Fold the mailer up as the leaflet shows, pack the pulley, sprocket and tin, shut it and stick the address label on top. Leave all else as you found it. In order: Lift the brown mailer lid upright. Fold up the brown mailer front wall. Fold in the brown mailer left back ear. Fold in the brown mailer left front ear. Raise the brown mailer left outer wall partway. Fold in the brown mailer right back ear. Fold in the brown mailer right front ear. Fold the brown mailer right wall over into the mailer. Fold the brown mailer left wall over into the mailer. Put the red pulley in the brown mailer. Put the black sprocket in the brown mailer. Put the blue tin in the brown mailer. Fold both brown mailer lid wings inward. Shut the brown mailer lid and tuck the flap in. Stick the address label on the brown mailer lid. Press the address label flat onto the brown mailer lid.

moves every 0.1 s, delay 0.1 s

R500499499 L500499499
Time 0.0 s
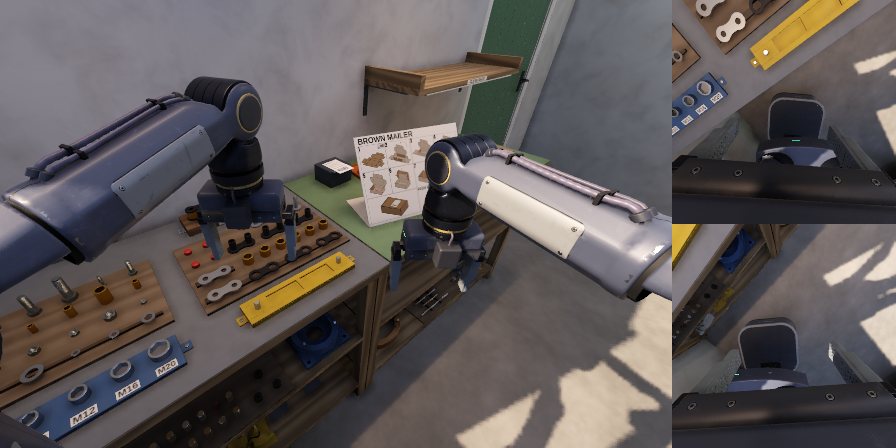C537 R545601337500600500600500498110e578543266 L471585340500600500600500499110e438542271 E500536

B500499500
B501497501
B502493502
B504490503
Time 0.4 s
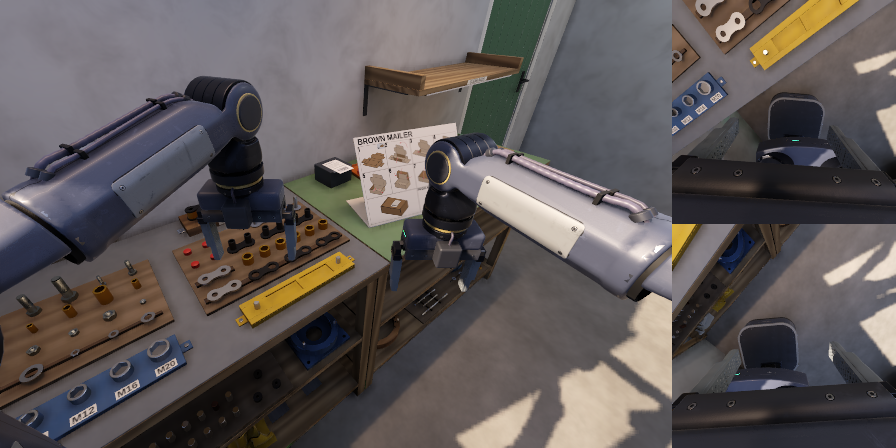C537 R545601337500600500600500498110e578543266 L471585340500600500600500499110e438542271 E500536

R501500499 B505487505
B506483506
B507479506
B508477507
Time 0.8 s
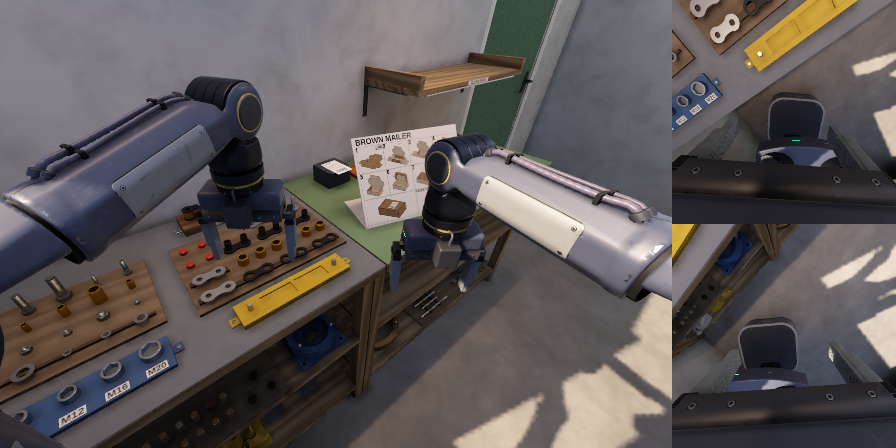C537 R545601337500600500600500498110e577543266 L471585340500600500600500499110e437542271 E500536

B509474509
B511470510
B512467510
B513464512
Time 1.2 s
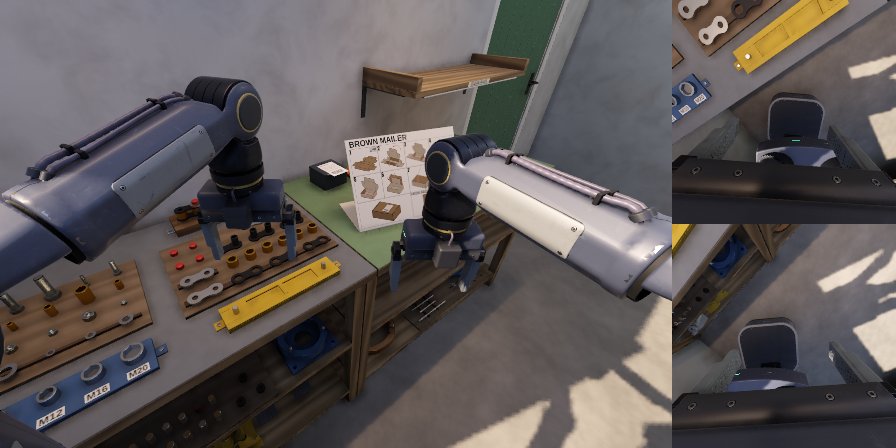C537 R545601337500600500600500498110e576543265 L471585340500600500600500499110e436542271 E500536

B514462513
B515459513
B516455514
B517452515
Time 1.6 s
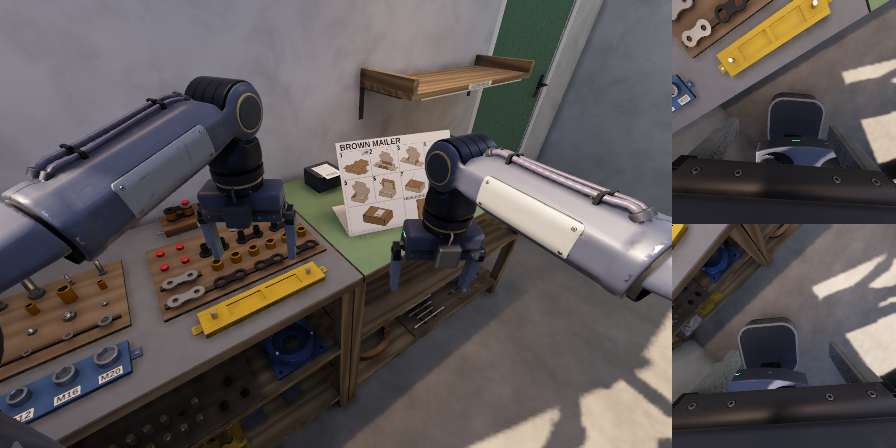C537 R545601337500600500600500498110e576543265 L471585340500600500600500499110e436542271 E500536

B518450516
B519447517
B520445518
B520444519
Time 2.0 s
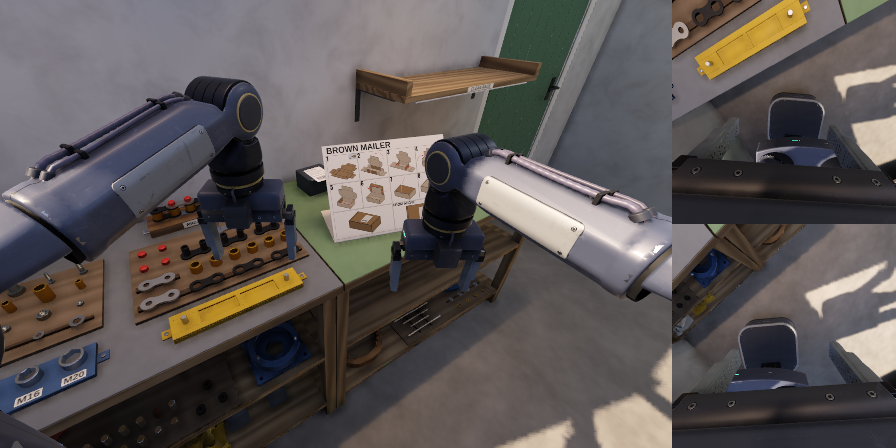C537 R545601337500600500600500498110e575543265 L471585340500600500600500499110e435542271 E500536

B521441519
B522440519
B523437520
B523437521
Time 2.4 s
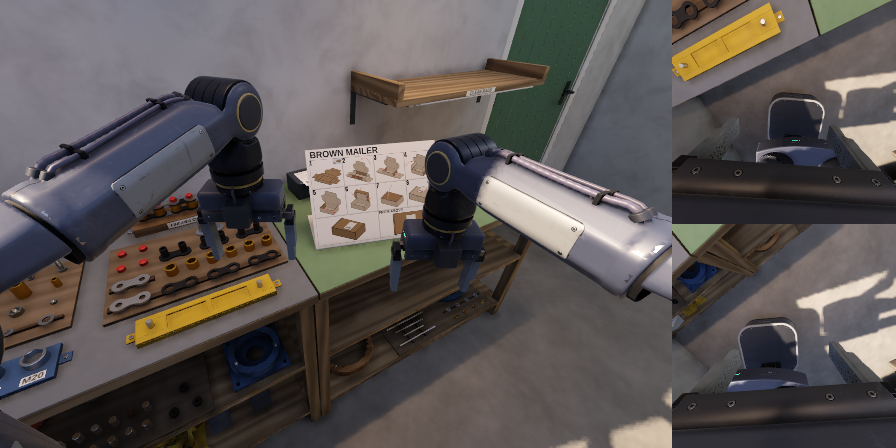C537 R545601337500600500600500499110e574543264 L471585340500600500600500499110e435542271 E500536

B524434522
B525433522
B526431522
B525432522
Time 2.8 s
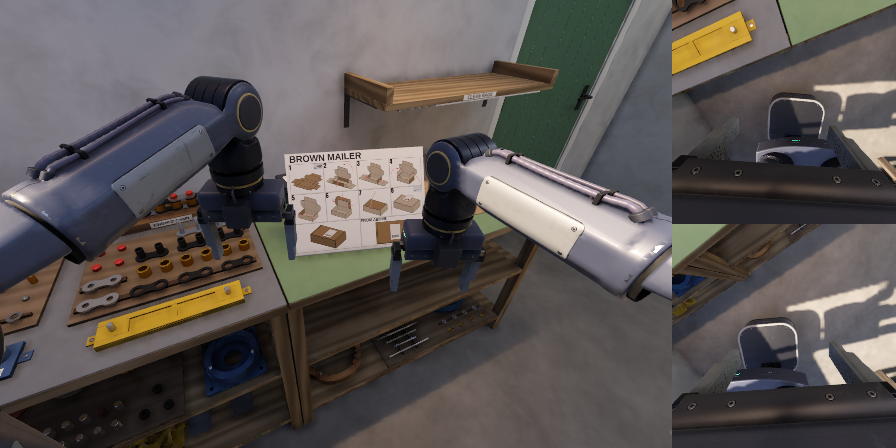C537 R545601337500600500600500499110e574543264 L471585340500600500600500499110e434542271 E500536

B525431523
B526430523
B527428523
B527428523
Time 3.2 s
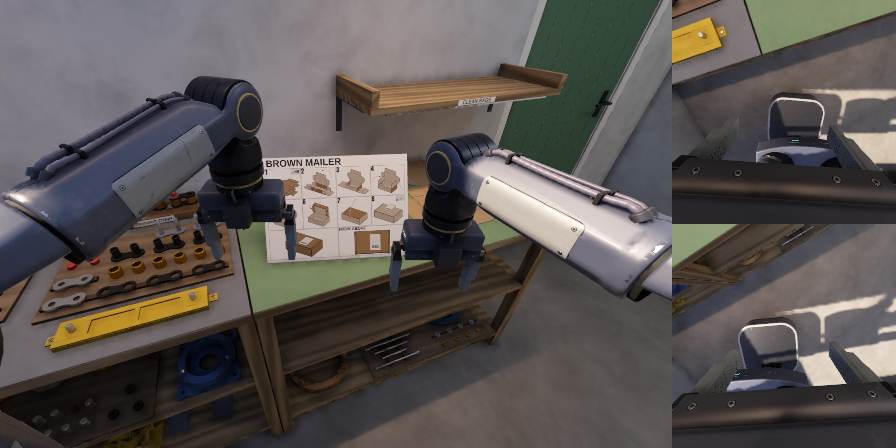C537 R545601337500600500600500499110e574543264 L471585340500600500600500499110e434542271 E500536

B527426524
B527426524
B526428523
B527426524
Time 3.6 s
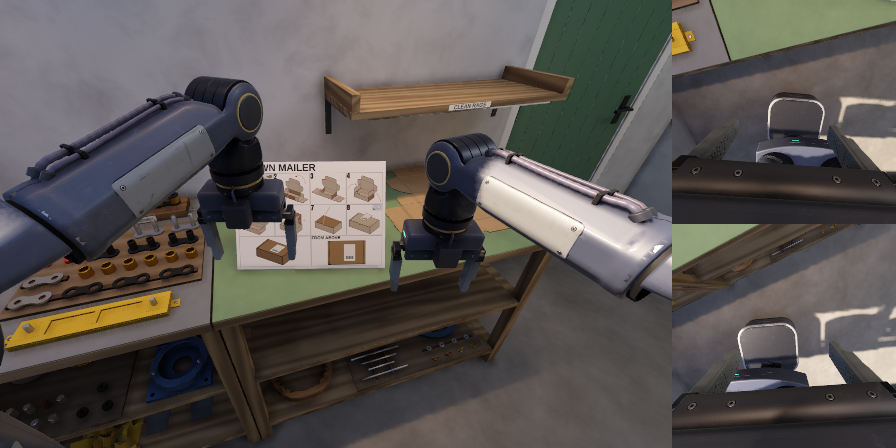C537 R545601337500600500600500498110e574543264 L471585340500600500600500499110e434542271 E500536

L500500499 B528426524
B527428523
B527428524
B525431523
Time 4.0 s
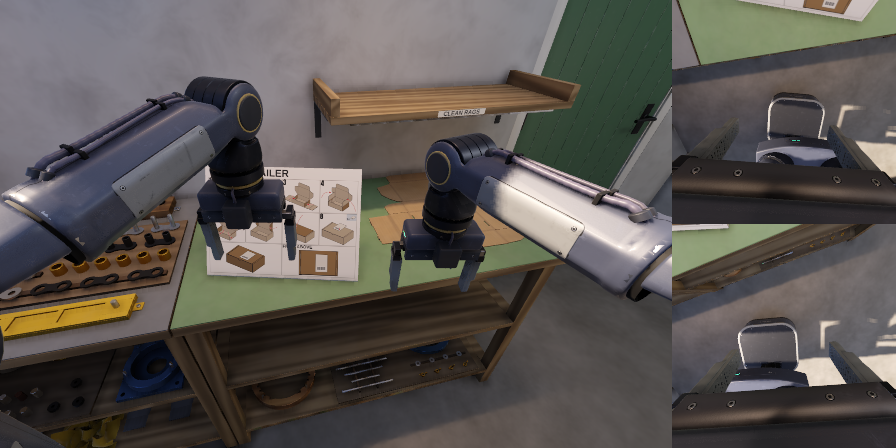C537 R545601337500600500600500499110e574543264 L471585340500600500600500499110e434542270 E500536

B525431522
B525431522
B525432522
B525433522
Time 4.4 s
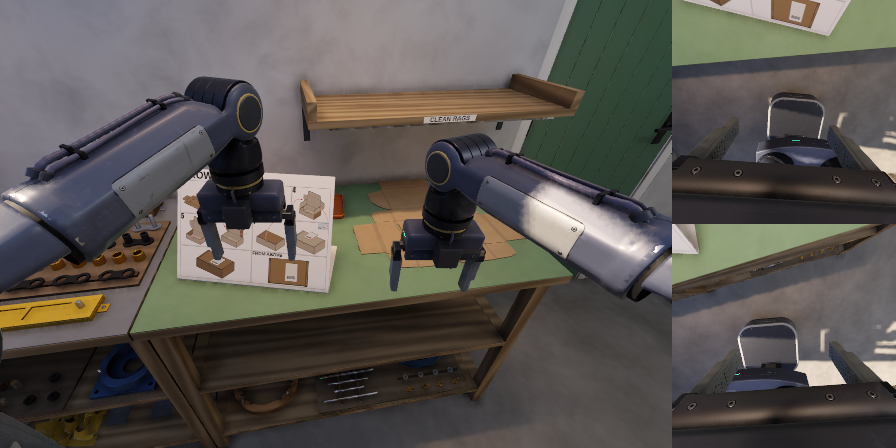C537 R545601337500600500600500498110e574543264 L471585340500600500600500499110e434542271 E500536

B524436521
B523438520
B522439520
B521441519
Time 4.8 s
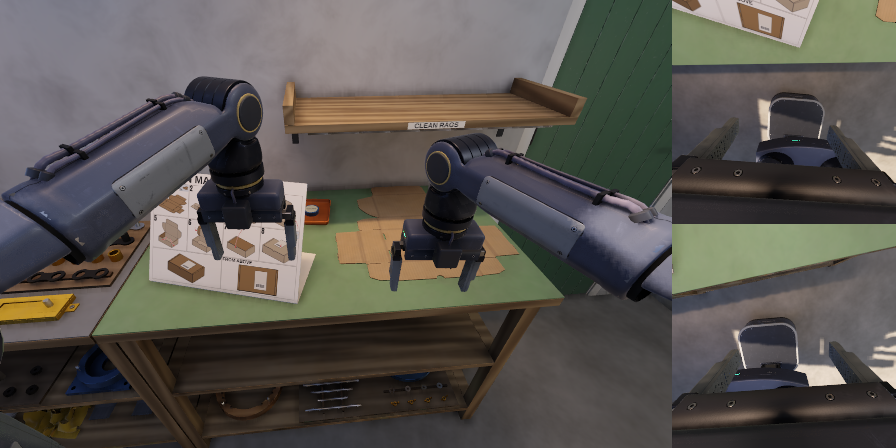C537 R545601337500600500600500499110e575543264 L471585340500600500600500499110e435542271 E500536

B521443519
B520445518
B520446517
B518449516
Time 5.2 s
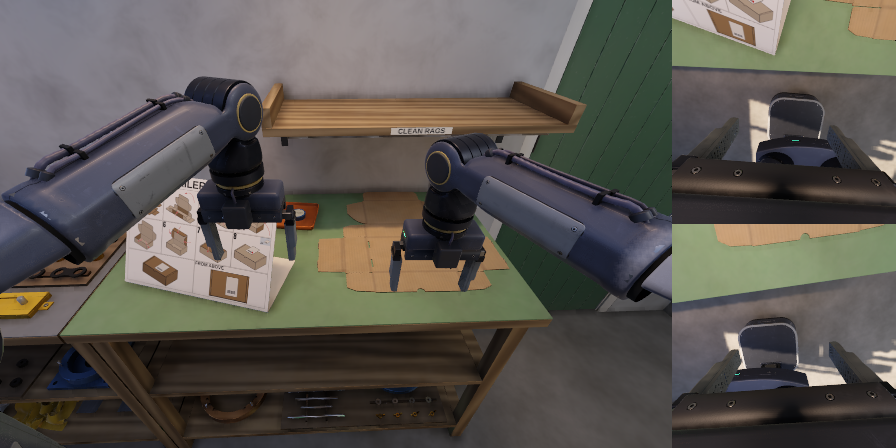C537 R545601337500600500600500499110e575543265 L471585340500600500600500499110e435542270 E500536

B517452516
B517454515
B515458514
B514460513
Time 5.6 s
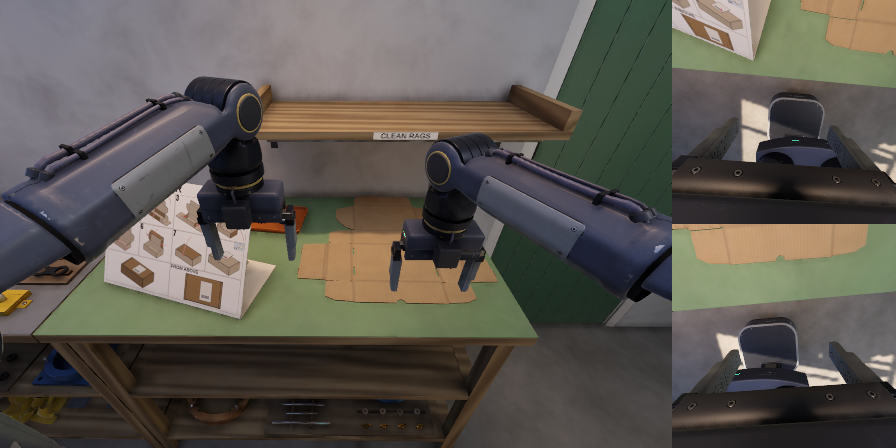C537 R545601337500600500600500499110e575543265 L471585340500600500600500499110e435542271 E500536

B513462512
B513466511
B512469510
B510472509
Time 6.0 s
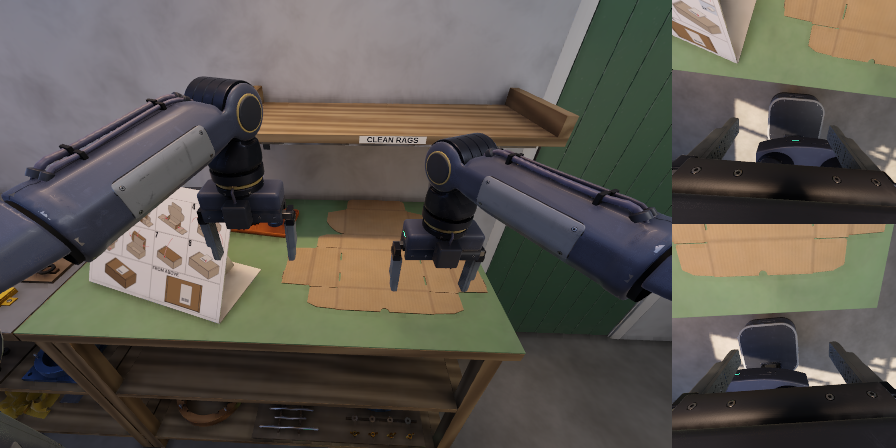C537 R545601337500600500600500499110e577543266 L471585340500600500600500499110e438542271 E500536

B508475508
B507478508
B506482506
B506485505
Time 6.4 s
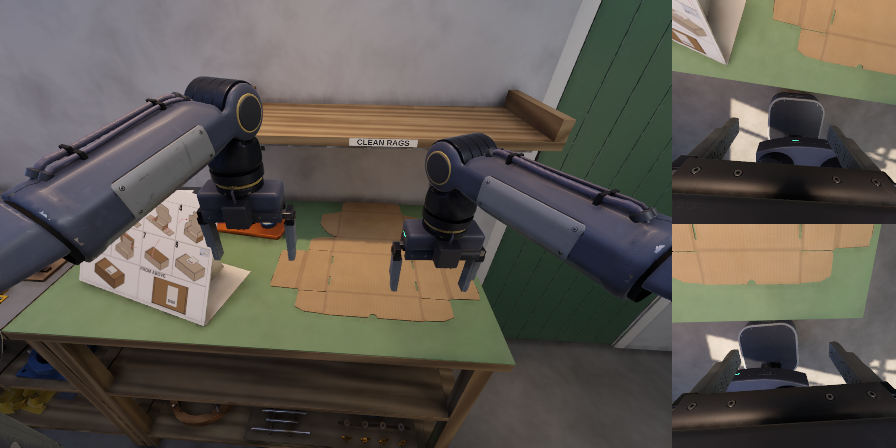C537 R545601337500600500600500499110e576543265 L471585340500600500600500499110e437542271 E500536

B505488504
B503492502
B501495501
hold
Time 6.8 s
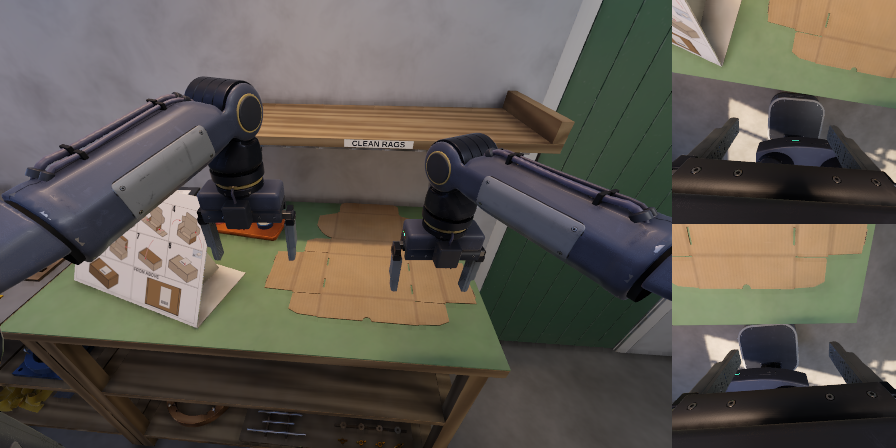C537 R545601337500600500600500498110e577543266 L471585340500600500600500499110e437542271 E500536

hold
hold
hold
hold
hold
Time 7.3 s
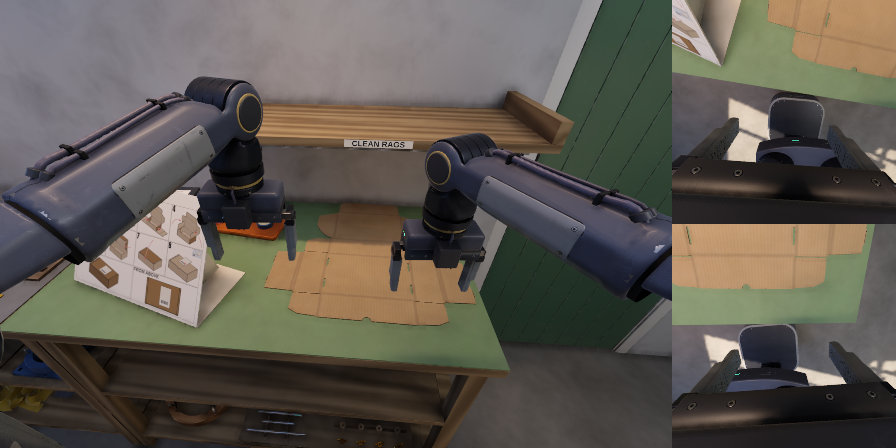C537 R545601337500600500600500498110e578543266 L471585340500600500600500499110e438542271 E500536

E492509
E477526
E465539
E467536
hold
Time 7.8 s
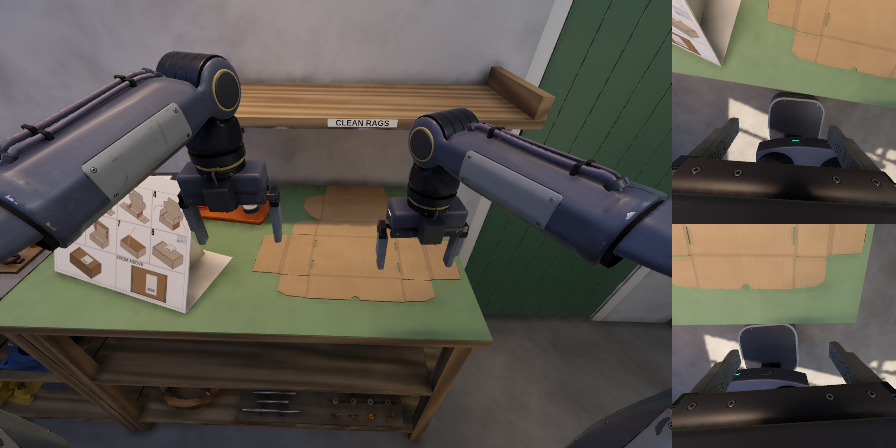C541 R537599340500600500600500506110e575541272 L463583338500600500600500506110e435540267 E496540

hold
hold
hold
hold
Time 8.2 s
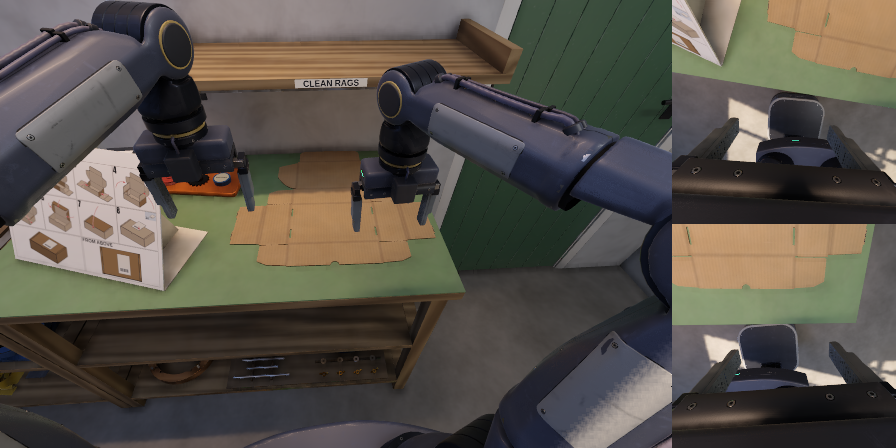C546 R528598343500600500599500513110e571539277 L455582336500600500599500513110e432538262 E492545

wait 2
R500500501500501500500
R500501507502504500500
R500503517504509500500
R501506529506514500500e497505518
R502509542508520500500e498508526
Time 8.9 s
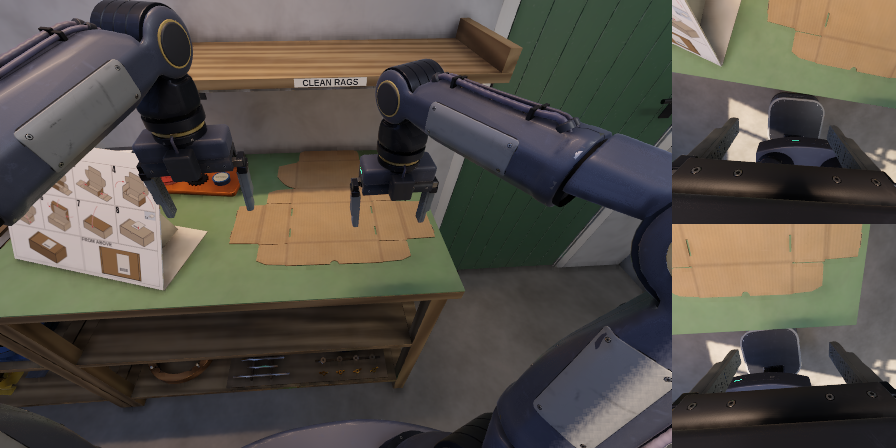C546 R528598347500600502600500506110e570540279 L455582336500600500599500513110e432538263 E492545

R504512552510525501500e498511531
R505514559512529504500e499515534
R509517565513532506500e503519536
R515520569514534509500e506523538
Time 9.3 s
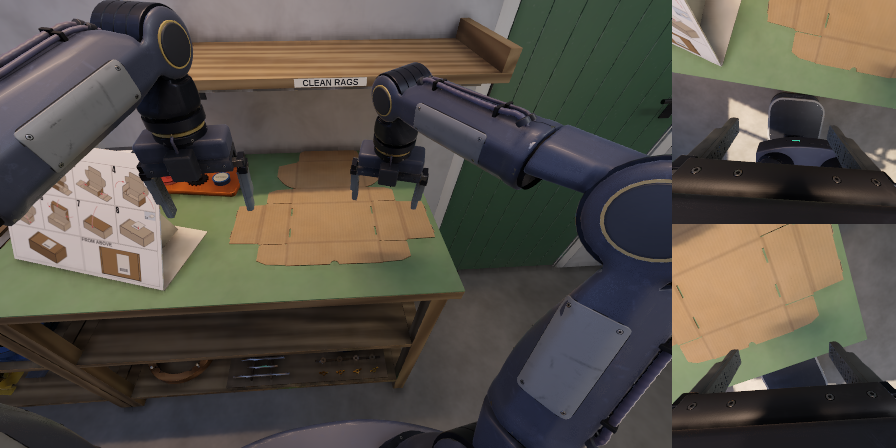C546 R530603368501599516596503471110e570544292 L455582336500600500599500513110e432538262 E492545

R520522570514536512500e511527537
R526525569513537514500e514532537
R530525563512535515500e517533532
R534524557512534516500e519534527
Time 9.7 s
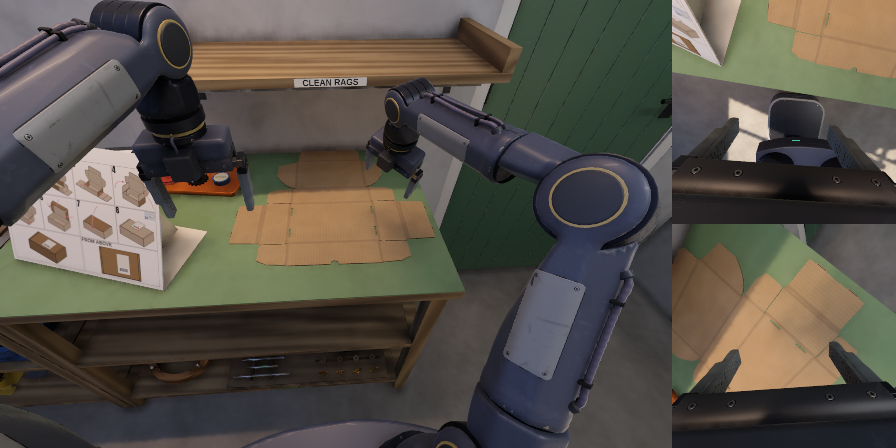C546 R538613398499594533567525430110e574556308 L455582336500600500599500513110e432538262 E492545

R536522549511532516500e519533522
R535520540509527514500e517529517
R531517530508522511500e515524512
R524512520506516508500e511518508
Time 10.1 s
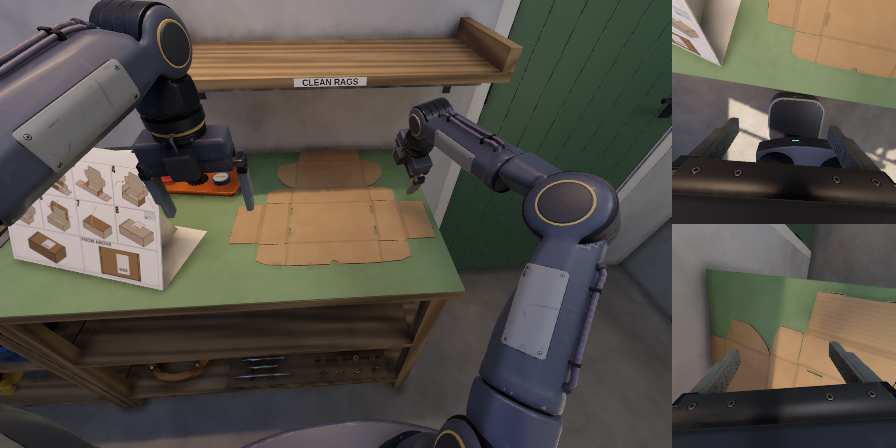C546 R555625421498587549517548414110e583572318 L455582335500600500599500513110e432538262 E492545

R515507511504510505500e506511505
R506502504
R501499500501501501500
R500499499500500500500
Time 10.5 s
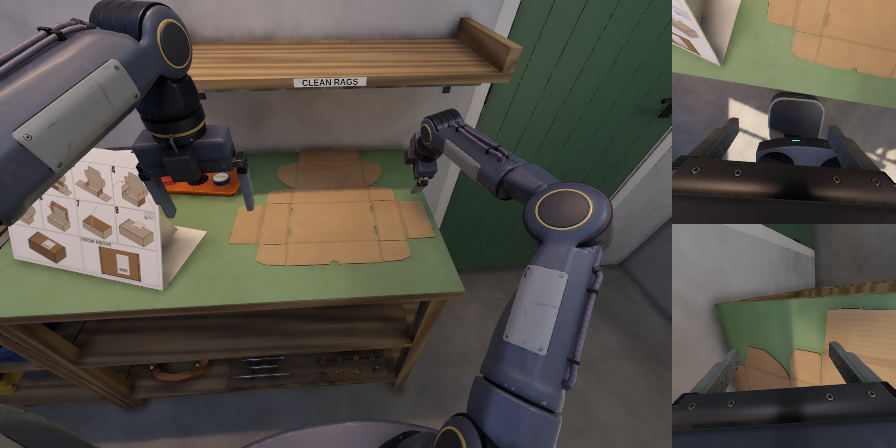C546 R561628426499585553503553415110e585575319 L455582335500600500599500513110e432538262 E492545

hold
hold
L500500500
L501501505501501502500
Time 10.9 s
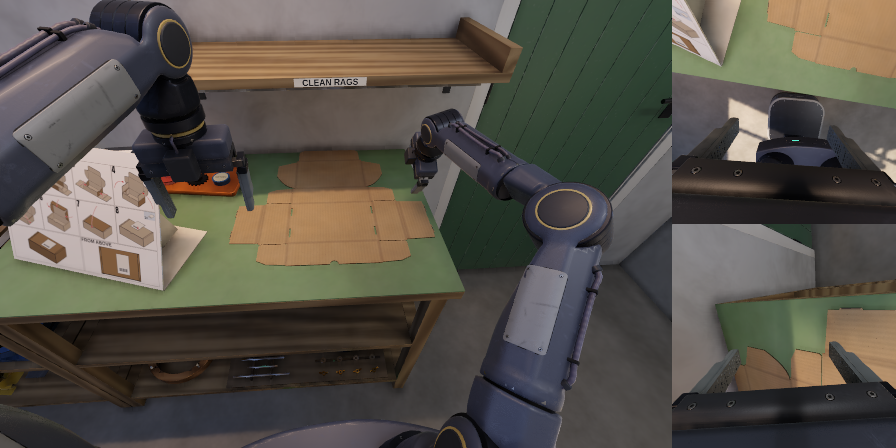C546 R561628426499585553502553415110e585575319 L455582335500600500599500513110e432538262 E492545

L502504514503502504500
L504507523504504505500e503505519
L505509531506505507500e502508526
L505512540507506507500e503511532
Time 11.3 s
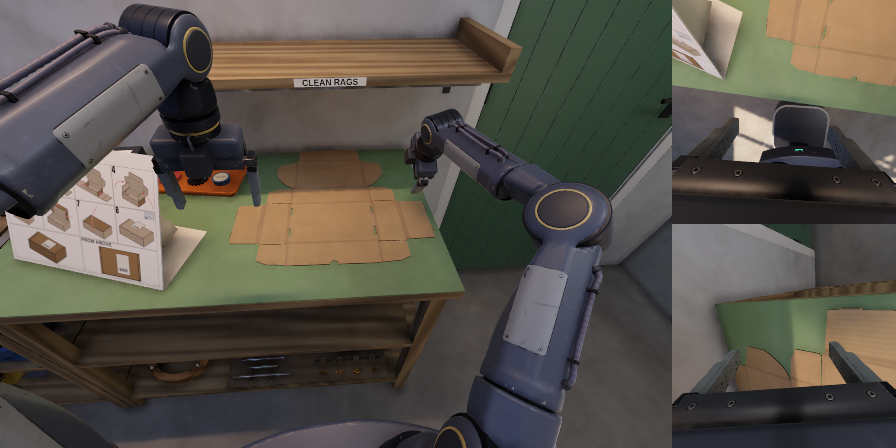C546 R561628426499585553503553415110e585575320 L457584343494600504599506509110e433539267 E492545

L508515546509507507500e504514536
L509518552510508506500e502518540
L509520555510509505500e499522542
L508523559511509503500e497528544
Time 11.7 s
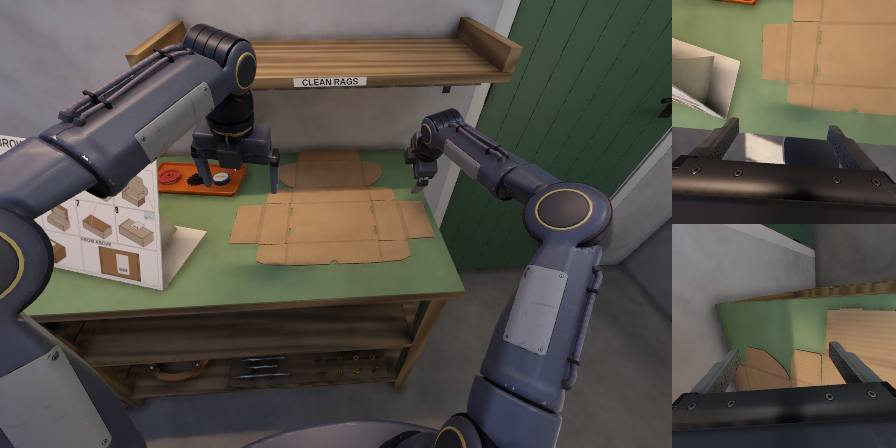C546 R561628426499585553503553415110e585575319 L461591364486597518599515499110e435545281 E492545

L506525560512507500500e494533543
L502526560512506498500e491538541
L497527557512504497500e488541538
L491529554511502495500e486544535
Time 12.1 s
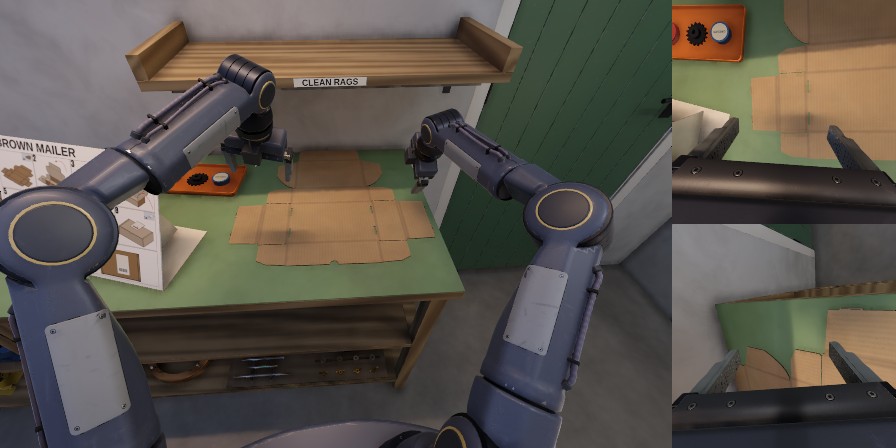C546 R561628425499585553503553415110e585574319 L463602390488593534598515492110e433559300 E492545

L484530551511500494500e484545530
L478529545510498494500e484544524
L475529538508496494500e486544520
L472529531507495494500e486540516
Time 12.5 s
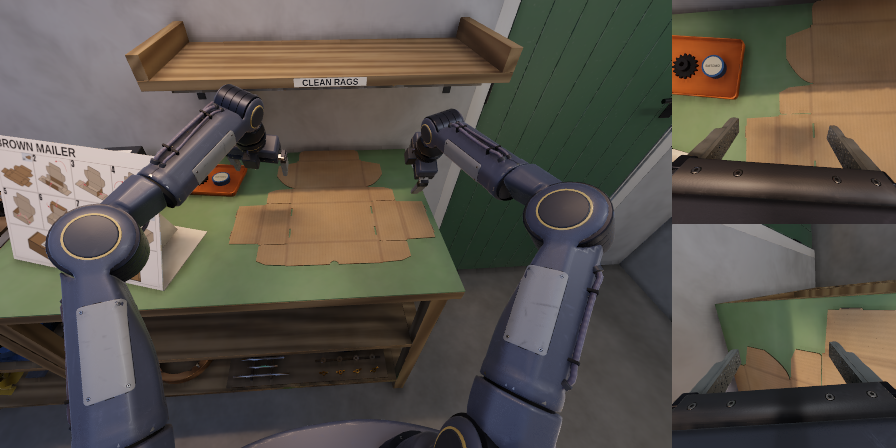C546 R561628425499585553503553415110e585574319 L456615411495588547600508495110e427577312 E492545

L474525524505496495500e489534510
L476522518504496496500e492527508
L482517512503496497500e494520505
L488510506e497513503
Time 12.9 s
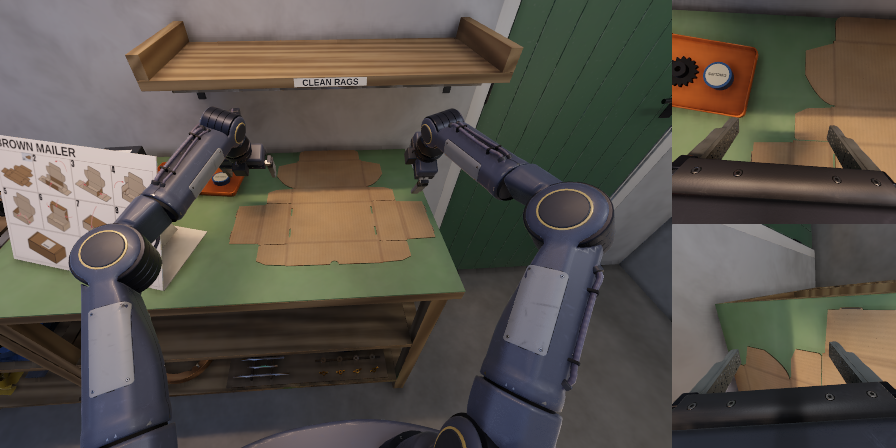C546 R561628425499585553503553415110e585574319 L446626421498586552600501501110e422591317 E492545

L494503501
L499500499501500500500
hold
hold
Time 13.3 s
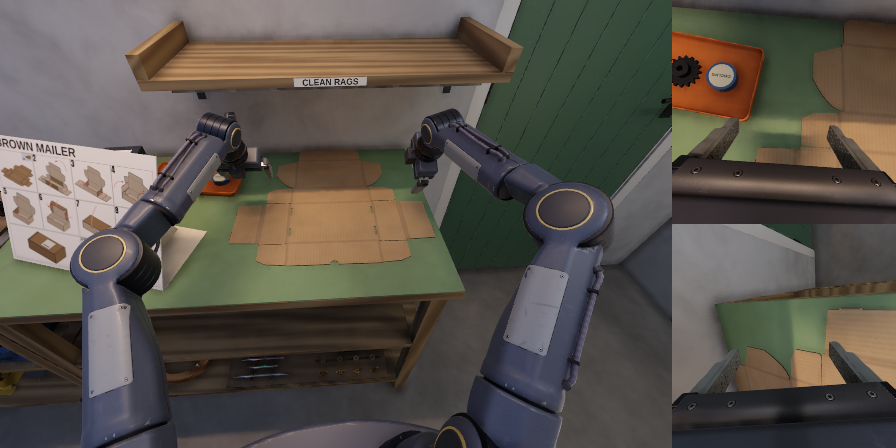C546 R561628425499585553503553415110e585574319 L444627422498585553600500503110e421594318 E492545

hold
hold
hold
L500498497
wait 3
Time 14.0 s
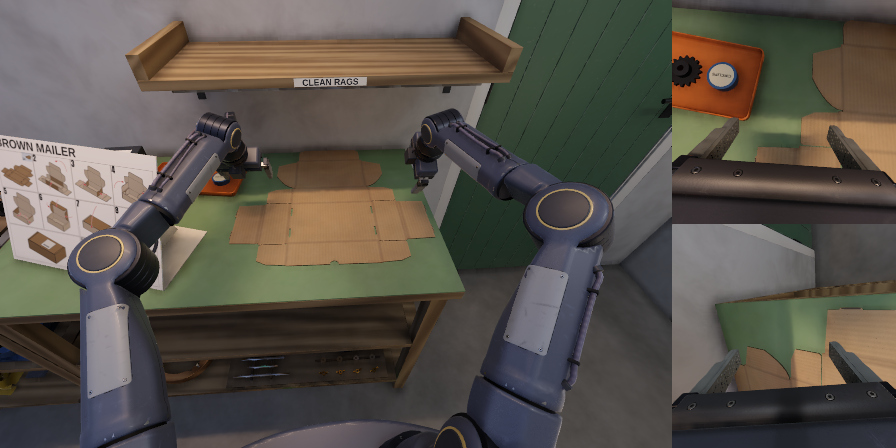C546 R561628425499585553503553415110e585574319 L444627422498585553600500503110e420594318 E492545

R500505499500500500460 L500506499500500500460
R499511499500500500460 L499512499500500500460
R499515499500500500460 L499515499500500500460
R499514499 L499515499
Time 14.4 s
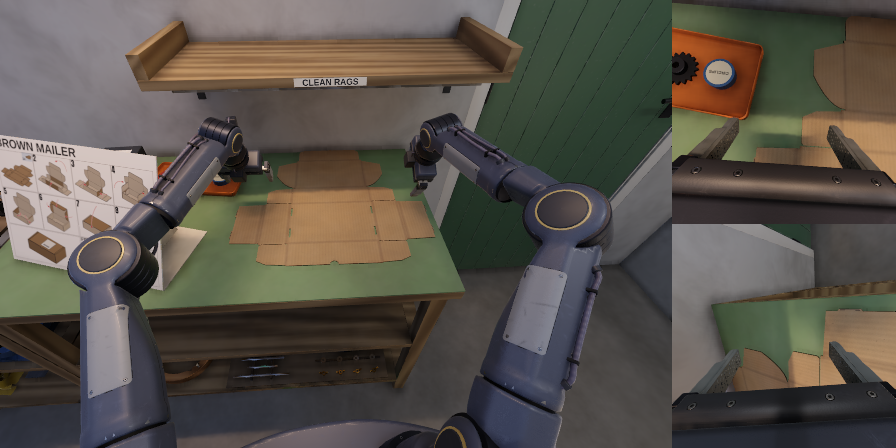C546 R561631425499585553503553415110e585575319 L444631422498585553600500503109e419595318 E492545

R499514499 L499515499500500500460
R499514500500499500460 L499515499500499500460
R499515499500499500460 L499515499500499499460
R499514499501500500460 L500515499500500500460
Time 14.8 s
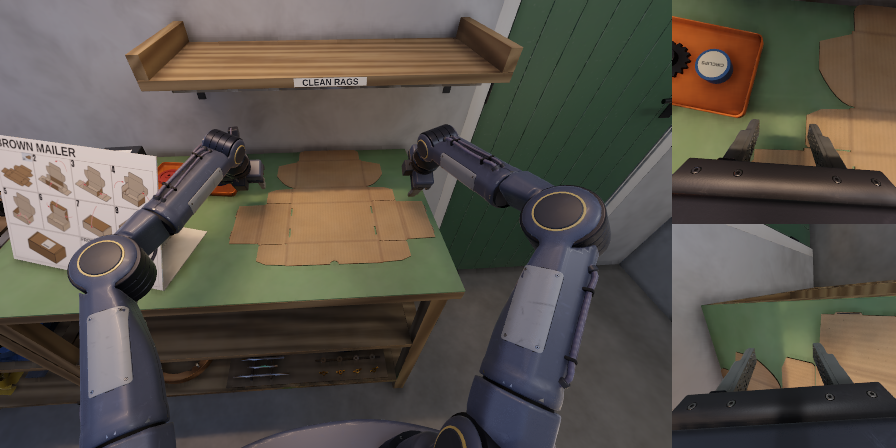C546 R561638426498585553503553415063e586577320 L444638422498585553600500504053e418598318 E492545

R499514499500500500460 L499514499500500500460
R500514499500500500460 L499514499500500500469e498512502
R500514499 L499514499
R500513499e502509504 L500514498
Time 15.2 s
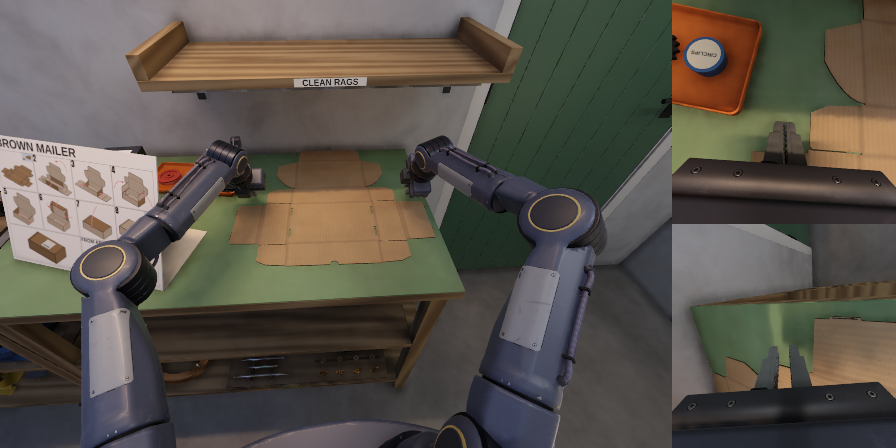C546 R560644426498585553503553415005e586579321 L443644422498585553600500504000e416601318 E492545

R500514499 L500513499
R500513499 L500512499
R499507499 L500508499
hold
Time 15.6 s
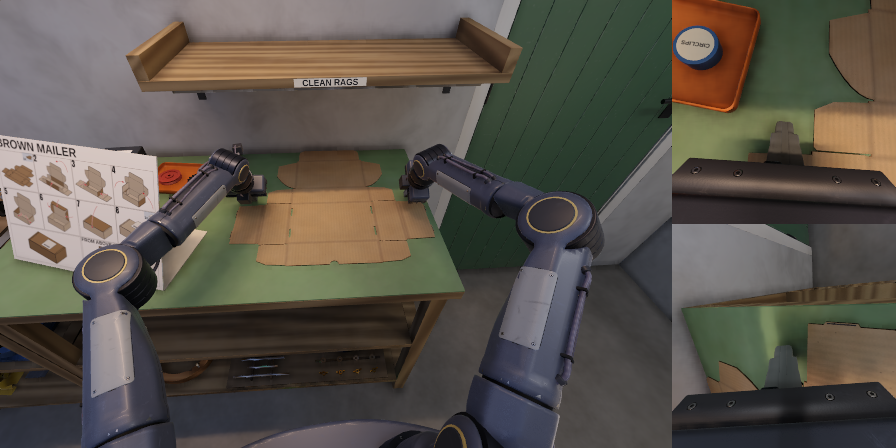C546 R560649426498584554503554416000e587581323 L443648422498584554600500504000e415604319 E492545

hold
R494503496 L506504496
R488500492 L512502493
R481500485498499500500 L521501487498501499500
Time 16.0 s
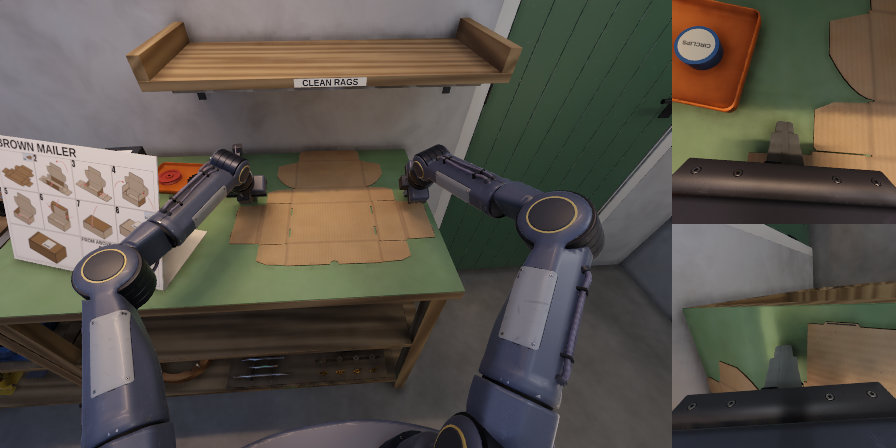C546 R559648425499584554503554416000e586580322 L444648421497584554600501504000e415603318 E492545

R480500479496499500500 L526501481496501499500
R491500471493500500500 L521501473492500498500
R501500463489500500500 L515501465489500498500
R508501459487499500500e512492488 L510501461488500499500e493496495
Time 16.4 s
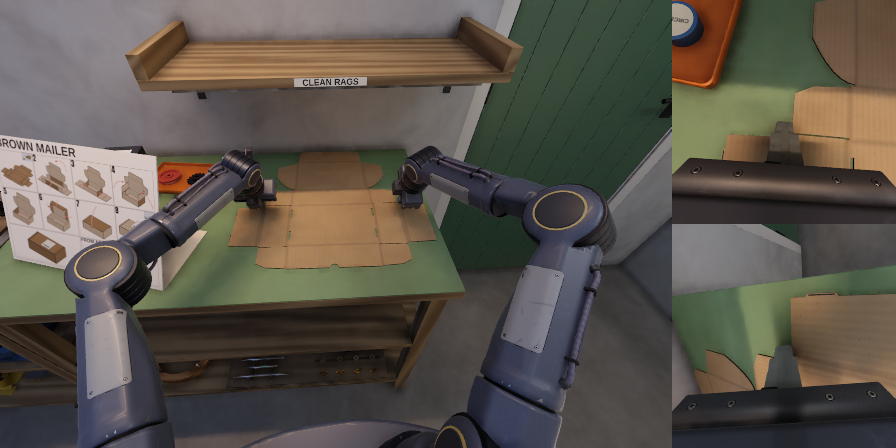C546 R555648416499588548503548412000e586576319 L452648413498588548600500504000e415601317 E492545

R510501458486499499500e512494489 L509501461488500499500
R511501458485499499500 L509501462487499499500
R511501458485499499500 L509501461487499499500
R511501459485499499500 L509501461487499499500
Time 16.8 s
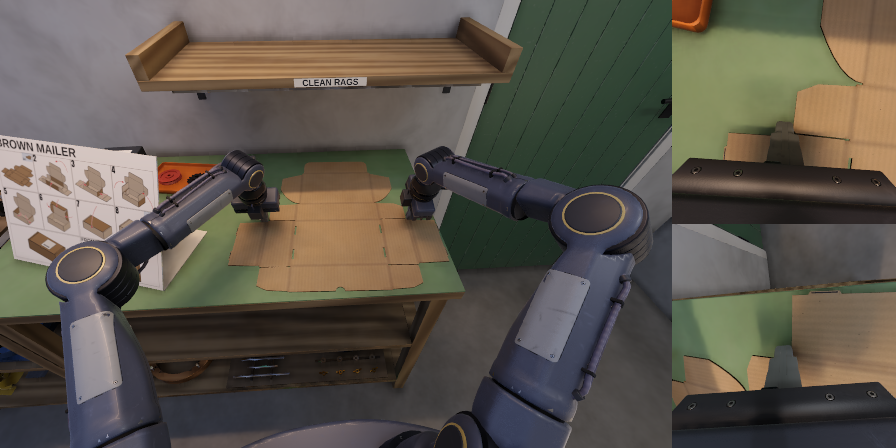C546 R559649398499596528505528404000e590572314 L455649397499595531600500505000e412598315 E492545

R510501459485499499500 L508501463487499499500e498498498
R510501458485499499500 L508501462487500499500e497502499
R510500458487499499500 L508501462488500499500
R509500461491499499500e508492486 L508501463489499499500
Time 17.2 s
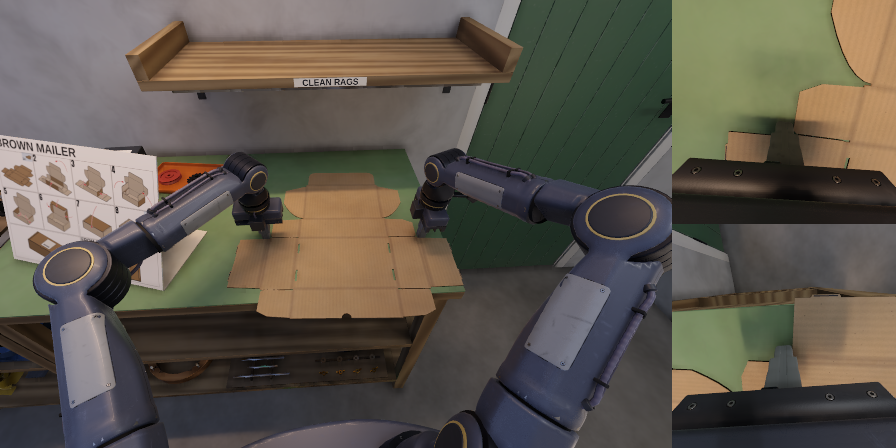C546 R563649381499600508507508401000e593568308 L459649381499599514600500506000e410596313 E492545

R509500464494499499500e508492484 L509501463490499499500
R505500476 L509500462493499499500
L507500466495499500500
L504500480
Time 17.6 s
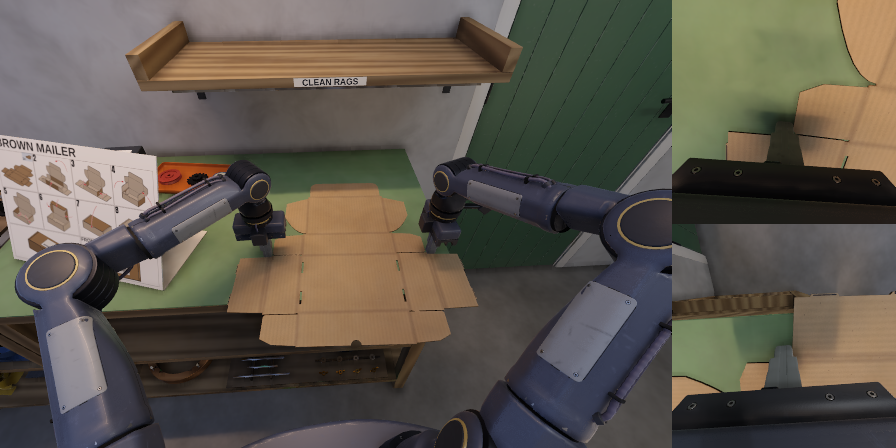C546 R565649369500600500508500400000e596564302 L462649366500600502600500507000e407595311 E492545

L501500492
hold
hold
hold
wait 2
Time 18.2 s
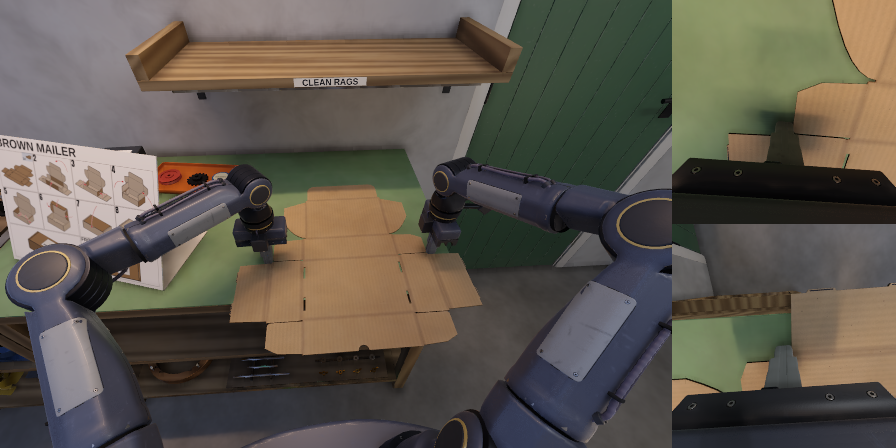C546 R565649369500600500508500400000e596564302 L463649363500600500600500507000e405593310 E492545

L500500500
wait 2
R505496505 L494497505
R509492511500500501500 L490491509
R508487512499501508500 L496475503503500500500e499492496
R503484510498500515500 L508463491506500500510e500483493
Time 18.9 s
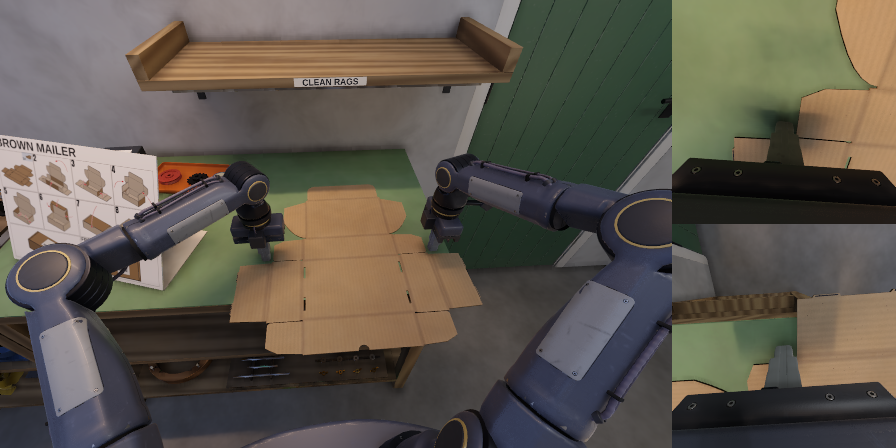C546 R567648372500600500508500400000e596565303 L461648365500600500600500508000e406593310 E492545

R501485511499500518500 L522472478507500501508e501482493
R499488515499500519500 L534489470507500501517e505486497
R497493517499500518500 L539499467506500500500e508489500
R495497518499500518500 L540500466506500500519e511490502
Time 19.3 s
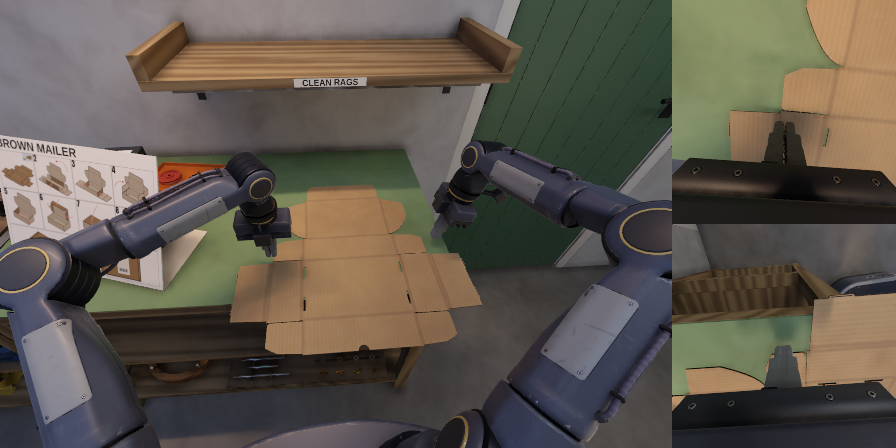C546 R568642378475597498508500400000e601571304 L469638358499600509600500508009e406586307 E492545

R494498519498500519500 L539499465507500500500e515490504
R494499519498500519500 L538500466507500500519e519489506
R492501518499500518500 L539500466506500500500e524488508
R490502515499500518500 L539500466506500501510e529488509
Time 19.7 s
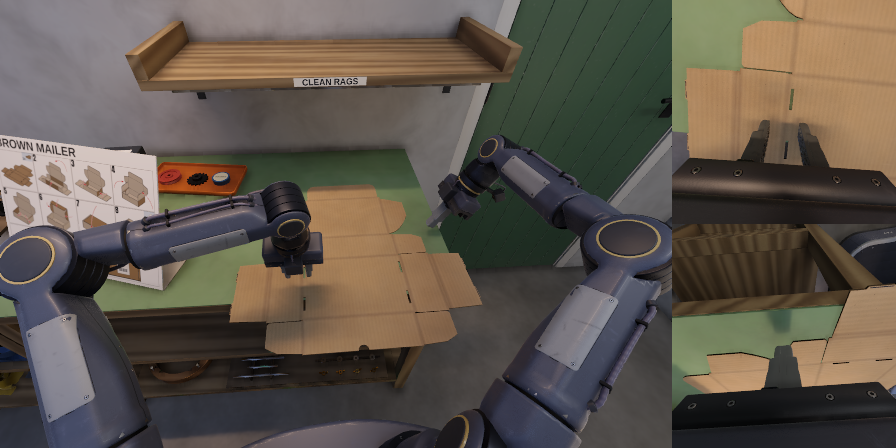C546 R566641386449586496508500400000e604583311 L486638343499598520600500508040e412581308 E492545

R487505512499500519500 L540500465507501500500e534489509
R484507509499501519500 L540500465507501500500e537489509
R483508505499501517500 L538500466506500500500e541490508
R484508502499500516500 L538503466506500500500e546491507
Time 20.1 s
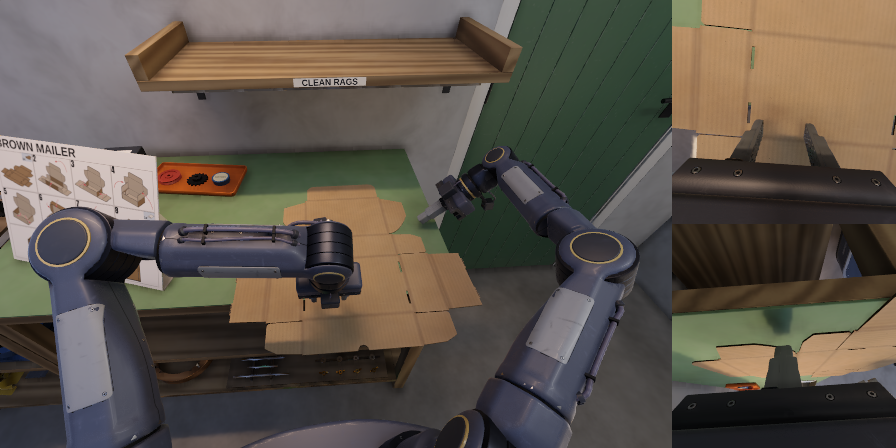C546 R561644392428569495507500400000e605596317 L503638329498596529600500507050e426576312 E492545

R490504500499500510500 L531517473506500500500e542499508
L521530483506500500500e535508510
L510529491505500500500
R499499499 L504521496503500500500
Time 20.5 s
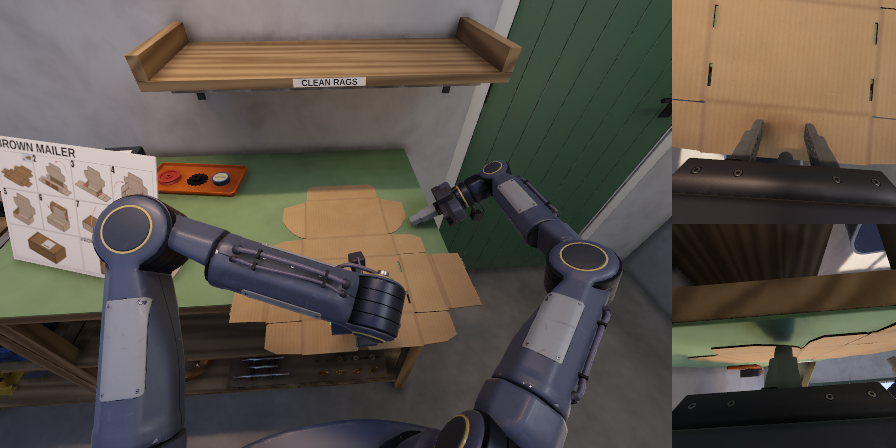C546 R557646393418557494507500400000e605604318 L516645317497592538600500507050e444575315 E492545

L501515499502500500500
L500513499
L500508499501500500500
R497499499500500501500
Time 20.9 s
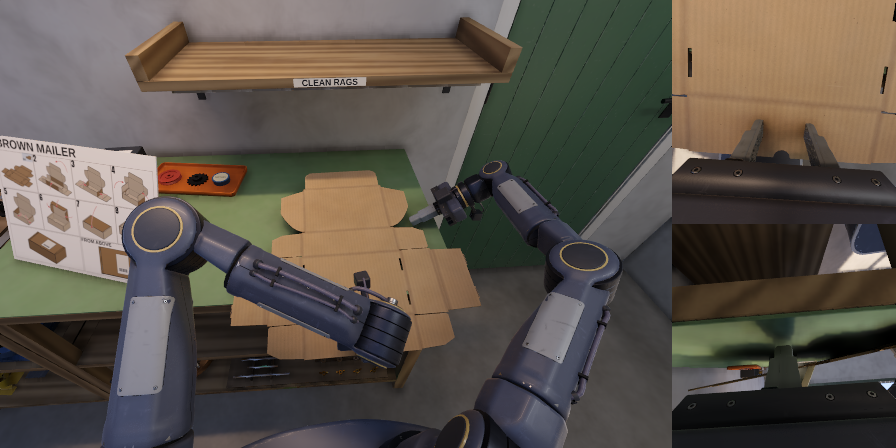C546 R557646393418557494507500400000e605603318 L518653317497591542600500507050e449577317 E492545

R485499498500500507500
R471499496499500513500 L499499499
R464499496499500516500
R466498496499500515500
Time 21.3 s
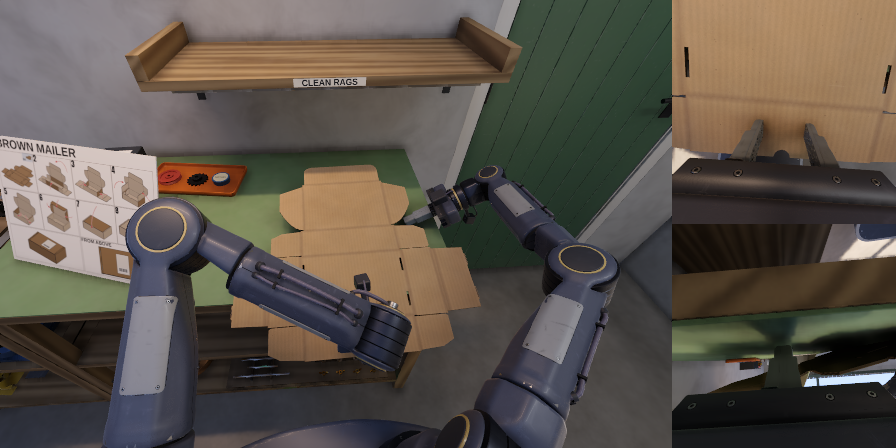C546 R549646392412547494507500400000e606608319 L518654317497591542600500507050e449577317 E492545

R479498497499500509500
hold
R499499499500500501500
hold
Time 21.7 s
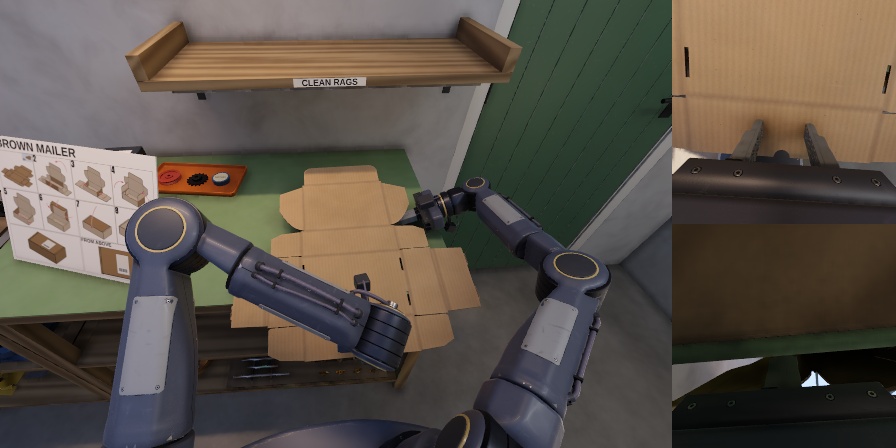C546 R542646392407536493507500400000e606611319 L518654317497591542600500507050e449577317 E492545

L499497500501500500527
L499485503508500501500
L500473508515500501540e507483490
L503472516518500501500
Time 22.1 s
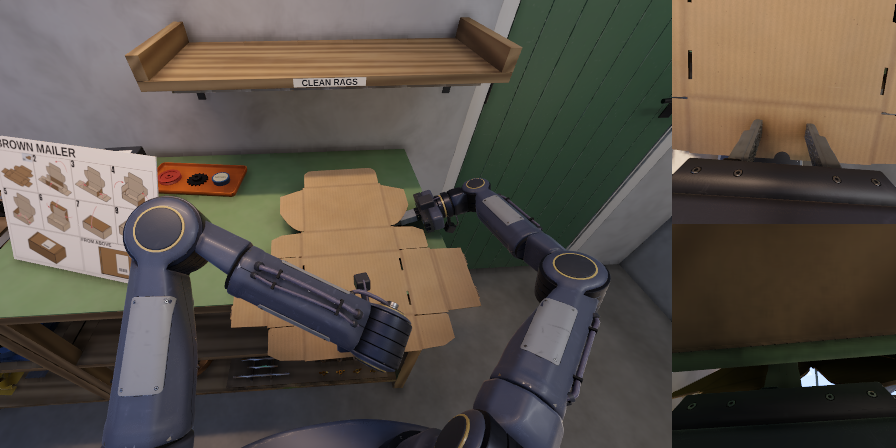C546 R542646392407536493507500400000e606612319 L518651317497589546600500507060e450575315 E492545

L506478524518500501500
R499499499 L509485530519500502500
L510492533519500502500
L509496533518500502500e518506502
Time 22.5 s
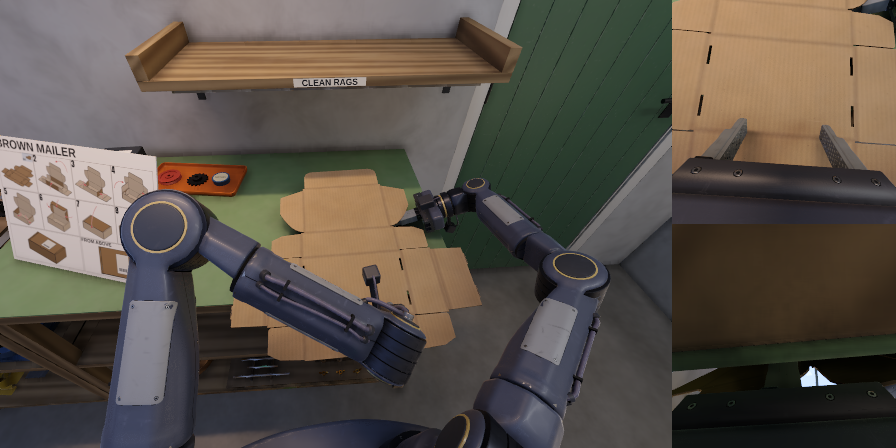C546 R542646392407536493507500400000e606612319 L520642327495573568600500507090e455570312 E492545

L508498533518500501500e517509504
L505503532518500501500e517511505
L502508528516500501500
L500512516510500501500
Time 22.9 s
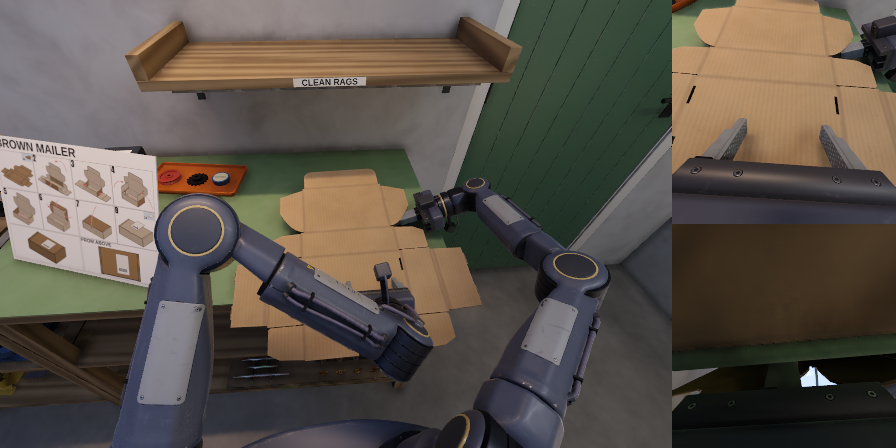C546 R542646392407536493507500400000e606611319 L524641342494553585600500508090e462573313 E492545

R499498499 L499512504
R499493498500500503500 L499510498
R499488498500500507500 L499511498
R499486497499500510500 L499513499
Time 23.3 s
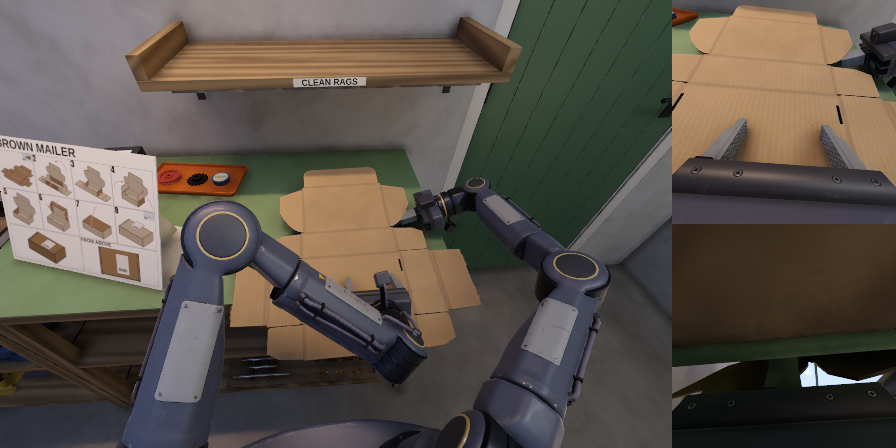C546 R542645392406534493507500400000e606612319 L524645346493545589600500508090e466576314 E492545

R500483495499500511500e505511497 L498516500
R501473489499500513500e512509489
R501465481499500516500 L498514498
R501465472499500516500
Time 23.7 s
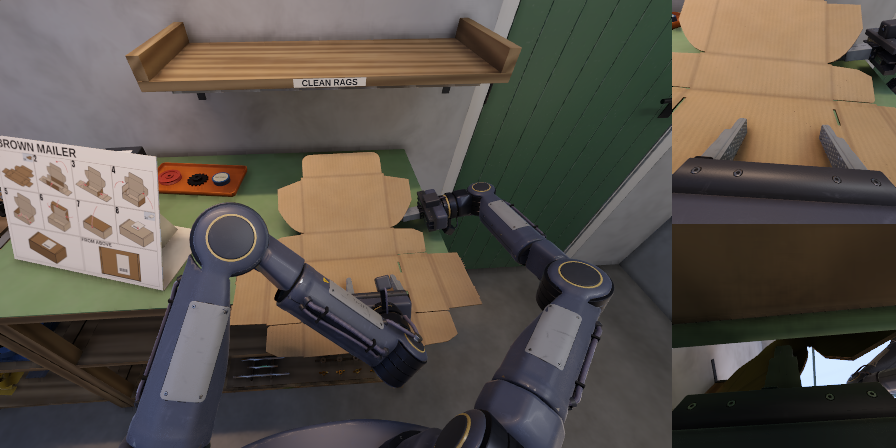C546 R542638390402519493507500400000e609616317 L525647347493542590600500508090e468578315 E492545

R502469466499500513500
R502476463499499507500
R503483460
R503491458e522492464
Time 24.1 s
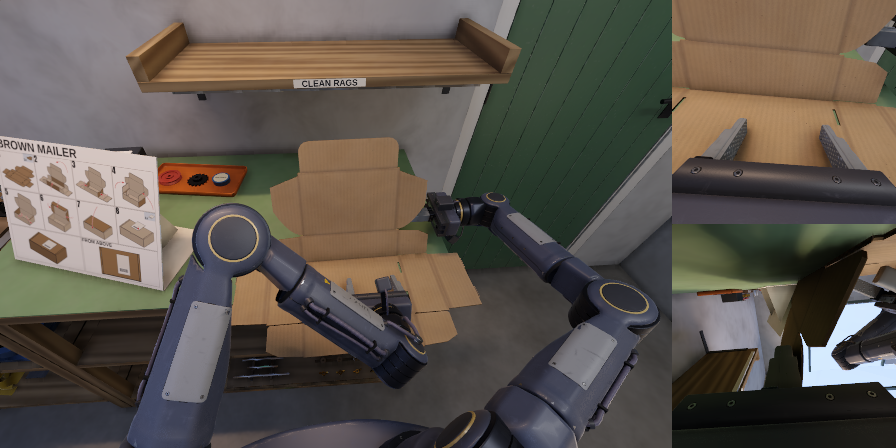C546 R543625375400501493507500400000e621613302 L525647347493541591600500508090e468578315 E492545

R503498457
R503505458
R502511460
R502519462500500495500
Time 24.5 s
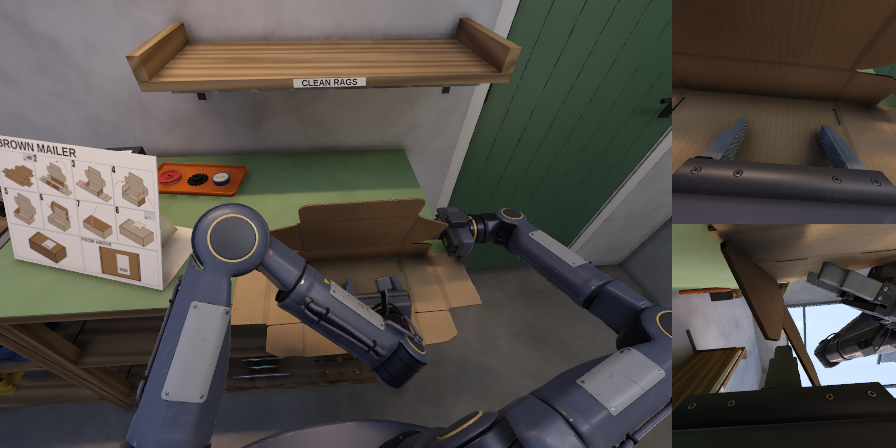C546 R544624359400501493507500400000e627611290 L525647347493541591600500508090e468578315 E492545

R502523466501500490500e508490474
R501516477501499492500
R501509489
hold
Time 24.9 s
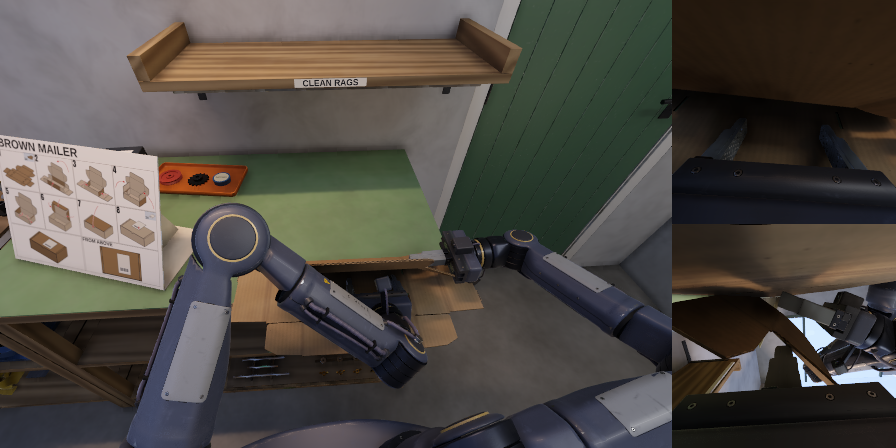C546 R545631348400508495505501400000e631608280 L525647347493541591600500508090e469578315 E492545

R500504497
R499493510499497503500
R498482525498498507500
R496479537499499506500
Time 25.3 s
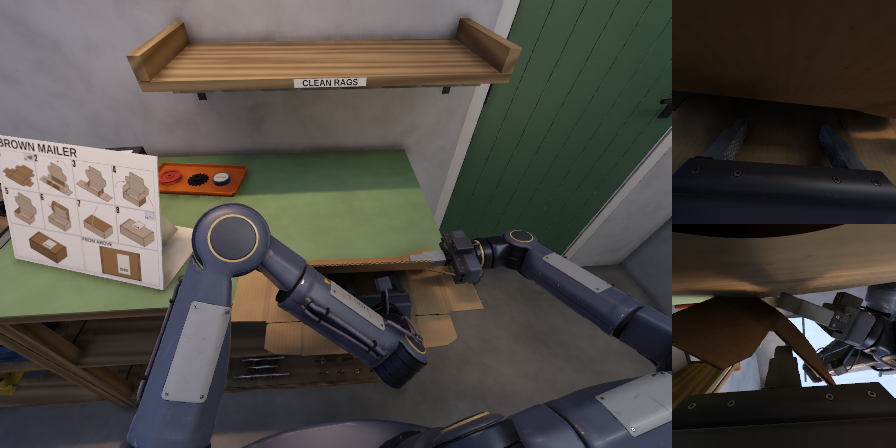C546 R545630349400506494506501400000e631609282 L525647347493541591600500508090e469578316 E492545

R496484542500499503500
R495491544e483508536
R495499544e480511538
R495507542e478511536
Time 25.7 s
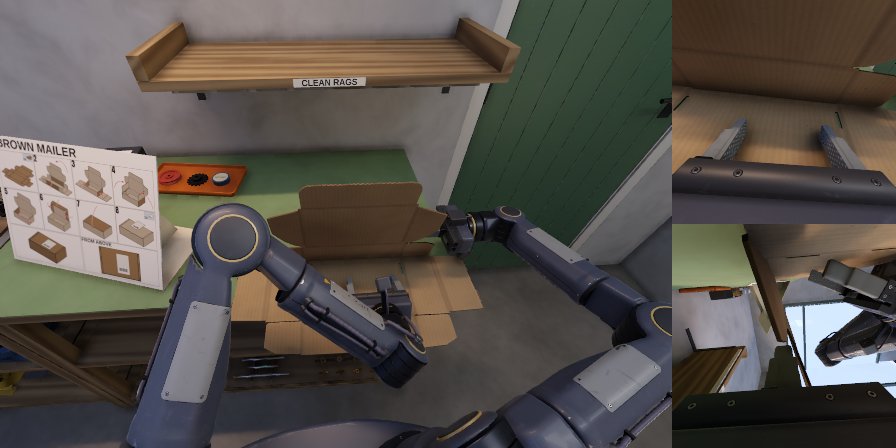C546 R544623365400500492508500400000e625612296 L525647347493541591600500508090e468578315 E492545

R495511538e478511531
R497508524e485510521
R499502509500501499500e495504507
R500500500
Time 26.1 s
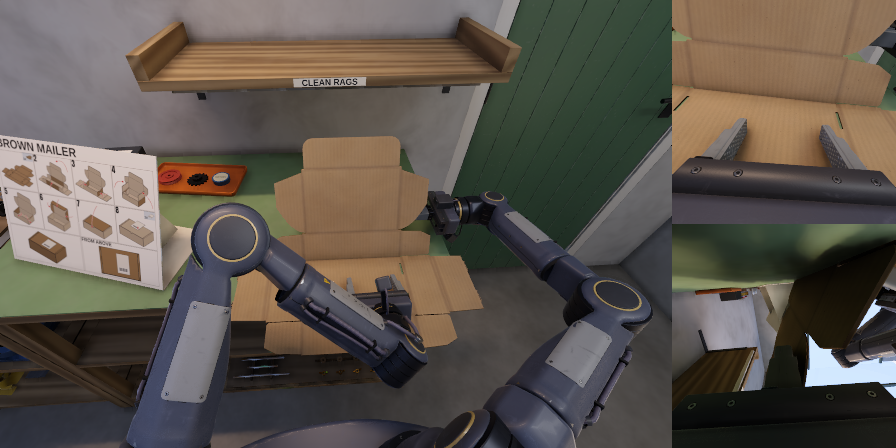C546 R542627380400500492508500400000e616617309 L525647347493542591600500508090e469578315 E492545

hold
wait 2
R499499499
R499498499
hold
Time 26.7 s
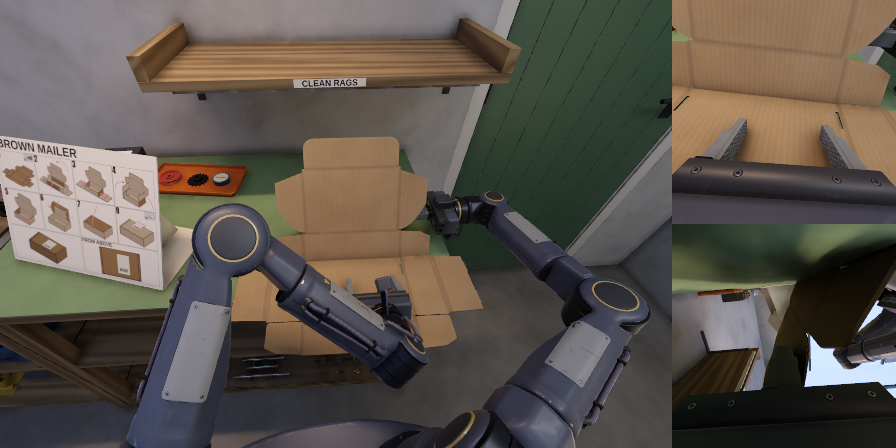C546 R542627381400501493507500400000e616617309 L525647347493541591600500508090e468578315 E492545

R499499499
hold
hold
R511498500504496497513 L491507494492506504474
R522498501508492493518 L485501489489511510462
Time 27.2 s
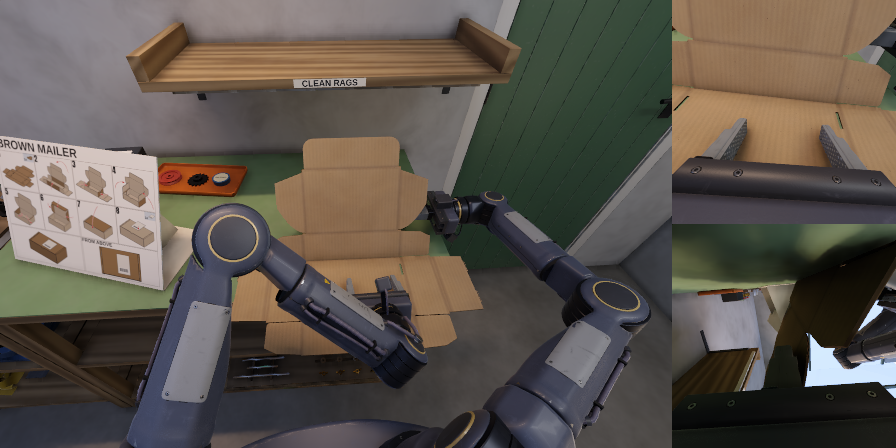C546 R542627381400501493507500400000e616617309 L525647347493542591600500508090e468578315 E492545

R524497502511490491500 L481495487489513513500
R520497500511490491517 L484491486490513513460
R520497500512489490500 L485488486492513513460e469481489
R520497499512489490506 L486487485493513513460
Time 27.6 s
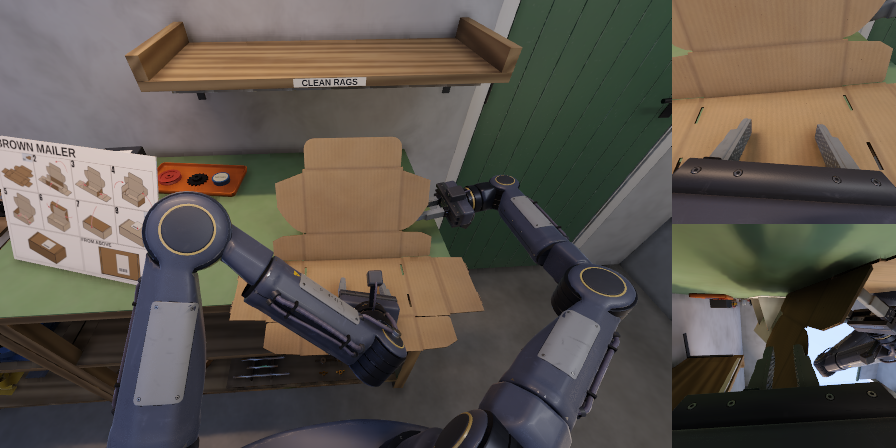C546 R552626381403514481521512403023e611612314 L519644342501553585598515489072e456569311 E492545

R519497496512489490500 L486487483493513513470
R517496491511489490505 L487488481493513512471
R511496485511489489500 L489490480493513512500
R505496481512489489506 L490492480493513512486
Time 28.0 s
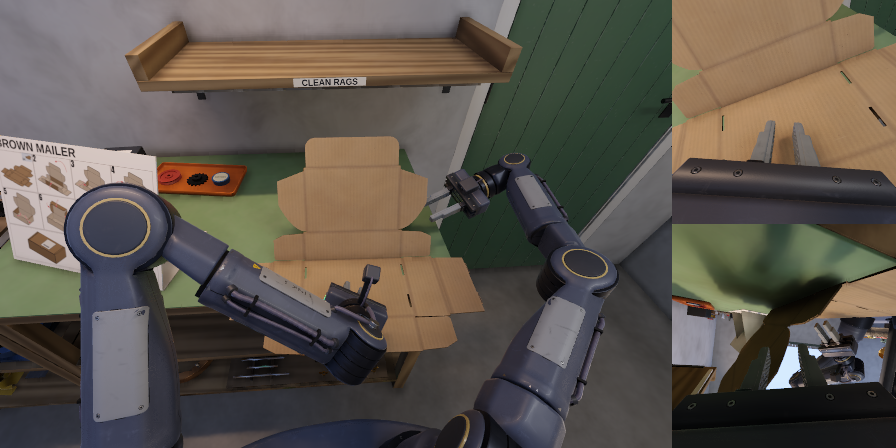C546 R561625379410532470538524411034e605607319 L513639335506561579590531469014e445561305 E492545

R502497478512489490500 L492493478492513512500
R499497478512489490505 L493494477493512511500
R498496478512489490500 L494495477493513511500e487493489
R497495478511489490506e506481486 L493495477493513512500e488495491
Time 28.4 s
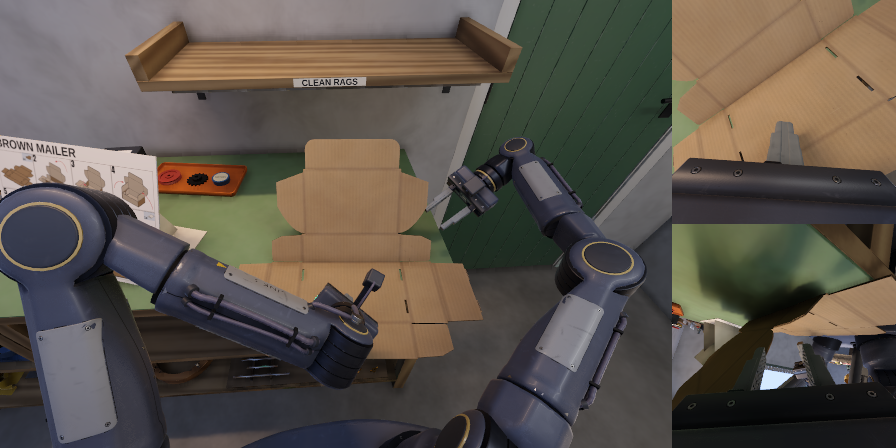C546 R562623370424553463559532425045e608595312 L509636325509572569573542446000e436555297 E492545

R494497480511489490500 L494496478493513512500
R492497480512489490505 L494496477493513512500
R488498482512489491500 L494498477494512512500
R485499485511489491500 L494500477494512512500
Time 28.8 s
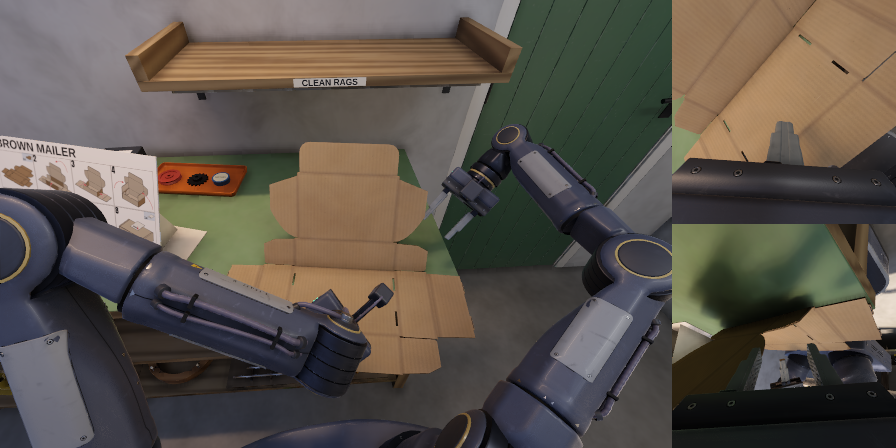C546 R560622363438568462573533440056e610588308 L507634317509579561556547431000e433553293 E492545

R482501488511489490500 L494503477493513512500
R480502491512489490500 L494507478493513512500
R479502492512490490500 L494511481493513512500e505507511
R479502493512490490500 L495515483493513512500e508510515
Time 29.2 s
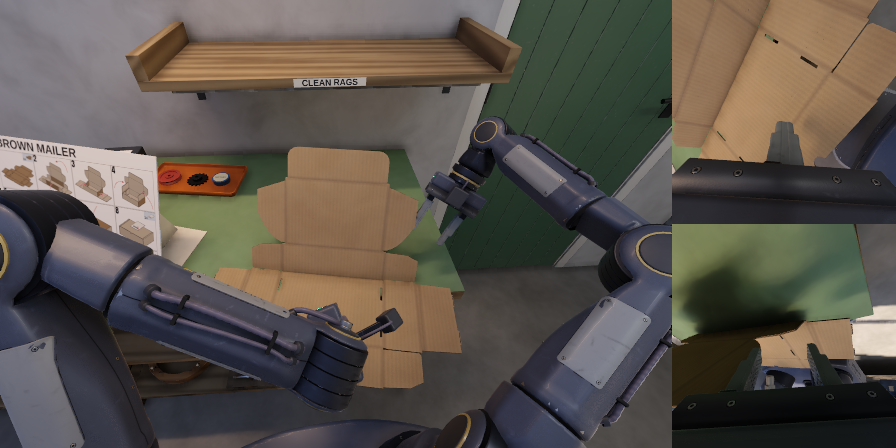C546 R553623358454582466586530458056e607580305 L505635308504585552533548418000e433552293 E492545

R480502493512489491500 L496517486493512511500
R480502493512489491500e490490501 L498517488494511510500
R479502493512489490500 L498511493497507506500
R479502493511490490500 L499504497499502502500
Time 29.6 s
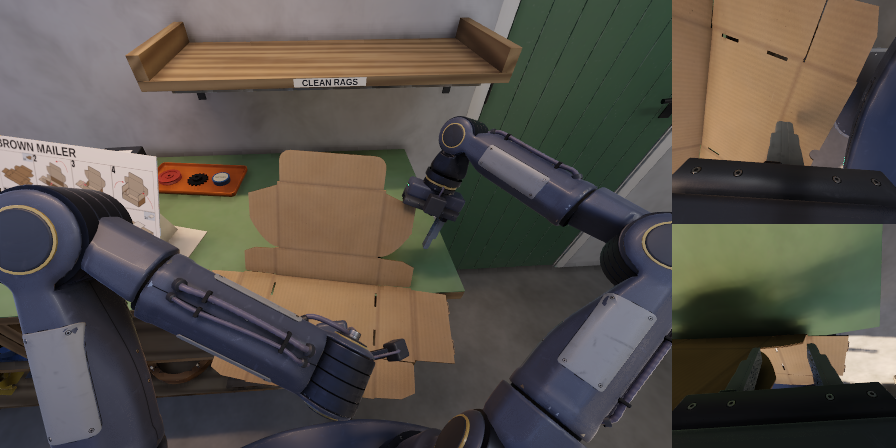C546 R544624355472593476595523477056e603574304 L503642302498590543509543410000e437556299 E492545

R480505492512489490500
R482507493512489490500
R483511494512489490500
R486515495511490491500
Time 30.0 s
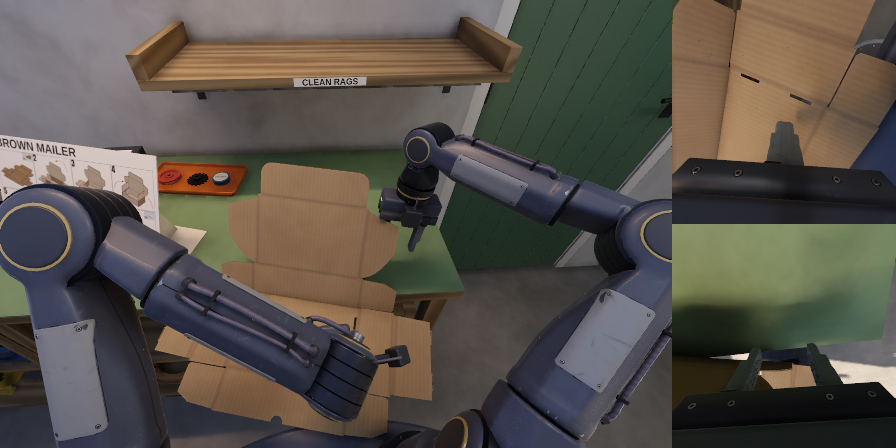C546 R535626353491599491600508498056e597567305 L503643301497591542506542409000e438557300 E492545

R489525495507493494500e495503509
R492530496504497497500e498510512
R495521497
R498506498
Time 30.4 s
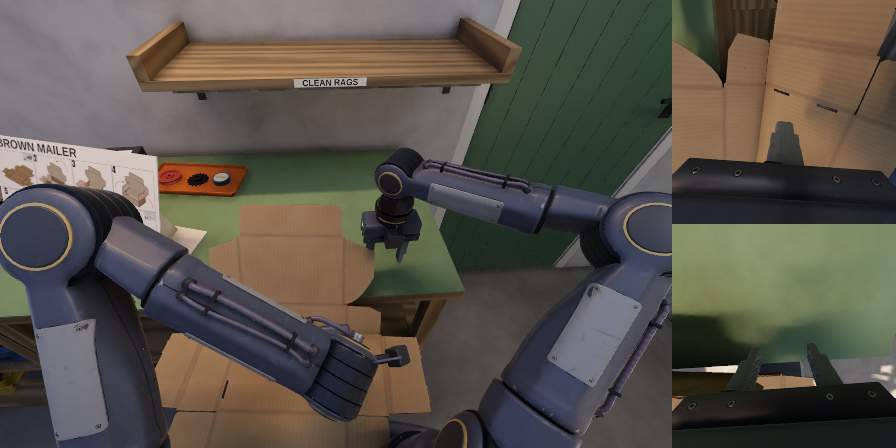C546 R531636351500600500600500507056e595569307 L503643301497591542507542409000e438557300 E492545

R499500499500500500500
L499499499
R501498499499501500497
R506494501497504501500
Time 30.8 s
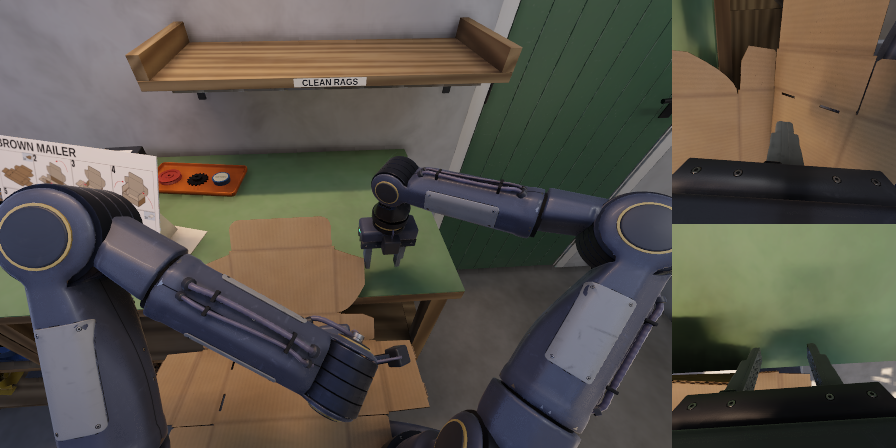C546 R531638351500600500600500507056e595569308 L503643301497591542507542409000e438557299 E492545

R511490503493508502500
R510490503490512502500
R507493502488514502500
R504494501488515502500
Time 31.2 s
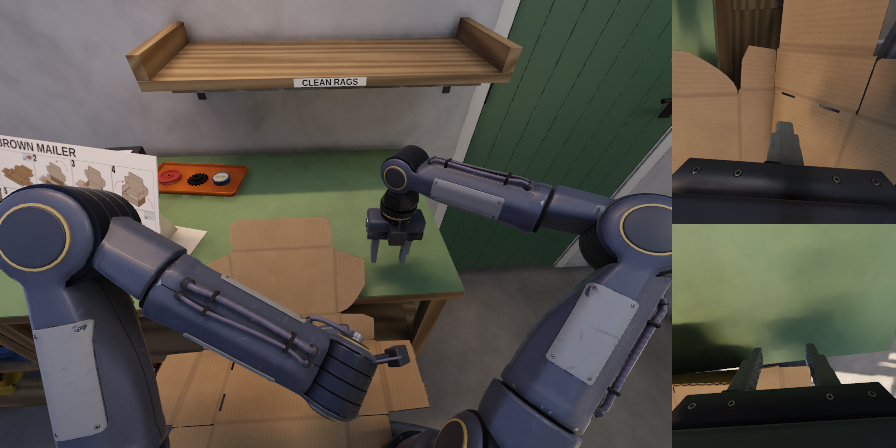C546 R535635352496599489600503493053e596570309 L503643301497591542507542410000e438557299 E492545

R503494501488515503500
R502493500488515503500e500510509
R501493500488515503500
R499493501488515503500
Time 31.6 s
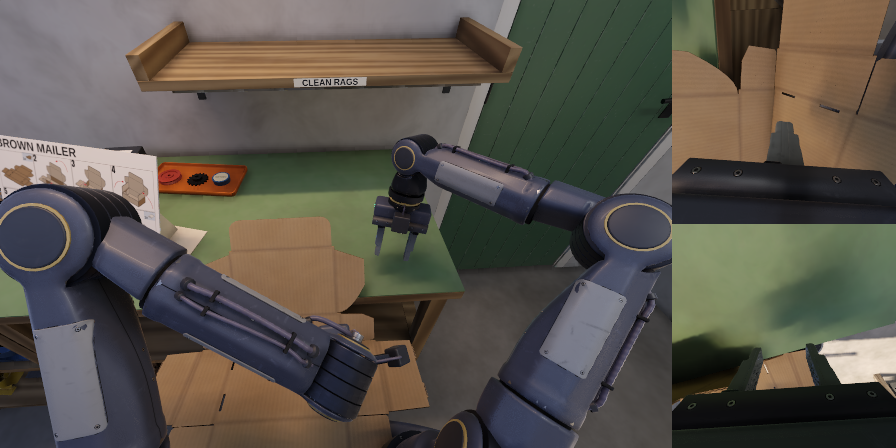C546 R536633353489596475596504474053e596573311 L503643301497591542507542410000e438557299 E492545

R498493501487515502500
R496494500487515502500
R495495500488515503497
R495494500488515503500
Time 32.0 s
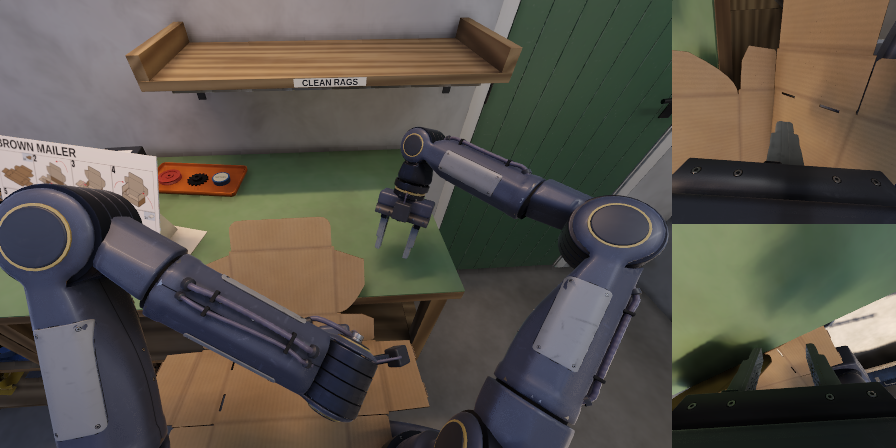C546 R535630354478589461588501452053e595576314 L503643301497591542507542409000e438557299 E492545

R495495499488514503500
R494496499488515503500e502510505
R493496500488515503500e504510503
R493495499488515503500e504509503
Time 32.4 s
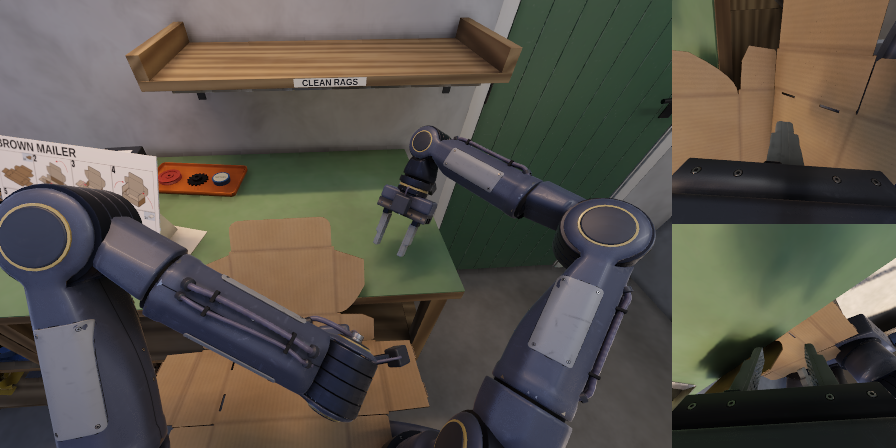C546 R533628354464580452575494434050e595579316 L503643301497591542507542409000e438557299 E492545

R493495499488515502500
R494496499488515502500
R494496499488515503500
R494496499488515503500
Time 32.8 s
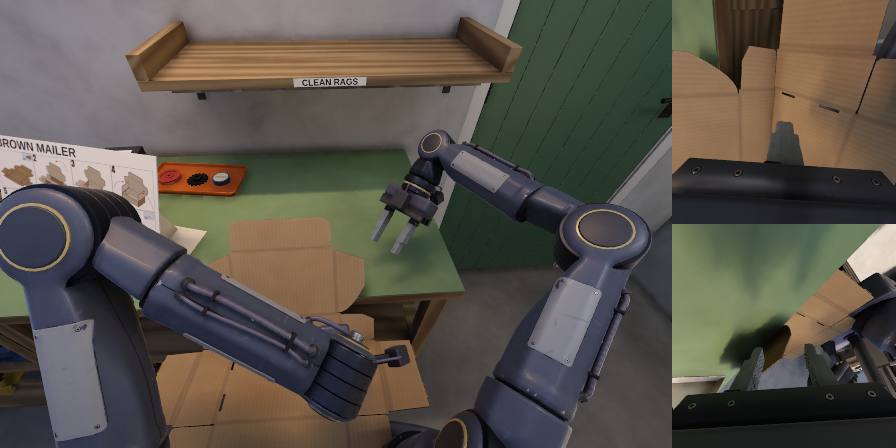C546 R531626354450569448559483421050e597582316 L503643301497591542507542409000e438557299 E492545

R493495499488514503500
R493495499488515503500
R493496500488515503500
R494496500488515503500e510505494
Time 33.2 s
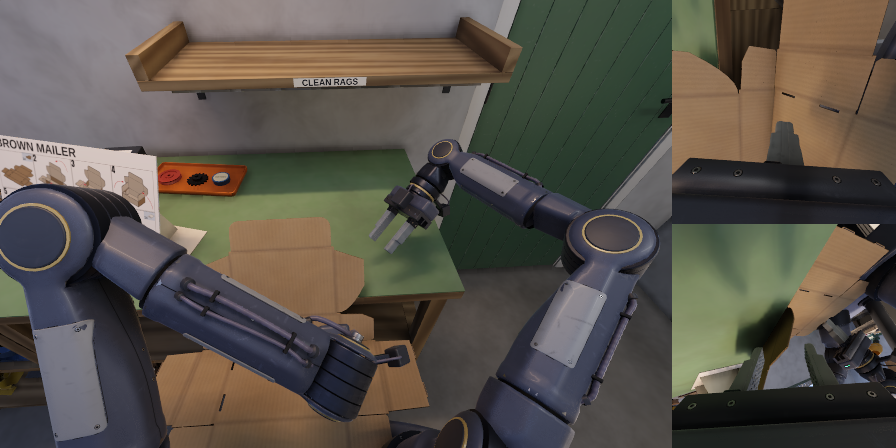C546 R528625354435557449542471414050e600583314 L503643301497591542507542409000e438557299 E492545

R494496499488515503500e511504493
R493495499488515503500e511502492
R493495499488515503500
R493496499488515503500
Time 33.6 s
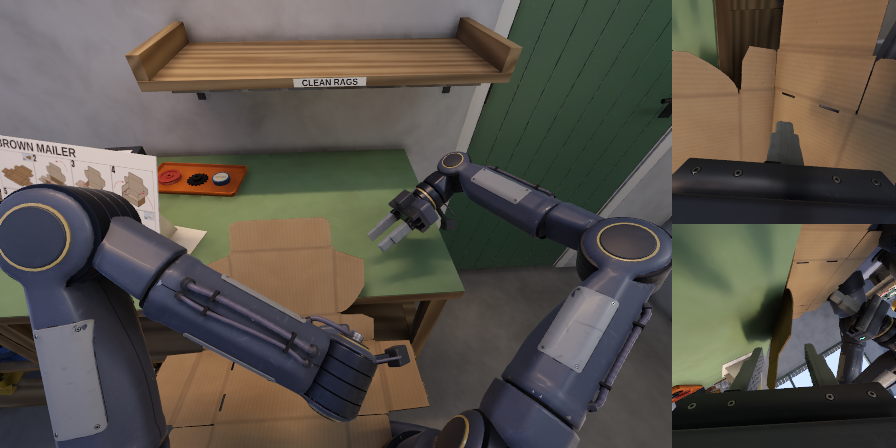C546 R526624355422545456524456413050e605584311 L503643301497591542507542409000e438557299 E492545

R494496499488515503500
R493495500488515503500
R492494500488514502500
R494496499493509501500
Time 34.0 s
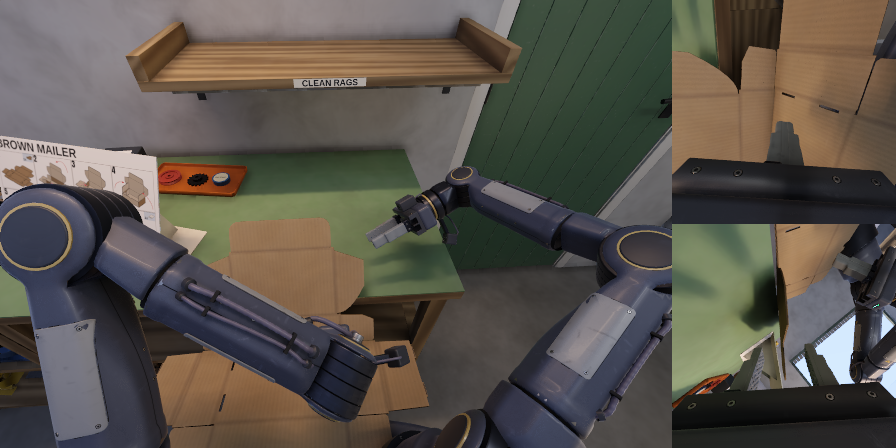C546 R523622355412534467508442419050e608583306 L503644301497591542507542409000e438557300 E492545

R498498499498503501500
hold
R499499499
hold
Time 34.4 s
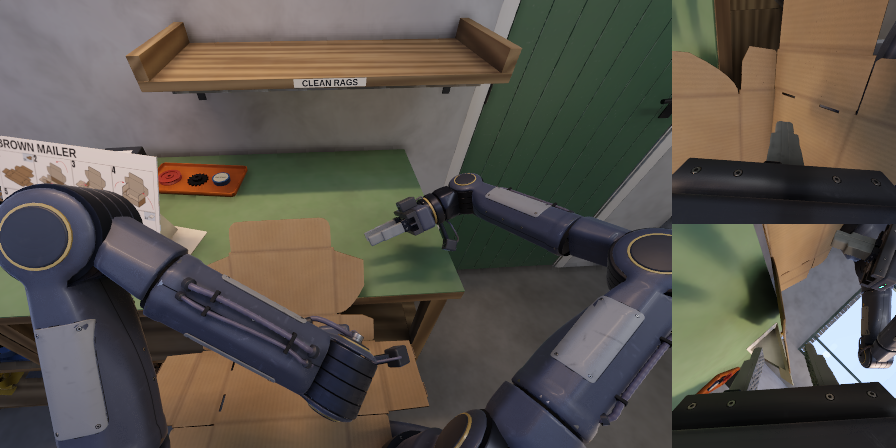C546 R522621355409530472503437423050e609582304 L503644301497591542507542409000e438557300 E492545

hold
R499499498
hold
R499499498
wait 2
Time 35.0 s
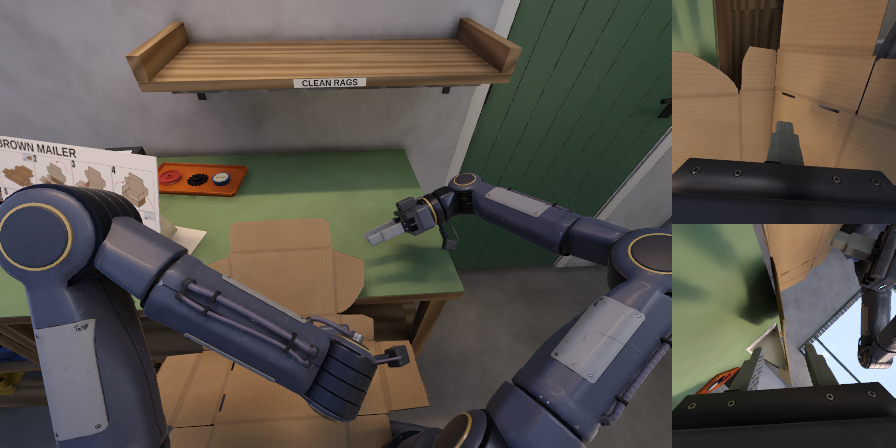C546 R522621355409531472503437423050e609582304 L503643301497591542507542409000e438557300 E492545

R487503495
R476507491e497504506
R471509490e496505508
R472508490e495504508
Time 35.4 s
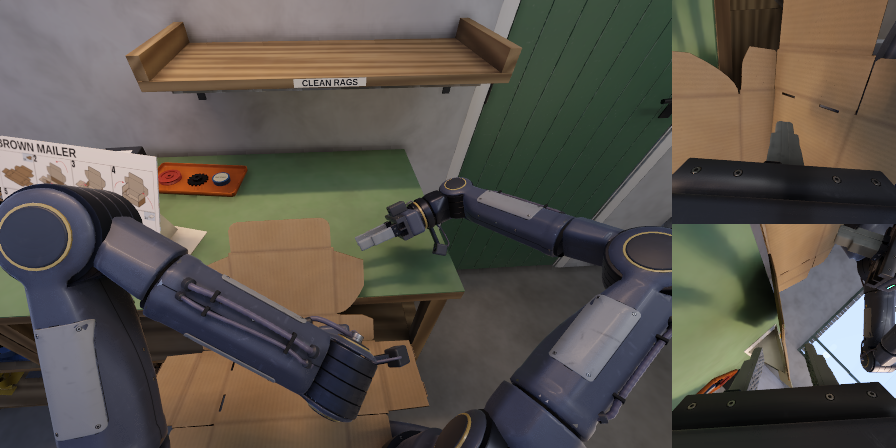C546 R515623353409530472503437423050e609582305 L503643301497591542507542409000e438557300 E492545

R471508490501500500500
R472509490
R472509490
R473508490
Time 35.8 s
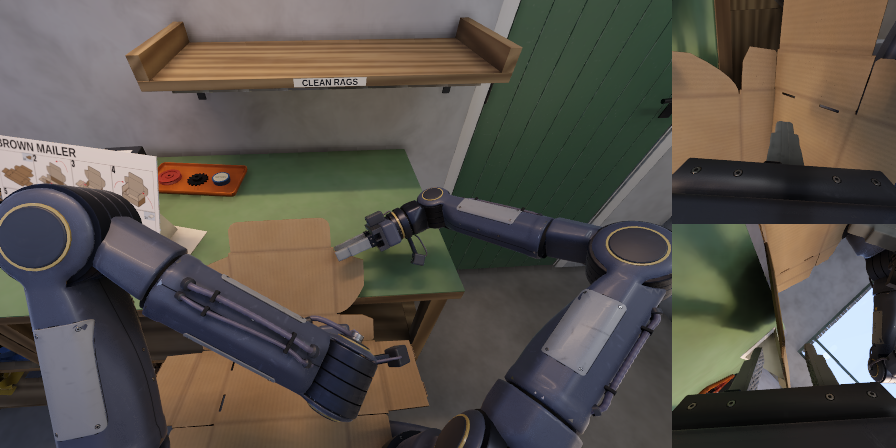C546 R503627349409531472503437422050e606584309 L503643301497591542507542409000e438557299 E492545

R483504493
hold
hold
R500499499501500500460
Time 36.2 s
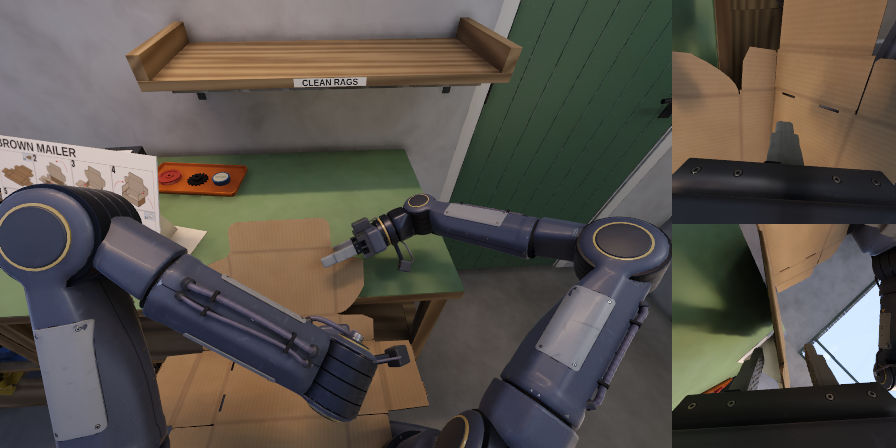C546 R497629347409531472503437422050e604584312 L503643301497591542507542409000e438557299 E492545

R500499499501500500460
R500500499500500500460
hold
R499499499500500500460
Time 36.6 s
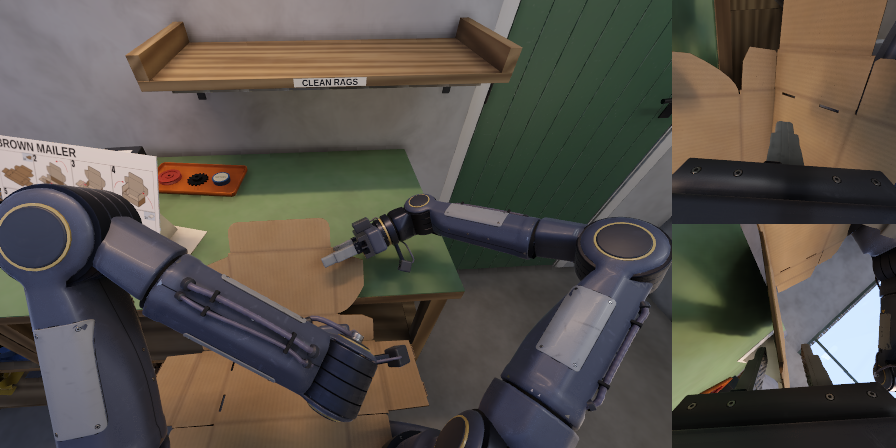C546 R498629347409531472503438422027e604584312 L503643301497591542507542409000e438557299 E492545

R499499499500500500473
hold
hold
hold
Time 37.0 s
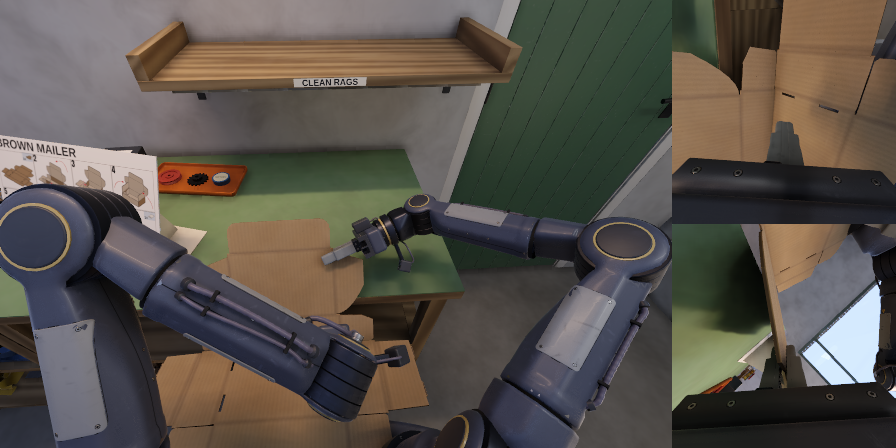C546 R498629347409531473503438422003e604584312 L503643301497591542507542409000e438557299 E492545

hold
hold
hold
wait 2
L497480499
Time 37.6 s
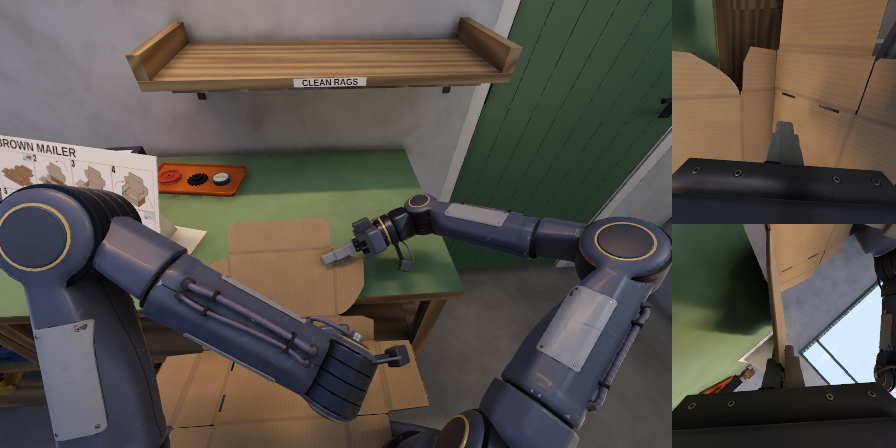C546 R498629347409531473503439421002e604584312 L503643301497591542507542409000e438557299 E492545

R499497499499500500500 L495461499e478488479
R500489502 L493452498e474487475
R501481506500499500500 L493453499e477489476
R502476508502498500500 L494453499e480490476
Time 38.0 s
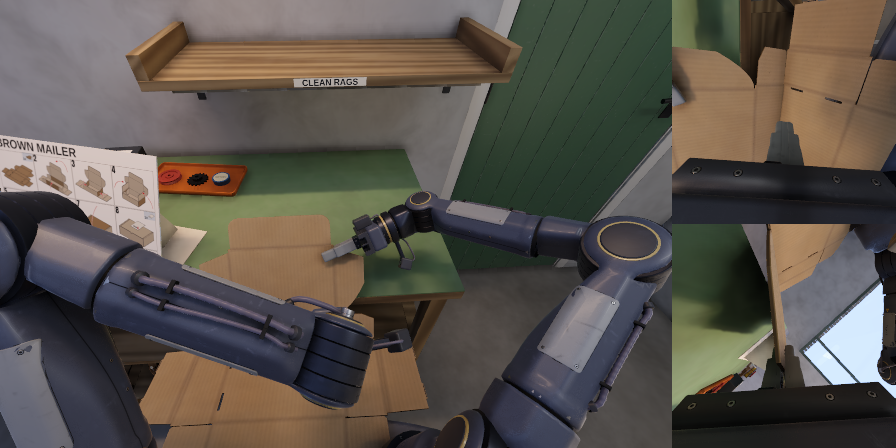C546 R498625349409531473502439421002e603582311 L501625301497591542507542410000e428551290 E492545

R502475509502499500500 L494456499e484492479
R503474509502500500500 L496472499
R505473508502500501500e500493495 L498490499
R508472506503500501500e501493493
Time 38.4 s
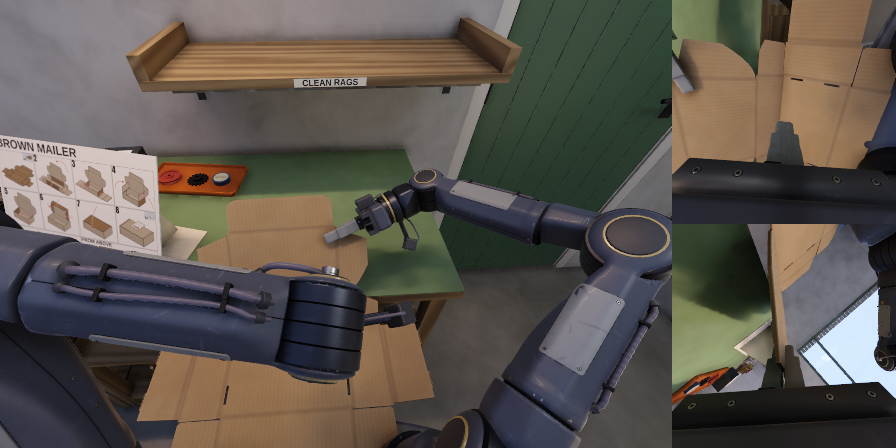C546 R499616352409533473503441419002e602578310 L500613301497591542507542409000e424549284 E492545

R511469505503501501500e501489490
R512466503503500501500e501487489
R512467503503500501500e500489491
R514473508503500500500
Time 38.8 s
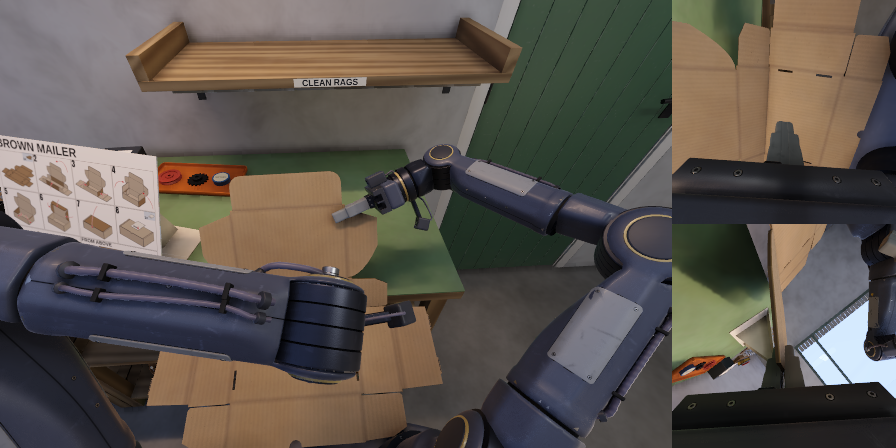C546 R504603354409533475503445416002e602574306 L500613301497591542507542409000e424549284 E492545

R518478513503500501500
R521485519503500501500
R524491525503500501500
R525493528503499501500
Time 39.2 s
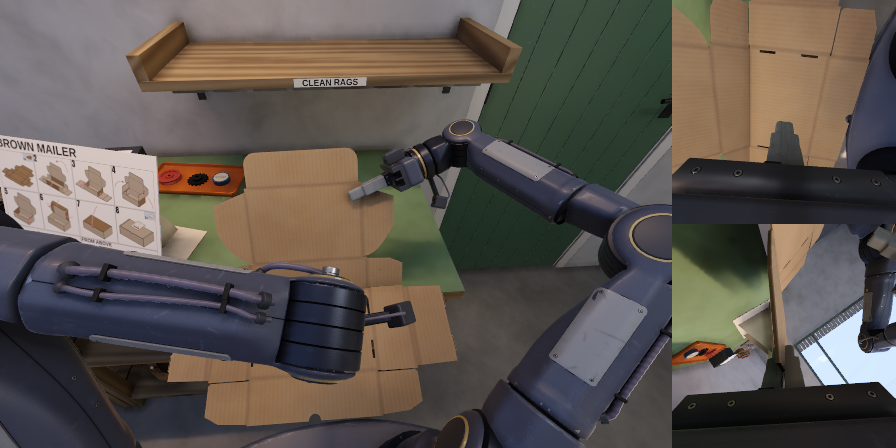C546 R513595361409534476503449414002e601572305 L500613301497591542507542409000e424549284 E492545

R525494528502500501500
R523497526502500501500
R522500526503500502500
R520504525503500502500e494521519
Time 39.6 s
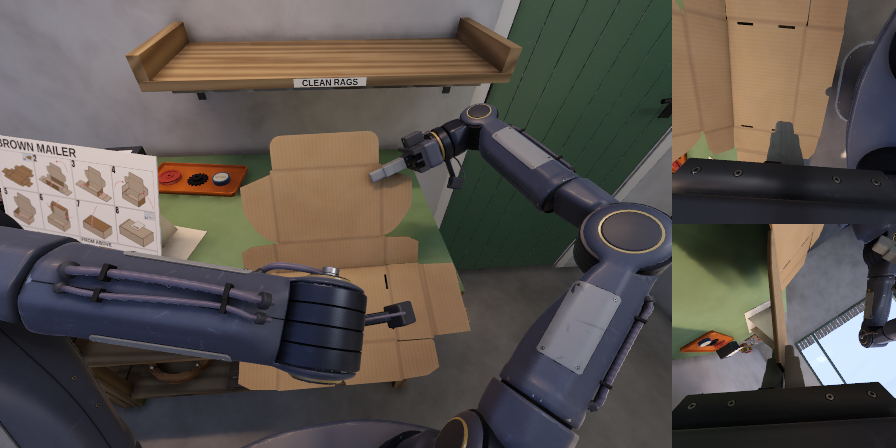C546 R524593373409535476505453412002e599577311 L500613301497591542507542410000e424549284 E492545

R519507523503500501500
R518508522502500501500
R517508521502500501500
R509505513
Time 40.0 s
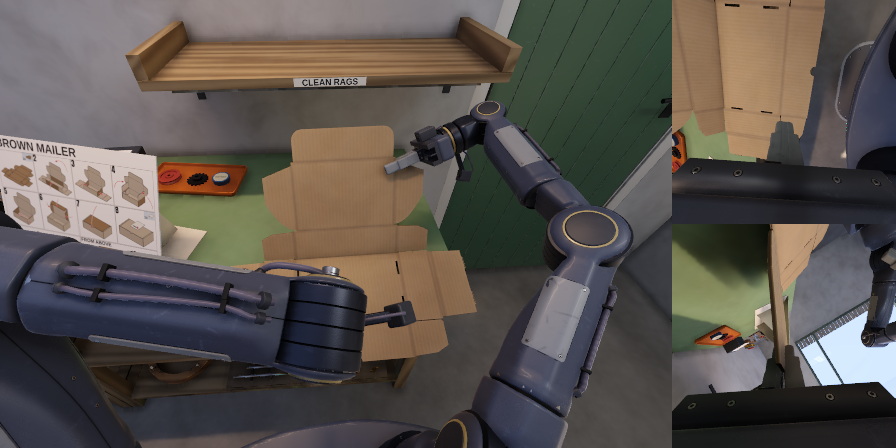C546 R533596384409534477506457410002e596585319 L500613301497591542507542410000e424549284 E492545

R502501504501500500500
hold
hold
hold
hold
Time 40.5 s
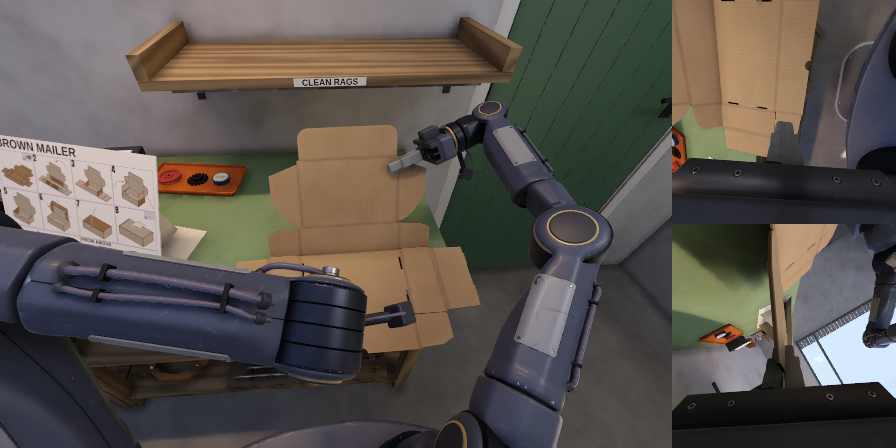C546 R534597386409534477506458410002e593587322 L500613301497591542507542409000e424549284 E492545

R499504501499500500500
R499509504497500500500
R499511506496500500500
R499510506496500500500
R499510506496500500500
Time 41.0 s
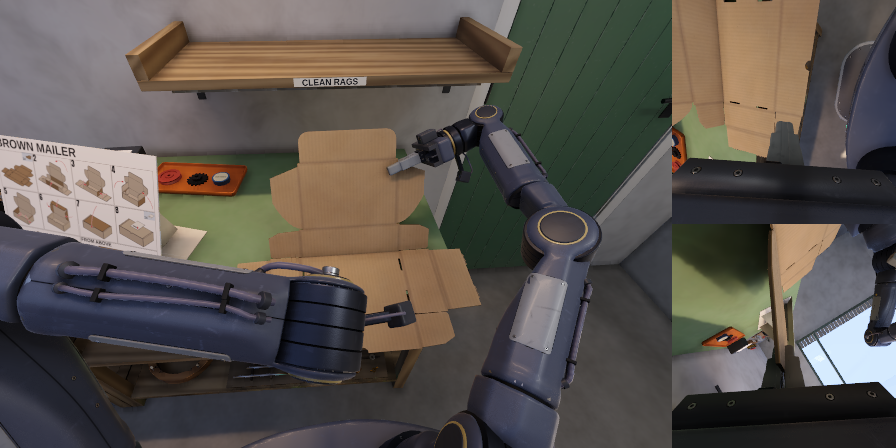C546 R534601389409533476507454412002e590591325 L500613301497591542507542409000e424549284 E492545

R499510505496500500500
R499506503
R499502500500500500540
R499499499500500500540
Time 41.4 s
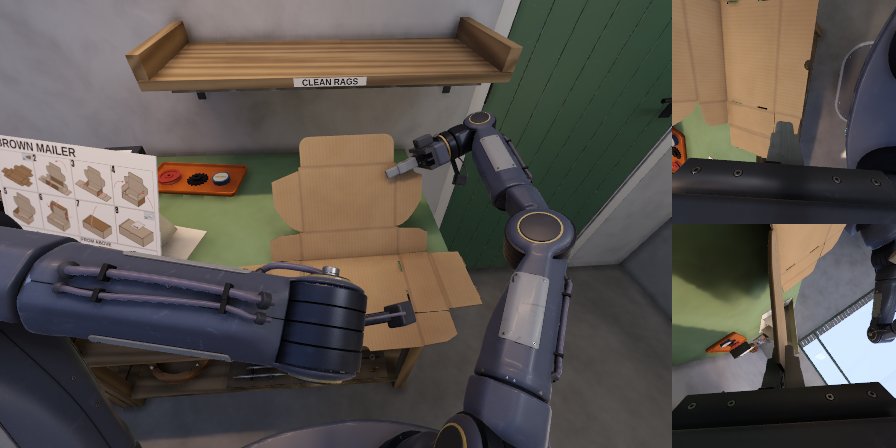C546 R534605391409532474507450414002e587594328 L500613301497591542507542409000e424549283 E492545

R499499499500500500540
R499499499500500500540
R499499498500500500540
R499499498500500500540
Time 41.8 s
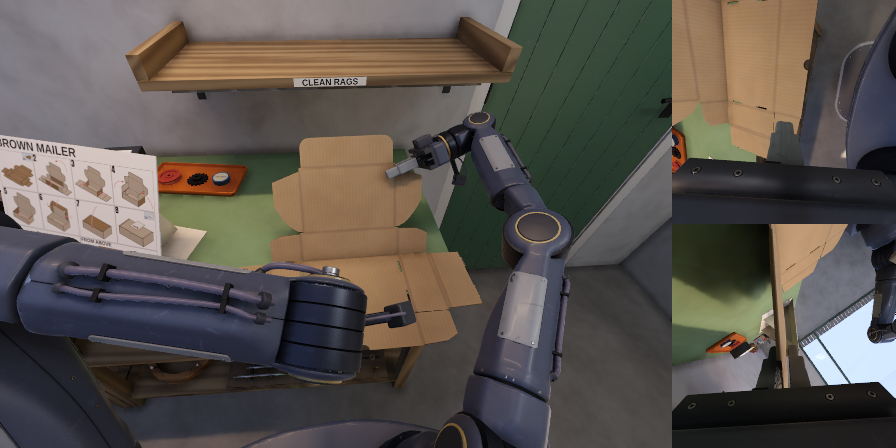C546 R534605391409532474507450414018e587594328 L500613301497591542507542409000e424549284 E492545

R500499499500500500538
hold
R499499498
hold
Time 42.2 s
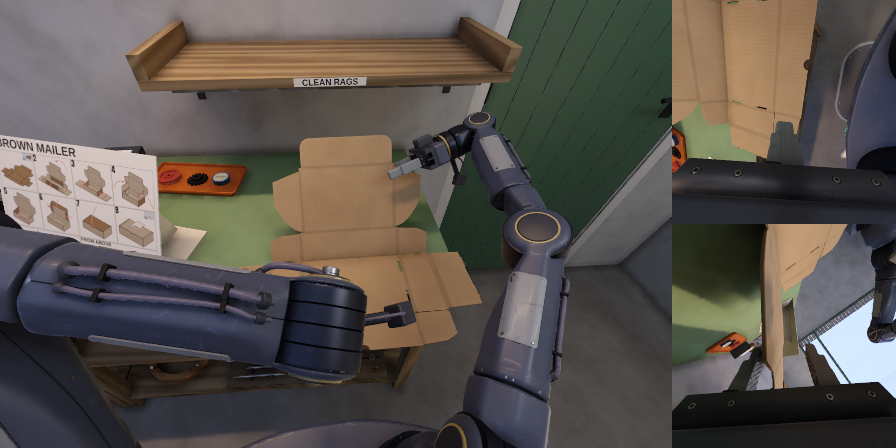C546 R534605391409532474507450414059e587595328 L500613301497591542507542409000e424549284 E492545

hold
hold
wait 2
R512503501499507504500
R525507502498514507500
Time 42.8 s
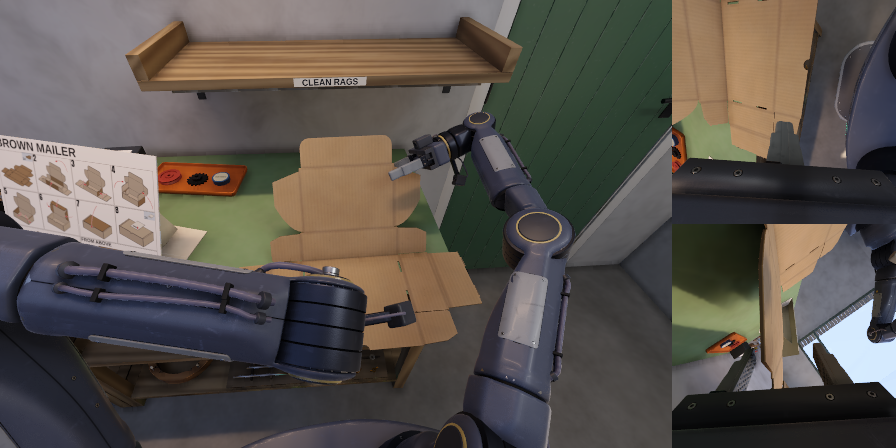C546 R534605391409532475506450414070e587594328 L500613301497591542507542409000e424549284 E492545

R535510501500518506500
R534509499502518502500
R534508498502519498500e537489462
R533507497503519495500
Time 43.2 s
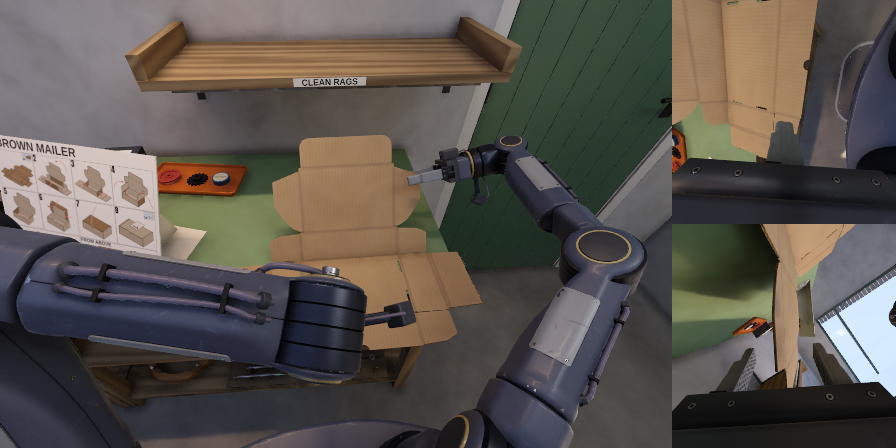C546 R549609392403525499487450414070e604593315 L500613301497591542507542409000e424549284 E492545

R531507497504517492500
R527505496505514490497
R521503491507503491500
R514501486508491492496
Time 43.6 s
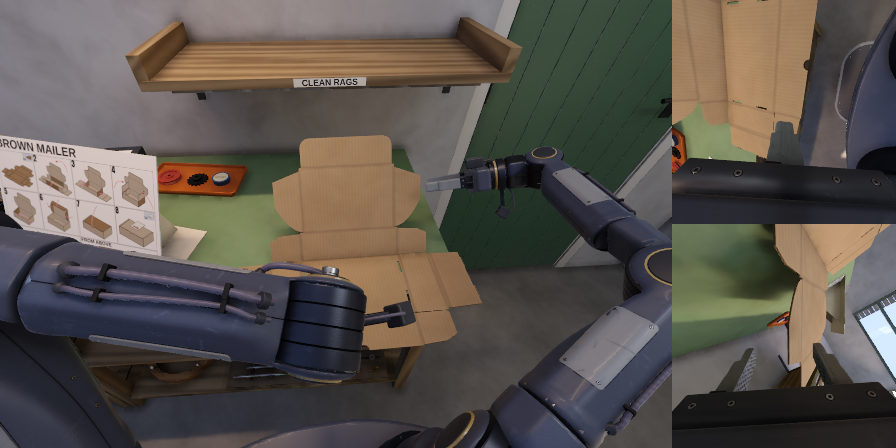C546 R561612390409536523463458417070e614585300 L499613301497591542507542409000e424549284 E492545

R510500484509485493500
R508499483509484493500
R509499481509484493500
R507500481510484493500
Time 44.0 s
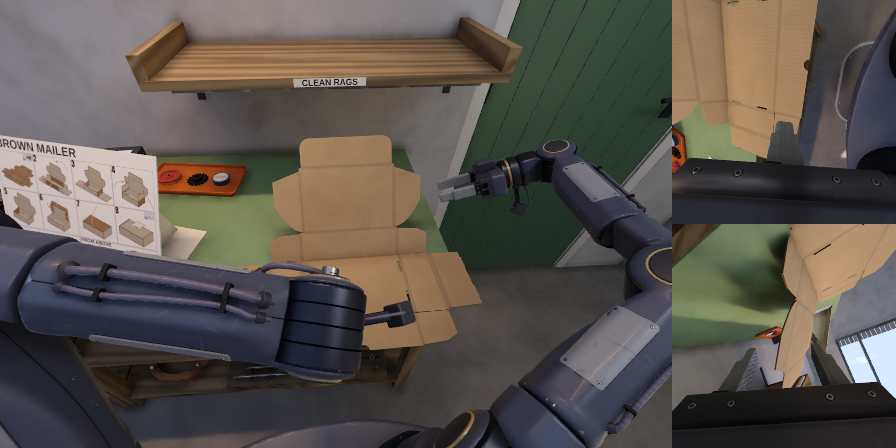C546 R566613384410543509478473406066e614584300 L499613301497591542507542409000e424549284 E492545

R505501481510484493500
R504501481509484493496e499501502
R502502480509484493500
R500503480509484493495
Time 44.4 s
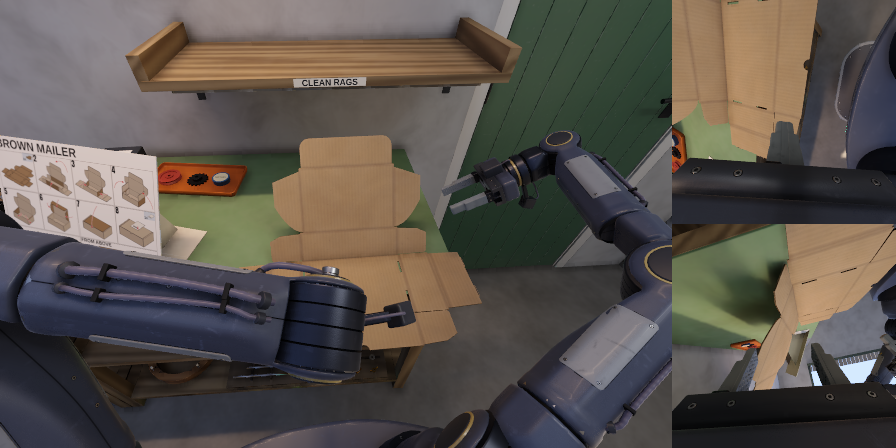C546 R569614375415553494501490401064e613584300 L499613301497591542507542409000e424549284 E492545

R497503480509484493500
R494504481509484493500
R493505481510484493500
R492504482510484493500
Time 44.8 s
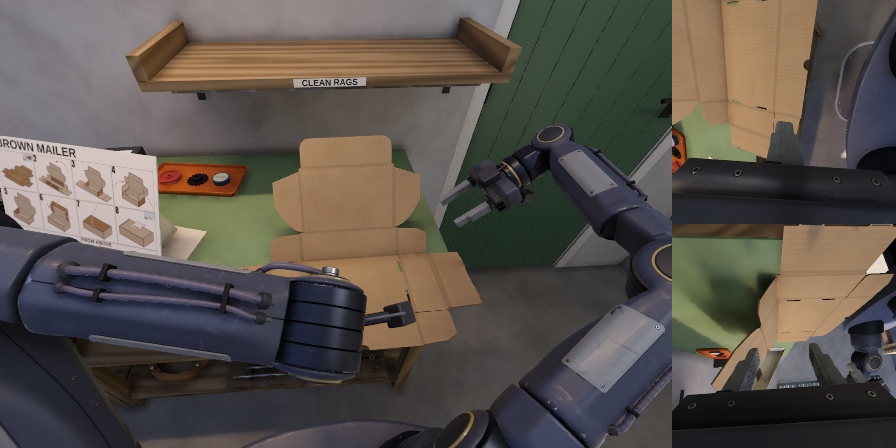C546 R567616368423562484521501402061e612581299 L499613301497591542507542409000e424549284 E492545

R491505482509484493500
R489505483509484493496
R488504484509484493500
R487503486509484493495e496493498
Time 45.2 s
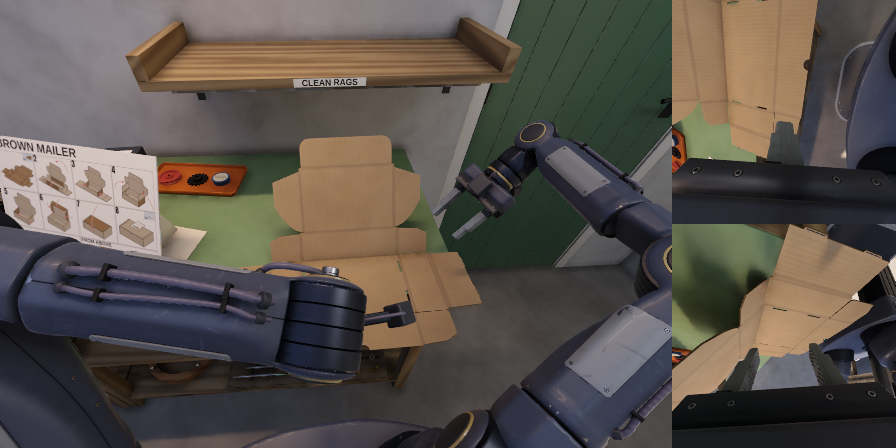C546 R563618360437573475547511412061e610575297 L499613301497591542507542409000e424549284 E492545

R485504487510484493500e496494499
R484504489510484493500
R483503490509484493500
R482503492509485493500
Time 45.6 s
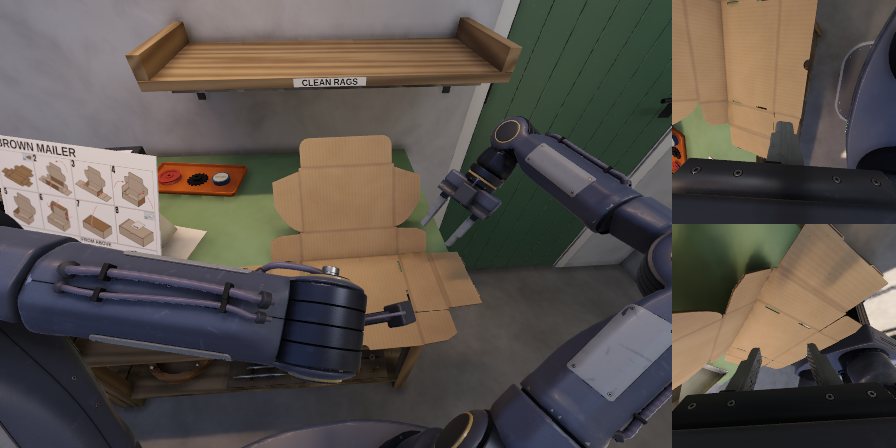C546 R557620356449582473566516426056e609573297 L500613301497591542507542409000e424549284 E492545

R481503493510485493500
R481502494510484493500 L500503499
R480502495509484493500 L503521499
R481502495509485493500e491497507 L505540498e516507520
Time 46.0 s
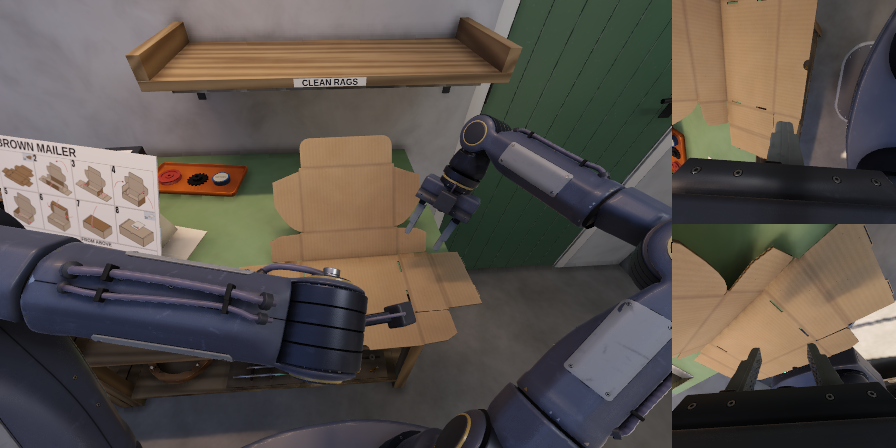C546 R550621354465590475583517446056e605569298 L500615301497591542507542410000e424549284 E492545

R481503495510484493500 L507550498500499500500e522510527
R481503495509484494500 L507550498e526512527
R481504495509484494500 L507545497e525512525
R482506496510485493500 L505536497e522512520
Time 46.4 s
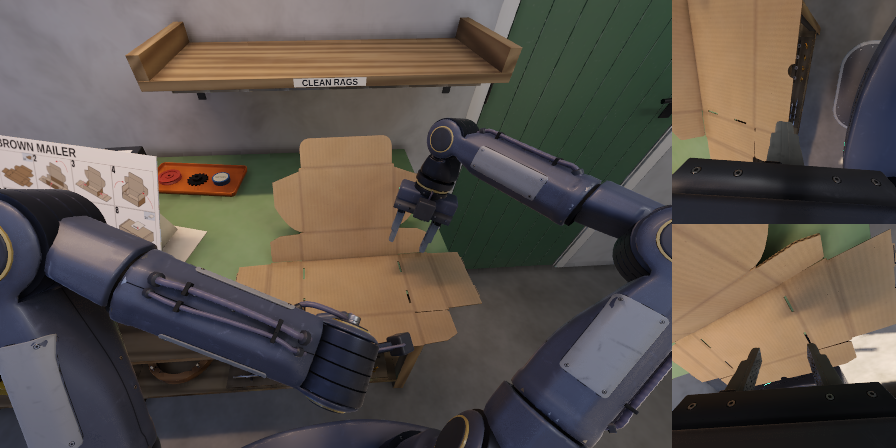C546 R542623352479596481594514469056e601567300 L503636301496591542508542410000e433553294 E492545

R483508496510485493500 L503521498
R485511496509484493500
R487513496509484493500
R488516497509485494500
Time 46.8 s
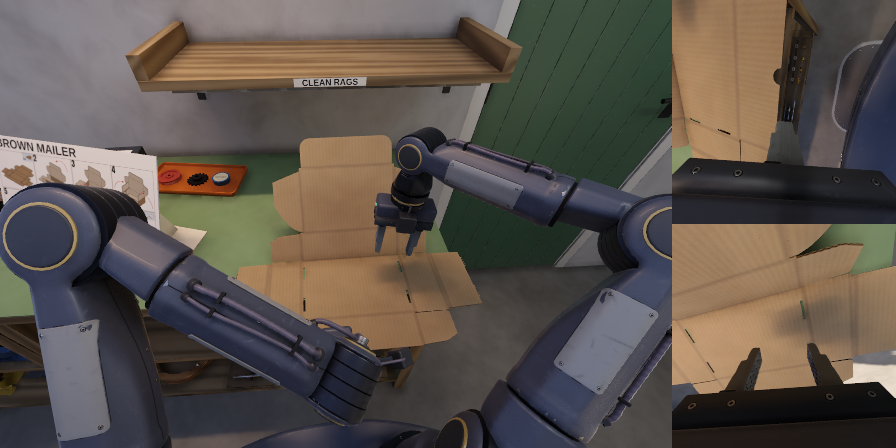C546 R535628351493599491600506494056e597565303 L504643300496591542508542410000e440556299 E492545

R489523497507489495500
R491527498505493497500
R494517499e500508508
R498506498
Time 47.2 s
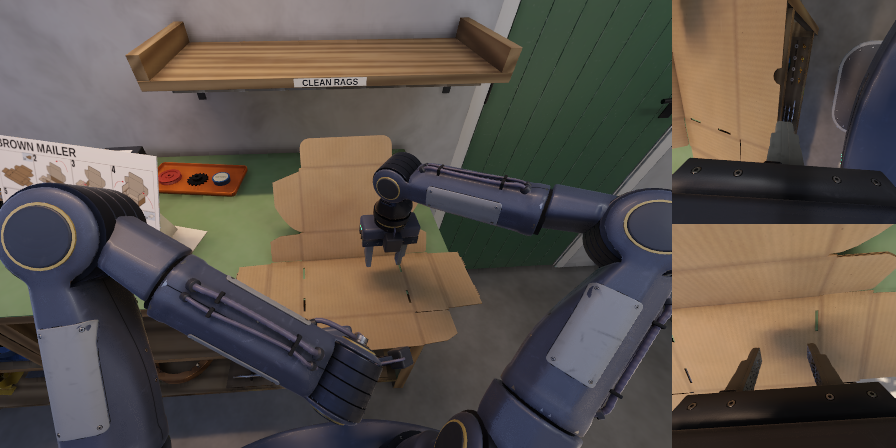C546 R531637351500600500600500509056e594566306 L504643300497591542508542410000e440556299 E492545

R500500499500500500500
R500499499
R500502499 L499501499
R500516499 L500509499
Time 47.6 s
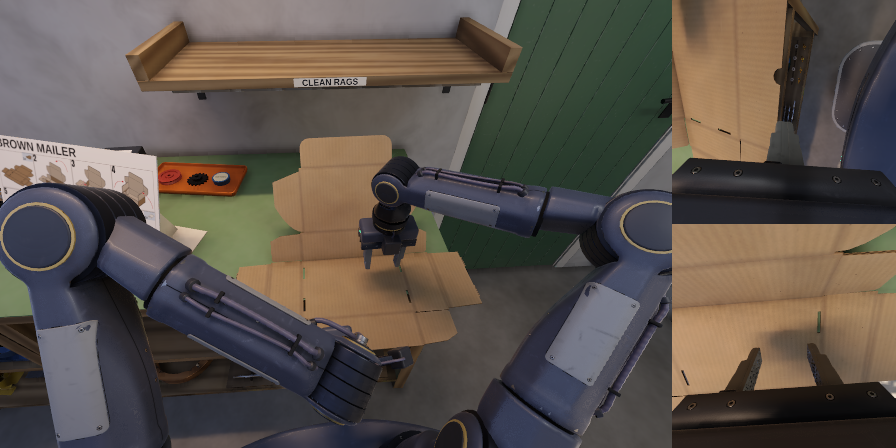C546 R531638351500600500600500509056e595567307 L504643300497591542508542410000e440556299 E492545

R500530499 L500518499
R500529499 L500521502
R500518499 L499519504
R499511499 L499513509
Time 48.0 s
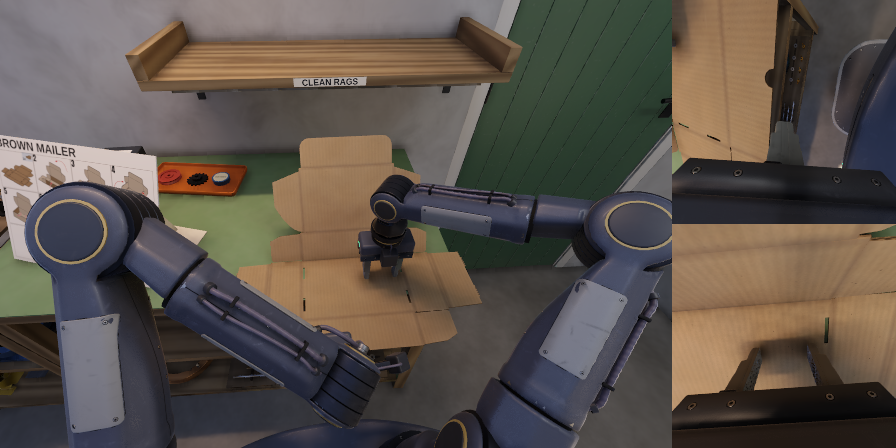C546 R531648350500600500600500509056e595570309 L504650301496591542508542410000e443558302 E492545

R499510499e502508506 L498504513
R499511499 L498490512
L499478508e484494491
L499472511e482494489
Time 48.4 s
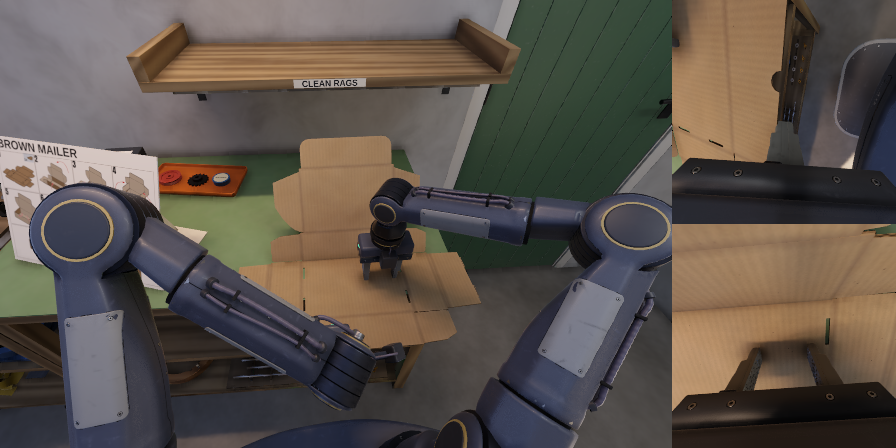C546 R531649351500600501600500509056e595572311 L504651306497591541507542409000e442560304 E492545

L498472516
L498477522
L498481527
R500512498 L498485531
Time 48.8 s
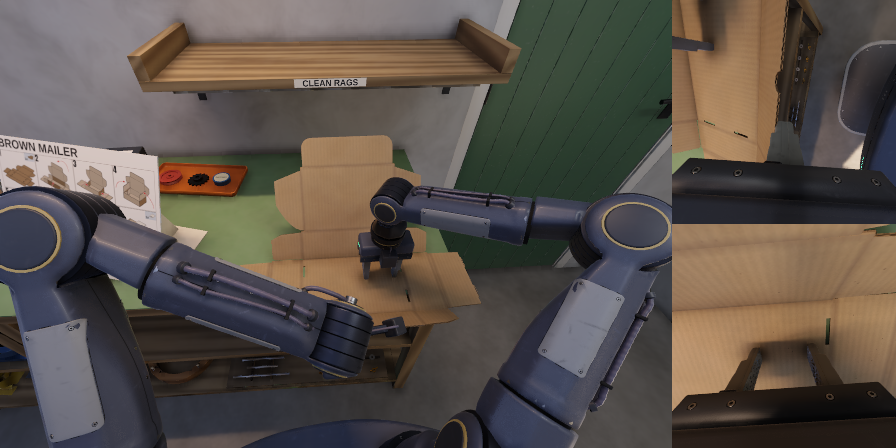C546 R531649352500600501600500508056e595572311 L503640312497591541507541409000e434558300 E492545

L497489531500499500500
L497494530496499499500e489511507
L496499529491499499500
L496505527489500499500
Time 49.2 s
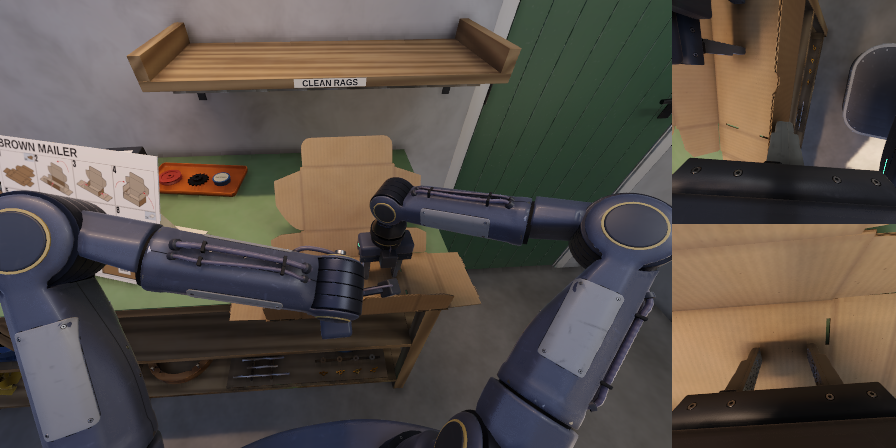C546 R531649352500600501600500508056e595572311 L503636324497593537508537407000e430559300 E492545

L496510526489500499500
L496516523488500499500
L497519519489500499500
L497513511493500500500
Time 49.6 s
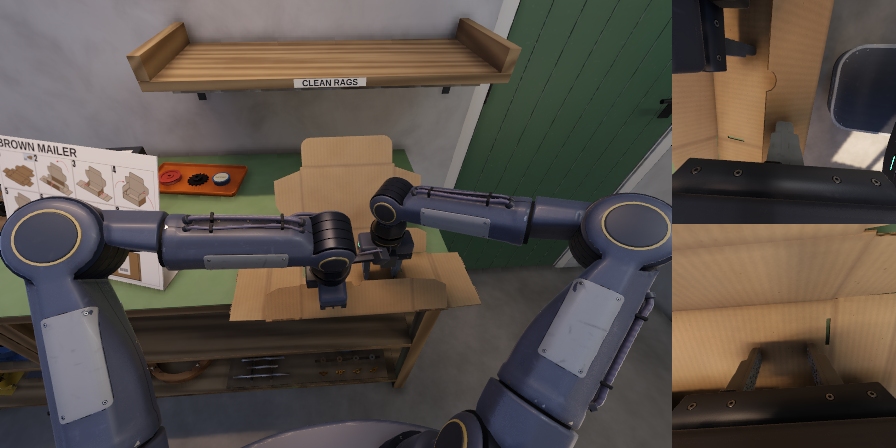C546 R531649351500600501600500508056e595572311 L502640334499598520508520402000e427567307 E492545

hold
L497508505
L498505503501499501500
L499496494506499501500e500493494
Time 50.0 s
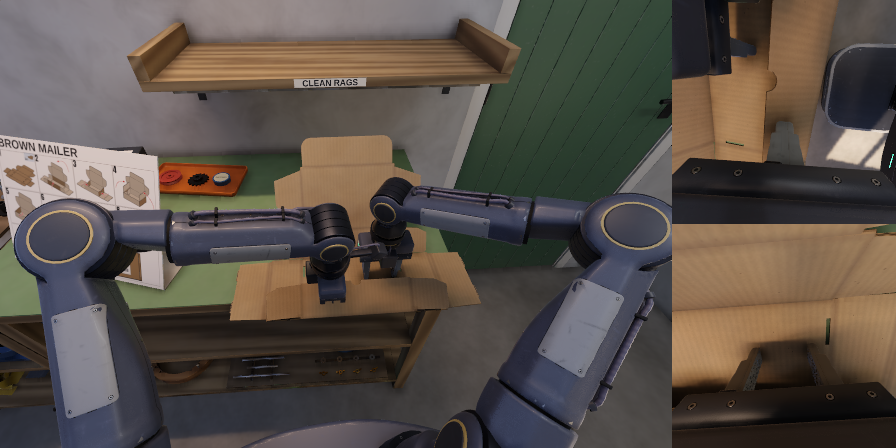C546 R531649352500600501600500508056e595572311 L502642335499599516508516402000e427570309 E492545

L500487483512499501500e500481485
L501485473515500502500e503475480
L502489468515500502500e508475480
L502498467511500501500e511482486
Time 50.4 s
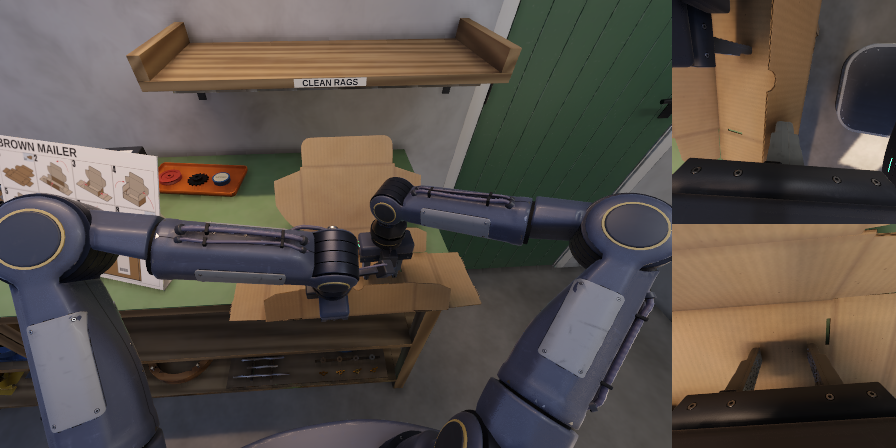C546 R531649351500600501600500508056e595572311 L502637327497594533508534406000e428563303 E492545

L503505469507500500500e512488493
L502505479
L500502492501500500500
hold
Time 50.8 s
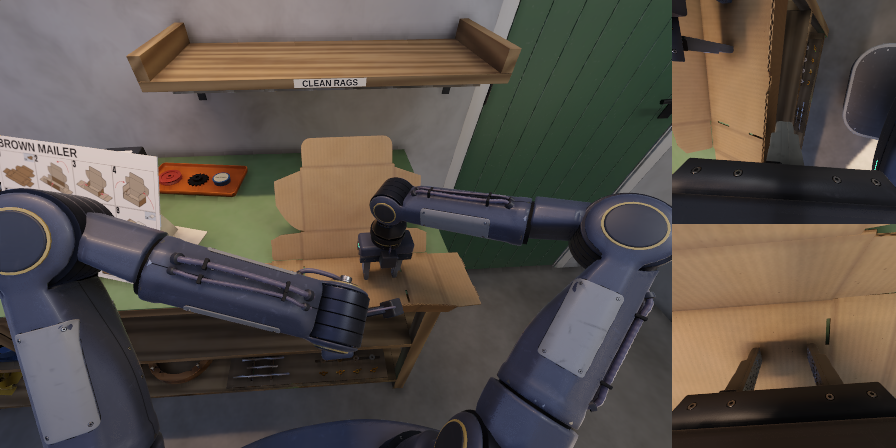C546 R531649351500600501600500508056e595572311 L503638316497591542508542410000e432558299 E492545

hold
hold
L495484495498496498500
L490470491497492495500
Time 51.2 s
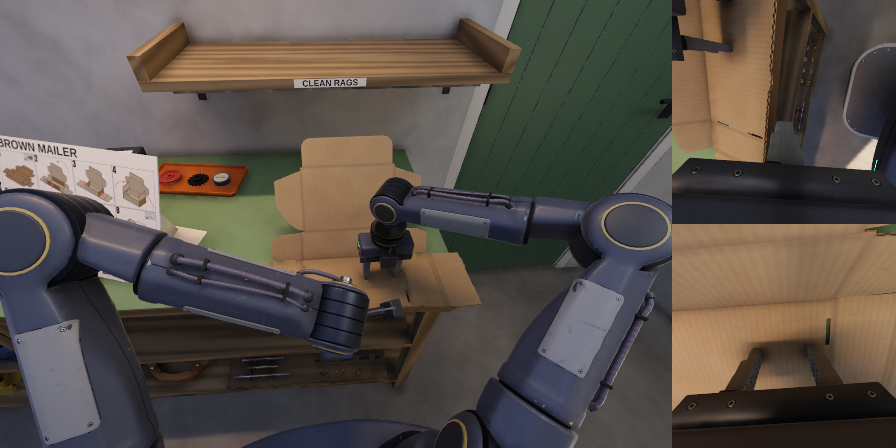C546 R531649351500600501600500508056e595572311 L503638316497591541509542409000e432558299 E492545

L487470492496489492500
L485477497495486491500e473495477
L483482502495485490500
L480486505495485490500
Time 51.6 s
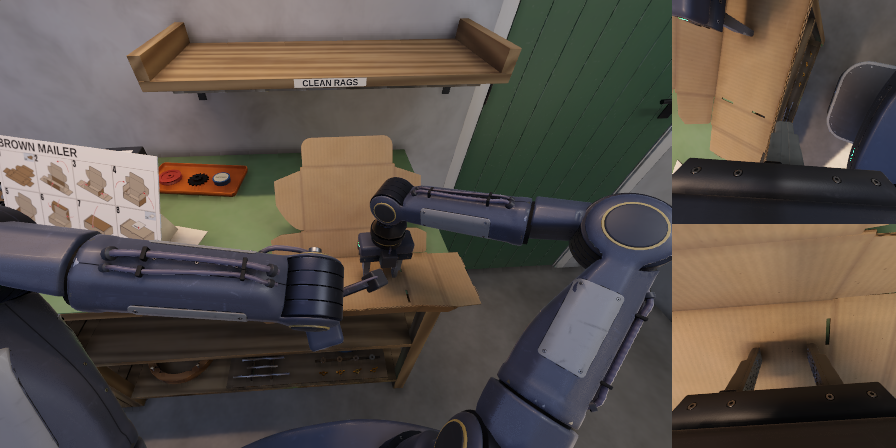C546 R531649351500600501600500508056e595572311 L497625314501593535530534411000e422553289 E492545

L479489507494485490500
L478491509494485490500
L478493511495485490500
L478494511495485490500e480504481
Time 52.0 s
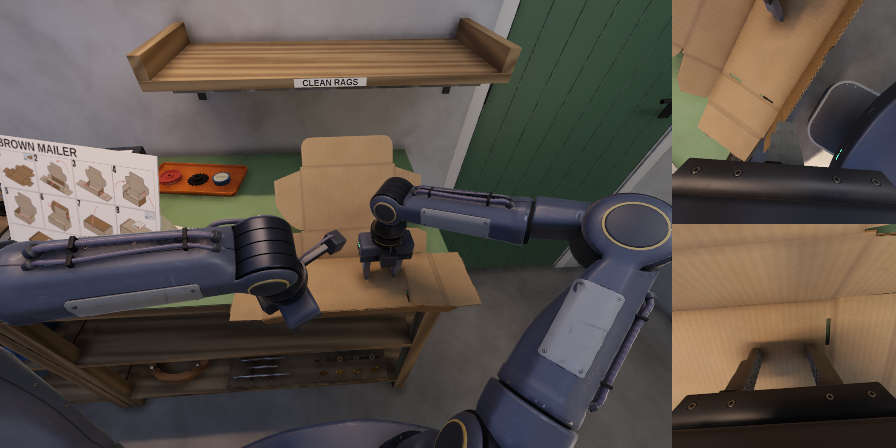C546 R531649351500600501600500508056e595572311 L488621317508595529553520418000e411553278 E492545

L478494511494485490500e481506483
L478494511495485490500e482505483
L478495511495485491500e484505484
L479495512495485490500
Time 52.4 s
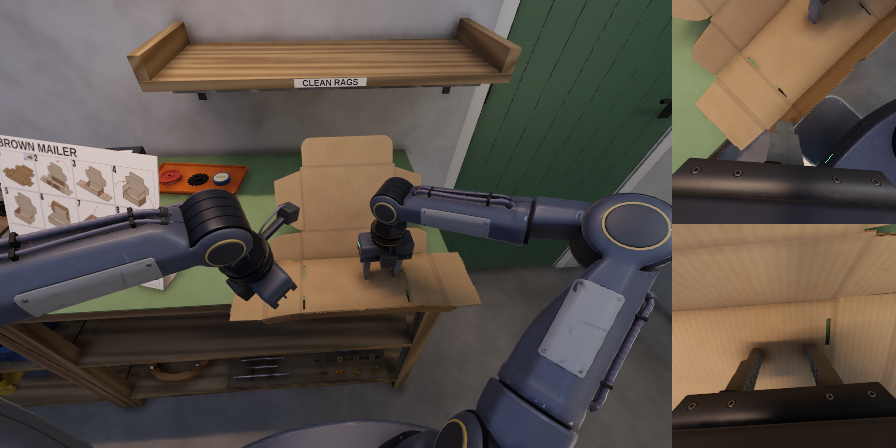C546 R531649351500600501600500508056e595572311 L479619322517596524572505431000e402555270 E492545

L480496515494485490500
L482497517494485490500
L485499519495485490500
L487500521495485490500
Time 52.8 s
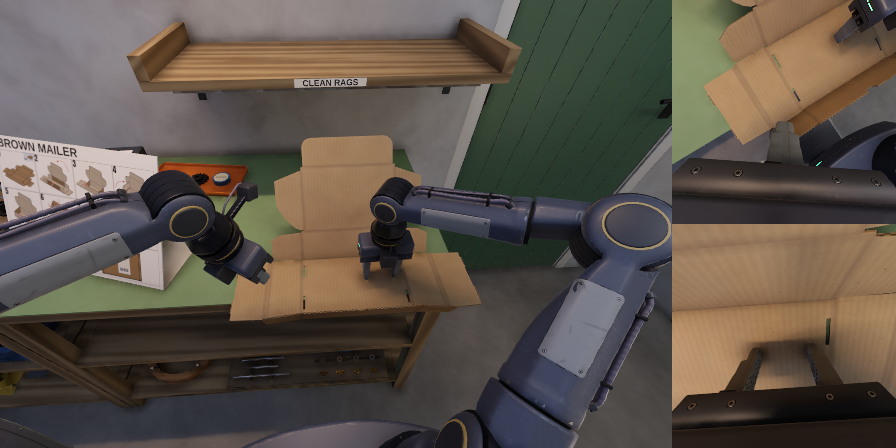C546 R531649351500600501600500508056e595572311 L471617329526594520585487449000e397557266 E492545

L490501523495485490500
L492502524495485490500
L494503524495485490500e494511512
L495504524495485490500e494512513
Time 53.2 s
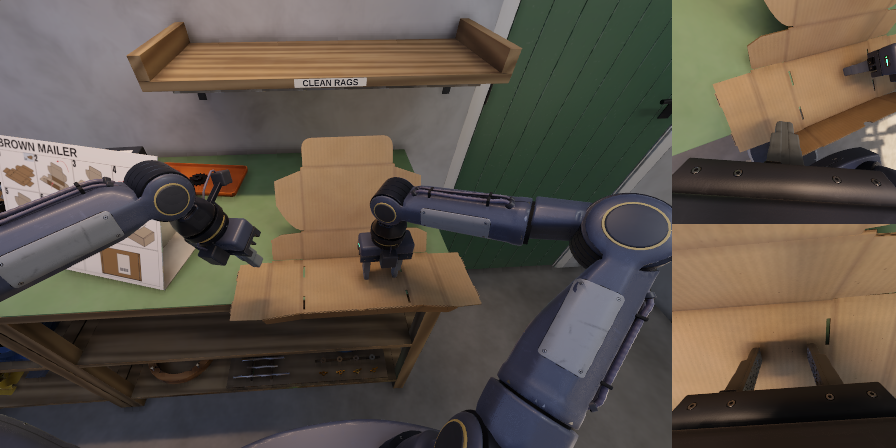C546 R531649351500600501600500508056e595572311 L466618339536591520591471470000e394561268 E492545

L496504524495485490500e496511513
L496504524495485490500e497510512
L496503524495485490500e497510511
L496503524495485490500e497510511
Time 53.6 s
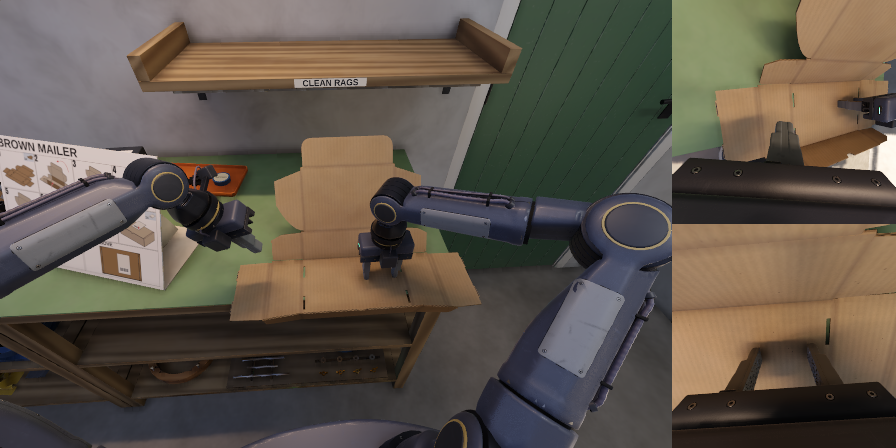C546 R531649351500600501600500508056e596572311 L465620349544587521589456494000e392566274 E492545

L495504524495485490500e497511511
L495504524495485490500
L496503523495485490500
L496503524495485490500
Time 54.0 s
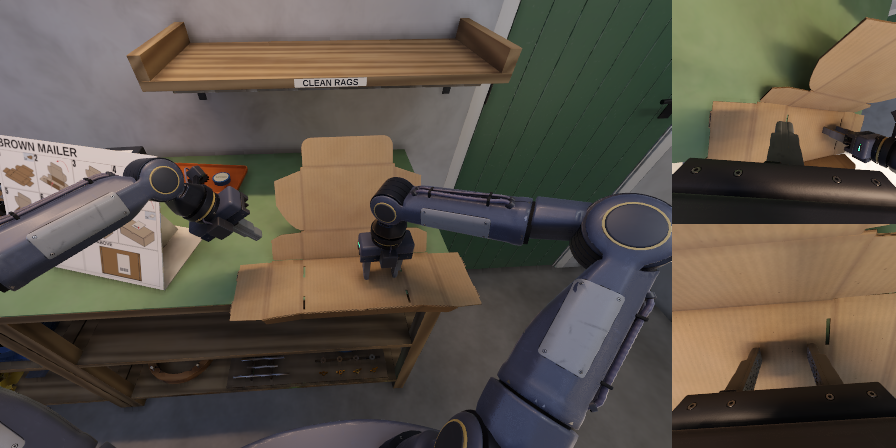C546 R531649351500600501600500508056e596572311 L463621360552582525581444517000e391570278 E492545

L496506526495486491500
L496512527496488492500
L497526526498492495500e498521519
L499539521e498525521
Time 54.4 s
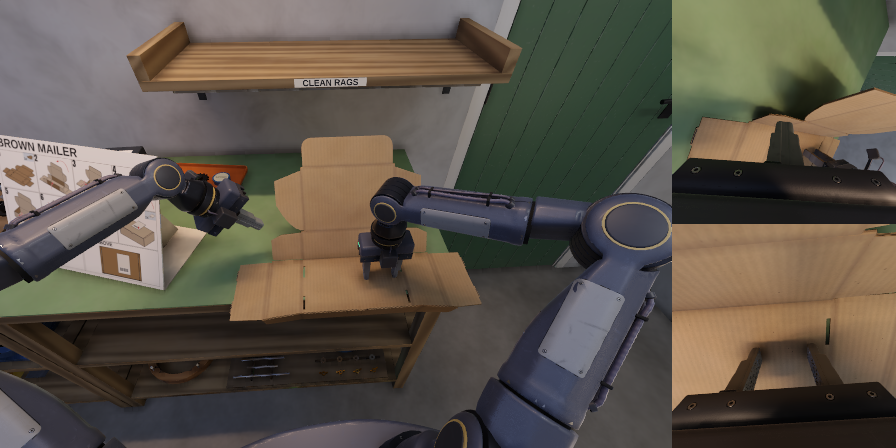C546 R531649351500600501600500508056e595572311 L461625371557577530568436536000e391575284 E492545

L502544513e498523517
L504538504500500500500e498517511
L502523499e498510505
hold
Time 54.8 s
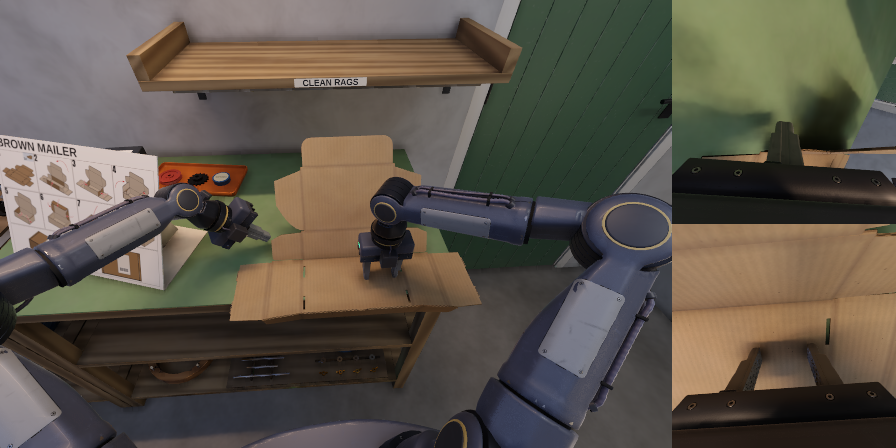C546 R531649351500600500600500508056e596572311 L462642376557576530567436537000e390584291 E492545

L500500499
hold
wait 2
L514503502
L527506501
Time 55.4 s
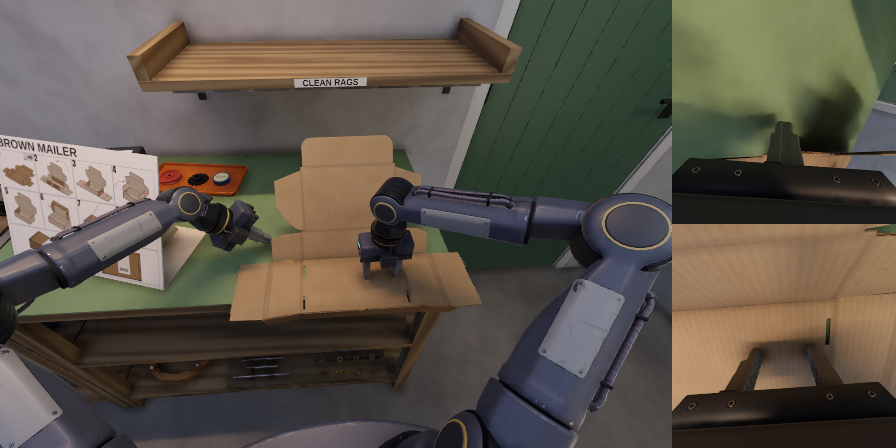C546 R531649351500600501600500508056e596572311 L462643376557577530567436537000e391585293 E492545

L522502487
L509496472500502500500
L501493469500508500500e488498484
L502493473500516500500
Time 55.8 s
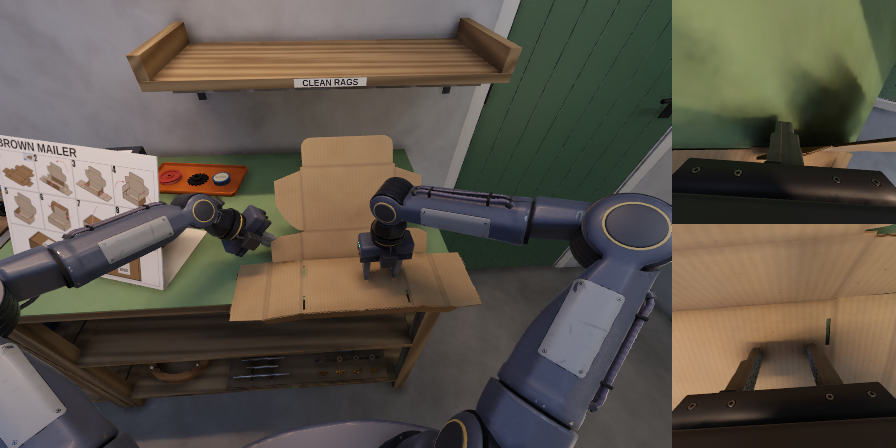C546 R531649351500600501600500508056e595572311 L469644370557577530568436536000e391581291 E492545

L506492476500519500500
L511491475500520500500
L518491477500519500500
L524491482500516500500
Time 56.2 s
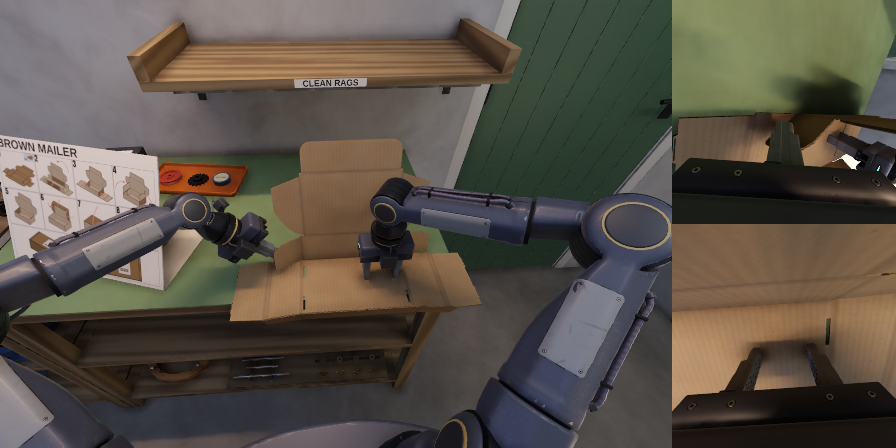C546 R531649351500600501600500508056e596572311 L473640358563577512575436515000e389586290 E492545

L531492488500510500500
L534494494e514499516
L536499501
L535504508500500499500
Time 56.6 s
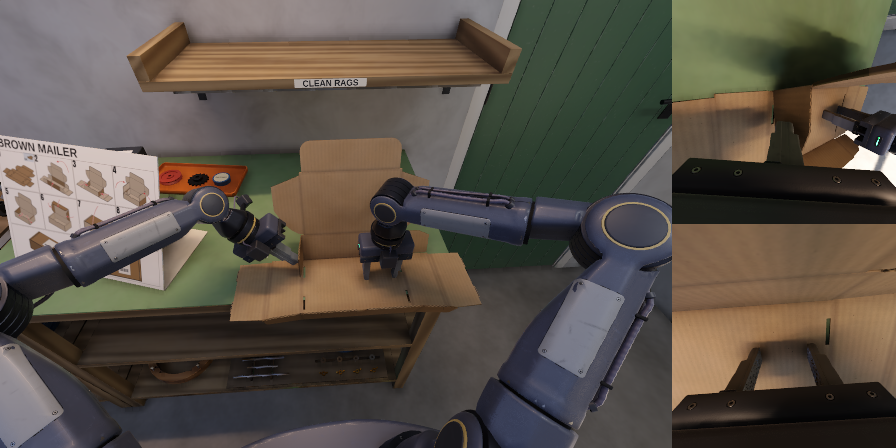C546 R531649351500600501600500508056e596572311 L486638354564577505577436506000e395585297 E492545

L530509516
L523511520
L513508514500500500500
L502502503
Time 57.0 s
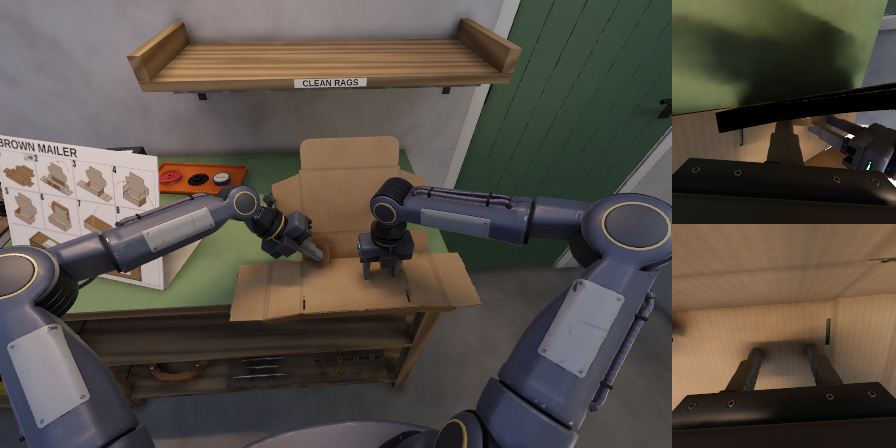C546 R531649351500600501600500508056e595572311 L497641360564576504576435506000e402587305 E492545

L484492487
L468486476e473491471
L456489480e469496467
L451495487e471501468
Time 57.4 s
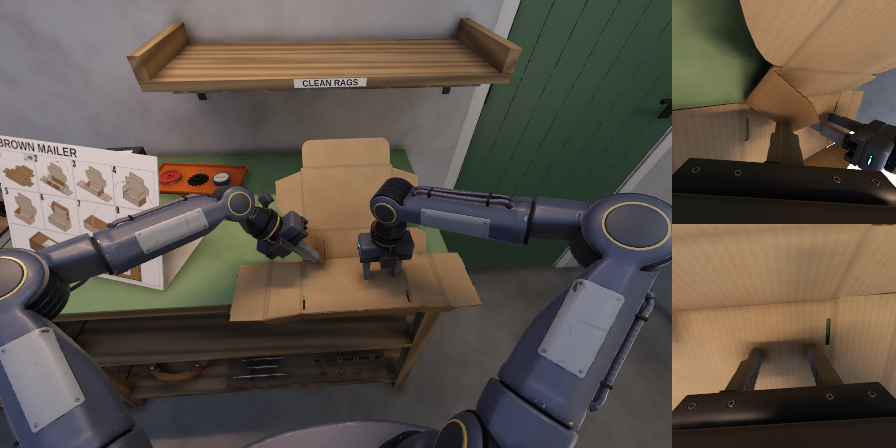C546 R531649351500600501600500508056e595572311 L491639356564577504576436506000e397586300 E492545

L451494482e473498464
L456490471e474493457
L466491459e477489451
L477495450e482488449
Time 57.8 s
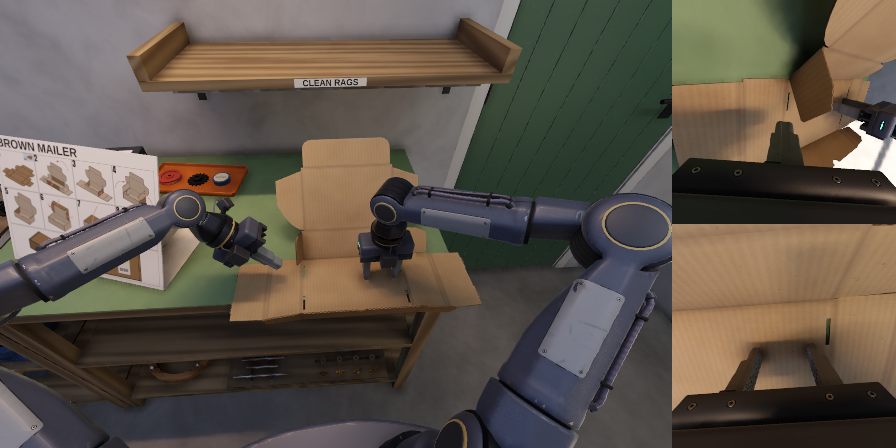C546 R531649351500600501600500508056e596572311 L469635346564576505576435506000e383583279 E492545

L485499445e485488447
L491502445e489490449
L502510447e494492458
L514517454e498494473
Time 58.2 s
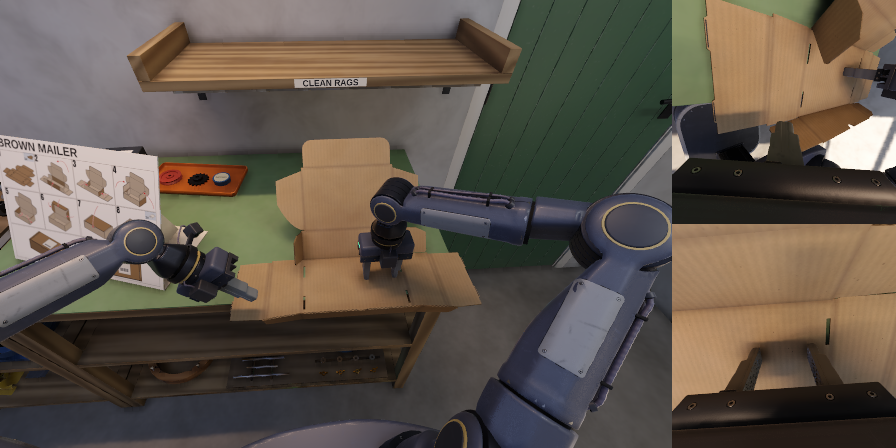C546 R531649351500600501600500508056e596572311 L463635326564576505576436506000e378579262 E492545

L526520472e503495499
L530518492e506497522
L518508514
L503499528
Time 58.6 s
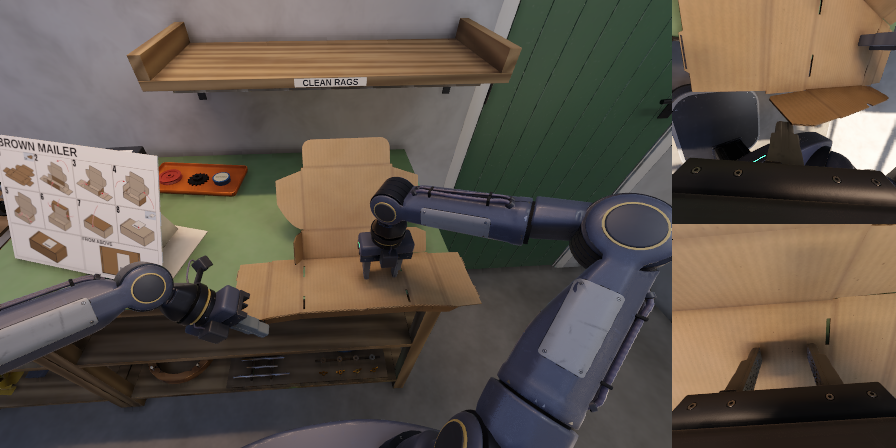C546 R531649352500600501600500508056e596572311 L472642314564576504576436506000e379577260 E492545

L500495535
L506497536
L515496533
L522495527e513503532
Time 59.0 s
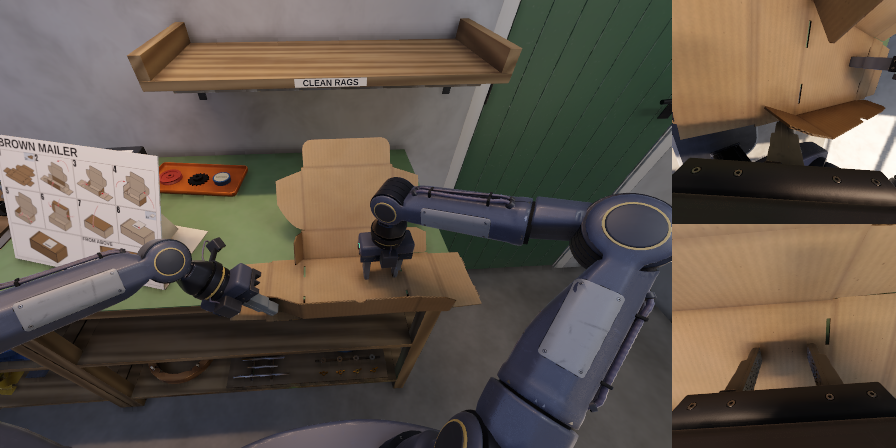C546 R531649352500600501600500508056e596572311 L474641327564576504576436505000e382579272 E492545

L529495520e516501531
L532496512e518497527
L534499503e518494522
L535502495
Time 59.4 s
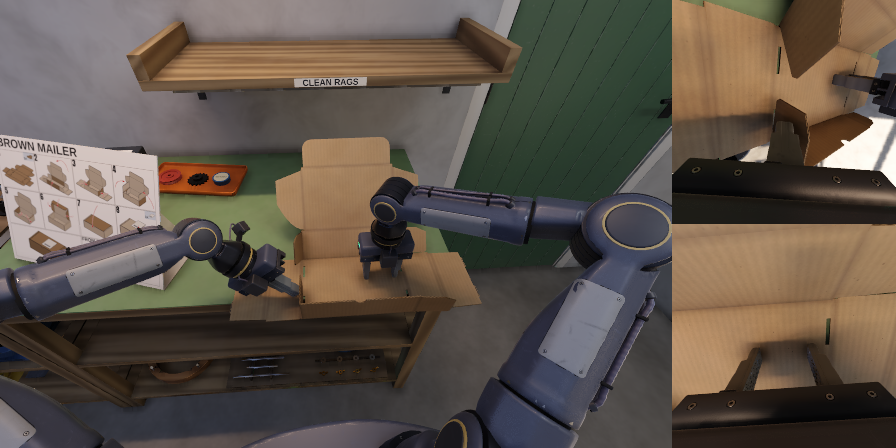C546 R531649351500600501600500508056e596572311 L485639335564577504576436506000e389579285 E492545

L531506486
L526507481
L515505485
L502501496
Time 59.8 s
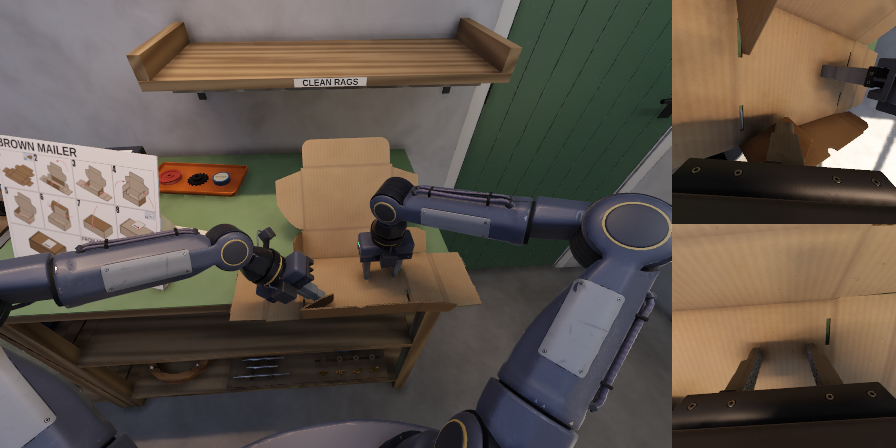C546 R531649351500600501600500508056e595572311 L500642330564576504576436506000e397574291 E492545

L483495511
L466491520
L456493514e475514479
L454498502e474512473
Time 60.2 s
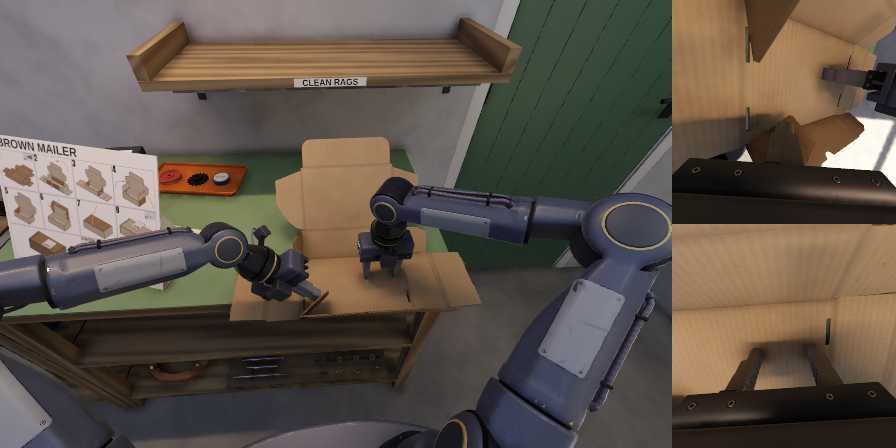C546 R531649351500600501600500508056e595572311 L493640334564576504576436506000e393576288 E492545

L465498497
L480497497
L493497499
L498499499
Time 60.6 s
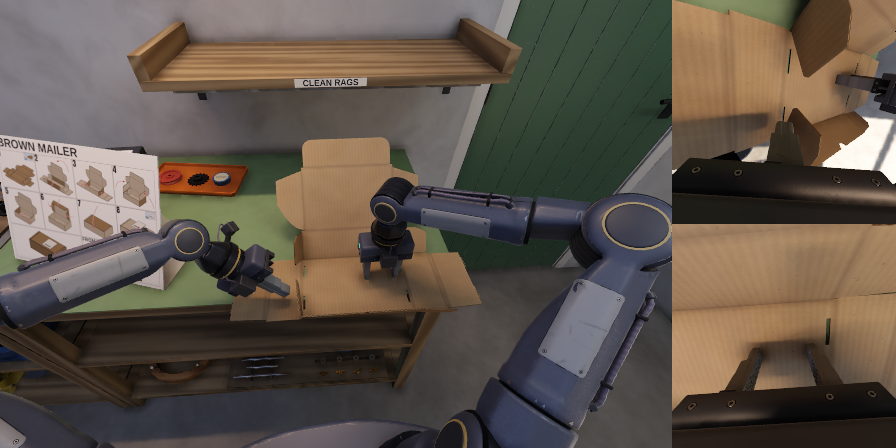C546 R531649351500600501600500508056e596572311 L478639334564576504576435506000e385579278 E492545

hold
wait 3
L501499500
hold
L501500500
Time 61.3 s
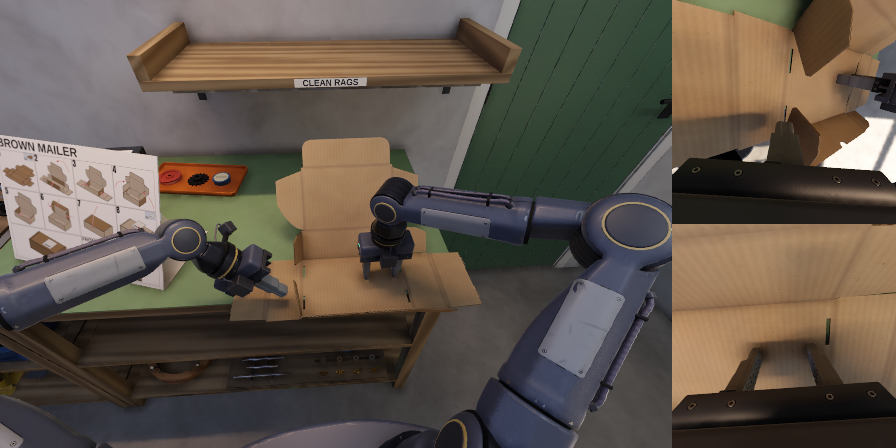C546 R531649351500600501600500508056e596572311 L478638334564576504576436506000e385579278 E492545

hold
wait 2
L485498492501492499500
L470497483501484498500
L463497478501480497500e488486435
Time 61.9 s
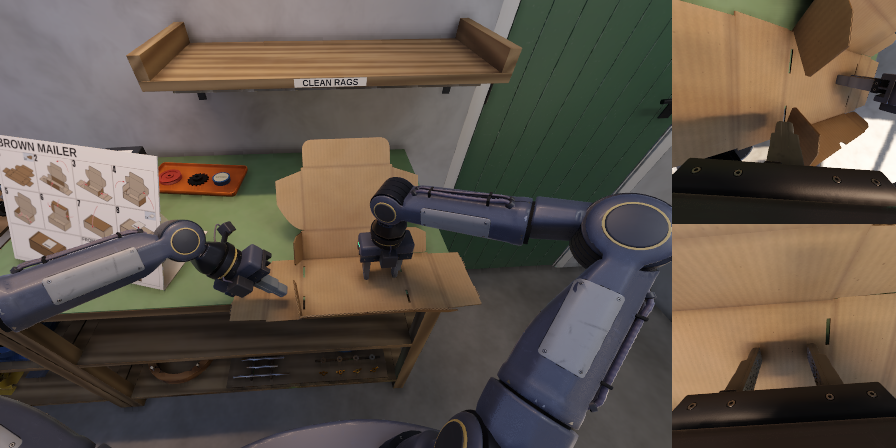C546 R531649351500600500600500508056e595572311 L476638333565576507576435508000e383578275 E492545

L465498479501480497500e492490436
L464503481501481497500e497493440
L463508484501481497500e500496444
L461513485500482497500
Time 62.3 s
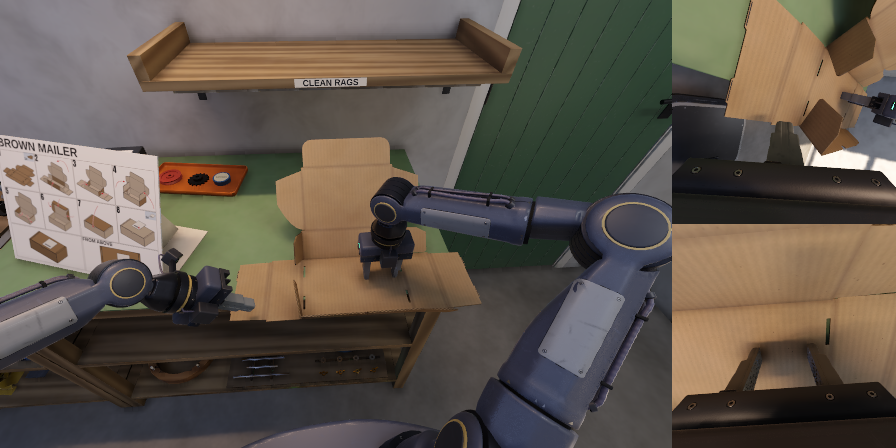C546 R531649351500600501600500508056e596572311 L458638324562573530566431531000e380573242 E492545

L463517487500485498500
L474530493500491499500
L487541501
L503532509500500500500
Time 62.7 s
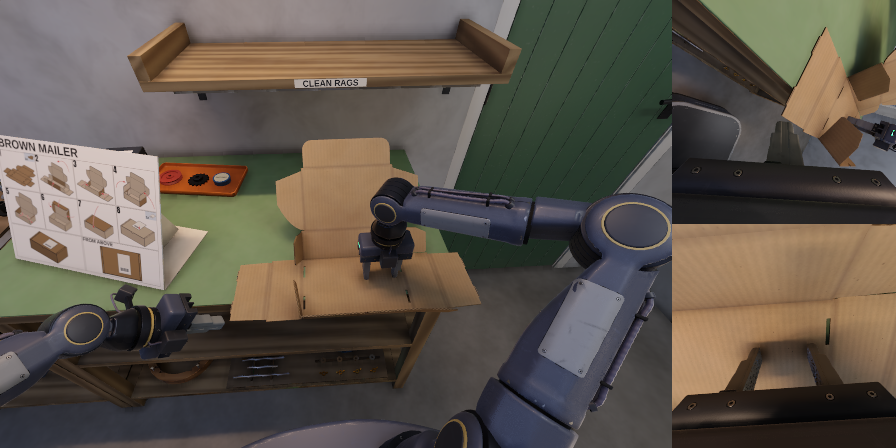C546 R531649352500600501600500508056e596572311 L445646320558571541557429541000e379575231 E492545

L512515514
L514498513
L512485509
L511471505e510485498
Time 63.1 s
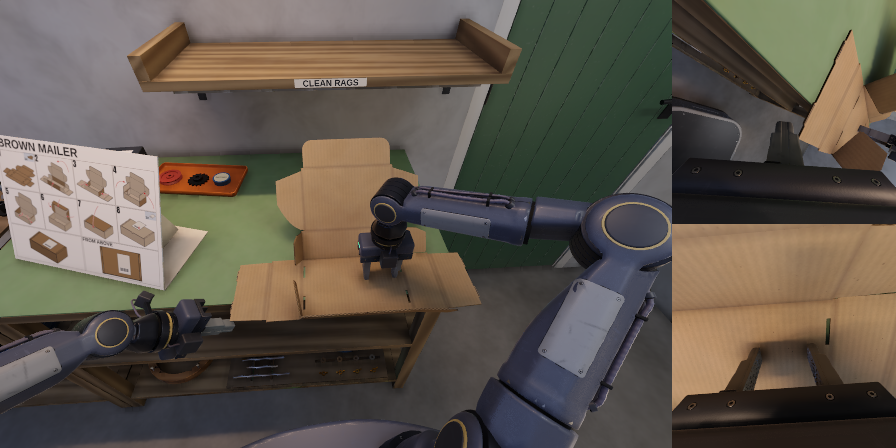C546 R531649351500600501600500508056e596572311 L448655324558571541557429541000e377577242 E492545

L514461505e510485493
L516458504500505500500e507489497
L519459503500511500500
L523462503500514499500
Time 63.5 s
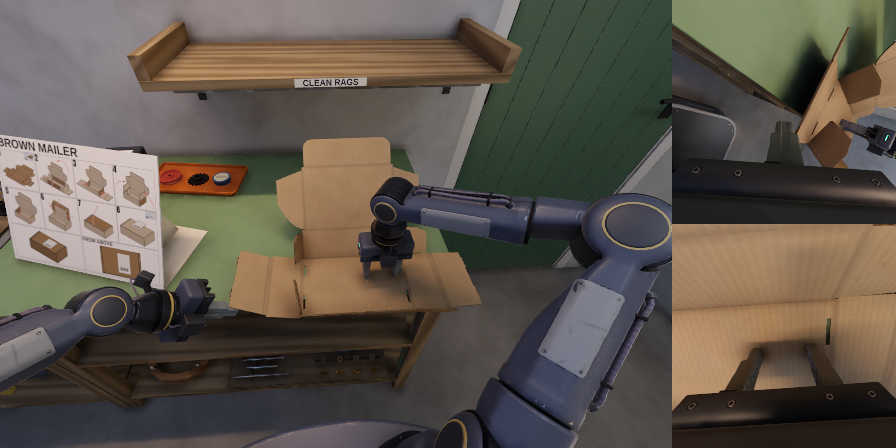C546 R531649352500600501600500508056e596572311 L453640326558571539559430540000e381571241 E492545

L528465505501516499500
L531474511501516499500
L533482518500516499500
L535490524500517500500
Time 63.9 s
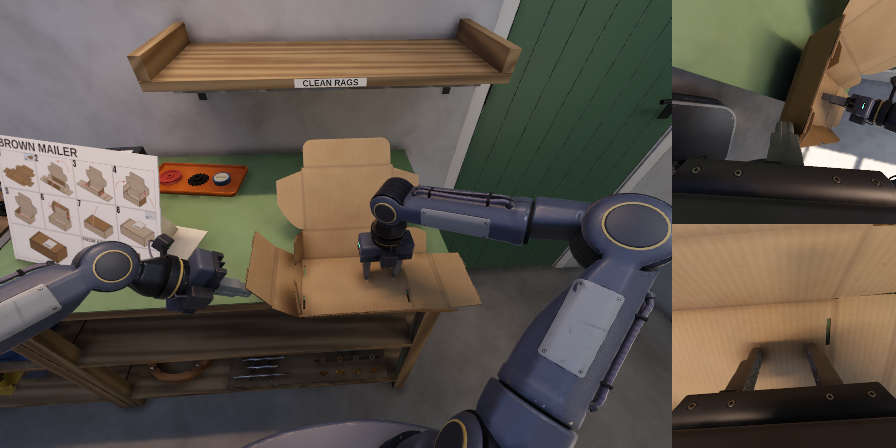C546 R531649352500600501600500508056e596572311 L464626328566571526566429526000e382571251 E492545

L533497526500516500500e507516561
L532499529500514500500e511520561
L529499528500513500500
L519499517501508500500
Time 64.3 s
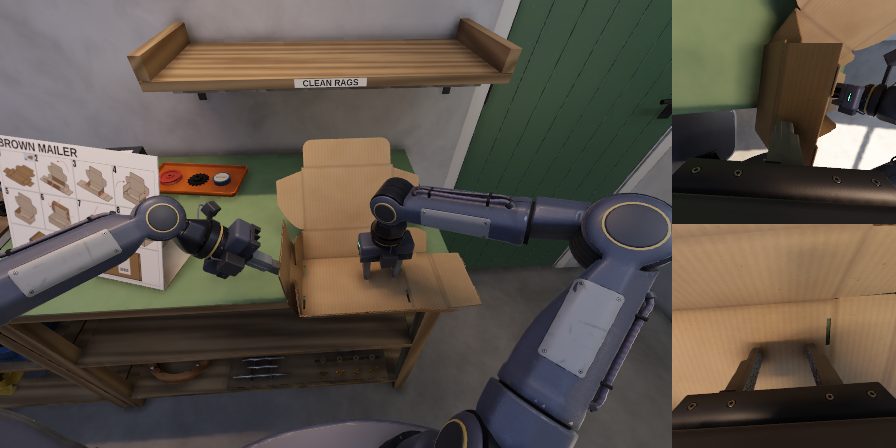C546 R531649351500600501600500508056e596572311 L478623339570571509570429510000e385577276 E492545

L505500505
L486502499
L471505498
L466507497
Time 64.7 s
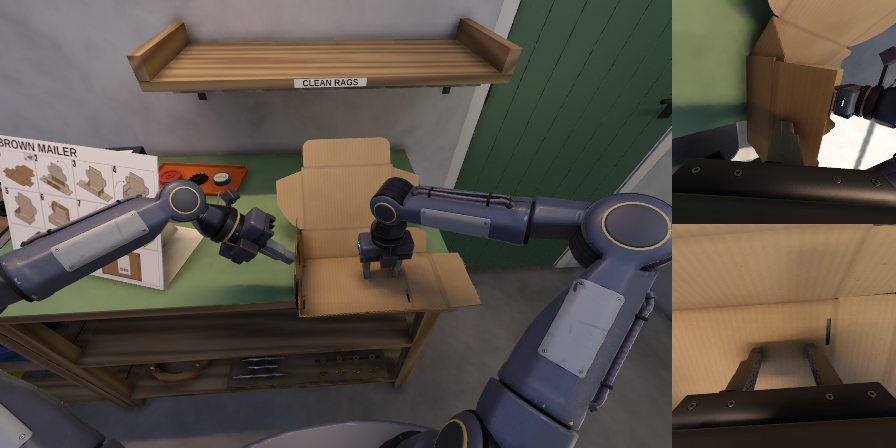C546 R531649351500600501600500508056e595572311 L481623344571571504571429505000e387580283 E492545

L465507497
L465508497e486511482
L468507497e488511485
L480505497
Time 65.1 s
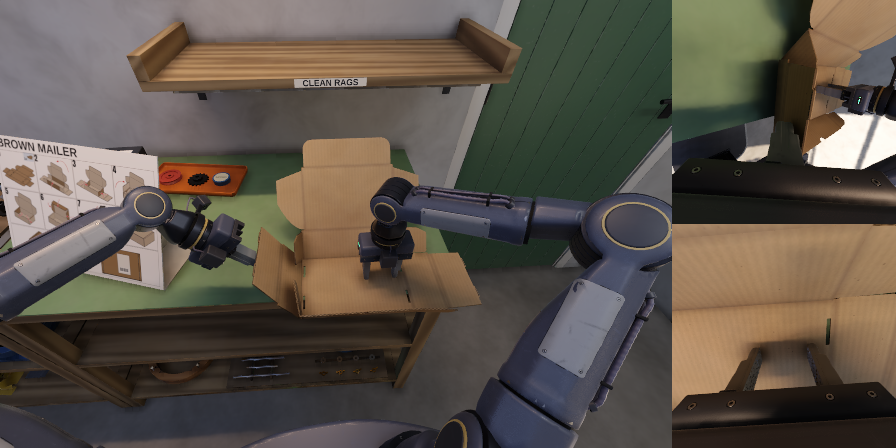C546 R531649351500600501600500508056e596572311 L466627343571570505570429505000e381583275 E492545

hold
L500500499
hold
L499496500
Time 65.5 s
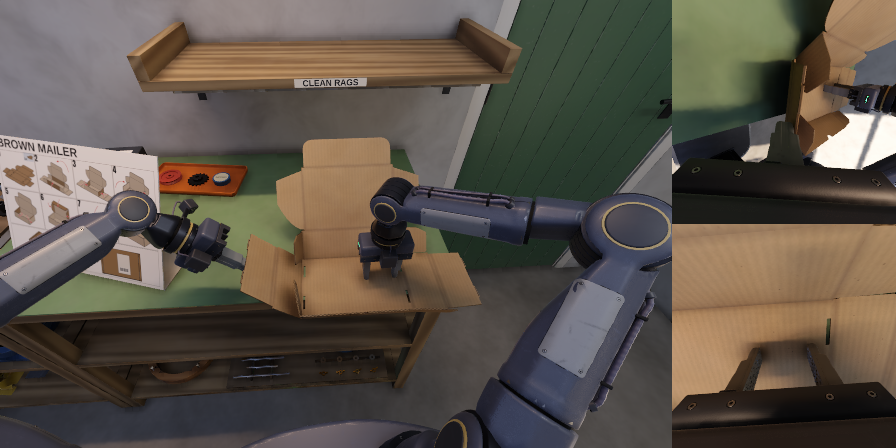C546 R531649351500600501600500508056e596572311 L460628342571571505570429505000e379585272 E492545

L490481500
L482467499500501500500
L494466499502506502500
L514474501504511505500
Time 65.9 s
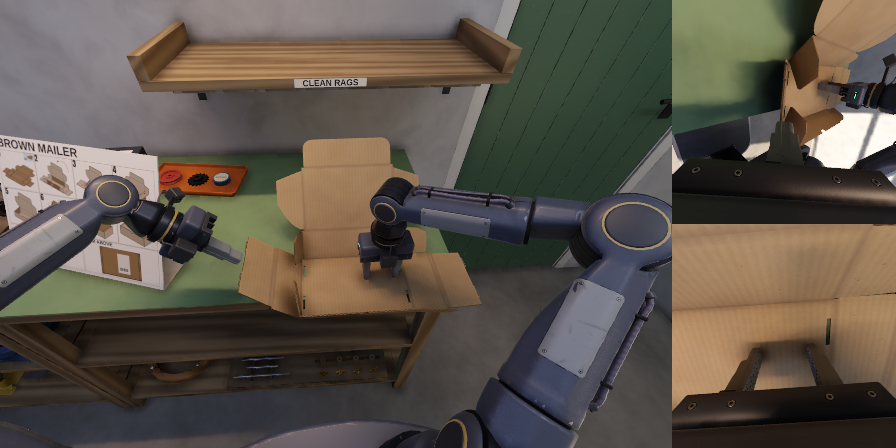C546 R531649351500600501600500508056e596572311 L456619342571571504571429504000e379582270 E492545

L525483503505515507500e515494527
L525491504506516507510
L524496504507516507507
L524499504507516507510
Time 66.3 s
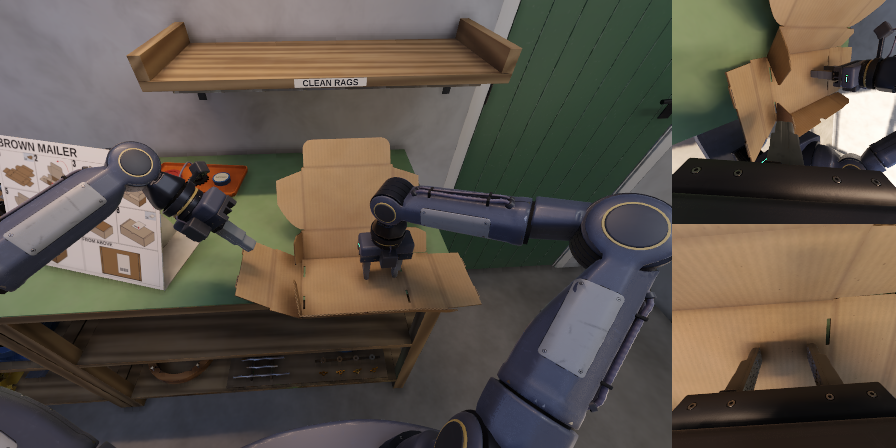C546 R531649351500600501600500508056e596572311 L466612343562578495576438479000e387578282 E492545

L525499505507517507500
L524500505506517508515
L524500504506516508500
L525500504507516507514e525500526
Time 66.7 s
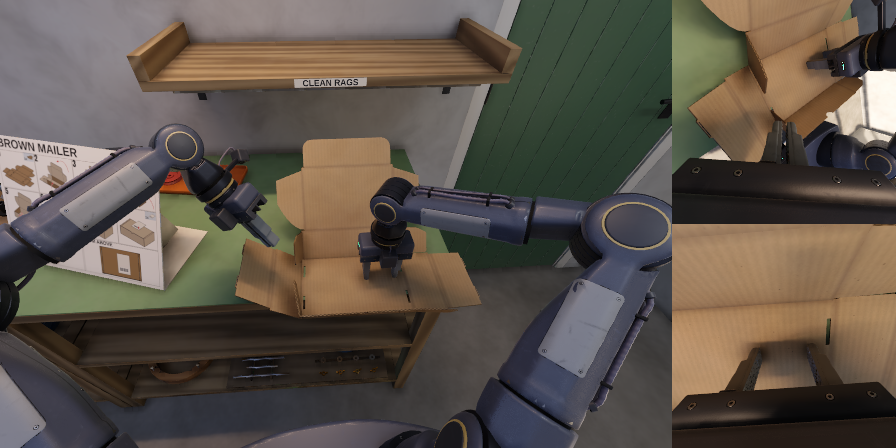C546 R531649351500600501600500508056e595572311 L477612346551585488574450454015e398577294 E492545

L524499504507516507500e525501524
L524499504507517507505
L524499504506516507500
L524500505506516507505
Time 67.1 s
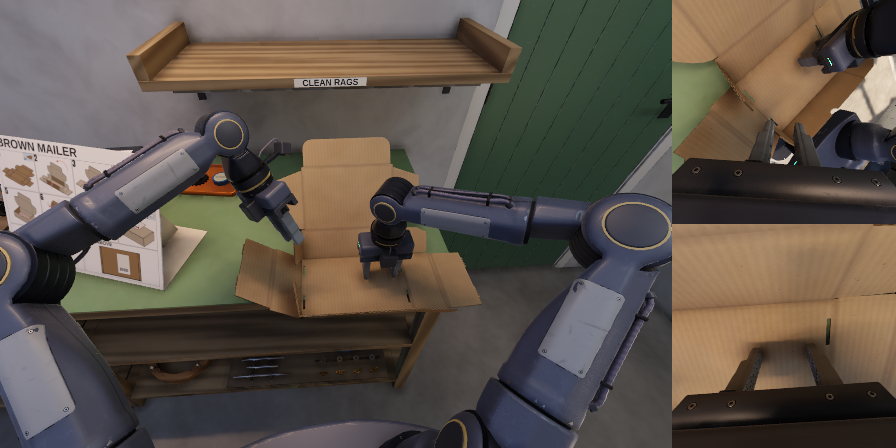C546 R531649351500600501600500508056e595572311 L486612347540591486566461435024e406577302 E492545

L525500505507516508500
L524501504507516507505
L523505503507517507500
L520511503506517507504
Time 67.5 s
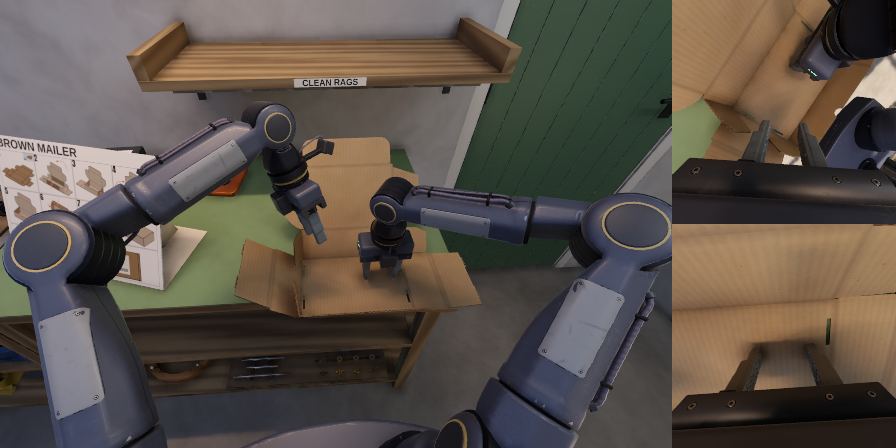C546 R531649351500600501600500508056e595572311 L496612349526596487551474418034e420575309 E492545

L513516502506516507500e519506511
L507521501507516507505e513507509
L504524500507516507500e508506506
L502524500507516507500e507505505
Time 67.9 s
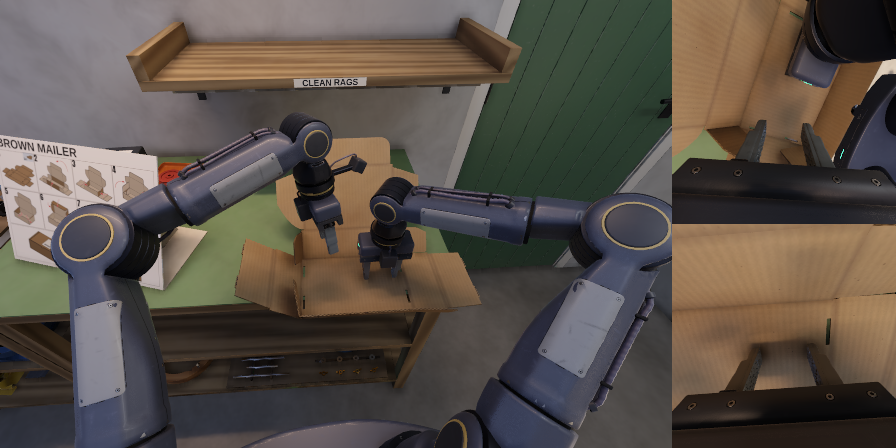C546 R531649351500600501600500508056e595572311 L502620350513599491531487406043e429577314 E492545

L500525500507517507500e506505505
L500526500506516507500e505506505
L501535500504511505500e503511507
R500511498499499500489 L502542500502506503500e500516508
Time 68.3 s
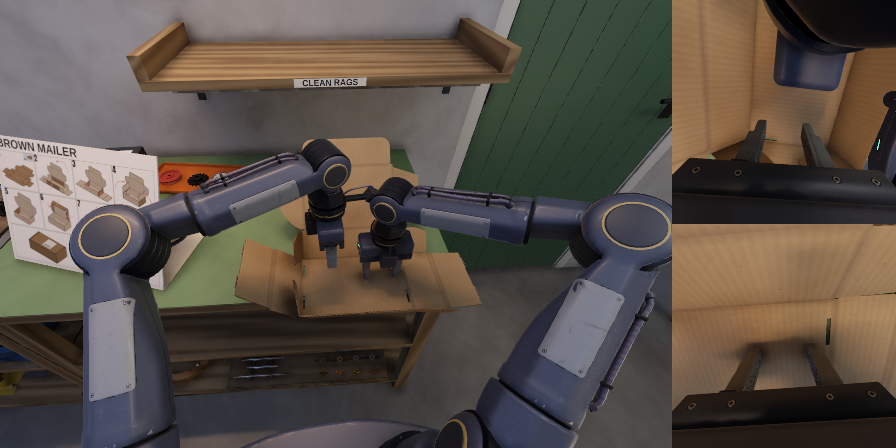C546 R531649351500600501600500508056e595572311 L502632351502600498509498400043e431580316 E492545

L501542500501502501500e498518508
R500508498500499500478 L501535500e498515506
R501490499 L501526500e498512504
R502468501499499501484 L501516499
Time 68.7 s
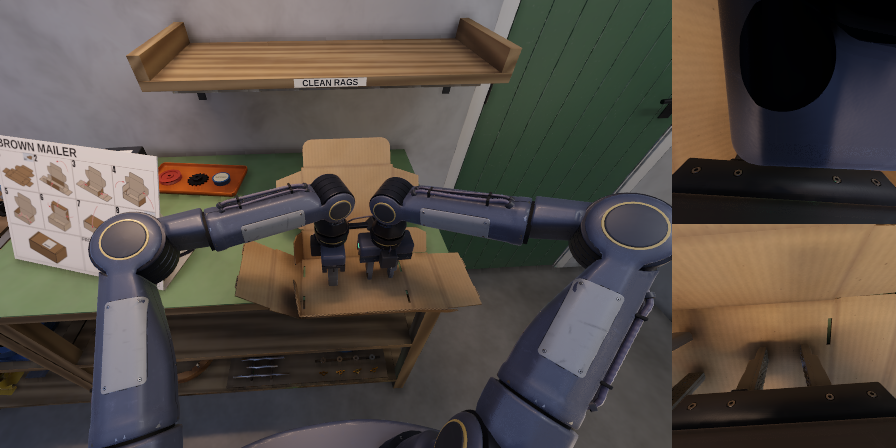C546 R531649351500600500600500508034e595572311 L503648351500600500506500400043e431586319 E492545

R501449501500500507500 L500510499
R503446502499500513490e514488476
R514452504499500515500e521496475
R525461506498501516493e525502474
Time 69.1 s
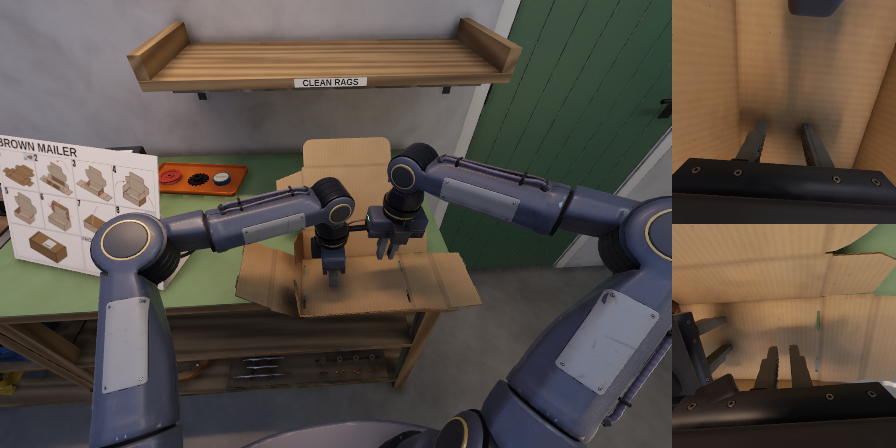C546 R534627352485599499599515508013e600566300 L503649351500600500506500400042e431587319 E492545

R537476507498501516500e529509474
R544490509499500515495e530516478
R548498512499500515500e529522483
R546501515499501515500e525527491
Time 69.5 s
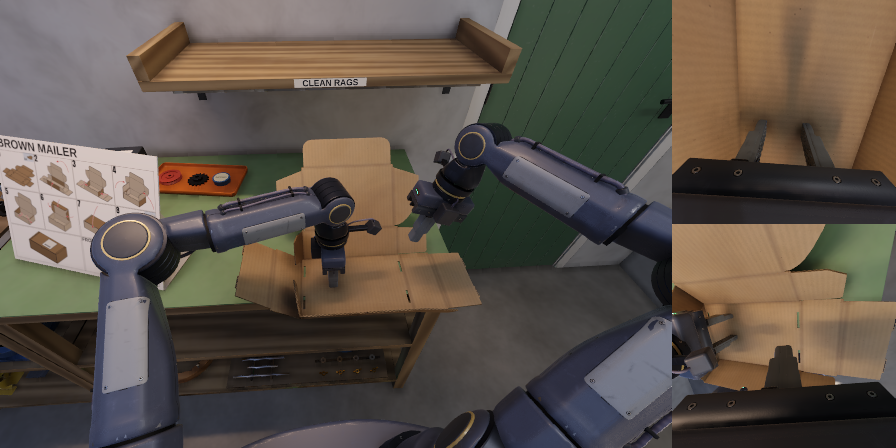C546 R551621356463593498592537507000e612572291 L503649351500600500506500400042e431587319 E492545

R540504524498501515500
R532506533498501515500
R522510542499500515500
R514515544499500514500
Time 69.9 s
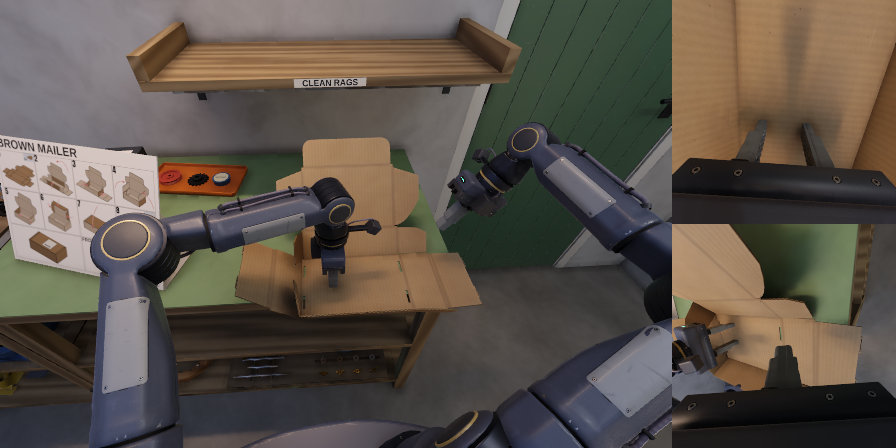C546 R565622367445583496583555505000e617583293 L503649351500600500506500400042e431587319 E492545

R506527538499501509500e492535533
R501538527e494532524
R498541514
R496537505501500500500
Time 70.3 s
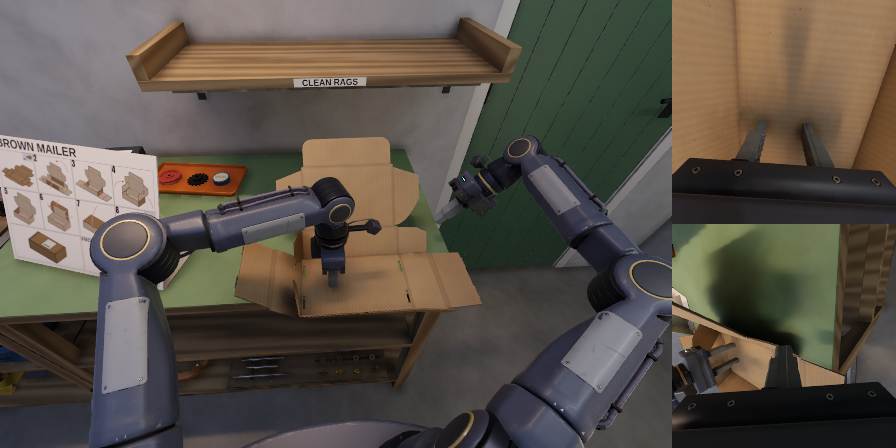C546 R568635381436576496576564504000e615597306 L503649351500600500506500400042e431587319 E492545

R496522500
hold
R499500499
hold
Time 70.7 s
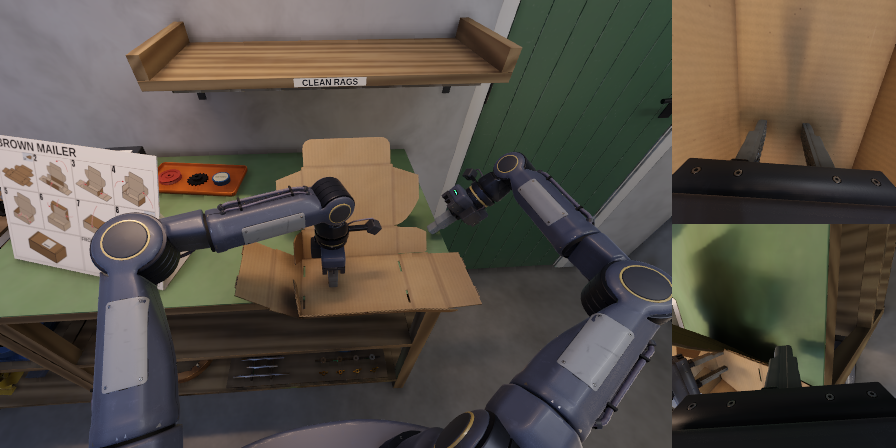C546 R567643382436576496576565505000e616602307 L503649351500600500506500400042e431587319 E492545

hold
hold
R500499500
R500499501
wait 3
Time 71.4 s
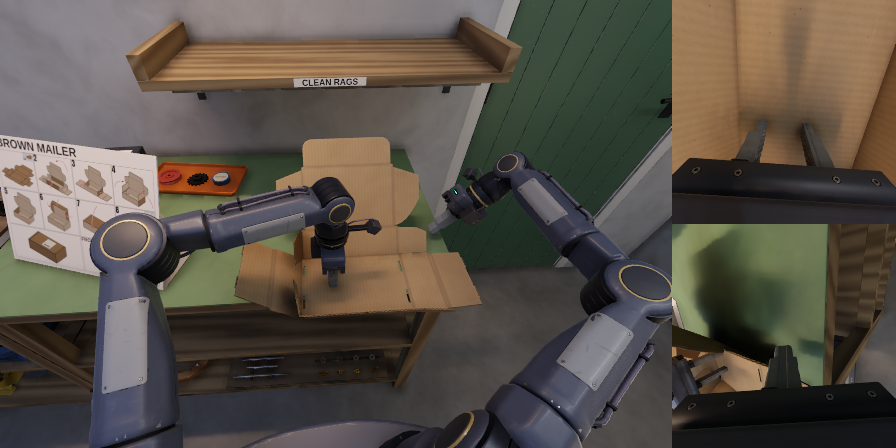C546 R567643382436576496576564505000e616602307 L503649351500600500506500400042e431587319 E492545

R482503498
R468506495500499500500
R476503485e505499493
R494497474e513495482
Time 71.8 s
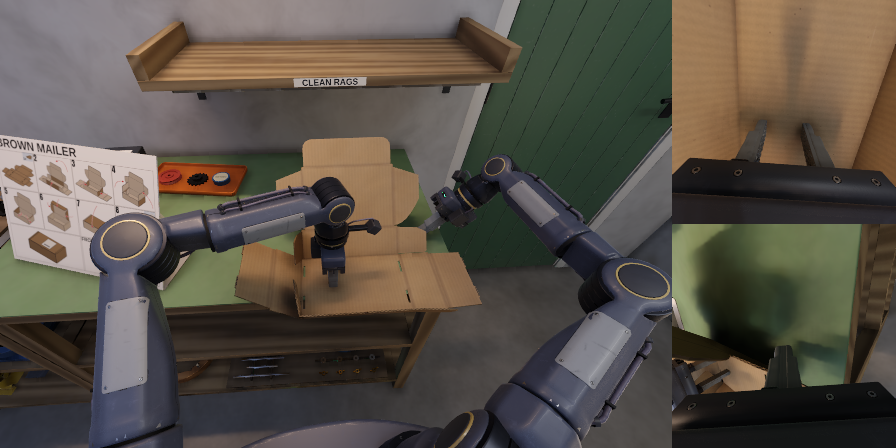C546 R559645381436576495576565506000e615602308 L503649351500600500506500400042e431587319 E492545

R503491469e516491474
R501491467e514489474
R495490468e511488476
R488488472e507487481
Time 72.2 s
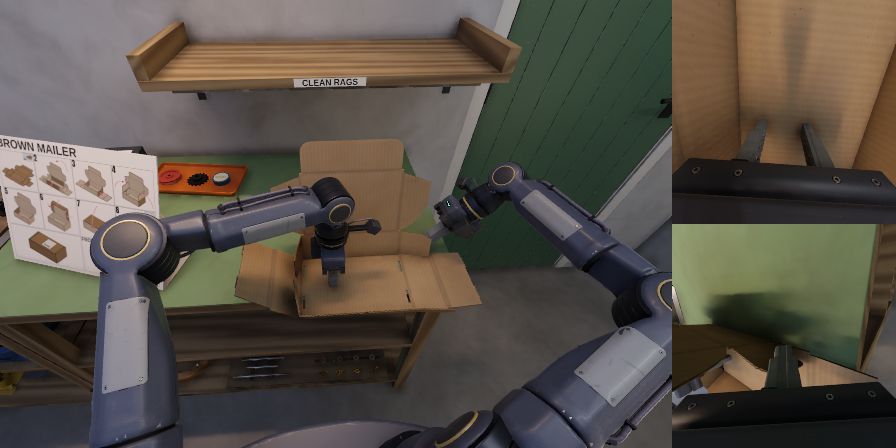C546 R558640367436577496576564505000e622597296 L503649351500600500506500400042e431587319 E492545

R481487476e503487487
R475488481e500490494
R470492487e496493503
R469497493e494495508
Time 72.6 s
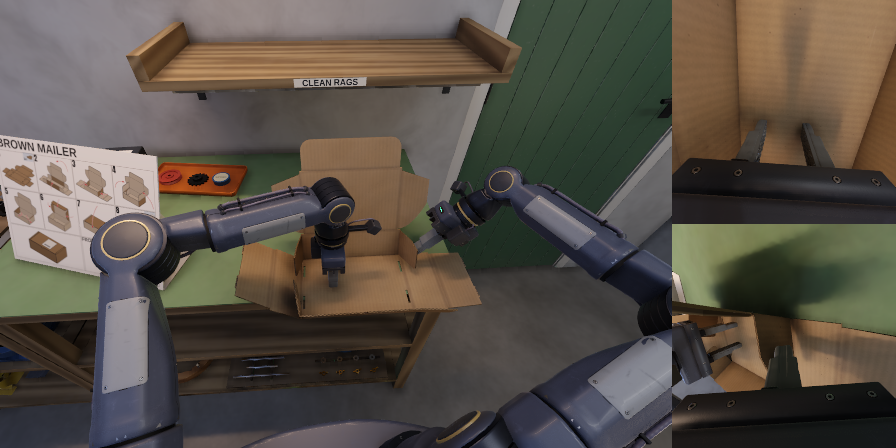C546 R549637360436577496576564505000e623593292 L503649351500600500506500400042e431587319 E492545

R468501499e491497514
R469506505e490503519
R472510511
R476512514
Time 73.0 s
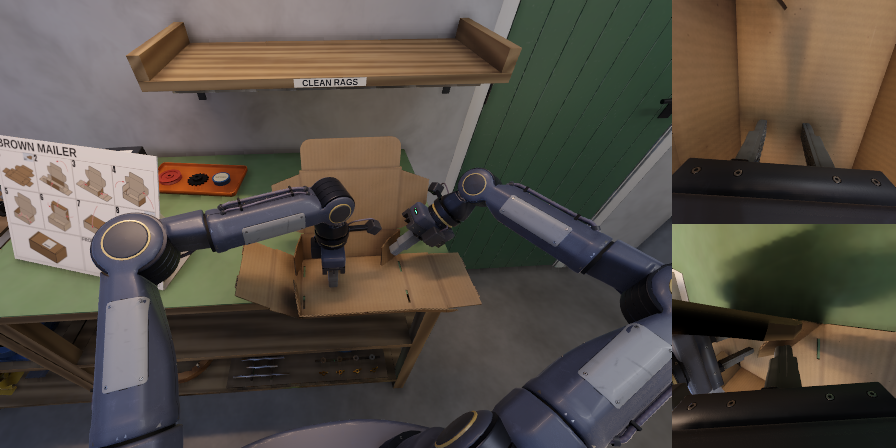C546 R536638361436577496576564505000e619592298 L503649351500600500506500400042e431587319 E492545

R487508509
R498502502
R517491491
R534484483
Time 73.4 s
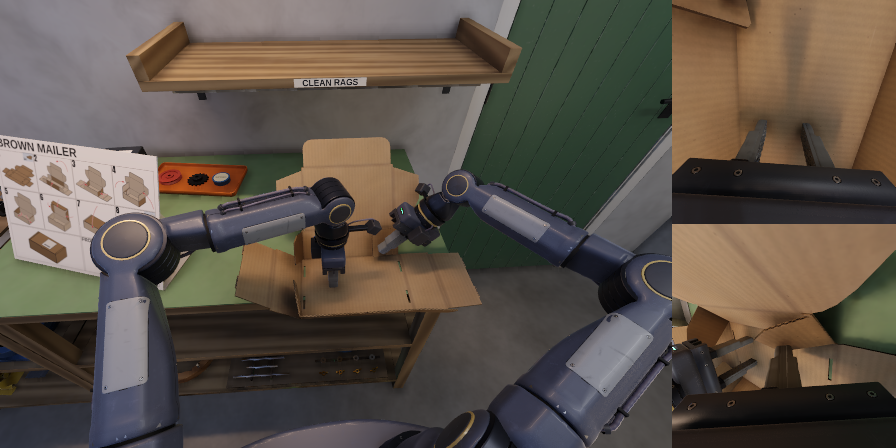C546 R533640363436576495576565505000e616594304 L503649351500600500506500400042e431587319 E492545

R547488487e518497469
R550495494e515505476
R550495489e514502472
R546492476e514496463
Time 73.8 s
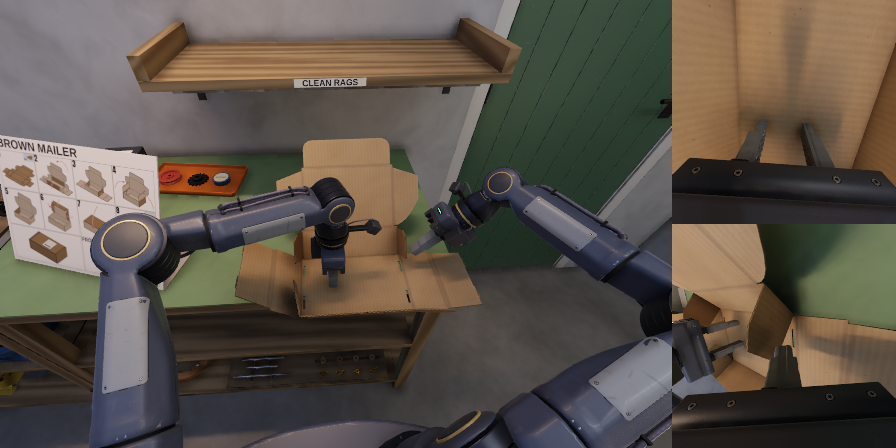C546 R552636359436576496576565505000e623593292 L503649351500600500506500400042e431587319 E492545

R539493462e514493454
R531496453e513494448
R524499449e509494446
R519502447e505494444
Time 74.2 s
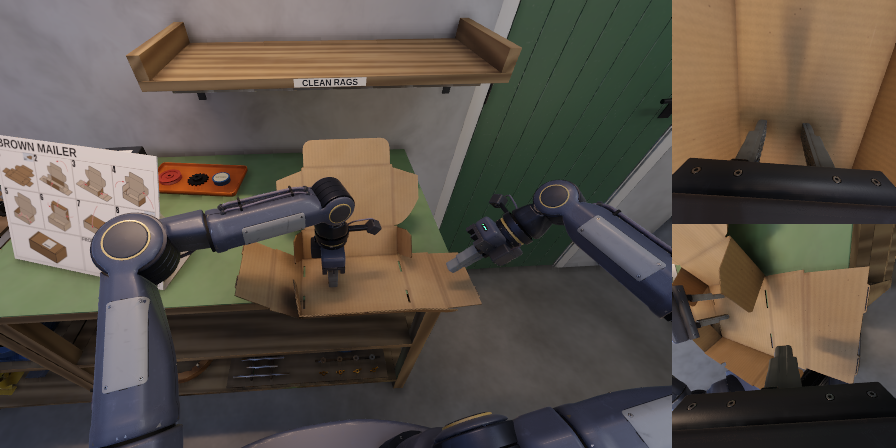C546 R568634342436576496576565505000e628590273 L503649351500600500506500400042e431587320 E492545

R509509445e502498446
R497515450e500502453
R481521464e500504473
R470521482e501503496
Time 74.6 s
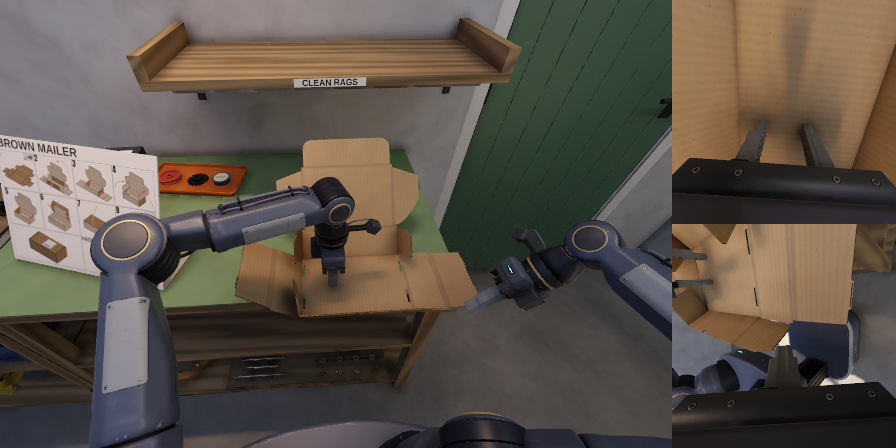C546 R570638321436576496576564505000e629589250 L503649351500600500506500400042e431587320 E492545

R477512504e502502515
R489501519e501501525
R496495528e500499530
R495493530e499499531
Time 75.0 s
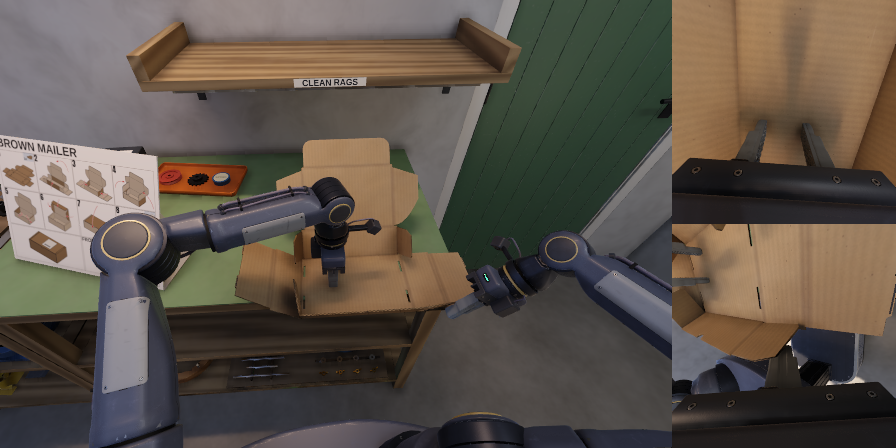C546 R562642324436576496576565505000e630590253 L503649351500600500506500400042e431587320 E492545

R489493529e497498533
R483493525e496498531
R477493520e495496527
R473494514e494495524
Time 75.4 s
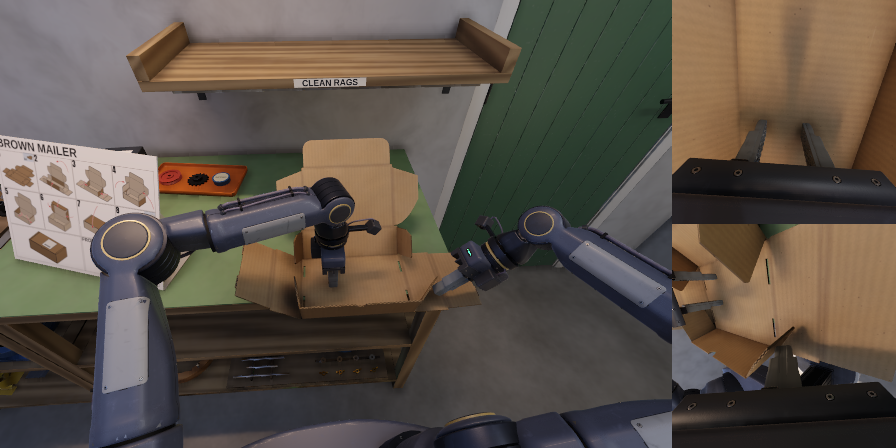C546 R557640335436576495576564505000e629590267 L503649351500600500506500400042e431587320 E492545

R469495508e493494521
R468497501e493494517
R469500493e494495511
R471504488e496495507
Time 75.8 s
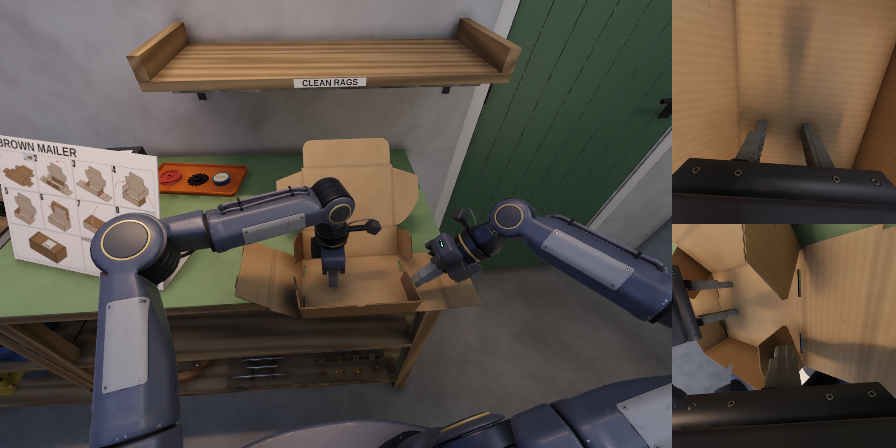C546 R544638338436577495576564505000e626587276 L503649351500600500506500400042e431587319 E492545

R475507482e498495501
R480509479e499496498
R488506485e499498498
R498501496e500500499
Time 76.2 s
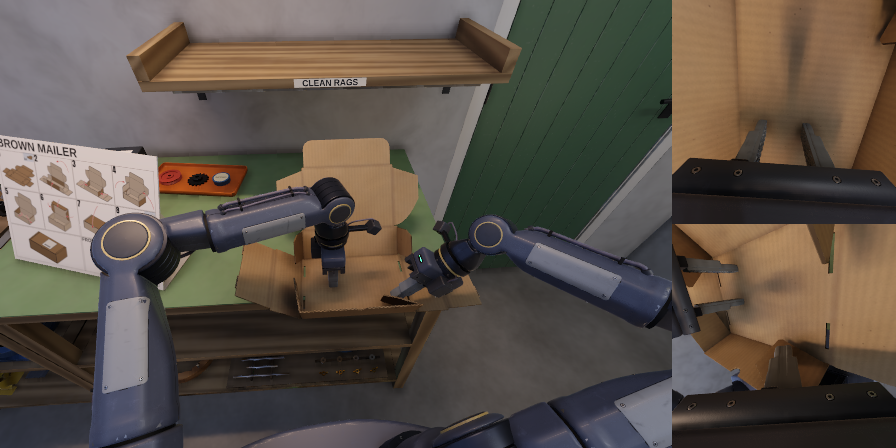C546 R534641331436577496576564505000e625585277 L503649351500600500506500400042e431587320 E492545

R515493513e502504499
R530489524e503508500
R541492520e506509491
R545497509e508509483
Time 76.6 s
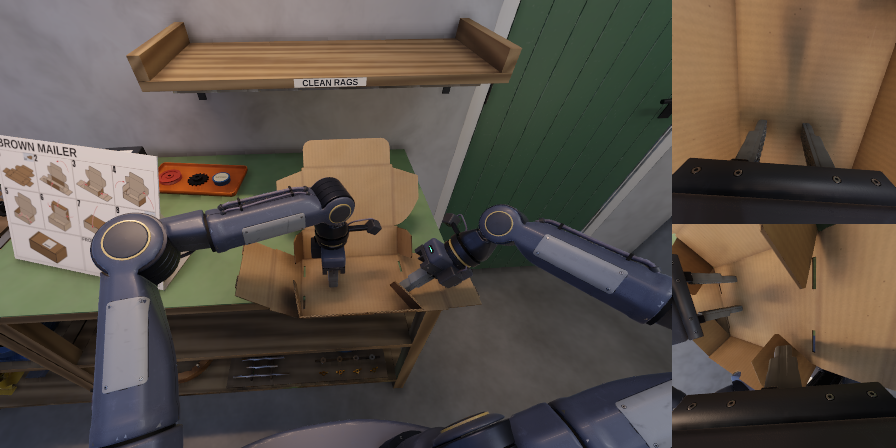C546 R543638337436576496576565505000e626586277 L503649351500600500506500400042e431587319 E492545

R533498501e506505484
R519496500e503502491
R508497500
hold
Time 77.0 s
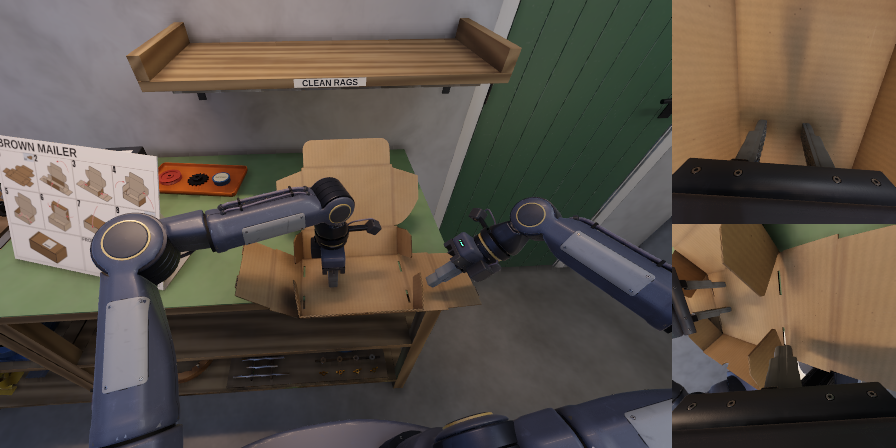C546 R555637338435576496576565505000e628589271 L503649351500600500506500400042e431587320 E492545

hold
hold
hold
R514499494500508501500
R530499488500516502500
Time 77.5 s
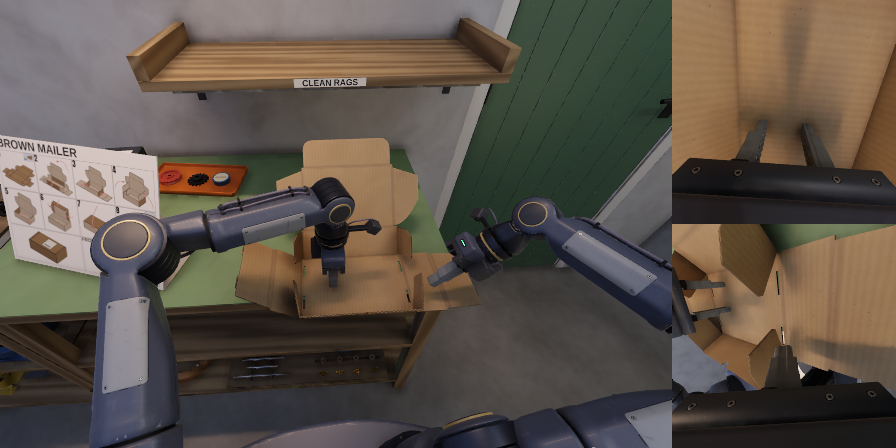C546 R556637338436576496576565505000e628589271 L503649351500600500506500400042e431587320 E492545

R538498484501520503500
R537499485501519503500e500502446
R537503487501519503500e498506451
R537508490500519503500e496507455
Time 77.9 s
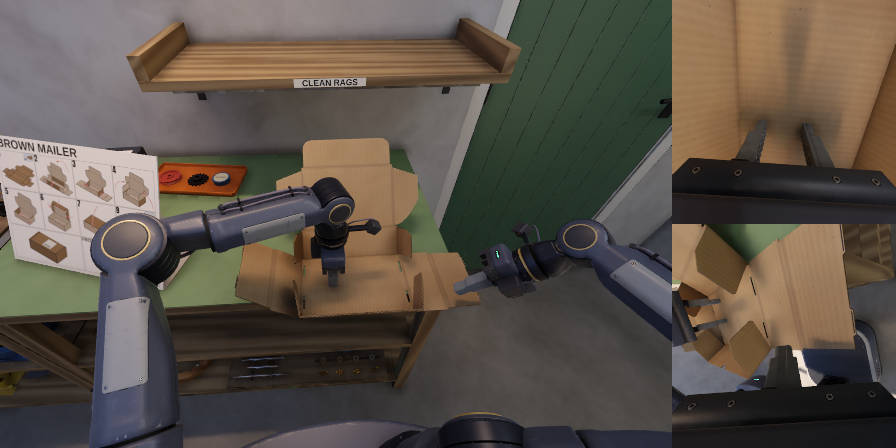C546 R570637333434574513573567486000e629588250 L503649351500600500506500400042e431587320 E492545

R537512492500518503500e495508462
R536516493500517502500e495509468
R528528496500511501500e501517482
R516539501e507523498
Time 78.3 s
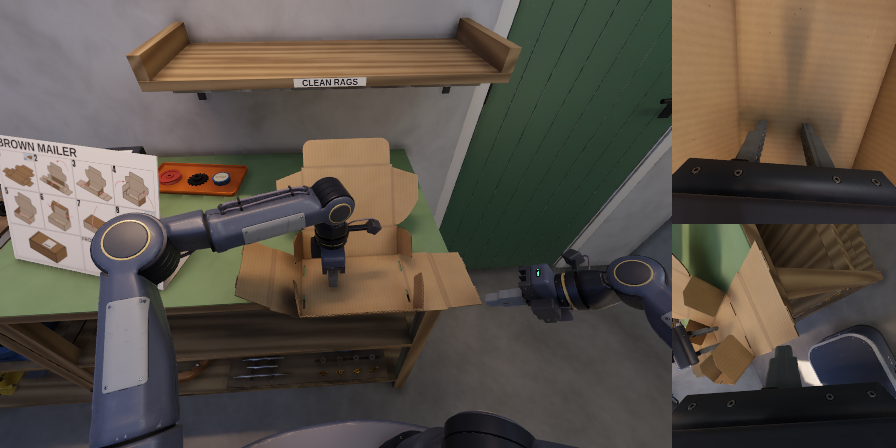C546 R586642329437571531563570468000e627591233 L503649351500600500506500400042e431587320 E492545

R499532508e508516511
R486518512e506506516
R483501511e502495515
R486489508
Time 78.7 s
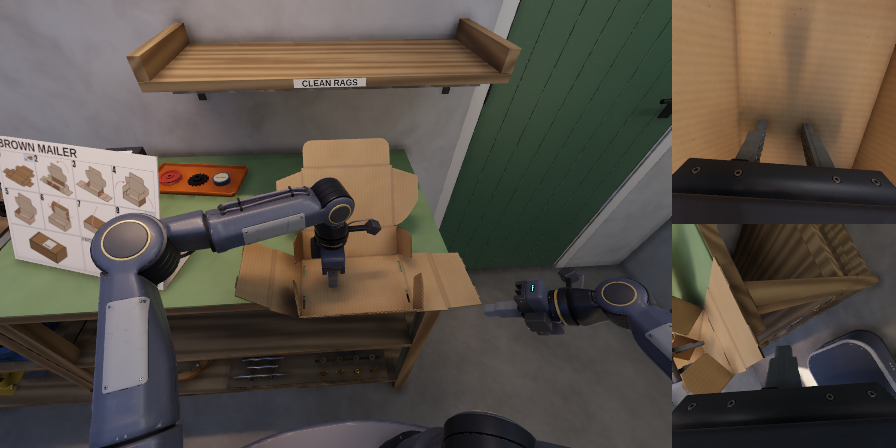C546 R586655332438571534562571466000e630597237 L503649351500600500506500400042e431587320 E492545

R488476504
R488467502
R486463501500497500500
R485462499501493500500e497488506
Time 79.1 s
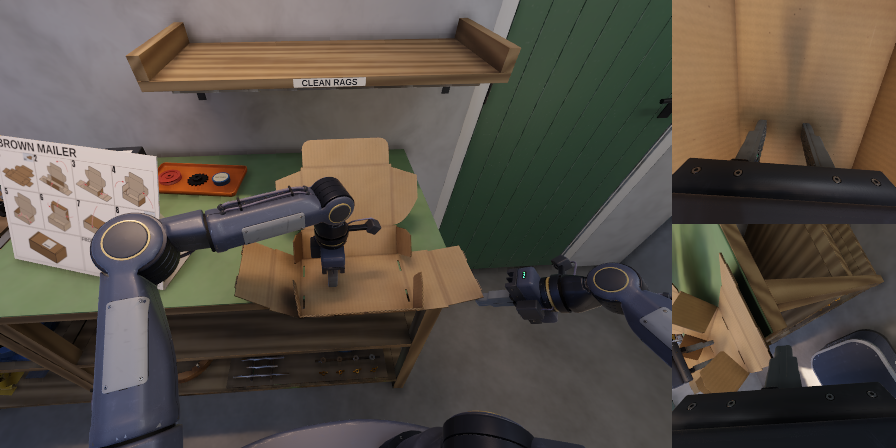C546 R582644334438571533562570466000e627589238 L502649351500600500506500400042e431587320 E492545

R482464499501490501500e499492511
R479467500500488501500e500493517
R475470501500486500500
R472476503500486500500
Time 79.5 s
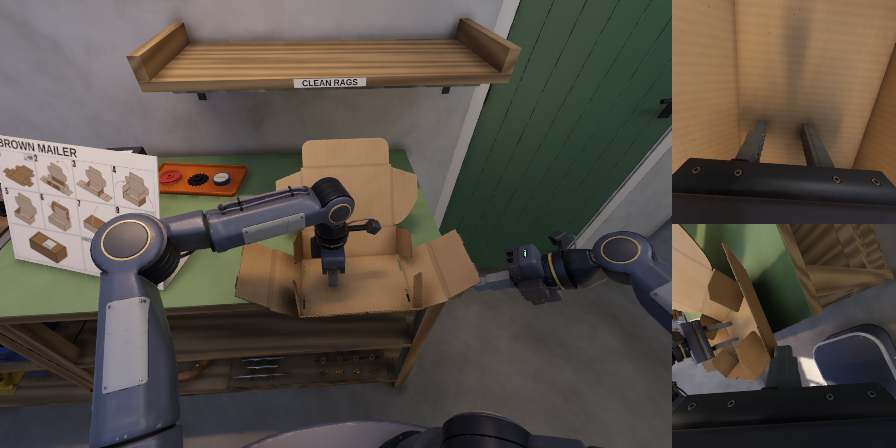C546 R575631333434571525566571475000e627586242 L503649351500600500506500400042e431587320 E492545

R468483509500486500500
R468490515500486500500
R467494519500486501500
R468498520500487501500
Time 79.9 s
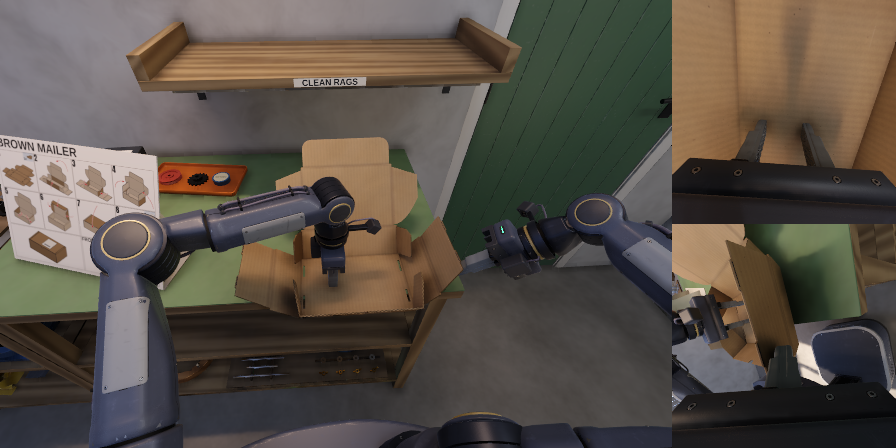C546 R563623337430571510570570489000e627583257 L503649351500600500506500400042e431587320 E492545

R468499521500487500500e495507551
R471499520501489500500
R482499512501493500500
R495500505
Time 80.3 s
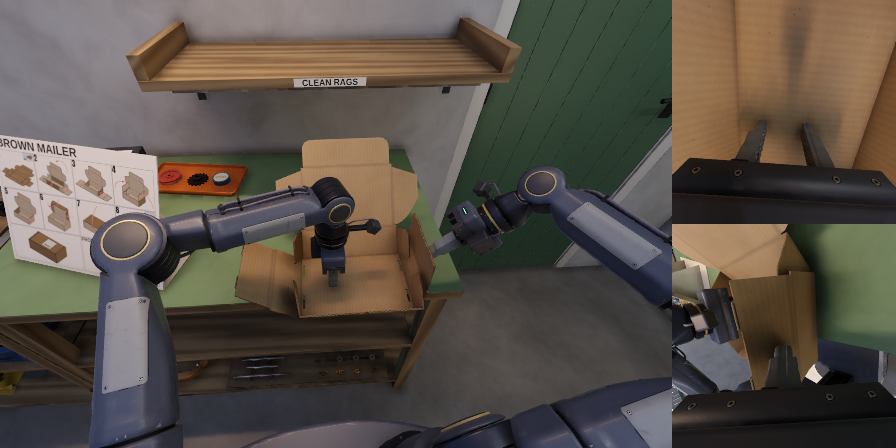C546 R549622347429571496570571504000e625586280 L503649351500600500506500400042e431587319 E492545

R514502501
R529505501
R535507502
R535507502e507511492
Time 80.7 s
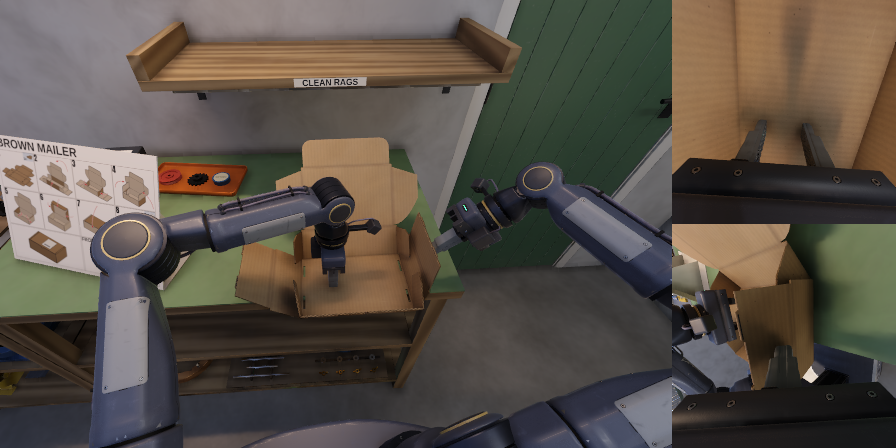C546 R555624348429571496571571505000e626587278 L503649351500600500506500400042e431587319 E492545

R535507502e506511493
R532507501e505510495
R520505500e503506496
hold
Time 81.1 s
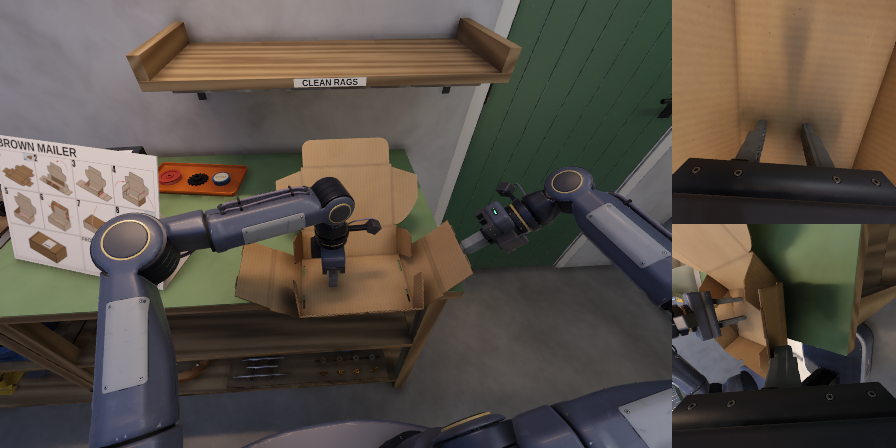C546 R569627349429571496570571505000e628592275 L503649351500600500506500400042e431587319 E492545

hold
R499499500
L500507498500500499533
L501489498500500497500
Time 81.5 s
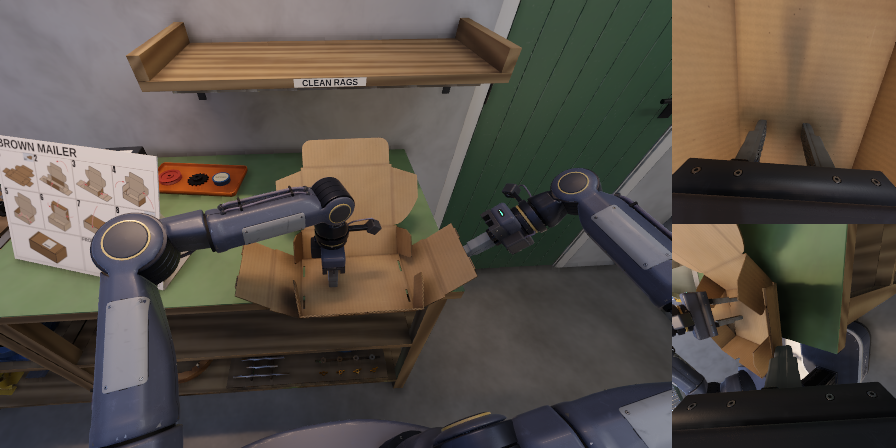C546 R571627349429571496570571505000e628592275 L503649351500600500506500400042e431587319 E492545

L501468498500500496540e495489494
L501450498501500495540e496483491
L499448497501500495540e496482490
L492450497500500495540e491482488
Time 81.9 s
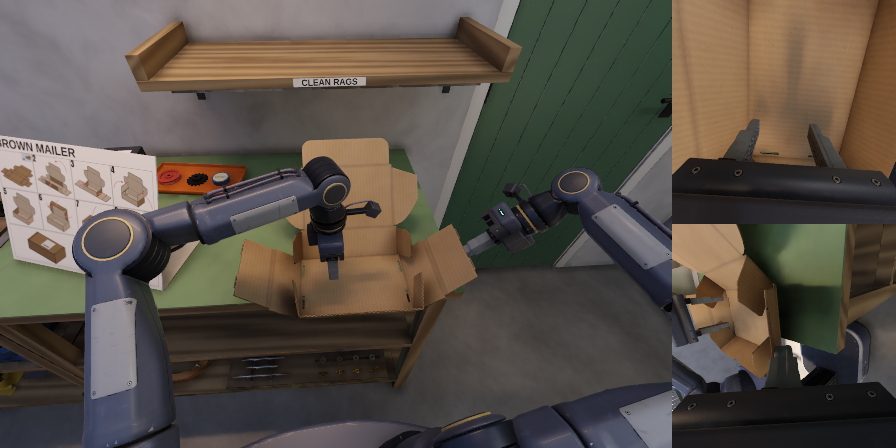C546 R571627348429571496571571505000e628592274 L503632350507600501506500400074e429580315 E492545

L483457495500500495534e484484486
L469471493500500495500e469490482
L458488490501500495500e458497479
L458506492501500495500e458505480
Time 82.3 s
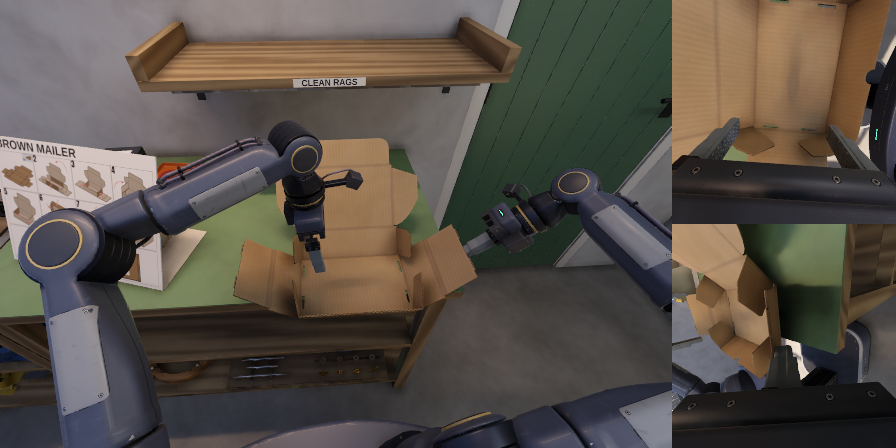C546 R571628348429571496570571505000e628592274 L494620348513599501506500400108e422576310 E492545

L466517494500500496500e465510484
L481514497
hold
L499500499500500500500
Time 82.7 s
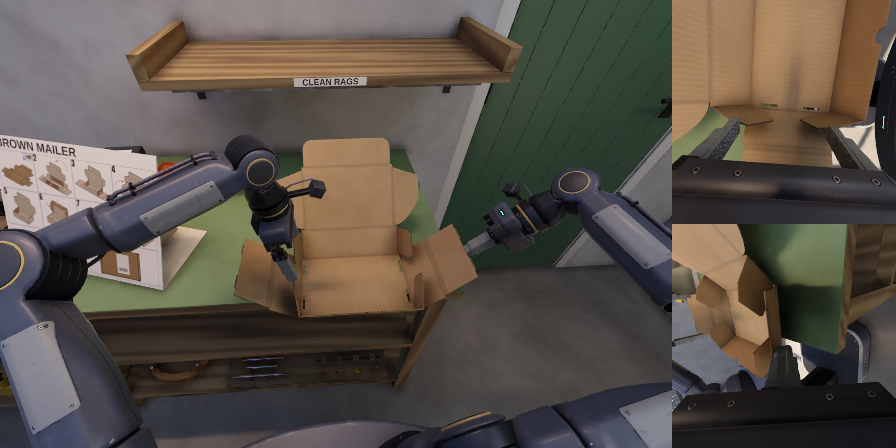C546 R571627348429571496571571505000e629592274 L483624347518598501506500400108e408578304 E492545

L499500499
hold
L499501499
L499507498501500500500
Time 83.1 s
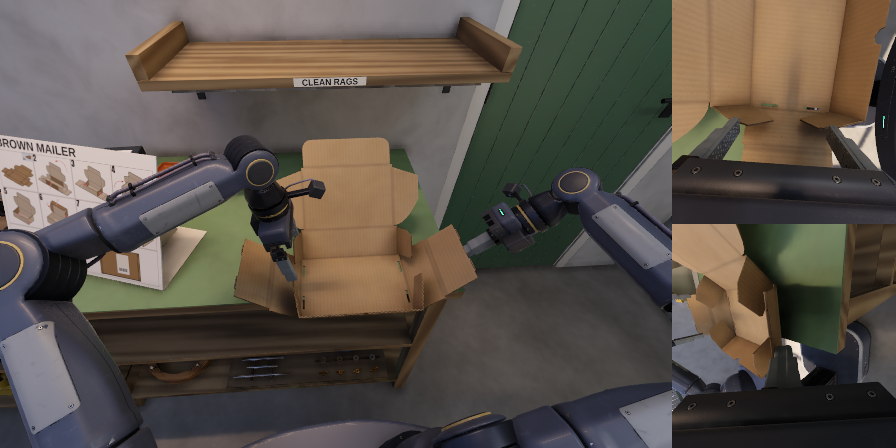C546 R571627348429571496571571505000e628592274 L482624347518598501506500400108e407578304 E492545

L499514497502500500485
L500512496503500500500
R499499499500500500510 L500507495503500500470
R498500499500500500509 L501507496
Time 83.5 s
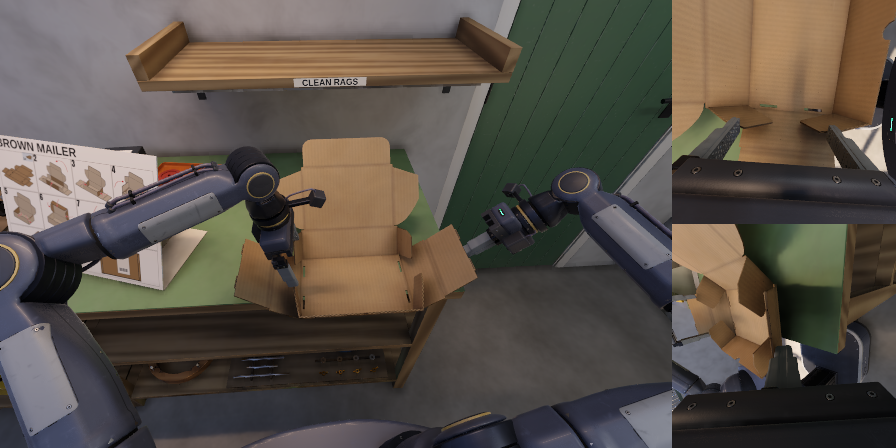C546 R571627348429571496571571505000e628592274 L483628346518598505506504400108e406579303 E492545

R497499499500500500513 L502508496500500500463
R494498498 L503507497
R490497498500500500521 L504506498500501500482
R488497498 L505505498
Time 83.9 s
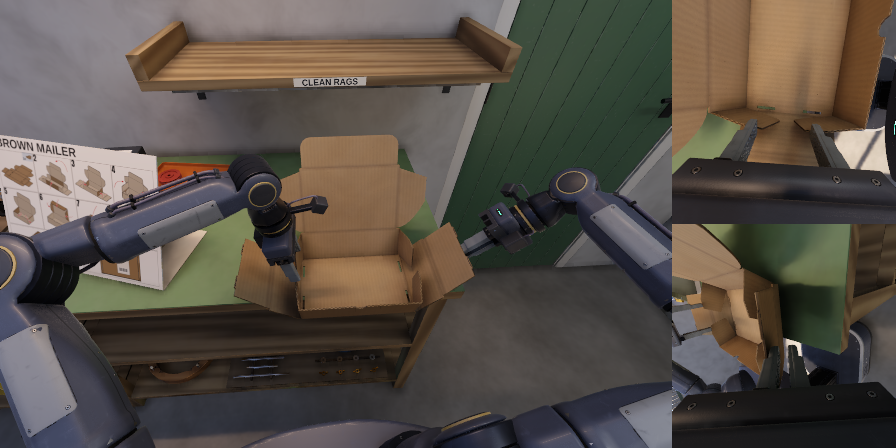C546 R570627348429571496570571504014e628592274 L483630345517598507506506400058e405579302 E492545

R489497498500500500511 L506505498500500500492
R489498498 L506506498
R489499498500501500508 L505506498499500500491
R489501498 L504507498
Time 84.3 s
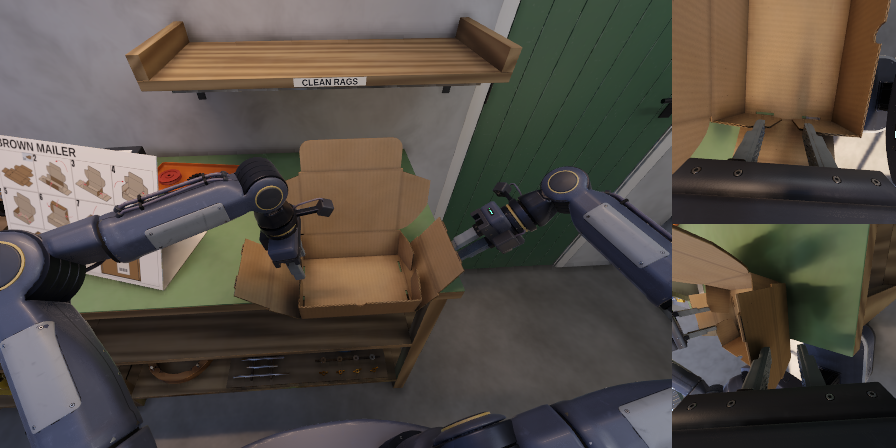C546 R565626348429571496570571504038e628590275 L486631345517598507506506400040e407579304 E492545

R490502498 L504506498499500500492
R490502498 L503507498498500500500
R491501498 L501506498497500500492
L500507498497500500500
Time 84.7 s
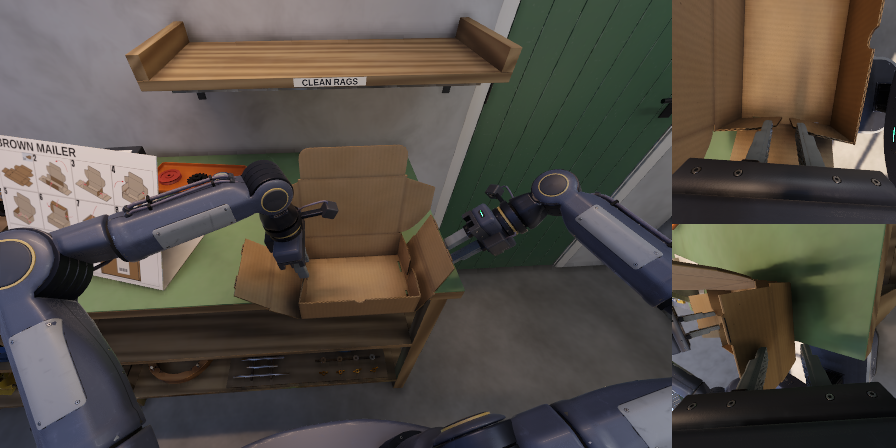C546 R561627347429571496570571504040e627590276 L488633344517598505506504400022e408579305 E492545

R497500499 L499506498497500500496e501508506
L499507498
L499508499499500500500
L499510499499500500500
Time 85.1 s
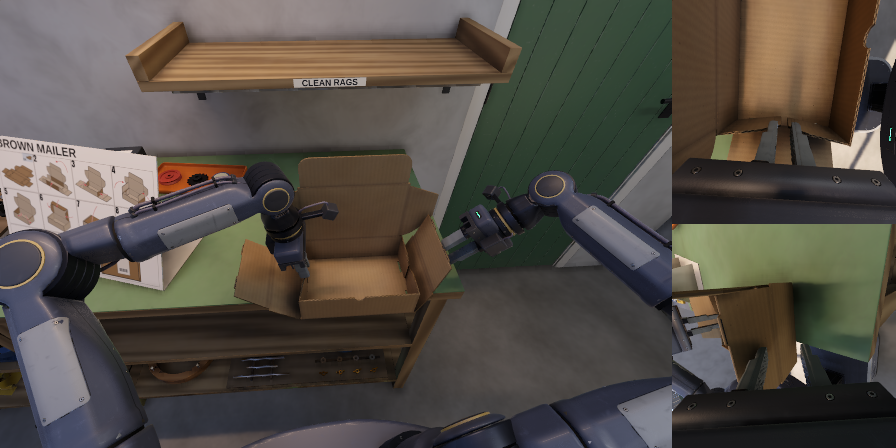C546 R560628347429570496570571504040e627590276 L488634344518598502506501400015e408582307 E492545

L498511498
R499499499 L498511498
hold
hold
R488498500500499500532
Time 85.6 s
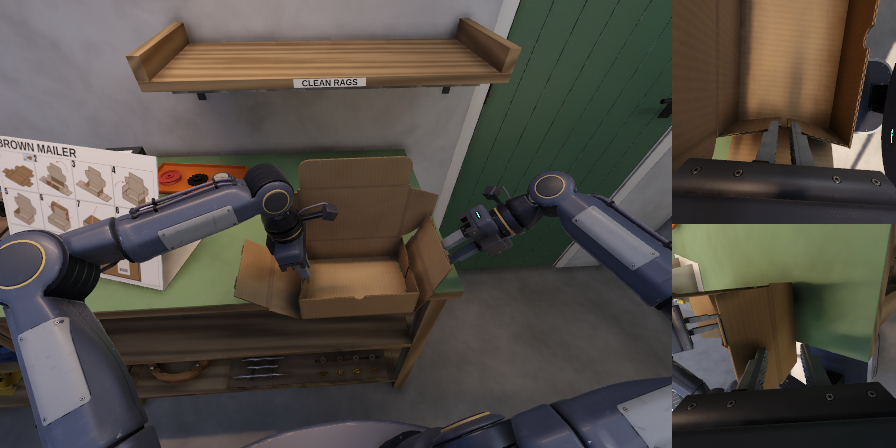C546 R560628348429570496570571504040e627590276 L488635344519598502506501400014e408582307 E492545

R478497500500499500524e497500510
R473500499501499498500
R473504498501500496516
R474506497501500493500
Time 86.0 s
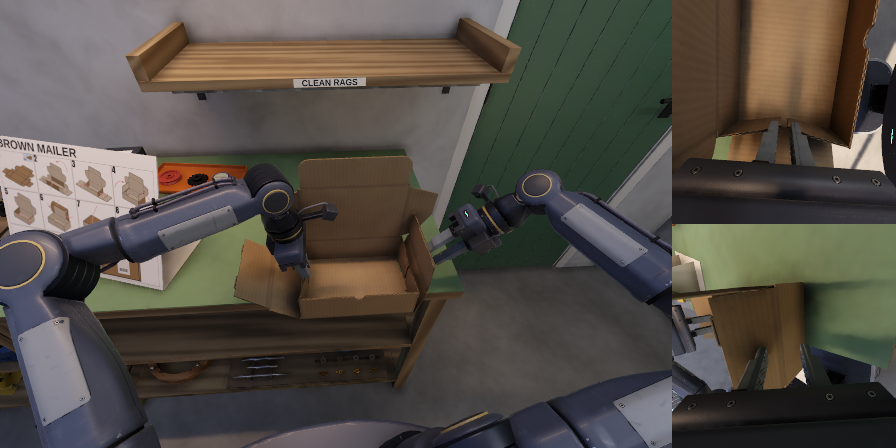C546 R553627348430571495571570505042e626589279 L488635344518598502506501400014e408582307 E492545

R475506497501500489500
R479507498503500486500
R481506499505500485500
R488506502507501484500e483476506 L497510498
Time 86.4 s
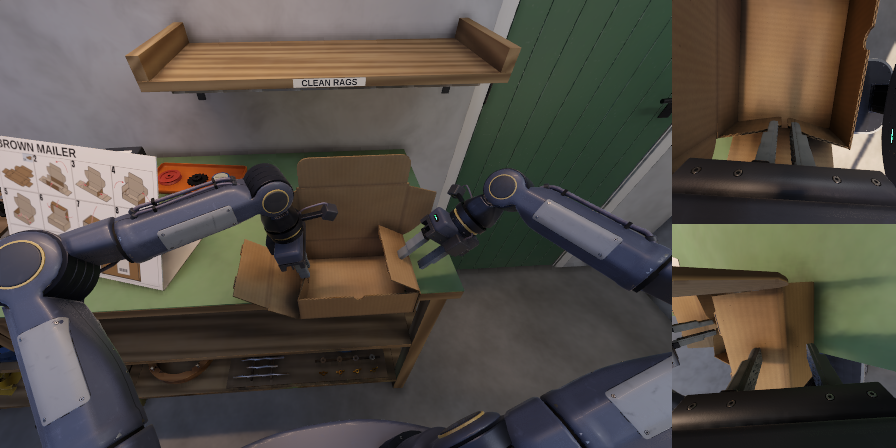C546 R544631347441581497581559506055e620580283 L488635344519598502506501400014e408582307 E492545

R493506504509501484500 L497509498
R496506506511501485500 L497501498
R497506507512502486497 L496494498
R498507507513503485500 L492494498
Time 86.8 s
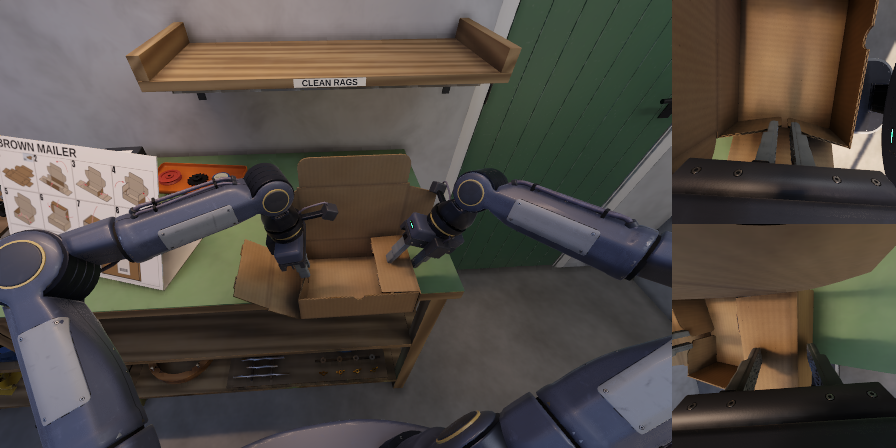C546 R540633349461592508592539511056e613570285 L488634344518598502506501400014e408582307 E492545

R499507507513504486492 L489497497
R500508508513504487500 L491498498
R501509508513504487488
R502511509514505487500
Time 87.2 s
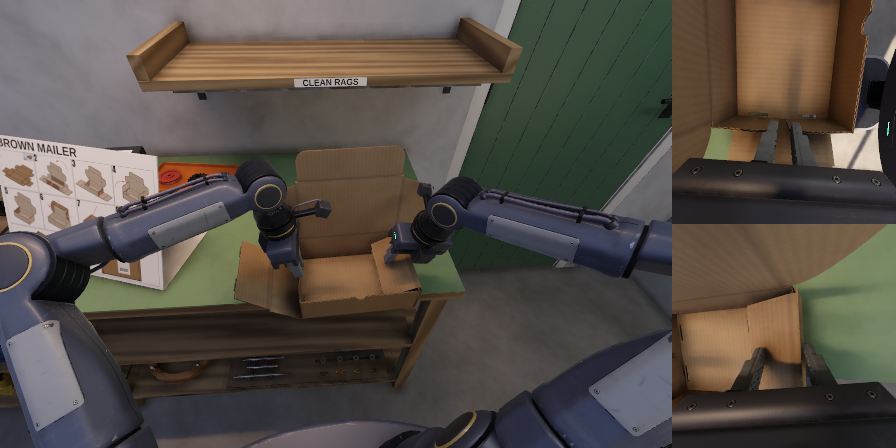C546 R540637353483594529598514511042e602557283 L485633344518598501506500400016e407581305 E492545

R502512509515505489490 L500500499500500500497
R503514511516504494500e491496507
R503515511516501499490
R504510507511500501489
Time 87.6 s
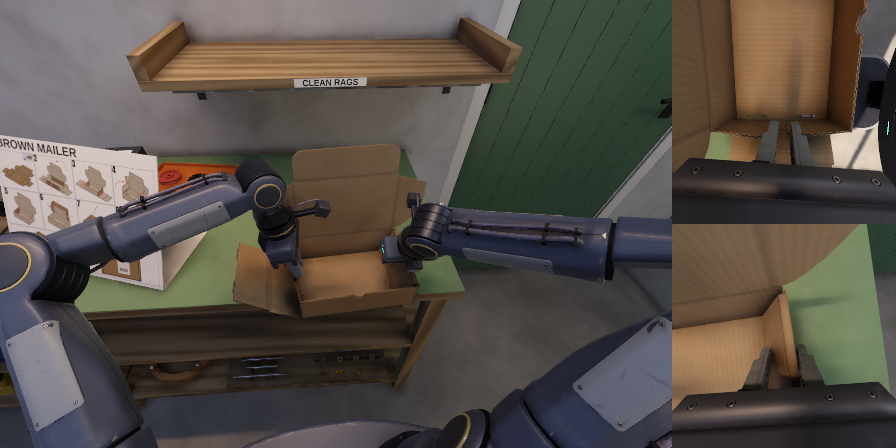C546 R541641357497588548600500506030e597554285 L485633344518598501506500400013e407581305 E492545

R508507503504501500490 L500501499
R510506502501503499490
R512505502500503497490
R513503502500503496490
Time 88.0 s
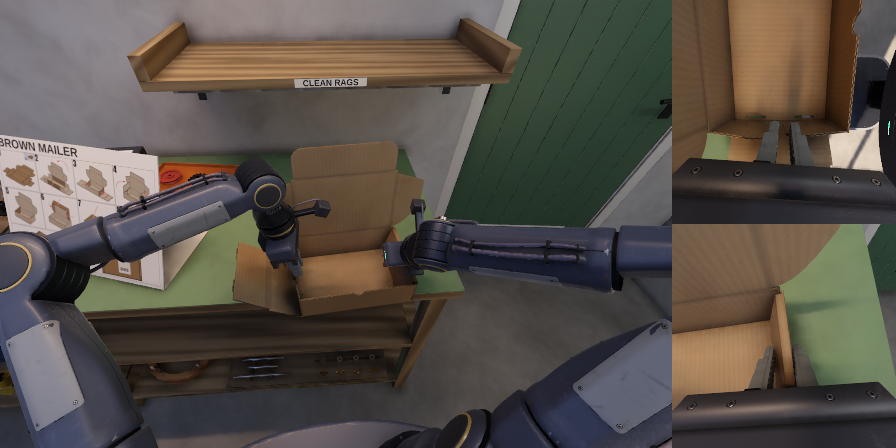C546 R541641359492583556600504509020e597553282 L485633344518598501506500400013e407581305 E492545

R513502502500503496490
R511501501500503496491
R508500500500503496492
R506500499499503496492
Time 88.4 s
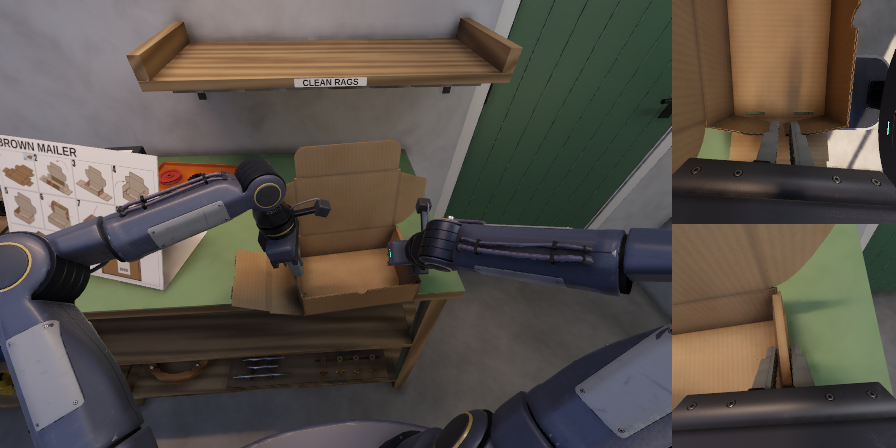C546 R543641359492582556600504509015e597552280 L485633344518598501506500400013e407581305 E492545

R504500500499502496493
R503500500499502497494
R503500500499503498495
R503500500499503498495
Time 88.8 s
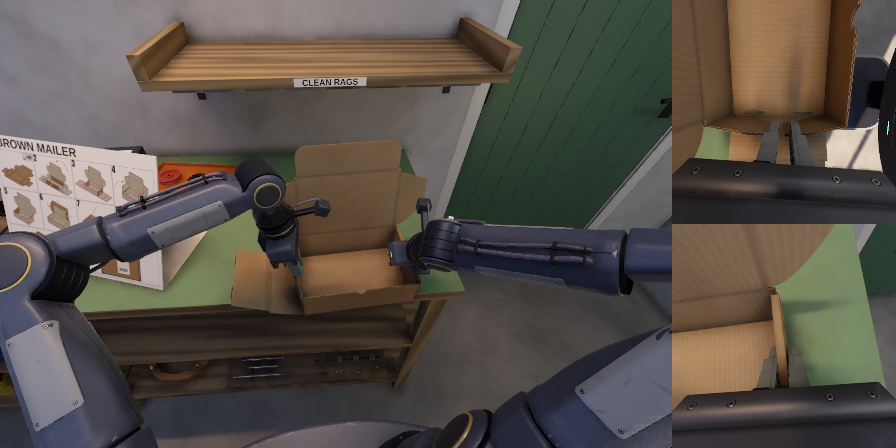C546 R544641359493582556600502509009e597552280 L485633344518598501506500400013e407581305 E492545

R503500500499503498495
hold
hold
R502500500499504499508 L500498499500500500519
L499496499501499500517
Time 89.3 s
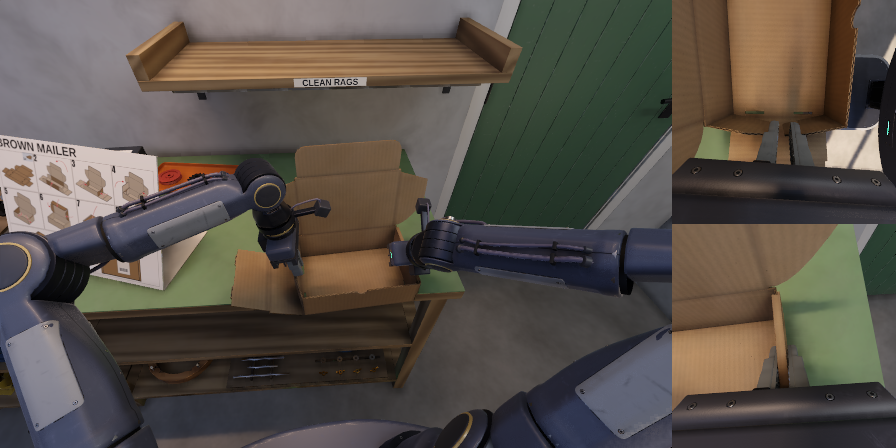C546 R544641359493582556599501510009e597552280 L485632344518598501506500400013e407581305 E492545

L495497503506495501500
L491500506510492501514e492494490
R502500499 L493502503505494500500
R501501499 L497506498497498499500
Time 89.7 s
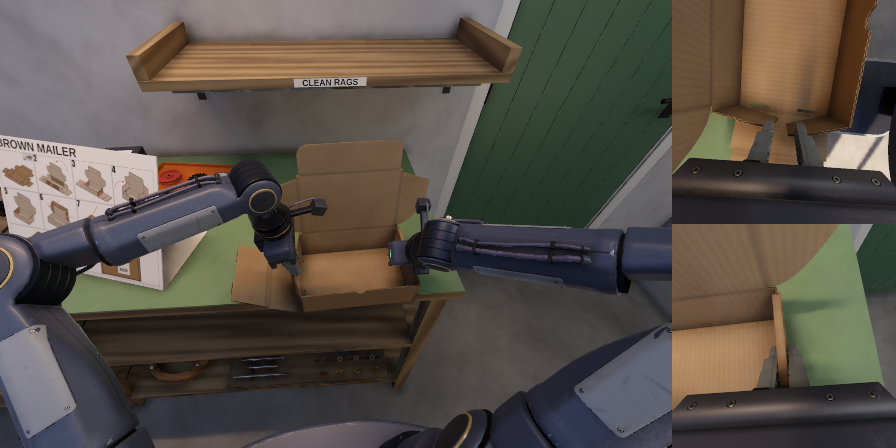C546 R544641359495583556600501508009e597552281 L482632346517598511514508401026e404578302 E492545

R501507500 L500508498494499499500
R501514500 L500509497493500500500
R502520499500501500508
R502522499
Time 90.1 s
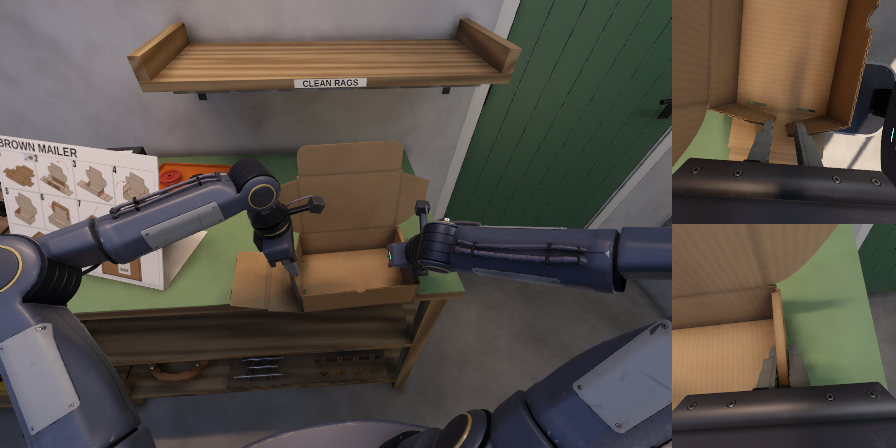C546 R544643359495583556600501508010e597553283 L482633346517598504515501401026e405580303 E492545

R502517499499502499500 L501506497
hold
R502505501
R502499501503502500500
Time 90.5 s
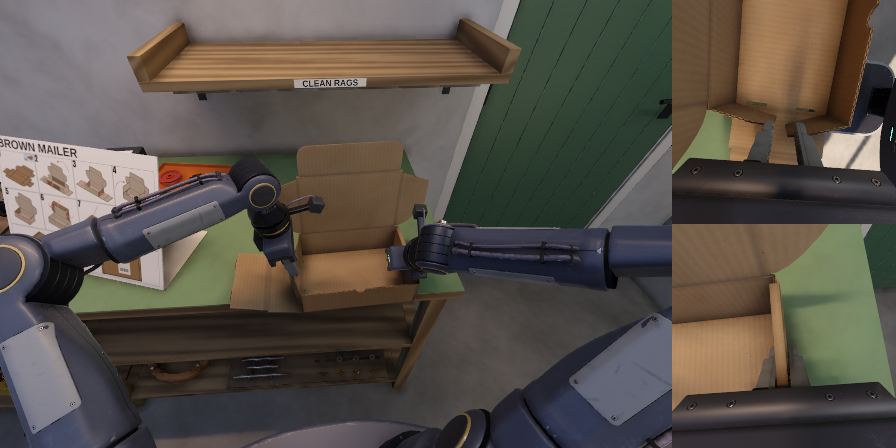C546 R544646359495584554600500508010e598555285 L482633346517598503515501401026e405581304 E492545

R502498501
hold
hold
hold
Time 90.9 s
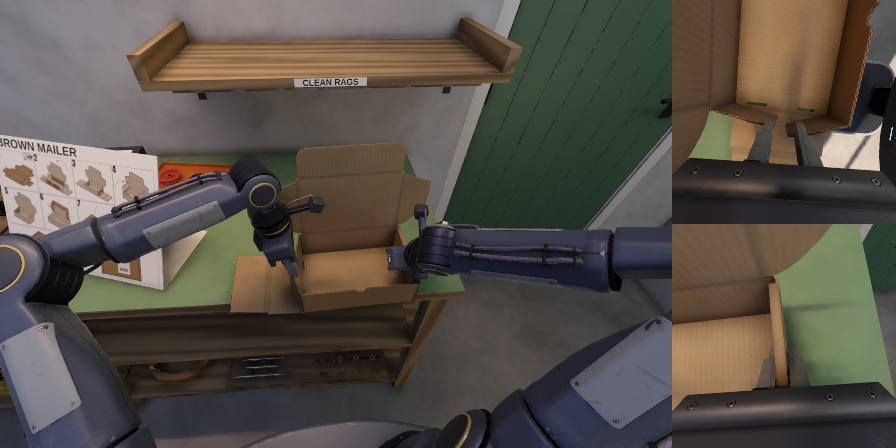C546 R545645359495583555600501508010e598554284 L482633346517598503515501401026e405580304 E492545

R502500501501502500504 L503491497497496498493
L505477498495492496500
L506472500495489495500
R500499500 L503477500495489495500e502496499
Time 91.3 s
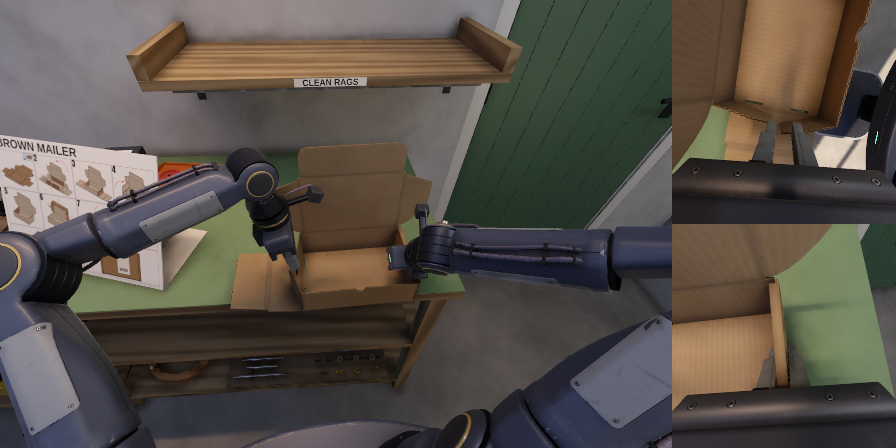C546 R545645359496584555600501507010e597554284 L483627346520598500522495403019e406579303 E492545

L501487499497493497500
hold
L500499499
hold
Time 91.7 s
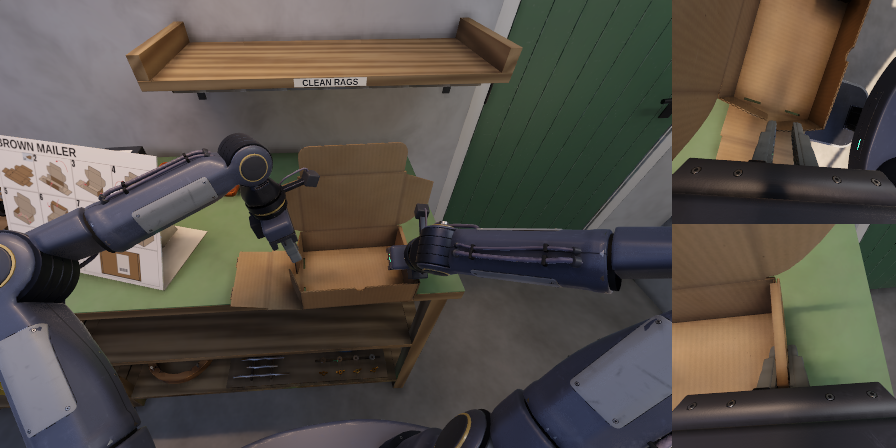C546 R545645359496583555600501507009e597554284 L484622346524597498530491405019e406577302 E492545

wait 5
L499500498
hold
hold
hold
L484509504502506500505
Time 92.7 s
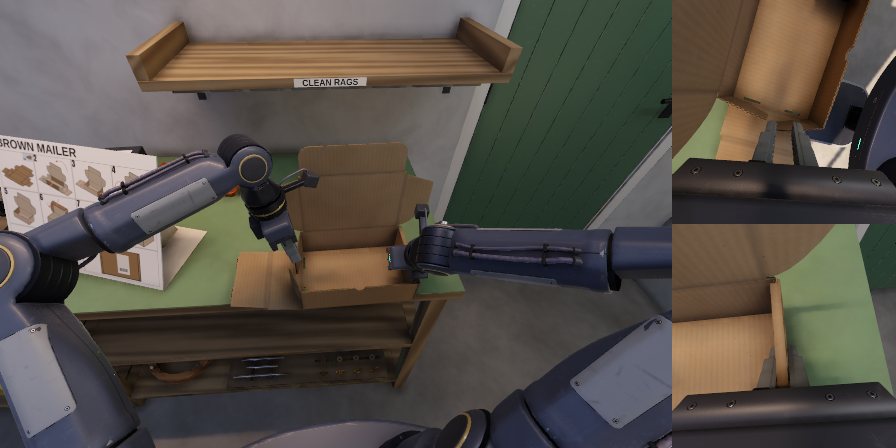C546 R545645359496583555600501507009e597554284 L484623345524597498530491405019e406577302 E492545

L470520507504512501500
L474533506505514502500e481520497
L492537503506513502500e490520504
L504528501504509502500e499514508
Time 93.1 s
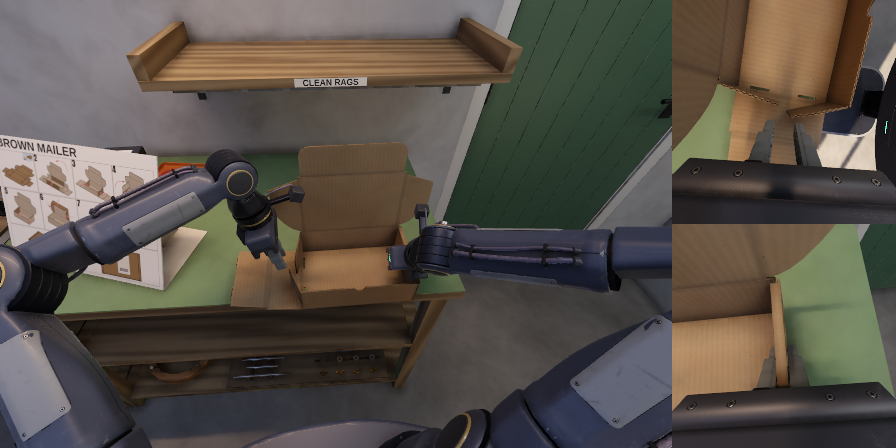C546 R545645359496583555600501507009e598554284 L475633348522598500514497401024e401582301 E492545

L511513501502504501500
L517504501
L520501501
L522499501
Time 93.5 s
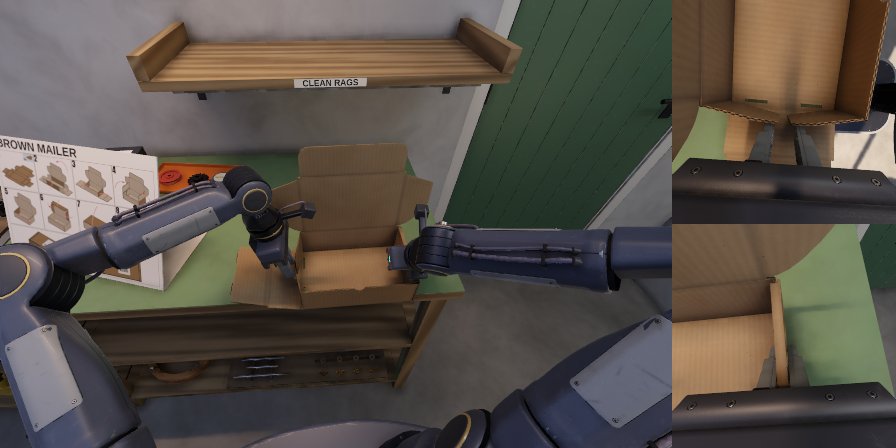C546 R545645359496583555600501507009e597554284 L480639349521598502508500400024e402586304 E492545

L520499501
L512499500
L504497499
L499484499e501496498
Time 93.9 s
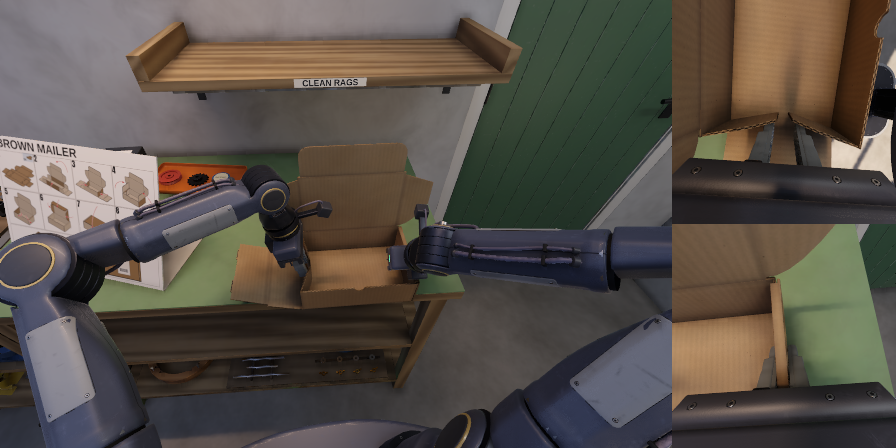C546 R545645359496583555600501506009e597554284 L487639349521598501509500400024e408585308 E492545

L497469499e502491496
L496462499e503487494
L496465499e503487494
L497477499
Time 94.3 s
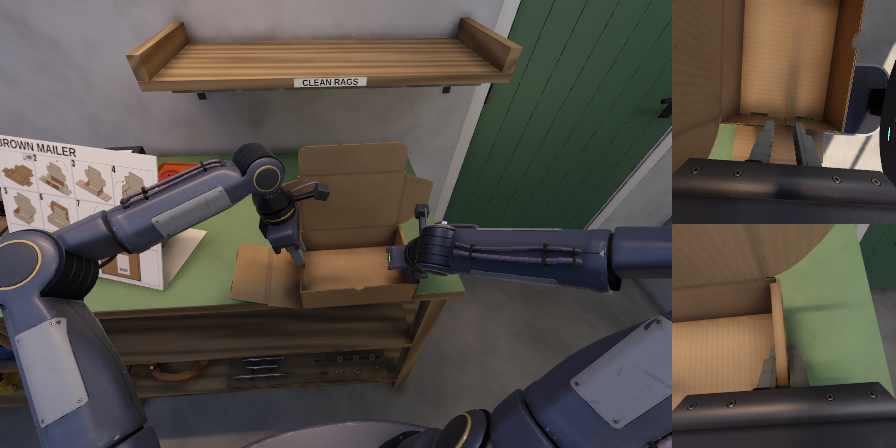C546 R545645359496583555600501506009e597554284 L486626349521598502509500400024e408581306 E492545

hold
hold
hold
hold
L492500498497493497495
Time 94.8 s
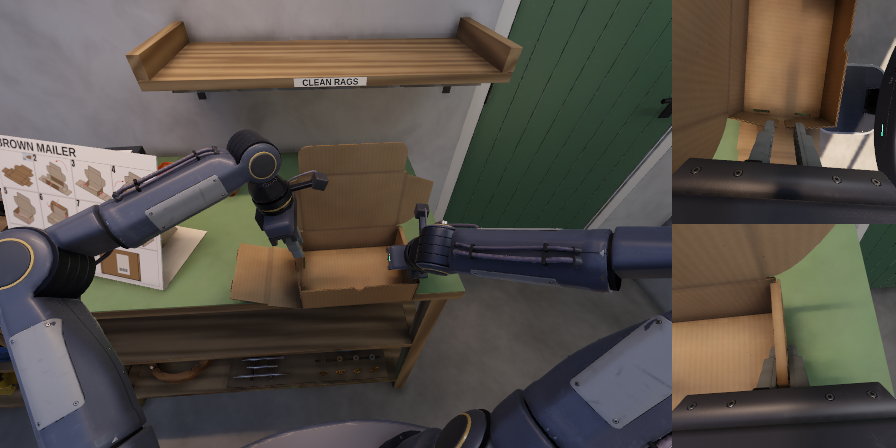C546 R545645359496583555600501506009e597554284 L485622349521598502509500400024e409579305 E492545

L485501497493487495500
L481501496491484494493
L482501496491483494500
L482501496492483494493
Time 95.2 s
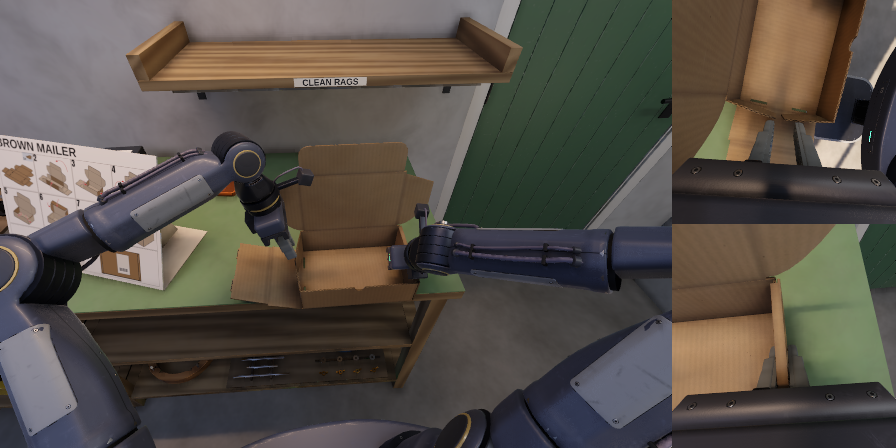C546 R545645359496583555600501506009e597554284 L480623348527596497523491403021e404580302 E492545

L482501497492483494495e482507488
L482501497491483494500
L482501496491484493500
L482501496492484494500
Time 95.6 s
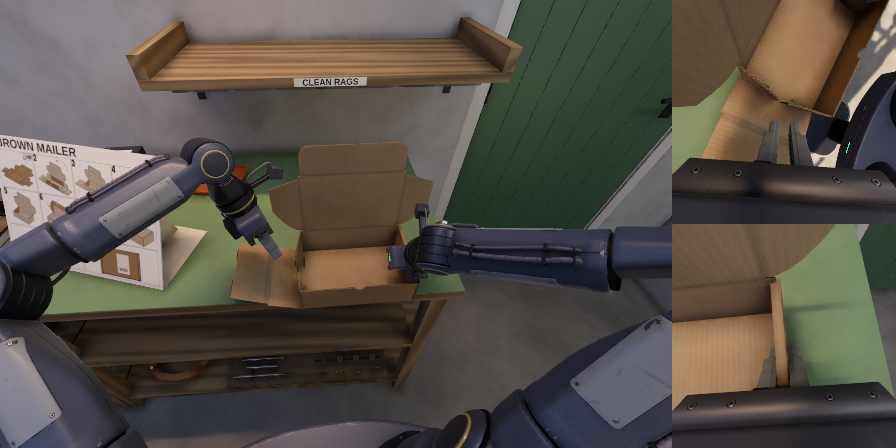C546 R545645359496584555600501506009e597554284 L472624347538592493548474416012e395582295 E492545

L482501496492484494496
L482501497491483494500
L482501497491483494500
L483501496491484494500e485506484
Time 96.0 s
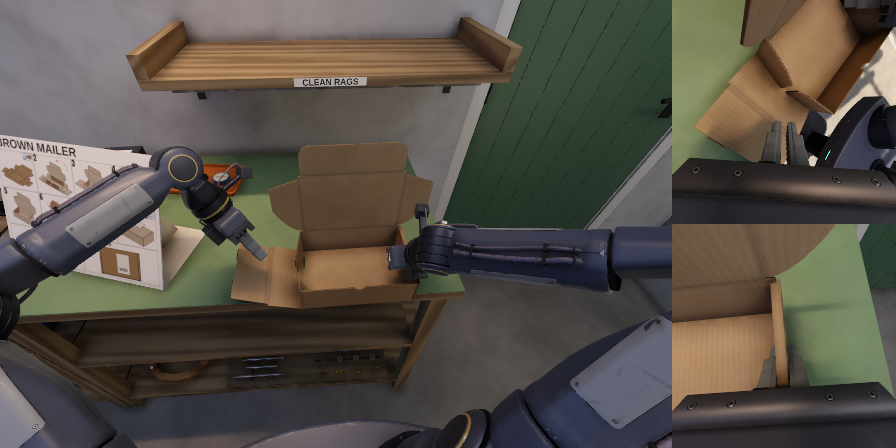C546 R545645359496583555600501506009e597554284 L465624346547588492561461431006e390583290 E492545

L483502496492484494497e486506484
L482502497492484494500e487505483
L482501497492483494500e488504482
L483501496491483494500
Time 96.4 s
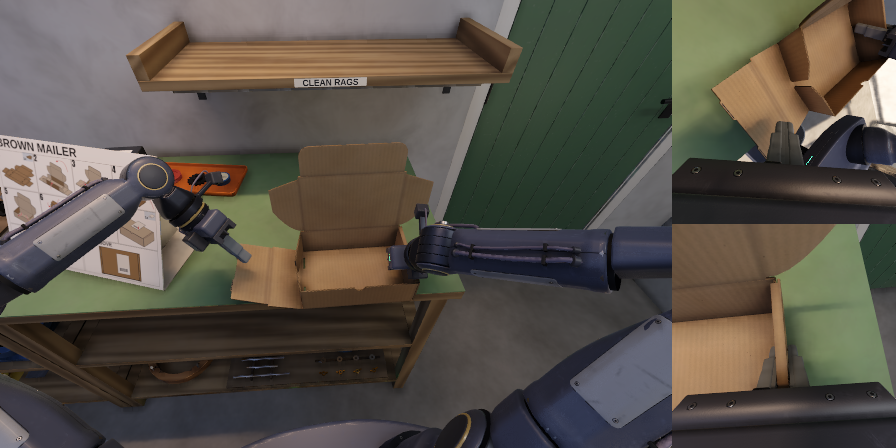C546 R545645359496584555600501507009e597554284 L457625345556583494572448454000e384585282 E492545

L483503496491484494500
L484505497492484494500
L484507497492484494500
L485509496492484494500
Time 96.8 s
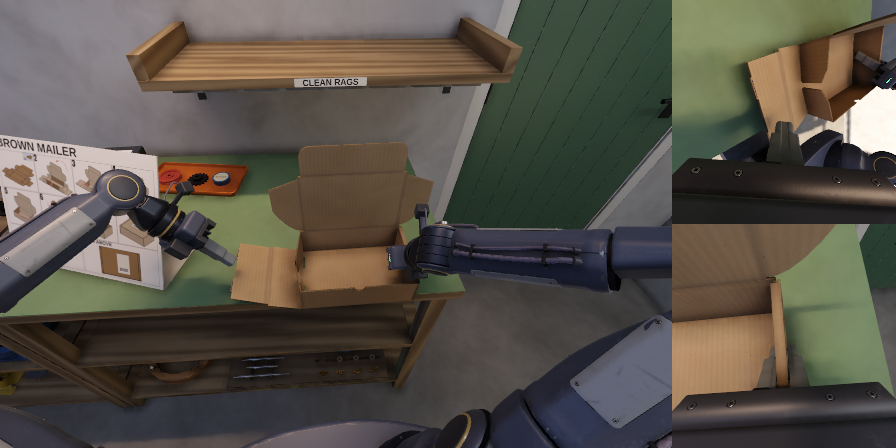C546 R545645359496583555600500507009e598554284 L450627344564576498575437480000e379586274 E492545

L487512497492485494500
L490523497494489496500
L496533497497494498500e491518494
L513529499499497499500
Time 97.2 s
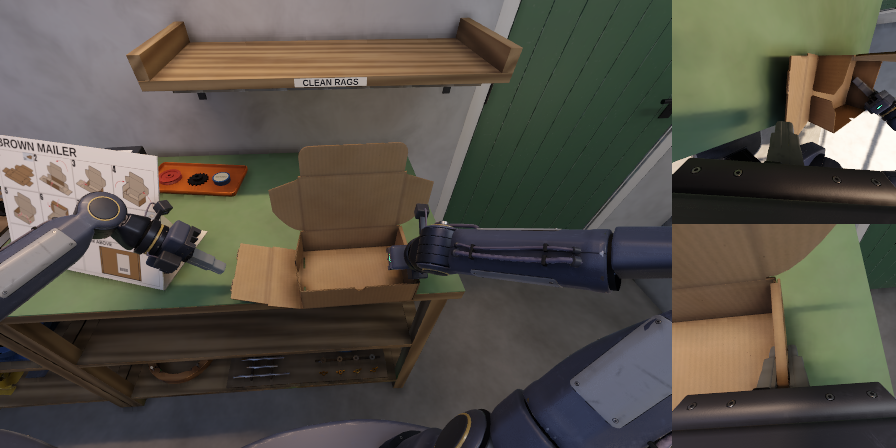C546 R545645359496583555600500507009e598554284 L444635343570571504571430504000e375591267 E492545

L527519501
L523508501
hold
hold
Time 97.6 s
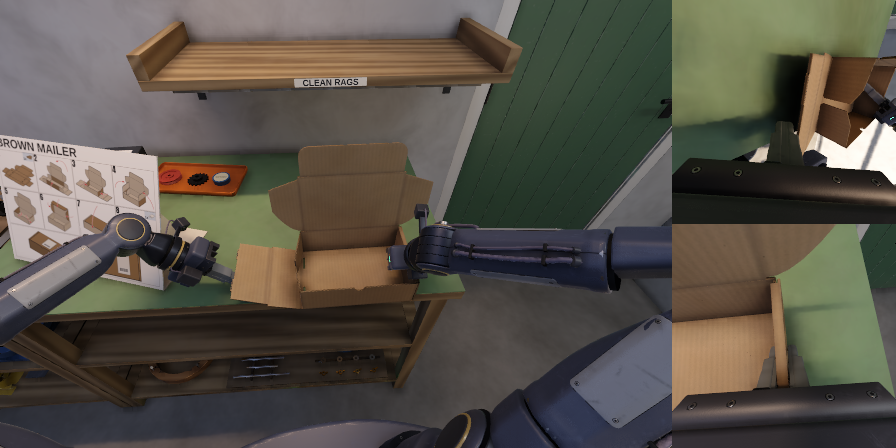C546 R545645359496583555600501506009e597554284 L451642344571571505570429505000e375592271 E492545

L500499499
L501498499
L504490501
L509481502
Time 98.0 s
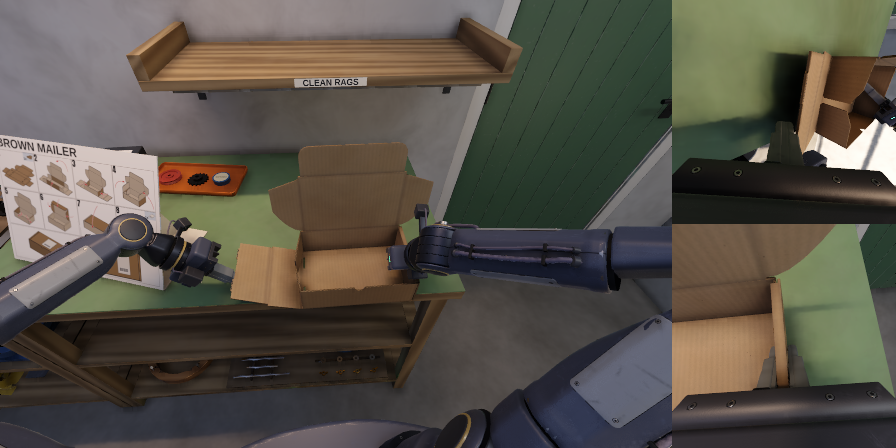C546 R545645359496583555600501506009e598554284 L452642343571571505570429505000e375592271 E492545

L512478503
L514479504500500500515
L516479505e507493510
L518481505500500500540
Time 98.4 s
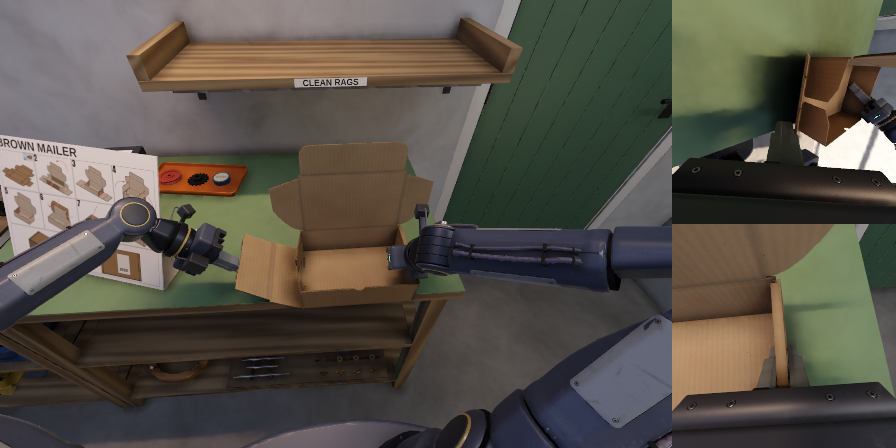C546 R545645359496583555600501506009e598554284 L457633345570571505571429505000e378587273 E492545

L520484506
L521488507
L523494505
L522501503
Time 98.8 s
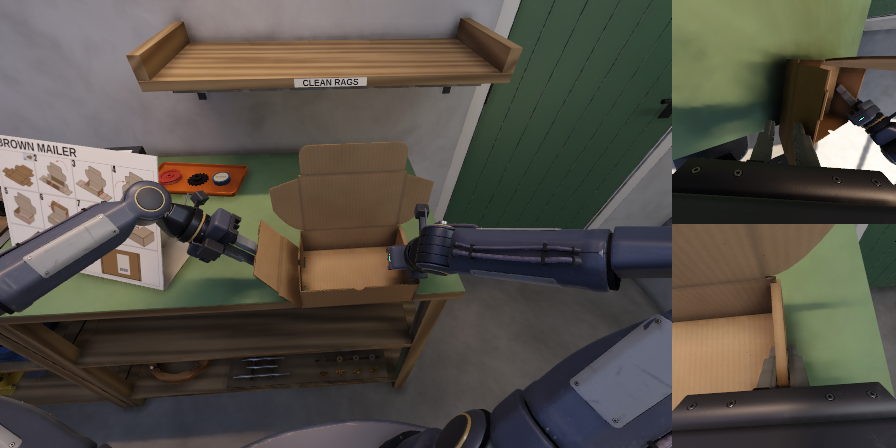C546 R545645359496584555600501506009e597554284 L466627348570571505571429505029e382584278 E492545

L514502500
L505501499
hold
hold
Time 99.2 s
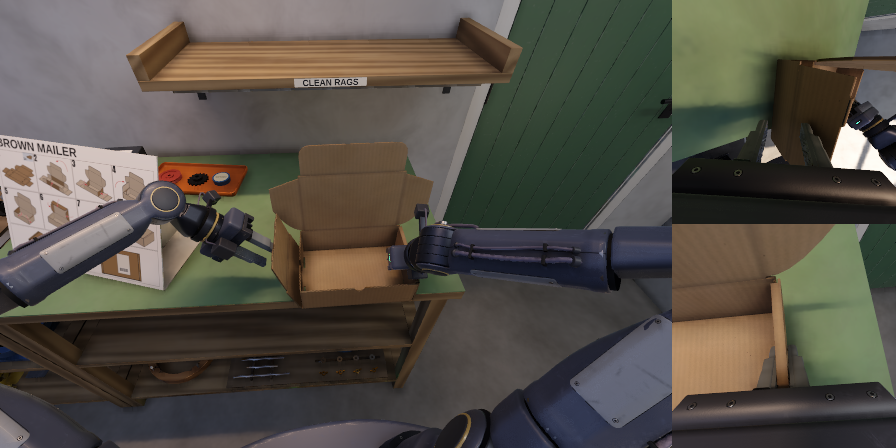C546 R545645359496583555600501506009e597554284 L470628349571571505571429505040e384584281 E492545

L511498501500500500532
L522497502500500500524
L527500502500500501500e511498516
L525504501500500503516e513497517
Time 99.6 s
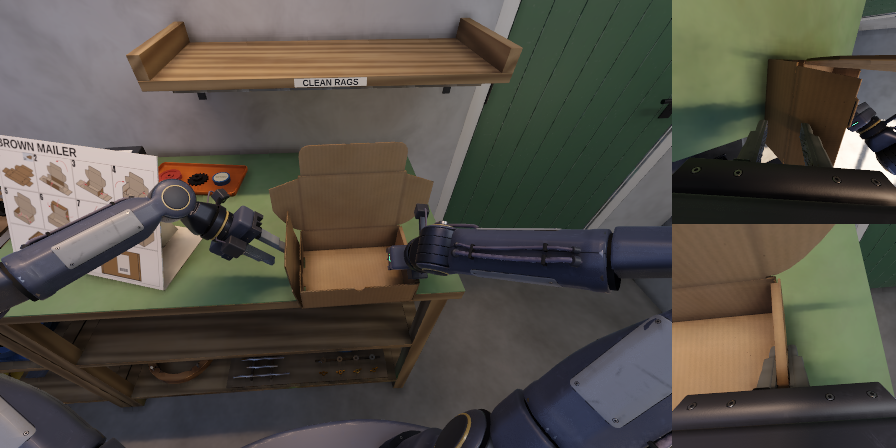C546 R545645359496584555600501506009e597554284 L476627349571571505570429505040e386583284 E492545

L524507500500500507500e519490518
L524507501500500511500
L522507501500500514500
L519507502501500516500
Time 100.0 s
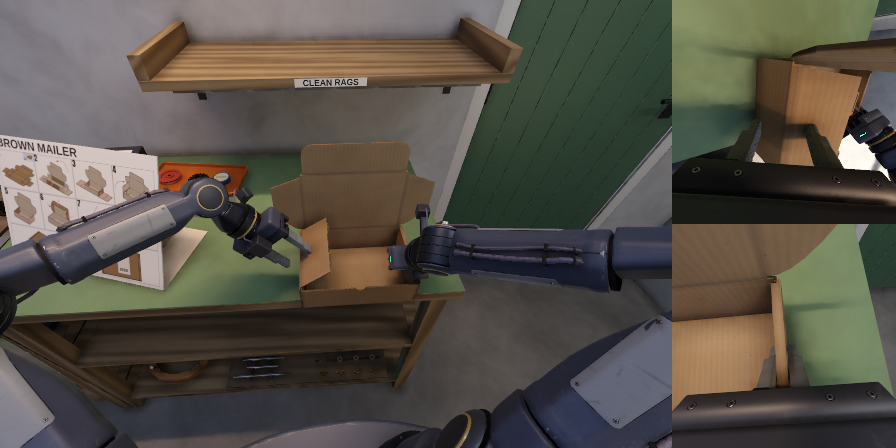C546 R545645359496584555600500506009e598554284 L486630350562578505578438506056e393579291 E492545

L512507503504500517500
L505506504507499517500
L501505506509498517500
L500506507510498517496
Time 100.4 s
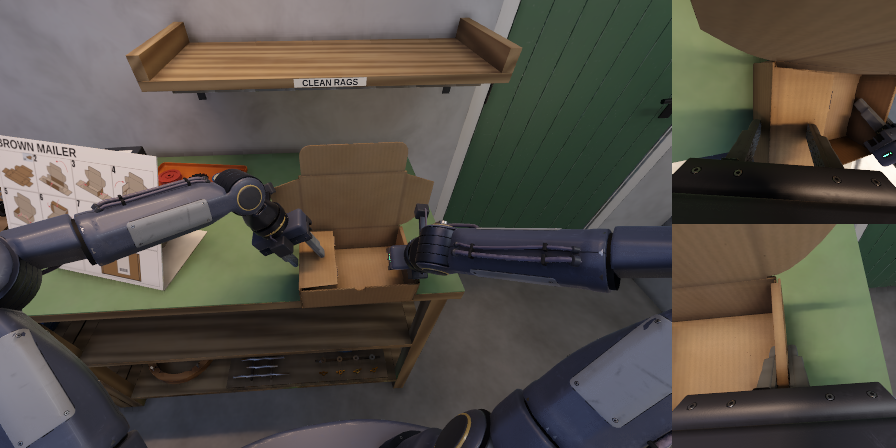C546 R545645359497584555600500506009e597554284 L490633352541590512591458503056e406569295 E492545

L499507508510498516500
L499507508511497516492e523487503
L498508508511496515500
R499499500502499500500 L499509508511495514491
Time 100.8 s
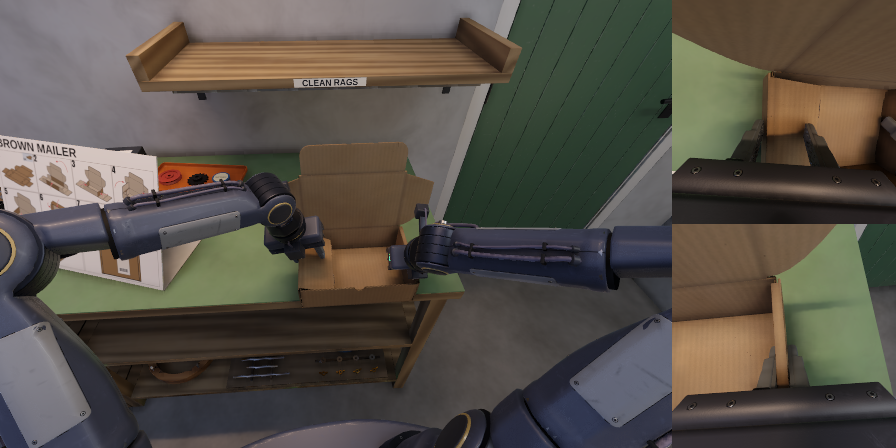C546 R545646359497584554600500505009e597554284 L490636355518595527598481502048e416562295 E492545

L498512509512495514500
L498514510513496512490
L496517511515497508489
L497517511516499503490
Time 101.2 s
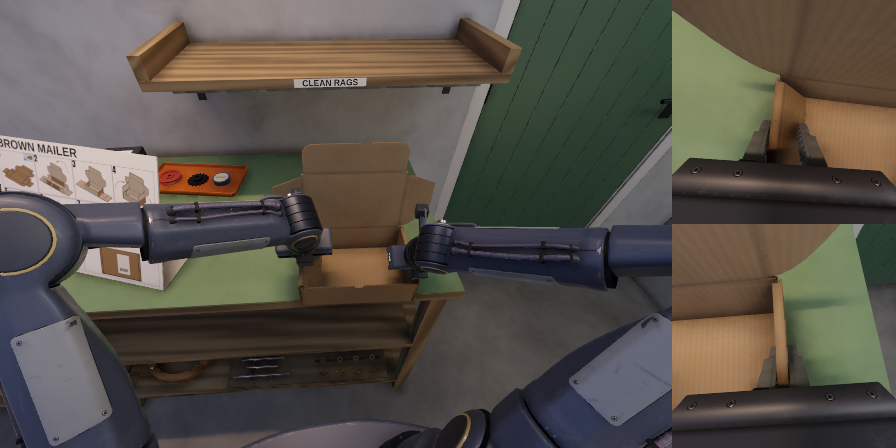C546 R546646359498585553600500504009e597554285 L488640360497589545600500507031e427557297 E492545

L497513507511500500490
L496509503504500500490
L494507501500498501490
L492506501500498502490
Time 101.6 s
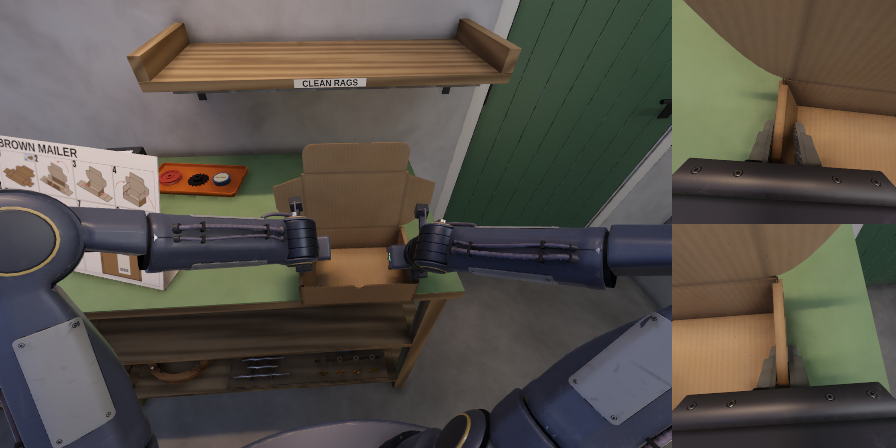C546 R546646359498584553600500504009e597555286 L487642362498583556600498506023e428556296 E492545

L490505501500498502490
L489503501500498503490
L491502501
L493501501499498504490
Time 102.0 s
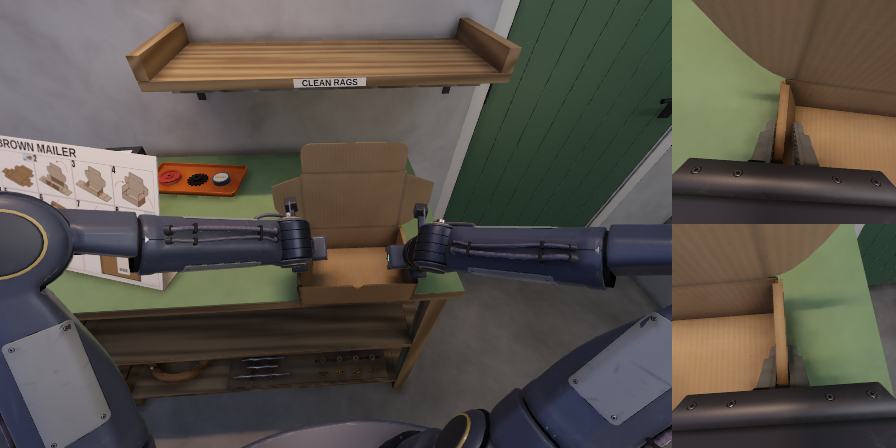C546 R545646359498584554600500505009e597554285 L486641362500582557600496505020e427555294 E492545

L494501500499498504490
L494501500499498504491
L495502500499498504492
L496502500499498503493
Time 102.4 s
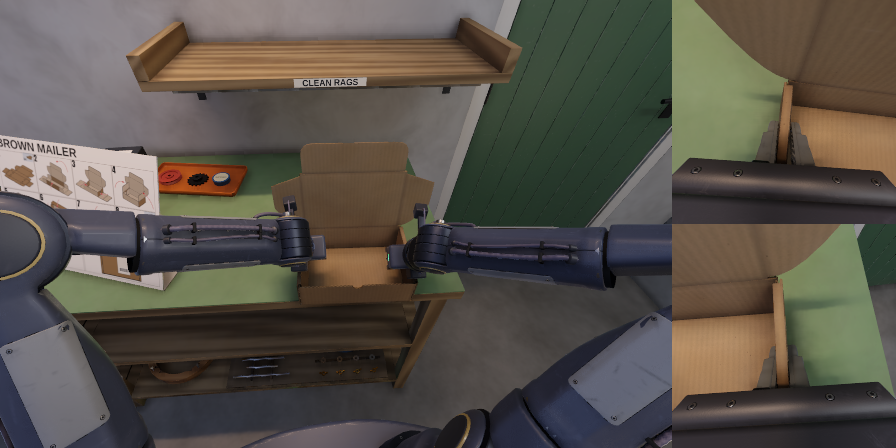C546 R545646359498584554600500504009e597554285 L485641362499583556600497506013e427555293 E492545

L497502500499498502494
L498502500499498502495
L498502500499498502495
L498502500499498501500
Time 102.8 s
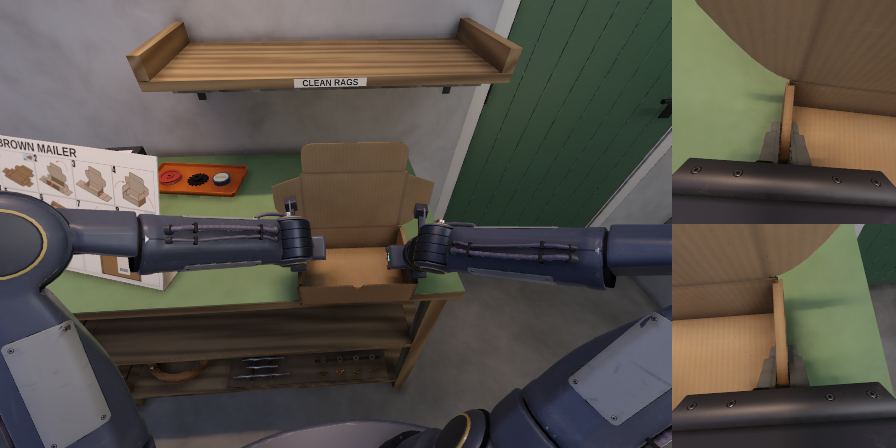C546 R545646359498584554600500504009e597554285 L485641362498582556600499505009e427555293 E492545

L498504500499498500508
L498509500
L498516500
L498523500
L498525500499498500508e503512515
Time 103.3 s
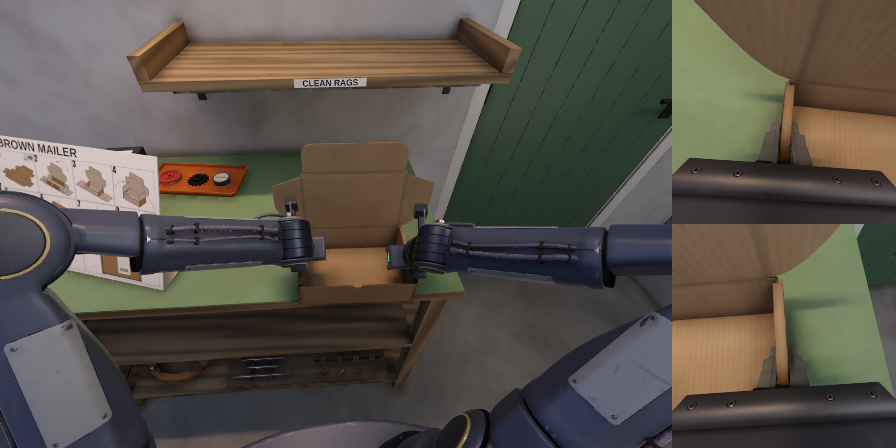C546 R545646359498584554600500504009e597555286 L485642362498582557600499505010e428555295 E492545

L498520499e502511512
L498513500
L498507500
L498502500
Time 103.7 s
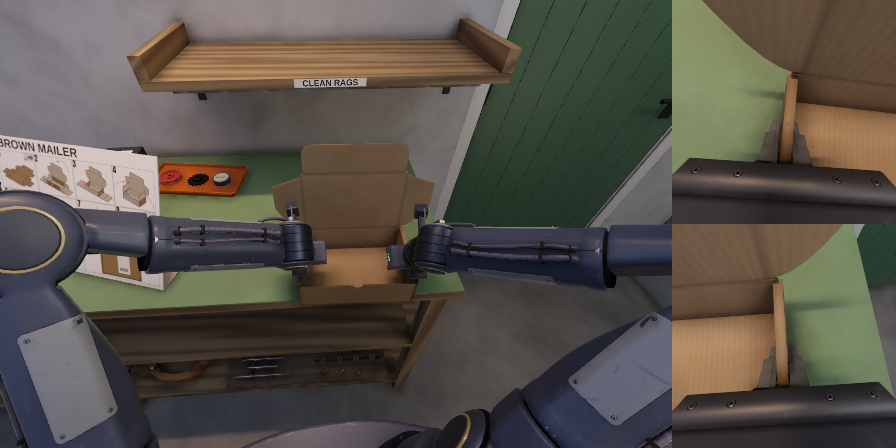C546 R545646359498584554600500505009e597554286 L485646362498584554600499506010e428557297 E492545

L498501500
hold
L498501501
hold
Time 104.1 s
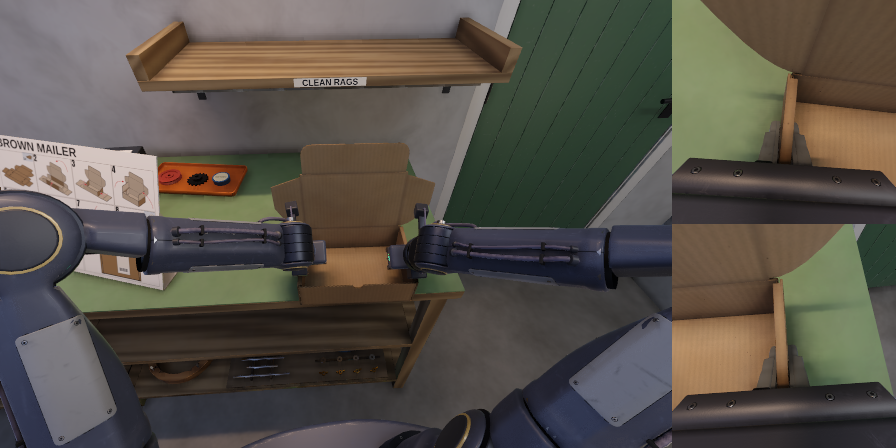C546 R545645359497584555600500505009e597554285 L485645362497583555600499506010e428557296 E492545

R499499501 L498501502
R499497505 L498499506
R498495511 L497497513
R498496517 L497498519
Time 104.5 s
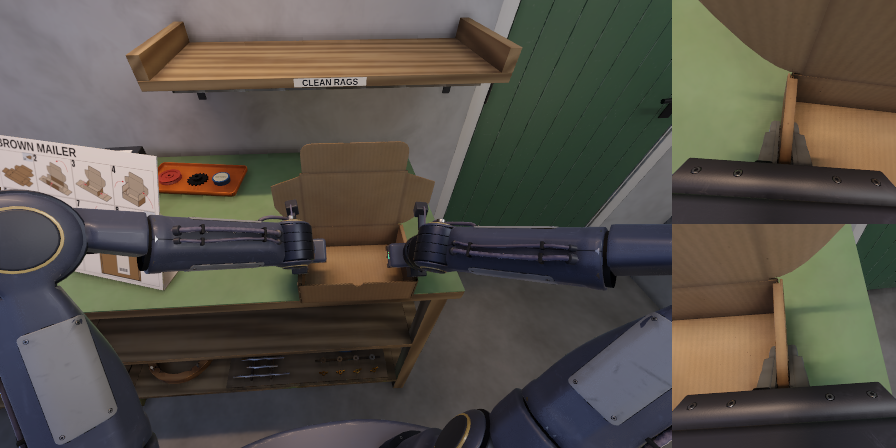C546 R545645361498583556600499505009e597554285 L485645363497583555600499506010e428557296 E492545

R497498522 L496499524
R497499524e507516519 L496500526
R497499525 L496500527
R498499525 L497501527
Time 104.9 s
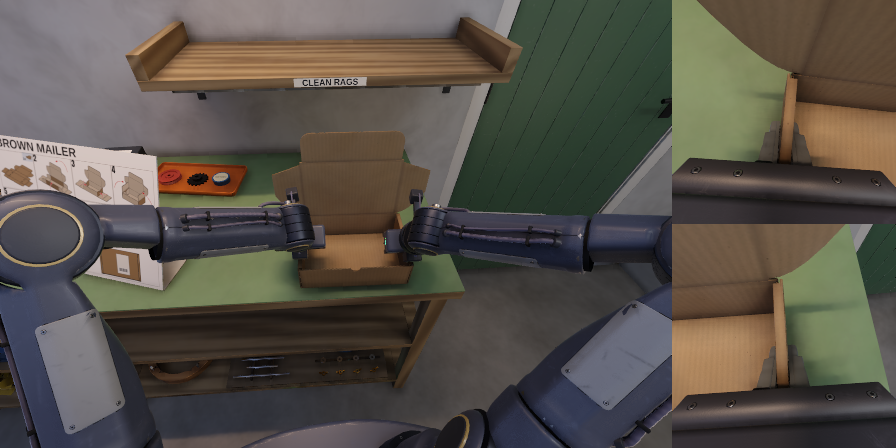C546 R544644371498583556600499505009e598559292 L484644373497583555600499506010e428560300 E492545

R498498523500498501521 L497500525501498501520
R498498513 L497500515
R498499504 L497500506
hold
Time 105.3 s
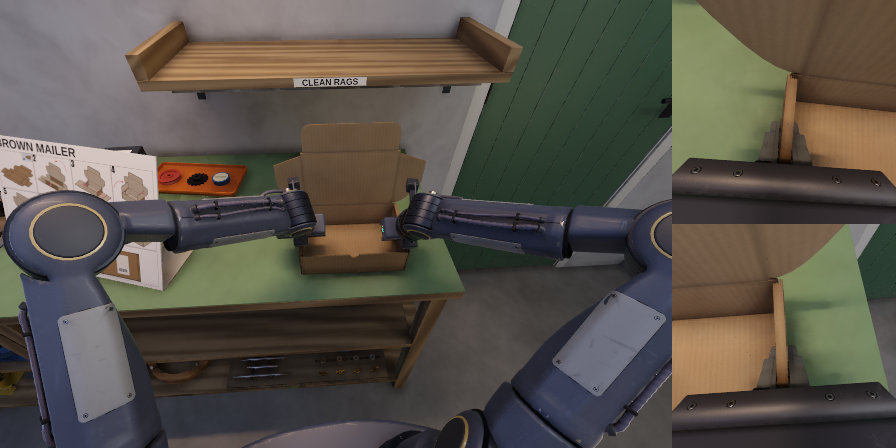C546 R544644379498583556600499505009e599563298 L484644381497583555600499506010e430564304 E492545

hold
hold
L500499499500500500500
R499499499
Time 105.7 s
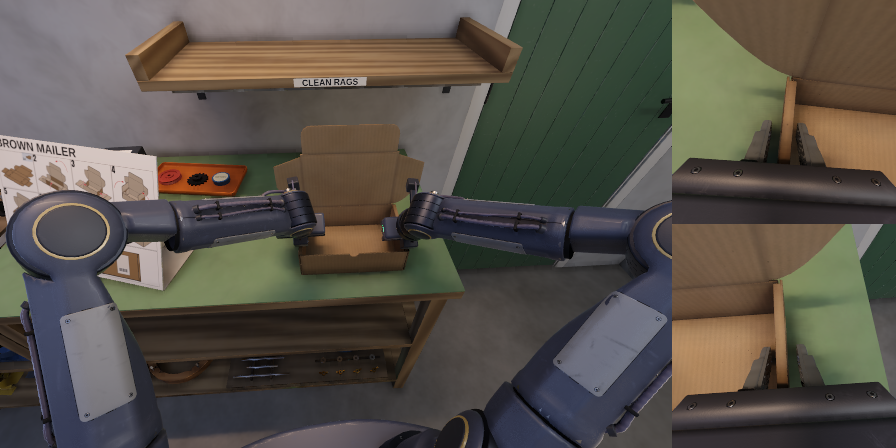C546 R544644379496583556600500507030e599563298 L483645382496583556600500507030e430564304 E492545

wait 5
L500499499
hold
hold
R501478500 L499476494e495493492
R503456500500500500509 L498453490e491484482
R503448498499500499500e499486481 L495443486e491480476
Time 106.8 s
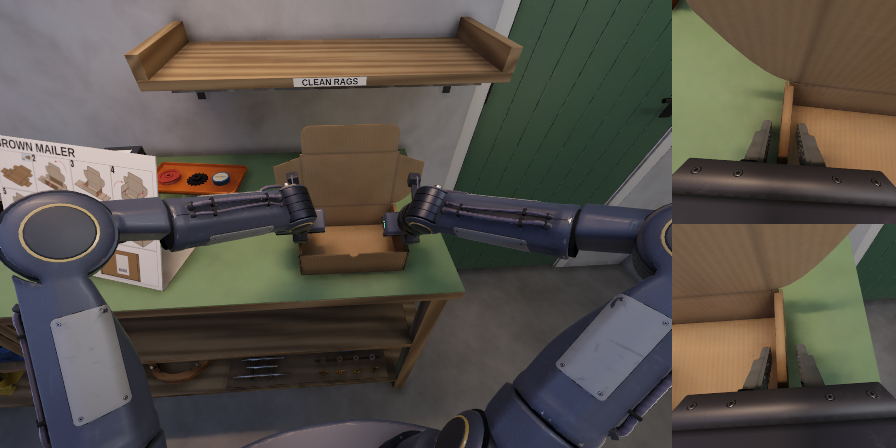C546 R544638379496583556600500507030e599562296 L484638380496583556600500507030e429563302 E492545

R505451496496499499524e499490484 L491448484500500500505e491482475
R510455489494498500500e500489479 L480458478498499500500
R516459478493498500535e500486471 L468469471496499499510
R521467468493498499500e499484463 L460480467495499499500
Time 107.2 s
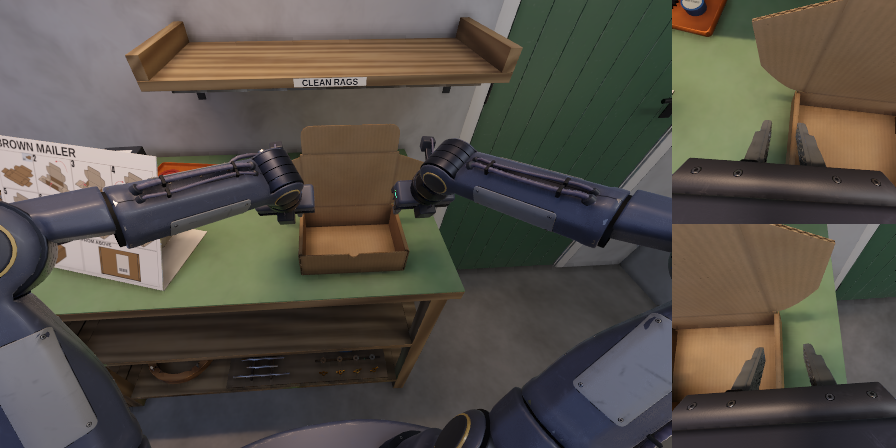C546 R548618376495586550600500509054e598556287 L477618372496584554600500508032e424554291 E492545

R523474463493498499508e495482458 L457488466495499500505
R522481465493499499500e488481459 L461493469495499500500
R519485470494499499500e487485466 L466495474495499499500
R517487472494499499500e501497475 L468495476495499499505
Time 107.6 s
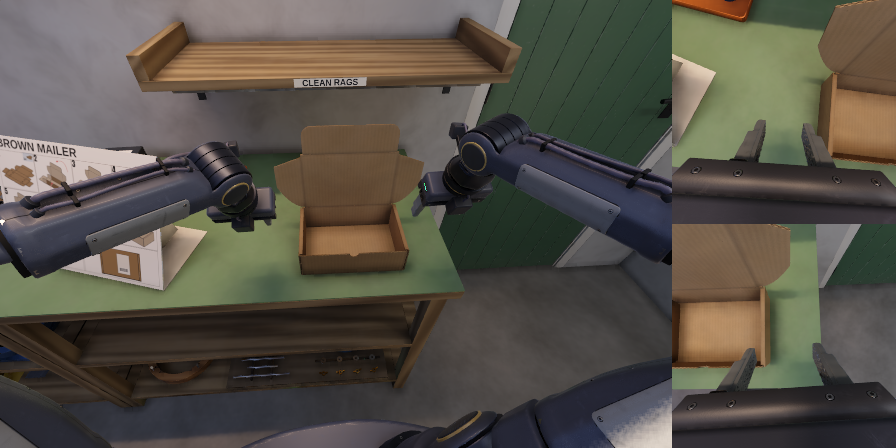C546 R557607362495591541599500511070e596548270 L460613360496587548600500509044e415548273 E492545

R518487471494499499500e516508482 L463493471495499500500
R518487472495499499500e522514486 L458491467494498500500
R512491481497499499500e515510492 L455491464494498499500
Re505503498 L456492466494498499500
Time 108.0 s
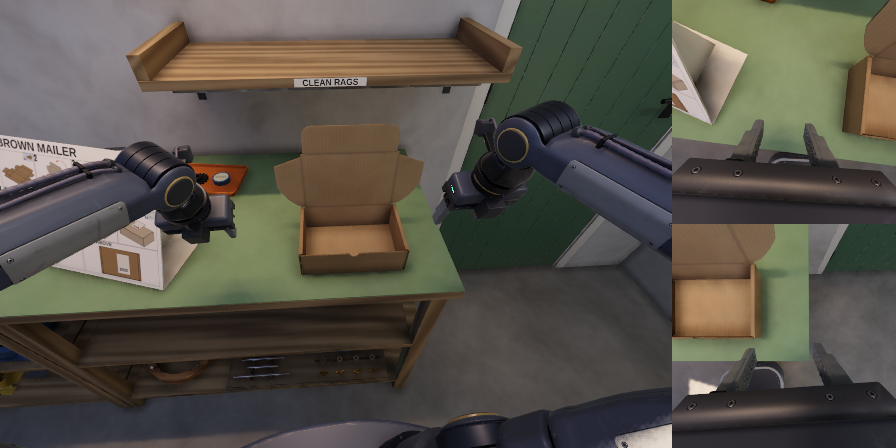C546 R564602351495594535599500513070e600550261 L444610348496591541599499511049e414543256 E492545

L459493469494499500500
L467494474495499500500
L482496485
L493498494499500500500
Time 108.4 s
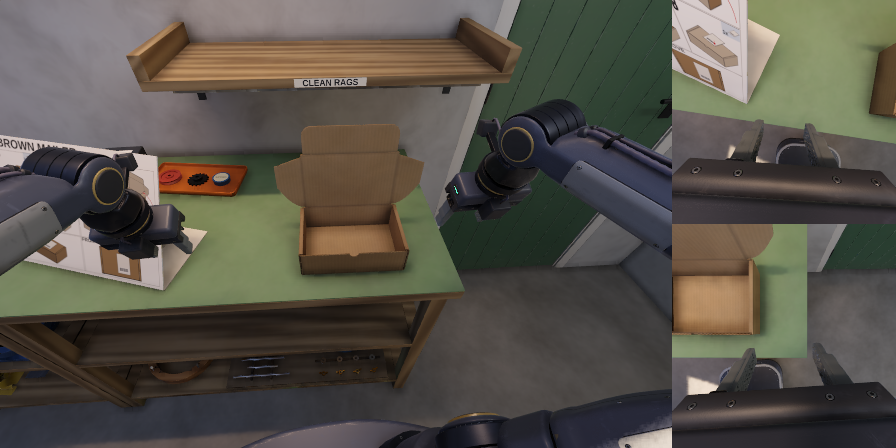C546 R564602350496594534599500513070e601551260 L428607336496594535599499513049e422539240 E492545

hold
R500499499
hold
R500500499
R500502499499500499500
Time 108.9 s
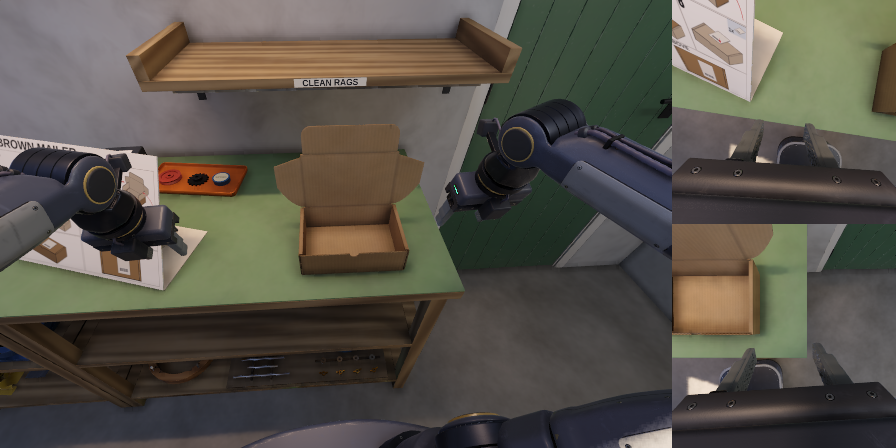C546 R564602350496594534599500513070e601551260 L428607335496594534599499513049e423539239 E492545

R499504498499499498500
R499505498498499497500
R500507498498499495500
R499508497497498494500
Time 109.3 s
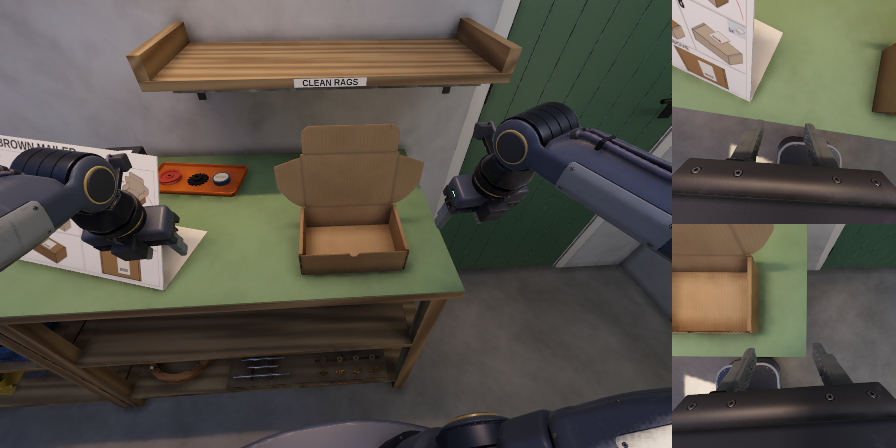C546 R564604350498595532599497514070e599550261 L428607335496594534599500513049e423539239 E492545

R500510496497498493500
R502510495496498492500e485491503
R504510494496498491500
R505508493497498490500
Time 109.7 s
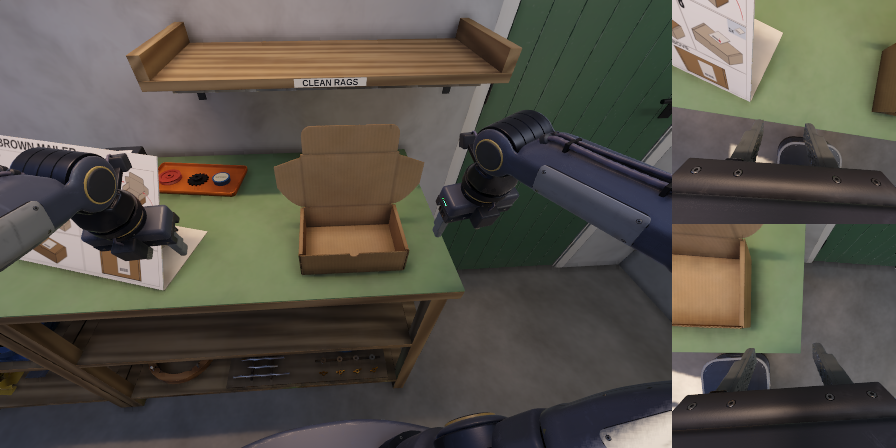C546 R564608349507596527598488517070e593546262 L428607335496594534599500513049e423539239 E492545

R507507492497499489500e476488498
R509504491497499488500e472487495
R511500490498499488500
R515497487499500488500e471489487
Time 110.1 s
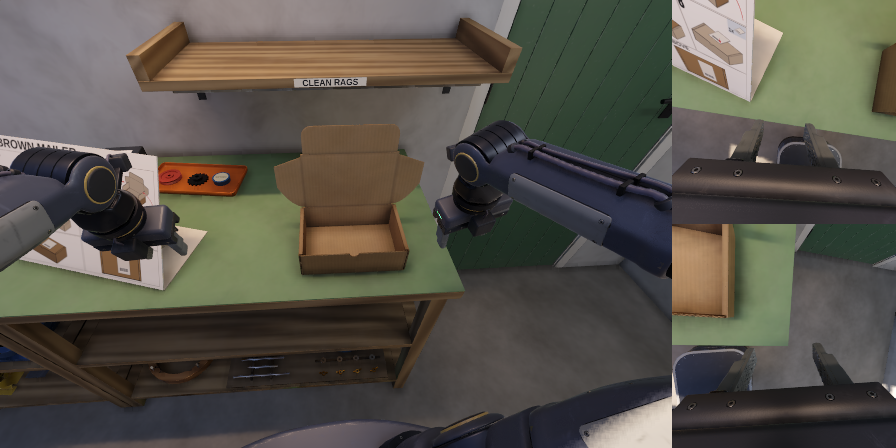C546 R567611346522595523594474520070e584541262 L428607335496594534599500513049e423539239 E492545

R517493486499501489500
R518488484500501489500e472491479
R521486482501503489500e473494476
R522482480503503490500e475496471
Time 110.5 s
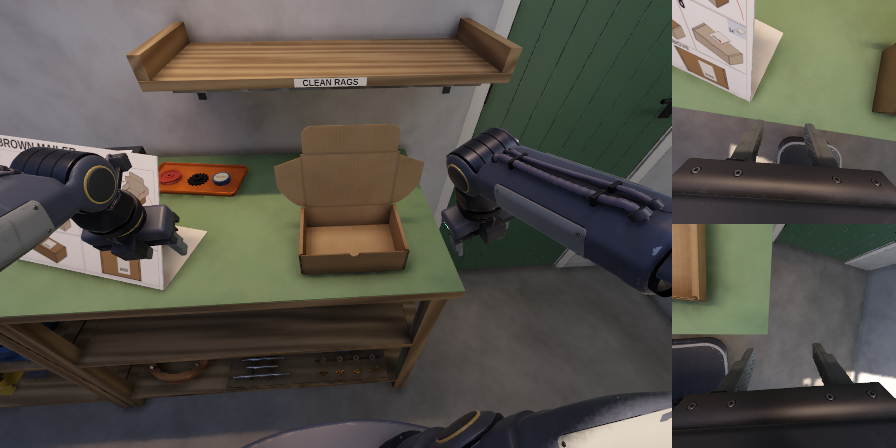C546 R575608340540589521588456519070e568536252 L428607335496594534599500513049e423539239 E492545

R523480477504503491500e478499467
R523478475505504493500e481502464
R524478472506505495500e484506461
R524479470507505497500e488509459
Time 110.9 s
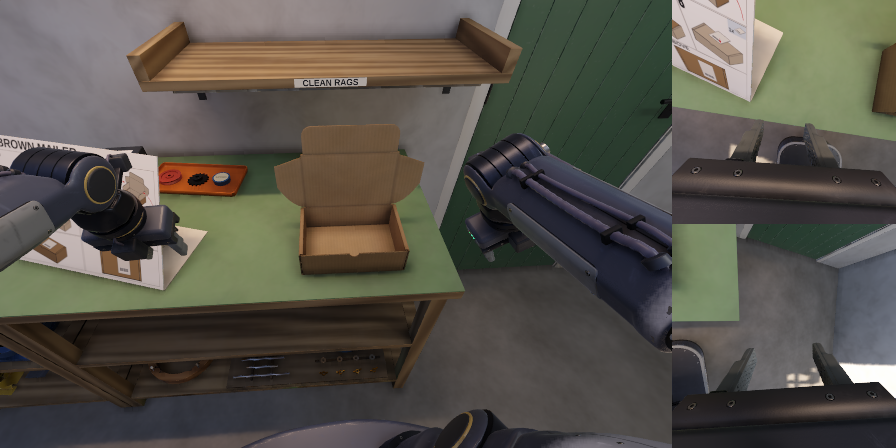C546 R583600332550583524583446513070e561536241 L428607335496594534599500513049e423539239 E492545

R524481468507504498500e492512458
R523485467508504500500e496515458
R522489467508504503500e500518458
R522494467509504505500e504522460
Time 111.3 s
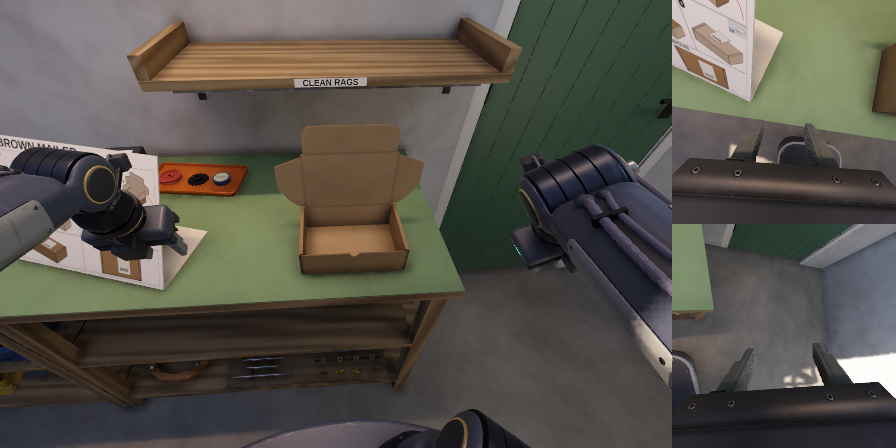C546 R593592318554579530582443502070e557541223 L428607336496594534599499513049e423539239 E492545

R521500469509503507500e508524462
R519505471509502508500e512526463
R517510474508501509500e515528466
R515515478507500510500e516529471
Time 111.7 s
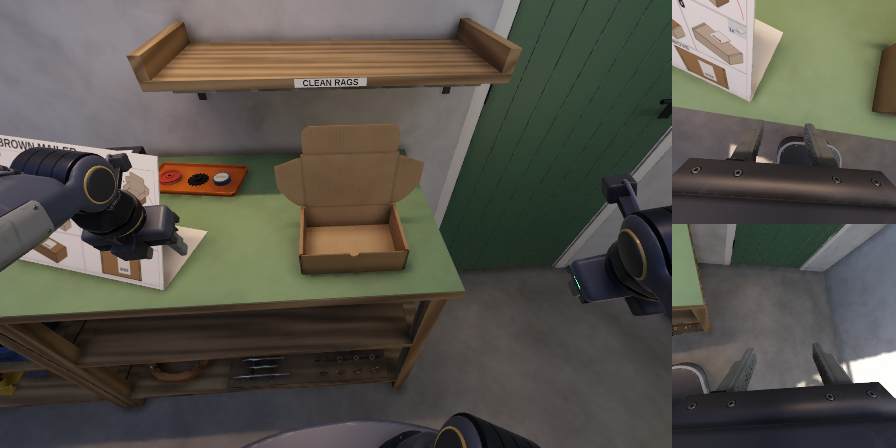C546 R603593304546579540588454490070e562555202 L428607336496594534599499513049e423539239 E492545

R513519481507499512500e518530473
R510521485507498512500e519530476
R506523489506498511500e519529480
R504524492506497511500e519529484
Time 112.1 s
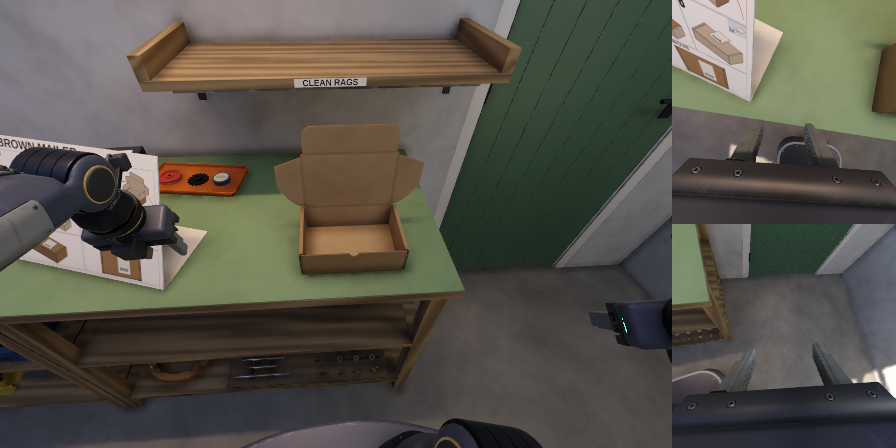C546 R607600297533581549594469488070e568565194 L428607336496594534599499513049e423539239 E492545

R502523494505497511500e518527487
R500522497504497511500e518525489
R498521499504496510500e516523492
R496519500503496509500e514520494
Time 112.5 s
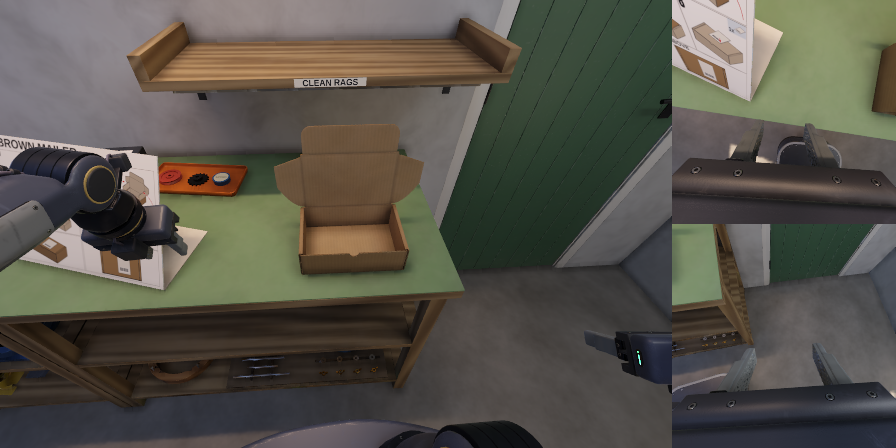C546 R608610295517581557599485491070e576577188 L428607336496594534599499513049e423539239 E492545

R496516500502497507500e511516496
R496513501502497506500e509513497 L500500500
R497510501502498504500e507511498
R498506501501499503500
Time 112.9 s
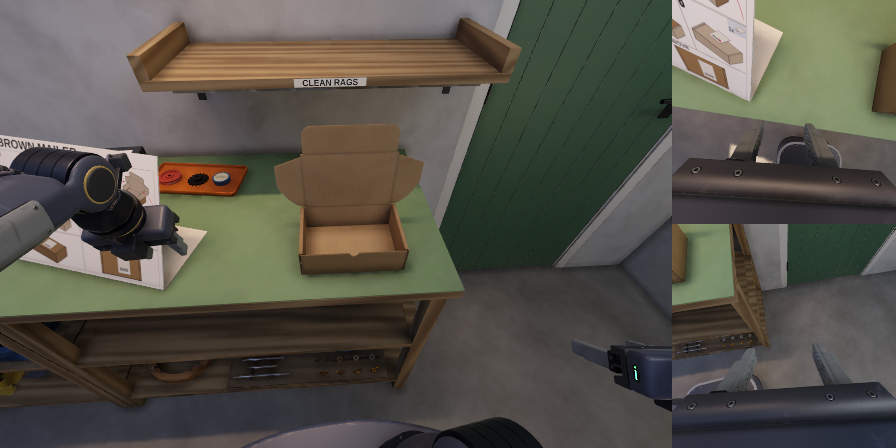C546 R607617295505579561600497496070e581584186 L428607336496594534599499513049e423539239 E492545

R498503500
hold
hold
hold
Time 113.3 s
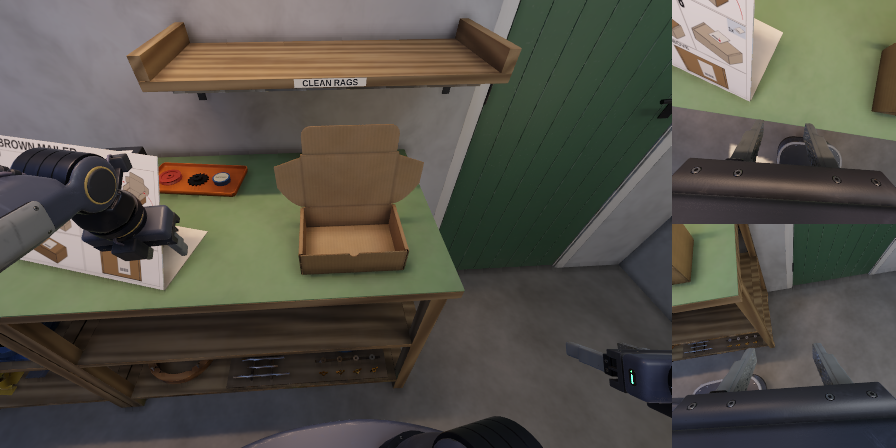C546 R606619295502579561600500497070e582586185 L428607336496594534599500513049e423539239 E492545

hold
hold
R500500501
R501500501
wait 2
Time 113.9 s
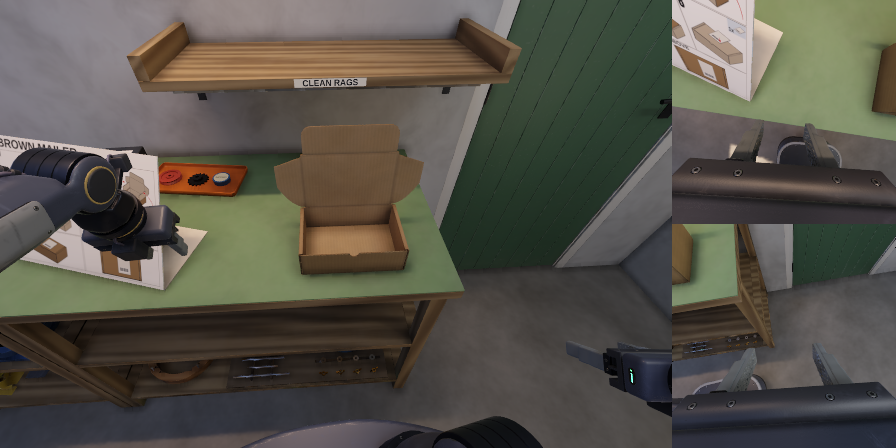C546 R606619295502579561600500497070e582586186 L428607336496594534599500513049e423539239 E492545

hold
B500500501
B502503506
B504508515
B507513526
B510518536
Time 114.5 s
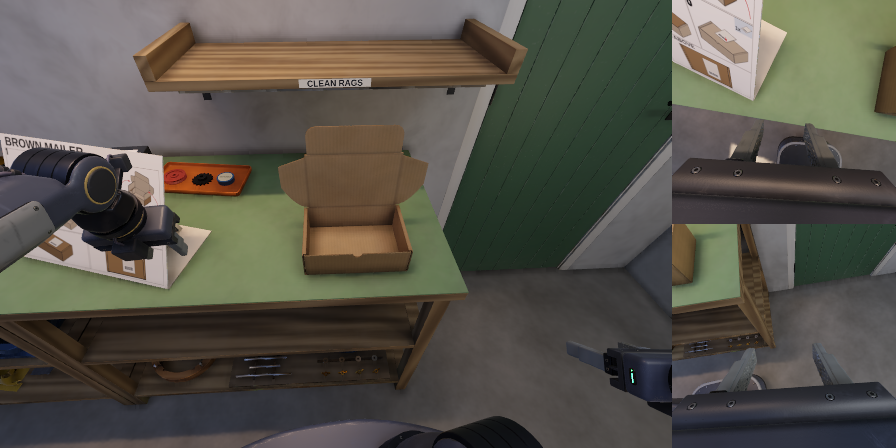C546 R606619295502579561600500497070e582586186 L427607336496594534599500513049e422539239 E492545

B513522545
B514526551
B515530559
B517533566
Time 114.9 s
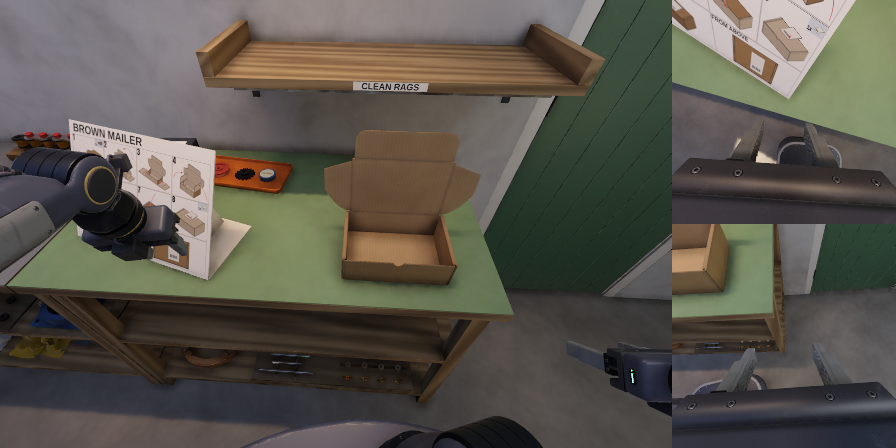C546 R606619295502579561600500497070e582586185 L427607336496594534599500513049e422539239 E492545

B518536572
B519538576
B520540579
B521542583
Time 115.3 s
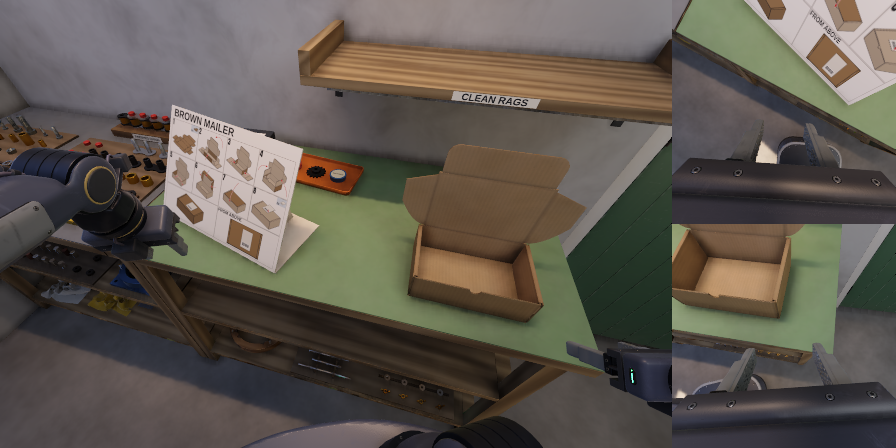C546 R606619295502579561600500497070e581586189 L428607336496594534599500513049e420539237 E492545

B521542584
B521542583
B520540580
B519539577
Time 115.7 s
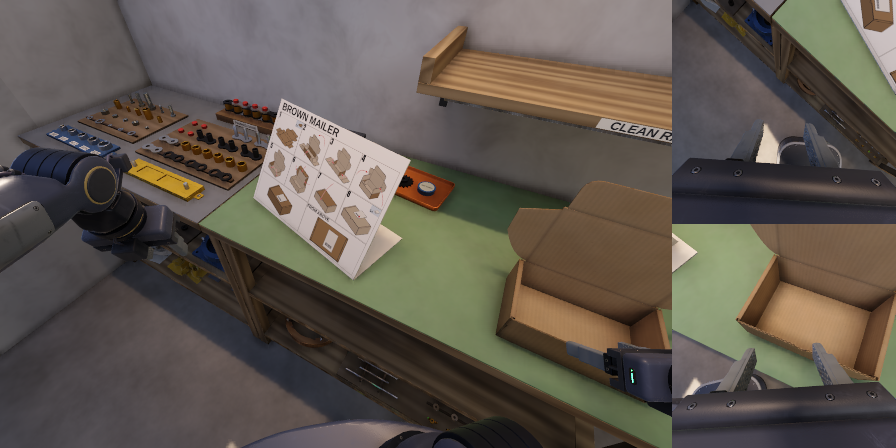C546 R606619295502579561600500497070e582586189 L428607336496594534599500513049e421539237 E492545

B518536572
B517533566
B516531561
B514527553
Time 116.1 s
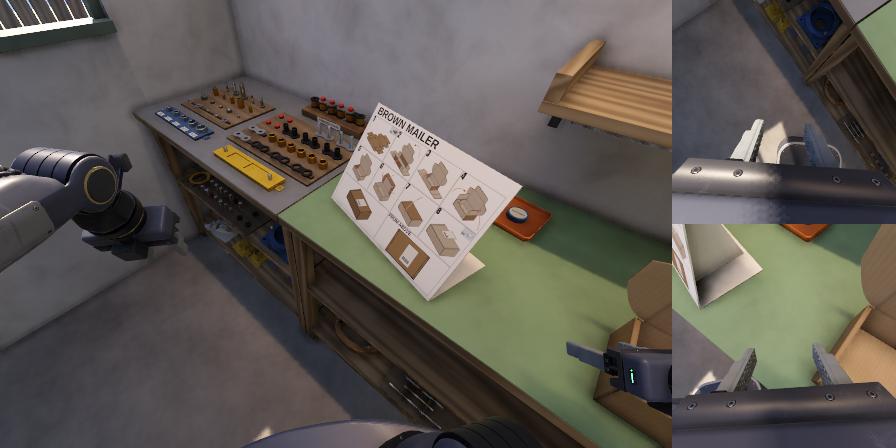C546 R606619295502579561600500497070e582586188 L428607336496594534599499513049e421539238 E492545

B512522545
B510518537
B508514528
B505509517
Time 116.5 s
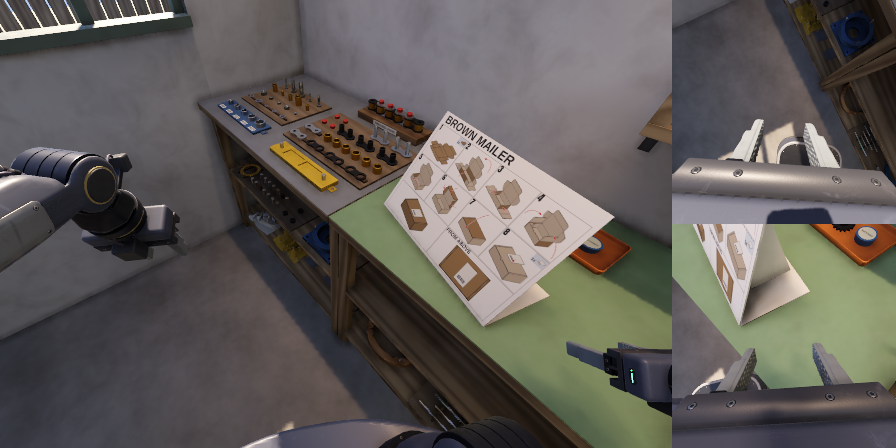C546 R606619295502579561600500497070e583586185 L428607336496594534599499513049e423539239 E492545

B502504508
hold
hold
hold
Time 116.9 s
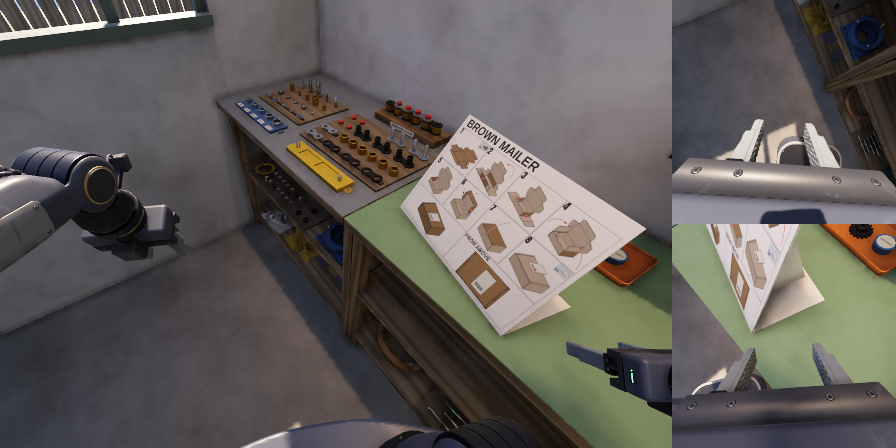C546 R606619295502579561600500497070e582586185 L428607336496594534599499513049e423539239 E492545

hold
E499500
E487500
E462499
E430497
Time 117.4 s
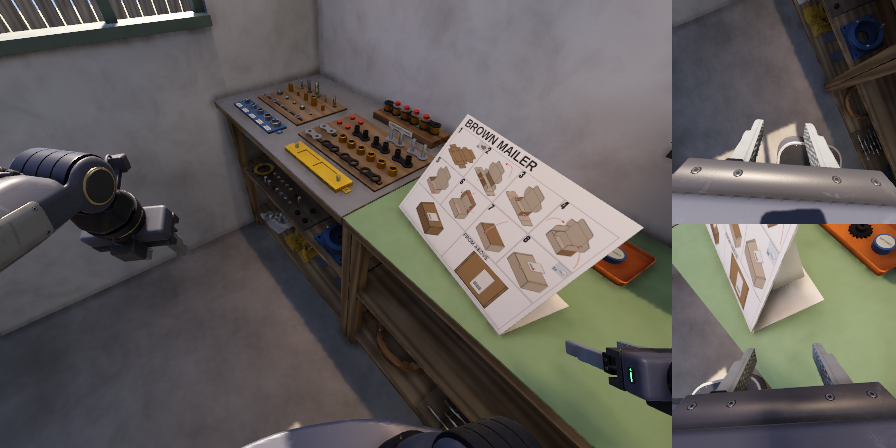C546 R606619296501579561600500498070e583586186 L426607335496594534599500514049e423539238 E491545

E397496
E372494
E354494
E347493
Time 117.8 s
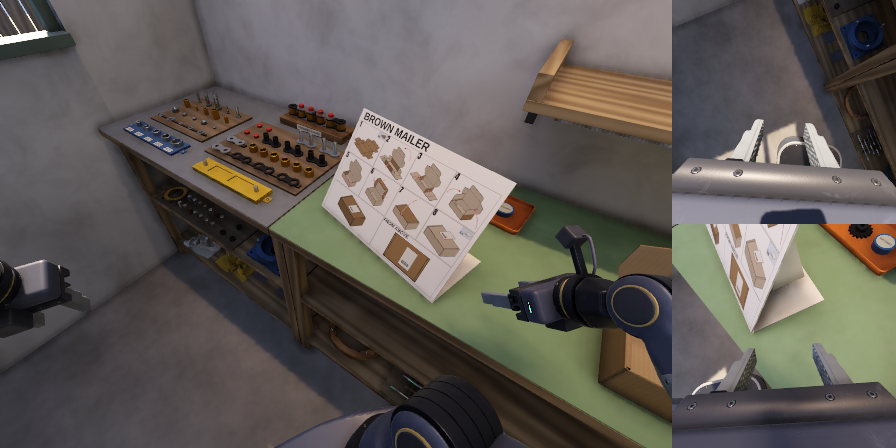C545 R574619328479579558594500534070e592586218 L393607299484594530587500549049e425539208 E470544

E353494
E369495
E396496
E430497
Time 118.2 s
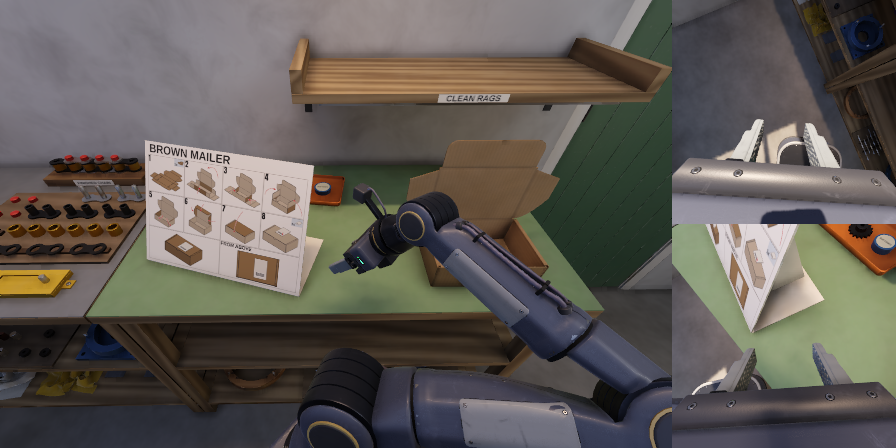C543 R501620350449579534555500583070e581587272 L372608220469594515541500591049e452540165 E434543

hold
hold
hold
hold
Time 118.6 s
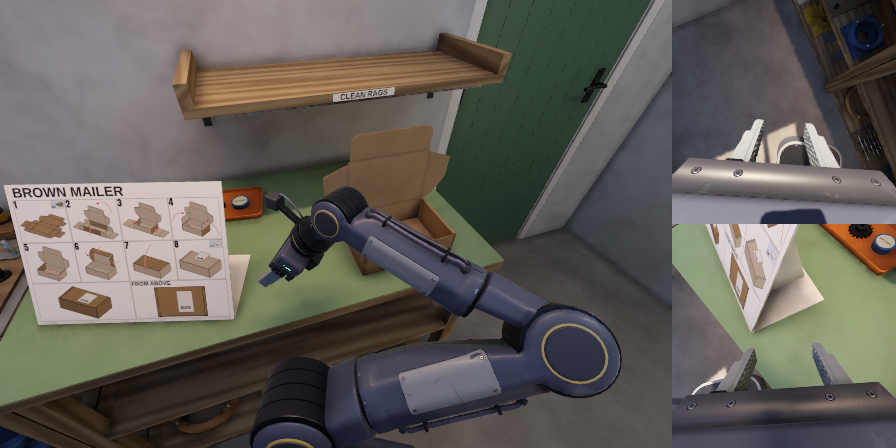C543 R472620346442579521534500594070e568587289 L378608189466594507519500598049e468540154 E420542

hold
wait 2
R488506519501502503500
R477513537503504506500
R471516546503505507500
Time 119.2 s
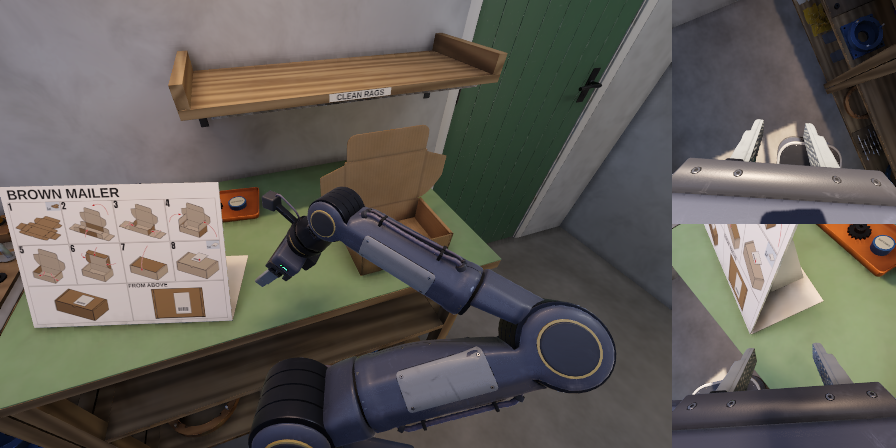C543 R469621349441578522535500594070e567586292 L378608188466594507518499598049e468540154 E420542

R472515546503505507503
R472515545504505506500e482492540
R472515545504505507506e479495541
R471515546504505507500e477495540
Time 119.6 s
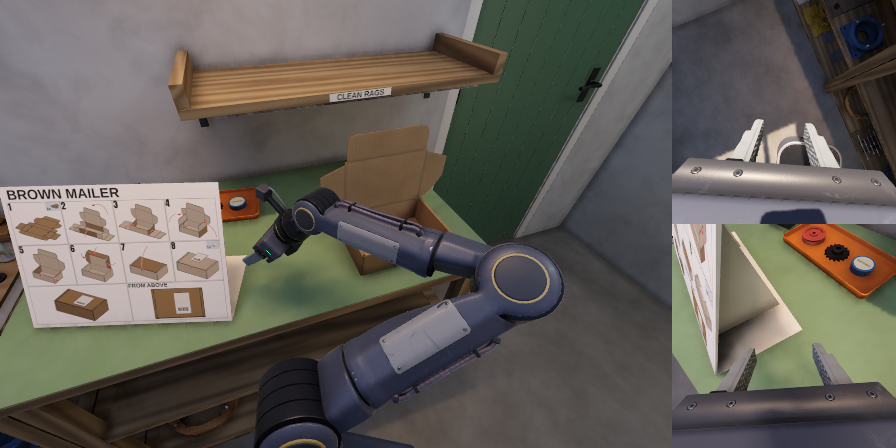C543 R458628368436571529541500591070e561581308 L378608188466594507518499598049e468540154 E420542

R472514545504505507504
R470514545503505507500
R468512543503505506503
R464507538502502502500
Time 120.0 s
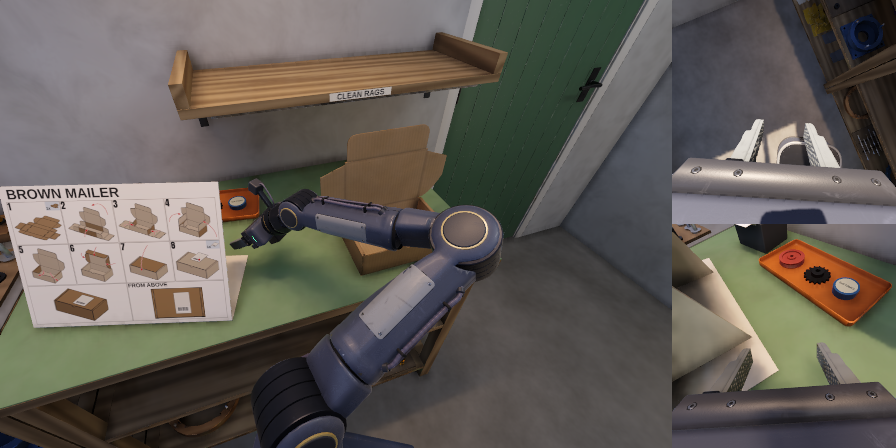C543 R445635388431562536547500588080e550581326 L378608188466594507518500598049e468540154 E420542

R459503534500498499503
R456500530499496497500
R455498527499496496500
R453496526498496495500
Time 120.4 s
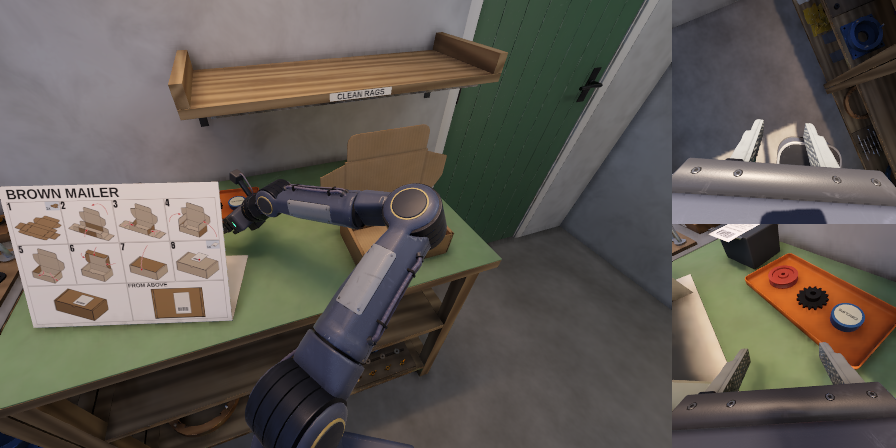C543 R426637404431563535545500589086e530585346 L378608188466594507518500598049e469540154 E420542

R454496525498495495500
R453496525498495495500
R453497526499495495500
R454496525499495496500
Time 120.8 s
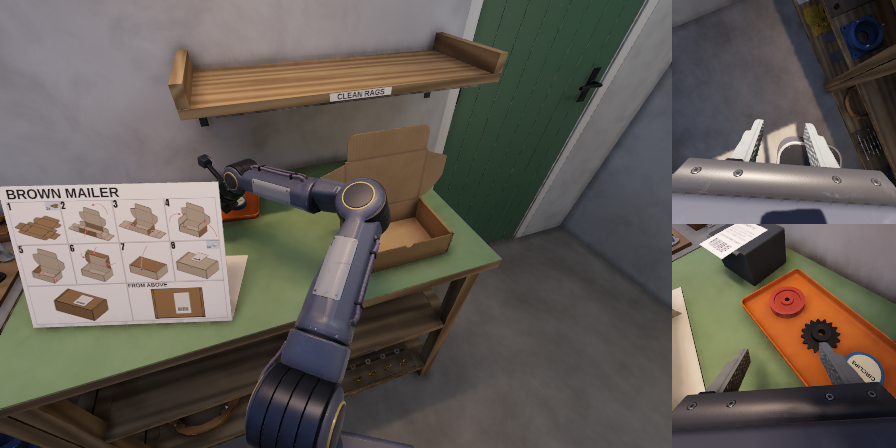C543 R407636415433569528538500592086e509592358 L378608188466594507518500598049e469540154 E420542

R454497525499496496500
R459497522499496496500
R466497517499497496500
R482498509499498498500
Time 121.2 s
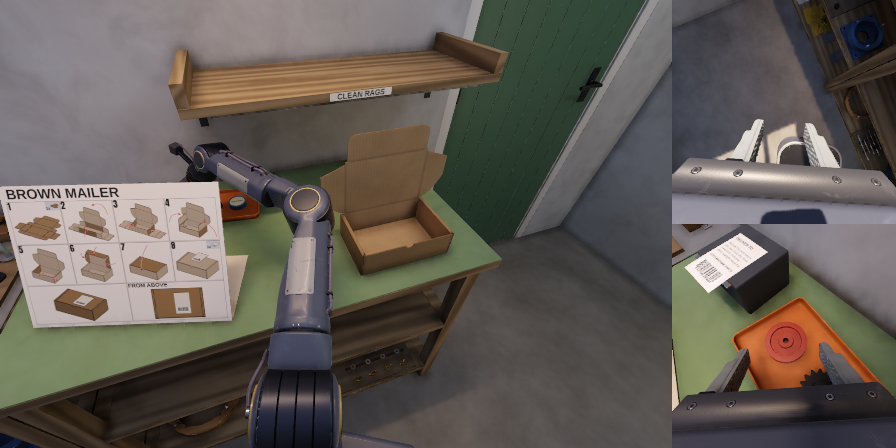C543 R388636426436574521531500595086e482600362 L378608188466594507518500598049e469540154 E420542

R495498502
hold
hold
hold
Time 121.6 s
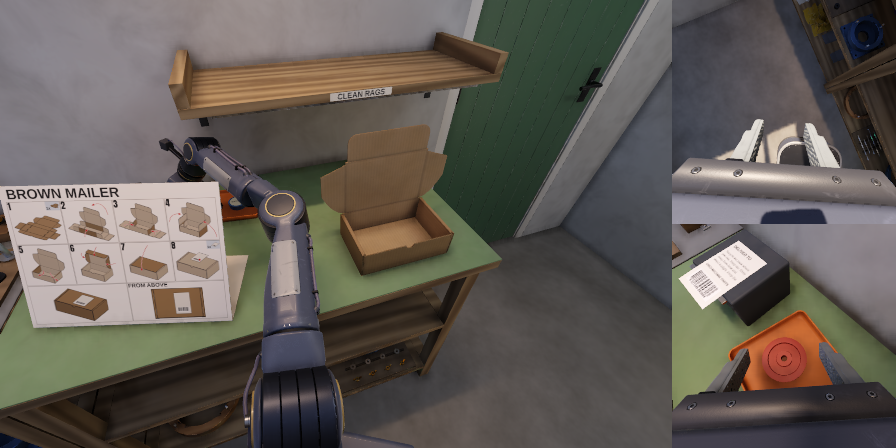C543 R385636428436575520530500595086e479601362 L378608188466594507518500598049e469540154 E420542

hold
hold
R501497498
hold
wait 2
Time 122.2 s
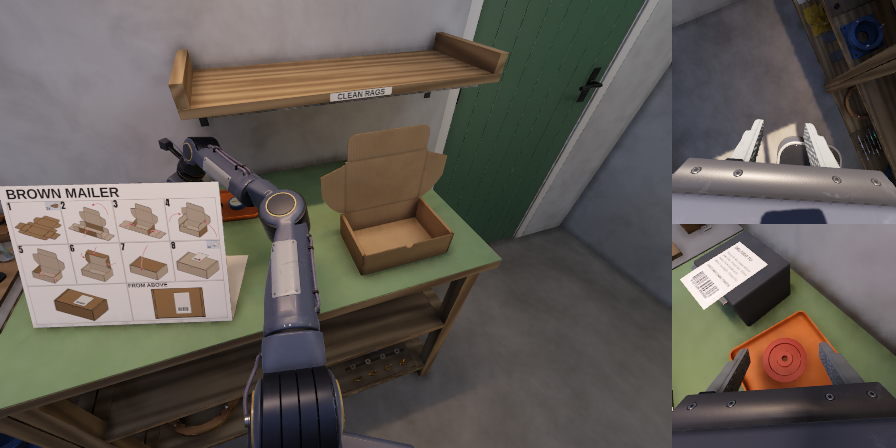C543 R385635427436574520531500595086e480601362 L378608188466594507518500598049e469540154 E420542

R498514499
R497529498
R498529499
R500520499
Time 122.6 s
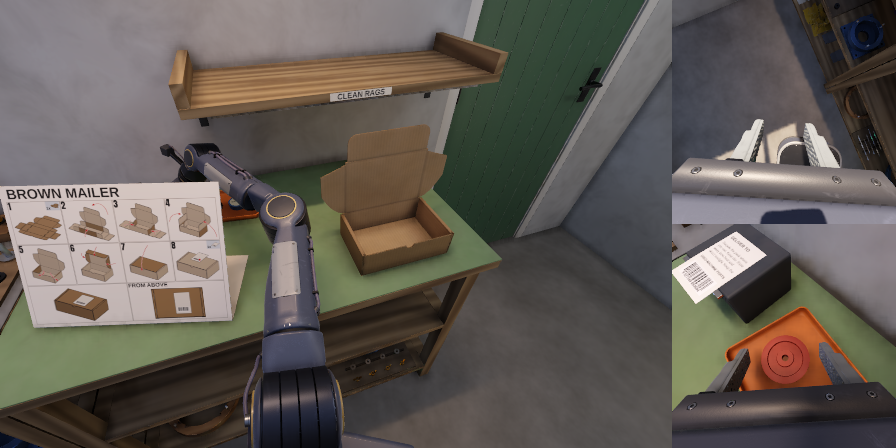C543 R384641427436574520531500595086e480604363 L378608188466594507518500598049e469540154 E420542

R501510499
hold
hold
R501498499500500500494
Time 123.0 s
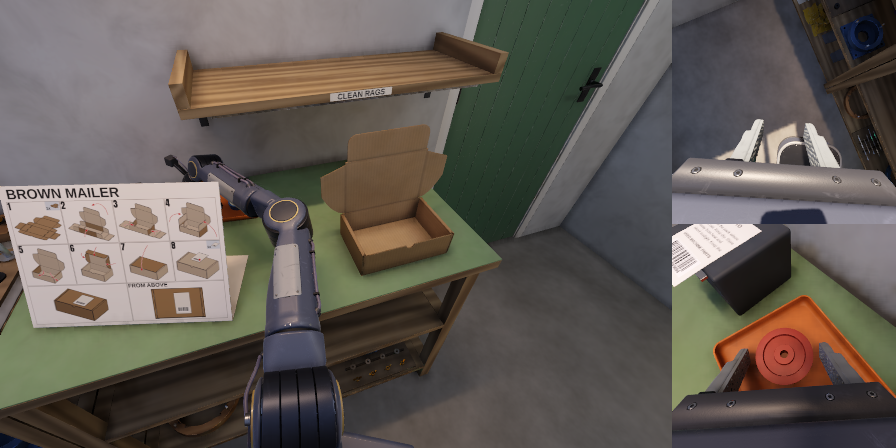C543 R384647427436575520531500595086e480607363 L378608188466594507518500598049e469540154 E420542

hold
hold
hold
R500498499501500500494
hold
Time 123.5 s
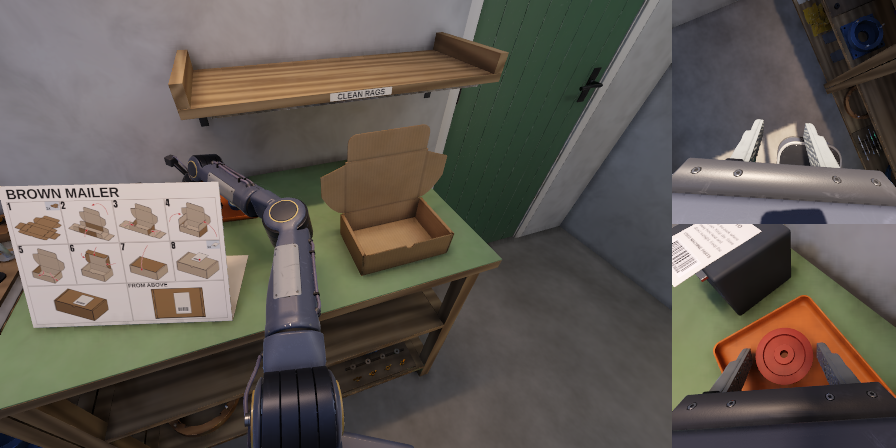C543 R384647427436574520531500595074e480607363 L378608188466594507518500598049e469540154 E420542

R501499499500500500494
hold
R501499499500500500494
hold
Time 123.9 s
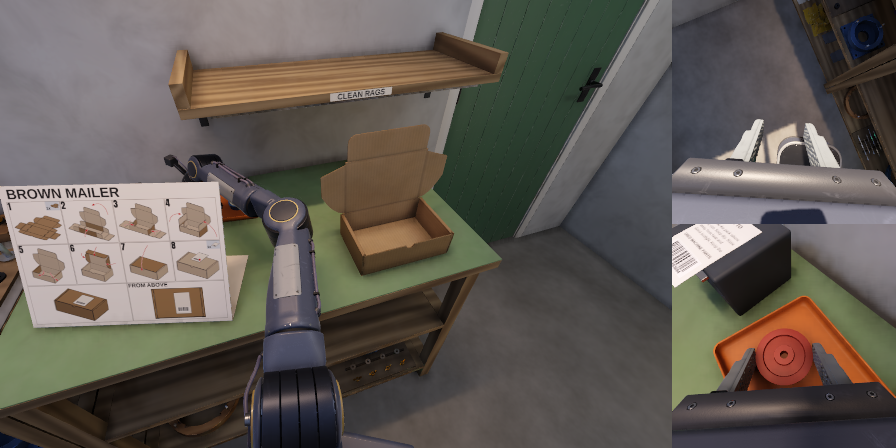C543 R384647427436574520530500595069e480607363 L378608188466594507518500598049e469540154 E420542

R501497499
R501488499
R500480499
R500483498
hold
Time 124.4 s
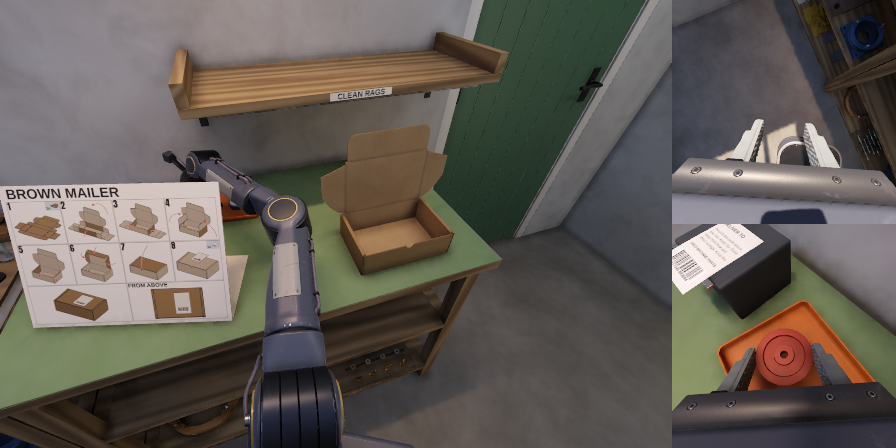C543 R384642427437575520531500595068e480604363 L378608188466594507518500598049e469540154 E420542

R501497499
R501498499
R504496498
R519489493501502502500
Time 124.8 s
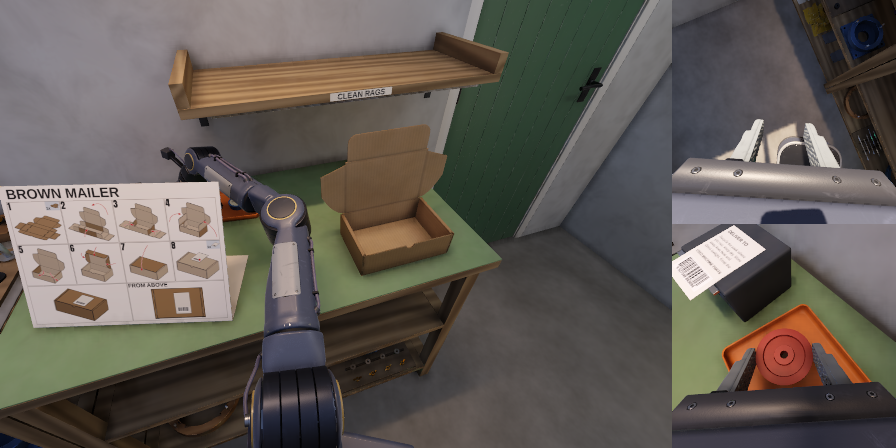C543 R384642427437575520531500595068e480604363 L378608188466594507518500598049e469540154 E420542

R537482486501503503500
R547486478501504504500
R549494473502505505500
R548499471502505505500
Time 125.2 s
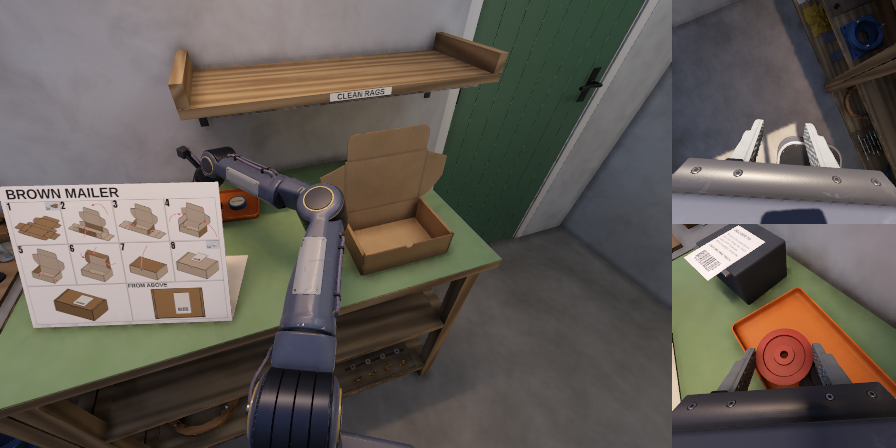C543 R399637421434571526536499593068e499597361 L378608188466594507518500598049e469540154 E420542

R549499470502505505500e559481477
R548499470502504505500e554483473
R548499470502504505500e550482468
R548499470502505505500e546482464
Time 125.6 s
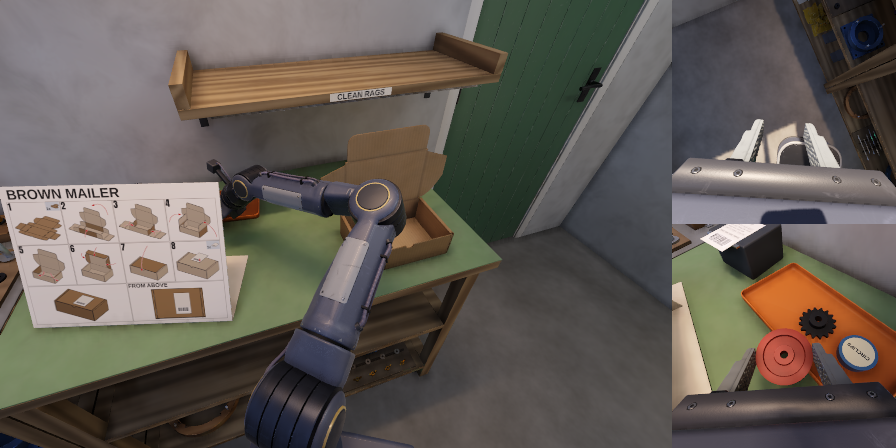C543 R420637408432565533543499590068e524587351 L378608188466594507518500598049e468540154 E420542

R548499471502506505500
R549497472501507504500
R547494475499509502500
R543491480497513499500
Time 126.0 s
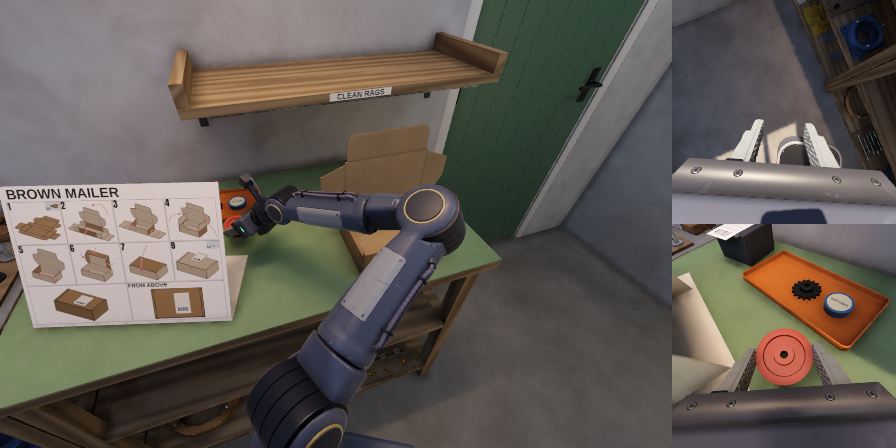C543 R442636395433561542553501585068e544576329 L378608188466594507518500598049e468540154 E420542

R541490483495516497500
R541489483494518495500
R540489484494518495500
R540489484494518495500e494473455
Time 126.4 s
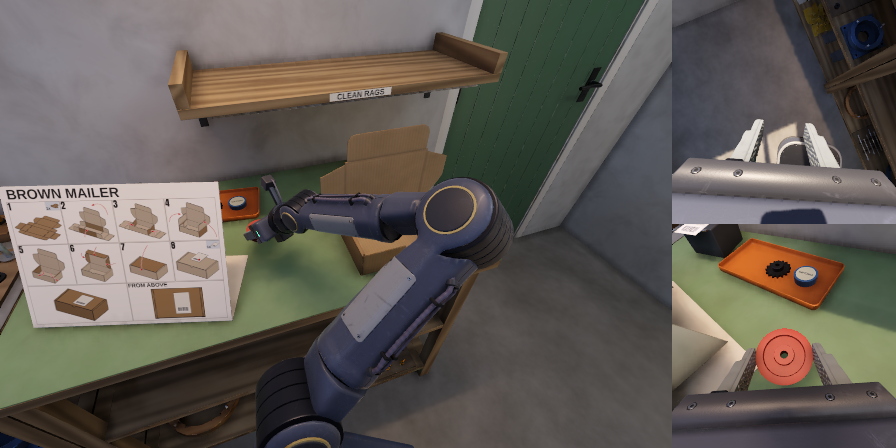C543 R458633389446567551570503571068e543562314 L378608188466594506518500598049e468540154 E420542

R540488484494518496500
R541487485494518496500
R541488485493518495500
R541488485493519495500
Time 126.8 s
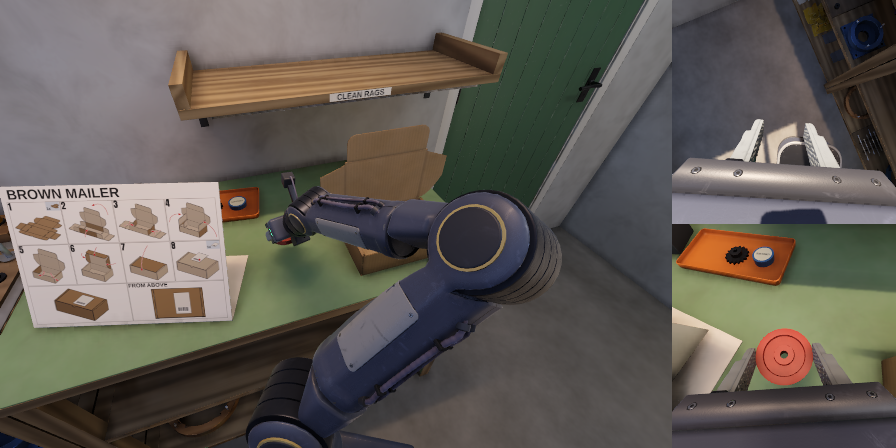C543 R474629382465575556587503550068e541553296 L378608188466594507518500598049e468540154 E420542

R542488486494518495500e501497467
R543488489495516496500e504501473
R546489495495515497500e506503478
R549492504497508498500e513510486
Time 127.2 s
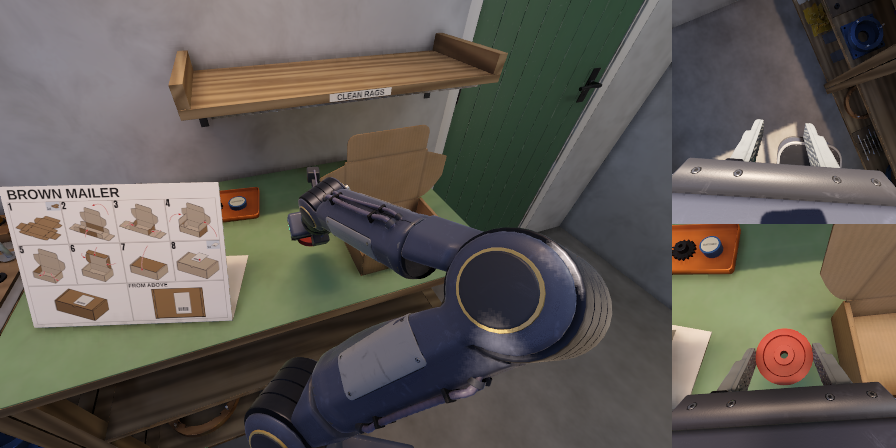C543 R495624376486582555597501524068e541552280 L378608188466594507518500598049e468540154 E420542

R552495513e522519493
R554496518499499499500
R553497519499498499500
R553498520500498500500
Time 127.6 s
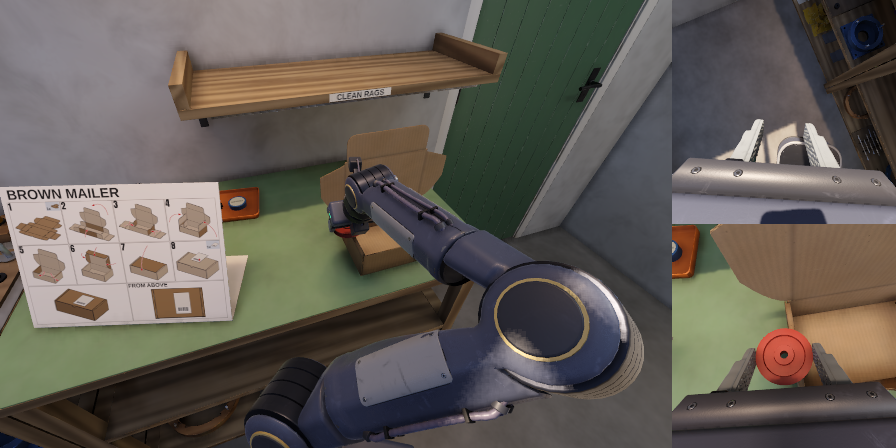C543 R515622381487584553597500523068e549558278 L378608188466594507518500598049e468540154 E420542

R552498520500498500500
R553497521500498499500e519524512
R552497521499498499500e517523514
R552500520e515522517
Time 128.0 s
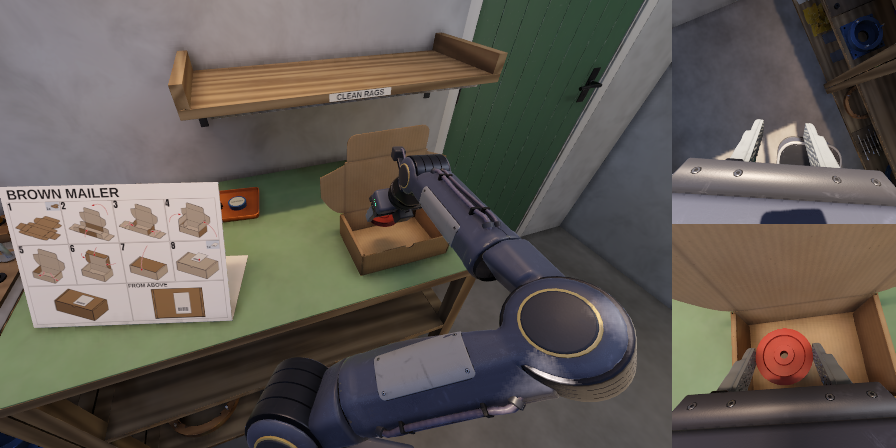C543 R537622390485584552596500527068e558568281 L378608188466594507518499598049e468540154 E420542

R549505519500499499500e513522517
R536522514500498499500
R522539509
R509547504500499500500
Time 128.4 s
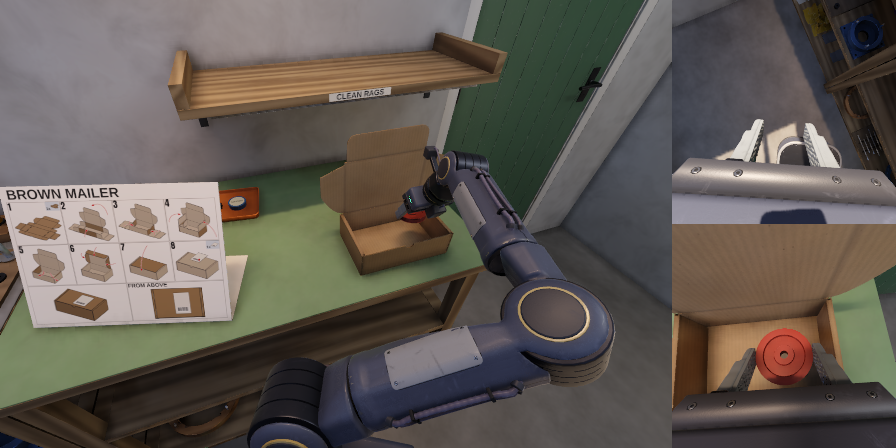C543 R556631397484585551596500530068e565581289 L378608188466594507518500598049e468540154 E420542

R501544502
R499532501
R499519500
R499508499
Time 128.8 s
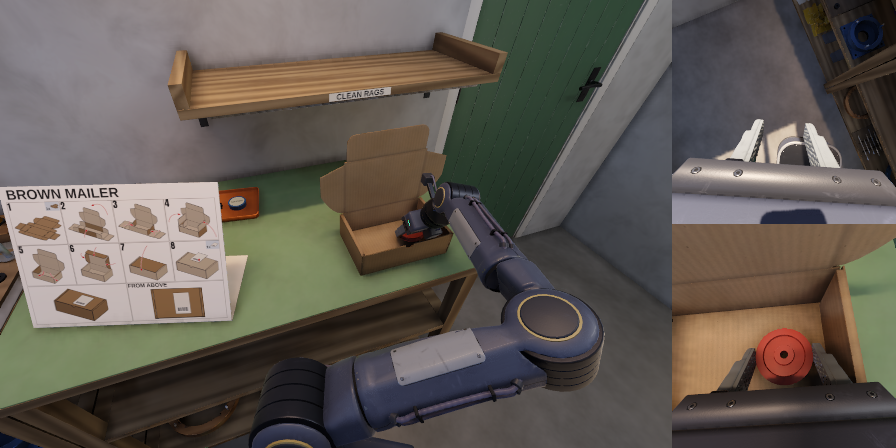C543 R557645398484585551595500530068e568587290 L378608188466594507518500598049e468540154 E420542

R499502499500500500510
hold
hold
hold
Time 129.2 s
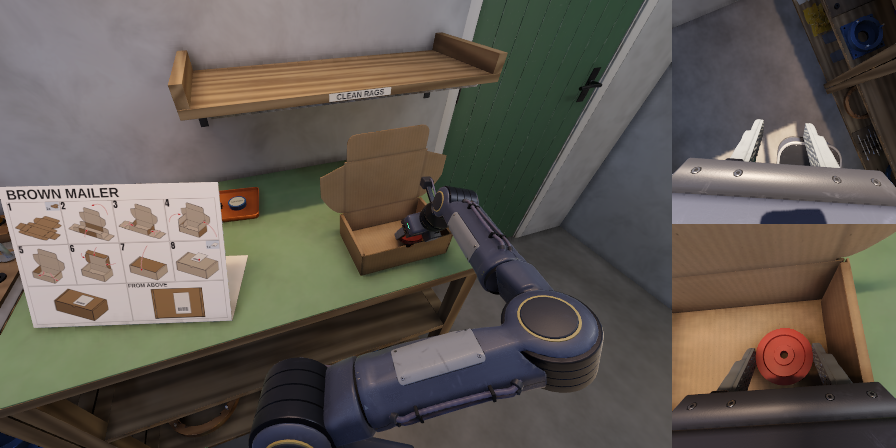C543 R557647398484585551595500530071e568588291 L378608188466594507518500598049e468540154 E420542

hold
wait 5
R499500501
hold
hold
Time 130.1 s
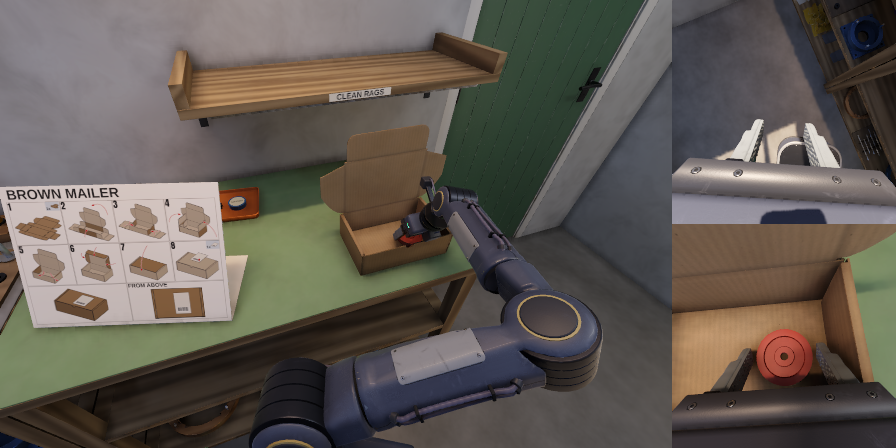C543 R557647398484585551595500530078e568588291 L378608188466594507518500598049e468540154 E420542

R499499499
hold
R499495500
R498476499
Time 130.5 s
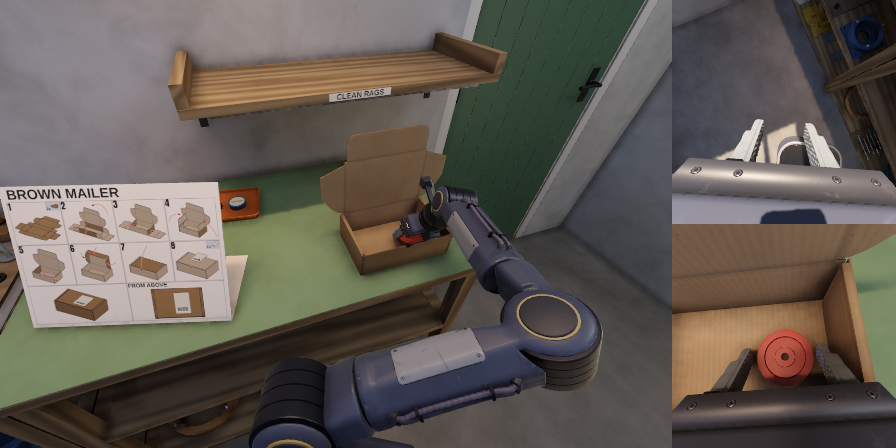C543 R556647398484585551595500530078e568587291 L378608188466594507518500598049e468540154 E420542

R496455498501501500500e492481495
R490448495501502499500e489476493
R481452492500502500500e487474491
R466468487500502500500e487474488
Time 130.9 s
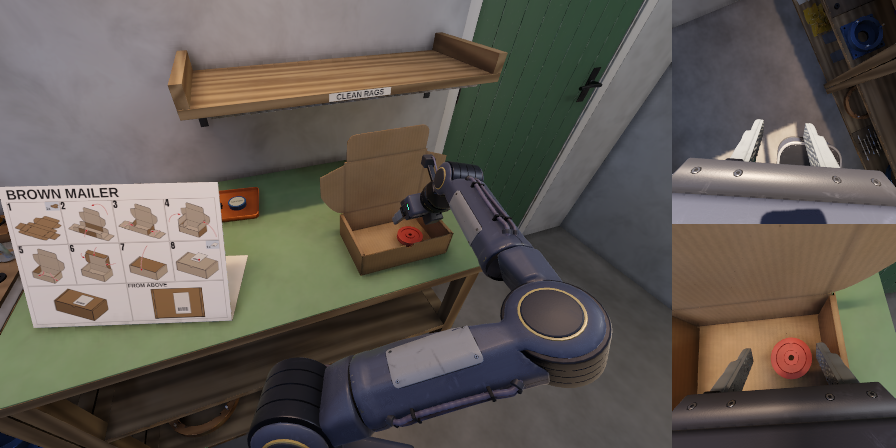C543 R553629397485584552596499528078e565580289 L378608188466594507518500598049e468540154 E420542

R455486482501502500500
R448496479
R448499479500502501496
R448500479500502501500
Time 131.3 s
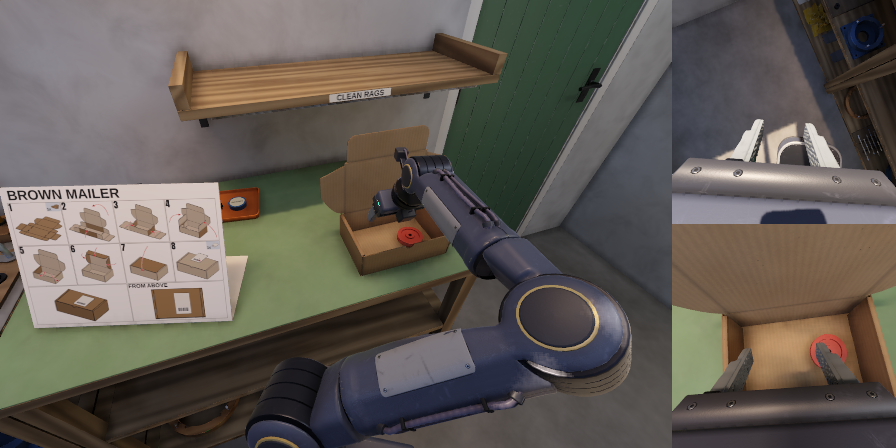C543 R534623390487584553597499526078e559570283 L378608188466594507518500598049e468540154 E420542

R447500478501501501494
R447500478501501500500e479479492
R448500480501502500500e478480496
R448501482500502501495
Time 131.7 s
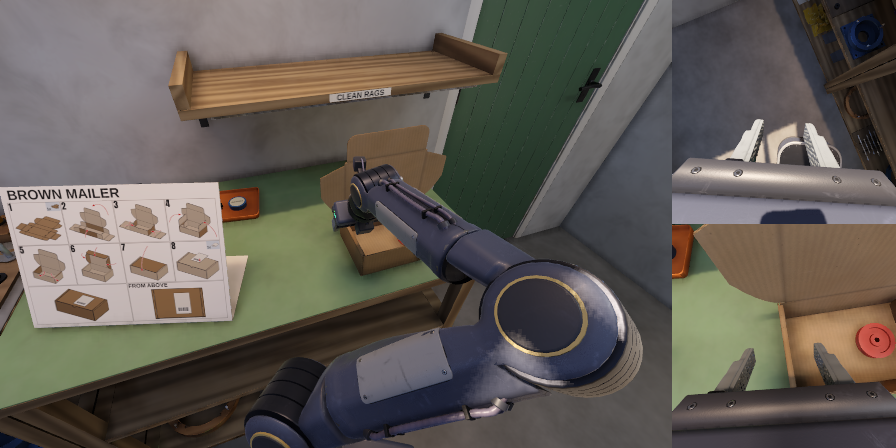C543 R512623381488583554597499523072e549559279 L378608188466594507518500598049e468540154 E420542

R447503485501500501500
R451505494503494502500
R456507503504487504495
R458508510505483505500
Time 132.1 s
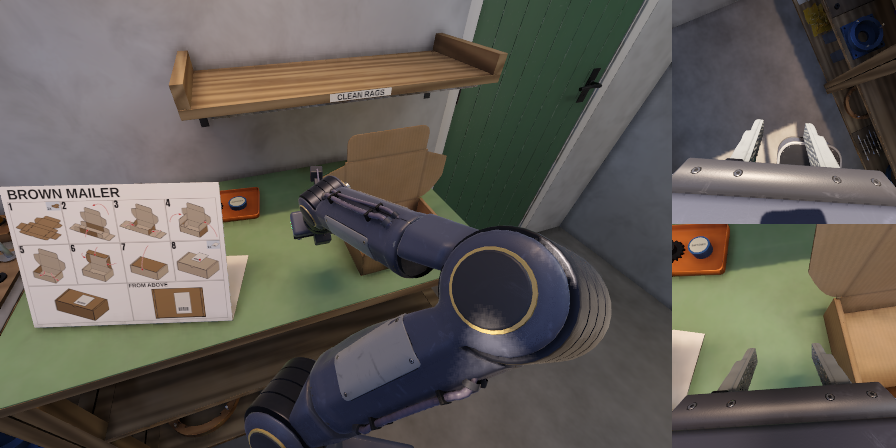C543 R490625377484581556596500527062e539550281 L378608188466594507518500598049e469540154 E420542

R460509514506482505497
R461510515507482505500
R461510515507482505500e505512537
R461509516506482505500e507516541
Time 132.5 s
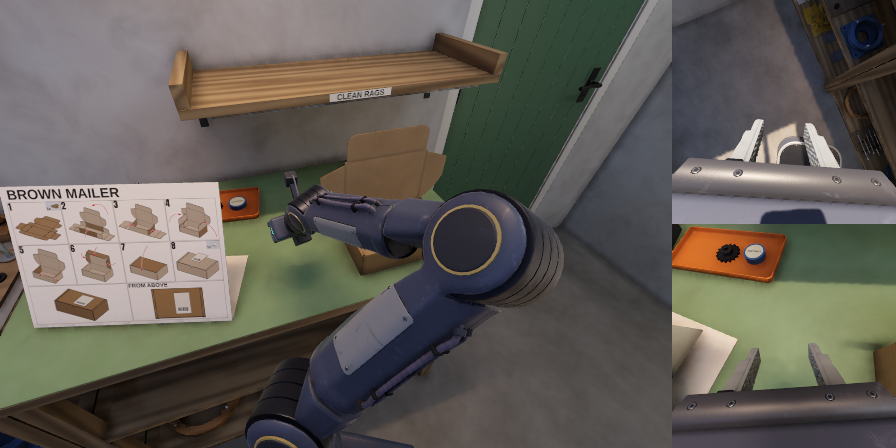C543 R473629383464575556586503551059e539551293 L378608188466594507518499598049e468540154 E420542

R461509516506482505495
R462509515506482505500
R461509515507482505497
R462509516507482505500
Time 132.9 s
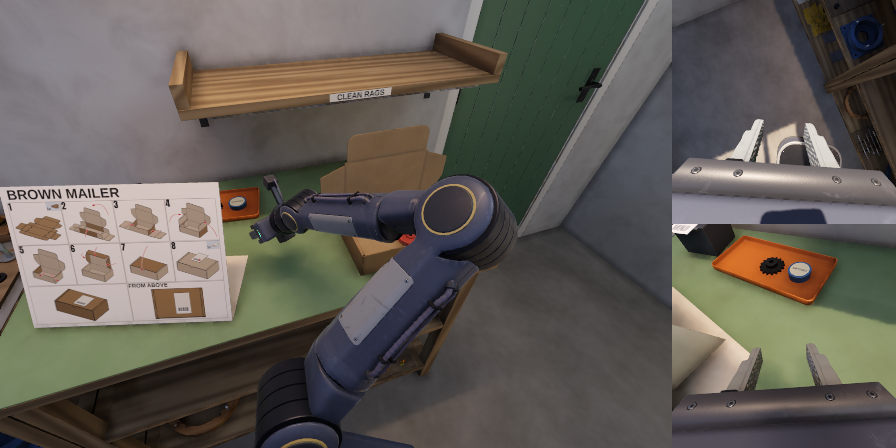C543 R453634390442565549566503575051e542563317 L378608188466594507518499598049e468540154 E420542

R462508518506483504500
R460507523502485500500
R460504527499489496500
R460500532498492493500
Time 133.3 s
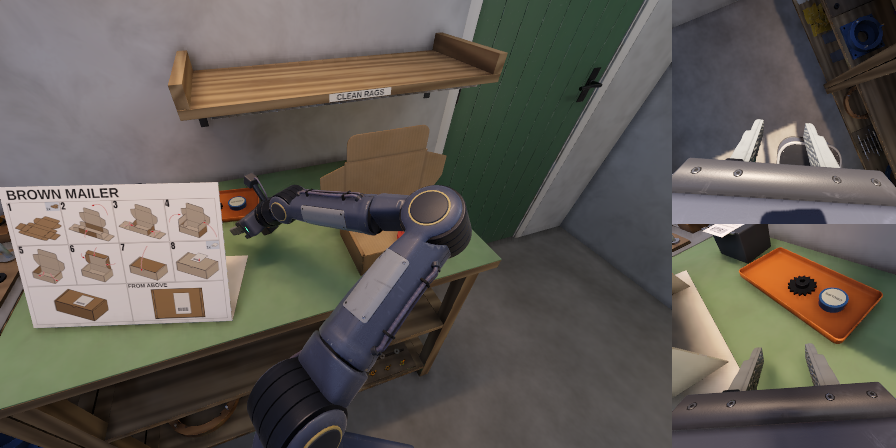C543 R439637399432562538549500587051e543578332 L378608188466594507518500598049e468540154 E420542

R461497536497494490500e455518542
R463496536496495489500
R463496536495495489500
R463495536495494490500
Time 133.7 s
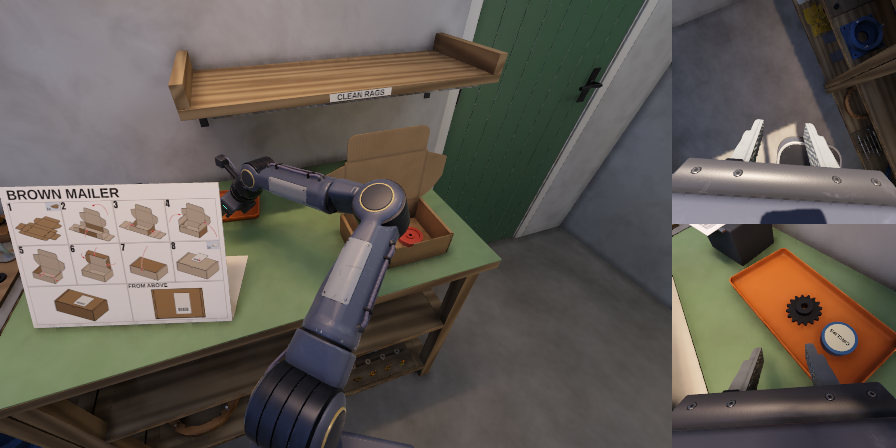C543 R420637417440575527539499592051e518589354 L378608188466594507518500598049e469540154 E420542

R466495533496495490500
R470495529497496491500
R474495525498497493500
R482497518499498495500
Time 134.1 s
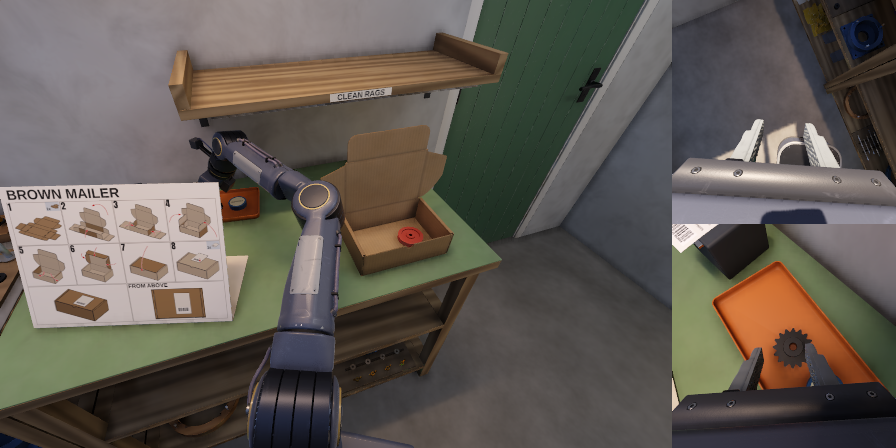C543 R408636428447583518533500594051e497595361 L378608188466594507518500598049e469540154 E420542

hold
hold
R503498500500500500500
hold
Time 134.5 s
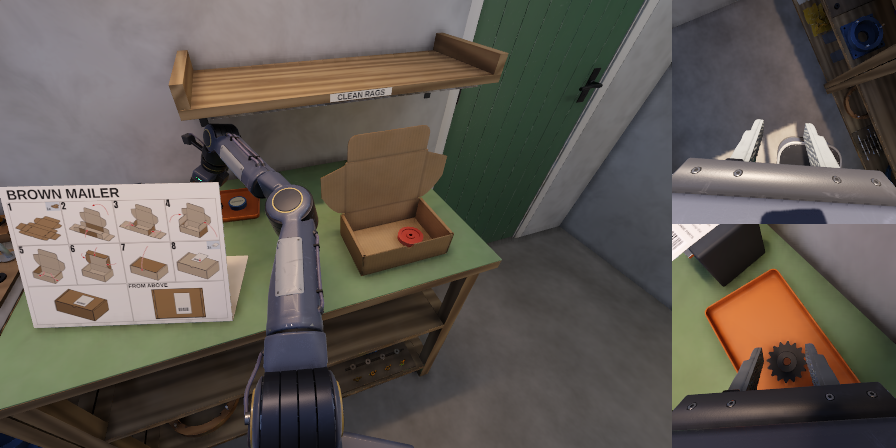C543 R405636432450585517532500595051e483598362 L378608188466594507518500598049e469540154 E420542

hold
hold
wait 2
R502498499
R502498498
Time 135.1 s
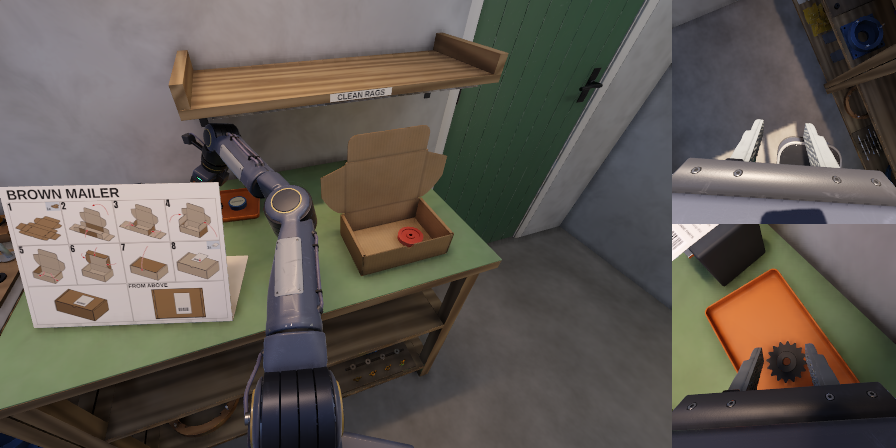C543 R405636432450585516531500595051e483598362 L378608188466594507518500598049e469540154 E420542

hold
R501498499
hold
R501501499
R504514498
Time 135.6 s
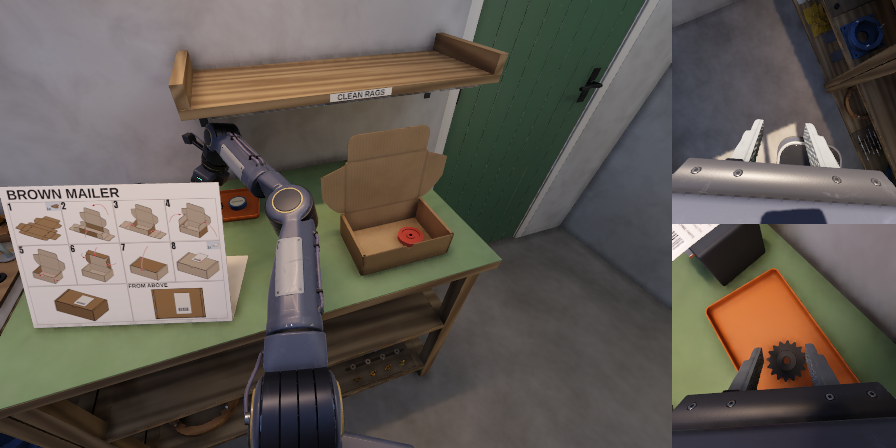C543 R405636432450585516531500595051e484598362 L378608188466594507518500598049e469540154 E420542

R507527498
R505528499
R502520499
R501510499
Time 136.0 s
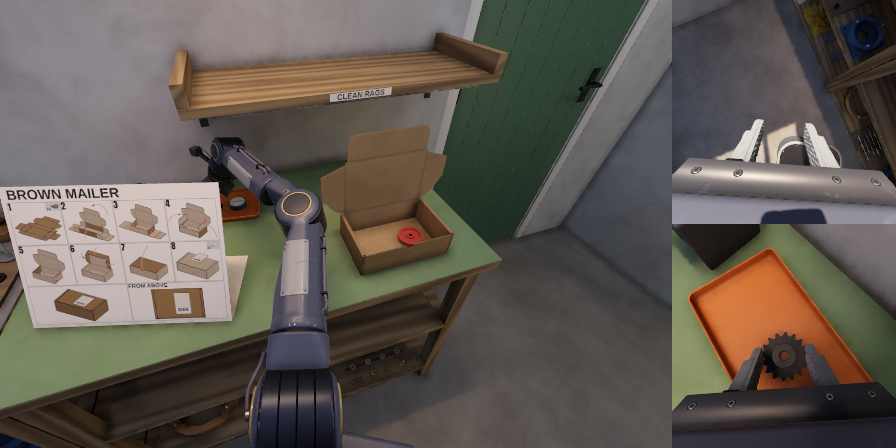C543 R407647431450585516531500595051e488602363 L378608188466594507518500598049e469540154 E420542

R501502499
hold
R501500499500500500494
hold
hold
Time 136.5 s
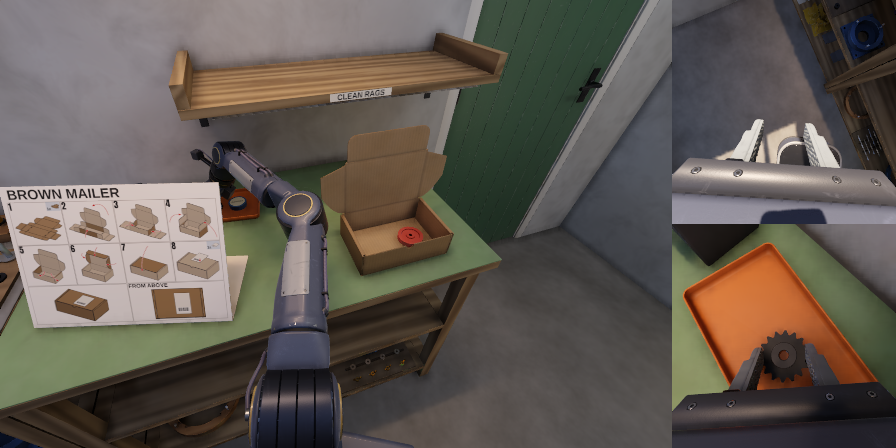C543 R407647432450585517531500595051e488602363 L378608188466594507518500598049e469540154 E420542

R500500498500500500494
hold
R501500499500500500494
hold
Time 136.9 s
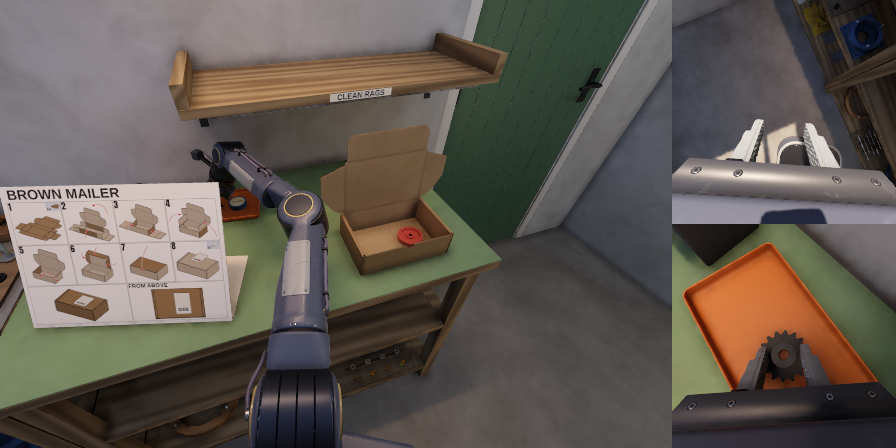C543 R407647432450585517532500595039e489602363 L378608188466594507518500598049e469540154 E420542

R501500499500500500494
hold
hold
R501498499
R501489499500500499494
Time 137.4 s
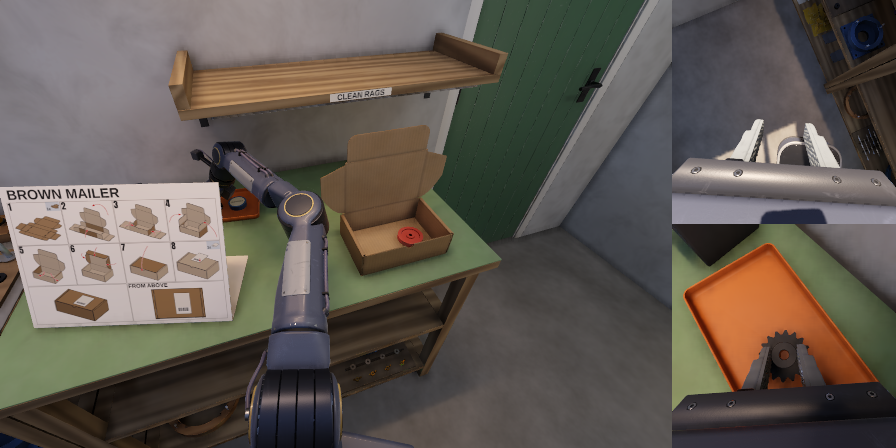C543 R407647432449585517531500595031e489602363 L378608188466594507518500598049e469540154 E420542

R501480499
R500481498
hold
R501497500500500501500
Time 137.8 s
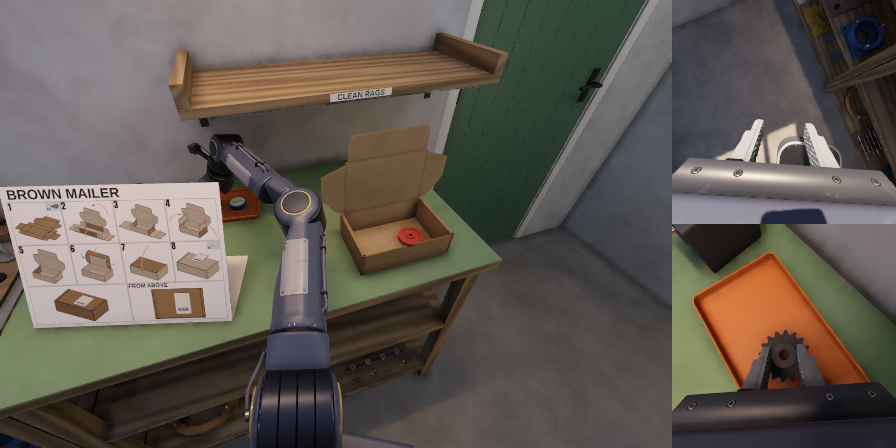C543 R407642431450585517531500595031e487600363 L378608188466594507518500598049e469540154 E420542

hold
R501498499
R503497497
R515489489502502503500
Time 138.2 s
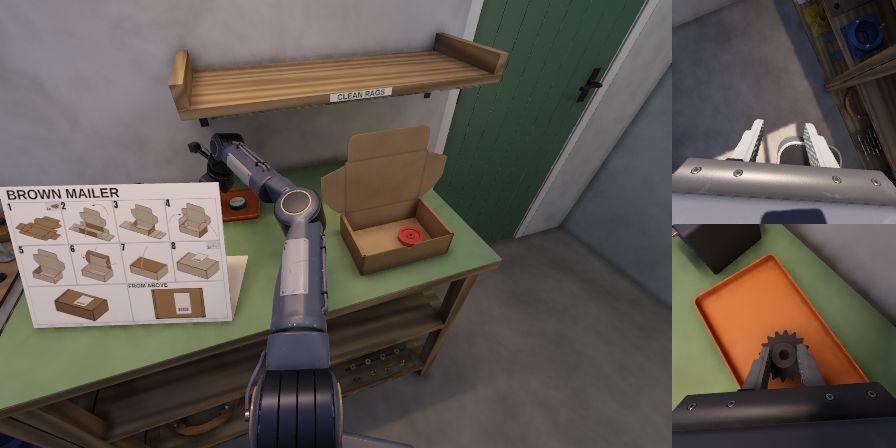C543 R407642431450585516531500595031e487600363 L378608188466594507518500598049e469540154 E420542

R529482479503504506500
R536485470503505509500
R534493464504505510500
R534499460504505511500
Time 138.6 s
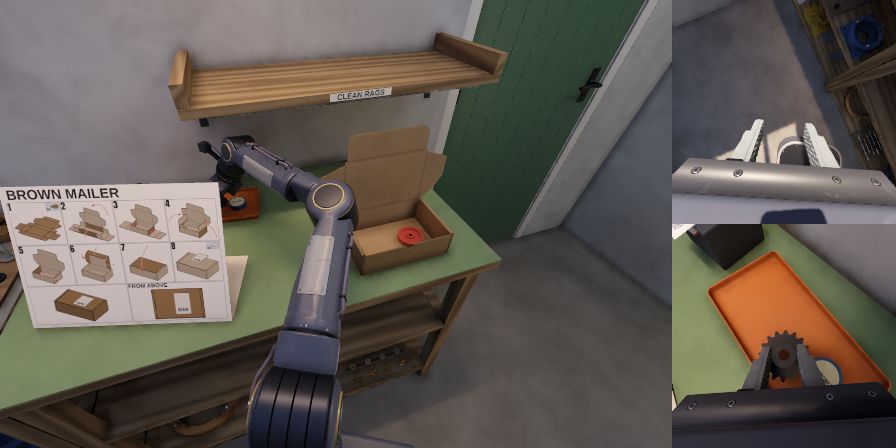C543 R416637424445580522536499593031e507593359 L378608188466594507518500598049e469540154 E420542

R535499458504505511500
R536499458505506512500
R537499458505507512500
R537497462503508509500
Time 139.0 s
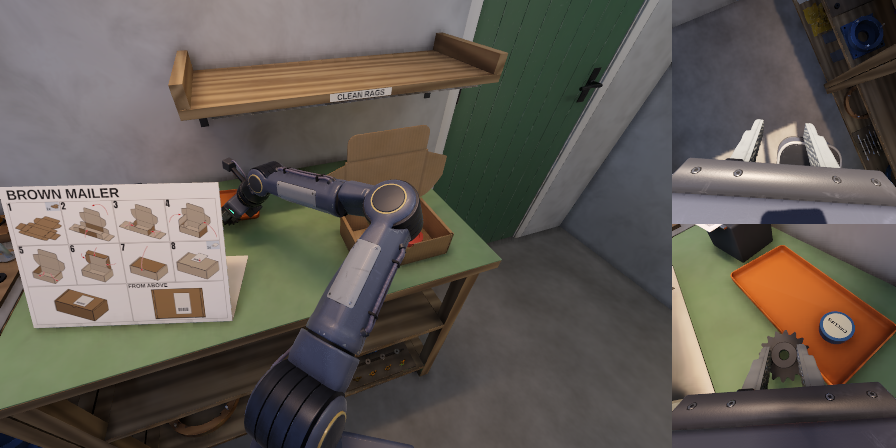C543 R431638407435569533544499590031e533584345 L378608188466594507518500598049e468540154 E420542

R538494467501509506500
R538491474499512502500
R539490480496516498500
R539490482494518496500
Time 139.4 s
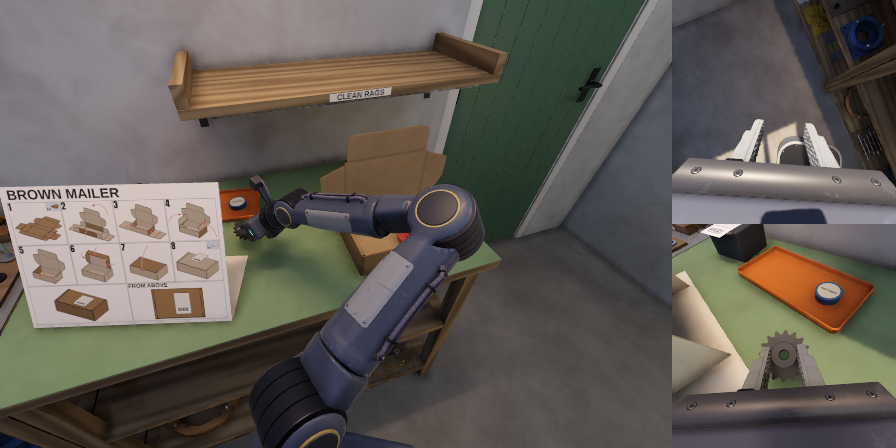C543 R447636393435562544557501582031e544571325 L378608188466594506518500598049e468540154 E420542

R539489484494518495500
R539489485494517495500e494475456
R540489485494518496500e497482458
R540488485494518496500e497486459
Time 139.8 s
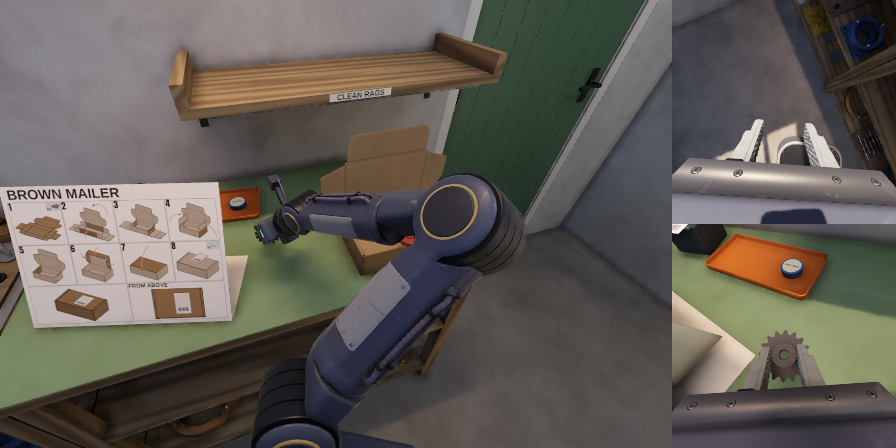C543 R463632386452570553576503565031e540555305 L378608188466594507518500598049e468540154 E420542

R540487485494518495500e497489462
R539488486494518496500e498493465
R541488486494518496500
R542488488494517496500
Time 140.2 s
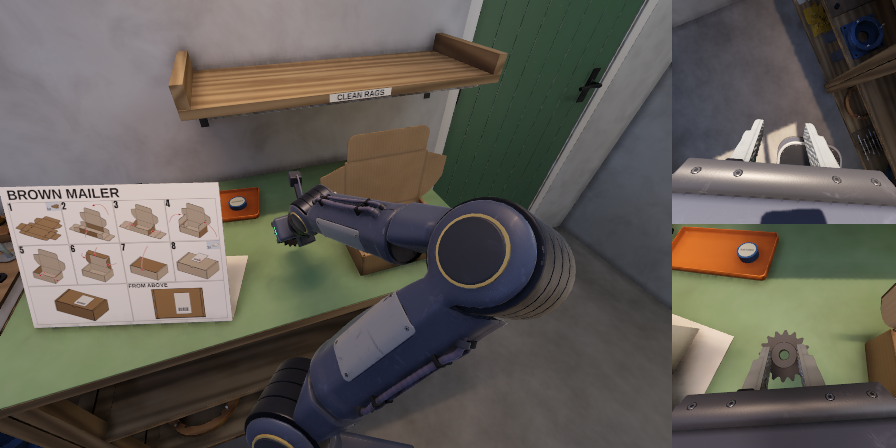C543 R480627380471577557591503542031e539551288 L378608188466594507518500598049e468540154 E420542

R543489493494515496500
R547491502496509497500
R551492512498502498500
R553494518499498499500e528522500
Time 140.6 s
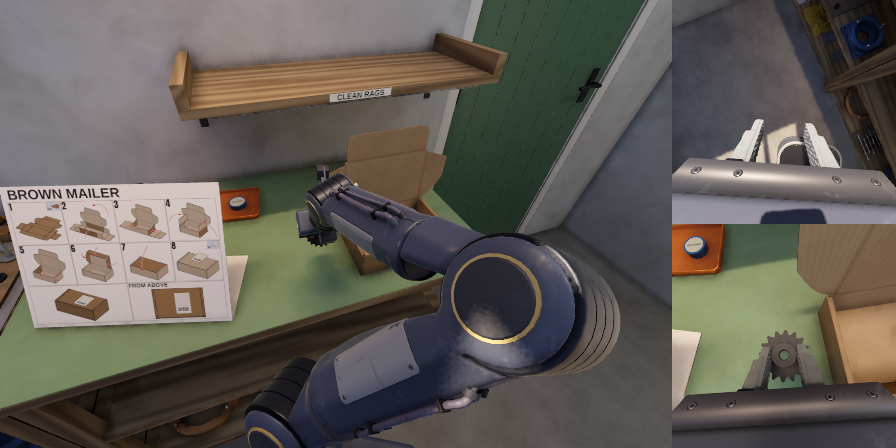C543 R498623377487583554597500523031e540551279 L378608188466594507518500598049e468540154 E420542

R552496520499497500500e528525506
R551500521499497500500e525524509
R549506521499497499500e521523512
R536523515499498499500e518521513
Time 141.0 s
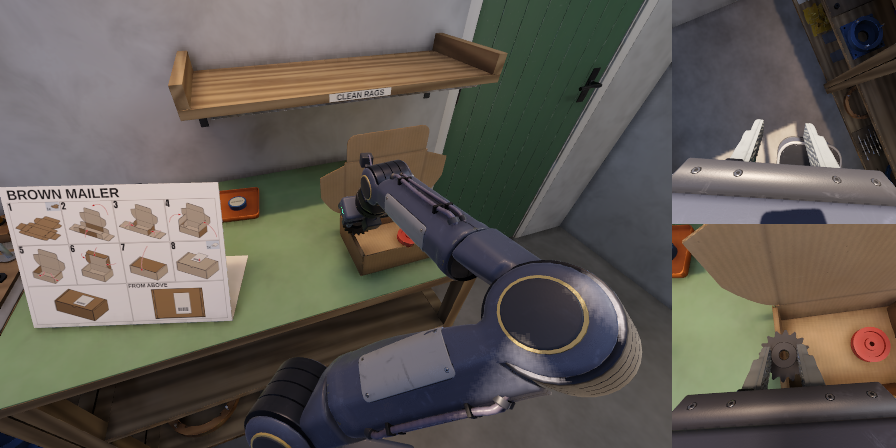C543 R520622384485584552596501527031e551561280 L378608188466594507518499598049e468540154 E420542

R518540508500498499500
R506546504500498499500
R500544503
R498532502
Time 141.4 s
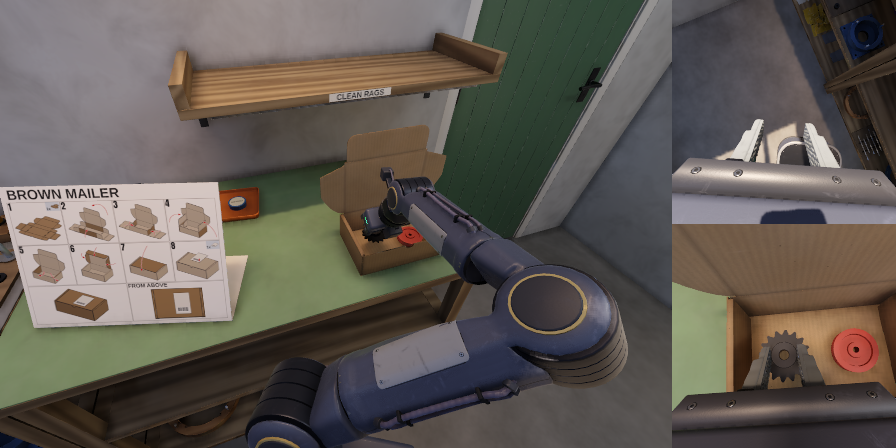C543 R530637389484585551595500530031e558569286 L378608188466594507518500598049e468540154 E420542

R498520501
R499509500
R500502500500500500510
R500499499500500500508
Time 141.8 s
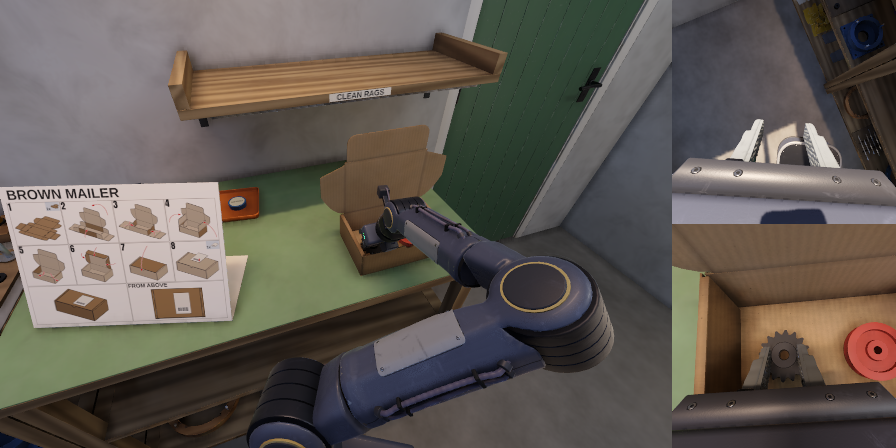C543 R530647390484585551595500530031e559571289 L378608188466594507518500598049e468540154 E420542

hold
hold
hold
hold
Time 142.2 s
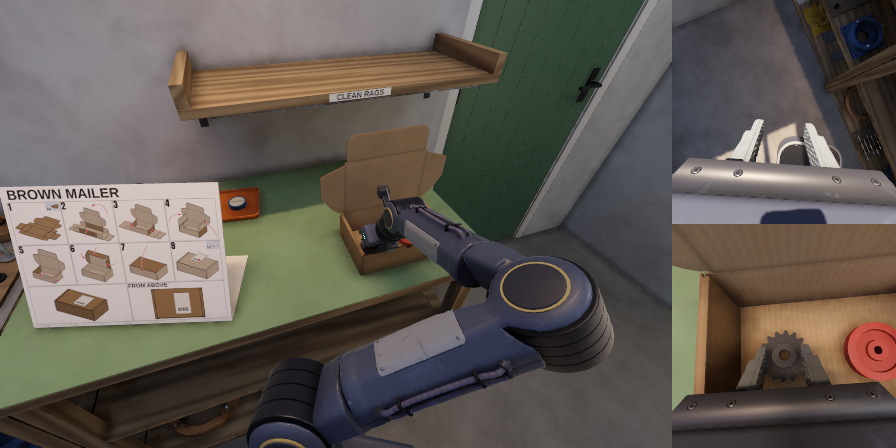C543 R530647390484585550595500530039e559571289 L378608188466594507518500598049e468540154 E420542

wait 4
R499501500
hold
R499500500
hold
hold
R498476500500501500500
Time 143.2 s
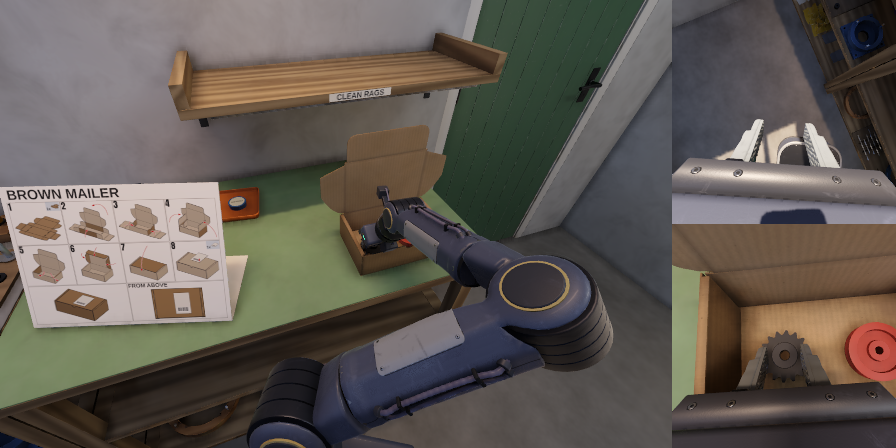C543 R530648390484585550595500530039e559570290 L378608188466594507518500598049e468540154 E420542

R496453499501502500500e492488486
R491445495501503500500e489484483
R483451492501503500500
R468466486501503500500
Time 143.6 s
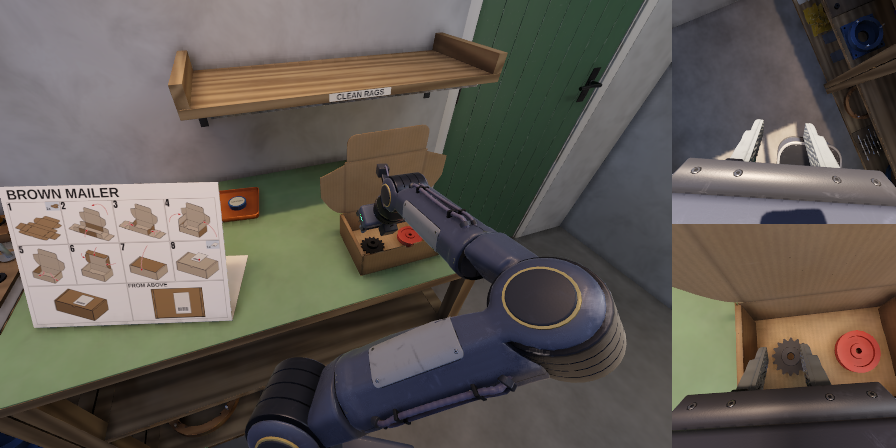C543 R527629389486584552596500527039e555566285 L378608188466594507518500598049e468540154 E420542

R456484480501502501505
R450495477501502501500
R450500477501502501510
R449503481501501501500e477482498
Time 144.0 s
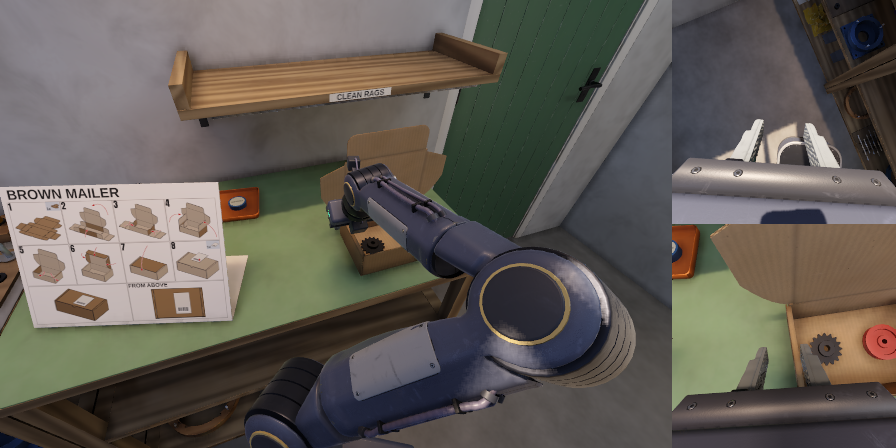C543 R508623381487584554597500523039e546556280 L378608188466594507518500598049e468540154 E420542

R449504487502498501514e480486506
R452506497504492503500e489492515
R457508506505486505504e499500522
R460510512506482505500e503504528
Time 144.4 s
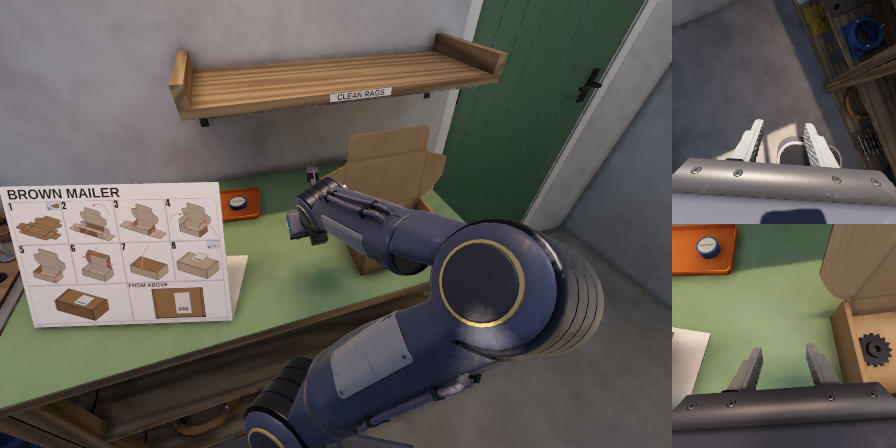C543 R488625377482581556596501530057e537549282 L378608188466594507518500598049e469540154 E420542

R460510515507481505504e504506533
R460510515507481505500
R461510515506482505504
R462509515506482505500
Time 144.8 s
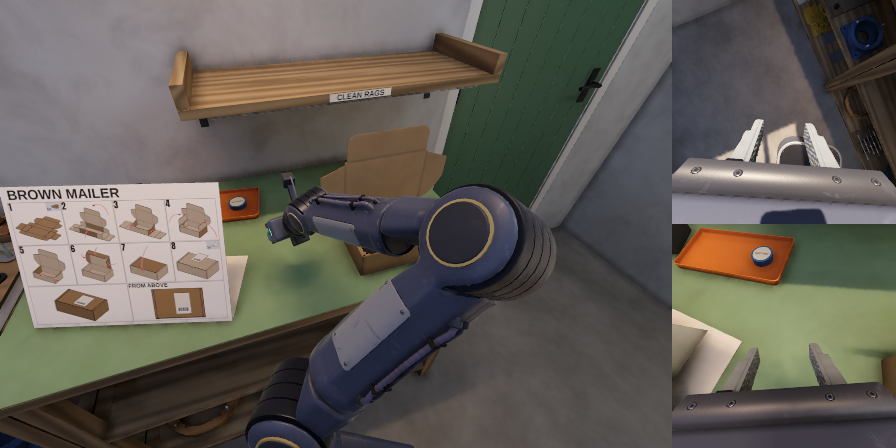C543 R470630383461574555584504555065e538551295 L378608188466594507518500598049e468540154 E420542

R461509516507482505504
R463509515507483505500
R462509515506482505505
R463508518506482504500
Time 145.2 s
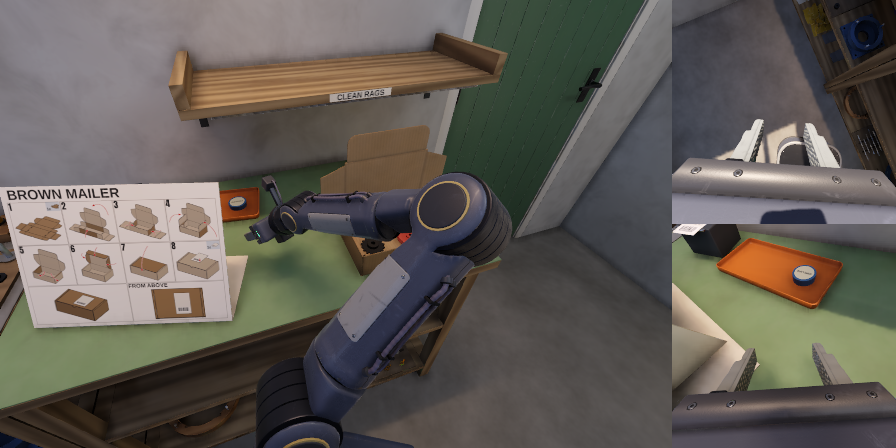C543 R454634390442565549566503575074e541560313 L378608188466594507518499598049e468540154 E420542

R464508523505483503500
R468506532501487496500
R472503540496490489500
R477498545494492485500e458521545
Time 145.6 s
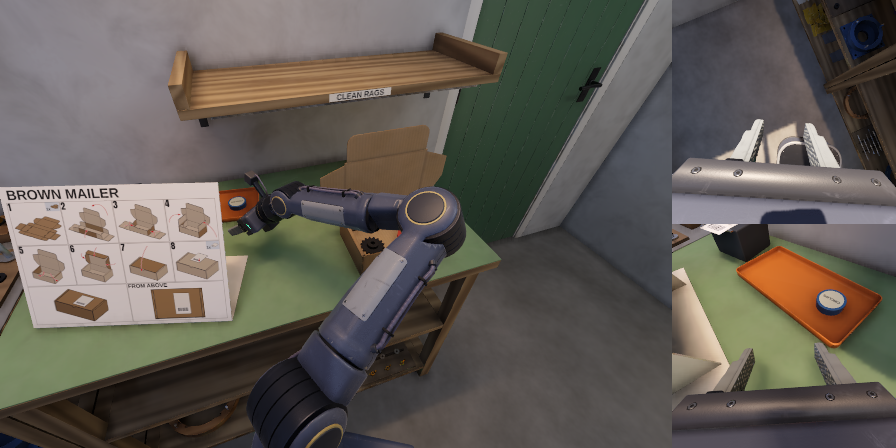C543 R438638405434567535546499589074e539582339 L378608188466594507518500598049e468540154 E420542

R480496548493493484500e448519543
R483496545493494484500
R484496540494494486500
R486496535496495488500
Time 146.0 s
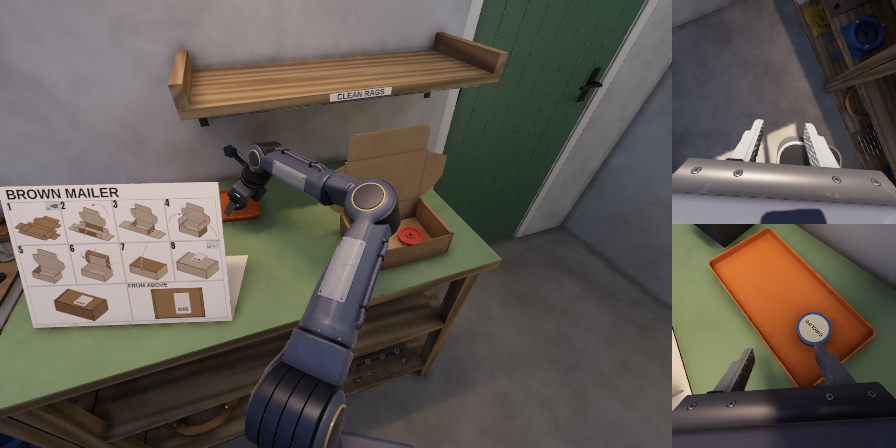C543 R431637422446582522537500593074e522588353 L378608188466594507518500598049e469540154 E420542

R489496530497496490500
R492496526497497491500
R495497516498499494500
hold
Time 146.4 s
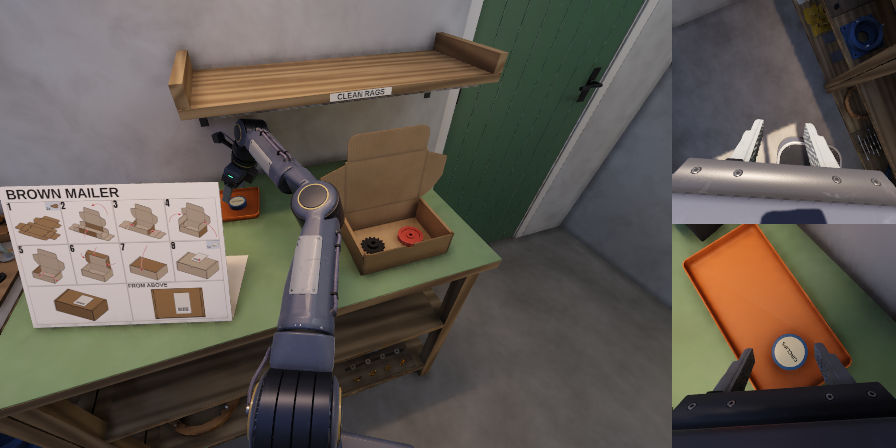C543 R426637435458590513531501595074e493596361 L378608188466594507518500598049e469540154 E420542

R502497501
hold
R501499500
R501511500
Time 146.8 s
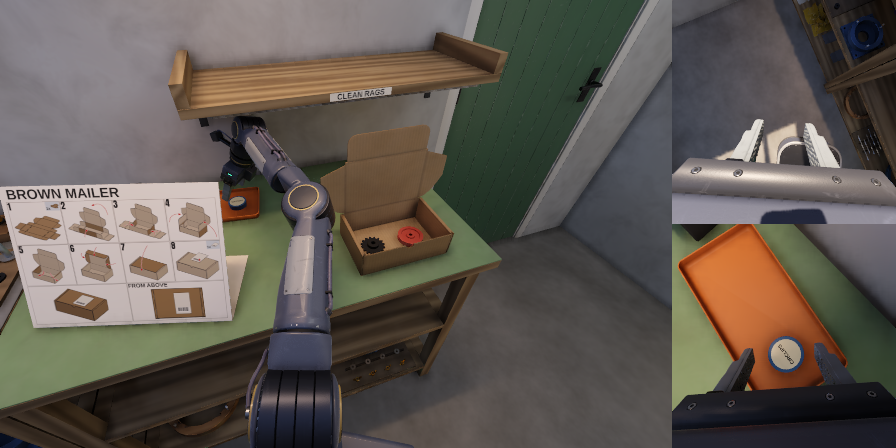C543 R426636435458590514531500595074e492596361 L378608188466594507518500598049e469540154 E420542

R502525500
R502528500500500500500
R501521499
R501512499
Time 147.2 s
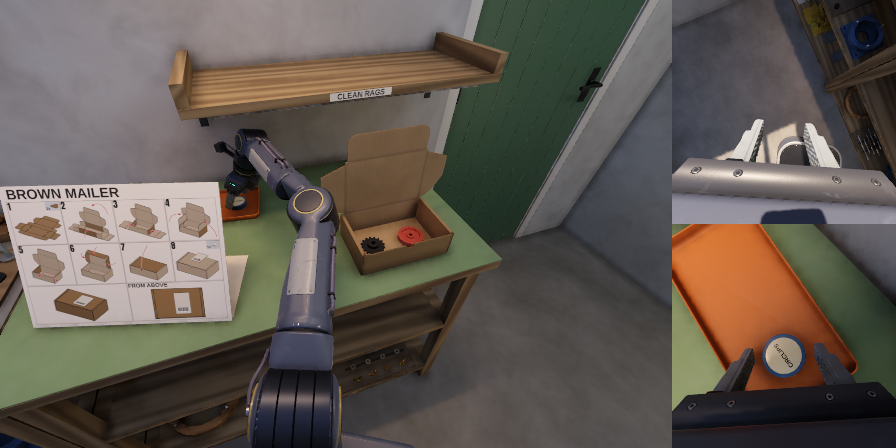C543 R427646435459590513531500595074e494599362 L378608188466594507518500598049e469540154 E420542

hold
hold
R500498498500500500497
hold
hold
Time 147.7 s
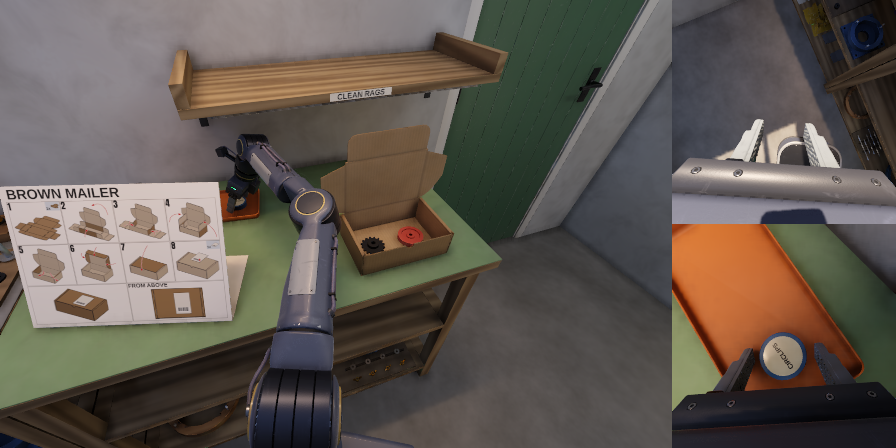C543 R427648435459590513531500595074e495601363 L378608188466594507518500598049e469540154 E420542

hold
R501499499500500500497
hold
R501499499500500500497
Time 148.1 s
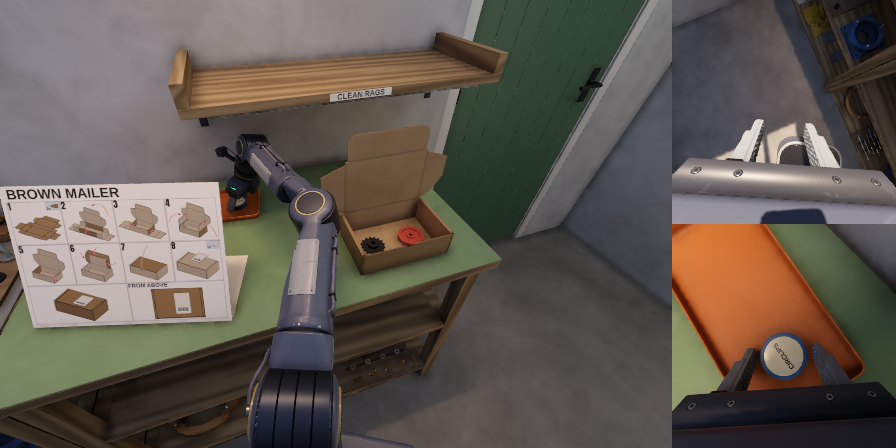C543 R427648435459590513531500595069e495601363 L378608188466594507518500598049e469540154 E420542

hold
R500498499500500500497
hold
R501499499501500500497
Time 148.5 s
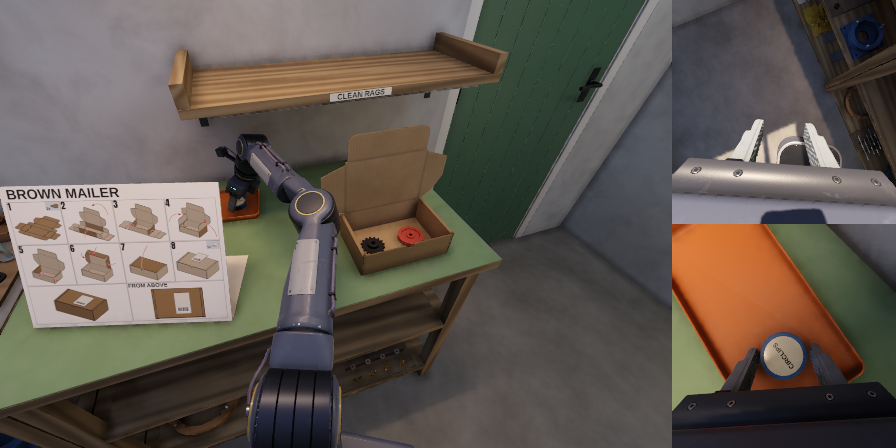C543 R427648435459590513531500595063e495601363 L378608188466594507518500598049e469540154 E420542

hold
R501498499500500500497
hold
R500499499500500501497
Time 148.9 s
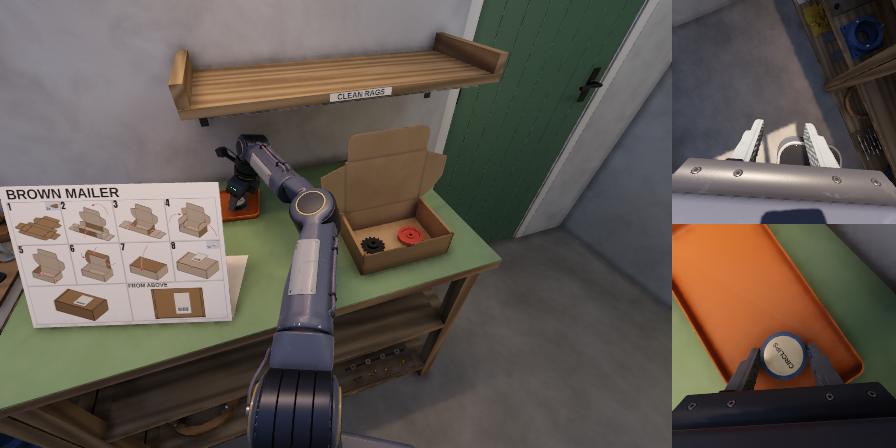C543 R427648435459590514531500595057e495600363 L378608188466594507518500598049e469540154 E420542

hold
R501499499500500500497
hold
R501498499500500500497
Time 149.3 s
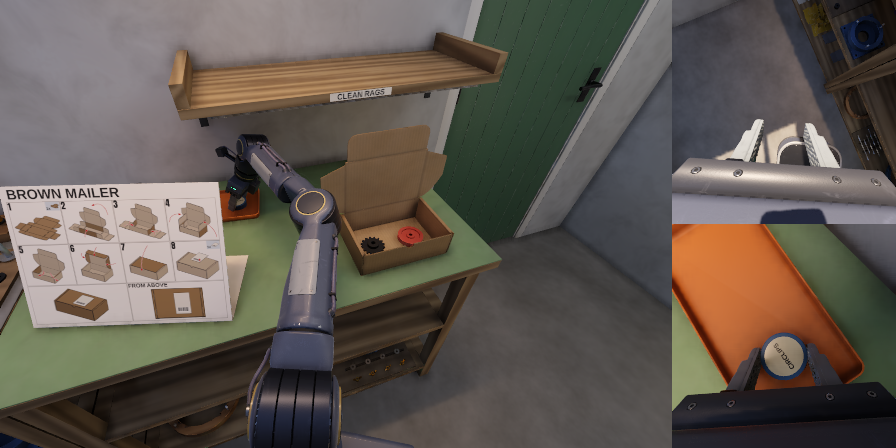C543 R427648436458590514531500595055e495601363 L378608188466594507518500598049e469540154 E420542

R501490499
R501481499
R500481498
hold
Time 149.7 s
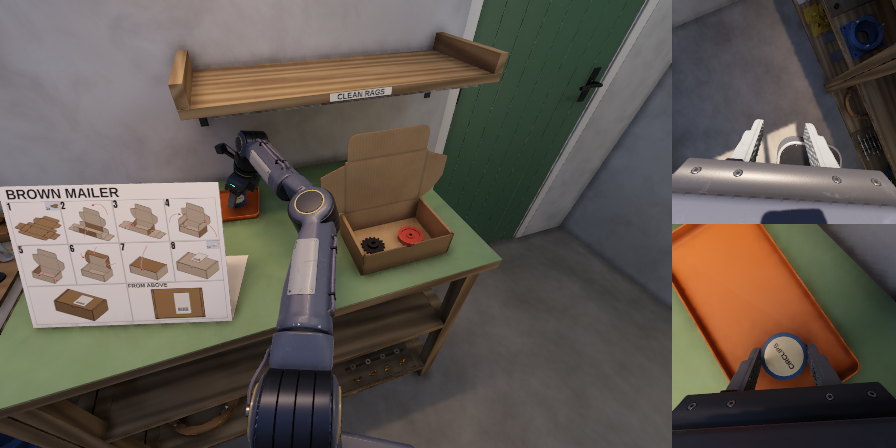C543 R427645435458590514531500595055e494599362 L378608188466594507518500598049e469540154 E420542

R501498499
hold
R501498499
hold
hold
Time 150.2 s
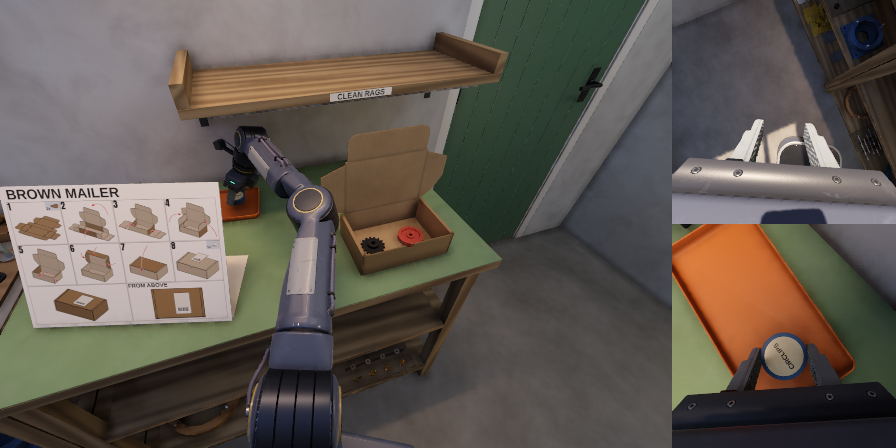C543 R427643435458590514531500595055e494598362 L378608188466594507518500598049e469540154 E420542

R502497499
hold
hold
hold
R509489488502501504500
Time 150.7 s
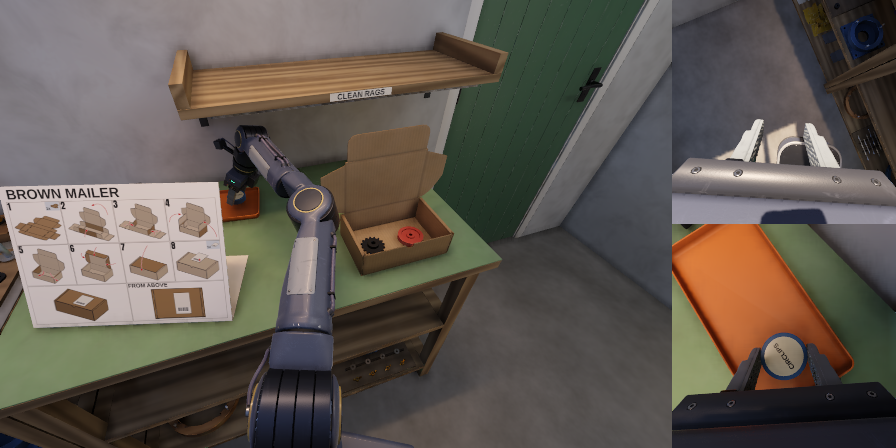C543 R427642435458590514531500595055e494598362 L378608188466594507518500598049e469540154 E420542

R517480476504503508500
R520482466505505510500
R515492460505506512500
R513499456505506514500
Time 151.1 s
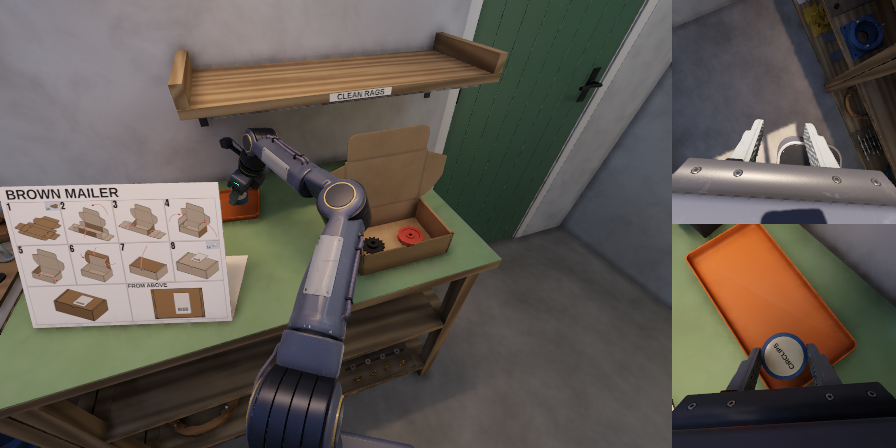C543 R433637425450584521536498593055e519589354 L378608188466594507518500598049e468540154 E420542

R514499452506506516500
R516498451507506516500
R519498450507507517500
R522496456505509513500
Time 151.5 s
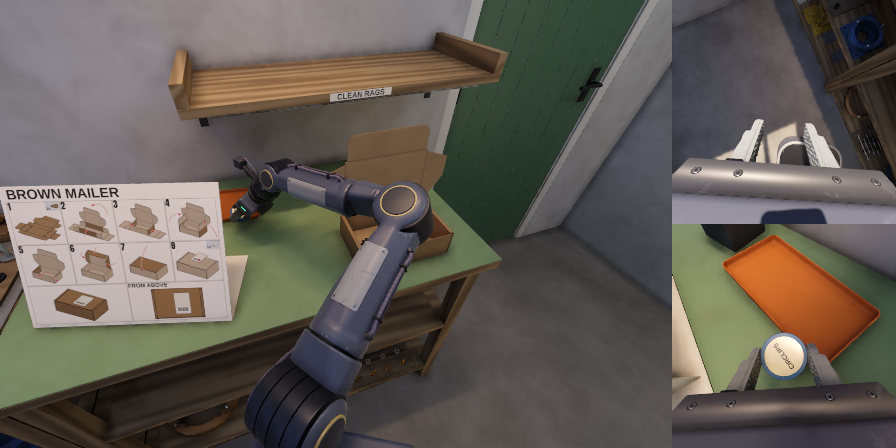C543 R438637408437570533545498589055e536583342 L378608188466594507518500598049e468540154 E420542

R529493464501512506500
R532491473496515500500
R536490479494517497500
R538490483494517496500
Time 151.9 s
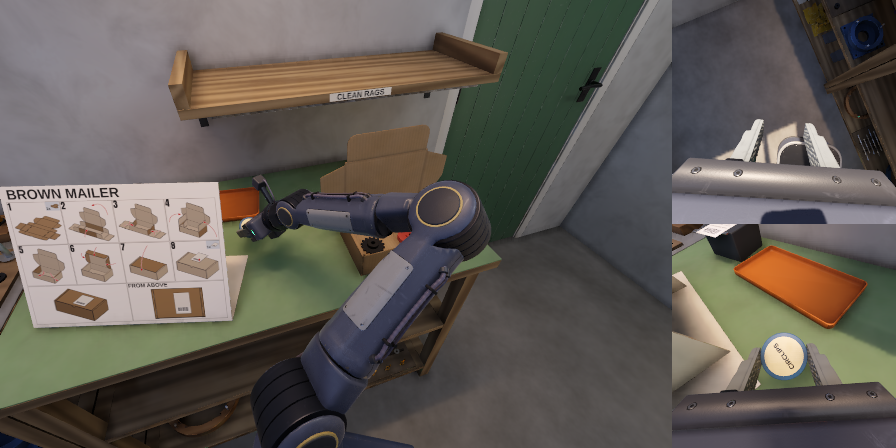C543 R449635393437563546560501580055e543567322 L378608188466594507518500598049e468540154 E420542

R539489485494517496500
R540489485494518495500
R539489485494518495500e494482459
R538489485494517495500e497489463
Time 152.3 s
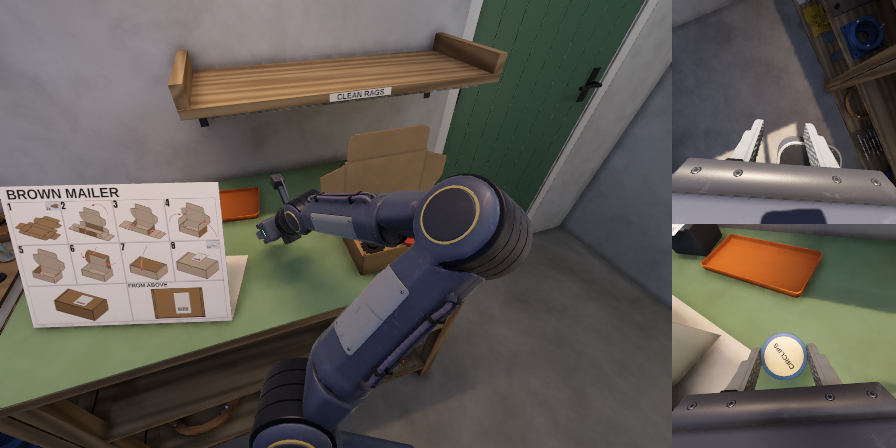C543 R465631385454570554578504562055e538553302 L378608188466594507518500598049e468540154 E420542

R540488486494517496500
R539489486494517496500
R539489487493518495500
R541490490494516495500
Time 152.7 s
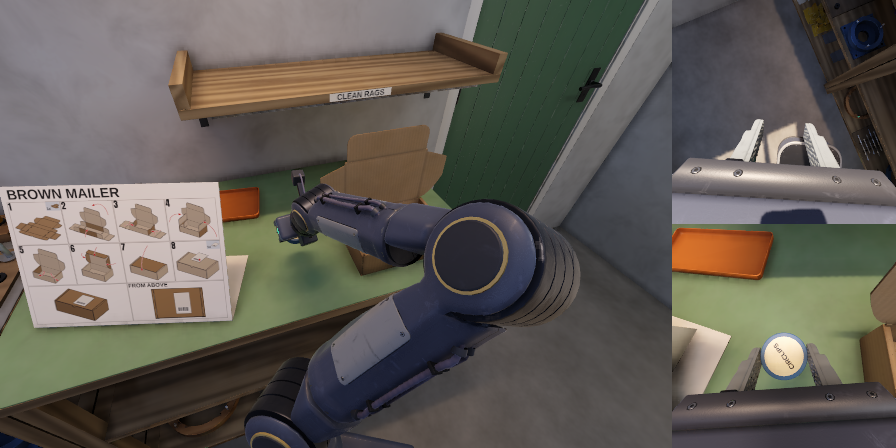C543 R482627379473578557592503540055e537549286 L378608188466594507518500598049e468540154 E420542

R545491498495512496500
R547493507496506498500
R548495515496501499500e521515503
R550497521496499499500e524518510
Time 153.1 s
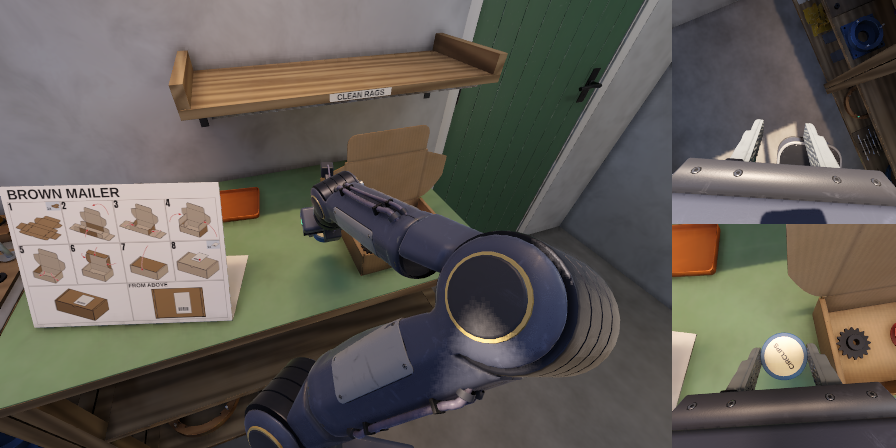C543 R503623378488584553597500523055e542552279 L378608188466594507518500598049e468540154 E420542

R550497524497498499500
R549497524497498498500
R550497524497498498500
R546501525497498499500
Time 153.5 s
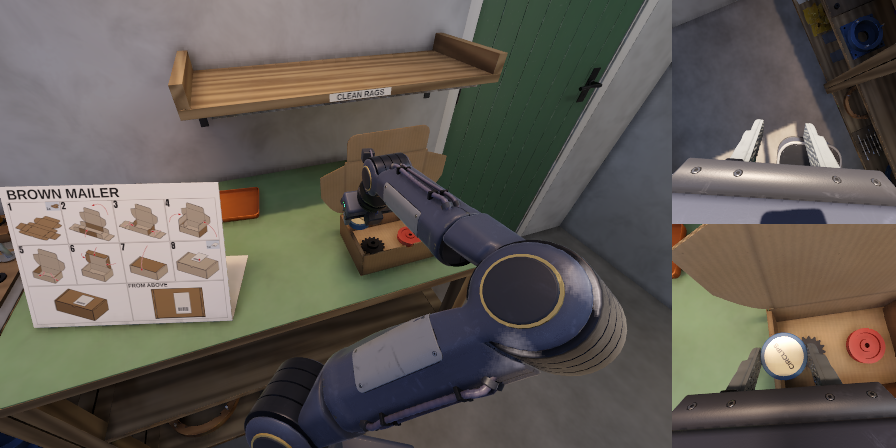C543 R522622387487586549597500525055e548558284 L378608188466594507518499598049e468540154 E420542

R542509527497498499500
R531522527497498498500e514522530
R513537523497498498500
R501544517498498499500
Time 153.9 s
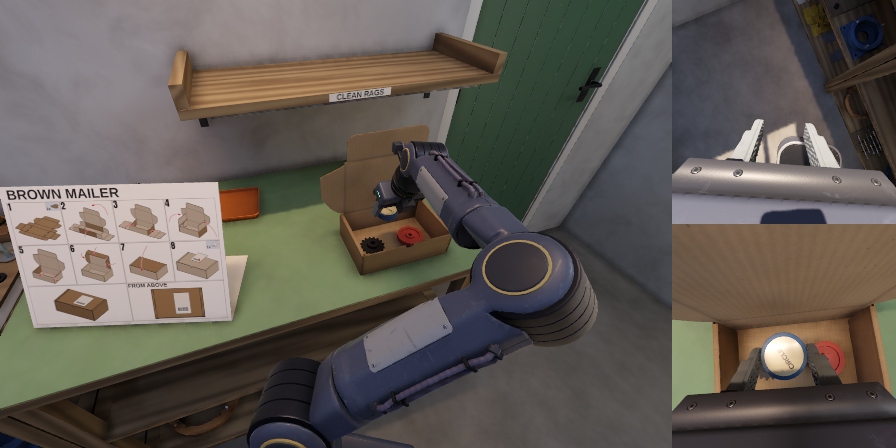C543 R539626398487589544596500529055e555567295 L378608188466594507518499598049e468540154 E420542

R497541510
R497534505
R498523502
R499512500
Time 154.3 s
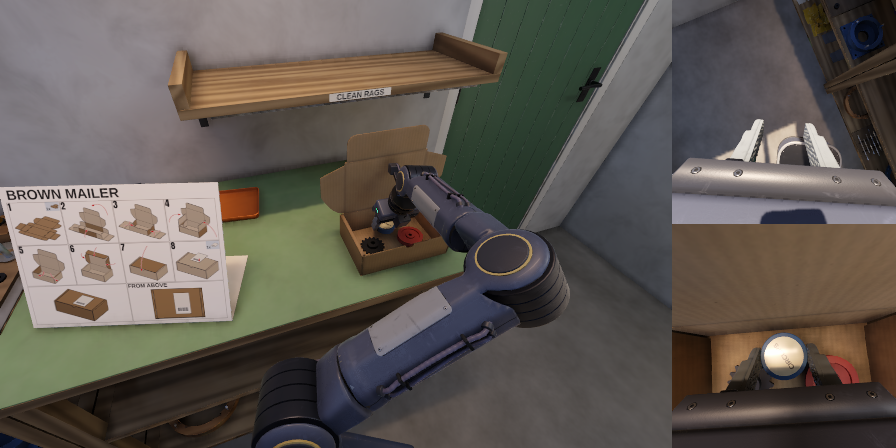C543 R539644403486590542595500530055e558574303 L378608188466594507518500598049e468540154 E420542

R499505499
R499501500500500500510
R500499500
hold
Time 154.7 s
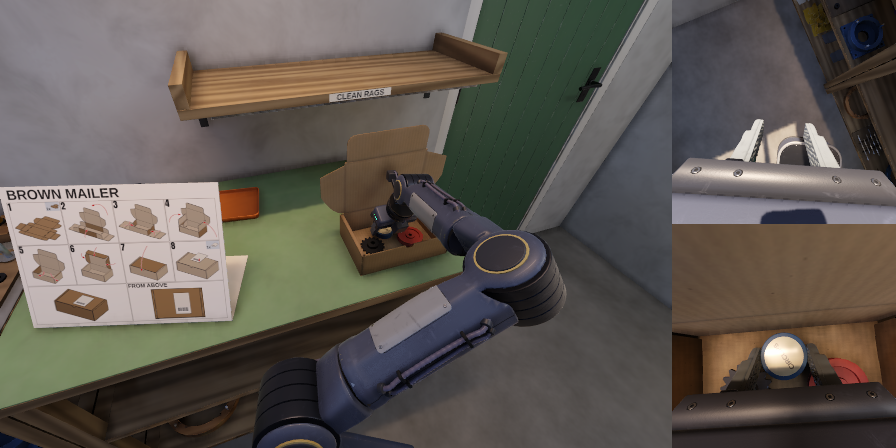C543 R539648404486590542595500530055e558575304 L378608188466594507518500598049e468540154 E420542

hold
hold
hold
R500490497
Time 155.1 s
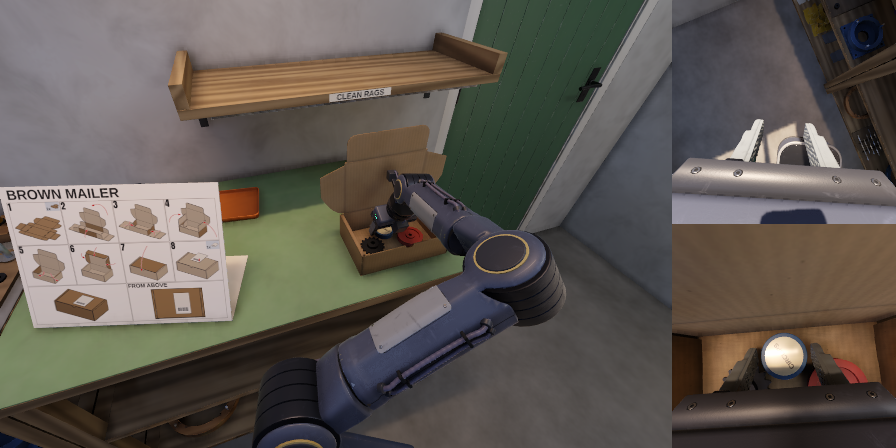C543 R539648404486590542595500530065e558575304 L378608188466594507518500598049e468540154 E420542

R502471493
R503455488500500499497
R504451486
R505454483
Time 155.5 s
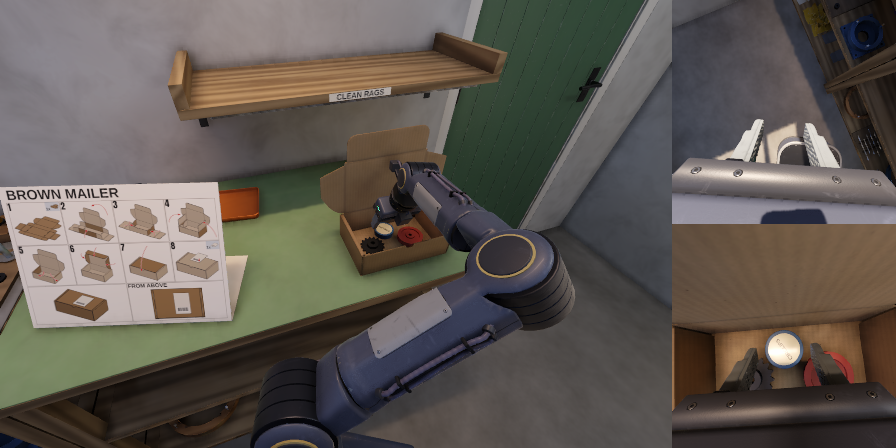C543 R540637401487590542595500530065e556570300 L378608188466594507518500598049e468540154 E420542

R507455478e497489475
R508461474500500501497
R509469473
R507478477500500500497
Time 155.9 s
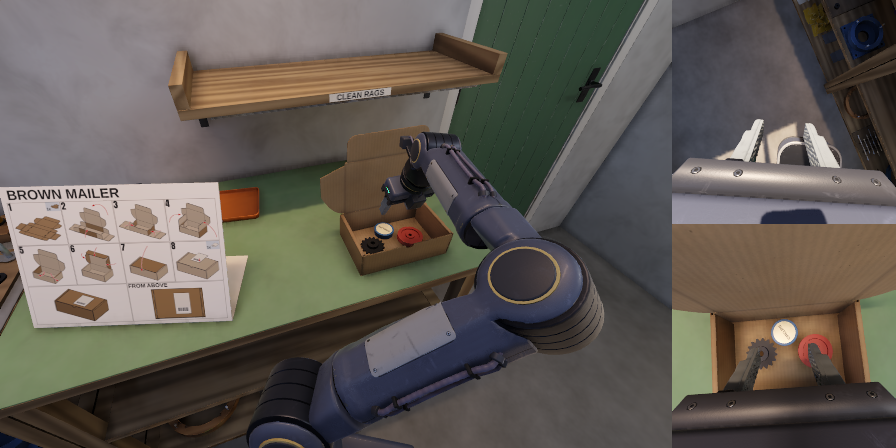C543 R543619392487590542595500530059e554565289 L378608188466594507518500598049e468540154 E420542

R503490488
R500498497500499500497
hold
R500500500500500500497
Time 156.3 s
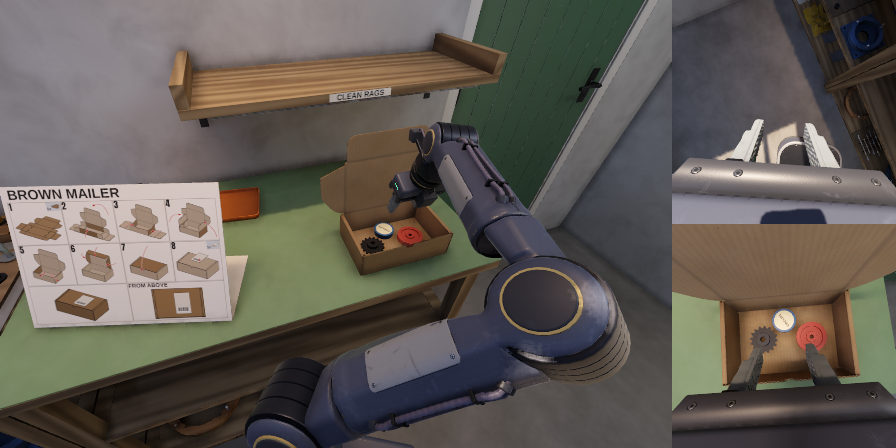C543 R545613386487590542595500531053e554564283 L378608188466594507518500598049e468540154 E420542

hold
R500500500
R499501501
hold
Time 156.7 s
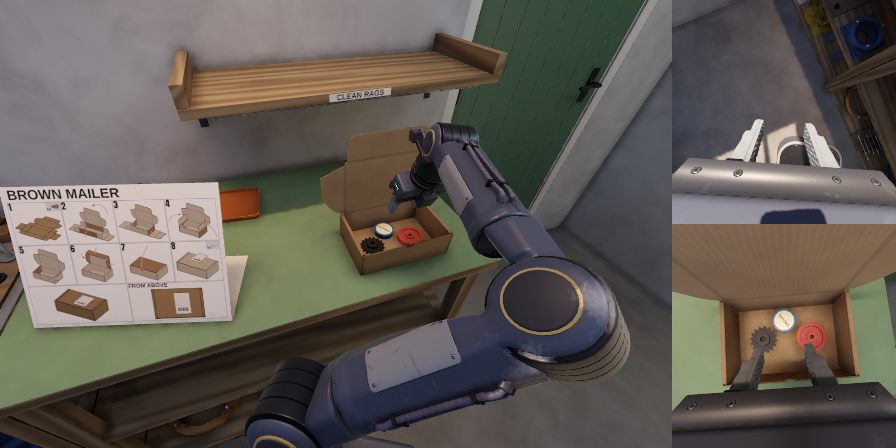C543 R545613386487590542595500531050e554564283 L378608188466594507518500598049e468540154 E420542

hold
hold
B499499498
B496495492
B491489482
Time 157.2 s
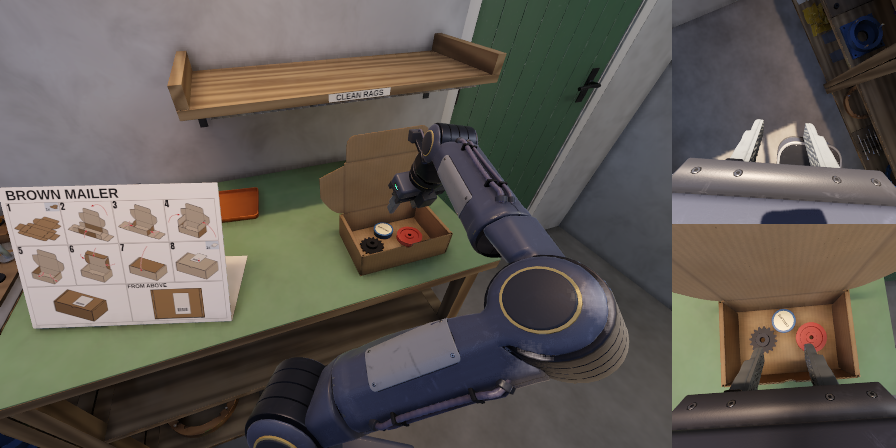C543 R544613387487590542595499531050e554564284 L378608188466594507518499598049e468540154 E420542

B486482472
R502501501 B481476462
B477471452
B472466443
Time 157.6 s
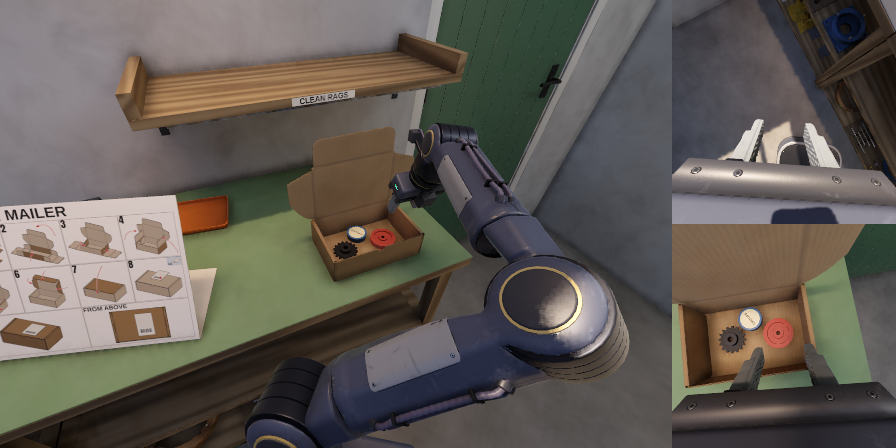C543 R545613387487590542595499531050e552564284 L378609188466594507518499598049e469540152 E420542

B468462437
B465459431
B463456426
B460453422
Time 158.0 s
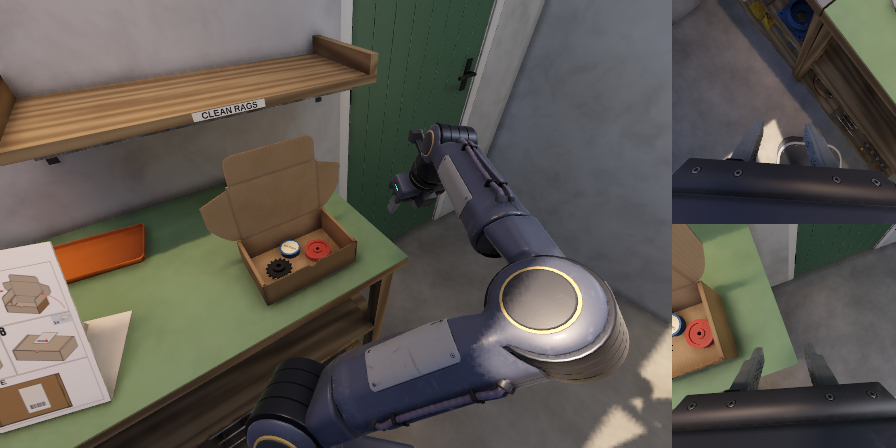C543 R545613387487590542595499531050e554564284 L378608188466594507518499598049e469540154 E420542

B460453421
B459453419
B458452417
B460453421
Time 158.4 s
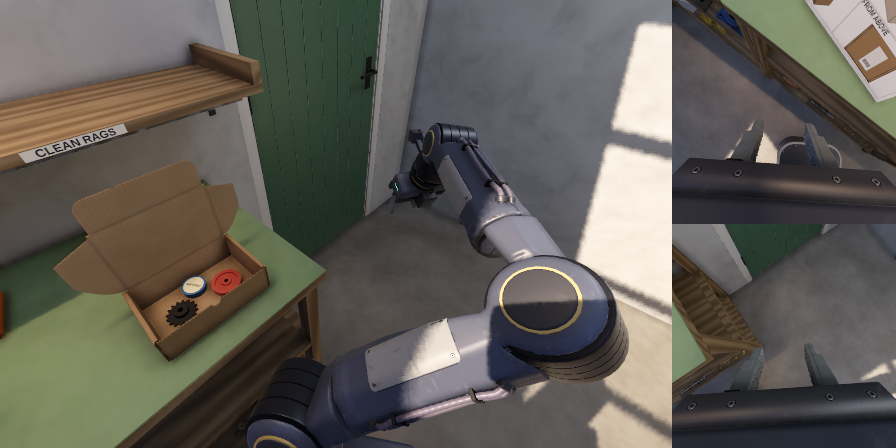C543 R545614386487590542595500531050e554564283 L378608188466594507518500598049e468540154 E420542

B461454424
B463457428
B466461434
B470464440
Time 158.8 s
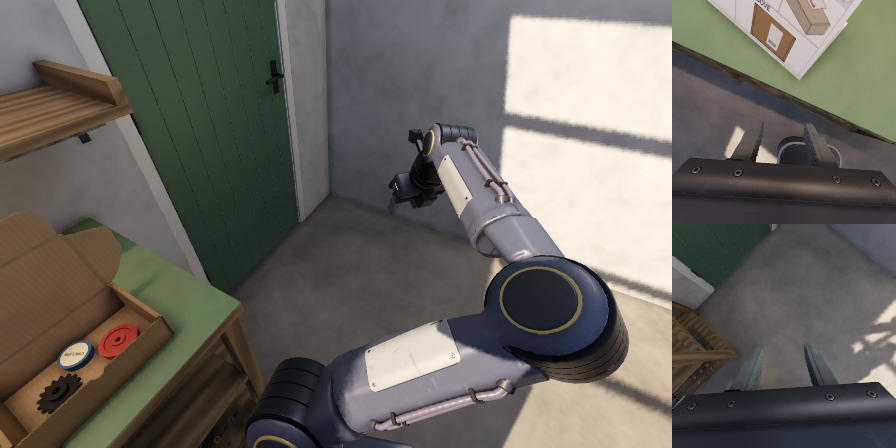C543 R544614386487590542595500531050e550564283 L378608188466594506518500598049e468540151 E420542

B474468446
B478473455
B483479465
R499498498500500500500 B488485476
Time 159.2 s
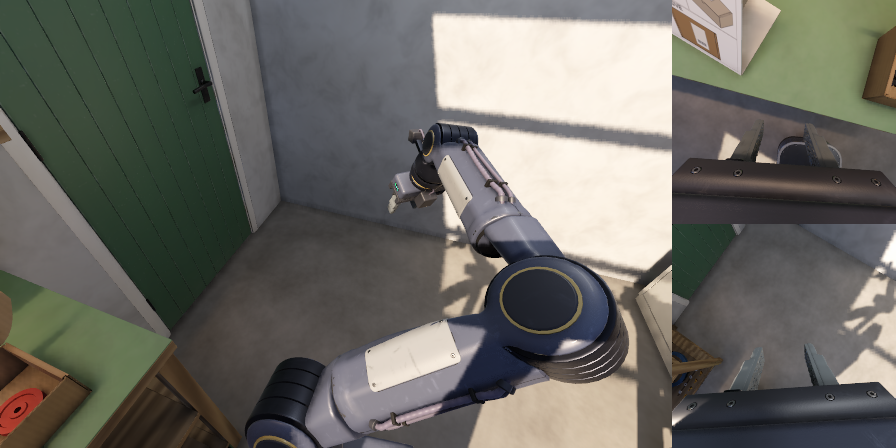C543 R544614386487590542595500531050e553564283 L378608188466594506518500598049e468540153 E420542

B493491485
hold
hold
R498499499
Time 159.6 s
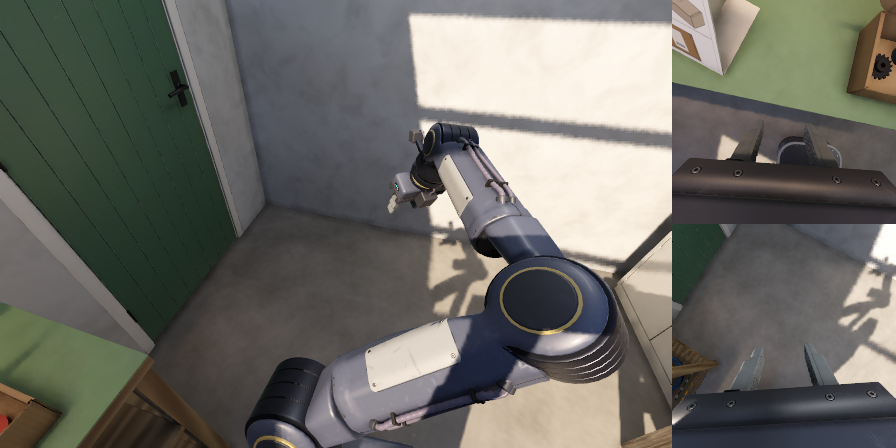C543 R545613386486590542595500531050e554564284 L378608188466594507518500598049e468540154 E420542

hold
hold
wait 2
E503500
E519501
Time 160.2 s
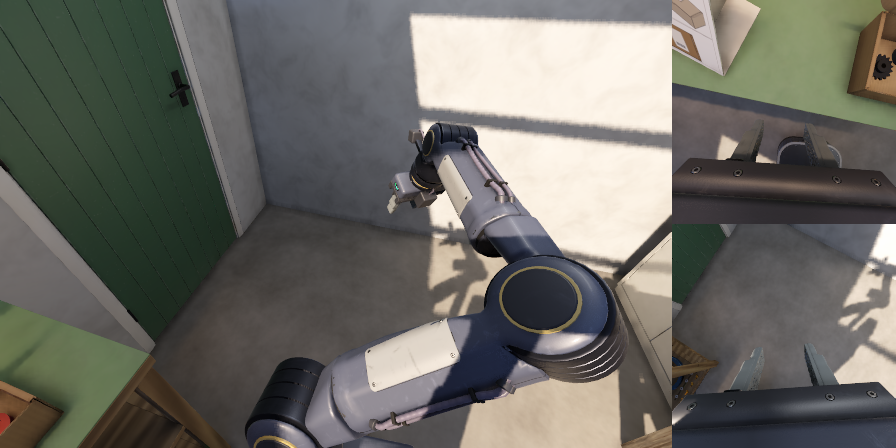C543 R544614387487590542595500531050e554564284 L378608188466594507518500598049e468540154 E420542

E547502
E581503
E612504
E636506
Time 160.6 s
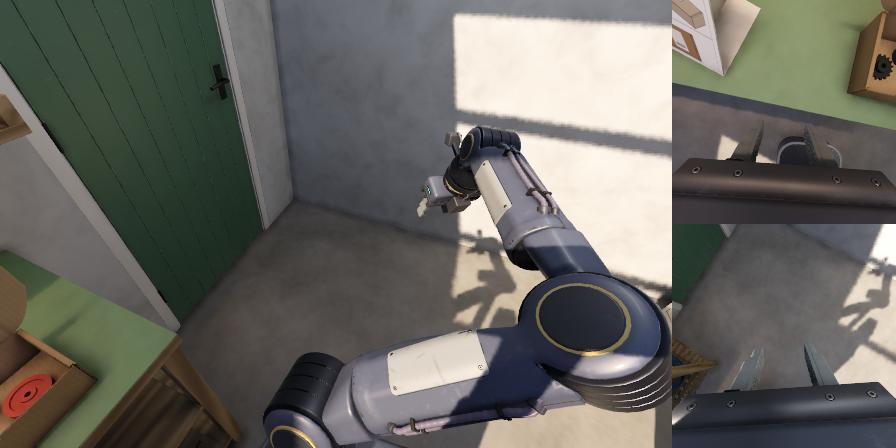C543 R569613378493590543599500516050e562564275 L373608208468594512533500594049e457540160 E429542

E650506
E655506
E647506
E628505
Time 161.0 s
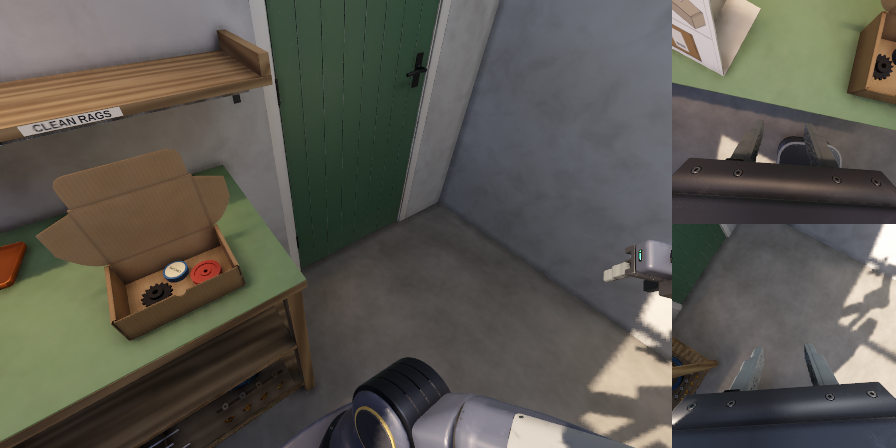C545 R643613314519590539590500456050e579563234 L386608287480594528581500558049e427539199 E464544

E601504
E567503
hold
hold
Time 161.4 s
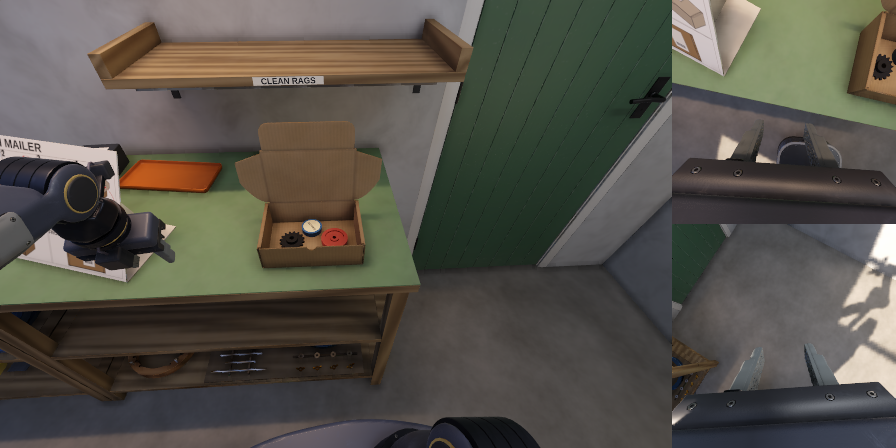C546 R667612240535590526559500420050e573563198 L426607335496594534599500514049e423539238 E491545

hold
hold
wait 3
R500499501
R501495504499499499500
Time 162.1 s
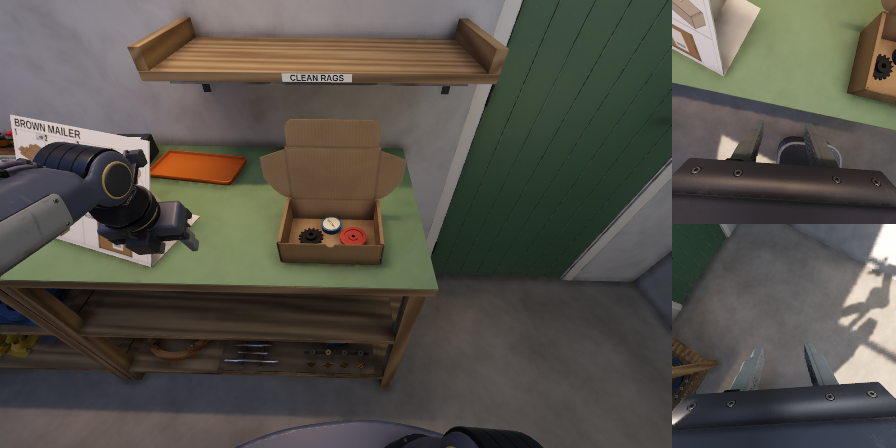C546 R668612231537590524555500417050e571562195 L432607338497594534600500509049e423539242 E494545

R502489509499498498500
R502482516498497497500
R503475523497496496500
R503469531496494495500
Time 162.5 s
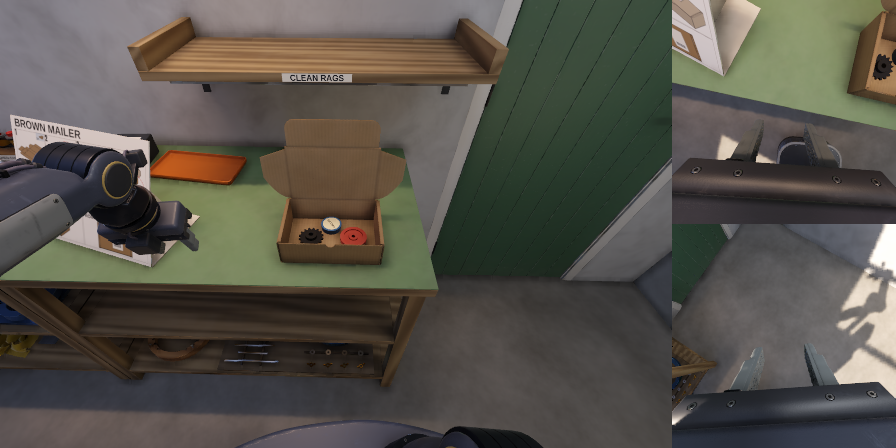C546 R669608235538589524557497418050e572561197 L432607338497594534600500509049e423539242 E494545

R502464539495492494500
R500460549495491493500
R496459557495490493500
R491458566494488492500
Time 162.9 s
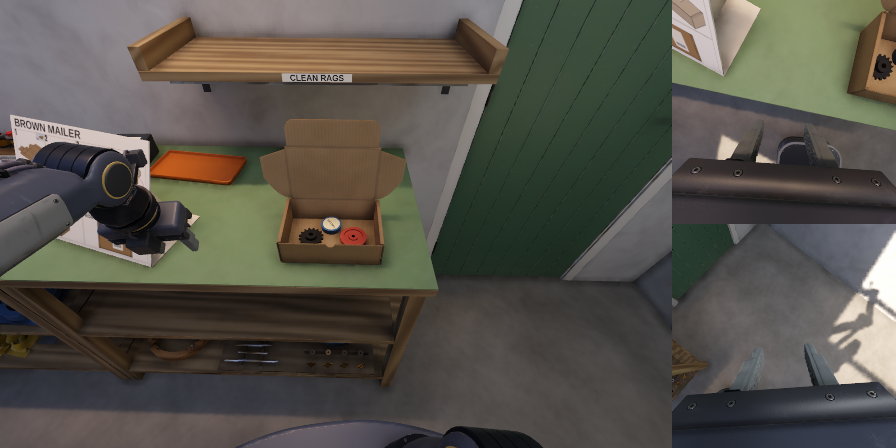C546 R670593251544587522565486425050e574554206 L432607338497594534600500509049e423539242 E494545

R485460574493486492500
R478462582493484493500
R470467590494483494500
R460474597494481494500
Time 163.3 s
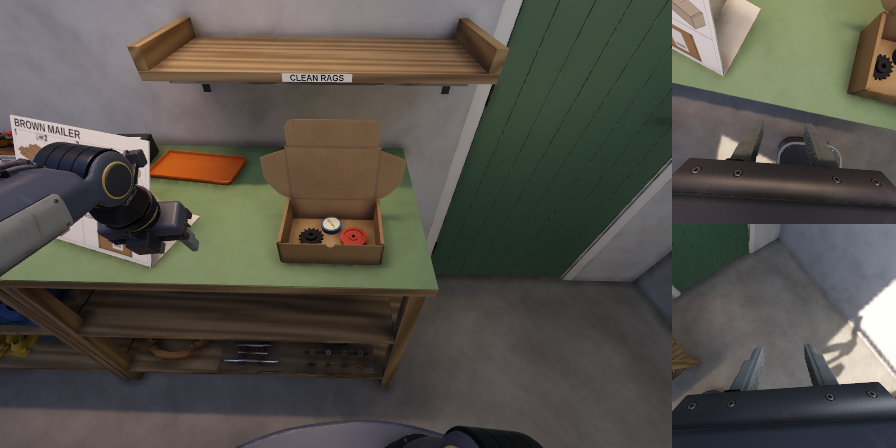C546 R664576282548585522576472442050e577545221 L432607338497594534600500509049e423539242 E494545

R451482599493480495500e504487551
R444489595491477495500e502489553
R439493591489472492500e501493552
R439497579487469490500
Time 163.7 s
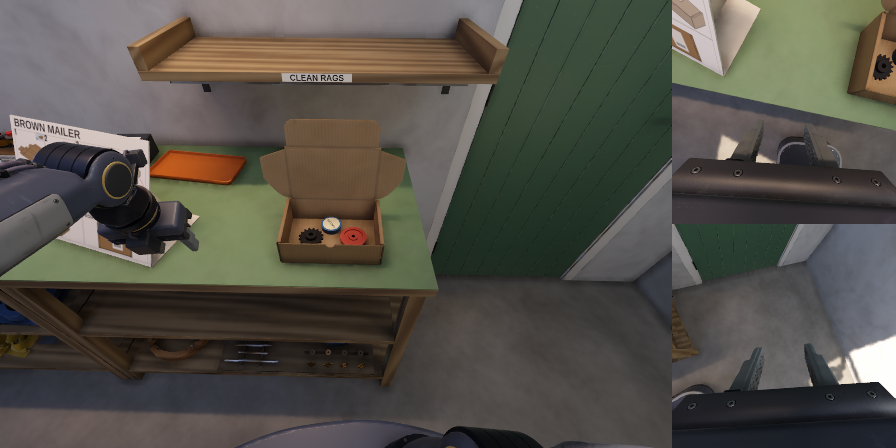C546 R644568325547584527587460471050e580540243 L432607338497594534600500509049e423539242 E494545

R437501573487467489500
R434506568487467490500
R433510561488468492500e501505545
R431514555489469493500e503509544
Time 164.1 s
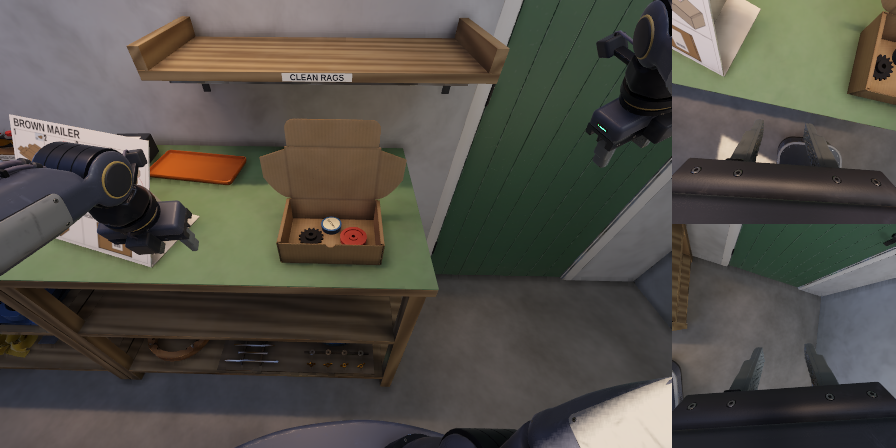C546 R614569361545583533580446527050e580540268 L432607338497594534600500509049e423539242 E494545

R433517548490470495500e502512542
R434518541491471497500e500513540
R438518534493472498500e501515537
R440519529493473499500e501517536
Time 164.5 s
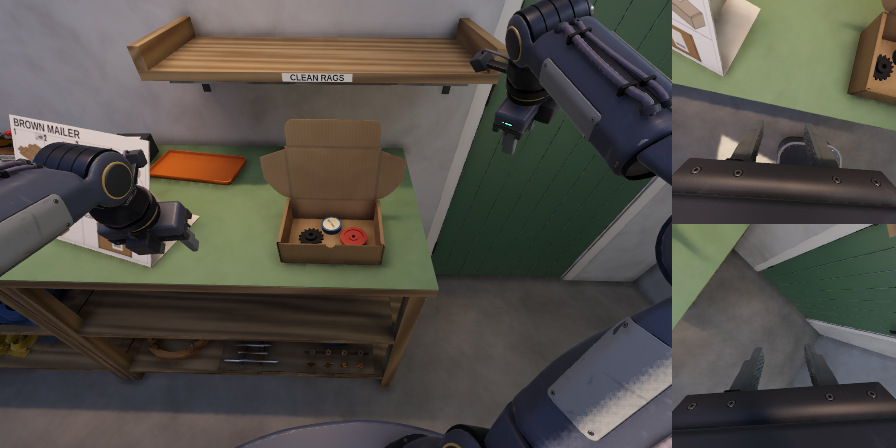C546 R589576379536585537559448562050e581544282 L432607338497594534600500509049e424539241 E494545

R445518523494476500500e500518534
R450516518495478502500e500517530
R456515514496480503500e500518527
R461513511496482503500e500517525
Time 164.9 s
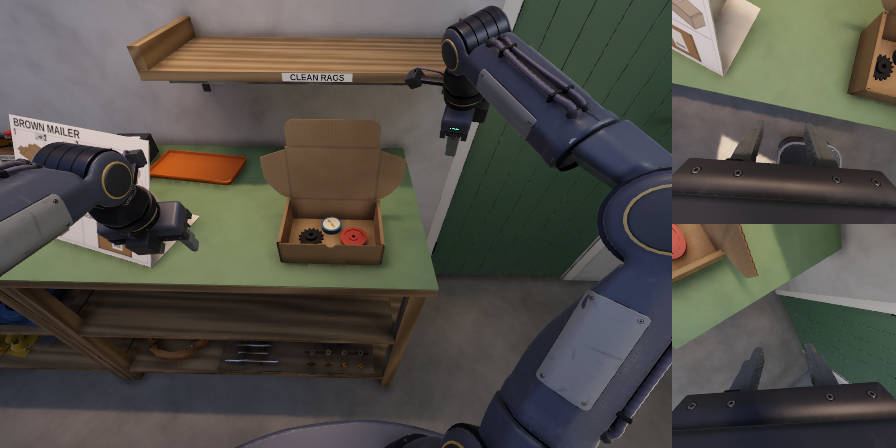C546 R565584390522589540531455584050e581551296 L432607338497594534600500509049e424539241 E494545

R466512508497484503500e499516524
R472509506498487503500e499514519
R477507504498489503500e499514516
R482505503498491503500e499511513
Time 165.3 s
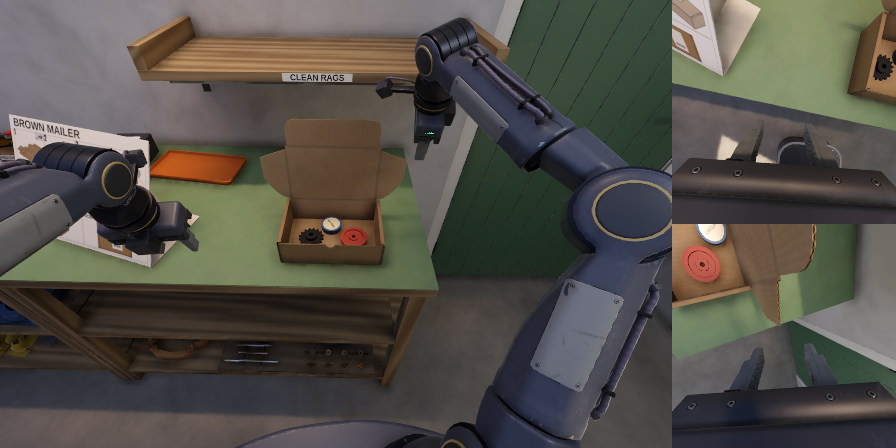C546 R550589394509592539512460591050e581558306 L432607338497594534600500509049e424539241 E494545

R487505502499494502500e499509510
R491503501500496501500e500506507
R495501500500498501500
hold
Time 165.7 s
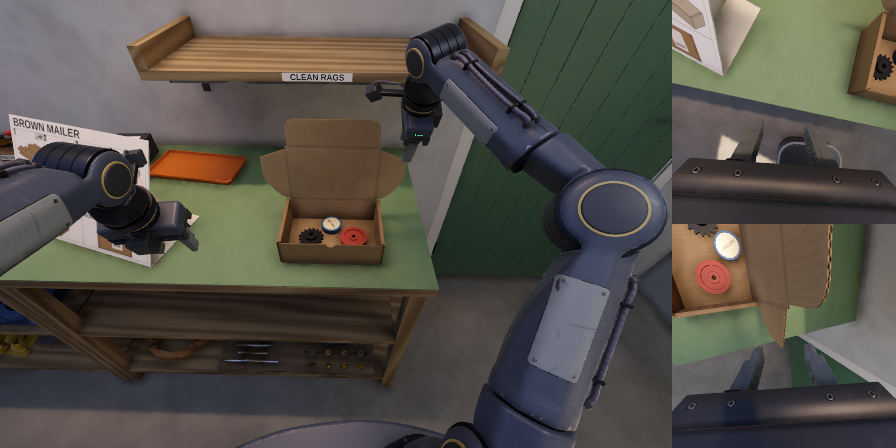C546 R544591396502593538504462593050e581562310 L432607338497594534600500509049e424539241 E494545

hold
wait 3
R501499498
hold
hold
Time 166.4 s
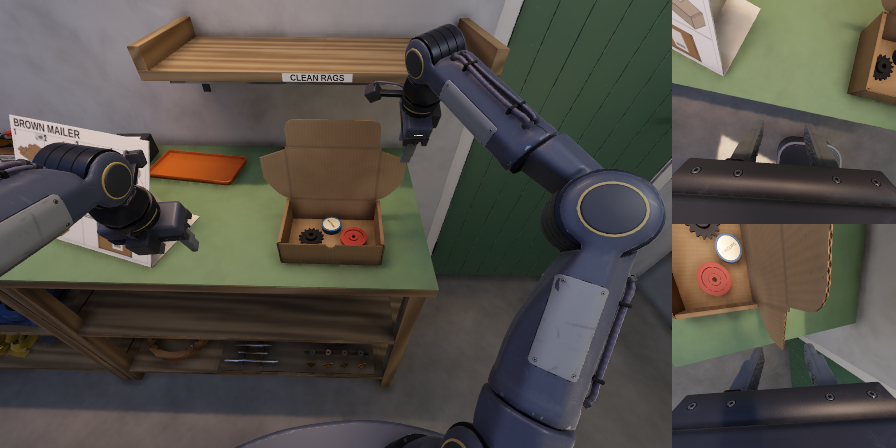C546 R544591396502593538504462593050e581562310 L432607338497594534600500509049e424539241 E494545

hold
L500499500500501500500
L501496504501503501500
L502491510501508502500
L504486517502514504500
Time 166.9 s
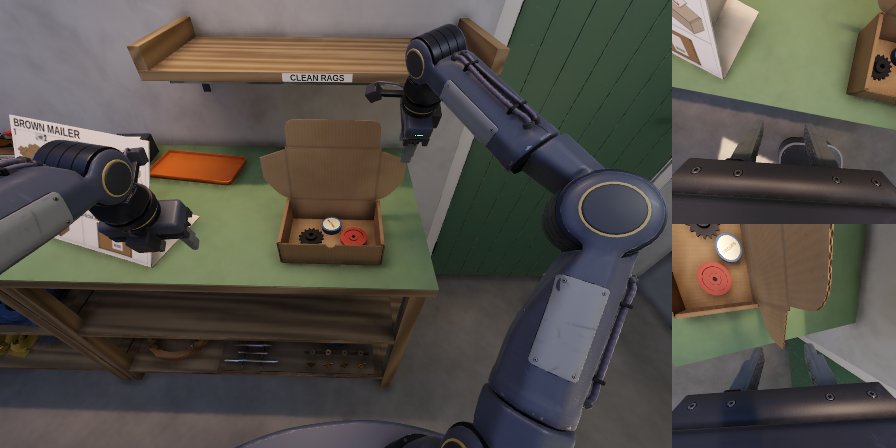C546 R544591396502593538504462593050e581562310 L432606340498594535600500506049e423539242 E494545

R500499499 L506482524503519506500
L508477531504523508500
L509474536504526509500e483510534
L511474540505528510500e486512538
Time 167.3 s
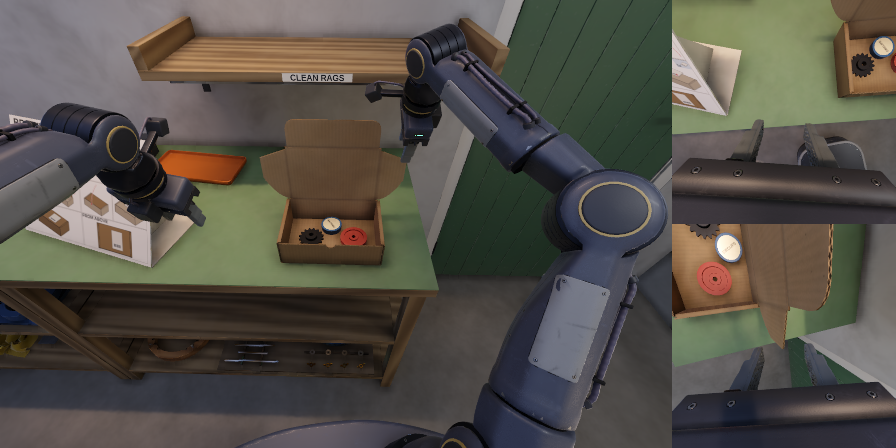C546 R544591396502593538504462593050e581562310 L435598351500592539597510476049e417541250 E494545

L514475543505530511500e489514544
L515477544504531512500e493516548
L517480544504530513500
L519485542504529513500
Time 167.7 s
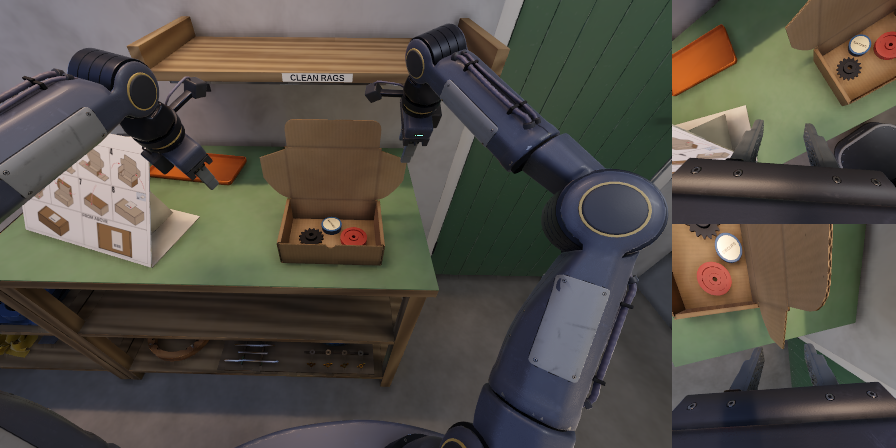C546 R544591396502593538504462593050e581562310 L442587372504590544569529434049e413549274 E494545

L521490540502528513500
L522496537501526512500
L523502533500524512500e522522545
L523505528499522512500e525522541
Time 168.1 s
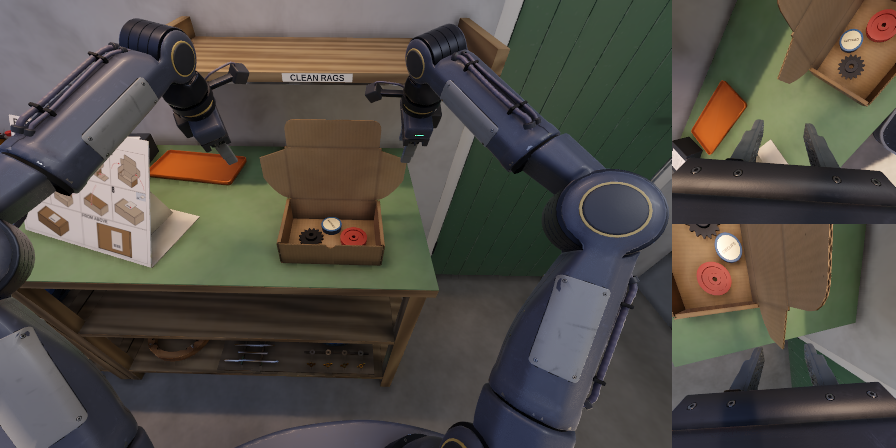C546 R544591396502593538504462593050e581562310 L450585387505590544537539416049e418555290 E494545

L522508523498519511500e527520535
L520510517498516509500e525516528
L517510512498513507500e522514521
L512508508498510506500e518511516
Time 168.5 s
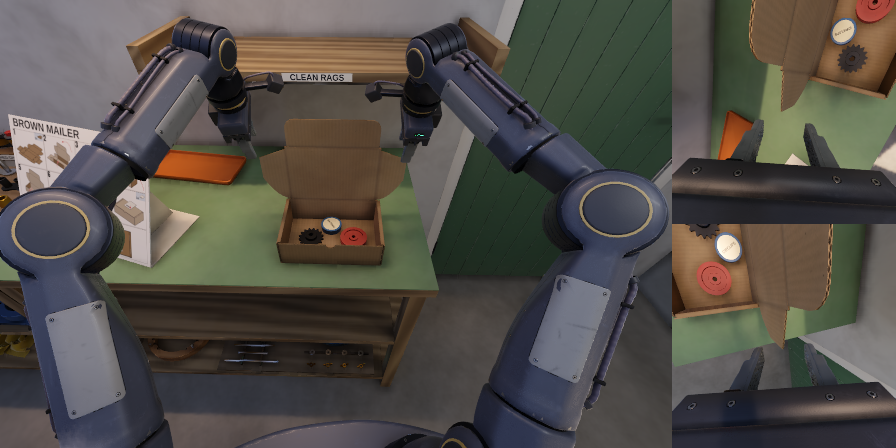C546 R544591396502593538504462593050e581562309 L459589396503592539507539408049e429563305 E494545

L509506505499507504500e514508511
L505503502499504502500e508505506
Le504504503
hold
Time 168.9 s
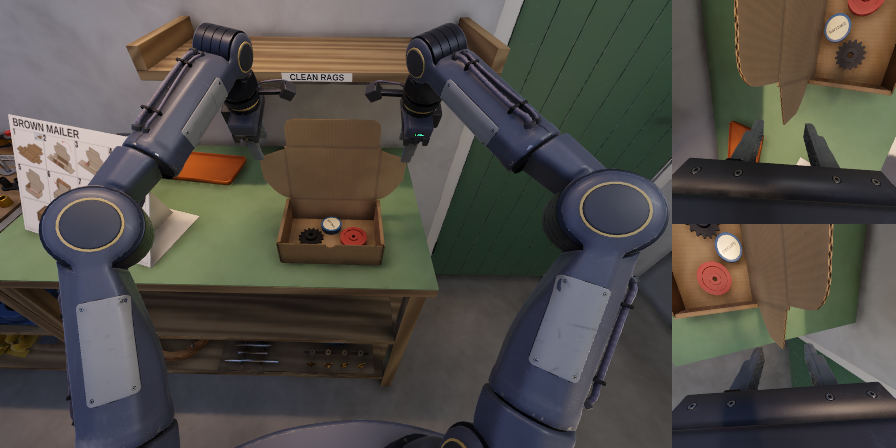C546 R544591395502593538504462593050e581562309 L463591399502593537496537407049e435567309 E494545

hold
hold
R500513505500499500500 L500513505501499500500
R500526511500499500496 L500527511501499500496
R500532513 L500532513
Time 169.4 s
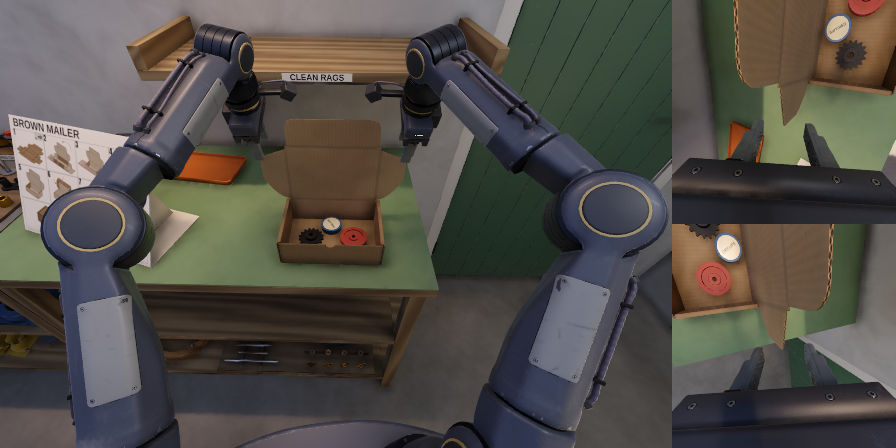C546 R544593397501593538503462593050e581563310 L463593400501593538497538407049e434567310 E494545

R500526509 L500527509
R500516494498502501496 L500517494498498499500
R500507479495505502500 L499508479495495499496
R499503471494505502496 L499502471494494498500
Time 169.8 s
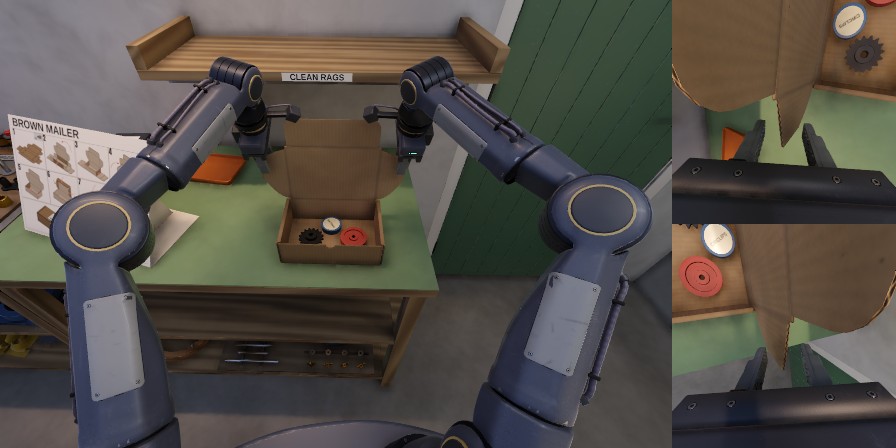C546 R544604399501593536504464593042e583566312 L463605402501593536498536407045e432571311 E494545

R499504472495506502500e508496492 L499503472495494497496
R498503481497511504496 L500504480497490496500
R498502488498516505500 L501503488498484495496
R498502491499518505496 L502502491499482494500
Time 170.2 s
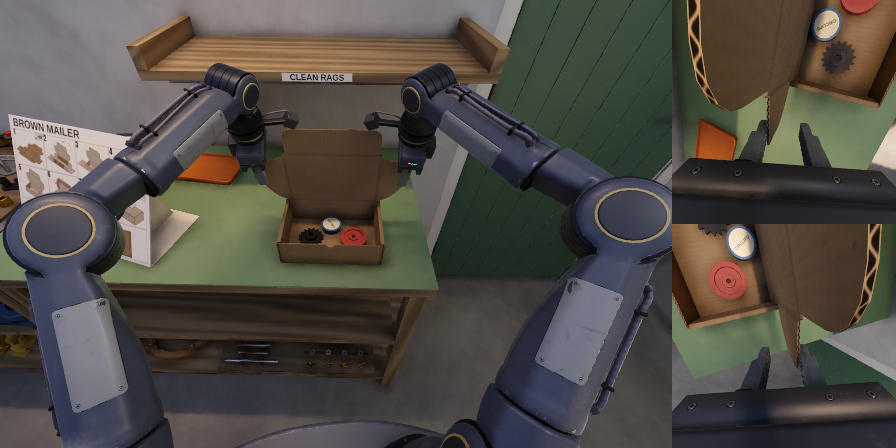C546 R543606389501596530520471594034e586563307 L463606392501595530513530405034e426566306 E494545

R497502491500518506500 L502502491500482494496e495499497
R496501491501519506496 L502502490500482494500
R496501491500519506500 L503502491499481494496
R495501492500518506496 L504501492499481494500
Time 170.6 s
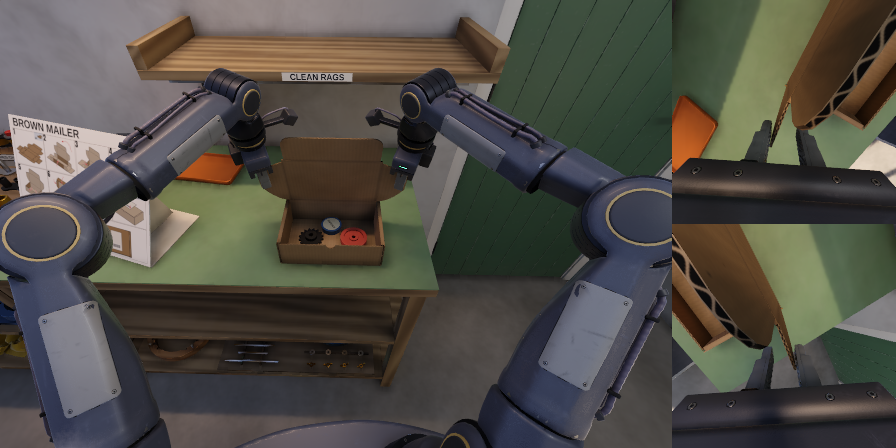C546 R543607386501596529544473586026e587561305 L464607389501595530538527412030e424565304 E494545

R495501493500518505500 L505501492500482495496
R494501492500518505496 L505501492500482495500
R493501492500518506500e500499499 L506501492500482494496
R492501493500518506496 L508501493500482494500
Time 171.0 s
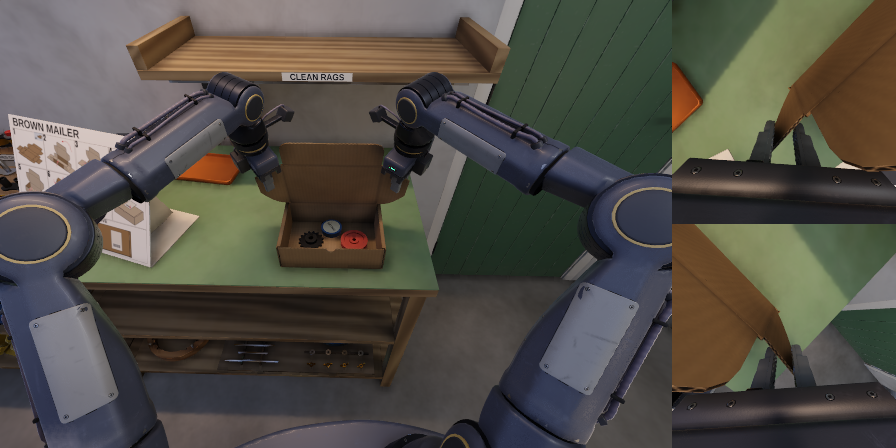C546 R541608383501596529568478570019e586558303 L465608386501595530563523426022e424563302 E494545

R491501494500518505500 L509501493500482494496
R490501494500518505496 L510501494500482495500
R489501494500518505500 L511501494500482495496
R488501495500518505497 L512501494500483495500e505499502
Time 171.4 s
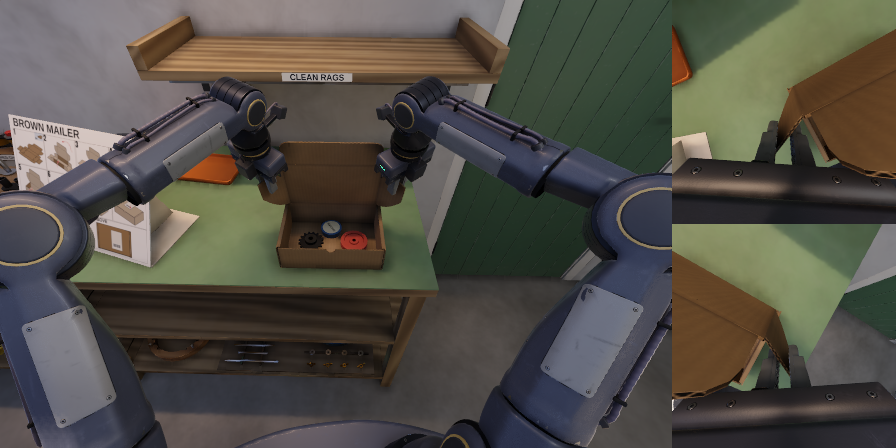C546 R539609381500596529586485549011e586557302 L467609384501595530583516446015e424561301 E494545

R488501495500517504500 L513501495499483495497
R487500496500517504497 L513500496499483496500
R487500497500517504500 L513500496500483497497
R487500498501517503500 L514500497500483496500
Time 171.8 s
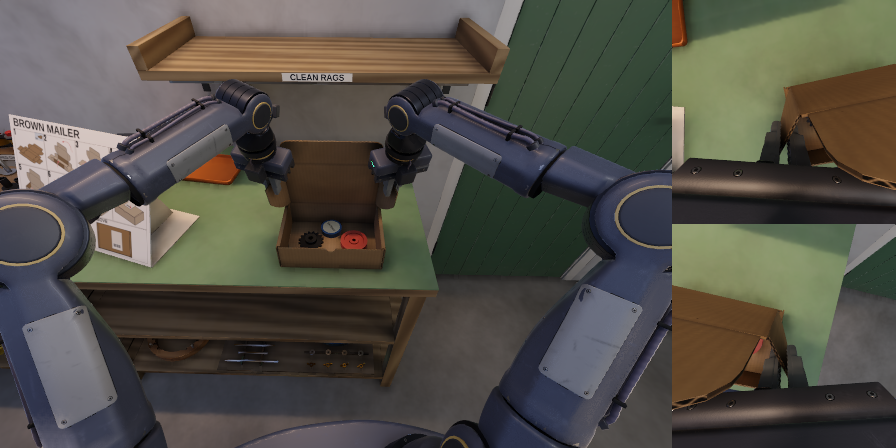C546 R535609380499596528597494523007e584556301 L470609383502596529595507471008e425560300 E494545

R489500498501517502500 L510499498500482497497
R493499499501519503500e493500505 L508499499500481496500
R493500500501519505497 L508499499500482495500
R492500499502517505500 L508500498502483495505
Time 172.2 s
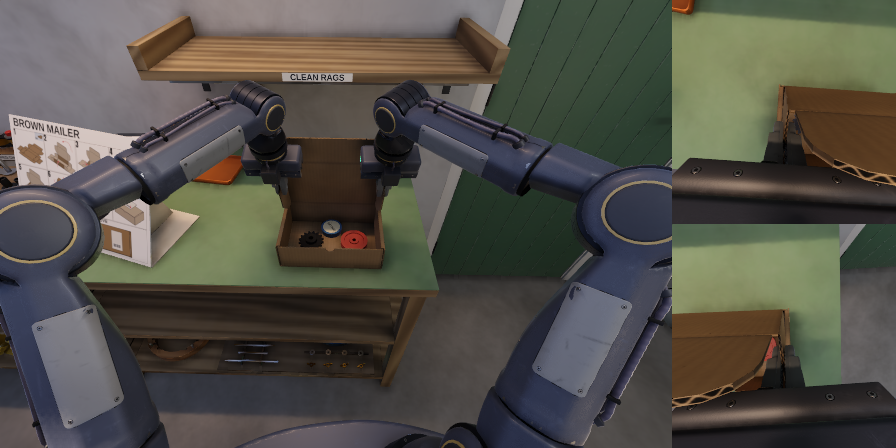C546 R530609379501596529600501493003e580555302 L475609382501596529600499501002e430559301 E494545

R493502498504515505500 L507502497504486495500
R495507493510508503505 L505507493510492497500
R498512489516501501500 L502512489516499499500e483487476
R500515487518496498500 L500515486518504501500
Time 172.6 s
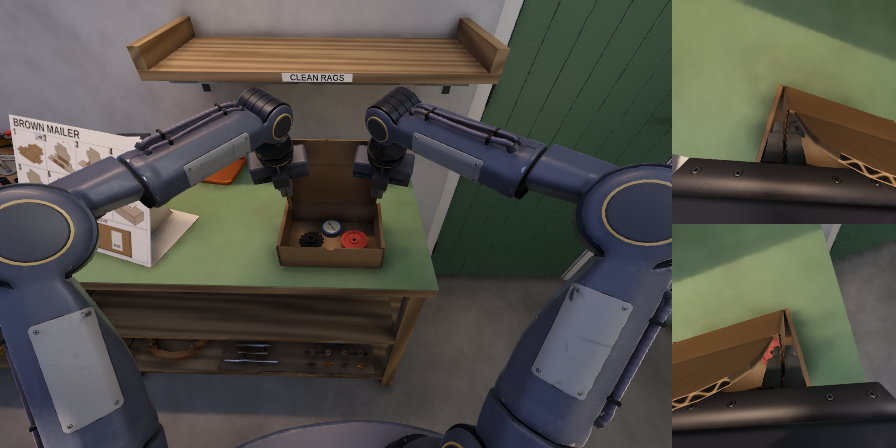C546 R528611378502593536597507476002e580553299 L477611381500593537598493518002e429556297 E494545

R501516487518495497500 L498517487518506502500
R502517489517494496500 L498518488517506504500
R502517490515493496500 L498517490515506504528
R501511493508495497500 L499512493508505503500
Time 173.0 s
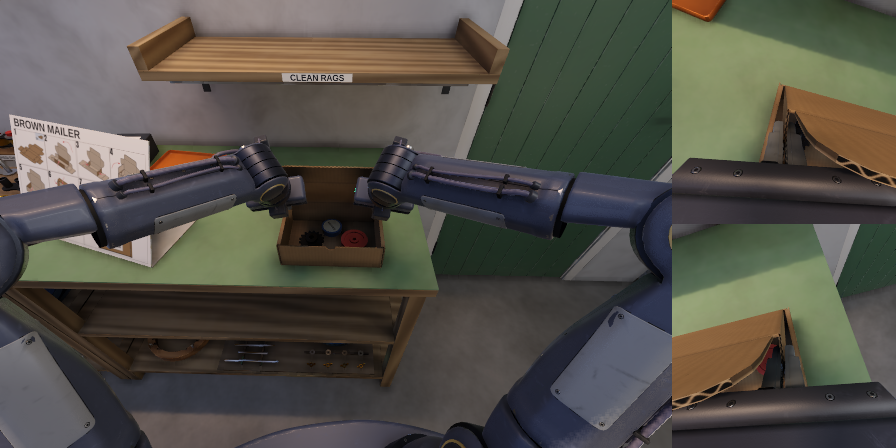C546 R529617374503579561598509484002e582547287 L476617376502579562599491509002e423549285 E494545

R500505496
hold
hold
hold
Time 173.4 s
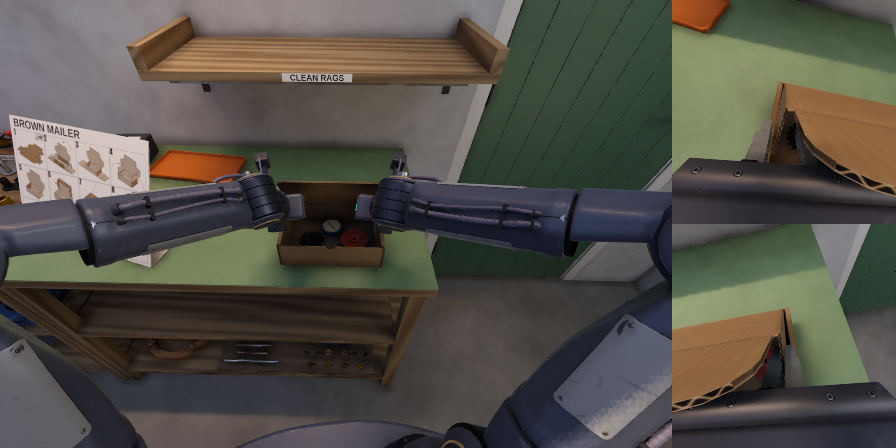C546 R529619372503573568599507489002e582545284 L476620375502574568600493504030e423548283 E494545

L499496496
L499482483
L499468471500501501504
L500466471500504505500
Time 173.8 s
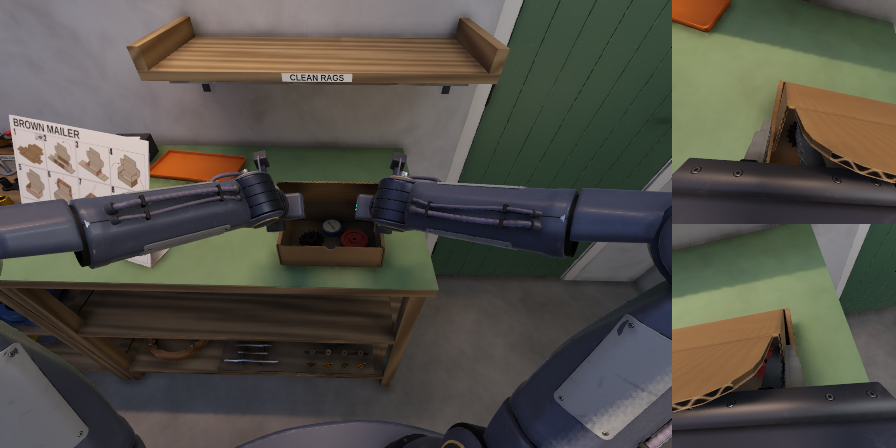C546 R529619372503573568599507489002e582545284 L476617372502574567600493504030e423547280 E494545

L500476480499508510506
L501484487498511513500
L500487491497512514500
L500488493497512514500
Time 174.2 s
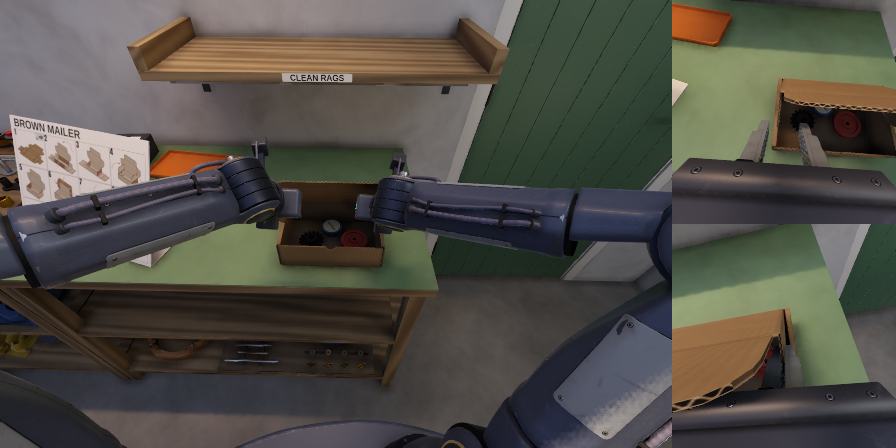C546 R529619372503573568599507489002e582546285 L476606363500575566600505494036e422543270 E494545

L501487493498512514504
L501488492498512514500
L500488492498512514500
L500487493498513515500
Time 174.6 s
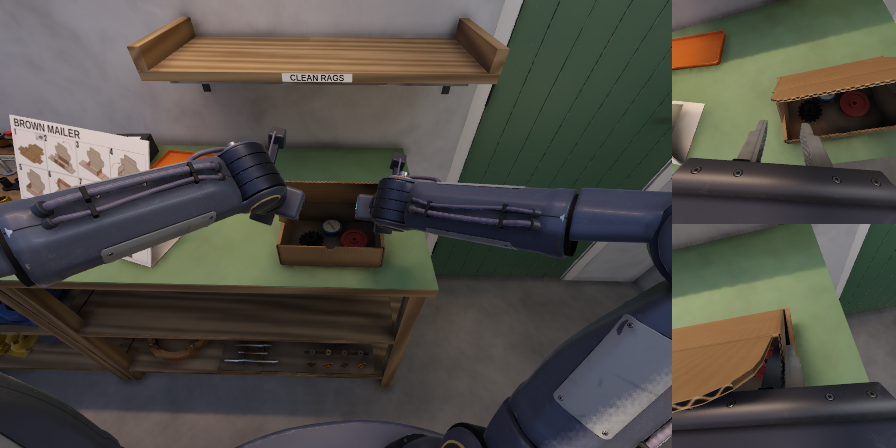C546 R529619372503573568599507489002e582546285 L476601360496577564594525475040e423543269 E494545

L501487493498513515504
L502488493498512514500e500501503
L502488493498512514500
L502488495498512514500
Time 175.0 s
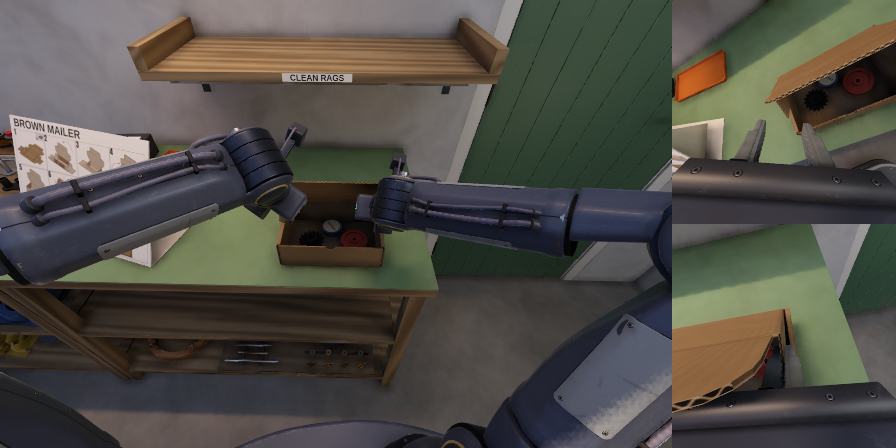C546 R529619372503573568599507489002e582546285 L477596357491577563580543458044e423542269 E494545

L505488496498512514504
L508490498498512515500
L510492501498512514500
L511494503498512514500
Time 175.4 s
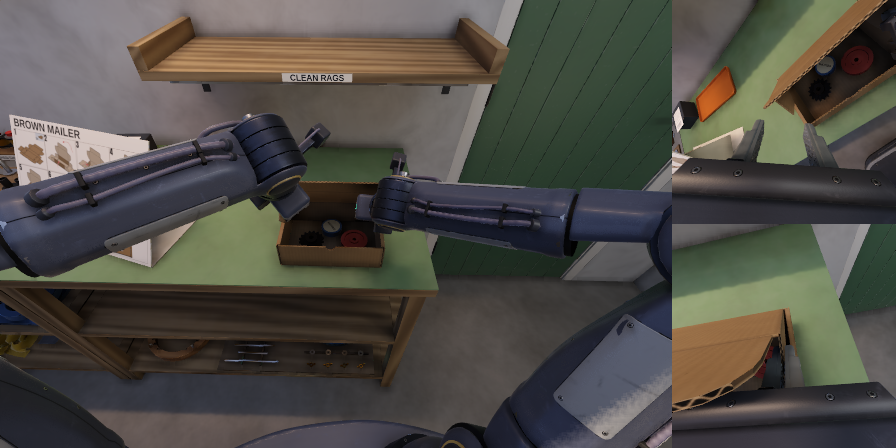C546 R529619372503573568599507489002e582545285 L479591356485577563557558442048e426543273 E494545

L511495504498512514500
L511496505498513515500
L511496506498513515500
L511497506498512514500
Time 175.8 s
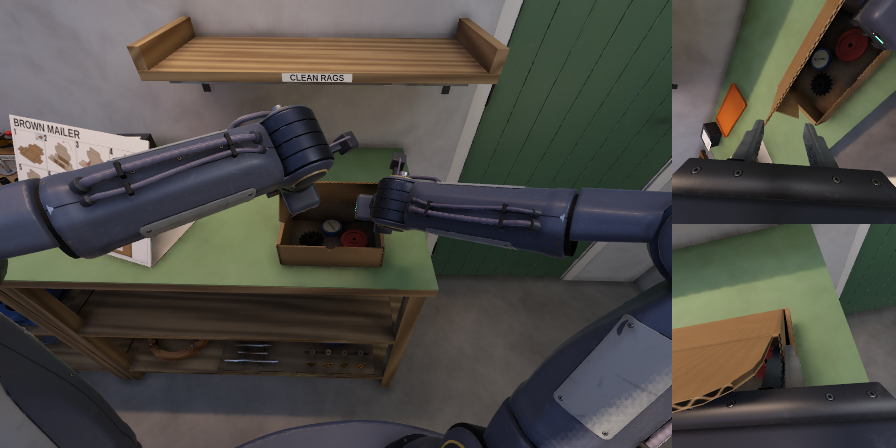C546 R529619372503573568599506489002e582545285 L483589358481575563535565433048e429544278 E494545

L511497505498512514500
L512497505498512514500
L511497505499511513500
L506497503500508508500
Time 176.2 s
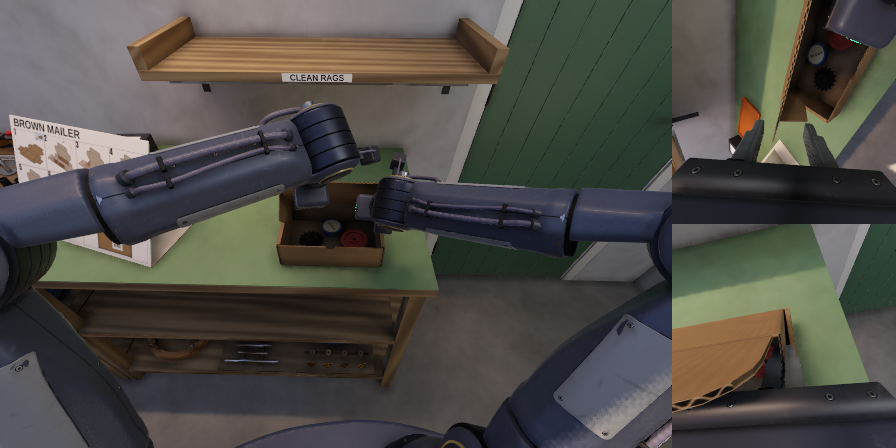C546 R529619372503573568599506489002e582545284 L489588360477573564507567426048e434545284 E494545

L502499501500503503500
L499499499
hold
hold
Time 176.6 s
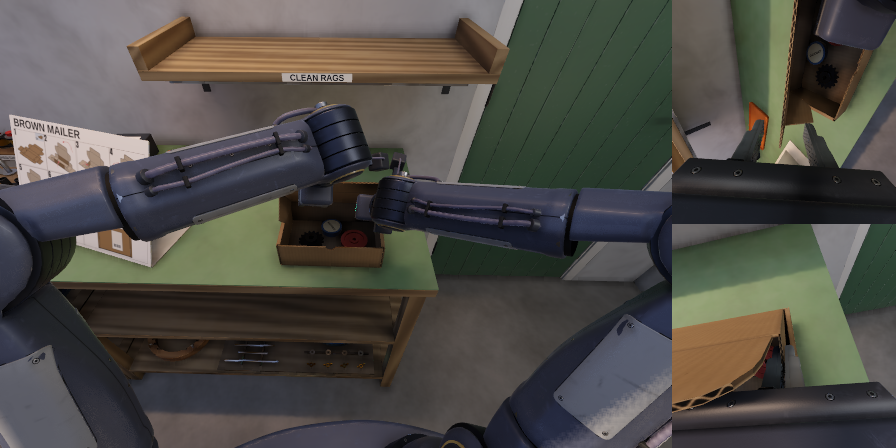C546 R529619372503573568599506489002e582545284 L490588361476571566497567426048e436546285 E494545

hold
L496506505498500500500
L493512511495501500494
L492516514494501500500e497509514
L493514512495500500500e498509513
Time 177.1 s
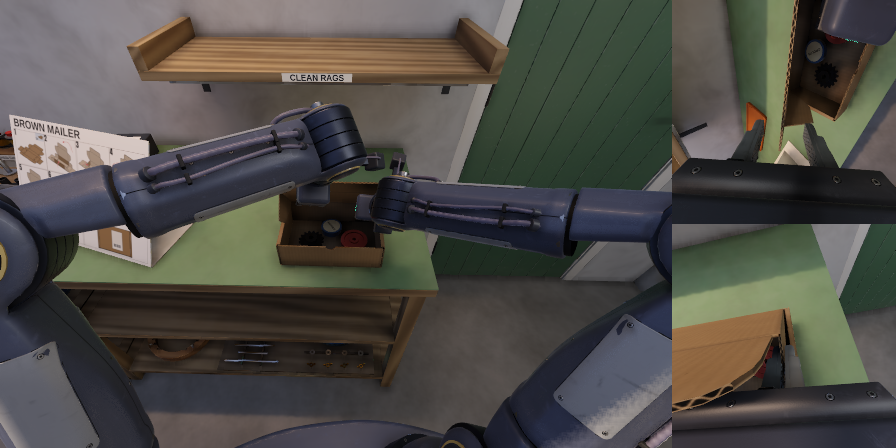C546 R529619372503573568599506489002e582545284 L488591365476574563497564423048e435548289 E494545

L496508507498500500494e499505508
hold
L500500499500500500494
hold
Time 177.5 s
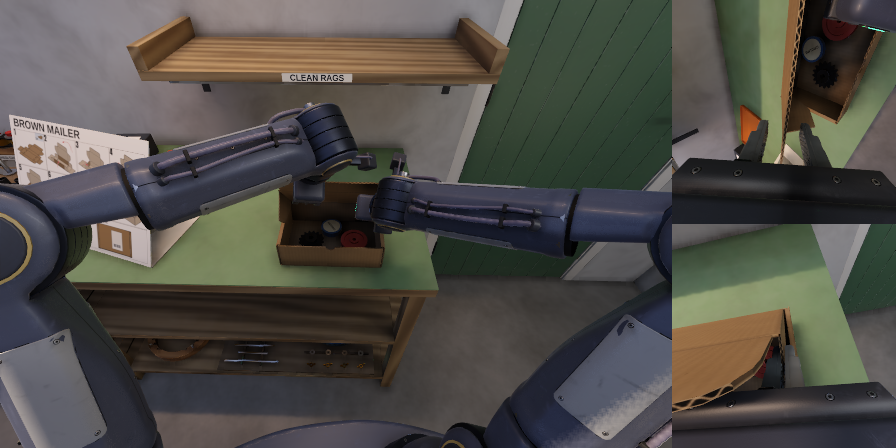C546 R529619372503573568599507489002e582545284 L487594368476576560497561421038e435549291 E494545

L499499499500500500494
hold
L500499499500500500494
L500500499
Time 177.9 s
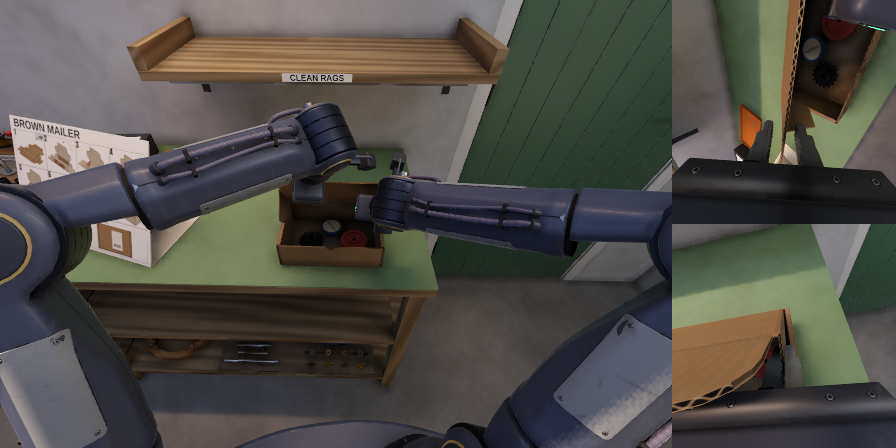C546 R529619372503573568599507489002e582545284 L487594368476576560497561421026e435549291 E494545

L500500499500500500494
hold
hold
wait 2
R500503499498500501528 L499499499500500500495
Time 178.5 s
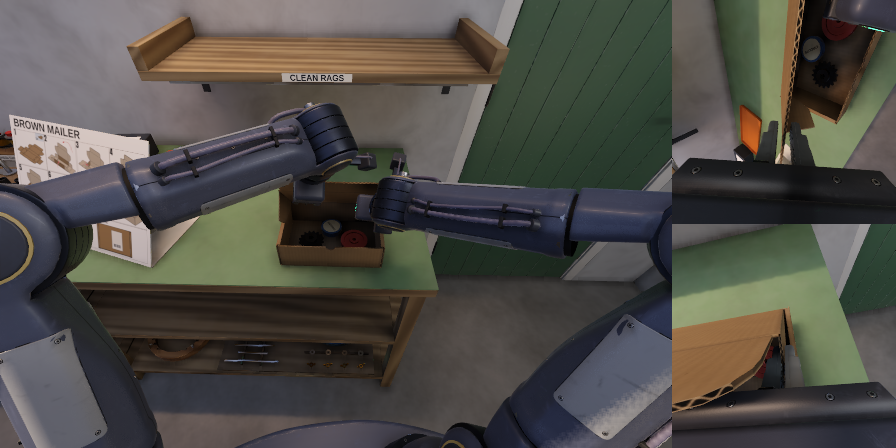C546 R529619372503573568599507489002e582545284 L487594368476576560497561421014e435549291 E494545

hold
L500499499500500500497
hold
L500499499501500500497
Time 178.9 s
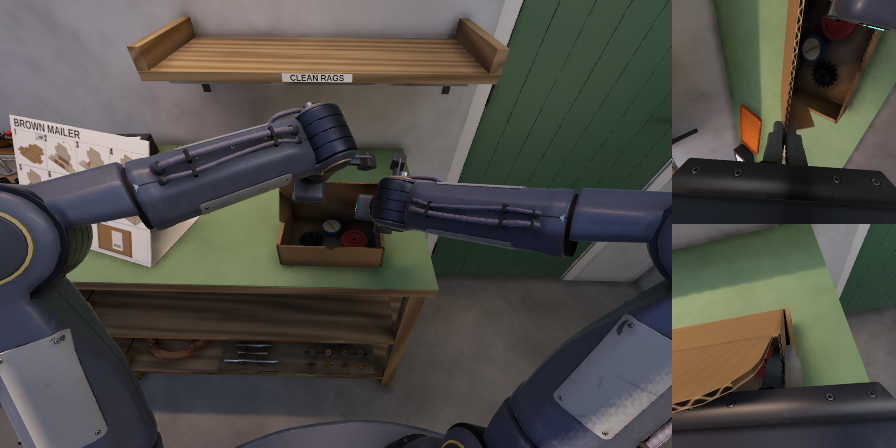C546 R529619372503573568599507489006e582546285 L487594368476577560497561421003e435549291 E494545

hold
hold
L500500499500500500504
R500496497500500500496
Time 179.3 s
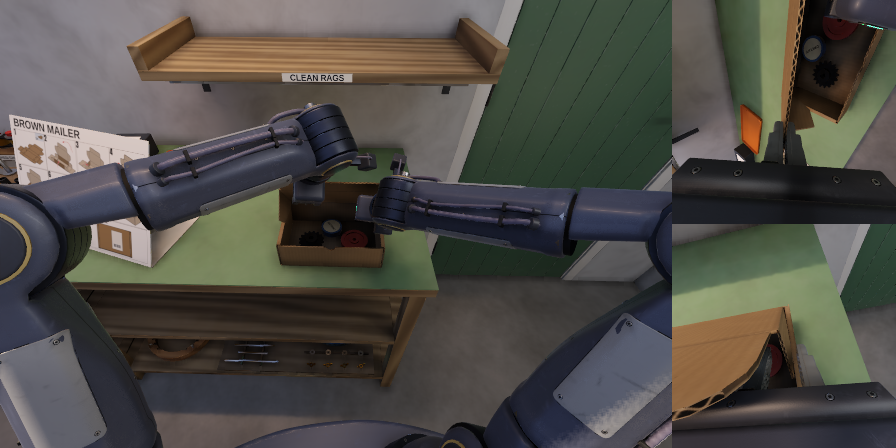C546 R529620372502574567599507489030e582546285 L487594367476576560497562421002e435549290 E494545

R502482484
R507470472499500500494
R519473471497498503500
R532483478494497506494 L500501498
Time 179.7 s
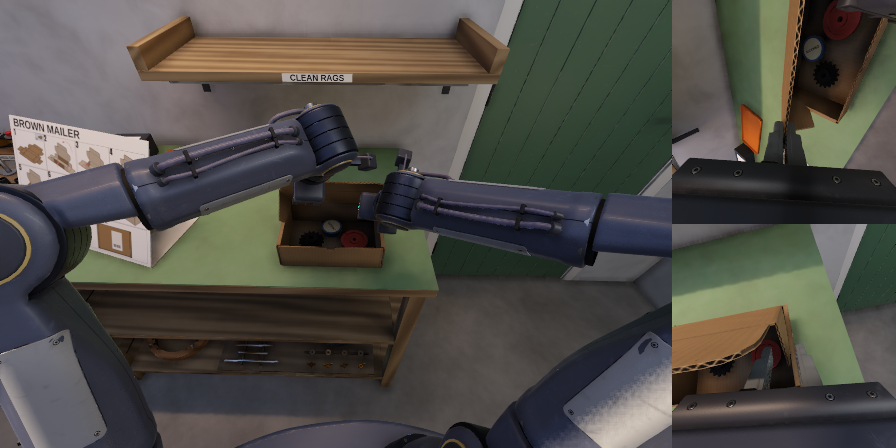C546 R531613366502575567599507489024e582543276 L487594367476576560497562421002e435549290 E494545

R537491485492495509500 L500508492506500500500
R535494491491494511494 L499515484513500499500
R529499503491494513500 L499522480517500499500
R523505517491493514496 L499525480518500500500
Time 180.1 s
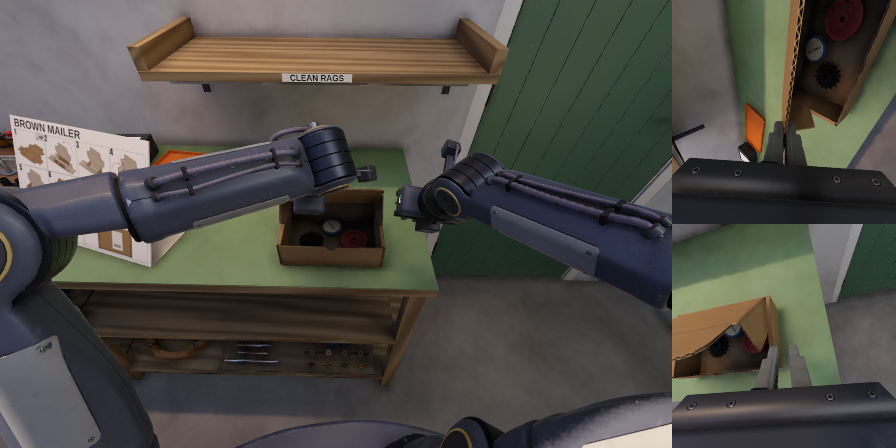C546 R546608360486581557598521494012e580539256 L487598364477567570497572430002e432546285 E494545

R514512528490493514500 L499527482518500500500
R505515534489493514497 L499528483518500500500
R500516536489493514500 L498529486518500500500
R499515535490493514500e526532556 L498529488519500500500e518511526
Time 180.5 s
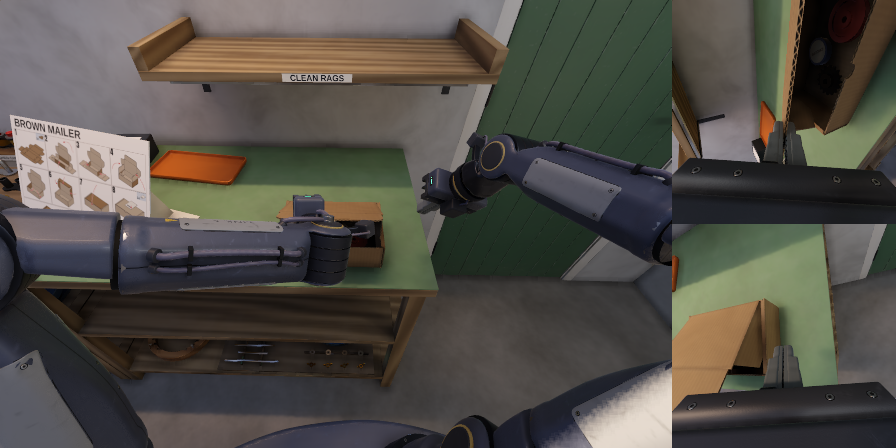C546 R551613372464583542592540499000e589546276 L487609356478546586498588453002e435545285 E494545

R498515535490493514500 L499530489519499500500
R498516536490493514500 L499531491519499500500
R495517534490493513500 L499531493519499500500
R491520531490493513500 L499530495519500499500e548532538
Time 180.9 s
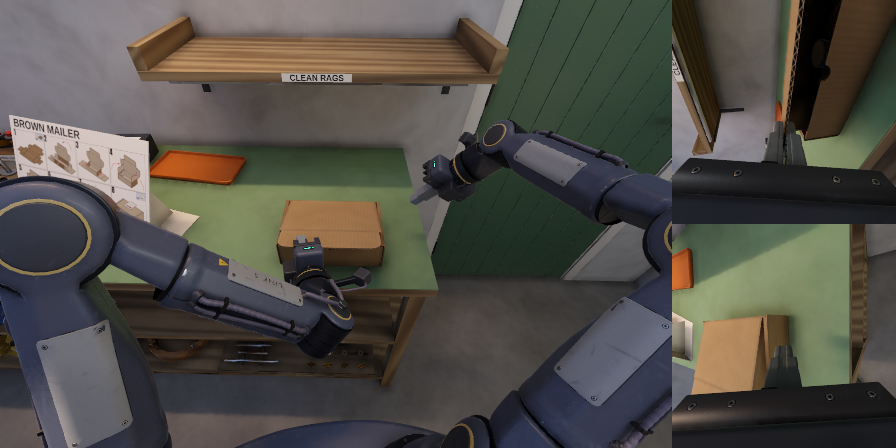C546 R551620387443579524581559501000e597563299 L486621352478520595499598479002e448555301 E494545

R486522528490494514500 L499521496514500500500e539523523
R483524525490494514500 Le519510507
R477526523492495511500 L500488501502500500500e504488487
R470526521496497507500 L499469505502500500500e494473473
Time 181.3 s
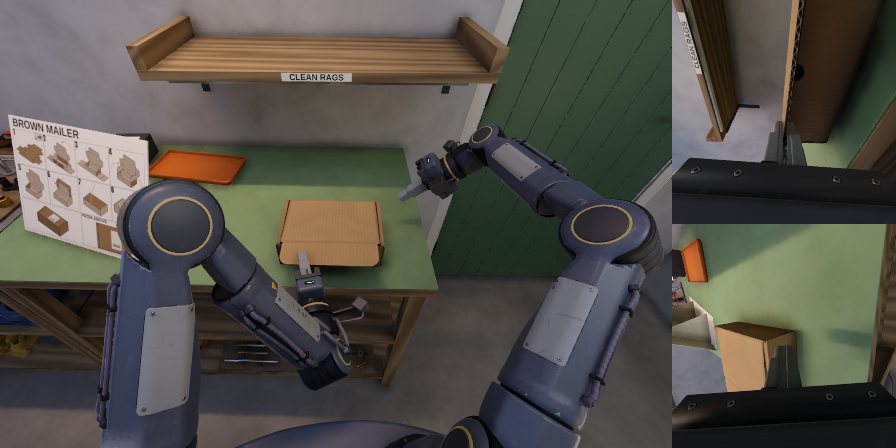C546 R546629398428569508569572498000e595580315 L486628350478504597500600495002e458560306 E494545

R461521512498499503500 L500460510508500500500
R452515502 L499461515515500499500
R452509496 L499468518520500499500e516500497
R459506494501500500500 L500475519522499499500e530504500
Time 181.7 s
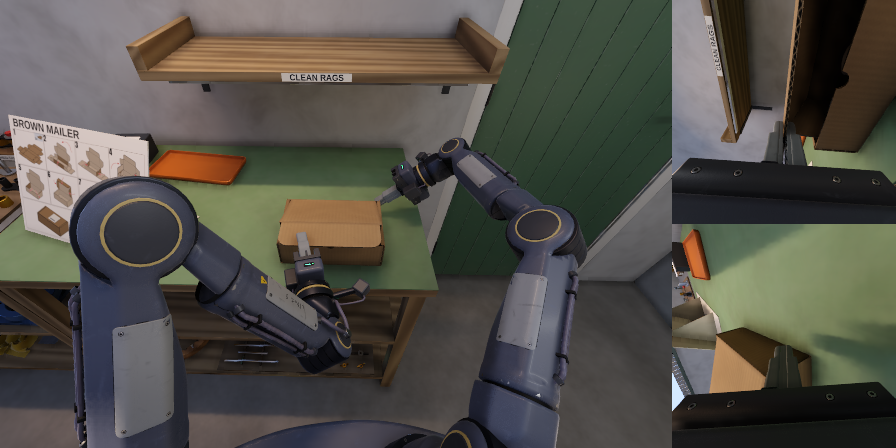C546 R530639404424564502564577497000e587590325 L487615355478495598500600505002e456552297 E494545

R474503495 L501480519522499500500e535509504
R488500498 L501484520522500500500e536513506
R498499499 L500487521522500499500e537518508
L500489521521500499500e537522510
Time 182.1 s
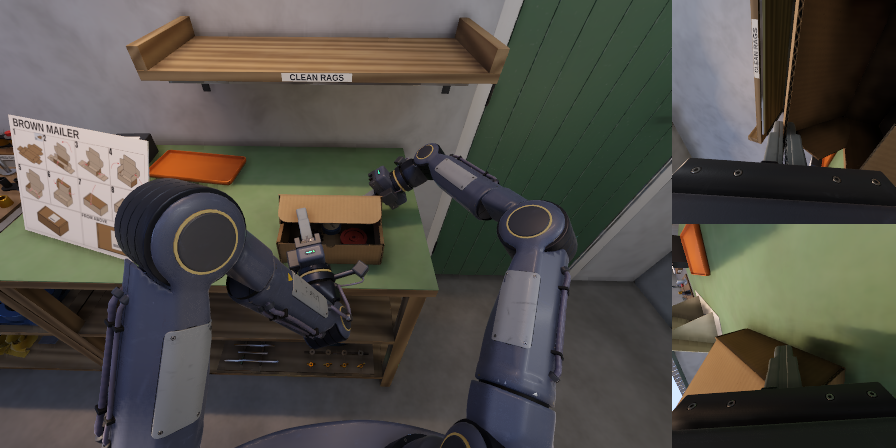C546 R518641403424564503564577498000e584589326 L487606365478463590502593538002e473557298 E494545

L500492515515500500500e527517508
Le512508503
L498498497498499500500e503496493
L498497492490499500500e499483481
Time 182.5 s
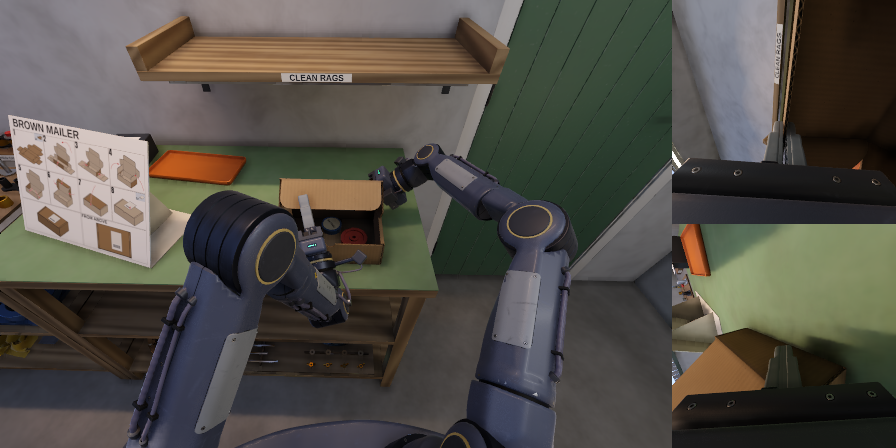C546 R519641402423564503564577498000e584589326 L487604370478449583502585552002e480561300 E494545

L499497490486500500500e494477476
L499498490485500500500
L499499491485500500500
L499498491485500500500
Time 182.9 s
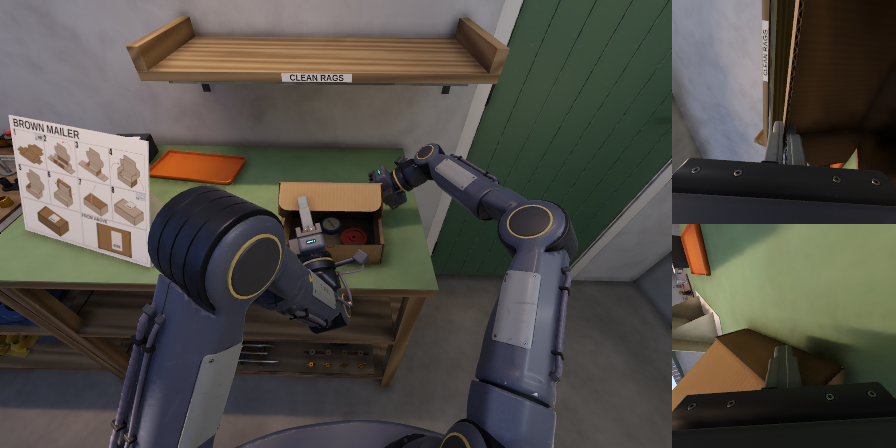C546 R519641402423564503564577498000e584589326 L487603367477469592501595532002e474550288 E494545

L499498491485500500500
L499498491484501500500
L499498492485501500500
L499499493486500500540
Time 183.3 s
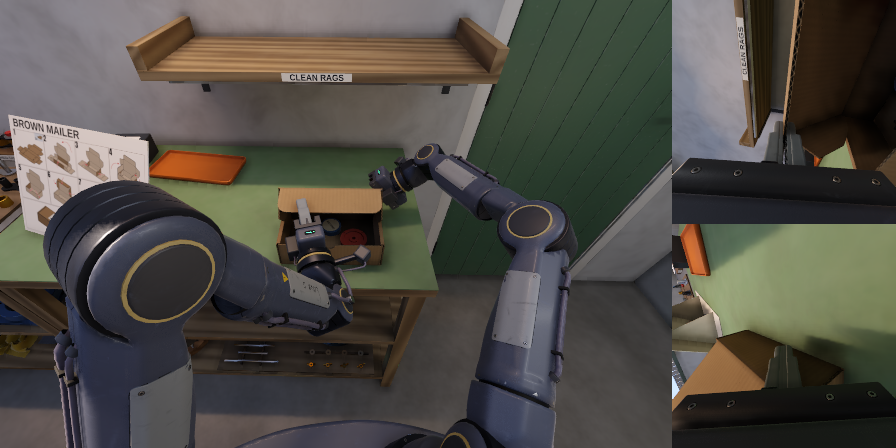C546 R519641402423564503564577498000e584589326 L487603364478488597500599512002e467544281 E494545

L499499495490500500500
L499499497495500500500
hold
L500499499
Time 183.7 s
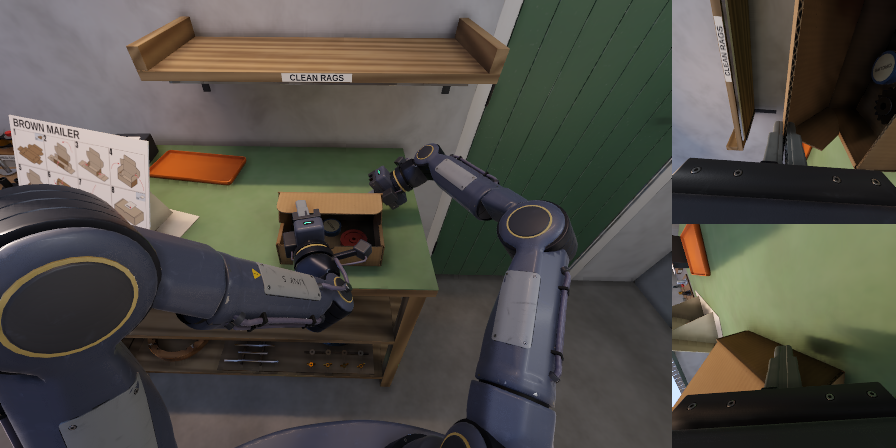C546 R519641403423564503564577498000e584589326 L487603363478504597500600496016e460540275 E494545

hold
hold
hold
L499499498500500500504
L500498483
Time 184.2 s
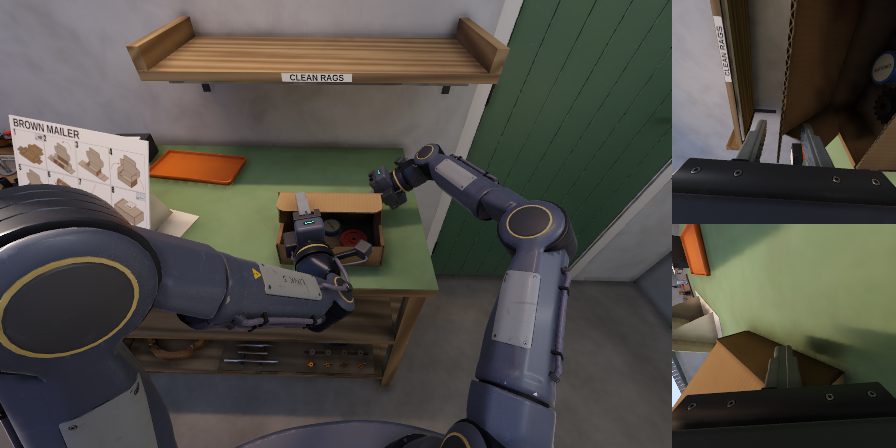C546 R519641402423564503564577497000e584589326 L487603363478503597500600497042e460540275 E494545

L501496463500500500506
L507492464496502499500
L515488480491504499500
L518486494487506499500
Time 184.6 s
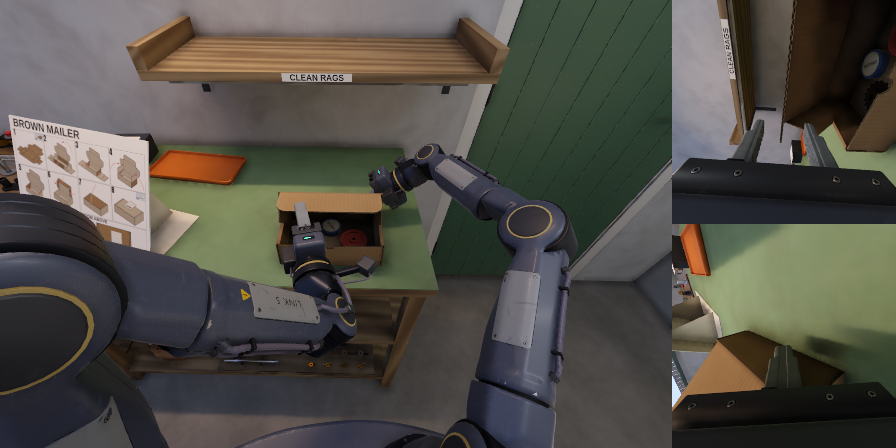C546 R519641402423564503564577498000e584589326 L488601352479505598500600495048e457538269 E494545

L517487499484507498500
L517487500483507498500
L517487500484507498500
L517487500484507498500
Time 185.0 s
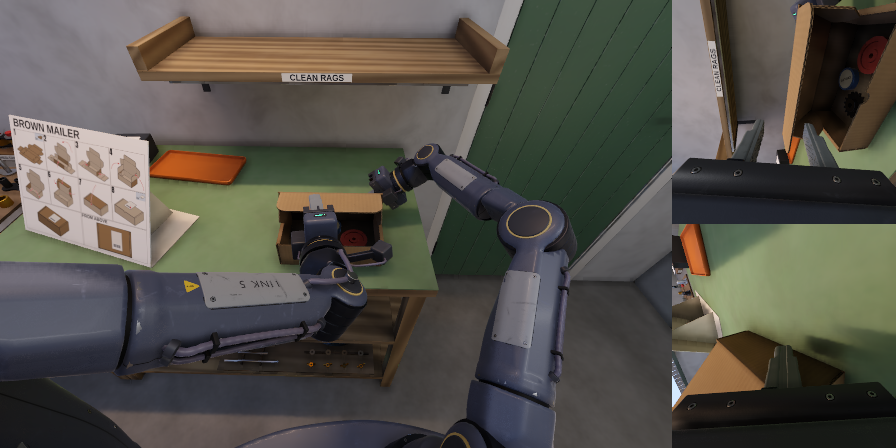C546 R519641403423564503564577498000e584589326 L496596351488527595501596473048e447536262 E494545

L516488500484507498500
L516488500484508498500
L514489501485507498500
L510492500490505498500
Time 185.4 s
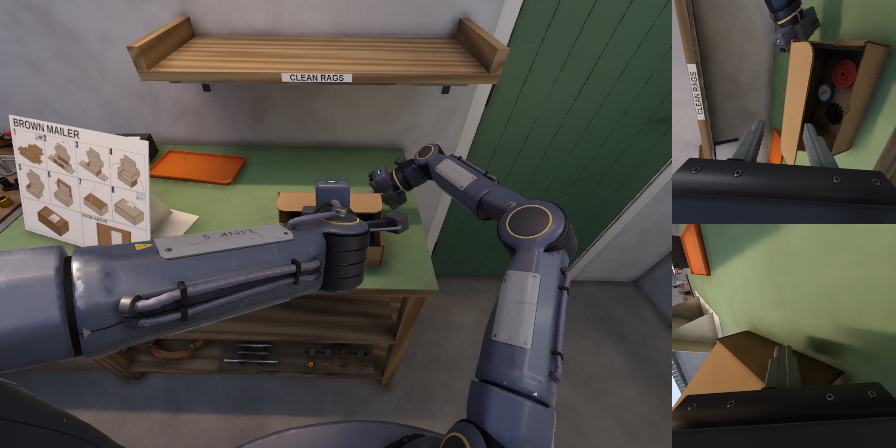C546 R519641403423564503564577498000e584589326 L503591351499549587499587451048e442536260 E494545

L504496499
hold
hold
hold
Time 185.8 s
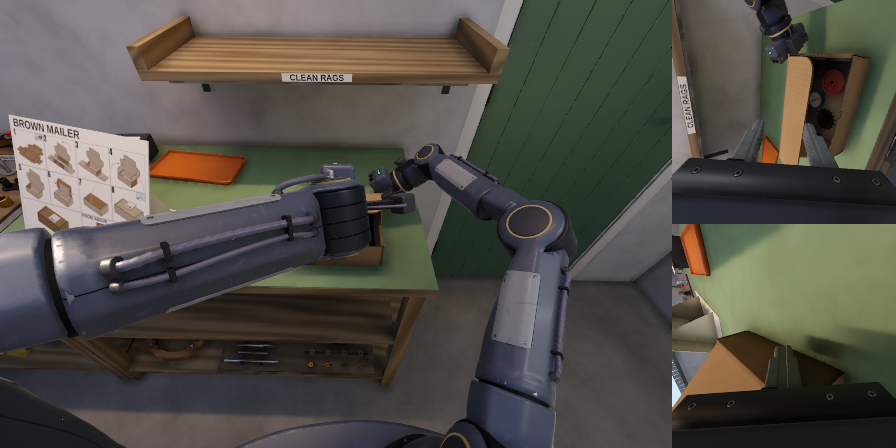C546 R519641403423564503564577498000e584589326 L506589351503557582498582443048e441536260 E494545

hold
R499499499
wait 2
R498499496500501500500 L503508520492501501500
R498499493 L505516538486501501500
R499500496 L505520535487500500500
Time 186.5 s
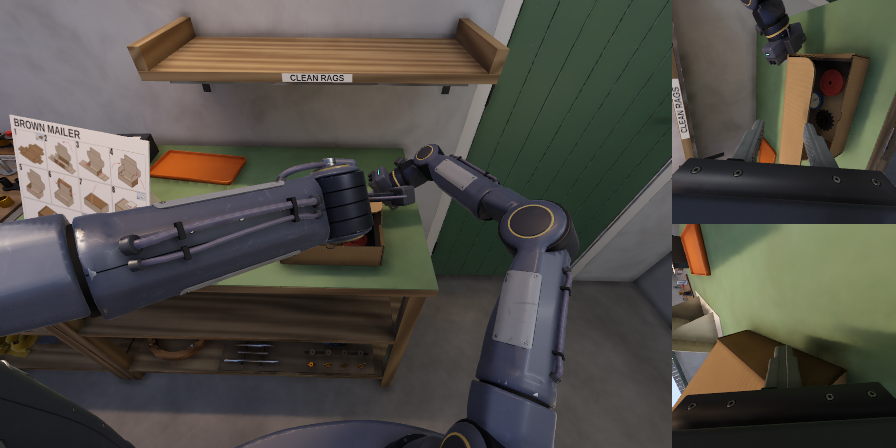C546 R518640402424564504564577497000e584588326 L507591358503563578497578437048e443536263 E494545

L503518516493500500500
L501518501497501500500
L499519493
R499499498 L499519490
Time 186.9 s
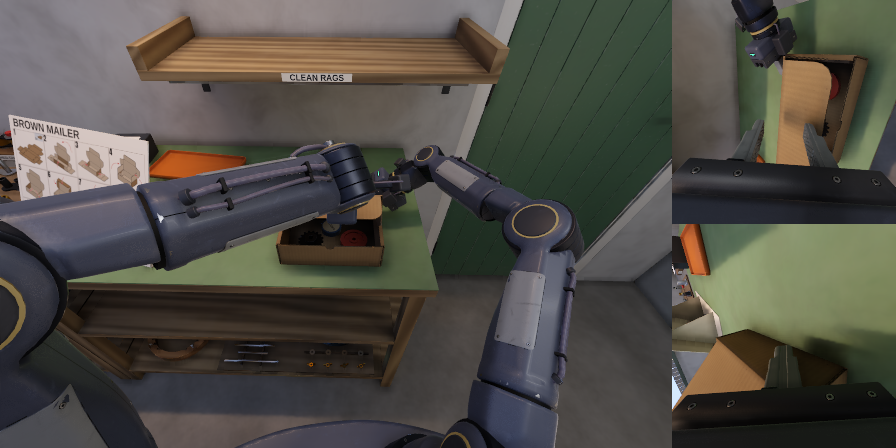C546 R518641401423564504564577497000e585587325 L508599363504571571496571430048e448539272 E494545

L499520491
L499521494
L499521498
L499521501
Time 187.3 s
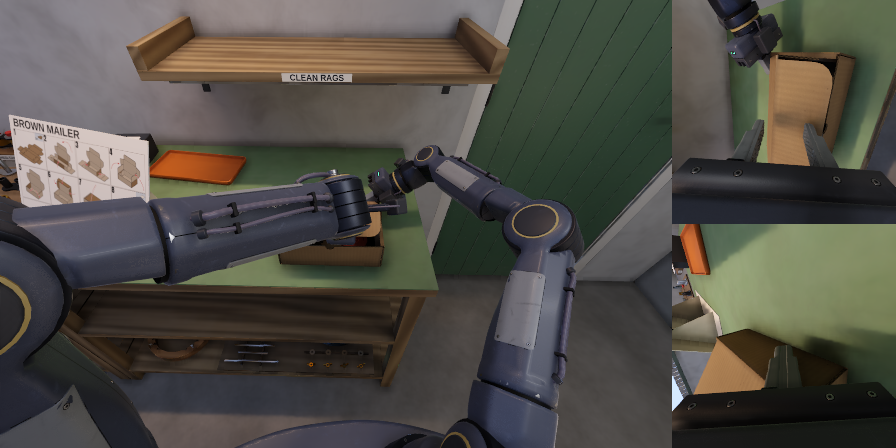C546 R518641401423564503564577497000e585587325 L508609361504570571496571430048e450539273 E494545

L499521504
L499519509
L500517513
L500515513
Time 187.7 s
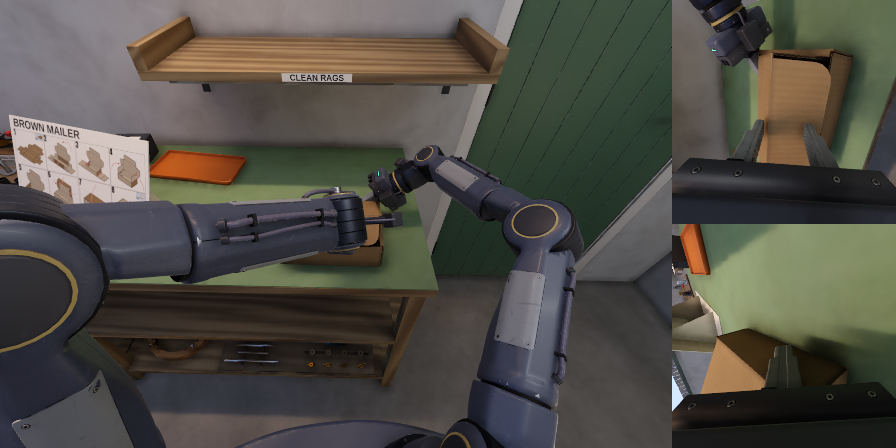C546 R518641401423564503564577497000e585587325 L508617363504571571496571429048e452540276 E494545

L500515511
L499515503
L499517495
L499517489
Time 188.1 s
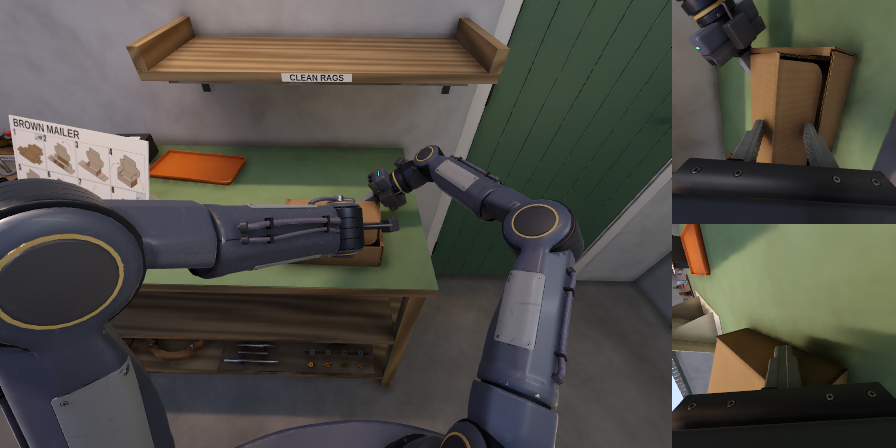C546 R518641401423564503564577497000e585587325 L508624366504571571496571429049e455541280 E494545

L499518486500500500497
L498522489
L498529494
L499521499
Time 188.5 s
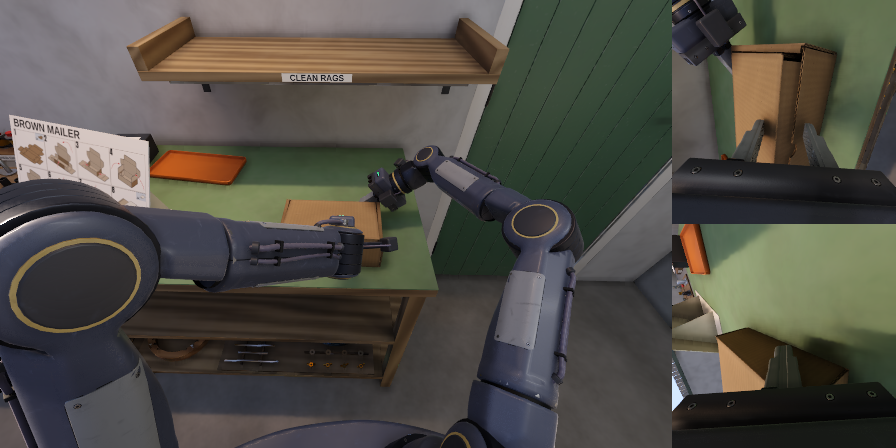C546 R518641401423564503564577497000e585587325 L508632362504570571496571430046e458541279 E494545

L499513499
L499506498
L499503498
L499503498499500500497
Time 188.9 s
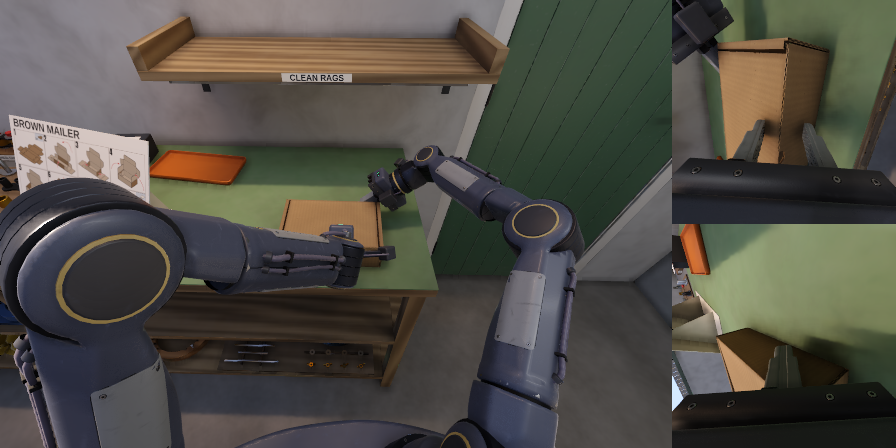C546 R518641401423564503564577497000e585587325 L508636362504570571496572430047e462543281 E494545

hold
L498491496499500500495
L497469492
L488453490499499500496
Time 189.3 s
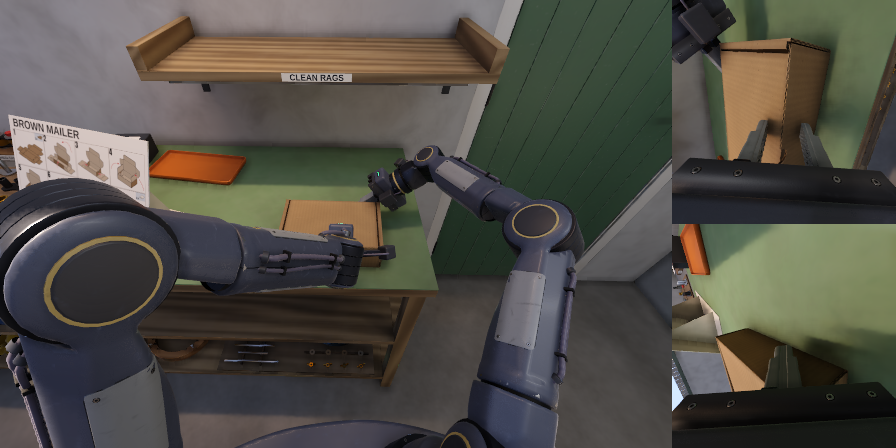C546 R518641401423564503564577497000e585587325 L508633361504570571496571430040e461542280 E494545

L473454489
L460465492500500500500
L451476494
L446482495
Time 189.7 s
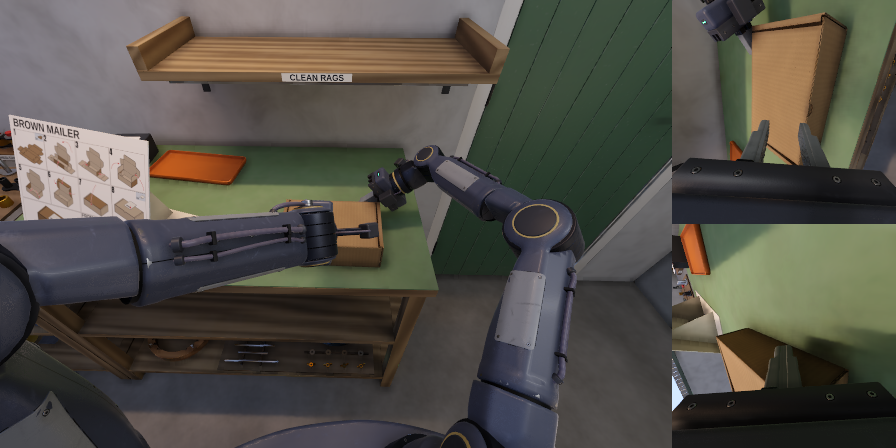C546 R518641401423564504564577497000e585587325 L495616358504570571496571430035e445538270 E494545

L444484495
L445485495
L444485495
L448485495
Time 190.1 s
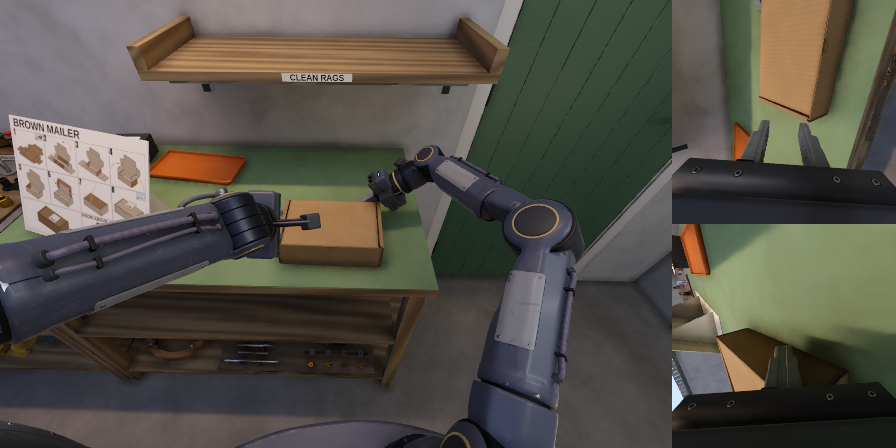C546 R518641401423564503564577497000e585587325 L472610356504570571497571430035e430537256 E494545

L455487496
L469491497
L486495498
L497498499
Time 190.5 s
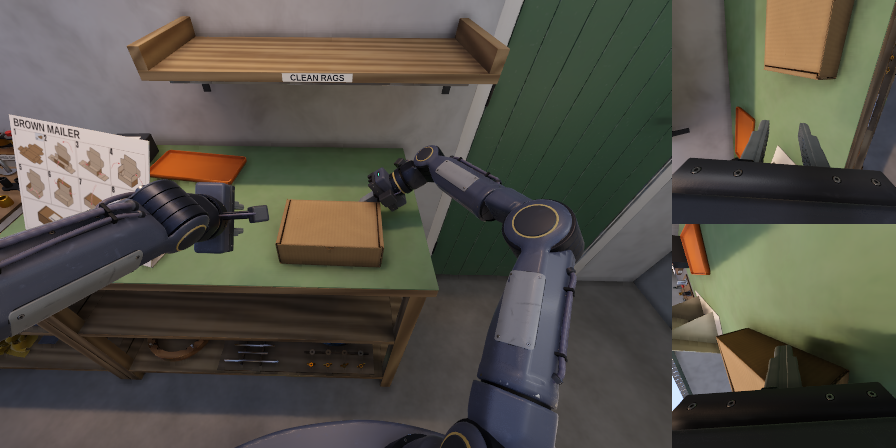C546 R518641401423564504564577497000e585587325 L456605355504570571497571430035e424539246 E494545

hold
hold
R503477503
R507457505
R510451494501499498500
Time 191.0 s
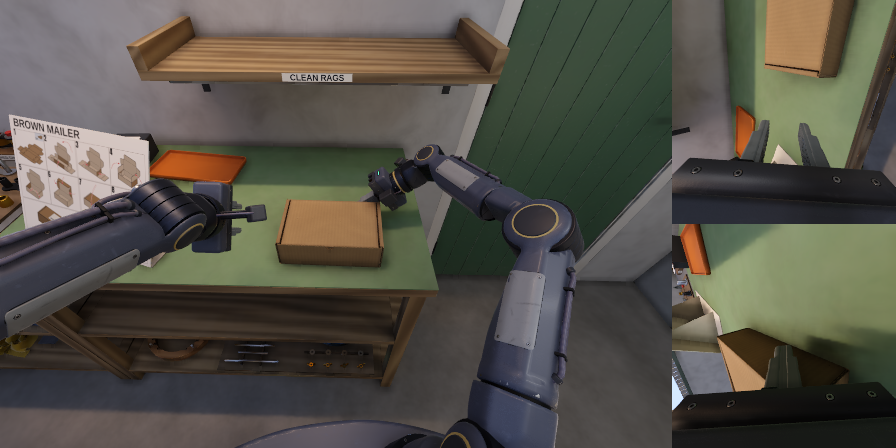C546 R518638401423564503564577497000e584586325 L455605355503570571496571430035e423539245 E494545

R512459478501496495500
R513473466502492492500
R514485460503489489500
R514491457503487486500
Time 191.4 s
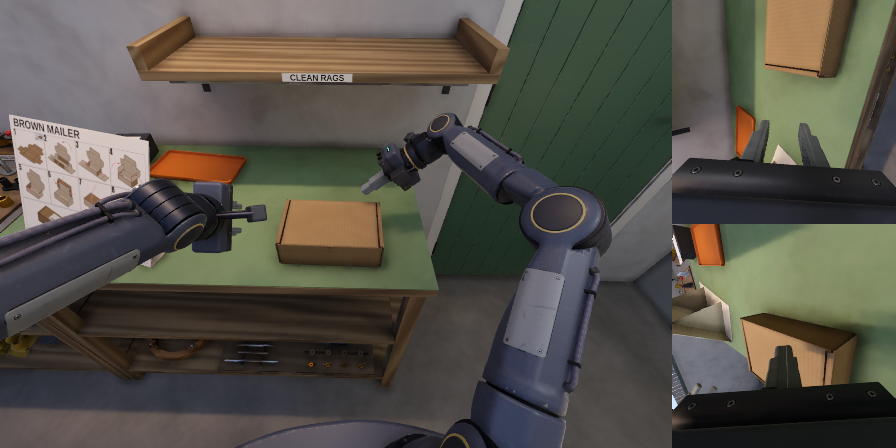C546 R523621395428569501569572502000e585575318 L455605355503570571496571430035e423539245 E494545

R514492457503487486500e505475475
R514492458503487486500
R515492458503487486500
R514492458503488487500
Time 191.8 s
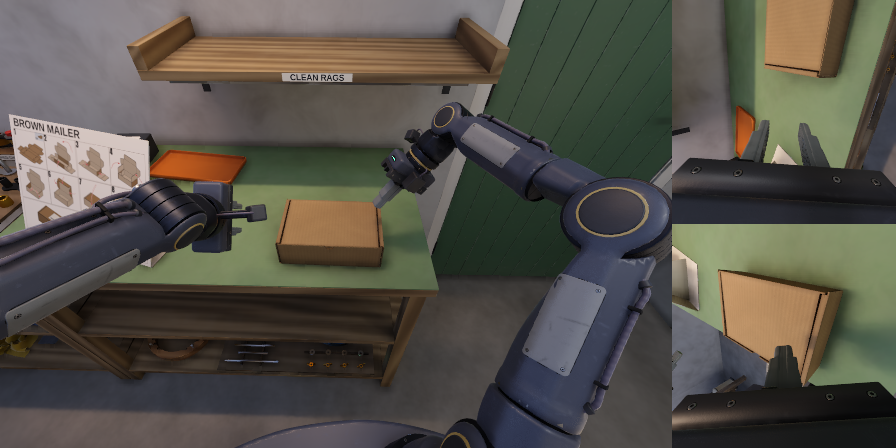C546 R529617377444583492580556519000e587563307 L455605355503570571496571430035e423539245 E494545

R514492457503488486500
R514492457504487486500
R514493459503487487500
R513493462502489488500
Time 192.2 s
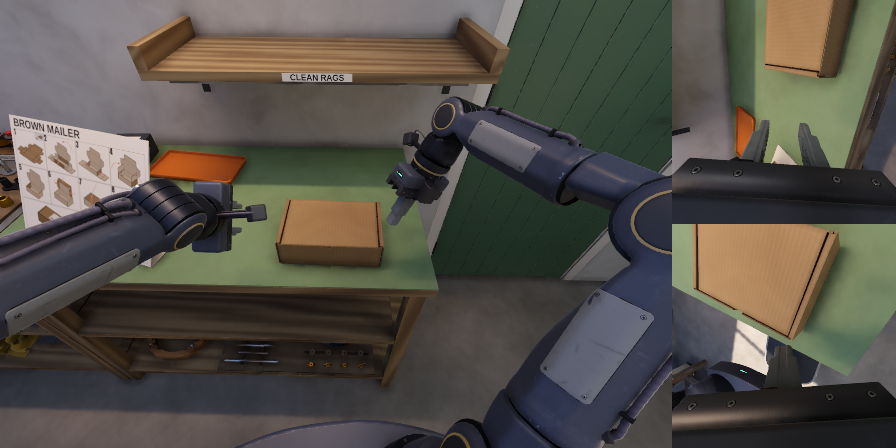C546 R535614359464593488585538537000e587552293 L455605355503570571496571430035e423539245 E494545

R510494469502491490500
R505496482501494494500
R502498493
R500500499500500500500
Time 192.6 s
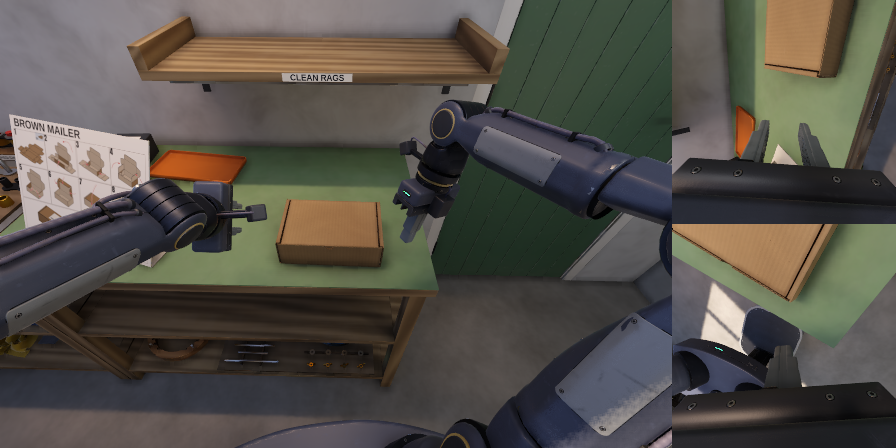C546 R540612346479597488584524549000e585547283 L455605355503570571496571430035e424539246 E494545

hold
hold
hold
hold
R500499499 L498500501
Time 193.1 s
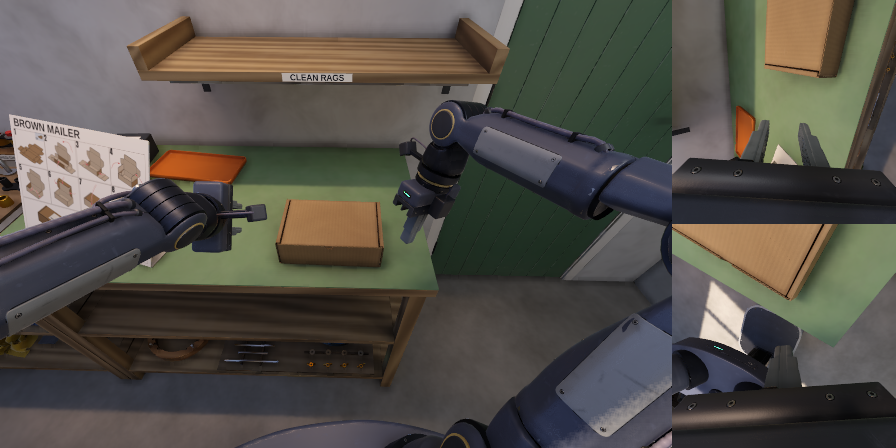C546 R540612346479597487584524549000e585546283 L455605355503570571496571430035e423539245 E494545

L496500503501500500500
L494500505502500500500
L492501506503500500500
L491502507503501500500
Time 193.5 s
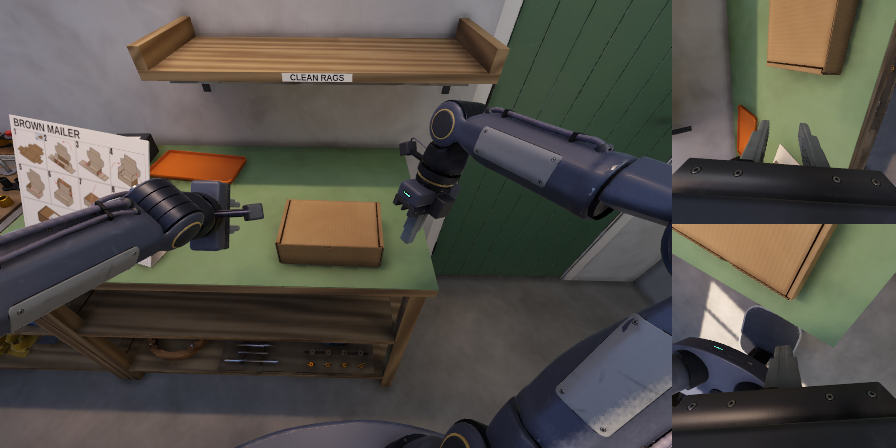C546 R540612346479597487584524549000e585546283 L453605358504569573497573432035e424539246 E494545

L489502509504501501500
L486502510504500501500
L485503510504500500500
L483503511505501500500e496501506
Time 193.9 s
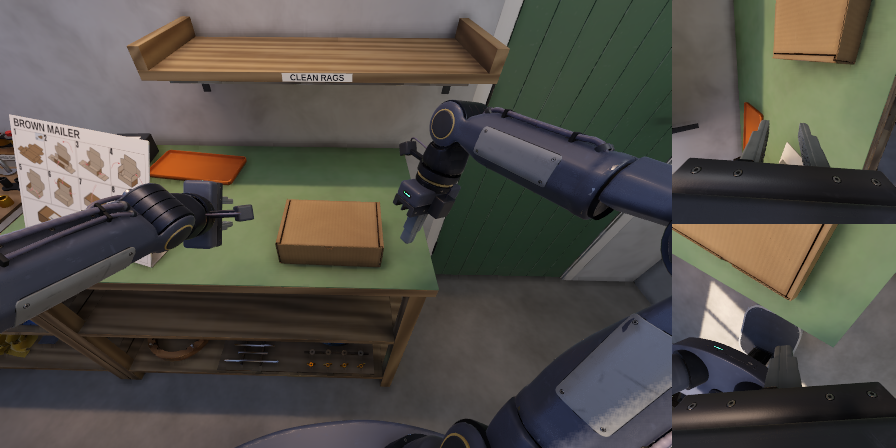C546 R540612346479597487584524549000e585546283 L448606362504565576495576435035e424539248 E494545

L482504512506502500500e495502507
L480505511506501500500e495502507
L480505510506502500500e495502507
L477506509506502500500e494503507
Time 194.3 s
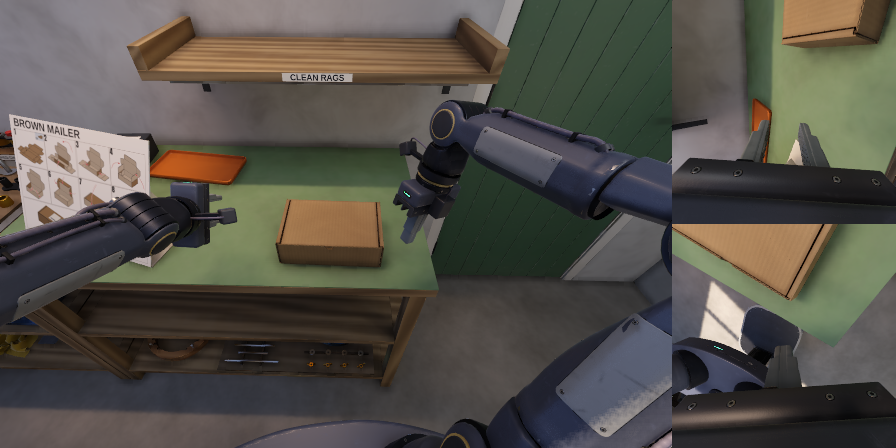C546 R540612346479597487584524549000e585546283 L439609367506558581494581442035e422539251 E494545

L476506508506502500500e493503507
L476507506506503500500e492504506
L476506503506503499500e491504505
L475507501507503499500e489505504
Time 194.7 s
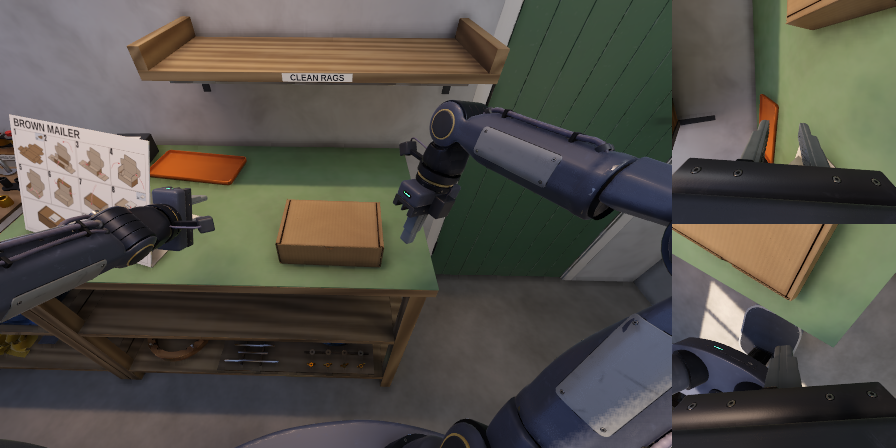C546 R540612346479597487584524549000e585546283 L431612371509552585492586449035e420541253 E494545

L474507499507504499500e488506504
L474507496507504499500e487507502
L475506493506504498500e486507500
L475506491507503498500e485507499
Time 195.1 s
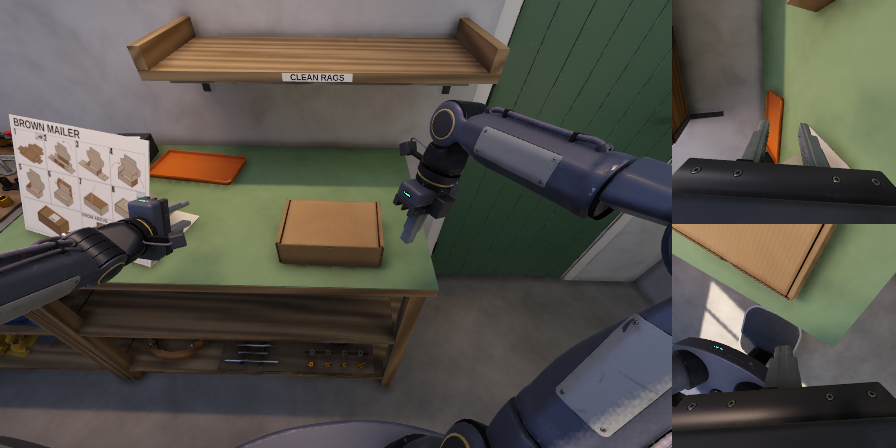C546 R540612346479597487584524549000e585546283 L420615370515543589491590458035e415543255 E494545

L476505489507503497500e486507498
L477504486507504497500e486508495
L478503483507504497500e485508493
R500499499 L480501481508503498500e486507492
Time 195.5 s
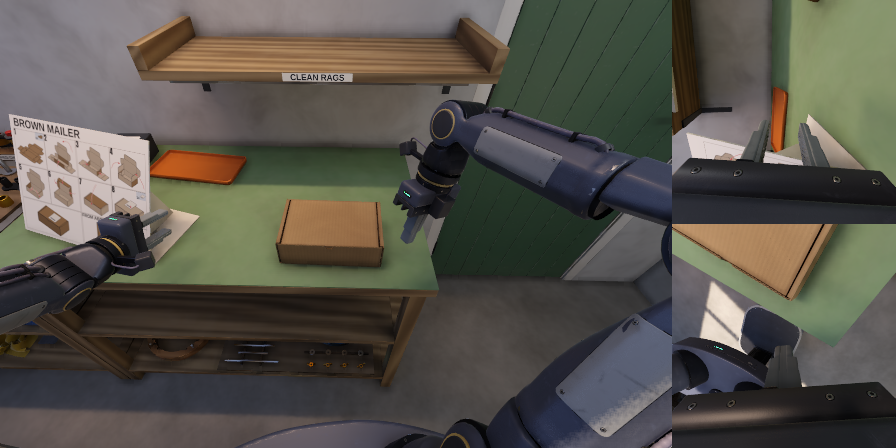C546 R540612346479597487584524549000e586546283 L410617365521533592493594468035e409546253 E494545

L481500479508503498500e487507490
L482499478507503497500e488508489
L483498477507503497500e489507488
L485497477507503498500e490507488
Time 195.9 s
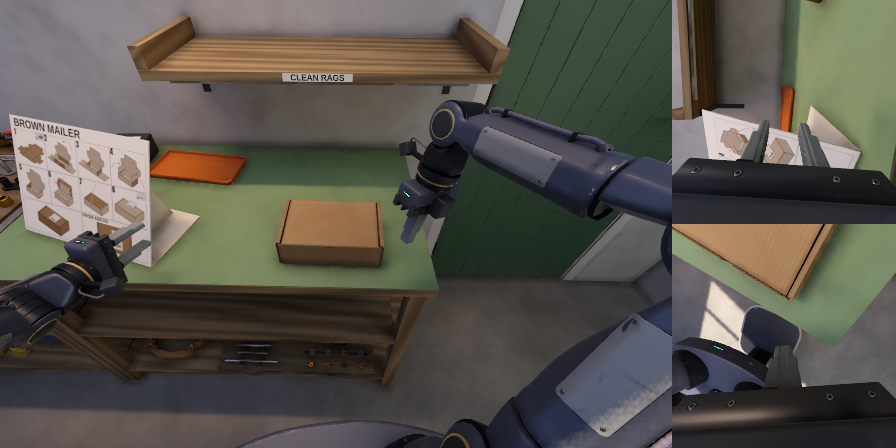C546 R540612346479597487584524549000e586547283 L401618357526522594496598478035e403549249 E494545

L487496476507503498500e492506487
L488495476507502498500e493506486
L490495477506502499500e494505487
L491495478506502499500e495505487
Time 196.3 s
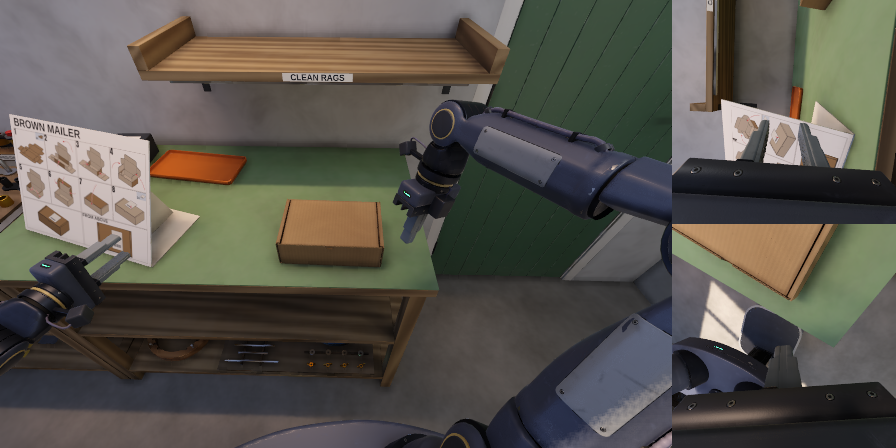C546 R540612346479597487584524549000e586546283 L395616346530511595498599489035e400552242 E494545

L492495479505502499500e496504488
L494495481505502499500e497503489
L495495484504501499500e497503491
L496496486504501499500e498503492
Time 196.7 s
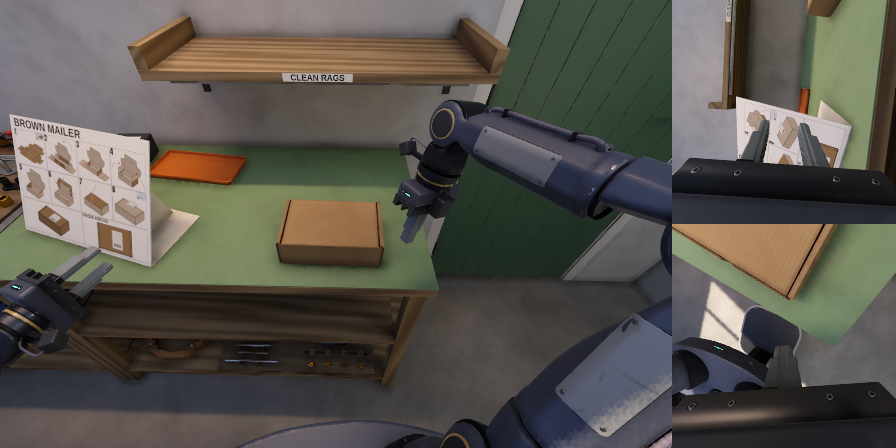C546 R540612346479597487584524549000e586546283 L392614338533504594499600496035e399553239 E494545

L497496488e499502493
L498497491502501500500
L499497493
L500498496501500500500
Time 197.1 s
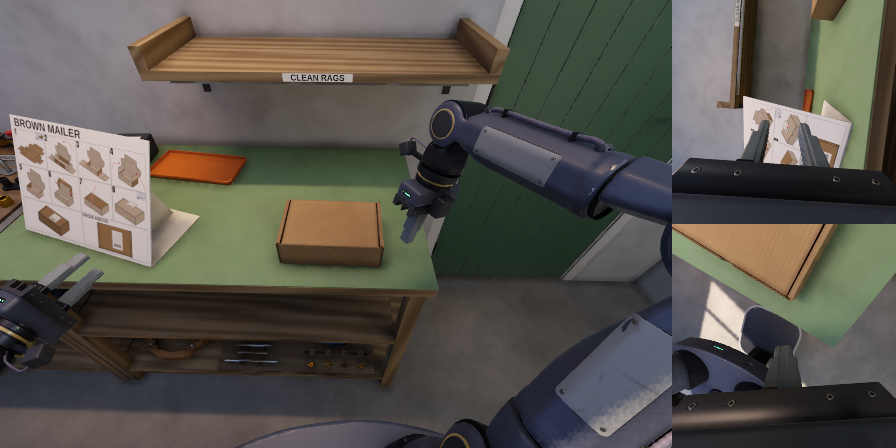C546 R540612346479597487584524549000e586547283 L390613334534501594500600499035e398554235 E494545

hold
hold
B500501500
B501505499
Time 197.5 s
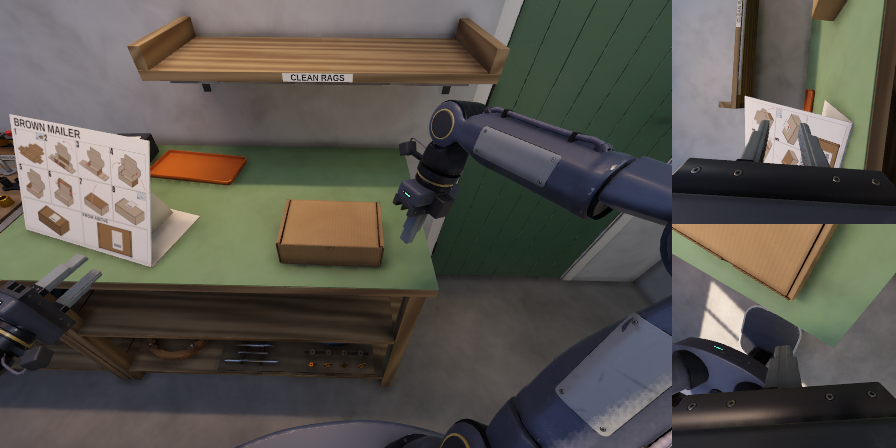C546 R540612346479597487584524549000e586547283 L390613334534500594500600500035e398553235 E494545

B502512497
B503520495
B504526494
B506533492
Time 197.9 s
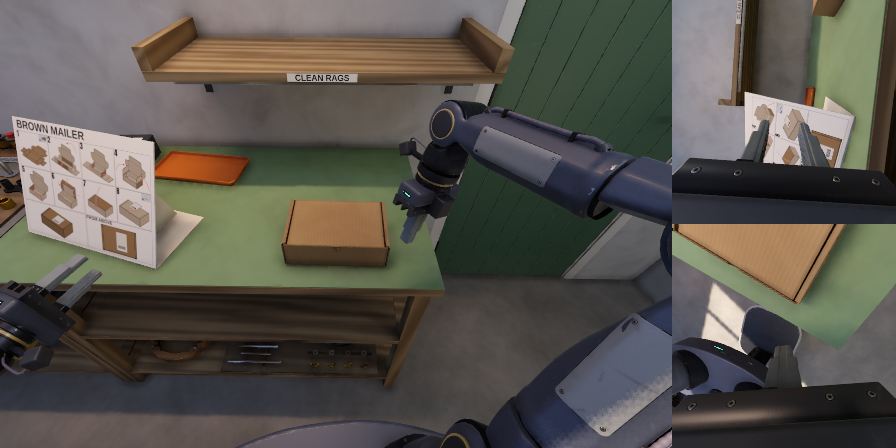C546 R539612346479597487584524549000e585547283 L390613334534500594500600500035e398553235 E494545

B507538491
B508544489
B508550488
B509555487
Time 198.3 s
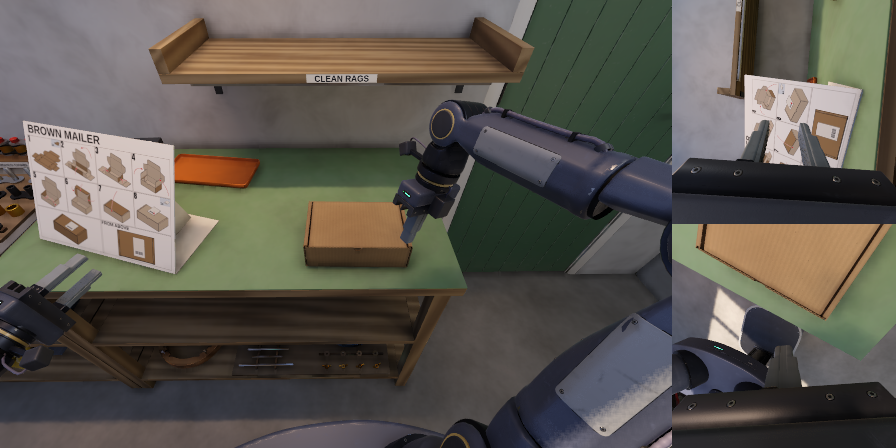C546 R539612346479597487584525549000e585547283 L390613334534500594500600500035e398553235 E494545

B510559486
B511562485
B512565484
B513569483
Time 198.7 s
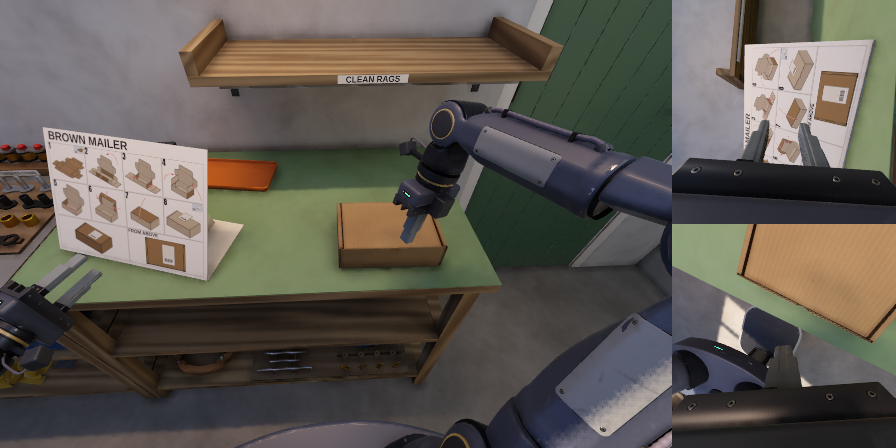C546 R540612346479597487584524549000e589547284 L390613334534500594500600500035e402553235 E494545

B513570483
B512571483
B512571483
B513572483
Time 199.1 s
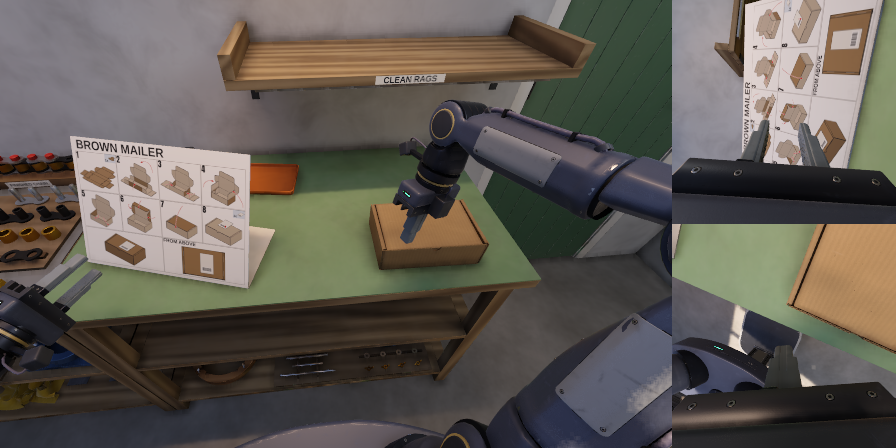C546 R540612346479597487584524549000e589547284 L390613334534500594500600500035e402554234 E494545

B513571483
B513572482
B512568484
B512566485
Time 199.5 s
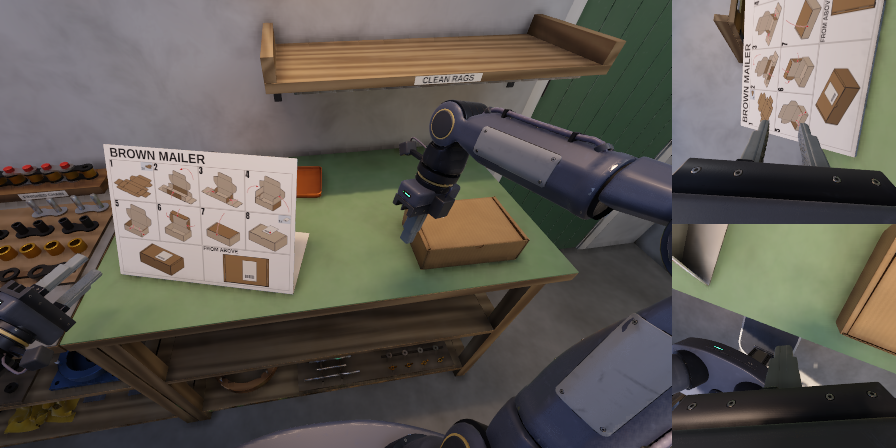C546 R540612346479597487584524549000e589547284 L391613334534500594500600500035e403554235 E494545

B511562485
B510558485
B509554487
B509550488
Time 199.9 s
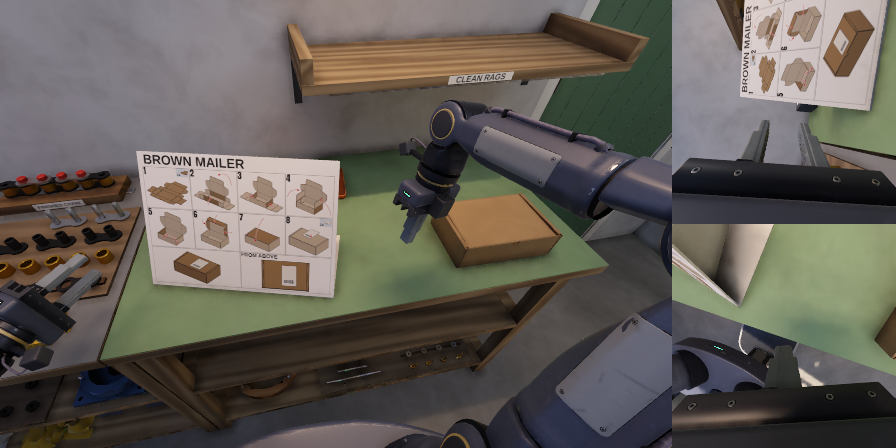C546 R540612346479597487584524549000e586547283 L391613334534500594500600500035e399553235 E494545

B508546489
B507539491
B505534492
B504527493
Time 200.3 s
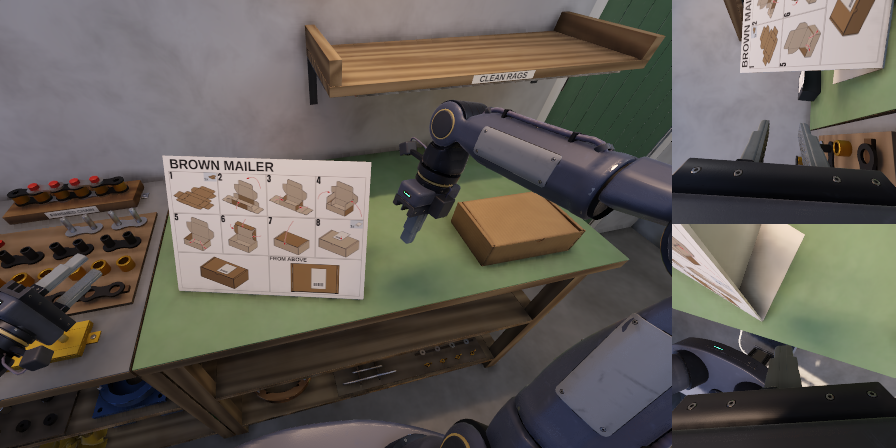C546 R540612346479597487584524549000e588547283 L391613334534500594500600500035e401553235 E494545

B503520495
B503513497
B501506499
hold
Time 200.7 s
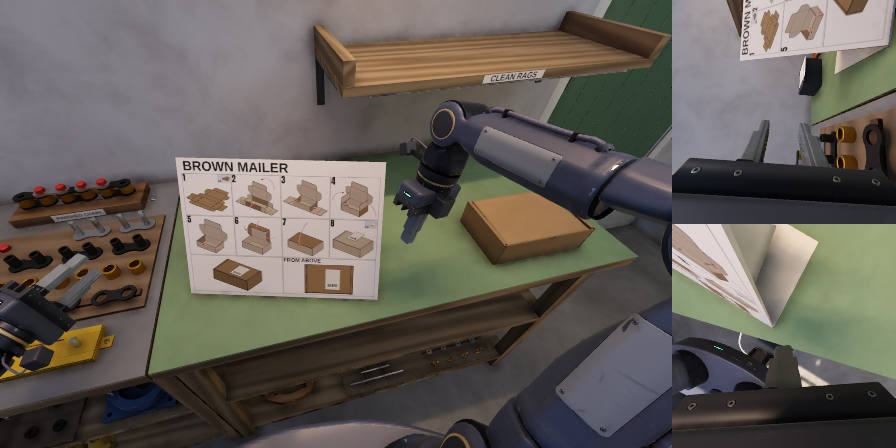C546 R540612346479597487584524549000e586547283 L391613334534500594500600500035e399553235 E494545

hold
hold
hold
L509499521500503500500
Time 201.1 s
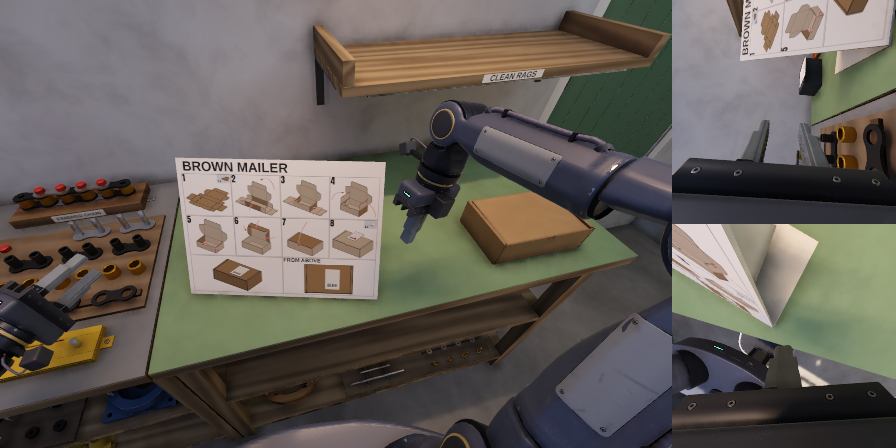C546 R540612346479597487584524549000e586547283 L390613334534500594500600500035e398553235 E494545

L518498543500507500500
L521498554500509500500
L521498553500508500500
L521498553500508500500
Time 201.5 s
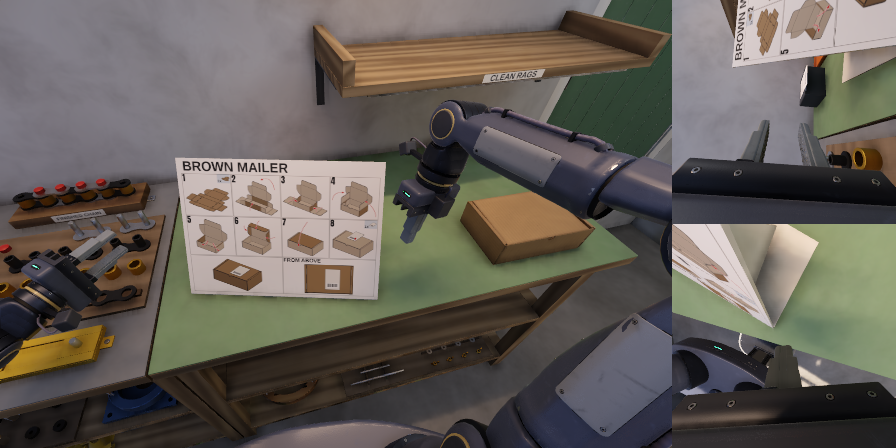C546 R540612346479597487584524549000e586547283 L399613354544500590500600500035e389562244 E494545

L520498551500508500500e480526533
L521498553500508500500e483527538
L521498552500508500500
L521498552500508500500
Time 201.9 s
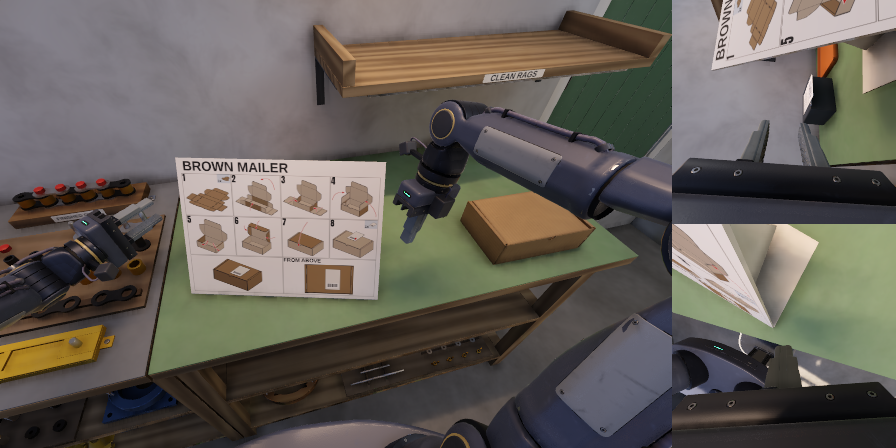C546 R540612346479597488584524549000e586546283 L407612377555500584500600500035e382573260 E494545

L521498552500507501500
L522500551500507501500
L524504549500507500500
L529514539499502500500e507523538
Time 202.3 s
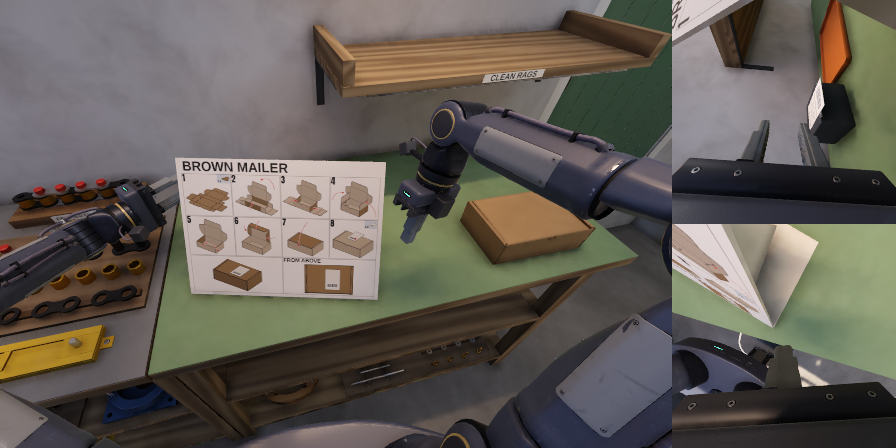C546 R540612346479597488584524549000e586546283 L415612396563500578500600500035e383580276 E494545

L534524529498496501500e504521525
L531527513498492502500
L526526502498490502500
L517520497498492502500
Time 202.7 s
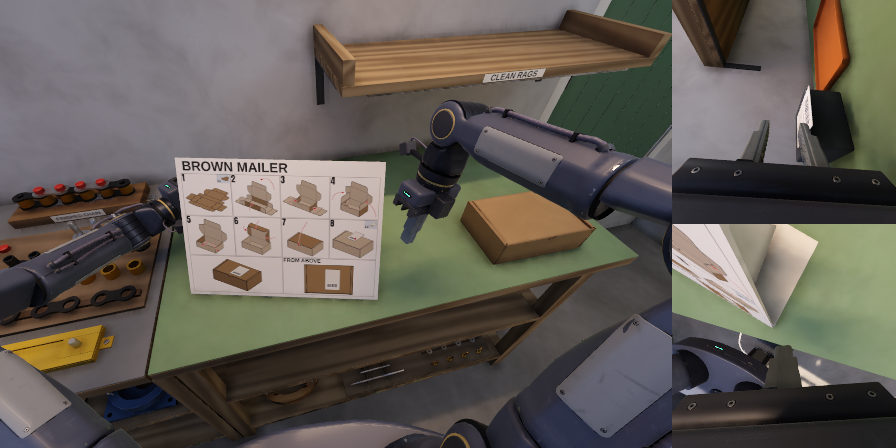C546 R540612346479597487584524549000e586546282 L428622406558503581499600498035e385588287 E494545

L512514496498495501500
L506506498
hold
hold
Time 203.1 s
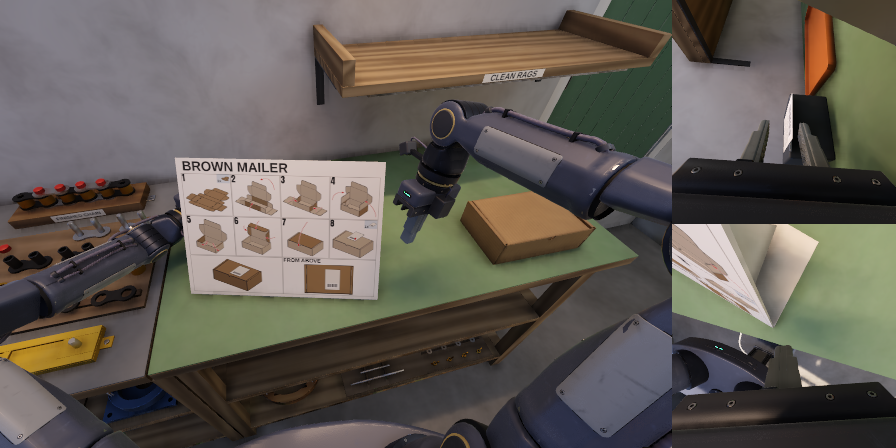C546 R540612346479597487584524549000e586546283 L432628406553505585498600495035e382593286 E494545

hold
L507505511
L514511523
L515509524
L510503515
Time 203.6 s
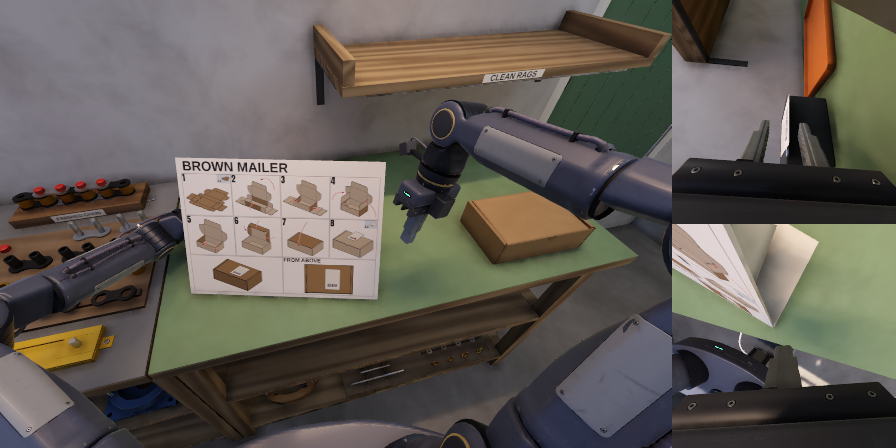C546 R540612346479597487584524549000e586546283 L435630410553505585498600495035e384596291 E494545

L505499506
hold
hold
L500499498500500500494
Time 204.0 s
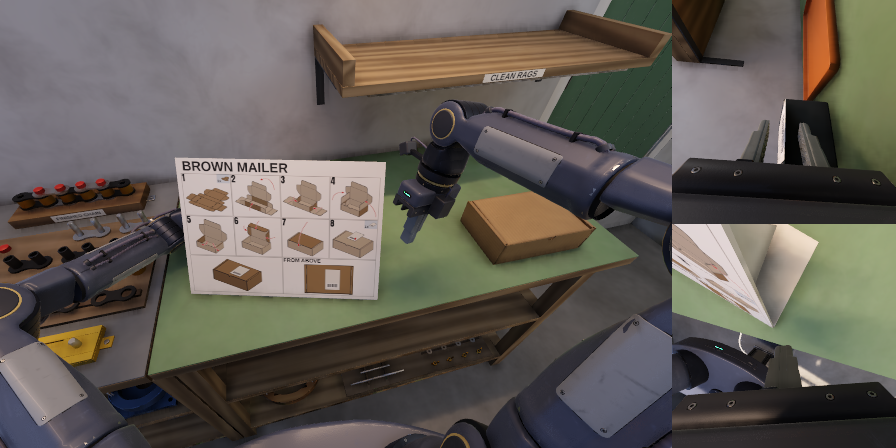C546 R540612346479597487584524549000e586546282 L438631415553505585498600495035e387598295 E494545

hold
hold
hold
L501499499500500500494
hold
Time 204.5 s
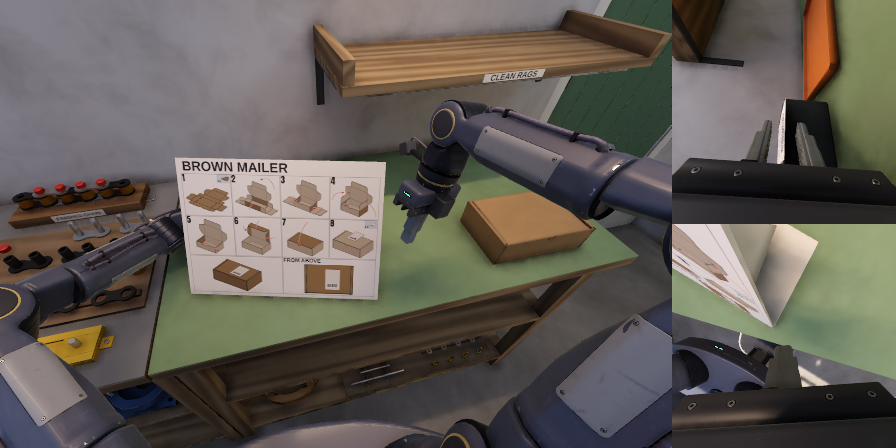C546 R540612346479597487584524549000e586546283 L438631415553505585498600495024e387598295 E494545

L500499499500500500494
hold
L500498499501500500494
hold
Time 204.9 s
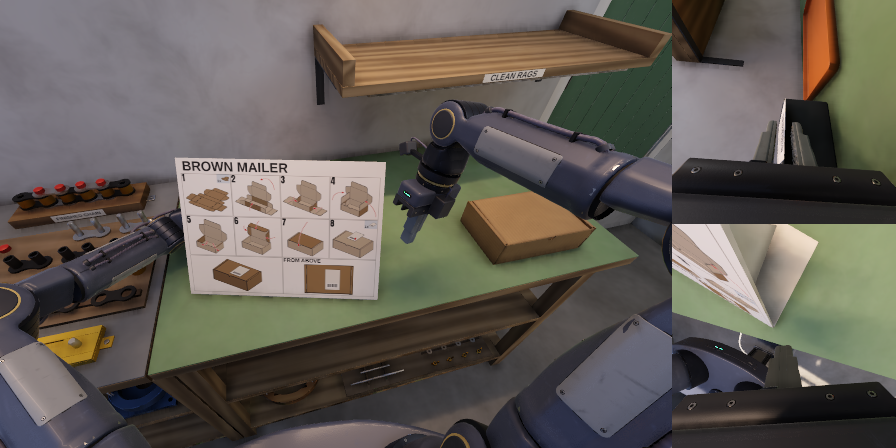C546 R540612346479597487584524549000e586546283 L438631415553505585498600495012e387598295 E494545

L501499499500500500497
hold
L501499499500500501497
hold
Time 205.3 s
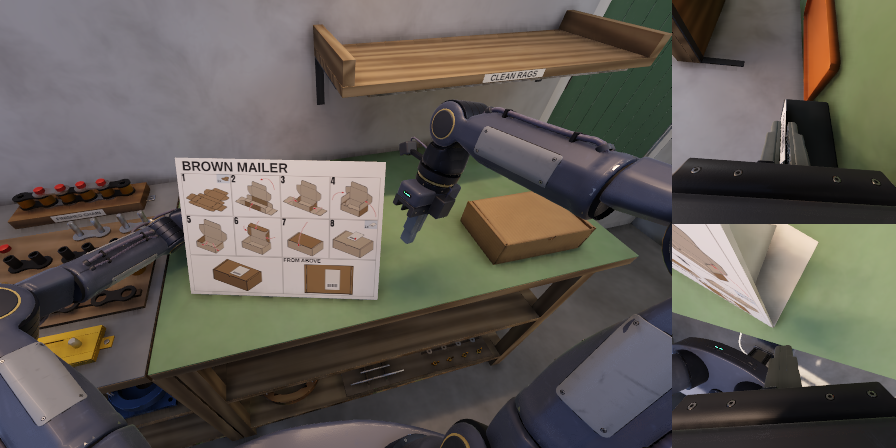C546 R540612346479597487584524549000e586546283 L438631415553505585498600496001e387598295 E494545

L500500499500500500500
hold
L500498499
L498491496
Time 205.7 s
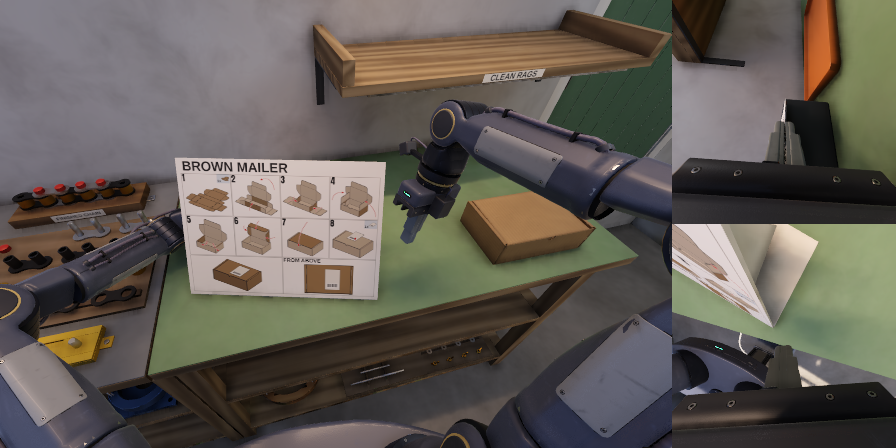C546 R540612346479597487584524549000e586546283 L438631415553505585498600496000e387598295 E494545

L497482494e499488493
L496478492
L497479492
L498486495
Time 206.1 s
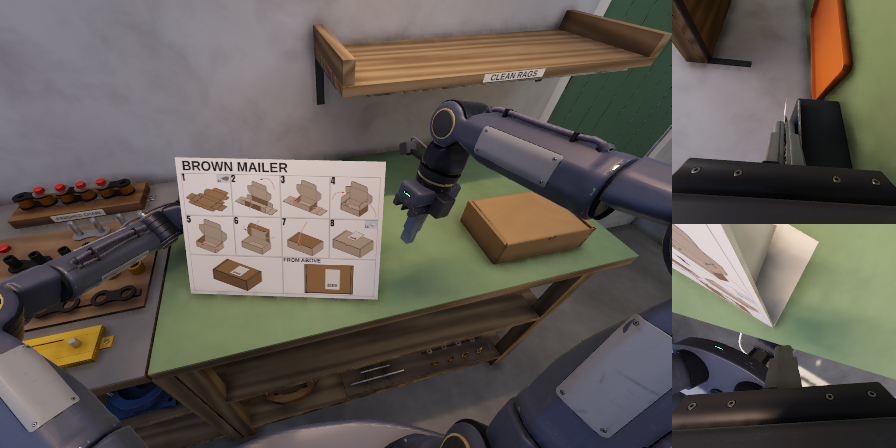C546 R540612346479597487584524549000e586546283 L436624412553505585497600496000e386594292 E494545

hold
hold
hold
L487485490501503500500
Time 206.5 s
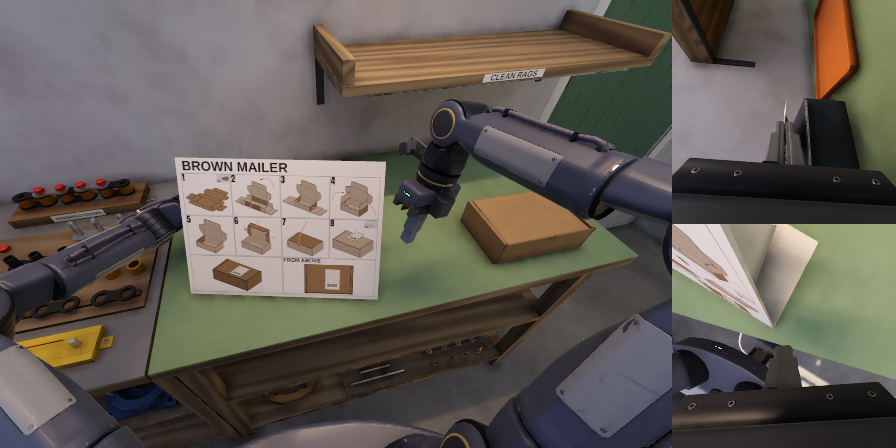C546 R540612346479597487584524549000e586546283 L436622412553505585497600495000e386591291 E494545

L473473483502506499500
L463474483503510498500
L462485484503512498500
L463492474502505499500
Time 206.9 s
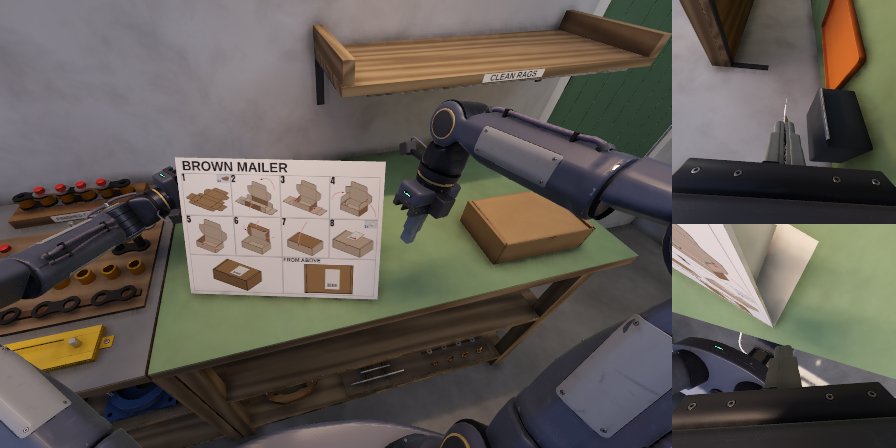C546 R540612346479597487584524549000e585546283 L424613407562502579499600499000e387584287 E494545

L468496460501495499500e485488461
L472497451501490499500e484484449
L476500450500489500500e490482450
L477501450500489500500
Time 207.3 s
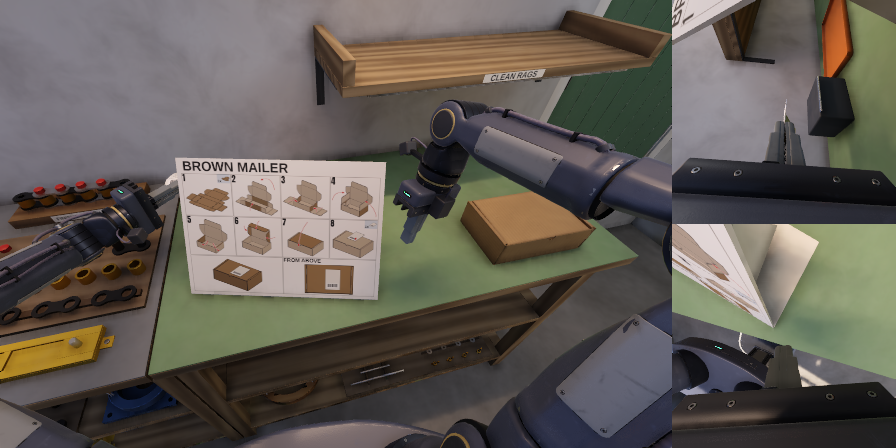C546 R540612346479597487584524549000e586546283 L410612390556500583500600500000e382579273 E494545

L477501450500489500500
L477501449500489500500
L477501449500489500500
L476501449501489500500
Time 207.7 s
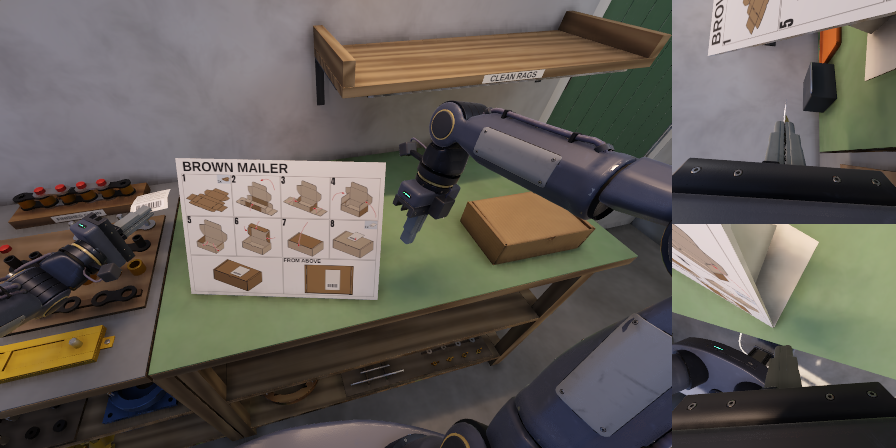C546 R540612346479597487584524549000e586546283 L400613368541500591500600499000e383570253 E494545

L477500451501490500500e518480467
L480500456500490500500e519482474
L483500463500492500500
L490499478
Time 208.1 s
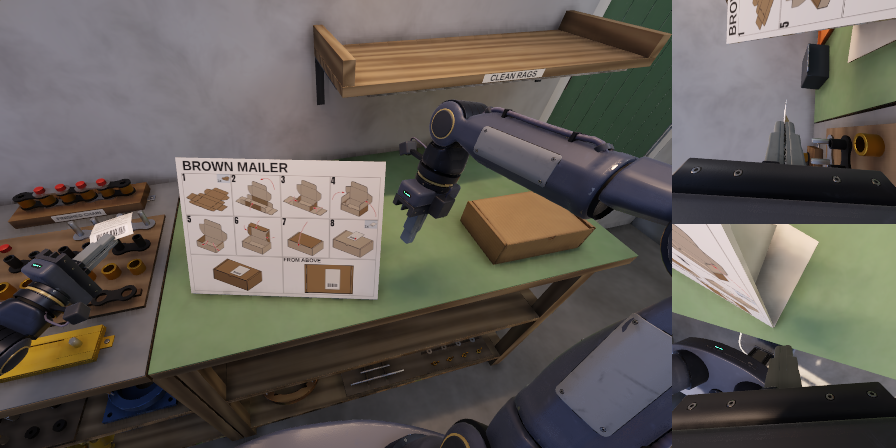C546 R540612346479597487584524549000e586547283 L390614349527500596500600500000e391560239 E494545

L496500492501499500500
hold
L501499499500500500500
hold
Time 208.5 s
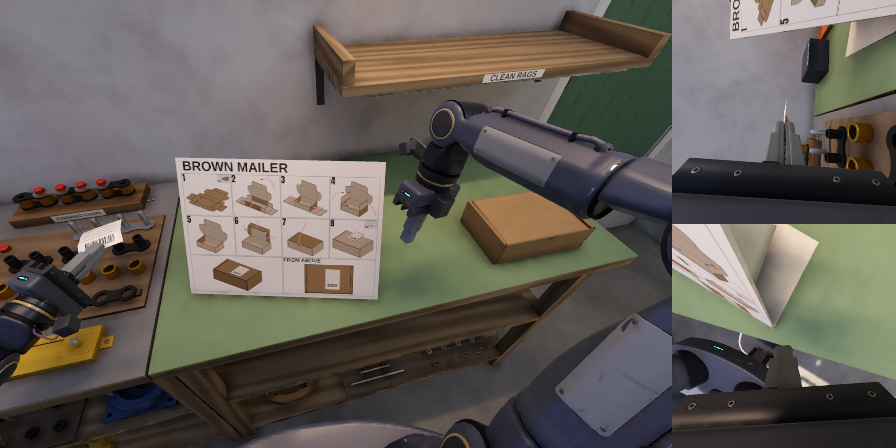C546 R540612346479597487584524549000e586547283 L388614345525500597500600500000e393559237 E494545

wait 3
L501499500
hold
hold
L501499499
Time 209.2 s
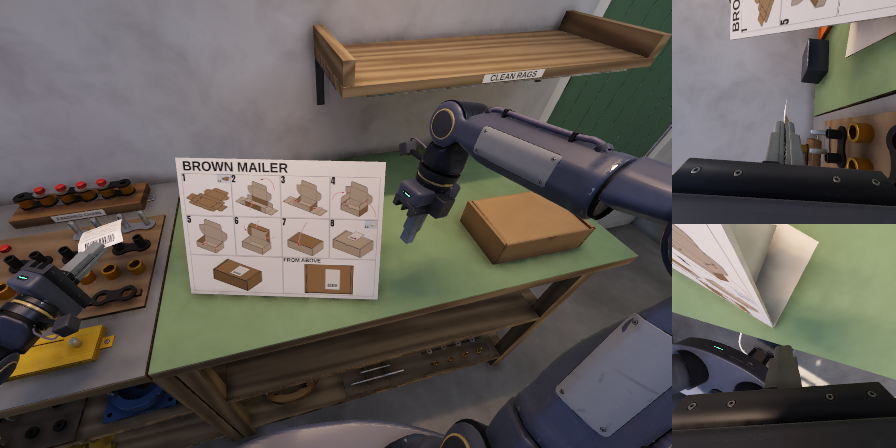C546 R540612346479597487584524549000e586547283 L389614346525500597500600500000e393558237 E494545

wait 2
B499498501
B498494503
B496487506
B494480509
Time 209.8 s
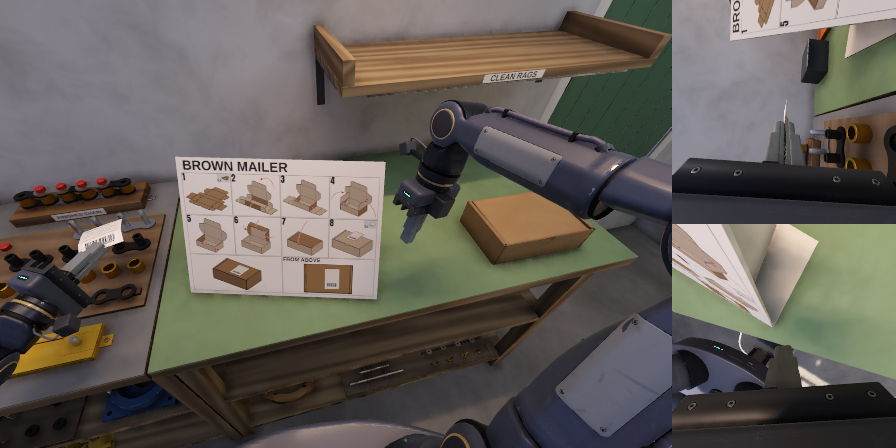C546 R540612346479597487584524549000e586546283 L389614345525500597501600500000e393558237 E494545

B491474512
B489467516
B488461518
B486454521
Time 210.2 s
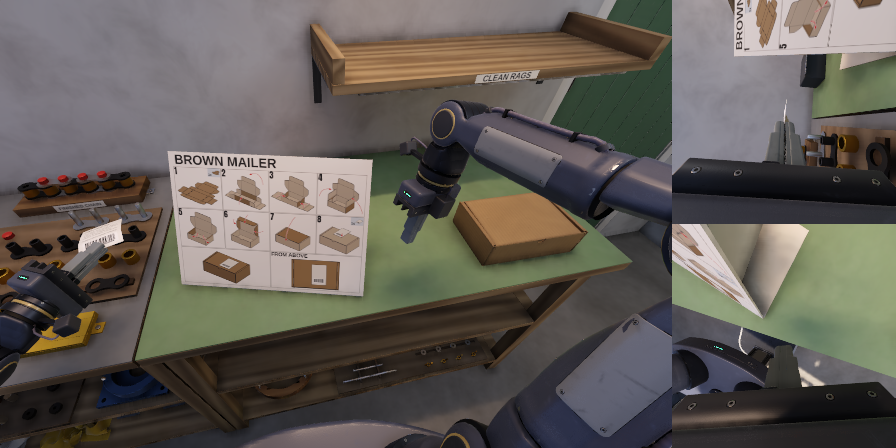C546 R540612346479597487584524549000e586546283 L389614345525500597501600500000e394558237 E494545

B484450523
B483446526
B482441528
B481437530
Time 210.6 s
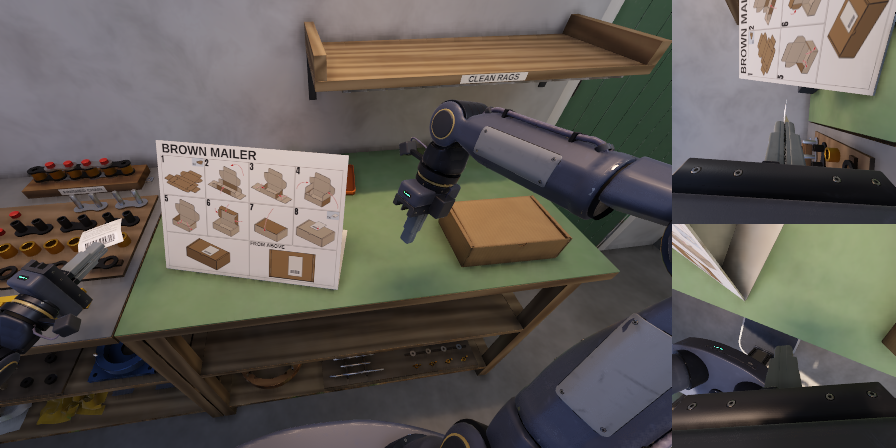C546 R540612346479597487584524549000e583546283 L389614345525500597501600500000e390558239 E494545

B480435530
B479433531
B478430533
B479431533
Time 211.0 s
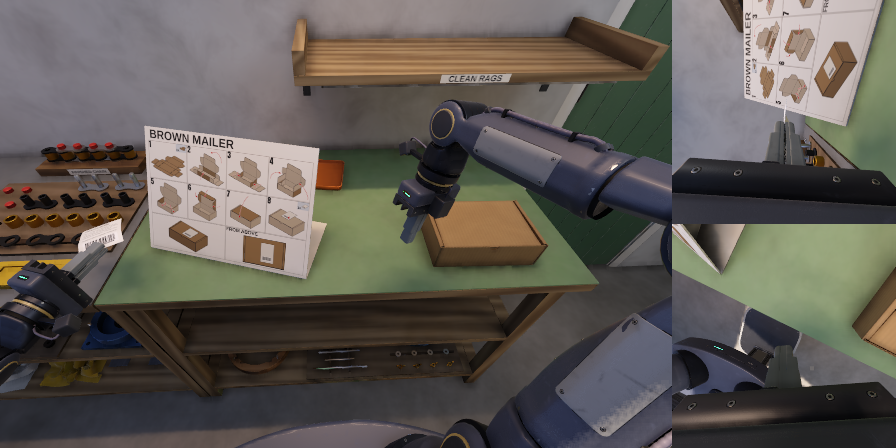C546 R540612346479597487584524549000e583547283 L388614346525500597500600500000e389558239 E494545

B478429534
B479429533
B479431532
B480434531
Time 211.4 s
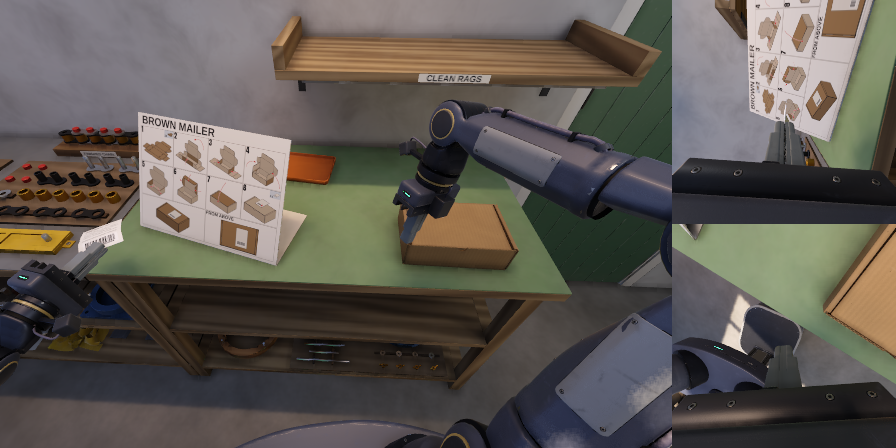C546 R540612346479597487584524549000e582547283 L388614346525500597500600500000e389558239 E494545

B480437530
B481439529
B482443527
B484449524
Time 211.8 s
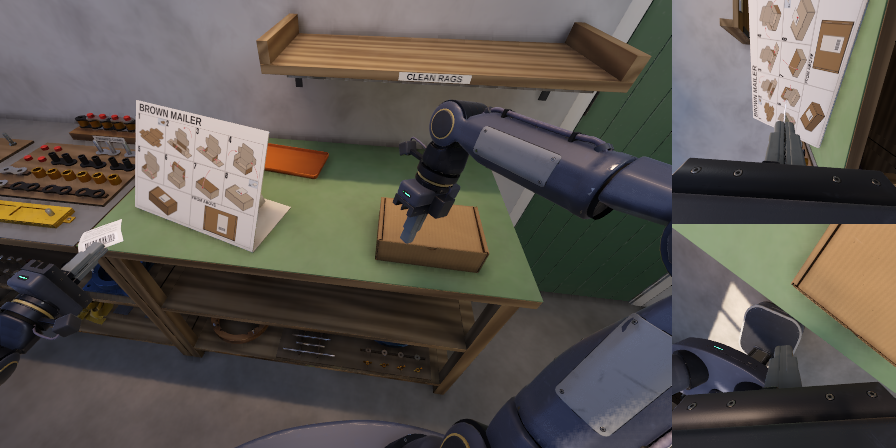C546 R539612346479597487584524549000e585547284 L388614346524500597500600500000e392558237 E494545

B485453522
B487458520
B489463517
B491471513
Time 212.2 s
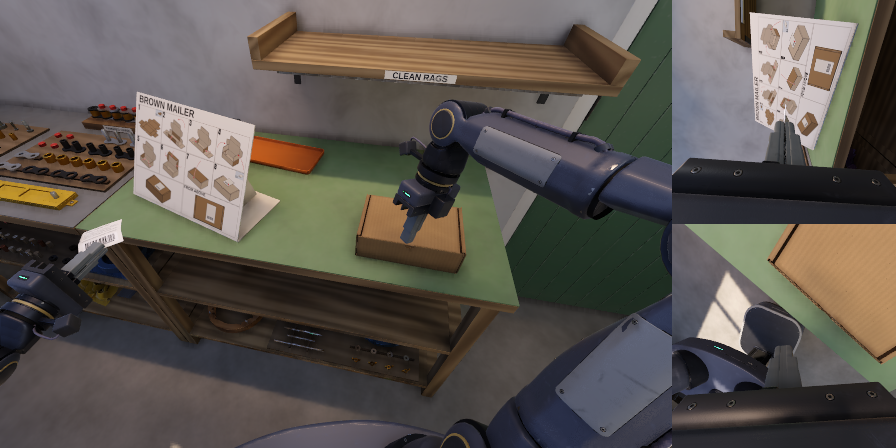C546 R539612346479597487584524549000e585547284 L388613346524500597500600500000e392558237 E494545

B492477511
B494484508
B497491505
hold
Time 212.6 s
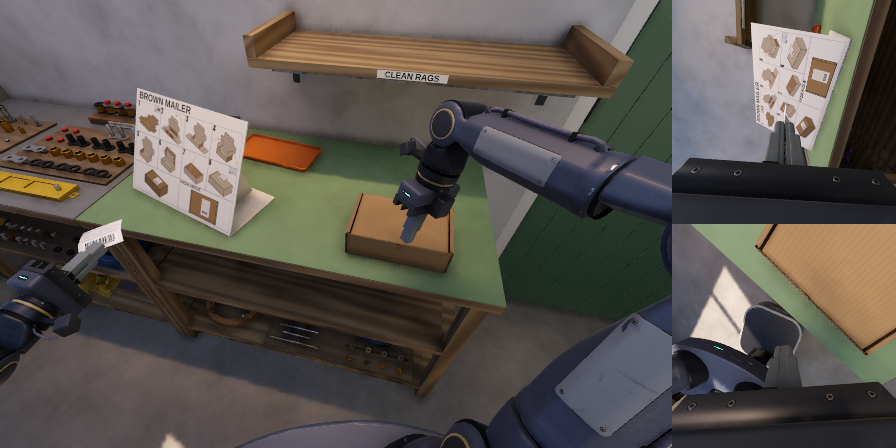C546 R539612346479597487584524549000e585547284 L388614346524500597500600500000e392558237 E494545

hold
hold
hold
hold
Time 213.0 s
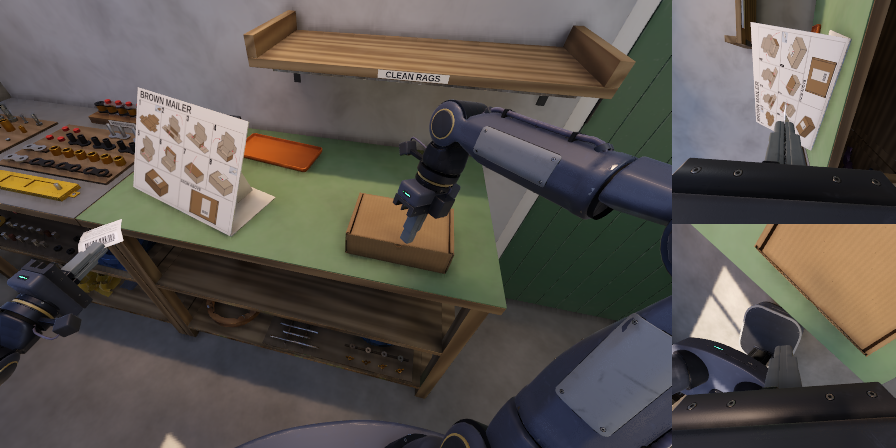C546 R540612346479597487584524549000e586547283 L389614346525500597500600500000e393558237 E494545

R504499511500507502500 L521490494500503500500
R508499524500514504500 L541482491500507500500
R511500529500517505500 L554485498500509501500
R510500528500517505500 L556494506500508501500
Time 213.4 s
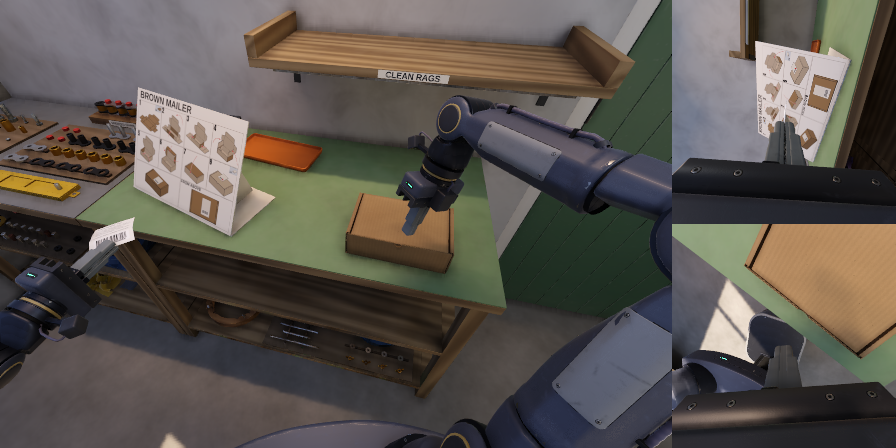C546 R542612354473596491589528535000e586548287 L402609344532500595500600500000e400551238 E494545

R508499528501518504500 L556500510500508500500e499500507
R509499529501518504500 L557501511500509500500e493505507
R509499528501517505500 L554502511499509500500e489508510
R509500528500517505500 L556502511499508501500e487510513
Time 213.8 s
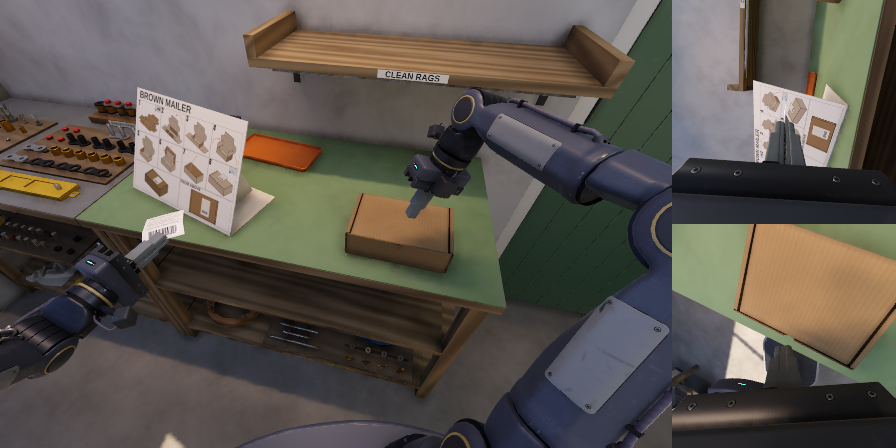C546 R545612365467594498593533514000e587550290 L423609348542501591500600499000e400552240 E494545

R509499528500517505500 L556502512500508501500e484513518
R508499528500517505500 L555502511500508500500e483515523
R508499528501517504500 L554502511499508500500e485516528
R508499528501516504500 L555502511499509501500
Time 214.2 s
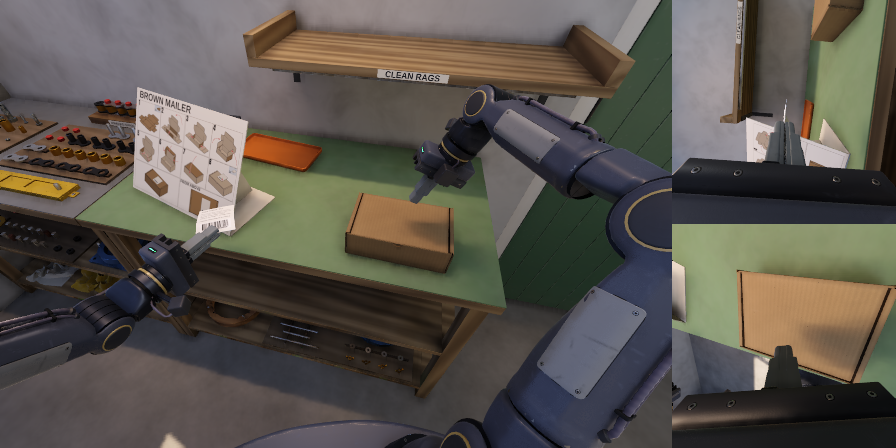C546 R549612378460591508591540491000e588554295 L447611353552502585499600499000e394557248 E494545

R509499529501512503500 L556502512500509501500
R508499526501507502500 L554501512500508500500
R505499516500504501500 L554502511499508500500
L554502511499508501500
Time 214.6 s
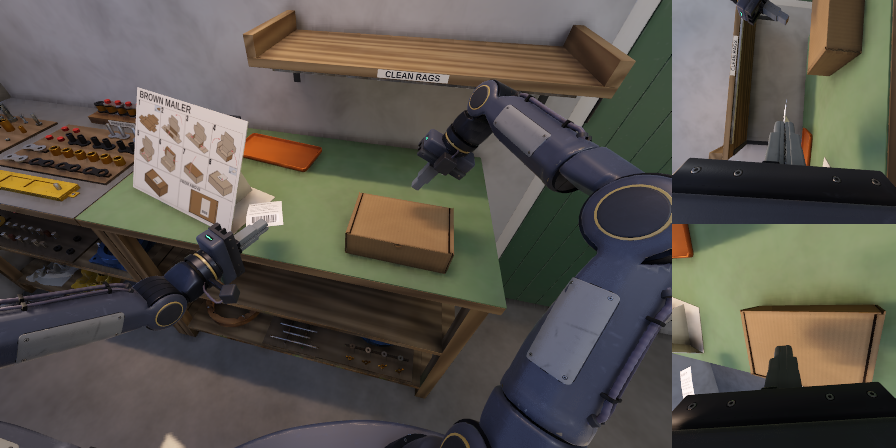C546 R553612389459590515587544477000e587558302 L471612358563502578498600498000e390563264 E494545

L555501511500508501500
L555501511500508500500e516513547
L553502511500508500500e519514545
L554502512500508500500e523513543
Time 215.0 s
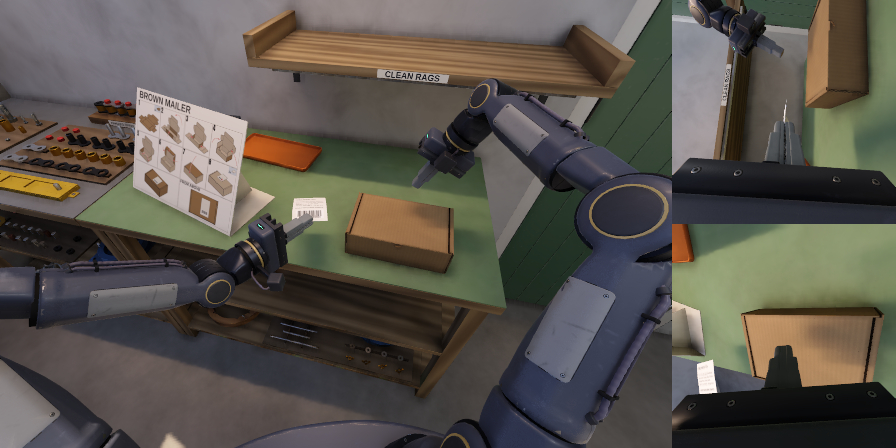C546 R553612390459590515587544476000e587559303 L494613363572503570498600498000e396568284 E494545

L555502512499508501500e527512541
L554501511499508501500
L553502509500508500500
L553503507500508500500
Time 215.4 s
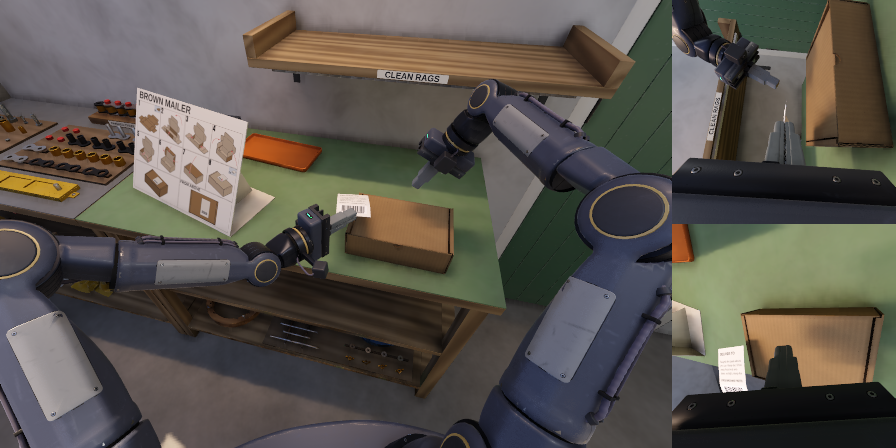C546 R553612390459590515587544476000e587559303 L518614368579504561496600498000e407573301 E494545

L554506503500508500500
L552508497500507500500e534517527
L547510492500507500500
L538509491499506500500
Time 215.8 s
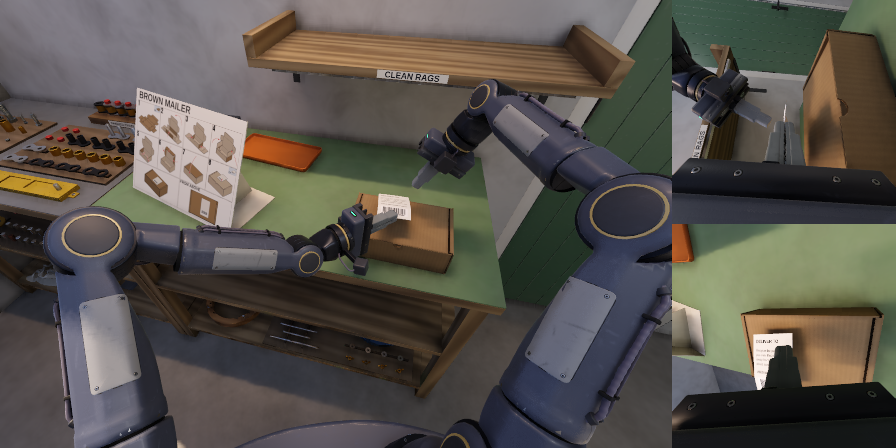C546 R553612389459590515587544476000e586559303 L541618369586505551496600498000e422580314 E494545

L521506493
L506502497500501500500
L499499499
hold
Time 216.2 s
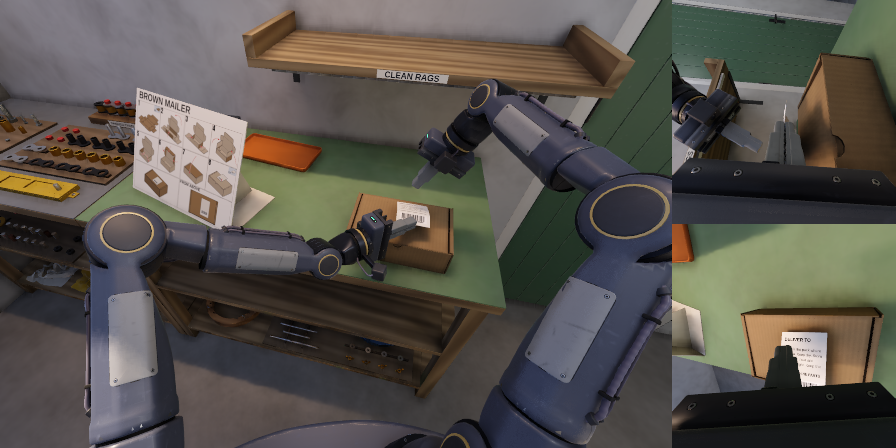C546 R553612389459590515587544476000e586559303 L549620367588505547496600497000e430583318 E494545

hold
hold
hold
L498498499
hold
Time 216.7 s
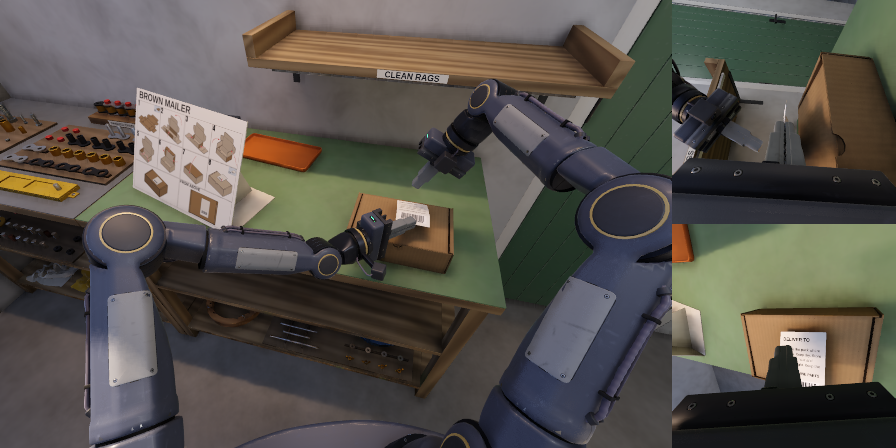C546 R553612389459590515587544476000e587559303 L549620367588505547496600497000e429583318 E494545

hold
hold
R502520496 L499506498
R503540493 L499513498
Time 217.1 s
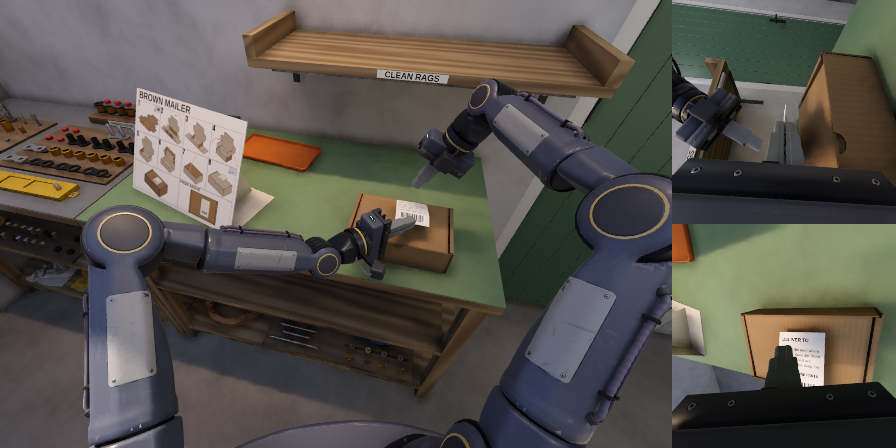C546 R553612389459590515587544476000e586559303 L548620367588505547496600497000e429583318 E494545

R501541495 L500515499500501500500
R497531498 L500513499
R496522499 L499508498
R497514499
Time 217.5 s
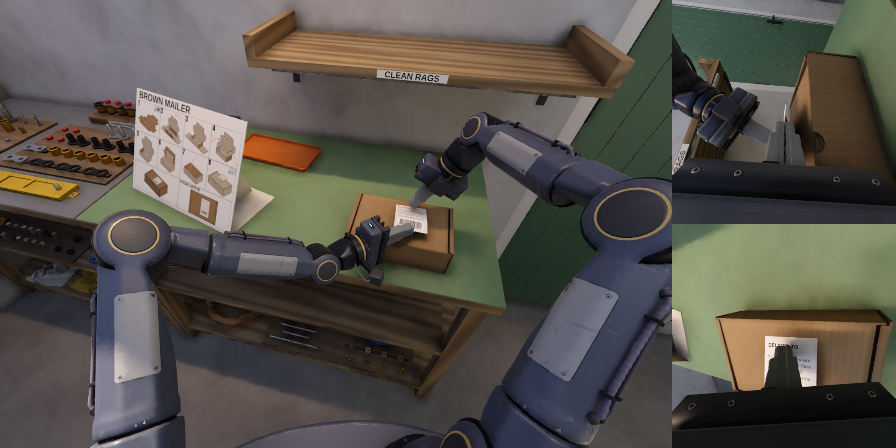C546 R553628388458590515587544476000e589561303 L548626367589505546496600497000e429587320 E494545

R498507499
L500499498500500500514
hold
hold
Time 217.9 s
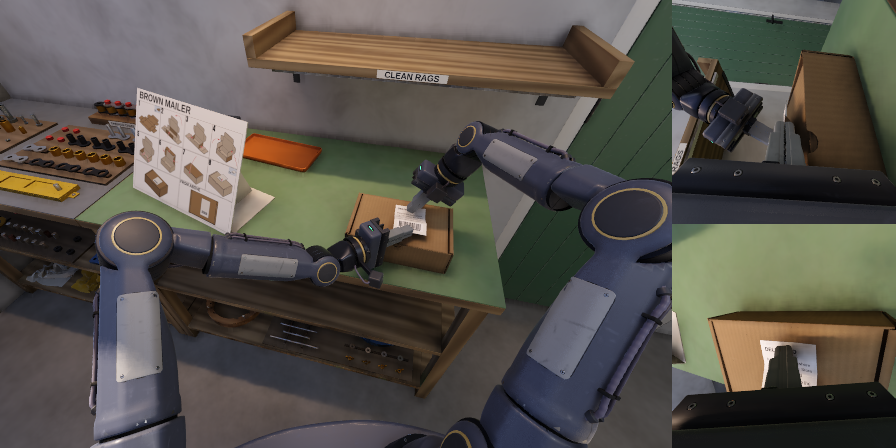C546 R552630388458590515587544477000e589561304 L548627367588505547496600497000e429588321 E494545

hold
hold
L500497500
L498495499
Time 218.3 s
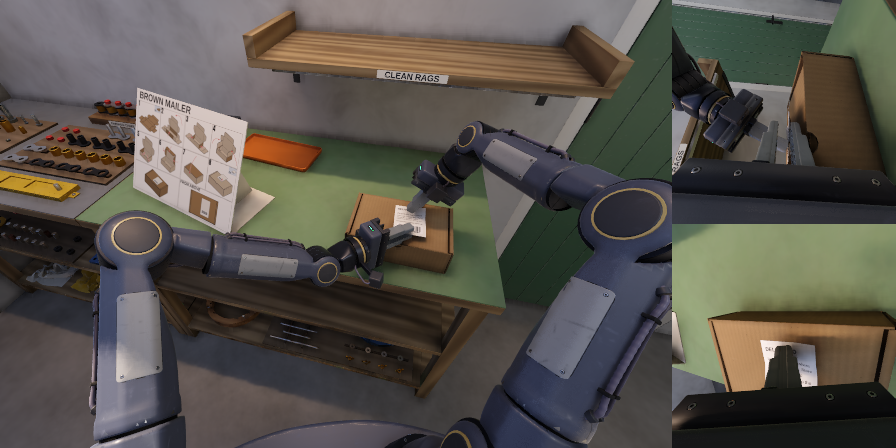C546 R552630388458590515587544477000e589561304 L548626367588505546496600497014e429588321 E494545

L493495496
L486497492e486500495
L483498491
R499504499 L482498490
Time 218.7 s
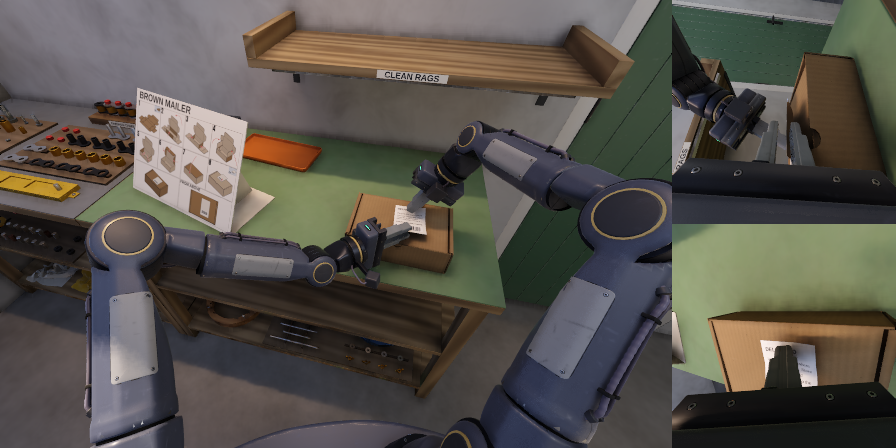C546 R552630388458590515587544477000e589561304 L545625365588505546496600497014e426586319 E494545

R498496499 L478494486
R498489495 L473490482
R494488481 L471487480
R491495468 L473488480
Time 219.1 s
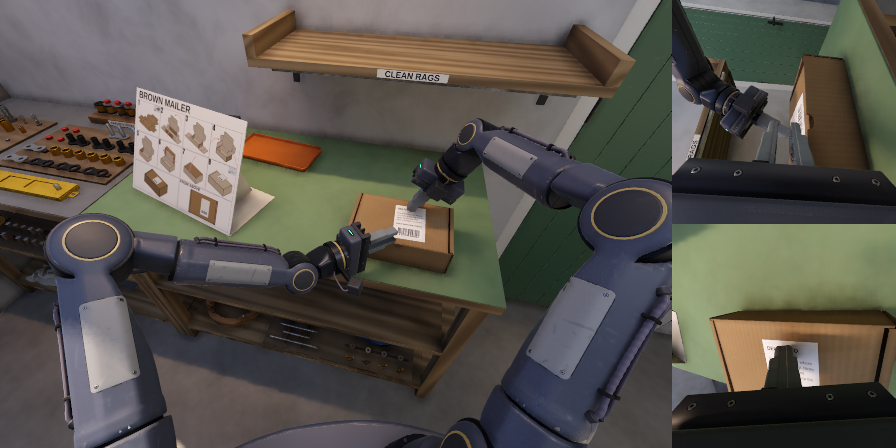C546 R552629387459590515587544476000e589561303 L536623359588505547496600497014e418583313 E494545

R493503474 L482492487
R497508491e505501497
R500511499 L500500500
R500510500
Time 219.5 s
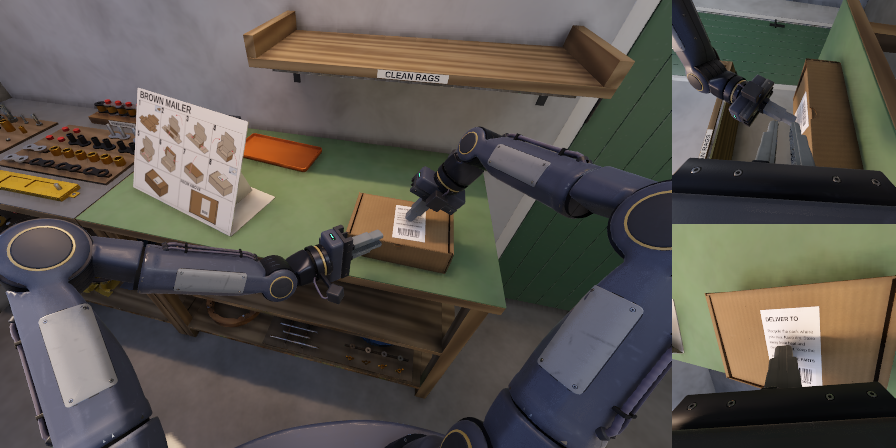C546 R550629379459590515587544476000e590556296 L529620355588505547496600497014e411579308 E494545

R500506499
R500504499
R500496498
R499489495
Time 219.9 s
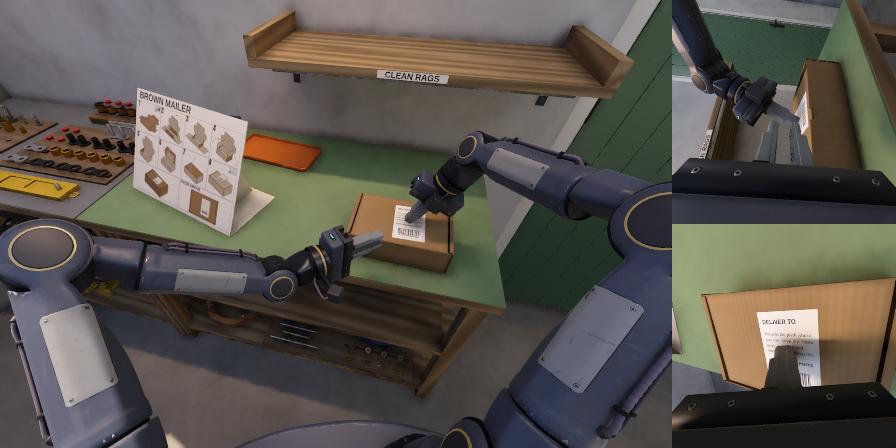C546 R550630379458590515587544477000e591557297 L529620355588505546496600497014e411579308 E494545

R495489481
R491495468
R494503476
R497508490
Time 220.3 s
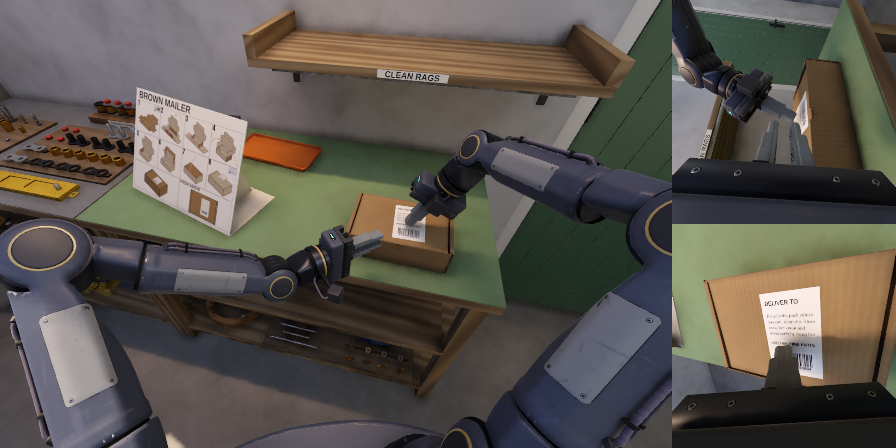C546 R548628372459590515587544476000e590552290 L529620355588505546496600497014e411579308 E494545

R499511499
R500510499
R500506499
hold
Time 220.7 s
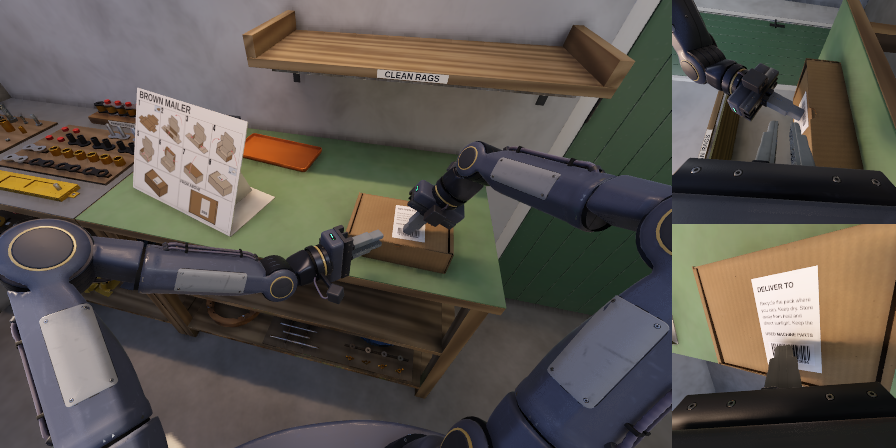C546 R547631370458590515587544477000e590552290 L529620355588505546496600497014e411579308 E494545

hold
hold
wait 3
R505483497500500500540 L490494503501500500523
R512462493500500500540 L479489506501500500534e477508488
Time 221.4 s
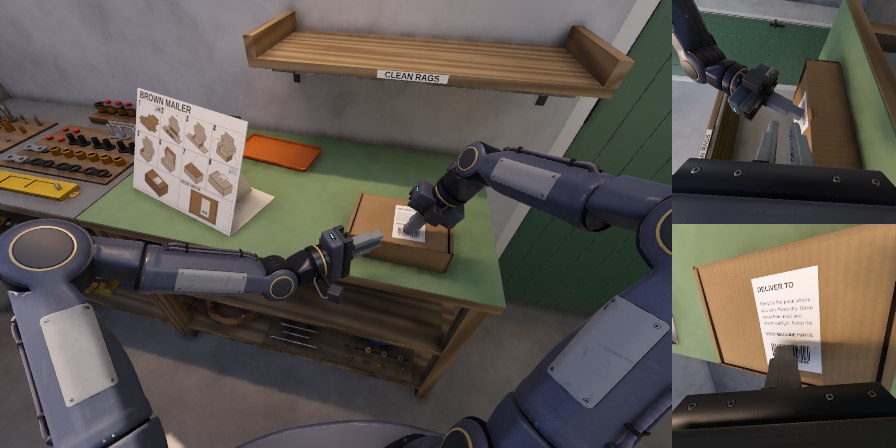C546 R547630370458590515587544477000e590552290 L528620355589505546496600497014e411579308 E494545

R523455485500500500540 L474486505e470510484
R536465479500500499540 L474485505500500500536e471514484
R544476476500500500540 L476486505
R547481474500500500533 L475487506500501500500
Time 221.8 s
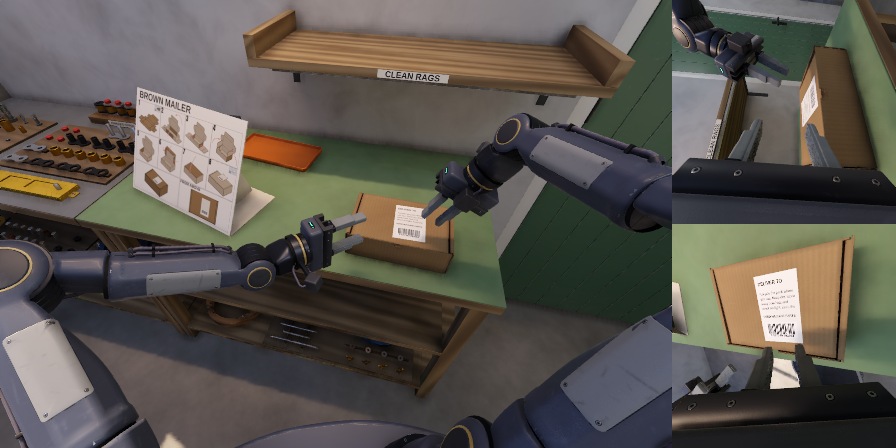C546 R559614363459590515587544477034e590547279 L518614358588505547496600498059e400583302 E494545

R542485476 L475487506
R533488480 L476487506
R520493488 L485491504
L494497501
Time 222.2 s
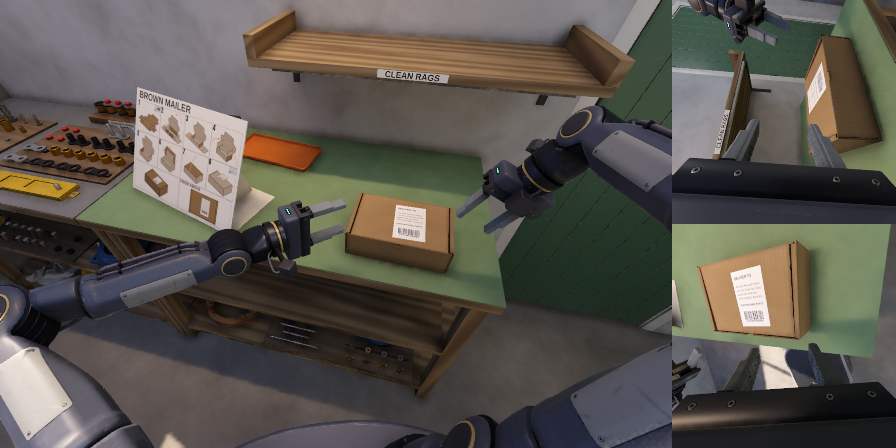C546 R576608354459590516587544476059e588544269 L508609361589505546495600498060e387602298 E494545

L500500499500500500500
hold
L501499498
hold
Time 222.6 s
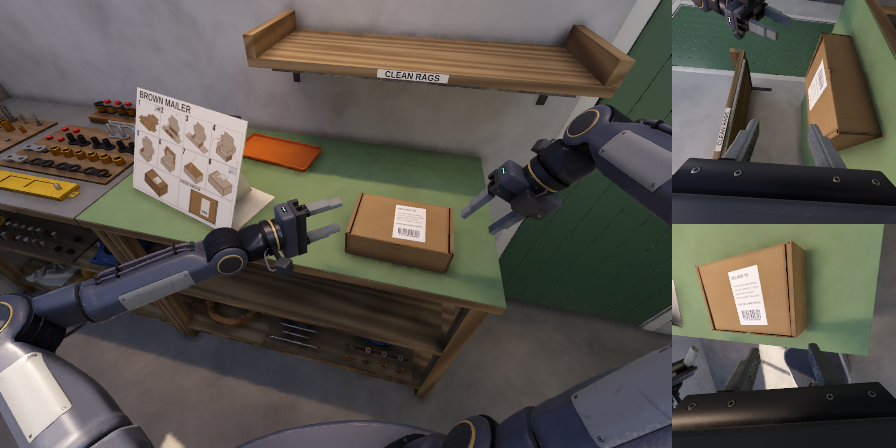C546 R576608354459590515587544477059e588544268 L507609361589505546495600497060e386607297 E494545

hold
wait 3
L500500498
hold
hold
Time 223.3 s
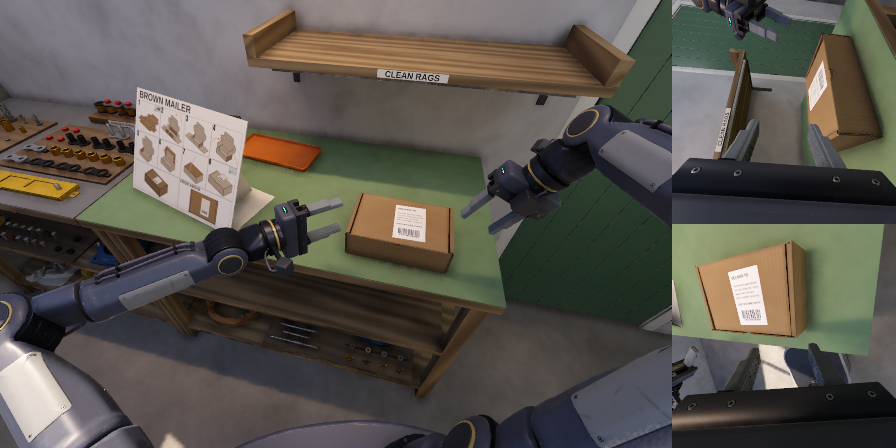C546 R576608354459590515587544477059e588544268 L507609361589505546495600497060e386606297 E494545

hold
hold
hold
hold
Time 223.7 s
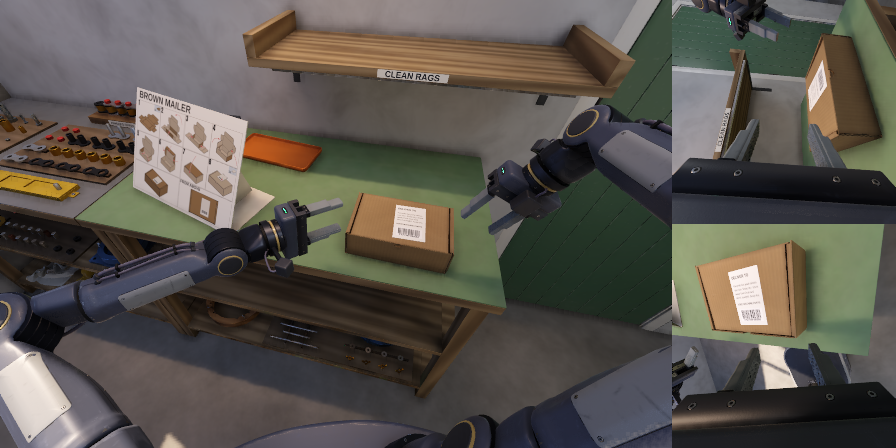C546 R576608354459590515587544477059e588544268 L507609361589505546495600497060e386606297 E494545

hold
hold
hold
hold
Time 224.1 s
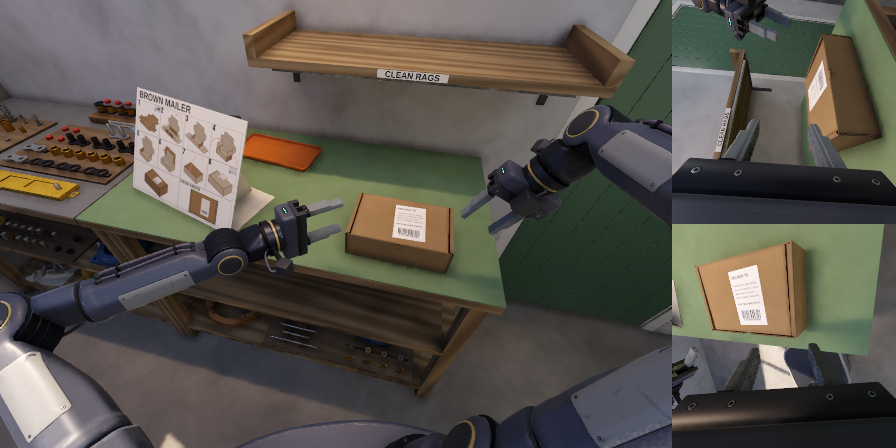C546 R576608354459590515587544476059e588544268 L507609361589505546495600497060e386606297 E494545

done
